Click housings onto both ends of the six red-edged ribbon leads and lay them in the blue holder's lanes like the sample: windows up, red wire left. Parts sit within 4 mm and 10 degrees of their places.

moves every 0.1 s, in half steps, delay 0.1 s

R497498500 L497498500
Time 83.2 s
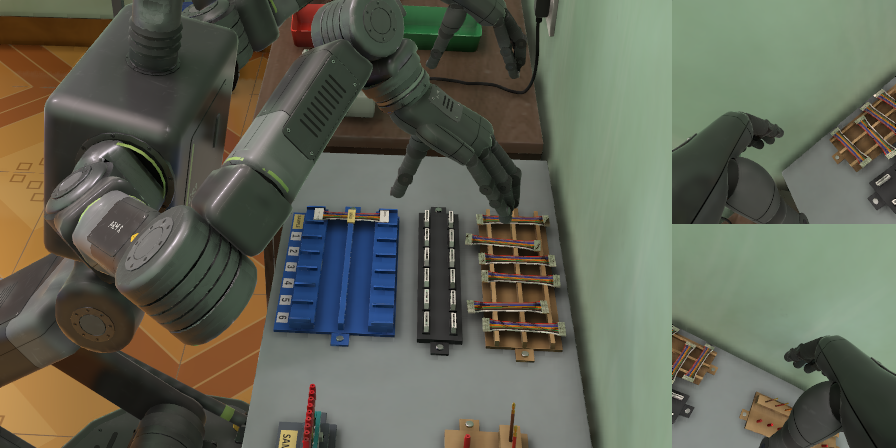C537 R533668487500600500598500481096t515488623i521606624m504606625r487607622l472604602e468649429 L549684588499600500402500519096t515512623i521394624m504394625r487393622l472396602e509667664

B499497495
B497488481
B494477462
B492467447
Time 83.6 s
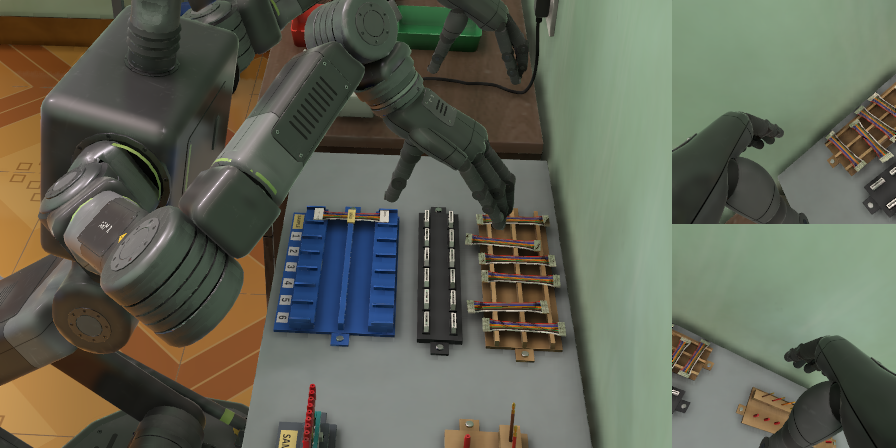C537 R529668482499600499597501478096t515488623i521606624m504606625r487607622l472604602e465649427 L549684583499600499403499522096t515512623i521394624m504394625r487393622l472396602e510667661

B490461438
B489460436
B489463441
B492471452
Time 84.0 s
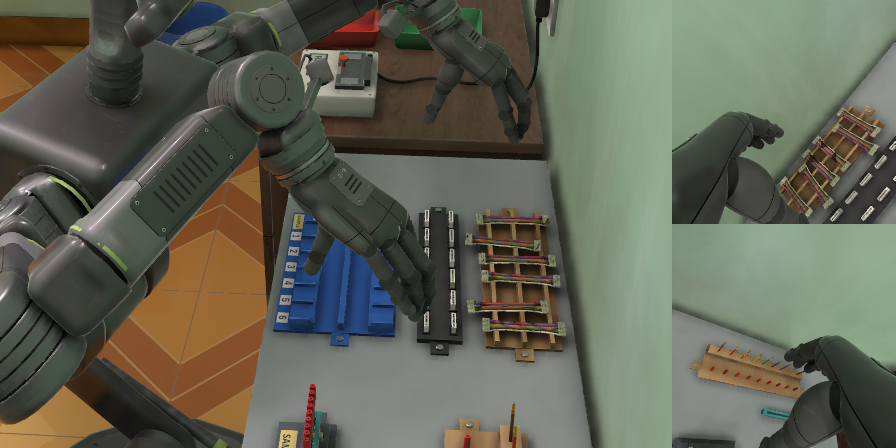C537 R506668447500600501592500460096t515488623i521606624m504606625r487607622l472604602e434650408 L544684543499600501408499540096t515512623i521394624m504394625r487393622l472396602e520666630

R502496510 B495481468
B498492486
hold
hold
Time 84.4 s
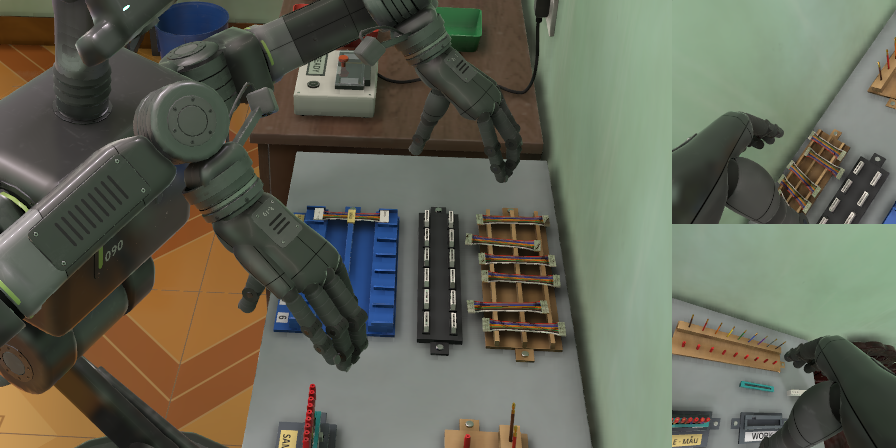C537 R494668435500600500588500453096t515488623i521606624m504606625r487607622l472604602e416649400 L539684528500600500412499547096t515512623i521394624m504394625r487393622l472396602e523667613

hold
hold
hold
hold
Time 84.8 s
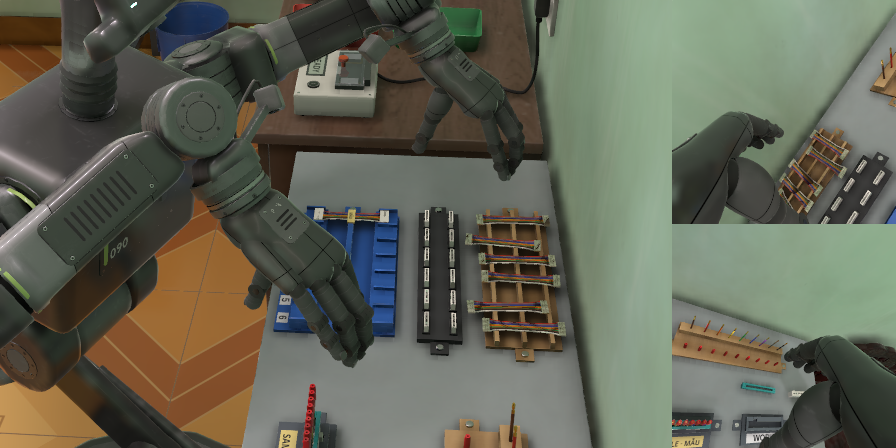C537 R494668436500600500588500453096t515488623i521606624m504606625r487607622l472604602e416649400 L540684529499600500412499547096t515512623i521394624m504394625r487393622l472396602e523667613

hold
hold
hold
R497500500 L497500500
Re497494500 Le497494503
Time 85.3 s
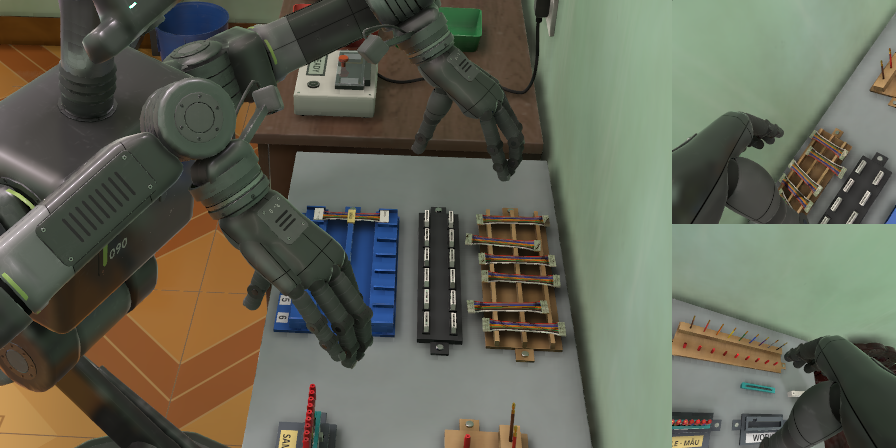C537 R494668436500600500588500453096t515488623i521606624m504606625r487607622l472604602e416649400 L540684528499600500412499547096t515512623i521394624m504394625r487393622l472396602e523667613

Re494490500 Le495488506
Re493486499 Le492484506
R499502502e493486499 L499502502e492486506
Re492480501 Le491482508
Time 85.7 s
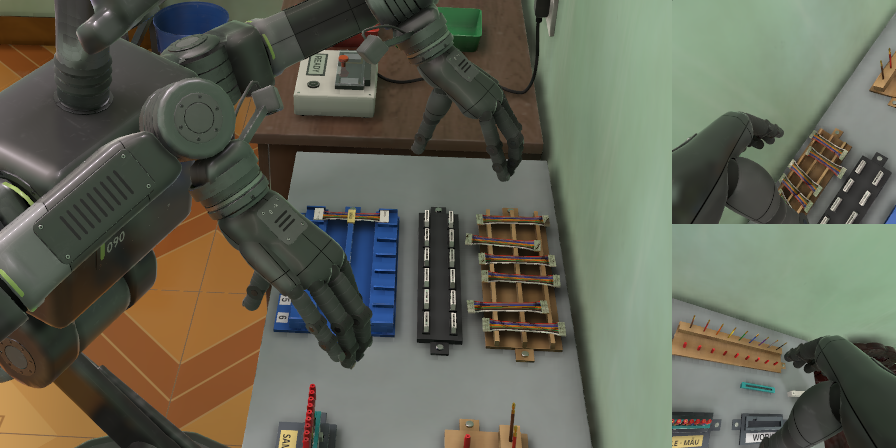C537 R494668436499600500588501453096t515488623i521606624m504606625r487607622l472604602e415648400 L540684528499600500412499547096t515512623i521394624m504394625r487393622l472396602e522665614

Re490482499 Le491480508
R498500499e489478501 Le489474509
Re489476501 Le489474509
Re489472501 Le489472509
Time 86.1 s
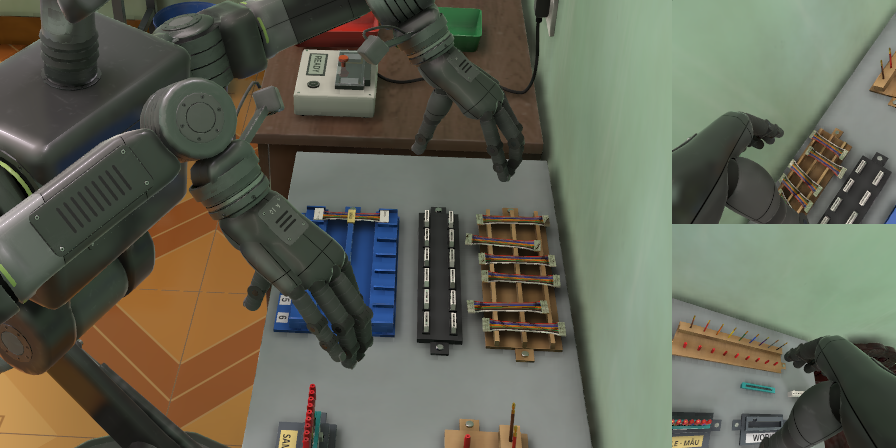C537 R494668436500600500588500453096t515488623i521606624m504606625r487607622l472604602e413643400 L540684528499600500412499547096t515512623i521394624m504394625r487393622l472396602e520660615

Re489470501 Le486470509
Re489470501 Le488468508
Re490470502 Le488468508
Re492472501 Le491470508
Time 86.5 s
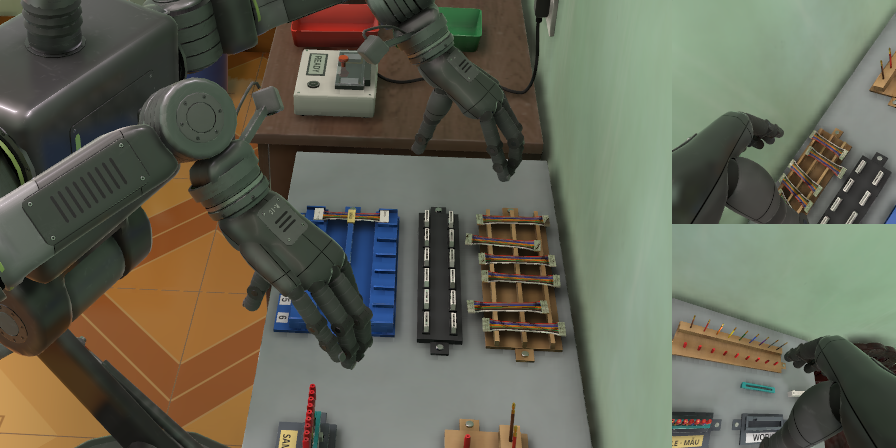C537 R494668436500600500588500453096t515488623i521606624m504606625r487607622l472604602e411637400 L540684528499600500412499547096t515512623i521394624m504394625r487393622l472396602e518654617

Re492472501 Le491470508
Re492472501 L497498500e492470506
R497498500e494476500 Le493474505
Re496478499 Le493474505
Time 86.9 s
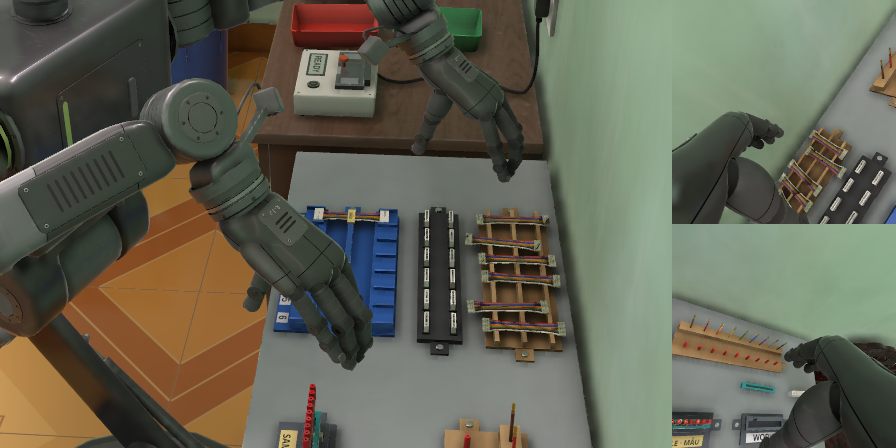C537 R494669436500600500588500453096t515488623i521606624m504606625r487607622l472604602e409631400 L540684528499600500412499547096t515512623i521394624m504394625r487393622l472396602e516647619

Re494472500 Le493470505
Re496472502 Le492470503
R497498500e497474500 L497498500e495474503
Re497472500 Le496470502
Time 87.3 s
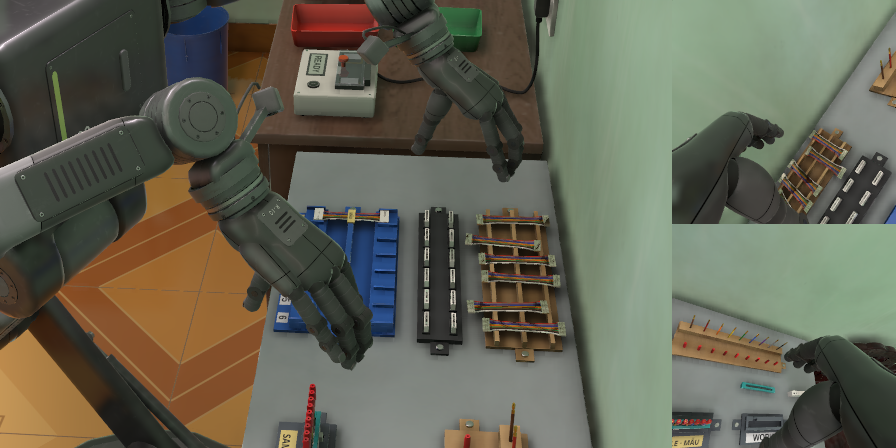C537 R494669436499600500588501453096t515488623i521606624m504606625r487607622l472604602e408626401 L540684528499600500412499547096t515512623i521394624m504394625r487393622l472396602e514642619

Re497474500 Le496472502
Re500478500 L499498502e496478502
L499496502e497484500
Le498486499
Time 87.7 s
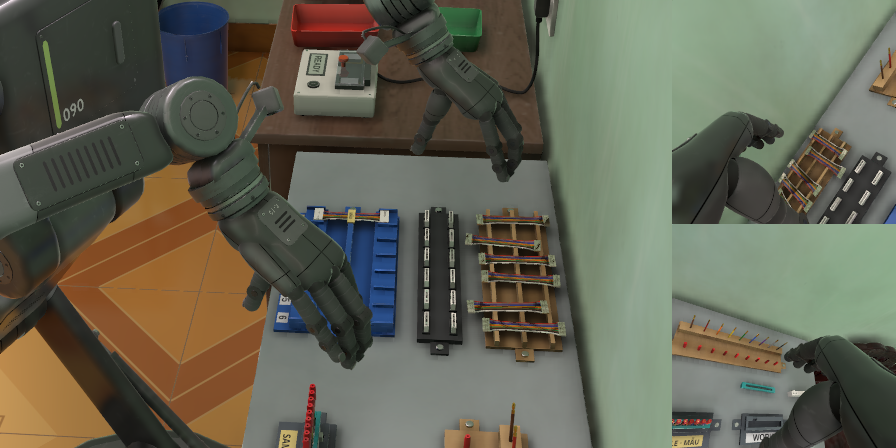C537 R494668436500600500588500453096t515488623i521606624m504606625r487607622l472604602e408620401 L540684528499600500412499547096t515512623i521394624m504394625r487393622l472396602e514636620

R499498502 L497498500
R499494502e500492500 Le500492500
hold
hold
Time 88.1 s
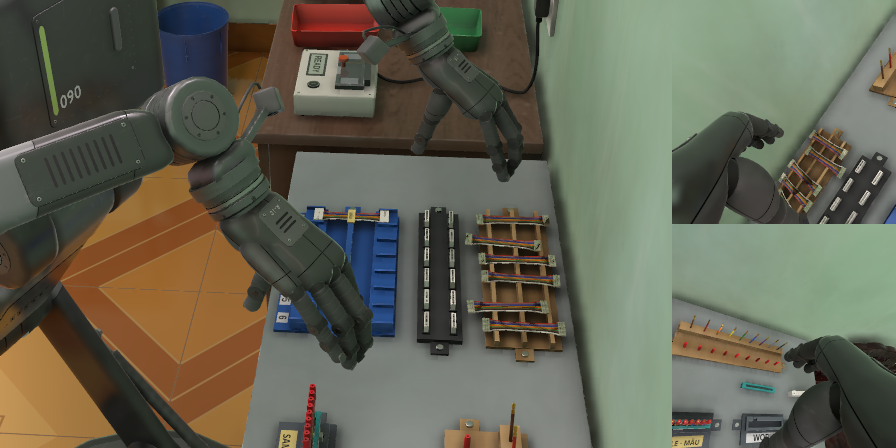C537 R494669436499600500588501453096t515488623i521606624m504606625r487607622l472604602e408619400 L540684528499600500412499547096t515512623i521394624m504394625r487393622l472396602e513634620

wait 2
R497496500
hold
Lm500501500
Li498500500m500515500r500508501l500501501
Li496500500m500547485r500538496l502520507
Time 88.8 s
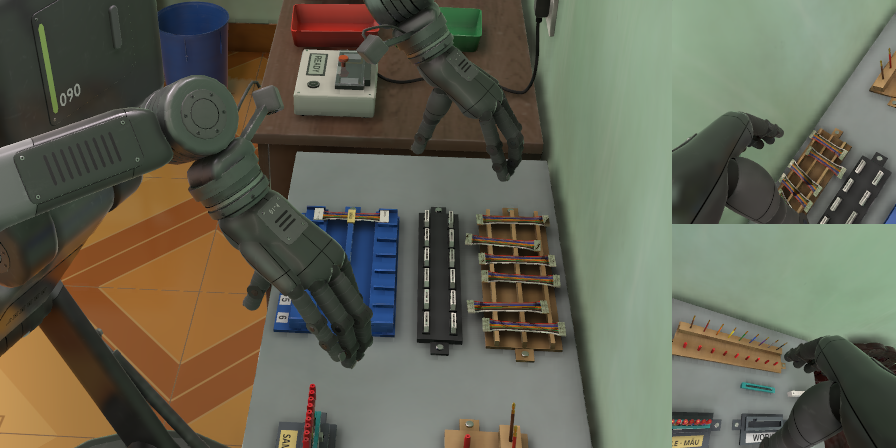C537 R494668436500600500588500453096t515488623i521606624m504606625r487607622l472604602e408618400 L540684528499600500412499547096t515512623i521394624m504394625r487393622l472396602e513634620

Li495500500m501555465r502563471l505552499
Lm502543453r502554450l507563471
Li498500500m502518464r503528451l505543452
Ll502514460
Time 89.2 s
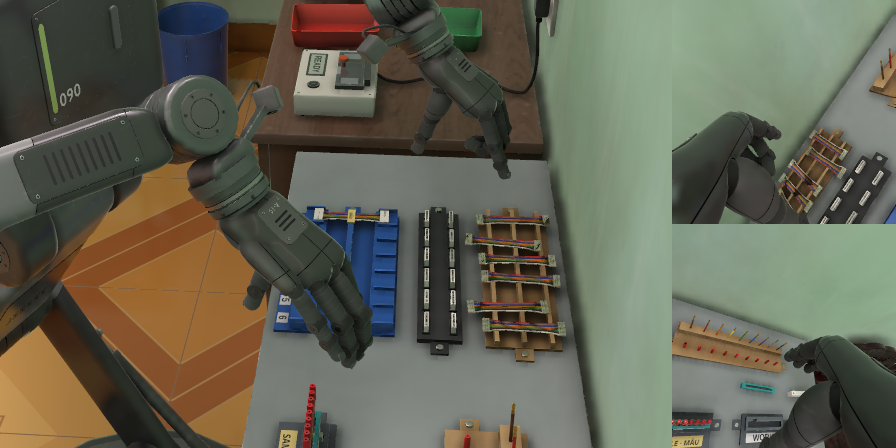C537 R494668436500600500588500453096t515488623i521606624m504606625r487607622l472604602e408618400 L540684528499600500412499547074t515512623i516395624m505451593r489455595l477447601e513634620

Lm501501494l500500484
Lr500499497l501500498
Rt505503501i500503499 Lr500500498l501500498
Rt534524502i501513494m500508499r500503499 Lr500500499l501500498
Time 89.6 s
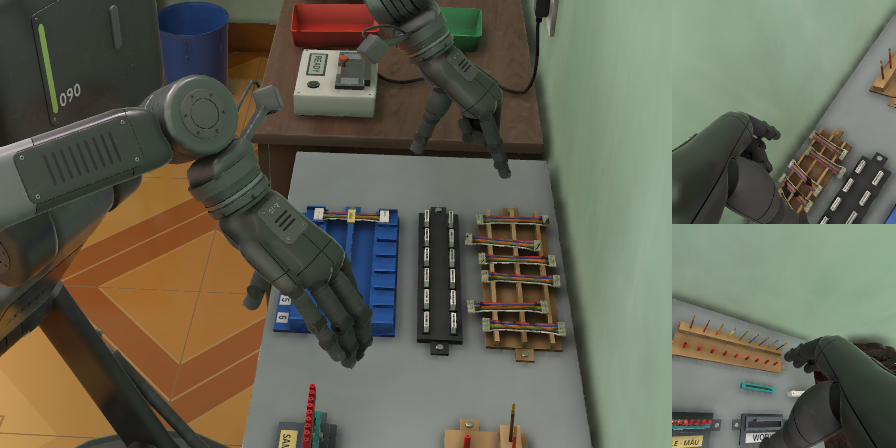C537 R494668436500600500588500453096t515488623i521606624m504606625r487607622l472604602e408618401 L540684528499600500412499547072t515512623i516395624m506456575r490460567l479462563e513634620

Rt557554489i503522488m500522494r499512496l498504497
Rt553580469i505532477m500535486r497525488l494507495 Ll500500499
Rt516589453i505526479m500532484r496528484l491513489
Rt486567460i503516485m500522486r497520486l490516486
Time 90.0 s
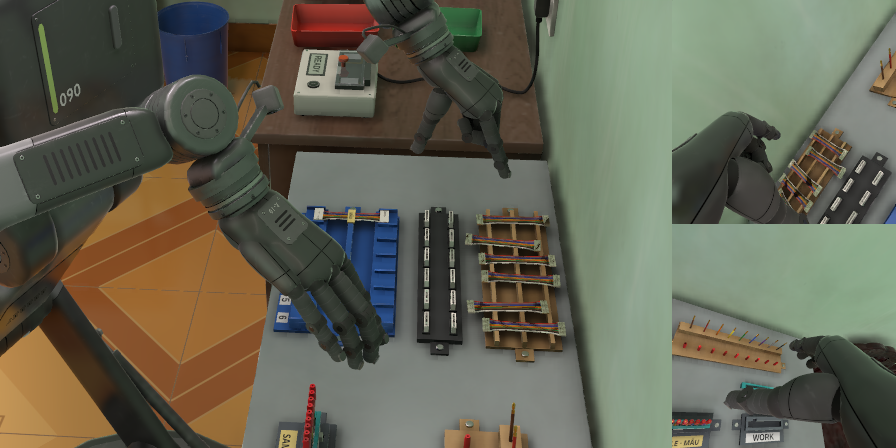C537 R494668436500600500588500453077t571535615i524626613m504628620r486619617l470606601e408618400 L540684528499600500412499547072t515512623i516395624m507456575r490460566l479462561e513634620

Rt478537477i501505494m501513489r498511491l493511489 Ll500499499
Rt491511492i499498502m500505495r499504496
Rt498495504i493478517m500481513r500493506l499501499
Rt494480512i490446526m499432520r502456519l502480511
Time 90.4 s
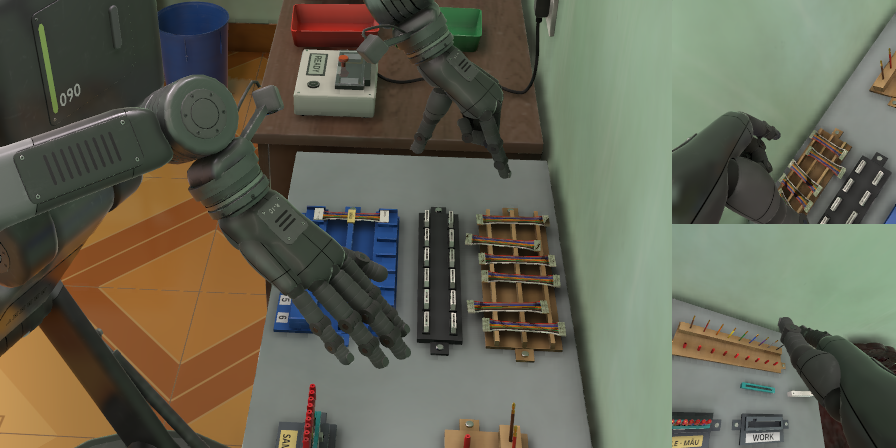C537 R494668436500600500588500453029t560601575i526639602m504652604r483641603l461618591e408618400 L540684528499600500412499547072t515512623i516395624m507456575r490460566l479461560e513634620

Rt482466513i493423519m501401489r505413501l510440508
Rt470457503i498434505m502419459r506413463l516424480
Rt470462496i500463497m503459452r505445449l512445460
Rt479474493i500488497l509479461
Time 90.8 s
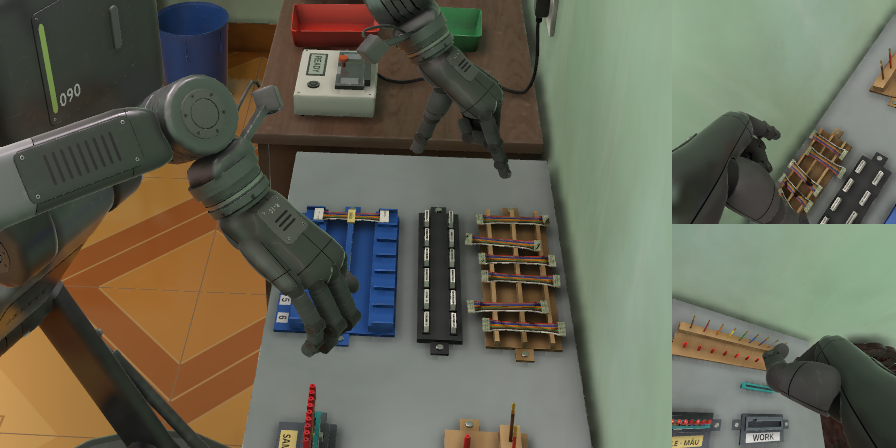C537 R494668436500600500588500453000t543570588i517561628m505553601r488556606l469559599e408618400 L540684528499600500412499547072t515512623i516395624m507456575r490460566l479461559e513634620

Rt489487496i500498499
Rt494497495m500499497r500500494l501500494
Rt497499497i500499500r500501495
R500498503503502500500i500499500
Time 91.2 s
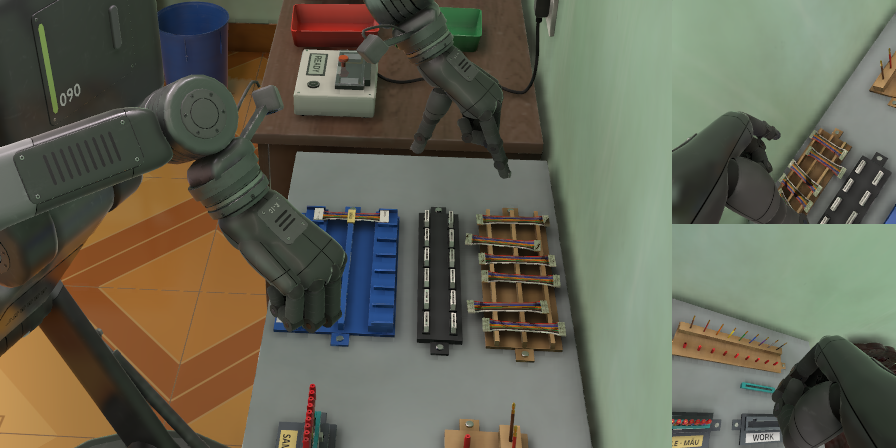C537 R494668436500600500588500453000t522545582i517548624m506544575r490539570l477539561e408618401 L540684528499600500412499547072t515512623i516395624m507456575r490460566l479461559e513634620

R505500507507508498500t499499499
R509500514514512496500i500499500
R515500519521518494500i500501500e513516501
R522500524527522494500i500501500e520524501
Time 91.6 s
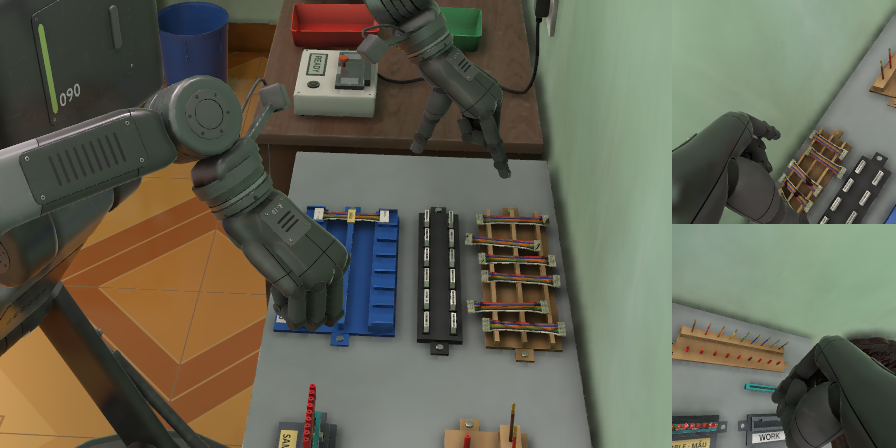C537 R496668437501600505586502449000t521544580i517547624m506543574r490540566l478539560e409619401 L540684528499600500412499547072t515512623i516395624m507456575r490460566l479461559e513634620

R523502528531528495500e524524503
R529500533536534495500e526522504
R532502536544538496500i500502501e530534505
R535502539549544495500e529540506
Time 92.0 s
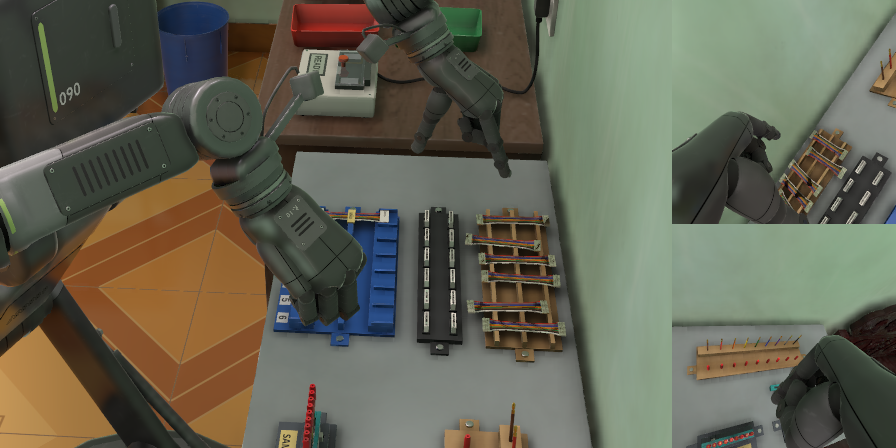C537 R501669444508596526575512434000t521544580i518546624m506543574r490540566l478539560e414623401 L540684528500600500412500547072t515512623i516395624m507456575r490460566l479461559e513634620

R538498538554550496500e532542509
R538504541560554501500e535550512
R538502538563558504500e529556512
R539500537567562508500e531554516
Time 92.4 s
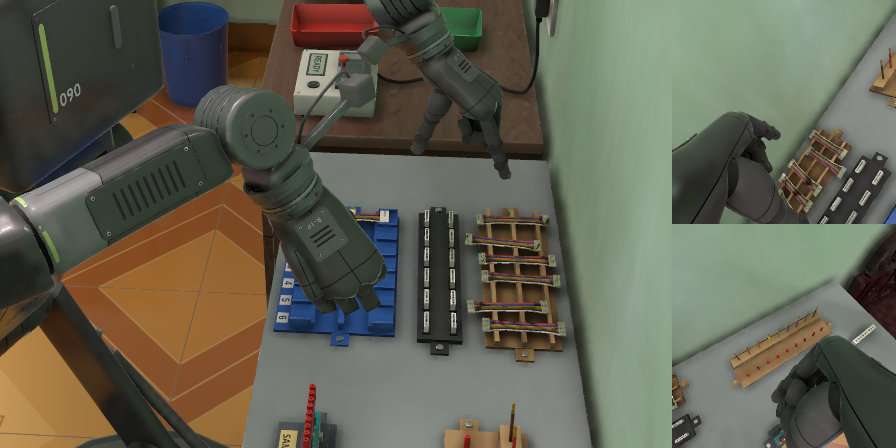C537 R510669453524580555549539422000t521544580i518548625m506543574r490540566l478539560e421633403 L540684528499600500412499547072t515512623i516395624m507456575r490460566l479461559e513634620

R538506533572566512500e528562519
R536510526574568519500e524568521
R533512520575570523500e522570524
R530518518576570529500e519572527
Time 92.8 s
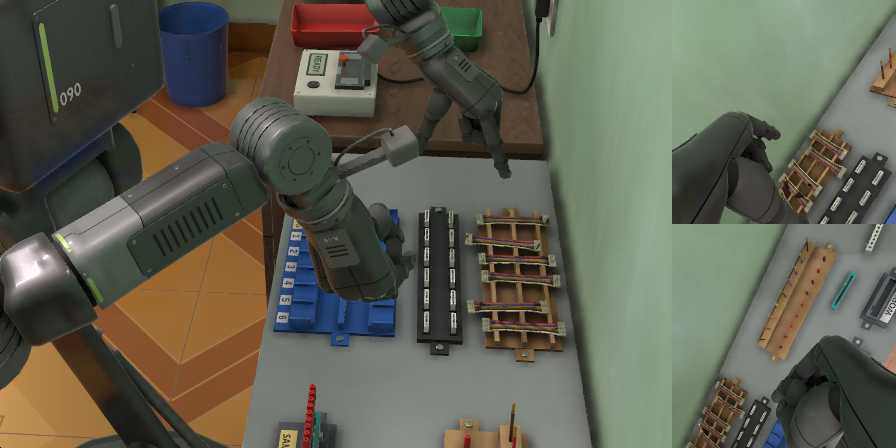C537 R520669461549550572509579439000t521544580i518548625m506543574r490540566l478539560e426645407 L540684529499600500412499547072t515512623i516395624m507456575r490460566l479461559e513633620

R524524513578570536500e515576532
R520530507578570541500e510574535
R513536503578568547500e504574535
R507542501576564550500e500572537
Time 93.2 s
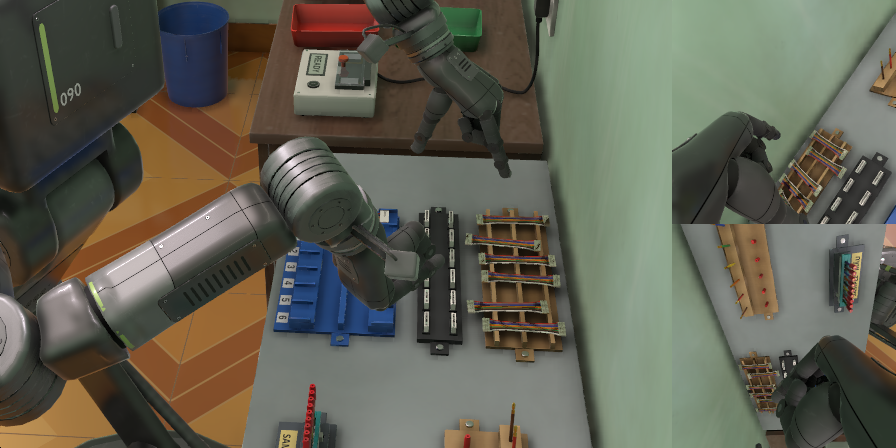C537 R527673463574528561468595496000t521544580i518548625m506543574r490540566l478539560e430661413 L540684529499600500412500547072t515512623i516395624m507456575r490460566l479461559e513633620

R503546500573560553500e496570539
R498548499572556554500e494566540
R493550499568552556500e489562540
R487550499565548556500e487558539
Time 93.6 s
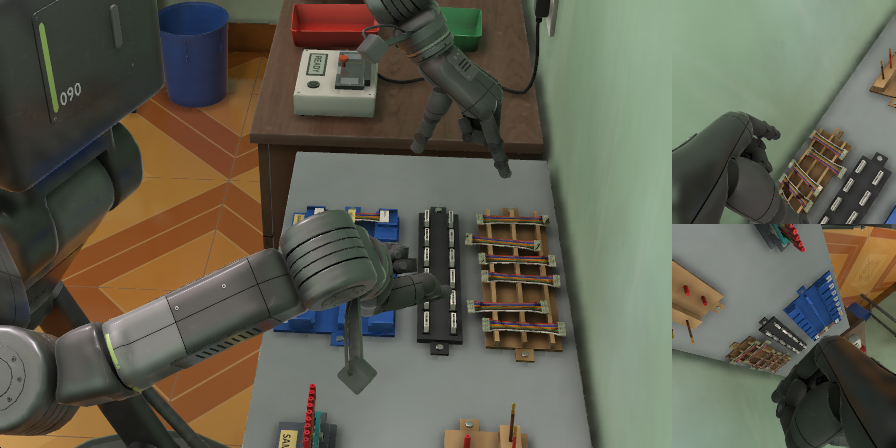C537 R529683463586532540449562559000t521544580i518548625m506543574r490540566l478539560e429675421 L540684529499600500412499547072t515512623i516395624m507456575r490460566l479461559e513634620

R484548500562542554500e484552537
R483548498557536550500e483548535
R483542498550532546500e484542534
R482536500545528542500e485536529
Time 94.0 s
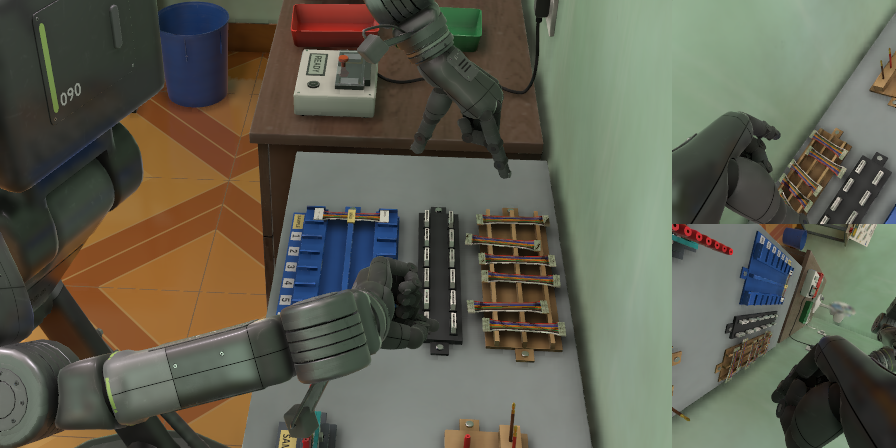C537 R526695462581549532459508591000t521544580i518548625m506543574r490540566l478539560e426686429 L540684529499600500412499547072t515512623i516395624m507456575r490460566l479461559e513634620

R483532501538522536500e486528525
R485526503532516528500e489522522
R487520502524512521500e491518516
R490512499517508514500e494512510
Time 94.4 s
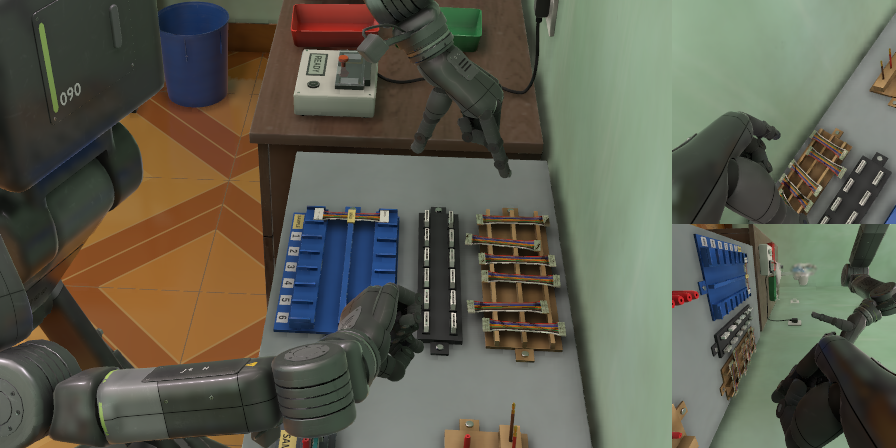C537 R522702462571560536477472593000t521544580i518548625m506543574r490540566l478539560e423692435 L540684529499600500412500547072t515512623i516395624m507456575r490460566l479461559e513633620

R493506499509504511500e498506506
hold
R497498500500500500500
hold
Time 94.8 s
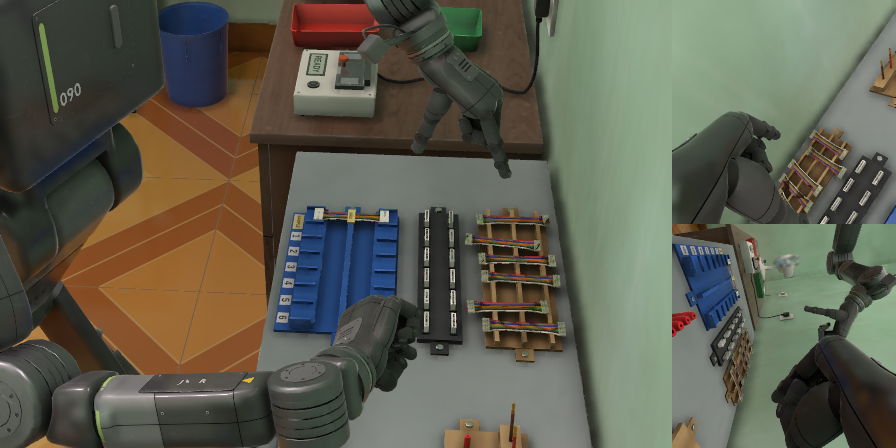C537 R521704462568563538483463591000t521544580i518548625m506543574r490540566l478539560e422694436 L540684529499600500412499547072t515512623i516395624m507456575r490460566l479461559e513634620

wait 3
R497496500
R496496499
R496496499
hold
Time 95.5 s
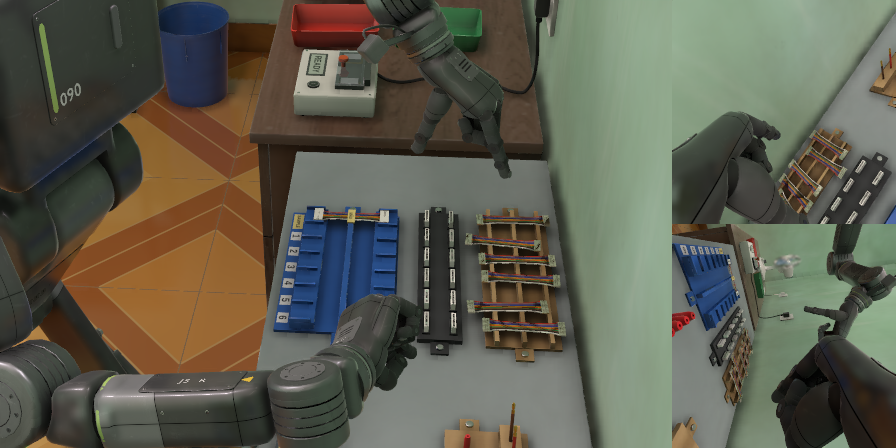C537 R521704463568563538483463591000t521544580i518548625m506543574r490540566l478539560e422694436 L540684529499600500412499547072t515512623i516395624m507456575r490460566l479461559e513634620

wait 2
L498498499
L501496493500500497500
L505496485501500493500e509514481
L508496475503500487500e514528475
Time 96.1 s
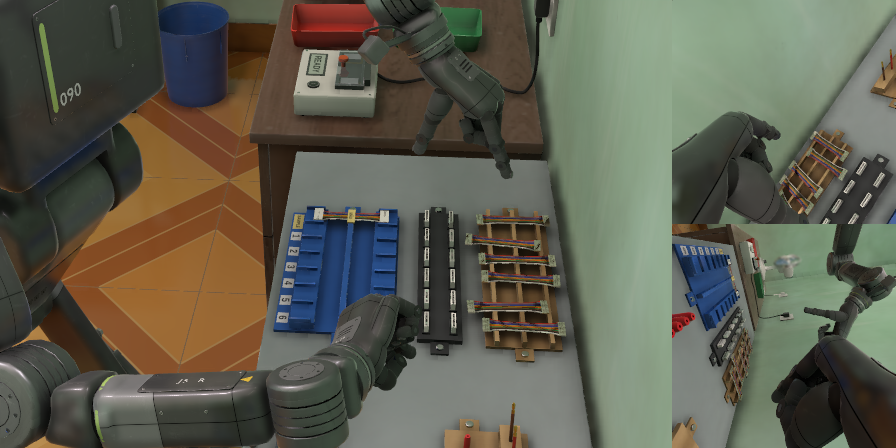C537 R521704463568563538483463591000t521544580i518548625m506543574r490540566l478539560e422694436 L540684528501600500412501547072t515512623i516395624m507456575r490460566l479461559e514634619

L513494466503498484500e517540462
L514492459502494483500e519550448
L514492456499490483500e516562445
L513494458496484483500e510574443
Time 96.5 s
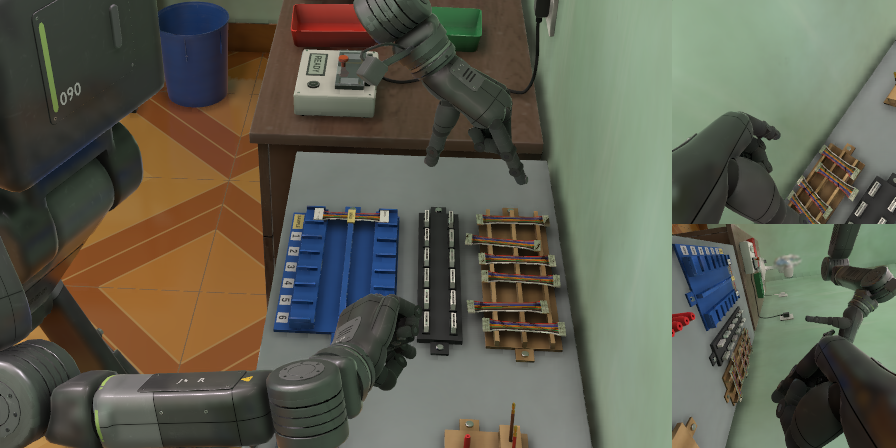C537 R521704462568563538483463591000t521544580i518548625m506543574r490540566l478539560e422694436 L544683521511599502411509544072t515512623i516394624m507456575r490460566l479461559e517641612

L513496464493478486500e501586438
L512502474489472491500e490594438
L510510488488466495500e479600442
L507518504490462499500e469598447
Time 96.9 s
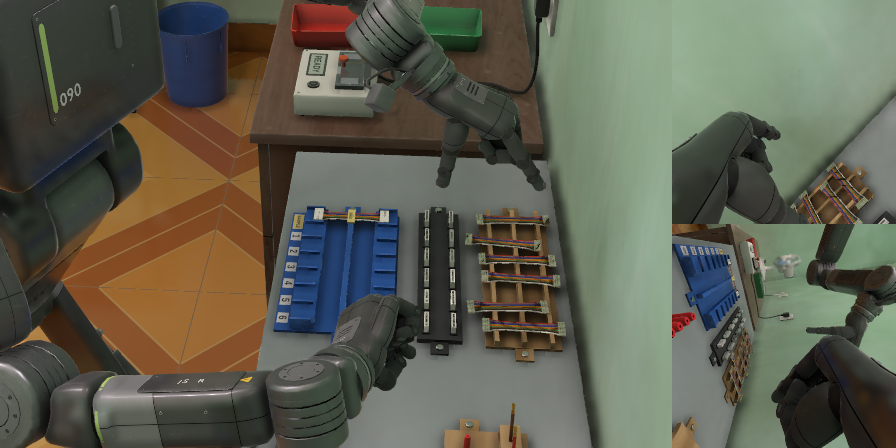C537 R521704462568563538483463591000t521544580i518548625m506543574r490540566l478539560e422694436 L548683514519598499406518528072t515512623i516394624m507456575r490460566l479461559e517658599

L504528517490458505500e461592453
L499534526493458508500e458582460
L497536531496462510500e457570468
L494534532498468511500e461556474
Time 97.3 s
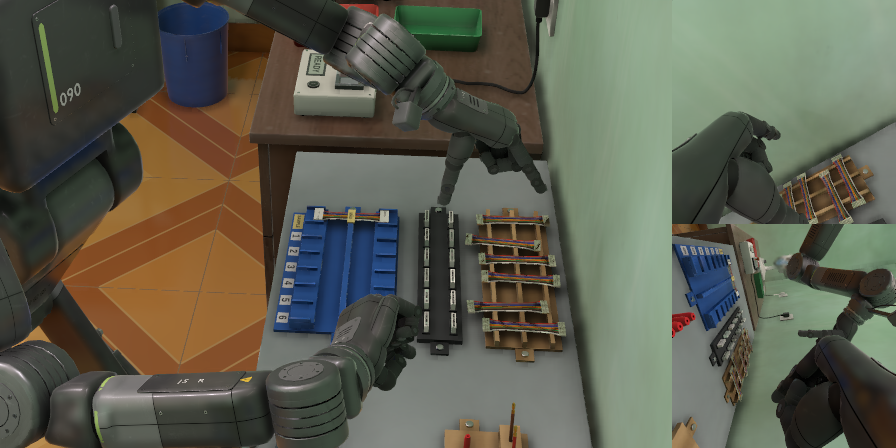C537 R521704462568563538483463591000t521544580i518548625m506543574r490540566l478539560e422694436 L548689517515599498401515498072t515512623i516394624m507456575r490460566l479461559e510678590

L493528526498474509500e470540482
L494516516499484504500e482524490
L496506507
L497500503
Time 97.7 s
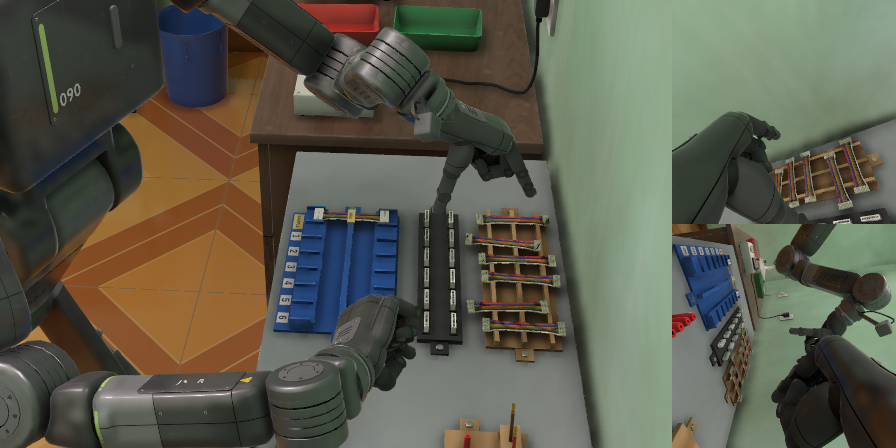C537 R521704462568563538483463591000t521544580i518548625m506543574r490540566l478539560e422694436 L547695522509600499402509482072t515512623i516394624m507456575r490460566l479461559e503687586

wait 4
L497496500
hold
L497496500
L497496500
hold
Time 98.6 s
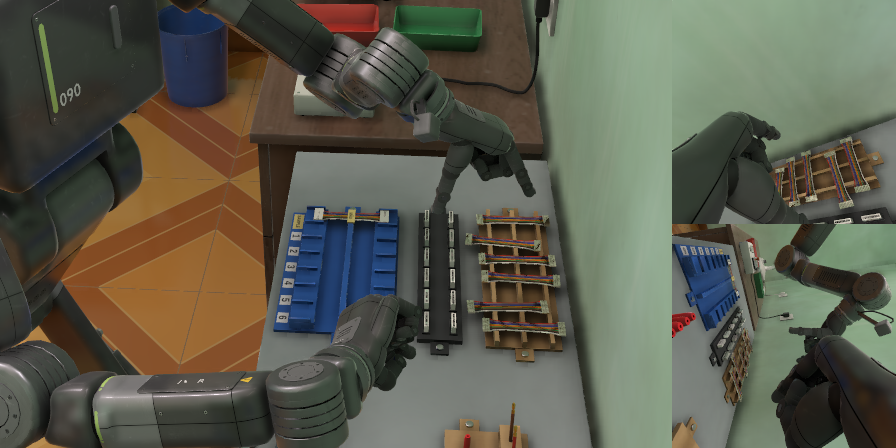C537 R521704462568563538483463591000t521544580i518548625m506543574r490540566l478539560e422694436 L547695522510600499402509482072t515512623i516394624m507456575r490460566l479461559e503687586

hold
L497502500494494495500t500496501i500504501
L500506500485488487500t500490501i500509501
L501512498470480477500t500489501i500511501
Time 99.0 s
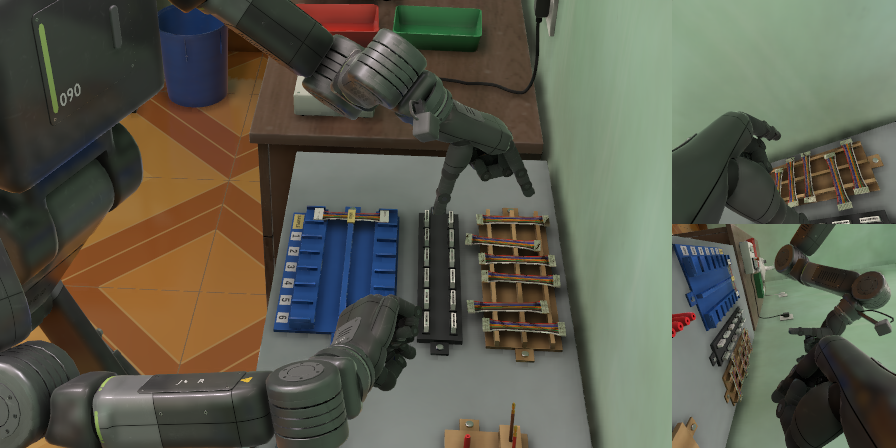C537 R521704462568563538483463591000t521544580i518548625m506543574r490540566l478539560e422694436 L547695522512599496403511479069t515510624i516397625m507456575r490460566l479461559e503687586

L501518498458474469500t500488500i500513497
L503524497448468465500t500490495i500513489
L507528495445464466500t500488488i500514483
L507532492446466471500t501488483i501511486e437542512
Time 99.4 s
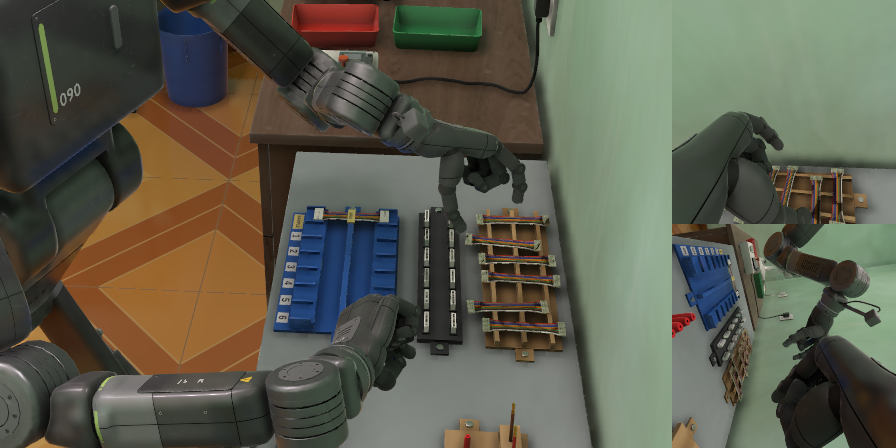C537 R521704462568563538483463591000t521544580i518548625m506543574r490540566l478539560e422694436 L549699520536589471413521455044t515494622i516416618m507456575r490460566l479461559e493696591

L508534491446466477500t501491487i501510493e442536503
L509536492451468486500t501489492i501510498
L509538489457470495500t500489497i500505499
L510538488466470502500t500493499i500505500
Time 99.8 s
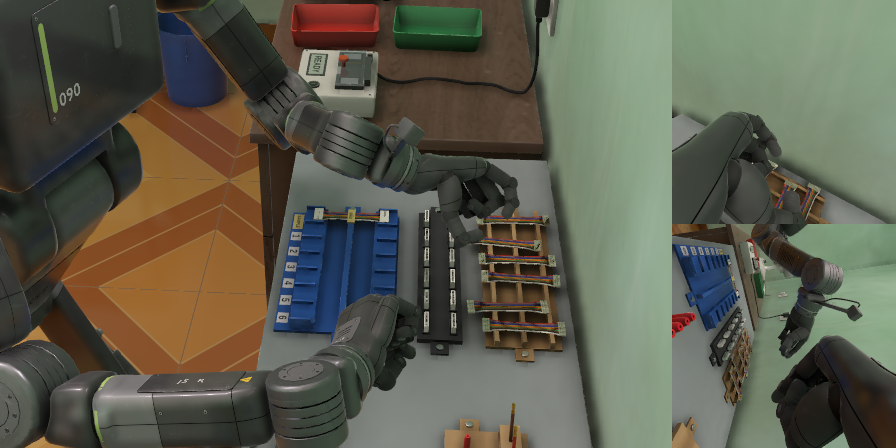C537 R521704462568563538483463591000t521544580i518548625m506543574r490540566l478539560e422694436 L552706518557568454430511430023t517481607i517429608m507456575r490460566l479461559e481704591

L510538488472472510500t500499500i500503500
L513540488481472518500t500501500
L513542488490472526500t500501500
L516544485499470531500t500496500i500501500e517492425
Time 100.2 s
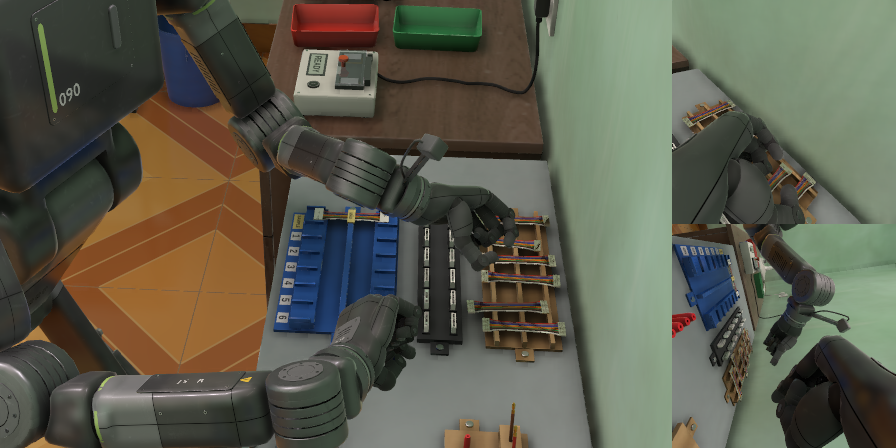C537 R521704462568563538483463591000t521544580i518548625m506543574r490540566l478539560e422694436 L555715515560566454446492416018t517477606i517433608m507456575r490460566l479461559e475707582

L516544485508468536500t500499499i500502499
L517546483516468540500t501494498i501507497m500500497r500499498l500500498
L517548483521468542500t500499500i500501500m499500500r500499500l500501500
L517544483526468541500t500496499i500503499m500500499r500500499l500500499
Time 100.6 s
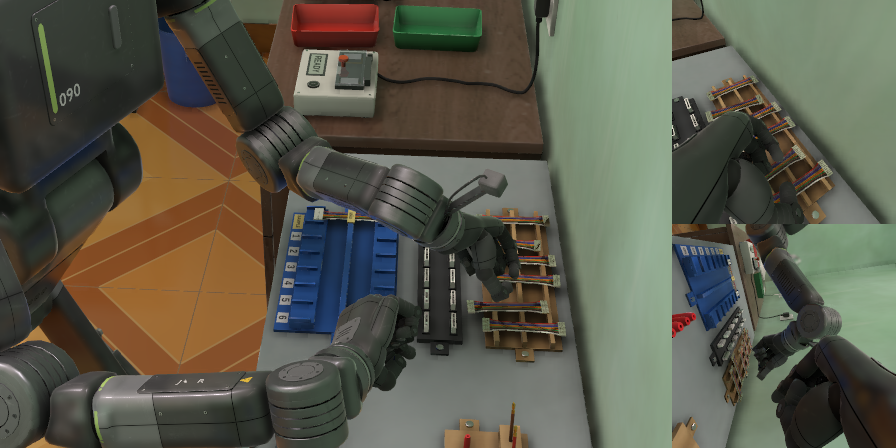C537 R521704462568563538483463591000t521544580i518548625m506543574r490540566l478539560e422694436 L558726512549583472469487406012t517473605i518437606m507456573r490460565l479461559e480704564

L514540483525470538500t500500501i499496502m500500502r500500501l500500501e553432411
L509530489522478527500m500500501e550436440
L505518497515486519500e540448463
L502508501508494509500e521470481
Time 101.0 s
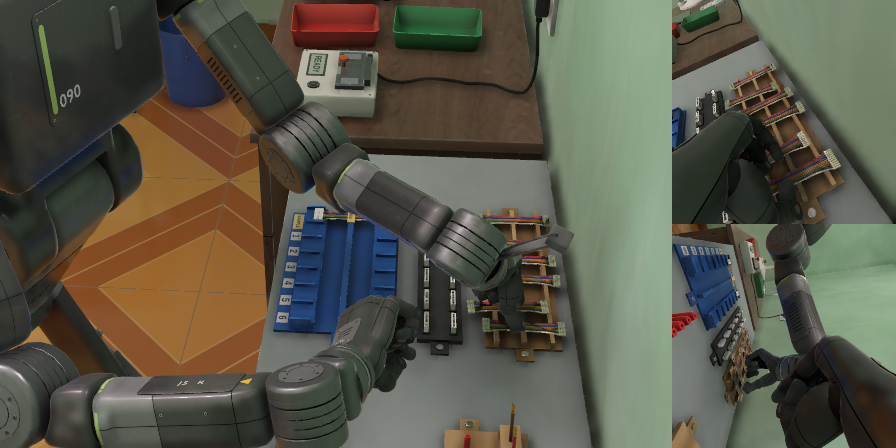C537 R521704462568563538483463591000t521544580i518548625m506543574r490540566l478539560e422694436 L560734510531595495490498401012t517472606i517434608m506456574r490460566l478461559e490692547

hold
hold
hold
hold
hold
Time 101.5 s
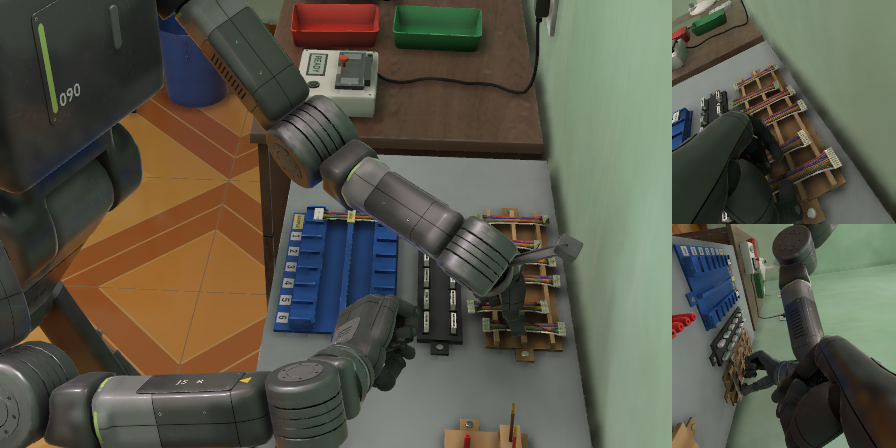C537 R521704462568563538483463591000t521544580i518548625m506543574r490540566l478539560e422694436 L561735510529596498491500400013t517472606i517433608m506456574r490459566l478461559e492688544

R500498503
L499498504
hold
R500496503
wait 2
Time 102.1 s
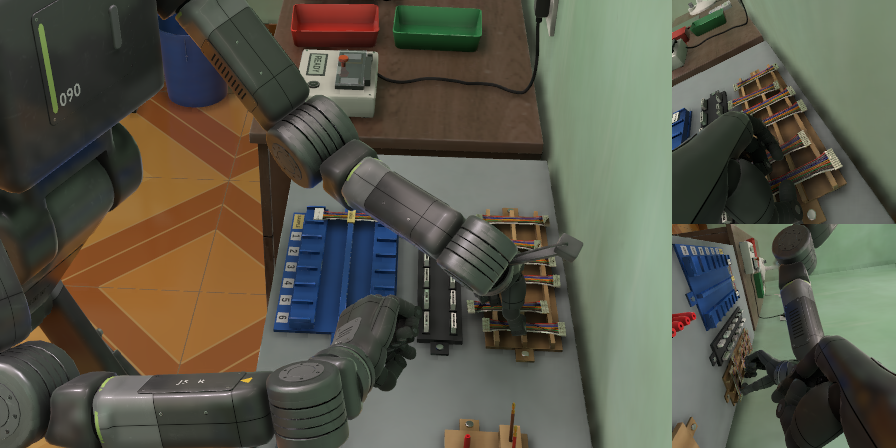C537 R521704462568563538483463591000t521544580i518548625m506543574r490540566l478539560e422694436 L561735510529596497491500400013t517472606i517433608m506456574r490459566l478461559e492688545

L499510502
L499520502500498500500e503496500
L497524503e506496502
L499518502e506496502
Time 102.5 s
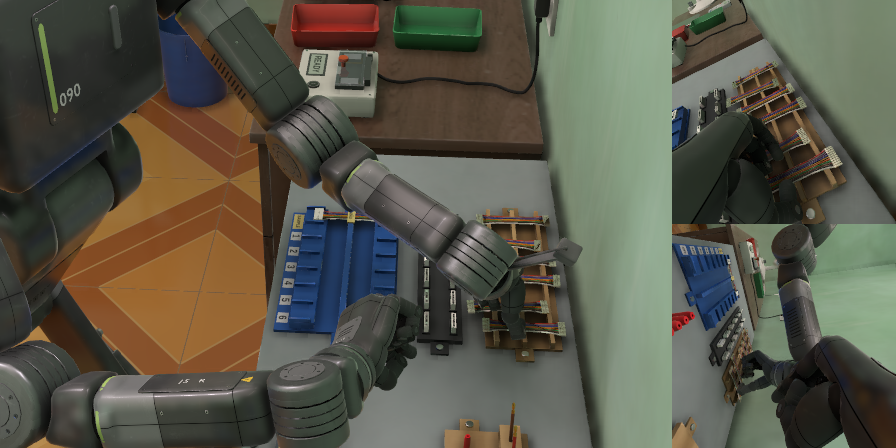C537 R521704462568563538483463591000t521544580i518548625m506543574r490540566l478539560e422694436 L560737510529596498492500400013t517472606i517433608m506456574r490459566l478461559e493688545

L499514502e504496501
L499506502e504496501
L499504502e503496503
hold
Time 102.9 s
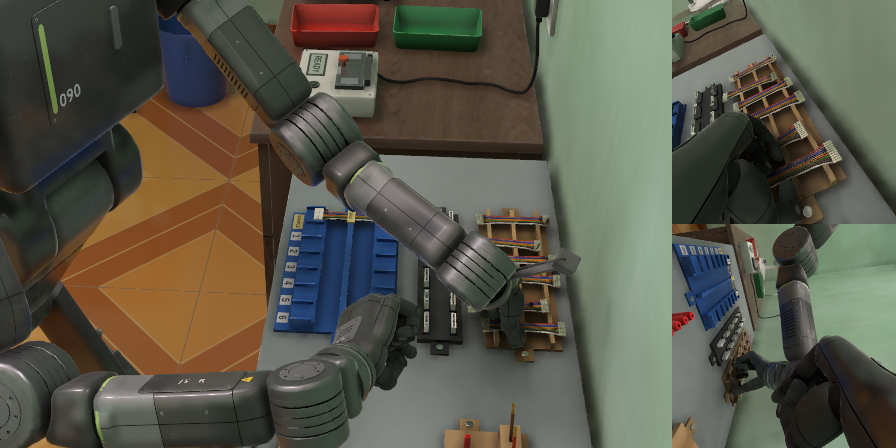C537 R521704462568563538483463591000t521544580i518548625m506543574r490540566l478539560e422694436 L561740510529596498492500400013t517472606i517433608m506456574r490459566l478461559e494687545

L499502502
Lt500498500i500502500
Lt500495500i500504500
hold
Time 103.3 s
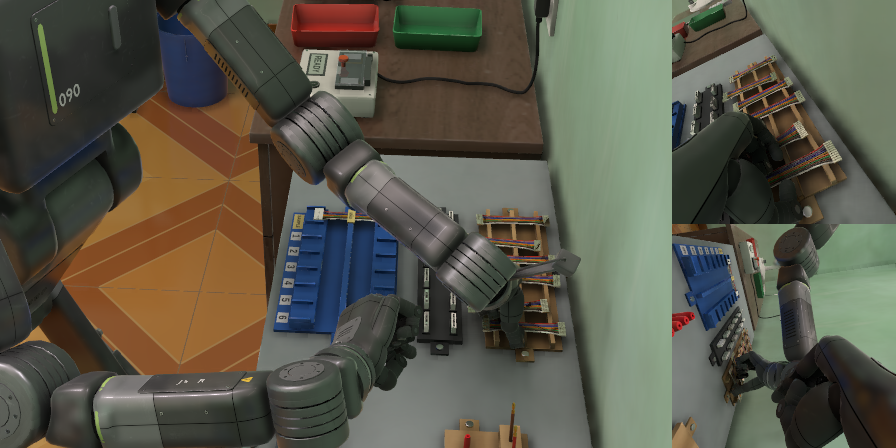C537 R521704462568563538483463591000t521544580i518548625m506543574r490540566l478539560e422694436 L561740510529596498492501400012t517472606i517434607m506456574r490459566l478461559e494687545

Li500504501
Li500504501
Lt500499500i500504500
Lt501498500i501505500
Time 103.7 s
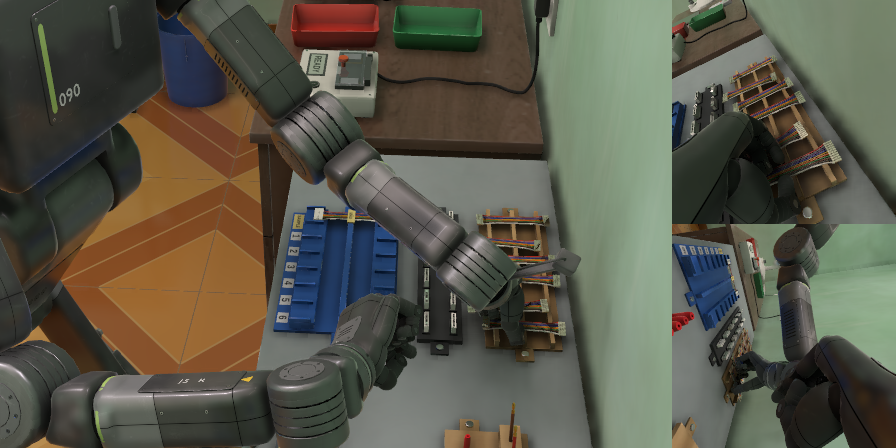C537 R521704463568563538483463591000t521544580i518548625m506543574r490540566l478539560e422694436 L561740511529596498492501400005t517467606i518438608m506456574r490459566l478461559e494687545

Li501505500
Lt500501500i500501500
Lt500498498i500502498m500500499r500500499l501500499
Lt500496497i500504497m500500497r500500497l501500497
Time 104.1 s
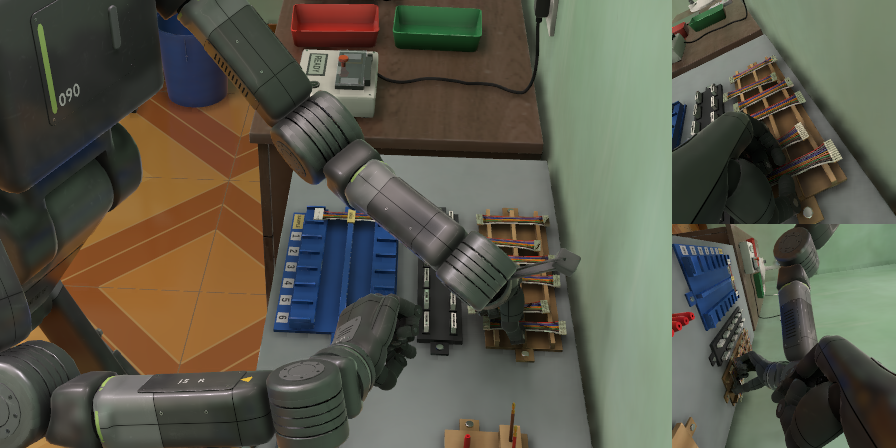C537 R521704462568563538483463591000t521544580i518548625m506543574r490540566l478539560e422694436 L561740511529596498492501400004t518467607i518440608m506456574r490459566l478461559e494687545

hold
Lt501494498i501505498m500500497r500500497
Li501506498m500500497r500500497l500500498
Lt500493497i501507498m500500497l500500498
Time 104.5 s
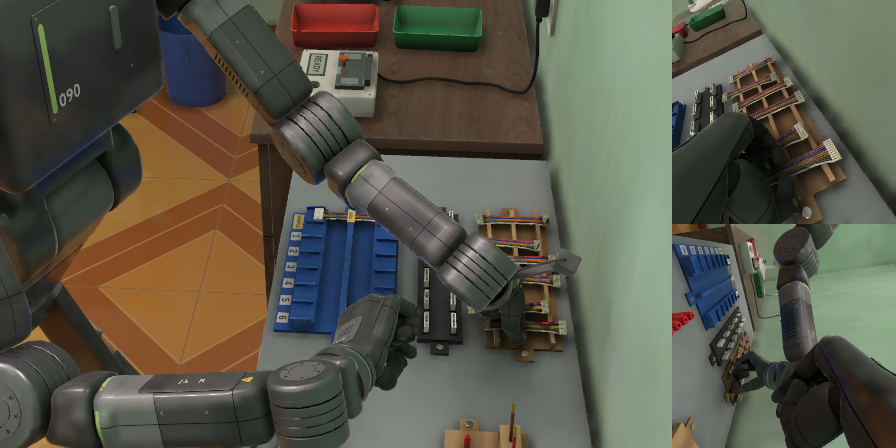C537 R521704462568563538483463591000t521544580i518548625m506543574r490540566l478539560e422694436 L561740510529596498492501400004t518467606i518440607m506456571r490460563l479461556e494687545

Lm500500497r500500497l501499498
Lm500500497r500500497l501499498
L497494500
L496484502t501493497m500500497r500499497l500500498
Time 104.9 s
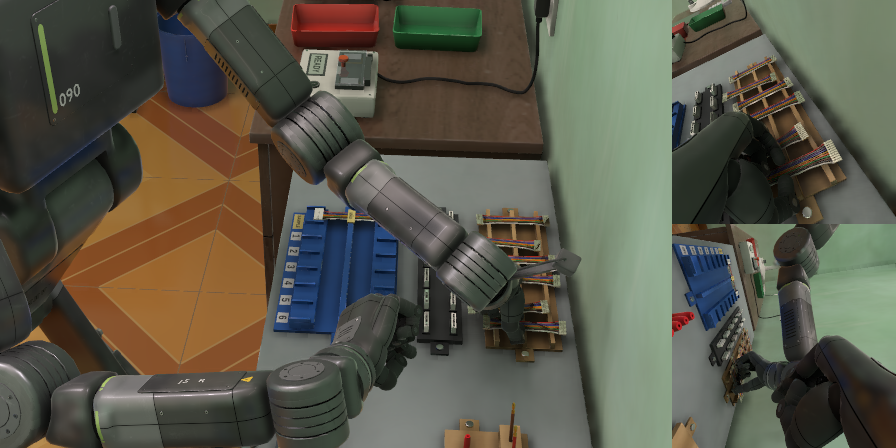C537 R521704462568563538483463591000t521544580i518548625m506543574r490540566l478539560e422694436 L561740510529596498492501400004t517467606i518440608m506456567r491460560l479460554e494687545

L496478502502508504500
L495480503503518508500t501495497i501505497m500500497l500499498
R497498503 L492480503508534515500t501497498i501503498m500499498r499499499l500499499
L487474502513552525500m500499500l500499500
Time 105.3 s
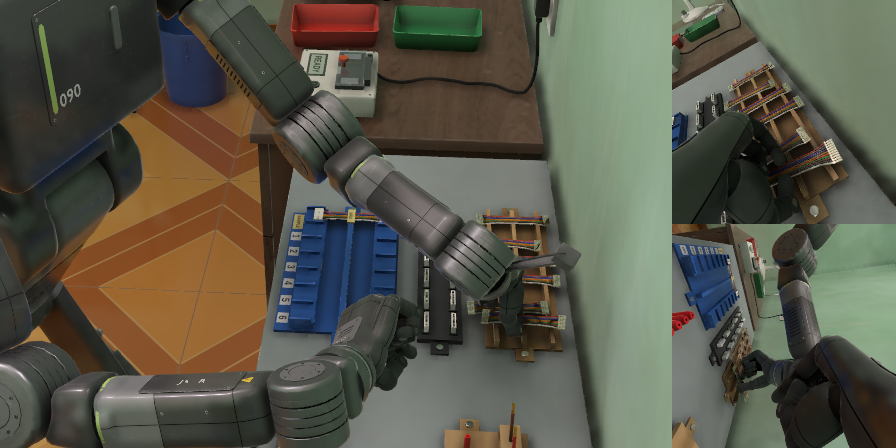C537 R521704462568563538483463591000t521544580i518548625m506543574r490540566l478539560e422694436 L560737510524597497483502401004t517467607i518440608m506456564r491459557l479459552e494688547

L485468503513568530500i500502499r499499501l500500501
L482466503509578532500m500500502
L479468503506582529500l500500501e519506570
L479468503502584525500r500500501e521500574
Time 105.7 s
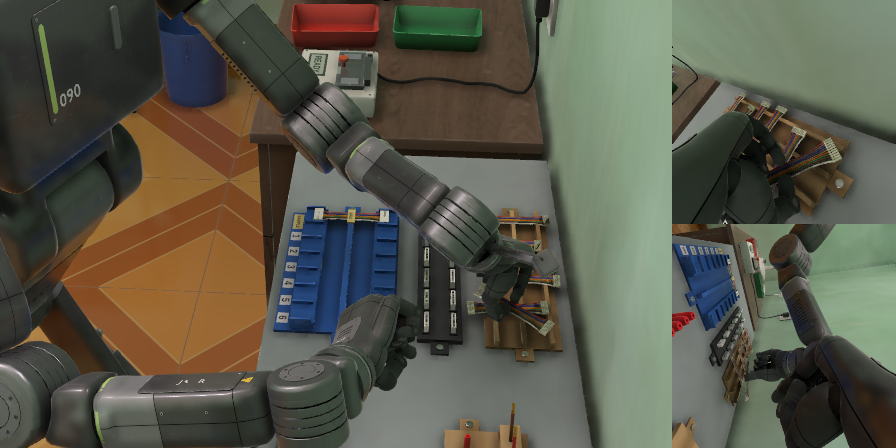C537 R521704462568563538483463591000t521544580i518548625m506543574r490540566l478539560e422694436 L556730511503600499437501422005t517467606i518440607m506455565r490458558l478459552e497690557

L478470504498584517500e515502577
L476472503496584510500e511502581
L475474502496582502500
L473476503494584492500
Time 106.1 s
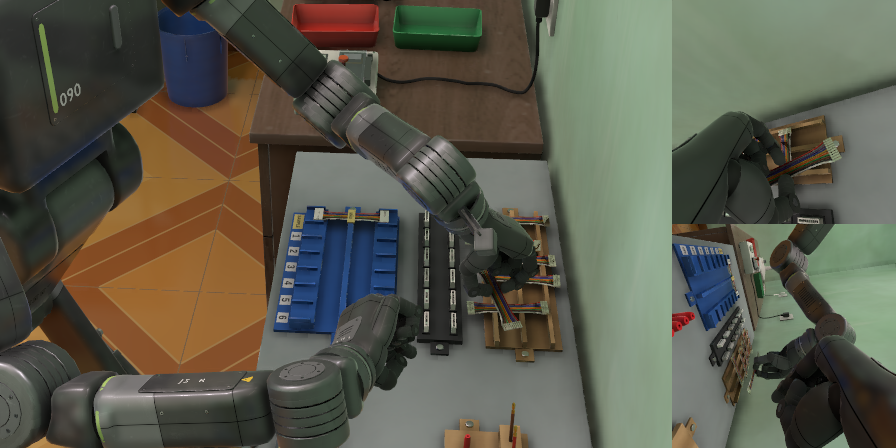C537 R521704463568563538483463591000t521544580i518548625m506543574r490540566l478539560e422694436 L551725511491600501404492472005t517467606i518440607m506455565r490458558l478459553e500691573

L472478502494584482500t501496498i501504499r500500499
L469482502498582472500t501495497m500500499l500500499
L469486502504582461500t501494497i501505498m500500498r500499498
L466490502509584453500i501506497e495470594
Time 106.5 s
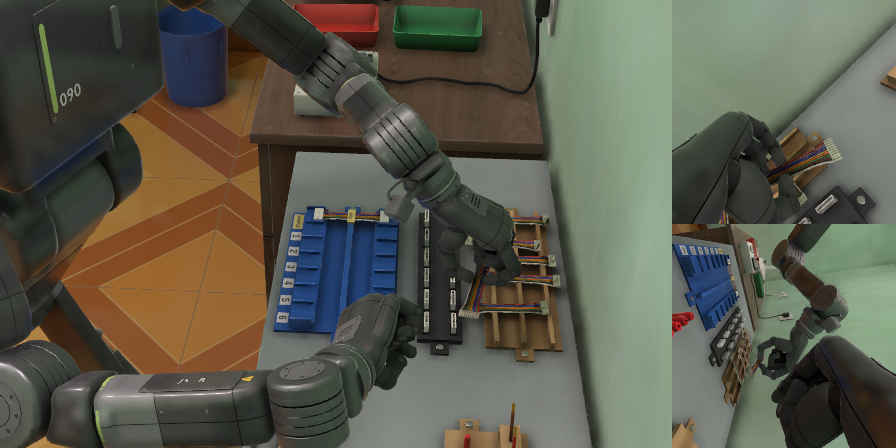C537 R521704463568563538483463591000t521544580i518548625m506543574r490540566l478539560e422694436 L546721511507600500405507531004t518467606i518440608m506455565r490458558l478459552e499690592

L466492502517582443500t501493497l500499499
L465496504524578436500
L463500503533574428500r500500499
L463504503541568422500
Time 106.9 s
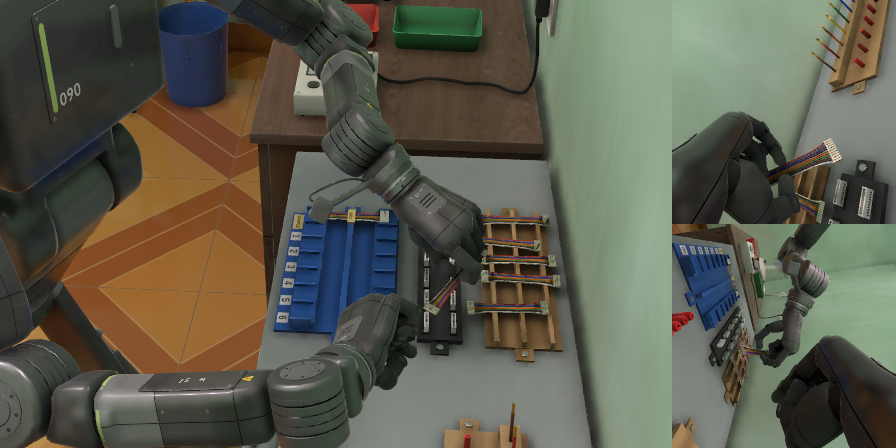C537 R521704463568563538483463591000t521544580i518548625m506543574r490540566l478539560e422694436 L540719512548588498448530580004t517467606i518440608m506455563r490457557l478458551e498684610

L466506500545558420500
L470508501550548421500
L479506500542532439500t501495497i501505498m500499499e500500500
L486504501531518455500t500497498i500503499e503500497
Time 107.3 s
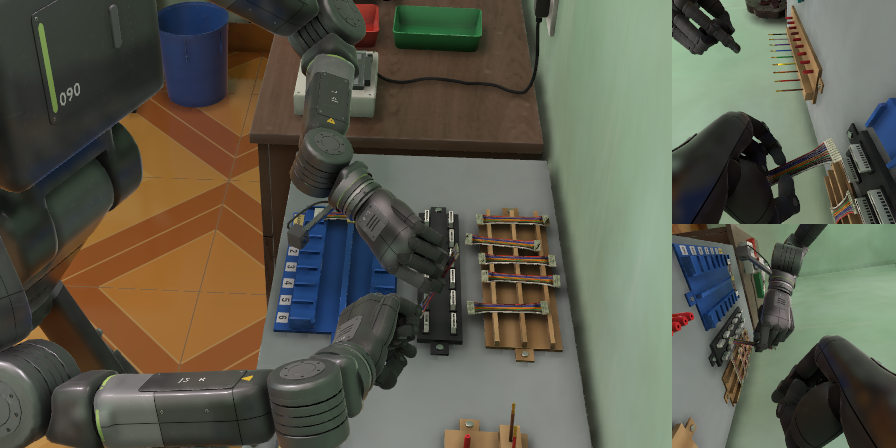C537 R521704463568563538483463591000t521544580i518548625m506543574r490540566l478539560e422694436 L535720512587550495498513599004t517467606i518440608m506455563r490457556l478458551e495683615

L494504500515508476500i500502499m500500501r500500501l501501501
L494508500507504492500m500501502r500500502
L497506500m500501503l501501502
Lr500501501
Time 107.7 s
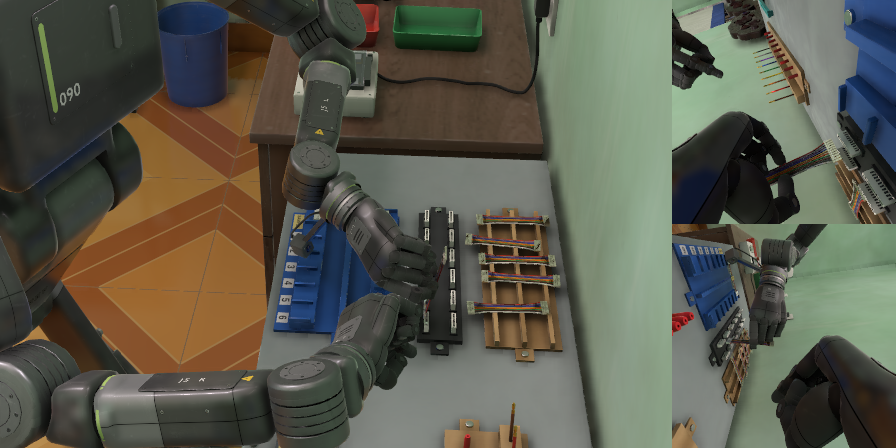C537 R521704463568563538483463591000t521544580i518548625m506543574r490540566l478539560e422694436 L534721512593537494506502600004t517467606i518440608m506455564r490457557l478459552e496683615

hold
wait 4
L498496499
hold
hold
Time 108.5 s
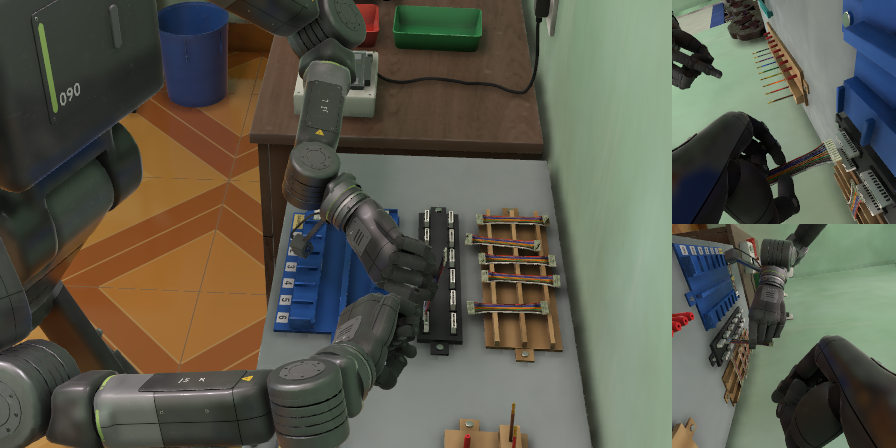C537 R521704463568563538483463591000t521544580i518548625m506543574r490540566l478539560e422694436 L534721512593538494505503600004t517467606i518440608m506456566r490458558l478459553e496683615

hold
L503498500496500499500
L507498501490500499500
L507500501
hold
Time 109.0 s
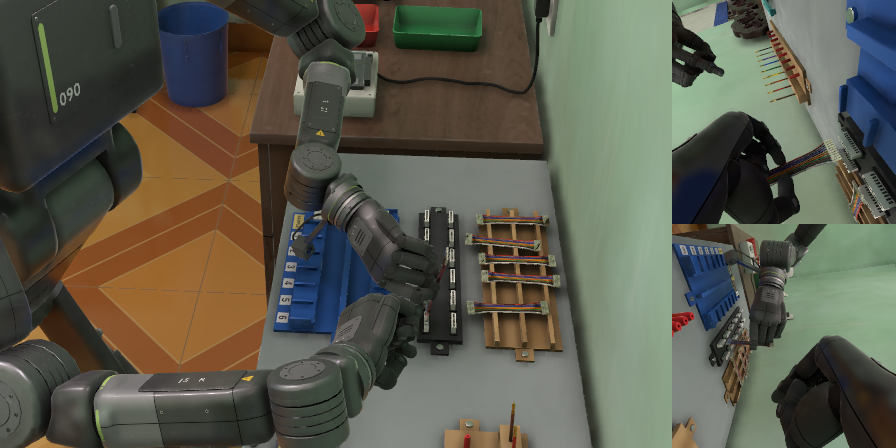C537 R521704463568563538483463591000t521544580i518548625m506543574r490540566l478539560e422694436 L535721512593537493505506600004t517467606i518440608m506456566r490458558l478459553e495683615

L497504500
L496510502
L496512502
L497508500
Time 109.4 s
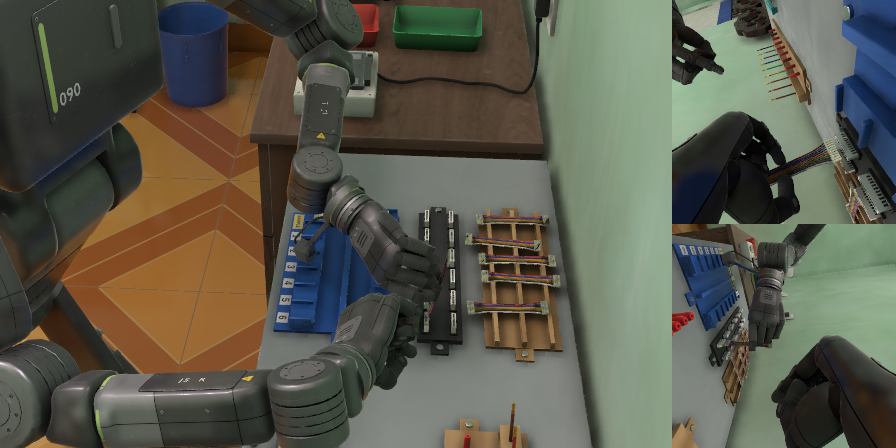C537 R521704463568563538483463591000t521544580i518548625m506543574r490540566l478539560e422694436 L535722512593537492505507600004t517467606i518440608m506456566r490458558l478459553e494684615

hold
L497500497
hold
L497498500
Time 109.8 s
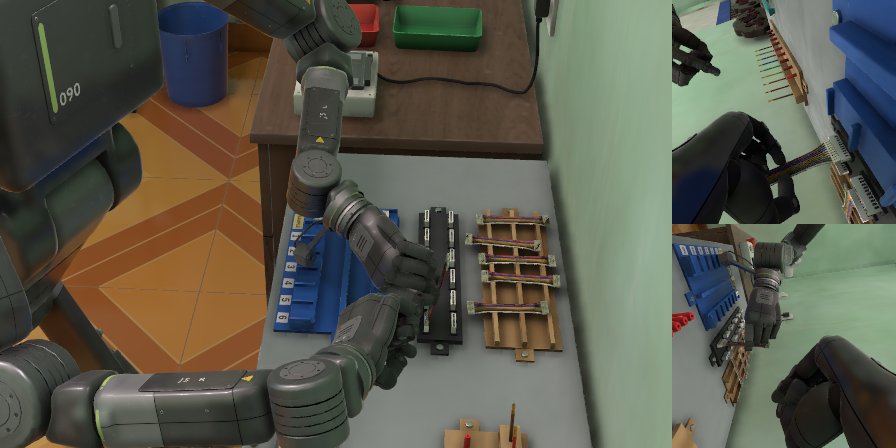C537 R521704463568563538483463591000t521544580i518548625m506543574r490540566l478539560e422694436 L535723512593537492505507600004t517467606i518440608m506456566r490458558l478459553e494684615

hold
L496502502
L494506500
L493508502
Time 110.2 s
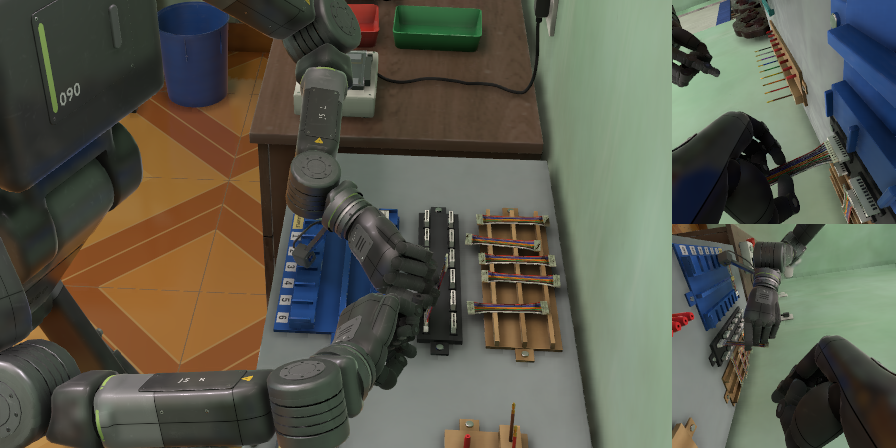C537 R521704463568563538483463591000t521544580i518548625m506543574r490540566l478539560e422694436 L535724512593537492505507600004t517467606i518440608m506456566r490458558l478459553e494684615

L494506500
L496502499500498506500
L498500499501498514500
L503498500500500527500t501498499i500503498
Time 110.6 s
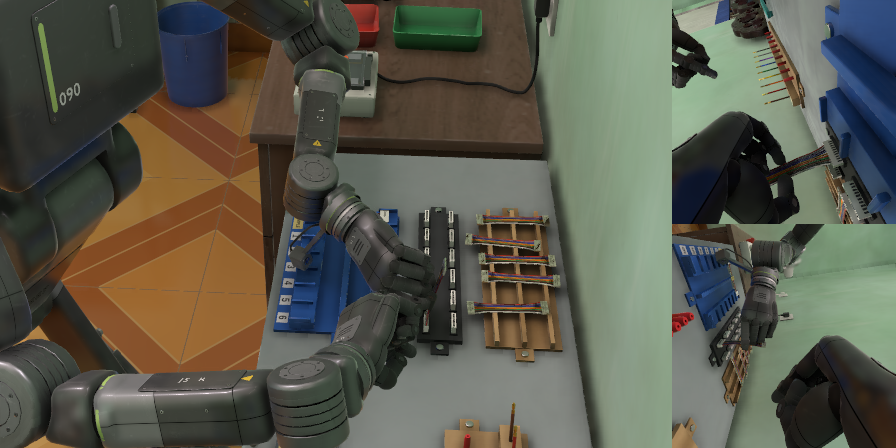C537 R521704463568563538483463591000t521544580i518548625m506543574r490540566l478539560e422694436 L534725512592540493504507600004t517467606i518440608m506456566r490458558l478459553e493685615

L507498501501500538500
R495502509498502499500 L508500499503500545500
R490504521497504495500 L508500499504500551500
R483510541491506489500 L506502500504502554500
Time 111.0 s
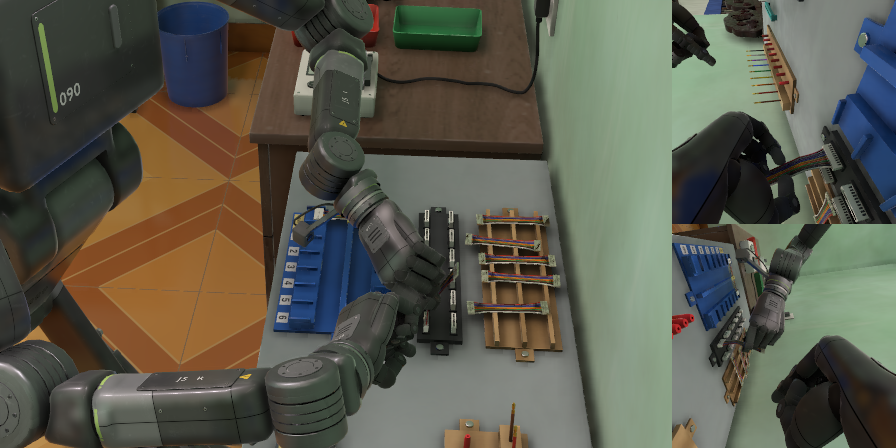C537 R521704464569563537484464592000t521544580i518548625m506543574r490540566l478539560e422694436 L535726512577563494502507600004t517467606i518440607m506456566r490458558l478459553e498680615

R479516558488510487500 L507502501504500554500e543442493
R476522577485512484500 L507504501504500554500
R476526588485514481500 L507504501504500554500
R481528595482514481500 L506506500504500554500
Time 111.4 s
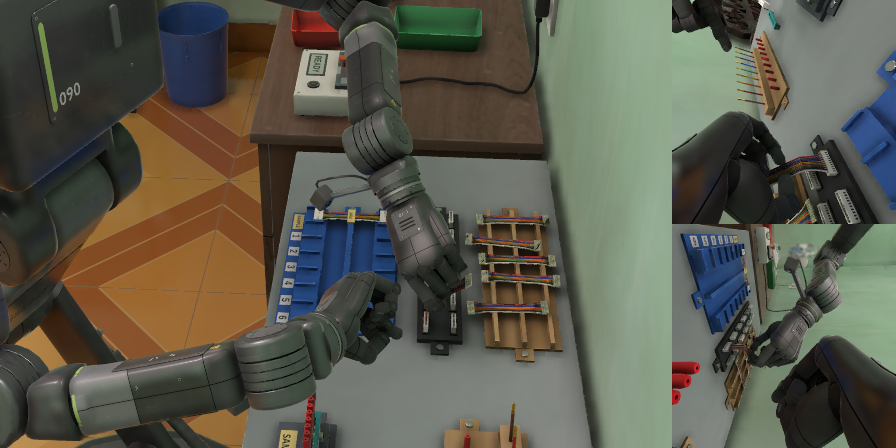C537 R517708476577558526487474596000t521544580i518548625m506543574r490540566l478539560e413701441 L536728512548587496501504600004t518467606i518440607m506456566r490458558l478459553e507668614

R487532597482514484500e462538562 L506506500504498554500
R498534597482516487500e478532565 L506506500502498549500
R508536594484516488500e491520547 L504504498500500545500
R520536586484514491500e512506529 L501502498500500534500
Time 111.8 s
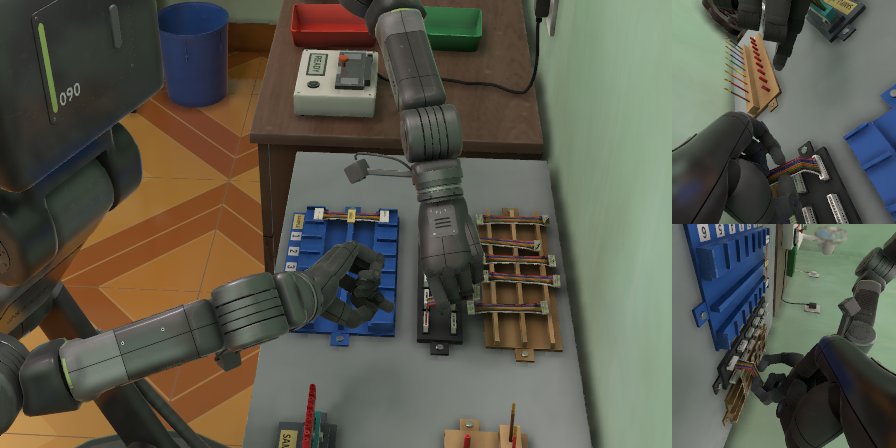C537 R516715496585552509496488599000t521544580i518548625m506543574r490540566l478539560e405708453 L536730512515599498499502600004t518467606i518440607m506456566r490458558l478459553e513660610

R528534575484512494500e524504537 L498502499502500523500
R537530558487510497500e530506550
R540528543490508499500e533504553
R536522523494506500500e534498534
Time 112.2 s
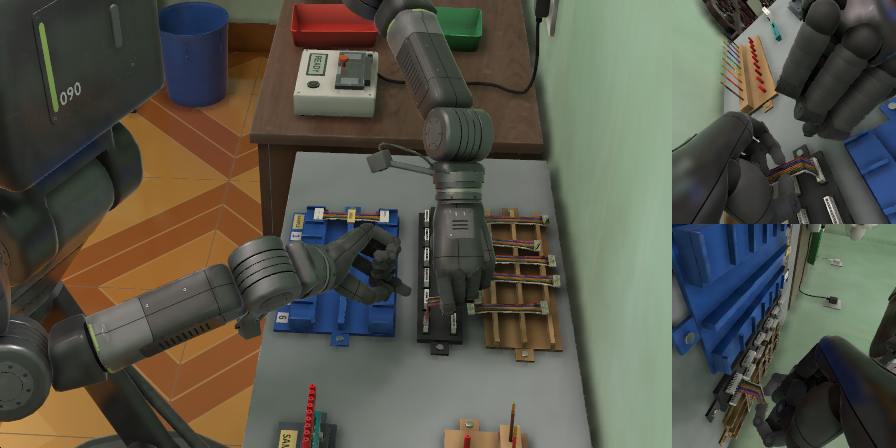C537 R523722511587549497504498600000t521544580i518548625m506543574r490540566l478539560e409710462 L536731512501600498499502600004t518467606i518440607m506456566r490458558l478459553e515659607

R529514509499502502500 Lt500497499i500504499
R520510501 Lt500498499i500503499
R511506499
R504502498 Lt501497499i501504499
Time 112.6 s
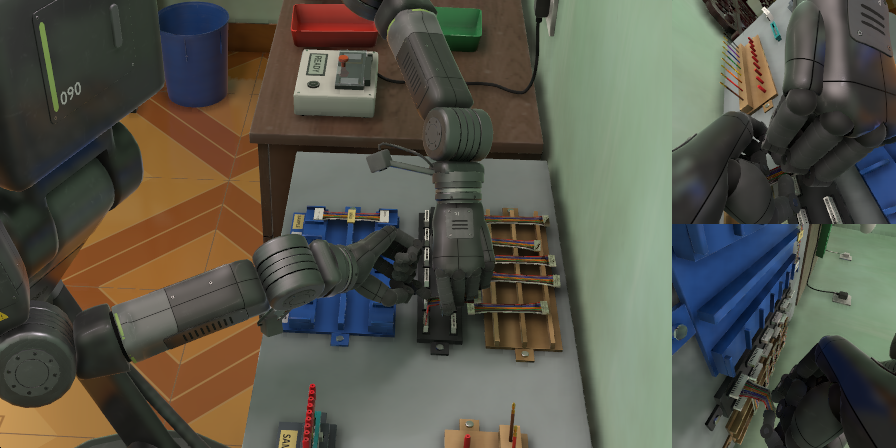C537 R529726513587550495506500600000t521544580i518548625m506543574r490540566l478539560e415709466 L536731512501600498499502600004t517467606i518440607m506456566r490458558l478459553e515659607

R500500500 Lt501496498i501504498m500500499r500499499l500500499
Li501505498m500500498
Lt500495498i501506497r500499498l500499498
Lt500494498
Li501507497m500499499
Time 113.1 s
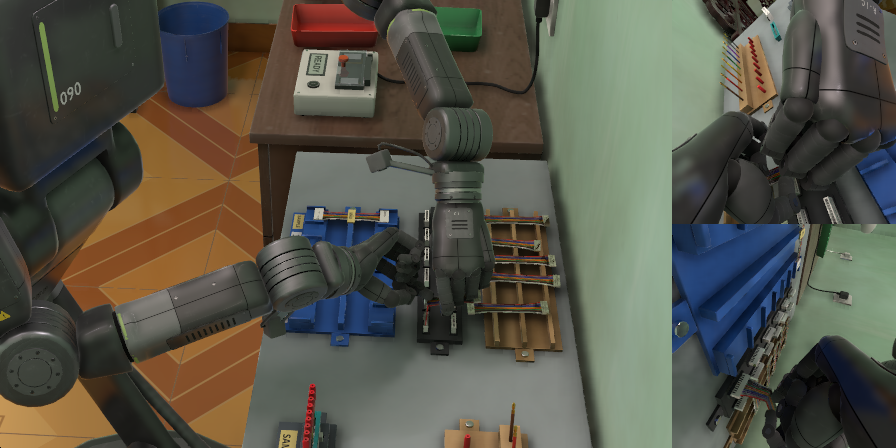C537 R530726513587550495506500600000t521544580i518548625m506543574r490540566l478539560e416709466 L536731512501600498499502600004t518467606i518440607m506456564r490457557l478459552e515659607

R497498497
R495498496
Lt501493497
hold
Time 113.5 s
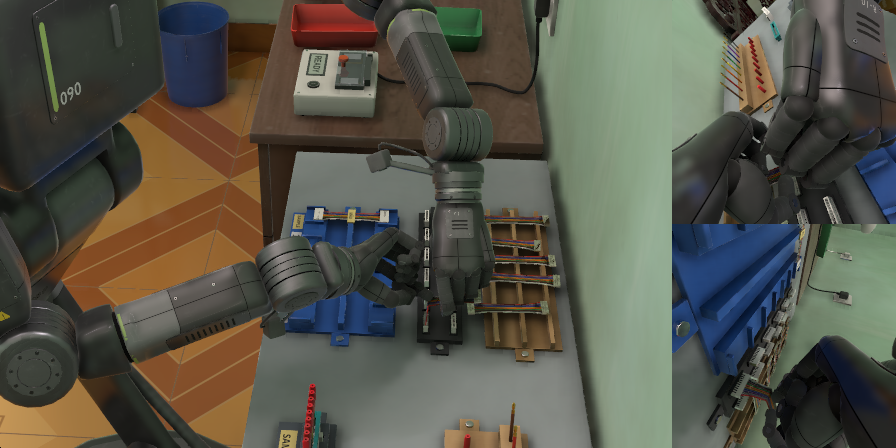C537 R529726513587550495506500600000t521544580i518548625m506543574r490540566l478539560e416709466 L536731512501600498499502600005t517467606i518440608m506455563r490457556l478458551e515659607

hold
R501502498 Lt501492496i502508496
R504504498
R503506497
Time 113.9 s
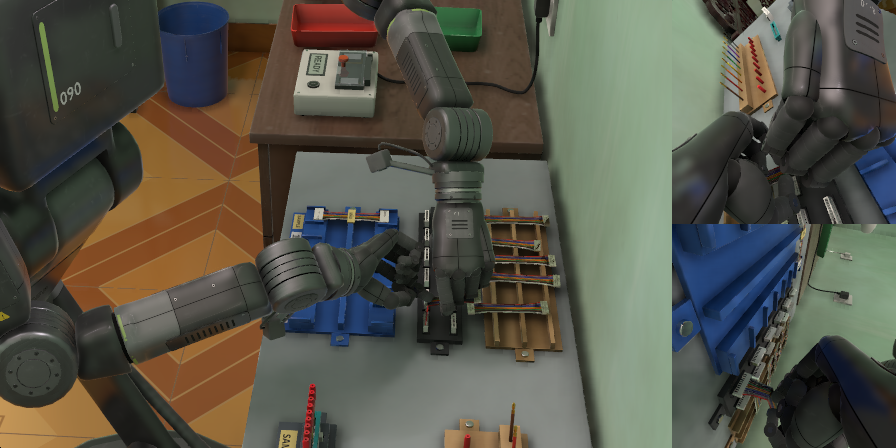C537 R530727512587550495506500600000t521544580i518548625m506543574r490540566l478539560e416709466 L536731512501600498499502600005t518467606i518440608m506455563r490457556l478458551e515659607

R500508497 Li501508496
R497510497i499501500
R497514497
R497516497
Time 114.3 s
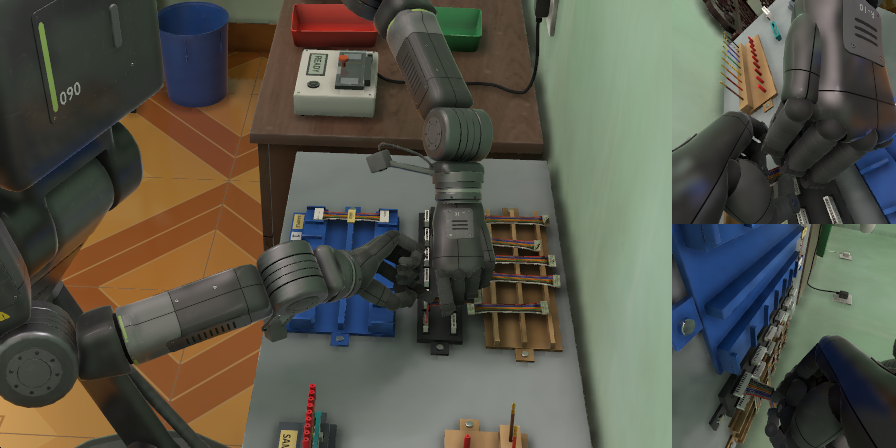C537 R530727512587549495506499600000t521544580i517547624m506543574r490540566l478539560e416709466 L536731512501600498499502600005t517467606i518440608m506455563r490457556l478458551e515659607

R495520496i499502501
R497522495
R497524495 L495498496
R497524495
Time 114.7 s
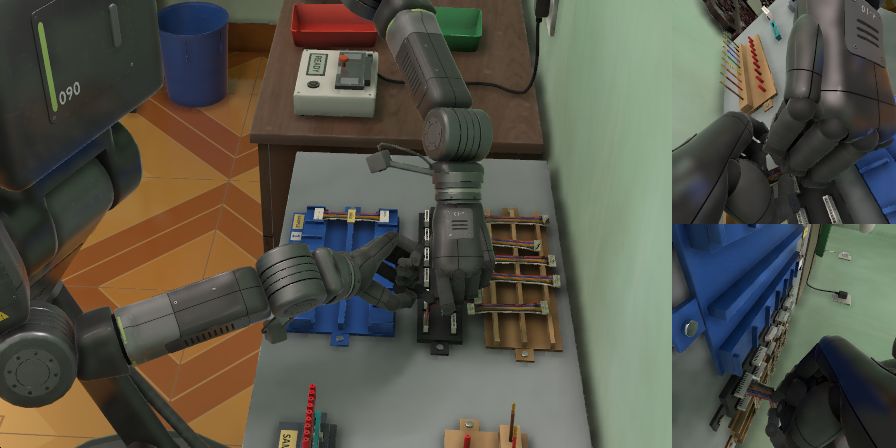C537 R530727513588548495506499600000t521544580i517548624m506543574r490540566l478539560e416709466 L536731512501600498499502600005t517467606i518440608m506455563r490457556l478458551e515659607

hold
R495524496498500506500
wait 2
R497518497
R497512497
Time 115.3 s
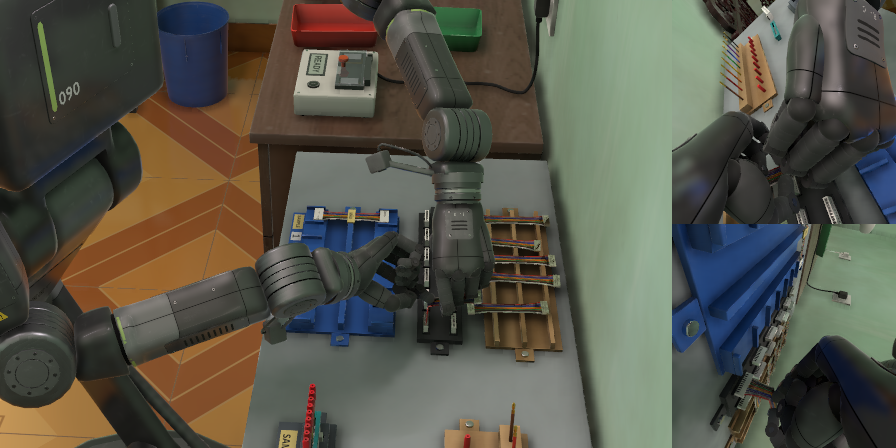C537 R530727512588548495506499600000t521544580i517548625m506543574r490540566l478539560e416709466 L536731512501600498499502600005t517467606i518440608m506455563r490457556l478458551e515659607

R497506497
R496500499i500501500
R496494499
R494490498i500499500
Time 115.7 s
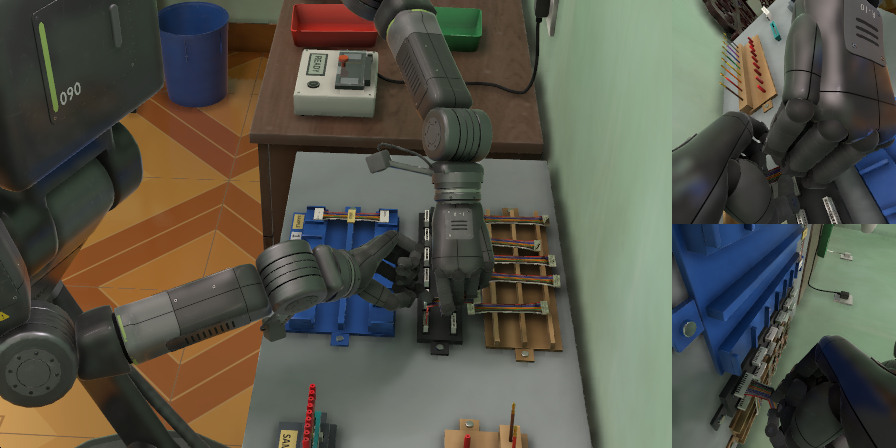C537 R529727512587550495506500600000t521544580i517548624m506543574r490540566l478539560e416709466 L536731512501600498499502600005t517467606i518440608m506455563r490457556l478458551e515659607

R487484497
R476482495500500503500
R462474483503498508500i500499500e486496458
R451466465508494512500i500501500e488482416 L497498500
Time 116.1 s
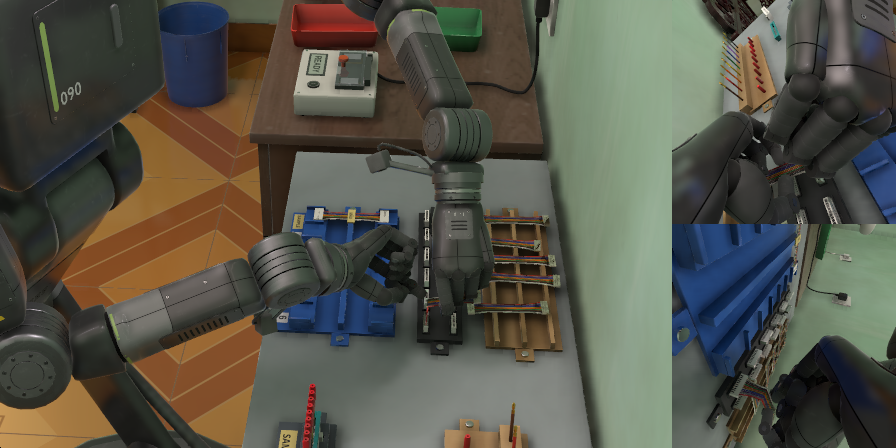C537 R526724512586551495506500600000t521544580i517547624m506543574r490540566l478539560e414710466 L536731512501600498499502600005t517467606i518440608m506455563r490457556l478458551e515659607

R449460440515490516500e489468387 L497494500
R457456418518488519500e489460390 L498490499t501493497i501507496
R470454403521486518500i500502501 L498482499t501496498i501504497
R484454396522484514500i500502501 L501476498t501497498i501503498
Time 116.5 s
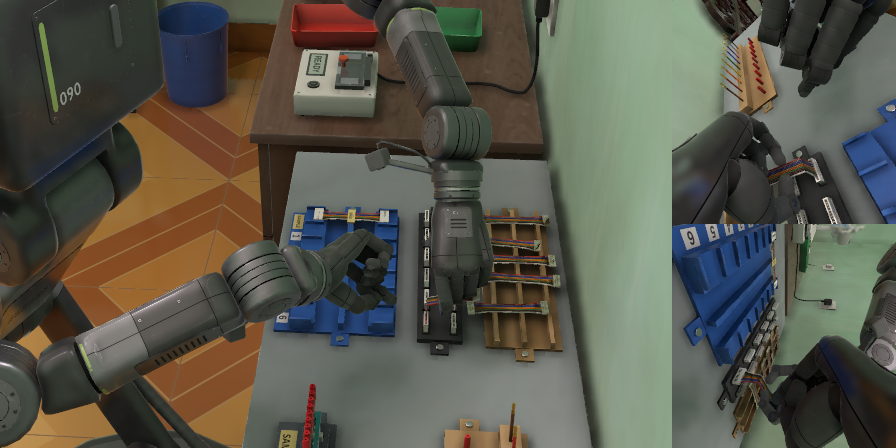C537 R516717499579561507499490599000t521544580i518546624m506543574r490540566l478539560e411704446 L536730512501600499499501600005t517467606i518440608m506455563r490457556l478458551e515658607

R499458391522484511500 L513476498m500501501
R511460390522484508500 L528478492500500497500r500500501l501500501
R518464397522486506500 L553480488501500493500i500503499
R519470408520488504500 L574482485501500490500
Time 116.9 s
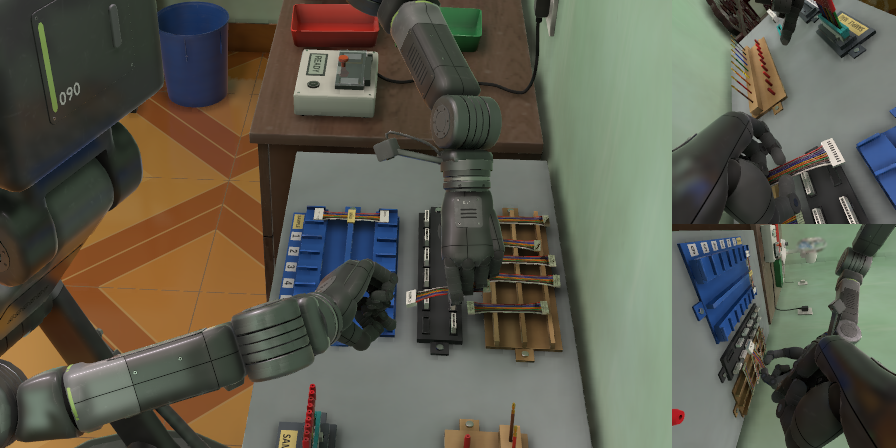C537 R517708477572564525490474596000t521544580i518548625m506543574r490540566l478539560e412696432 L540725511502600498499502600005t518467606i519440607m506456564r490457557l478458551e515657607

R518476428516490503500 L585494484501500487500
R515482449510492501500 L581510483501500487500e511504457
R509490468506494502500 L561518487501500490500t500495498i501504499
R504494483 L541514493501500493500i501505498r500500499
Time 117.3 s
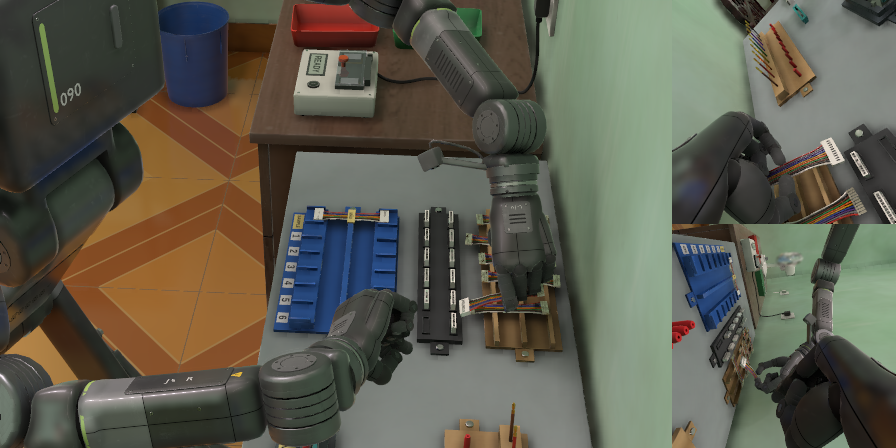C537 R520704465569562536484465592000t521544580i518548625m506543574r490540566l478539560e418691429 L556725508509600499499501600005t518467606i518440607m506456564r490457557l479458552e518657599

L518506497t500494497i501506498m500499499l500500499
R497498500 Lt500496498i500503499
hold
Lm500500501
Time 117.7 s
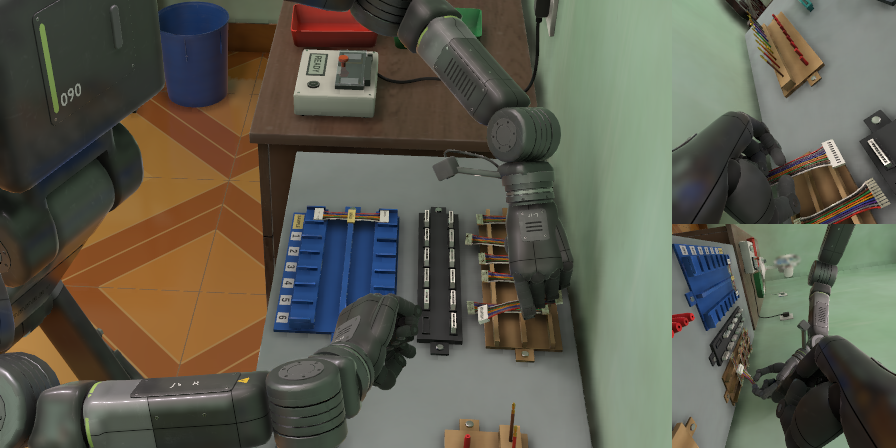C537 R521704462568563538483463592000t521544580i518548625m506543574r490540566l478539560e420689428 L562727507512599499499501600005t517467607i518440608m506455563r490457556l478458551e518659595

Lm500501501r499500501l500500501
hold
hold
R499498502
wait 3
L503514500507498498500t500497498i500502499m500500501l501501500
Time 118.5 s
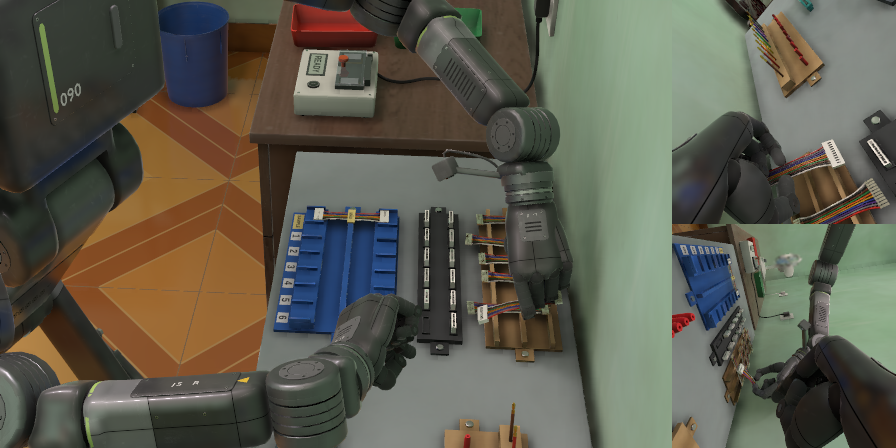C537 R521704463568563537483463592000t521544580i518548625m506543574r490540566l478539560e420689428 L562727507512599499499501600004t517467607i518440608m506456564r489457557l478458552e518659595

L508528499513496498500t500498498r500501501l501501501
L507538498510498498500i500501499m500500502r500501502
L504538498t500498499m500500502l500501502
L503536500m500500502r500500502
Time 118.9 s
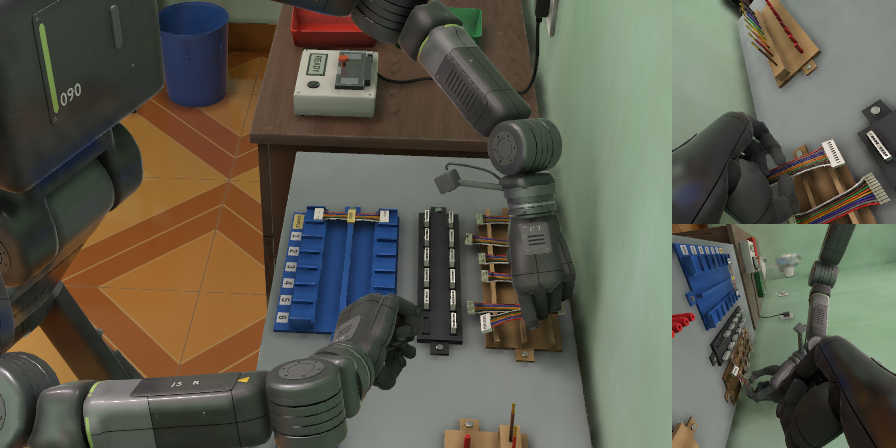C537 R521704463568563537483463592000t521544580i518548625m506543574r490540566l478539560e420689428 L563732507513599505497495600004t517467606i518440608m506456565r490458558l478459553e519660591

L503526500
L502516501
L499508502t500499499
L498502499t500499500i500501500
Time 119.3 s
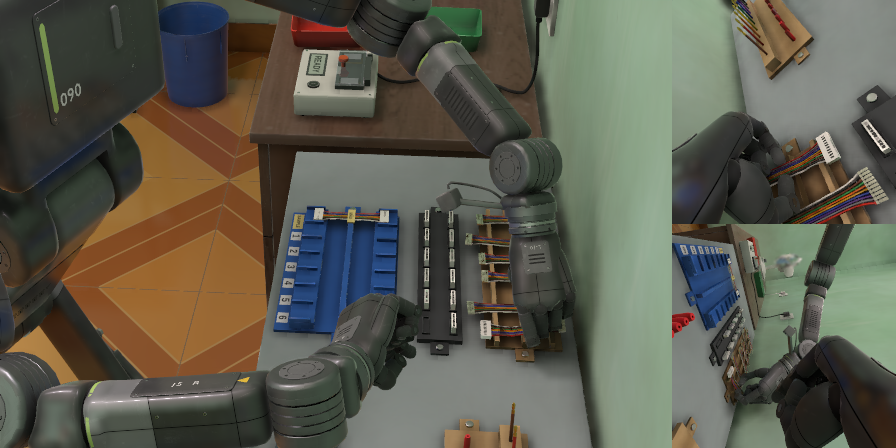C537 R521704463568563537483463592000t521544580i518548625m506543574r490540566l478539560e420689428 L564739507513599505498495600004t517467606i518440607m506456567r490458560l478460554e518663588

Lt500501500i500499500
Li500498500
Lt500502500i500497500
Lt500503500i499496501
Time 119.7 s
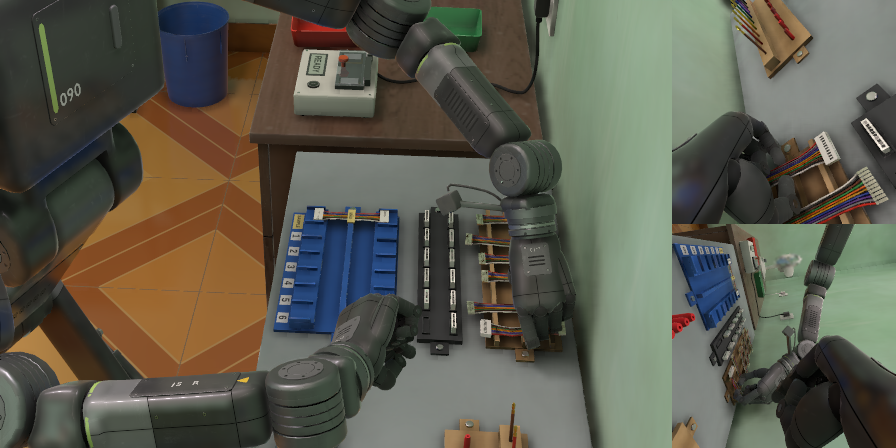C537 R521704463568563537483463592000t521544580i518548625m506543574r490540566l478539560e420689428 L564739507513599505498495600005t517468606i518440607m506456567r490458560l478460554e518664588

Lt500505501i499494501
Lt500504500i499494501
Lt500502500i499495501
hold
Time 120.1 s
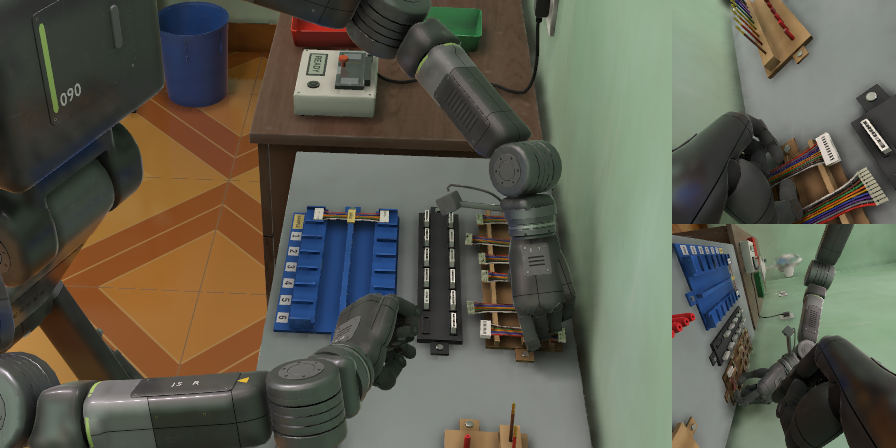C537 R521704463568563537483463592000t521544580i518548625m506543574r490540566l478539560e420689428 L564739507513599505498495600012t517472607i518435607m506456567r490458560l478460554e518664588

hold
hold
L499488502
L499478502500498500500
L499478502493488499500m500500502r500501501l500500501
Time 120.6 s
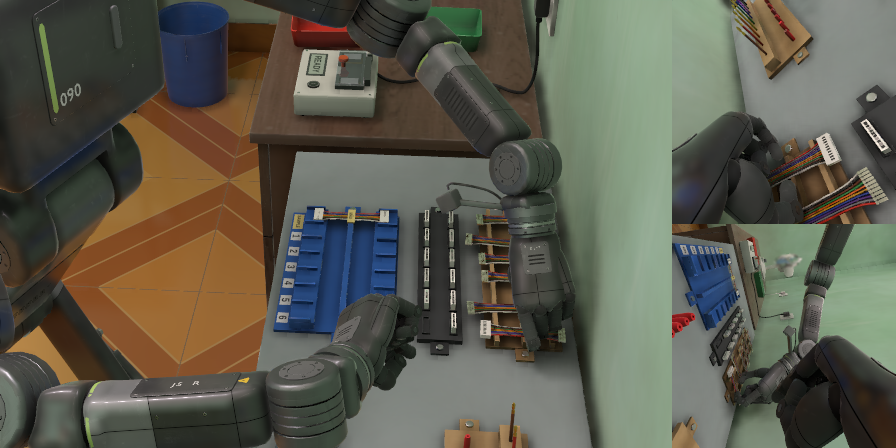C537 R521704463568563537483463592000t521544580i518548625m506543574r490540566l478539560e420689428 L564738507513599505497495600014t517473606i517432608m506456567r490458560l478460554e518664588

L497486503484476500500i500501500m500501504r500500502l501501502
L495492506473460500500m500501505r500500502l501501504
L495490506462446501500m500501504r500500502e474526560
L493490505458438506500m500500503r500500502e453560560
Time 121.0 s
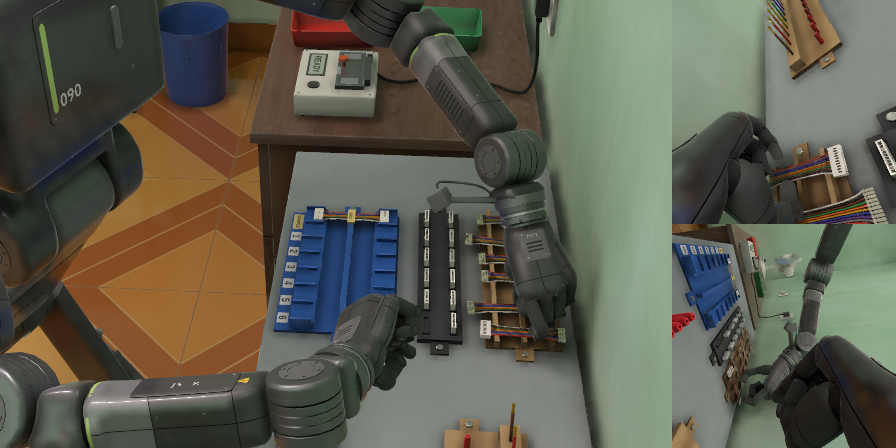C537 R521704462568563537483463592000t521544580i518548625m506543574r490540566l478539560e420689428 L564736507513599495476508597013t517473606i517433608m506457571r490459562l478461557e517663595

L493488505457434510500r500500502l500500502e435586547
L495488503457432513500r500500502
L495488503455424519500m500500501
L496492505455416524500r500501501
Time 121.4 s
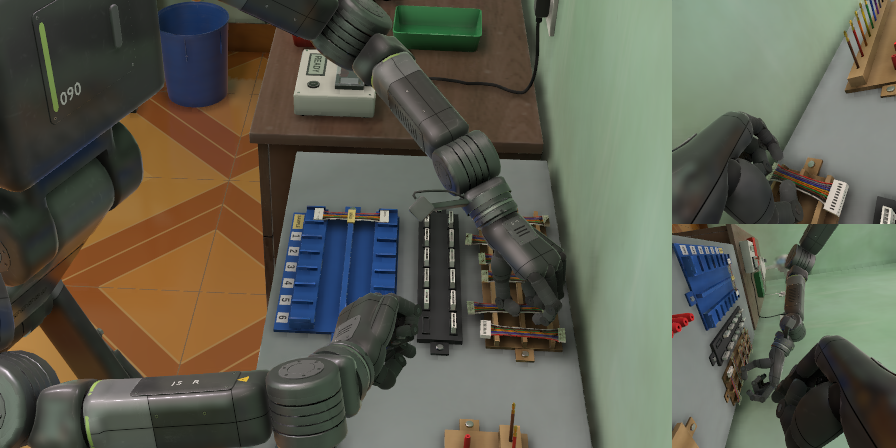C537 R521704463568563537483464592000t521544580i518548625m506543574r490540566l478539560e420689429 L563733507514595471434531569013t517473606i517433608m506457574r490459565l478461560e505678605

L498494506460412531500
L498494506464414535500r500501501
L496496505471414536500
L493500502480414538500e445550396
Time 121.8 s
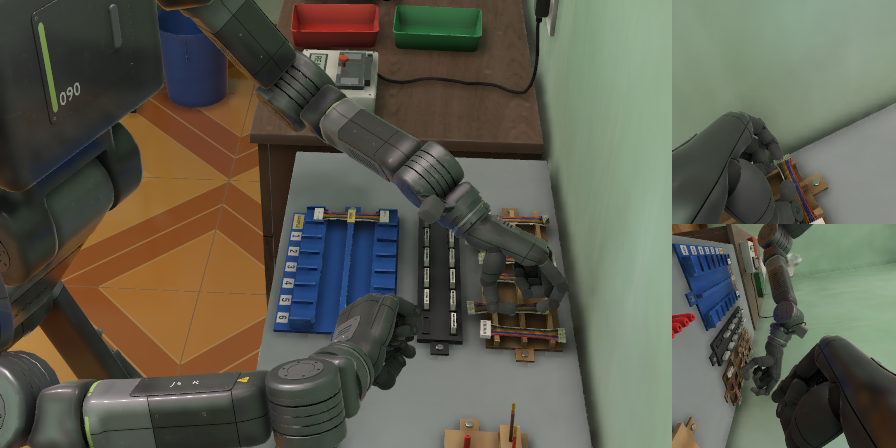C537 R521704463568563537483463592000t521544580i518548625m506543574r490540566l478539560e420689429 L563732508517587453403523508013t517473606i517433608m506457574r490460566l478461560e485700597

L491500498488416538500e476524394
L492500493494416537500e513498406
L492502493500416534500e547476419
L494502492506416529500e565458422
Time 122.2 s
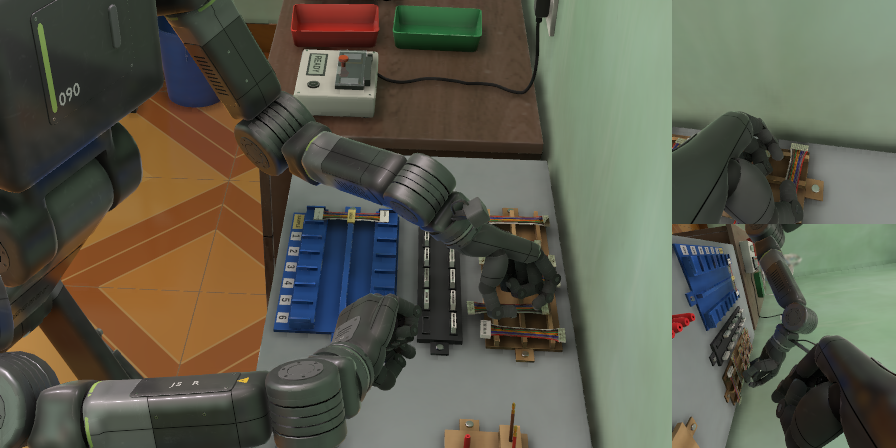C537 R521704462568563538483463592000t521544580i518548625m506543574r490540566l478539560e420689429 L562732508521588458414497450013t517473606i517433608m506457574r490460566l478461560e478706578

L494502495513414525500e559452405
R499498502 L494502492517414520500e540448384
L491504492517418514500e524444378
L491502489516428509500e524436393
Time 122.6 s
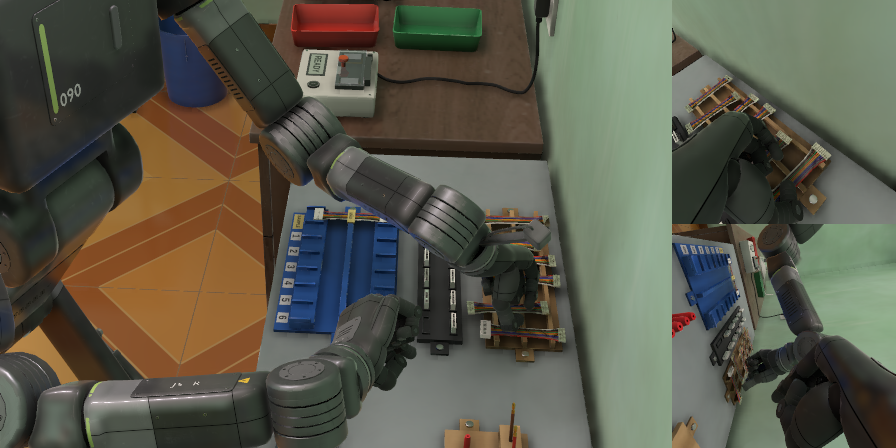C537 R521704462568563537483463592000t521544580i518548625m506543574r490540566l478539560e420689429 L561734508527594480460492409013t517473606i517433608m506457574r490460566l478461560e489697559

L491500492513448503500e526442427
L494498498510466501500e522456456
L497498503506482500500
hold
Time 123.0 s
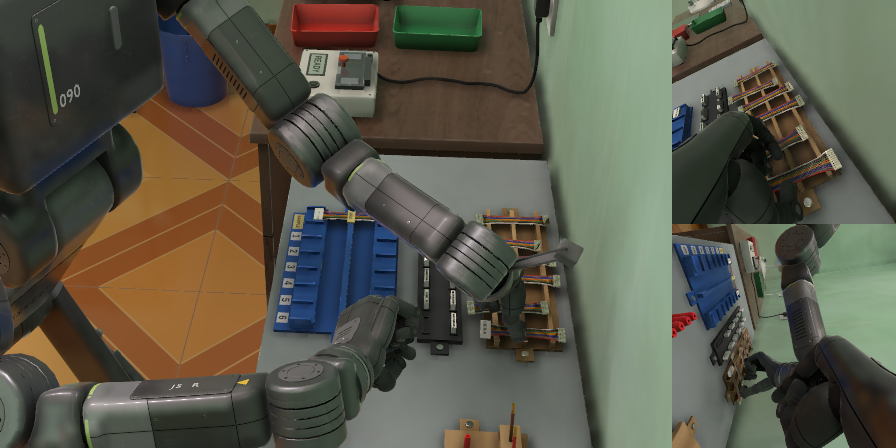C537 R521704462568563538483463592000t521544580i518548625m506543574r490540566l478539560e420689429 L560735507529596498493500400013t517473606i517433608m506457574r490460566l478461560e493687543

hold
hold
L497508500499506502500
L496520502499512502500e501508517
L497524503e503504515
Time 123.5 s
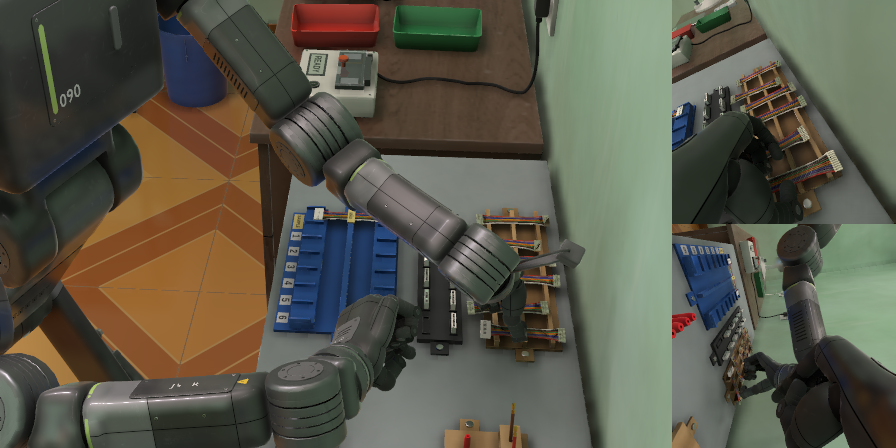C537 R521704462568563538483463592000t521544580i518548625m506543574r490540566l478539560e420690428 L560735507529596498493500400013t517473606i517433608m506457574r490460566l478461560e494686542

L499520504498504499500e503500508
L499514502e505498504
L499508502e506498502
L499502502e504498501
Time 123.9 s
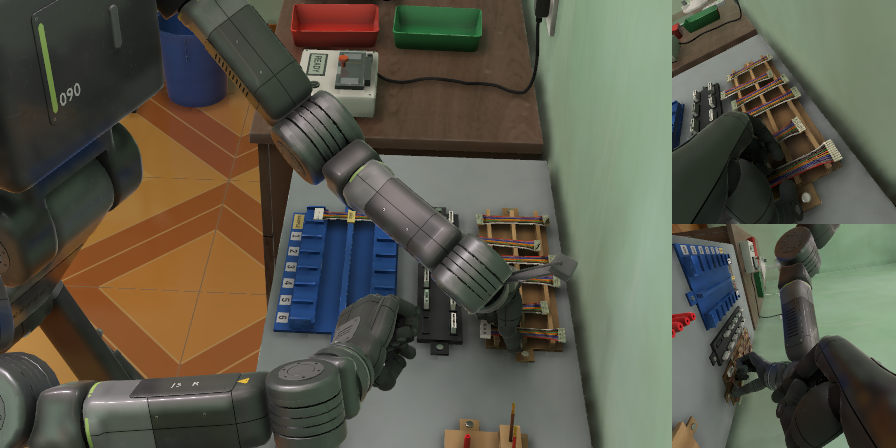C537 R521704462568563538483463592000t521544580i518548625m506543574r490540566l478539560e420689429 L560740508529596496489500401013t517473606i517433608m506457574r490460566l478461560e494686545

hold
hold
Lt500497500i500503500
Lt500495500i500505500
hold
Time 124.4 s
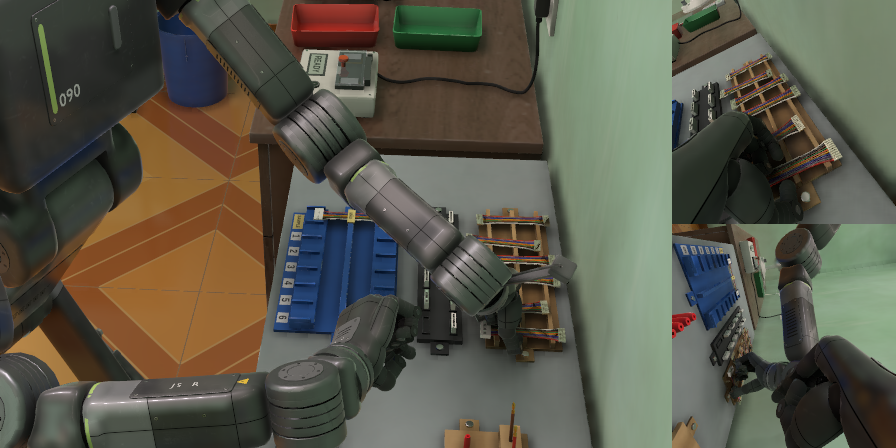C537 R521704462568563538483463592000t521544580i518548625m506543574r490540566l478539560e420689429 L560740507529596497489500401012t517472606i517433608m506457574r490460566l478461560e495686545

Li500505500
Li500505500
Lt500499500i500505500
Lt500502499i500501499
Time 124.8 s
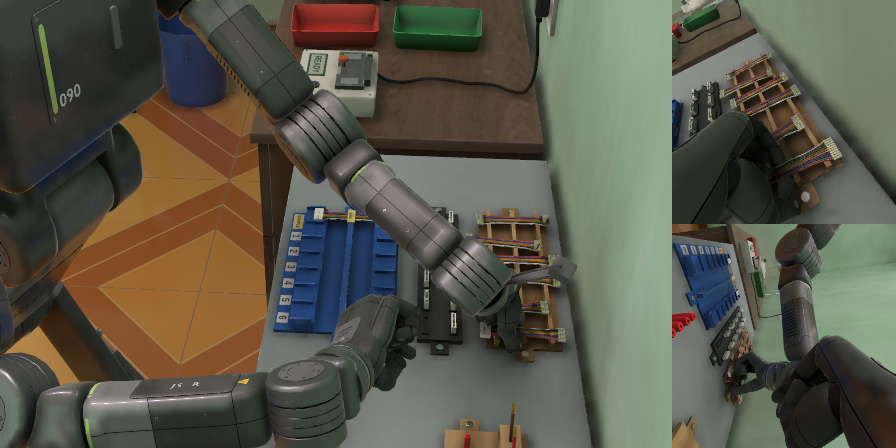C537 R521704462568563538483463592000t521544580i518548625m506543574r490540566l478539560e420689429 L560741507529596496489500401005t517468607i518439608m506457574r490460566l478461560e495686545

Lt501499498i501502498m500500499r500500499l501500499
Lt501498498m500500497r500500497l501500497
Lt501496499i501504499
Lt500498500i500503499m500500497r500500497
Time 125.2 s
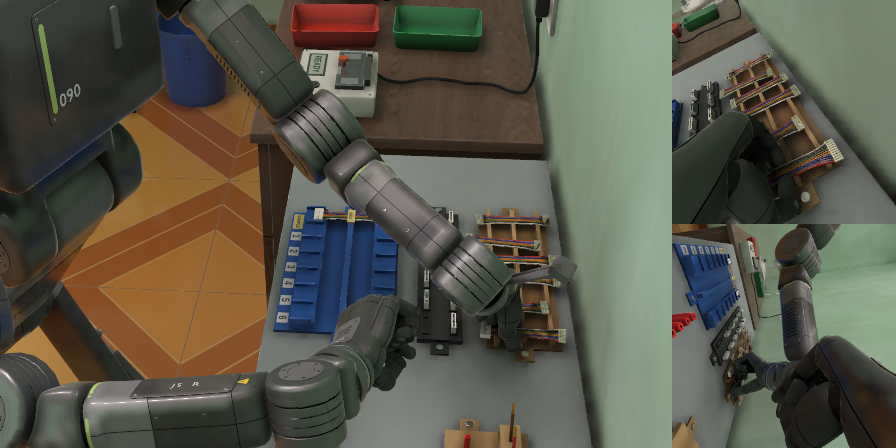C537 R521704462568563538483463592000t521544580i518548625m506543574r490540566l478539560e420689429 L560741508529596496489500401005t518468605i519440607m506457573r490460565l479461559e495686545

Lm500500497r500500497l501500497
Li500503499m500500497
Lm500500497r500499497l500499498
hold
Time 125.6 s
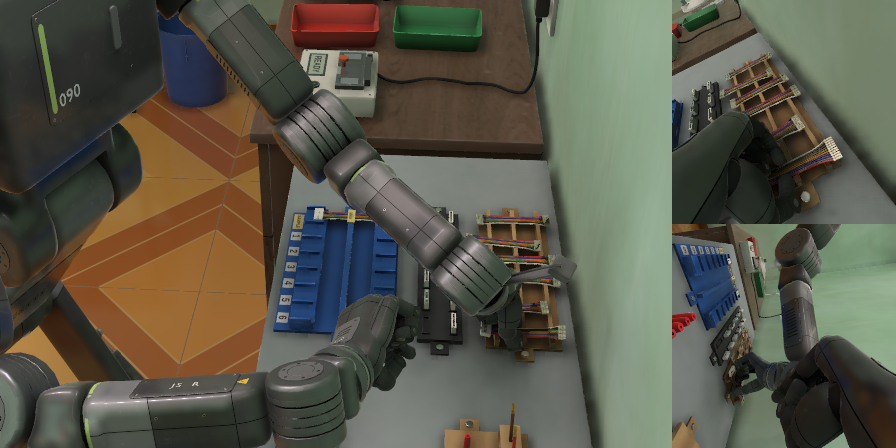C537 R521704462568563538483463592000t521544580i518548625m506543574r490540566l478539560e420689429 L560740507529596496489500401004t518467606i518441607m506457569r490460561l479461555e495686545

L499492502m500499498l500499499
L499482502
L499476502503506503500
L499478502509516508500
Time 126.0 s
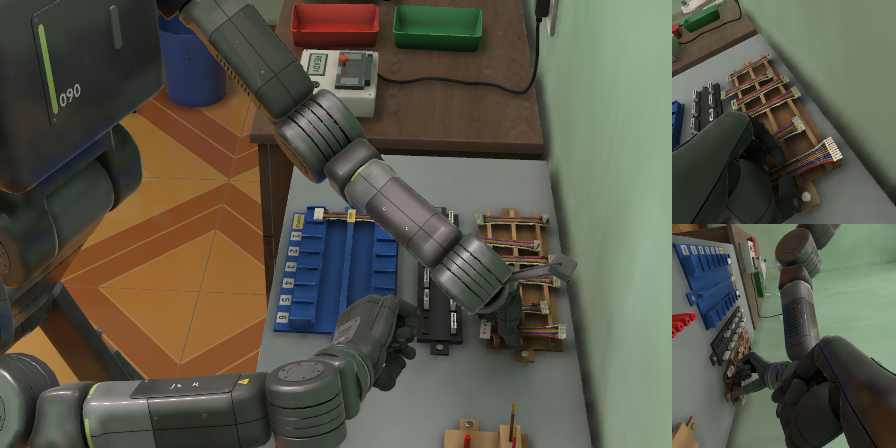C537 R521704462568563538483463592000t521544580i518548625m506543574r490540566l478539560e420689429 L560739507529596496489500401004t518467606i518441608m506456566r490459559l479460554e495686545

L496480502518534516500
L496474502527554526500
L493468502531572535500
L490462502531584540500
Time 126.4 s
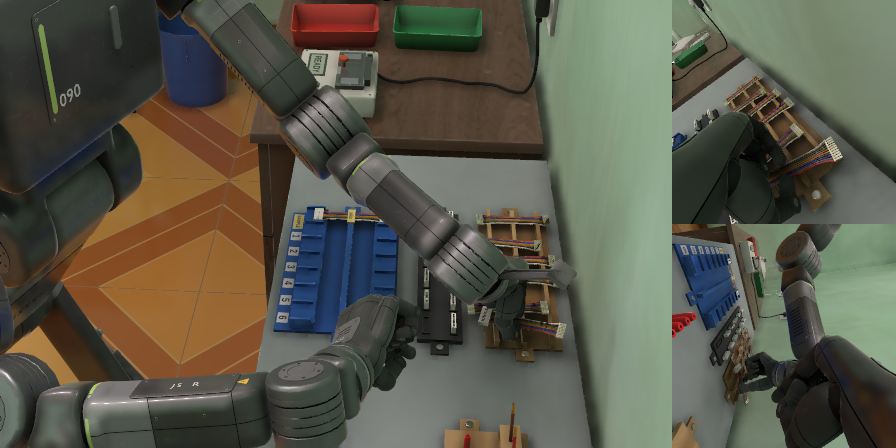C537 R521704462568563538483463592000t521544580i518548625m506543574r490540566l478539560e420689429 L559735507517598503465509407004t518467606i518441608m506456566r490459559l479460554e497686547

L487464502526592541500e531494559
L487466502520594538500r500499499
L486468504512596532500t499498498
L485472505506596524500m500500499l500499499
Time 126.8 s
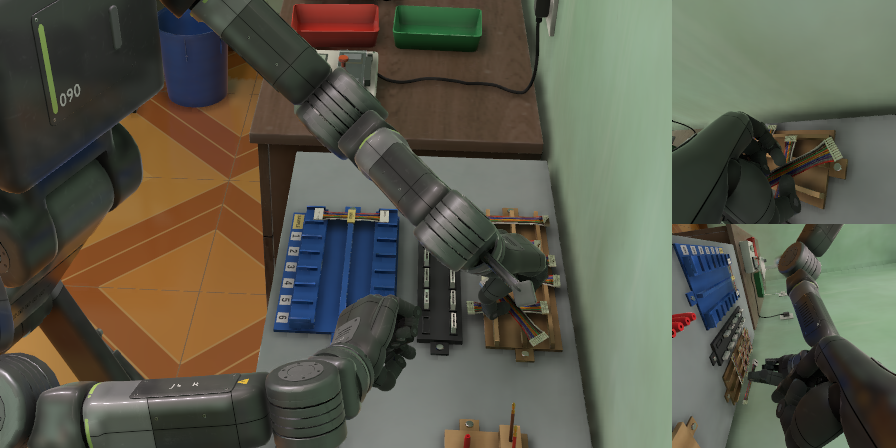C537 R521704462568563538483463592000t521544580i518548625m506543574r490540566l478539560e420689429 L556727508496598518414506449004t518467607i518441608m506456566r490459559l479460554e503685559

L482474506503594515500i501504498
L481476507499596504500t500497498i501505498m500500498r500499499l500499499e516490601
L479480506498594490500t500496498r500499498l500500499e510486607
L478484507500596479500t500496497i501506497m500499498
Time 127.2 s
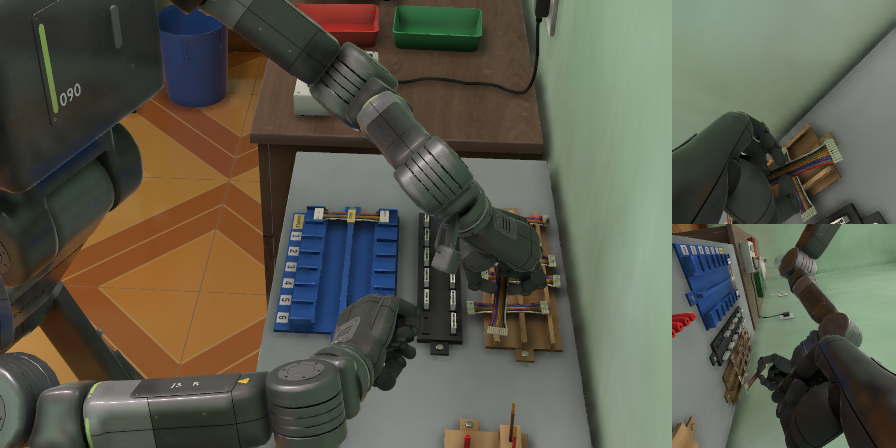C537 R521704462568563538483463592000t521544580i518548625m506543574r490540566l478539560e420689429 L553722509500597523401496515004t517467606i518441608m506456565r490458558l478459553e506684577

L476488506502594467500t500495497i501507497l500500499
L475492507507592453500t500494497l500499499
L472498508514588438500
L472502508523582427500r499499499
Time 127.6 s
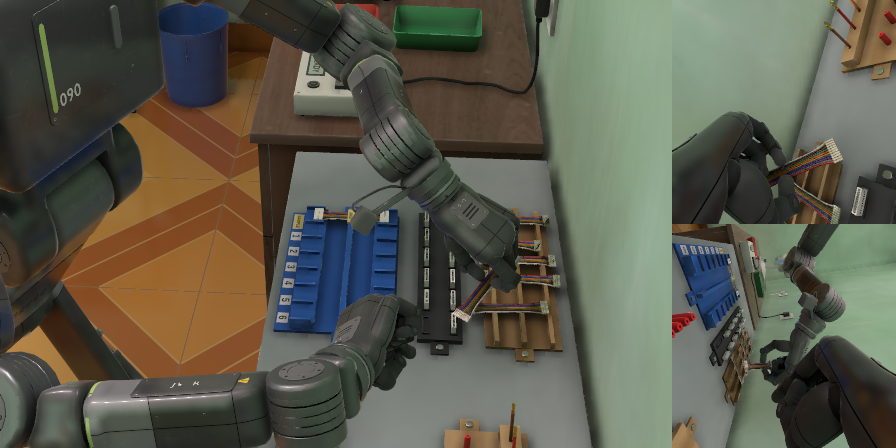C537 R521704463568563538483463592000t521544580i518548625m506543574r490540566l478539560e420689429 L550720510536592515434514574005t517467606i518441608m506455563r490457557l478459552e506680600

L473506506529572421500m500500499
L476508506534556421500
L480508504531540431500e484504521
L487504502523524449500
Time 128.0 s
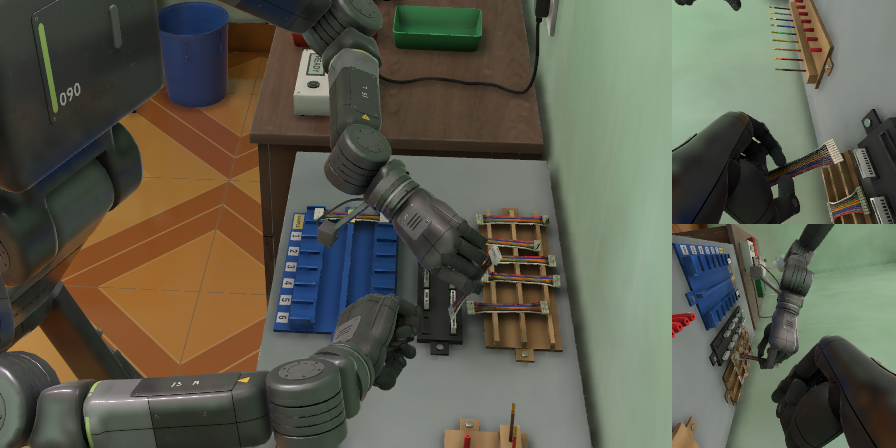C537 R521704463568563537483463592000t521544580i518548625m506543574r490540566l478539560e420689429 L546720511581558499490516598005t517467607i518441608m506455563r489457556l478458551e501679612

L493504502513512469500
L496508502
L499506502
L500500500500500500500
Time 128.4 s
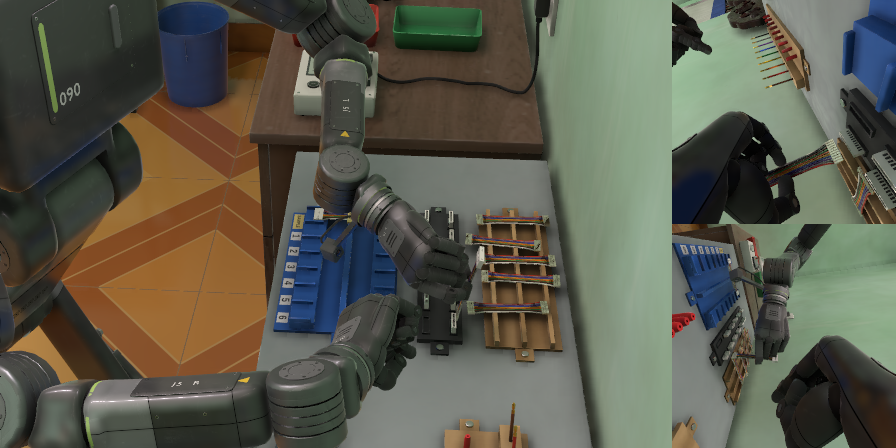C537 R521704463568563537483463592000t521544580i518548625m506543574r490540566l478539560e420689429 L545721511593536494504505600004t517467607i518441608m506455562r489457556l478458551e499680613

hold
hold
L497498500497496500500
L496498502496494502500
L494502500496496502500
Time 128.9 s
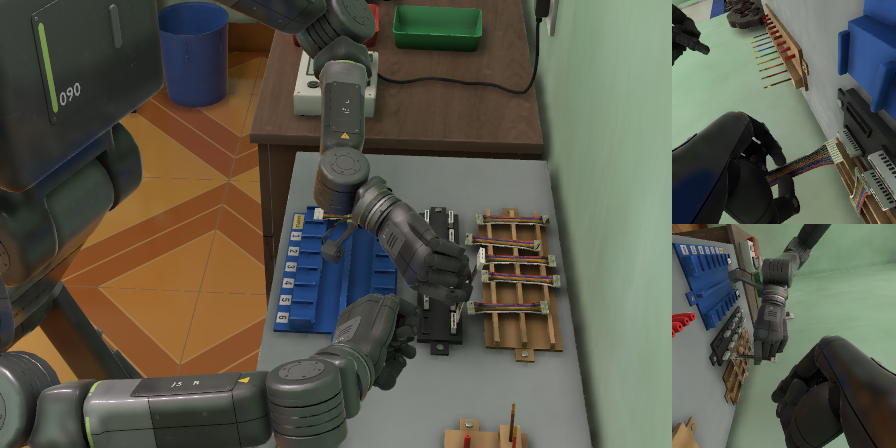C537 R521704463568563537483463592000t521544580i518548625m506543574r490540566l478539560e420689429 L545721511593536495503505600004t517467607i518441608m506455562r489457556l478458551e499681613

L496506499
L496510499
L497508500
hold
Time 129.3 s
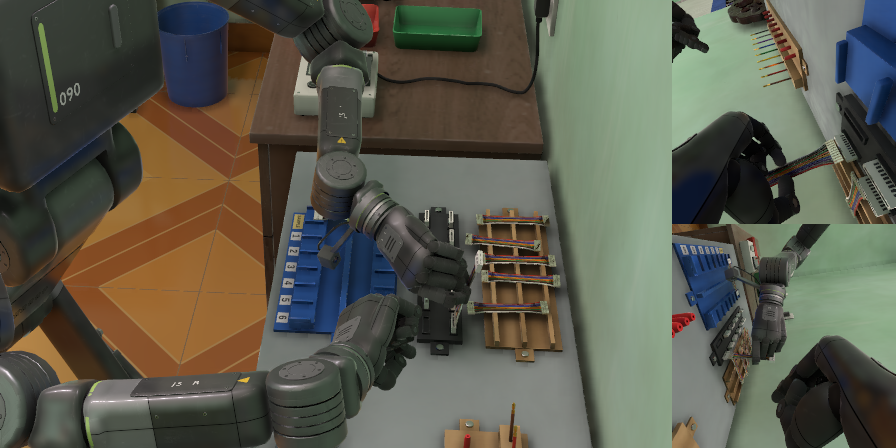C537 R521704463568563537483463592000t521544580i518548625m506543574r490540566l478539560e420689429 L544722511593537496502507600004t517467607i518441608m506455562r489457556l478458551e498682612

hold
L497498500
hold
hold
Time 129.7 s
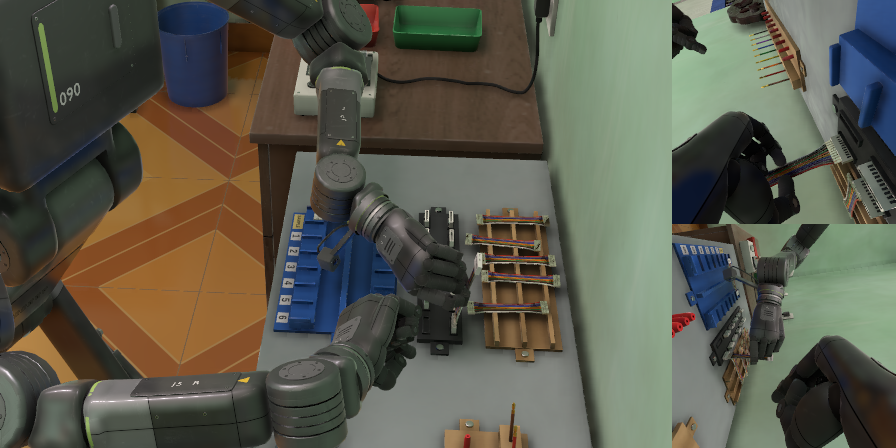C537 R521704463568563537483463592000t521544580i518548625m506543574r490540566l478539560e420689429 L544723511593537496502507600004t517467607i518441608m506455562r489457556l478458551e498682612

hold
L496502502
L493506502
L492508501
L492506501
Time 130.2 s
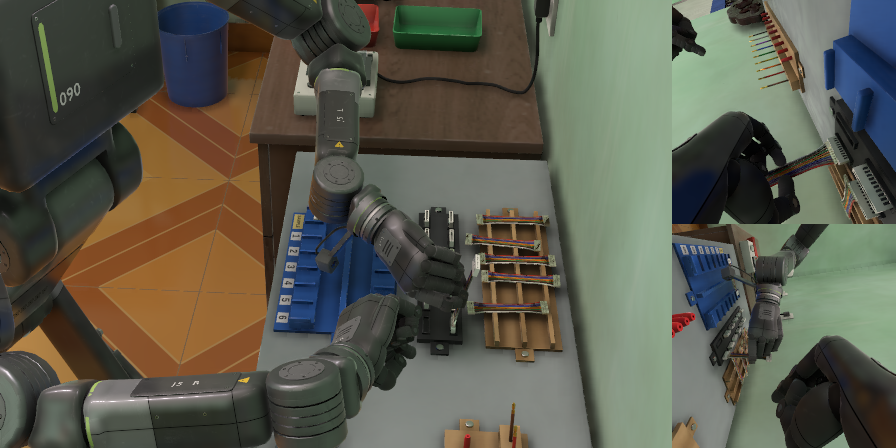C537 R521704463568563537483463592000t521544580i518548625m506543574r490540566l478539560e420689429 L544724511593537496502507600004t517467607i518441608m506455562r489457556l478458551e497683612

L496502502500500506500
L500500500501500514500
L504498501503500527500
R499498502 L506498500503500537500
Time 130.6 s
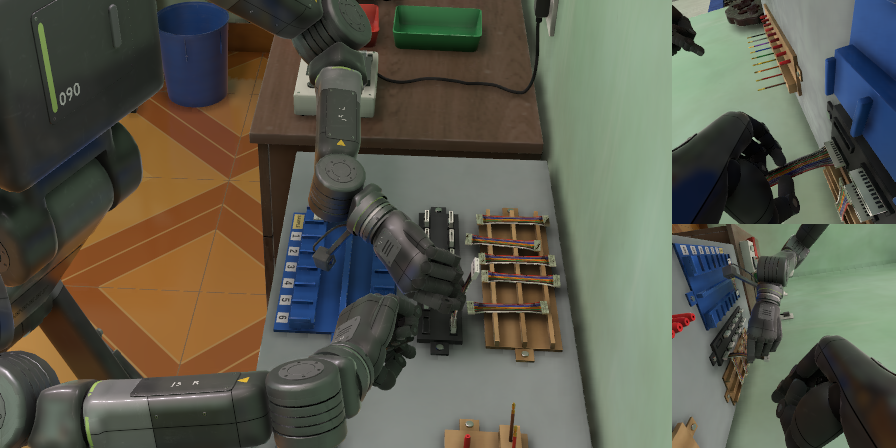C537 R521704463568563537483463592000t521544580i518548625m506543574r490540566l478539560e420689429 L543725511590543496501507600004t517467607i518441608m506455562r489457556l478458551e498682612

R498500509498502499500 L508500499503500545500
R494504522497504497500 L508502499504500551500
R493510542492506493500 L508502499504500554500
R492516562488508492500 L506504500504500554500
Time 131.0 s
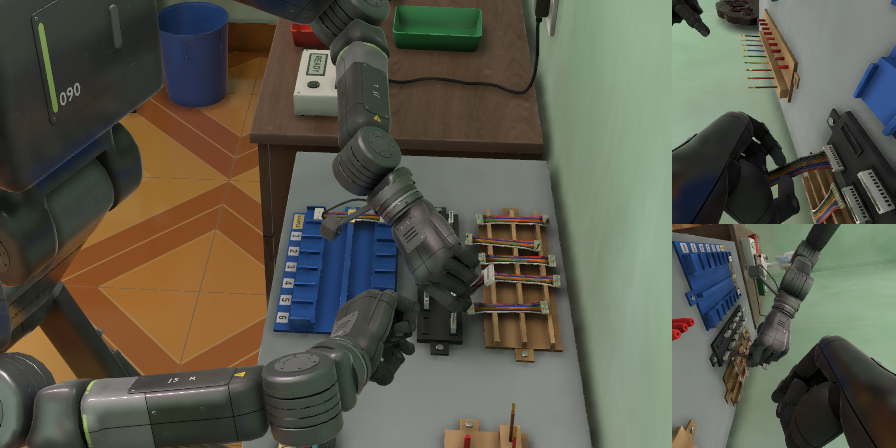C537 R521705465570563535485465592000t521544580i518548625m506543574r490540566l478539560e419690429 L545727511571570498499504600004t517467607i518441608m506455562r489457556l478458551e504674612

R494522580485510490500e476532527 L506504500504500554500
R496526590484512488500e481534534 L507506501504500554500
R502530595482514487500e488532538 L507506501502498555500
R508530594481516489500e497528543 L506506500504498554500
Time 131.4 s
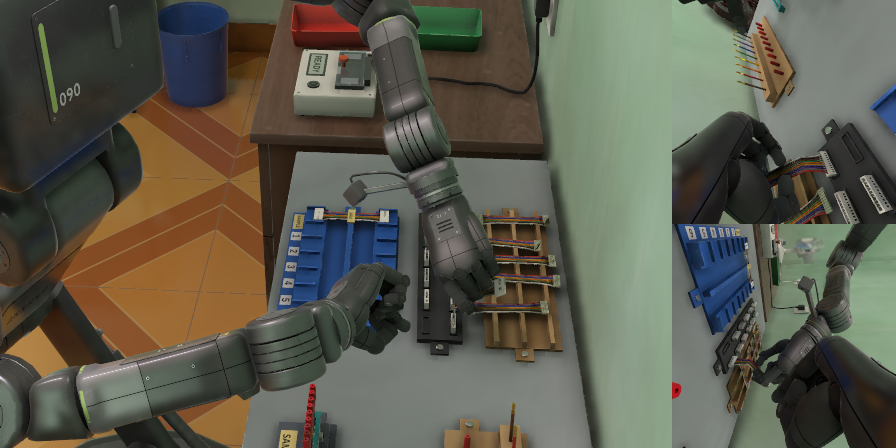C537 R520710482576561522490477597000t521544580i518548625m506543574r490540566l478539560e414696434 L545729511541591500498501600005t517467607i518441608m506455562r489457556l478458551e512663609

R515534595481516489500 L506506500504500551500t501495496i501505497
R522534591482514487500 L504506498502500544500t501496497i501504498
R531536583482512487500 L501504498501500533500t501497498i501503499
R538534570484512488500 L497500497500500521500t500498498i500503499m500501502r500501501l501501501
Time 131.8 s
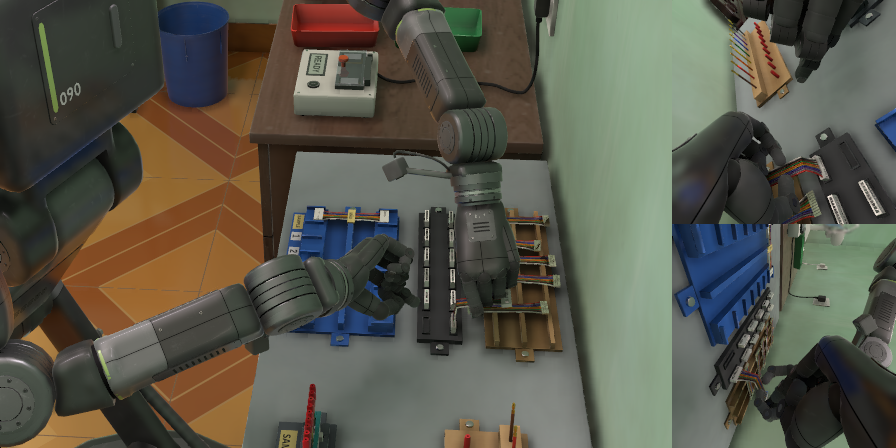C537 R525718501583556506499490600000t521544580i518548625m506543574r490540566l478539560e416702445 L546730511508600502498498600005t517467606i518441608m506455562r489457556l478458551e516657603

R542530555485512490500 L496500499r500501502
R541526541488508492500 Lm500501503
R536520523 Ll501500501
R529514509498502499500 Lt501497498m500500501
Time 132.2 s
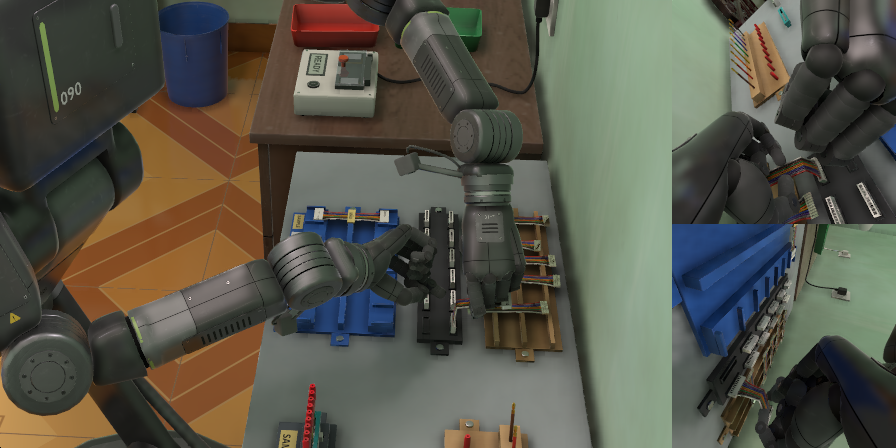C537 R534724511586550495506500600000t521544580i518548625m506543574r490540566l478539560e421705459 L546731511502600502498498600004t517467606i518440608m506456565r490458558l478459552e517658602

R520510501 Li501505498m500499499r500500499l500500499
R511506499 L496498499t501496497m500499498
Lt501495497i501506497r500499498
Lt501494497i501507497
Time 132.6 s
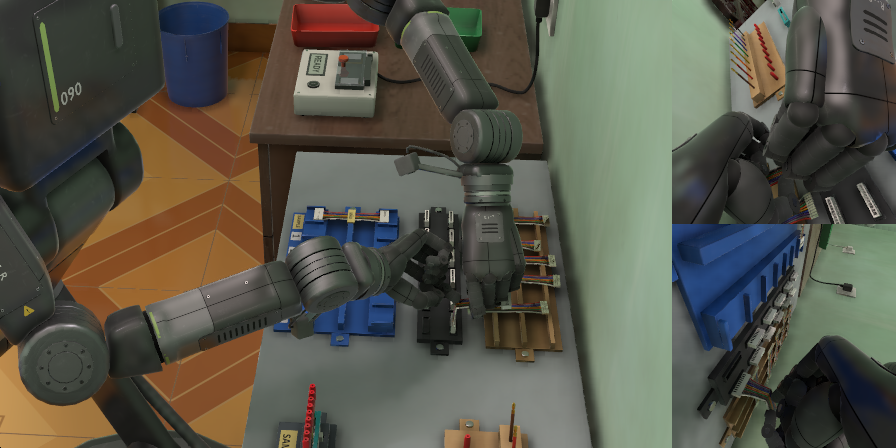C537 R538726512586550495506500600000t521544580i518548625m506543574r490540566l478539560e425704461 L546730511502600502498498600004t517467606i518440608m506455564r490458557l478459552e517658602

R497498500 Lm500500499l500499499
hold
Lt501493496
R500500497 Li501508496
R501502496
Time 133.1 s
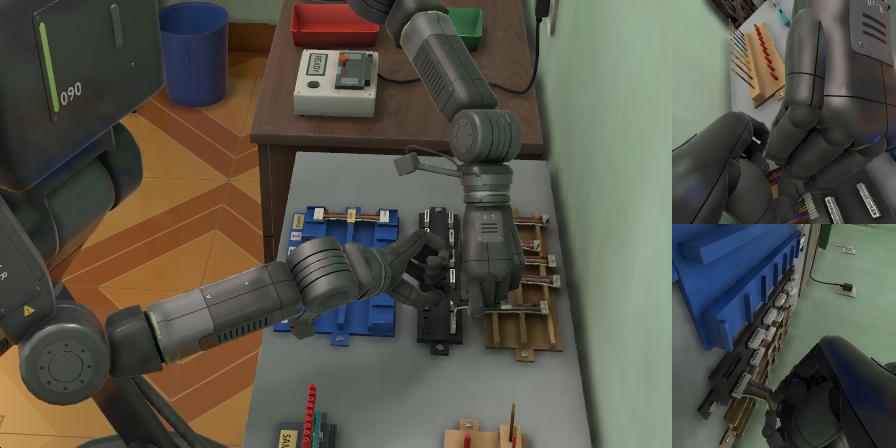C537 R538726512586550495506500600000t521544580i518548625m506543574r490540566l478539560e426704462 L546730511502600502498498600004t517467606i518440608m506455563r490457556l478458551e517658602

R501504496
R500508497
R497510497i499500500
R495512496
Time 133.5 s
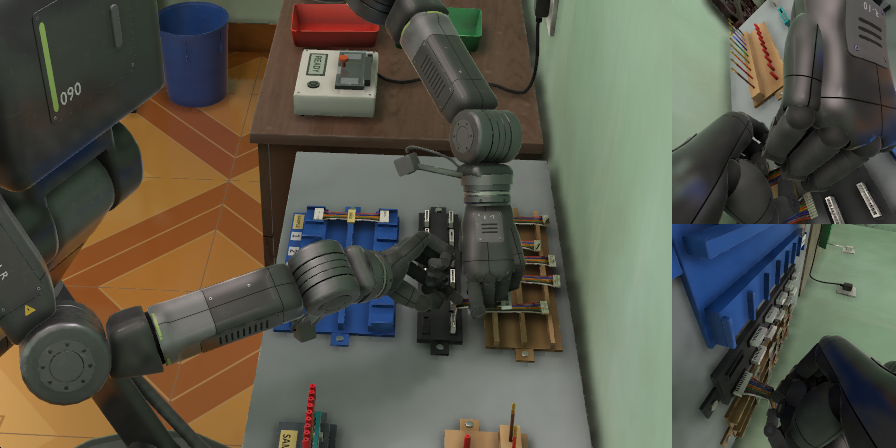C537 R539727512587550495506500600000t521544580i517548625m506543574r490540566l478539560e426704461 L546731511502600502498498600004t517467606i518440608m506455563r490457556l478458551e517658602

R495516496
R495518496499500502500 L496498499
R495522496
R497524495 L494498498
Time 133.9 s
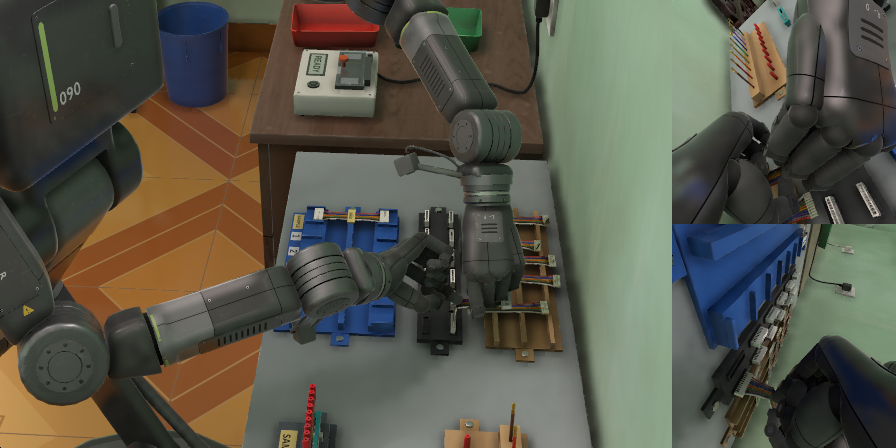C537 R539727512587549495506499600000t521544580i517548625m506543574r490540566l478539560e426704461 L546731511502600502498498600004t517467607i518441608m506455563r490457556l478458551e517658602

R497524495
hold
hold
R497518495
R495510496
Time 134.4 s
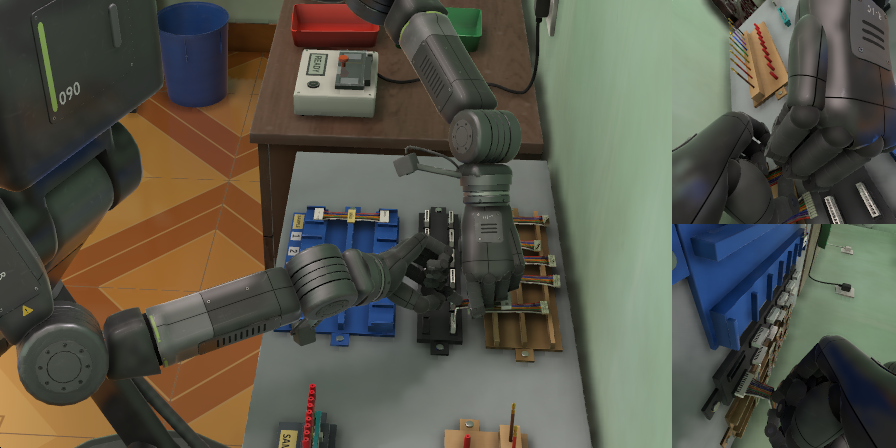C537 R539727512588548495506499600000t521544580i517548625m506543574r490540566l478539560e426704461 L546731511502600502498498600004t517467606i518441608m506455563r490457556l478458551e517658602

R495504496
R497500497 L496498499
R496494499i500499500
R494488500500500503500
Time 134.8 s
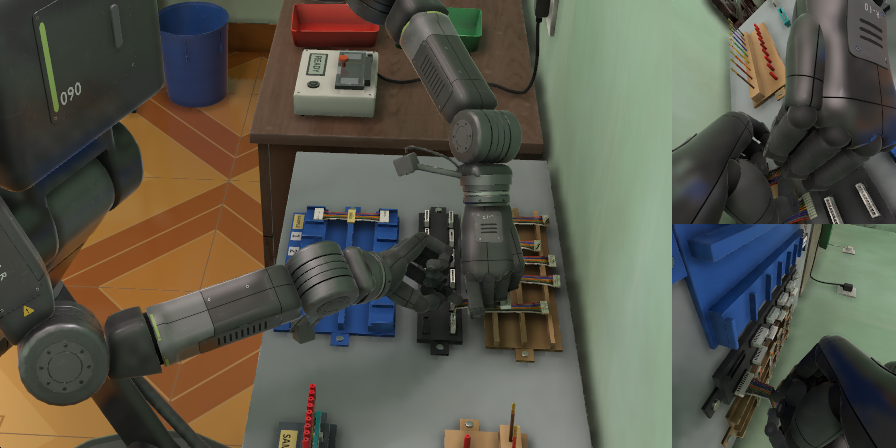C537 R539727511587550495506500600000t521544580i517549625m506543574r490540566l478539560e426704461 L546731511502600502498498600004t517467606i518440608m506455563r490457556l478458551e517658602

R490484499501500508500
R481480497501500514500
R468474488505498528500e511488472
R457468476510496540500e520472443
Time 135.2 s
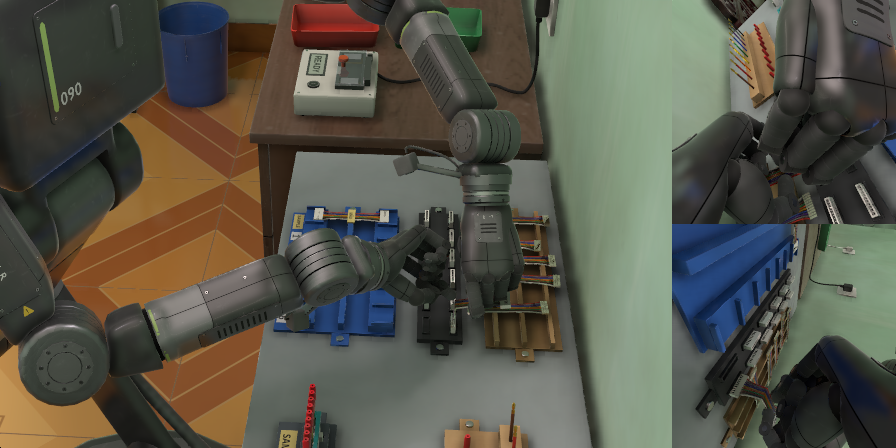C537 R536724511582557495506500600000t521544580i517547624m506543574r490540566l478539560e426704461 L545731511502600502498498600004t517467606i518440608m506455563r490457556l478458551e517658602

R452462458517492547500e521464431
R451458444523490544500e511466435
R457456431525490532500e498466429 L496496499
R462454422525490519500e486466424 L496490499
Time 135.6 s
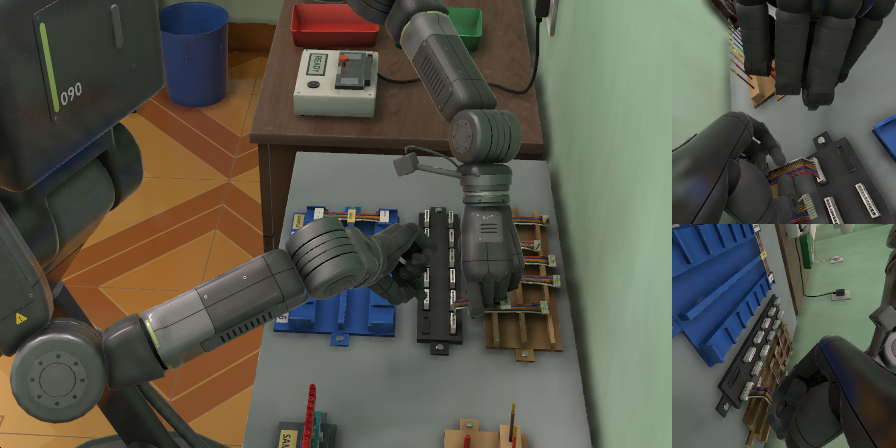C537 R526718503561578508502488599000t521544580i517547624m506543574r490540566l478539560e428698449 L545731511502600502498498600004t517467606i518440608m506455563r490457556l478458551e517658602

R471456417524490503500 L498480499
R480460414523490488500 L496474499
R489466419521490479500 L483476501500500503500e502484510
R496472425519488475500 L465482504
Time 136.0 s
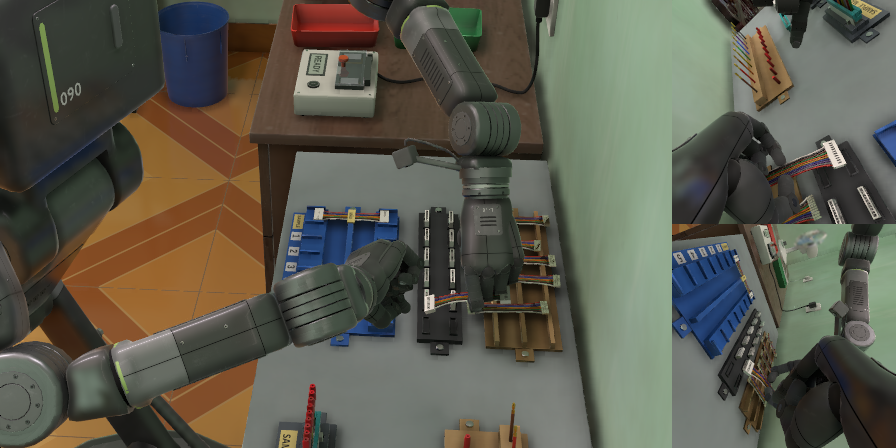C537 R521709486561575526495472596000t521544580i517547624m506543574r490540566l478539560e423694436 L545727511502600502498498600004t517467606i518440608m506455563r490457556l478458551e517656603

R501476440514490478500 L437482509500500506500
R504482456509494484500 L409480511498500509500
R501490474507496492500 L386486512498500511500
R499494486 L375494513498500511500
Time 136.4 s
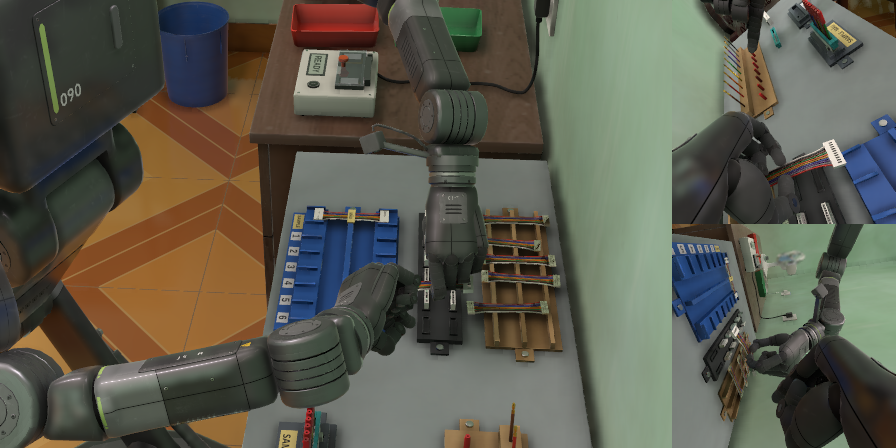C537 R522705475569563536484464592000t521544580i517547624m506543574r490540566l478539560e420694434 L530724513497600501498499600004t517467606i518440608m506455563r490457556l478458551e516654608

R500496494 L382506514499500510500e486504525
L394516512499500510500
L423516507499500507500
L448512505500500506500
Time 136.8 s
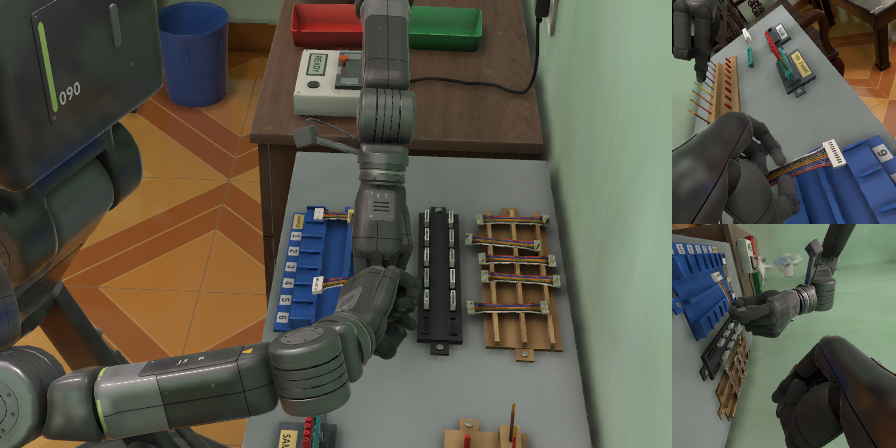C537 R522704474568563537484463592000t521544580i517547624m506543574r490540566l478539560e420693434 L506726515490599500498499600004t517467606i518440608m506455563r490457556l478458551e513655614

L475504502
hold
hold
hold
L507516498503500505500
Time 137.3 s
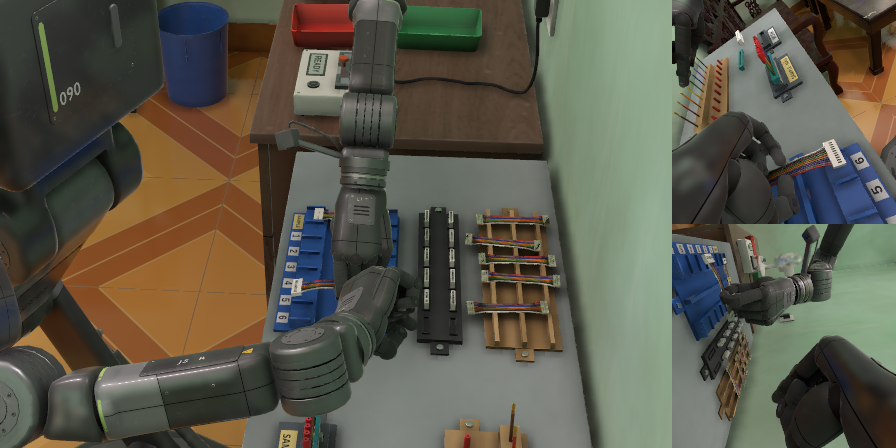C537 R522704474568563537484463592000t521544580i517547624m506543574r490540566l478539560e420693434 L502727516488599501498499600004t517467606i518440608m506455563r490457556l478458551e512657614

L514534496506500511500
L514544496
L505540497
L499532502
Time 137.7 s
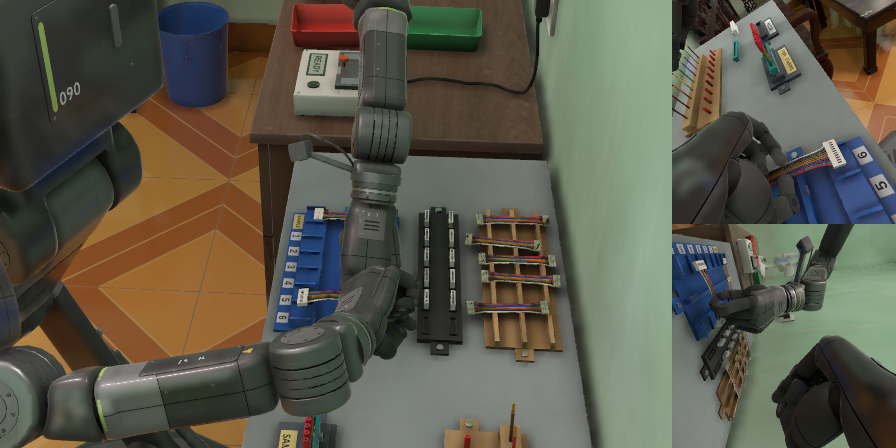C537 R522704474568563537484463592000t521544580i517547624m506543574r490540566l478539560e420693434 L504733515483599503498496600004t517467606i518440608m506455563r490457556l478458551e513659611

L496520502
L499514504
L499510504
hold
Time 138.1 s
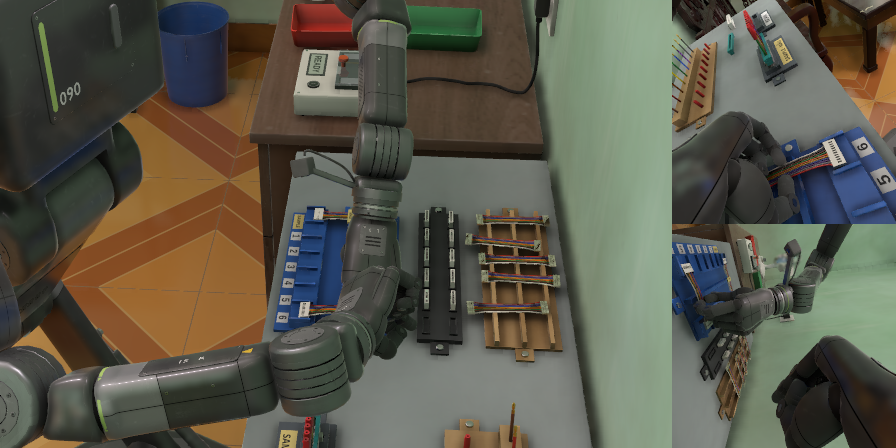C537 R522704474568563537484463592000t521544580i517547624m506543574r490540566l478539560e420693434 L504738516483599503498496600004t517467606i518440608m506455563r490457556l478458551e512661610

L498500499t501494497i501506497
Lt500498499i500502499
Lt500501500i500499500
Lt500502500
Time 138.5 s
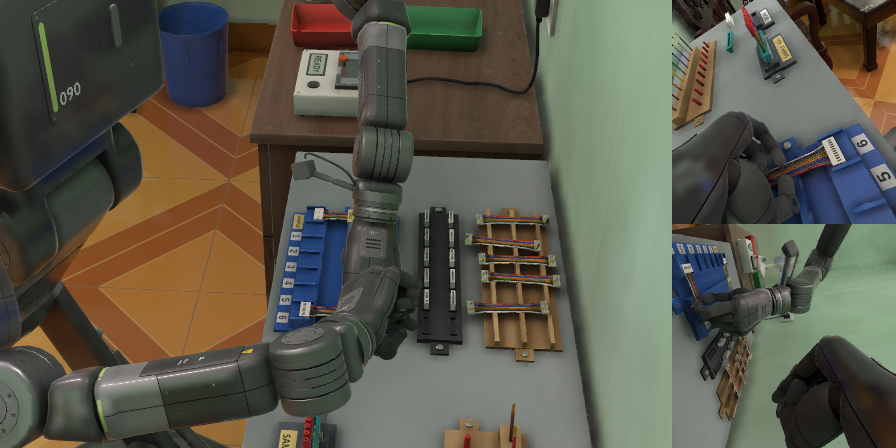C537 R522704474568563537484463592000t521544580i517547624m506543574r490540566l478539560e420693434 L504739516483599503498496600004t517467606i518440608m506455563r490457556l478458551e512662610

Lt500503500i500497500
Lt500503500
Lt500505500i499493500m500501502r500501501l500501501
Lt500503500i499495500m500501505r500500503l501503503
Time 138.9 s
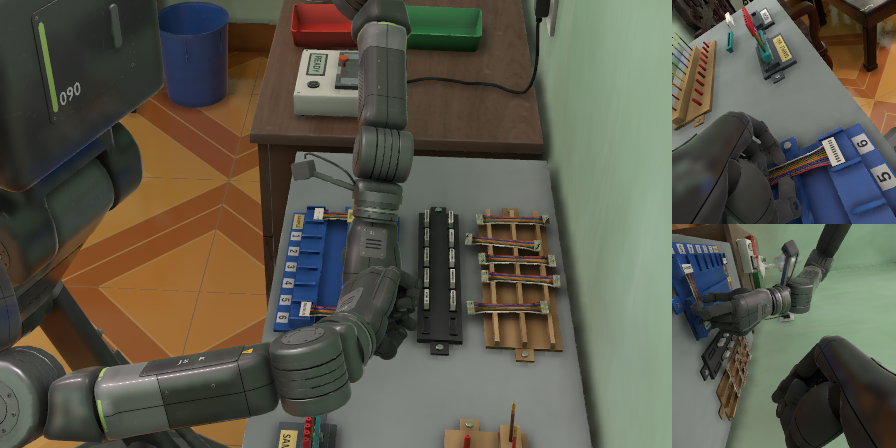C537 R522704474568563537484463592000t521544580i517547624m506543574r490540566l478539560e420693434 L504739516483599503498496600008t517470606i518438608m506455563r490457556l478458551e512662610

Lm500502507r500502506l501503504
Lm500501507r500501504l501501505
Lm500500506r500503504
Lr500502504l501500502
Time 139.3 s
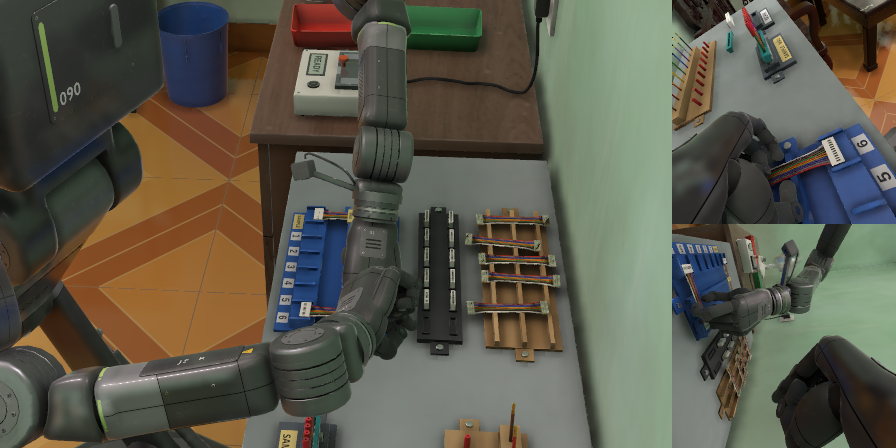C537 R522704474568563537484463592000t521544580i517547624m506543574r490540566l478539560e420693434 L504739516483599503498496600013t517473606i517433608m506457570r490459561l478461555e512662610

Ll500500502
Lm500500501
Lr500499501l500500502
L498496499m500500501r500499501
L497486500r500499501
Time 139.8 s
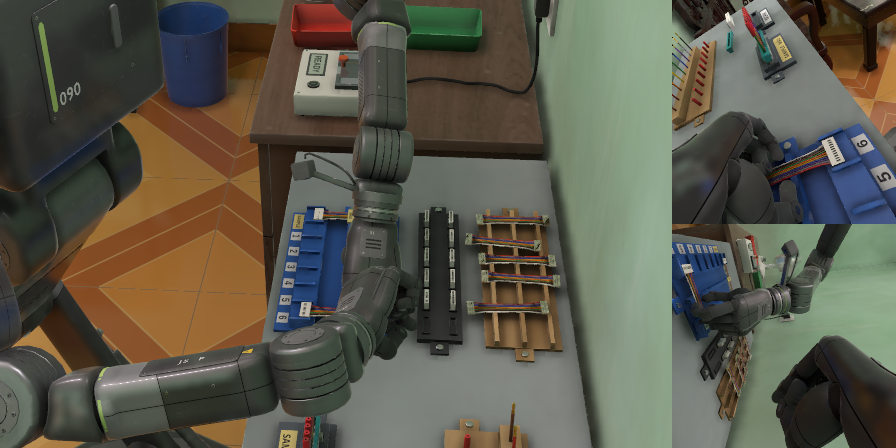C537 R522704474568563537484463592000t521544580i517547624m506543574r490540566l478539560e420693434 L504739516483599503498496600013t517473606i517433608m506457574r490461565l478461558e512662610

L497476500500498500500l501500501
L504480501497490495500
L511488502491478492500
L519492506482460487500e462528547
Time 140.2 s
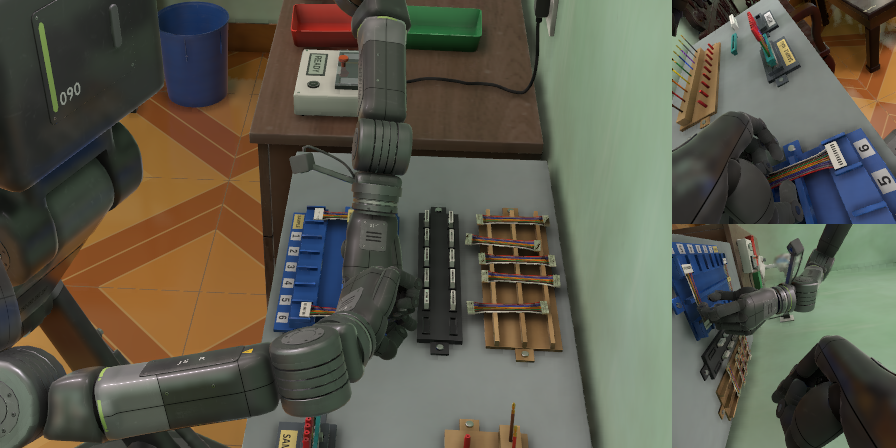C537 R522704474568563537484463592000t521544580i517547624m506543574r490540566l478539560e420693434 L505736516485599502495497600013t517473606i517433608m506457574r490460566l479461559e512661612

L526490510475444483500e439550558
L531490511471434485500
L536488507465428488500
L539490507461424493500
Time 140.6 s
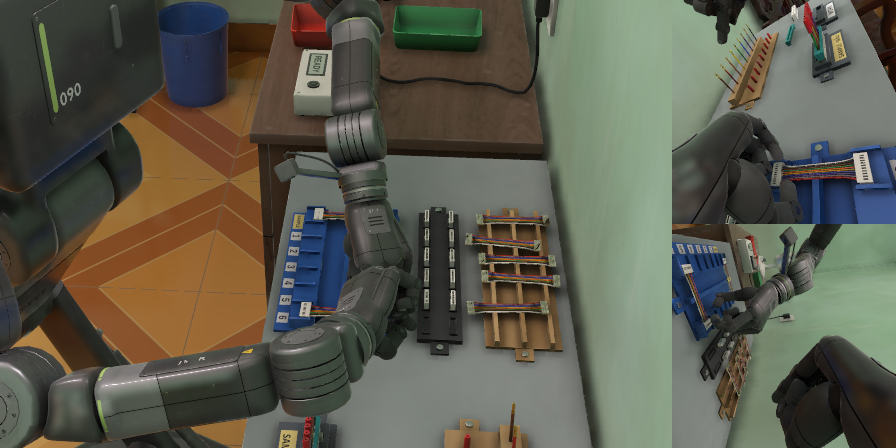C537 R522704474568563537484463592000t521544580i517547624m506543574r490540566l478539560e420693433 L511735516497599483461514591013t517473606i517433608m506457574r490460566l479461560e501669622

L543490505459418499500
L549492508458410506500
L552494511458408514500e397596466
L552496511462410520500e414588444
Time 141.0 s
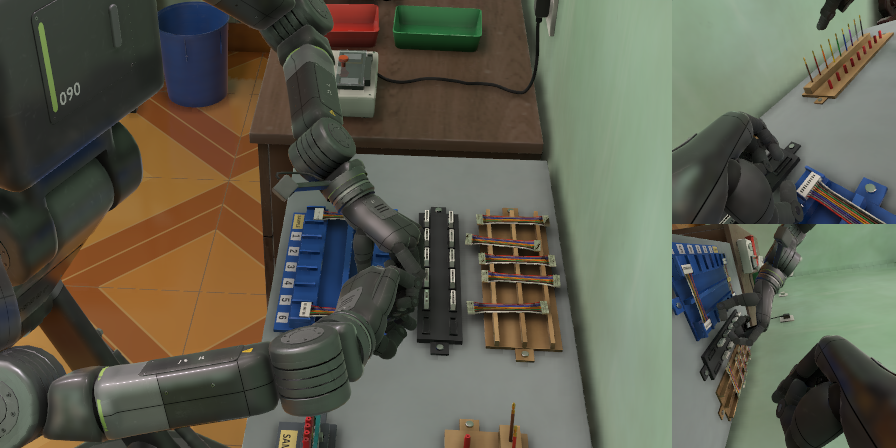C537 R522704474568563537484463592000t521544580i517547624m506543574r490540566l478539560e420693434 L521732517515590459419535547013t517473606i517433608m506457574r490460566l479461560e480687626

R498498499 L553498506465410525500e432582420
L553500503472412529500e450572399
L556500503478412534500e470562376
L555502500486414538500e490550359
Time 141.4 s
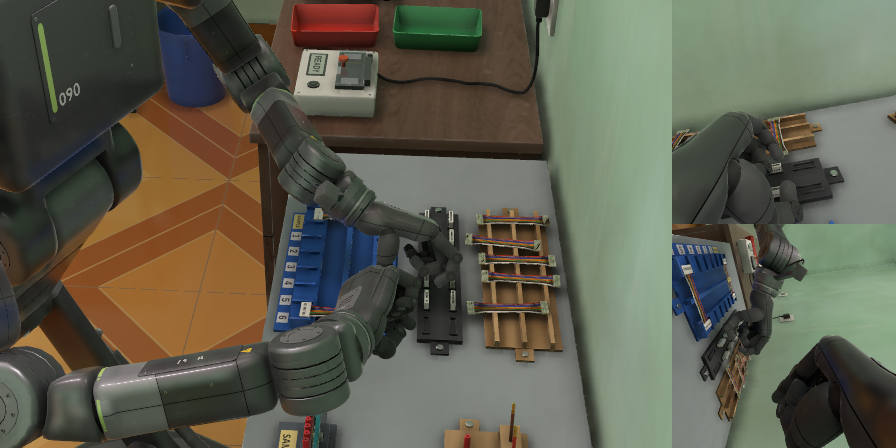C537 R521704474568563537484463592000t521544580i517547624m506543574r490540566l478539560e420693433 L532731519529582451404523481013t517473606i517433608m506457574r490460566l479461560e466703611

L554504499493414539500e513532347
L551506496498412538500e548504351
L552506495505410534500e566482351
L554504496509412529500e568464352
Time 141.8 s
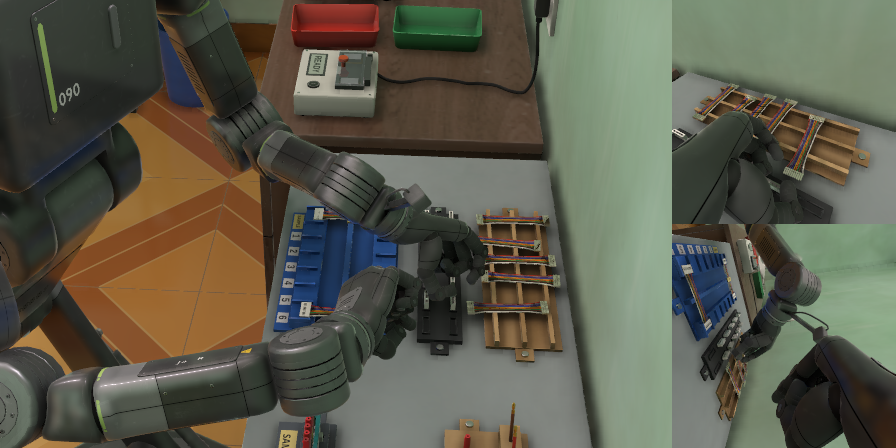C537 R521704474568563537484463592000t521544580i517547624m506543574r490540566l478539560e420693433 L544733520533587465431497427013t517473606i517433608m506457574r490460566l479461560e469710582

L548504494513418525500e563450361
R499498502500498500500 L542502494514428517500e561438384
L528502495512450510500e551444425
L517500499508468507500e540458460
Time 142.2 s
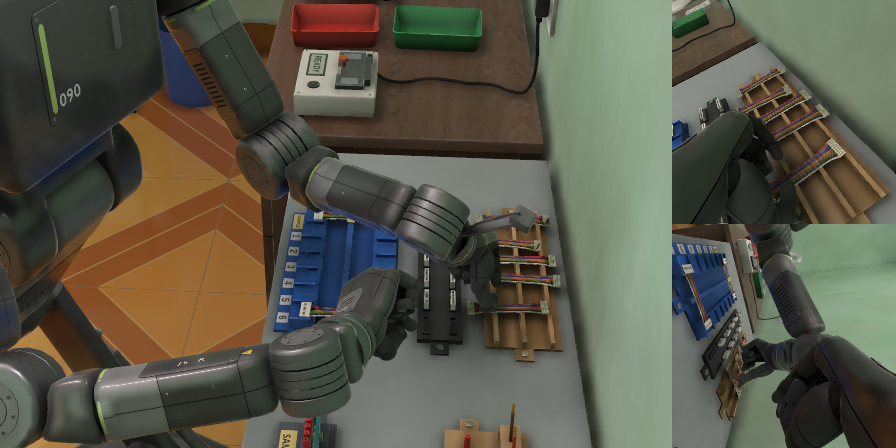C537 R522704474568563537484463592000t521544580i517547624m506543574r490540566l478539560e420693433 L554734520531595492484497401013t517473606i517433608m506457574r490460566l479461560e482700555

L507500504503484503500e523478486
hold
hold
hold
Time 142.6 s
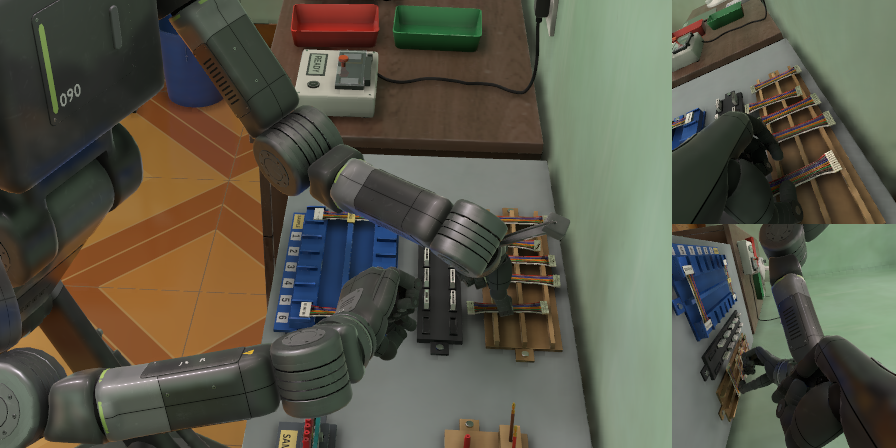C537 R522704474568563538483463591000t521544580i517547624m506543574r490540566l478539560e421693433 L557735520529596500500500400013t517473606i517433608m506457574r490460566l479461560e487695550

L496508499
L493518496e502500501
L494524498e505498504
L497520500e506498505
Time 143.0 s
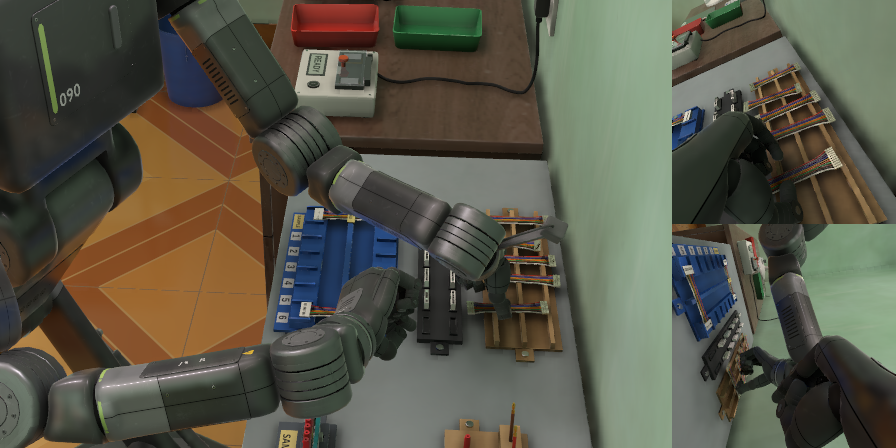C537 R522704474568563538483463591000t521544580i517547624m506543574r490540566l478539560e421693433 L556737519529596500499500400013t517473606i517433608m506457574r490460566l479461560e487695550

L500514500
L500508500
L499502502
hold
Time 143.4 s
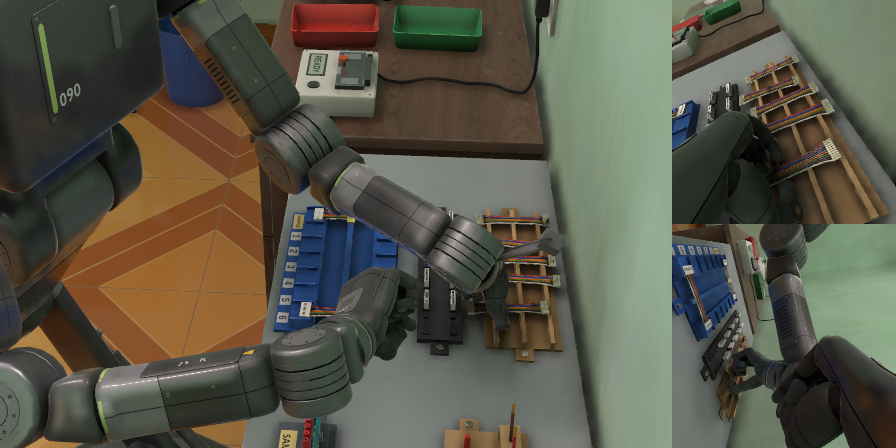C537 R522704474568563538483463591000t521544580i517547624m506543574r490540566l478539560e421693433 L556740519529596500499500400013t517473606i517433608m506457574r490460566l479461560e488695550

Lt500497500i500503500
Lt500495500i500505500
hold
Li500505500
Lt500498500i500505500
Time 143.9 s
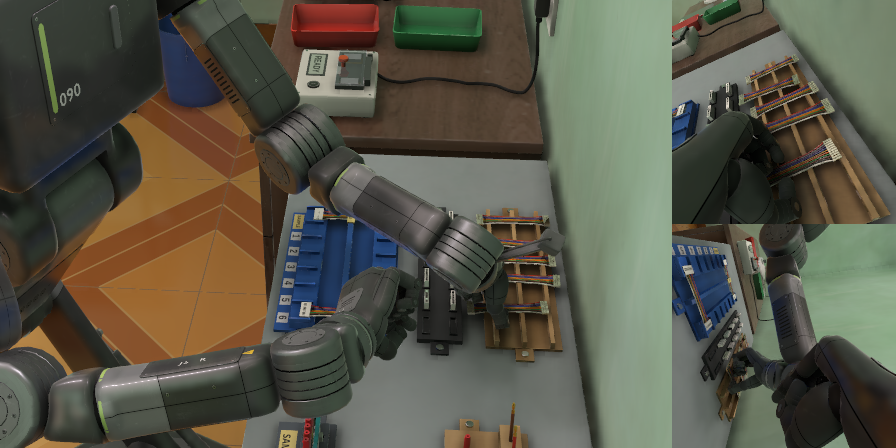C537 R522704474568563538483463591000t521544580i517547624m506543574r490540566l478539560e421693433 L556740519529596500499500400007t517469606i518437608m506457574r490460566l479461560e488695550

Li500505500
Lt500502500i500501500
Lt501499498i501502498m500500499r500500499l500500499
Lt501498498i501503498m500500497r500500497l500500497
Lt501496498i501504498
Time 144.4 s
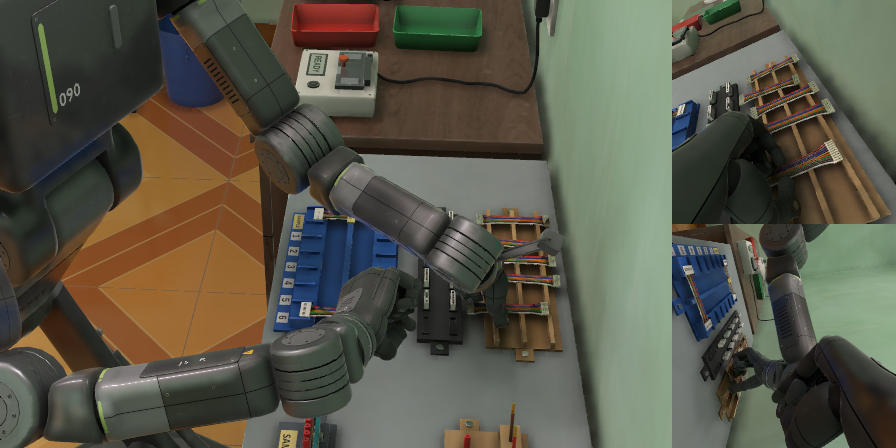C537 R522704474568563538483463591000t521544580i517547624m506543574r490540566l478539560e421693433 L556740519529596500499500400006t517469606i518440608m506457574r490460566l479461559e488695550

Lt500497499i500503499m500500497r500500497
Lm500500497r500500497l501499498
Lm500500497l501499498
L499496502i501504499m500500497r500500497l500499498
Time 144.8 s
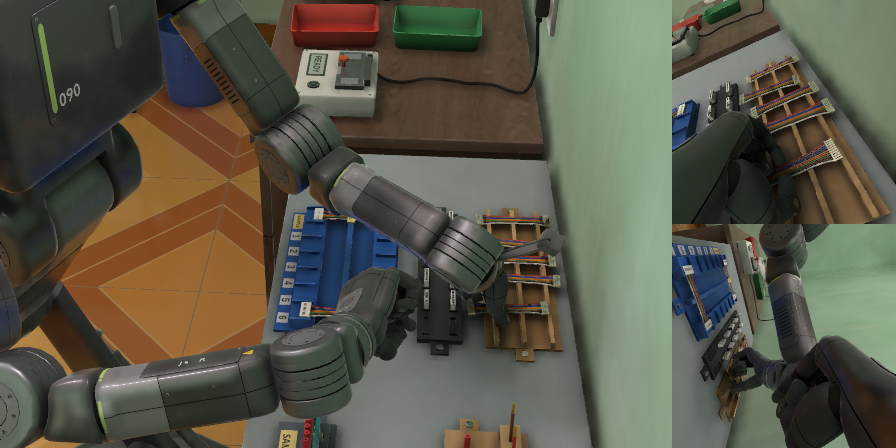C537 R522704474568563538483463591000t521544580i517547624m506543574r490540566l478539560e421693433 L556740519529596500499500400004t518468606i518440607m507456570r490460562l479460556e488695550

L499488502t500498499i501503499m500500497r500499498l500500498
L499478502500502500500m500499498
L499476502503510505500r500499499l500500499
L496480502506522511500
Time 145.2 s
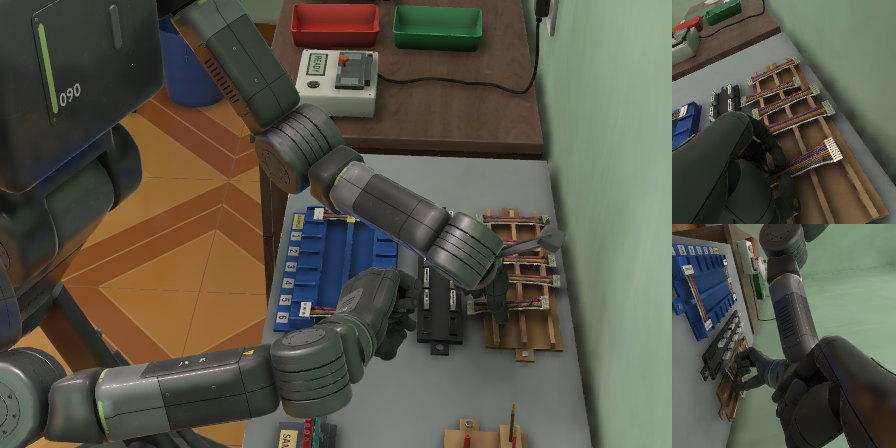C537 R522704474568563538483463591000t521544580i517547624m506543574r490540566l478539560e421693433 L556738519529596500499500400004t518467606i519441608m507456567r490459560l479460554e488695551

L492478503510542519500
L489474504513560527500
L488468505512574532500
L485466505509580532500i500503498e521502564
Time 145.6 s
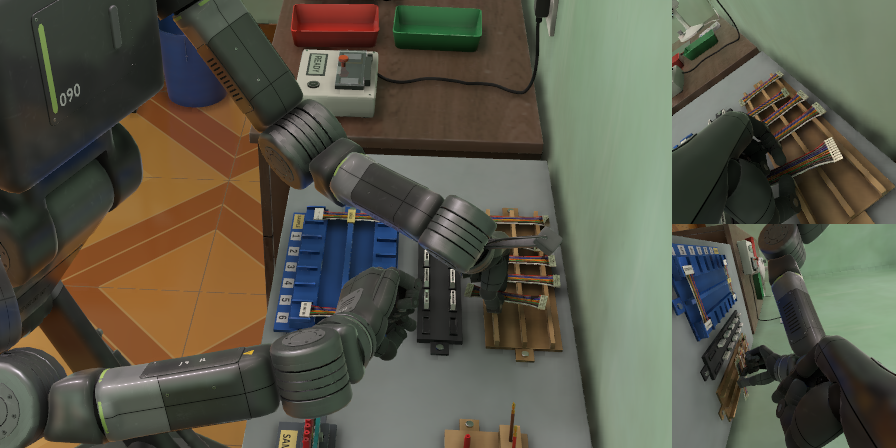C537 R522704474568563538483463591000t521544580i517547624m506543574r490540566l478539560e421693433 L554734519516599500471505404004t518467606i519441608m507456566r490459559l478460553e489696556

L485466505505584528500
L485468505500586524500
L482472506497586519500i500503499m500500499r500499499
L479472506495586509500
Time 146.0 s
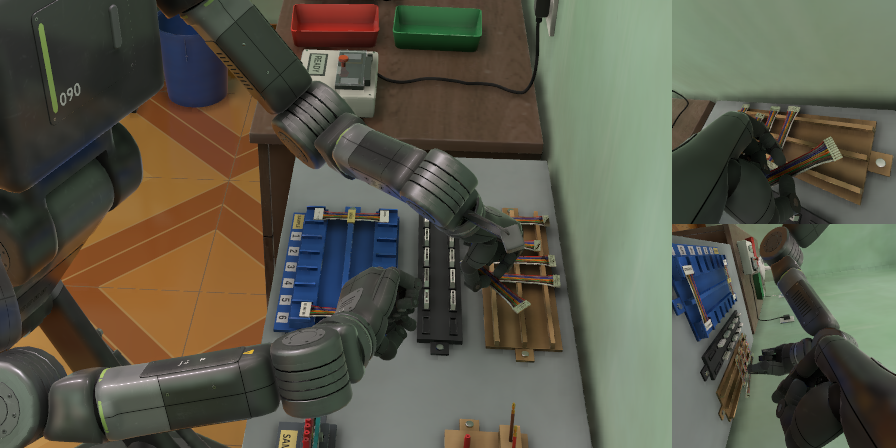C537 R522704474568563538483463591000t521544580i517547624m506543574r490540566l478539560e421693433 L551727520495600501422497438004t518467607i518441607m507456566r490459559l478460553e493696570

L478474504494586498500e502494595
L478478504495586490500e500488601
L475480505499586480500t500497498i501504498l500499499e495484607
L475482505499586470500i501505498m500500499r500500499
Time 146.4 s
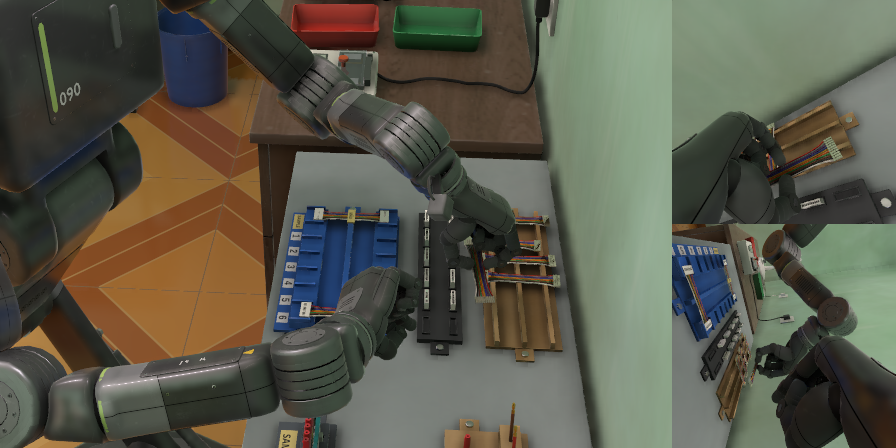C537 R522704474568563538483463591000t521544580i517547624m506543574r490540566l478539560e421693434 L546722521495600502400496495004t518467607i518441608m507456565r490458558l478460553e493695589

L472486505504586459500t500496497m500500498r500499498l500499498
L472490505509584450500t500495497i501506497
L470494503520582440500t500494497i501507497
L470498503528580431500
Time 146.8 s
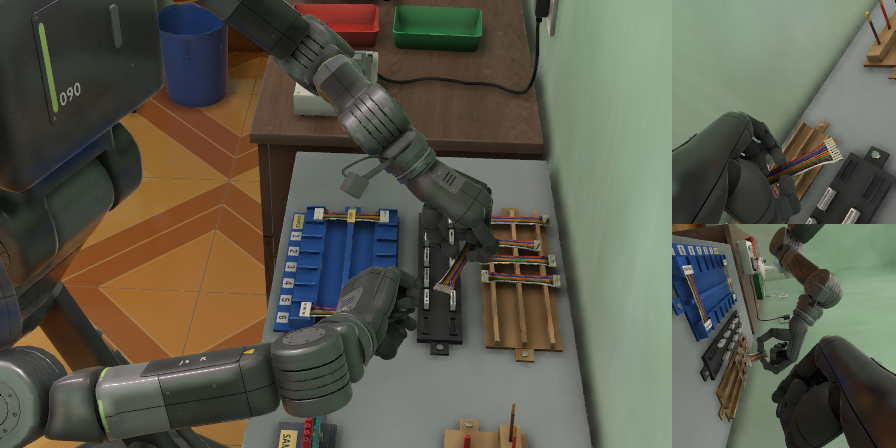C537 R522704474568563538483463591000t521544580i517547624m506543574r490540566l478539560e421693434 L542720522524597500419520554004t518467606i518441608m507456564r490457557l478458551e491690611

L468502504537576424500m500499499
L469504505545568420500
L472506502550556421500
L477508502550542427500e494494513
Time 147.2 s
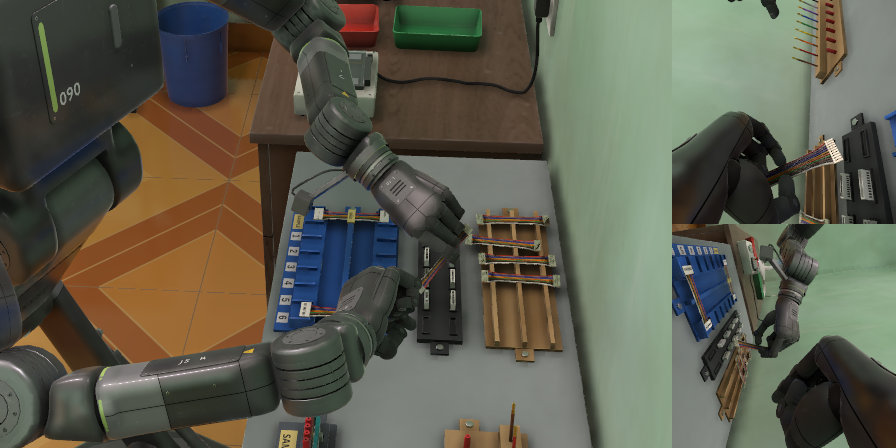C537 R522704474568563538483463591000t521544580i517547624m506543574r490540566l478539560e421693434 L538719523570572497475528593005t517467607i518441608m507455563r490457556l478458551e487683624

R498498499 L483506501539528443500t500495497i501505497r499500499
L490504502527516463500t500497498i500503499
L494506500513506482500t500498498m500501501r500500501l501500501
L497506500m500501502r500501502
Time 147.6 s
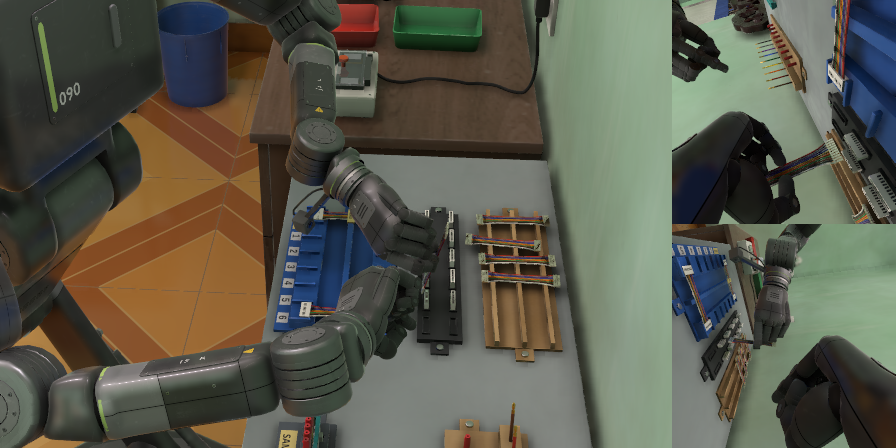C537 R522704474568563538483463591000t521544580i517547624m506543574r490540566l478539560e421693433 L535719523592538494505504600005t517467607i518441608m507455563r490457556l478458551e486682626

L498504499m500501503l501501502
hold
hold
L500498500500500500500
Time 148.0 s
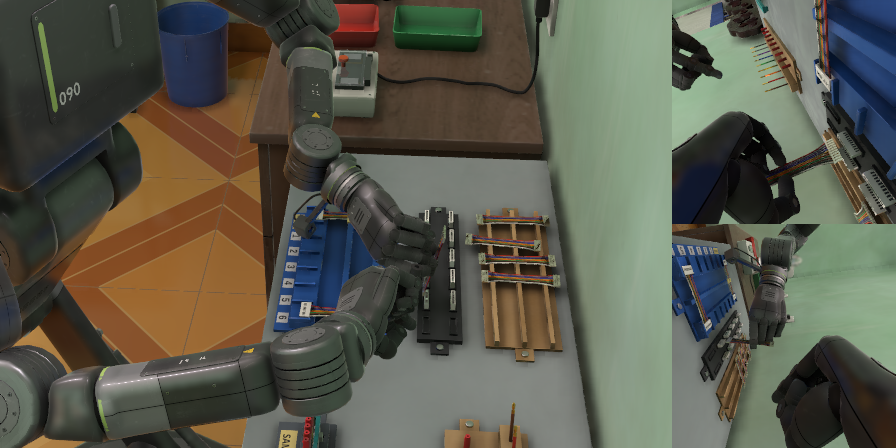C537 R522704474568563538483463592000t521544580i517547624m506543574r490540566l478539560e421693433 L535720523593536494505502600004t517467607i518441608m507456565r490458558l479459553e486683626

hold
L507498501493500502500
L513498501487500502500
L510498501490500502500
hold
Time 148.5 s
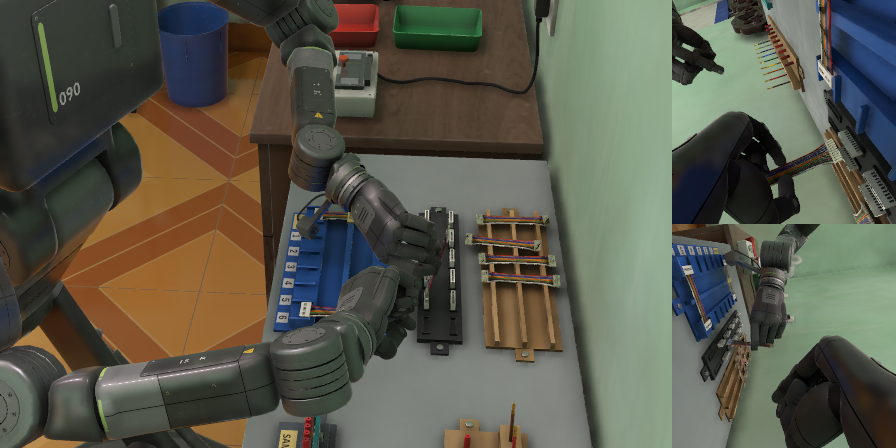C537 R522704474568563538483463591000t521544580i517547624m506543574r490540566l478539560e421693433 L536720523593537493505506600004t517467607i518441608m507456566r490458558l479459553e485683626

L498504499
L496512499
L493514499
L494510500
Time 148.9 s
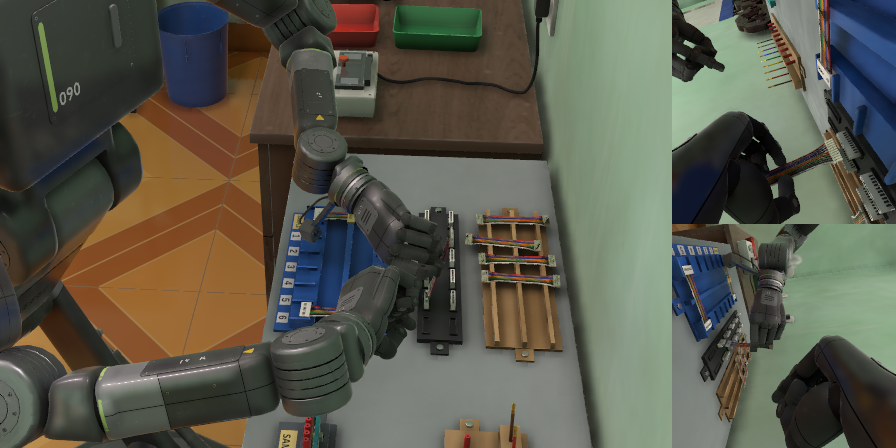C537 R522704474568563538483463592000t521544580i517547624m506543574r490540566l478539560e421693433 L537722523593537492505508600004t517467607i518441608m507456566r490458558l479459553e484684626

hold
hold
hold
L496502499
L493506499
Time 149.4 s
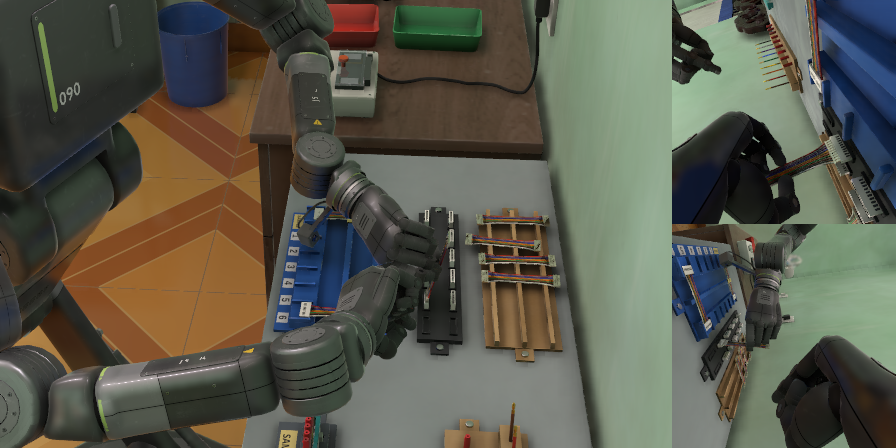C537 R522704474568563538483463592000t521544580i517547624m506543574r490540566l478539560e421693433 L536723523593537492505508600004t517467607i518441608m507456566r490458558l479459553e483685626

L492508501
L492506501
L496504499500500506500
L498500499501500514500
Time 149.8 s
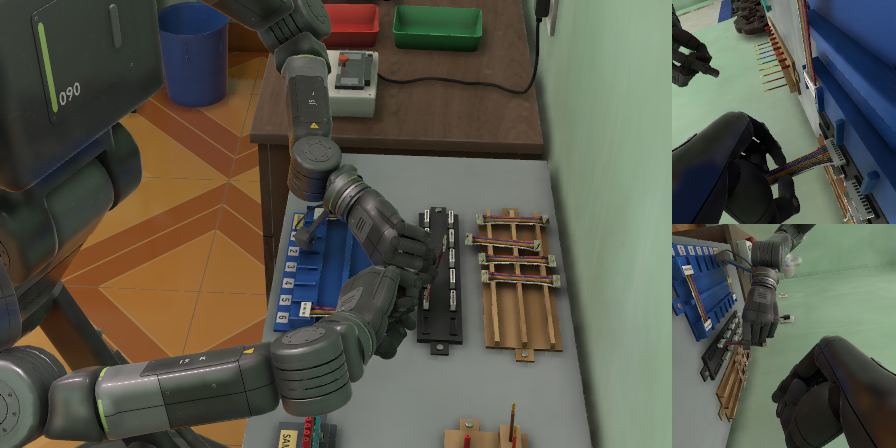C537 R522704474568563538483463591000t521544580i517547624m506543574r490540566l478539560e421693433 L535725524593537492505508600004t517467607i518441608m507456566r490458558l479459553e482685626

L503500500502500525500i501504498r500500501
L506500500503500537500i501503498
R496502507498502496500 L508500499503500545500
R491506519497504492500 L508502499503500548500
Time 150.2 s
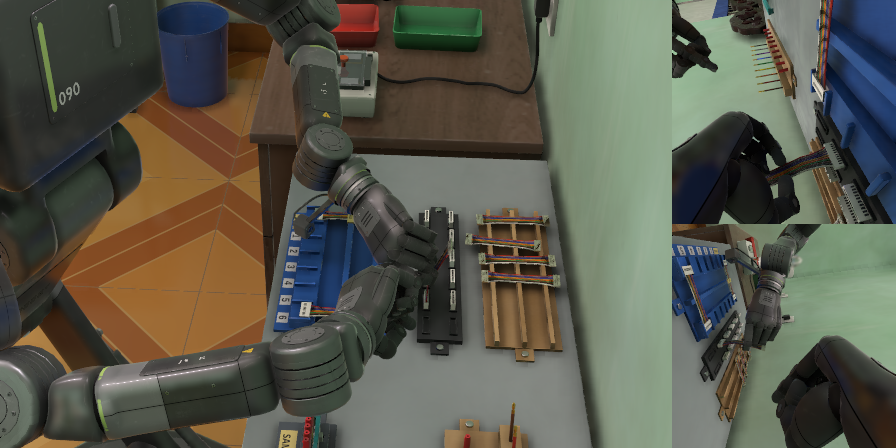C537 R521704474568563538483463592000t521544580i517547624m506543574r490540566l478539560e421693433 L535726523585552493504508600004t517467606i518441608m507456566r490458559l479459553e487681626

R483512541492506485500 L507502498504500551500t500499499
R477516560487510481500 L507504498504500551500
R476522577486512477500 L507504501502500552500
R476526585484514476500 L506506500502500552500
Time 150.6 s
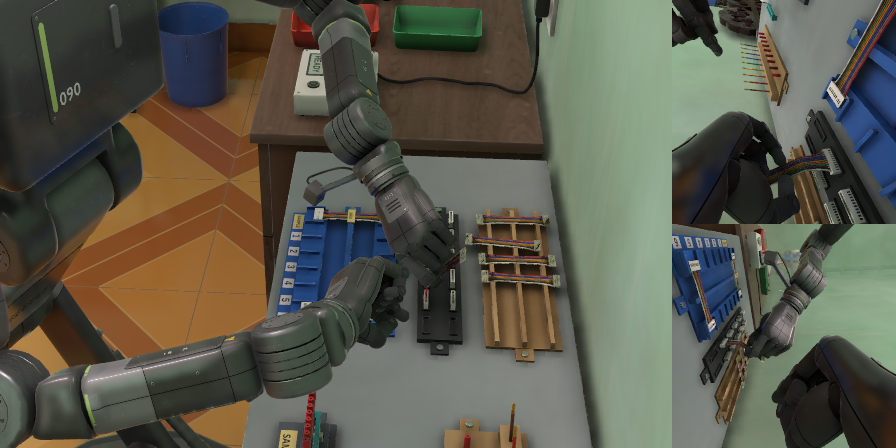C537 R519707482575558531484470594000t521544580i517547624m506543574r490540566l478539560e415697436 L536727523562578495501506600004t517467606i519440608m507456566r490458559l479459553e497671625

R481530595483516477500e461542554 L508506499504500554500
R488532596483516480500e472540566 L507506498504500554500
R498534597483516486500 L506506500502500549500
R508534594484516491500 L504506498502500544500
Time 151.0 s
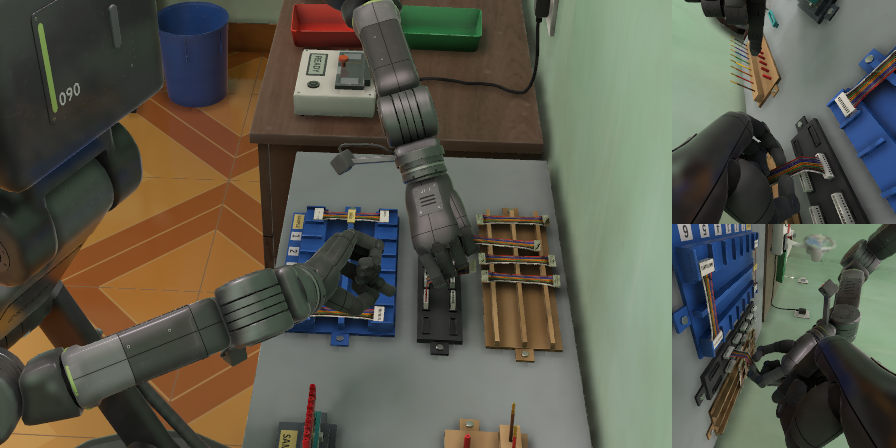C537 R516713500586548516491484598000t521544580i517547624m506543574r490540566l478539560e407705446 L537729524529596497499504600004t517467606i519440608m507456566r490458559l479459553e506662621

R520534586484516497500 L501504498501500533500
R529534573486514501500 L498502496501500520500
R538530557486512504500 L497500497502500510500i500504498
R541526541489510506500 Lt501498499r500500499
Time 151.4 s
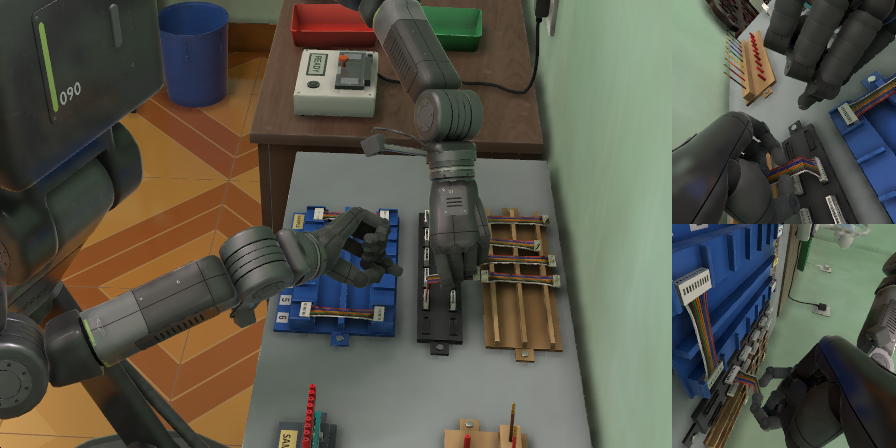C537 R520720518589546501502495600000t521544580i517547624m506543574r490540566l478539560e408711465 L537730523506600497498503600004t517467606i519440608m507456566r490458559l479459553e509660617

R538520523495506506500e543490524 L496500499499500502500
R531516511499502504500e542486489
R521510500e532488478
R511506496e520492483
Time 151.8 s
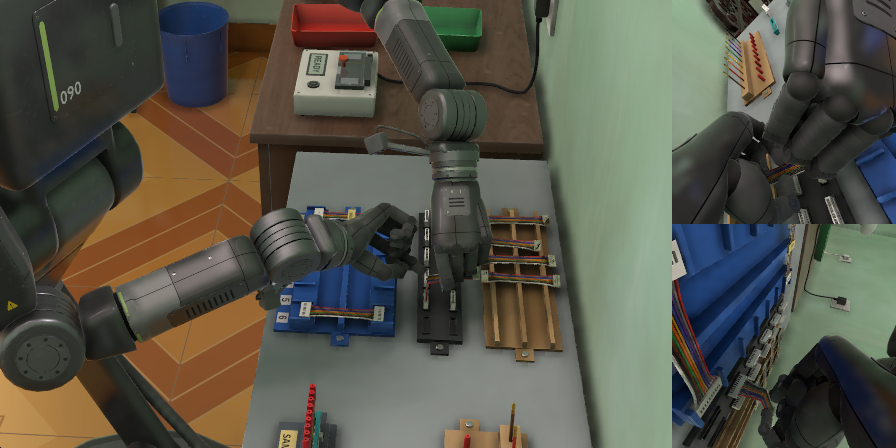C537 R528725524587549494507500600000t521544580i517547624m506543574r490540566l478539560e417709472 L537730524504600497499503600004t517467606i518440608m507456566r490458558l479459553e509660617

R504502498 Lr500500501
Lm500500501l500500501
hold
hold
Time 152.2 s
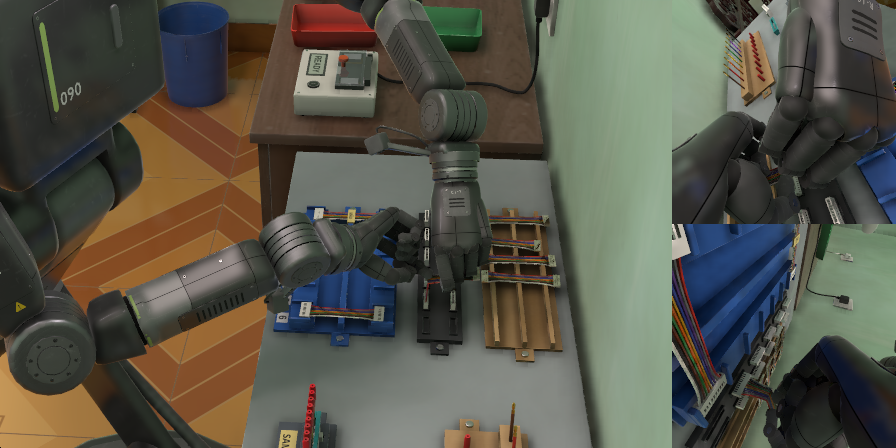C537 R530726524587550494506500600000t521544580i517547624m506543574r490540566l478539560e419708470 L537730523504600497499503600004t517467606i518440608m507456566r490458559l479459553e509660617

Lm500500501r500500501
hold
R497498497
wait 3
R503500497 Lm500500501
R505502497 Ll501500501
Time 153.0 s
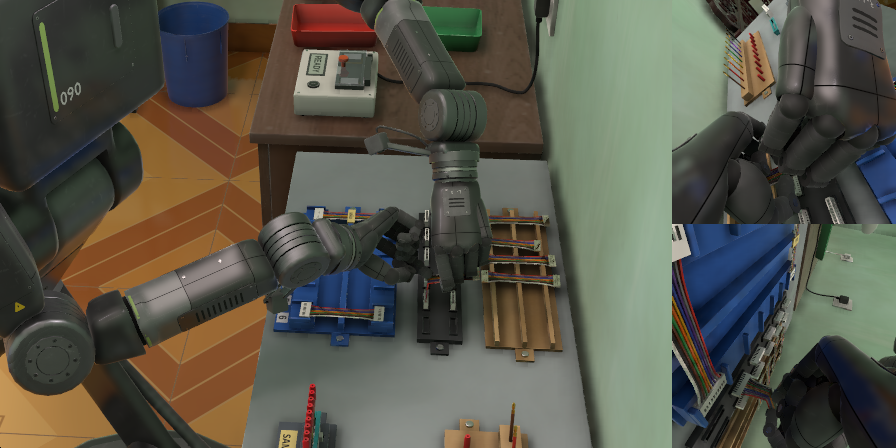C537 R530726524587550494506500600000t521544580i517547624m506543574r490540566l478539560e419709470 L537730523504600497499503600004t517467606i518440608m507456567r490458560l478459554e509660617

R504504498
R498506499 Lr500501501
R497510497
R497512497
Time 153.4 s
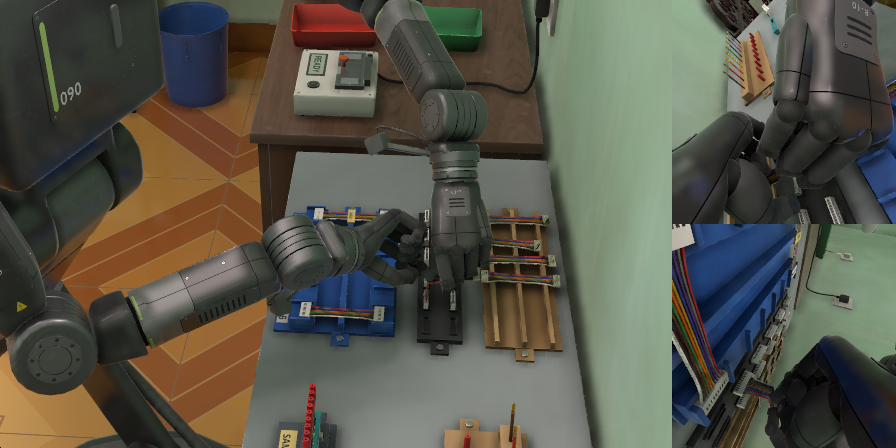C537 R531727524587549495506500600000t521544580i517547624m506543574r490540566l478539560e420708470 L537731523504600497498503600004t517467606i518440608m507456568r490459561l479459555e509660617

R495516496
R495518496
R495522496499500504500 L494500498
R495524496
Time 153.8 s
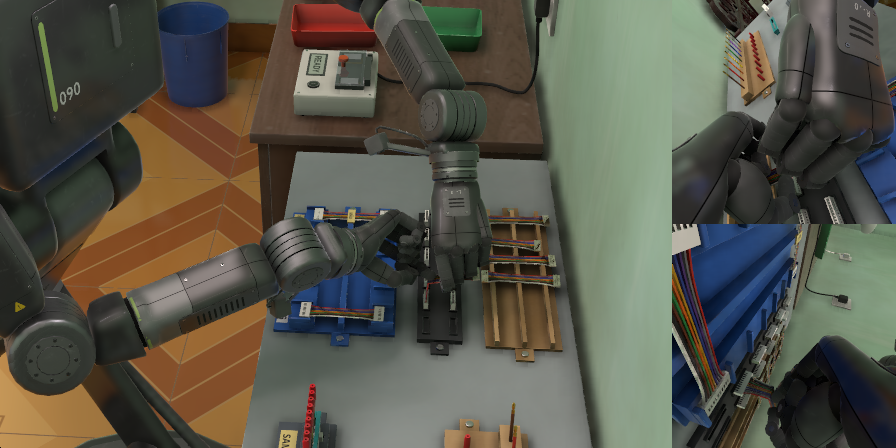C537 R531727524588548495506499600000t521544580i517547624m506543574r490540566l478539560e419708470 L537731524504600497498503600004t517467606i518440608m507456568r490459561l479459555e509660617

R495524496
Li501505498
L497498497
hold
Ri500501500
R495518496
R495512496i500499500
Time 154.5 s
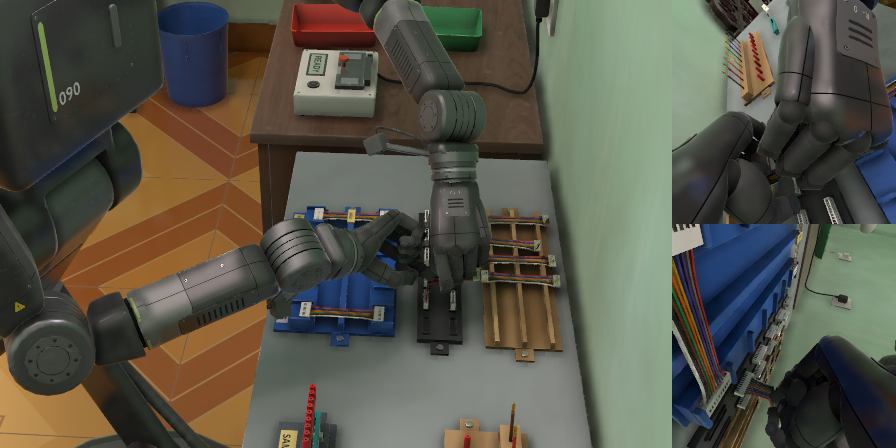C537 R531727524588548495506499600000t521544580i517547624m506543574r490540566l478539560e419708470 L537731523504600497498503600004t517467607i518440608m507456568r490459561l479459555e509661617

R495504496i500500501
R497498497
R497494500
R496488499i500501500
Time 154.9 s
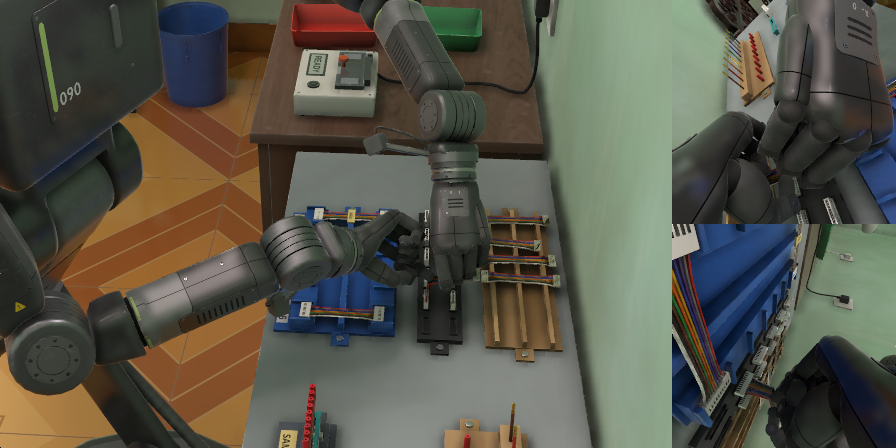C537 R531727524587550495506500600000t521544580i517548624m506543574r490540566l478539560e419708470 L537731523504600497498503600004t518467606i518440608m507456568r490459561l479459555e509661617

R489482498500500503500 Li501505497m500500499r500500499l500500499
R477480493502500510500
R462472483504498520500i500502501e497496470
R451464465509494526500i500502501e506484429 Lm500500499r500499498l500500499
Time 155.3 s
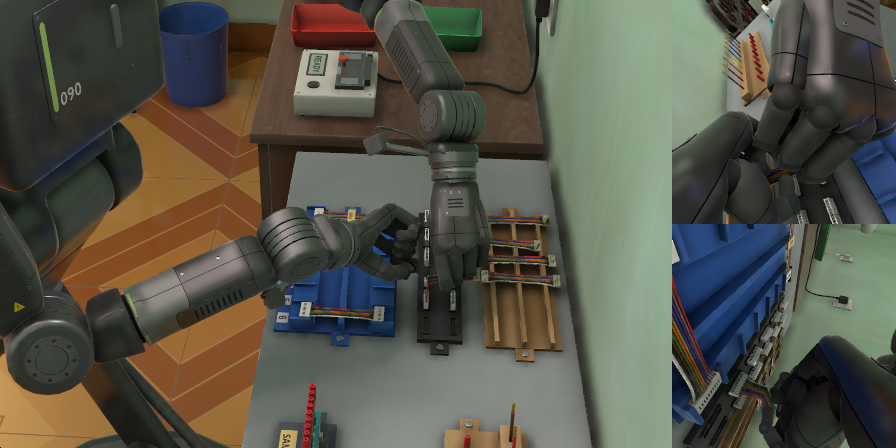C537 R528724523585553495506500600000t521544580i518546624m506543574r490540566l478539560e418709470 L537731523504600497499503600004t518467606i518440608m507456567r490459560l479460554e509661617

R452458440516490530500e515468388 L498496499t500498499m500500498
R457456418521488531500e512460383 L498490499l500499499
R472454401525488527500e503458399 L498482499r499499499l500499499
R484454396524488518500 L501476498
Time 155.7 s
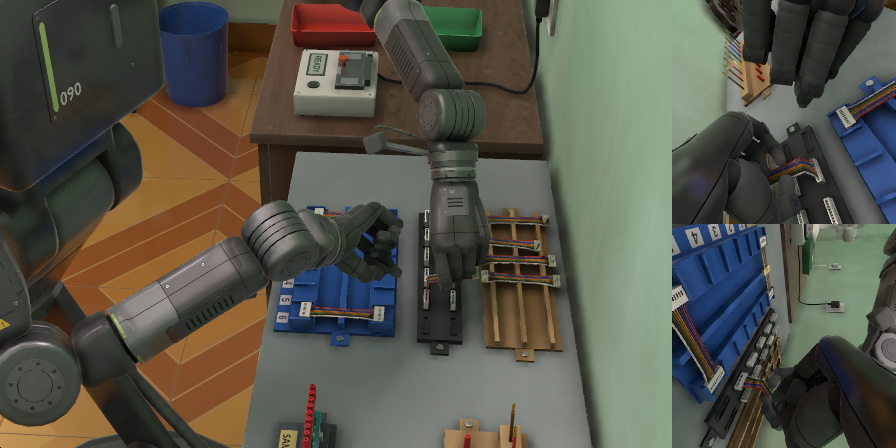C537 R518717513573568505501491600000t521544580i518548625m506543574r490540566l478539560e419704451 L537730523504600497499503600004t518468607i518441608m507456566r490458559l478459553e509660617

R497458391523488507500 L513476498501500498500
R507462392523486498500 L527478494501500496500e511488491
R515468397522488493500 L553480488501500493500
R519472405520488489500 L576482486501498493500
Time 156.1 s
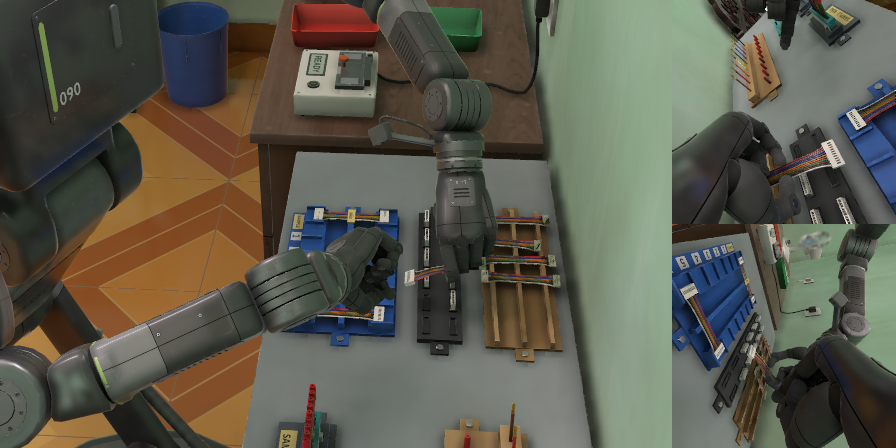C537 R517709492566571523493475596000t521544580i518548625m506543574r490540566l478539560e417697437 L540726523505600498499502600005t518468607i518441607m507456565r489457558l478458553e510658617

R516480427515490489500 L585496484501498493500
R513486448509492492500 L583510484502500491500t500496497m500499499r500500499
R508490470505496497500 L563518488l500500499
R503494484503498500500 L539514492500500494500t500495497i501505498m500499498r500500498
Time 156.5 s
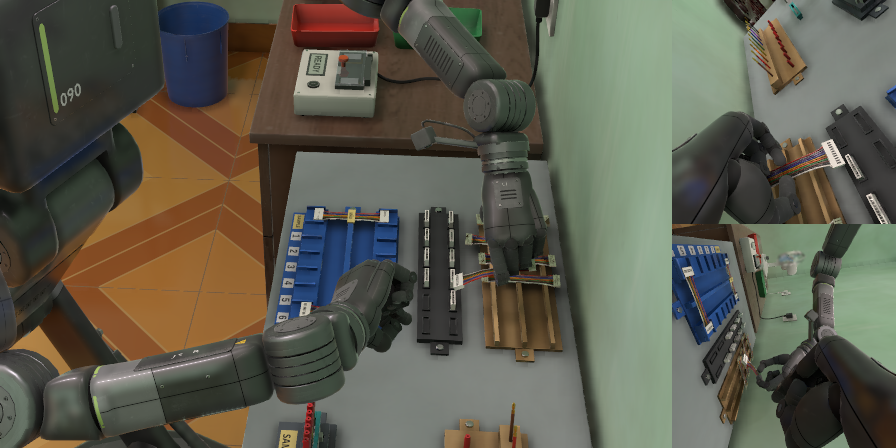C537 R521705476569563536484465592000t521544580i518548625m506543574r490540566l478539560e419694433 L557725520510599499498501600005t518468607i518441607m507456565r489457558l478458553e514660608

R500496494 L517508496t500494496i501506497l500500499
Lt500497497i501504498r500499499
Lt500497498
Lm500501501l501500500
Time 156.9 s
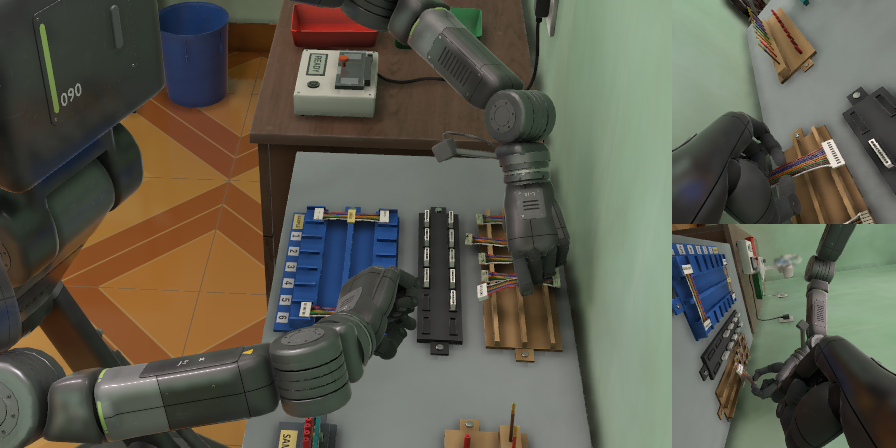C537 R522704474568562538483463591000t521544580i518548625m506543574r490540566l478539560e420693433 L563728519512599499498502600005t518468607i518441607m507455563r490457556l478458552e515661604

L498500499503500500500t500498498i500503499r500500501
L501512498514498499500m500501502r500501502l501501501
L505524497523496498500t500499498i500502499m500500502l501501502
L504534495517498499500m500500503r500501502
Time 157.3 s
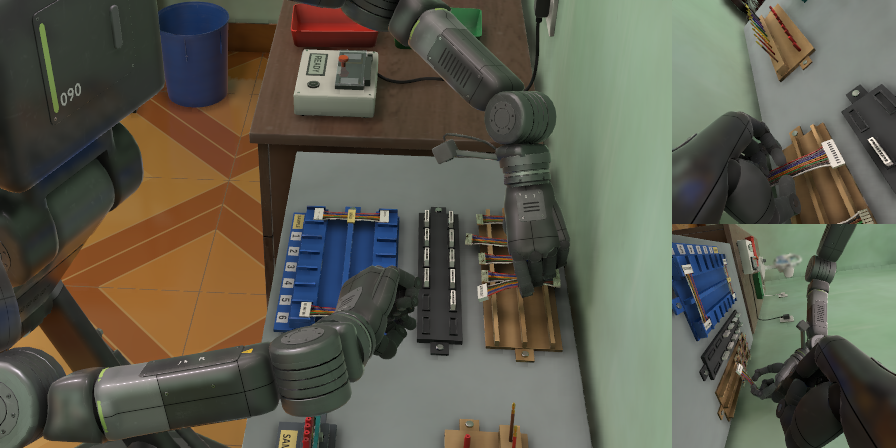C537 R522704474568563537483463592000t521544580i518548625m506543574r490540566l478539560e420693433 L563729519513599503498498600005t518468607i518441608m507456564r490457557l478459552e515661603

L504538498r500501502l500500502
L502536501
L503524500m500500501e501506487
L500516500
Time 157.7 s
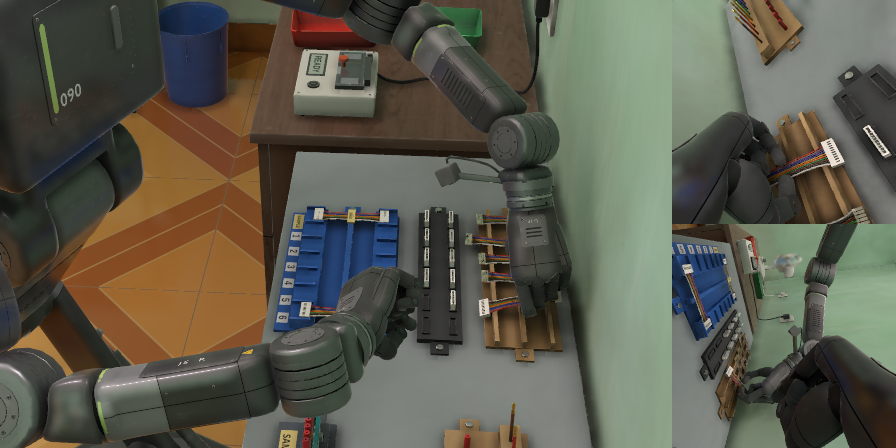C537 R522704474568562537483463592000t521544580i518548625m506543574r490540566l478539560e420693433 L564737519513599510497490599005t518468606i518440608m507456567r490459560l478459554e516664597

L500510500t499499499
Lt500499500i500501500
Lt500501500i500499501
Li500498501
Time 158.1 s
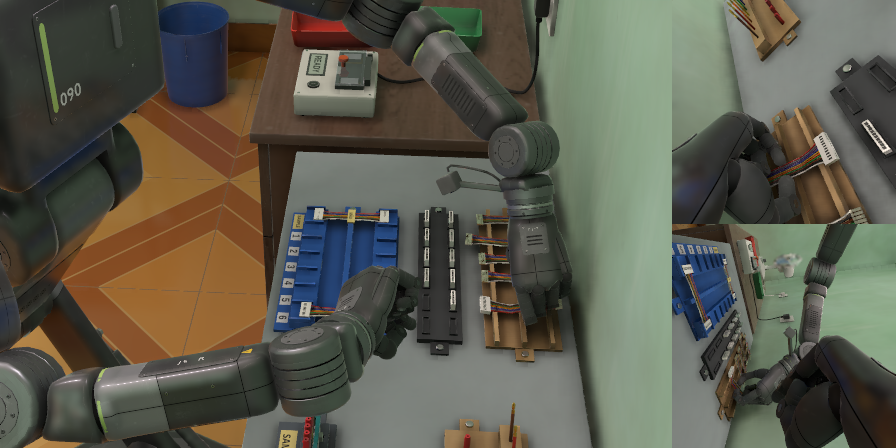C537 R522704474569562537483463592000t521544580i518548625m506543574r490540566l478539560e420693433 L565739519513599510497491599005t518468606i518441607m507456568r490459560l478459554e516664596

Lt500502499i500497500
Lt500503500i499496501
Lt500504500i499492501r500500501l500500501
Li499491501m500501503r500501503l501501502
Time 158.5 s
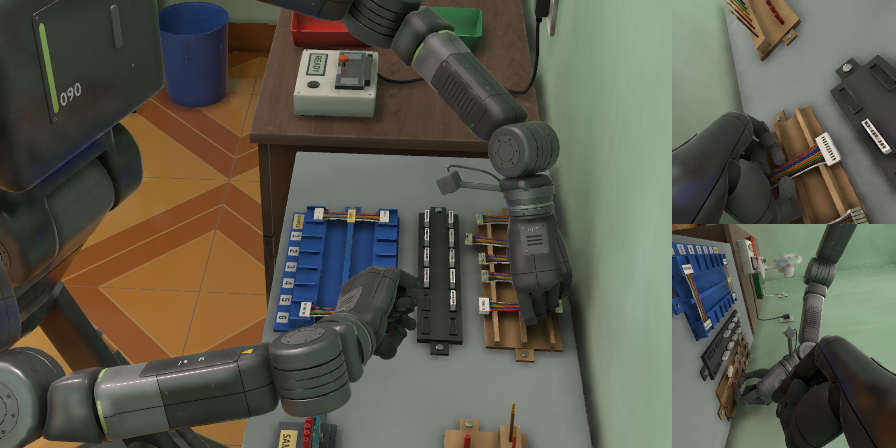C537 R522704474568563537483463592000t521544580i518548625m506543574r490540566l478539560e420693433 L565739519513599510497491600007t518470606i519440606m507456568r490459560l478459554e516664596

Li499491501m500501505r500501504l501502503
R498498499 Li499493501m500500505r500501504
Li499495502r500500502l500501502
Li499497502m500500502r500500502l500500502
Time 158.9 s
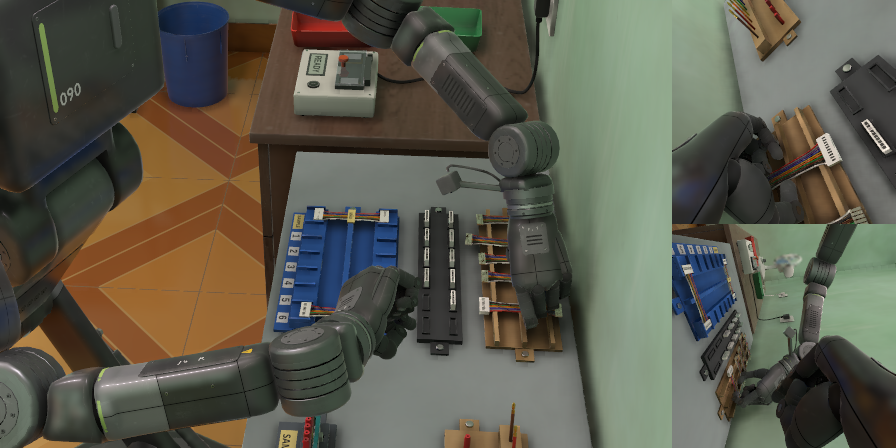C537 R522704474568563537483463592000t521544580i518548625m506543574r490540566l478539560e420693433 L565739519513599510497491600014t518473606i518432607m507457572r490460564l479461557e516664596

Li499498502
hold
Li499499502
L497498500
L497490500i499499502
L497480500500498500500i499500502
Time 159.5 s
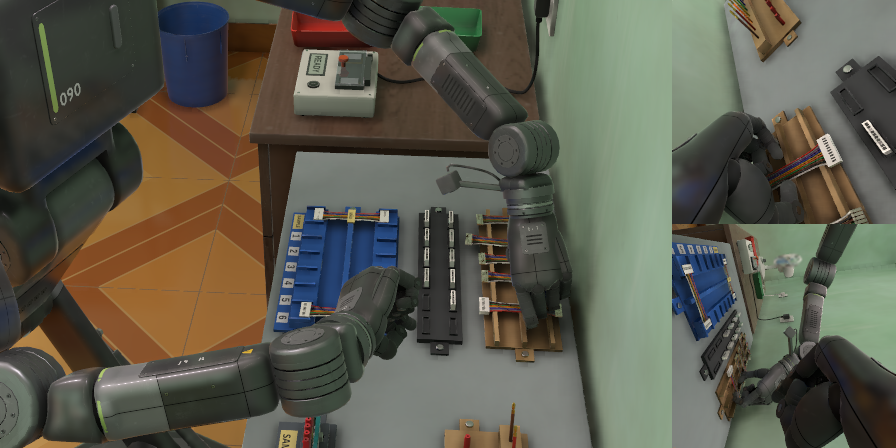C537 R522704474568562537483463592000t521544580i518548625m506543574r490540566l478539560e420693433 L565739519513599510497491600014t518473606i517432608m507457574r490460566l478461559e516664596

L497478500493490499500i500501500
L497484503484476497500i500502499
L498490506470454498500
L495490506457438500500i500501499e466522563
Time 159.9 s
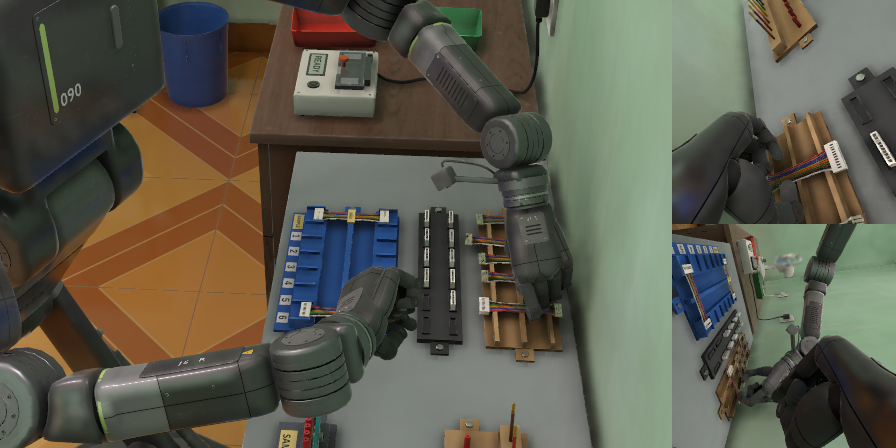C537 R522704474568562537483463592000t521544580i518548625m506543574r490540566l478539560e420693433 L564736519513599504484498599014t518473606i517432609m507457574r490460566l478461559e515663600

L493488505454434505500e449552559
L492488503454432508500e435576544
L495490503455428512500e424590527
L495488503455422519500e411606505
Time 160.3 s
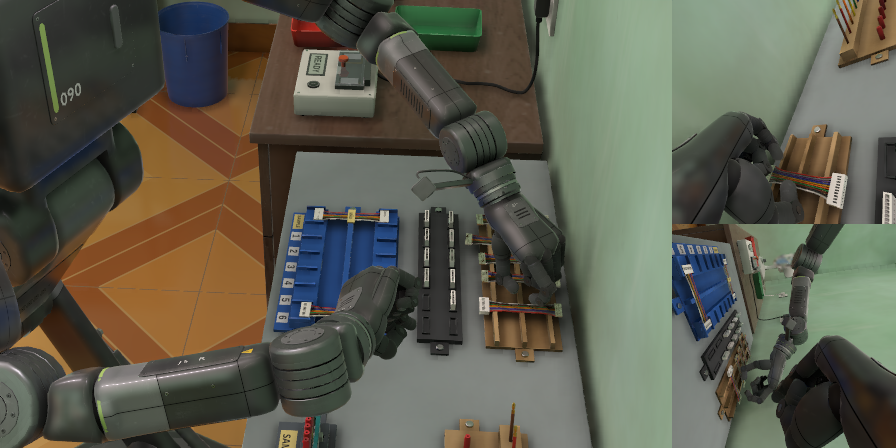C537 R522704474568563537483463592000t521544580i518548625m506543574r490540566l478539560e420693433 L564734519514597478440526576013t518473606i517433608m507457574r490460566l478461559e505672612

L496490505455416524500e402614479
L498492506459412528500
L498494506465412531500
L495498503473414535500
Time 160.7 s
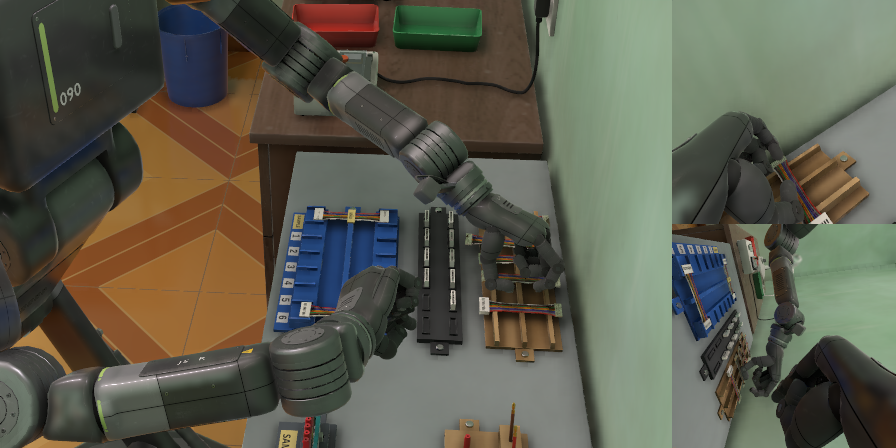C537 R522704474568562537483463592000t521544580i518548625m506543574r490540566l478539560e420693433 L563732519516589458406527520013t518473606i517433608m507457574r490460566l478461559e487694609

L494500500480416535500e454554394
L494500498488416535500
L492500493495416533500e499516382
L491502489501416533500e528494395
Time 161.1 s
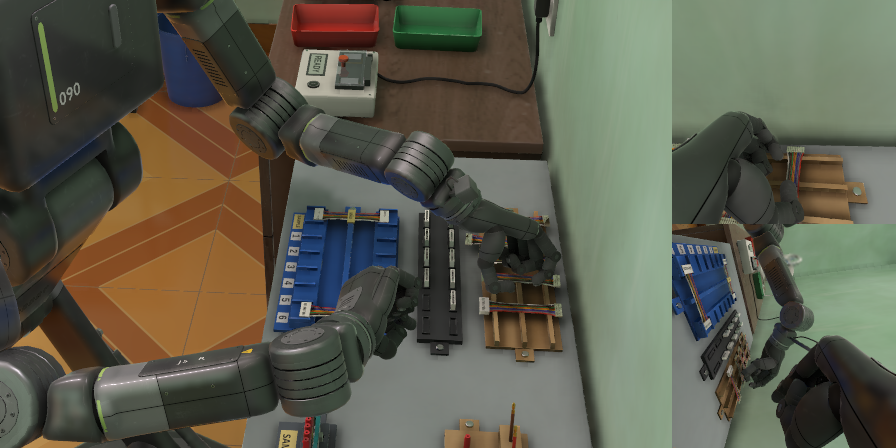C537 R522704474569562537483463592000t521544580i518548625m506543574r490540566l478539560e420693433 L563732520521588457409502459013t518473606i517433608m507457574r490460566l478461559e475706589

L492502491506416529500e559472411
L494502492512414523500e564460408
L495502493515416516500e548456396
L494502489518420510500e533454388
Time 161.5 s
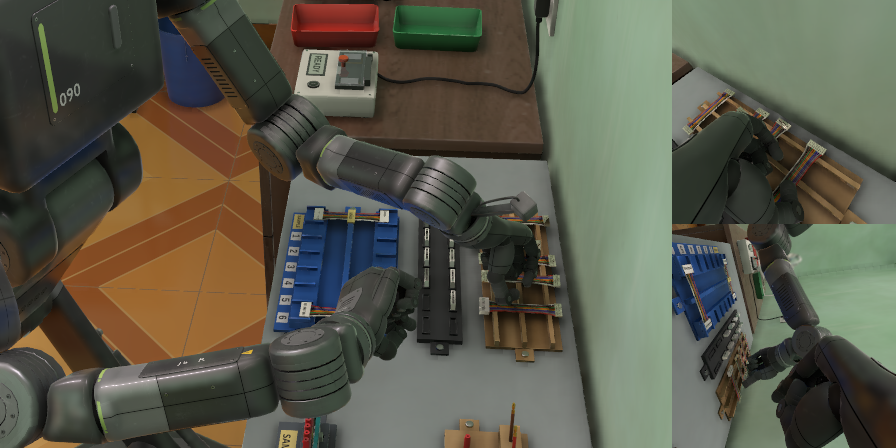C537 R522704474568563537483463592000t521544580i518548625m506543574r490540566l478539560e420693433 L562734520526593476450491414013t518473606i517433608m507457574r490460566l478461559e484703570

L491502489516434506500
L492500493511452502500
L496498499507472501500
L497498500503488500500
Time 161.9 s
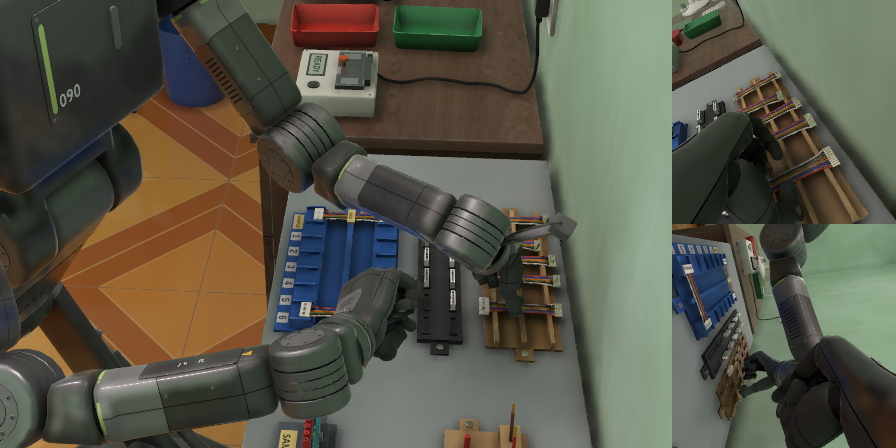C537 R522704473569562538483463592000t521544580i518548625m506543574r490540566l478539560e420693433 L561735519529596497491499400013t518473606i517433608m507457574r490460566l478461559e489695551

hold
L499498502500500500500
hold
hold
L499508502500502500500
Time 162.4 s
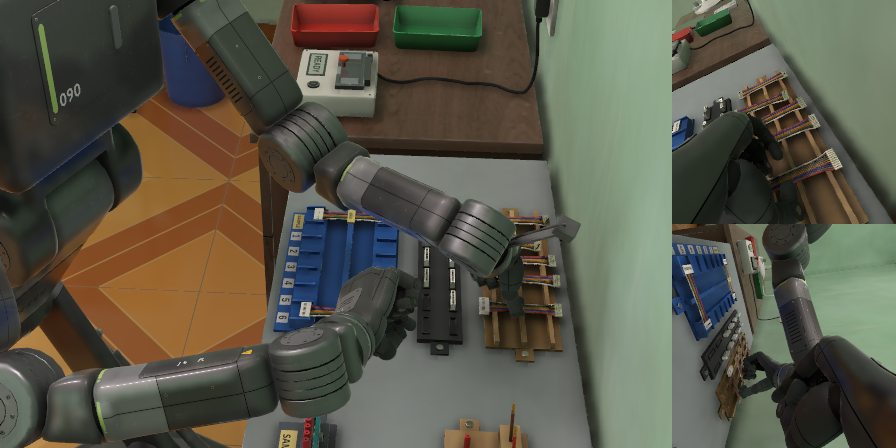C537 R522704474569562537483463592000t521544580i518548625m506543574r490540566l478539560e420693433 L561735519529596499494500400013t518473606i517433608m507457574r490460566l478461559e489693549

L497520503500504500500
L496526505500504500500
L497522503
L499514502
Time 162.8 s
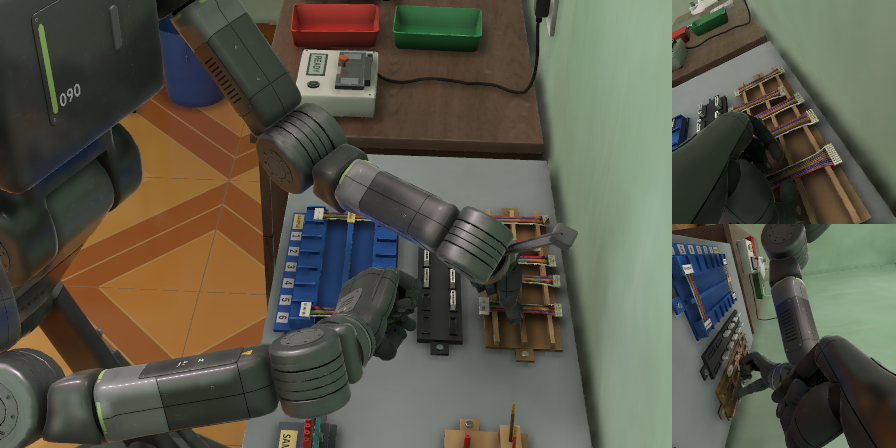C537 R522704474569562538483463592000t521544580i518548625m506543574r490540566l478539560e420693433 L561738519529596498492500400013t518473606i517433608m507457574r490460566l478461559e488694549

L499508502
hold
hold
Lt500498500i501503500
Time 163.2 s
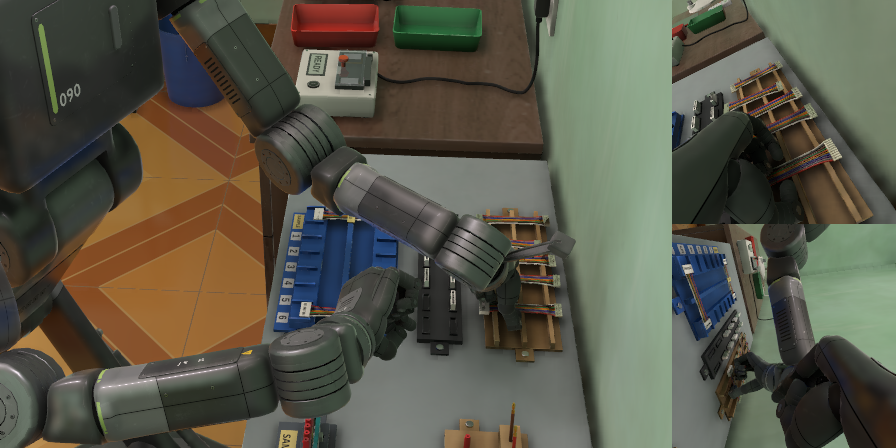C537 R522704474569562538483463592000t521544580i518548625m506543574r490540566l478539560e420693433 L561741519529596498492500400013t518473606i517433608m507457574r490460566l478461559e488694549

Lt500496500i501505500
Li501505500
Lt500497500i500505500
Lt500498500i500505500
Lt500498500i501505500
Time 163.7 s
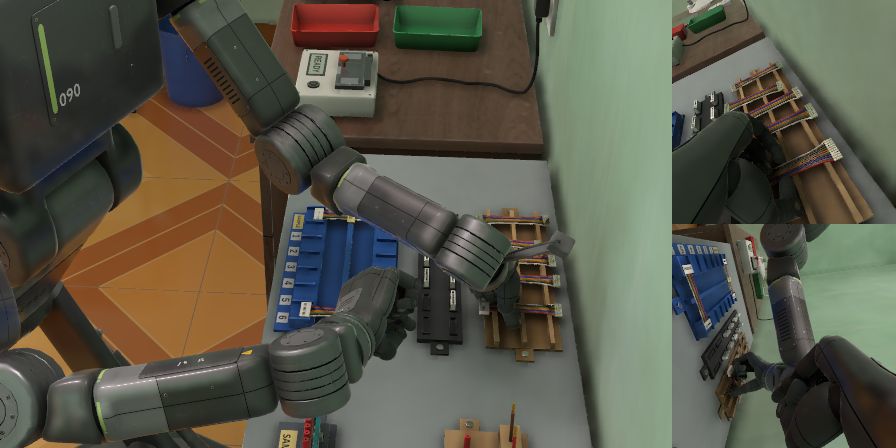C537 R522704474569562538483463592000t521544580i518548625m506543574r490540566l478539560e420693433 L561741519529596498492500400007t518469606i518438608m507457574r490460566l478461559e488694549

Lt500500501i500501500
Lt500499499i500502498
Lt500498499i500503498m500500497r500500498l501499498
Lt500497498i501505498r500500497
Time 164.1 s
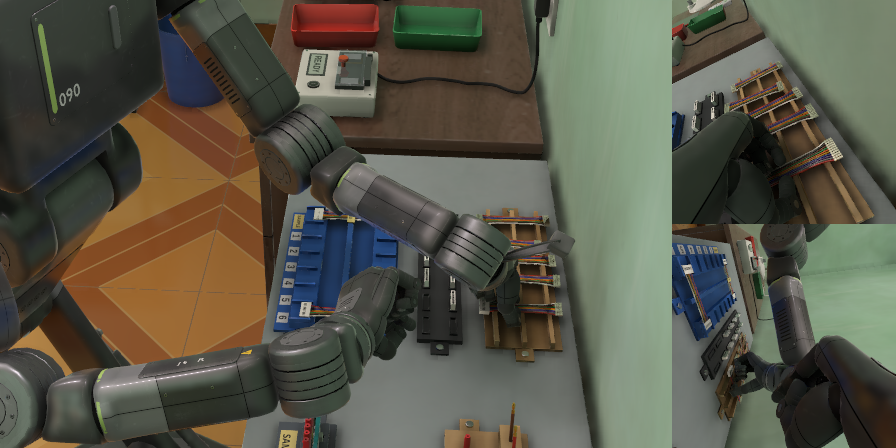C537 R521704474569562538483463592000t521544580i518548625m506543574r490540566l478539560e420693433 L560741519529596498492500400005t518469606i518440608m507457574r490460566l478461559e488694549

Lt500497499m500500497l501500497
Lm500500497r500500497l500500498
Lt500498499i500503499m500500497r500500497l500500498
L499498502i500504499m500500497l500500498
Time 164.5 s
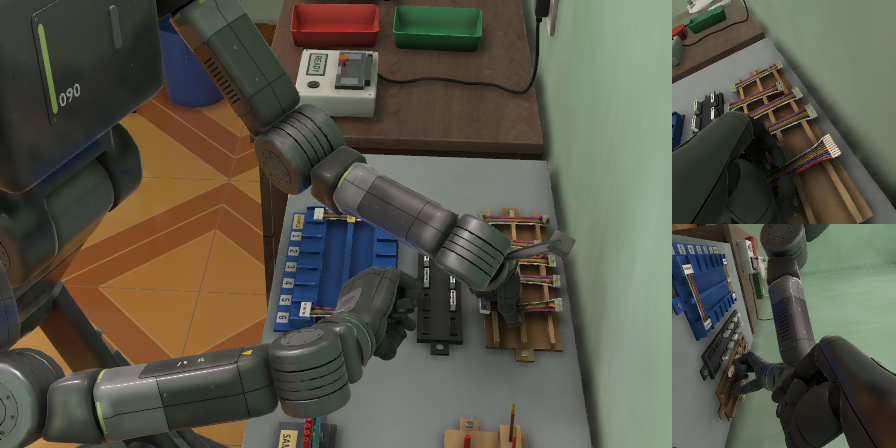C537 R522704474569562538483463592000t521544580i518548625m506543574r490540566l478539560e420693433 L561741519529596498492500400004t518468606i518441608m507457570r490460563l479461556e488694549

L499488502t500497498m500500497r500499498l500499498
L499478502500502500500r500499498
L499476502502510504500t500498498i501503498m500499498l500499499
L497480503506522511500r500499499
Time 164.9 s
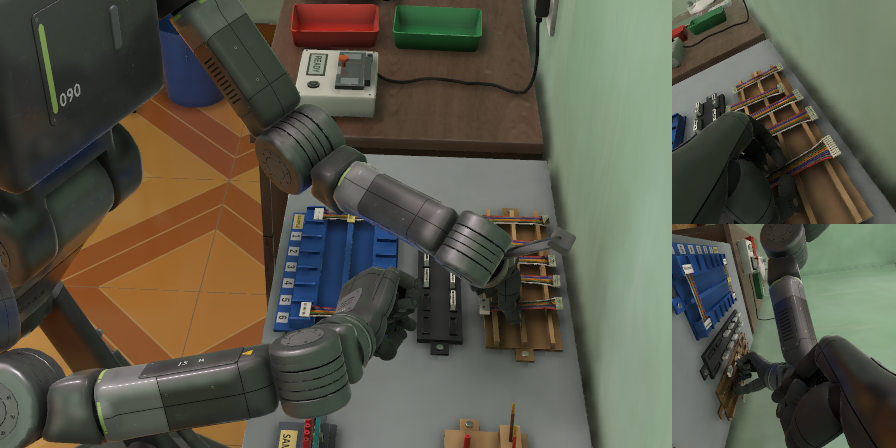C537 R522704474568562538483463592000t521544580i518548625m506543574r490540566l478539560e420693433 L561739519529596498491500400003t518467606i518441608m507457567r490459560l478460554e488694550

L496478505510540519500t500499499
L495472503512558526500
L493468505511572530500e518504553
L492466503509580532500e521502561
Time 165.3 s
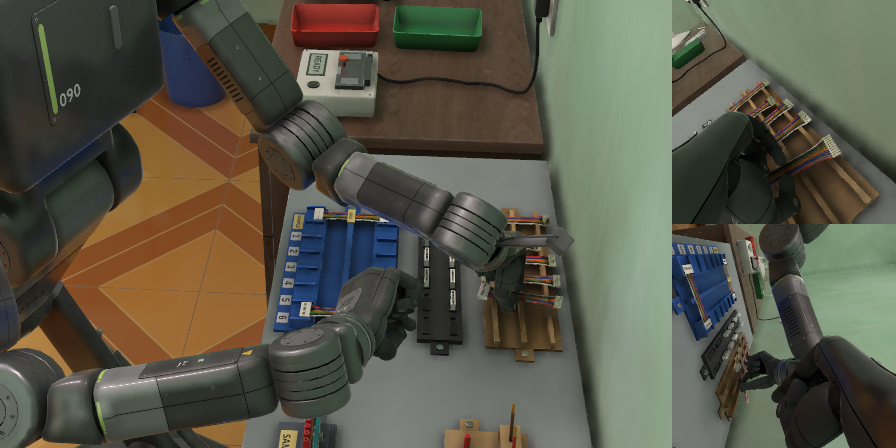C537 R522704474569562538483463592000t521544580i518548625m506543574r490540566l478539560e420693433 L560734520516599498465504407004t518467606i519441608m507456565r490458559l478459553e489695555

L490468505506584527500i500504498e519502567
L489470504502584523500e513504570
L489470504498584514500t500498499e509502574
L486472504496584507500t500499499e506502579
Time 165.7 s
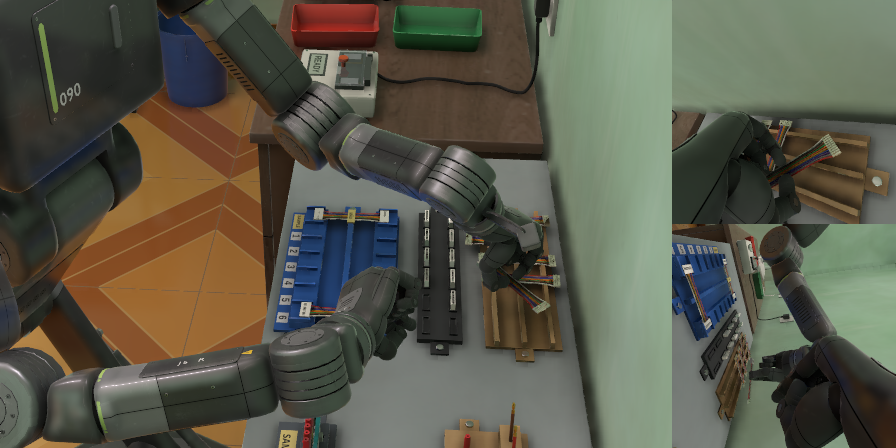C537 R522704474568562538483463592000t521544580i518548625m506543574r490540566l478539560e420693433 L557728520495600500418496442004t518467606i518441608m507456565r490458559l478459553e493696569

L486474504494584498500t500498498
L483476504495584490500
L483478504497586479500r500499499l500500499
L480482504501584469500t500497498i501505498m500500499r499499498
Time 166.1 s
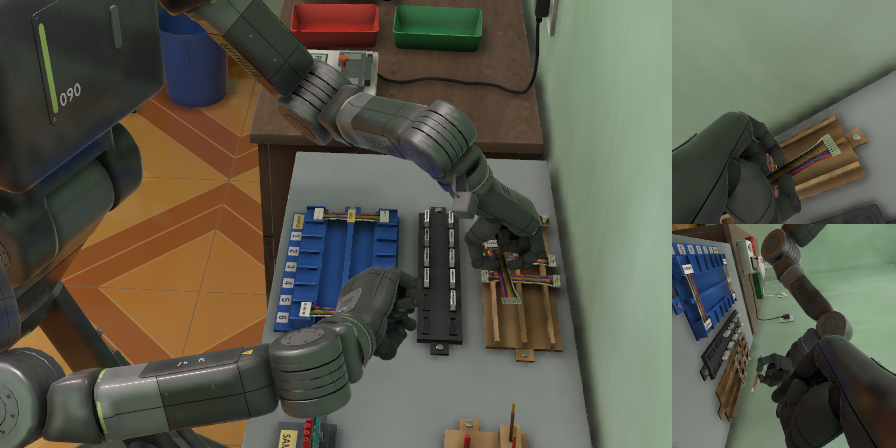C537 R522704474568562538483463592000t521544580i518548625m506543574r490540566l478539560e420693433 L554723521495600501400495500004t518467606i518441608m507456565r490458559l478459553e493696586

L479488503504582459500t500496498i501506498m500500498l500499498
L476492503511584448500t500495497i501507497r500499498
L476494503518582439500m500499498
L476498503528578431500
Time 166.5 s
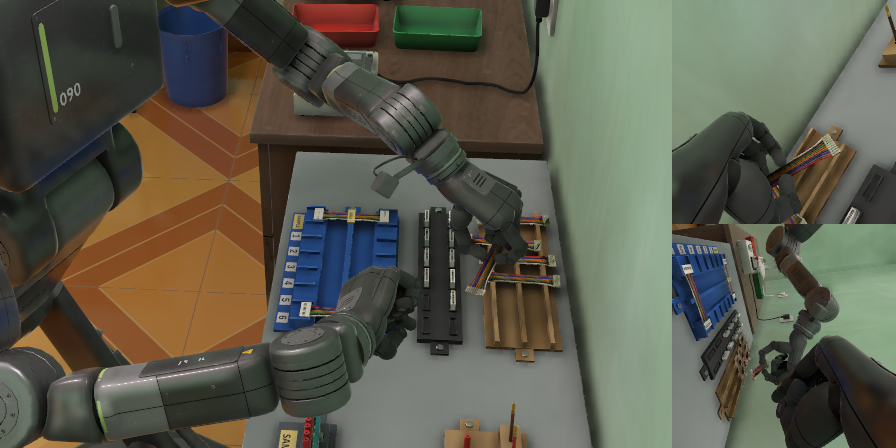C537 R522704474568562538483463592000t521544580i518548625m506543574r490540566l478539560e420693433 L552720521524597500421520557004t518467606i518441608m507456564r490457557l478458552e490692607

L476502503537572424500
L476504503545566420500
L477506502550556421500
L482508503550544427500e490492518
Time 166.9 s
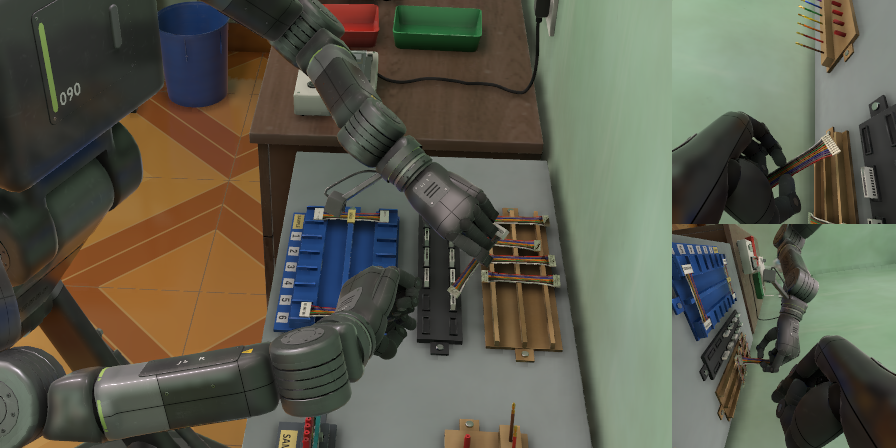C537 R522704474568562537483463592000t521544580i518548625m506543574r490540566l478539560e420693433 L549719522570572497476527593004t518467606i518441608m507455563r490457556l478458551e487686621

L486508501539528443500t500496498e493498508
L492504501526516461500t500498499i501504498e495502503
L496504499513506482500t500499499m500501501r500500501
L497506500m500501502r500501501l501501501
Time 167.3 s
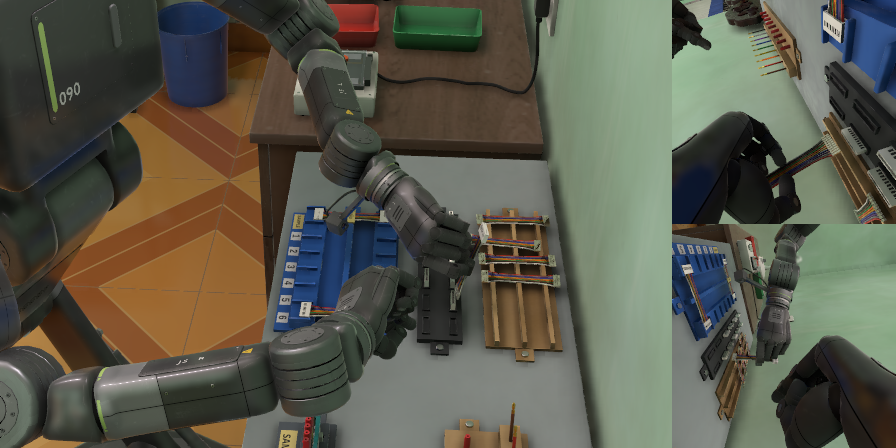C537 R522704474569562537483463592000t521544580i518548625m506543574r490540566l478539560e420693433 L547720522592538494506502600004t518467606i518441608m507455563r490457556l478458551e485685624

Lr500501502
L497500500500500500500t499499499m500500502l501501501
hold
hold
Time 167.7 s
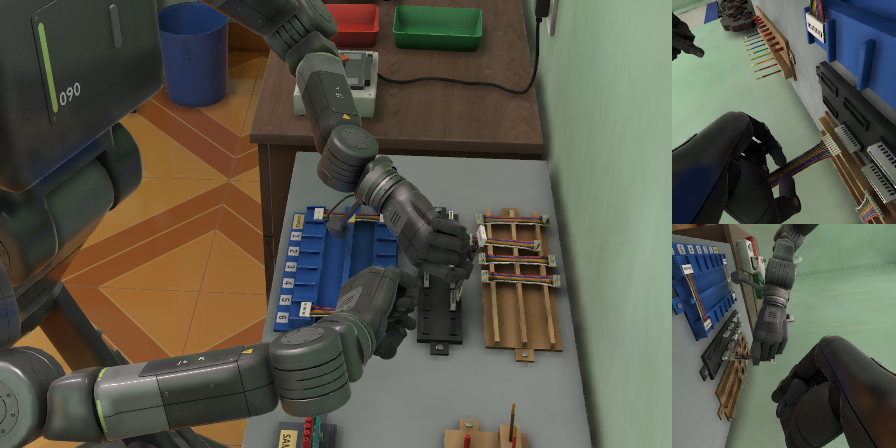C537 R522704474568562537483463592000t521544580i518548625m506543574r490540566l478539560e420693433 L546721523593536494506500600004t518467606i518441608m507456565r490458558l479459552e485686623

L499498502500508500500
L496498502500514500500
L497498503501512498500
hold
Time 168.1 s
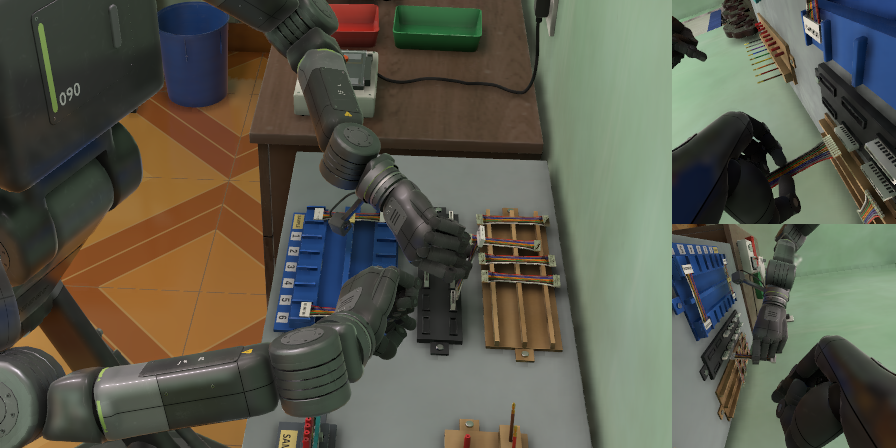C537 R522704474569562537483463592000t521544580i518548625m506543574r490540566l478539560e420693433 L546721523593536490511500599004t518467606i518441608m507455565r490458558l479459553e485684625

hold
hold
hold
L497498500499498502500
L496498499497498503500
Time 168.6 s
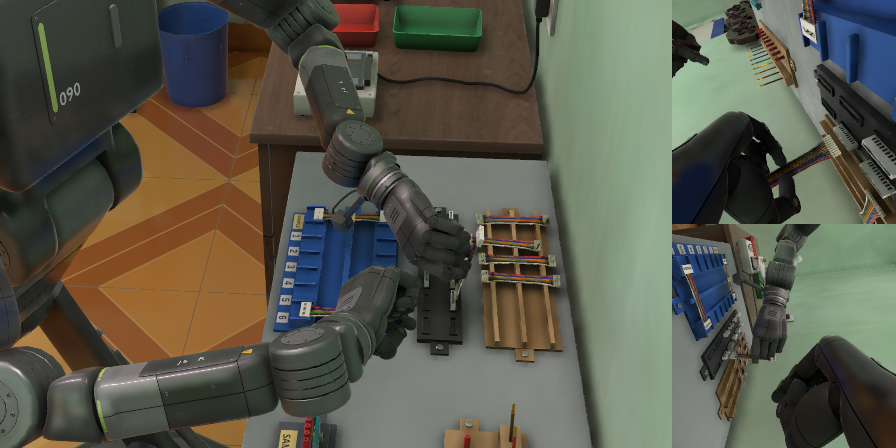C537 R522704474569562537483463592000t521544580i518548625m506543574r490540566l478539560e420693433 L546721523593536488513499599004t518467606i518441608m507455565r490458558l479459553e485683626

L496502499
L497506497
L496510499
L496508499
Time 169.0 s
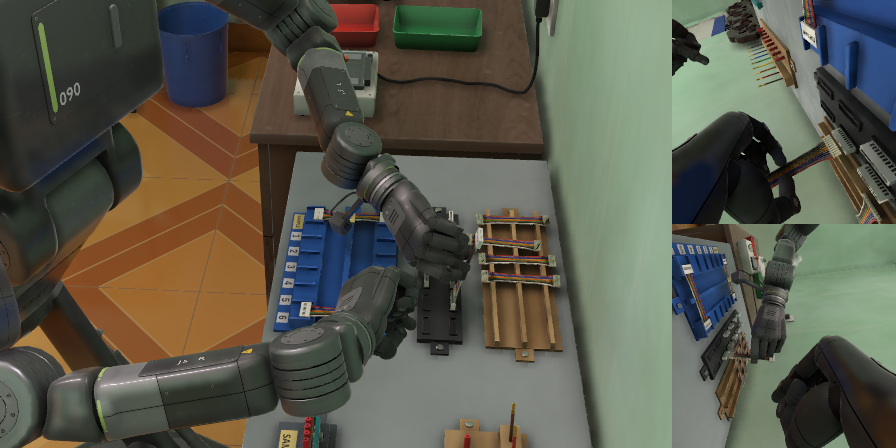C537 R522704474569562537483463592000t521544580i518548625m506543574r490540566l478539560e420693433 L546722522592537488513501599004t518467606i518441608m507455565r490458558l479459553e485684625

L497504500
hold
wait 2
L496502499498500499500
L493506499
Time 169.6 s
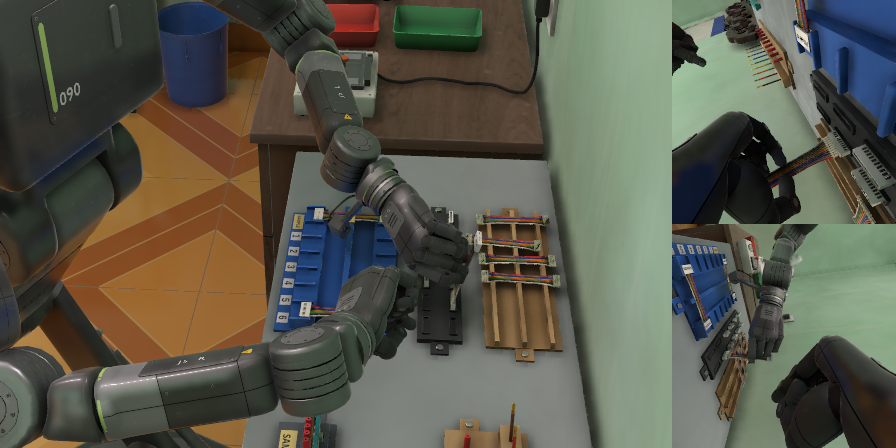C537 R522704474569562537483463592000t521544580i518548625m506543574r490540566l478539560e420693433 L545723523592537488513501599004t518467606i518441608m507455565r490458558l479459553e484685625

L492508501
L492506501
L496502499500500506500
L500500500501500514500
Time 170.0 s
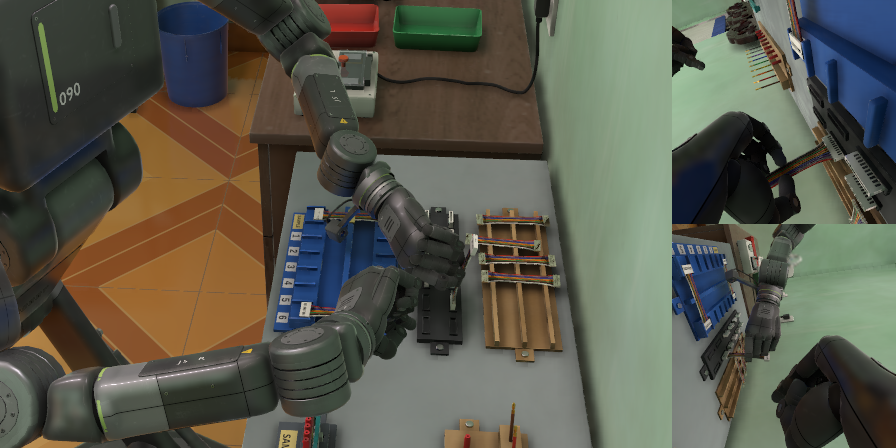C537 R522704474569562537483463592000t521544580i518548625m506543574r490540566l478539560e420693433 L544725523592536488513501599004t518467606i518441608m507455565r490458558l479459553e482687625

L504500501502500525500t500498498i500503498l500500501
R499500502 L506500500503500537500
R498502509 L507500498503500545500
R496504520497502497500 L508502499504500551500t501499499
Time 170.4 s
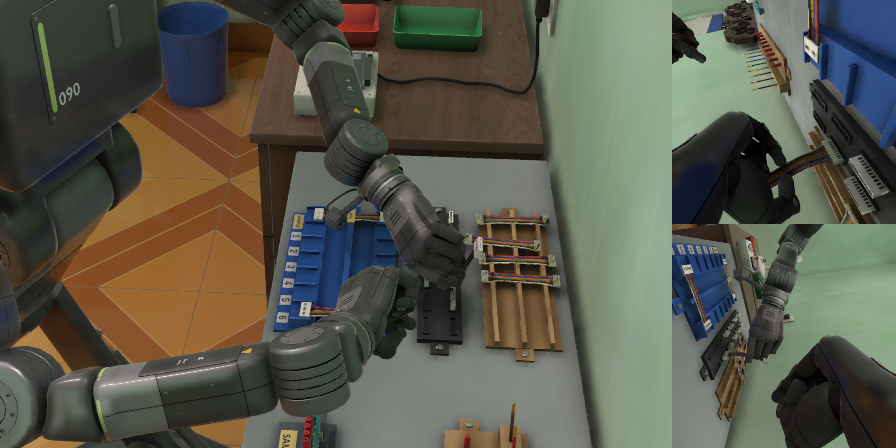C537 R521704474569562537483463592000t521544580i518548625m506543574r490540566l478539560e420693433 L544726523585551488512503599004t517467606i518441608m507455565r490458558l479460553e489680625

R494508540491506495500 L508504499505500552500
R492516562488510492500 L506504500504500554500
R494522580485512490500e482530532 L506504500504500554500
R498526588484512488500 L507506501502500552500
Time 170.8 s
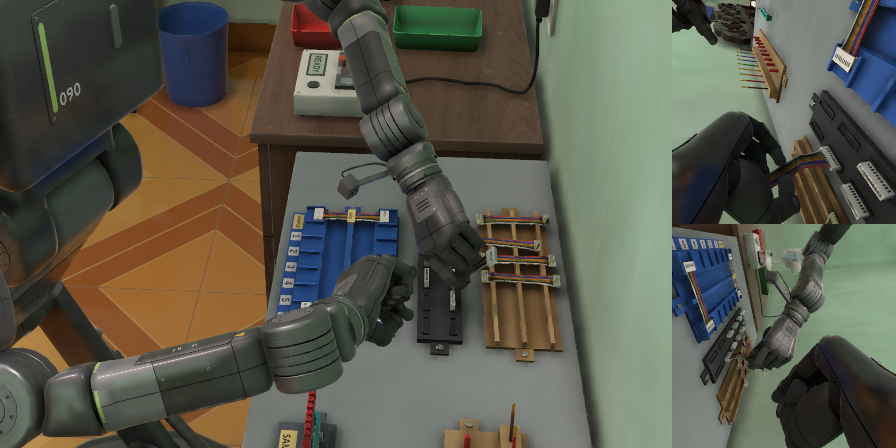C537 R521706482572562531486469594000t521544580i518548625m506543574r490540566l478539560e418696435 L545727523561579490511504599004t518467606i518441608m507455565r490458558l479459553e502667623

R501528591484514488500 L508506499502498552500
R505528589484514488500 L507506498502498549500i501504498
R513530588482514487500 L504506498502500547500
R522532588481514489500 L503506497502500544500
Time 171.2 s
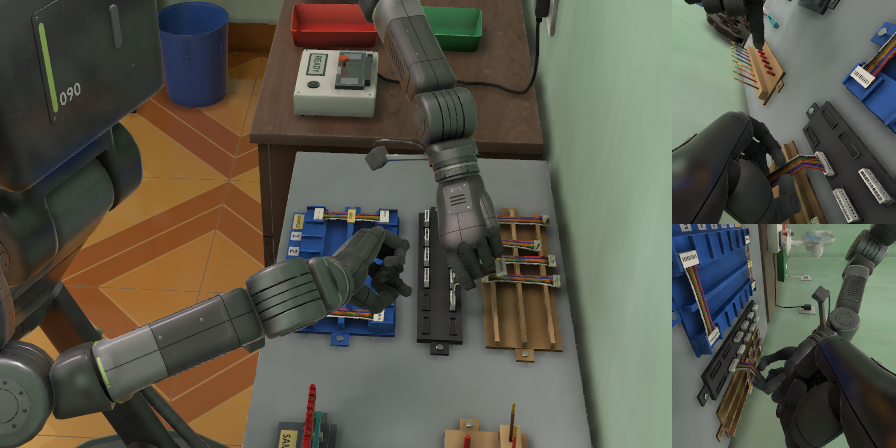C537 R522712500579559517493481598000t521544580i518548625m506543574r490540566l478539560e416701444 L547729523530595492509505599004t518467606i518441608m507455565r490458558l479459553e510657618

R530536582481514489500 L500502497502500534500
R536534574484512488500 L498502496502500523500
R540532558485510490500 L497500497499500513500
R543528542488508492500
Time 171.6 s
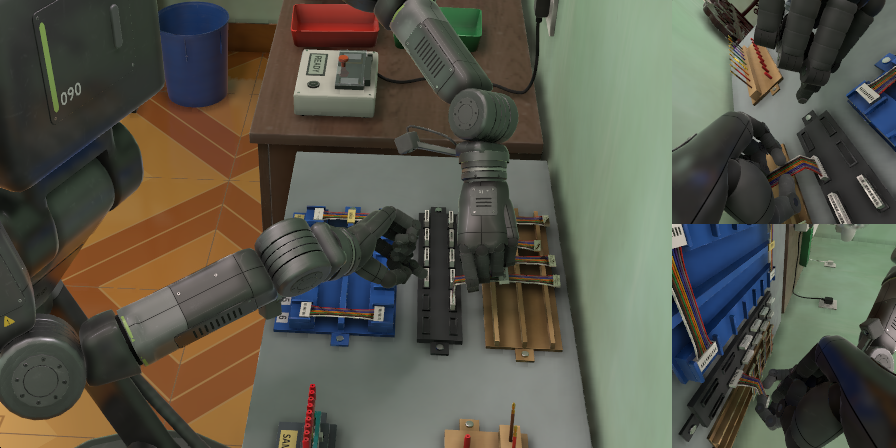C537 R529720517584554502502494600000t521544580i518548625m506543574r490540566l478539560e420706460 L547731523505600494507506600004t518467606i518441608m507455565r490458558l479459553e512658613

R537524524491506495500e532492530 Lt500498499
R532516512e536484502
R523510501e530482487
R514506499e522486487
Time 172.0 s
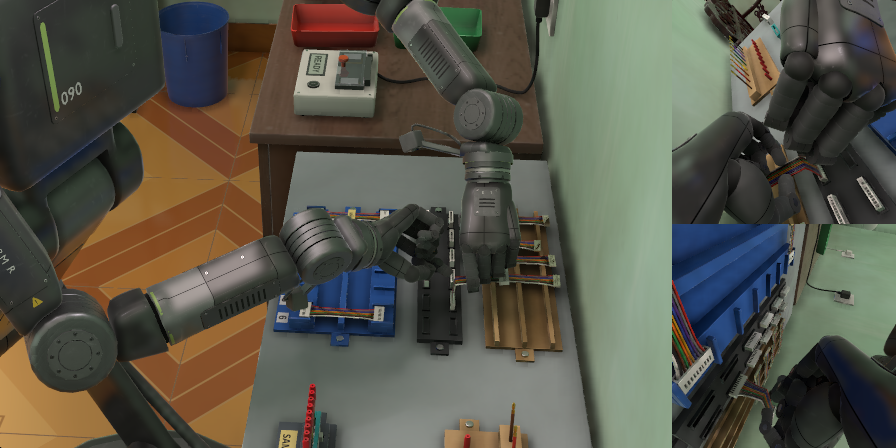C537 R537725523586550494506501600000t521544580i518548625m506543574r490540566l478539560e427705467 L546731523503600493507507600004t518467606i518441608m507455565r490458558l479459553e512659612

Re511492491 Lm500501501r500500501
R498500499 Lm500501502
Ll500500501
Lr500501501
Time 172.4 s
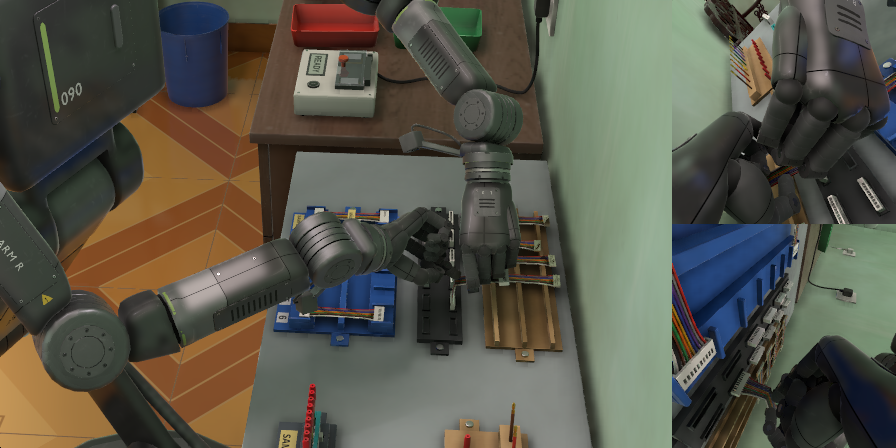C537 R539726523586550494506500600000t521544580i518548625m506543574r490540566l478539560e430703465 L546731523503600493507507600004t518467606i518441608m507456566r490458559l479459553e512659612

hold
R500500497
R503502497 Lm500500501
R501504498 Ll501500501
R498506499
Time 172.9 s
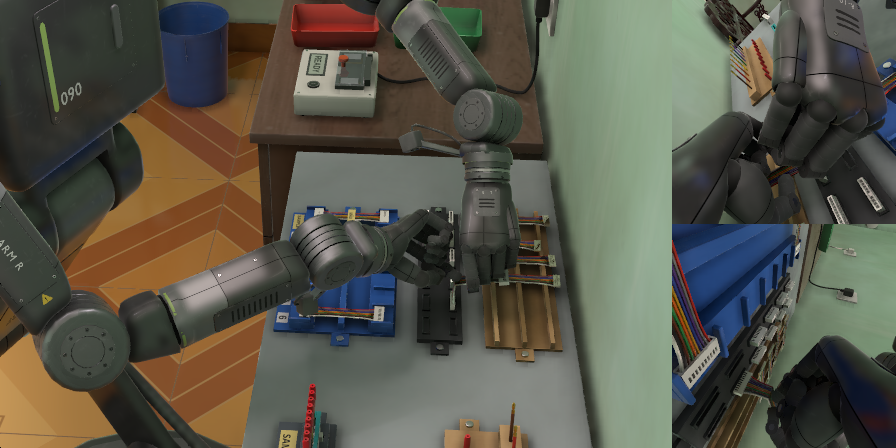C537 R540727523586550494506501600000t521544580i518548625m506543574r490540566l478539560e430703465 L546731523503600493507507600003t518467606i518441608m507456568r490459560l478460554e512659612

R496508499i499500500
R495512496
R495514496
R495518496i500501500
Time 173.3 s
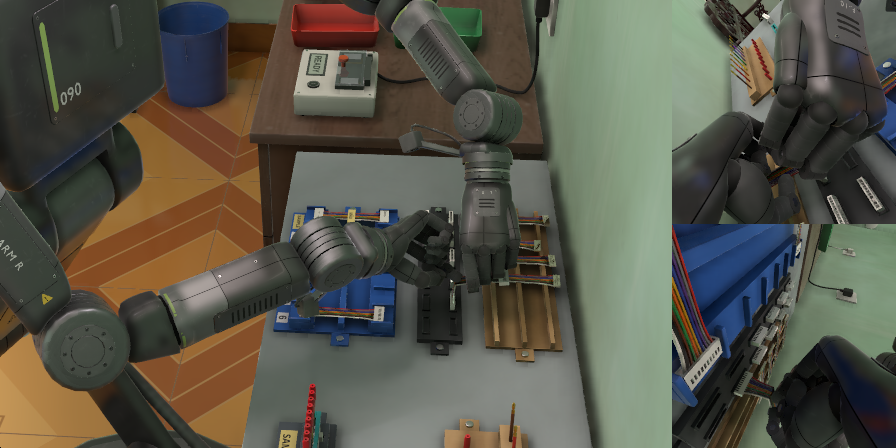C537 R540727523587549495506500600000t521544580i517547624m506543574r490540566l478539560e430703465 L546731523503600493507507600003t518467606i518441608m507456568r490459560l479460555e512659612

R495520496 L496498499
R495524496
Ri499502501 L496498499
hold
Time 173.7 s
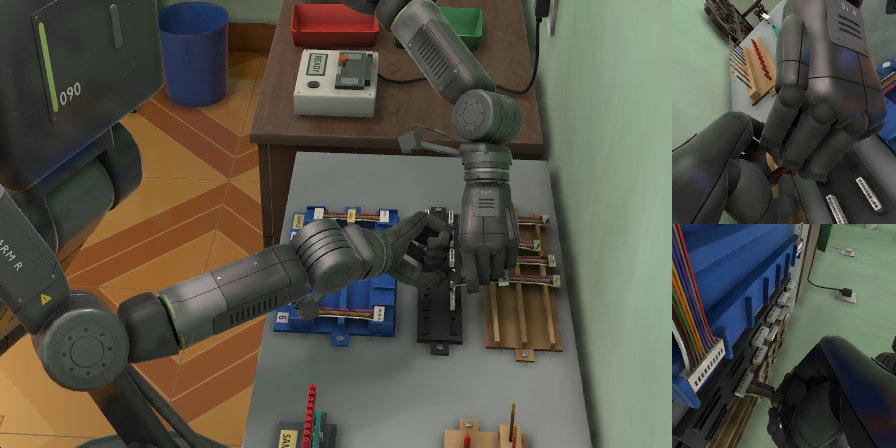C537 R540727523587548495506500600000t521544580i517546624m506543574r490540566l478539560e430703465 L546731523503600493507507600004t518467606i518441608m507456568r490459560l479460555e512659612

R495522493
Ri499503501
hold
R495518496
R495512496
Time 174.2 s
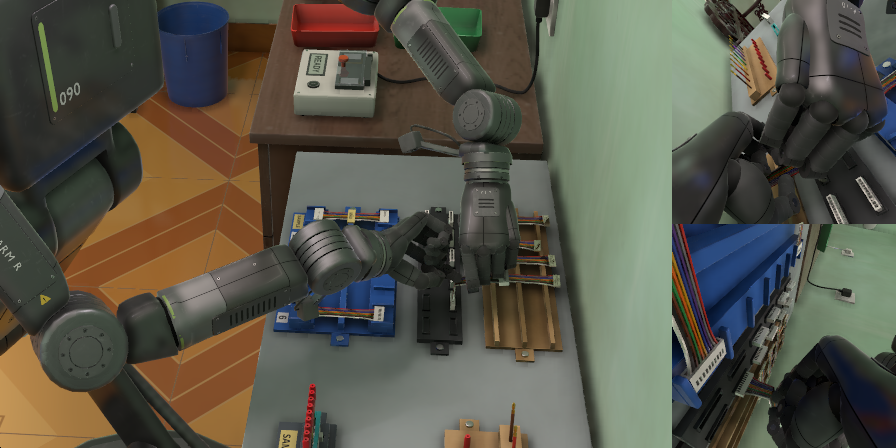C537 R540727523587548495506500600000t521544580i517548625m506543574r490540566l478539560e430703465 L546731523503600493507507600004t517467606i518440608m507456568r490459560l479460555e512659612

R496506499
R496500499
R496494499500500503500
R496488499
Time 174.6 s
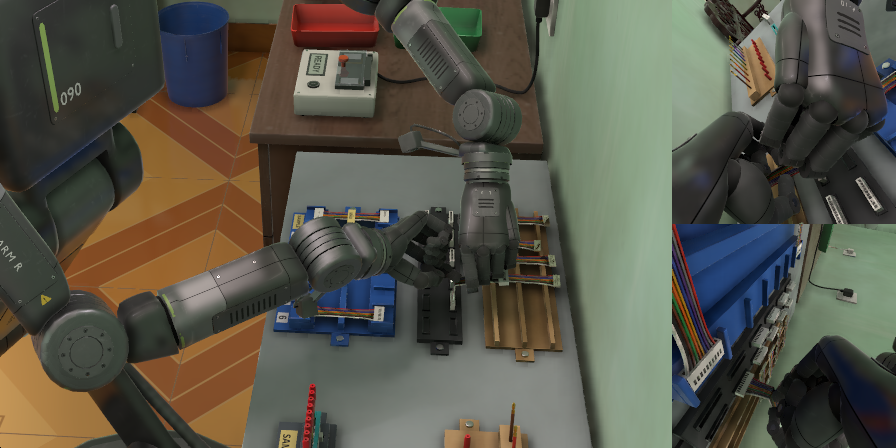C537 R539727523587550495506500600000t521544580i517549625m506543574r490540566l478539560e429703465 L546731523503600493507507600004t518467606i518440608m507456568r490459560l479460555e512659613

R492484501500500506500
R483482498501500514500i500499500
R471476491505498525500
R457468479510496538500 Lt501498499r500500501
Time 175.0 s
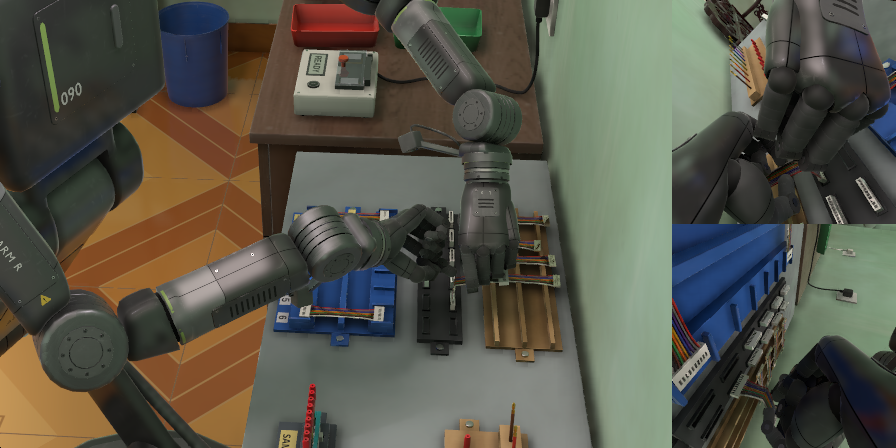C537 R537725523583556495506500600000t521544580i517549625m506543574r490540566l478539560e429703465 L546731523503600493507507600004t518467606i518440608m507456568r490459560l479460555e512659613

R453462462516494546500
R451458447522492545500e512474444
R456454432525490535500e503472426 L497496497
R462454425526490522500e493470417 L497492497
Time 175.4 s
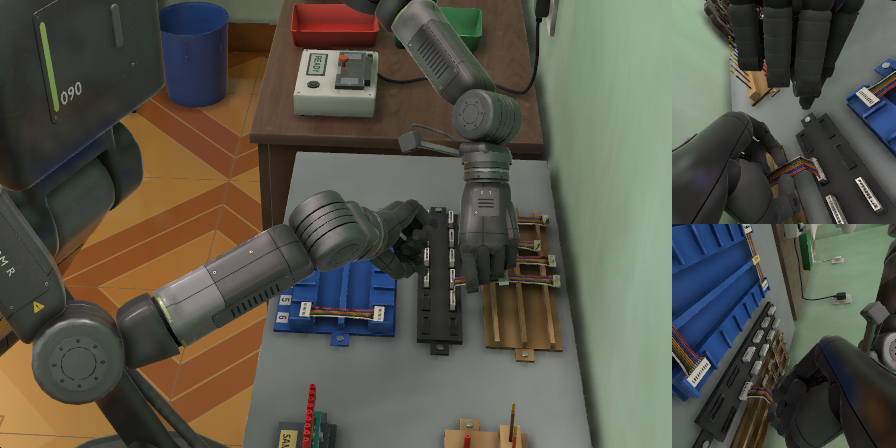C537 R527718515562578507503489599000t521544580i517548625m506543574r490540566l478539560e431700457 L546731523503600493507507600004t518467606i518440608m507456568r490459561l479460555e512659612

R471458417524490505500 L496482499r499500499
R477460414523490491500 L497474500m500500499l500500499
R486466419523488480500 L486476501502500501500m500499498r500499498l500500498
R494468421519488475500 L469482502503500503500r500499498
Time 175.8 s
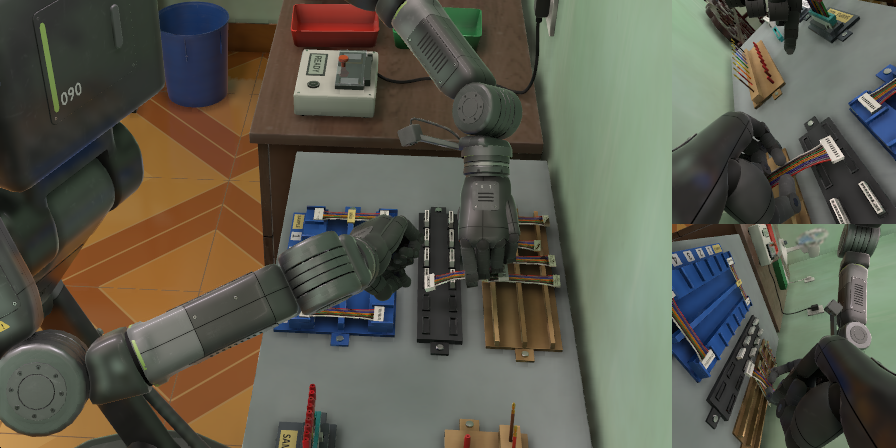C537 R521709498560576525495472596000t521544580i517548625m506543574r490540566l478539560e426696443 L546727522503600493507507600004t518467606i518441608m507456568r490459560l479459555e512658613

R500476436515490476500 L441482501503500505500m500499498r500499498l500499498
R504482453510494482500 L415478503503500508500
R504490471505496491500 L391482503505500510500
R502492483503496497500 L376492506505500512500e489486525
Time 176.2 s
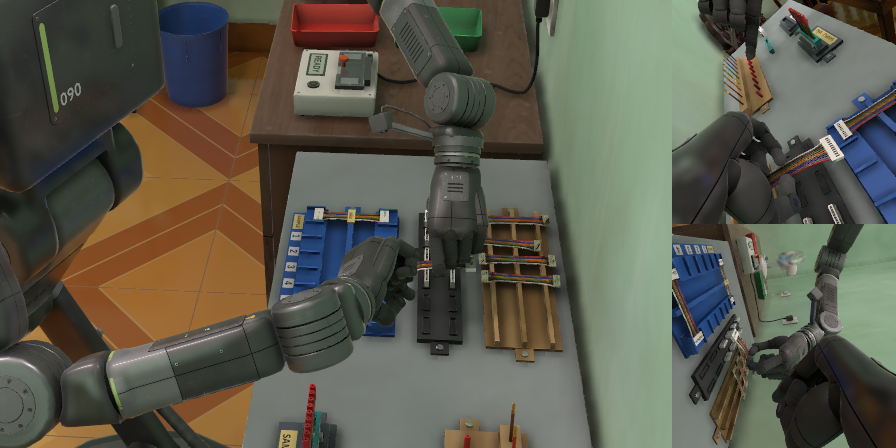C537 R522704487569563536485464592000t521544580i517548625m506543574r490540566l478539560e421696439 L532724523498600496507504600004t518467606i518441608m507455566r490458558l478459553e511655617

L378506506505500512500
L390514505505500512500m500501501r500500501l501501501
L416516502505500510500
L441512501m500501502
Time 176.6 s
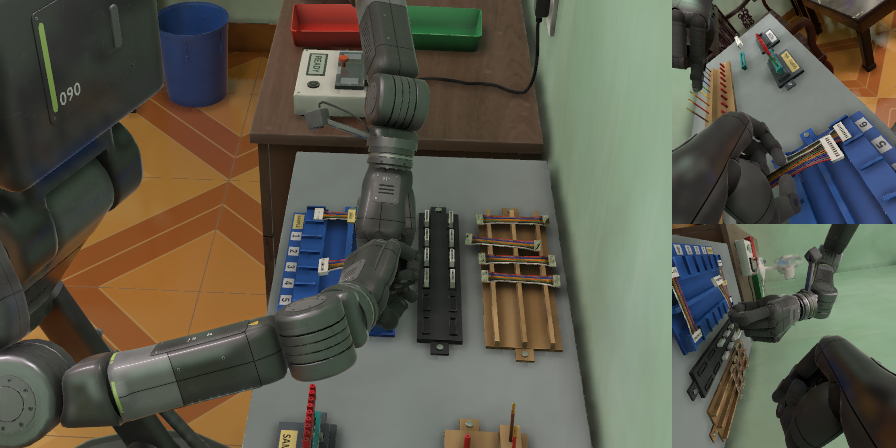C537 R522704485568563538483464592000t521544580i517548625m506543574r490540566l478539560e422696438 L508726525490600500507501600004t518467606i518441608m507456566r490458559l479459553e508654622

L469506499r500500501l500500501
L487502499500502503500m499500500
Lm500499498r500500499l500500499
R497498497 L498498499500500500500
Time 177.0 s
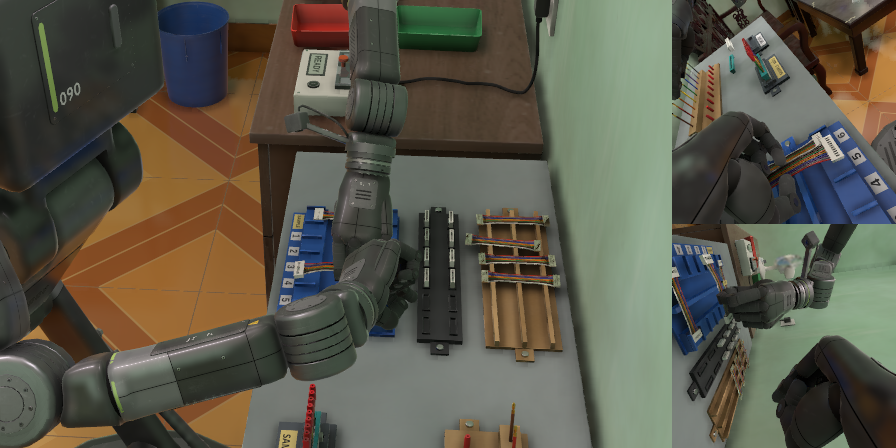C537 R522704486568563538483464592000t521544580i517548625m506543574r490540566l478539560e422696438 L502727525488599501507500600004t518467606i518441608m506456567r490458560l478459554e508656622

hold
L498498499
hold
L507512498502502501500
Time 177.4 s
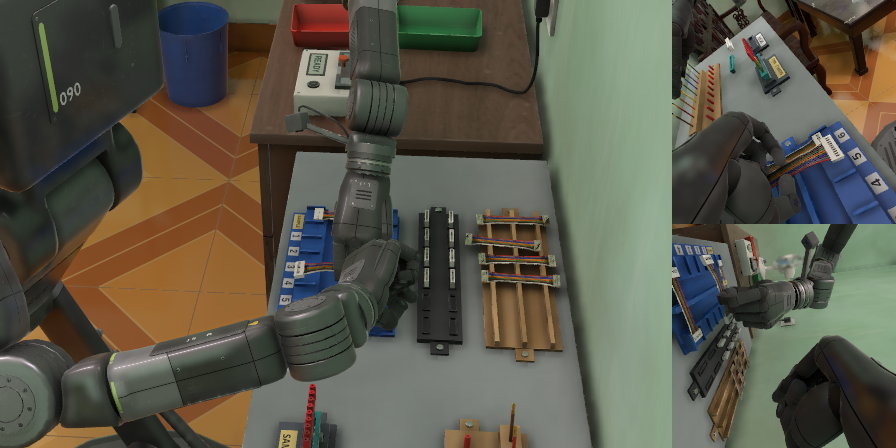C537 R522704485568563538483464592000t521544580i517548625m506543574r490540566l478539560e422696438 L503727525488599500507500600004t518467606i518441608m507455565r490458558l478459553e508656622

L515528497500504503500
L513540498
L504540498
L498532499500500500500
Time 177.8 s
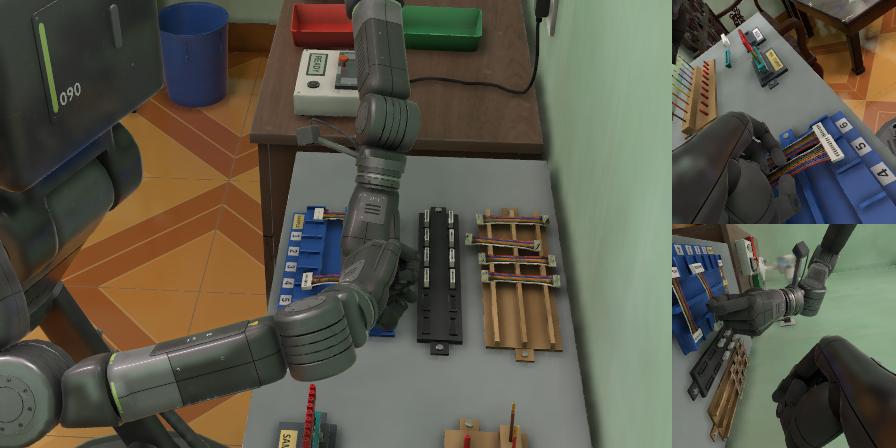C537 R522704485568563538483464592000t521544580i517548625m506543574r490540566l478539560e422696438 L505733524487599501509500600004t518467606i518441608m507455565r490458558l478459553e508658620

R497498500 L499524502
L499516504
L499510504
L499504502
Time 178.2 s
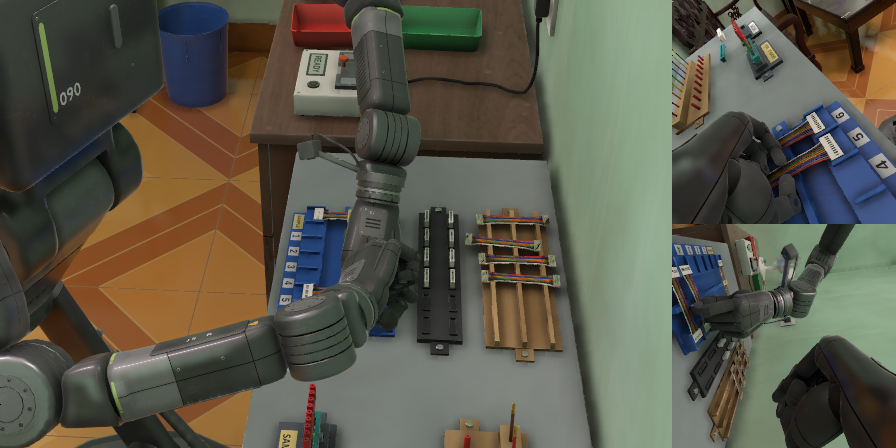C537 R522704485568563538483464592000t521544580i517548625m506543574r490540566l478539560e422696438 L505738525487599501509500600004t518467606i518441608m507455565r490458558l478459553e508660619

L497500497m500500499r500499499
Lt500499499i500502499r500500499
Lt500501500i500499500m500500501r500501500
L498498499m500500501r500500501
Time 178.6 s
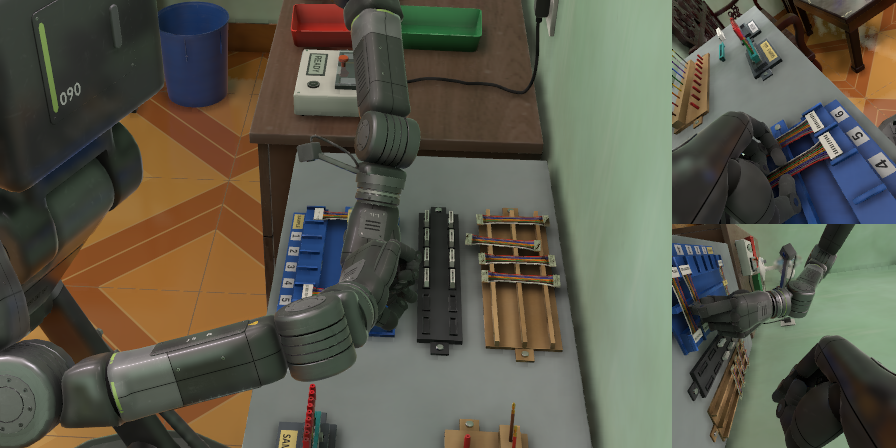C537 R522704485568563538483464592000t521544580i517548625m506543574r490540566l478539560e422696438 L505739525487599501509500600004t518467606i518441608m507455565r490458558l478459553e508661619

Lt500503500i500498500
Lt500503500i500497500
Lt499505501i499494500m500501503r500500502l500500502
Lt499503500m500501505r500502503
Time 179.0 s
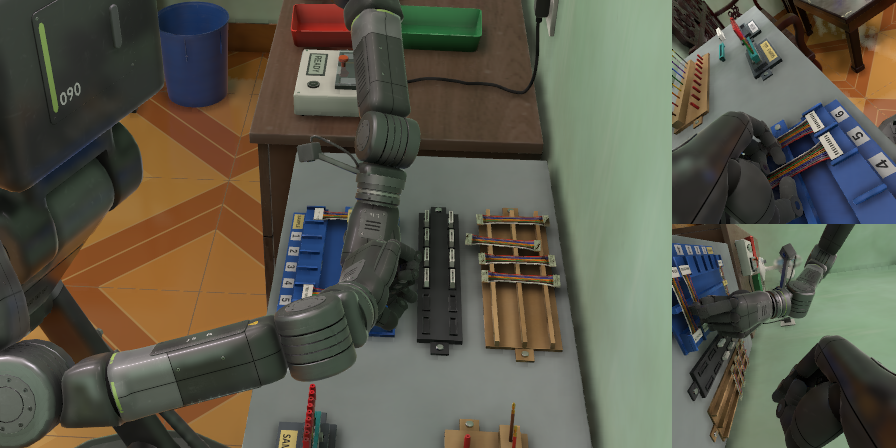C537 R522704485568563538483464592000t521544580i517548625m506543574r490540566l478539560e422696438 L505739525487599501509500600009t518470606i518438608m507455566r490458559l478459553e508661619

Lm500500506r500502504l501502503
Lm499500505r500502504l501502503
Lm499500504l501501503
Lr500500502l500500502
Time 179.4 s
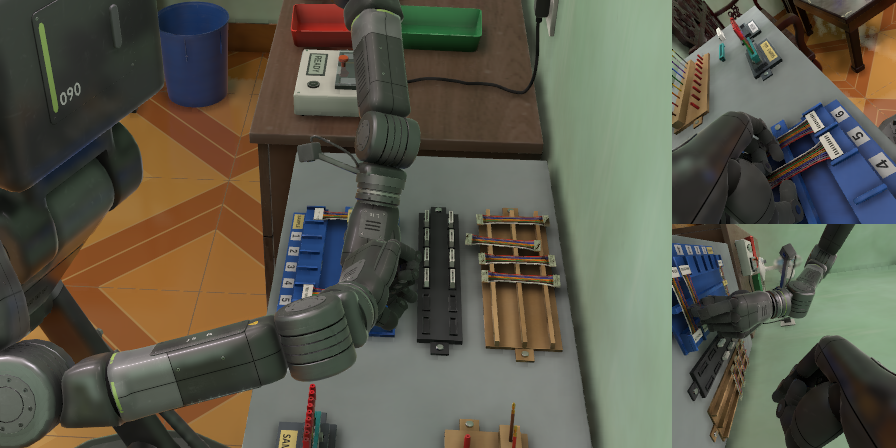C537 R522704485568563538483464592000t521544580i517548625m506543574r490540566l478539560e422696438 L505739525487599501509500600013t517473606i517434608m506456572r490460563l479461557e508661619

Lm500500501r500500502l500500502
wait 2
L498486499r500499501l500500501
L500476500500498500500
L506478502495488496500
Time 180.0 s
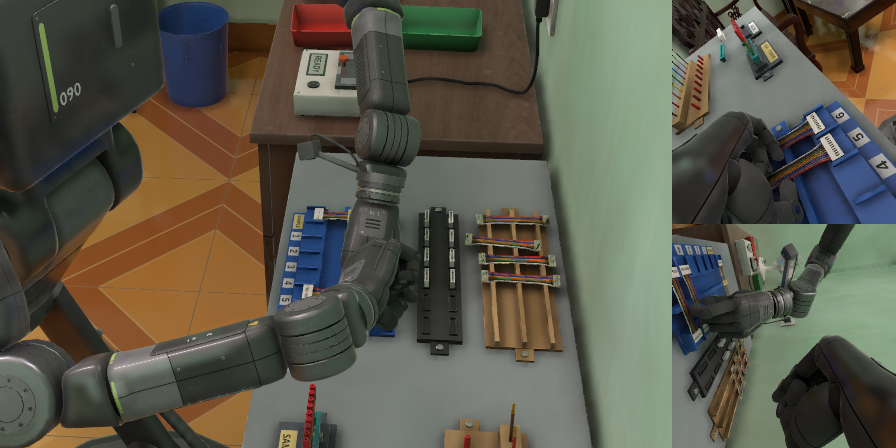C537 R522704485568563538483464592000t521544580i517548625m506543574r490540566l478539560e422696438 L505737525487599501508500600013t517473606i517433608m506456574r490460566l479461559e508660619

L512488505491476492500
L518492507482464490500
L525492508478454489500e452520549
L526492510475448489500
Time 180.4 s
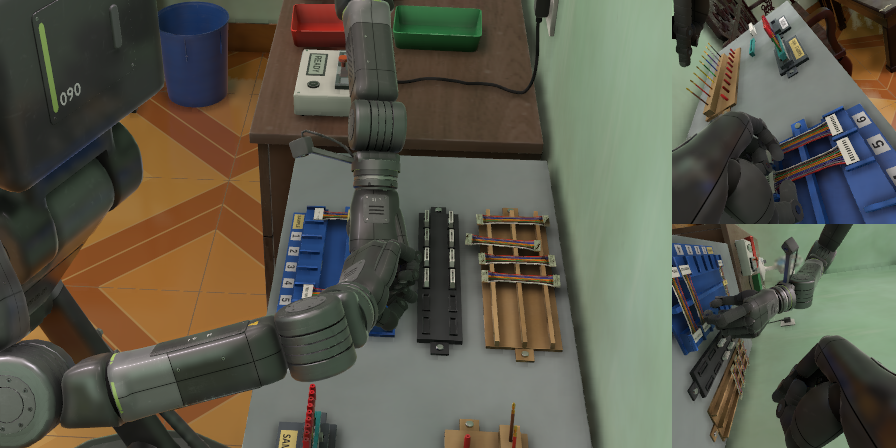C537 R522704485568563538483464592000t521544580i517548625m506543574r490540566l478539560e422696438 L509735525493599490489509599013t517473606i517433608m506456574r490460566l479461560e505659624

L529492509474446490500
L532492509471446494500e432548536
L532492509471444496500e431552528
L536492507467438501500e422564517
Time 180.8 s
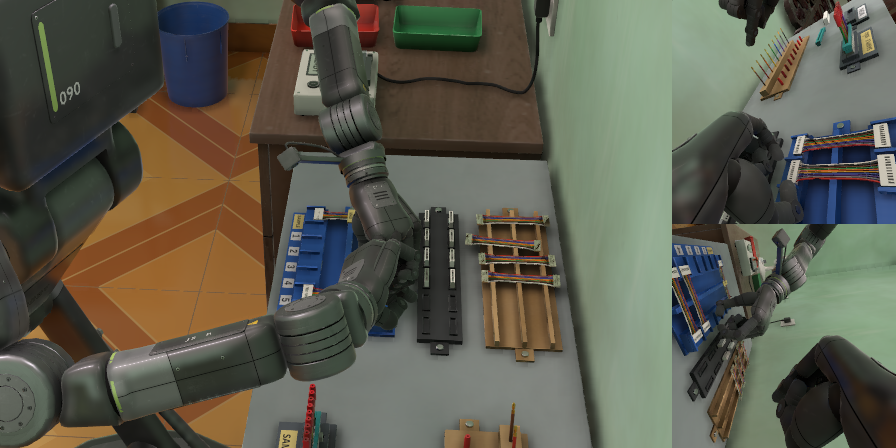C537 R522704486568563538483464592000t521544580i517548625m506543574r490540566l478539560e422696438 L516734527506596471454528584013t517473606i517433608m506456574r490460566l479461560e491667633

L543492508462428504500e400586503
L550494512458420511500
L556496514460414518500
L558496513464412527500
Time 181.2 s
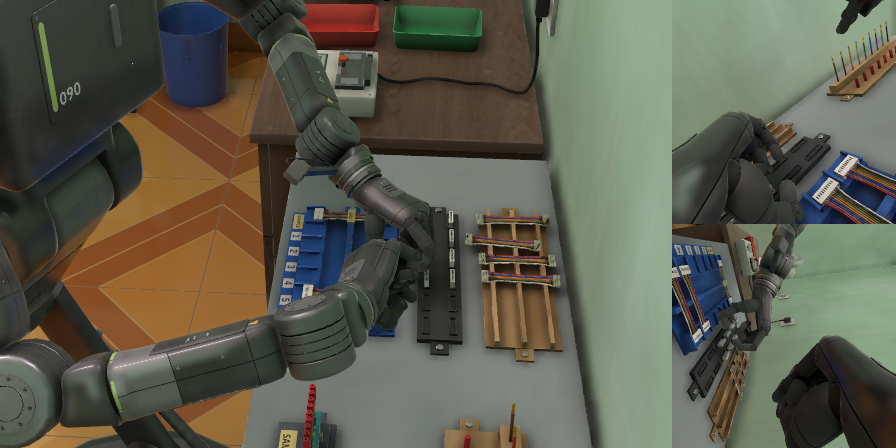C537 R522704486568563538483464592000t521544580i517548625m506543574r490540566l478539560e422696438 L526732529520586453418541540013t517473606i517433608m506456574r490460566l479461560e473683635

L559498511467412532500e432590414
L560500510473414535500e460580396
L560502507481416537500e487570378
L560502504487416539500e510560358
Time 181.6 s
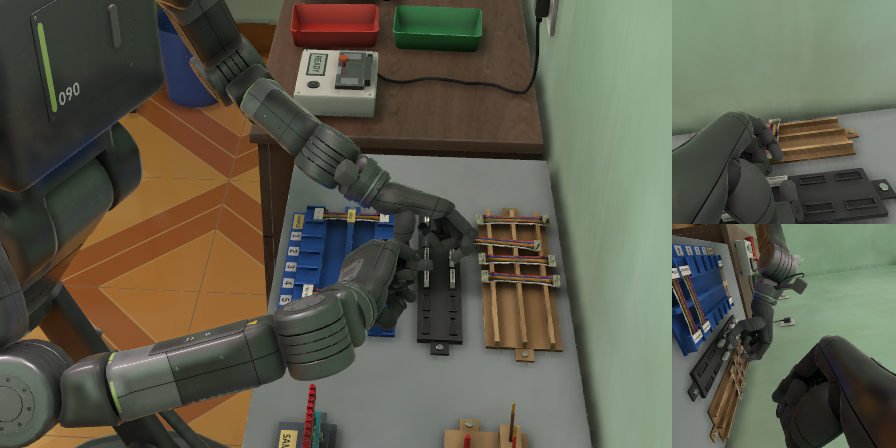C537 R522704486568563538483464592000t521544580i517548625m506543574r490540566l478539560e422696438 L539732532532581451406523476013t517473606i517433608m506456574r490460566l479461560e458702619

L560502501491414540500e539542346
L558504500497414540500e563520342
L559504499504412538500e592492352
L556504496511414533500e602470361
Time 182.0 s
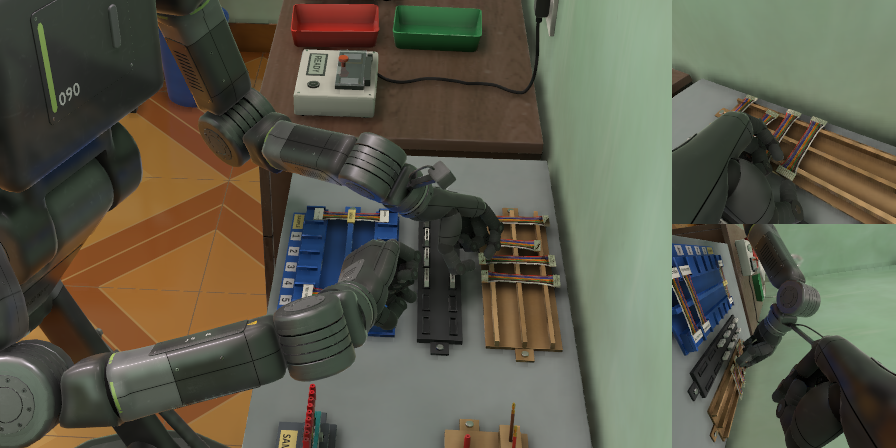C537 R522704485568563537483464592000t521544580i517548625m506543574r490540566l478539560e422696438 L551733534534588467435497424013t517473606i517433608m506456574r490460566l479461560e464711590

L554502496515420526500e593456372
L544502496514432517500e574452390
L528500498512454510500
L516498500506472505500
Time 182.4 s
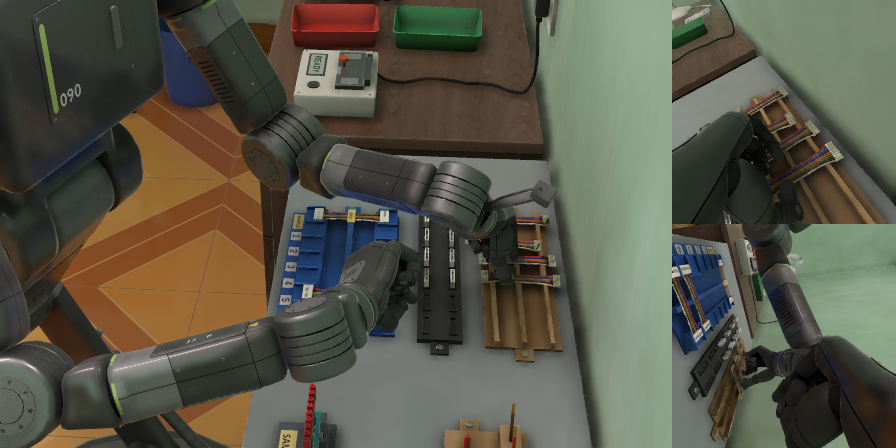C537 R522704485568563538483464592000t521544580i517548625m506543574r490540566l478539560e422696438 L562735534530595493483498401013t517473606i517433608m506456574r490460566l479461560e482703564

hold
hold
hold
hold
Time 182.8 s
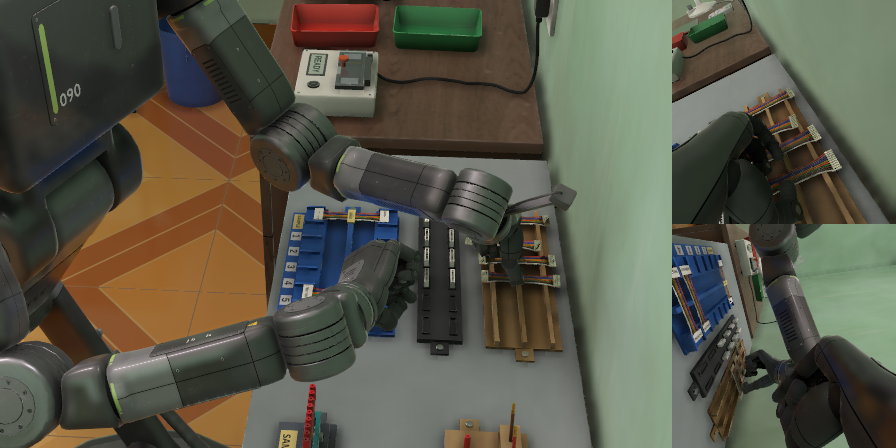C537 R522704485568563538483464592000t521544580i517548625m506543574r490540566l478539560e422696438 L563735535529596497491500400013t517473606i517433608m506456574r490460566l479461560e486700559

L497508500
L494520500500502500500
L494524500
L496520502
L497514500
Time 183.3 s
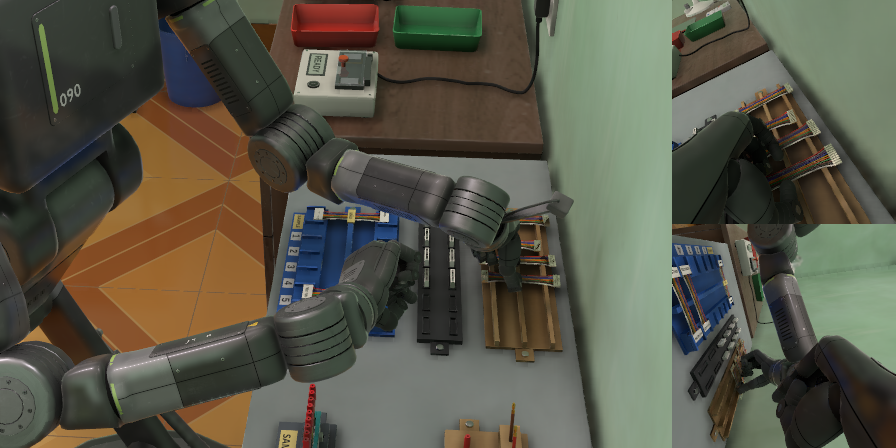C537 R522704485568563538483464592000t521544580i517548625m506543574r490540566l478539560e422696438 L563738535529596497491500400013t517473606i517433608m506456574r490460566l479461560e485700559

L499508502
L499504502
hold
hold
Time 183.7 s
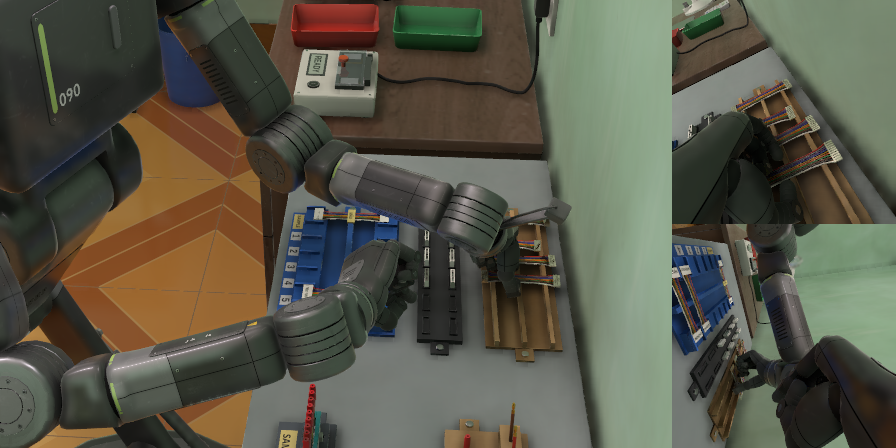C537 R522704485568563538483464592000t521544580i517548625m506543574r490540566l478539560e422696438 L562740535529596497491500400013t517473606i518434607m506456574r490460566l479461560e484700559

Lt500497500i500502501
Lt500495500i500504501
hold
Li500505500
L498502499t500498500i500505500
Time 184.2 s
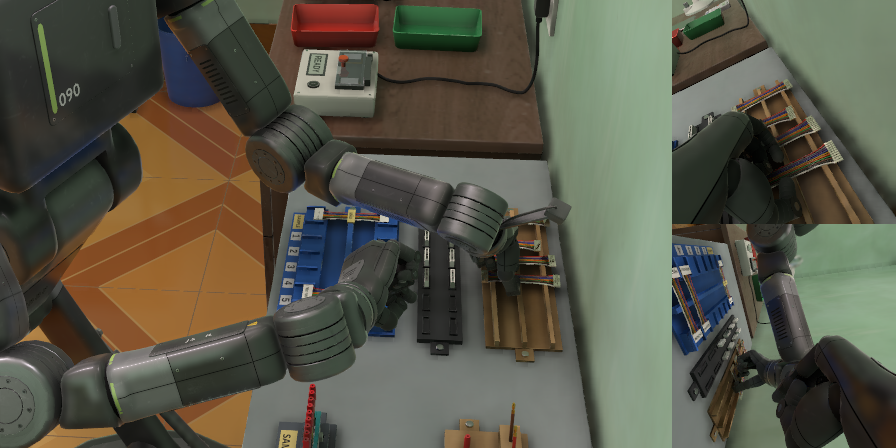C537 R522704485568563538483464592000t521544580i517548625m506543574r490540566l478539560e422696438 L562740535529596497491500400008t517469606i518436607m506456574r490460566l479461560e484700559

hold
Lt500498500i500504501
Lt500502500i500500501
Lt500499499i500502499m500500499r500500499l500499499
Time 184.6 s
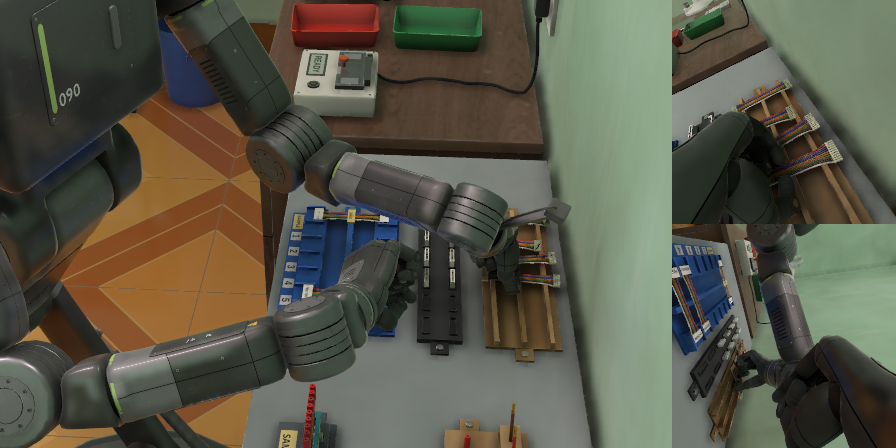C537 R522704485568563538483464592000t521544580i517548625m506543574r490540566l478539560e422696438 L562740535529596497491500400004t517467607i518439608m506456574r490460566l479461560e484701559

Lt501496497i501505497m500500497r500500497l501500497
Lt501493497i501507497l501500497
Lm500500497r500500497l501499497
Lm500500497r500500497l501500497
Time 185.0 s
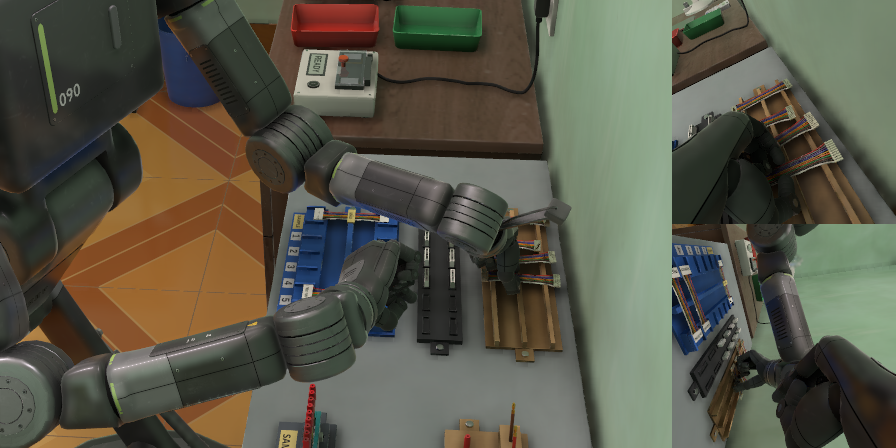C537 R522704485568563538483464592000t521544580i517548625m506543574r490540566l478539560e422696438 L562740535529596497491500400004t518467606i518440607m506456571r491460564l479461557e484701559

Lm500500497l500500498
Lm500500497r499500497l500500498
Lt500497498i500503499m500500497r499500497l500499498
L499490502
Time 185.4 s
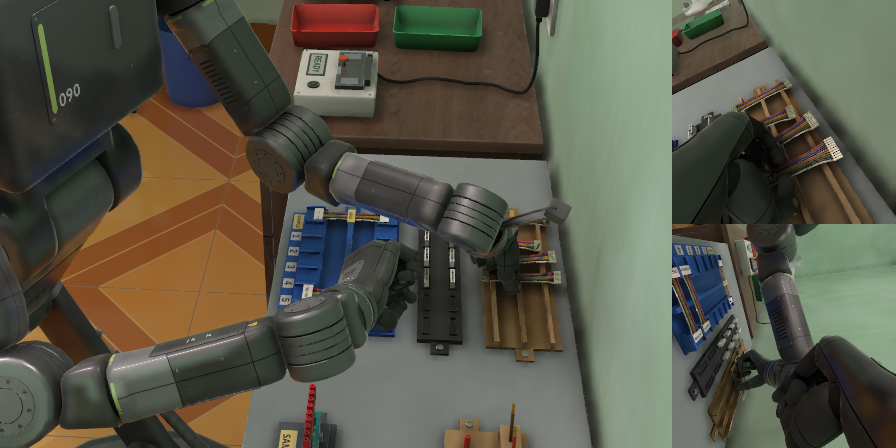C537 R522704485568563538483464592000t521544580i517548625m506543574r490540566l478539560e422696438 L562740535529596497491500400004t518467606i518440607m506456568r490460561l479461554e484701559

L497480500502502501500r500498499l500499500
L497476500503510505500
L494480500505522510500m500500501r500499501l500500501
L490478502510540519500
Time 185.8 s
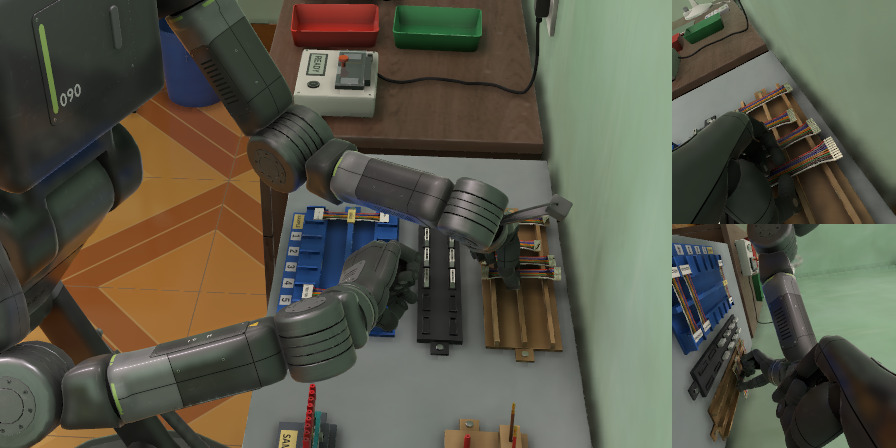C537 R522704485568563538483464592000t521544580i517548625m506543574r490540566l478539560e422696438 L562738535527596497488501401004t518467606i518440607m506456566r490458559l479459553e485700559

L486472501512556526500
L483466501512570529500e512500553
L482466500511578530500e514500563
L479466500505584528500e512498569
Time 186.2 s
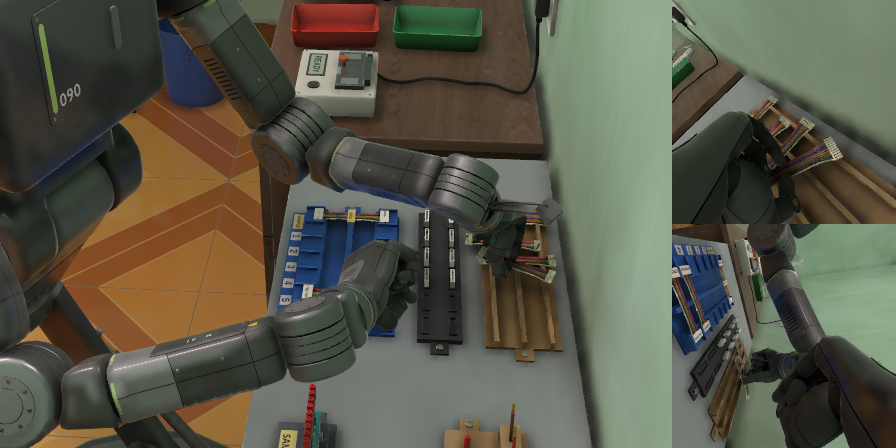C537 R522704485568563538483464592000t521544580i517548625m506543574r490540566l478539560e422696438 L559732535510599498452503412004t518467606i518440607m506456567r490459560l478460554e486701567

L477468499502584523500
L476468500498584514500
L476472500496584507500
L475474502494582498500
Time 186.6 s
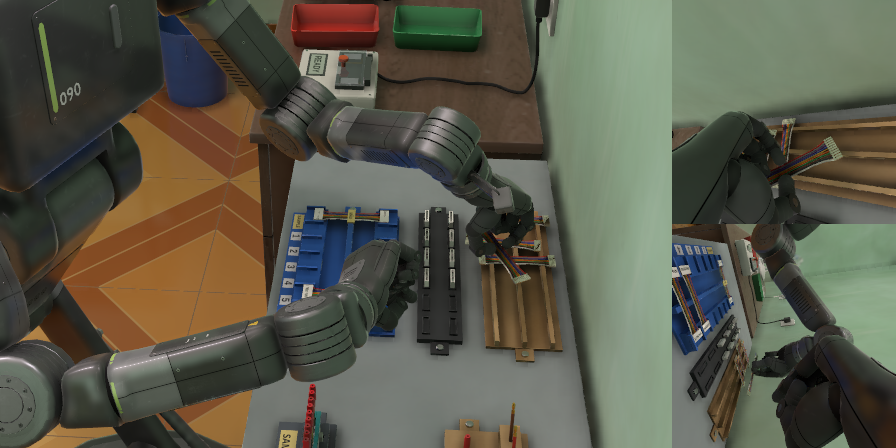C537 R522704485568563538483464592000t521544580i517548625m506543574r490540566l478539560e422696438 L554726535493600500411493455004t518467606i518440607m506456567r490459560l478460554e487701582

L473478500496582489500
L470480501497584479500
L469482499499582470500e478474611
L467486501504582459500
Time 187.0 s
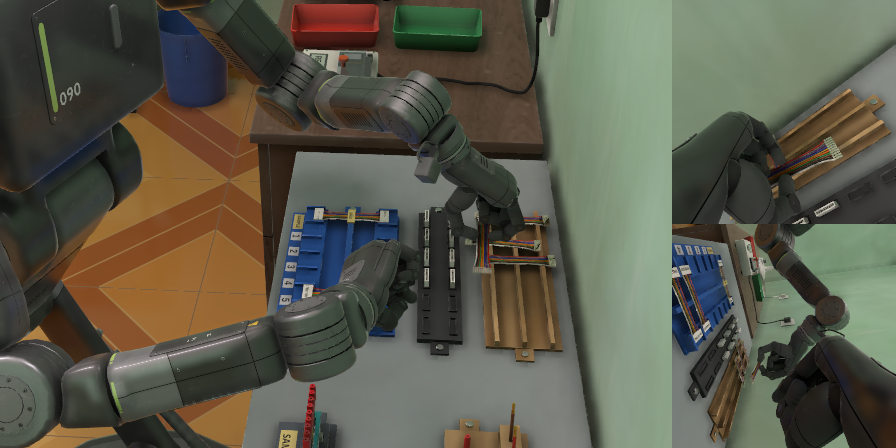C537 R522704485568563538483464592000t521544580i517548625m506543574r490540566l478539560e422696438 L549722535500600501401500514004t518467606i518440607m506456567r490459560l478460554e484699601

L466490500511582448500
L466494500518580439500
L466498500528576431500
L464502498537572424500
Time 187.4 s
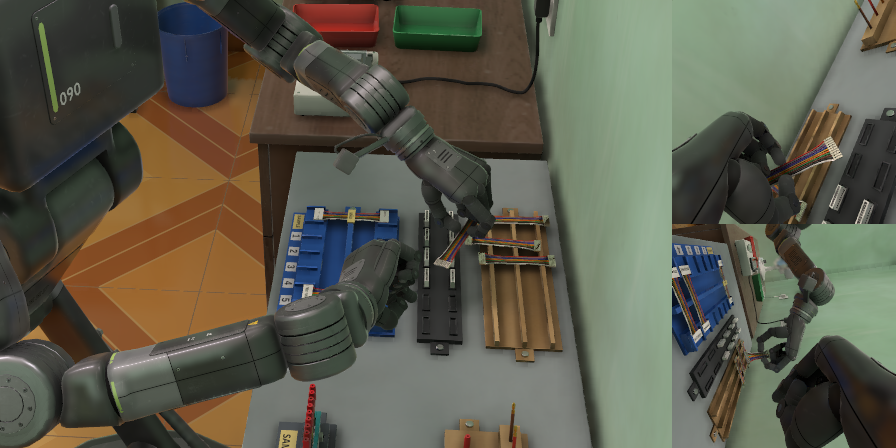C537 R522704486568563538483464592000t521544580i517548625m506543574r490540566l478539560e422696438 L544719535535594499431527568004t518467606i518440607m506456567r490459560l478460554e478691623

L464506498544566419500
L467506498548556420500
L472508499549542426500
L480506499539526443500
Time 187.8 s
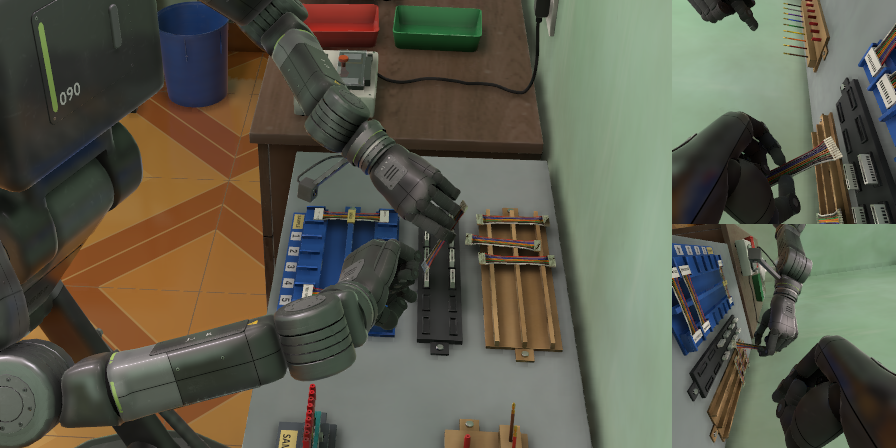C537 R522704486568563538483464592000t521544580i517548625m506543574r490540566l478539560e422696438 L539719535579561496487523596004t518467606i518440607m506456567r490459560l478460554e472685633

L487504497527516463500
L494504498514506481500
L498506499
L500506500500500500500
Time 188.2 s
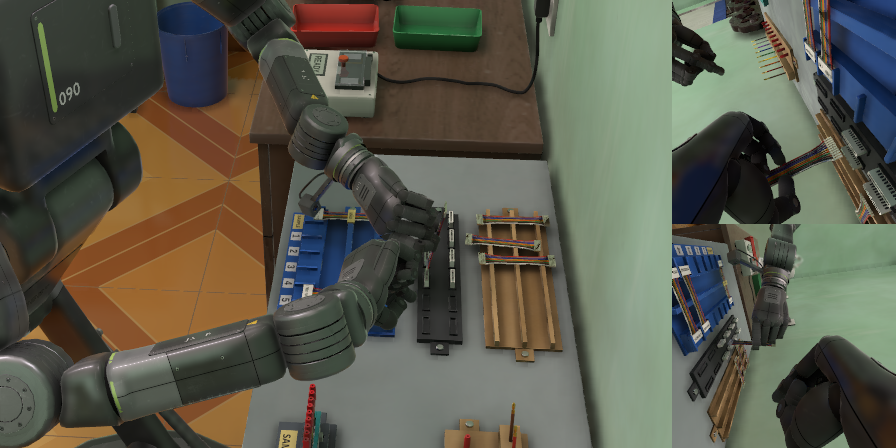C537 R522704486568563538483464592000t521544580i517548625m506543574r490540566l478539560e422696438 L536720535593536494505503600004t518467606i518440607m506456567r490459560l478460554e468687634

hold
hold
hold
L500498500500498500500
L503498500
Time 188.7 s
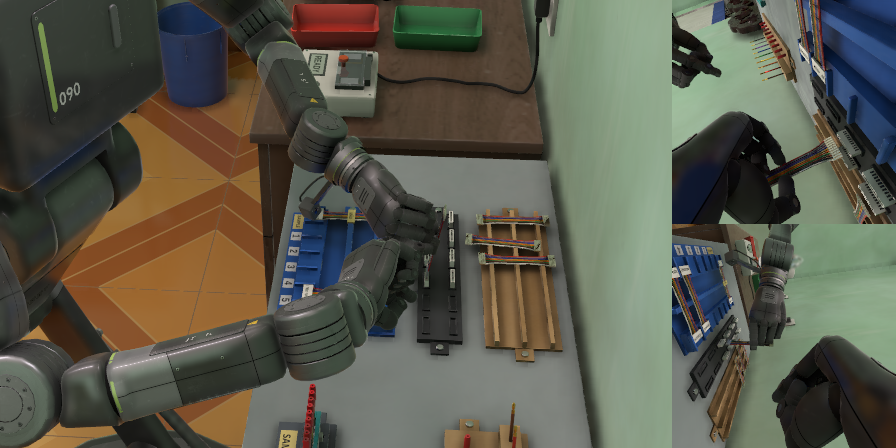C537 R522704486568563538483464592000t521544580i517548625m506543574r490540566l478539560e422696438 L536721535593536494505503600004t518467606i518440607m506456567r490459560l478460554e467687634

L501504498502498501500
L498508499
L496510499
L497508500
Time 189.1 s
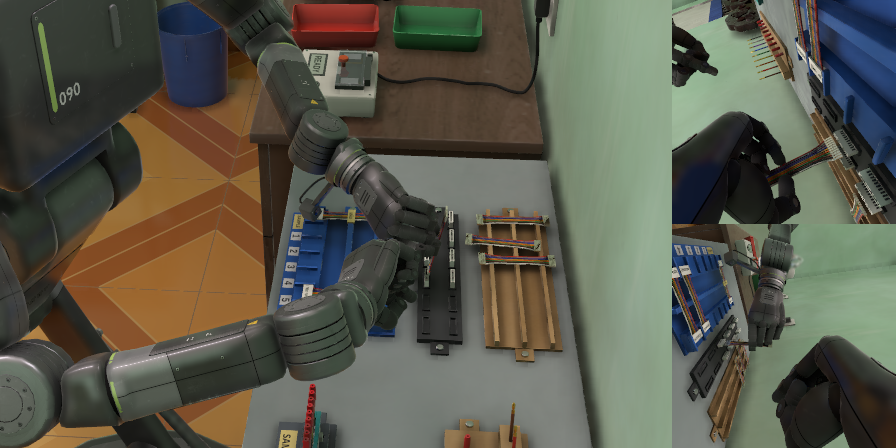C537 R522704486568563538483464592000t521544580i517548625m506543574r490540566l478539560e422696438 L537722535593536495504502600004t518467606i518440607m506456567r490459560l478460554e467688633

L498504499
hold
hold
hold
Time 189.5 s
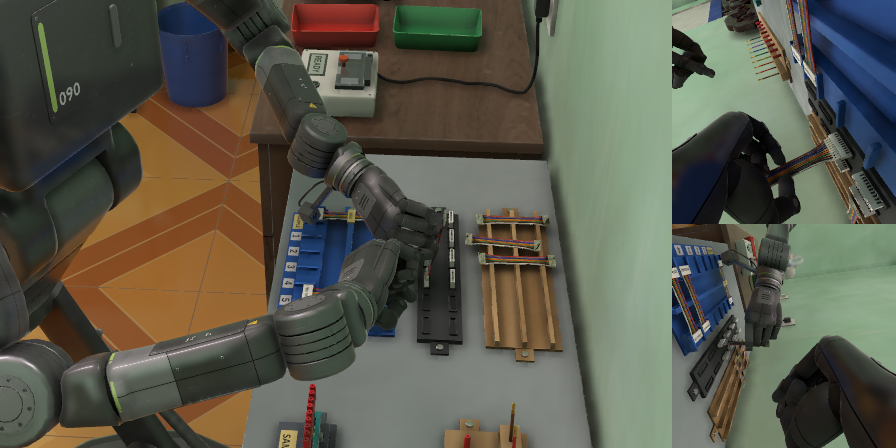C537 R522704486568563538483464592000t521544580i517548625m506543574r490540566l478539560e422696438 L536723535593537495504503600004t518467606i518440607m506456567r490459560l478460554e466688633

hold
L497502500
L494508500
L494510500
L496506499499500502500
L497502497498500506500
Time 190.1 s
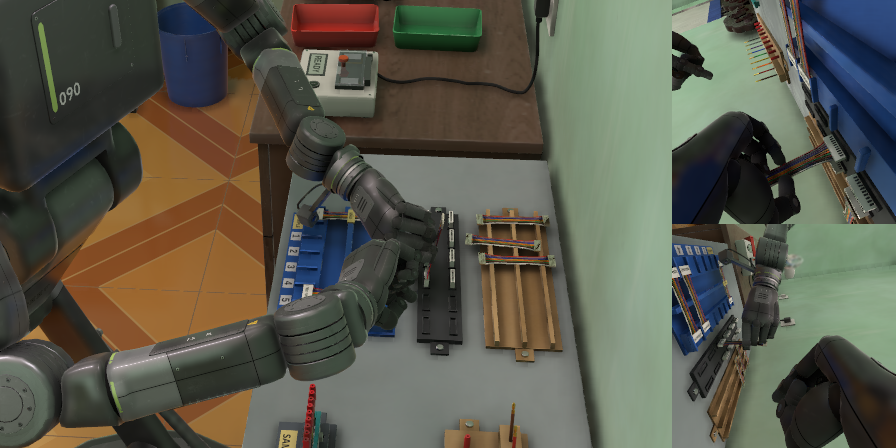C537 R522704486568563538483464592000t521544580i517548625m506543574r490540566l478539560e422696438 L536725535593537495504502600004t518467606i518440607m506456567r490459560l478460554e465689632

L500500497499500513500
L504500498502500525500
R500500500 L507500498504500538500
R496502507498502499500 L508500499505500546500t500496498i501505498
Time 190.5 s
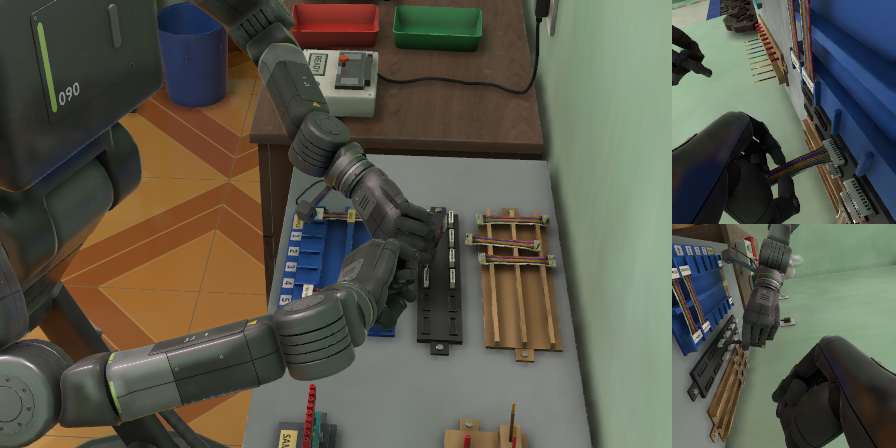C537 R522704486568563538483464592000t521544580i517548625m506543574r490540566l478539560e422696438 L536725535589545495504503600004t517467606i518440607m506456567r490459560l478460554e470686633

R491506519497504495500 L508502499504500551500m500499499r500500499l500500499
R486510538492506491500 L507502498502500555500t500495497i501506497r500499498l500499499
R479516558488508487500 L506504500504500556500t500494497i501507497m500499498l500499498
R477520575485512484500 L507504501504500554500
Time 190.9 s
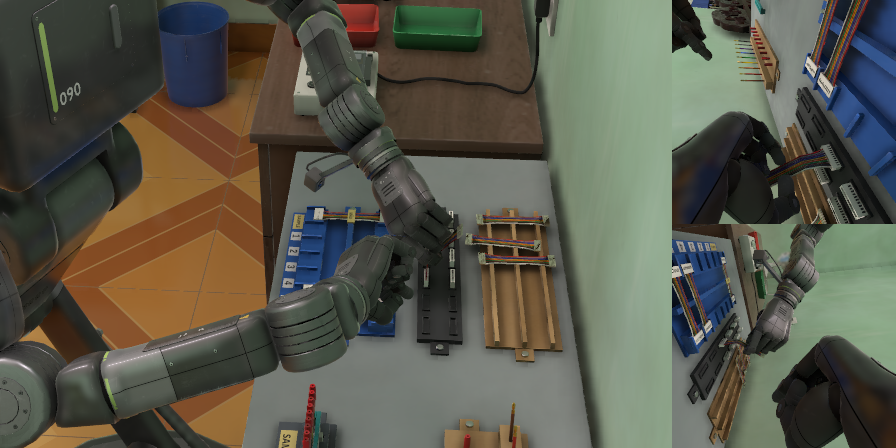C537 R521705490571561534484467593000t521544580i517548625m506543574r490540566l478539560e419698439 L537727535568573497503502600004t517467606i518440607m506456566r490458559l478459553e487673634

R476526585485514481500 L508504499504500554500t501493497m500500498r500499498
R480528594483514483500e471538557 L507506498502500555500
R487530594483514486500 L507506498502500555500
R500532595483516486500 L505506497502500552500
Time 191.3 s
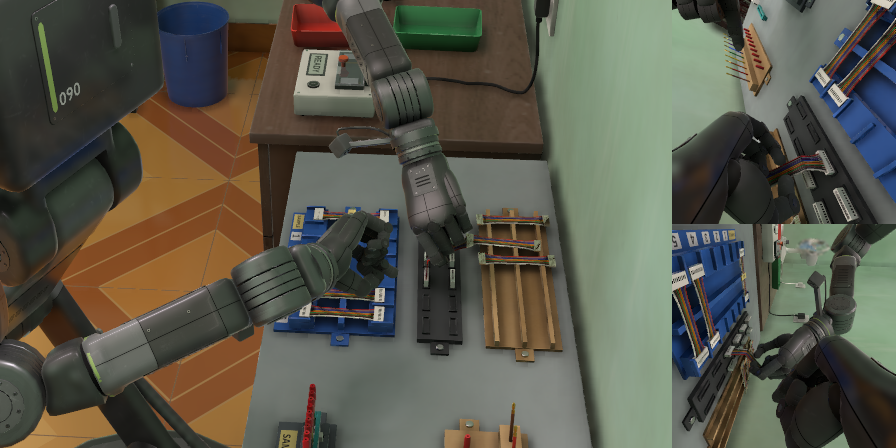C537 R517711506581555520490480597000t521544580i517548625m506543574r490540566l478539560e413704447 L538729535535594500502500600004t517467607i518440607m506455564r490457557l478459552e497665630

R509536593482516487500 L504506495502500547500
R520538584482514493500 L500504497501500533500
R529536573484514497500 L498502496500500521500
R537530556487512497500e531496562
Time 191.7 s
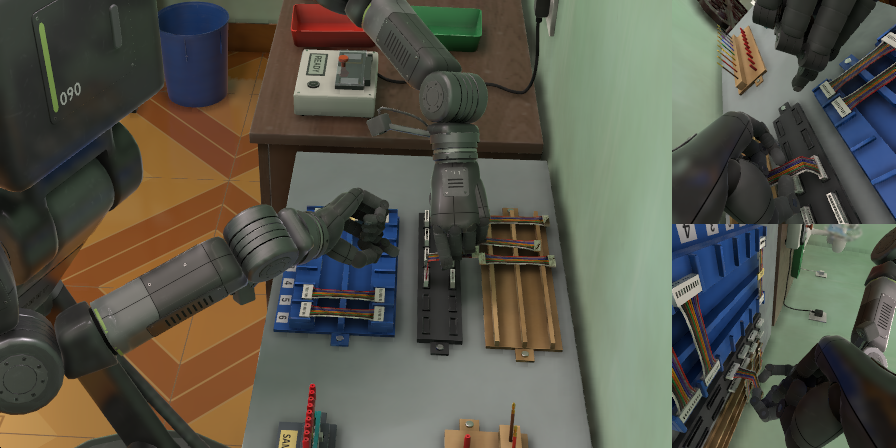C537 R519718526586550504499492600000t521544580i517548625m506543574r490540566l478539560e412710467 L538730535504600501502499600004t517467607i518440607m506455564r490457557l478459552e502665624

R540526543489508498500e544486525
R538520520494504500500e549482498
R532516509e546482487
R520510501e534486482
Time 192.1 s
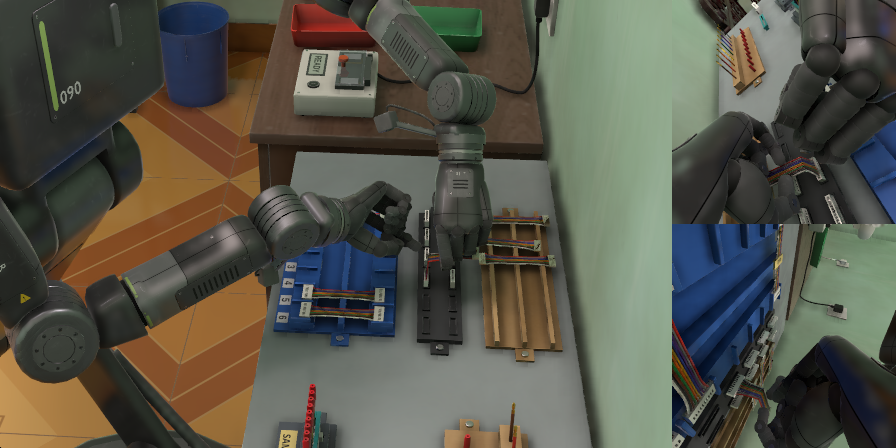C537 R527724535587549495506500600000t521544580i517548625m506543574r490540566l478539560e420709475 L538731535500600501502499600004t517467606i518440608m506455564r490457557l478459552e503666623

R511506499499500502500e523490486
R504502498
hold
hold
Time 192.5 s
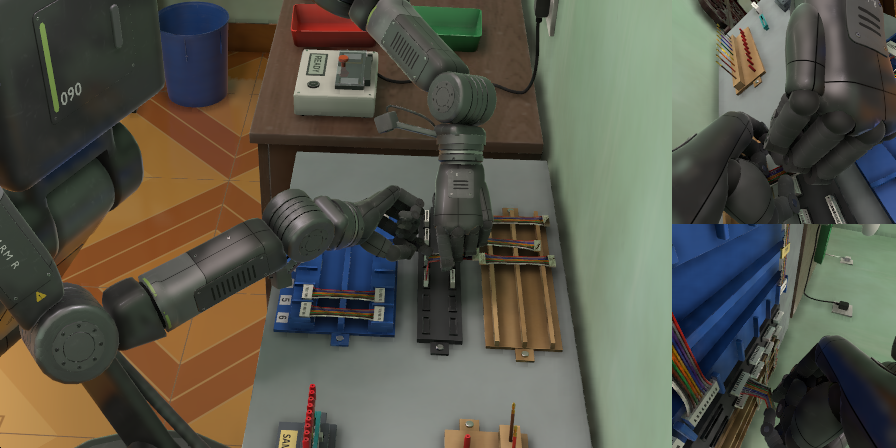C537 R531726535586550494506500600000t521544580i517548625m506543574r490540566l478539560e425706472 L538731535500600501502499600004t517467606i518440608m506455564r490457557l478459552e503666623

L497500500
R498500499 Ll500500499
R501504498
R504506498e511492491 Ll501500500
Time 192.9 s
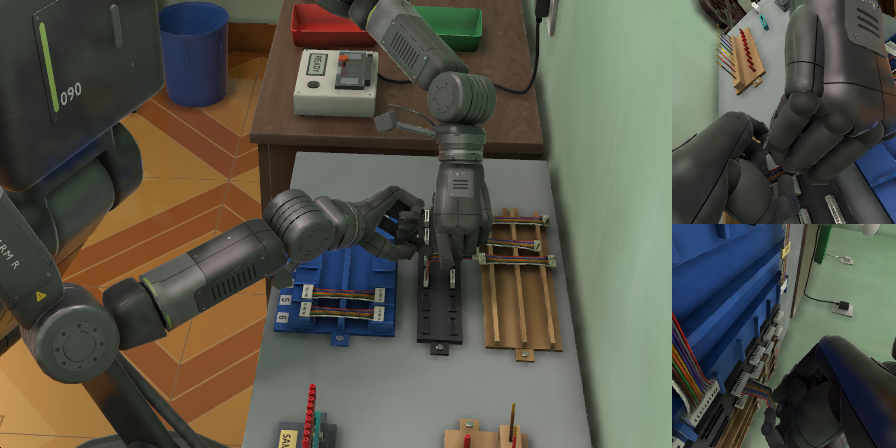C537 R531726535586550495506500600000t521544580i517548625m506543574r490540566l478539560e425706472 L538731535500600501502499600004t517467606i518440608m506455564r490457556l478459551e503666623

R503506497e513492485
R500508497i500499500e509494487
R497510497e506496490 L496500499
R497514497e506494490
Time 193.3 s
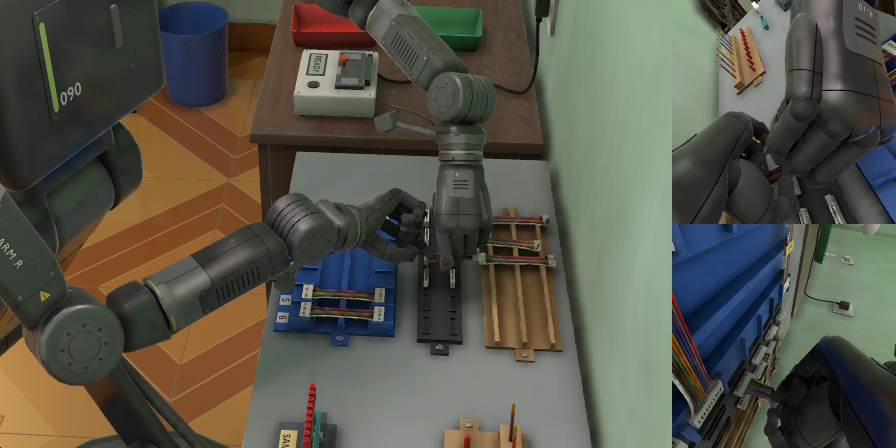C537 R532727535587549495506500600000t521544580i517548625m506543574r490540566l478539560e426705470 L538731535500600501502499600004t517467606i518440608m506455564r490457556l479459551e502666623

R497516495e505494488
R497520495e505496488
R498524493i500501500
R497526492
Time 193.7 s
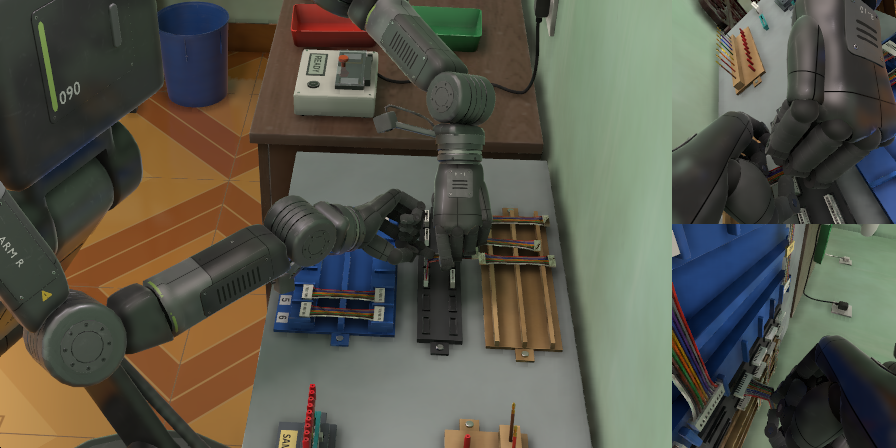C537 R532727536587549495506499600000t521544580i517547624m506543574r490540566l478539560e428704467 L538731535500600501502499600004t517467607i518440608m506455564r490457556l479459551e502666623

Ri500502501
Ri500501500
Ri500501501 Lt501494497m500500501r500501501l500500501
Ri500503501
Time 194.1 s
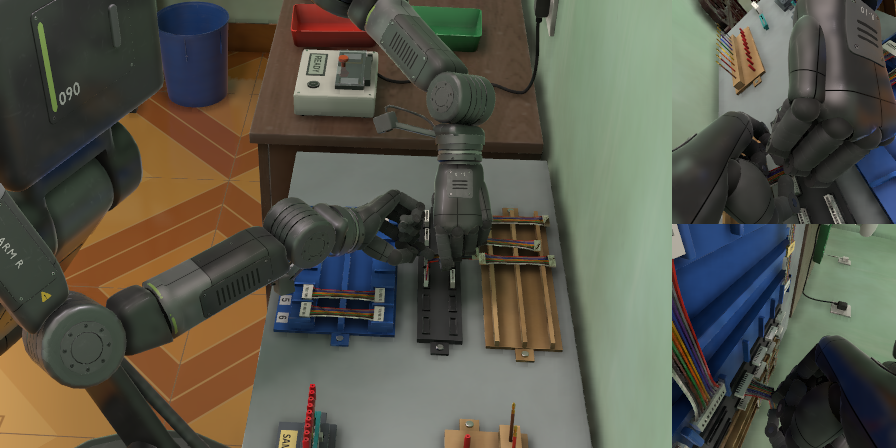C537 R531727536588548495506499600000t521544580i517547624m506543574r490540566l478539560e428704467 L538731535500600501502499600004t517467607i518440608m506455564r490457556l479459551e502666623

R498524493
R497518495i500502501
R497512495i500501500
R497506497
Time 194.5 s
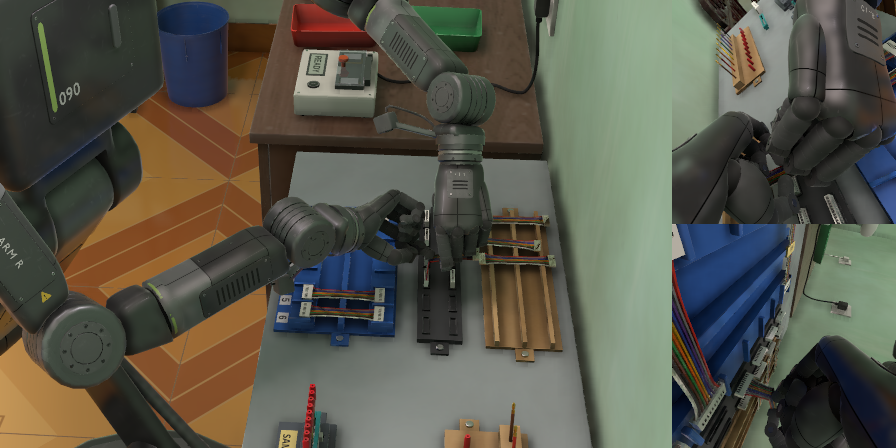C537 R531727535587549495506499600000t521544580i517548625m506543574r490540566l478539560e428704467 L538731535500600501502499600004t517467607i518440608m506455565r490458558l478459552e502666623

R497500497 Lt501492496i501508496
R497494497i500503501
R495488496500500503500i500502501 Li502509496m500500499r499499499l500500499
R487482497501500508500i499503501
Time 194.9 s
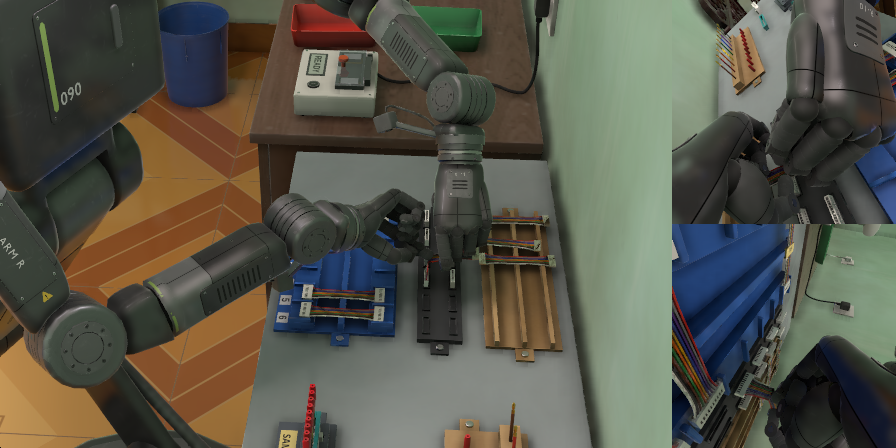C537 R531727535586550495506500600000t521544580i518547624m506543574r490540566l478539560e428704467 L538731535500600501502499600004t517467606i518440608m506455565r490458558l478459552e502666623

R478478494503500518500i500501500
R465472483508498533500e515486473
R455464466512496547500e522476453 Lm500499499r500500499
R455456439518494553500i500499500 L497496500
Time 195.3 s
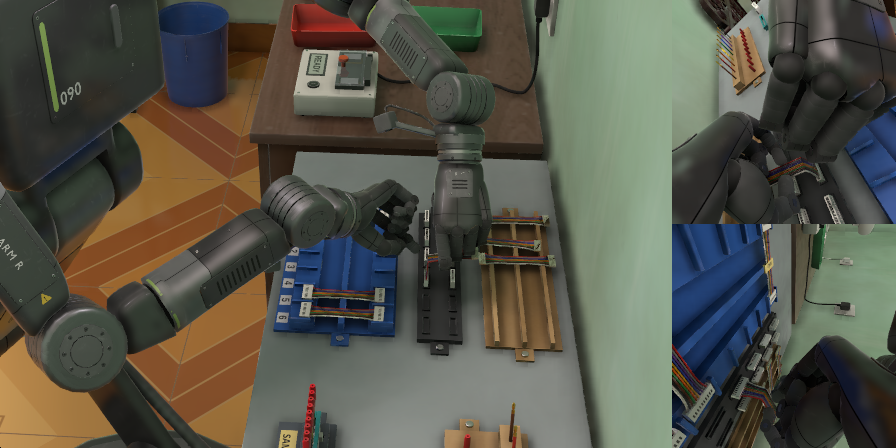C537 R525723533576565498505498600000t521544580i518548624m506543574r490540566l478539560e429703464 L538731535500600501502499600004t517467606i519440608m506455564r489457557l478459551e502666623

R462452419522492551500i499500500 L498492499t501491496
R472450401525490538500 L498482499i501509495
R484452396527490521500 L500474497
R495458390527492500500i500502501 L511474496
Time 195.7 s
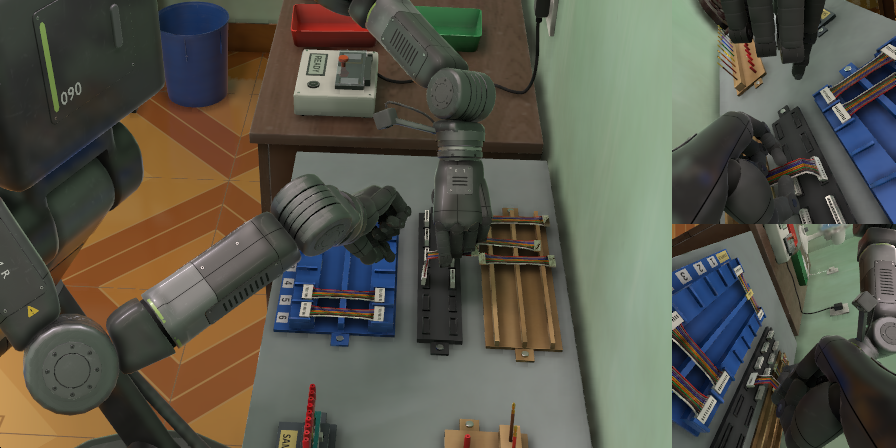C537 R517714517553584513502483599000t521544580i517546624m506543574r490540566l478539560e431697450 L538729535500600501502499600005t517467607i518441608m506454563r490457556l478459551e502665623

R505464390523492483500i500502501 L528478492500500497500
R511472396519490472500 L553480488499500492500
R516476405519490466500 L574482485498500487500t502490494i501507497l500499500
R516482427515492471500 L585496484499500486500
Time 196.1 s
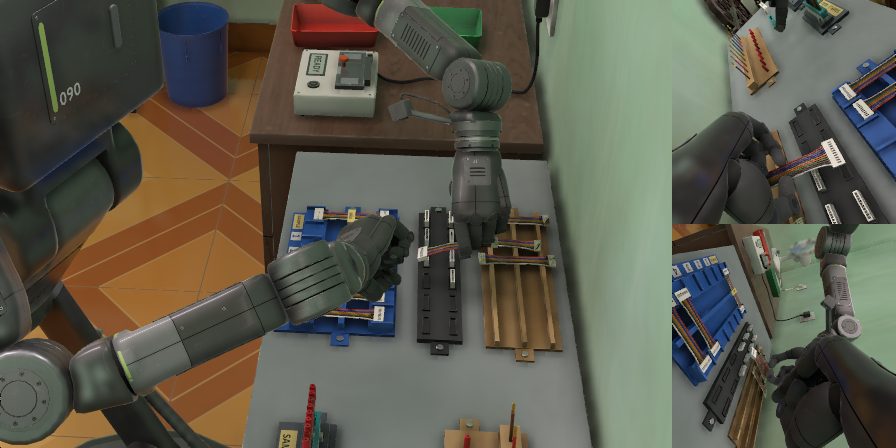C537 R519707495562573530492468594000t521544580i518548625m506543574r490540566l478539560e423695439 L546724533504600500502500600005t517468607i518441607m506454563r490457556l478459551e504665621

R513488448510494479500 L583510484499500486500
R509492468 L564518487499500489500
R503494481503498497500 L539514492499500492500
R499494492500498500500 L517508496
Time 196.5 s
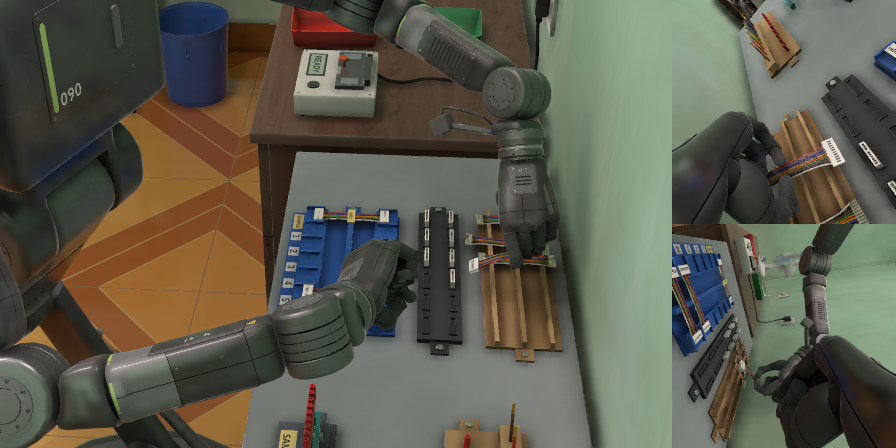C537 R522704486569563537484463592000t521544580i518548625m506543574r490540566l478539560e421695437 L562727530511599499503500600005t517468607i518441607m506454563r490457556l478458551e508667612

hold
hold
hold
hold
hold
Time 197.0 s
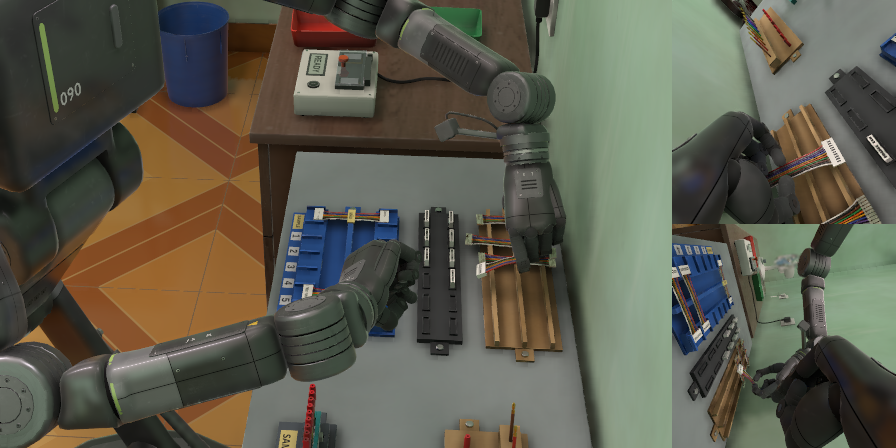C537 R522704485568563537483464592000t521544580i518548625m506543574r490540566l478539560e422695436 L563728530513599499503500600005t517468607i518441607m506454563r490457556l478458551e509668610

R497498500
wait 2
L501512496516496500500t502492495i501505499
L505526494530492499500t502493495i501504499
L505534491524492497500t501494496i500503499e516498466
L503538497
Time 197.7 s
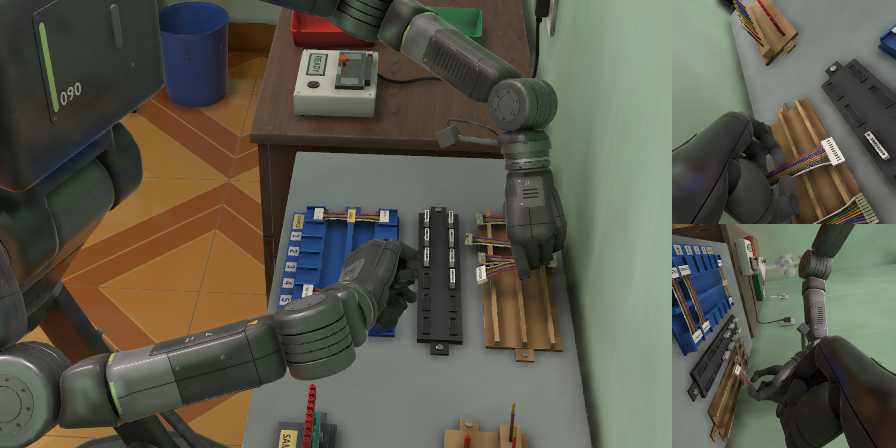C537 R522704486568563537483464592000t521544580i518548625m506543574r490540566l478539560e422695437 L564731530512599510500490599005t518467607i518441608m506454563r490457556l478458551e511668606

L502534501t500496497
L502524501m500501501l501501500
L500516500t501496498i501504498r500500501l501501501
L498510499t500497499i500503499
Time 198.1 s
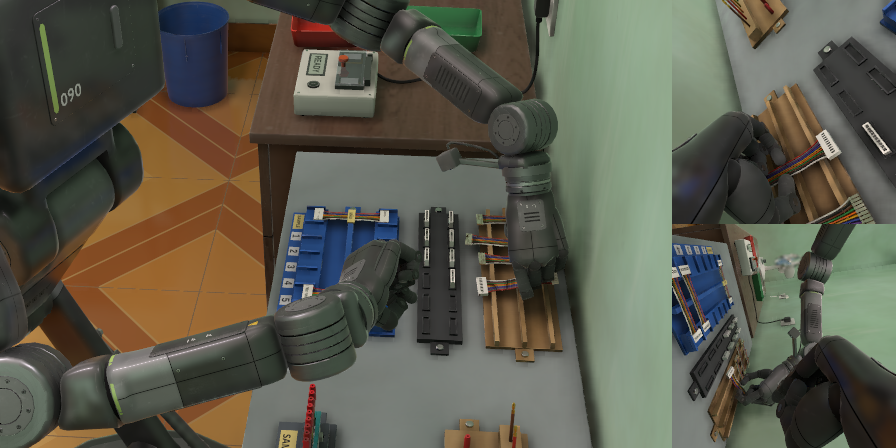C537 R522704485568563537483464592000t521544580i518548625m506543574r490540566l478539560e422695436 L565738530513598514498486599005t518467606i518440608m506455563r490457556l478458551e511670603

Lt500499500i500501500m500499500r500501500l500499500
Lt500500499i500499501m500499499r500500499
Lt500501499i500498501
Lt500502500i500496501
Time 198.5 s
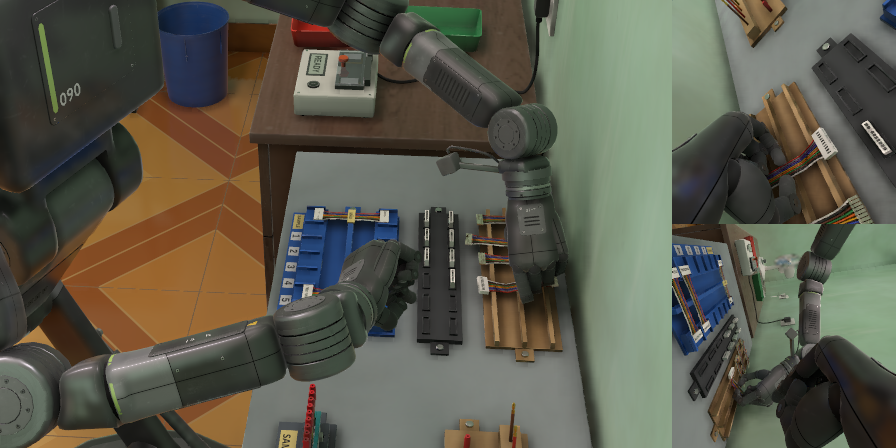C537 R522704485568563537483464592000t521544580i518548625m506543574r490540566l478539560e422695436 L565739530513598514498486599005t518468607i518441607m506455563r490458557l478458551e511670603

Lt500503500i499495501
Lt499505500i498491501m500501502r500501501l500501501
Lt499503500i498491502m500501505r500502504l501503503
Li498491502m500500506r500501503l500501503
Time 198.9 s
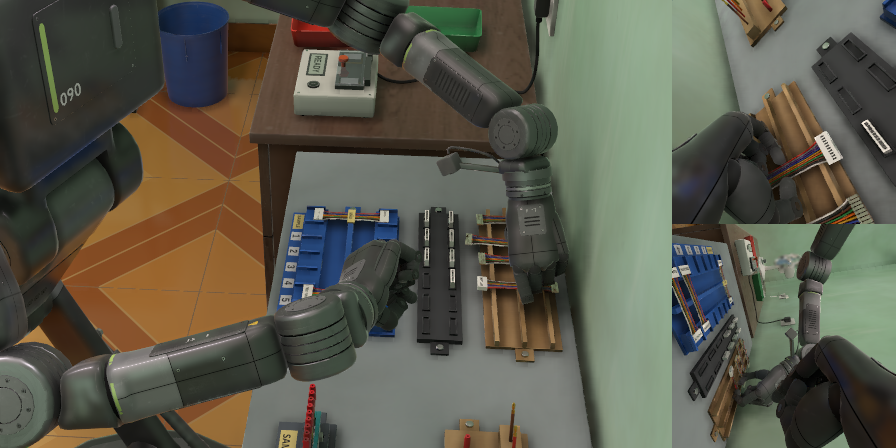C537 R522704485568563537483464592000t521544580i518548625m506543574r490540566l478539560e422695436 L565739530513598514498486599010t518471606i518439606m506455563r490457556l478458551e511670603

Li499493502m500500506r500501507l501502505
Li499493502m500500505l501501504
Lm500501505l501500503
Li499496502r500500502l501500502
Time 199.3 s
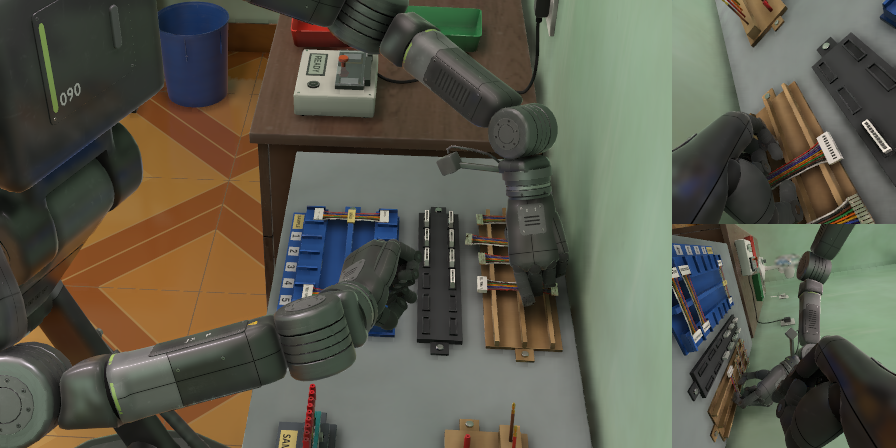C537 R522704485568563537483464592000t521544580i518548625m506543574r490540566l478539560e422695436 L565739530513598514498486599014t517473606i517432607m506455570r490459563l478461557e511670603

Lr500500502l500500502
Li499497502
L496500499m500500501
L496490499i499498503
L496480499500500500500
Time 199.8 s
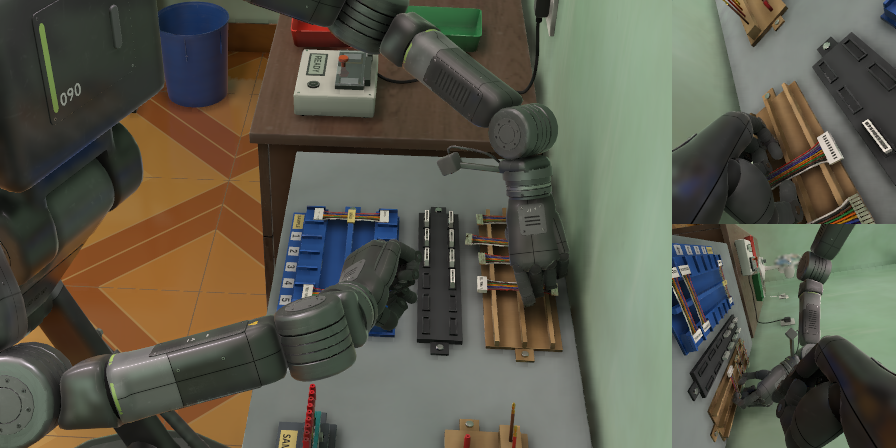C537 R522704485568563537483464592000t521544580i518548625m506543574r490540566l478539560e422695436 L565739530513598514498486599014t517473606i517431607m506456574r490459566l478461559e511670603

L497480500493490499500
L497484503483476498500i500503499
L495490506469456497500i501504498
L495488506456438496500
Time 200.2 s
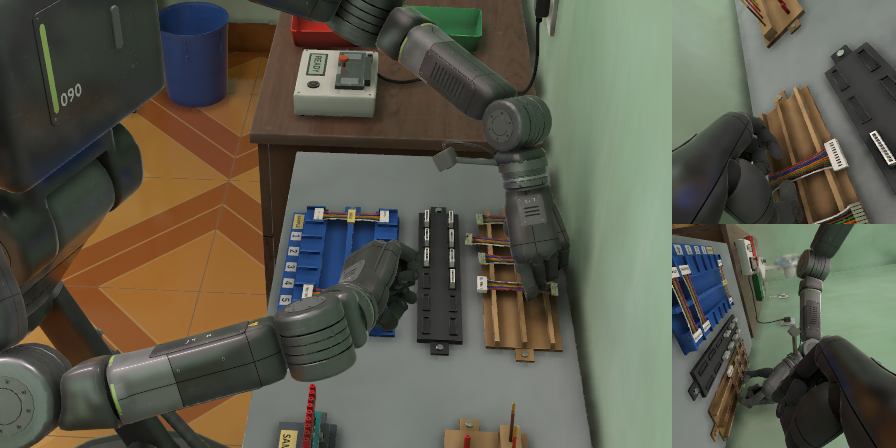C537 R522704485568563537483463592000t521544580i518548625m506543574r490540566l478539560e422695436 L565736530513599507486494599014t517473606i517431609m506456574r490459566l478461559e510670606

L492488506451428502500e445528561
L493486505449426506500e432554542
L495488503451422513500e421578521
L493490502452418519500e409596495
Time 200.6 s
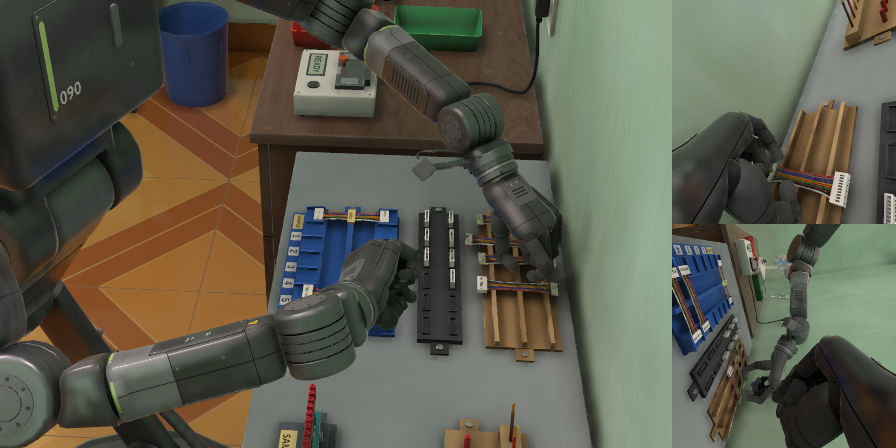C537 R522704486568563537483464592000t521544580i518548625m506543574r490540566l478539560e422694437 L564734530514597480440525576013t517473606i517433608m506456574r490459566l478461559e499676619

L495490503453414523500
L496492505461412527500
L496496505467412532500
L495498503473412535500
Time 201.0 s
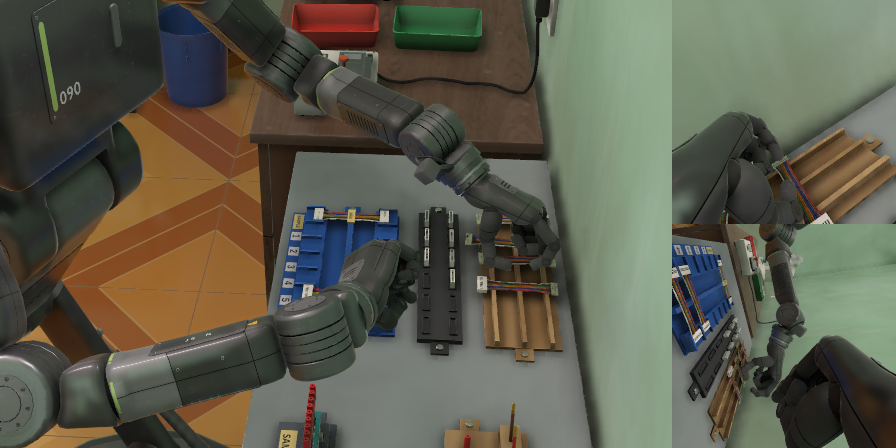C537 R522704485568563537483464592000t521544580i518548625m506543574r490540566l478539560e422694437 L564732530516590459405526518013t517473606i517433608m506456574r490459566l478461559e479696613

L494500500481412534500
L493502496488414535500e478536373
L492502493495414533500e517510398
L492502491501414530500e553488427
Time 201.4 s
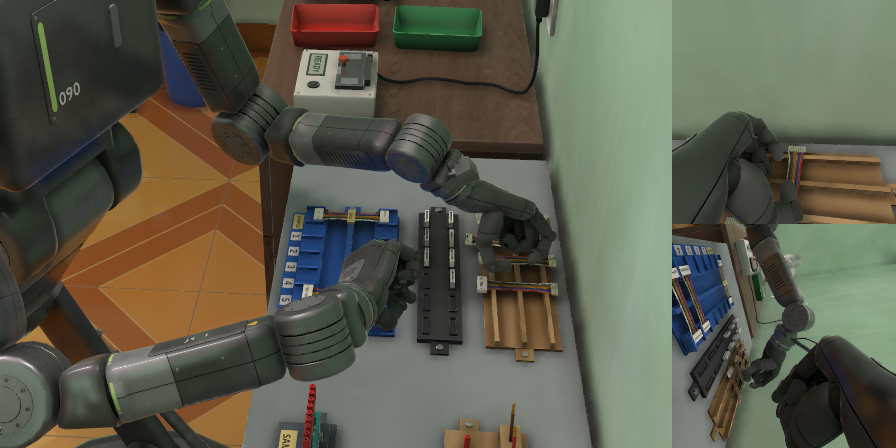C537 R522704485568563537483463592000t521544580i518548625m506543574r490540566l478539560e422695437 L563732531521589459410501457013t517473606i517433608m506456574r490459566l478461559e468709589

L492502491506414527500e574472440
L495504493510412522500e576464428
L495504493515416516500e557464409
L492504491516422509500e540464399
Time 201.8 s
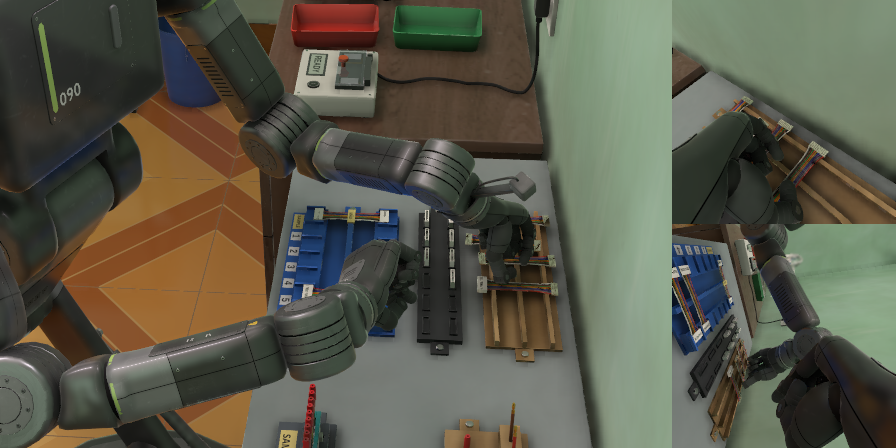C537 R522704485568563537483464592000t521544580i518548625m506543574r490540566l478539560e422695437 L562734531526594477453492412013t517473606i517433608m506456574r490459566l478461559e480705575

L491502489515436505500
L492498493509456502500
L497498497504476501500
L497498500503490500500
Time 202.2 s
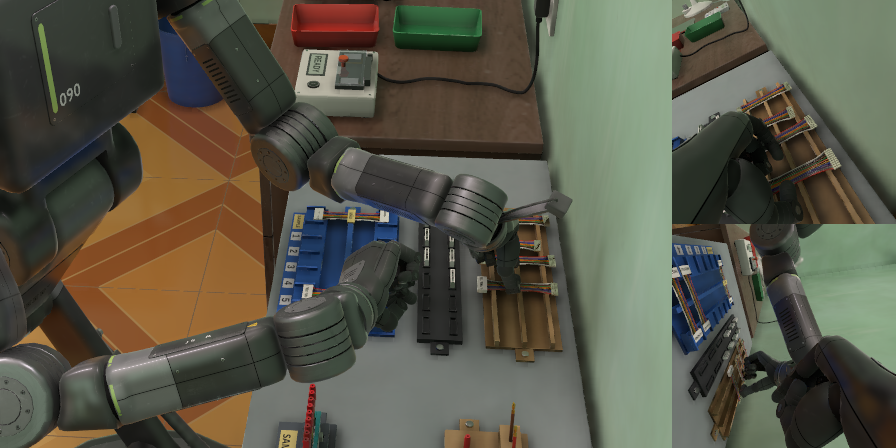C537 R522704485568563537483463592000t521544580i518548625m506543574r490540566l478539560e422695437 L561735530529596497491499400013t517473606i517433608m506456574r490459566l478461559e486699558

hold
hold
L500498500
L500504500
L496514502500504500500
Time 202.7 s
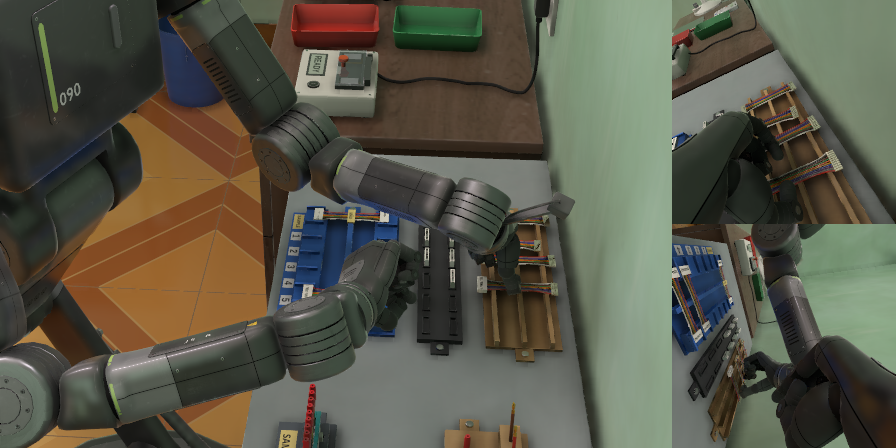C537 R522704485568563537483463592000t521544580i518548625m506543574r490540566l478539560e422695437 L561735530529596499494500400013t517473606i517433608m506456574r490459566l478461559e487698557

L493522502500506500500
L496524502
L499518502
L497510500
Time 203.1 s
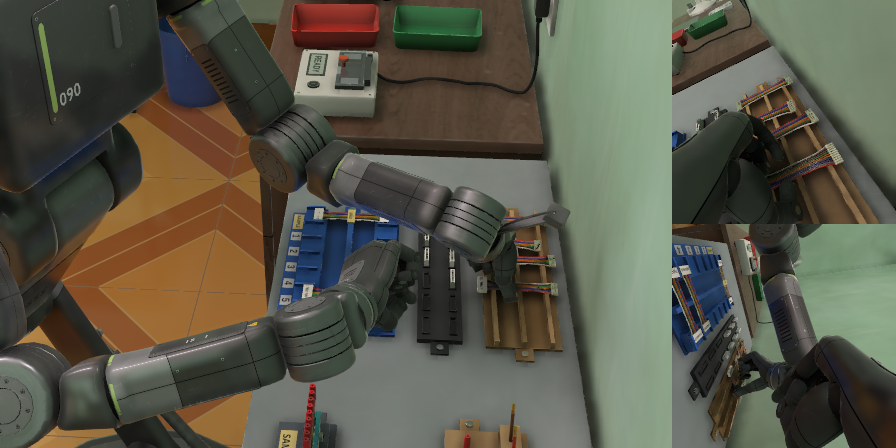C537 R522704485568563537483463592000t521544580i518548625m506543574r490540566l478539560e422695437 L561739531529596498491500400013t517473606i517433608m506456574r490459566l478461559e485699557

L497504500
hold
hold
Lt500499500i500503500
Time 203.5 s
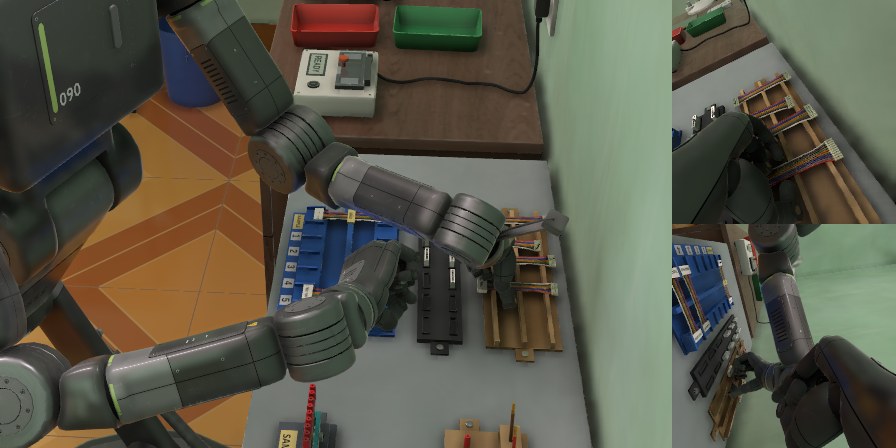C537 R522704485568563537483463592000t521544580i518548625m506543574r490540566l478539560e422695437 L561741531529596498491500400013t517473606i517433608m506456574r490459566l478461559e485699557

Lt500497500i500505500
Lt500497500i500505500
Lt501496500i501505500
Li501505500
Lt500497500i500505500
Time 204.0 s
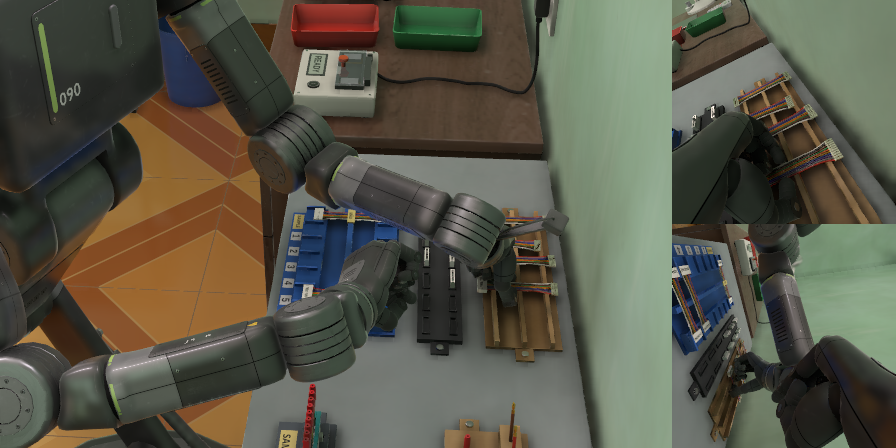C537 R522704485568563537483463592000t521544580i518548625m506543574r490540566l478539560e422695437 L561741530529596498491500400007t517470607i518438608m506456574r490459566l478461559e485699557

Lt500502499i500501499
Lt500499498i501503497m500500498r500500499l501500499
Lt500498498m500500497r500500497l501500497
Lt500496499i500503499m500500497
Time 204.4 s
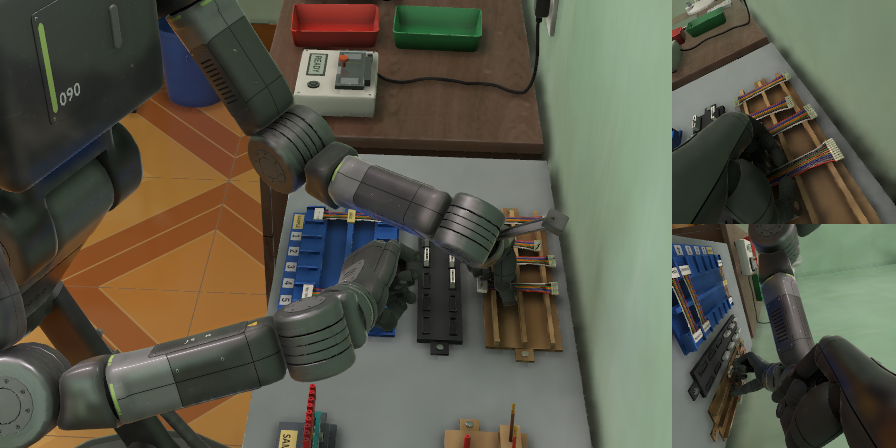C537 R522704485568563537483463592000t521544580i518548625m506543574r490540566l478539560e422695437 L561741530529596498491500400006t518470606i518441608m506456574r490459566l478461559e485699557

Li500504499m500500497r500500497
Lm500500497r500500497l500499498
L499500502m500500497
L499498502r500499498
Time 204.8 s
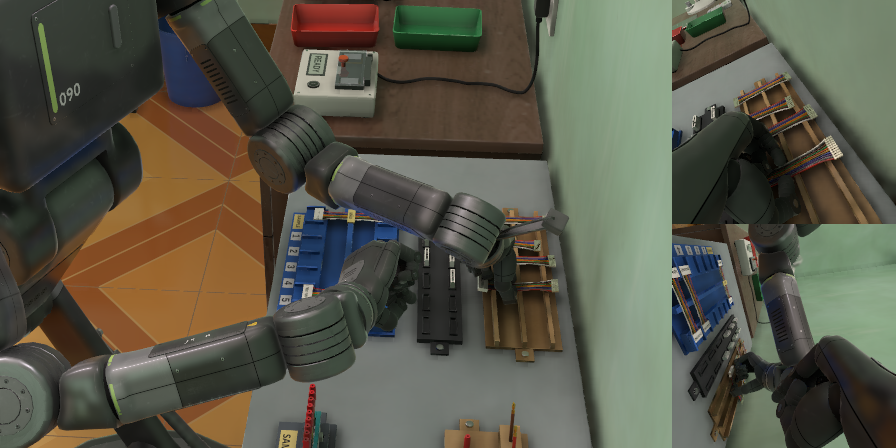C537 R522704485568563537483463592000t521544580i518548625m506543574r490540566l478539560e422695437 L561740530529596498491500400004t518468606i518441608m506456570r490459562l479460556e485699557

L499488502
L499478502499502502500t500497498i501506498m500500498r500499498l500500499
L499476502502510504500
L496480502506522511500t500495497i501507497m500500497r500499498l500499498
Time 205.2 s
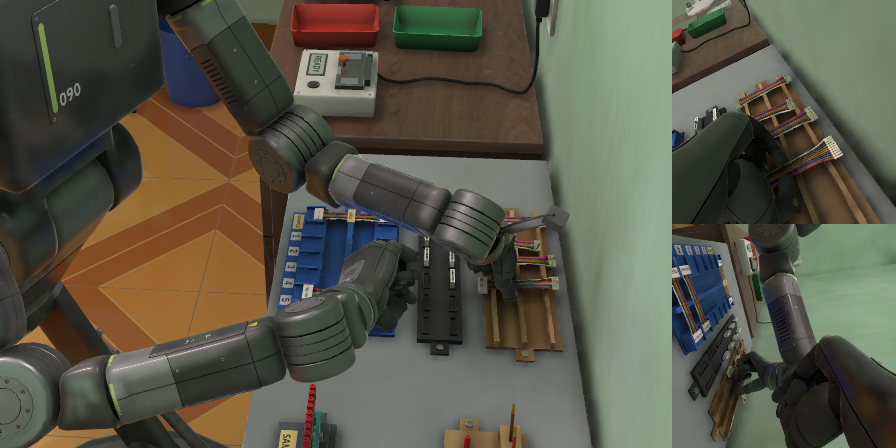C537 R522704485568563537483463592000t521544580i518548625m506543574r490540566l478539560e422695437 L561739530528596497491500400004t518468607i518441608m506456568r490459560l478460555e485699557

L495480503510540519500
L495472503512558526500i501507496m500499498r500499498l501499498
L492468503513572530500e519500554
L490466502511578530500m500499498r500499498l500500498e520498562
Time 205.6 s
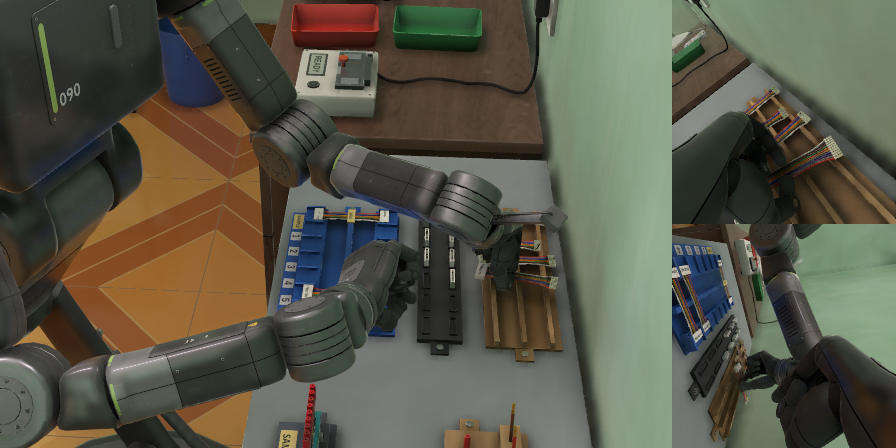C537 R522704485568563538483463592000t521544580i518548625m506543574r490540566l478539560e422695437 L560734531515599497464503407004t518468607i518441608m506456565r490458558l478459553e487700563

L489466504505582528500e516498567
L489466504502584523500e512496571
L488470505498584514500
L486472504496584507500
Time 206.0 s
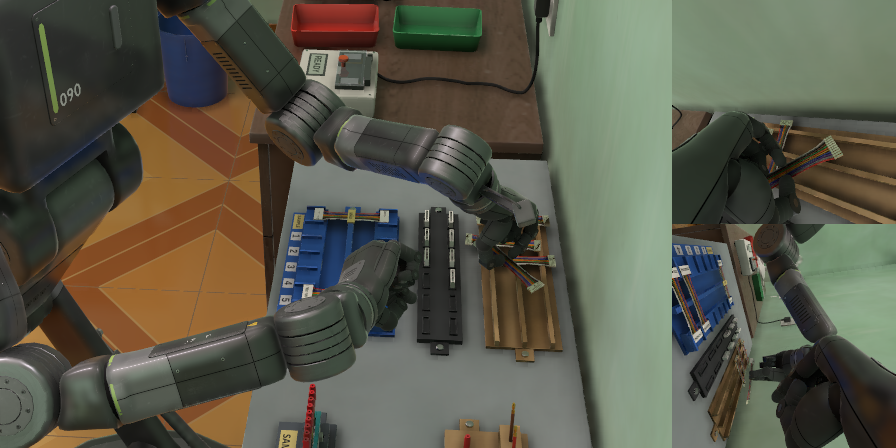C537 R522704485568563537483463592000t521544580i518548625m506543574r490540566l478539560e422695437 L557728531495600500419496442005t518468607i518441608m506455563r490457556l478459551e490699576

L483474504494584498500
L483476504494584489500
L480478504497584479500
L480482504501582469500
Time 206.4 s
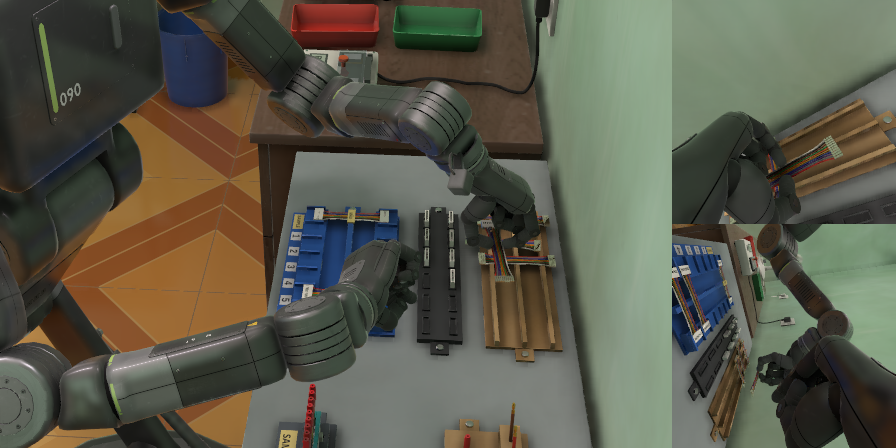C537 R522704485568563537483463592000t521544580i518548625m506543574r490540566l478539560e422695437 L554723532495600500400495500005t518468607i518441608m506455563r490457556l478459551e489698594

L478486504505584457500e477466612
L476490503511582448500e478454611
L475494502518580439500e477450599
L475498502528578431500e478452584
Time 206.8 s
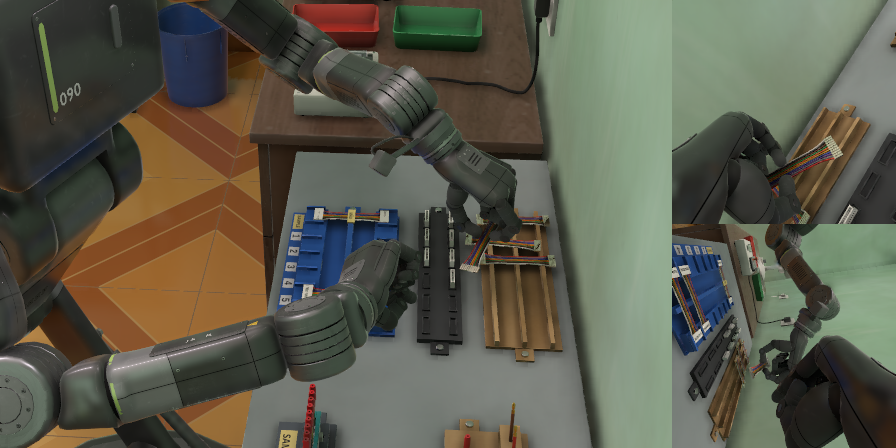C537 R522704485568563537483463592000t521544580i518548625m506543574r490540566l478539560e422695437 L551720533524597500420520556005t518468607i518441608m506455563r490457556l478459551e485691616

L473502503538574422500
L473504503545568417500
L476506500550556421500
L482508500550542427500
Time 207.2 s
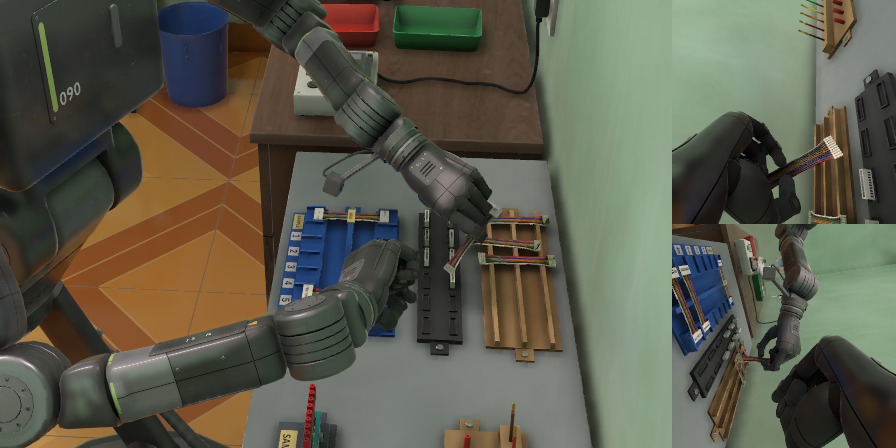C537 R522704485568563537483464592000t521544580i518548625m506543574r490540566l478539560e422695437 L548719534570571497475528593005t518468607i518441608m506455563r490457556l478459551e480683630

L486506501539526443500
L492504501526516461500
L496504499513506482500
L498508499505502494500
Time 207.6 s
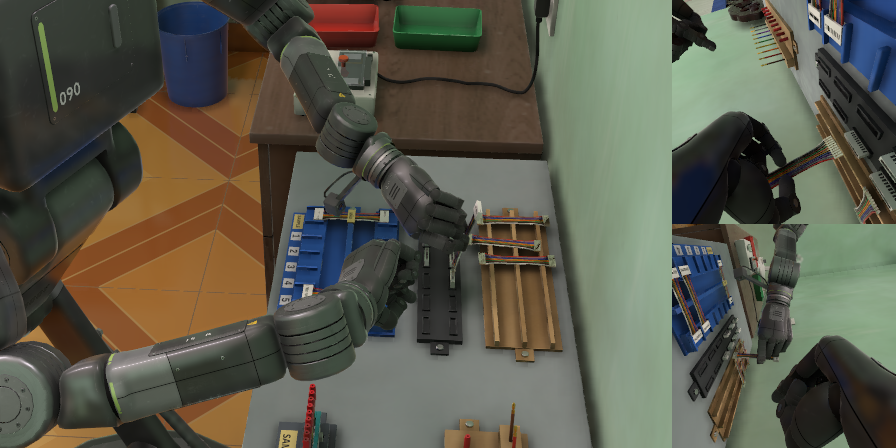C537 R522704485568563537483464592000t521544580i518548625m506543574r490540566l478539560e422695437 L546719534592538494505504600005t518468607i518441608m506455563r490457556l478459551e475685632

hold
hold
hold
hold
hold
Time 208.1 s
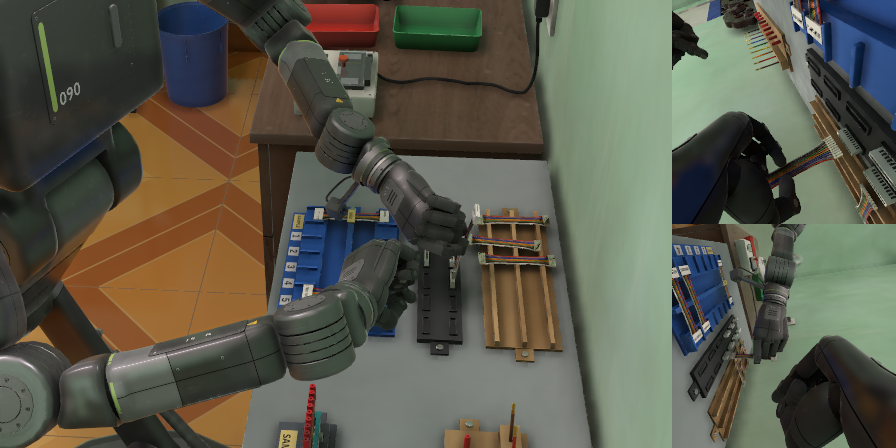C537 R522704485568563537483464592000t521544580i518548625m506543574r490540566l478539560e422695437 L546720534593536494506502600005t518468607i518441608m506455563r490457556l478459551e474686631

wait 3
L500498500501500498500
L500498500503500500500
L498504499
L497508497
L496510499
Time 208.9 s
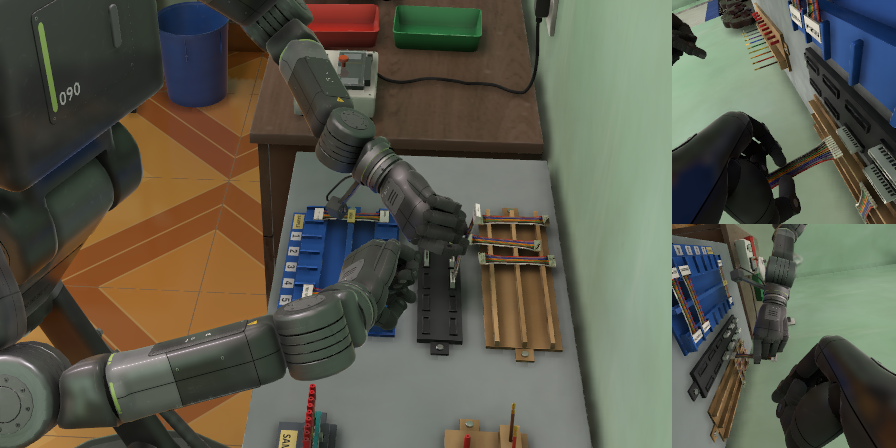C537 R522704485568563537483464592000t521544580i518548625m506543574r490540566l478539560e422695437 L546721534593536495505500600005t518468607i518441608m506455563r490457556l478459551e475685631

L497506500
hold
hold
L497500497
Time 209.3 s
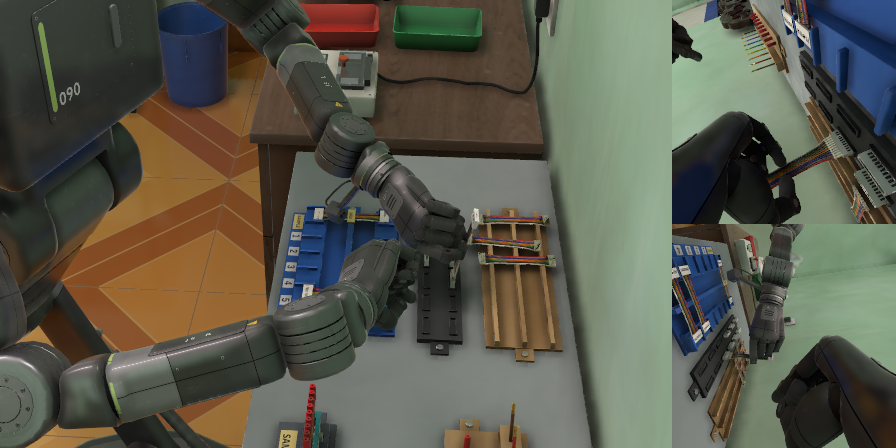C537 R522704485568563537483464592000t521544580i518548625m506543574r490540566l478539560e422695437 L546723534593536495506501600005t518468607i518441608m506455563r490457556l478459551e474686631

hold
hold
hold
hold
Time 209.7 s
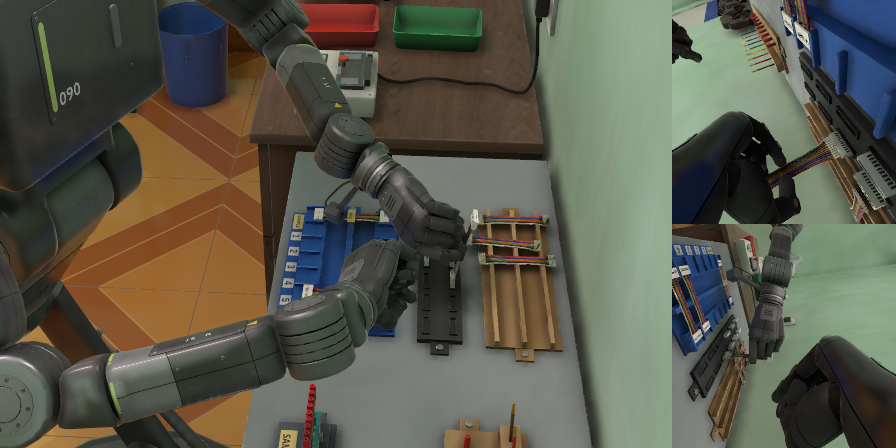C537 R522704485568563537483464592000t521544580i518548625m506543574r490540566l478539560e422695437 L545723534593536495506501600005t518468607i518441608m506455563r490457556l478459551e474687631

L497502500
L494506500501502498500
L493508499
L494506498502500501500
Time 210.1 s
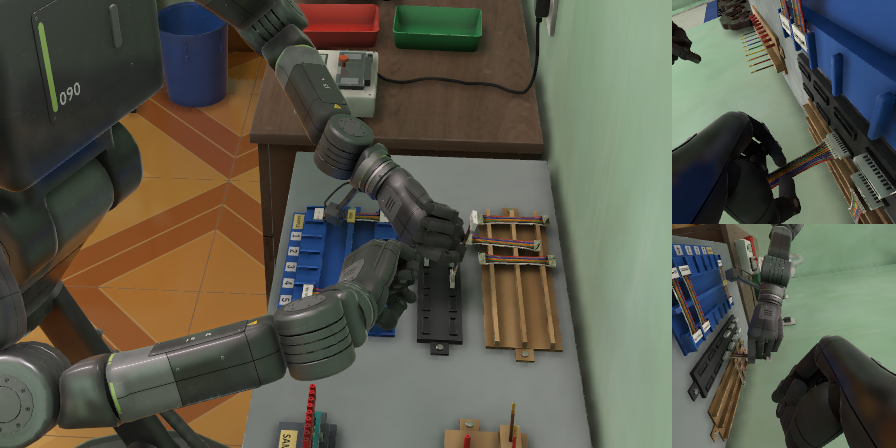C537 R522704485568563537483464592000t521544580i518548625m506543574r490540566l478539560e422695437 L545724534593536494506500600005t518468607i518441608m506455563r490457556l478459551e473687631

L498502499501500508500
L501500498501500514500
L504500498502500525500
R500500500 L507500498503500537500
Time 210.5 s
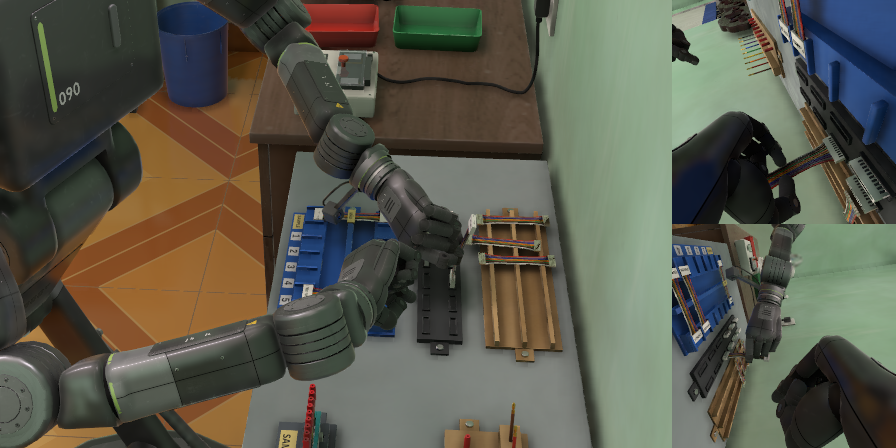C537 R522704485568563537483464592000t521544580i518548625m506543574r490540566l478539560e422695437 L545725534591540494506500600005t518468607i518441608m506455563r490457556l478459551e475685631

R499502507499502502500 L508500499503500548500t499497498i501505497
R496504520497504503500 L508502499504500554500t499498498m500501502r500501501l501500502
R494508540493506502500 L508504499504500554500m500501503r500501502
R494514561489508504500 L508504499504500554500
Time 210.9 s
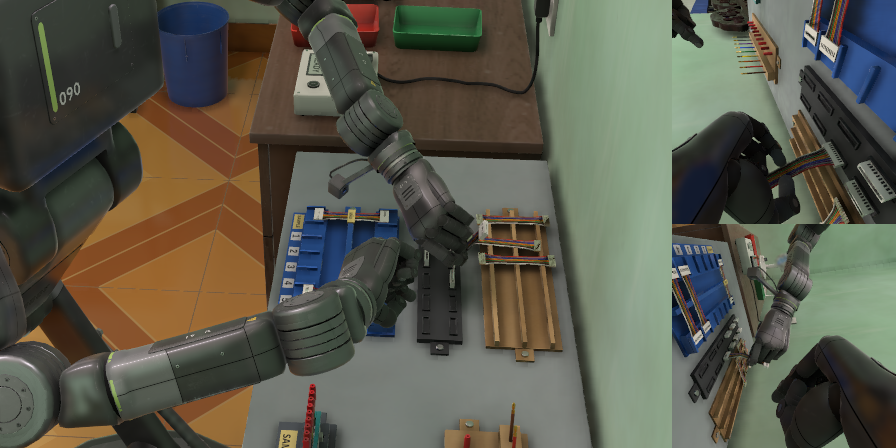C537 R522704487568564536485464592000t521544580i518548625m506543574r490540566l478539560e421695437 L546726534575566496506500600005t517468607i518441608m506455563r490457556l478459551e490672632

R496520578486510504500e508514528 L507504501502500555500m500500502r500501502l500501502
R498524588483512501500e513518537 L508506499504500556500
R504528593481512497500e516518546 L508506499502500555500
R508528594481512494500e520518557 L505506497502500555500
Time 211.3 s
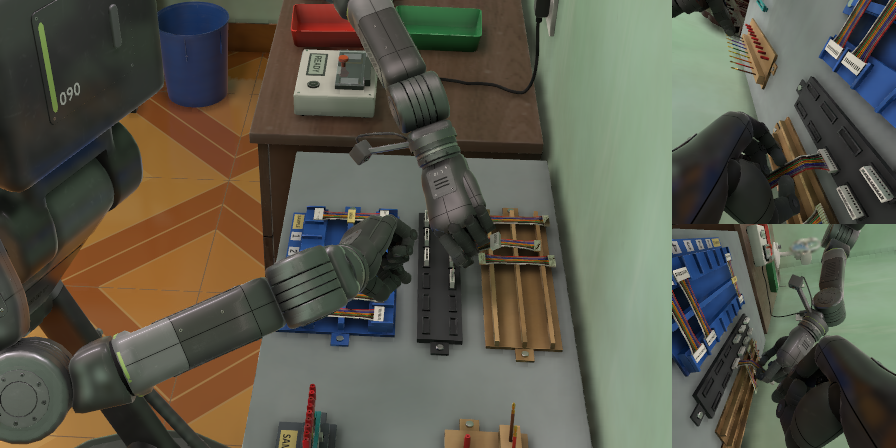C537 R522709502569569524492474596000t521544580i518548625m506543574r490540566l478539560e423698442 L547728534544590498506499600004t517468607i518441608m506456566r490458559l478460554e501662628

R515532593481512489500 L504506495502500549500
R522534588479512484500 L501506496502500544500
R531536580480512480500 L500502497501500533500
R538536570481512476500 L500500497502500523500
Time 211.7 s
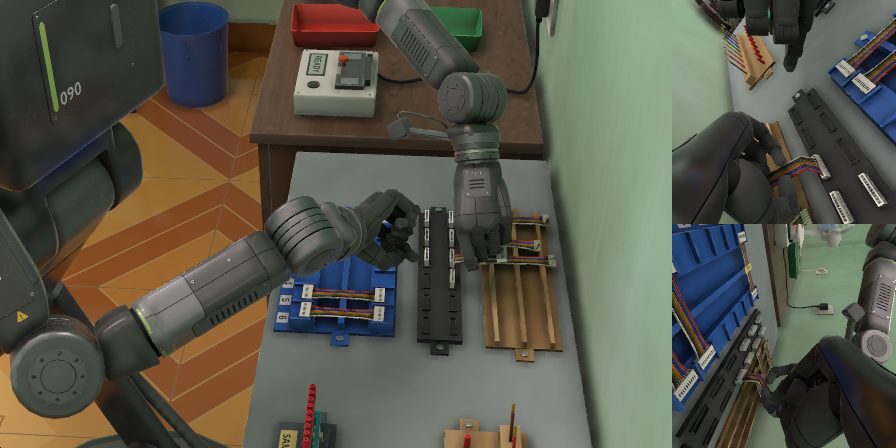C537 R525716521575566509499488599000t521544580i518548625m506543574r490540566l478539560e426702456 L547730534510599500506500600004t517468607i518441608m506456566r490459559l478460554e506661621

R539534555484510476500e519502554 L497500497501500511500
R540528540487506478500e530488526
R537522519492504485500e536480505
R530518508497502492500e532480496
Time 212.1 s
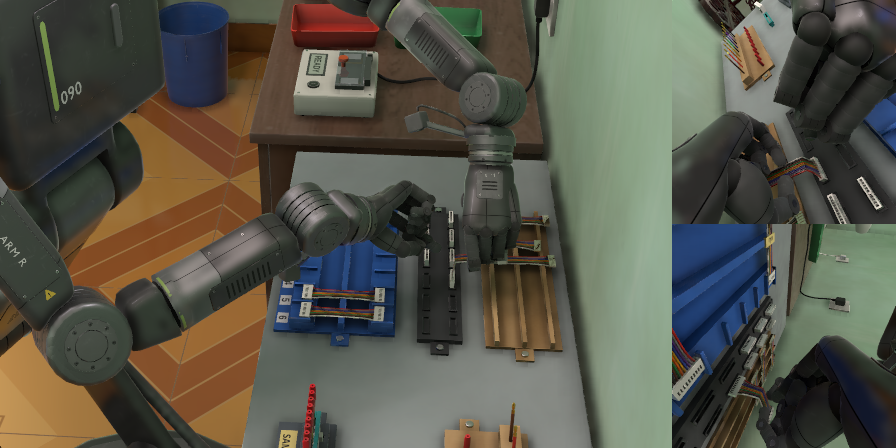C537 R534723534584553496505499600000t521544580i518548625m506543574r490540566l478539560e431703467 L547730534500600500506500600004t517467606i518441608m506456566r490459559l478460554e508662618

R521512500e528482492
R511506499e519486493
Re510492495
hold
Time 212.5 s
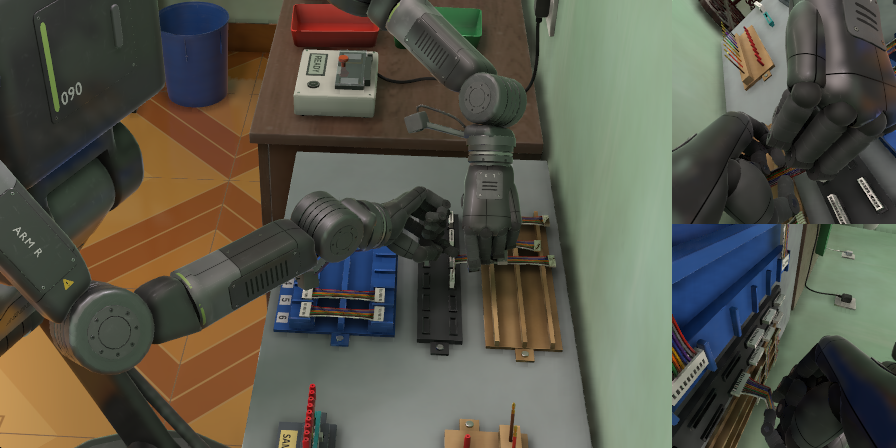C537 R540726535586550495506500600000t521544580i518548625m506543574r490540566l478539560e436699466 L547730534500600500506500600004t517467606i518441608m506456566r490459559l478460554e508662618

hold
R498498499
Li501505498m500500501r500500501
R501502498 Ll501500501
R503504500e511492496 Lm500500502
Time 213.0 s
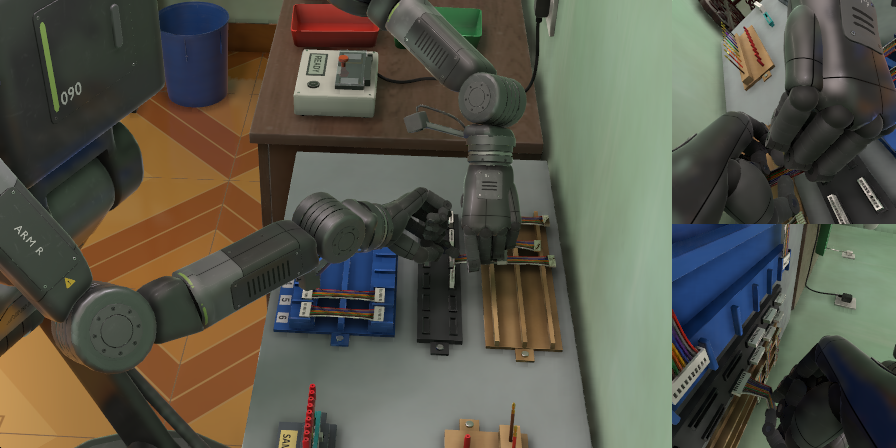C537 R540726535586550495506500600000t521544580i518548625m506543574r490540566l478539560e437699466 L547730534500600500506500600004t517467606i518441608m506456567r490459560l478460554e508662618

R503506500e512490492
R500506497e509492492
R498510496e505494494
R497512495500500500500e505494494
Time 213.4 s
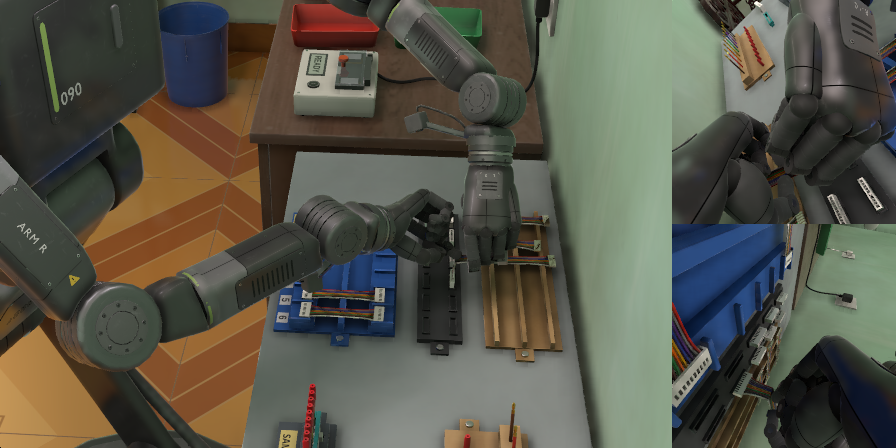C537 R541727535587550495506500600000t521544580i518547624m506543574r490540566l478539560e438697465 L547731534500600500506500600004t517467607i518441608m506456568r490458560l479460555e508663618

R497516495e505494494
R498518493i499501500e505494494 L496500499
R498520493e505494494
R497522492e505494494
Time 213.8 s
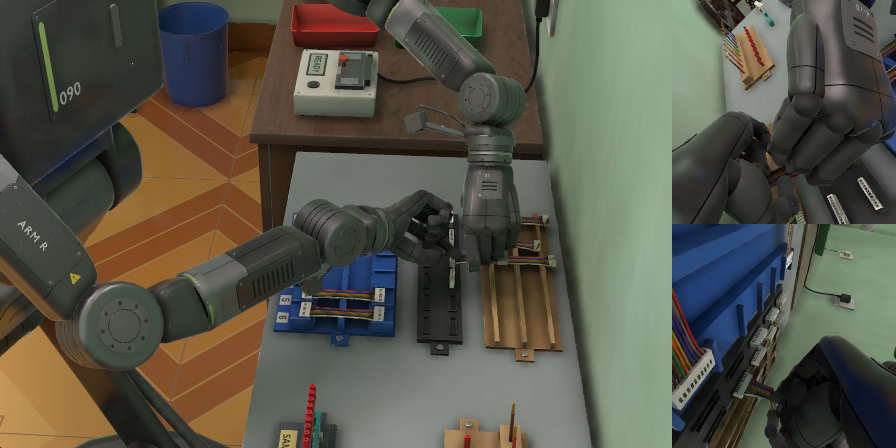C537 R541727535587549496505499600000t521544580i517547624m506543574r490540566l478539560e439696463 L547731534500600500506500600004t516467607i518441608m506456568r490458560l479460555e508662618

R498522490i499502501e504496495
Ri499503501
hold
Ri500501500 L496498499
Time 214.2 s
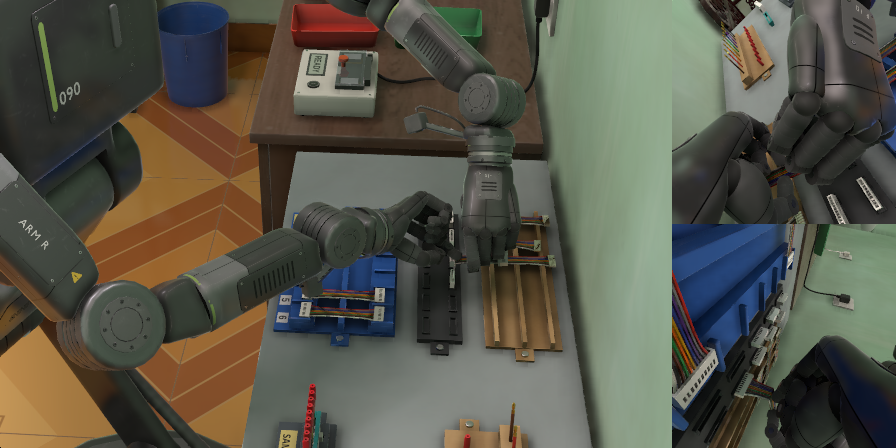C537 R541727535588548496505499600000t521544580i517548625m506543574r490540566l478539560e440695462 L547731534500600500506500600004t516467607i518441608m506456568r490458560l479460555e508663618

Lt501497498i501506497m500500499
R497516495i500502501 Lt502497498i502507496r499500499l500500499
R497510495i499503501e505494497
R495504496e508492494 Lt502496497m500500498r500500498l500499498
R497498497i500499500e508490494
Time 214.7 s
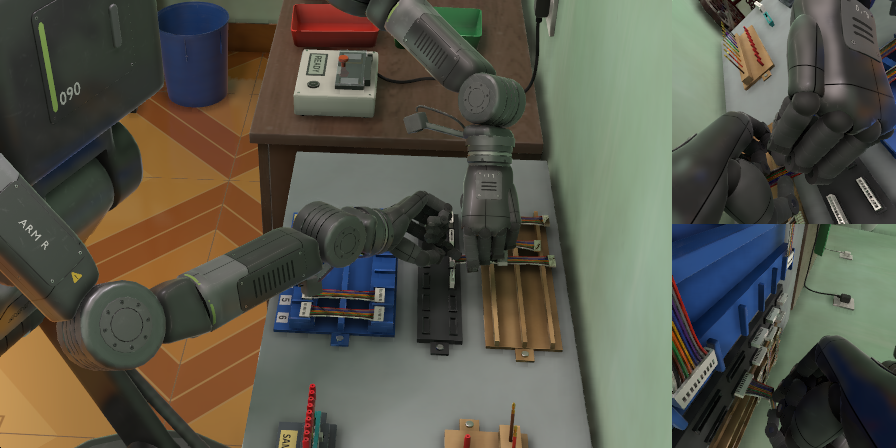C537 R540727535587549496505499600000t521544580i517549625m506543574r490540566l478539560e440695462 L547731534500600500506500600004t516467607i519441608m507456568r490458560l479460554e508663618

R497494500e507494495 Lt501495497i501508495m500500498r500499498
R496488499
R489482498501500508500 Lt501494497i501510495m500499498r500499498l500500499
R481478497501500520500
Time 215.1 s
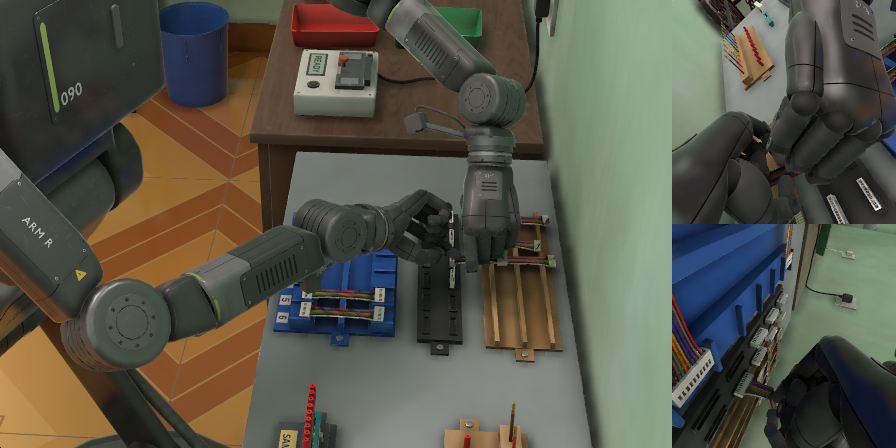C537 R540727535586550495506500600000t521544580i517548625m506543574r490540566l478539560e441694460 L547731534500600500506500600004t517467606i519441608m507456565r490458558l479459553e508663618

R469474487507498535500
R459468475510496546500 Lm500500499l500499499
R452462458518494553500e524442433 Lm500500499
R452458445522492551500
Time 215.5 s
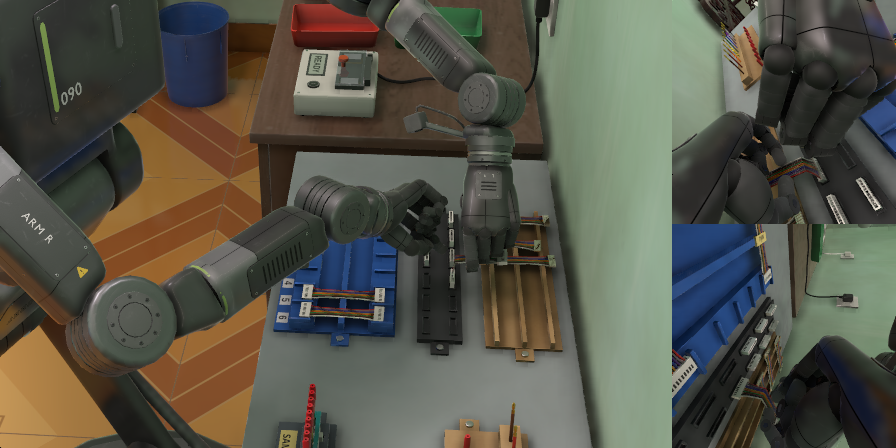C537 R534722532573568498505497600000t521544580i517548625m506543574r490540566l478539560e445688453 L547731534500600500506500600005t517467607i519441608m507455564r490457557l478459552e508663618

R455454429525490538500 L496496499
R462454422527490521500 L496490499
R471456417526492501500 L497480500
R478460415524492484500 L496474499t501495497i501508495r499499499
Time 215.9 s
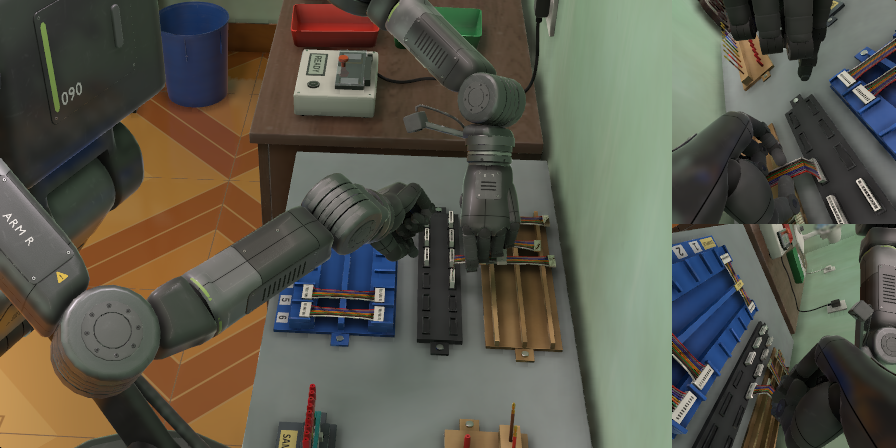C537 R525714520552584515501481598000t521544580i517548625m506543574r490540566l478539560e443680438 L547730534500600500506500600005t517468607i519441608m507455563r490457556l478458551e508662618

R487466417522490472500 L483476498500500500500t501497498i501505497
R493472423519490466500 L464482498500500503500t501497497
R498478438513490469500 L436482500500500506500
R501484456510492479500 L409480501499500507500i500504498
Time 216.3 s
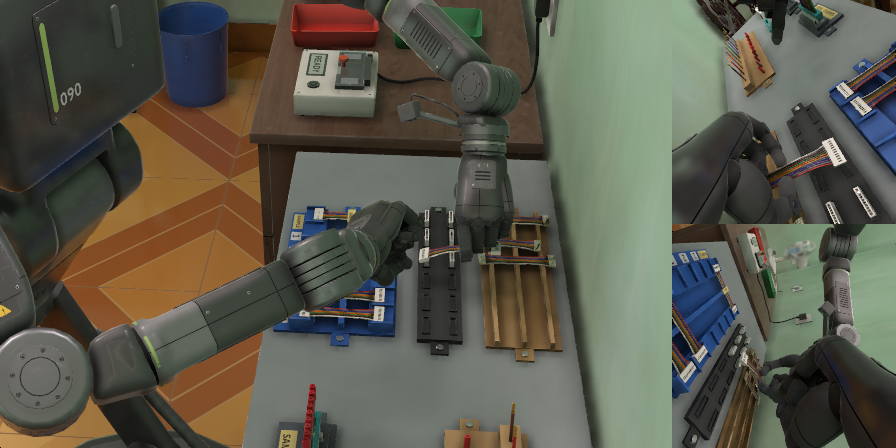C537 R522706503564570532490467594000t521544580i517548625m506543574r490540566l478539560e429684429 L543726534499600500506500600005t517468608i519442607m507455563r489457556l478458551e507660620

R502490473 L387484499501500508500
R502494486503498497500 L377494499501500508500t500495497i500505498
L378508497502500510500t500494496i501506497
L394516498501500508500i501507497
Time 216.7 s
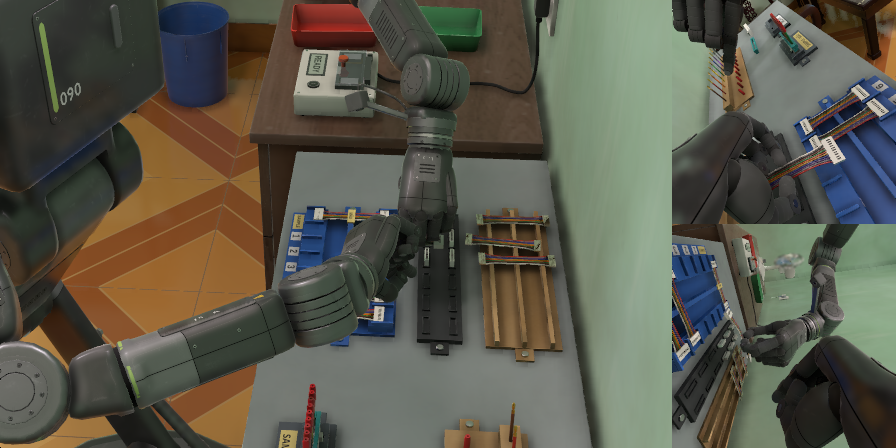C537 R523704497568563538483463592000t521544580i517548625m506543574r490540566l478539560e425686428 L522723534494600500506500600005t517468608i518442607m507455563r489457556l478458551e502658628

R497498497 L420516497499500507500t501493495
L449510498500500506500
R498498499 L476504497
hold
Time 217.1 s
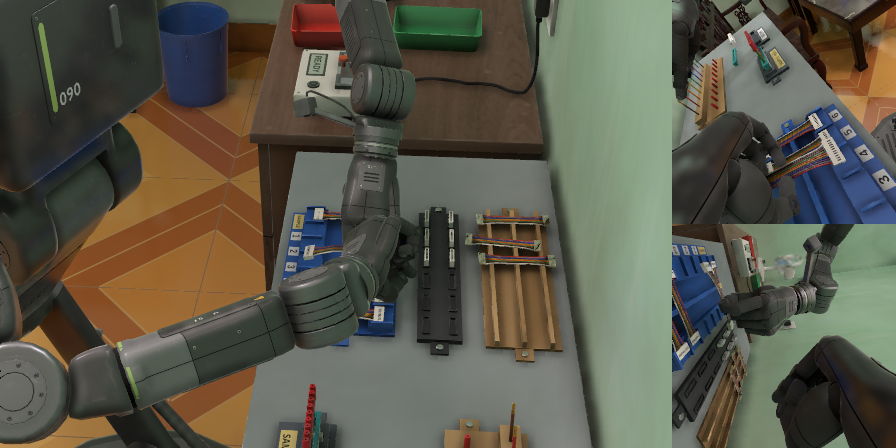C537 R523704497568563538483463591000t521544580i517548625m506543574r490540566l478539560e425686428 L504727534489599501506500600005t517468607i518442607m507455563r489457556l478458551e500659631

hold
hold
L507516495516500503500
L512534492530498508500e530524450
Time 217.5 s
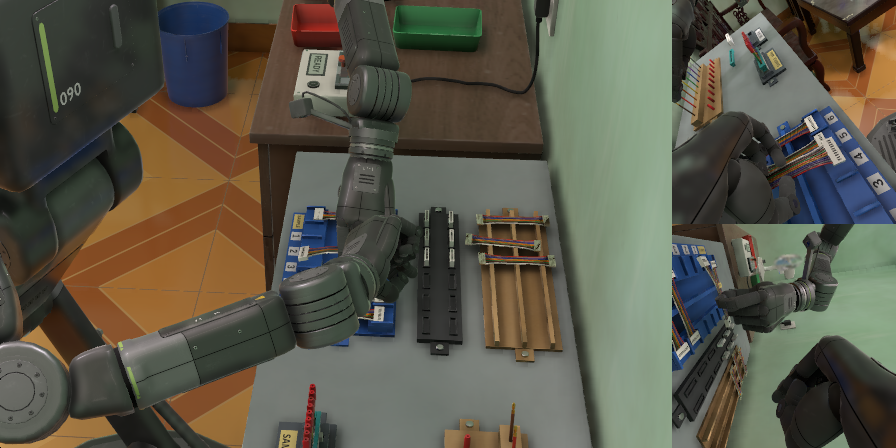C537 R523704497568563538483463592000t521544580i517548625m506543574r490540566l478539560e425686428 L504727534488599502506499600005t517468607i518442607m507455563r489457556l478458551e500659630

L511542491524498505500
L504540495
L497532500t501492495i501508497
L496522502500500500500
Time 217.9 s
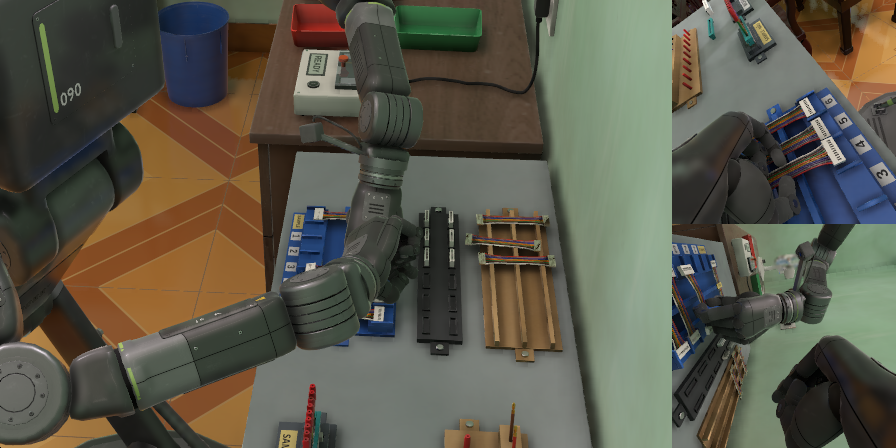C537 R523704497568563538483463591000t521544580i517548625m506543574r490540566l478539560e425686428 L505736533484598515506485599005t517468607i518442607m507455563r489457556l478458551e504664623

L499512504
L499508504
L499504502
L498502499t501494496i501506497
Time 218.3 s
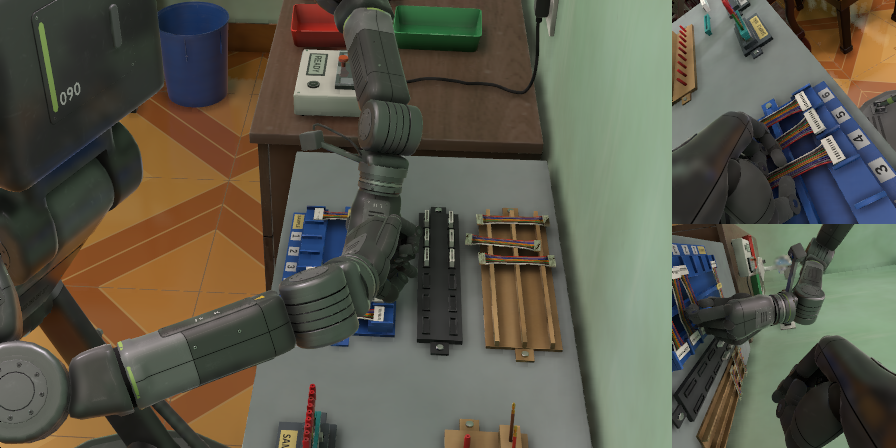C537 R523704497568563538483463592000t521544580i517548625m506543574r490540566l478539560e425686428 L506739534484598515506486599005t517468607i518442608m507455563r489457556l478458551e503665623

Lt500498499i500502499
Lt500501500i500499500
L497500497t500502500i500498500
Lt500503500i500497500
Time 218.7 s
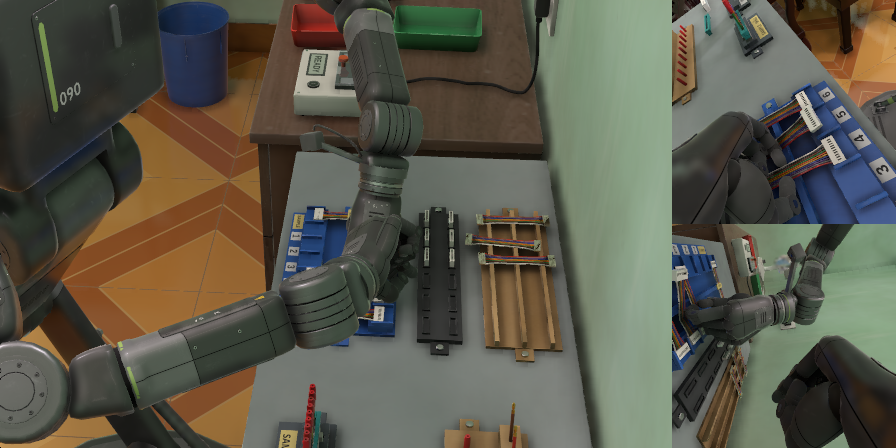C537 R523704497568563538483463592000t521544580i517548625m506543574r490540566l478539560e425686428 L506739533484598515506486599006t517469608i518442607m507455563r489457556l478458551e503665622

Lt500503500i499496501
L497500500t500505500i499491501m500501502r500501501l500501501
Lt500502499i499491501m500501505r500500503l500500503
Li499491501m500502507r500501505l500501504
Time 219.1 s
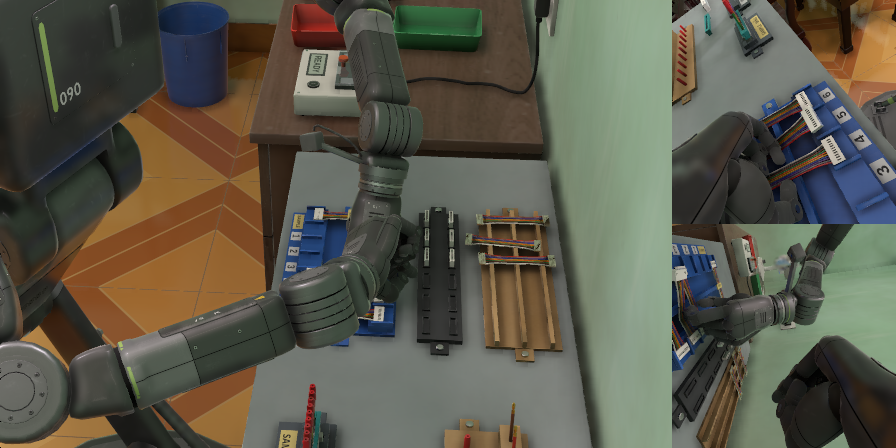C537 R523704497568563538483463592000t521544580i517548625m506543574r490540566l478539560e426686428 L506739533484598515506486599012t517473608i518437607m507456564r490457556l478458551e503665622

Lm500501507r501503505l501502506
Li499495501m500500506r500502506
Lr500500503l501501502
Lr500500503l500500502
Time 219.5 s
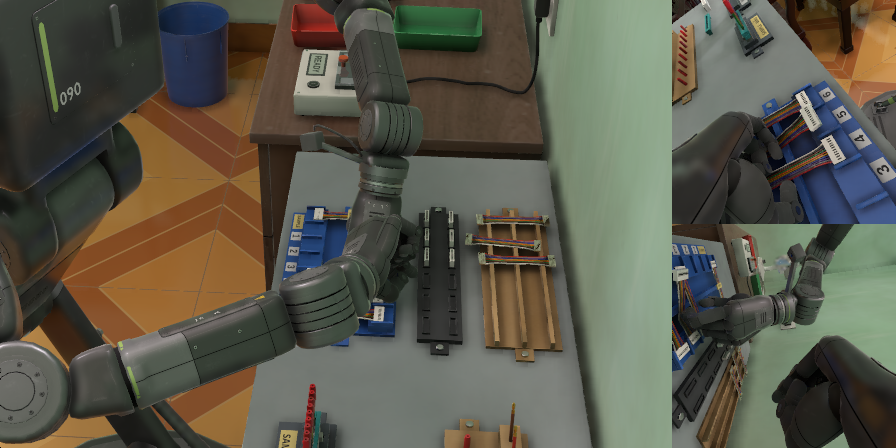C537 R523704497568563538483463592000t521544580i517548625m506543574r490540566l478539560e426686428 L506739533484598515505486599014t517473607i517431607m507457572r490460563l478460558e503665622

Lm500500501r500500502
Li500499502
Li500500502l501500501
hold
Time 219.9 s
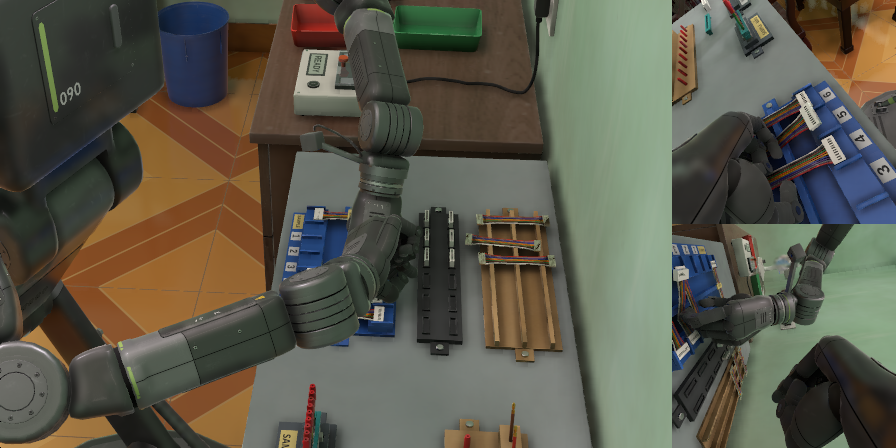C537 R523704497568563538483463592000t521544580i517548625m506543574r490540566l478539560e425686428 L506739533484598515505486599015t517473607i517431607m507457574r490459565l478460559e503665622

L496492499i500500502
L497482500i500500501
L502480501497492495500i500501501
L510484504491482489500i500502499
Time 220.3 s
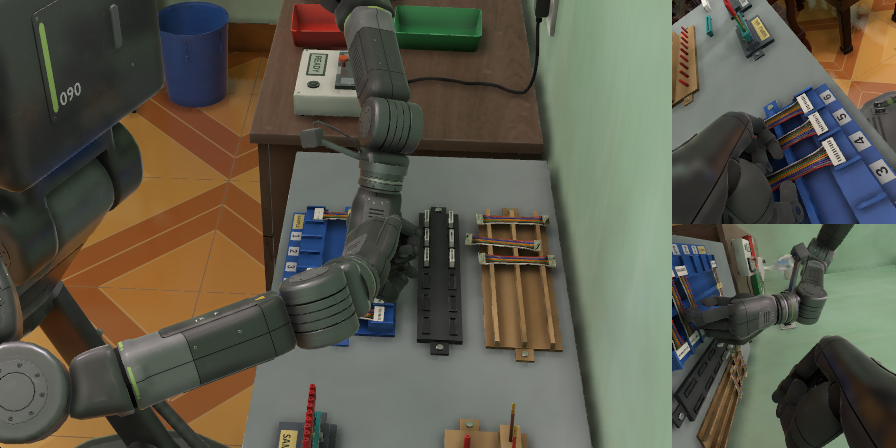C537 R523704497568563538483463592000t521544580i517548625m506543574r490540566l478539560e425686428 L506737533485598515505486599014t517473607i517431609m507457574r490459566l479460559e503664623

L519490509483466486500
L528490511475450481500
L529490512470442479500
L531488511468440482500
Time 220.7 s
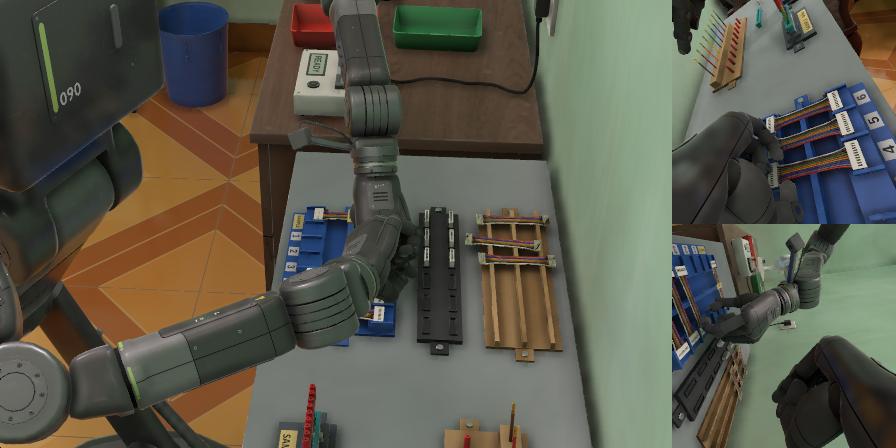C537 R523704497568563538483463591000t521544580i517548625m506543574r490540566l478539560e425686428 L511735535494600498476500597013t517473607i517433608m507457574r490459566l479460559e498662630

L533490510466438487500
L536490510465434488500
L539492510461430493500
L545492512459424499500
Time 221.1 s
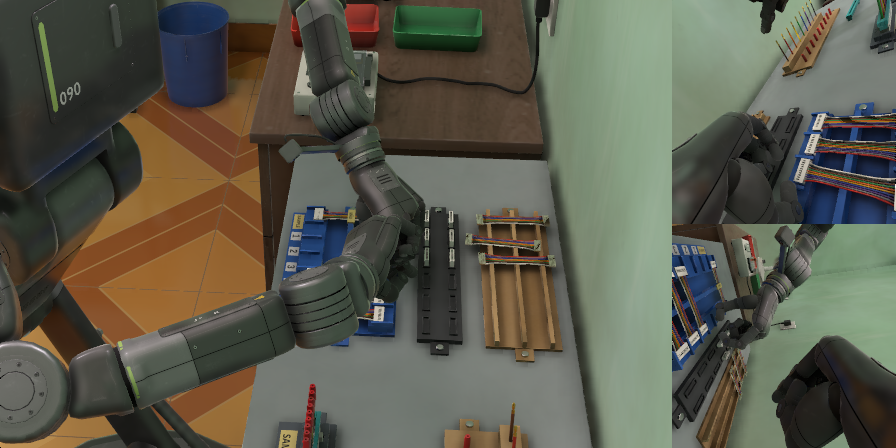C537 R523704497568563538483463591000t521544580i517548625m506543574r490540566l478539560e425686428 L519733536509596475437525574013t517473607i517433608m507457574r490459566l479460560e486666639

L552494516458418506500
L557496517458412511500
L559498517462410520500e415604437
L559500514466410526500e443594416
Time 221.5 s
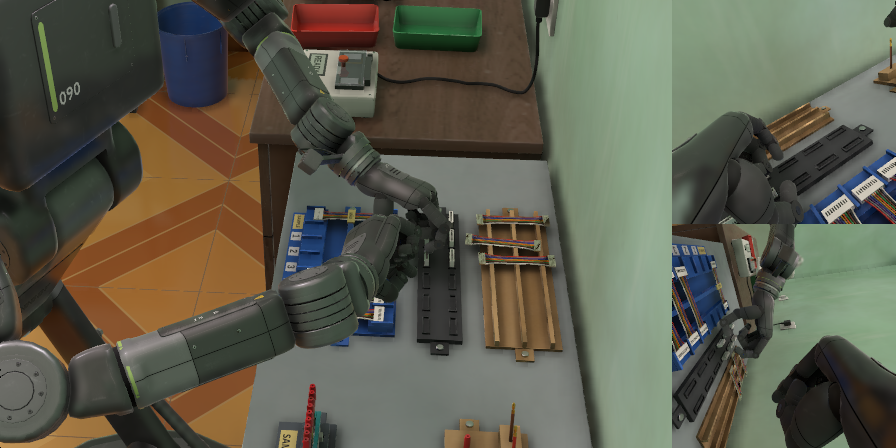C537 R523704497568563538483463592000t521544580i517548625m506543574r490540566l478539560e425686428 L530732539524587457408535518013t517473607i517433608m507457574r490459566l479460560e465685636

L562500511472412529500e470588394
L560502510480412533500e493582374
L559504509485412535500e517570358
L559504506491412535500e541552343
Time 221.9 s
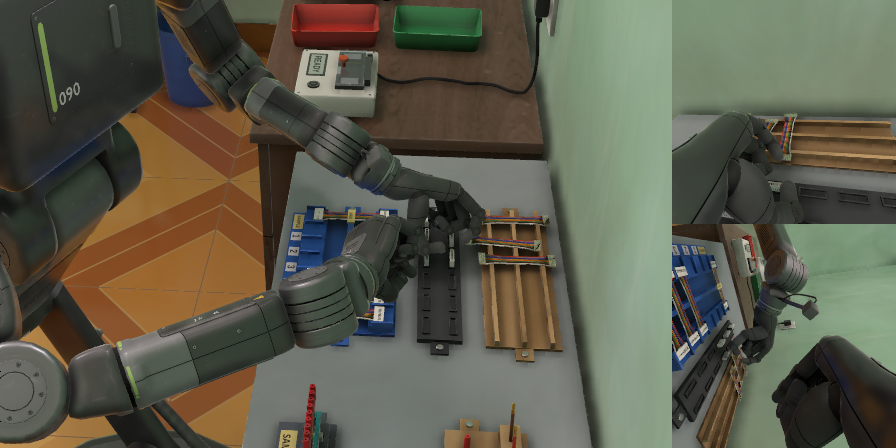C537 R523704497568563538483463592000t521544580i517548625m506543574r490540566l478539560e425686428 L543732542533585459412512454013t517473607i517433608m507457574r490459566l479460560e458703617

L558504503498412533500e562528337
L558504500504412532500e578504337
L555504498508416528500e585482351
L548504497510424522500e583466374
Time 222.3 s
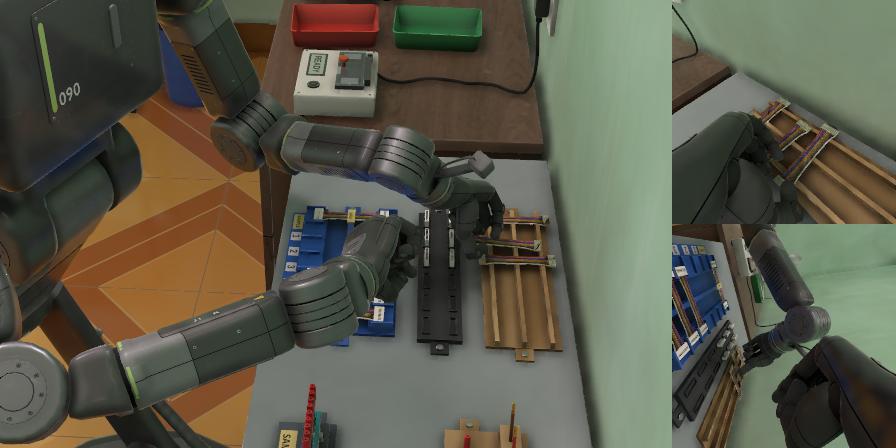C537 R523704497568563538483463592000t521544580i517548625m506543574r490540566l478539560e425686428 L556733545533592480456496410013t517473607i517433608m507457574r490459566l479460560e468710585

L537502497511440515500
L523500498508460509500
L508498499505480504500
hold
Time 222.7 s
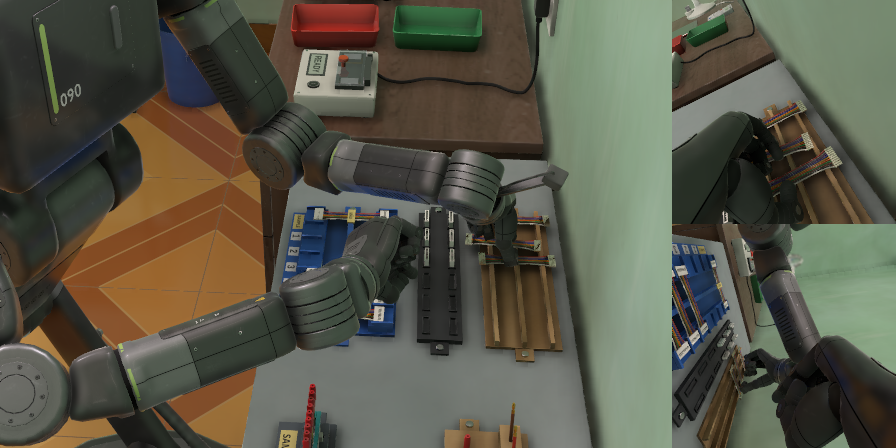C537 R523704497568563538483463591000t521544580i517548625m506543574r490540566l478539560e425686428 L563735545529596498493500400013t517473607i517433608m507457574r490459566l479460560e482703565

hold
hold
L500498500
R498498499 L501498498
R498498496 L498498496 B499502500
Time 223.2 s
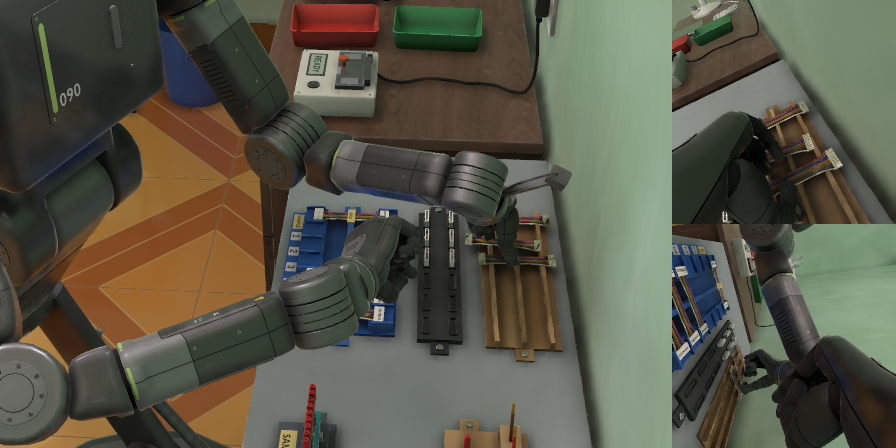C537 R523704497568563538483463591000t521544580i517548625m506543574r490540566l478539560e425686428 L563735545529596498494500400013t517473607i517433608m507457574r490459566l479460560e483702564

R497498492 L497498492 B498504500
R496498489 L496498489 B498506500
R498498487 L498498487 B497507500
R499498483 L499498483 B497508500
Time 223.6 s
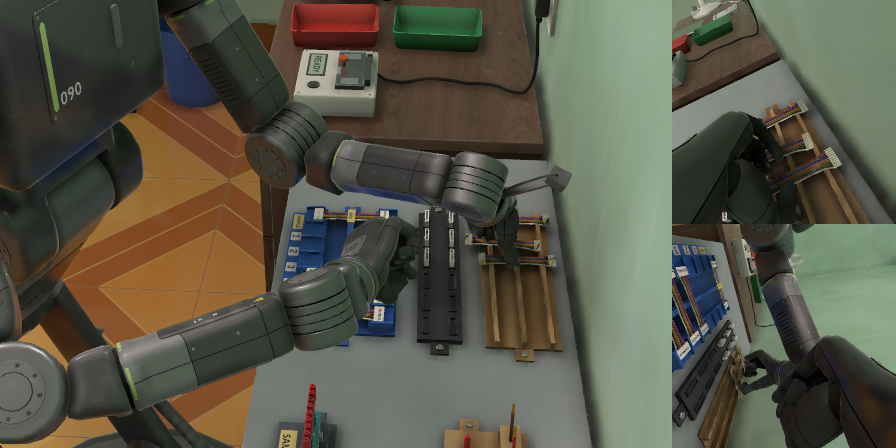C537 R523704496568562538483463591000t521544580i517548625m506543574r490540566l478539560e425686429 L563735545529596498493500400013t517473607i517433608m507457574r490459566l479460560e483702564

R496498480 L497498479 B496509501
R494498476 L497498476 B496510501
R495498475 L495498475 B495512500
R495498472 L495496472 B494513500
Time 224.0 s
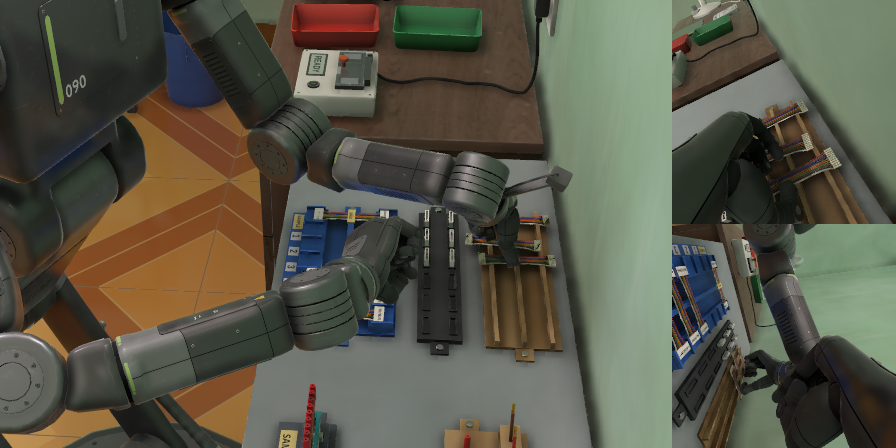C537 R523704496568563538483463591000t521544580i517548625m506543574r490540566l478539560e424685432 L563735545529596499494500400013t517473607i517433608m507457574r490459566l479460560e484701565

R497498470 L497498470 B494514500
R495498469 L495498469 B494514501
R495498469 L496498468 B494514501
R496498468 L496498465 B493515501
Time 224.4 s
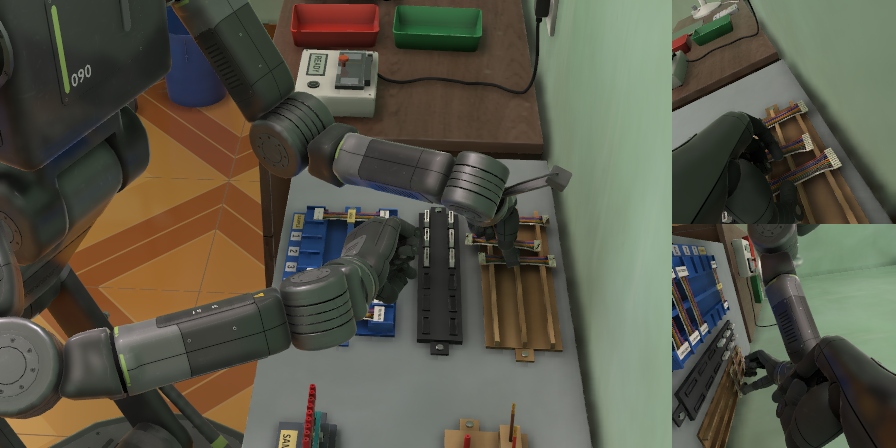C537 R523704496568562538483463591000t521544580i517548625m506543574r490540566l478539560e423685436 L563735545529596499494500400013t517473607i517433608m507457574r490459566l479460560e485699567

R495498466 L495498466 B493515500
R495498466500502500500 L495498466 B494515500
R496498468 L498498466 B494515500
R496498468 L498498466 B494515501
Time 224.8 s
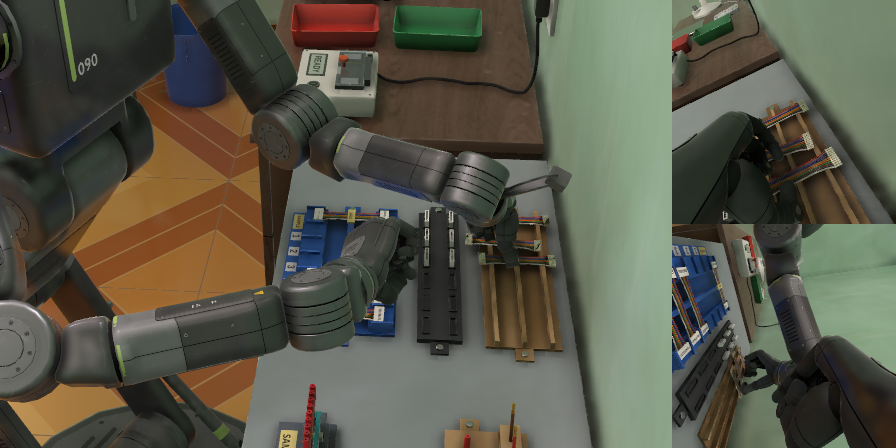C537 R523704496568562538483463591000t521544580i517548625m506543574r490540566l478539560e421684441 L562735545529596499494500400013t517473607i517433608m507457574r490459566l479460560e486697569

R496498468 L496498468 B493515501
R495498469 L495498472 B494514501
R495498475 L495498472 B494513500
R495498475 L497496473 B495512500
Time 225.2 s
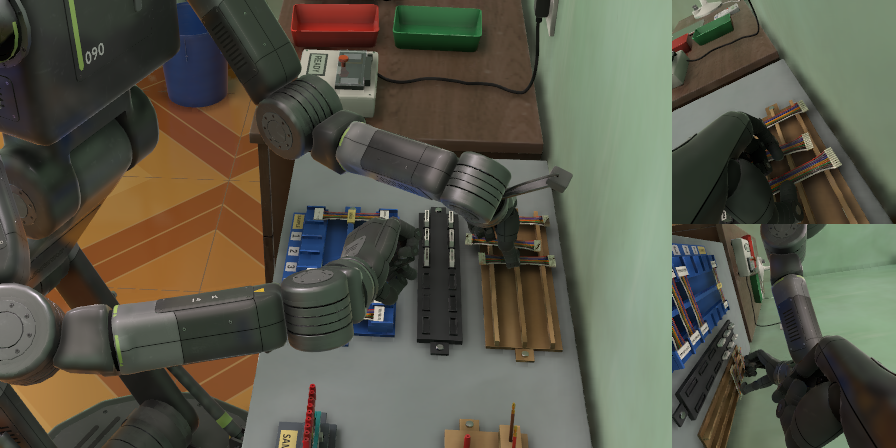C537 R523704496568562538483463591000t521544580i517548625m506543574r490540566l478539560e421683447 L563735545529596499494500400013t517473607i517433608m507457574r490459566l479460560e487694571

R497498476 L497498476 B495511500
R497496479 L497498479 B496510500
R497498482 L497498482 B497508500
R497498485 L497498485 B497507501
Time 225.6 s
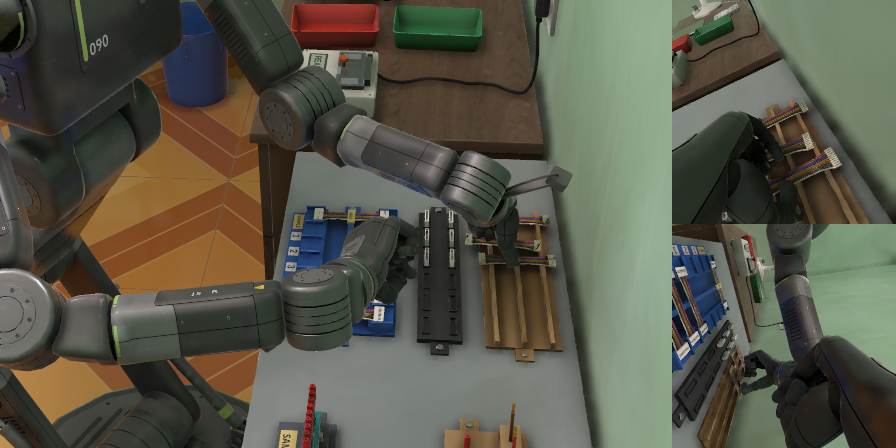C537 R523704496568562538483463591000t521544580i517548625m506543574r490540566l478539560e420682451 L563735545529596499494501400013t517473607i517433608m507457574r490459566l479460560e488691572

R499498489 L498498487 B498506501
R498498493 L497498492 B498504500
R497498497 B499502500
hold
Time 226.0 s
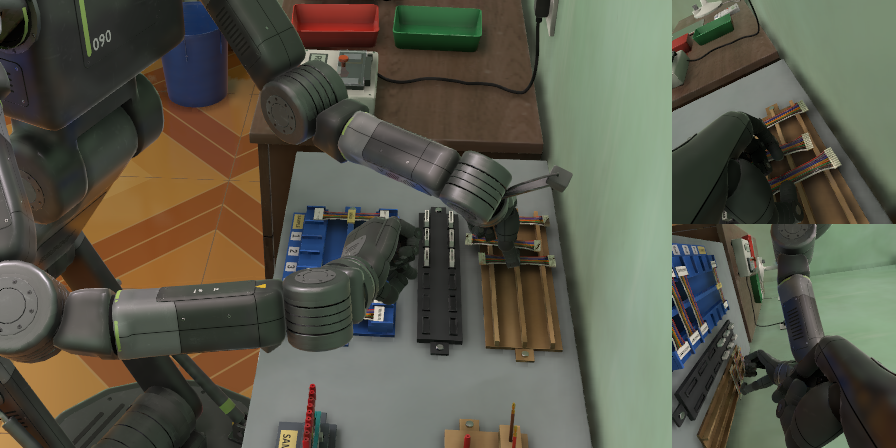C537 R523704496568562538483463591000t521544580i517548625m506543574r490540566l478539560e421681453 L563735545529596499494500400013t517473607i517433608m507457574r490459566l479460560e489689572

hold
L499498502
hold
hold
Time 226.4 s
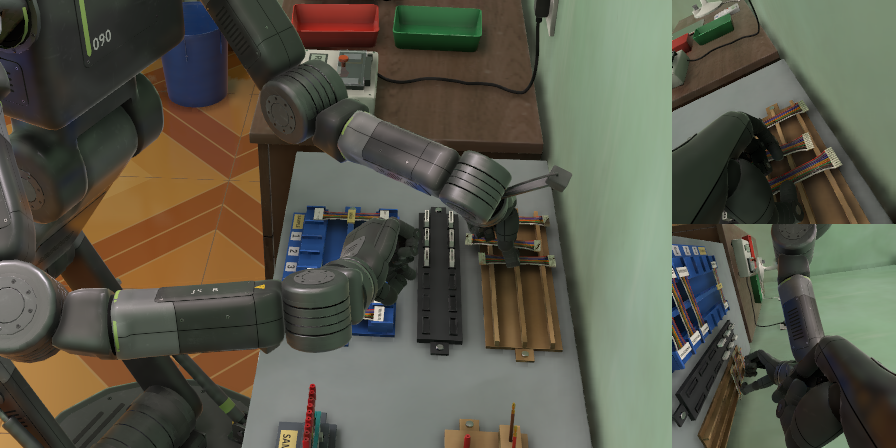C537 R523704496568562538483463591000t521544580i517548625m506543574r490540566l478539560e420681453 L563735545529596499494500400013t517473607i517433608m507457574r490459566l479460560e489689572

L497510503498498499500
L497522503498496499500
L497526503e509496505
L500520503e512496508
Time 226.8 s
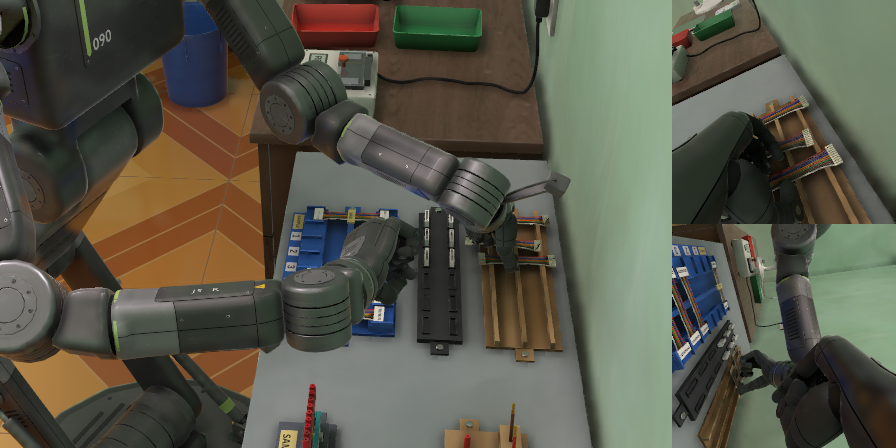C537 R523704496568562538483463591000t521544580i517548625m506543574r490540566l478539560e420681453 L562738545529596499496500400013t517473607i517433608m507457574r490459566l479460560e488689572

L502514504e510496506
L499508502499500502500e507496504
hold
hold
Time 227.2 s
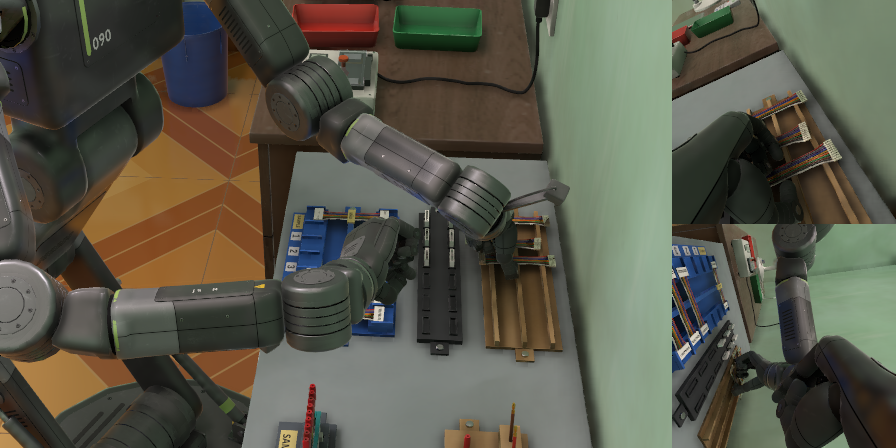C537 R523704496568562538483463591000t521544580i517548625m506543574r490540566l478539560e420681453 L562740545529596499496500400013t517473607i517433608m507457574r490459566l479460560e490689574

hold
Lt500496500i500505500
hold
hold
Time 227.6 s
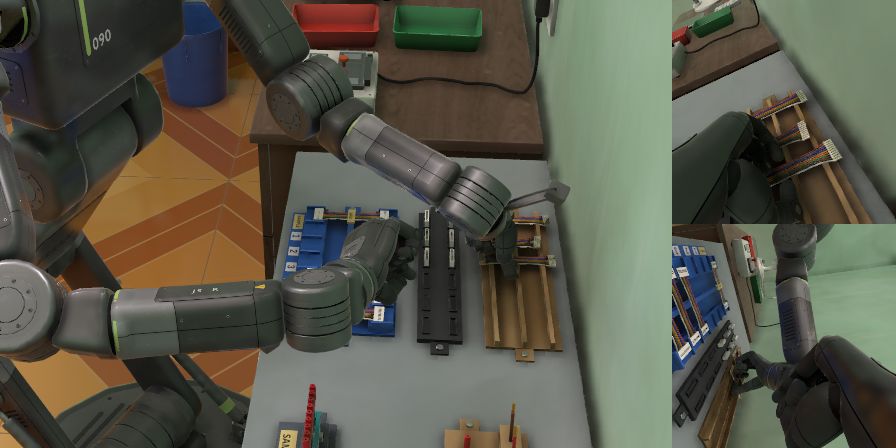C537 R523704496568562538483463591000t521544580i517548625m506543574r490540566l478539560e420681453 L562740545529596499496500400011t517471607i517435608m507457574r490459566l479460560e491688574

Lt500497500i500505500
Li501505500
Lt500498500i501505500
Lt500498500i501505500
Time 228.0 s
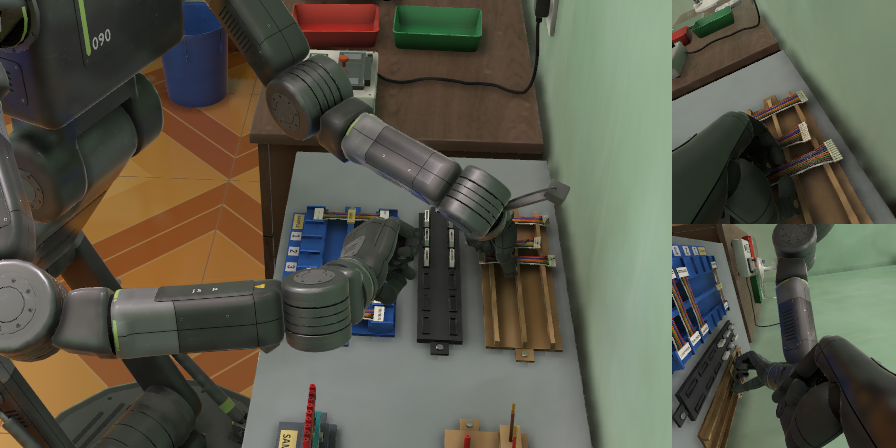C537 R523704496568562538483463591000t521544580i517548625m506543574r490540566l478539560e420681453 L562740545529596499496500400005t517468607i518438608m507457574r490459566l479460560e491688574

Lt500497500i500506500
Lt500500499i500502499
Lt501498498i501504497m500500499r500500499l500500499
Lm500500497r500500497l500500497
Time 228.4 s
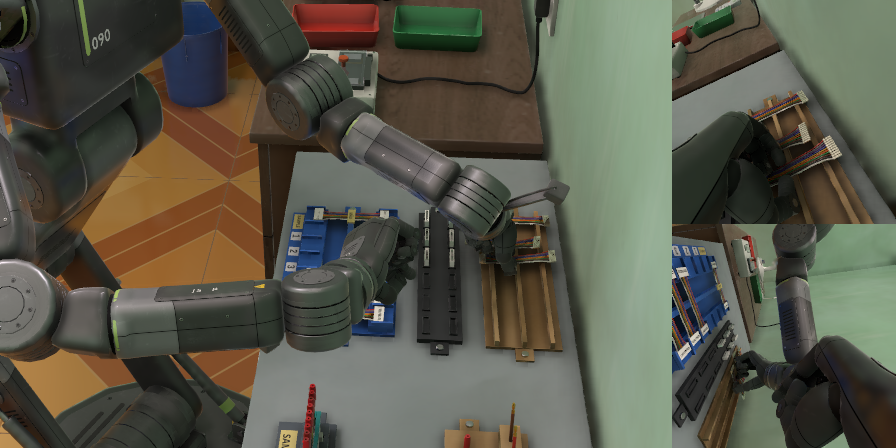C537 R523704496568562538483463591000t521544580i517548625m506543574r490540566l478539560e421681453 L562740545529596499496500400004t517467607i518440609m507457574r490459566l479460560e491688574

Lt501496498i501505498
L500502503t500496498m500500497r500500497
Lm500500497r500499497l500499498
hold
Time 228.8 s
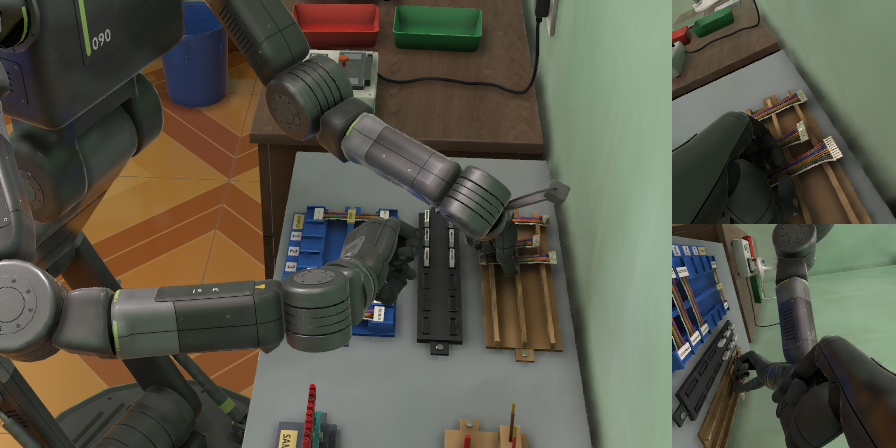C537 R523704496568562538483463591000t521544580i517548625m506543574r490540566l478539560e420681453 L562740545529596499496500400004t518467606i518441608m507457570r490459562l479460557e491688574

L500496503
L500486503
L497478503500504503500e509502514
L496478502505514507500e514502523
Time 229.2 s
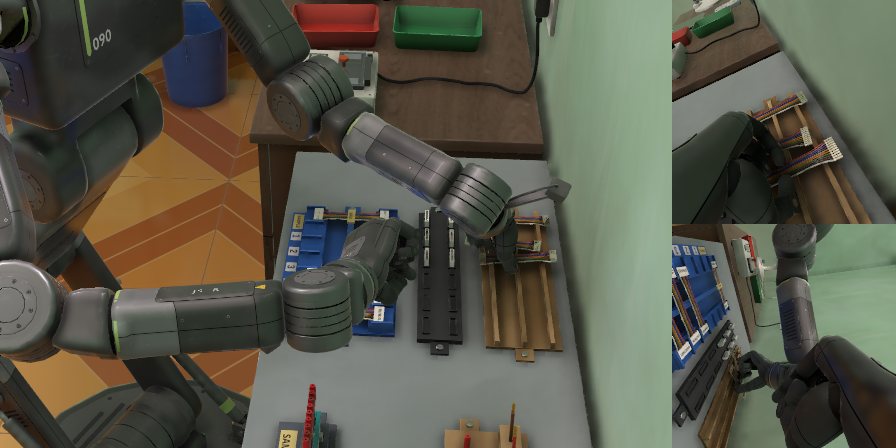C537 R523704496568562538483463591000t521544580i517548625m506543574r490540566l478539560e420681453 L562739545528596499496500400004t517467607i518441608m507457569r490459560l478459555e491689574

L495480503508532515500e518506534
L490476502512550523500e525506548
L486470504512566529500e524510558
L483466504511578533500e520512562
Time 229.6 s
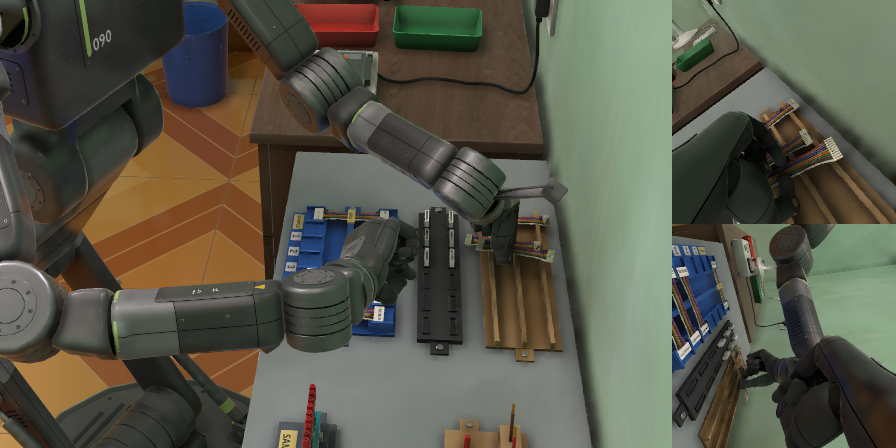C537 R523704496568562538483463591000t521544580i517548625m506543574r490540566l478539560e420681453 L560734545516599499469504405004t517467607i518441608m507457569r490459560l478459555e495690581

L482466503507584532500e516512567
L479468503502584528500e515510571
L479468503499584520500e508512573
L479472503497586513500e501516575
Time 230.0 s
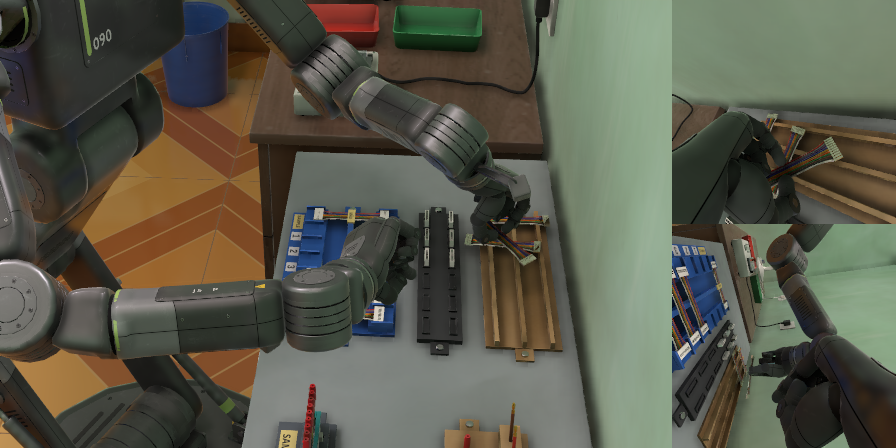C537 R523704496568562538483463591000t521544580i517548625m506543574r490540566l478539560e420681453 L556728545495600500421496439004t517467607i518441608m507457569r490459560l478459555e498692595

R499498502 L479474503495586503500e499512581
L476476503494584495500e498506588
L473478503496584483500e497500595
L472482502498584475500
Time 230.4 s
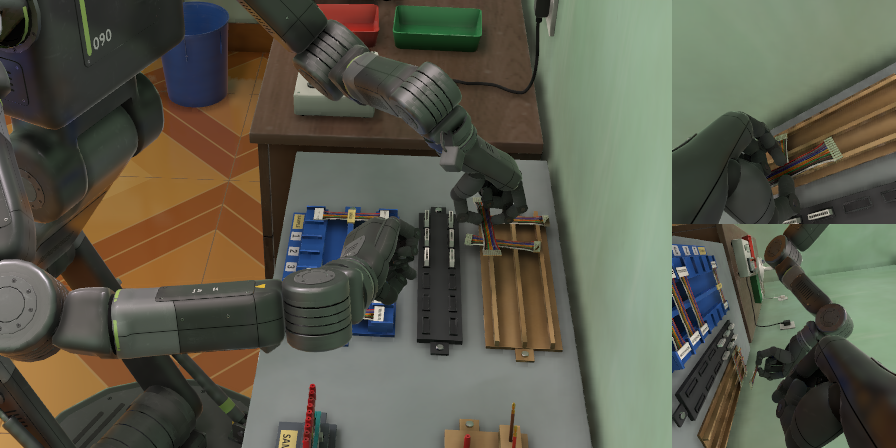C537 R523704496568562538483463591000t521544580i517548625m506543574r490540566l478539560e420681453 L551723545495600501400495496004t517467607i518441608m507457569r490459560l478459555e498695612

L472484502502584464500
L470488503508584454500
L468492504514584444500
L466496502523580437500
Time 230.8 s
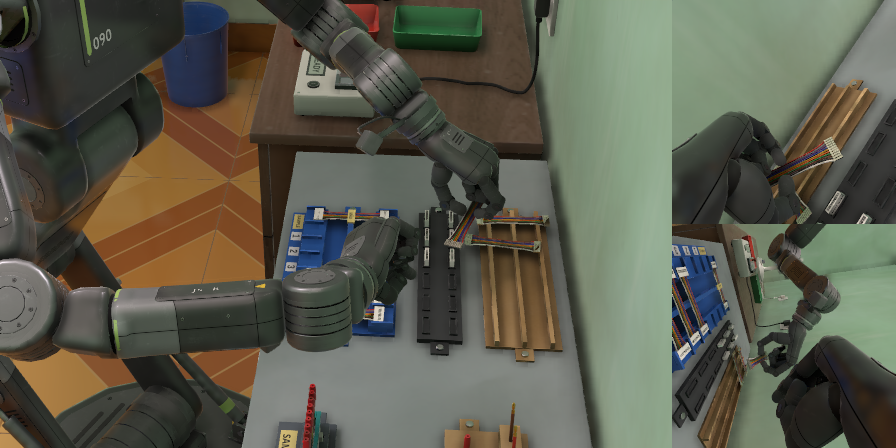C537 R523704496568562538483463591000t521544580i517548625m506543574r490540566l478539560e420681453 L547720546524597500419520555004t517467607i518441608m507457569r490459560l478459555e497692633

L466500502532576430500
L467504501541570422500
L467506501547562419500e495482536
L470508501550550421500e499488520
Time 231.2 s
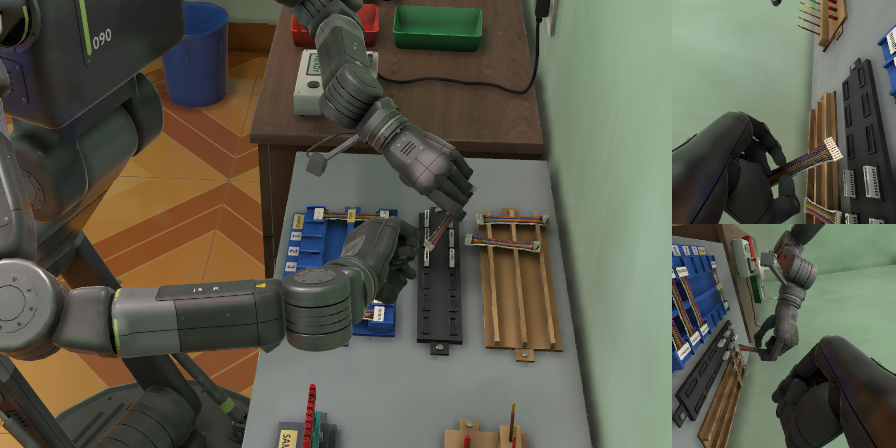C537 R523704496568562538483463591000t521544580i517548625m506543574r490540566l478539560e421681453 L542720546570572497474528592004t517467607i518441608m507457569r490458560l478459555e495687647

L477506502544534435500
L486504501534522452500
L492504501521512473500
L496506499
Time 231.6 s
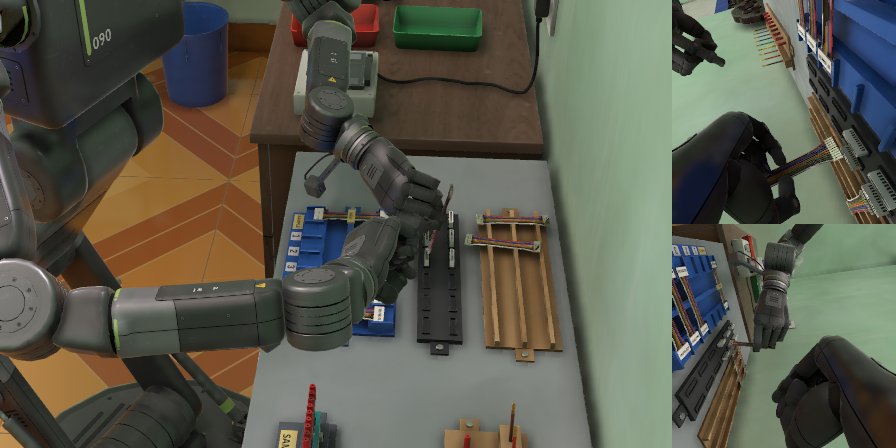C537 R523704496568562538483463591000t521544580i517548625m506543574r490540566l478539560e421681453 L538720546592538494504505600004t517467607i518441608m507457569r490458560l478459555e494686650

L497506500501500498500
hold
hold
hold
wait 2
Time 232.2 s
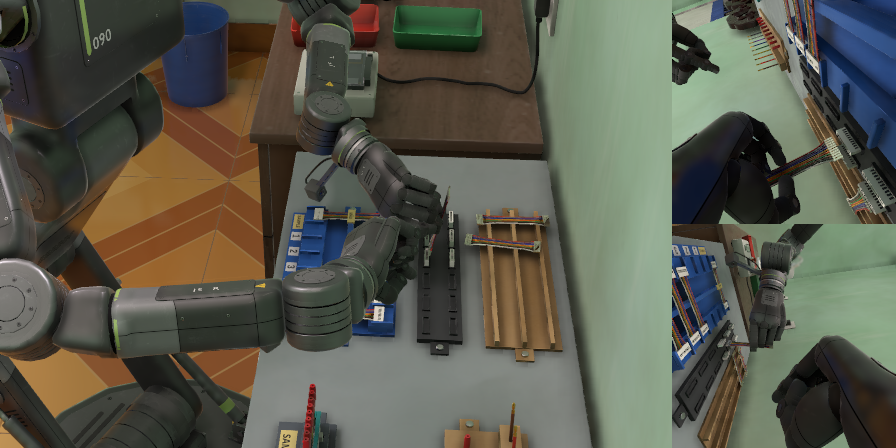C537 R523704496568562538483463591000t521544580i517548625m506543574r490540566l478539560e421681453 L538721546593536494505503600004t517467607i518441608m507457569r490458560l478459555e494686650

L499498502
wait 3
L496500502498500499500
L496500502497502500500
L496504502
L496506502
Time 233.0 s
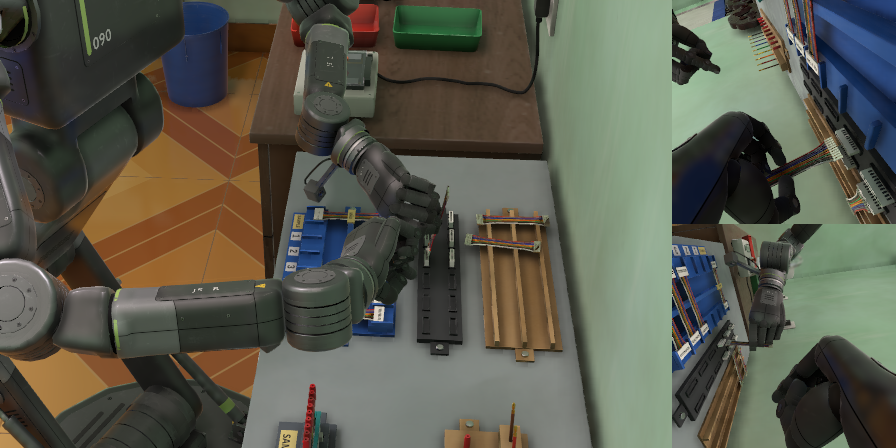C537 R523704496568562538483463591000t521544580i517548625m506543574r490540566l478539560e420681453 L538721546593536493506504600004t517467607i518441608m507457569r490458560l478459555e493686650

L496508499
L497508500
hold
hold
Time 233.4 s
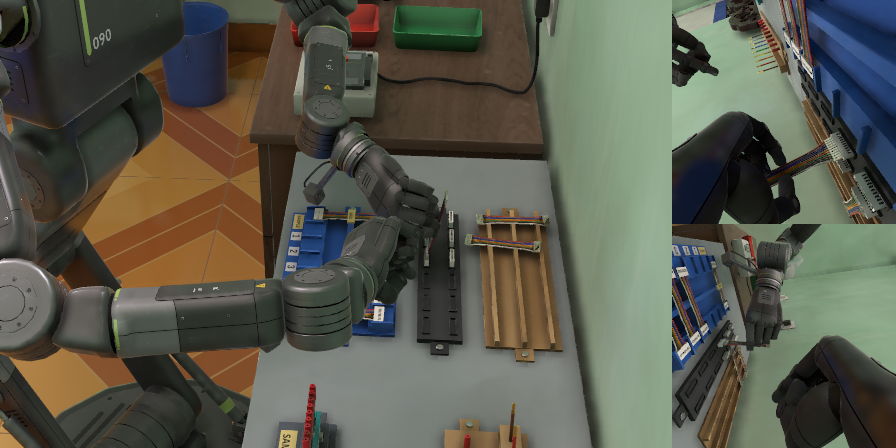C537 R523704496568562538483463591000t521544580i517548625m506543574r490540566l478539560e420681453 L537723546593536493506504600004t517467607i518441608m507457569r490458560l478459555e492687650

hold
L496502499
L493506499
L492508501
L494506500
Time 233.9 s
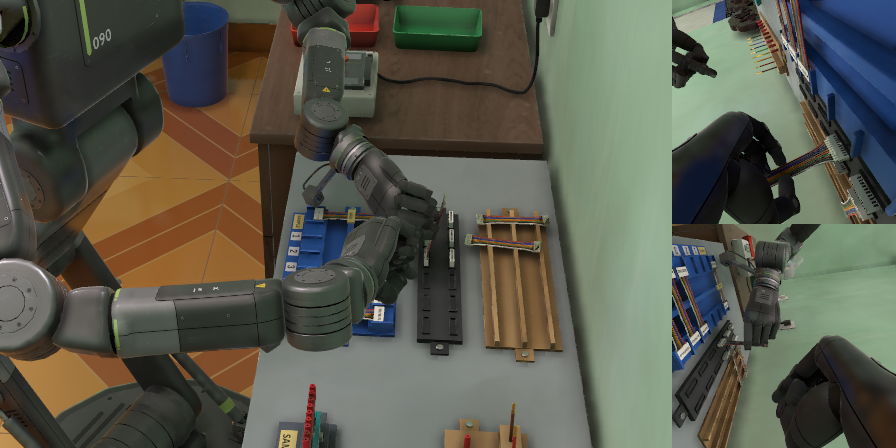C537 R523704496568562538483463591000t521544580i517548625m506543574r490540566l478539560e421681453 L537724546593536493506504600004t517467607i518441608m507457569r490458560l478459555e492688650

L497502500500500506500
L500500500501500514500
L502500501502500525500
R499498502 L506500502503500537500
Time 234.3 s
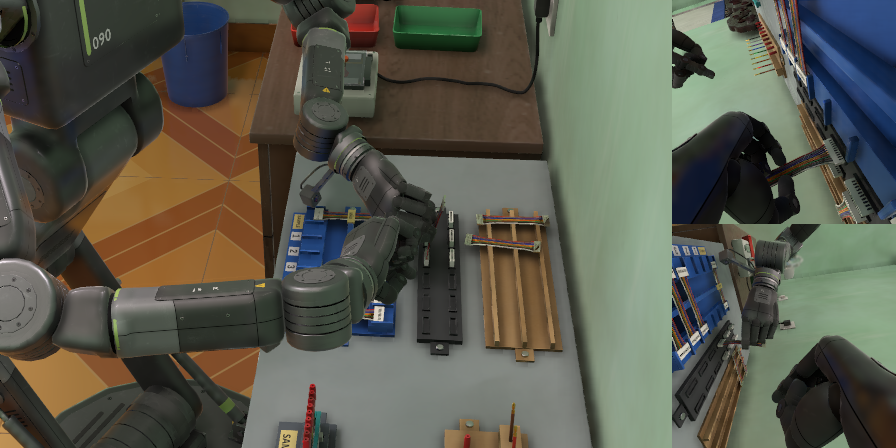C537 R523704496568562538483463591000t521544580i517548625m506543574r490540566l478539560e421681453 L536725546591541493506504600004t517467607i518441608m507457569r490458560l478459555e492687650

R495502509498502493500 L509500502503500545500
R492506522495504485500 L510500501504500551500
R485512542491506474500 L507502501504500554500
R477518560487510463500 L507504501504500554500
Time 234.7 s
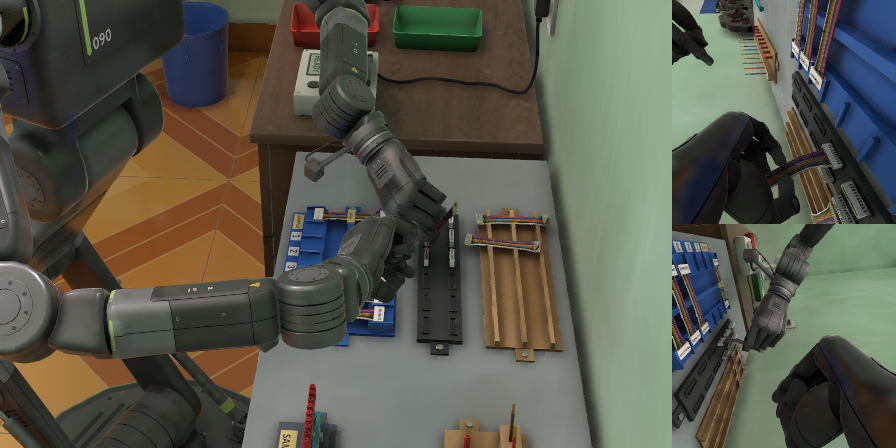C537 R522705498572560536483465592000t521544580i517548625m506543574r490540566l478539560e418683453 L537726547575566494504503600004t517467607i518441608m507457569r490458560l478459555e500680650

R473526577486514456500 L506504502504500554500
R475528590484516454500 L507504501502500555500
R481530598485516463500 L507506501502498555500
R490532597485518471500 L507508501502498552500
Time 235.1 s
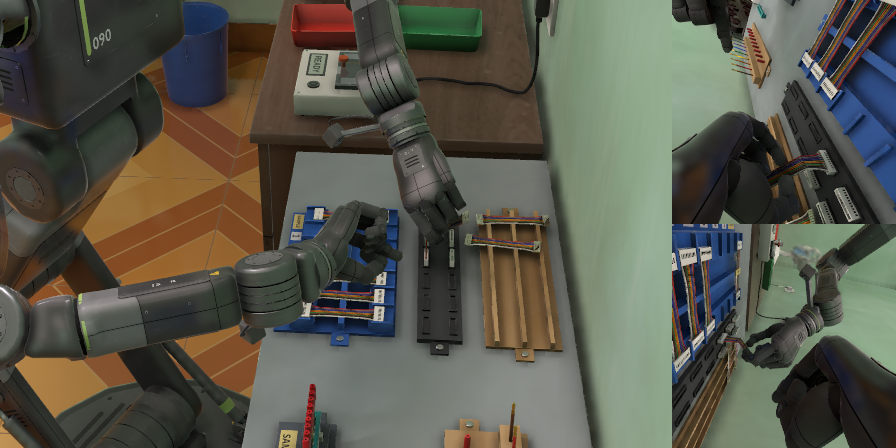C537 R518709513589539523483480597000t521544580i517548625m506543574r490540566l478539560e407693459 L538728547545589496503502600004t517467607i518441608m507457569r490458560l478459555e509669648

R499532589488518484500 L506506500503500545500
R506528579490516494500e515524537 L504504498503500540500e520480480
R512524574490514502500e514544573 L501504498501500533500
R522526572490514512500e511560615 L500504500500500524500
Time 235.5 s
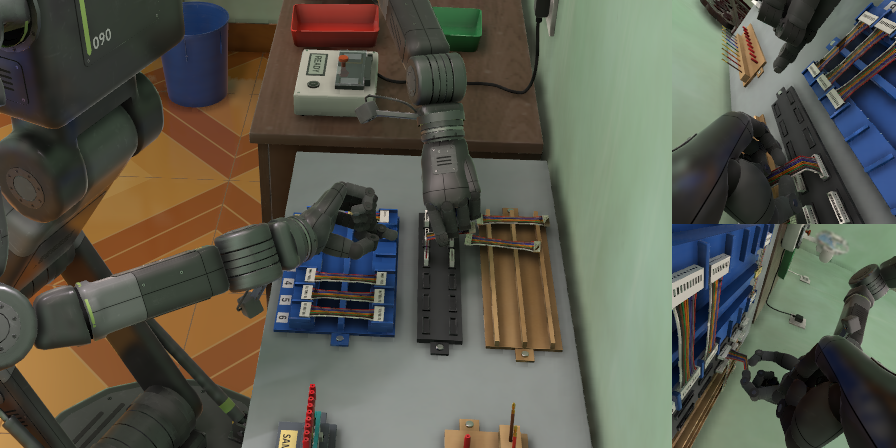C537 R518715531596528509494491599000t521544580i517548625m506543574r490540566l478539560e406699467 L539730547514599499502501600004t517467607i518441608m507457569r490458560l478459555e514663644

R533528563490514521500e524550622 L497502500501500514500
R542528550490514526500e541528599 L496500502502500507500
R544524535492510525500
R537516519496504520500 L496502499
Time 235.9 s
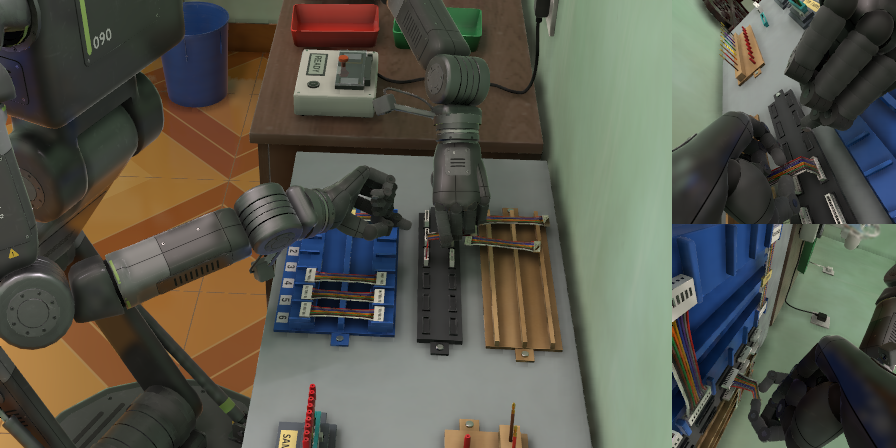C537 R525722545592540498504498600000t521544580i517548625m506543574r490540566l478539560e411709490 L539730547502600499502501600004t517467607i518440608m507457569r490458560l478459555e515663642

R529510506498502514500 L496502499500500500500
R518508500
R508504499500500503500
hold
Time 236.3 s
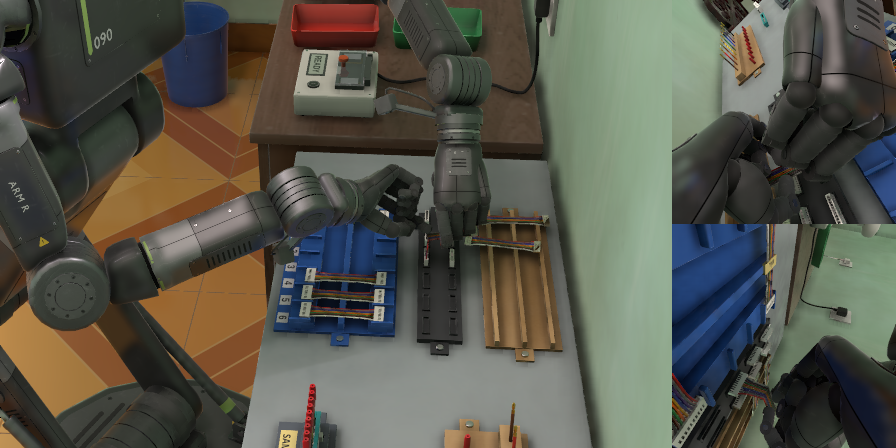C537 R531725547587550494506500600000t521544580i517548625m506543574r490540566l478539560e419708496 L539730547501600499502501600004t517467607i518440608m507457569r490458560l478459555e515663642

hold
R500504500
R503508500 Lt501495498i500504499m500500499
R503508500
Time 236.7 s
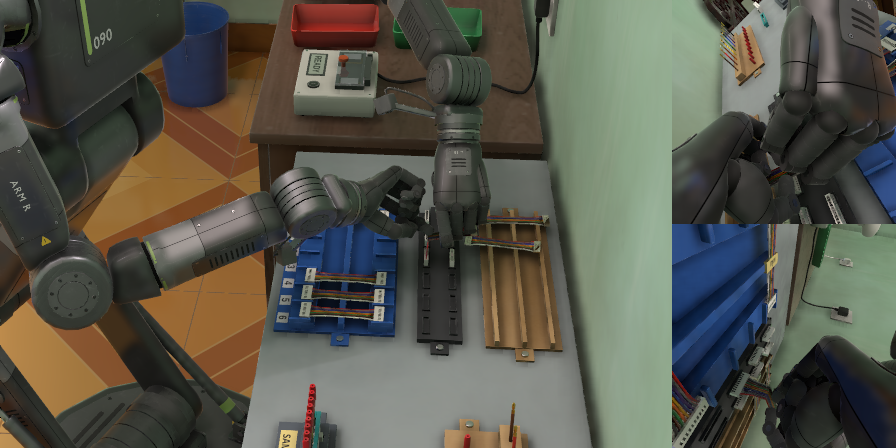C537 R532726547586550495506500600000t521544580i517548625m506543574r490540566l478539560e420708496 L539730547501600499502501600004t517467607i518440608m507457569r490458560l478459555e515663642

R498508499
R497510497
R497514497500500500500 L493500499
R497516497
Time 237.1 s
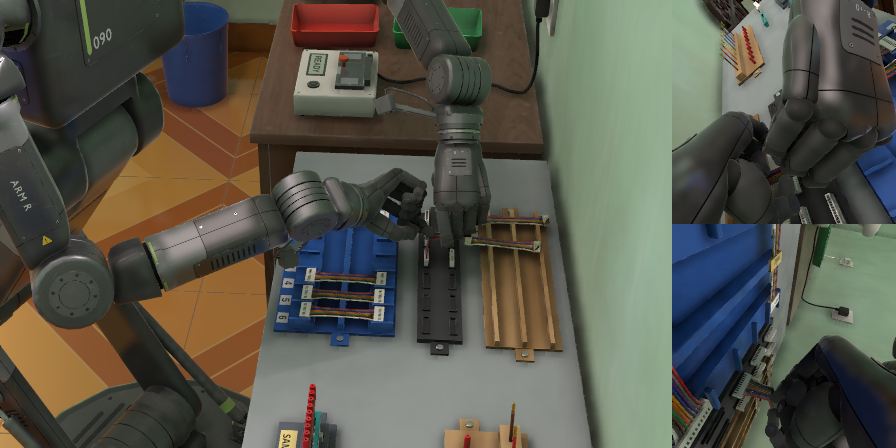C537 R532727547587550495506500600000t521544580i517547624m506543574r490540566l478539560e420708496 L539730547501600499502501600004t517467607i518440608m507457568r490458560l478459555e515663642

R495520496
R495522496 L494500498
R494524495 Lt501495497i501506497l501500499
R495526496 Lt501496497i501505497
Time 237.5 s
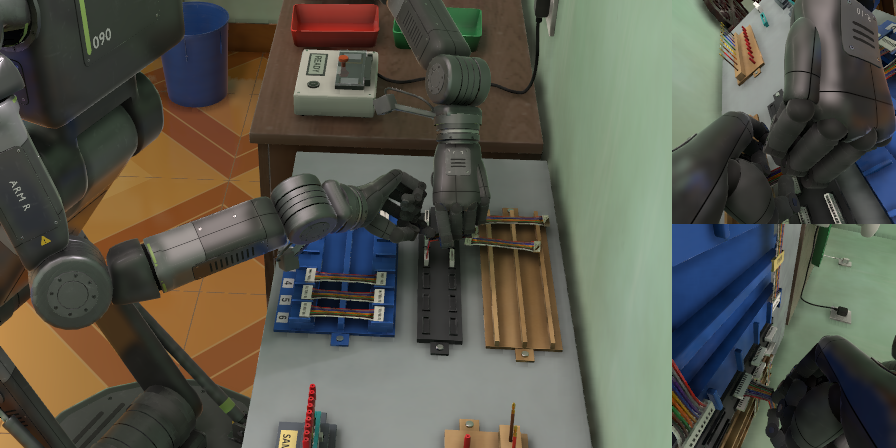C537 R533727547588548495506499600000t521544580i517547624m506543574r490540566l478539560e420708496 L539731547501600499502501600004t517467607i518440609m507457568r490458560l478459555e515663642

hold
hold
R494518498
R494512498
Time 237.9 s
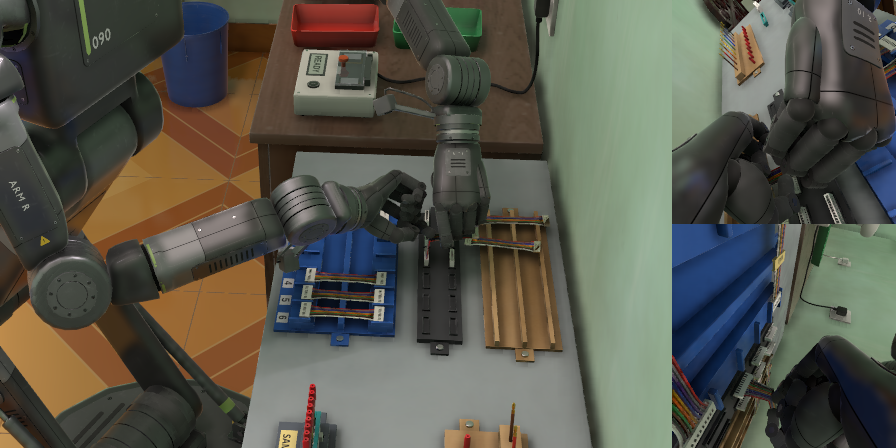C537 R533727547588547495506499600000t521544580i517547624m506543574r490540566l478539560e420708496 L539731547501600499502501600004t517467606i518440609m507457568r490459560l479459554e515663642

R496506499
R496500499
R496496499
R493490499
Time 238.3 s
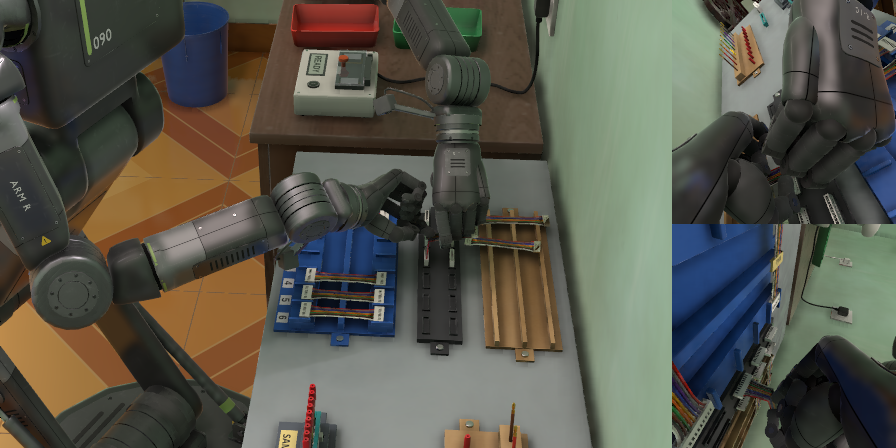C537 R532727547587549495506500600000t521544580i517547624m506543574r490540566l478539560e420708496 L539731547501600499502501600004t518467606i518439609m507457568r490459560l479459554e515663642

R486484498500500506500i500501500 Lt500497499m500500501l500501501
R476480495502500510500
R462472483506498518500e495492466
R451464465509494526500i500499500e501480429
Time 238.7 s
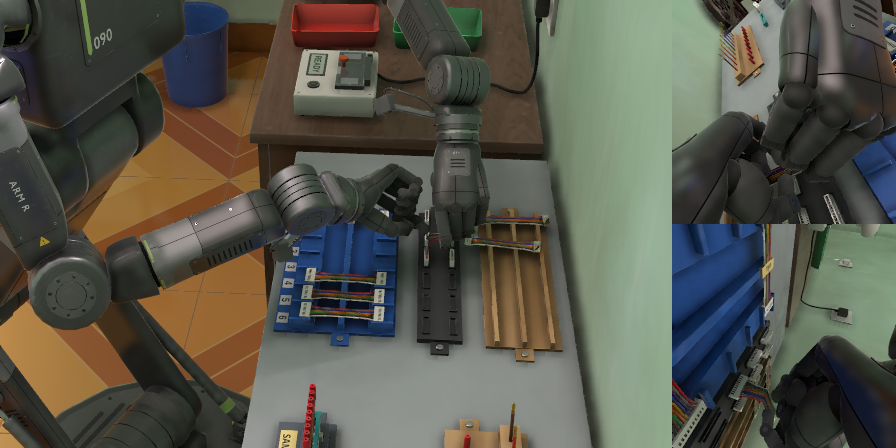C537 R530725547585553495506500600000t521544580i517548624m506543574r490540566l478539560e419708496 L539731547501600499502501600004t517467606i518440609m507457568r490459560l479460555e515663642

R452456440515492532500i500498499e505468409 L496496499
R457456418521490531500i500499500 L497492497
R473454403524488524500i500501500 L498482499
R486454395525486517500i500501500 L501474498
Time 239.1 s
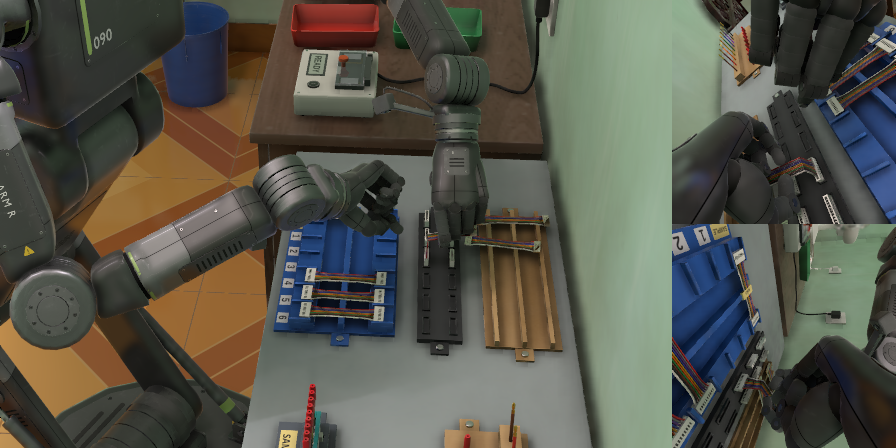C537 R520718536572569505502491600000t521544580i517546624m506543574r490540566l478539560e418703480 L538730547501600499502501600004t517467606i518440608m507457569r490458560l478460555e515663642

R498456392523486507500 L511474496500500497500t501495498i501506497m500500499l500499499
R507460392523486498500 L528480495r500500499
R514466396521488491500 L553482491501500493500
R518472407518488489500 L574482485501500490500t501493497i501507497m500499498r500500498l501500499
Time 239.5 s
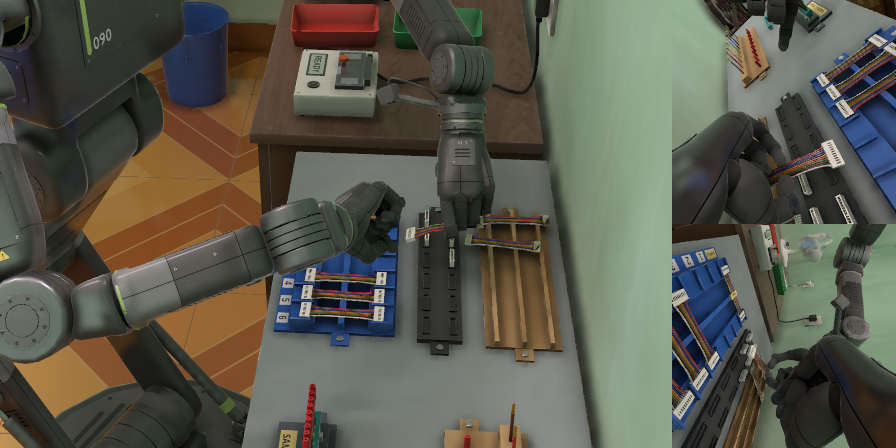C537 R519709515566571524493474596000t521544580i518545624m506543574r490540566l478539560e418696468 L541726546502600499502501600004t517467607i518441608m507457568r490458560l478460555e516661641

R518478428514490491500 L585494481501500487500t501492496i501508496r500499498l501500498
R513486448509494492500 L581512486501500487500
R508490470505496497500 L562518490501500490500t502490495i502508496m500500498r500499498l500499498
R503494484 L541514493
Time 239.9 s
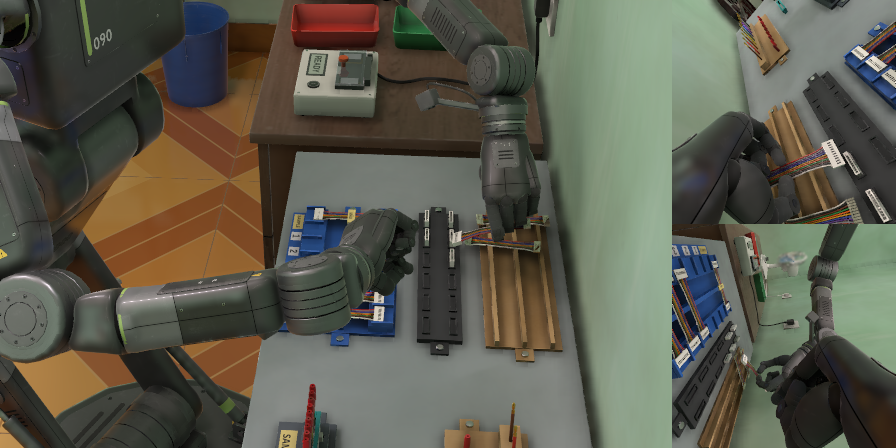C537 R523705499569563536484465592000t521544580i518545624m506543574r490540566l478539560e421692464 L558726543510600500502500600004t517468607i518441608m507456566r490458558l479459553e518662633

L518506497500500497500m500499497
L503502500500500497500
hold
L497498500
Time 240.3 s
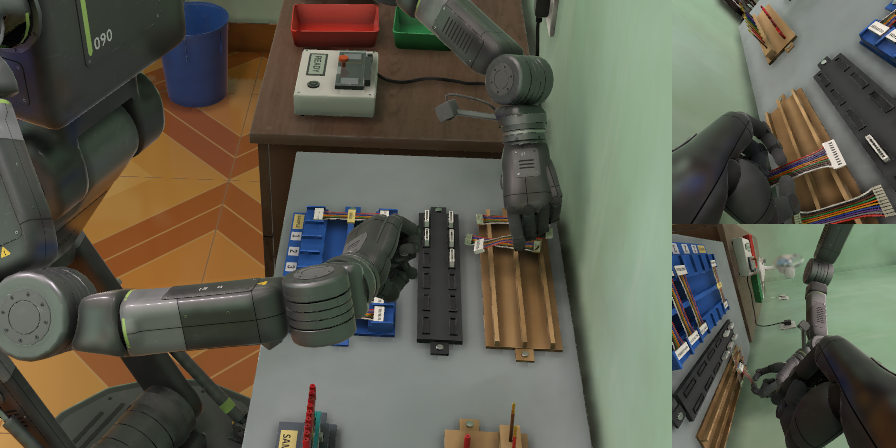C537 R523704497569563537483464592000t521544580i518545624m506543574r490540566l478539560e422691464 L564728542512599499502500600005t517468607i519441608m507455563r490457557l478459552e519663629

hold
hold
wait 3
L503512497514490499500t501492496i500507497r499499499l500500499e510488477
L510528495527480500500t501493496i500506498e515484455
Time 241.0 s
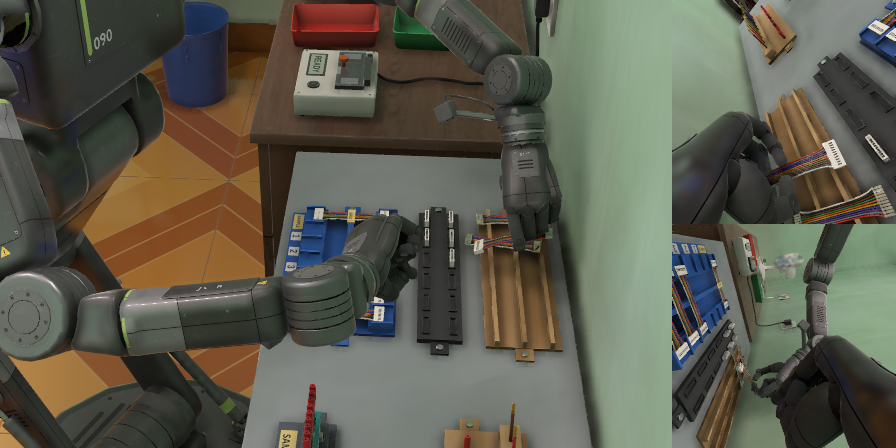C537 R523704497568563537484464592000t521544580i518545624m506543574r490540566l478539560e422691464 L564728542513599500502500600005t517468607i519441608m507455563r490457557l478459552e519663629

R497500500 L508536494523484498500t501494496i500505498
L503538497t501494497i501504498
L500532500t501495497
L502524501m500500501l501500501
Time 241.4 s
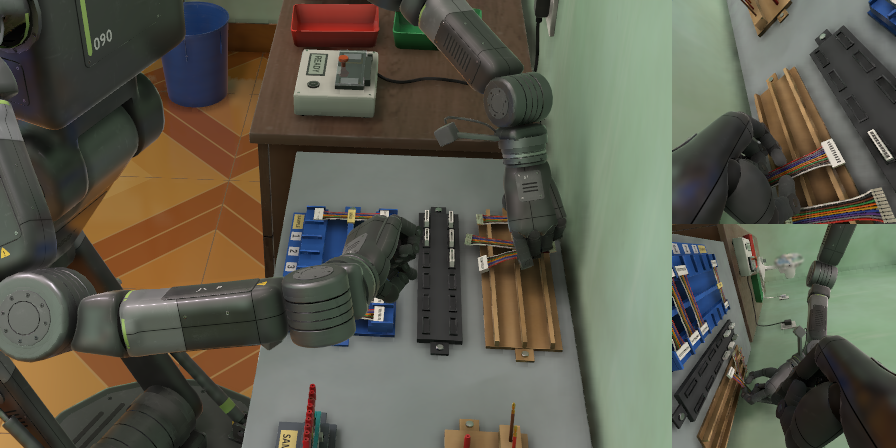C537 R523704497568563537484464592000t521544580i518545624m506543574r490540566l478539560e422692464 L566735542512598514493487599005t517468607i518441608m507455563r489457556l478459551e520663622

L500516503m500501501r500501501
L500510500t501497498i500503499l500500501
Lt500499500i500501500m500500499r500500499l500500499
Lt500501500i500499501r500499499l500500499
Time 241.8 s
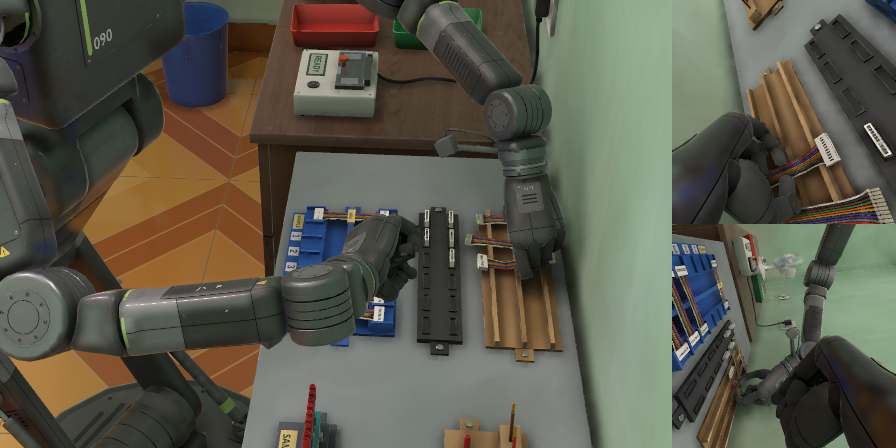C537 R523704498569563537484464592000t521544580i518545624m506543574r490540566l478539560e422692464 L566739542513598514492487599005t518468607i519441608m507455564r490457557l478459552e520665621

Li500498501
Lt500502500i500497501
Lt500503500i499495501
Lt500506501i499490501m500500502r500501501l500500501
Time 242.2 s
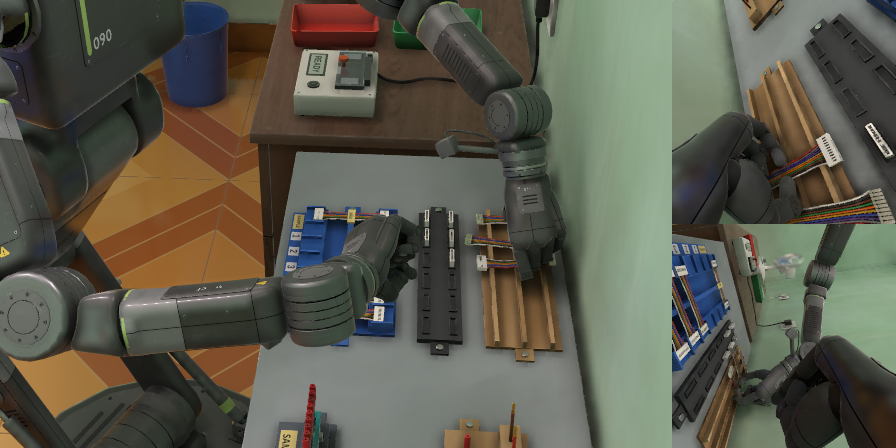C537 R523704497568563537483464592000t521544580i518545624m506543574r490540566l478539560e422692464 L566739542513598514493487599006t518469607i519442607m507455562r490457556l478459551e520665620

Lt500503499i498489501m500501506r500501502l500501503
Li498490501m500502507r500502506
Lm500502508r500501504l501502506
Li499498501m499500506r500502506l501501503
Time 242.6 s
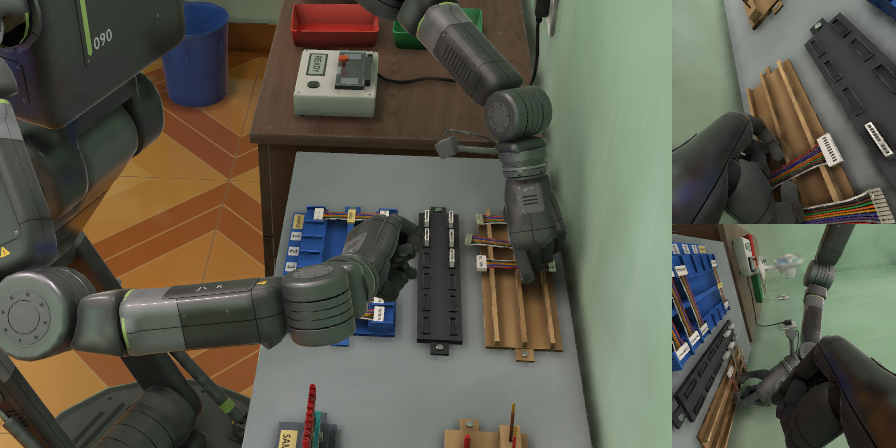C537 R523704498568563537483464592000t521544580i518545624m506543574r490540566l478539560e422692464 L566739542513598514492487599015t518474607i517432607m507456568r490458558l478459553e520665620

Lr500501505
Li500501500r500501503l501500502
Li500502500m500500501r500500502
hold
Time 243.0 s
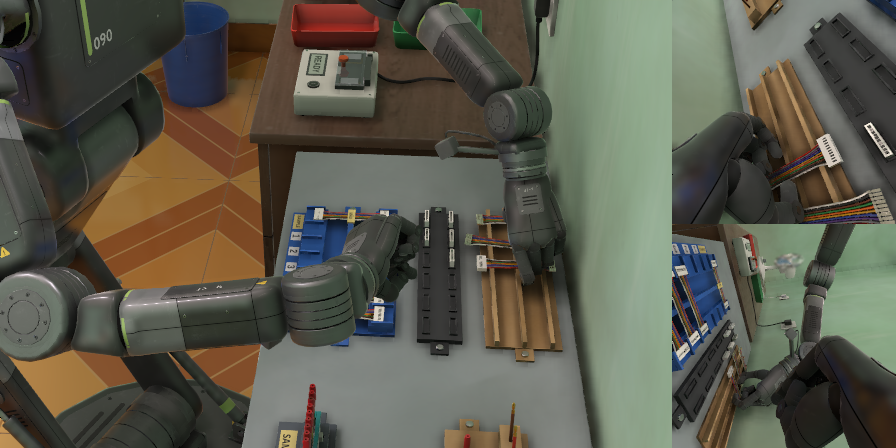C537 R523704498569563537484464592000t521544580i518545624m506543574r490540566l478539560e422692464 L566739542513598514493487599015t518473606i517430608m506456573r490460565l479461557e520665620

Li500503500r500500501l500500502
L496488502
L496478502498498499500i500503500
L499478502491490498500
L500484503483476498500
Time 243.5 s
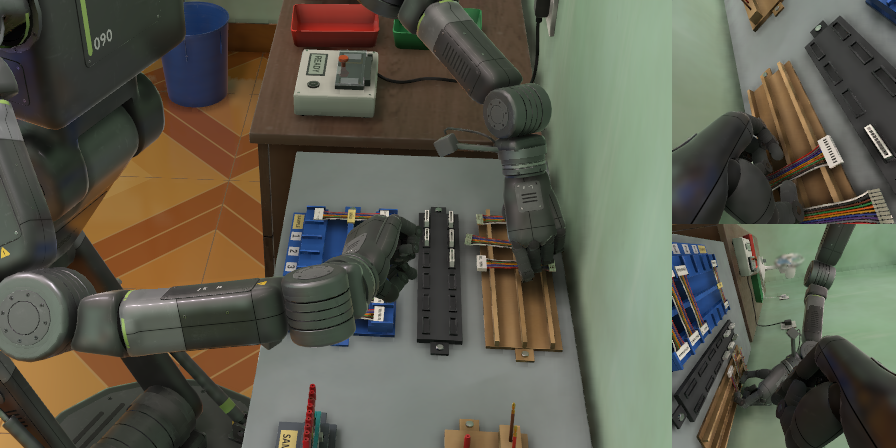C537 R523704497568563537484464592000t521544580i518545624m506543574r490540566l478539560e422692464 L566738542513598514492487599014t518473606i517433608m506457574r490460566l478461559e520664622

L498490506470458498500
L493490508459442499500
L493488508452432501500e452556564
L493488505449428506500e435582550
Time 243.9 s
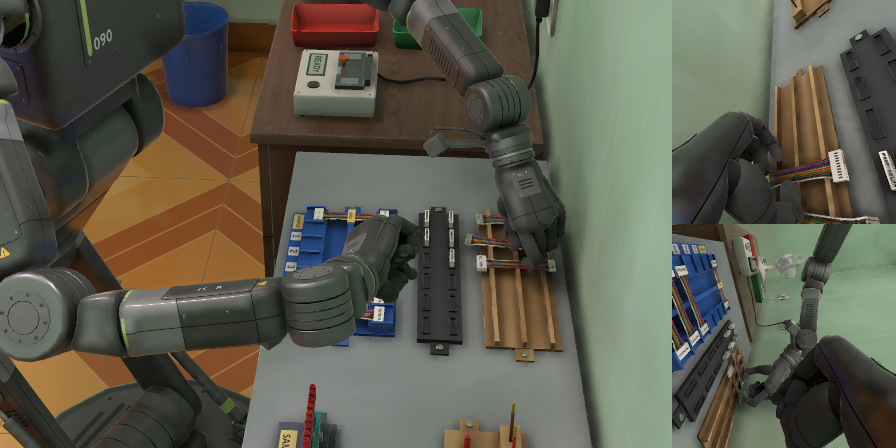C537 R523704497568563537483464592000t521544580i518545624m506543574r490540566l478539560e422692464 L566736542513599498465506593013t518473606i517433608m506457574r490460566l478461559e517666632

L495490506451422513500
L495490503450416518500
L496490505455414522500
L496494507459412528500
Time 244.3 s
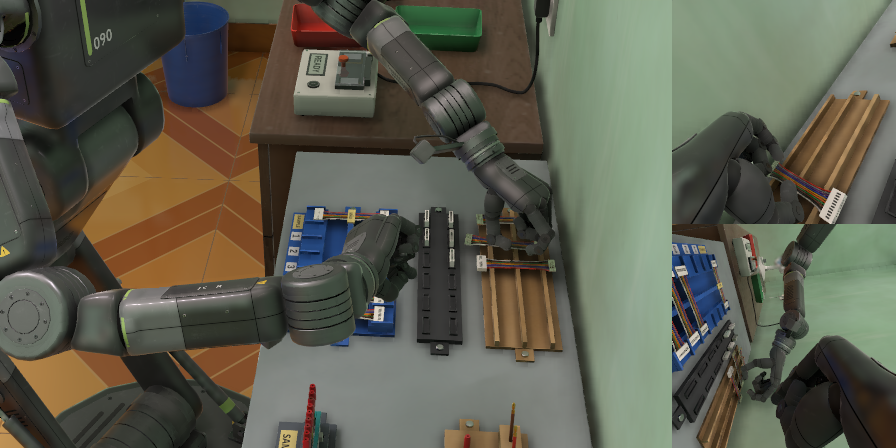C537 R523704498568563537484464592000t521544580i518545624m506543574r490540566l478539560e422692464 L565733542514594470421529554013t518473606i517433608m506457574r490460566l478461559e502685639

L496494507467412532500
L495498503474414533500e446558419
L494500500481414534500
L493502499490416533500
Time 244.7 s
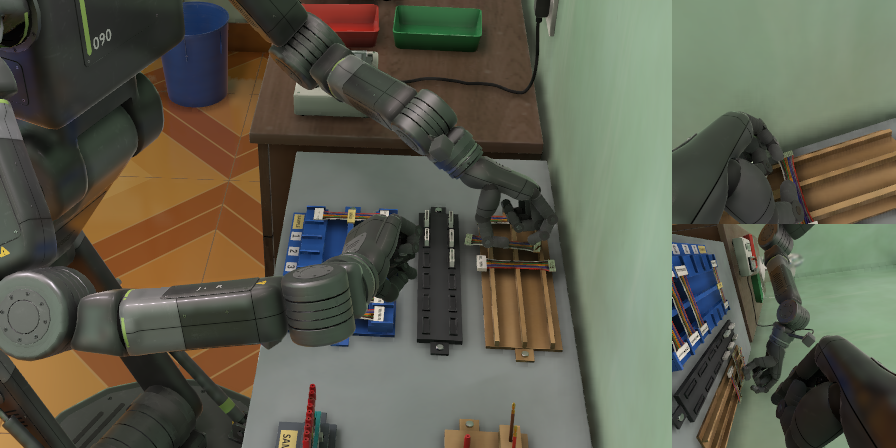C537 R523704498568563537483464592000t521544580i518545624m506543574r490540566l478539560e422691464 L564732543517588456402515492013t518473606i517433608m506457574r490460566l478461559e487701627

L491504498495416533500e504504395
L491504495501416530500e537478408
L494504495507414525500e541466398
L494504495513412522500e530460380
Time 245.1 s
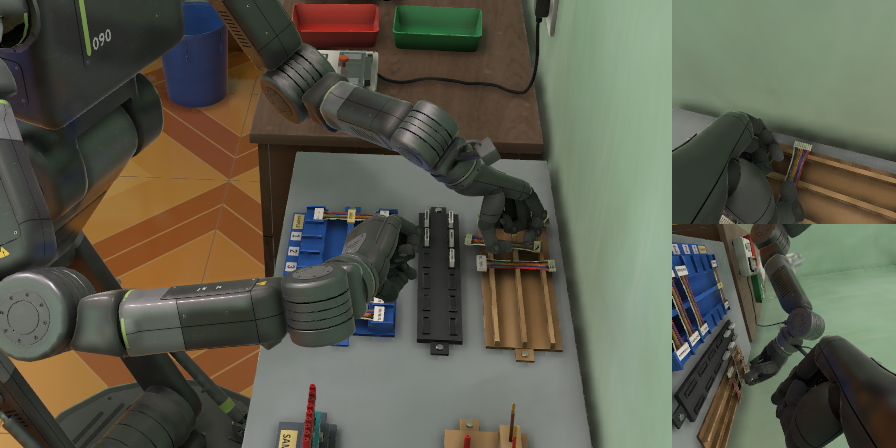C537 R523704497569563537483464592000t521544580i518545624m506543574r490540566l478539560e422692464 L564733543523590463423493437013t518473606i517433608m506457574r490460566l478461559e487703608

L491506492515416516500e520454377
L488506492515424510500e525444392
L488504492515438505500e530440420
L493500496511456502500e529448448
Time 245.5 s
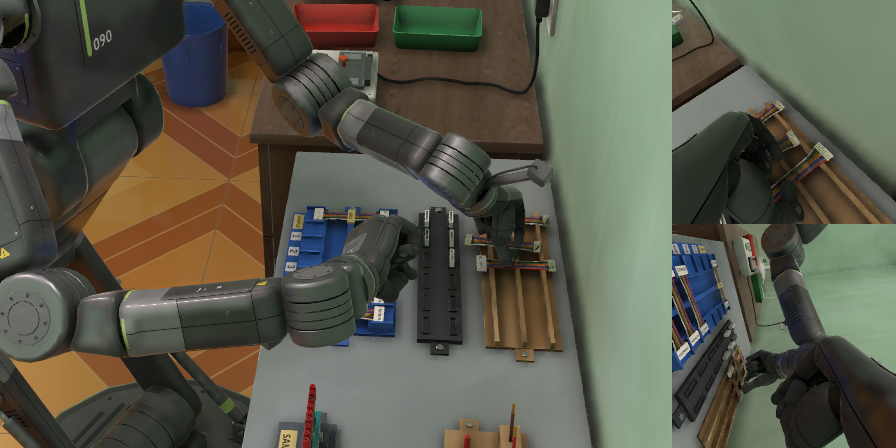C537 R523704497569563537484464592000t521544580i518545624m506543574r490540566l478539560e422692464 L563735543528595487473495404013t518473606i517433608m506457574r490460566l478461559e492694585

L496498502507474501500e521466470
L497498503
hold
hold
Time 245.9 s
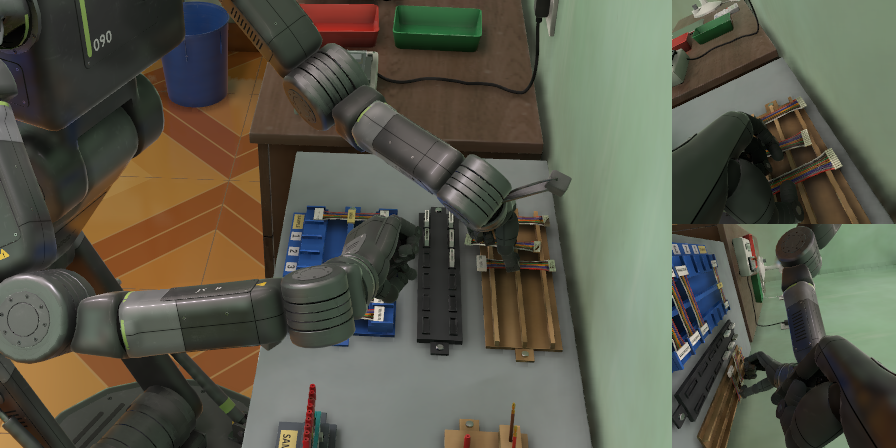C537 R523704497569563537484464592000t521544580i518545624m506543574r490540566l478539560e422692464 L562735543529596499494500400013t518473606i517433608m506457574r490460566l478461559e496686578

L497508503
L499520504497500500500
L499524504e505496504
L497520503e509494505
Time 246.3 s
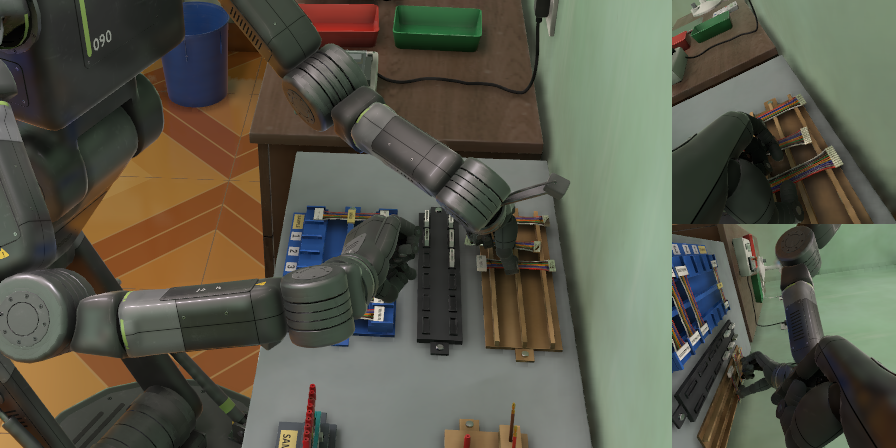C537 R523704497569563537484464592000t521544580i518545624m506543574r490540566l478539560e422692464 L562737543529596498494500400013t518473606i517433608m506457574r490460566l478461559e496687578

L499512504e509494502
L499508502e504496498
L500502500500500500500e504496498
Li500500499e503498497
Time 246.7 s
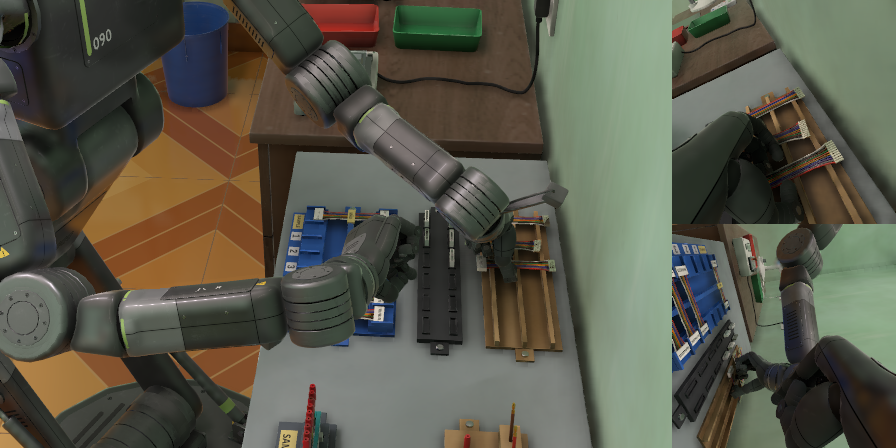C537 R523704497569563537483464592000t521544580i518545624m506543574r490540566l478539560e422691464 L562740543529596498494500400013t518473606i517433608m506457574r490460566l478461559e497686579

hold
Lt500498500i501503500
Lt500495500i501504501
hold
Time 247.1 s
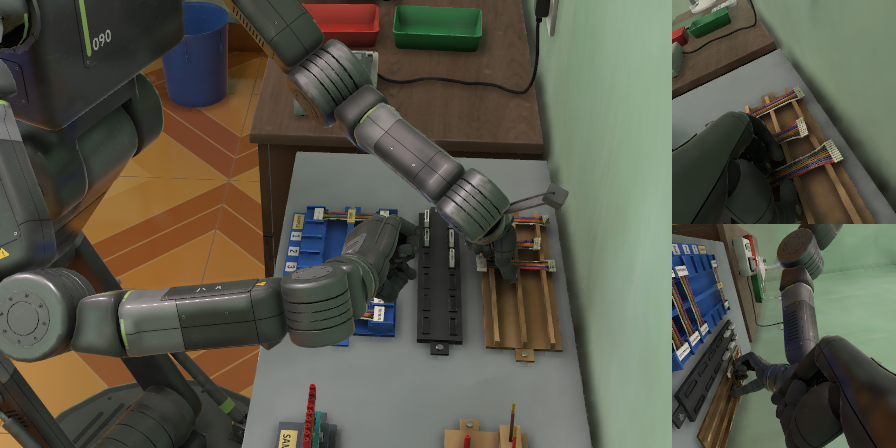C537 R523704497569563537483464592000t521544580i518545624m506543574r490540566l478539560e422692464 L562740543529596498494500400013t518473606i517434607m506457574r490460566l478461559e498686578

Li500505500
Lt500498500i500505500
Li500505500
Lt500501500i500501500
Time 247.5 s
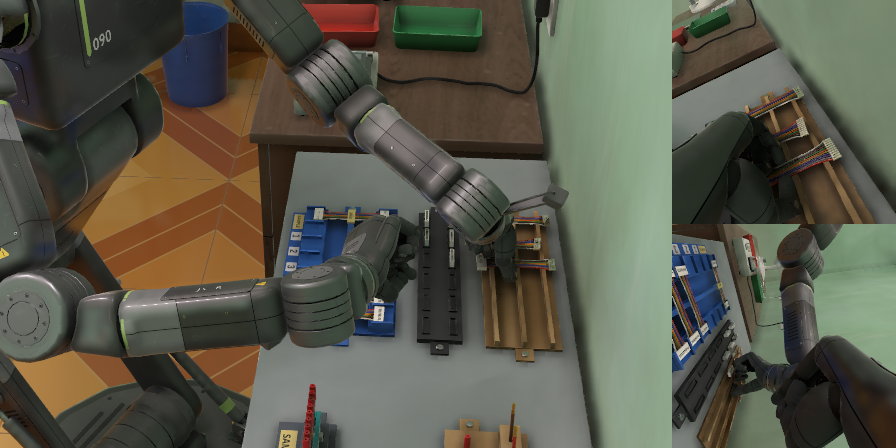C537 R523704497569563537483464592000t521544580i518545624m506543574r490540566l478539560e422692464 L562740543529596498494500400005t518468606i518439608m506457574r490460566l478461559e497686578

Lt500500499i501503498m500500499r500500499
Lt500498498m500500497r500500497l501500498
Lt500496499i501505498
Li500504499m500500497r500500497l501500497
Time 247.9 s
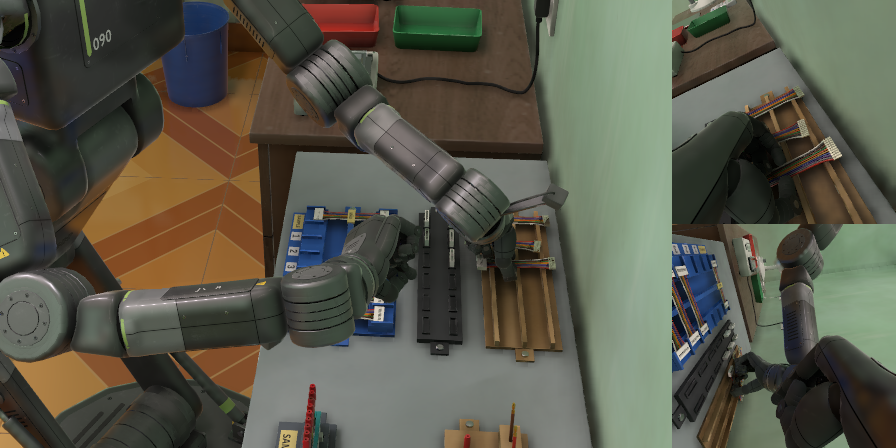C537 R523704497569563537483464592000t521544580i518545624m506543574r490540566l478539560e422692464 L562741543529596498494500400005t518468606i519440607m506457573r490460565l479461559e497686579

Lt500497499m500500497r500499497
Ll500500498
L499498502m500500498l500499498
L497488503
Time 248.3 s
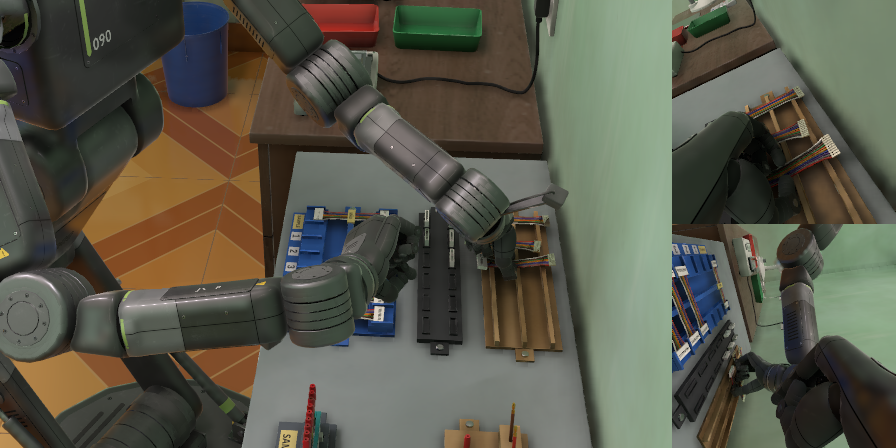C537 R523704497569563537483464592000t521544580i518545624m506543574r490540566l478539560e422692464 L562740543529596498494500400004t518467606i518441608m506456569r490459561l479461556e497686579

L499478504
L500476503503510505500
L499480502506522511500
L496478502510540519500
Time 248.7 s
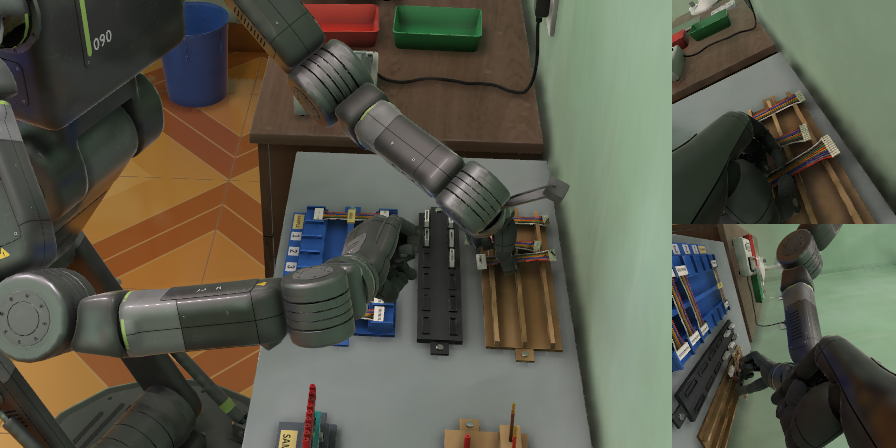C537 R523704497569563537483464592000t521544580i518545624m506543574r490540566l478539560e422692464 L562737543527596498492500400004t518467606i518441608m506457568r490459561l479460555e498686580

L493474505512558526500
L493468505512572532500
L492466506509580532500
L490466505505584528500e525500572
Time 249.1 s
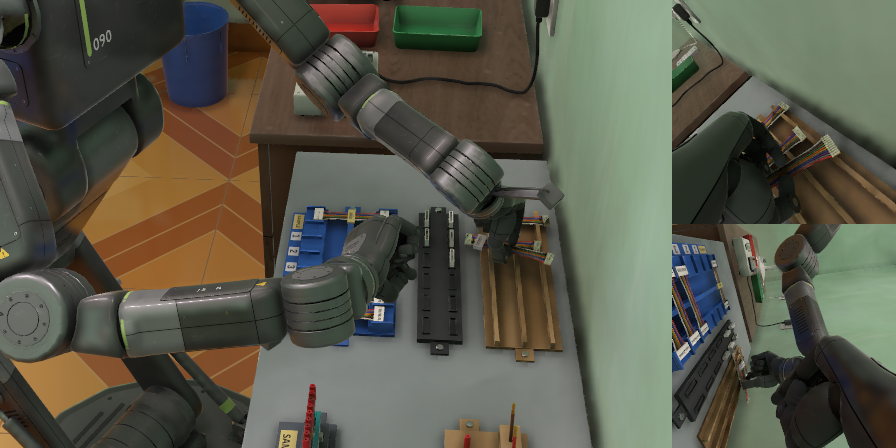C537 R523704497569563537483464592000t521544580i518545624m506543574r490540566l478539560e422692464 L560733543509600499454503411004t518467606i518441608m506457568r490459561l479460555e500687587

L490468505502586523500e525498580
L489470504498586514500t500497498i501505498m500499499r500499499e520498581
L486474504495586509500e513498586
L486474504494584498500t500495498i501506497m500499498r500499498l500499498
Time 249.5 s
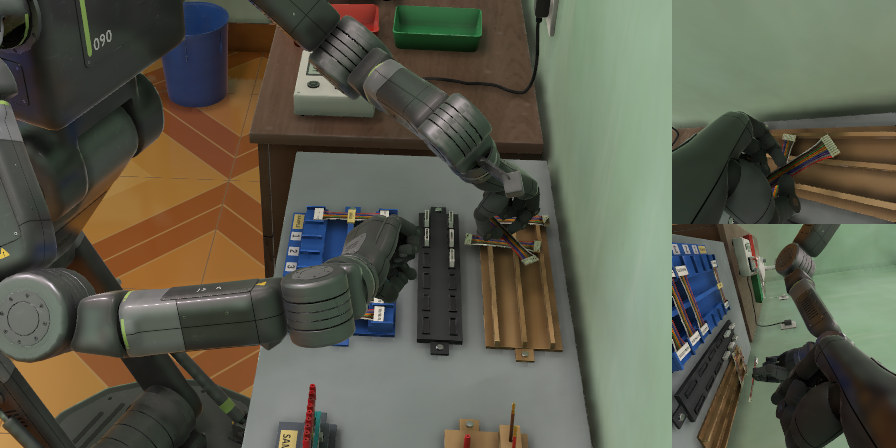C537 R523704497568563537483464592000t521544580i518545624m506543574r490540566l478539560e422692464 L558726544492600501412494454004t518467606i518441608m506456568r490459561l479460555e505688603

L485478505494584489500
R499498502 L483482504497584479500t500494497i501507496m500500497r500499497l500499498
L480484504501584469500
L479486503506584460500
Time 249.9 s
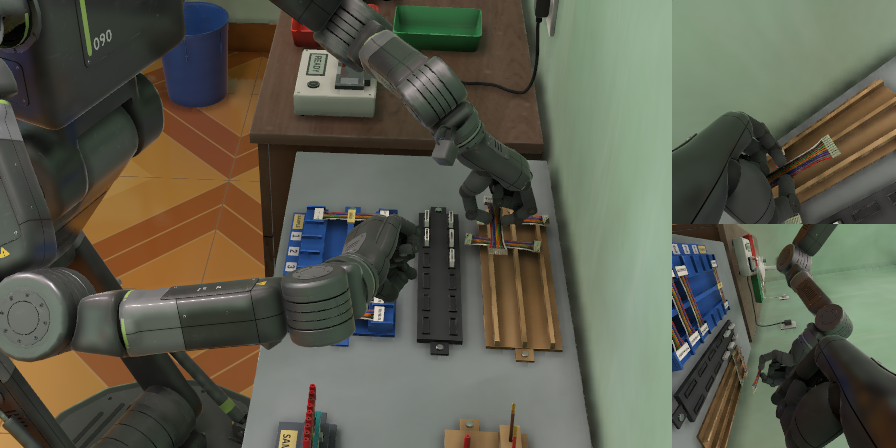C537 R523704497569563537483464592000t521544580i518545624m506543574r490540566l478539560e422692464 L555722545500600501401500514004t518467607i518441608m506455565r490458558l478459553e506686622

L479490503511584451500e494472590
L476494503520580440500e493470578
L476498503526578430500t501494497m500499499r499499499l500500499
L475502502536574425500
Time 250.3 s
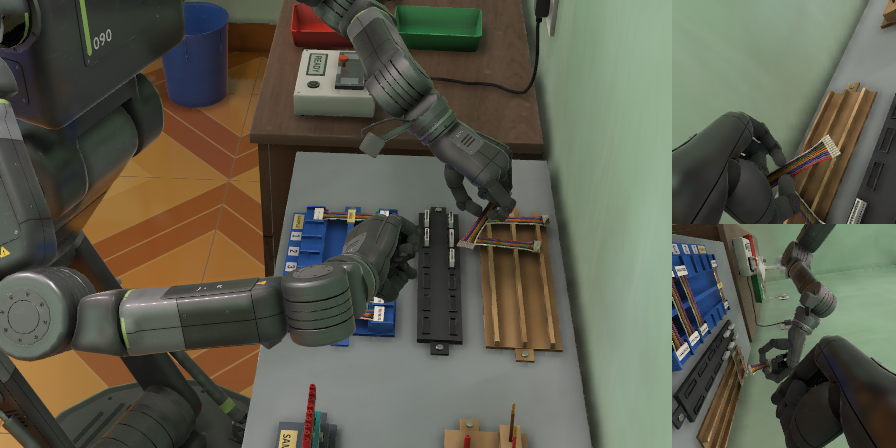C537 R523704498569563537483464592000t521544580i518545624m506543574r490540566l478539560e422692464 L552720545534594500431525568004t517467607i518441608m506456564r490457557l478458552e504681640

L476506503545568420500
L479506503550554421500
L482508503549542426500
L486506501539528443500
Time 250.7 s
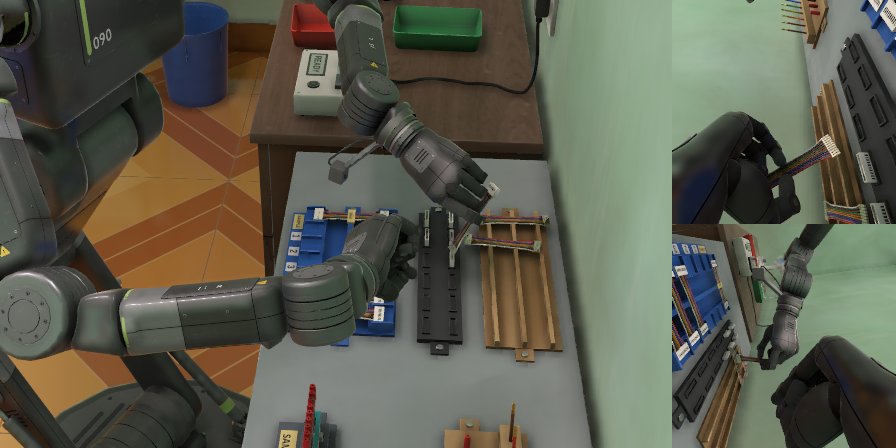C537 R523704498568563537483464592000t521544580i518545624m506543574r490540566l478539560e422691464 L549720546579562497488521597004t518467607i518441608m506455563r489457556l478458551e502679648

L490504502527516463500
L494504500513506482500e503500497
L497506500
L500504500
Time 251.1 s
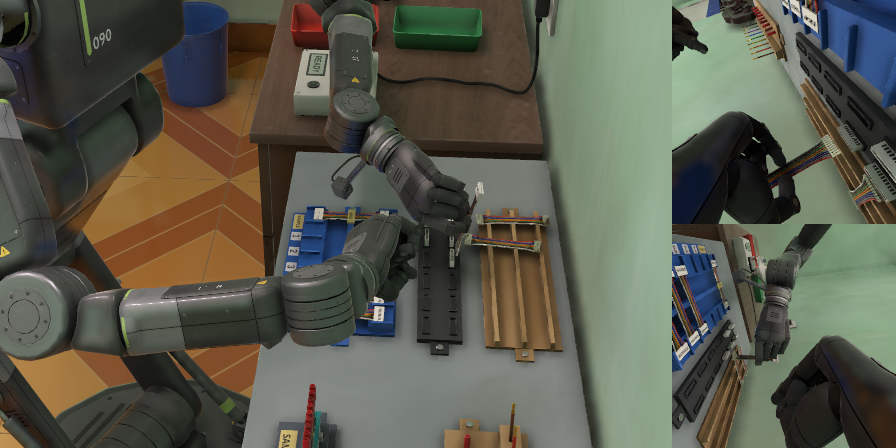C537 R523704498569563537483464592000t521544580i518545624m506543574r490540566l478539560e422691464 L548721546593536495505501600004t518467607i518441608m506455563r489457556l478458551e501680648

hold
hold
L497496500
L497496500500502500500
L494498500503504500500
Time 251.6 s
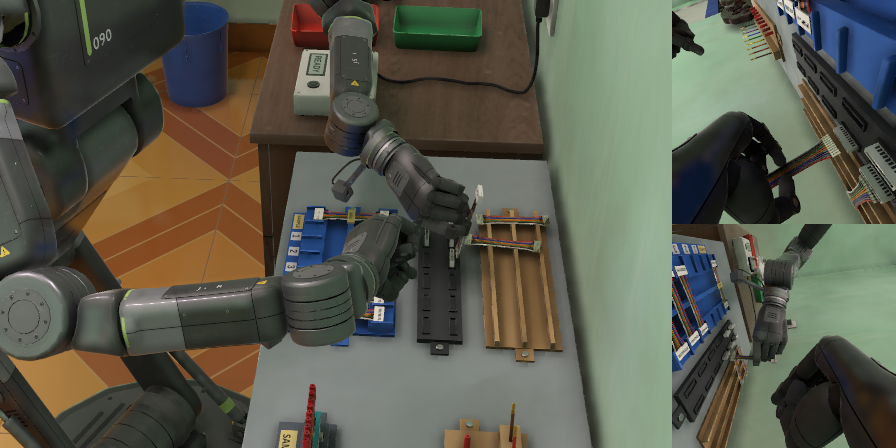C537 R523704498569563537483464592000t521544580i518545624m506543574r490540566l478539560e422692464 L548721546593536495505501600004t518467607i518441608m506455563r489457556l478458551e501680647

L493498502507506501500
L493498502
L497498500503502500500
L496502499
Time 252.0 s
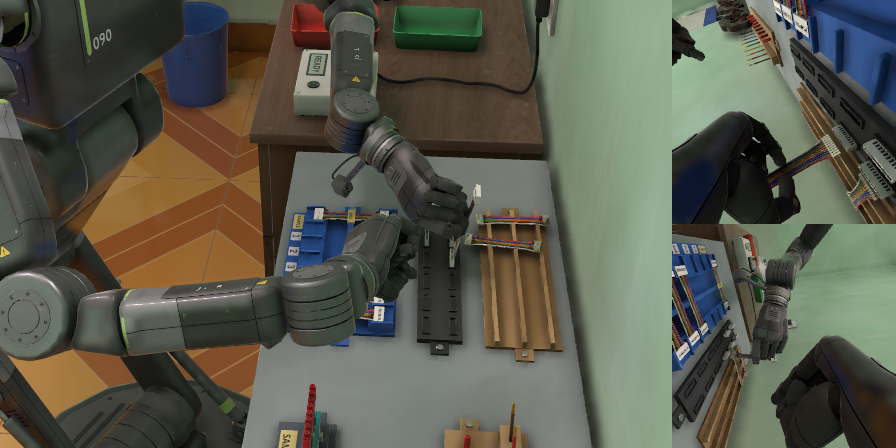C537 R523704498569563537484464592000t521544580i518545624m506543574r490540566l478539560e422691464 L547721546593537493508498600004t518467607i518441608m506455563r489457556l478458551e502679648

L496504499
L496508499
L497508500
hold
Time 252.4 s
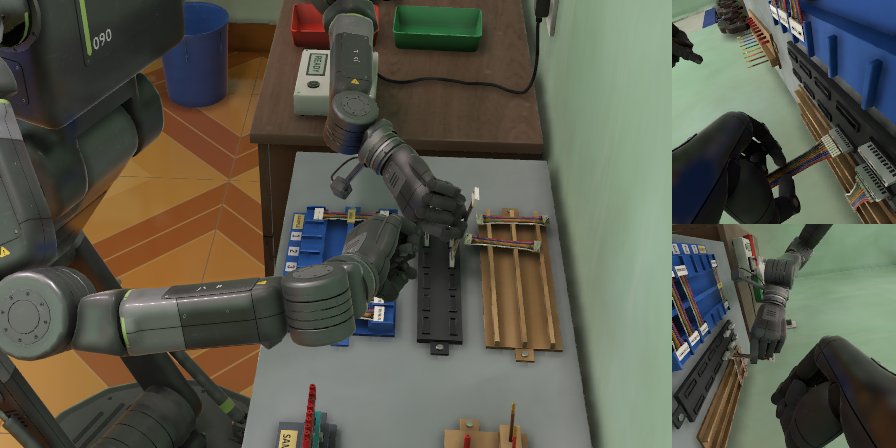C537 R523704498568563537484464592000t521544580i518545624m506543574r490540566l478539560e422692464 L547722546593537493509498600004t518467607i518441608m506455563r489457556l478458551e502679648

hold
hold
L494500500
L492504501
L492508501
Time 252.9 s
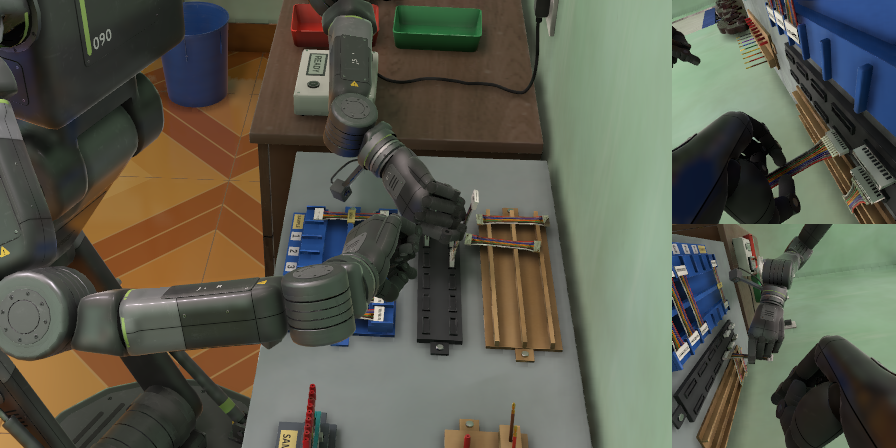C537 R523704498569563537484464592000t521544580i518545624m506543574r490540566l478539560e422692464 L546723546593537493509498600004t518467607i518441608m506455563r489457556l478458551e501680648

L493508499
L496504499500500506500
L499500502501500514500
L502498501500500527500t501495497i501506497
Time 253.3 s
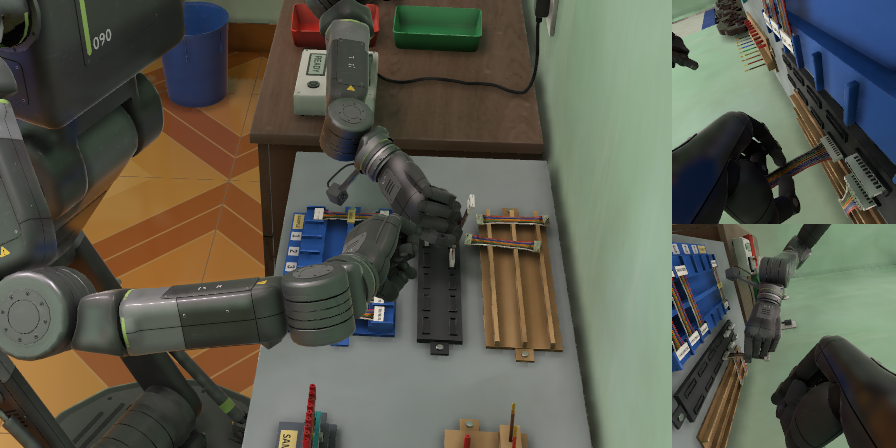C537 R523704498569563537483464592000t521544580i518545624m506543574r490540566l478539560e422692464 L545725546592538493509498600004t518467607i518441608m506455563r489457556l478458551e501681648

R499498502 L504498501503500537500t501497498i501504498m500501501r500501500
R498502509498500499500 L507500501503500545500t500497498m500501502r500501502l501501502
R497504521497502495500e491516513 L509502502502502549500
R495510543492506491500 L509502502502500552500m500501503r500501503l501501502
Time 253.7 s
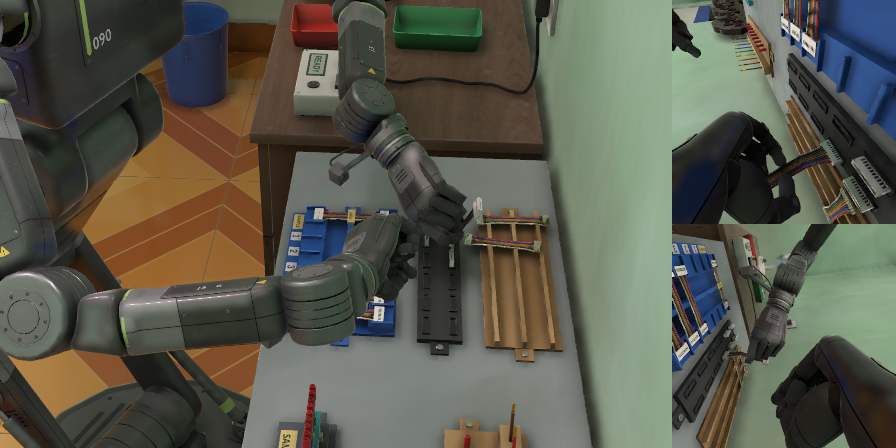C537 R523704498569563537483464592000t521544580i518545624m506543574r490540566l478539560e422692464 L546726546580559494509498600004t518467607i518441608m506455564r490457557l478459552e506674648

R493516563488510487500 L507504501504500554500
R493522578485512484500 L507504501504500554500
R493526587485514481500 L507506501505500552500e538434475
R501528588485514481500 L506506500504500551500
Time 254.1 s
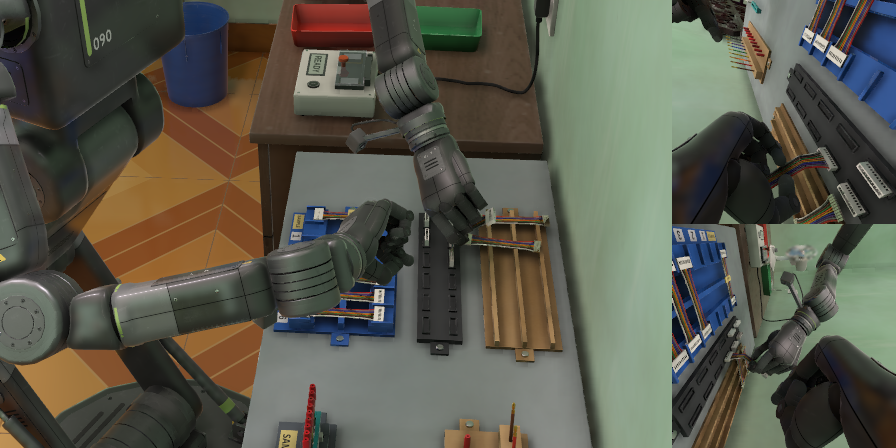C537 R523708510576559528487473595000t521544580i518545624m506543574r490540566l478539560e417698469 L547728546553584495510500600004t518467606i518441608m506456567r490458559l479460554e514662645

R506528587485514484500 L506506500503498548500
R513530586484514488500 L504506501503498545500e513492476
R519532588484514488500 L503506500503500542500
R529534586484514491500e521522564 L500504500501500535500
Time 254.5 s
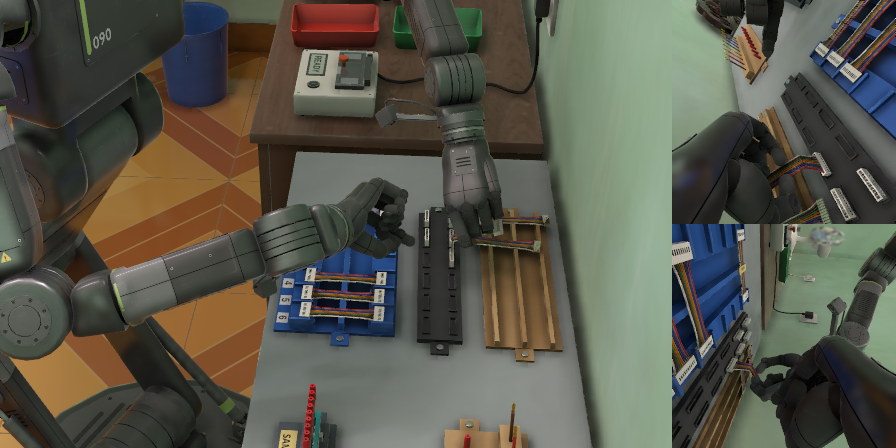C537 R524714527584553513494485599000t521544580i518545624m506543574r490540566l478539560e414704479 L548730546522597498509500600004t518467606i518441608m506456567r490458559l479460554e519653640

R537534577484514494500e533512560 L498502499500500524500
R541530559485512495500e537504556 L497500500501500514500
R544526544489510498500e538500554 L496500499500502506500
R539520526493506502500
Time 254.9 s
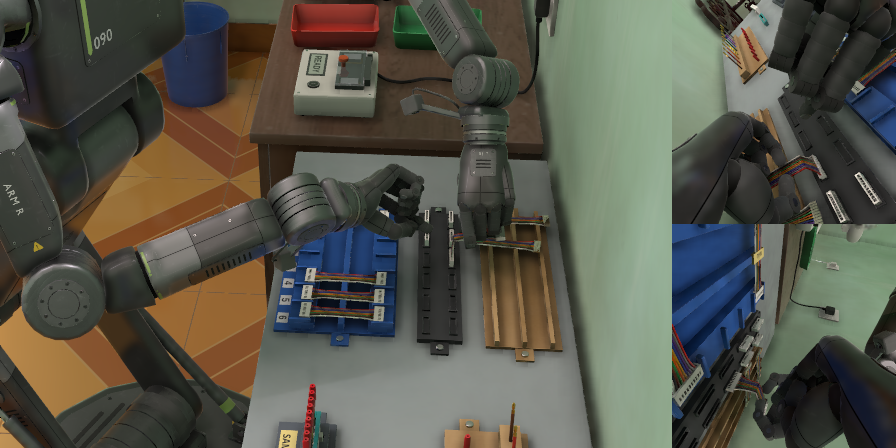C537 R532721543587549499503497600000t521544580i518545624m506543574r490540566l478539560e420707491 L548730546503600498509502600004t518467607i518441608m506456567r490458559l479460554e520656636

R532516512 L494500498500500500500
R523512504
R513508501
R506502500
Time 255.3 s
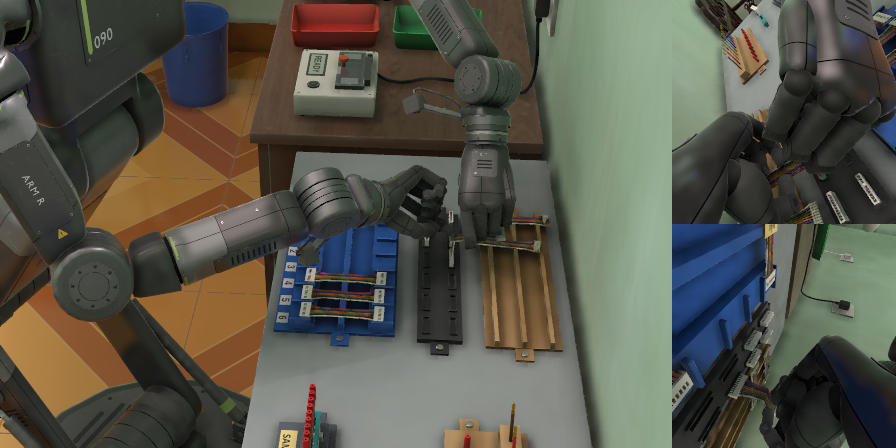C537 R540726547587550495506500600000t521544580i518545624m506543574r490540566l478539560e427705497 L548730546503600498509502600004t518467606i518441608m506456567r490458559l479460554e520656636

hold
hold
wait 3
R496496499
hold
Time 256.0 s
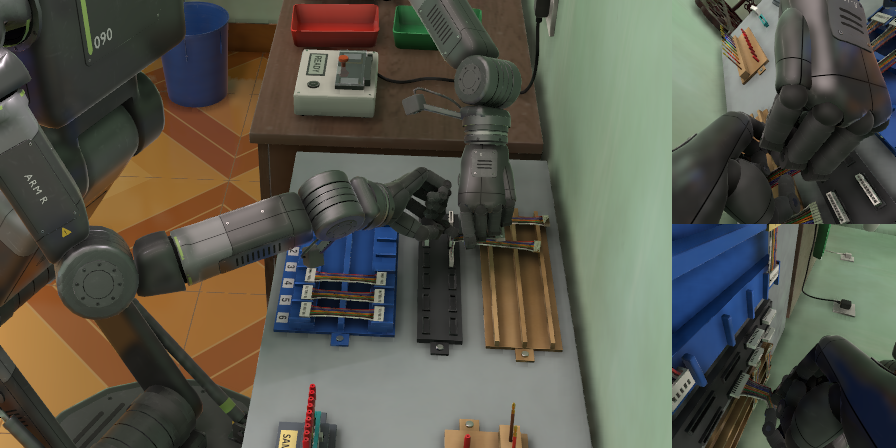C537 R541726547587550495506500600000t521544580i518545624m506543574r490540566l478539560e428705497 L548730546503600498509502600004t518467606i518441608m506456567r490458559l479460554e520656636

R497498497
hold
hold
R500500497 Lt501497498m500500501l500500501
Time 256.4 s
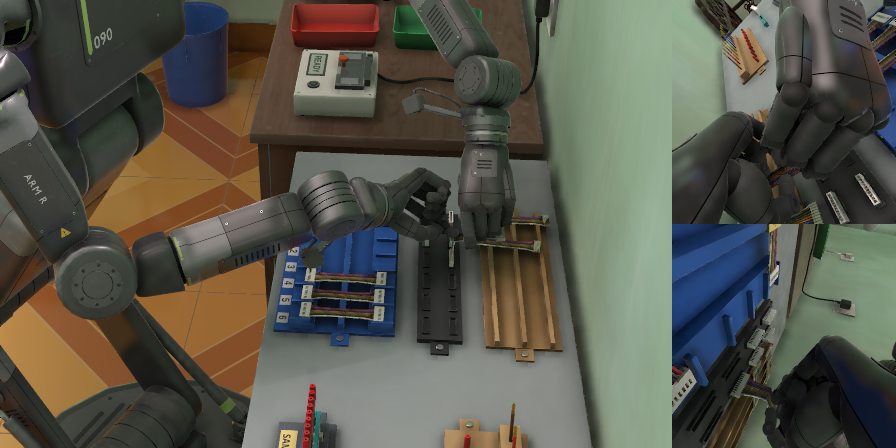C537 R541726547587550495506500600000t521544580i518545624m506543574r490540566l478539560e427705497 L548730546503600498509502600004t518467606i518441608m506456567r490458559l479460554e520656636

R501504496 Lr500500501
R501506496
R498506499 Lm500500501
R497508497
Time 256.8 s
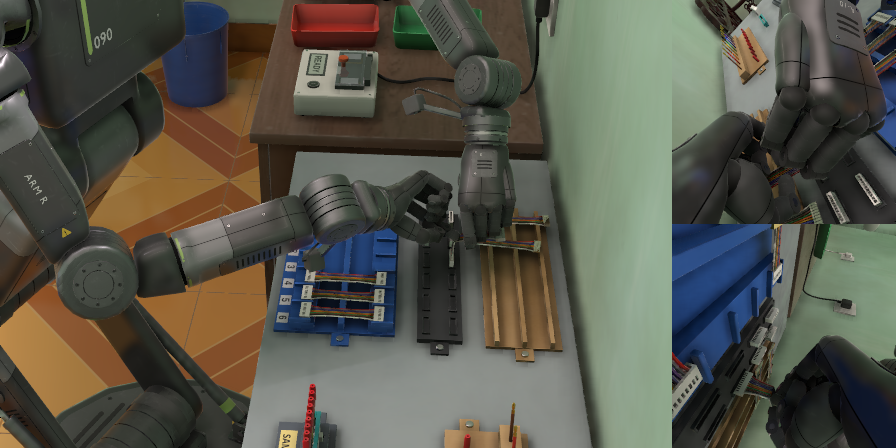C537 R541727546587549495506499600000t521544580i518545624m506543574r490540566l478539560e428705497 L548731546503600498509502600004t518467606i518441608m506456568r490458560l478460555e520656636

R497510497
R497514497
R497516497i500502501 L493498499
R495520496
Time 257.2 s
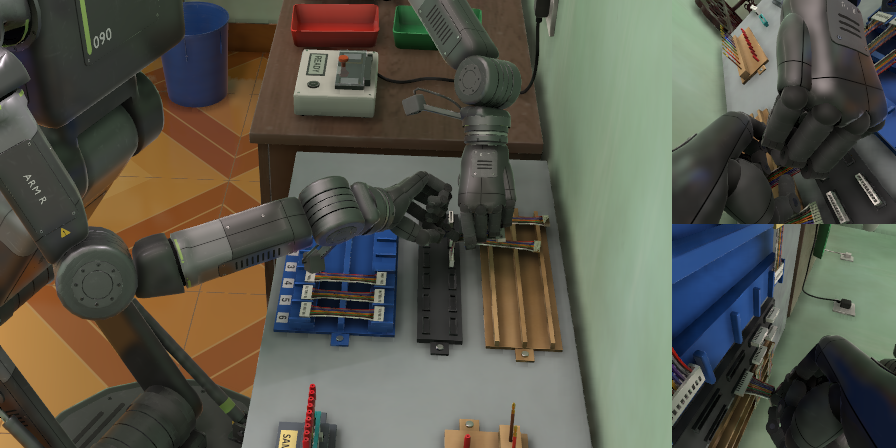C537 R541727546587549495506499600000t521544580i518545623m506543574r490540566l478539560e428705497 L548731546503600498509502600004t518467606i518441608m506456568r490458560l478460555e520656636

R495522496i499503501
R495524496i499504501
hold
Lt501495497i501506497m500499499r500500499l501500499
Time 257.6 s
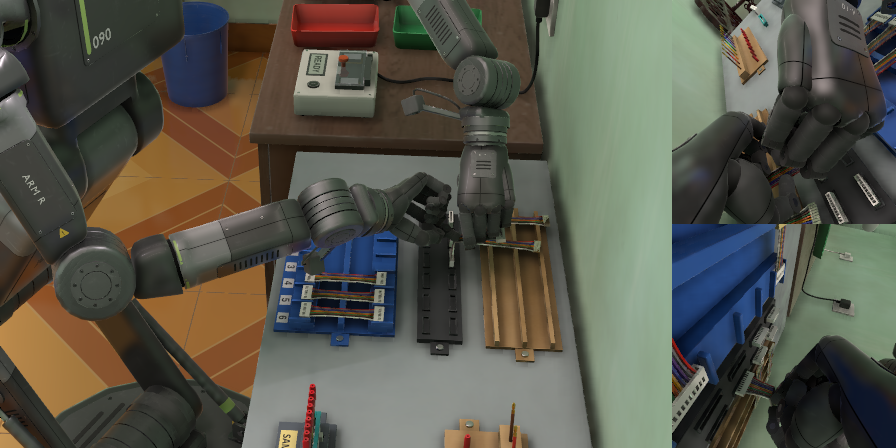C537 R541727546588548495506499600000t521544580i518546624m506543574r490540566l478539560e427705497 L548731546503600498509502600004t518467607i518440608m506456568r490458560l478460555e520656636

hold
R496520499i499505502 Lt501494496i501507496m500499498r500500498l501499498
R496516499
R496510499 Lt501493496i502508496m500500497r500499498
R496504499i499506502
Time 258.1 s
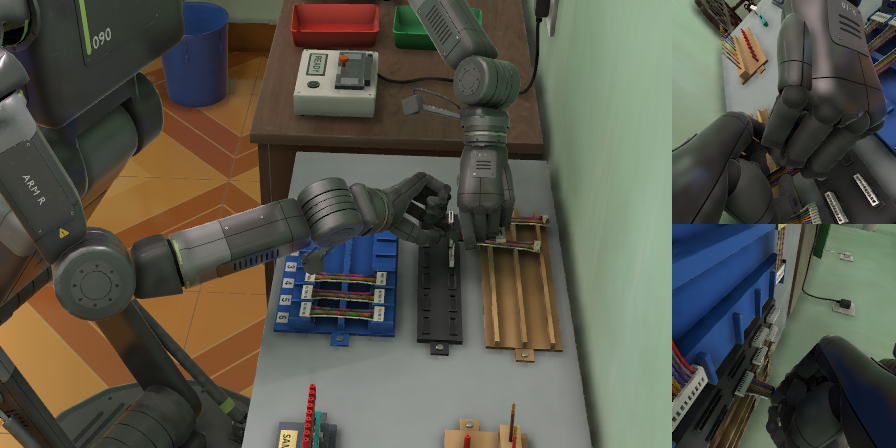C537 R541727546588548495506499600000t521544580i517547624m506543574r490540566l478539560e427705497 L548731546503600498509502600004t518467607i518441608m506455566r490458558l479459553e520656636

R497498500i499504501 Lt501492496i502509496m500500497r500499498l500499499
R496492502
R496488502
R489482501500500506500i500499500
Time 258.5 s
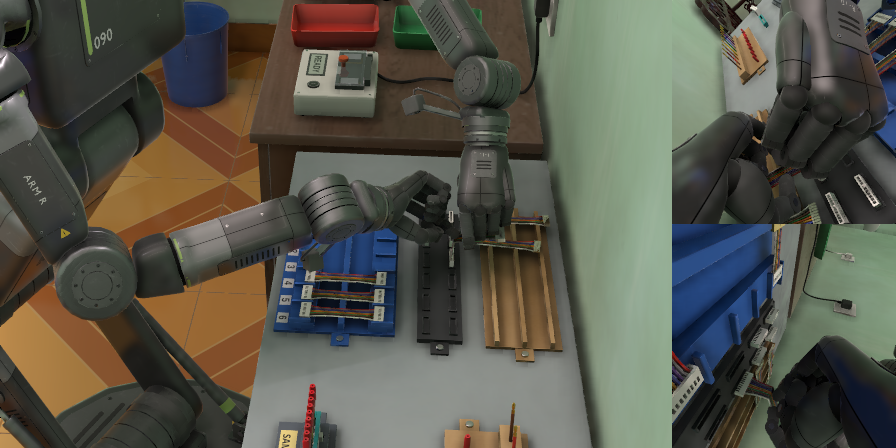C537 R541727546587550495506500600000t521544580i517550625m506543574r490540566l478539560e427705497 L548731546503600498509502600004t518467607i519441608m506455563r490457557l478458552e520656636

R481480497501500514500e502498491
R468474488506498524500i500497499e507488464
R457470476509494532500e511478441
R450464460515492537500e513466421 Lr500500499l500500499
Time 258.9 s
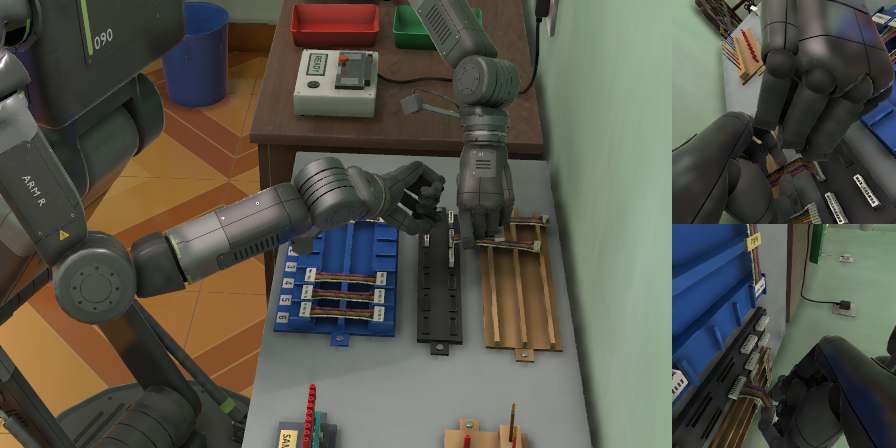C537 R536723545580560497505498600000t521544580i517548625m506543574r490540566l478539560e428704494 L547730546503600498509502600004t518467607i519441608m506455563r490457557l478458552e520656636

R451458444523490538500e508462417 Lt501492495
R457454431525490529500e496468425 L497496500
R462454422525488519500e484476439 L497490500
R471458417524488505500 L497480500
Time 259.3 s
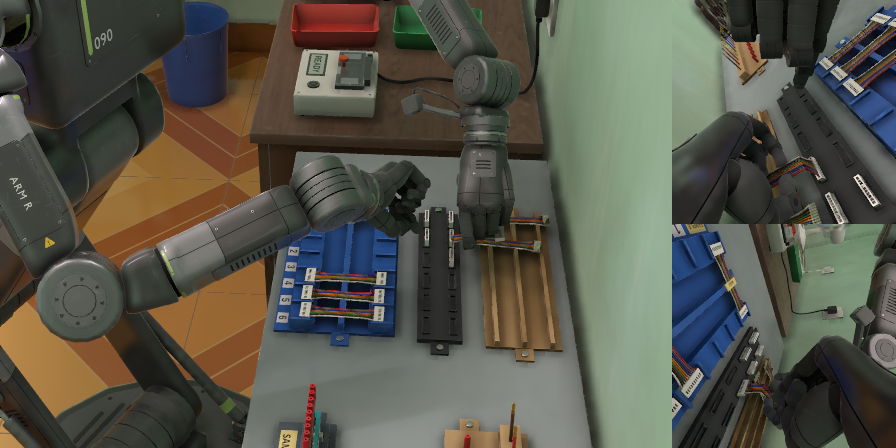C537 R526715534564576512500484599000t521544580i517548624m506543574r490540566l478539560e428698478 L547730546503600498509502600004t518467607i519441608m506455563r490457556l478458551e520656636

R481460415522488493500 L494474500
R489466419520488486500 L483476498
R496468425519488482500 L464482495500500503500
R501476440514490483500 L436482495502500507500
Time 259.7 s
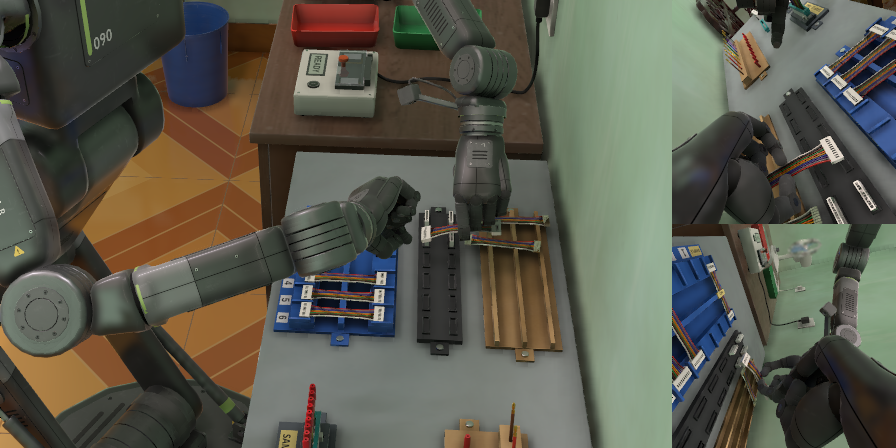C537 R523707517566569530490469595000t521544580i517548624m506543574r490540566l478539560e423695469 L545726546503600498509502600004t518467607i519441609m506455563r490457556l478458551e520654638

R502484454509494489500 L407480494502500510500
R502488473505496494500 L386484491502500510500
R502492486 L377494492502500513500e499494507
R500496494502498501500 L380506491502500513500
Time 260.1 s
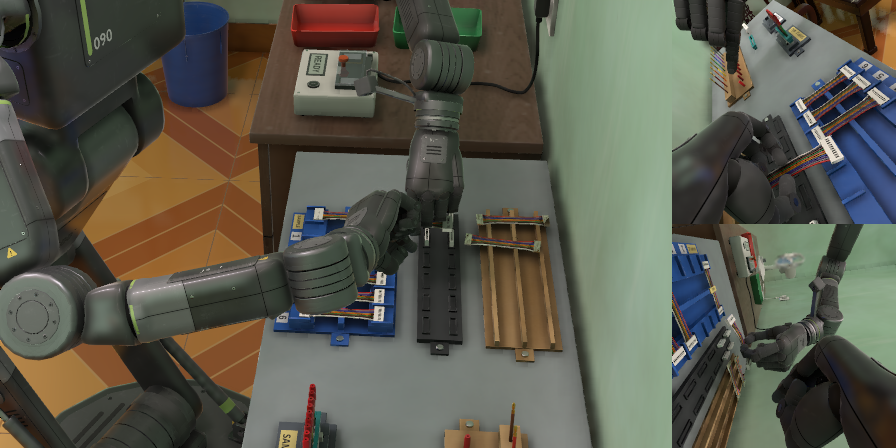C537 R524704509569562537483464592000t521544580i517548624m506543574r490540566l478539560e422694468 L525723544496600500509501600004t518467607i519441609m506455563r490457556l478458551e519652641

R498498499 L393516492501500511500
L420516494501500508500
L447512497500500506500
L474504499
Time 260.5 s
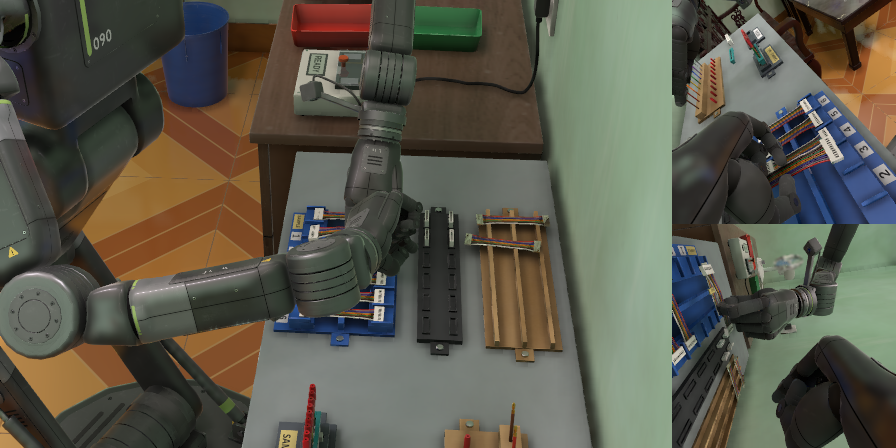C537 R524704509568563538483463591000t521544580i517548624m506543574r490540566l478539560e423694467 L506726543489599500509501600004t518467607i519441609m506455563r490457556l478458551e519655641

L490502499
hold
hold
L508514499500498506500
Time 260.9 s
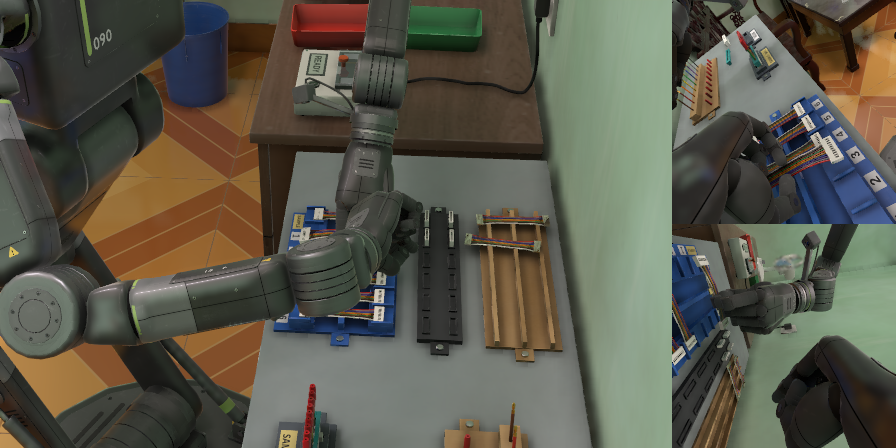C537 R524704509568563538483463591000t521544580i517548624m506543574r490540566l478539560e423694467 L504727543488599501509501600004t518467607i519441609m506455563r490457556l478458551e518656640

L517532499499496510500
L513542498498496509500
L503540500
L497532500
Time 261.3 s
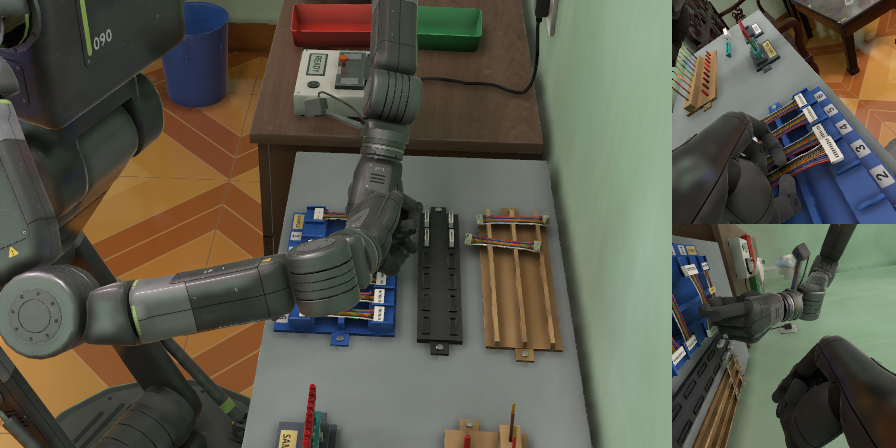C537 R524704509568563538483463591000t521544580i517548624m506543574r490540566l478539560e423694467 L506734543483599499507502600004t518467607i519441609m506455563r490457556l478458551e518658639

L499522502
L499514504
L499508504
hold
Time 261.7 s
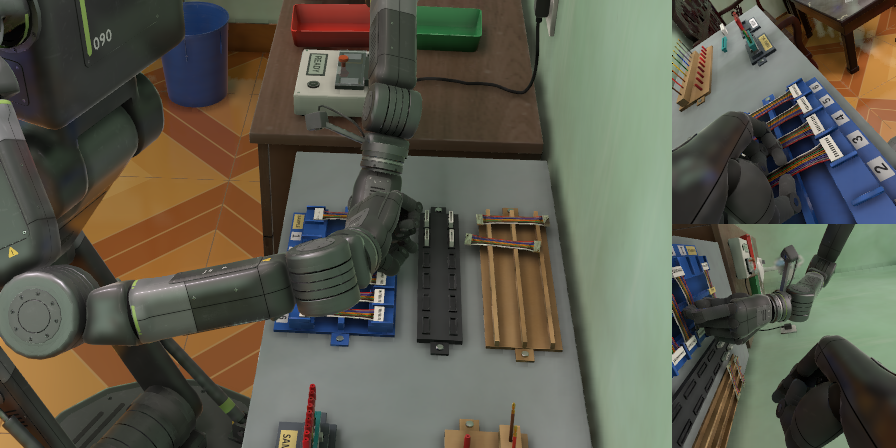C537 R524704509568563538483463591000t521544580i517548624m506543574r490540566l478539560e423694467 L506739543483599499507502600004t518467606i519441609m506455563r490457556l478458551e517661639

L497500500t500494497i500507496
Lt500498499i500502499
Lt500501500i500499500
Lt501502500
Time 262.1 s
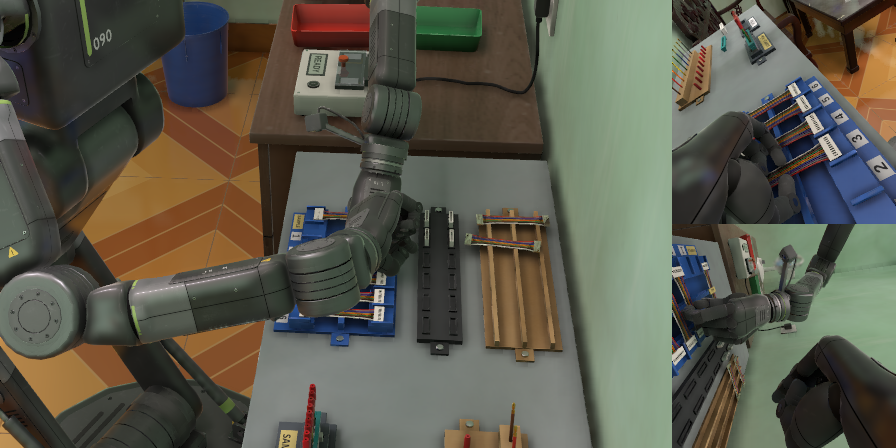C537 R524704509568563538483463591000t521544580i517548624m506543574r490540566l478539560e423694467 L506739543483599499507502600004t518467606i518440609m506455563r490457556l478458551e517661638

L498498499t500503500i500498500
Lt500503500i500497500
Lt499505500i499493500m500501503r500501502l500501501
Lt499503500m500500506r500503503l501503503
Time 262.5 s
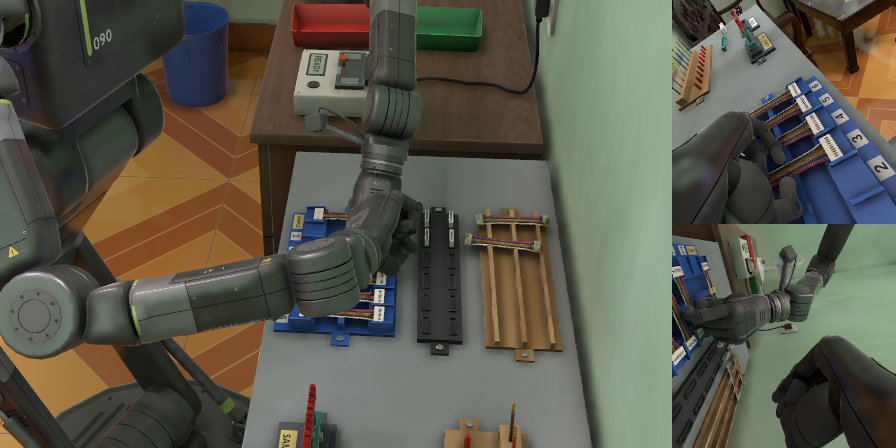C537 R524704509568563538483463591000t521544580i517548624m506543574r490540566l478539560e423694467 L506739543483599499507502600009t518470606i518438609m506455563r490457556l478458551e517661638

Li499496499m500500506r500502506l500501504
Lm500500506r500501504l500501503
Lm500500505l501501506
Lm500501505r500500502
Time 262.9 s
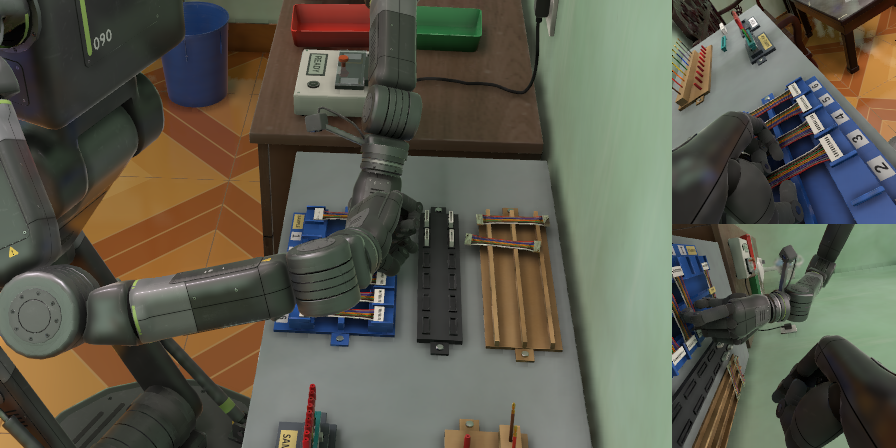C537 R524704509568563538483463591000t521544580i517548624m506543574r490540566l478539560e423694467 L506739543483599499507502600014t517473606i517433608m506456570r490460561l478460555e517661638

Lr500500502
Li500501500r500500502
Lr500500502
L499496502r500500502
L499486502r500500502
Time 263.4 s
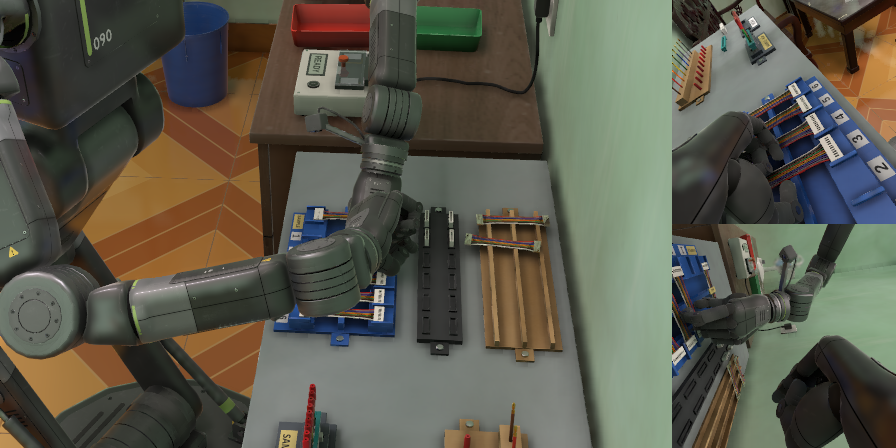C537 R524704509568563538483463591000t521544580i517548624m506543574r490540566l478539560e423694467 L506739543483599499507502600013t517473606i517433608m506457574r490460564l479461559e517661638

L499478502
L503480503495490496500
L512488505491476492500
L518492510484462488500e464528551
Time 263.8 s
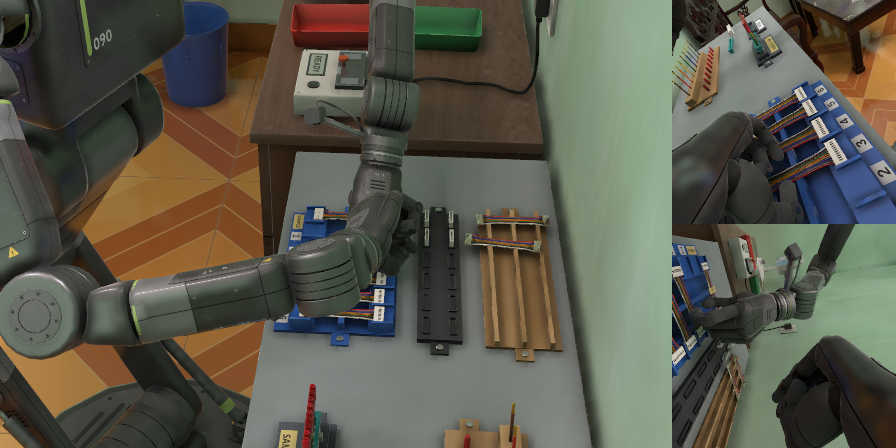C537 R524704509568563538483463591000t521544580i517548624m506543574r490540566l478539560e423694467 L507736543485599497502504600013t517473606i517433608m506457574r490460566l479461559e517660640

L524492513476450487500e442552566
L528490514472442489500e425568568
L532490515471440491500e413576557
L534490513468438494500
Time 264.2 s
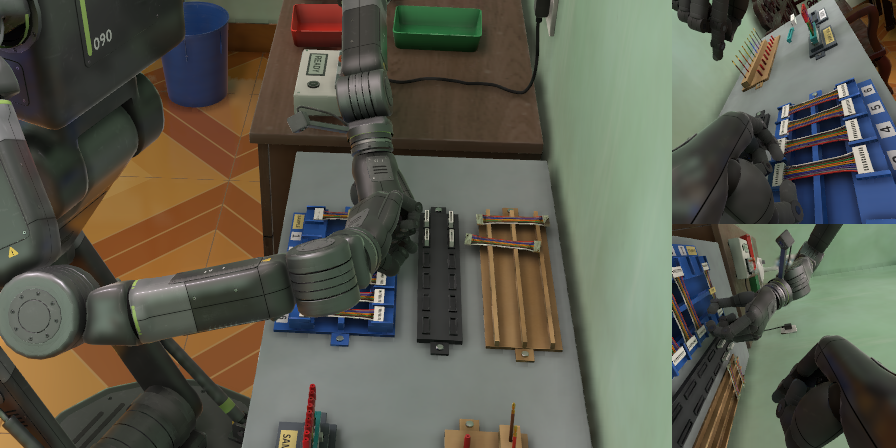C537 R524704509568563538483463591000t521544580i517548624m506543574r490540566l478539560e423694467 L513734545497597477467521592013t517473606i517433608m506457574r490460566l479461559e506669652

L536492513467432498500
L542494513462426504500
L548494515460420510500
L551496518461416517500e370596461
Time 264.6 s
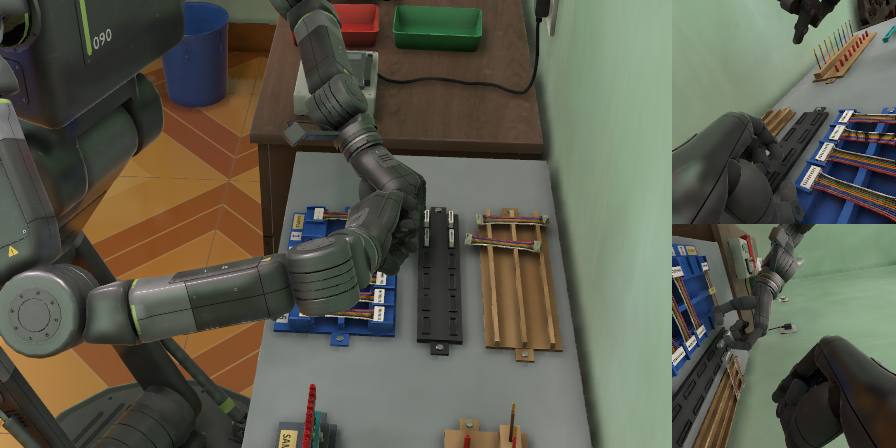C537 R524704509568563538483463591000t521544580i517548624m506543574r490540566l478539560e423694467 L522732547513589456429539558013t517473606i517433608m506457574r490460566l479461559e485687659

L551498518466414524500e386586436
L552500516469414529500e409576413
L555500513474416536500
L555500510480418538500
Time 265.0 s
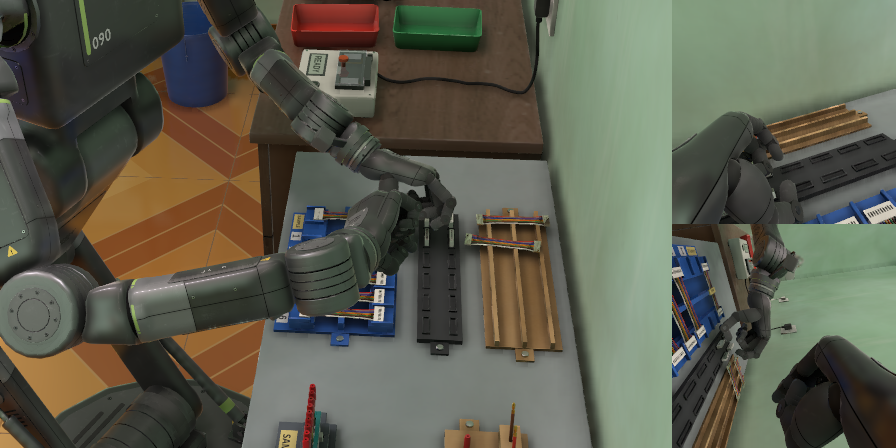C537 R524704509568563538483463591000t521544580i517548624m506543574r490540566l478539560e423694467 L533732551528581448405531497013t517473606i517433608m506457574r490460566l479461559e462704648

L554502508487418539500e496538367
L553506506494416540500e549516376
L553504503500416540500e594492391
L556504503505414536500e613474391
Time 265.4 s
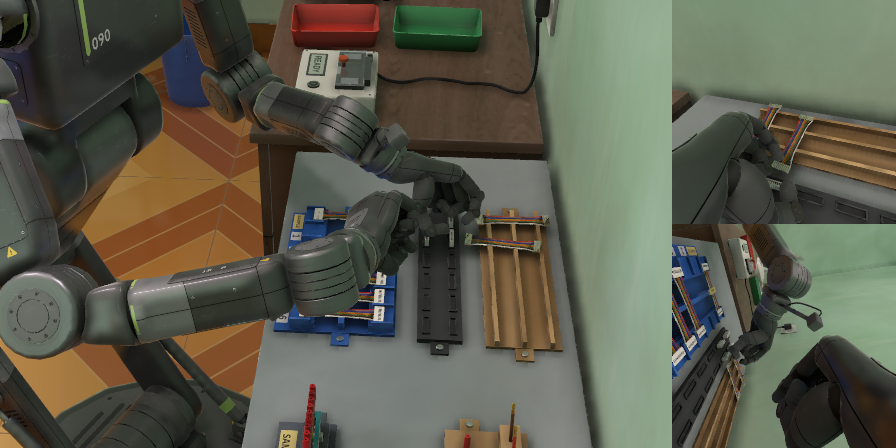C537 R523704509568563538483463591000t521544580i517548624m506543574r490540566l478539560e423694467 L545733553533585459419503441013t517473606i517433608m506457574r490460566l479461559e461712623

L556504503511416533500e598462378
L548504502515422526500e573456373
L537502500514434520500e556454390
L526500501512452513500
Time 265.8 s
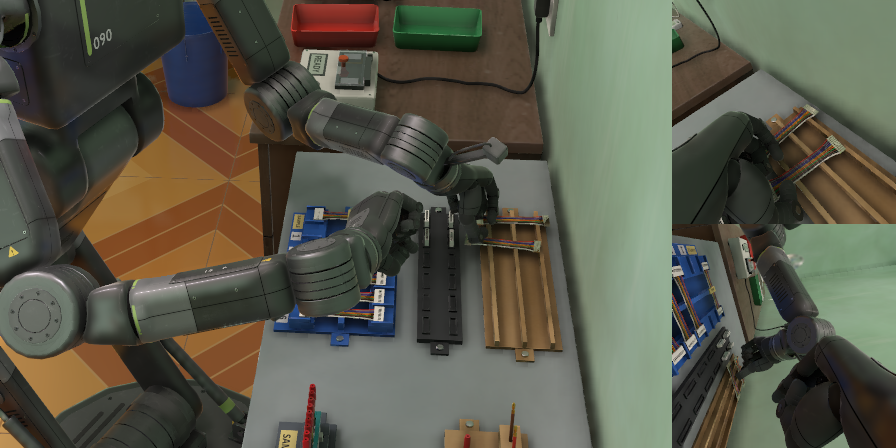C537 R524704509568563538483463591000t521544580i517548624m506543574r490540566l478539560e423694467 L556735555531594485466496406013t517473606i517433608m506457574r490460566l479461559e480705600

L514498502508472507500
L506498502504488501500
hold
L499496502500500500500
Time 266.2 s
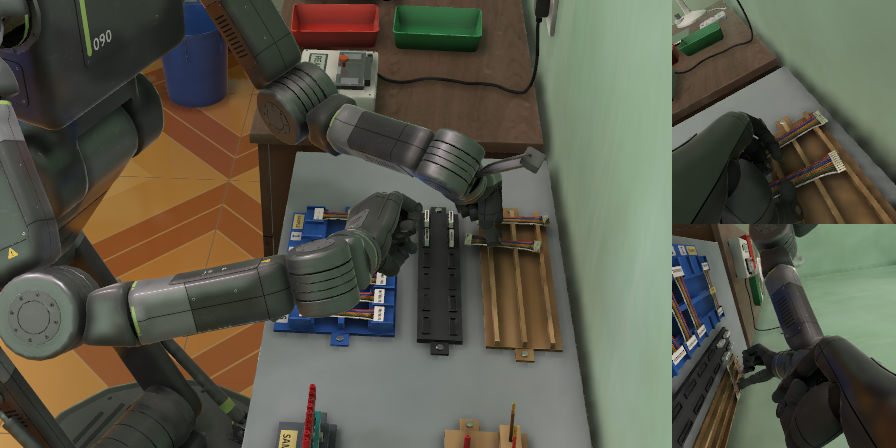C537 R524704509568563538483463591000t521544580i517548624m506543574r490540566l478539560e423694467 L559735556529596496484500401013t517473606i517433608m506457574r490460566l479461559e486700589

hold
L500498500
hold
hold
L498510499
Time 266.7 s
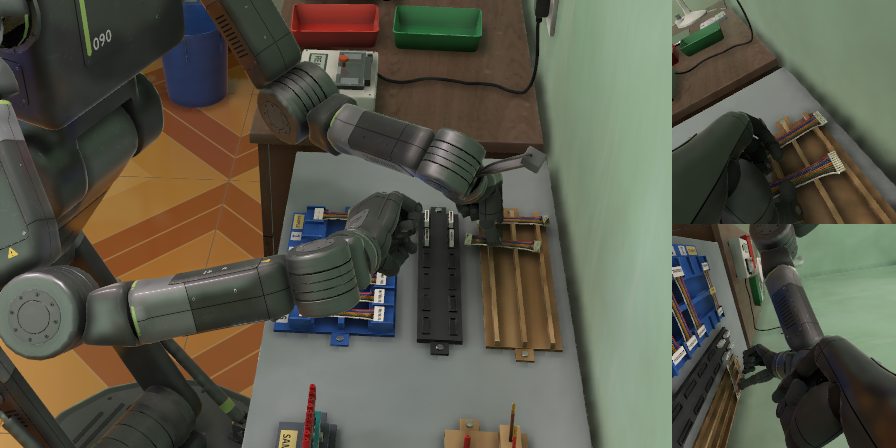C537 R524704509568563538483463591000t521544580i517548624m506543574r490540566l478539560e423694467 L559735556528596495484500401013t517473606i517433608m506457574r490460566l479461559e486699588

L498520496500502500500
L498524496
L500520500498502499500
L499514502
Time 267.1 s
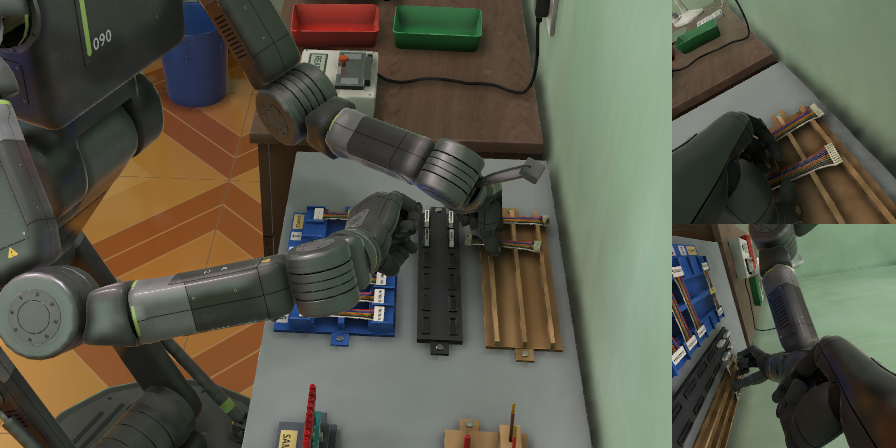C537 R524704509568563538483463591000t521544580i517548624m506543574r490540566l478539560e423694467 L559739555528596495483500402013t517473606i517433608m506457574r490460566l479461559e485699588

L497506503
L499502502
Lt500497500i500503500
Lt500495500i501505500
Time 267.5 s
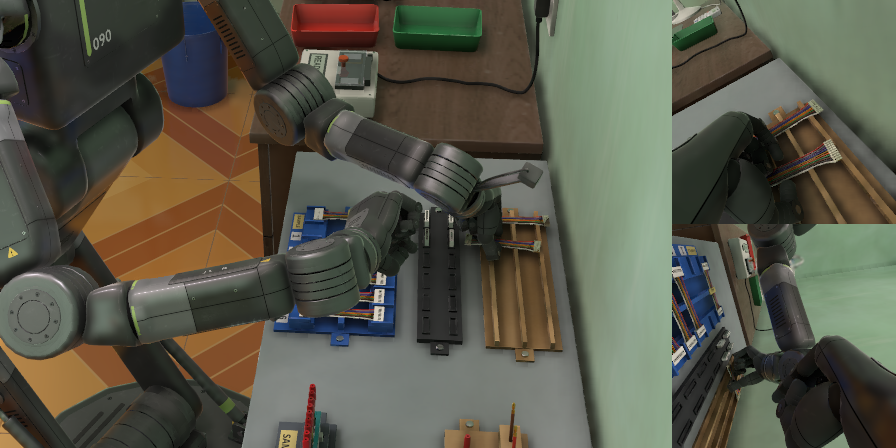C537 R524704509568563538483463591000t521544580i517548624m506543574r490540566l478539560e423694467 L559740555529596494482500402013t518473606i517433608m506457574r490460566l479461559e485700588

hold
Li501505500
Li500505500
Lt499498500i500505500
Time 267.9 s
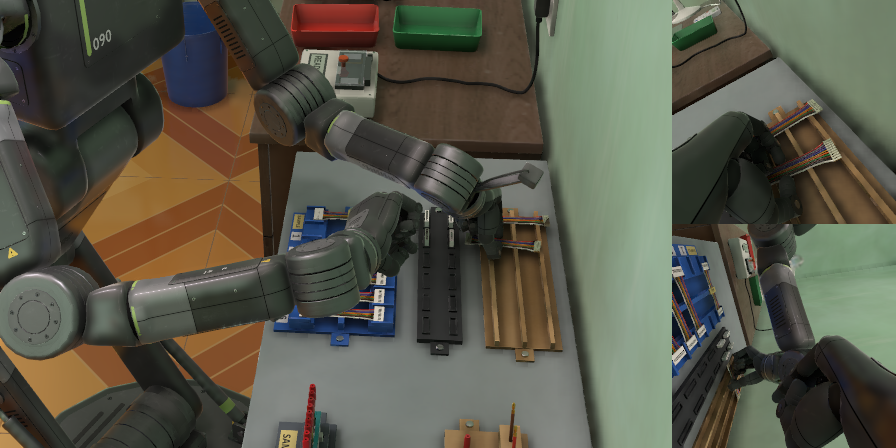C537 R524704509568563538483463591000t521544580i517548624m506543574r490540566l478539560e423694467 L559741555529596494482499402005t518468606i518439608m506457574r490460566l479461559e485700588

Lt499501499i500501499
Lt500498499i501503498m500500498r500500499l500499499
Lm500500497r500500497l500500498
Lt500496499i500504499m500500497l500500497
Li500504499m500500497r500500497l500500497
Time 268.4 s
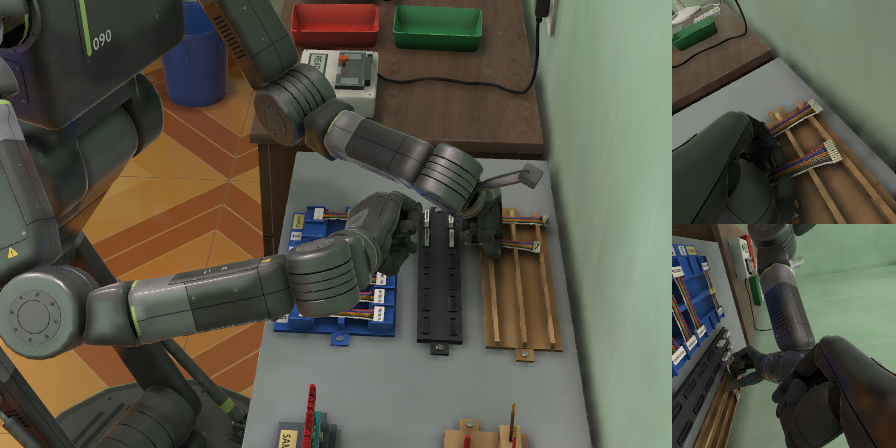C537 R524704509568563538483463591000t521544580i517548624m506543574r490540566l478539560e423694467 L559741555529596494482500402004t518468606i519441607m506457573r490460565l479461558e485700588

Lm500500497r500500497
Lm500500497r500499498l500499498
L499498502m500499498r500499498
L499488502
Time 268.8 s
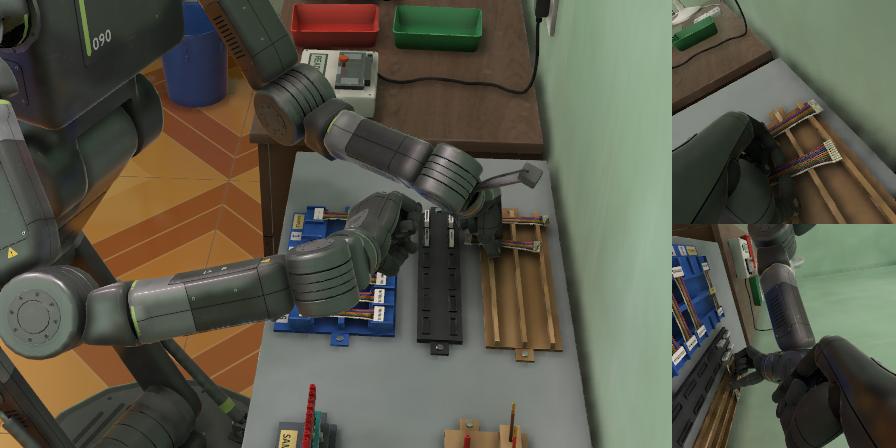C537 R524704509568563538483463591000t521544580i517548624m506543574r490540566l478539560e423694467 L559740555529596494482500402004t518467606i518441608m506457569r490460561l478461555e485700588

L499478502500502500500
L497476503503510500500t500496498i501505498m500500499
L493480502507522498500t500497499i501504499m500500498r500499499l500499499
L487478502514542496500
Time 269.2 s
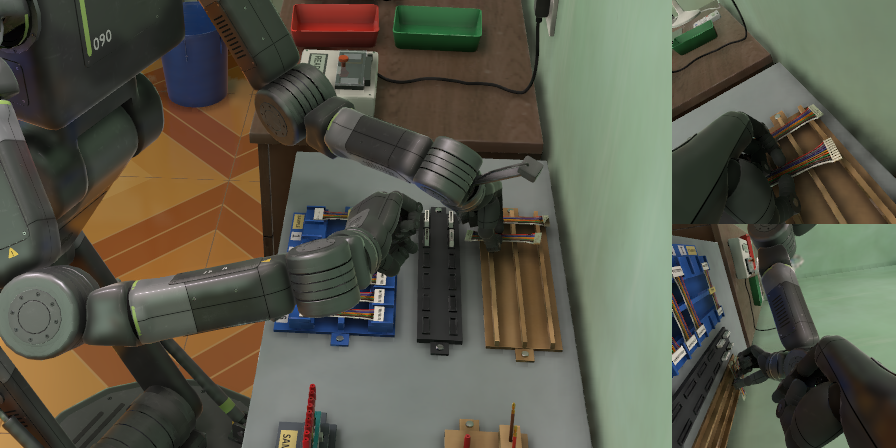C537 R524704509568563538483463591000t521544580i517548624m506543574r490540566l478539560e423694467 L559737555528596494479500402004t518467606i518441608m506456568r490459560l478460554e485700589

L483472504518560494500
L478466504523574491500t500497498i500504498e496518590
L476464503528580490500e503510603
L476464503529584488500t500496497r499500499e506502609
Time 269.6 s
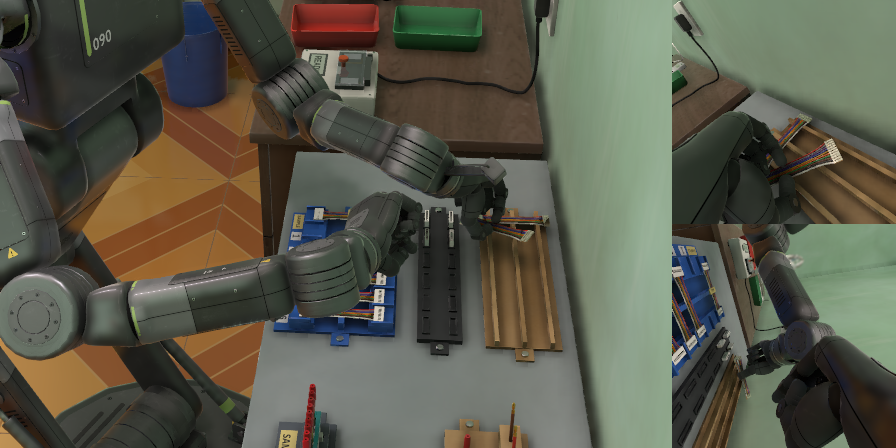C537 R524704509568563538483463591000t521544580i517548624m506543574r490540566l478539560e423694467 L556732555530595495444513418004t518467607i518441609m506456566r490458559l478459554e483704602

L476466503530584487500l501500499e509492611
L475470505531582482500t500496498e514480612
L473474503534582479500i501505497l501500500e516468612
L473476503536582473500m500500501r500500501e519456609
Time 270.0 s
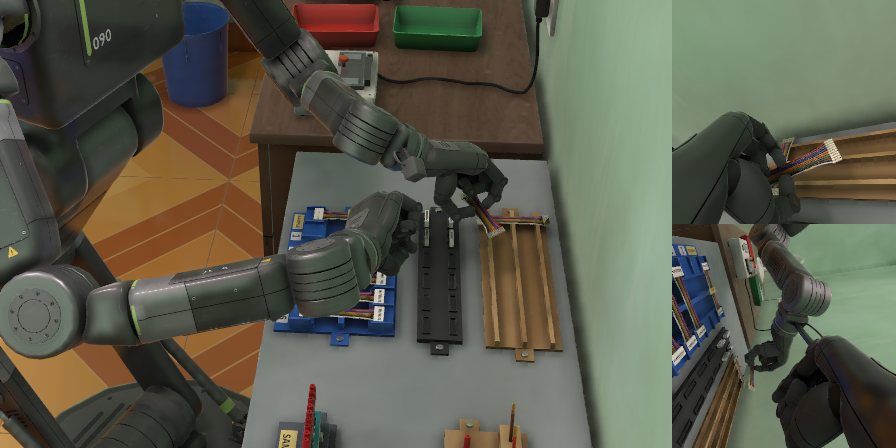C537 R524704509568563538483463591000t521544580i517548624m506543574r490540566l478539560e423694467 L551725556537593496411534470004t518467606i518441609m506456566r490458558l479459553e485703625

L473480503539578470500e521446603
L473484503543576466500l500501501e522440591
L473488503548574463500m500500501e523438581
L472492502552572458500e520440565
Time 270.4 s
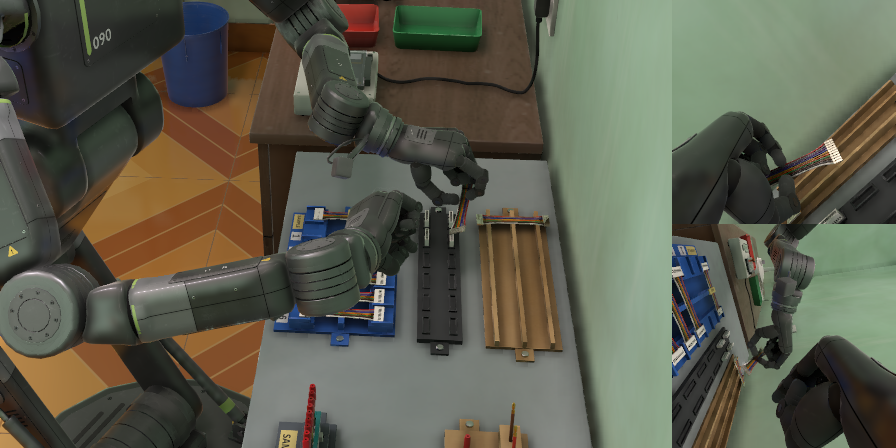C537 R524704509568563538483463591000t521544580i517548624m506543574r490540566l478539560e423694467 L546721557554584496421552533004t518467607i518441608m506456567r490458559l479459554e490692646

L472496502556568456500e519442554
L473498503562562453500e518450537
L475500502565556450500t501495497i501506497m500500499e517458526
L476504500565546450500e518468513
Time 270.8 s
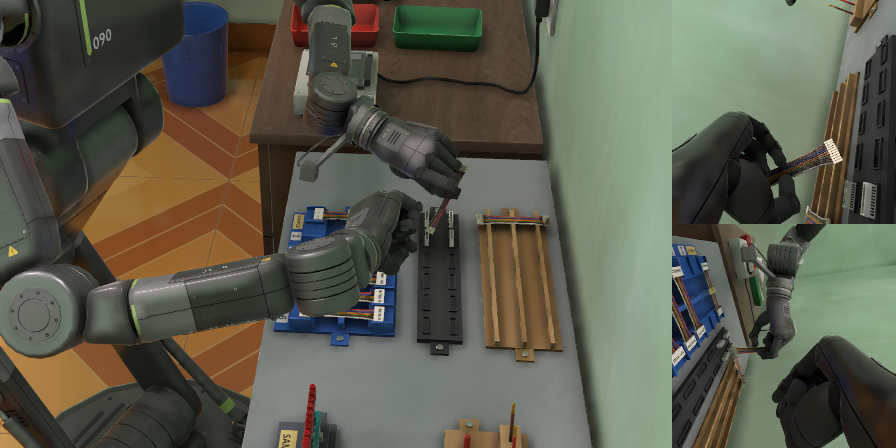C537 R524704509568563538483463591000t521544580i517548624m506543574r490540566l478539560e423694467 L541720558576565496467544583004t518467607i518441608m506456567r490458559l478460554e494680657

L480504501561538455500t501494497i501507497m500499498r500499498l501499499
L485502503547526467500m500499498l501499498
L489502501531514479500t500496498i501504498m500499498r500499498
L494504500515506489500t501497498m500500499r500500499
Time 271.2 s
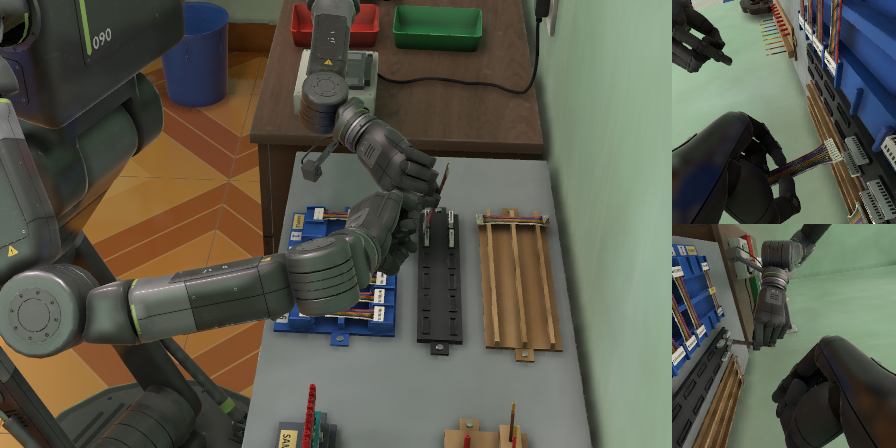C537 R524704509568563538483463591000t521544580i517548624m506543574r490540566l478539560e423694467 L537720558591541494502509600004t518467607i518441608m506455565r490458558l479459553e497675659

L496506499m500501501
L498504499t500497498r500501501l500500501
hold
L500498500500500500500
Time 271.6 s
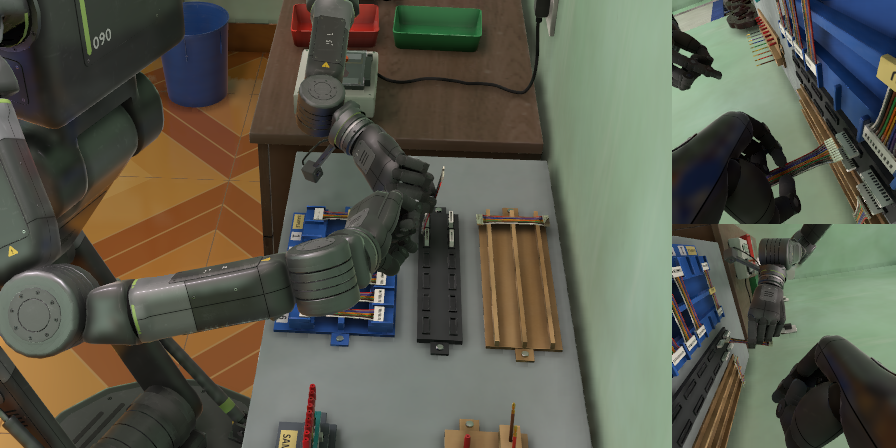C537 R524704509568563538483463591000t521544580i517548624m506543574r490540566l478539560e423694467 L537721558593537494505503600004t518467607i519441608m506456565r490458557l479459552e497676659

hold
L500498500
L507498498494498500500
L514498499490498502500
L511498499493498502500
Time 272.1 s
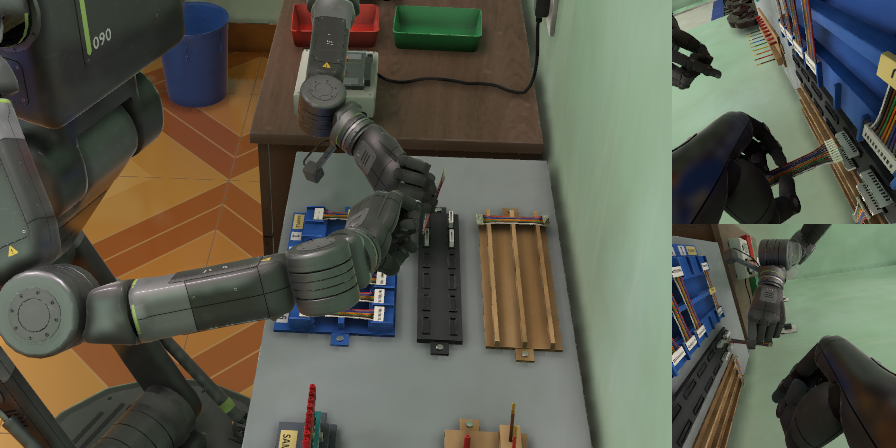C537 R524704509568563538483463591000t521544580i517548624m506543574r490540566l478539560e423694467 L538721558593537494505504600004t518467607i519441608m506456566r490458558l478459553e497676658

hold
L497502497
L496508499498500499500
L494510500
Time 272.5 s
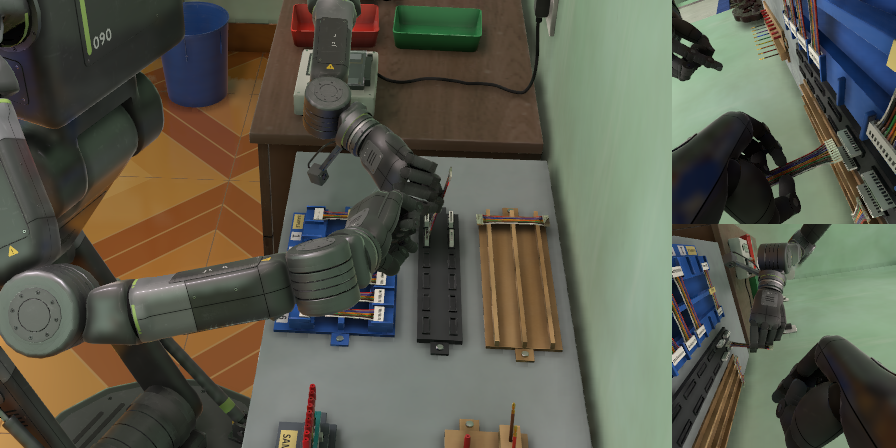C537 R524704509568563538483463591000t521544580i517548624m506543574r490540566l478539560e423694467 L539721558593537494504507600004t518467607i519441608m506456566r490458558l478459553e496676658

L494508500
hold
L498500499
hold
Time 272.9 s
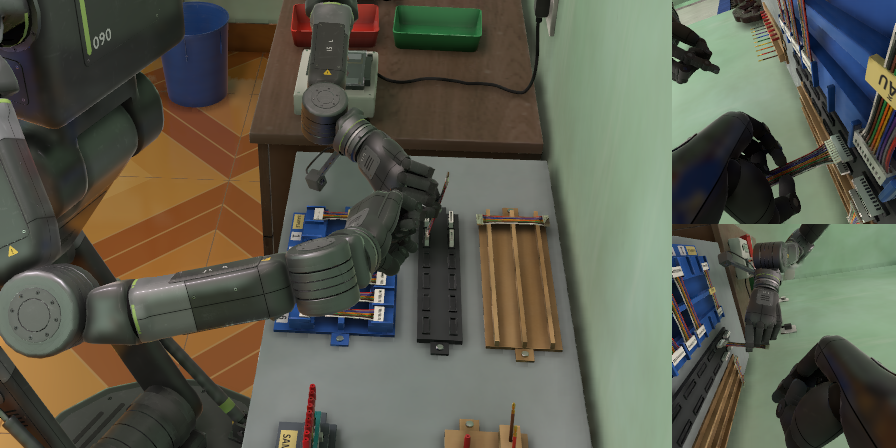C537 R524704509568563538483463591000t521544580i517548624m506543574r490540566l478539560e423694467 L538723558593537494504508600004t518467607i519441608m506456566r490458558l478459553e496677658

hold
L496502499
L492506501
L490508502
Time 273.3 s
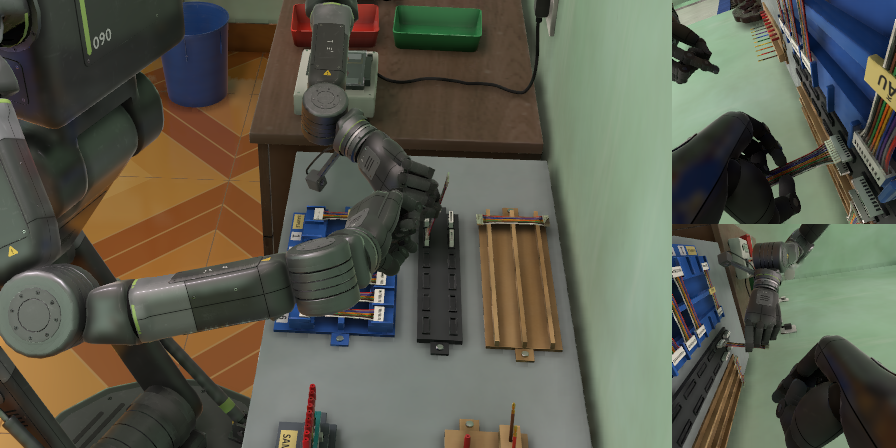C537 R524704509568563538483463591000t521544580i517548624m506543574r490540566l478539560e423694467 L538723558593537494504508600004t518467607i519441608m506456566r490458558l478459553e496677658

L492506501502500501500
L496504499502500507500
L498500499501500514500
L503498500500500524500
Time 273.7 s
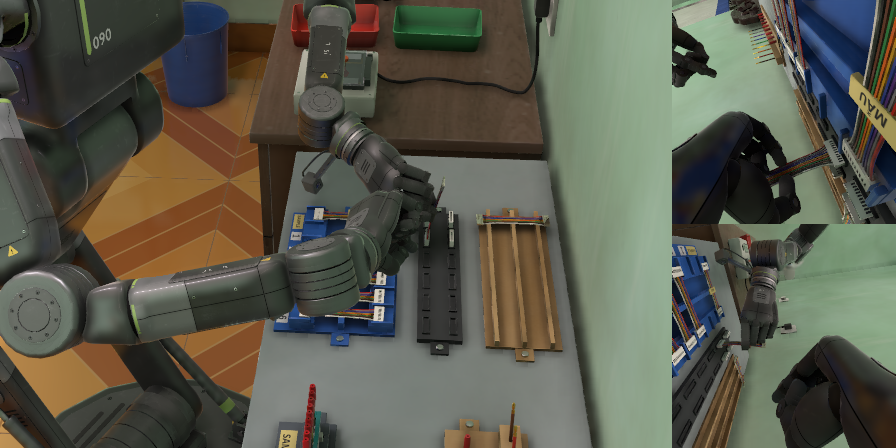C537 R524704509568563538483463591000t521544580i517548624m506543574r490540566l478539560e423694467 L537725558592539494504507600004t518467607i518441608m506456566r490458558l478459553e495678658

R499500502 L504498501501500535500
R495502509498502496500 L507500501503500545500
R490504521497504492500 L508502499503500548500
R483510538491506486500 L506502500505500549500
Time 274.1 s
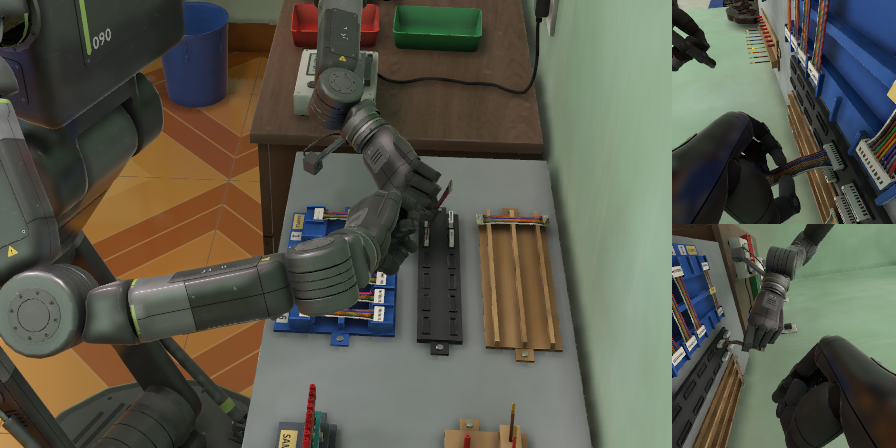C537 R524704510569562537483464592000t521544580i517548624m506543574r490540566l478539560e422694468 L538726558580559494502507600004t518467607i518441608m506456566r490458558l478459553e499672659

R479516558487510481500 L506504500504500551500
R477522575486512477500 L507504501502500552500
R476526588484514476500e454542547 L507506501502500552500
R481530592483514477500 L507506501504500551500
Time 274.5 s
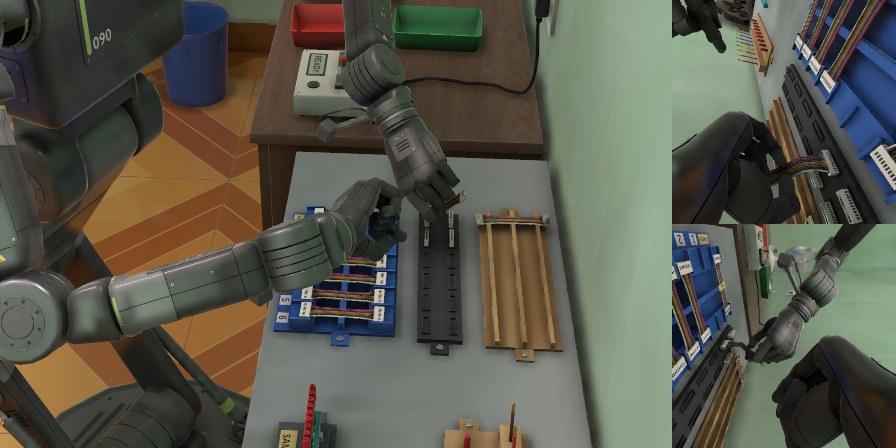C537 R520708521578556527486474595000t521544580i517548624m506543574r490540566l478539560e415700472 L538728558555584496500505600004t518467607i518441608m506456566r490458558l478459553e506662658

R488532596483516480500 L507508498504500551500e542442470
R500534595483516486500 L507508498503498548500
R509534593485516490500 L506506500503498542500
R520534584485516495500 L501504498504500532500t501497498
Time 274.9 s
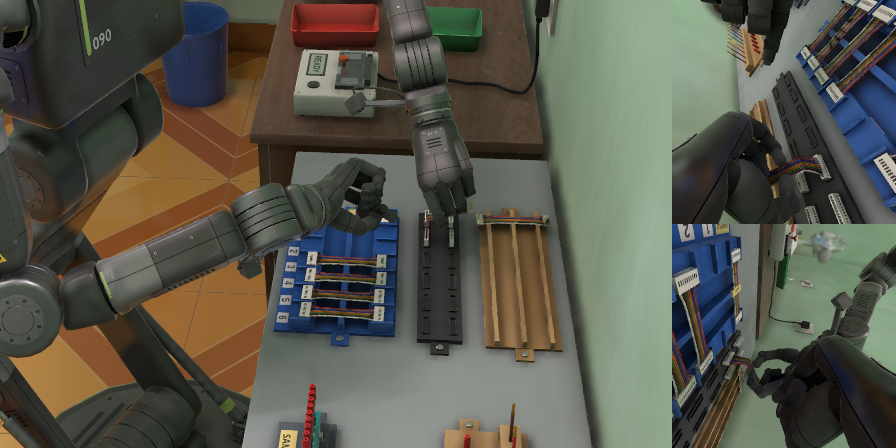C537 R518714540588547512494487599000t521544580i517548624m506543574r490540566l478539560e409708485 L539730558523597498499502600004t518467607i518441608m506456566r490458558l478459553e514652652

R529534573484514500500 L498502499502500523500
R537530556486512504500
R541526541489510506500e541494554 Lt501496498
R536522523495506506500e545488512
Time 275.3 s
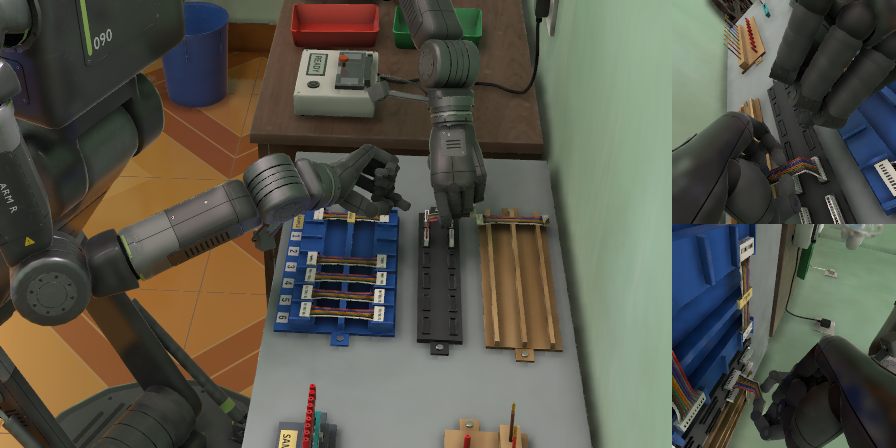C537 R525721555589546498504497600000t521544580i517548624m506543574r490540566l478539560e412712504 L540730558506600499498501600004t518467607i518441608m506456566r490458558l478459553e516650649

R530514508499502504500e543484487
R521512500e533488481 Lm500500501
R511506499e523490483 Lr500500501l500500501
R503504500e512496489
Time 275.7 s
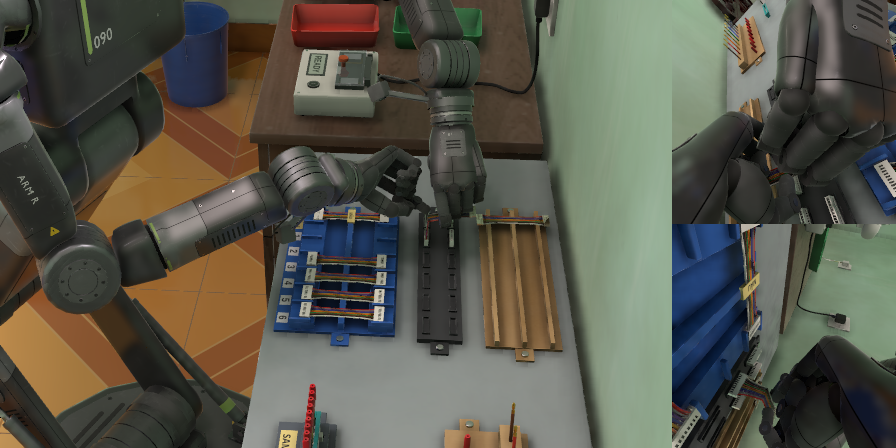C537 R532725559587549494507500600000t521544580i517548624m506543574r490540566l478539560e421709504 L539730558506600499498501600004t518467606i518441608m506456566r490458558l478459553e516650649

Re505498497 Lm500500501l501501501
Lr500500501
hold
Lm500500501
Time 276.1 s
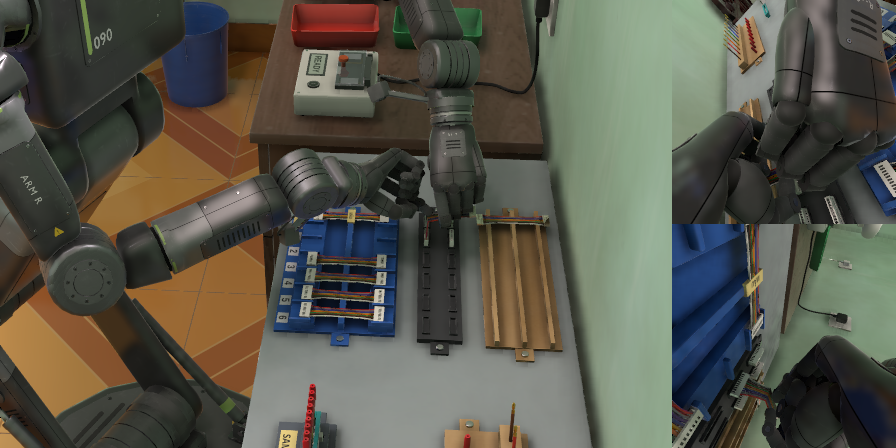C537 R532726559587549495506500600000t521544580i517548624m506543574r490540566l478539560e422709503 L539730558506600499498501600004t518467606i518441608m506456567r490458560l479460554e516650649

R500502497
R502506494
R501508496 Ll500500501
R500506497i500498500
R498510499
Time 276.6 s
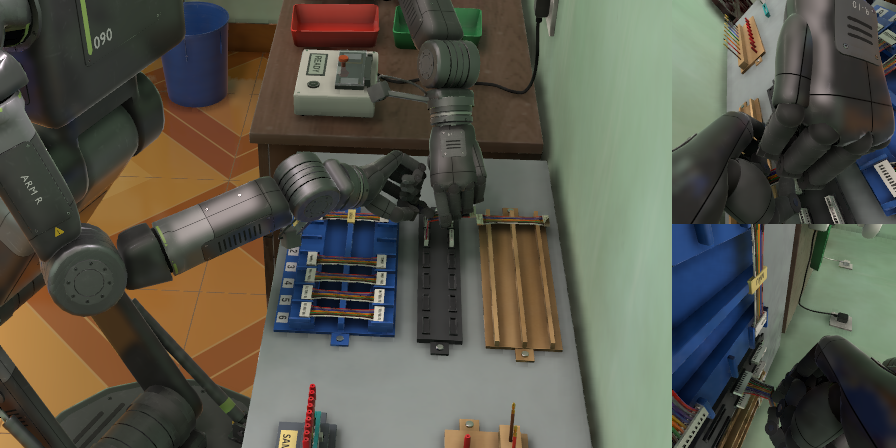C537 R533727558587549495506500600000t521544580i517548624m506543574r490540566l478539560e422708502 L539730558506600499498501600004t518467606i518441608m506456568r490458560l479460554e516650649

R497514497i500499500
R497516497i500501500
R495520496499500504500i500502501
R495524496
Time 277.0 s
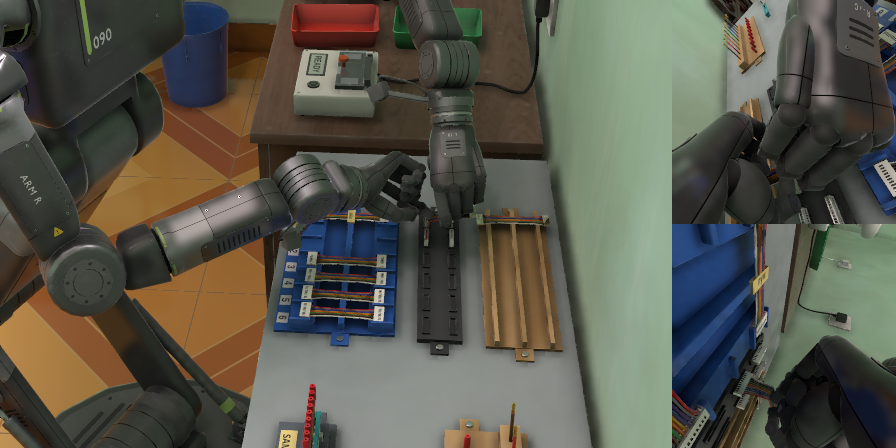C537 R533727558588548495506499600000t521544580i517547624m506543574r490540566l478539560e422708503 L539730558506600499498501600004t518467607i518441608m506456568r490458560l479460555e516650649

R495524496i500499500
R495526496i500500501 L494498498
Ri500501500
hold
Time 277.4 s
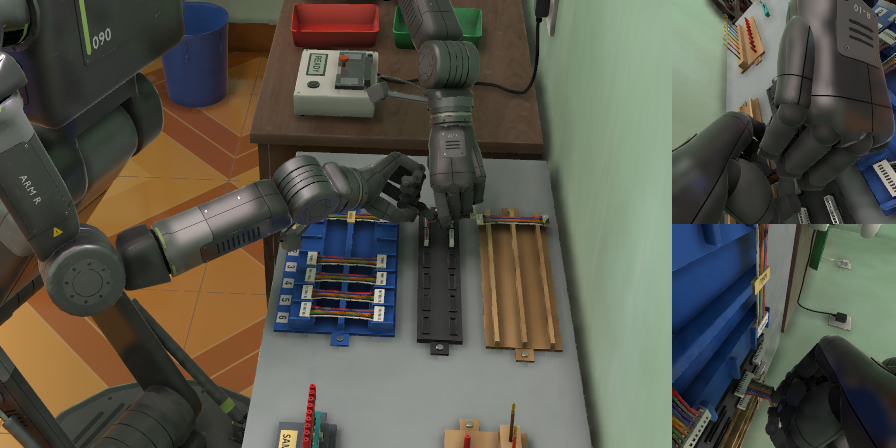C537 R533727558588548495506499600000t521544580i517547624m506543574r490540566l478539560e422708503 L539731558506600499498501600004t518467606i518441609m506456568r490458560l479460555e516650649

Ri500503501
R497524495i499504501
R495518496
R495512496i499504501
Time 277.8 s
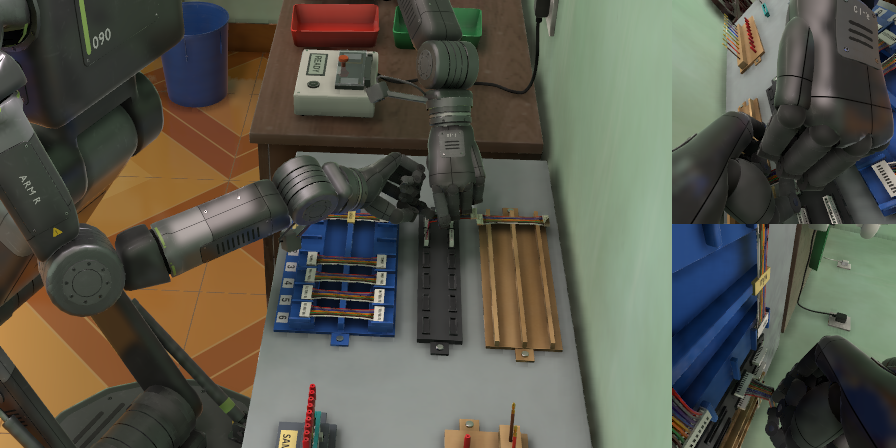C537 R533727558588548495506499600000t521544580i517549624m506543574r490540566l478539560e422708503 L539731558506600499498501600004t518467606i518440609m506456568r490458560l479460555e516650649

R496506499i500499500
R497500500
R497494500i500498499
R496488499i500501500
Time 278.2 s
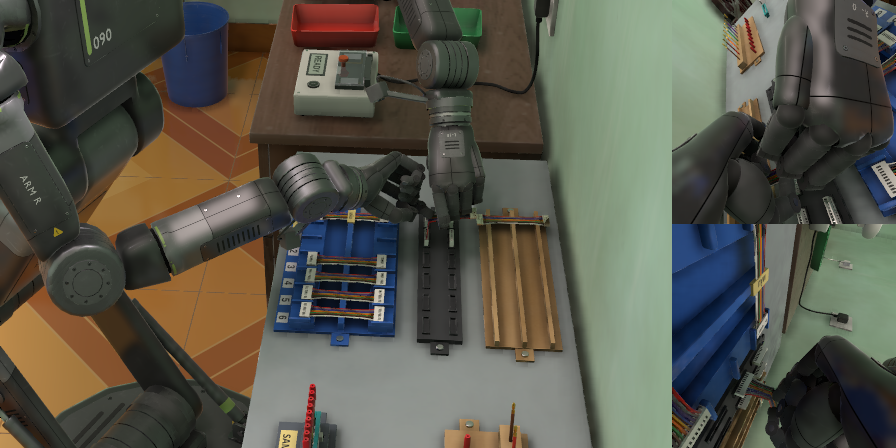C537 R533727558587549495506500600000t521544580i517549625m506543574r490540566l478539560e422709503 L539731558506600499498501600004t518467606i518440609m506456568r490458560l479460555e516650649

R489484498500500506500i500499500
R477480496502498513500
R462472483506496524500i500499500e501494474 Li501506497
R454464465509496532500e513482437 Lm500500499r500500499l500500499
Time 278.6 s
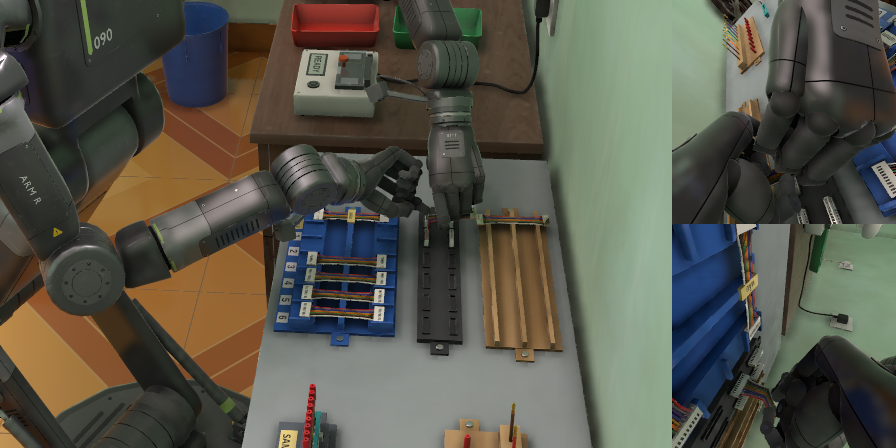C537 R530725558584553495506500600000t521544580i517549625m506543574r490540566l478539560e421709503 L539731558506600499498501600004t518467606i518440609m506456568r490458560l479460555e516650649

R452456440515492537500e522464395 L498496499m500500498r500500498l500499498
R459454419521490540500e520458388 L498490499t501497498
R472454401523490531500 L498482499m500499498r500499498
R484454396525488519500 L501476498
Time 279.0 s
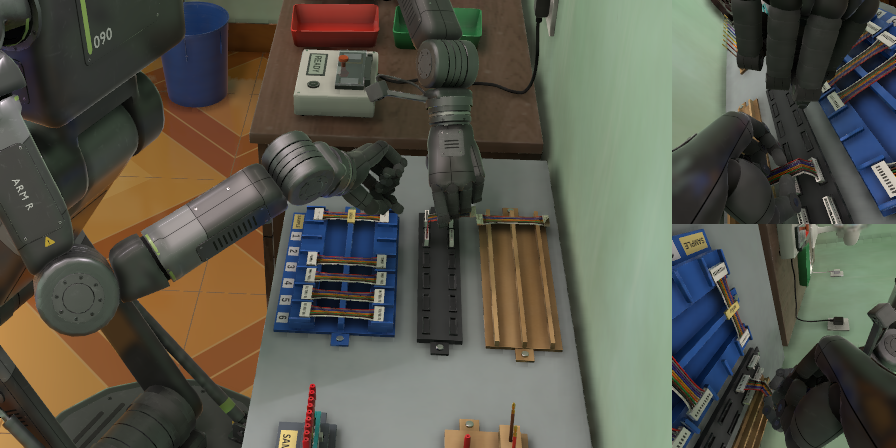C537 R521717547569573506502490600000t521544580i517547624m506543574r490540566l478539560e424703485 L539730558506600499498501600004t518467607i518441609m506456566r490458559l478459553e516650649

R497456391526488504500 L513476498
R505460390524488494500 L527478494500500497500
R513470397520488486500 L553480488500500494500
R518474407519490482500 L574482485500500494500
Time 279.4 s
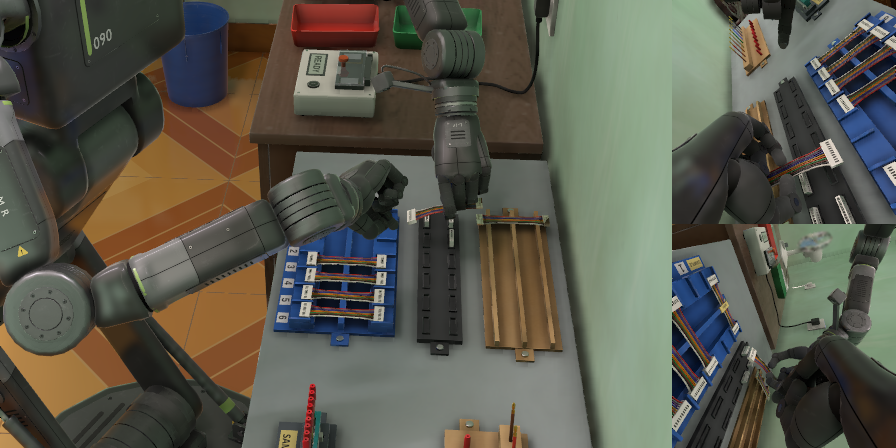C537 R519709527563574524494473596000t521544580i517547624m506543574r490540566l478539560e421697471 L542726558506600499498501600005t519467607i518441609m506455565r490458558l478459553e516648650

R518482428514492483500 L585496484501500493500e518506458
R515486447509492489500 L583512484501500493500e518512452
R509490468505494494500 L564518487501500493500l500500499
R503494484 L541516493l501500500
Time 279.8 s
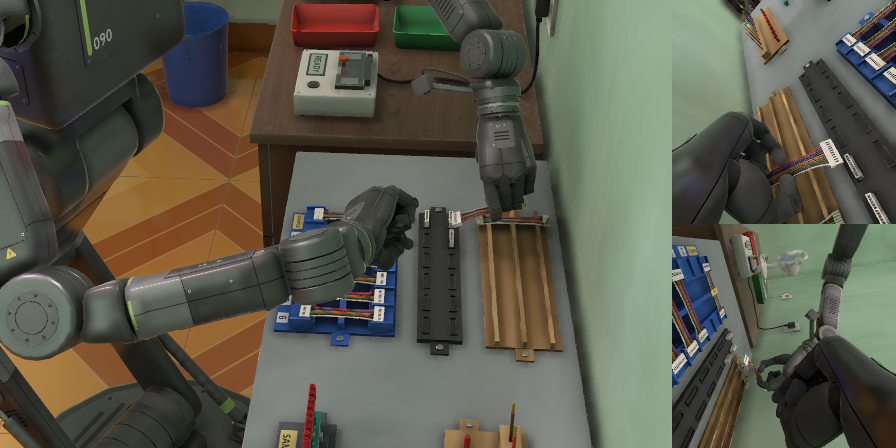C537 R523705511568564536485464592000t521544580i517547624m506543574r490540566l478539560e422695468 L559725554511599499498501600005t519467607i518441609m506455565r490458558l478459553e519650642

R498496496 L518506497m500501501r500500501
R497496497500500500500
Lt500497498m500500499r499500500
Ll500500499
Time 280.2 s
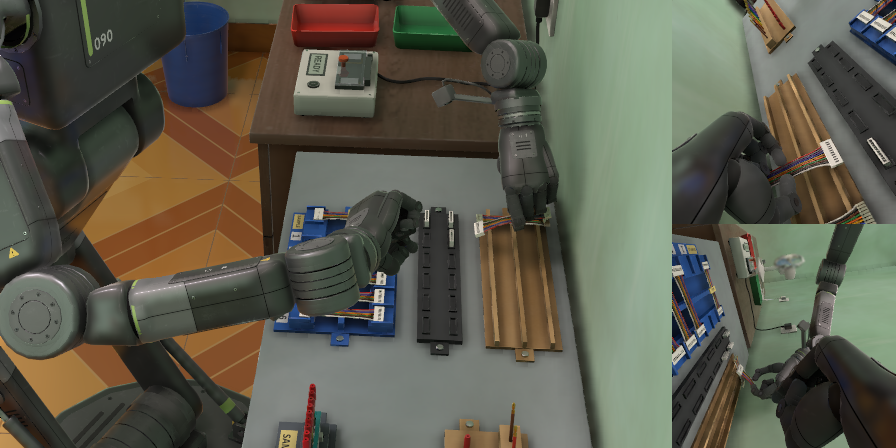C537 R524704509569562538483464592000t521544580i517547624m506543574r490540566l478539560e423694468 L565728553512599500498501600004t519467607i518441609m506456566r490458558l479459553e520652638

Lr500500499
hold
R499500502
L497498500498500499500
hold
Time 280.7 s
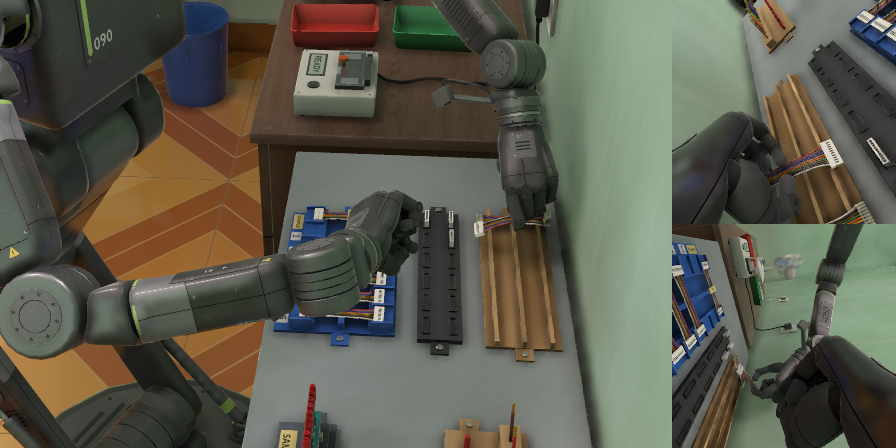C537 R524704509568562538483463592000t521544580i517547624m506543574r490540566l478539560e423694468 L565728553512599500498501600004t519467607i518441609m506455564r490458558l478459552e520652638

hold
L497496497
hold
L500504497503500500500t500498499i501505497m500500501
L504518498508502499500i501504497r500500501l500500501
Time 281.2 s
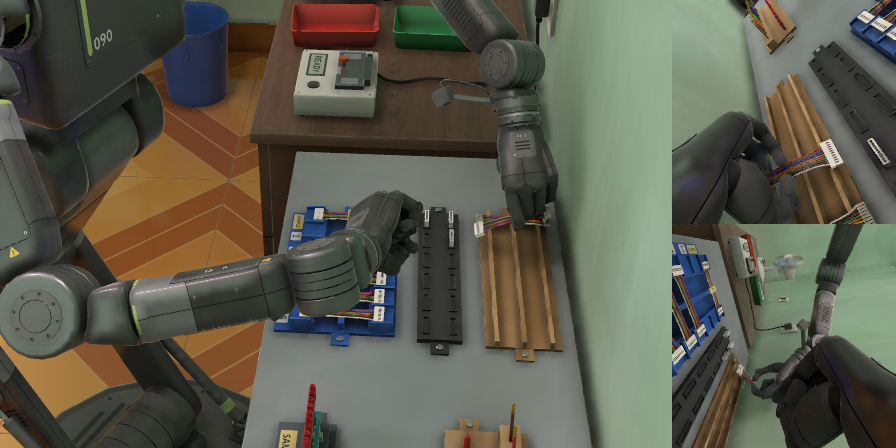C537 R524704509568563538483463592000t521544580i517547624m506543574r490540566l478539560e423694468 L565728553513599499498501600004t519467607i518441609m506455564r490458558l478459552e520652638

L504532498510502501500m500501502
L501540498m500501502r500501502l500501502
L500538500i500503499
L503528500m500500502
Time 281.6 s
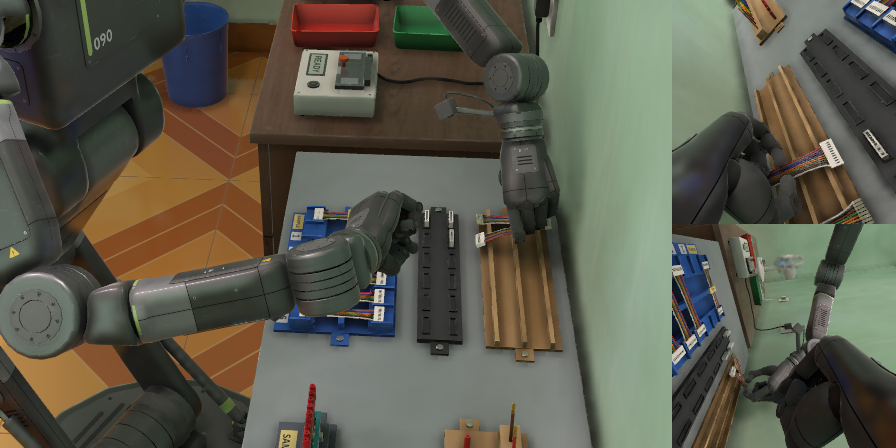C537 R524704509568563538483463592000t521544580i517547624m506543574r490540566l478539560e423694468 L566734553512599504499496600004t519468607i519441607m506456566r490458559l478459553e521655634

L503518500
L500512500
L498508499t500499499i500502499
Lt500500501i500501500m500500499
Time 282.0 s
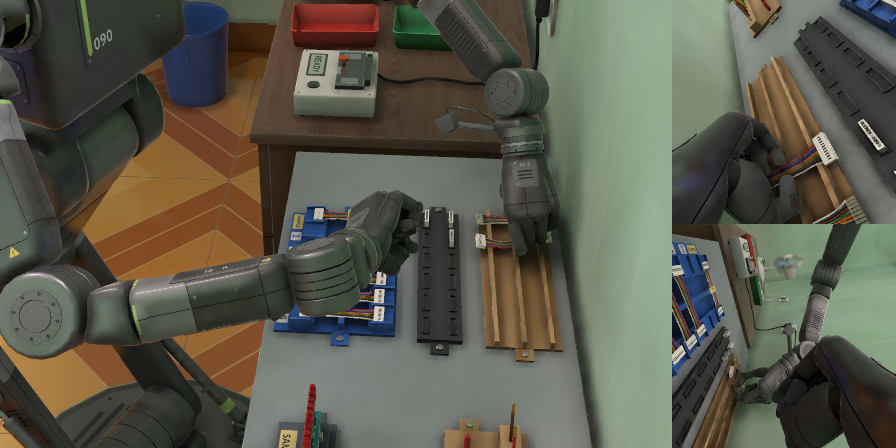C537 R524704509568563538483463592000t521544580i517547624m506543574r490540566l478539560e423694468 L566739553512599504499496600004t519468607i518441608m507456568r490459560l478460554e520658632

Lt500501500i500499500
Lt500502500i500498500
Lt500503500i500497500
Lt500503500i499496501
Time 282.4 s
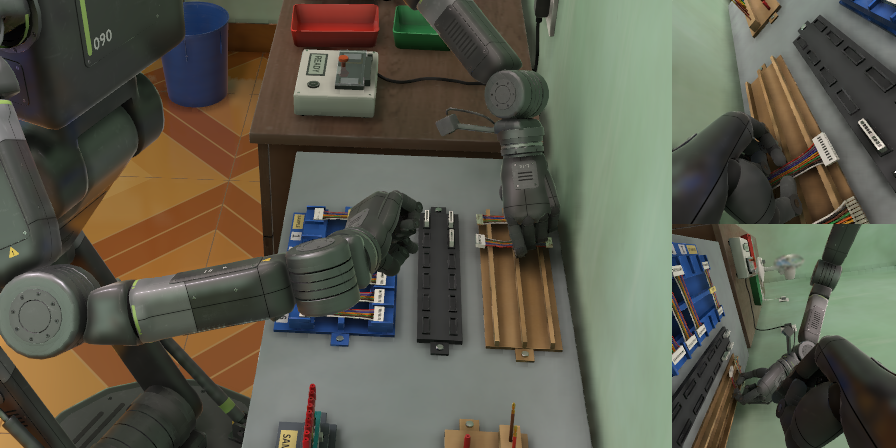C537 R524704509568563538483463592000t521544580i517547624m506543574r490540566l478539560e423694468 L566739553512599504499496600005t519469607i518441607m507456567r490459560l478460554e520659632

Lt499505500i498491501m500500503r500500502l500500502
Lt499504499i499490501m500500505
Lt499501499i499491501m500500506
Li499494501r500500502l500500502
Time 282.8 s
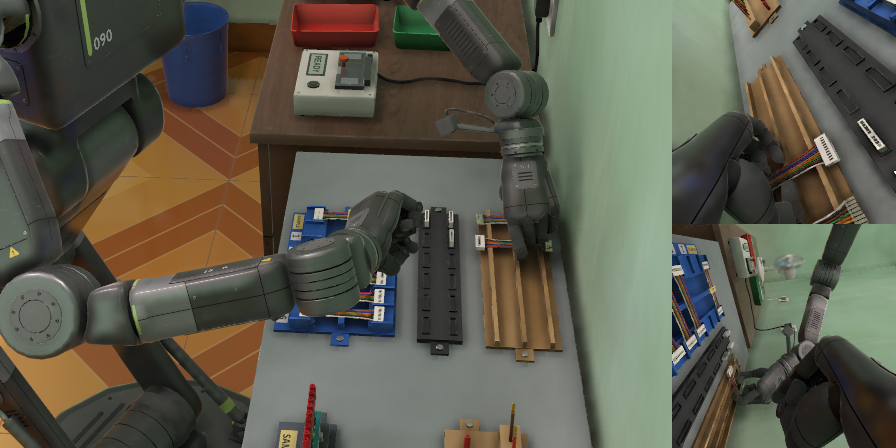C537 R524704509568562538483463592000t521544580i517547624m506543574r490540566l478539560e423694468 L566739553512599504499497600014t518474607i518435607m507456570r490459561l478460556e520659632

hold
Lm500500501r500500502
Lr500500502l501500502
Li500499502
Lr500500502
L497492500r500501501l500501501
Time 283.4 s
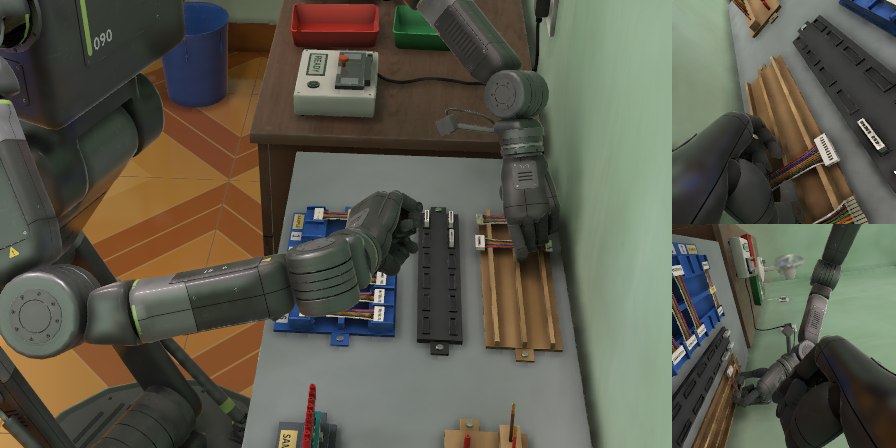C537 R524704509568563538483463592000t521544580i517547624m506543574r490540566l478539560e423694468 L566739553512599504499497600015t517473606i517431607m507456574r490459564l479460559e520659632

L497482500i500500502r500501501
L497478500496494499500
L499482502489484498500i500502499
L496490505482472500500i500502499e492494530
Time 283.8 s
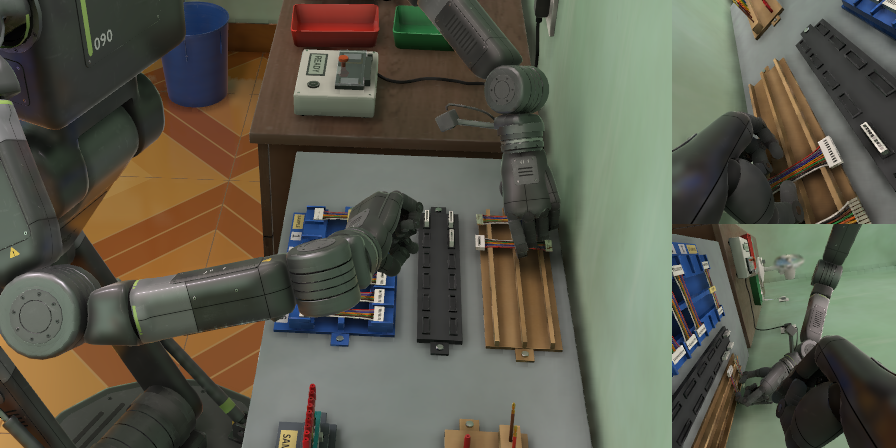C537 R524704509568563538483463592000t521544580i517547624m506543574r490540566l478539560e423694468 L566737553512599503498498600015t517473606i517431609m507456574r490460566l478461560e520657633

L496492505475462502500i500502499e491490535
L499492504472456502500e491490535
L496492505472456502500e487502534
L494492500473460506500e481518531
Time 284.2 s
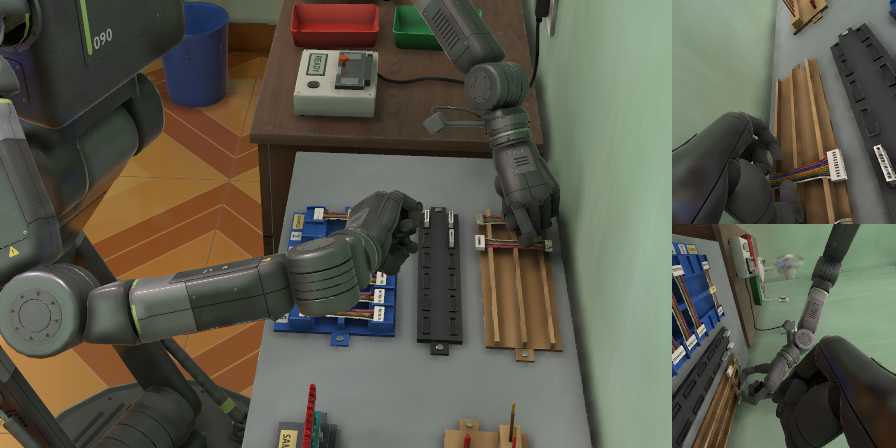C537 R524704509568563538483463592000t521544580i517547624m506543574r490540566l478539560e423694468 L566736554513599490473513595014t517473606i517433608m507456574r490460566l478461560e518655640

L493492499475464507500e472538532
L494494500477464509500e462556531
L497492503477462509500
L499492504475458510500e449570522
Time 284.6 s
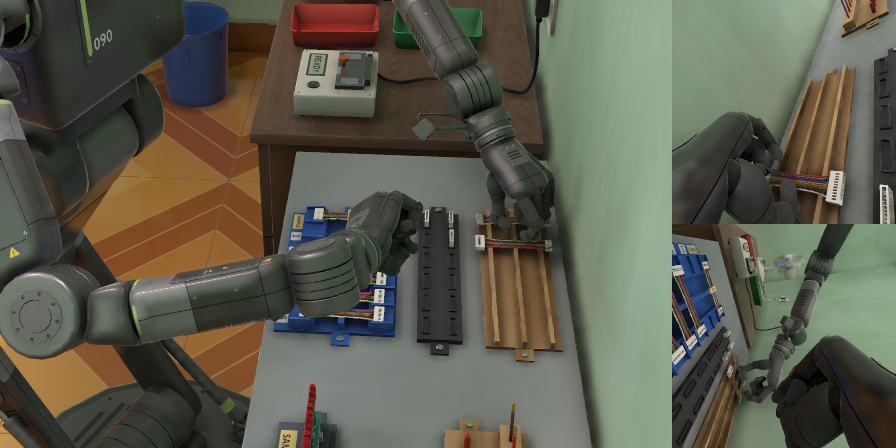C537 R524704509568563538483463592000t521544580i517547624m506543574r490540566l478539560e423694468 L565734553513596476447527580014t517473606i517433608m507456574r490460566l478461560e513663647

L496494505470444516500e443576517
L496490502465432522500
L497490503465422528500
L498492506467418532500e433590468
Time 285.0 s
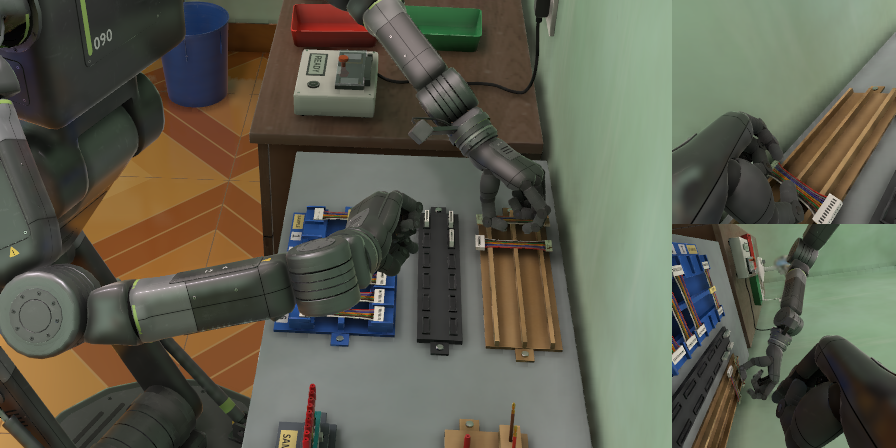C537 R524704509568563538483463592000t521544580i517547624m506543574r490540566l478539560e423694468 L565733553514591461419533548014t517473606i517433608m507456574r490460566l478461560e501678651

L497494503471416536500e447576448
L496496499478416537500
L494496498487416536500e478554412
L493498496494416537500
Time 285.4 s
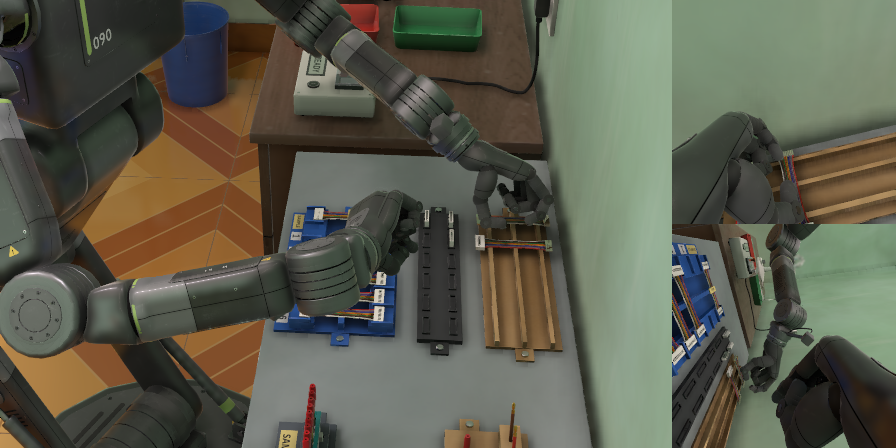C537 R524704509568562538483464592000t521544580i517547624m506543574r490540566l478539560e423694468 L565732554518586452402513487014t517473606i517433608m507456574r490460566l478461560e489695641

L495498493500416534500
L495502490505416531500e514512371
L494502489512414526500e522496365
L494502489517414520500e531476370
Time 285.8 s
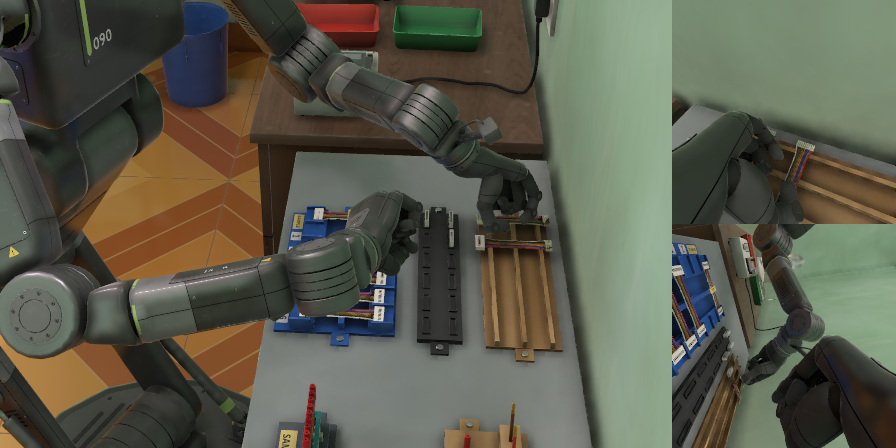C537 R524704509568563538483463592000t521544580i517547624m506543574r490540566l478539560e423694468 L564733555523590463427491433014t517473606i517433608m507456574r490460566l478461560e488702619

L492502488518420513500e528466379
L495500490518428507500e524460391
L494500492513446503500e517466417
L495498496510464501500
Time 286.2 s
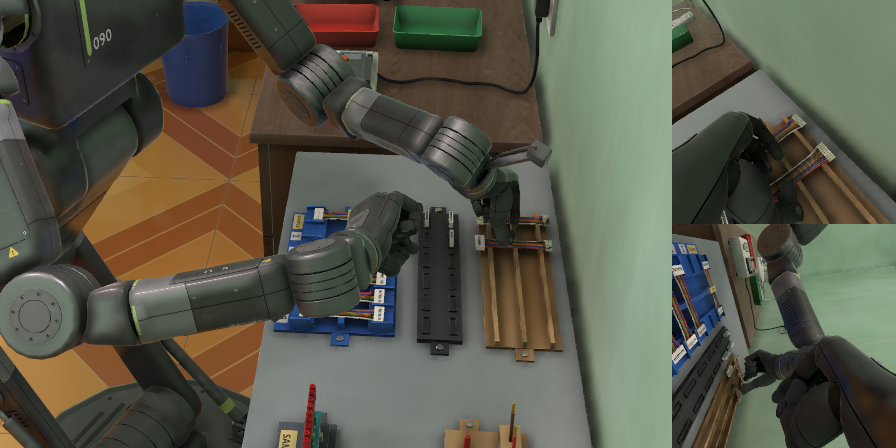C537 R524704509568562538483463592000t521544580i517547624m506543574r490540566l478539560e423694468 L563735554528595489477495403014t517473606i517433608m507456574r490460566l478461560e493696594

L497498500506482500500
hold
hold
hold
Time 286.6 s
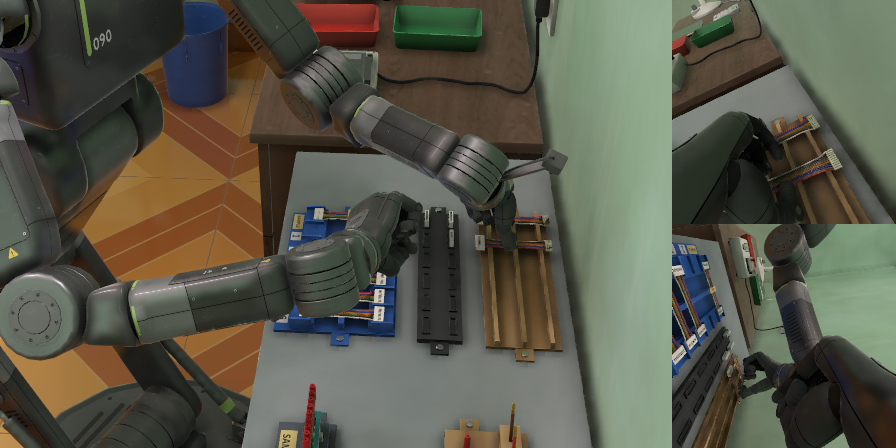C537 R524704509568562538483463592000t521544580i517547624m506543574r490540566l478539560e423694468 L563735554529596498494500400014t517473606i517433608m507456574r490460566l478461560e495693587

L499508502
L497518503500502500500
L496524505
L497520503500502500500
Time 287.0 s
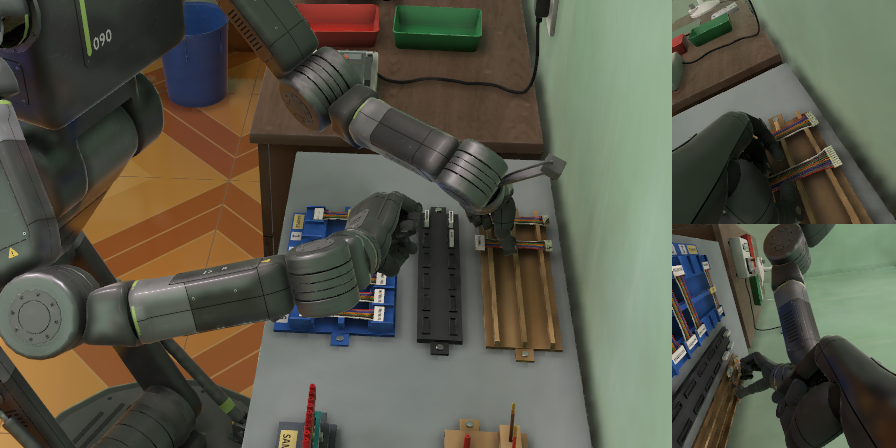C537 R524704509568562538483463592000t521544580i517547624m506543574r490540566l478539560e423694468 L563738554529596498493500400014t517473606i517433608m507456574r490460566l478461560e494693587

L499514502
L499508502
hold
hold
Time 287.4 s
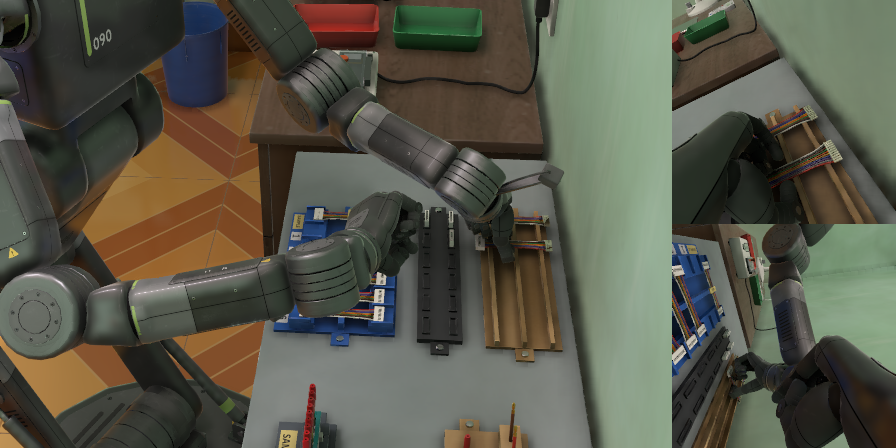C537 R524704509568562538483463592000t521544580i517547624m506543574r490540566l478539560e423694468 L563741555529596498493500400014t517473606i517433608m507456574r490460566l478461560e493694587

Lt500498500i500503500
Lt500496500i501505500
Lt500496500i501505500
Lt500497500i501506500
Lt500498500i500505500
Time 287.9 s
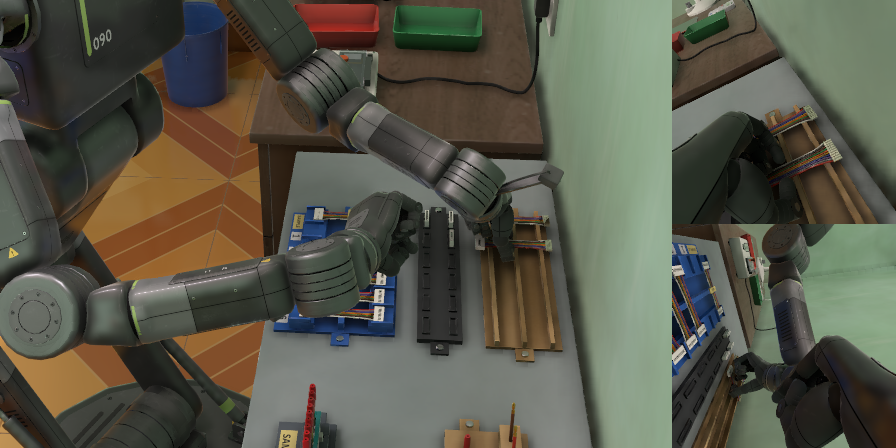C537 R524704509568562538483463592000t521544580i517547624m506543574r490540566l478539560e423694468 L563741555529596498493500400008t518470606i518438608m507456574r490460566l478461560e493694587

Lt500498500i500505500
Lt500501500i500501499
Lt500499499i501503498m500500499r500500499l501500499
Lt500498498m500500497r500500497l501500497
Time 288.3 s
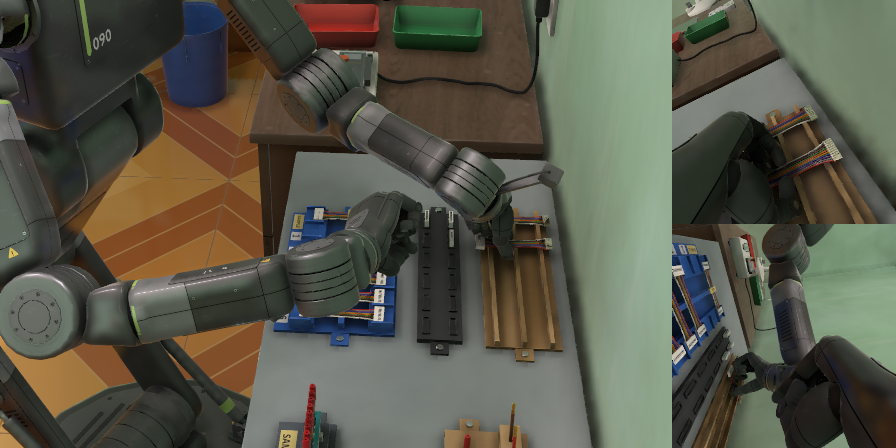C537 R524704509568562538483463592000t521544580i517547624m506543574r490540566l478539560e423694468 L563740555529596498493500400006t517469607i518441608m507456574r490460566l478461560e493694587

Lt501496498i501504498
Lm500500497r500500497
Lt500497499i500504499m500500497r500500497l500499498
Lt500497498i501505498m500500497
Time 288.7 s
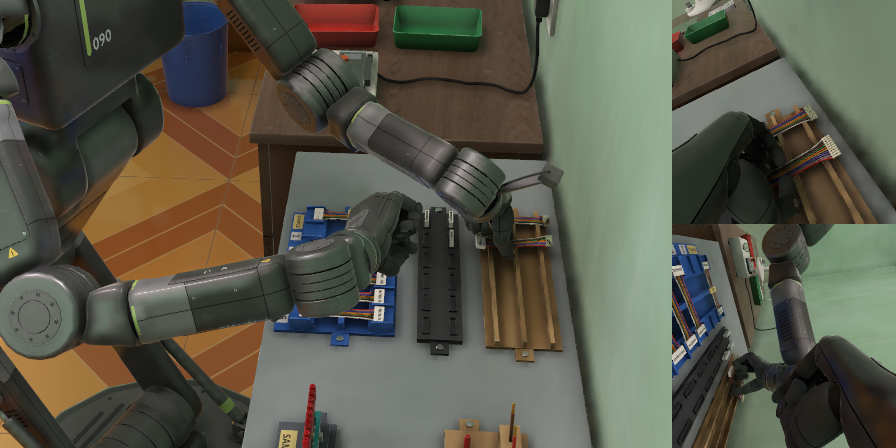C537 R524704509568562538483463592000t521544580i517547624m506543574r490540566l478539560e423694468 L563740555529596498493500400004t518468606i519441607m507456570r490460562l479461557e493694587

Lt500496498m500500497r500499497l500499498
Lm500500497l500499498
L499490502i501506497l500499498
L499480502t500496497m500499498r499499498l500499498
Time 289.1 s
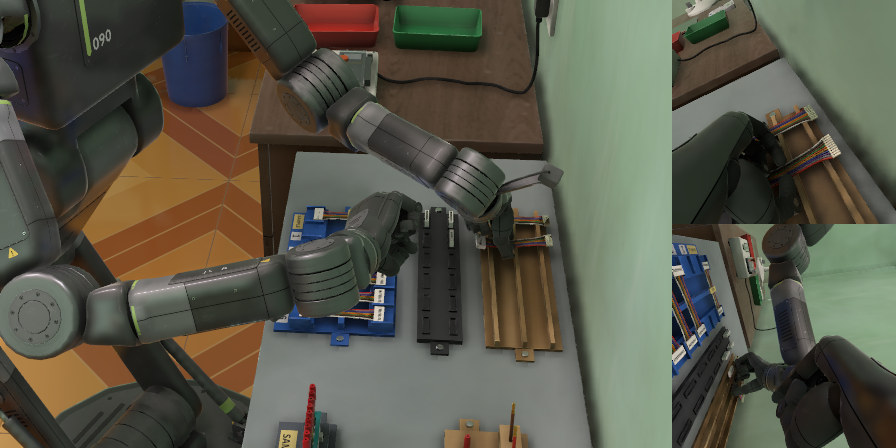C537 R524704509568562538483463592000t521544580i517547624m506543574r490540566l478539560e423694468 L563740555529596498493500400004t518467607i519441608m507456566r490459559l479460554e493694587

L499476502502508504500t500495497i501507497m500499498l500499498
L499480502505518510500
L496480502508536518500t500494497m500500498r500499498
L495474503513556525500
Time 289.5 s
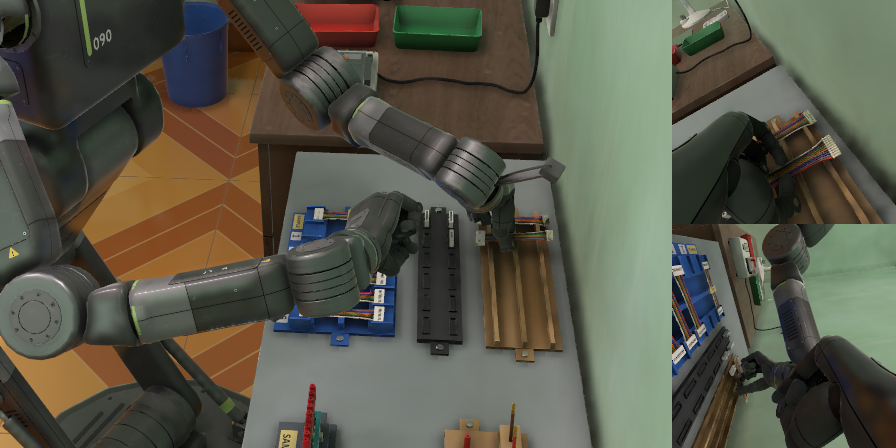C537 R524704509568562538483463592000t521544580i517547624m506543574r490540566l478539560e423694468 L562737554524597498484502401004t518467607i519441608m507455564r490458558l478459552e494694589

L492468503513572530500
L490466505509580532500e523496562
L490466505506582529500e523496571
L489468504502584523500e519496572
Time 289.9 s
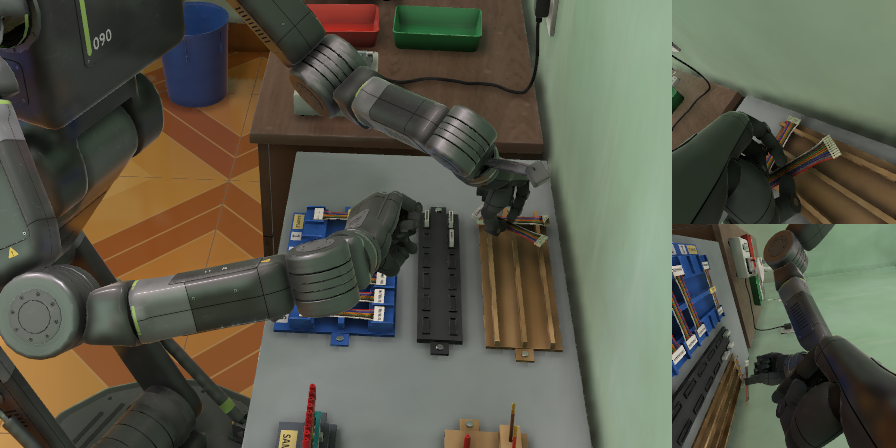C537 R524704509568562538483463592000t521544580i517547624m506543574r490540566l478539560e423694468 L560730555502600499436500423004t518467607i519441608m507456563r490458556l478458552e497694598

L487470502498586517500e513496577
L486470504495586509500e507492583
L485474503494584500500
L483478504494584492500
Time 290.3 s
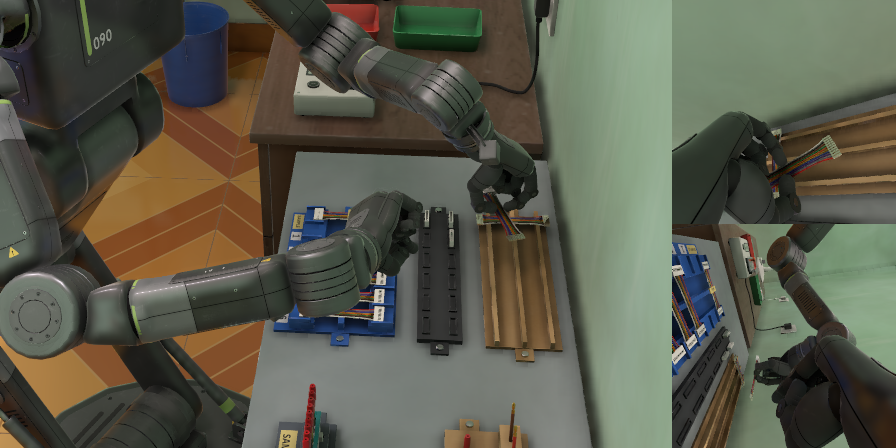C537 R524704509568562538483463592000t521544580i517547624m506543574r490540566l478539560e423694468 L557725556491600500404492474004t518467607i519441608m507456563r490458556l478458552e500693615

L482480503496584480500
L480482504499584470500
L479486503506586460500
L477488502511584451500
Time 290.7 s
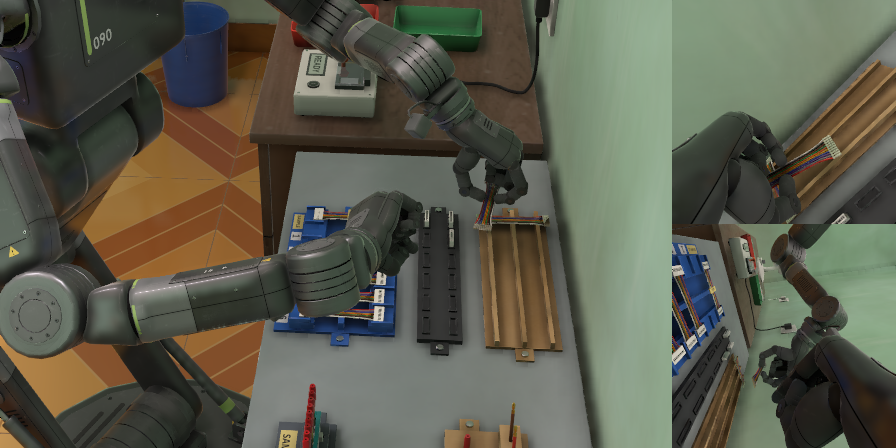C537 R524704509568562538483463592000t521544580i517547624m506543574r490540566l478539560e423694468 L555721556508600501406507534004t518467607i519441608m507456563r490458556l478458552e498690634

L476492503516582442500
L475498505524580433500
L473502503536574425500e487468560
L473504500544570419500
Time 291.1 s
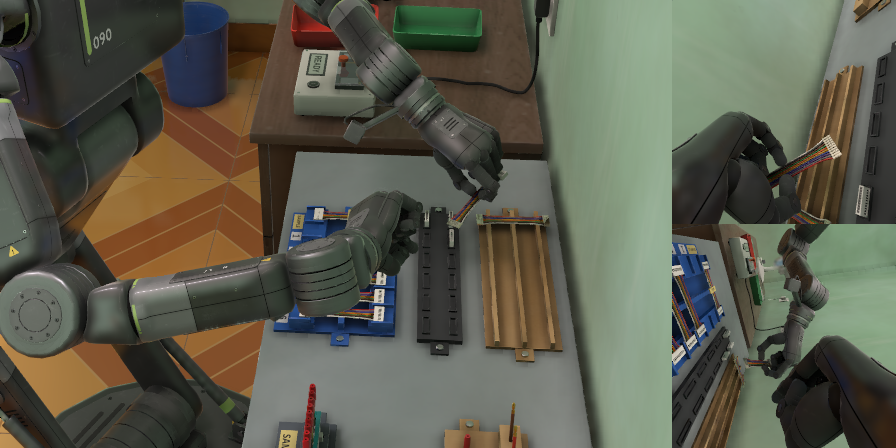C537 R524704509568562538483463592000t521544580i517547624m506543574r490540566l478539560e423694468 L551720557550587498451530582004t518467607i519441608m507456563r490458556l478458552e495684652

L477506502548558420500
L480508501550546424500
L484506500541530440500
L492504501530518460500
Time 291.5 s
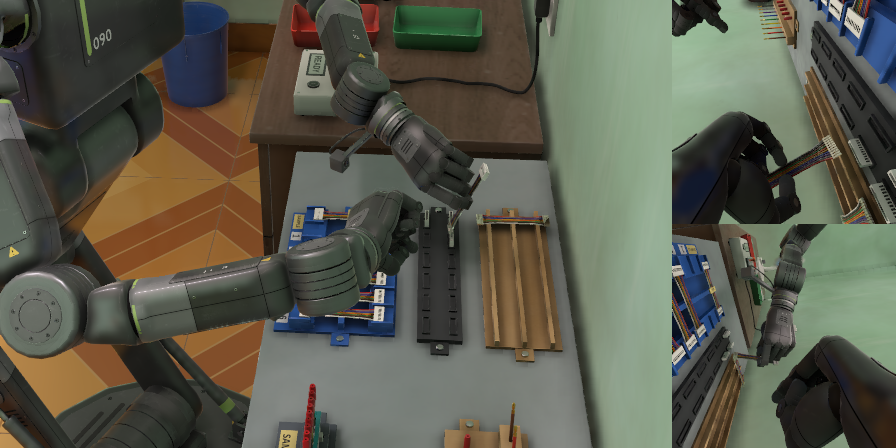C537 R524704509568562538483463592000t521544580i517547624m506543574r490540566l478539560e423694468 L548720557588548495500510600004t518467607i519441608m507456563r490458556l478458552e492681658

L496504499516508479500
L497506500
L497504500501500498500
hold
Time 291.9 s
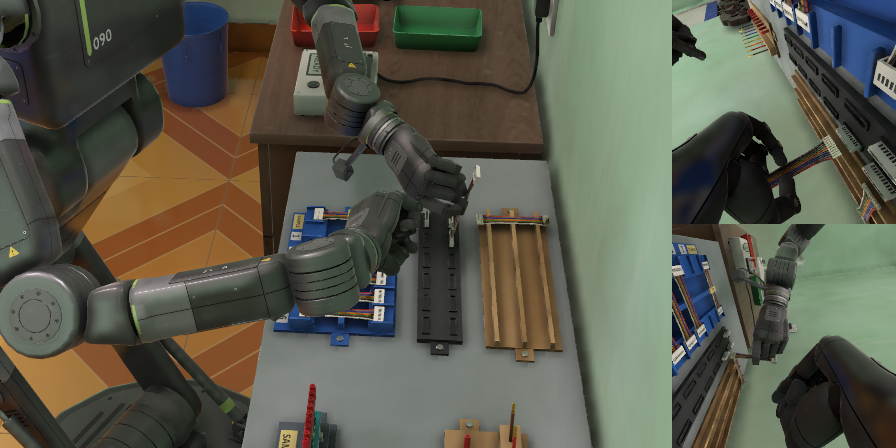C537 R524704509568562538483463592000t521544580i517547624m506543574r490540566l478539560e423694468 L548721557593536494507499600004t518467607i519441608m507456563r490458556l478458552e491682658

L498500499
hold
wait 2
L500498500497498500500
hold
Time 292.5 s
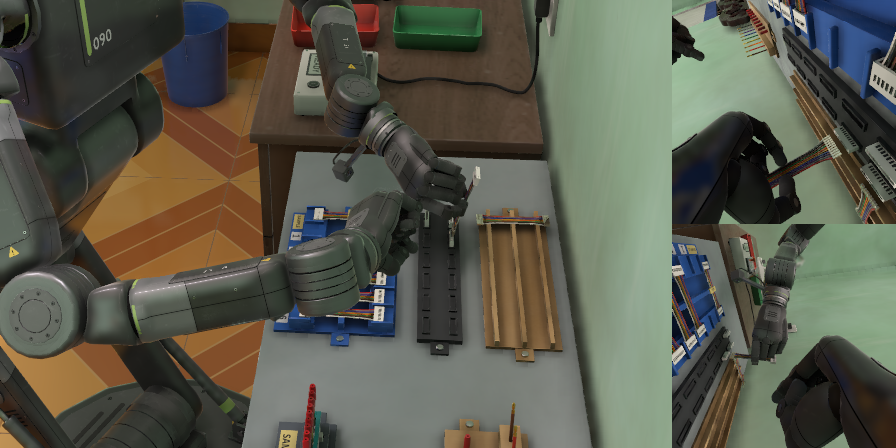C537 R524704509568563538483463592000t521544580i517547624m506543574r490540566l478539560e423694468 L548721557593536494506499600004t518467607i519441608m507456563r490458556l478458552e491682658

L498502499
L497506500
L496508499
L496508499
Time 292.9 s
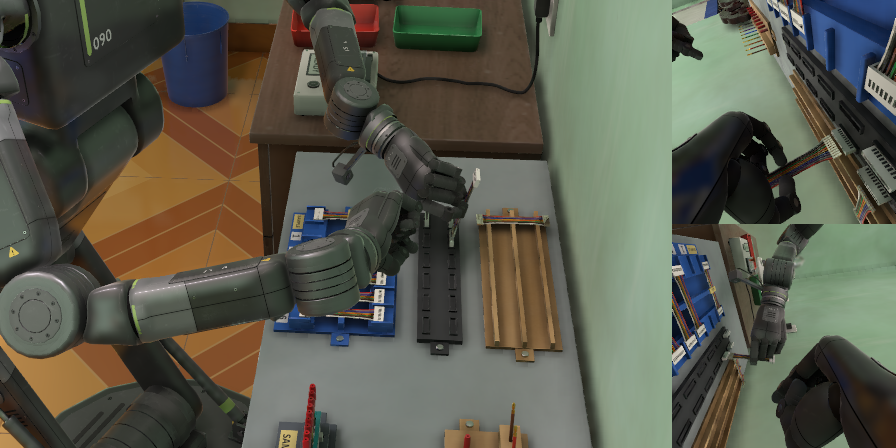C537 R524704509568563538483463592000t521544580i517547624m506543574r490540566l478539560e423694468 L548722557593536495506500600004t518467607i519441608m507456563r490458556l478458552e490683658

hold
hold
hold
L496502502
L493506502
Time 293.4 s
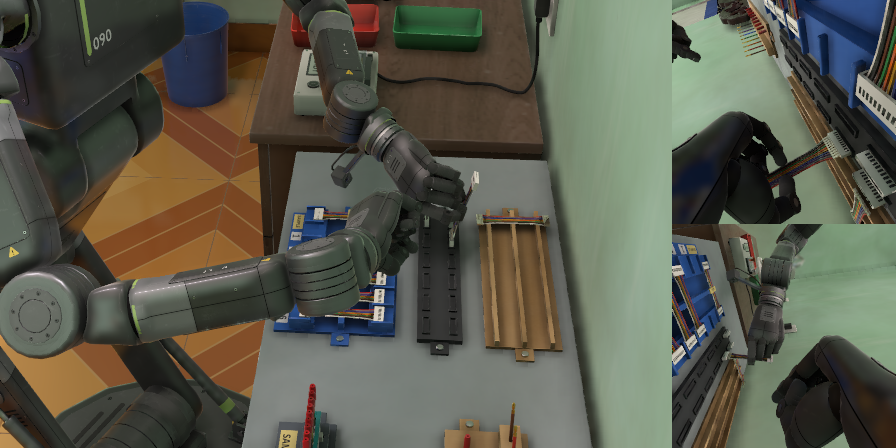C537 R524704509568562538483463592000t521544580i517547624m506543574r490540566l478539560e423694468 L548723557593536495506500600004t518467607i519441608m507456563r490458556l478458552e489684658

L492508501
L491508498
L496504499500500506500
L498500499501500514500
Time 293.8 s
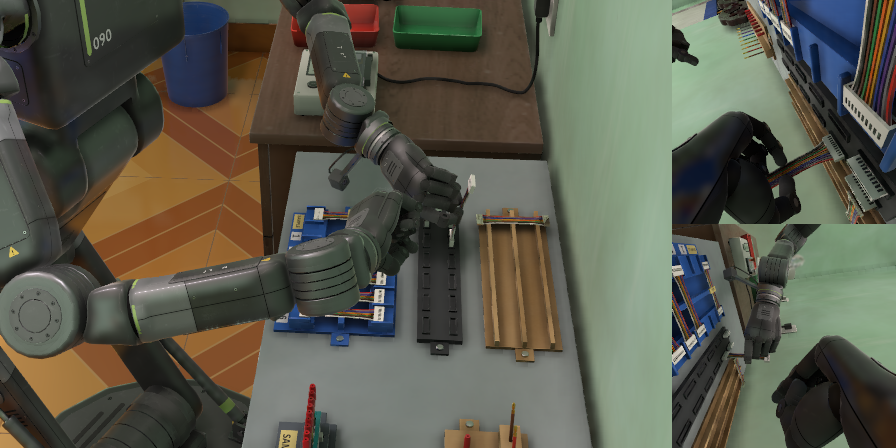C537 R524704509568562538483463592000t521544580i517547624m506543574r490540566l478539560e423694468 L546725557593536495506500600004t518467607i519441608m507456563r490458556l478458552e488685658

L503498500502500525500t500496497i500504499
R499500502 L506500500501500535500t500497497m500500502r500500501
R498502509498502499500 L508500499502500544500m500500503r500500502l501501502
R496506520495504496500 L507502498504500551500
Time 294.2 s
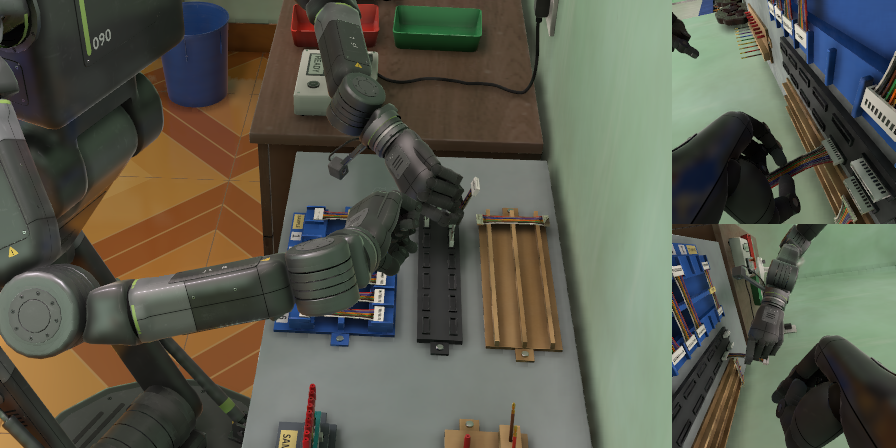C537 R524704509569562537483464592000t521544580i517547624m506543574r490540566l478539560e423694468 L547726557586551495506501600004t518467607i519441609m507456563r490458557l478458552e494680658

R494510540492506491500 L506502500505500552500
R493516560488508487500 L506504500505500552500t501496497i501505497
R493522578486512483500e476532537 L506506500502500552500
R495526588485514481500e478534547 L507506501502498552500m500500499r500500499l500500499
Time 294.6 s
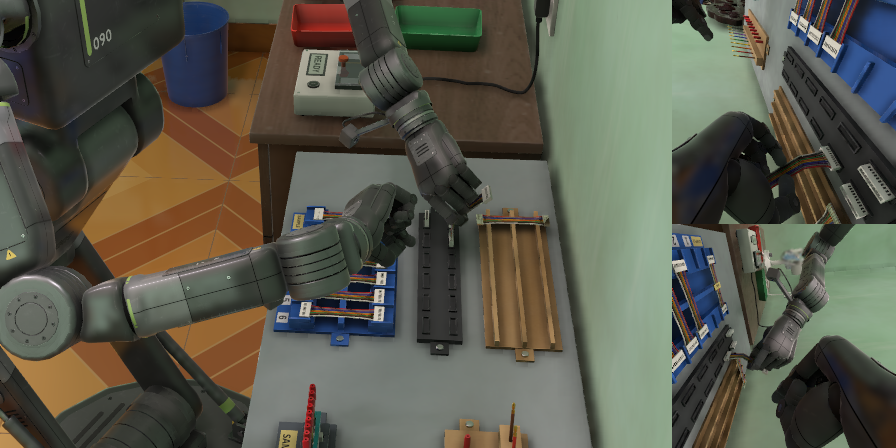C537 R523707517573561531485470594000t521544580i517547624m506543574r490540566l478539560e420697471 L548727557562578497506500600004t518467606i518441609m507456566r490458559l479459554e504669656

R501530594483514483500e485534553 L507506501504498554500
R508532594482514484500 L507508498504500554500
R517532594482516487500e508522555 L505506497503500548500
R523534589482516487500e518514555 L503506497501500541500t499498498i500504499
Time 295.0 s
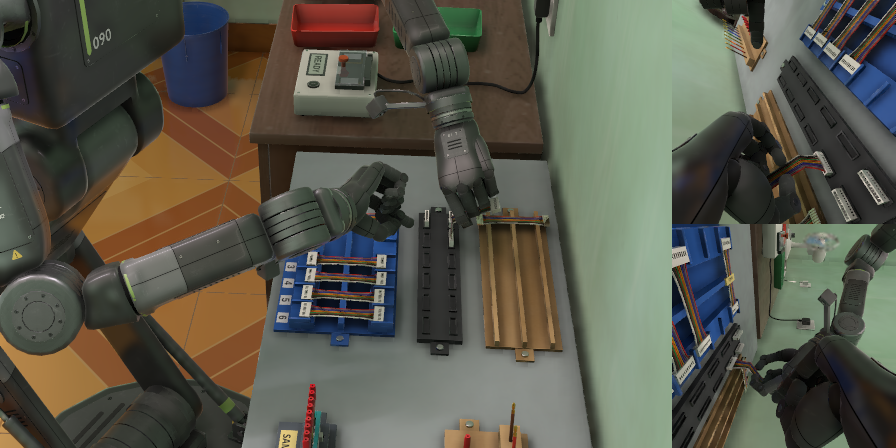C537 R524713535583554516492483598000t521544580i517547624m506543574r490540566l478539560e417704481 L548729557530595499505499600004t518467606i519441608m507456565r490458558l478459553e512660651

R531534580484514491500e525514569 L500504497501500533500
R539534568484512494500e528512580 L498502499500500521500m500500502r500500501l500500501
R542530552486512498500e532506573
R541526538490510499500e537494548 L496500499500500503500
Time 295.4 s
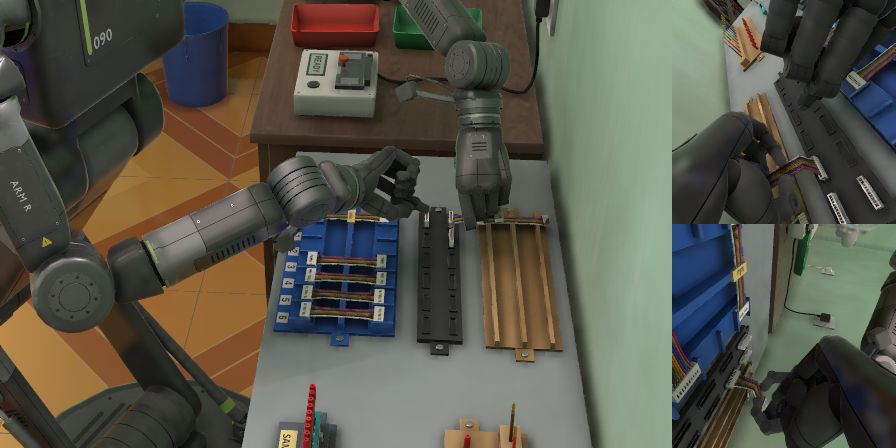C537 R531720552587549501501495600000t521544580i517547624m506543574r490540566l478539560e422707496 L549730557506600500505500600004t518467606i518441608m507456565r490458558l478459553e514660646

R537520522494504500500e541484514 Lr500501501l501500501
R531514511499502502500e542478491
R520510501e533482484
R510506498e522488487
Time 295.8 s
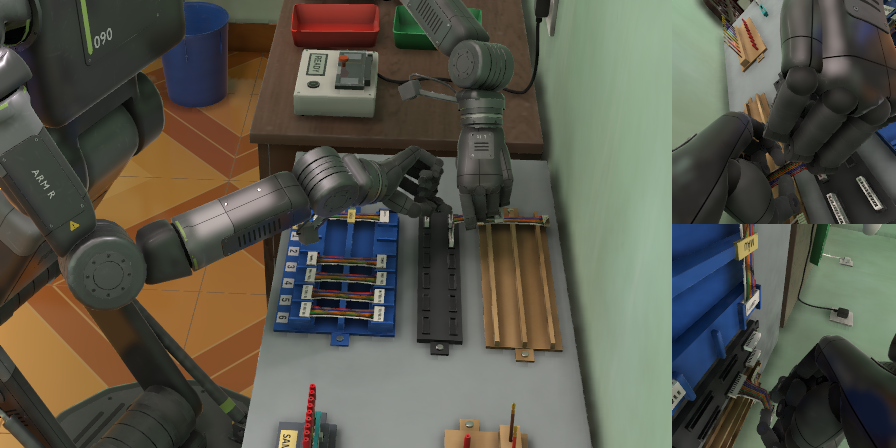C537 R540725558587549495506500600000t521544580i517547624m506543574r490540566l478539560e430705500 L549730557505600500505500600004t518467606i518441608m507456567r490459559l479459554e514660646

R503502497e511494494
Re504496498
R498498499
hold
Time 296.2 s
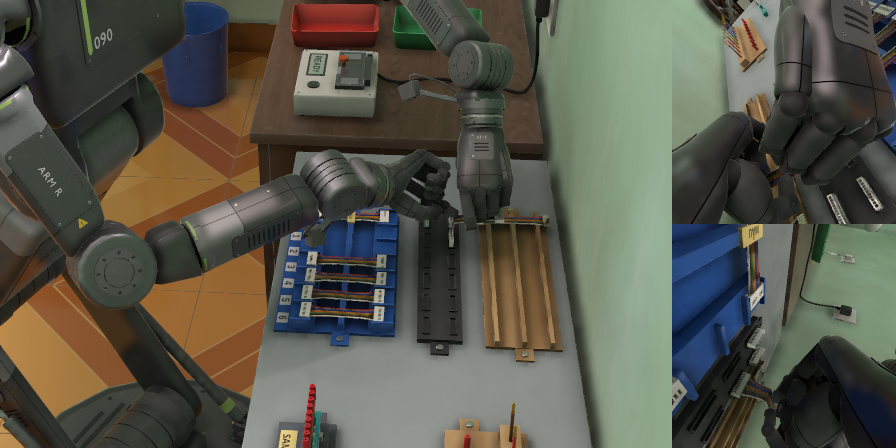C537 R541726558587550495506500600000t521544580i517547624m506543574r490540566l478539560e432703499 L548730557505600500505500600004t517467606i518441608m507456567r490459559l479459554e514660646

Lt501498498r500500501
R500500497 Lm500501501
R502504494
R501508496 Ll500500501
R498508499
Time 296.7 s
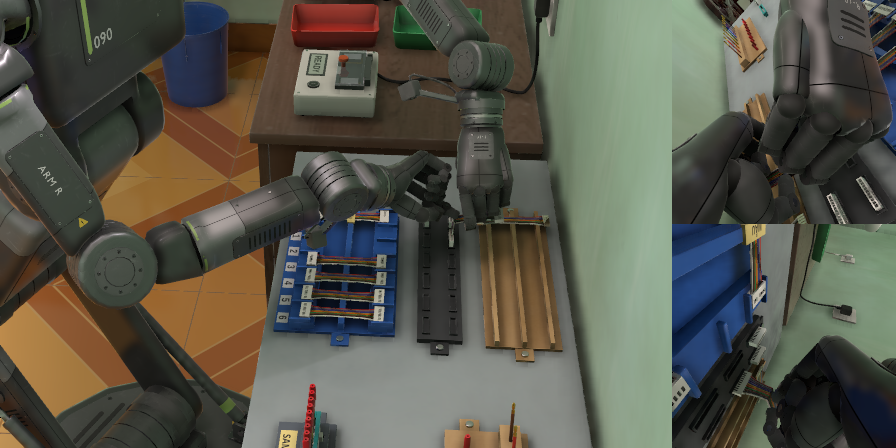C537 R542727557587550495506500600000t521544580i517547624m506543574r490540566l478539560e433703498 L548730557505600500505500600004t518467606i518441608m507456568r490459560l479459554e514660646

R497510497
R495512496 Lt501497497i501505498
R495516496 L494500498
R495520496 Lt500495496i501506497m500499499r500499498l500500498
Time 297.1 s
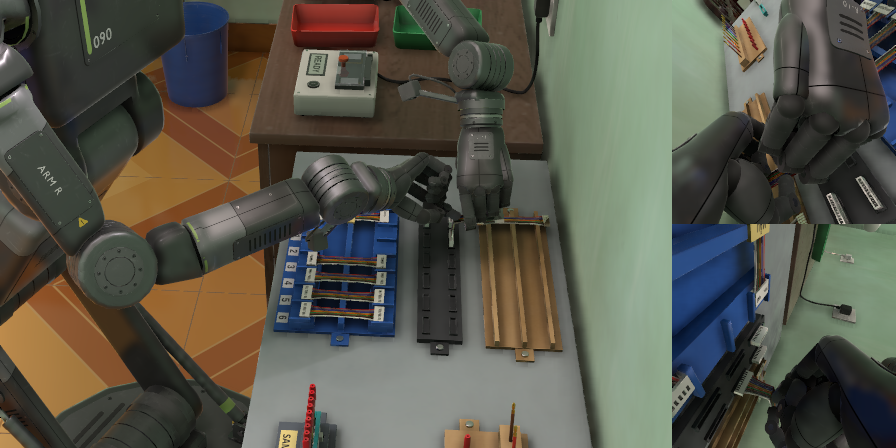C537 R542727557587549495506499600000t521544580i517548624m506543574r490540566l478539560e433703498 L549731557505600500505500600004t518467606i518441608m507457568r490459561l478459555e514660646

R495522496
R497524495 Lt501494496i502508497m500499498
R497524495 Lt501493496m500500497r499499498l500499498
hold
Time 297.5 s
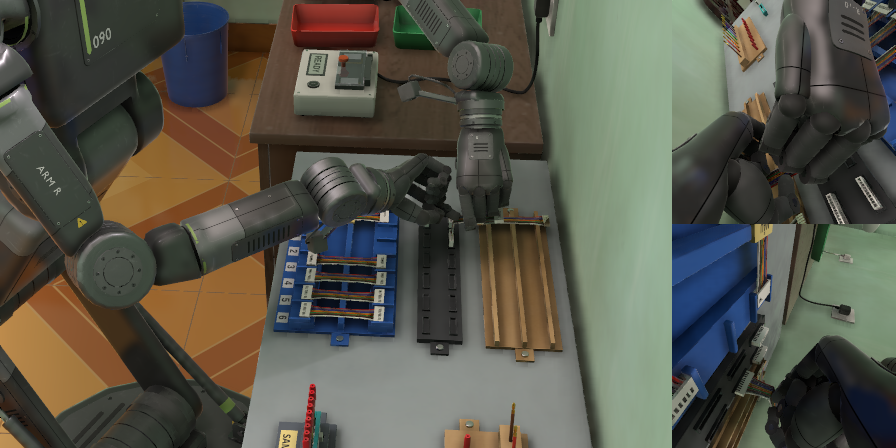C537 R542727557588548495506499600000t521544580i517547624m506543574r490540566l478539560e432703498 L548731557505600500505500600004t517467607i518441608m507456567r490458559l478459553e514660646

Ri500501500 Lt501492495i501509496m500500498r500499498
hold
hold
R494518495
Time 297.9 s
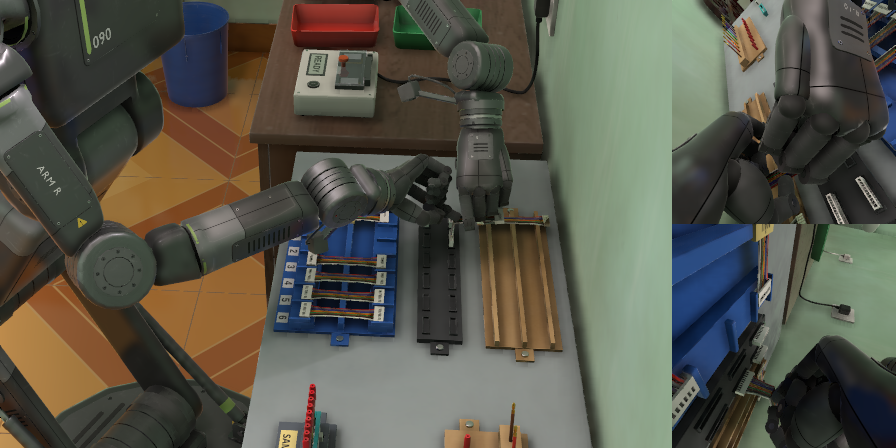C537 R542727557588548495506499600000t521544580i517547624m506543574r490540566l478539560e432703498 L548731557505600500505500600004t517467607i518441609m507456564r490457557l478458552e514660646

R493512496 L496498499
R494506498
R496500499
R496494499
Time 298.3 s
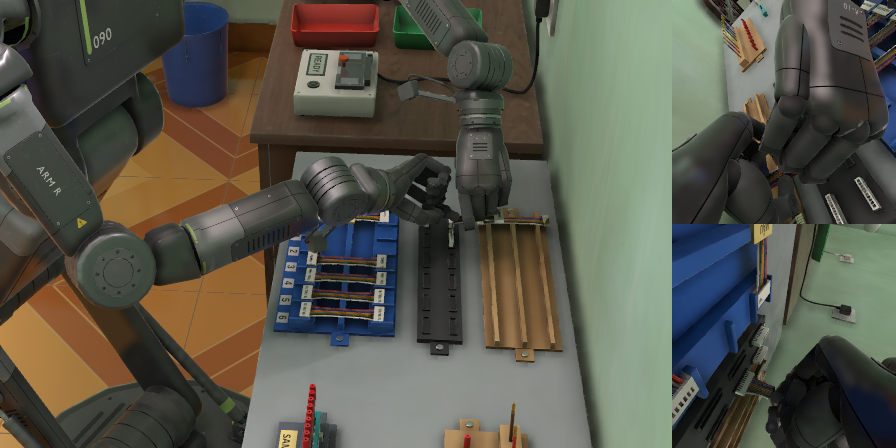C537 R542727557587549495506499600000t521544580i517547624m506543574r490540566l478539560e432703498 L548731557505600500505500600004t517467607i518441609m507456564r490457557l478458552e514660646

R496488499
R490484499499500507500
R483482498501498514500i500501500
R471476491505498528500
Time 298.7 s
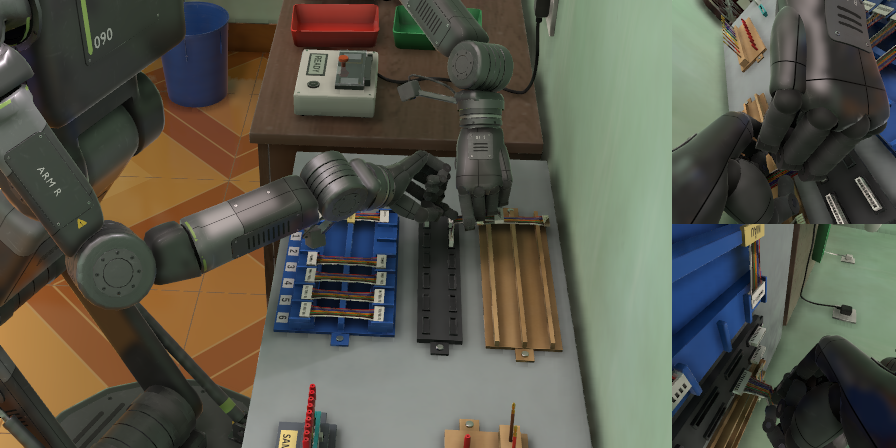C537 R541726557586551495506500600000t521544580i518546624m506543574r490540566l478539560e432703499 L548731557505600500505500600004t517467607i518441609m507456564r490457557l478458552e514660646

R459468477510496540500 Lt502492495m500499499r499500499l500500499
R452460461516494546500i500501500
R451458447523490544500e511476441
R456456435526490534500e500478433 L496496499
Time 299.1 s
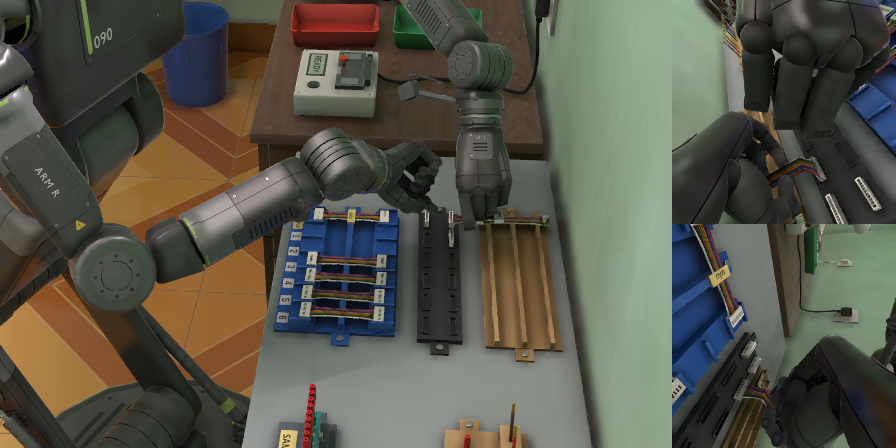C537 R534722555573568500504496600000t521544580i518545624m506543574r490540566l478539560e434701494 L548731557505600500505500600004t517467607i518441609m507455563r490457556l478458551e514660646

R462456425524490521500i500501500e490474420 L496492499
R470458418524490505500i499503501e475478422 L498482499
R478460415525490490500e462490440 L496474499
R487464417521490479500i500502501e459500462 L483476498502500501500
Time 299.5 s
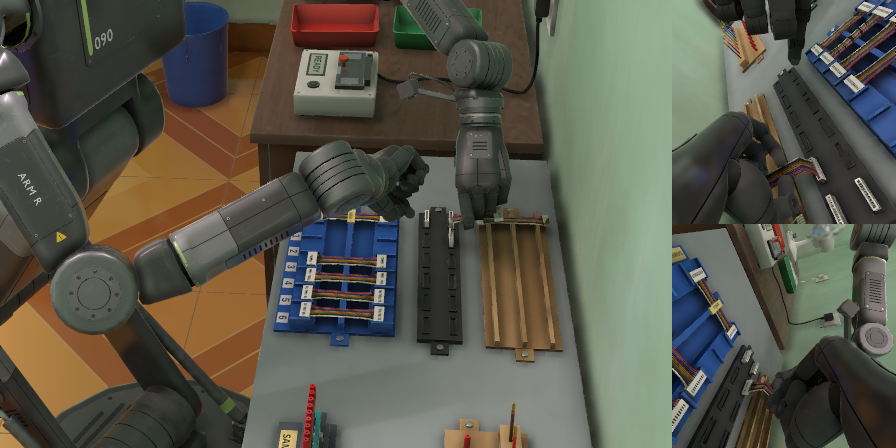C537 R525713539557580519498478597000t521544580i518545624m506543574r490540566l478539560e431696478 L548729557505600500505500600005t517467607i518441609m507455563r489457556l478458551e514660646

R493470425518490473500i500502501 L466482497502500504500
R500476439514490478500 L438480492499500507500
R504484456510492485500 L413478488499500510500
R505488473505496491500 L388484485501500511500e494492516
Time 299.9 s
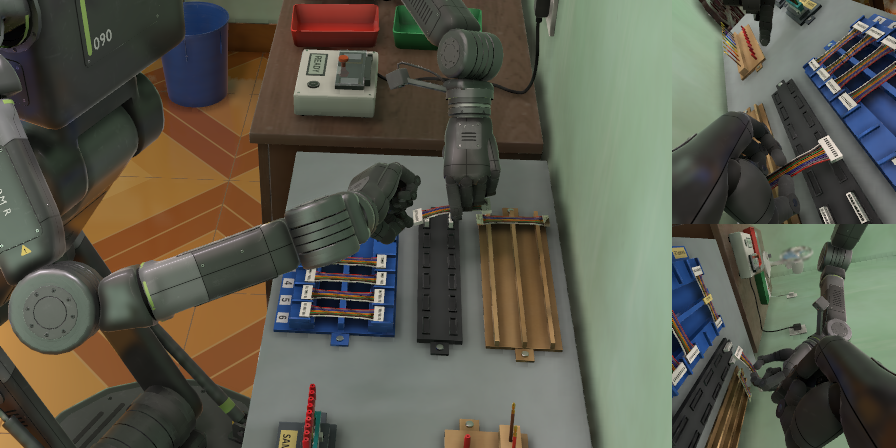C537 R524706524567566534487466593000t521544580i518547624m506543574r490540566l478539560e424696472 L541725556502600500505500600005t517467607i518441609m507455563r489457556l478458551e514658649

R500492484503498497500 L376494485501500514500e494498510
L378506484501500514500e493508505
L393516486501500511500
L417516489501502508500
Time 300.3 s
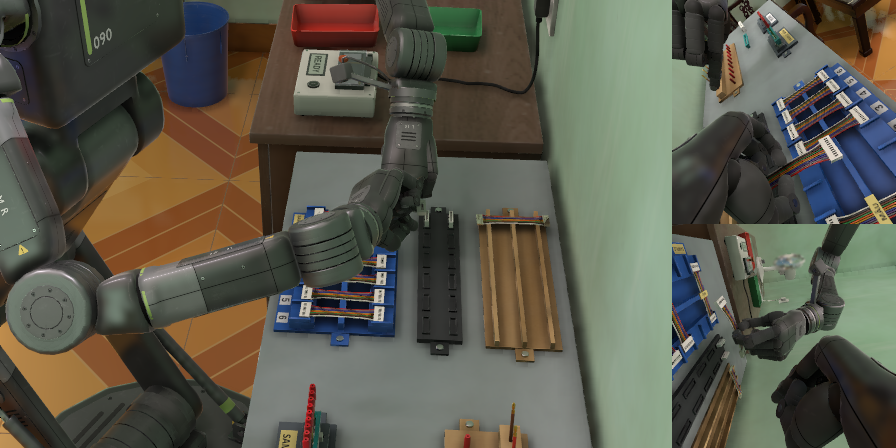C537 R525704520569562537483463592000t521544580i518547624m506543574r490540566l478539560e424696471 L517724553493600501505500600005t517467607i518441609m507455563r489457556l478458551e512658651

L443512493501502508500
L471504496
hold
hold
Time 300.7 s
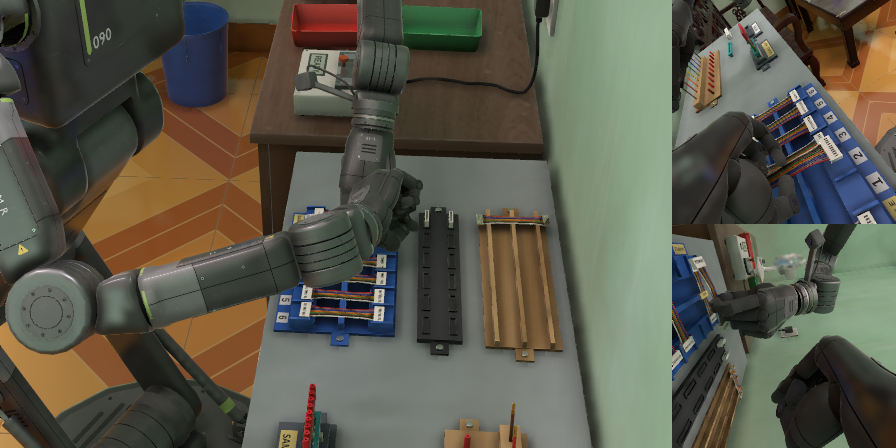C537 R525704521568563537484464592000t521544580i518547624m506543574r490540566l478539560e424696471 L504727552488599501506500600005t517467607i518441609m507455563r489457556l478458551e511661651

hold
L508518499498506506500
L515536497494510510500
L511544496
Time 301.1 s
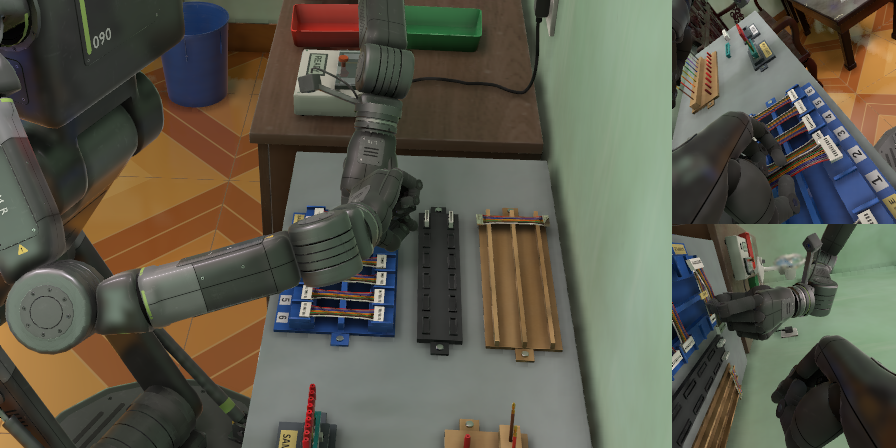C537 R524704521568563537484464592000t521544580i518547624m506543574r490540566l478539560e424696471 L505730552485599500509501600005t517467607i518441609m507455563r489457556l478458551e511661650

L504540498
L497530500
L499520502
L499514504
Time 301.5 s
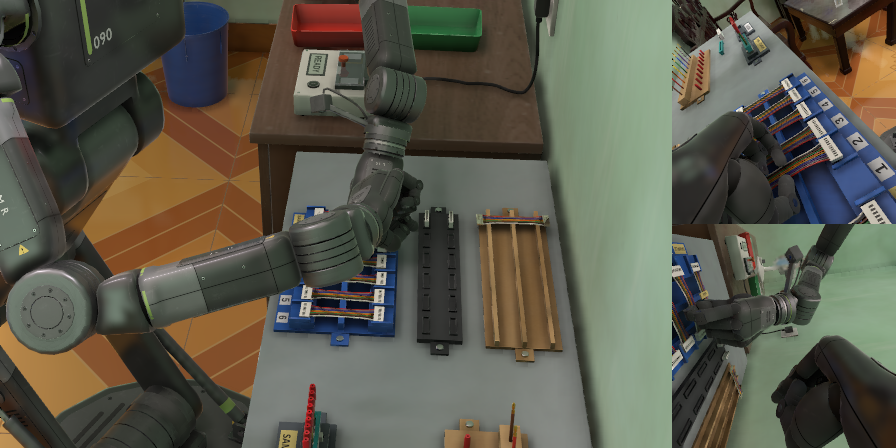C537 R525704521568563537484464592000t521544580i518547624m506543574r490540566l478539560e424696471 L506737551483599499511503599005t517467607i518441609m507455563r489457556l478458551e511665648

L499510504
hold
L498500499t501494497i501507497
Lt500498499i500502499
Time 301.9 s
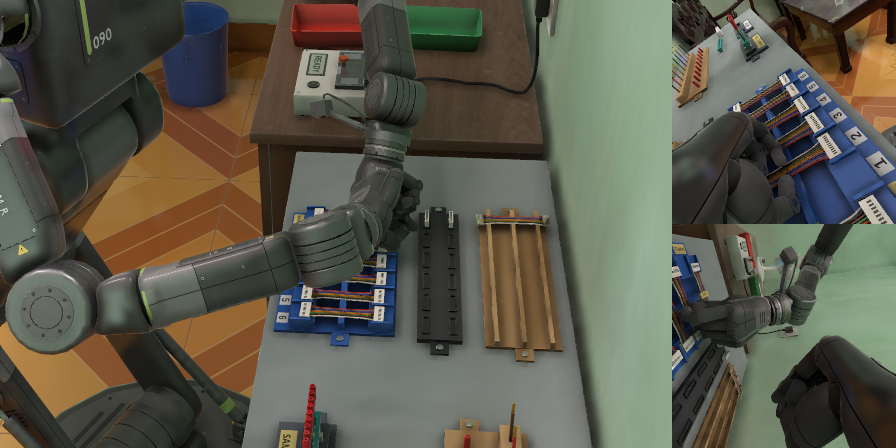C537 R525704520568563537484464592000t521544580i518547624m506543574r490540566l478539560e424696471 L506739552483599499510503599005t517467607i518441609m507455563r489457556l478458551e510666648

Lt500501500i500499500
Lt500502500i500498500
Lt500503500i500498500
Lt500503500i500497500
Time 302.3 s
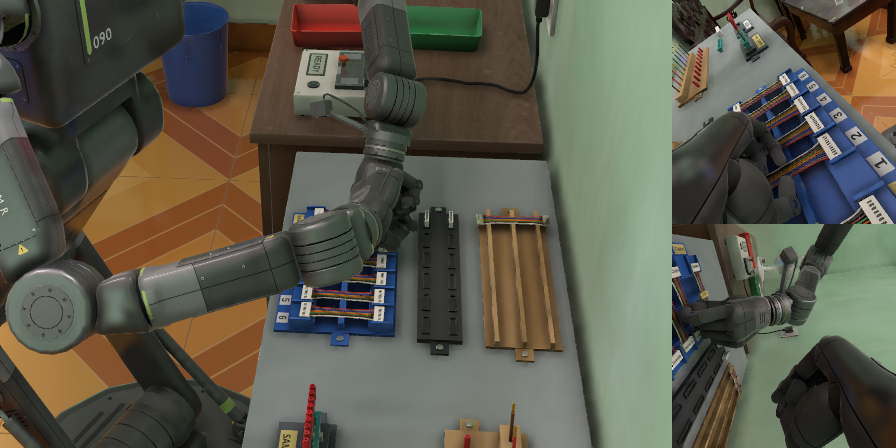C537 R525704521568563537484464592000t521544580i518547624m506543574r490540566l478539560e424696471 L507739552483599499510503599006t517469607i518440609m507455563r489457556l478458551e510666648

Lt500505500i499492500m500501502r500501501l500501501
Lt500503500i499492499m500501505r500501502
Li499495499m500500506r500502506l501502505
Li500499500m500500506r500501504l501501504
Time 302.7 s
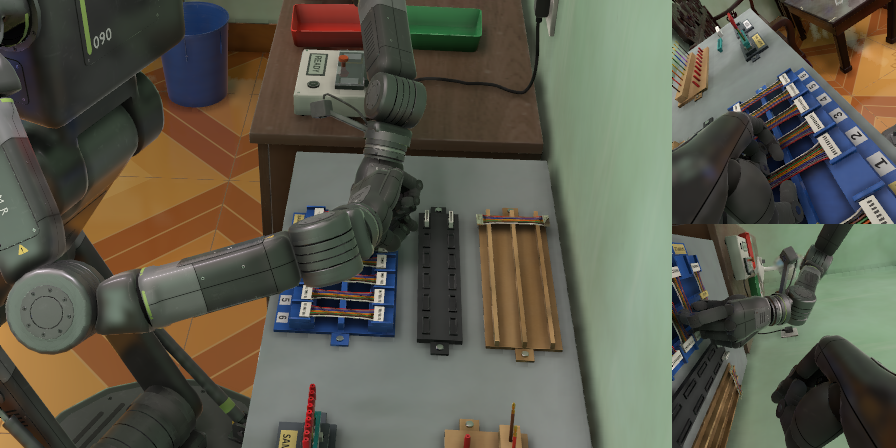C537 R525704521568563537484464592000t521544580i518547624m506543574r490540566l478539560e424696471 L507739552483599499510503599014t517473607i517432608m507456566r490458557l477459552e510666648

Li500501500m500500505l502502504
Lm500501505r501502503l501501503
Lr501502503
Lr500501503
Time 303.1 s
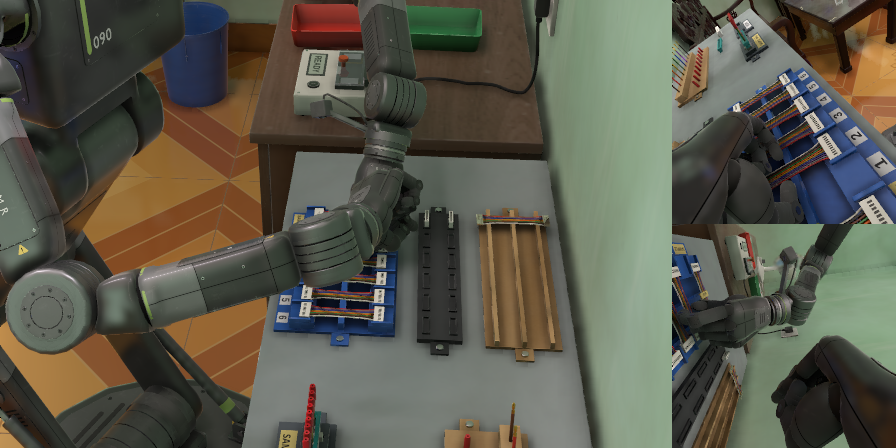C537 R525704521568563537484464592000t521544580i518547624m506543574r490540566l478539560e424696471 L507739552483599499510503599014t517473607i517433608m507456573r490460562l479462557e510666648

Ll500500502
L498496499r500499502
L498486499
L497478500l500499501
L503480503497490497500
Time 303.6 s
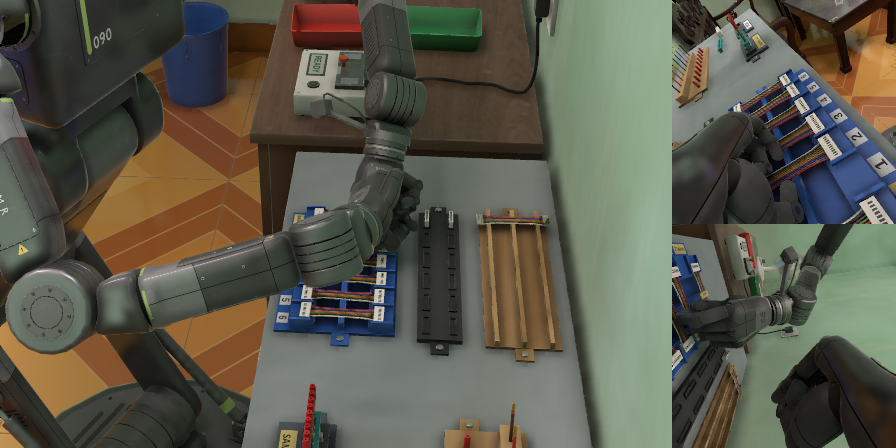C537 R525704521568563537484464592000t521544580i518547624m506543574r490540566l478539560e424696471 L507738552483599499510503599014t517473607i517433608m507456574r490460565l478462559e510666648

L512488505492478493500
L521492510485462490500
L527492515478448486500e450518557
L528490516474442488500e432536560
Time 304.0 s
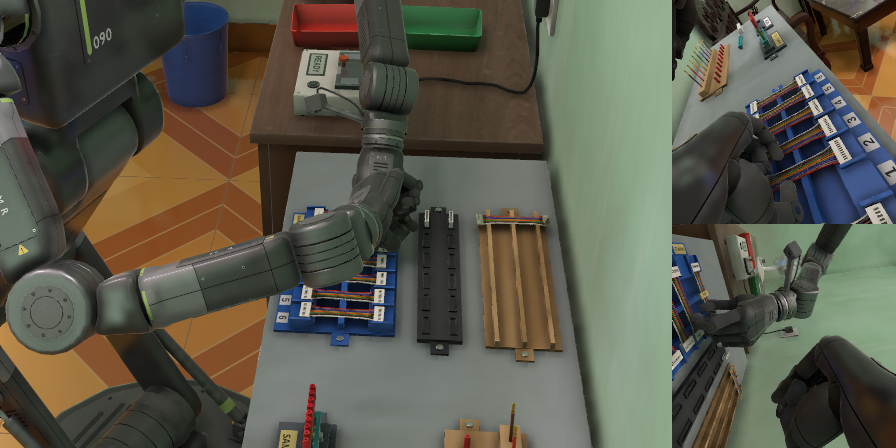C537 R525704520568563537484464592000t521544580i518547624m506543574r490540566l478539560e424696471 L509736552488599492496508600014t517473607i517433608m507456574r490460566l478461560e508664653

L529490515473442492500e423550552
R498498499 L532490512473442495500e413562539
L536494513470436498500e401572528
L542492515465426504500e385584514
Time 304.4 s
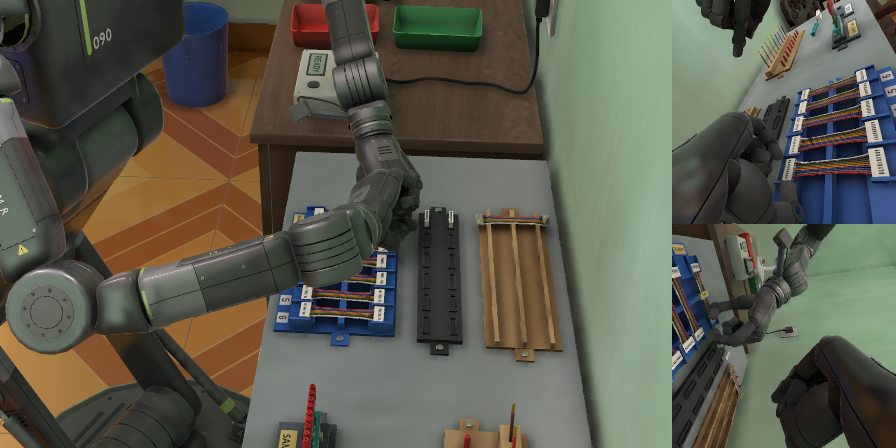C537 R524704521568563537484464592000t521544580i518547624m506543574r490540566l478539560e424696471 L516734555502596471458527586014t517473607i517433608m507456574r490460566l478461560e493674664

L548492518462420510500e370598491
L551494521463416515500e360606463
L553498522466416521500e371600435
L554500520469416526500e392588411
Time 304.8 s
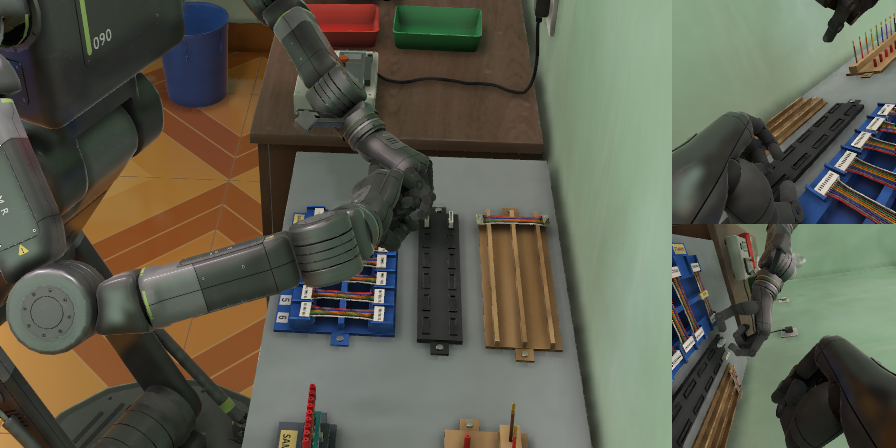C537 R525704521568563537483464592000t521544580i518547624m506543574r490540566l478539560e424696471 L527732558517586452419540543014t517473607i517433608m507456574r490460566l478461560e468692663

L554500517474418530500e419576392
L553500515478420534500e447566378
L555502513483420535500e478556364
L555502510488420538500e516540366
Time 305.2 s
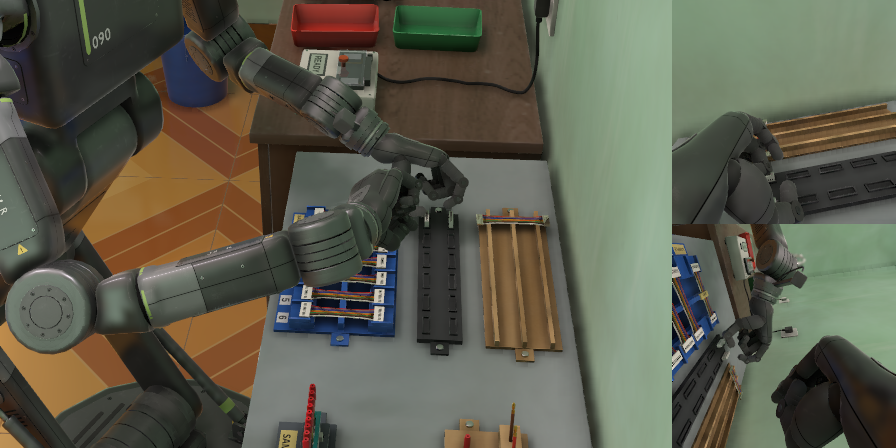C537 R524704521569563537483464592000t521544580i518547624m506543574r490540566l478539560e424696471 L538732562529581449404524483014t517473607i517433608m507456574r490460566l478461560e451708644

L553504509494420537500e563518385
L554504508498418536500e603496406
L554504508502418534500e625480418
L556502509508416531500e618468404
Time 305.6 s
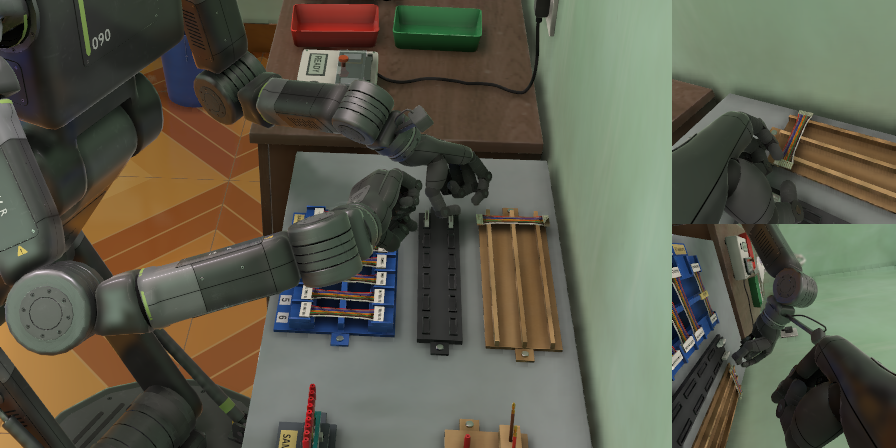C537 R524704520569563537484464592000t521544580i518547624m506543574r490540566l478539560e424696471 L550733565533586462427499432014t517473607i517433608m507456574r490460566l478461560e461712621

L553502509512420526500e596462387
L547502504514426520500e577454387
L536502502512442513500
L523500501509460508500
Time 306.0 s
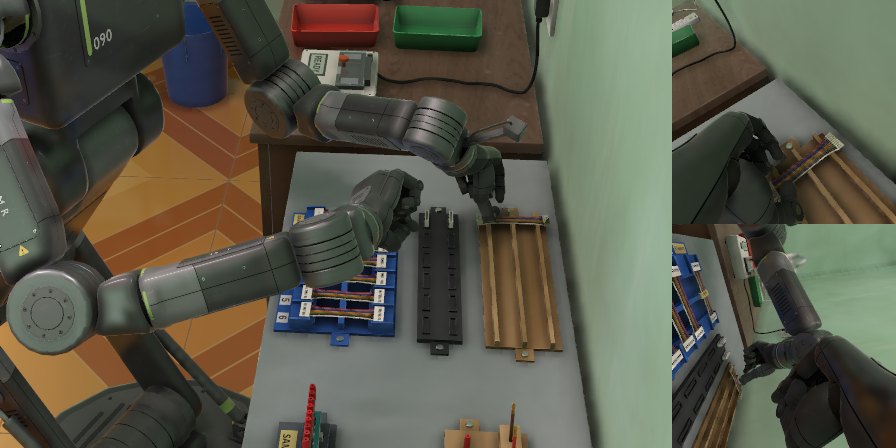C537 R525704520568563537484464592000t521544580i518547624m506543574r490540566l478539560e424696471 L561734568531594488477496403014t517473607i517433608m507456574r490460566l478461560e482705600

L512500505506476505500
hold
hold
hold
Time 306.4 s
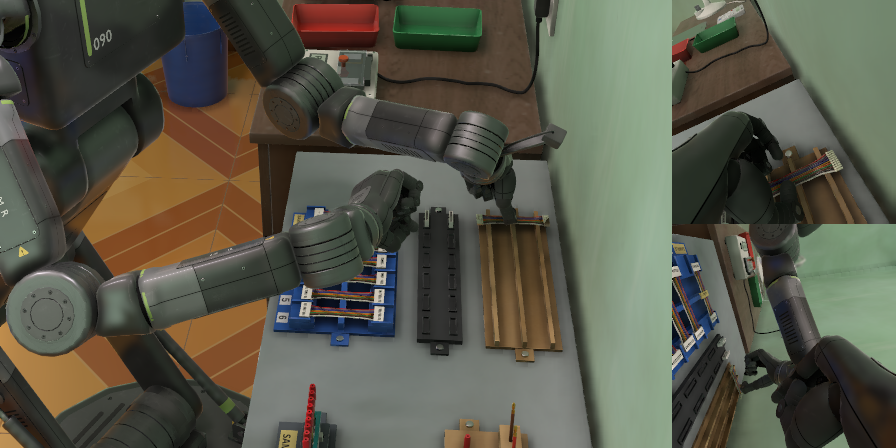C537 R525704520568563537484464592000t521544580i518547624m506543574r490540566l478539560e424696471 L564735569528596499497500400014t517473607i517433608m507456574r490460566l478461560e488699592

hold
L498510499
L497520497500498500500
L496524499
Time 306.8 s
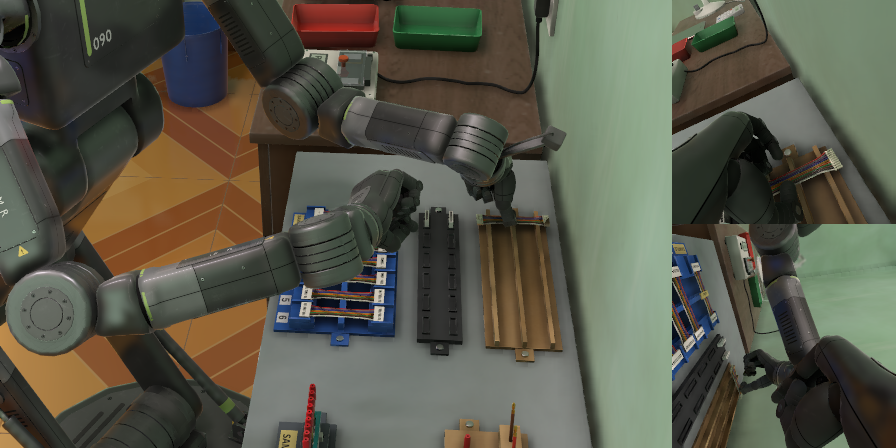C537 R525704520568563537484464592000t521544580i518547624m506543574r490540566l478539560e424696471 L564736569528596499497500400014t517473607i517433608m507456574r490460566l478461560e488699592

L497520500
L497514500
L497508500
L499502502
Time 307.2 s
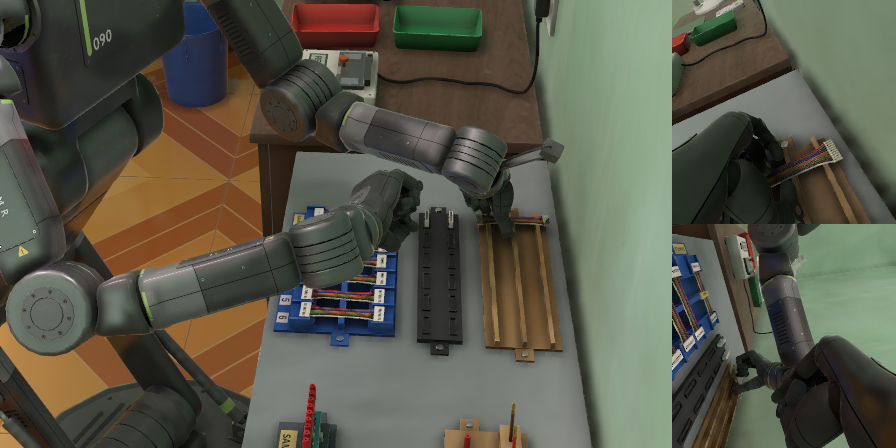C537 R525704520568563537484464592000t521544580i518547624m506543574r490540566l478539560e424696471 L564740569528596499497500400014t517473607i517433608m507456574r490460566l478461560e487700591

hold
Lt500498500i500503500
Lt500495500i501505500
Li501505500
Li501505500
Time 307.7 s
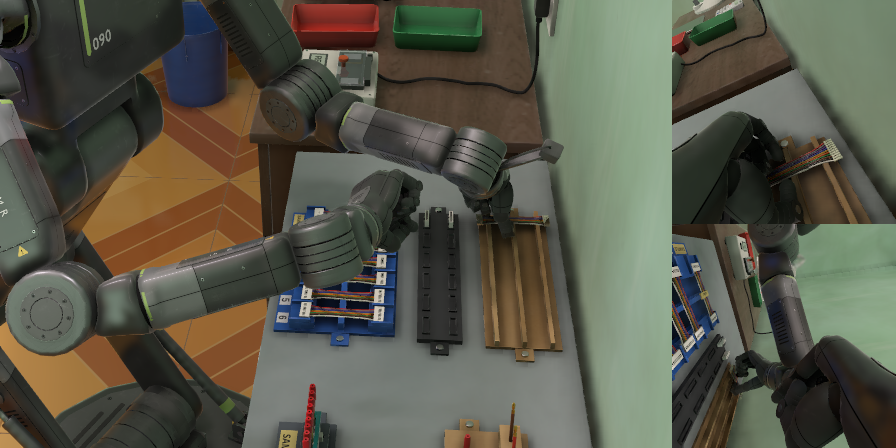C537 R525704520568563537484463592000t521544580i518547624m506543574r490540566l478539560e424696471 L564740569529596499497500400011t517472606i517435608m507456574r490460566l478461560e487700591

Li500505500
Li500505500
Li500501499
Lt500500499i500502498l501500499
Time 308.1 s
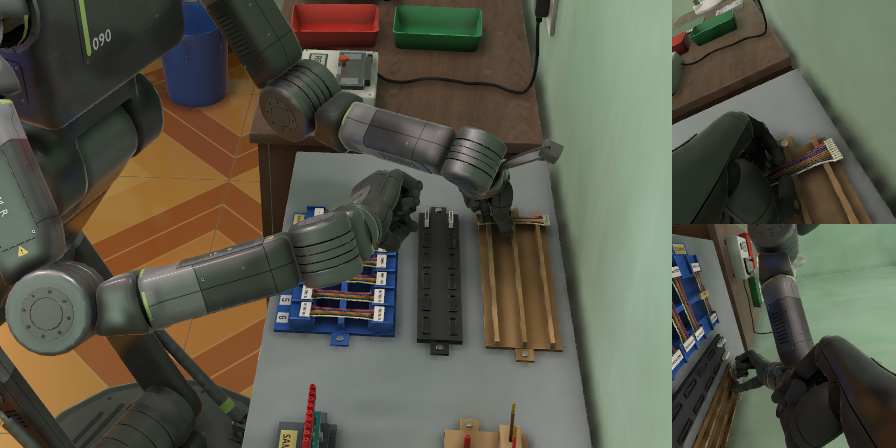C537 R525704520568563537484464592000t521544580i518547624m506543574r490540566l478539560e424696471 L564741569529596499497500400005t518468606i518440608m507456574r490460566l478461560e487700591

Lt500498499i501503498m500500498r500500498l501500498
Lm500500497r500500497l501500497
Lt501497500i501504499
Lt500498499m500500497r500500497l500500498
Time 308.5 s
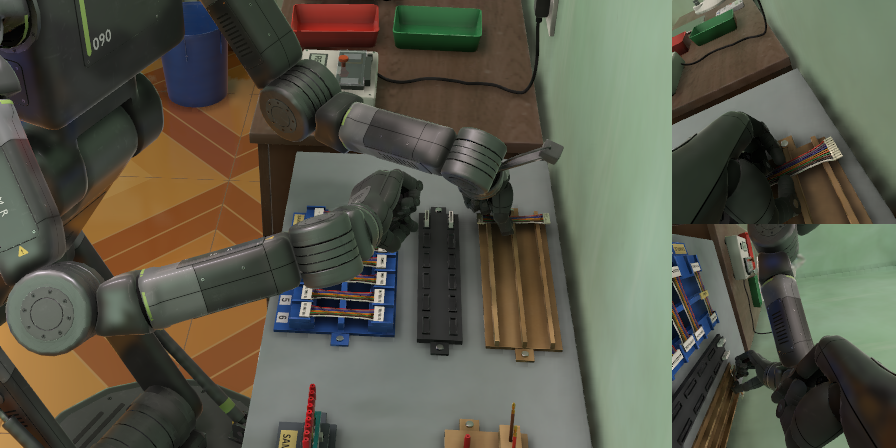C537 R525704520568563537484463592000t521544580i518547624m506543574r490540566l478539560e424696471 L564741569528596499497500400005t518468606i518440608m507456572r491460564l479461558e487700591

Li500505498m500500497l500500498
Lt500497499r499499498l500499498
hold
hold
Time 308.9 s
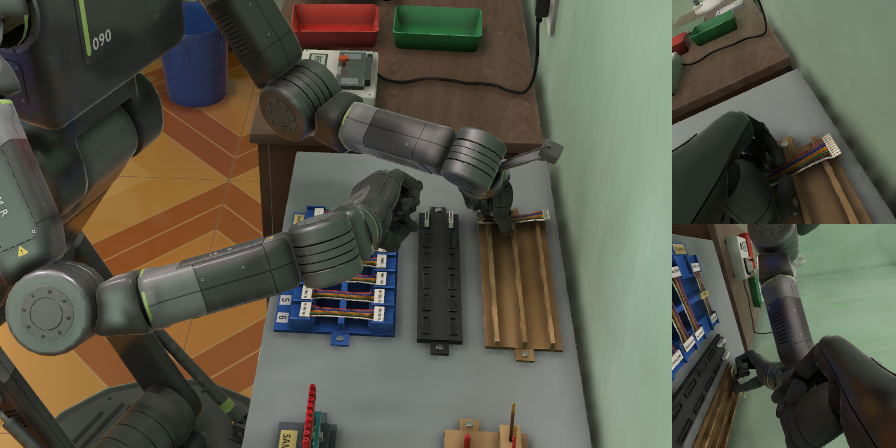C537 R525704520569563537484464592000t521544580i518547624m506543574r490540566l478539560e424696471 L564741569528596499497500400004t518467606i518441608m507456569r490460561l479460555e487700591

L500492500
L499480502
L499476502502508504500t500497498i501504499m500500499
L496480502505518510500m500500498r500499499l500500499
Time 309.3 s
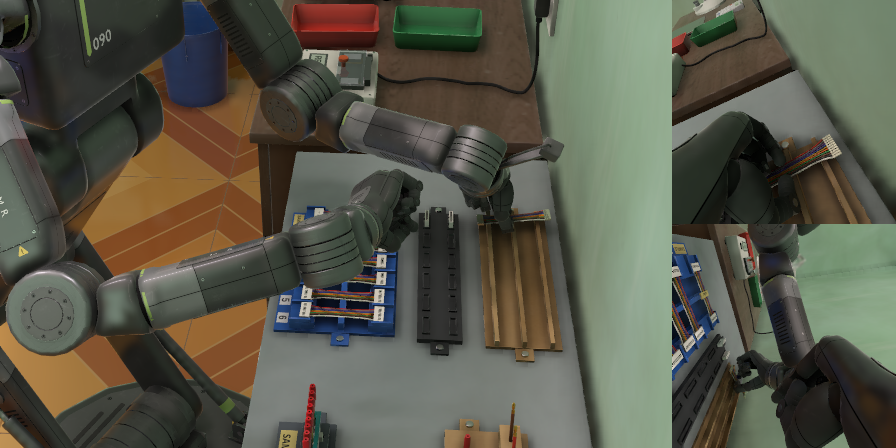C537 R525704520568563537484463592000t521544580i518547624m506543574r490540566l478539560e424696471 L564739569528596499497500400004t518467606i518441608m507456568r490459561l479460555e487700591

L492480501508538518500t500498498r500499498
L486474501512556526500
L483468501513570530500e509506553
L483466501509580532500e513502561
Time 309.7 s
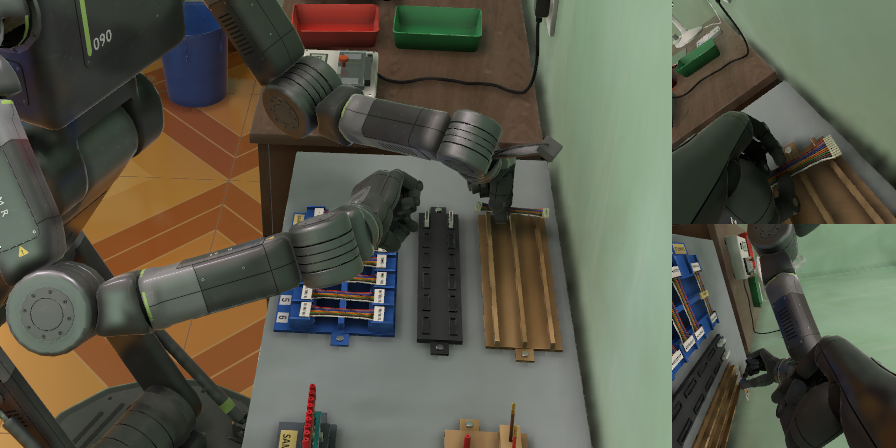C537 R525704520568563537484464592000t521544580i518547624m506543574r490540566l478539560e424696471 L562735569516599499472504404004t518467606i519441608m507456566r490459559l478460554e488700595

L483466501506584529500e510502567
L480466501502586525500e506502569
L479470500498586517500e501502575
L479470500494586510500l501500499e496500581
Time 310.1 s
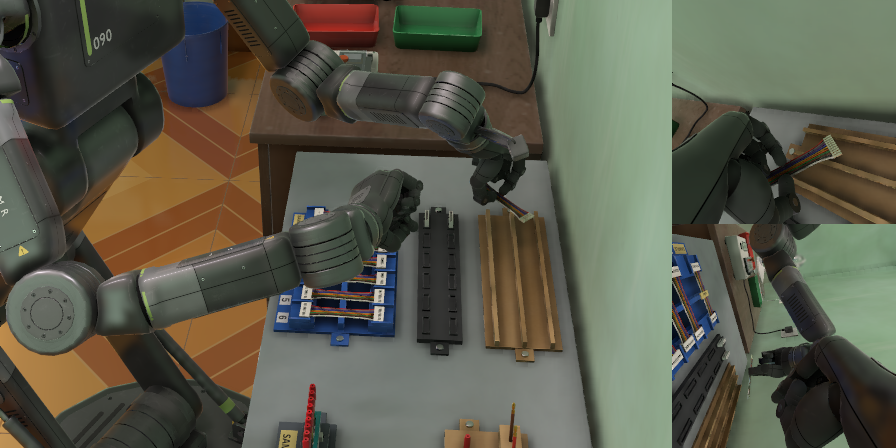C537 R525704520568563537484463592000t521544580i518547624m506543574r490540566l478539560e424696471 L558728569495600501423497436004t518467606i519441608m507456566r490458559l478460554e490701609

L476474500494584500500t500497498i500505497m500499498r500499499l500499499e491498587
L475476502494584492500t500496498r500499498l500499498
L472480502496584480500i501506497m500499498
L472482502498586472500t500495497i501507497m500500498r500499498
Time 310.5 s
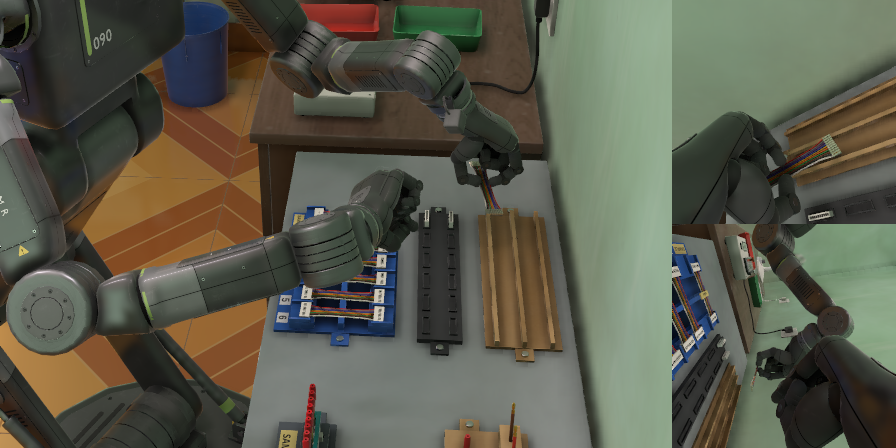C537 R525704520568563537483463592000t521544580i518547624m506543574r490540566l478539560e424696471 L553723569494600501400494493004t518467606i518441608m507455565r490458558l478459553e488701627

L469486499504586461500t500494497l500500499
L469488499508584451500
L467492501517580441500
L467496501525578432500
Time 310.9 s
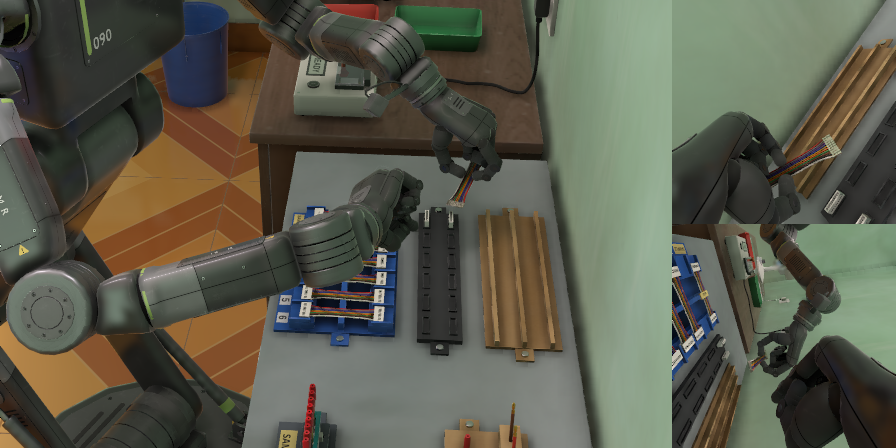C537 R525704521568563537483464592000t521544580i518547624m506543574r490540566l478539560e424696471 L548720569522598500417518552004t518467606i518441608m507455563r490457556l478459551e482695650

L466502500536574425500
L466506500544570422500
L470506498550558421500
L474508499550546424500
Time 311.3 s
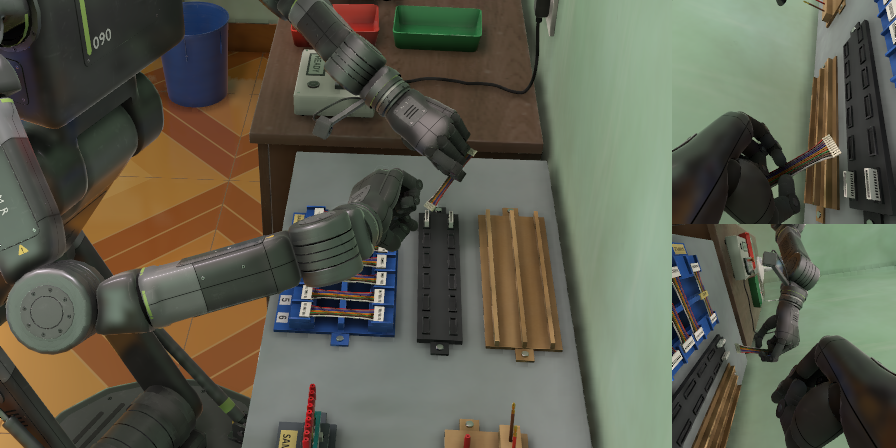C537 R525704521568563537483464592000t521544580i518547624m506543574r490540566l478539560e424696471 L543719569567574498471529591004t518467606i518441608m507455563r490457556l478459551e476686666

L480506499540532439500t500495497i501506497
L486504498528518458500t500496497
L493504499517508478500t500498498i500503498
L496508499m500500501r500500501l501500501
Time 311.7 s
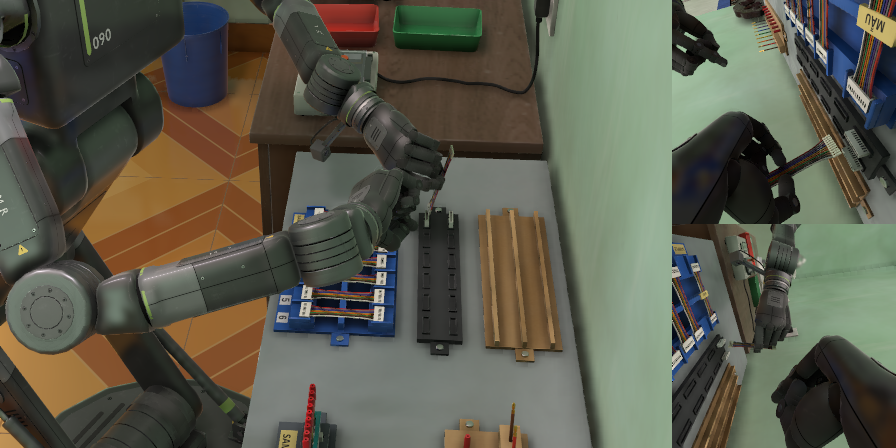C537 R524704521568563537483464592000t521544580i518547624m506543574r490540566l478539560e424696471 L540719569592539494504506600004t518467606i518441608m507455563r490457556l478459551e471686668

Lm500500502r500501502
Li501504498
L500498500
hold
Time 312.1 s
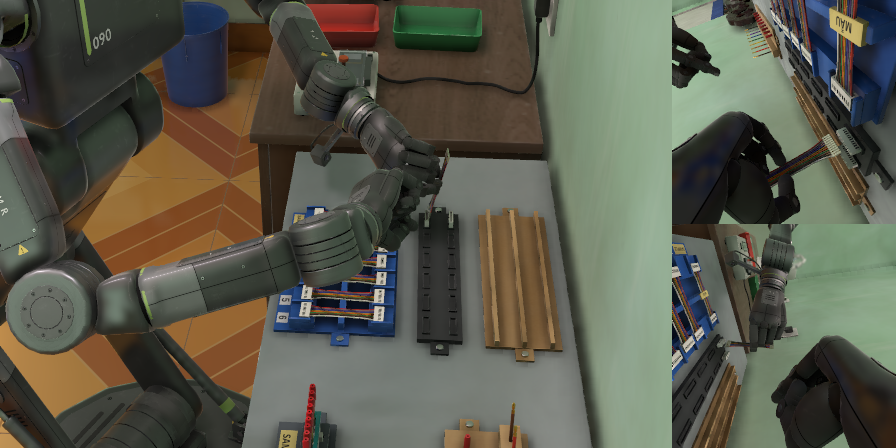C537 R525704521568563537484464592000t521544580i518547624m506543574r490540566l478539560e424696471 L539721569593536494505502600004t518467606i518441608m507455565r490458558l478459552e470687668

hold
L502498501500508500500
L502498504503516500500m500500501l500501501
L500498503503514500500
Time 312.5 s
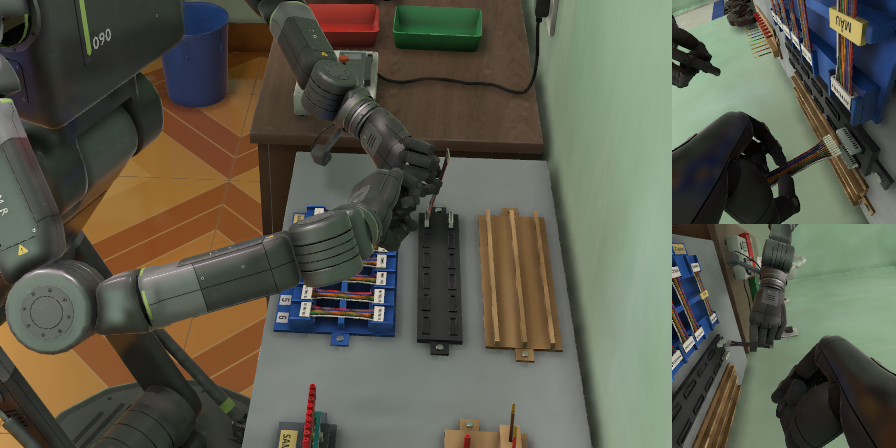C537 R524704521569563537484464592000t521544580i518547624m506543574r490540566l478539560e424696471 L540721569593536492507503600004t518467606i518441608m507455565r490458558l478459552e470686668

hold
hold
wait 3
L501500496
hold
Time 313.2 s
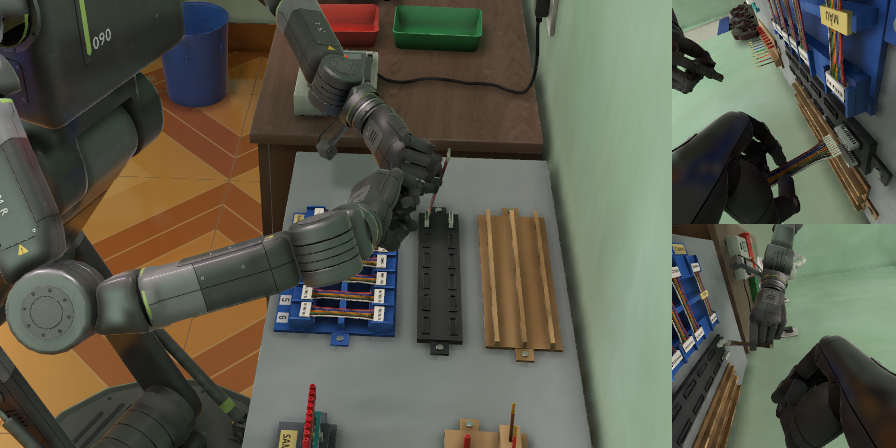C537 R524704521568563537484464592000t521544580i518547624m506543574r490540566l478539560e424696471 L540721570592536487513501599004t518467606i518441608m507455566r490458558l478460553e472683670

L500498497
hold
hold
L498498499497500500500
L497500500496500502500
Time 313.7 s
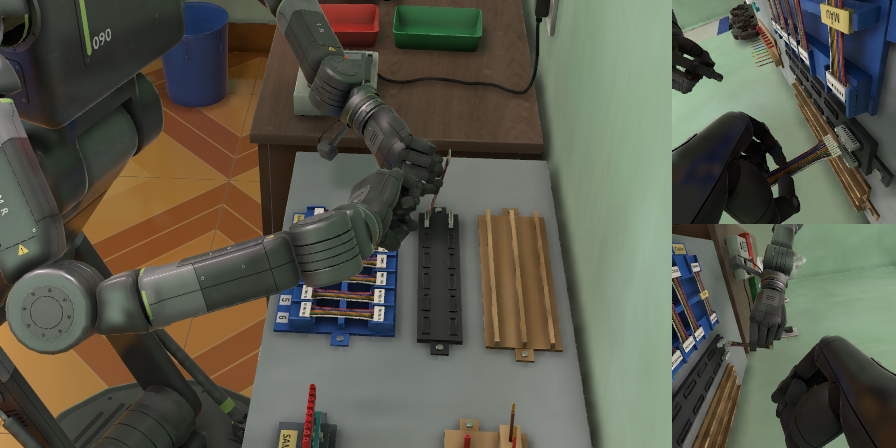C537 R525704521568563537484464592000t521544580i518547624m506543574r490540566l478539560e424696471 L540721569592536487513502599004t518467606i518441608m507455566r490458558l478460553e472684670

L497504500
L496508499
L496510499
L496508499
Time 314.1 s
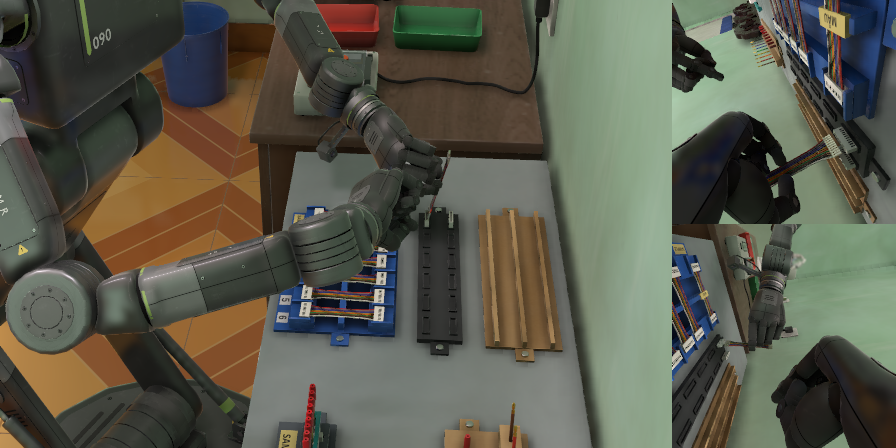C537 R525704521568563537484464592000t521544580i518547624m506543574r490540566l478539560e424696471 L540722569592537486513503599004t518467606i518441608m507455566r490458558l478460553e471685670

L498504499
hold
hold
hold
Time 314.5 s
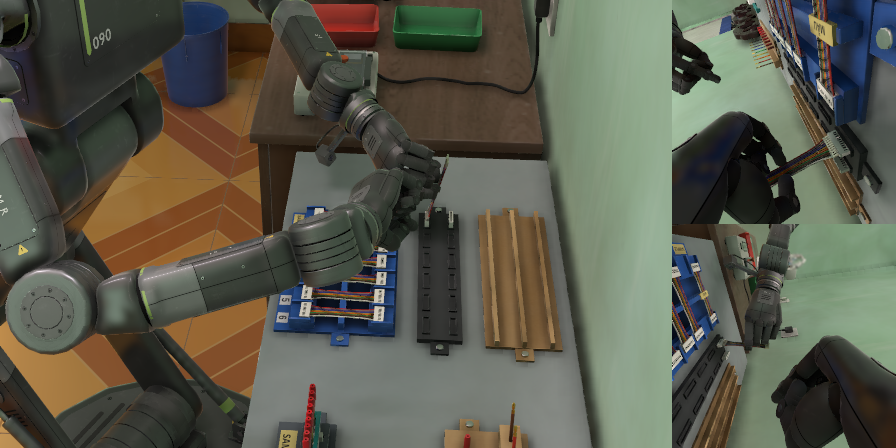C537 R524704521568563537484464592000t521544580i518547624m506543574r490540566l478539560e424696471 L539723569592537486513503599004t518467606i518441608m507455566r490458558l478460553e469686669

L496502499
L493506499
L490508499
L493506499500502500500
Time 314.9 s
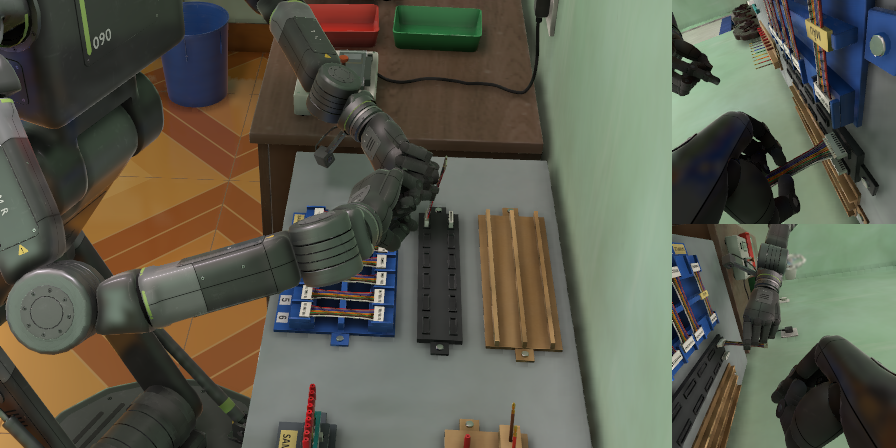C537 R525704521568563537484464592000t521544580i518547624m506543574r490540566l478539560e424696471 L539724569592537486513504599004t518467606i518441608m507455566r490458558l478460553e469686669

L496504499500502506500
L500500497501500514500
L503500497502500525500
R500500500 L507500498503500537500
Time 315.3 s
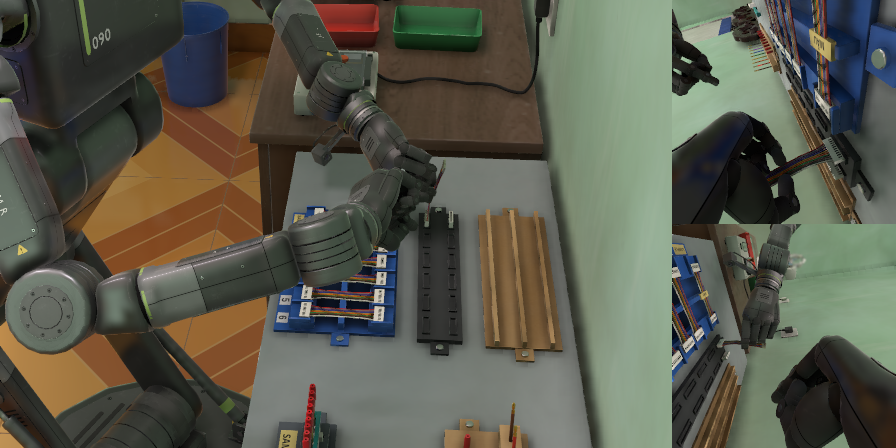C537 R524704521569563537484464592000t521544580i518547624m506543574r490540566l478539560e424696471 L538725569589543486514504599004t517467606i518441608m507455566r490458558l478460553e471685670

R496502507498500499500 L507500498503500545500
R491506519497502495500 L507502498503500548500
R484510539492506491500 L507504498504500551500
R478516555488510487500 L507504498502500552500
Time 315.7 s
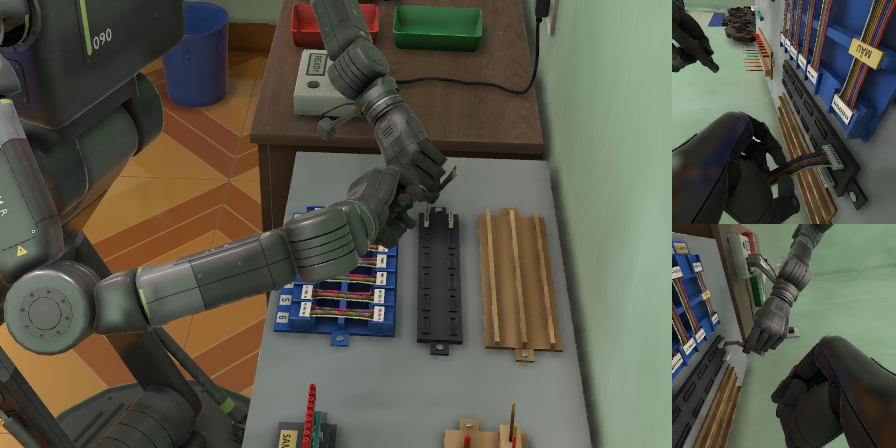C537 R524705523570562535484466593000t521544580i518547624m506543574r490540566l478539560e423697472 L539726569572569487512506599004t517467606i518441608m507455566r490458558l478460553e487672671

R477520570485512484500 L506504500504500551500
R477524578486512483500 L507504501504500551500
R483524581486512483500 L507506498503500548500e548452475
R489526583486512485500 L508506499502500547500t501498499
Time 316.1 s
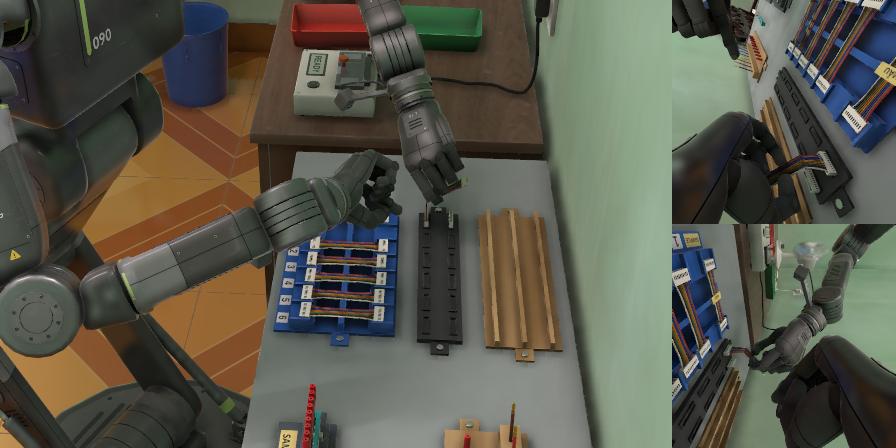C537 R520710538579556523488477597000t521544580i518547624m506543574r490540566l478539560e417702477 L540728569543590489509507599004t518467606i518440608m507455566r490458558l478460553e499659667

R496528584485514487500 L505506497503500545500t501499499
R503534588482516490500 L503506497502500544500
R513536586481516491500 L501504496501500538500
R525536578482514493500 L500502497500500527500
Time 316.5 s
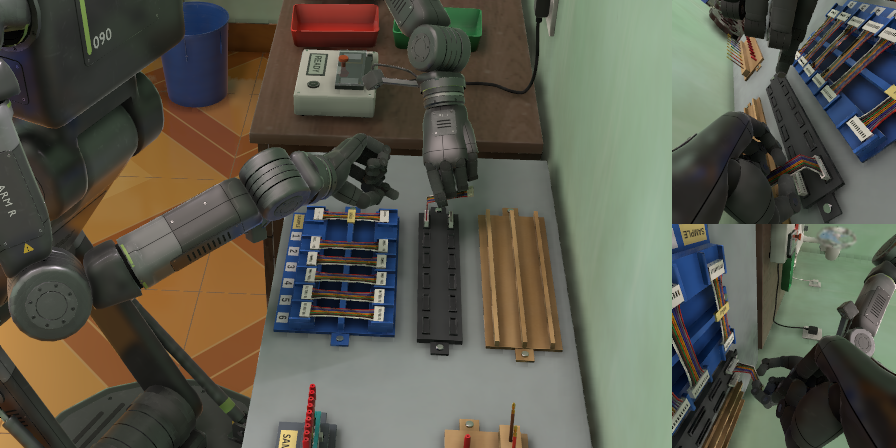C537 R520716556585551508497489599000t521544580i518547624m506543574r490540566l478539560e415708491 L540730569513599491507508599004t518467606i518441608m507455566r490458558l478460553e506655662

R534534564485512495500e521506582 L498502496501500514500
R539530550489510498500e539494550 L497500497500500506500t500498499
R539524531492506501500e548486515 L495500496
R535516515e548482494
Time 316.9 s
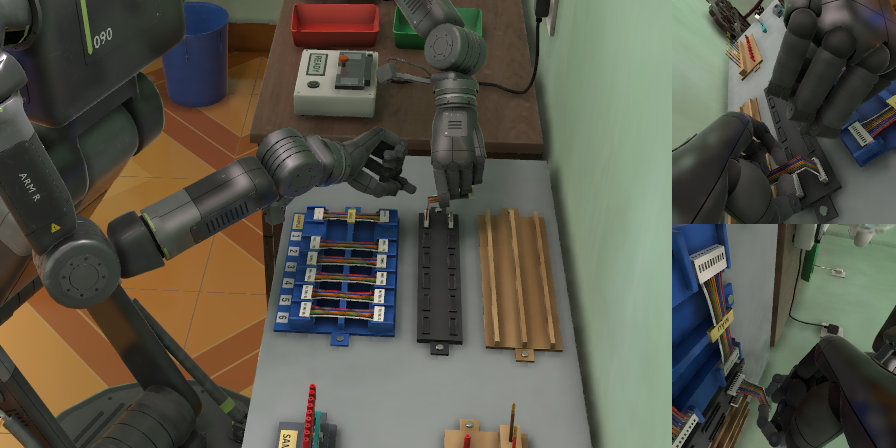C537 R528723568587549496505499600000t521544580i518547624m506543574r490540566l478539560e419710508 L540730569504600491506509599004t518467606i518440608m507455566r490458558l478460553e507656660

R526512504e540482484
R516508500e529486485 Lr500500501
R507506498e516492490 Lm500501501l501500501
Re508496497
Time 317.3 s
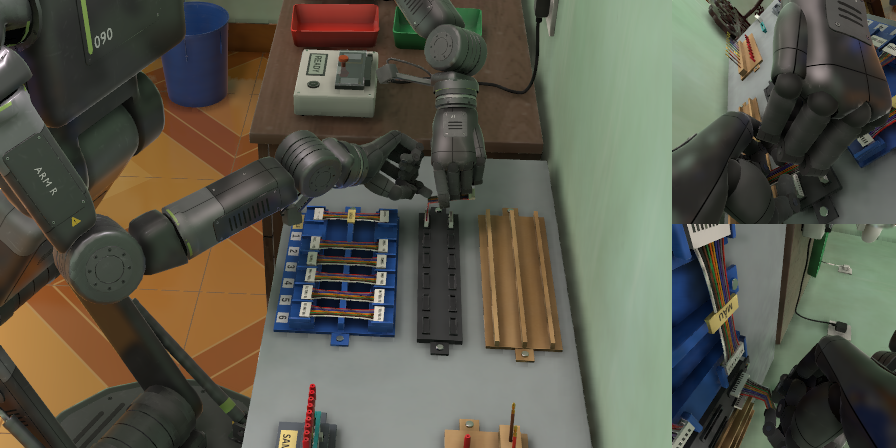C537 R533726570587550495506500600000t521544580i518547624m506543574r490540566l478539560e427707506 L540730569504600491506509599004t518467606i518440608m507455566r490458559l478460553e507656660

hold
L496500499m500500501r500501501
hold
R500498497 Lt501498499l500500501
R503502497e508496494
R503504497e512494489
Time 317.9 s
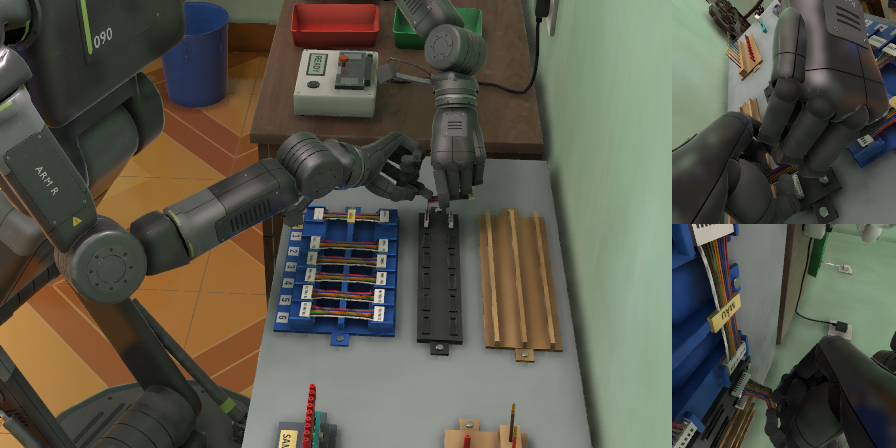C537 R533726570587550495505500600000t521544580i518547624m506543574r490540566l478539560e427706505 L540730569504600491506509599003t518467606i518440608m507456567r490459560l479460554e507656660

R500506497e510494488 Lm500500501
R498508496e507496492
R498512496e504498495
R498514496i499501500e501500498
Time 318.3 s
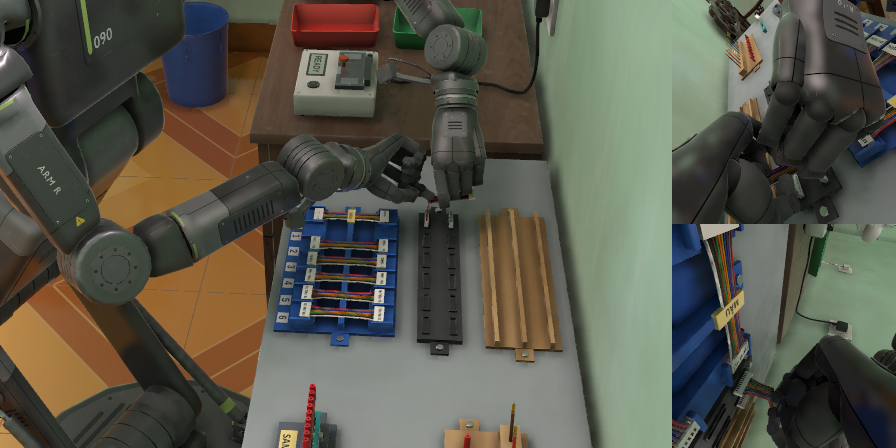C537 R534727570587549495505500600000t521544580i517547624m506543574r490540566l478539560e429705502 L540731569504600491506509599003t518467606i518440608m507456568r490459560l478460555e507656660

R497518495
R497520495 L494500498
R497524495i499503501
R497524495
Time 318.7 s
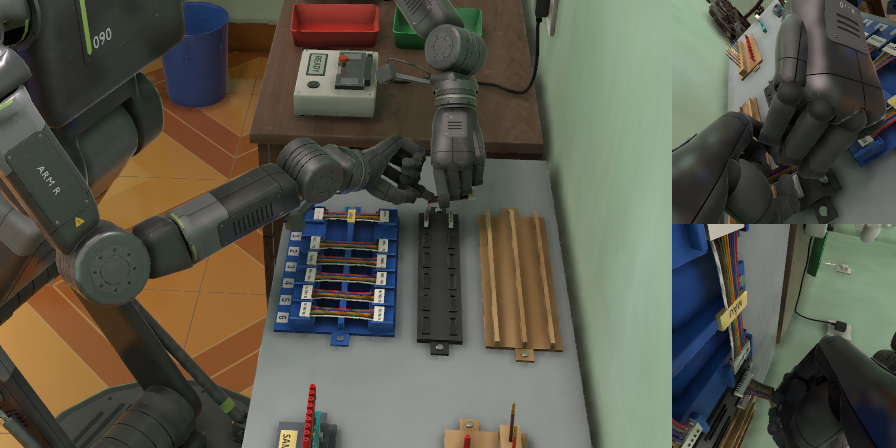C537 R534727570588548496505499600000t521544580i517547624m506543574r490540566l478539560e429705502 L540731569504600491506509599003t518467606i518441608m507456568r490459560l478460555e507657660

hold
R497524495498502506500
hold
hold
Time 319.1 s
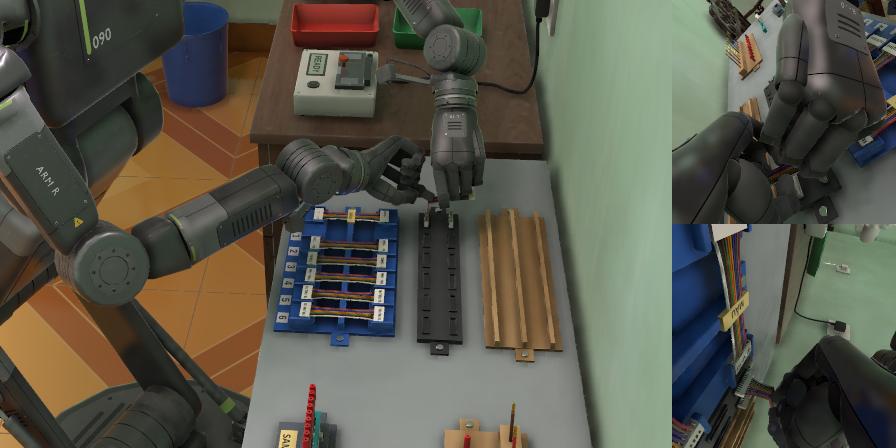C537 R534727569588548496506499600000t521544580i517548625m506543574r490540566l478539560e429706502 L540731569504600491506509599004t518467606i518440609m507456568r490459560l478460555e507657660

hold
R497518495
R495510496
R497504497e508496494
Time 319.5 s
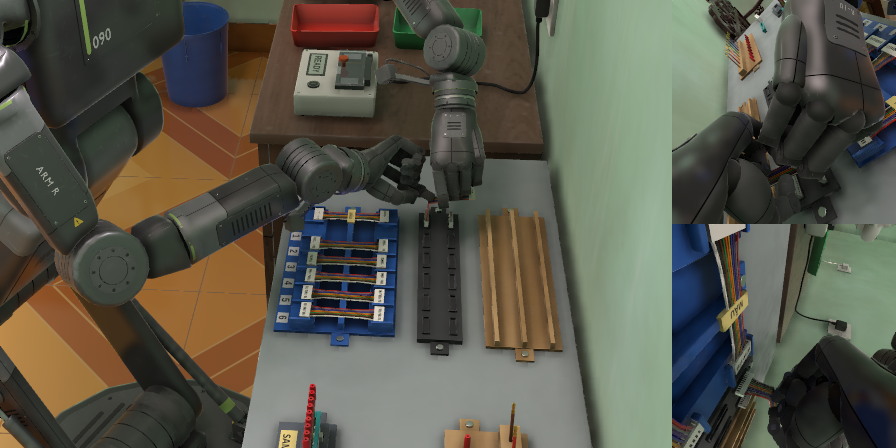C537 R533727569587548495506499600000t521544580i517548625m506543574r490540566l478539560e429706503 L540731569504600491506509599004t518467606i518440609m507456568r490459560l478460555e507657660

R497498500e511494491
R498492499
R496488499500500503500i500501500
R489482498501500508500i500499500e509492489
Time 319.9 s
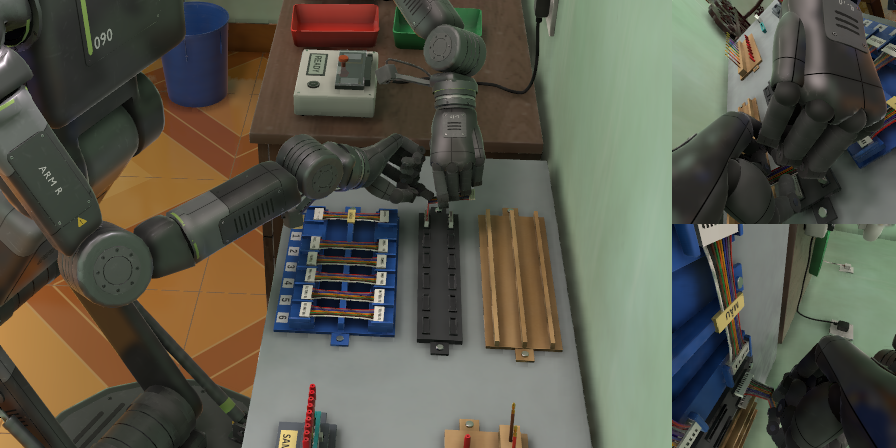C537 R533727569586550495506500600000t521544580i517549625m506543574r490540566l478539560e430705501 L540731569504600491506509599004t518467606i518440609m507456568r490459560l478460555e507657660

R478478494503498518500
R466470481507498535500 Lr500500501
R455464466512496547500
R455456442518494553500 L497494500
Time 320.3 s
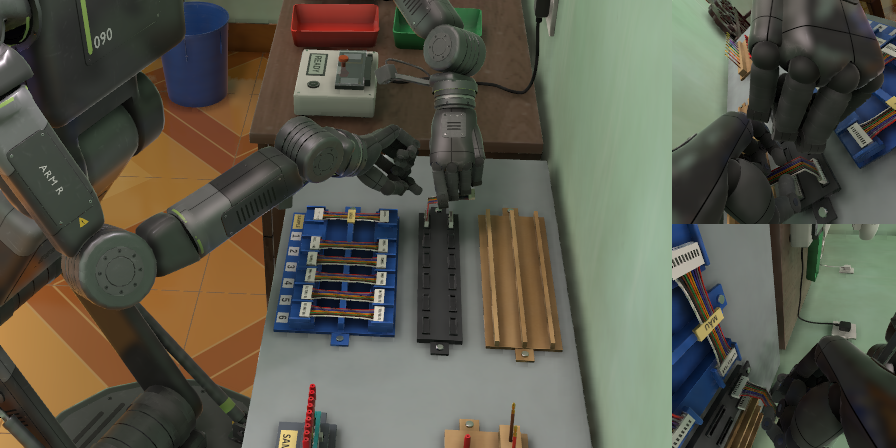C537 R528722567576565497505498600000t521544580i517548625m506543574r490540566l478539560e432703497 L540731569504600491506509599004t518467606i518440609m507456568r490459561l478460555e507657660

R459452419522492551500 L496490499
R470452403525490538500e503466420 L498482499
R483454395527490521500 L501474498i501505497m500500499r500500499
R495460393526492501500 L514474496501498498500m500500498r500499498l500500499
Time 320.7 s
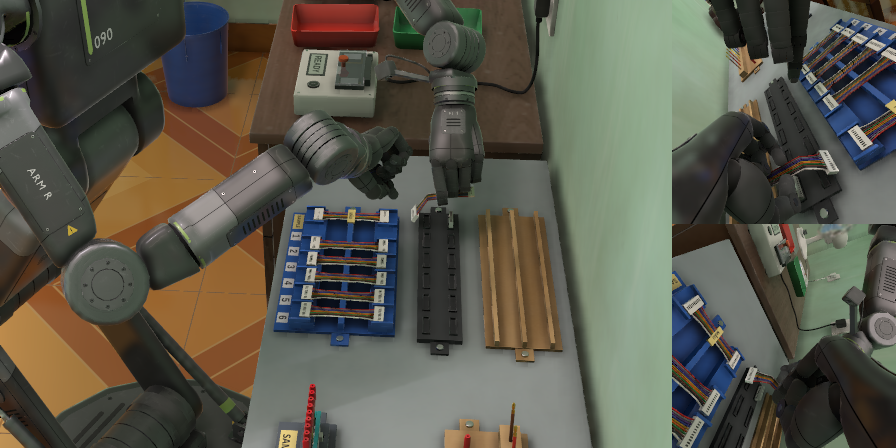C537 R520714551553584513501483599000t521544580i517548625m506543574r490540566l478539560e434697484 L540729569504600491506509599004t518467606i518440608m507456568r490459561l478460555e507656660

R505464393524492484500 L528478492503498497500m500500497l500499498
R513470400521490470500 L553480488505500494500m500499498r500499498
R516476408516490466500 L574482485507500492500m500499498
R516482427514492472500 L588496481508498491500
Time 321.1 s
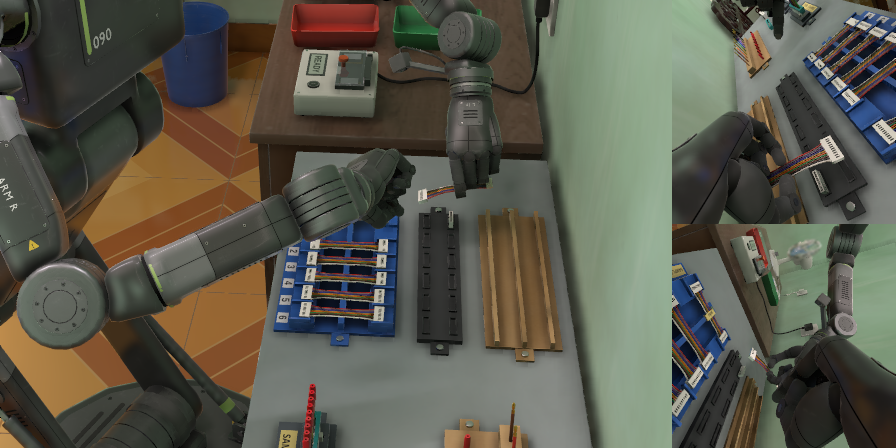C537 R521707531562573530491468594000t521544580i517548625m506543574r490540566l478539560e426695472 L548724567507600494506506600004t519467606i518441608m507456565r490458559l478459553e509655658

R513488448510494479500 L582512481508498491500r499500499l501500499
R508492470506496490500 L563518486507498492500t500496498i501505498m500500499r499499498
R503494484503498497500 L540514490505498494500l500500499
R500496494 L520506496
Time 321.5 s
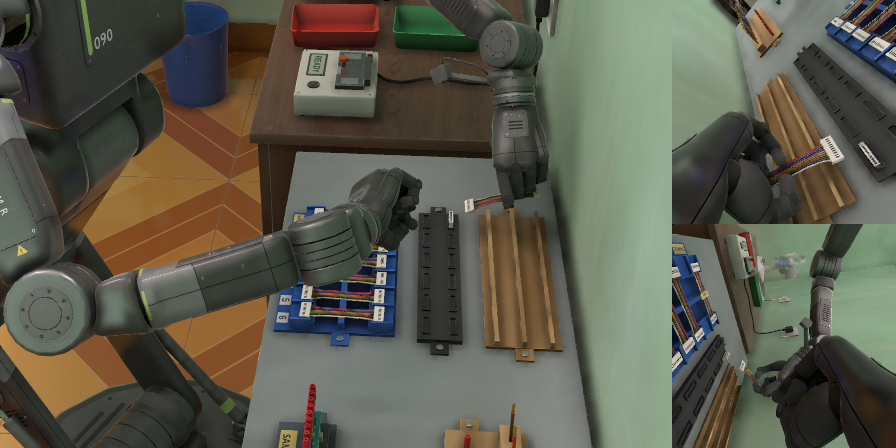C537 R525704521569563537484463592000t521544580i517548625m506543574r490540566l478539560e424695470 L564727564511599499505501600004t518467606i519441608m507455564r490457557l479459552e514658647

Lt499497498
L497498500
hold
hold
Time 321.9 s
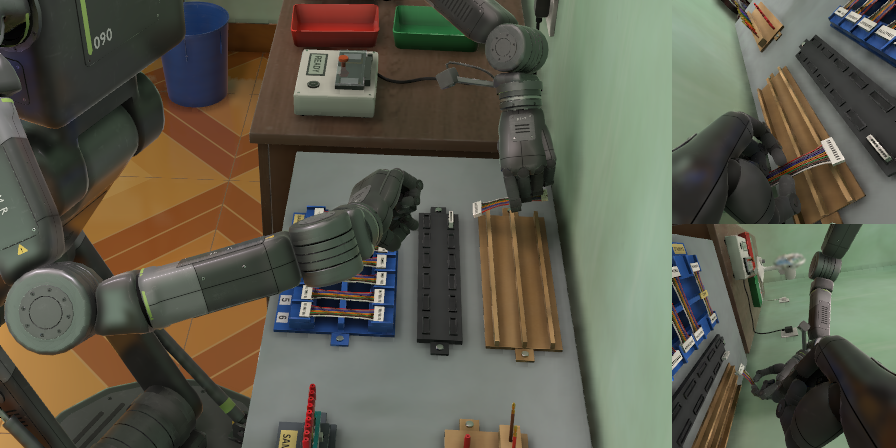C537 R525704521568563537484464592000t521544580i517548625m506543574r490540566l478539560e424695470 L566728564513599499504500600004t518467607i519441608m507455564r490457557l478459552e515659645

hold
R497498497
hold
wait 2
L502510501498498499500t500498498i500504498m500500501r500501501l501500501
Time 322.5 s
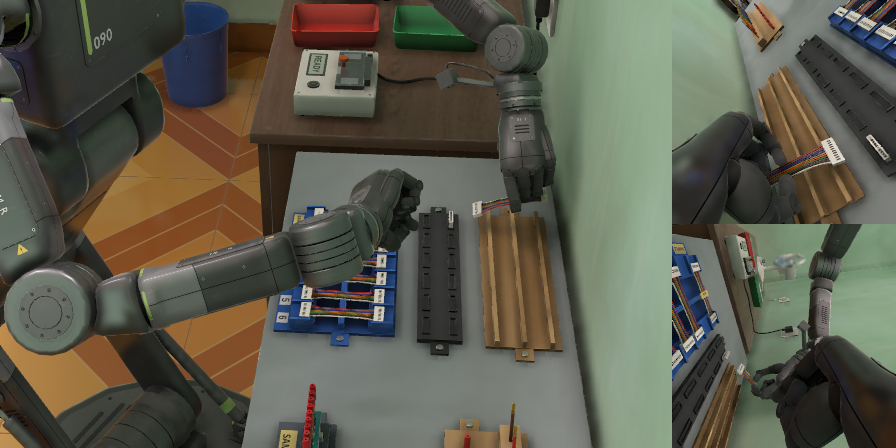C537 R525704520568563537484464592000t521544580i517548625m506543574r490540566l478539560e424695470 L566728564513599499504500600004t518467606i519441608m507455564r490457557l478459552e515659645

L505526504497498500500t500499499m500501502r500501502
L504538501497498500500i500503499m500501503l501501502
L503540500r500501502
L501534498
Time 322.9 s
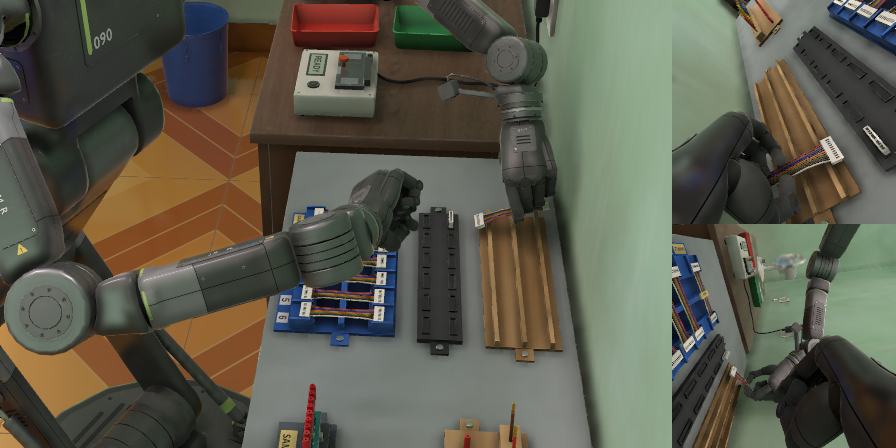C537 R525704520568563537484464592000t521544580i517548625m506543574r490540566l478539560e424695470 L567734565512599498503502600004t518467607i518441608m507456566r490458559l478459553e515662644

L500526500m500500501l500500501
L500514500
R497498500 L498508499
Lt500500499i500501500
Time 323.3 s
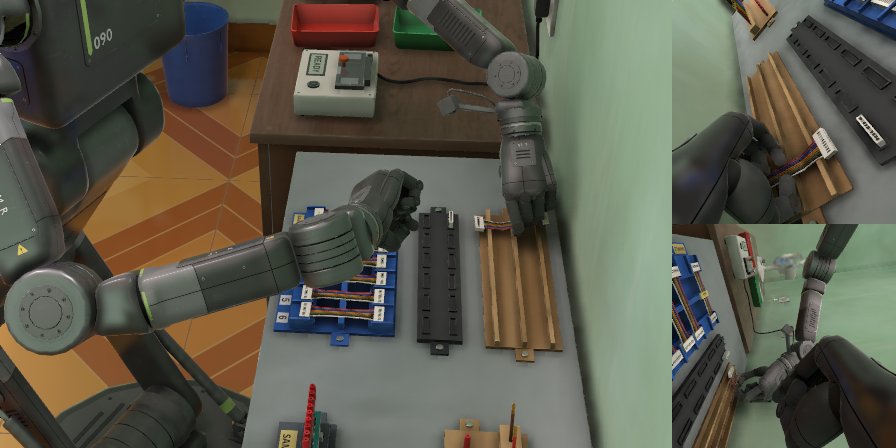C537 R525704520568563537484464592000t521544580i517548625m506543574r490540566l478539560e424695470 L567739565513599498503502600004t518467607i518441608m507456567r490459560l478460554e514665642

L498500499t500501500i500499500m500500499l500500499
Lt500501500i500498500
Lt500502500i500497500
Lt500503501i499496501
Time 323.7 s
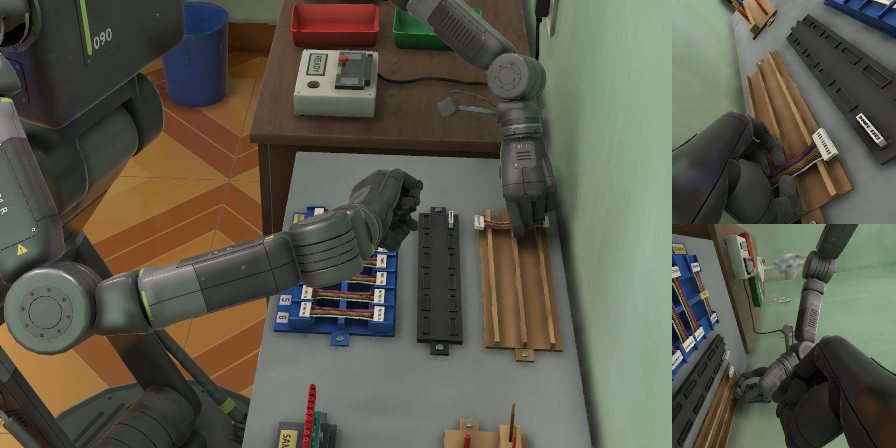C537 R525704521568563537484464592000t521544580i517548625m506543574r490540566l478539560e424695470 L567739565513599498503502600005t518468607i518440608m507456567r490459560l478460554e514665641

Lt500506501i499492501m500500502r500500501l501500501
Lt499505501i498492501m500500504r500500502l501501503
Lt499505500i499492500m499500506r500499503
Lt499503499r500499503l501502503
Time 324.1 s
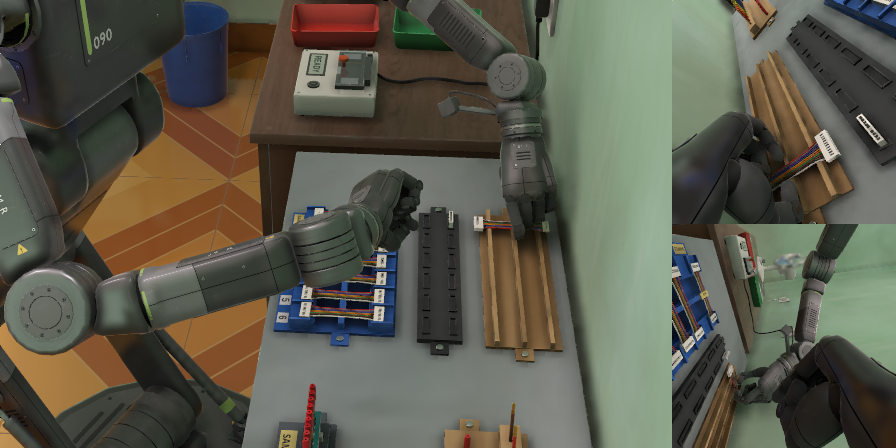C537 R525704521568563537484464592000t521544580i517548625m506543574r490540566l478539560e424695470 L567739565513599498503502600014t518474607i517433608m507456569r490459561l478460555e514665641

Lm500500504r500500502l501501502
Lt500499500i500501500r500501504l500500503
Lt500498500m500500501r500501502l500499502
Lt500496499i500503499m500500497r500500499l500499499
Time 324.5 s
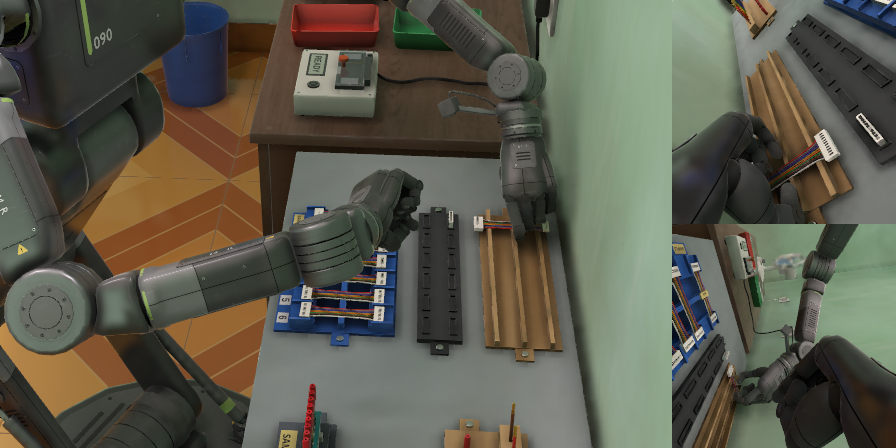C537 R525704521568563537484464592000t521544580i517548625m506543574r490540566l478539560e424695470 L567740565513599498503502600017t517475606i517431607m507457574r490459565l479461559e514665641

Lr500500497
L497496500m500500497r500500497l501500497
L497486500i500501500m500500497r500500497l501500498
L497476500500498500500t500501501i500500501m500500503r500501503l500500503
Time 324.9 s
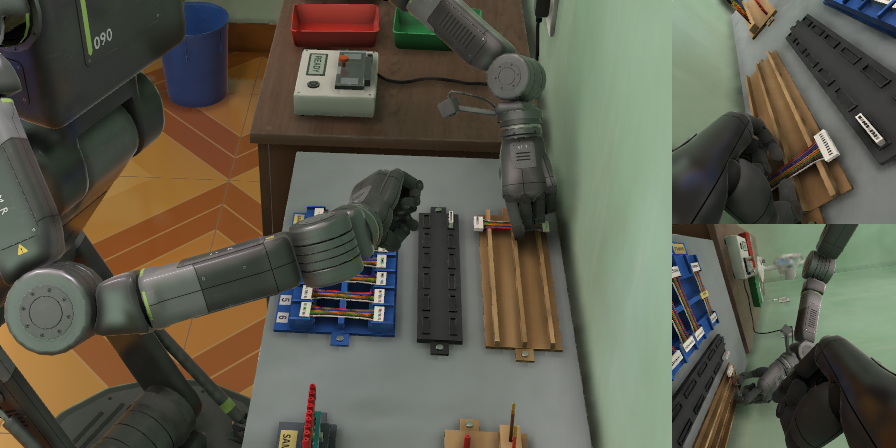C537 R525704521568563537484464592000t521544580i517548625m506543574r490540566l478539560e424695470 L567739565513599498503502600012t517472605i517433606m506456571r490459563l479461557e514665641

L498478499498488496500t500500501i500501501l500500503
L496488499498478493500t500501501i500500501m500500504r500500502l500500502
L494492500495468490500r500500501l500500501e495480530
L494492500492460488500i500499500r500500501e490486533
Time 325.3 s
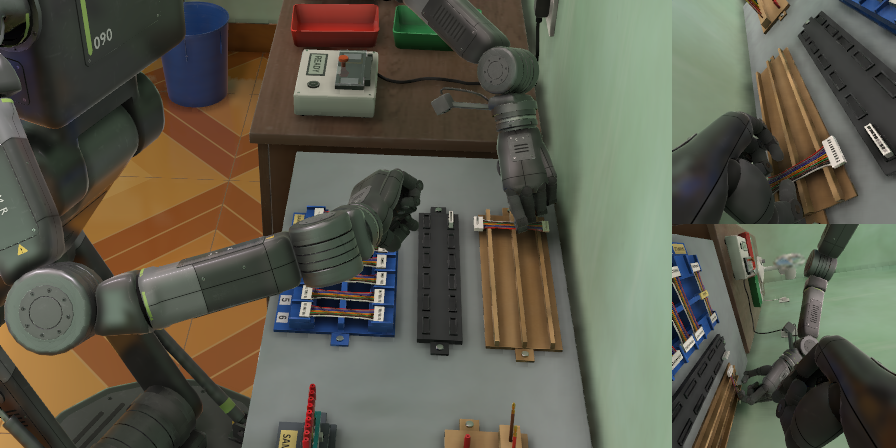C537 R525704521568563537484463592000t521544580i517548625m506543574r490540566l478539560e424695470 L567736565516599499492503600012t517472606i517434608m506457574r490460565l479461559e514663645

L494490500491458486500e481504531
L491492498488456490500e474524527
L493492496486456488500e463546521
L494492498485456487500e452568516
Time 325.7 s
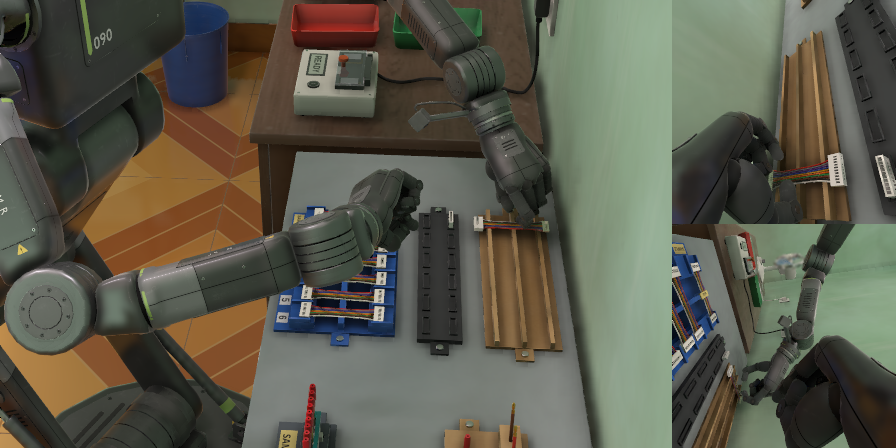C537 R525704521568563537484464592000t521544580i517548625m506543574r490540566l478539560e424695470 L567735565525597498463512592013t517473606i517433608m506457574r490460566l478461560e510663651

L496490502485454487500e447574507
L496492502482446487500
L496490499476432485500
L493490499469422484500
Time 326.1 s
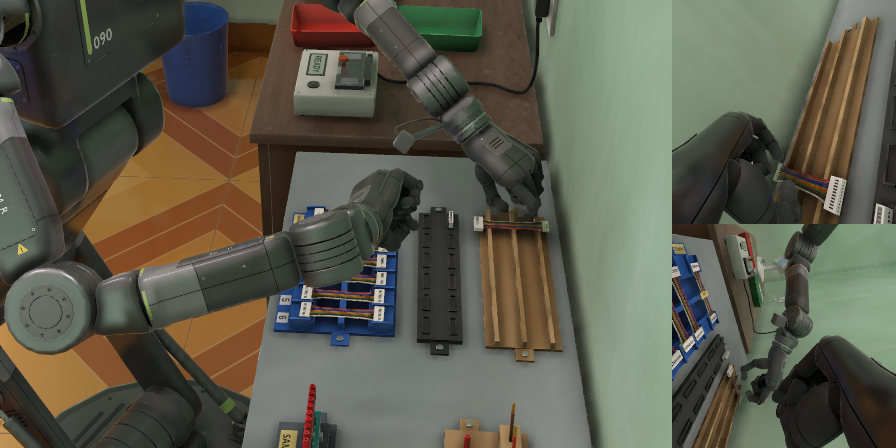C537 R525704521568563537484464592000t521544580i517548625m506543574r490540566l478539560e424695470 L566734565534594496435526571013t517473606i517433608m506457574r490460566l478461560e499678653

L493490502465416485500
L493492502461412490500e422594416
L494496500460414494500e436576402
L494498498460416497500
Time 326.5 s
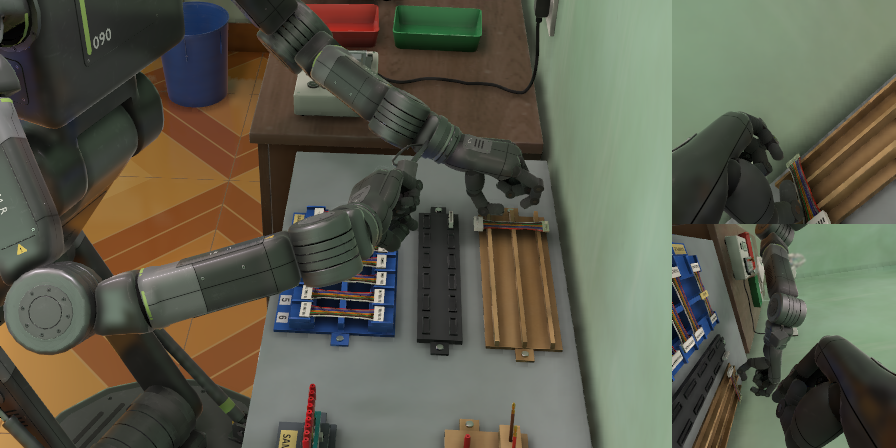C537 R524704521568563537484463592000t521544580i517548625m506543574r490540566l478539560e424695470 L565732565544590496411544513013t517473606i517433608m506457574r490460566l478461560e483699641

L494500498460416503500
L495500496461414506500e480526379
L495502496461414511500e517500398
L497504495463414513500e539484409
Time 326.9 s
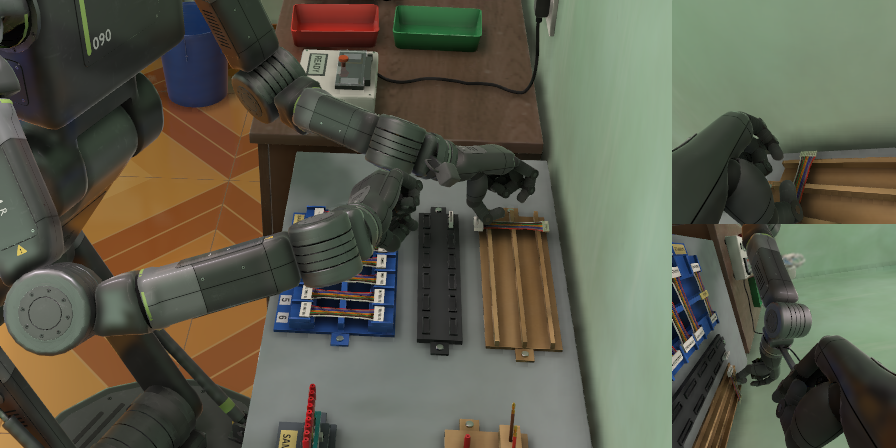C537 R524704520568563537484463592000t521544580i517548625m506543574r490540566l478539560e424695470 L565732566544590496422536448013t517473606i517433608m506457574r490460566l478461560e474709618

L498504496466416515500
L498504496466416518500
L498504496470422519500
L497502497478436516500e533464428
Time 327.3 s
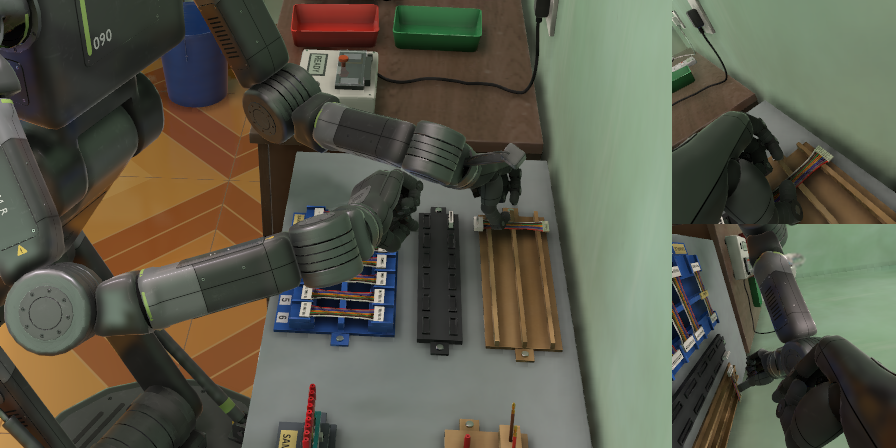C537 R525704520568563537484463592000t521544580i517548625m506543574r490540566l478539560e424695470 L564734566535594497466510407013t517473606i517433608m506457574r490460566l478461560e480705598

L497500497487456512500
L497500500492474506500e524480481
hold
hold
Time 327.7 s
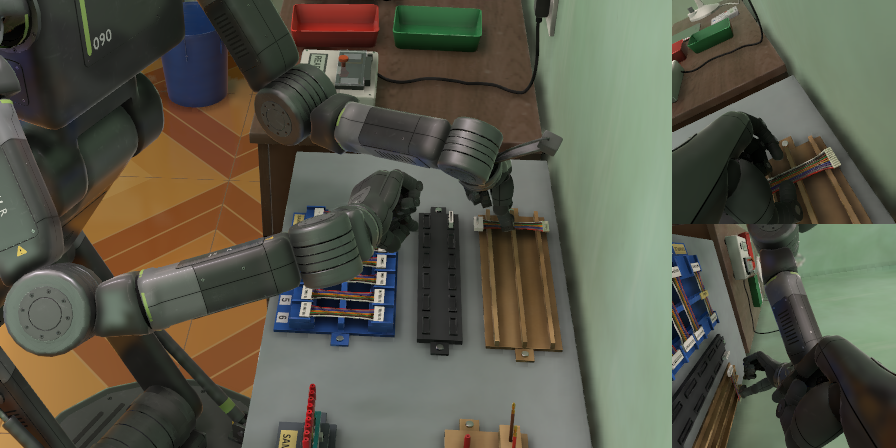C537 R525704520568563537484463592000t521544580i517548625m506543574r490540566l478539560e424695470 L563735565529596498494500400013t517473606i517433608m506457574r490460566l478461560e485699588

L500496500500500500500
hold
hold
hold
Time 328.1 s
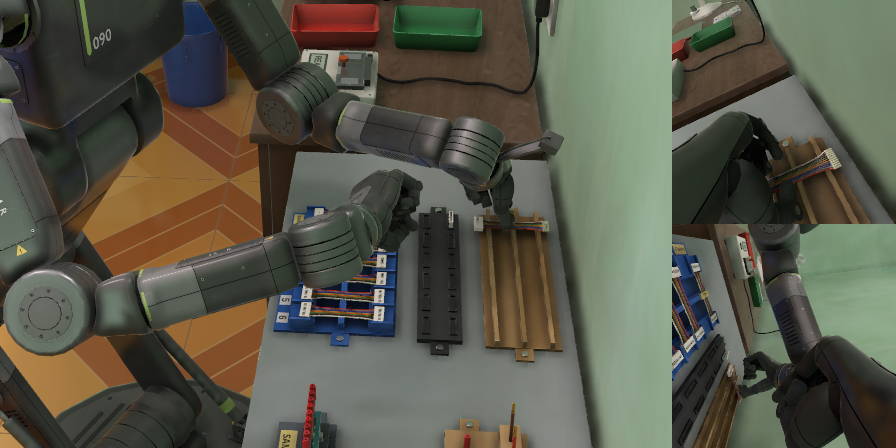C537 R524704520568563537484463592000t521544580i517548625m506543574r490540566l478539560e424695470 L564735565529596498494500400013t517473606i517433608m506457574r490460566l478461560e486699588

L499498502
L499498504
hold
L500498503
hold
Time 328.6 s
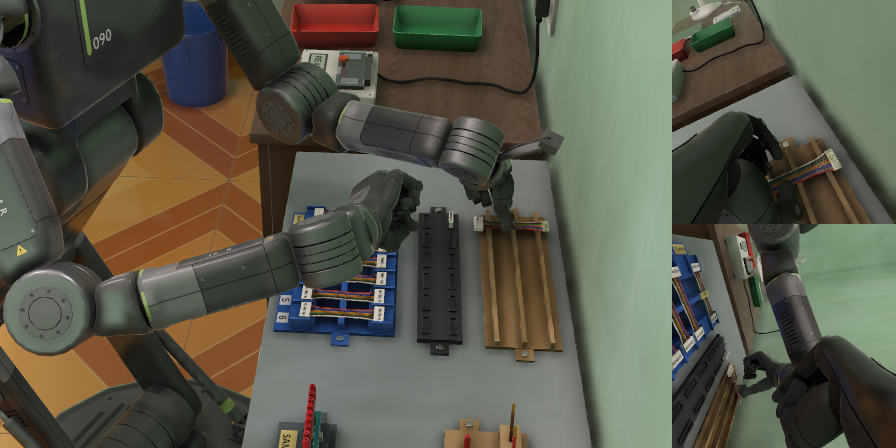C537 R524704520568563537484463592000t521544580i517548625m506543574r490540566l478539560e424695470 L564735566529596498494500400013t517473606i517433608m506457574r490460566l478461560e486699588

hold
L497510500
L496520502
L496524502
L497520500500502500500
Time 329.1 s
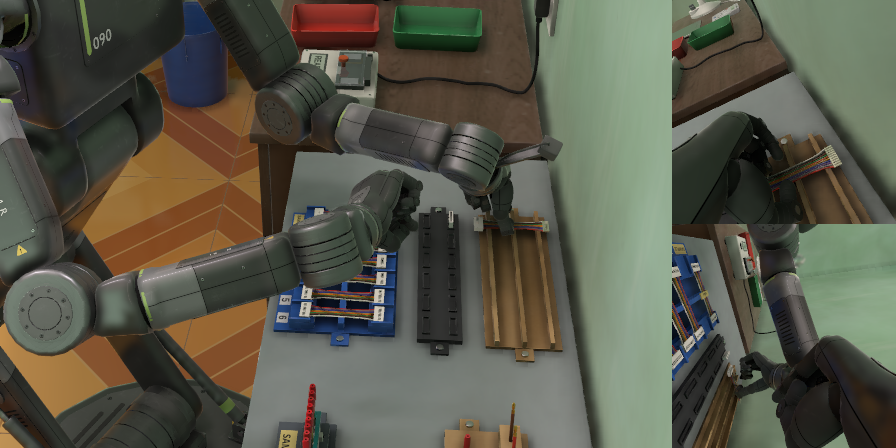C537 R525704520568563537484463592000t521544580i517548625m506543574r490540566l478539560e424695470 L564738566529596498494500400013t517473606i517433608m506457574r490460566l478461560e485699588

L497514500
L499508502
hold
hold
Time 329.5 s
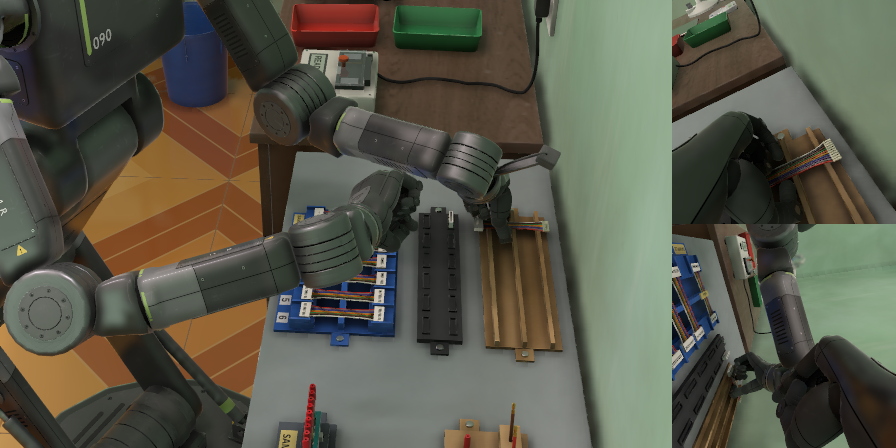C537 R524704520568563537484463592000t521544580i517548625m506543574r490540566l478539560e424695470 L563741566529596498493500400013t517473606i517433608m506457574r490460566l478461560e485700588

Lt501497500i500503500
Lt501495500i501505500
hold
Li501505500
Li500505500
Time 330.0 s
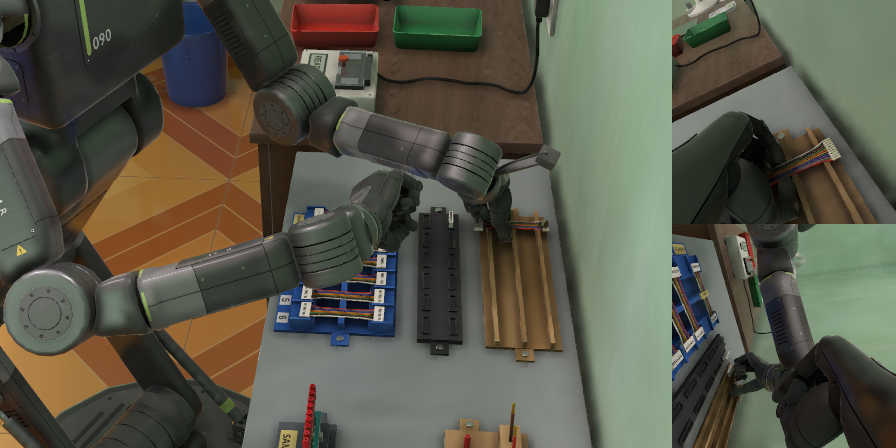C537 R524704520568563537484463592000t521544580i517548625m506543574r490540566l478539560e424695470 L563741566529596498493500400007t517469607i518437608m506457574r490460566l478461560e485700588

Lt500498500i500505500
Lt501501499i500501499
Lt501499498i501502498m500500499r500500498l500500499
Lt501498498m500500497r500500497l501500497
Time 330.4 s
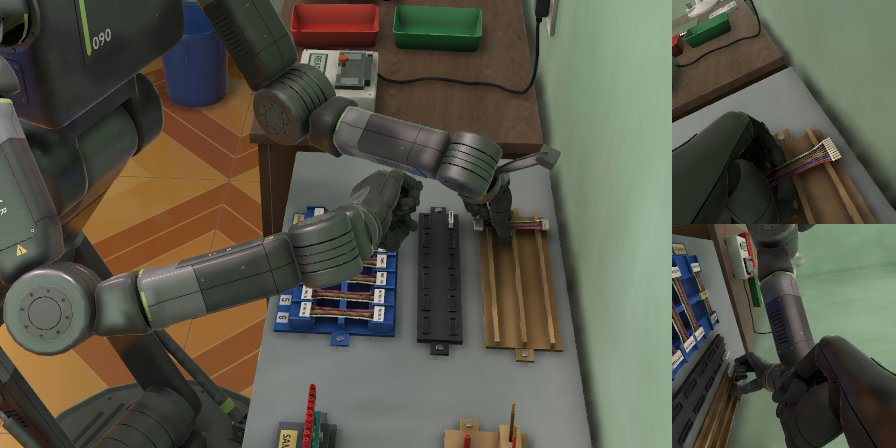C537 R524704520568563537484463592000t521544580i517548625m506543574r490540566l478539560e424695470 L563741566529596498493500400006t517469606i518440608m506457574r490460566l478461560e485700588

Lt501498499i500501499
Lt500498500i500503500m500500497r500500497
Lm500500497r500500497l500500498
Lm500500497l500500498
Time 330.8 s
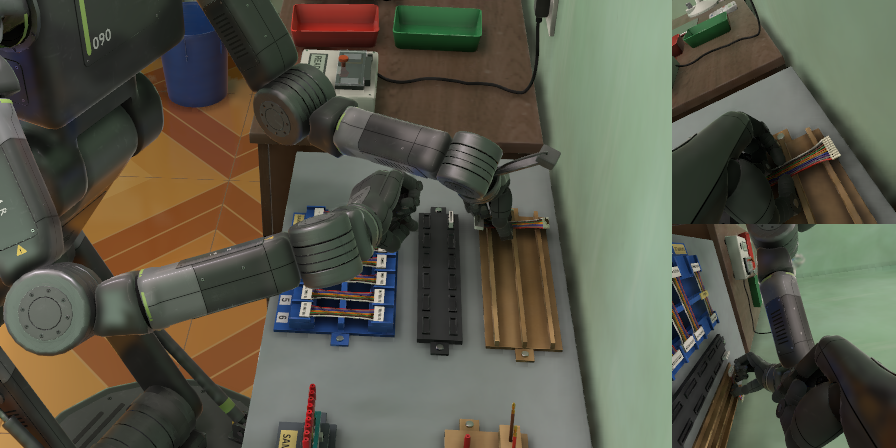C537 R524704520568563537484463592000t521544580i517548625m506543574r490540566l478539560e424695470 L564741566529596498493500400004t518467606i518441607m506456570r490460563l479461557e485700588

Lt500497499i501503499m500500497r500499497l500500498
Li501504498m500500497l500499498
L499498502t500496498i501505498
L500488500m500499499r500499499
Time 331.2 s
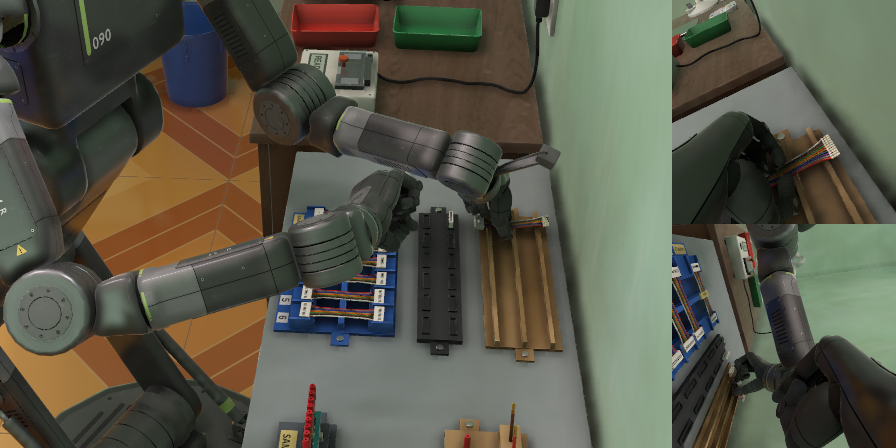C537 R524704520568563537484463592000t521544580i517548625m506543574r490540566l478539560e424695470 L563741566529596498493500400004t518467606i519441608m506456567r490459559l479460554e485700588

L499478502l500499499
L497476500503510500500t500497498i500504498m500499499r500499499
L493482502506522500500i500504499
L492480503513540498500
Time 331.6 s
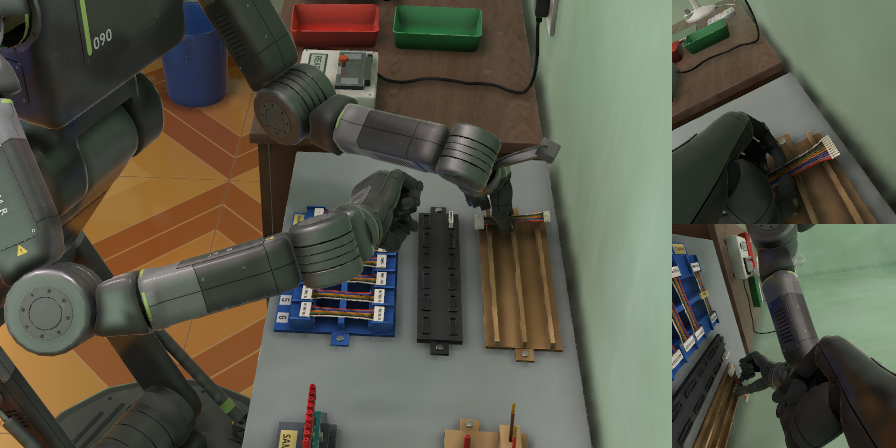C537 R525704520568563537484463592000t521544580i517548625m506543574r490540566l478539560e424695470 L563737565529596498489501401004t518467606i518441608m506455566r490458558l478459553e485700589

L489474504518556497500m500501500
L486470504522570496500i501504498e484526582
L486468504524576494500e488520596
L486468504526580491500e490514606
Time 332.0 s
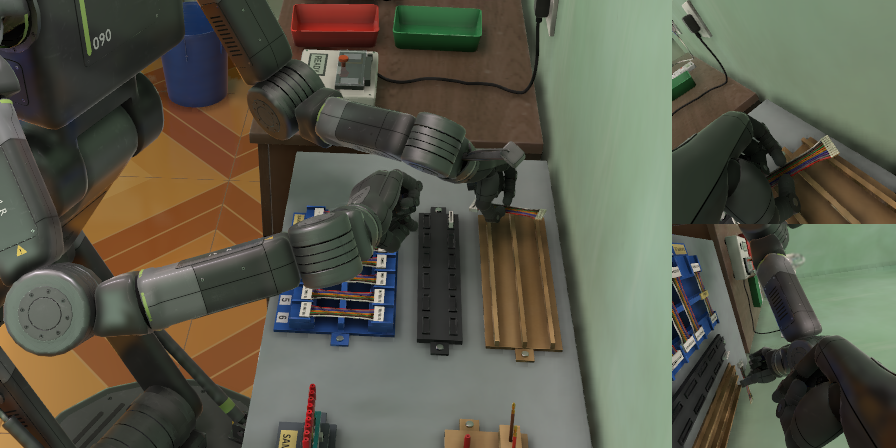C537 R524704520568563537484463592000t521544580i517548625m506543574r490540566l478539560e424695470 L561732566530595498449515415004t518467606i518441609m507456565r490458558l478459553e481705600

L485468503528580490500i501505497e495502607
L485470503529580488500t500496498i501506496m500499499r499499499l500500499e499492613
L485472503529578485500t499495498m500499498r499499498e502480616
L482478503530578481500i501507496l500499498e507468617
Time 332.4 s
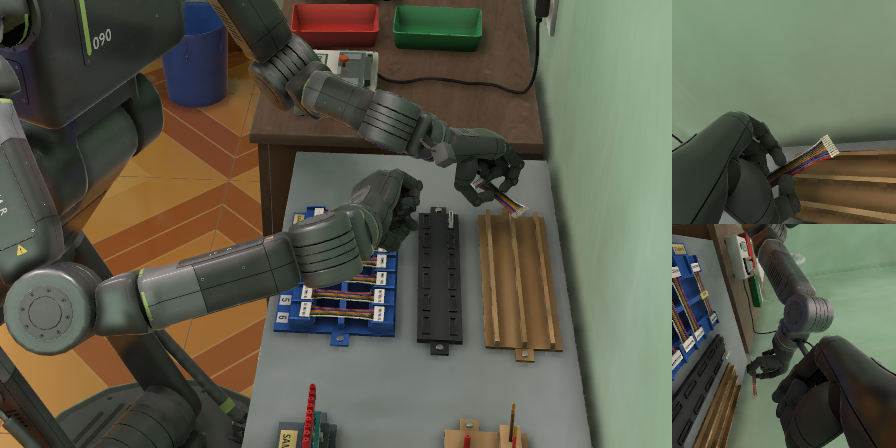C537 R525704520568563537484463592000t521544580i517548625m506543574r490540566l478539560e424695470 L559726567537593498414533462004t518467606i518441608m506456565r490458558l478459552e480706622

L482480503532576478500t500493497e511454615
L483482504538574475500m500500499e516444607
L483486504541572472500e518436598
L482490503543572469500e520432586
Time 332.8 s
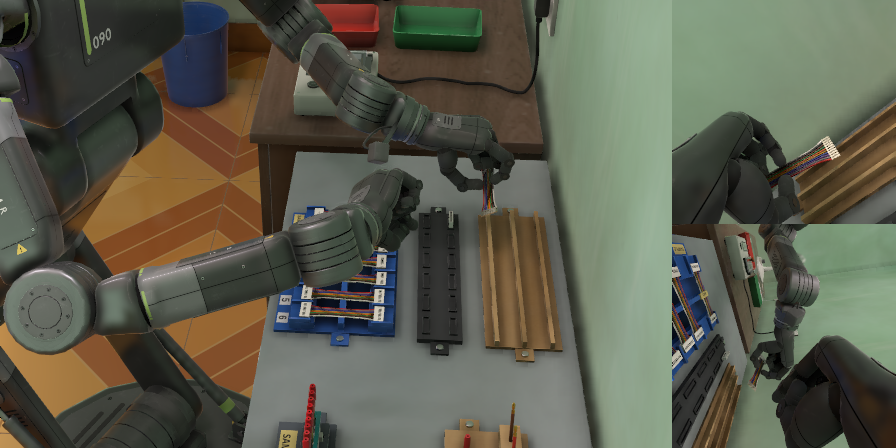C537 R524704521568563537484463592000t521544580i517548625m506543574r490540566l478539560e424695470 L556722567550586498416550521004t517467607i518441608m507455563r489457556l478458551e482697646

L483492501547570464500e519432572
L485494503550564461500e517438557
L483496501555562458500e517442544
L483500501559558456500e519450533
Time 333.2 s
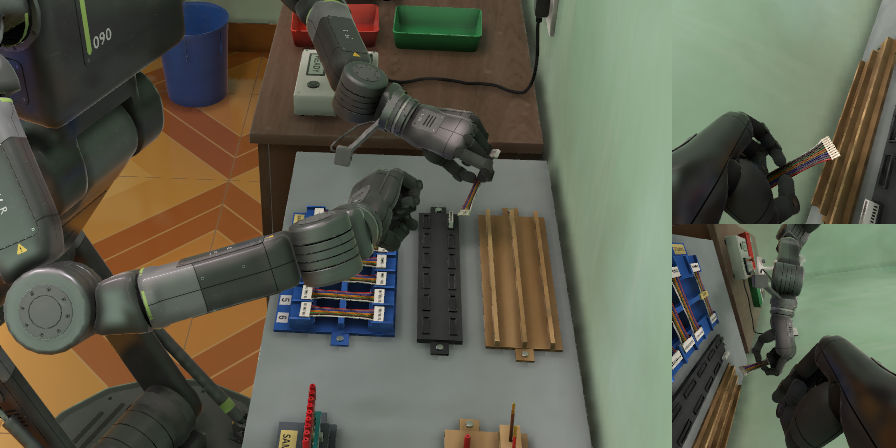C537 R525704521568563537484464592000t521544580i517548625m506543574r490540566l478539560e424695470 L553720568570571497453550573004t517467607i518441608m507455563r489457556l478458551e486683661

L483502501562552453500e520456523
L485504503562544456500
L487502502555534461500t500495497r500499499
L489502501542522470500t500497498i501504498
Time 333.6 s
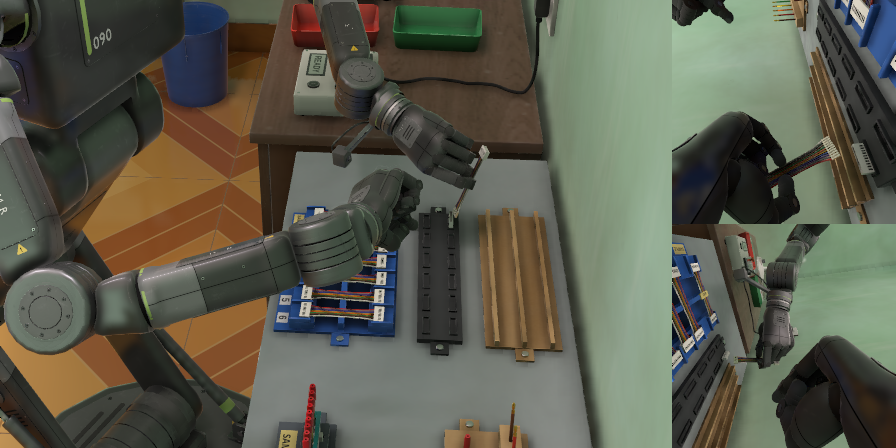C537 R525704521568563537484464592000t521544580i517548625m506543574r490540566l478539560e424695470 L550720568588547495496518598004t517467607i518441608m507455563r489457556l478458551e490674666

L493502499528514480500m500500501r500500501l501501501
L496504499515506492500m500500502
L496506499504502498500t500498498r500501502l501501502
Lm500500502
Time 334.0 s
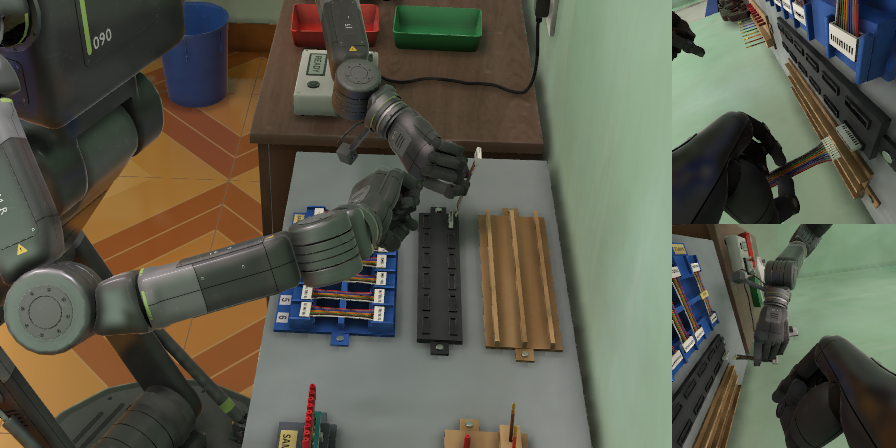C537 R525704521568563537484464592000t521544580i517548625m506543574r490540566l478539560e424695470 L550721569593537494506500600004t517467607i519441608m507455564r490457557l478459552e492672666

hold
hold
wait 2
L498498496
hold
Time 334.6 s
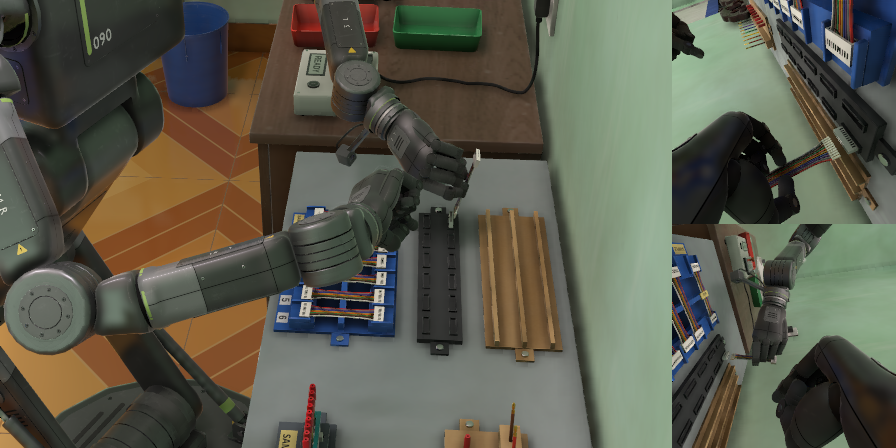C537 R525704521568563537484464592000t521544580i517548625m506543574r490540566l478539560e424695470 L549721569593537494506501600004t517467607i519441608m506455566r490458558l478459553e492672666

hold
hold
L496498502500498500500
L493498502500496500500
L494502500
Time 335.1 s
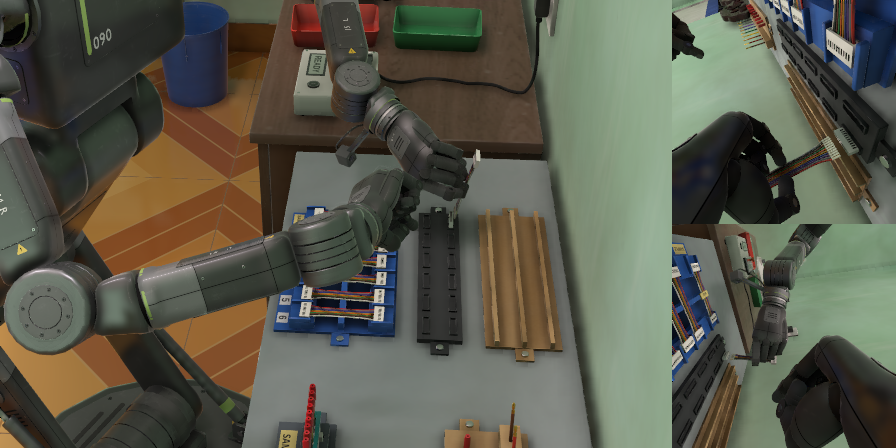C537 R525704521568563537484464592000t521544580i517548625m506543574r490540566l478539560e424695470 L549721568593537495506501600004t517467607i519441608m506455566r490458558l478459553e492672666

L496506499
L496508499
L496506499
L497504500
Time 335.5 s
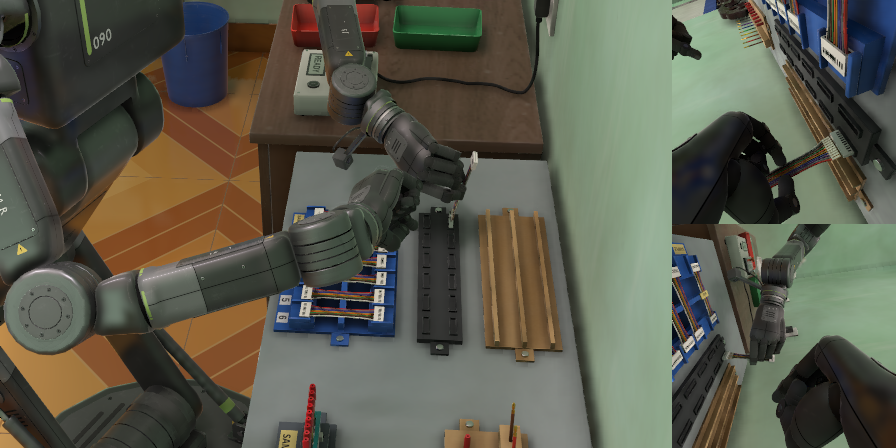C537 R525704521568563537484464592000t521544580i517548625m506543574r490540566l478539560e424695470 L548723569593537496504501600004t517467607i519441608m506455566r490458558l478459553e491674666

hold
hold
hold
L496502499
L493506499
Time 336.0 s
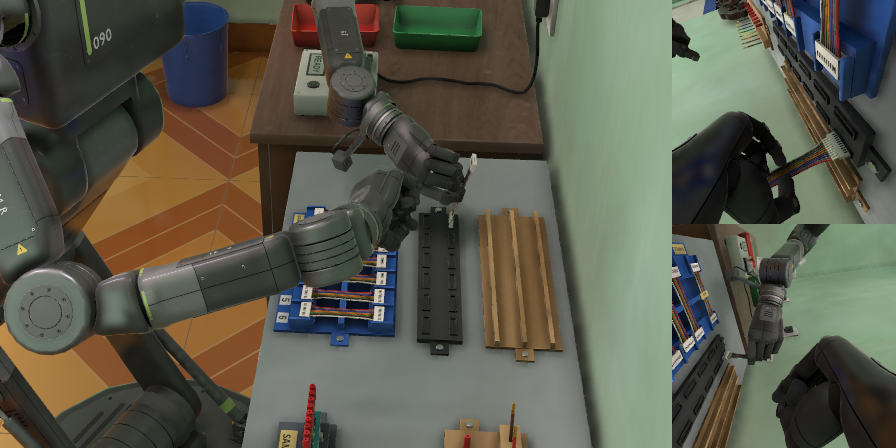C537 R525704521568563537484464592000t521544580i517548625m506543574r490540566l478539560e424695470 L548724569593537496504501600004t517467607i519441608m506455566r490458558l478459553e491674666

L490508499
L491506498
L496502499500500506500
L498500499499500513500
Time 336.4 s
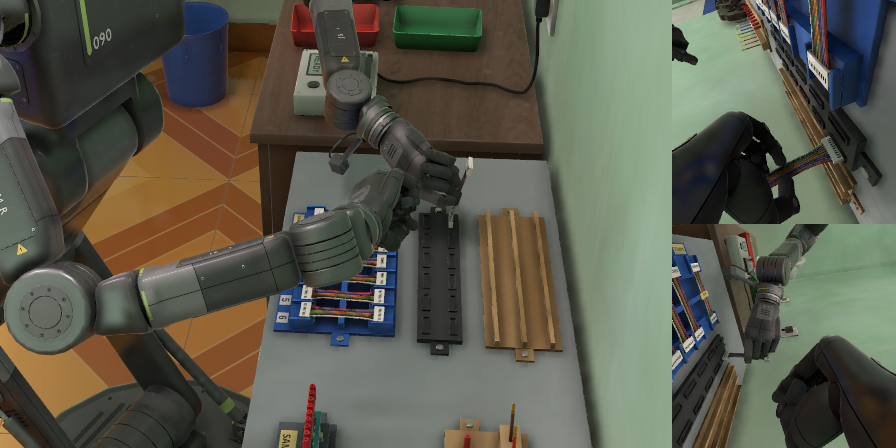C537 R525704521568563537484464592000t521544580i517548625m506543574r490540566l478539560e424695470 L547725569593537496504501600004t517467607i519441608m506455566r490458558l478459553e490675666

L501498498502500525500
L504500498503500537500
R498500509 L507500498503500545500t500497499
R496504520497502500500 L508502497504500551500t500498499
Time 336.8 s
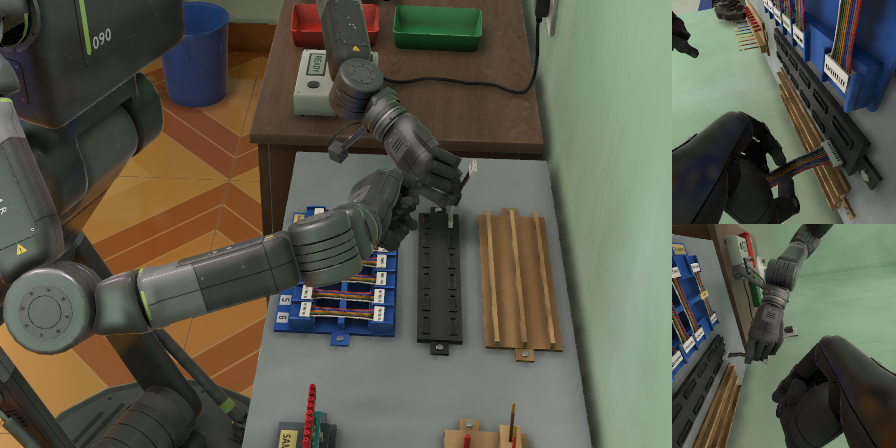C537 R524704521568563537484464592000t521544580i517548625m506543574r490540566l478539560e424695470 L547726569585552496504501600004t517467607i518441608m506455566r490458558l478459553e494670666

R494510540493506499500 L507502498504500551500
R496514557489508498500 L507502498502500552500
R495518573487510497500 L506504500504500551500r500500501e545442478
R497520577484512497500 L506504500503500548500
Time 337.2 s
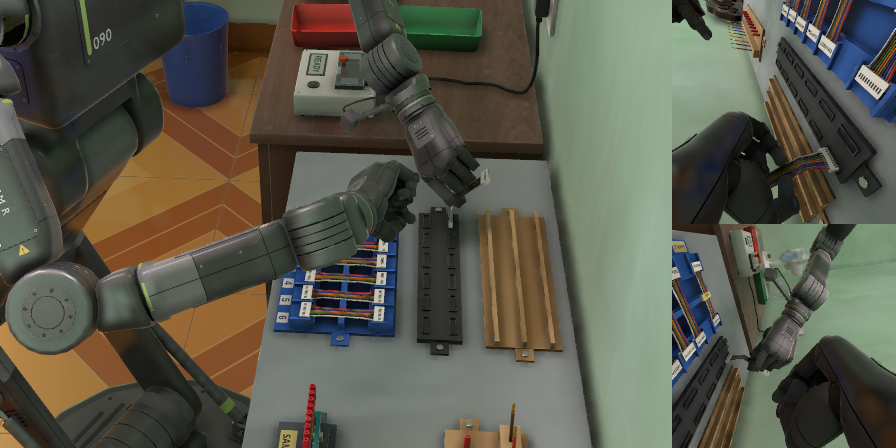C537 R524706528570564532487468594000t521544580i517548625m506543574r490540566l478539560e423696472 L548728568562579498504500600004t517467607i519441608m506455566r490458558l478459553e503660664

R500524579484512494500e506520542 L506504500503500545500
R504524578484510491500e511522552 L506504500503498545500
R509528582484510491500 L504504498502498544500
R517532584481512489500 L503506497502500544500
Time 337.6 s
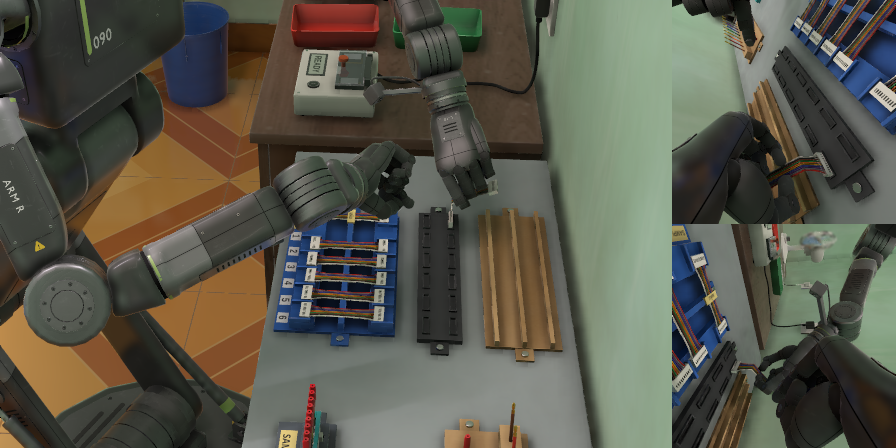C537 R525712544574564519493479598000t521544580i517548625m506543574r490540566l478539560e425700480 L549729569533594500504499600004t517467607i519441608m506455566r490458559l479459553e510650658

R526534583481514486500 L501504496501500538500
R532536576482512484500 L500502497502500528500
R537534564483512483500e518508574 L497502497501500517500
R542530550486510483500e529494549 Lt500497498
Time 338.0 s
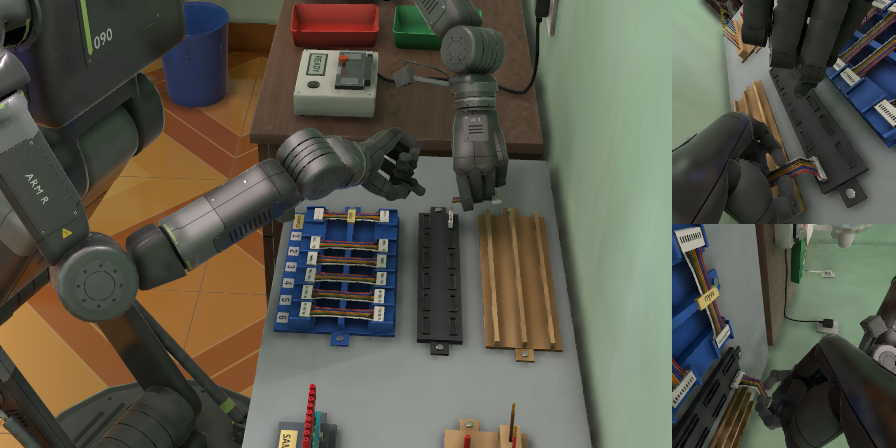C537 R530719561581559504501493600000t521544580i517548625m506543574r490540566l478539560e428705496 L549730569507600501504499600004t517467607i519441608m506455566r490458559l479459553e514651653

R541526533489506485500e536484523 L494500498500500503500r500500499
R537520516e540478503
R527516505498502496500e535478493 Lt501497498
R518508500e526482491 Lm500501501
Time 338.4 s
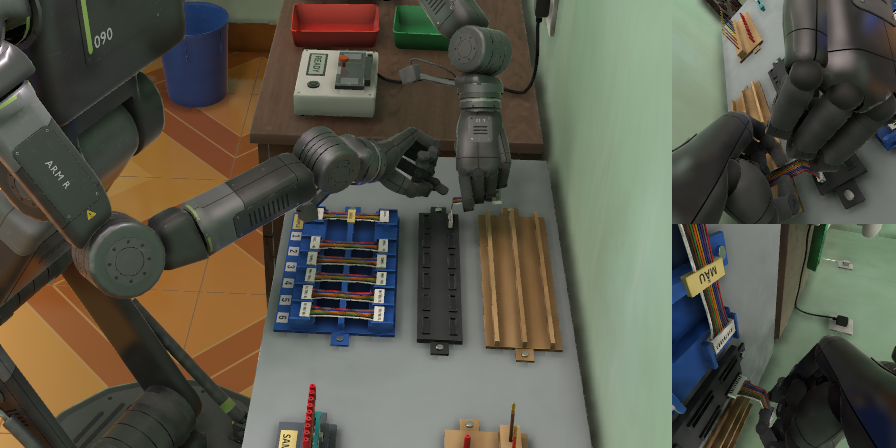C537 R539724569586551495506500600000t521544580i517548625m506543574r490540566l478539560e435702503 L549731568503600501504499600004t517467607i518441608m506455566r490458558l479459553e514651652

R510504498e518488492 Lr500500501l500500501
hold
Lm500500501
hold
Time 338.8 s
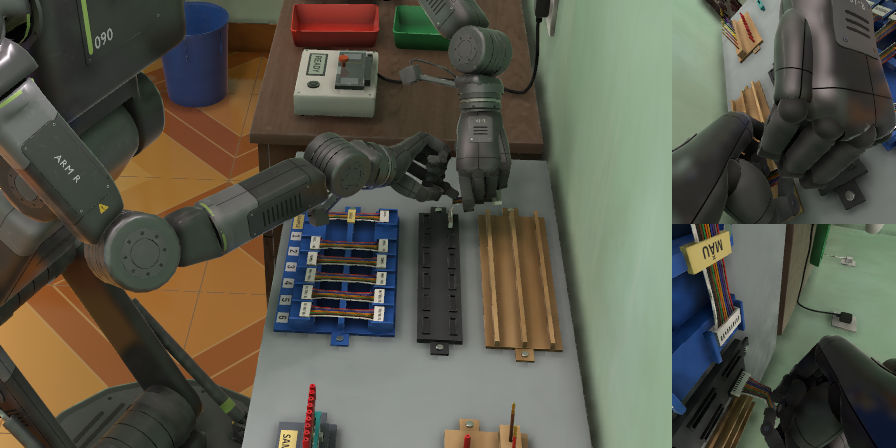C537 R542726569586550495506500600000t521544580i517548625m506543574r490540566l478539560e439700501 L549731568503600501504499600004t517467606i518441608m507456566r490458559l478459553e514651652

hold
hold
R498502499
R500506497e508492494 Lm500500501r500501501l501501501
R500506497e510490488
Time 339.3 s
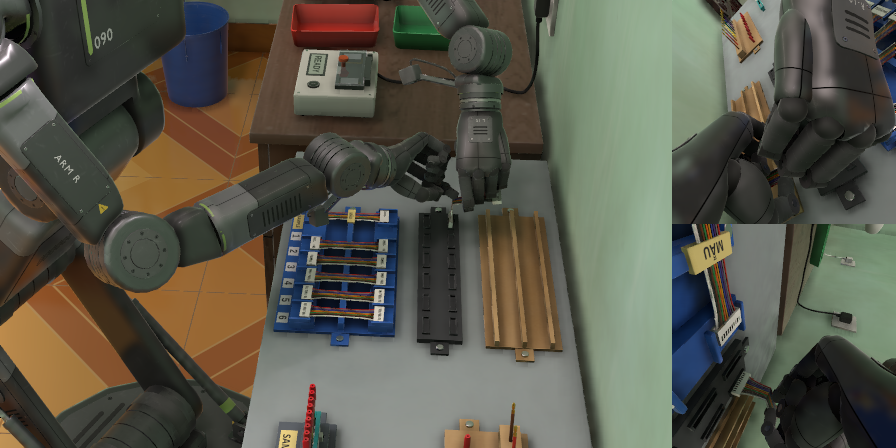C537 R542726569586550495506500600000t521544580i517548625m506543574r490540566l478539560e438700501 L549731568503600501504499600004t517467606i518441608m507456567r490458559l478459554e514651652

R498506496i500499500e509492489
R498510496e507494492
R497512495e507494492
R497514495e507494492
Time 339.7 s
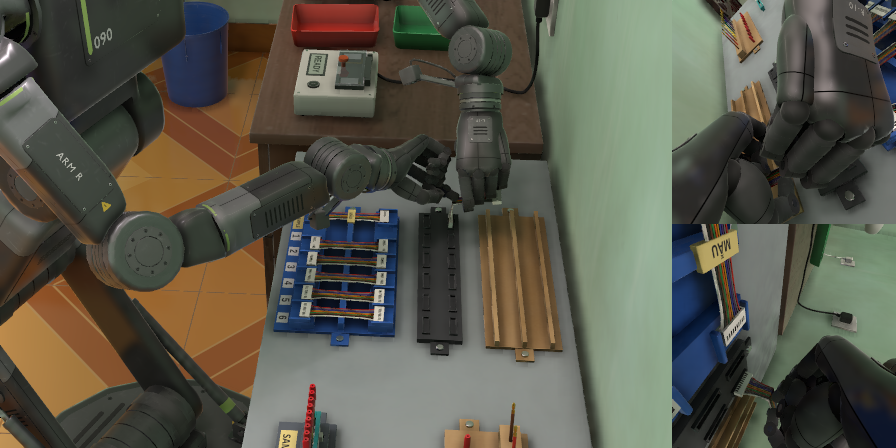C537 R543727569587550495506500600000t521544580i517547624m506543574r490540566l478539560e440698499 L549731568503600501504499600004t517467607i518441608m507456568r490459560l479460555e514651652

R495518493e505494494
R497522492i500501500e505494494
R497524492e505496494
Re503498497
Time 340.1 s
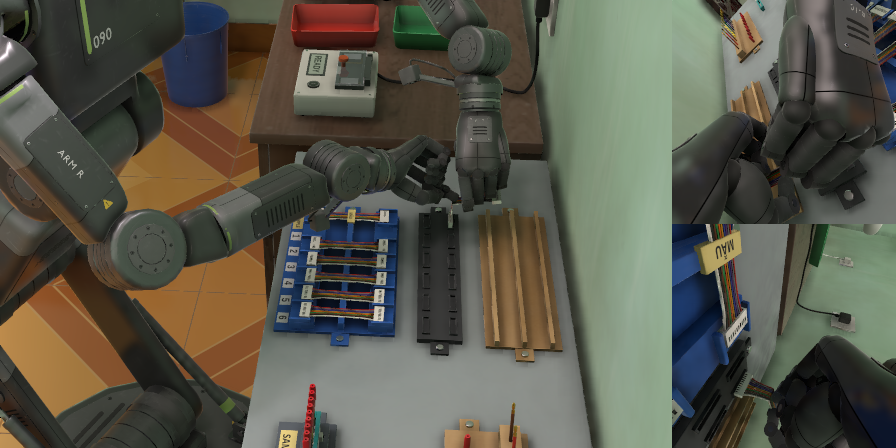C537 R542727569587549495506499600000t521544580i517547624m506543574r490540566l478539560e441697497 L549731569504600501504499600004t517467607i518441608m507456568r490459560l479460555e514651652

Ri500502501
hold
hold
R497516495 L494498498
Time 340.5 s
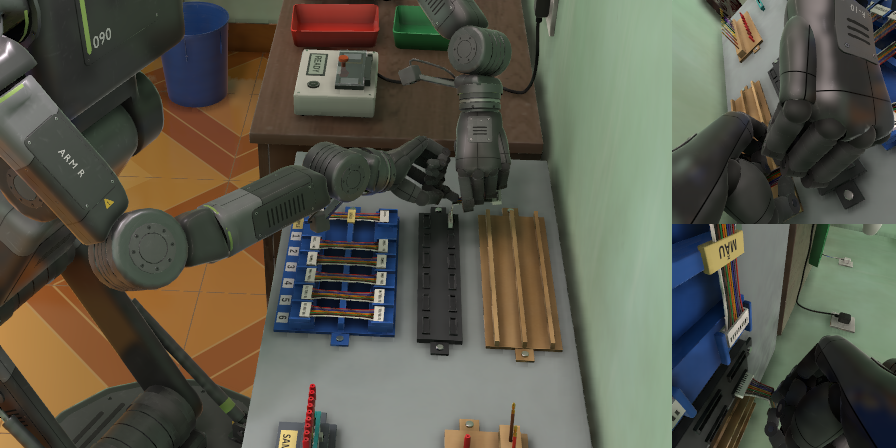C537 R542727569587548496506499600000t521544580i517548625m506543574r490540566l478539560e442696497 L549731569504600501504499600004t517467607i518441608m507456568r490459560l479460555e514651652

R497510495
R495504496e507494495
R497498497e507494495
R497494497i500499500
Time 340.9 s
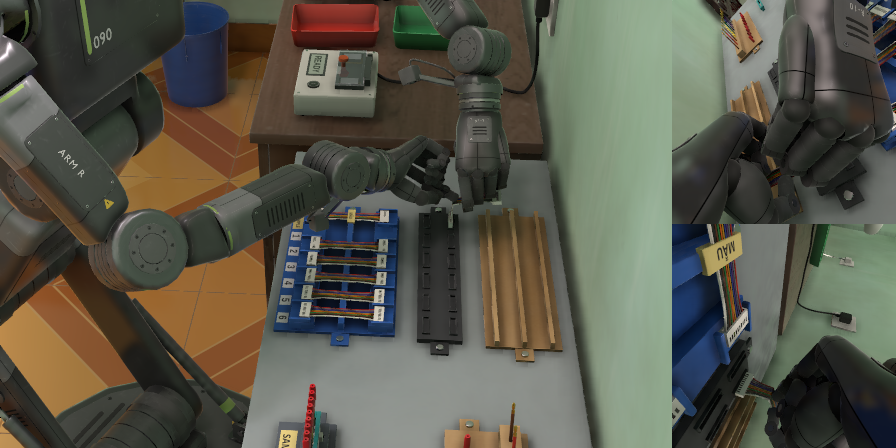C537 R542727569587549495506499600000t521544580i517549625m506543574r490540566l478539560e442696496 L549731569503600501504499600004t517467607i518441608m507456568r490459560l479460555e514651652

R496488499500500503500
R487482499501500508500
R477478496503498518500
R465472483505498534500e527462454
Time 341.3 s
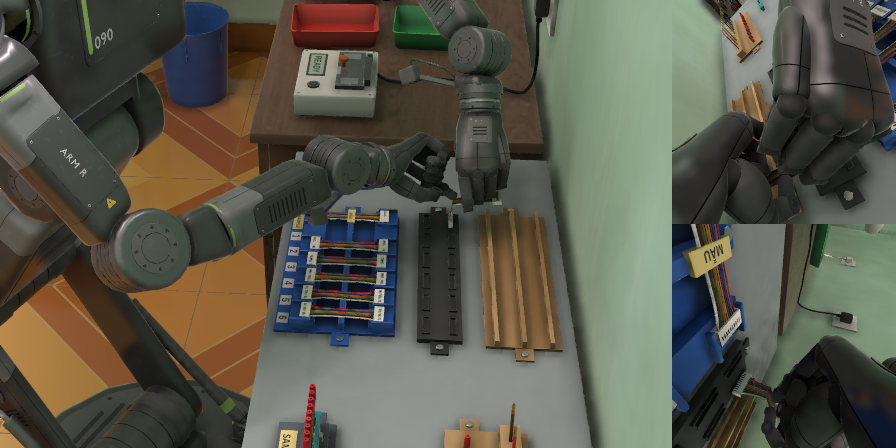C537 R541726569585552495506500600000t521544580i517548625m506543574r490540566l478539560e443695495 L549731568503600501504499600004t517467606i518441608m507456568r490459560l479460555e514651652

R452464466510496546500
R448458444518494553500
R451454425524492552500 Li501505497
R458452411525490538500 L496496499
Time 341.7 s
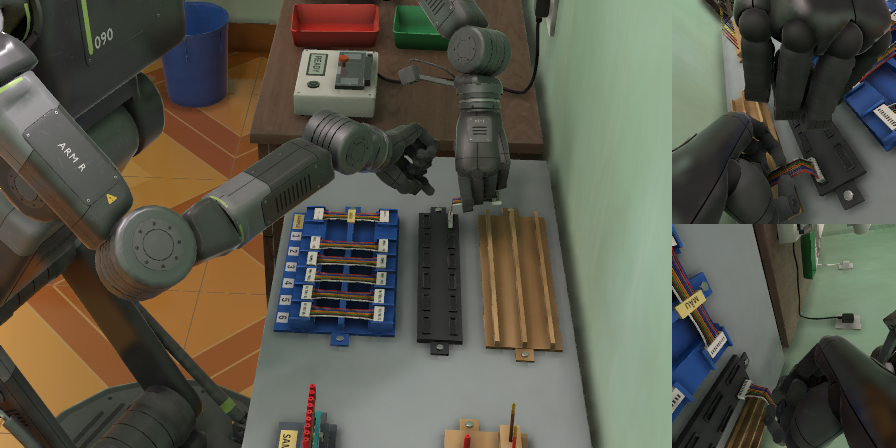C537 R532720563566575502504494600000t521544580i517548625m506543574r490540566l478539560e446687482 L549731568503600501504499600004t517467606i518441608m507456568r490459560l479460555e514651652

R468454403527490521500 L496490499
R476458394527492500500 L496480499
R482462392524492481500 L494474498t500497499
R489470397521490470500 L481476497499500502500m500500499r500499499l500499499
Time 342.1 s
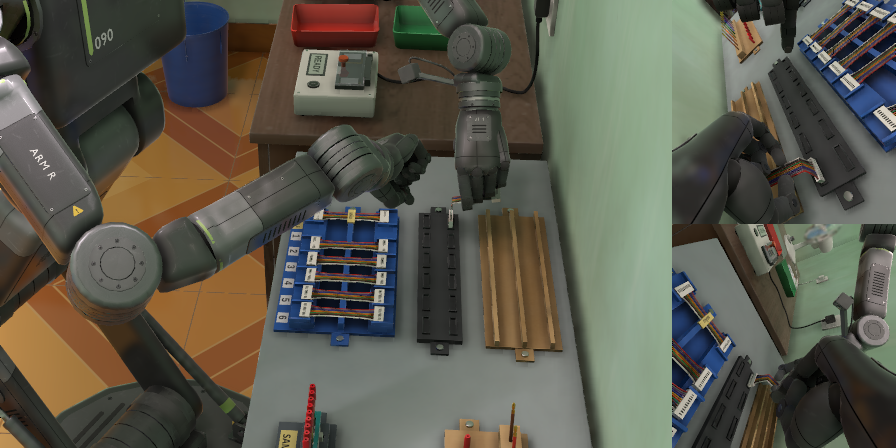C537 R525711544553583520500476597000t521544580i517548625m506543574r490540566l478539560e439682466 L548729568503600501504499600004t517467606i518441608m507456568r490459560l479460555e514650653

R495476405518490468500 L466482494499500504500m500500498r500499498
R500482426514492472500 L435482489500500506500m500500497l500499498
R502486446510494479500 L408480484501500508500r500500498
R502492467506494490500 L386484478501500511500
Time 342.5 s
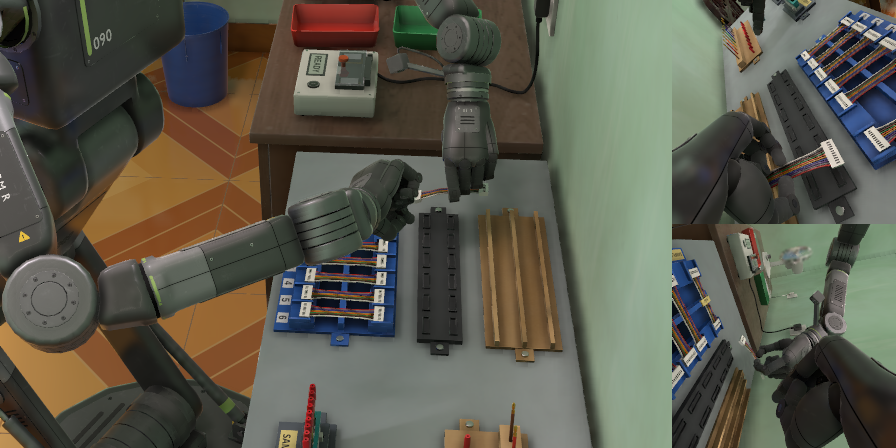C537 R524705525566567534487465593000t521544580i517548625m506543574r490540566l478539560e426686460 L541725567501600501504499600004t517468607i519441607m507456566r490458559l478459553e513649655

R500494482 L376494477499500513500t501495497i501505498m500499499r500499499
L379506477499500513500t501494497i501506498m500499498r500499499l500499499e499504502
L392514481499500513500t501493496i501506497r500499498e502508494
L421514484t501492496i501507497
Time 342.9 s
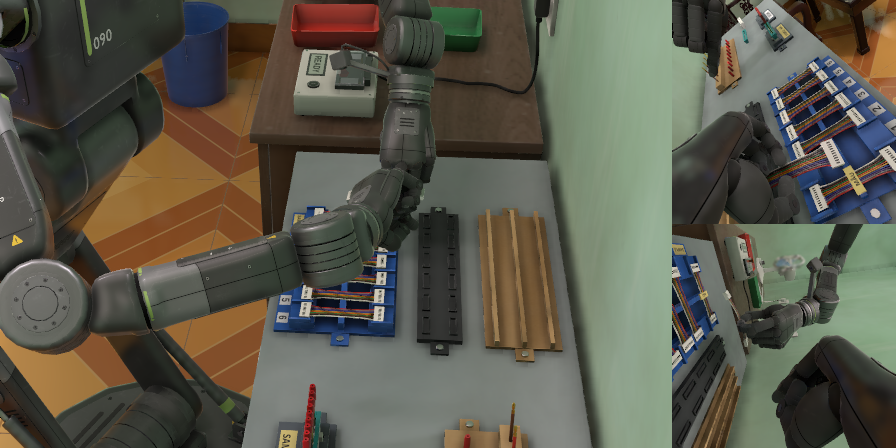C537 R525704521568562538483463591000t521544580i517548625m506543574r490540566l478539560e425686460 L517724563493600501504499600004t517468607i519442607m507455564r490457557l478459552e511648658

R497498497 L448512489500500506500t501493496i501506497l500500499
L473506495t501496497i500504498
hold
Lm500500501r500500501l501500501
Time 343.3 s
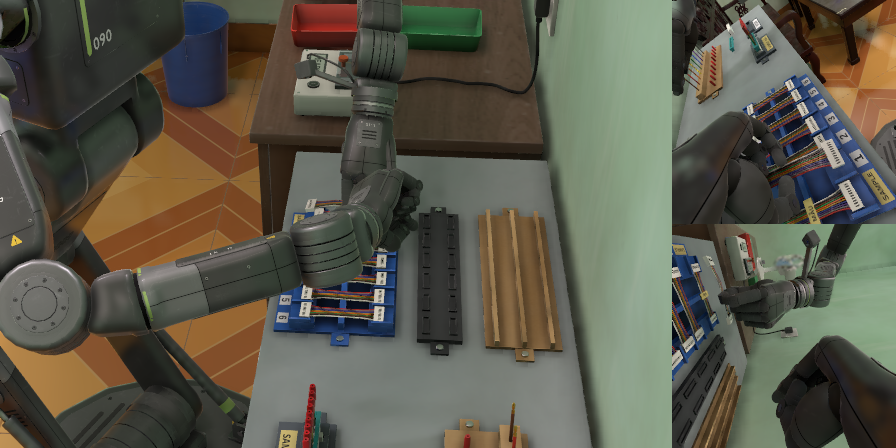C537 R524704520568563538483463592000t521544580i517548625m506543574r490540566l478539560e425686460 L505727560488599501504499600005t517468607i519442608m507455563r490457556l478458551e512651656

hold
hold
hold
L508516497514500502500
L515534495526498504500
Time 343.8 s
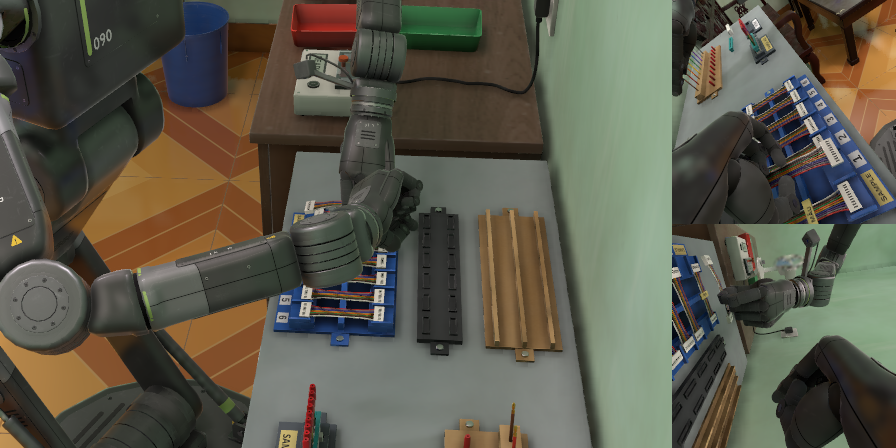C537 R524704520568563538483463592000t521544580i517548625m506543574r490540566l478539560e425686460 L504727560488599501504499600005t517468607i518441607m507455564r490457557l479458552e512651656

L511542494521498503500
L503540497
L499532502
L497520503i501504499
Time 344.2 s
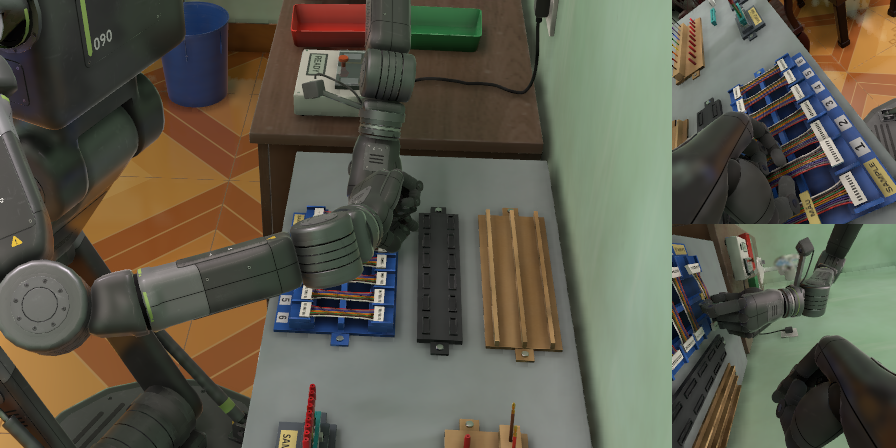C537 R525704520568563538483463592000t521544580i517548625m506543574r490540566l478539560e425686460 L507735560486598514503486599005t517468607i518441607m507455564r490457557l479458552e515654649

L498514506
L499510504
L500504500
L498502499t500497498i500503498
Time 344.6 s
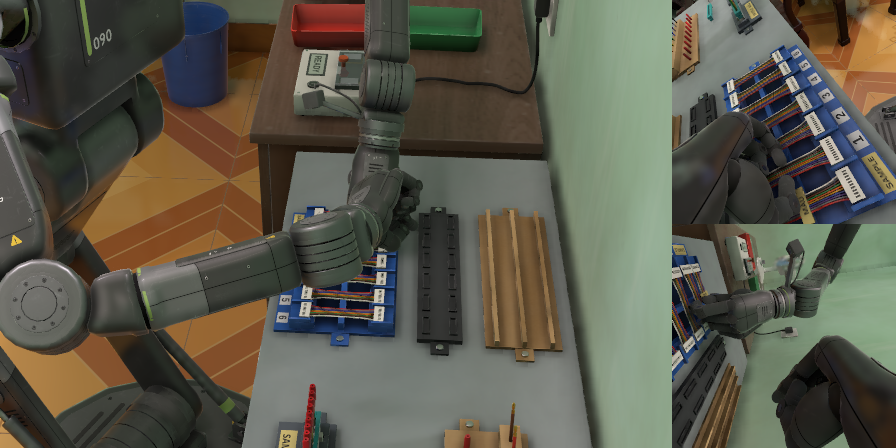C537 R524704520568563538483463592000t521544580i517548625m506543574r490540566l478539560e425686460 L507739561486598513503487599005t517468607i519441608m507455564r490457557l479458552e515656649

Lt500499499i500501499
Lt500501500i500499500
Lt500502500i500498501
Lt500503500i500497501
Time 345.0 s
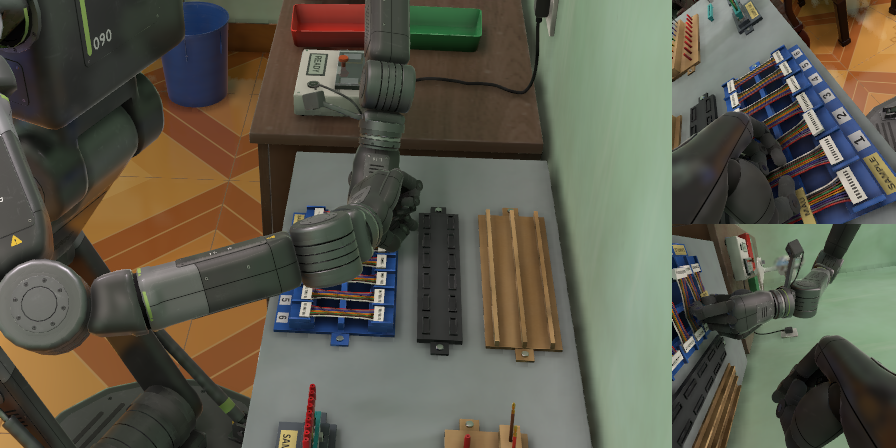C537 R524704520568563538483463592000t521544580i517548625m506543574r490540566l478539560e425686460 L507739560486598513503487599005t517468607i519441607m507455564r490457557l479458552e515656648

Lt500503500i500496501
Lt500505500i499491501m500500502r500501501l500501501
Lt500503499i499491500m500501505r500502504l500502503
Li498491500m500500506r500500504l500501502
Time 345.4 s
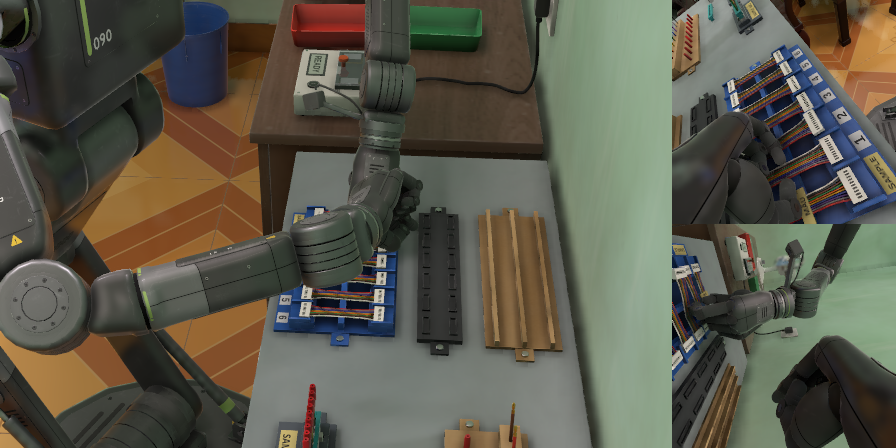C537 R524704520568563538483463592000t521544580i517548625m506543574r490540566l478539560e425686460 L507739561486598513503487599010t517472607i519438608m507455564r490457557l478458552e515656649

Lm500500506r500501504l501502503
Lt500499500m500501505r500500503l501502503
Ll501502503
Li499497502m500501502r500500502l500500502
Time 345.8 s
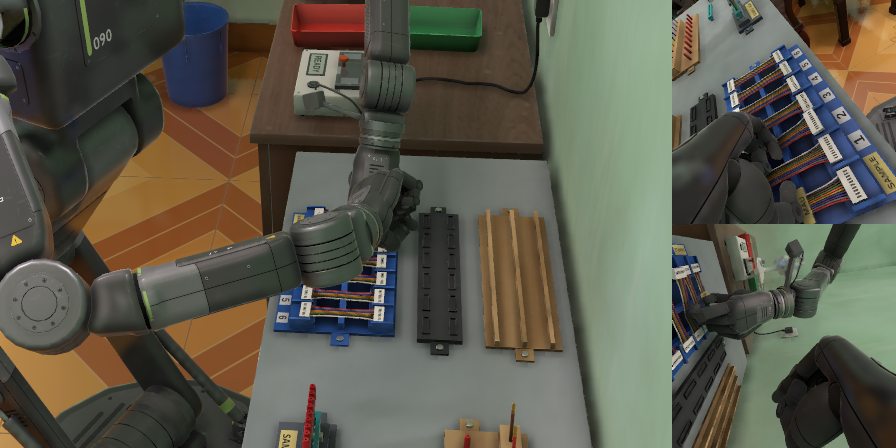C537 R524704521568563538483463592000t521544580i517548625m506543574r490540566l478539560e425686460 L507739561486598513503487599015t517473606i517432606m507456572r490459562l479461556e515656649

Li499498502r500500502
Li499499502l500500501
Ll500500502
R496496499 L497494500r500501501
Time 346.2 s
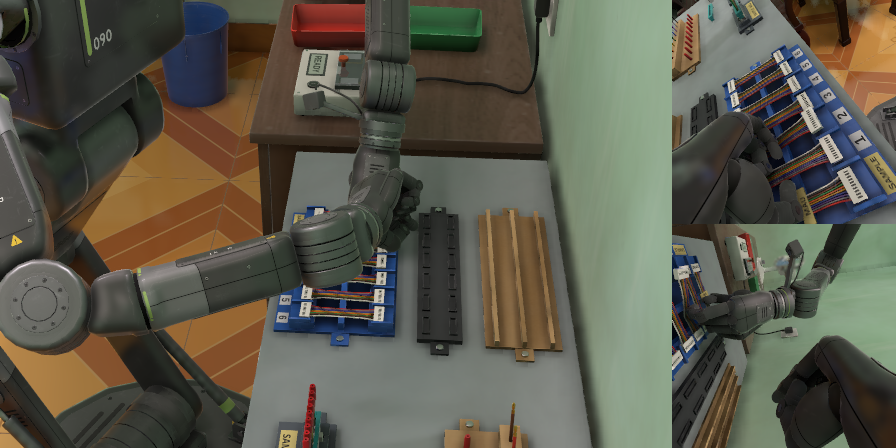C537 R524704520568563538483463592000t521544580i517548625m506543574r490540566l478539560e425686460 L507739560486598513503487599014t517473606i517431607m507457574r490459565l479461558e515656648

R491494498 L496482502i499500502
R483488496 L492470501t499507501i498493501
R474480493 L483462504t499510501i499493499
R467472490 L470448511
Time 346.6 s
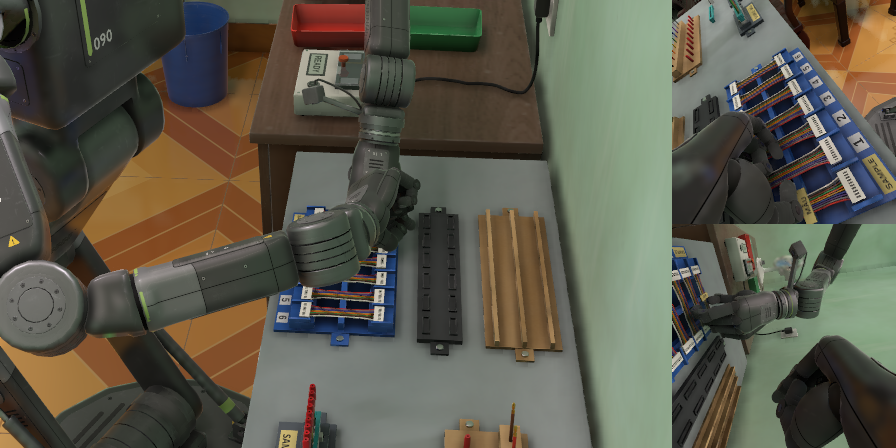C537 R523703520568563538483463592000t521544580i517548625m506543574r490540566l478539560e423686459 L507736561486598513503487599016t517474607i517430609m507457574r490460566l479462560e515654649

R462470488 L454426516t500504500i500498499
R462470488 L442408518t500501499e490460533
R465472488 L438402520
R471478491 L446416519
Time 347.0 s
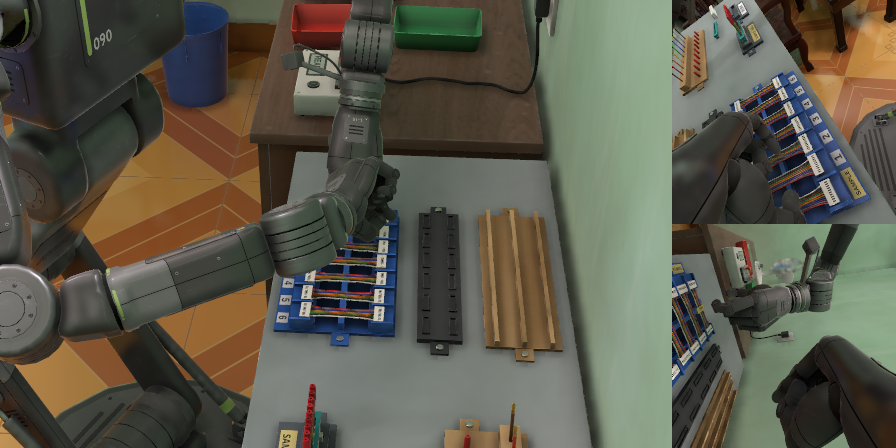C537 R516698518568563537483464592000t521544580i517548625m506543574r490540566l478539560e418684454 L498722564487598513503487599027t517482607i516424608m507457574r490460566l479461560e513649655

R480484493 L461442514
R488490495 L478466507
L490484502
hold
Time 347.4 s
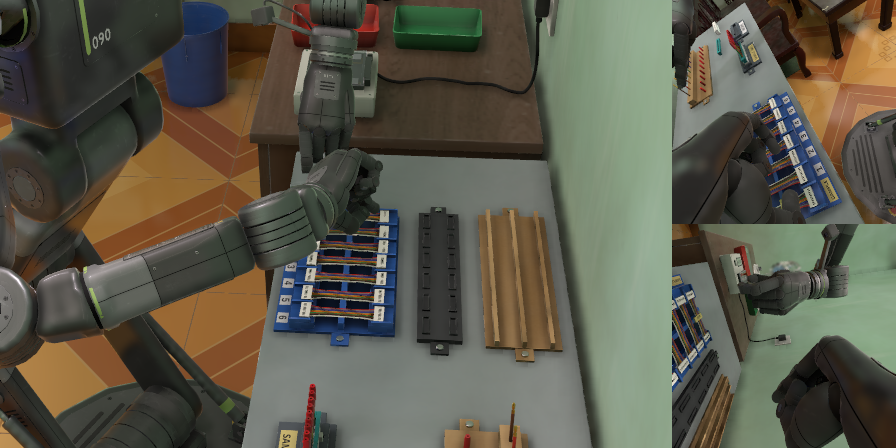C537 R512694516568563537483463592000t521544580i517548625m506543574r490540566l478539560e414682451 L490709567487598513503487599027t517482606i516424608m507457574r490460566l479461560e511644660

hold
hold
hold
hold
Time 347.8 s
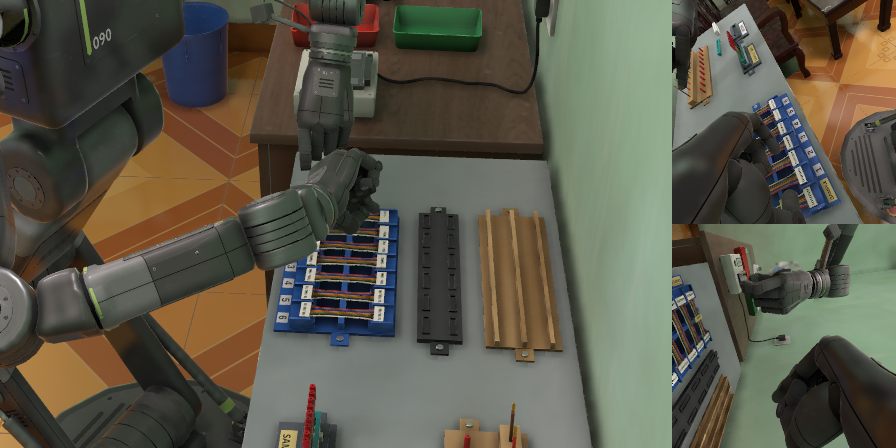C537 R512694516568563538483463592000t521544580i517548625m506543574r490540566l478539560e414682451 L490708567486598514503487599027t516482606i516424608m507457574r490460566l479461560e511644660

hold
hold
hold
hold
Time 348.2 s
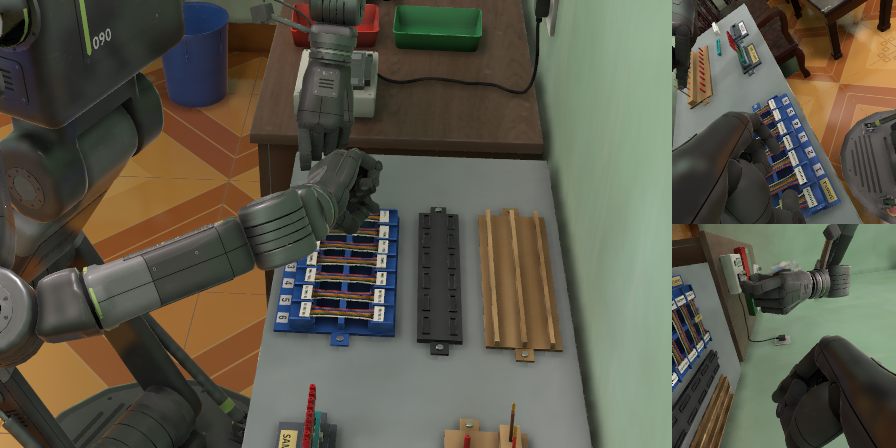C537 R512694516568563538483463592000t521544580i517548625m506543574r490540566l478539560e414682451 L490708567486598514503487599027t516482606i516424608m507457574r490460566l479461560e511644660

hold
hold
hold
hold
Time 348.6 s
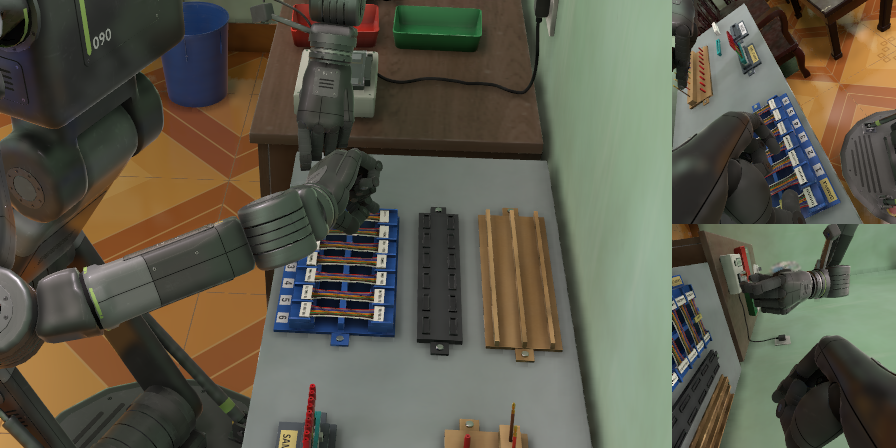C537 R512694516568563538483463592000t521544580i517548625m506543574r490540566l478539560e414682451 L490708567486598514503487599027t516482606i516424608m507457574r490460566l479461560e511644660

done
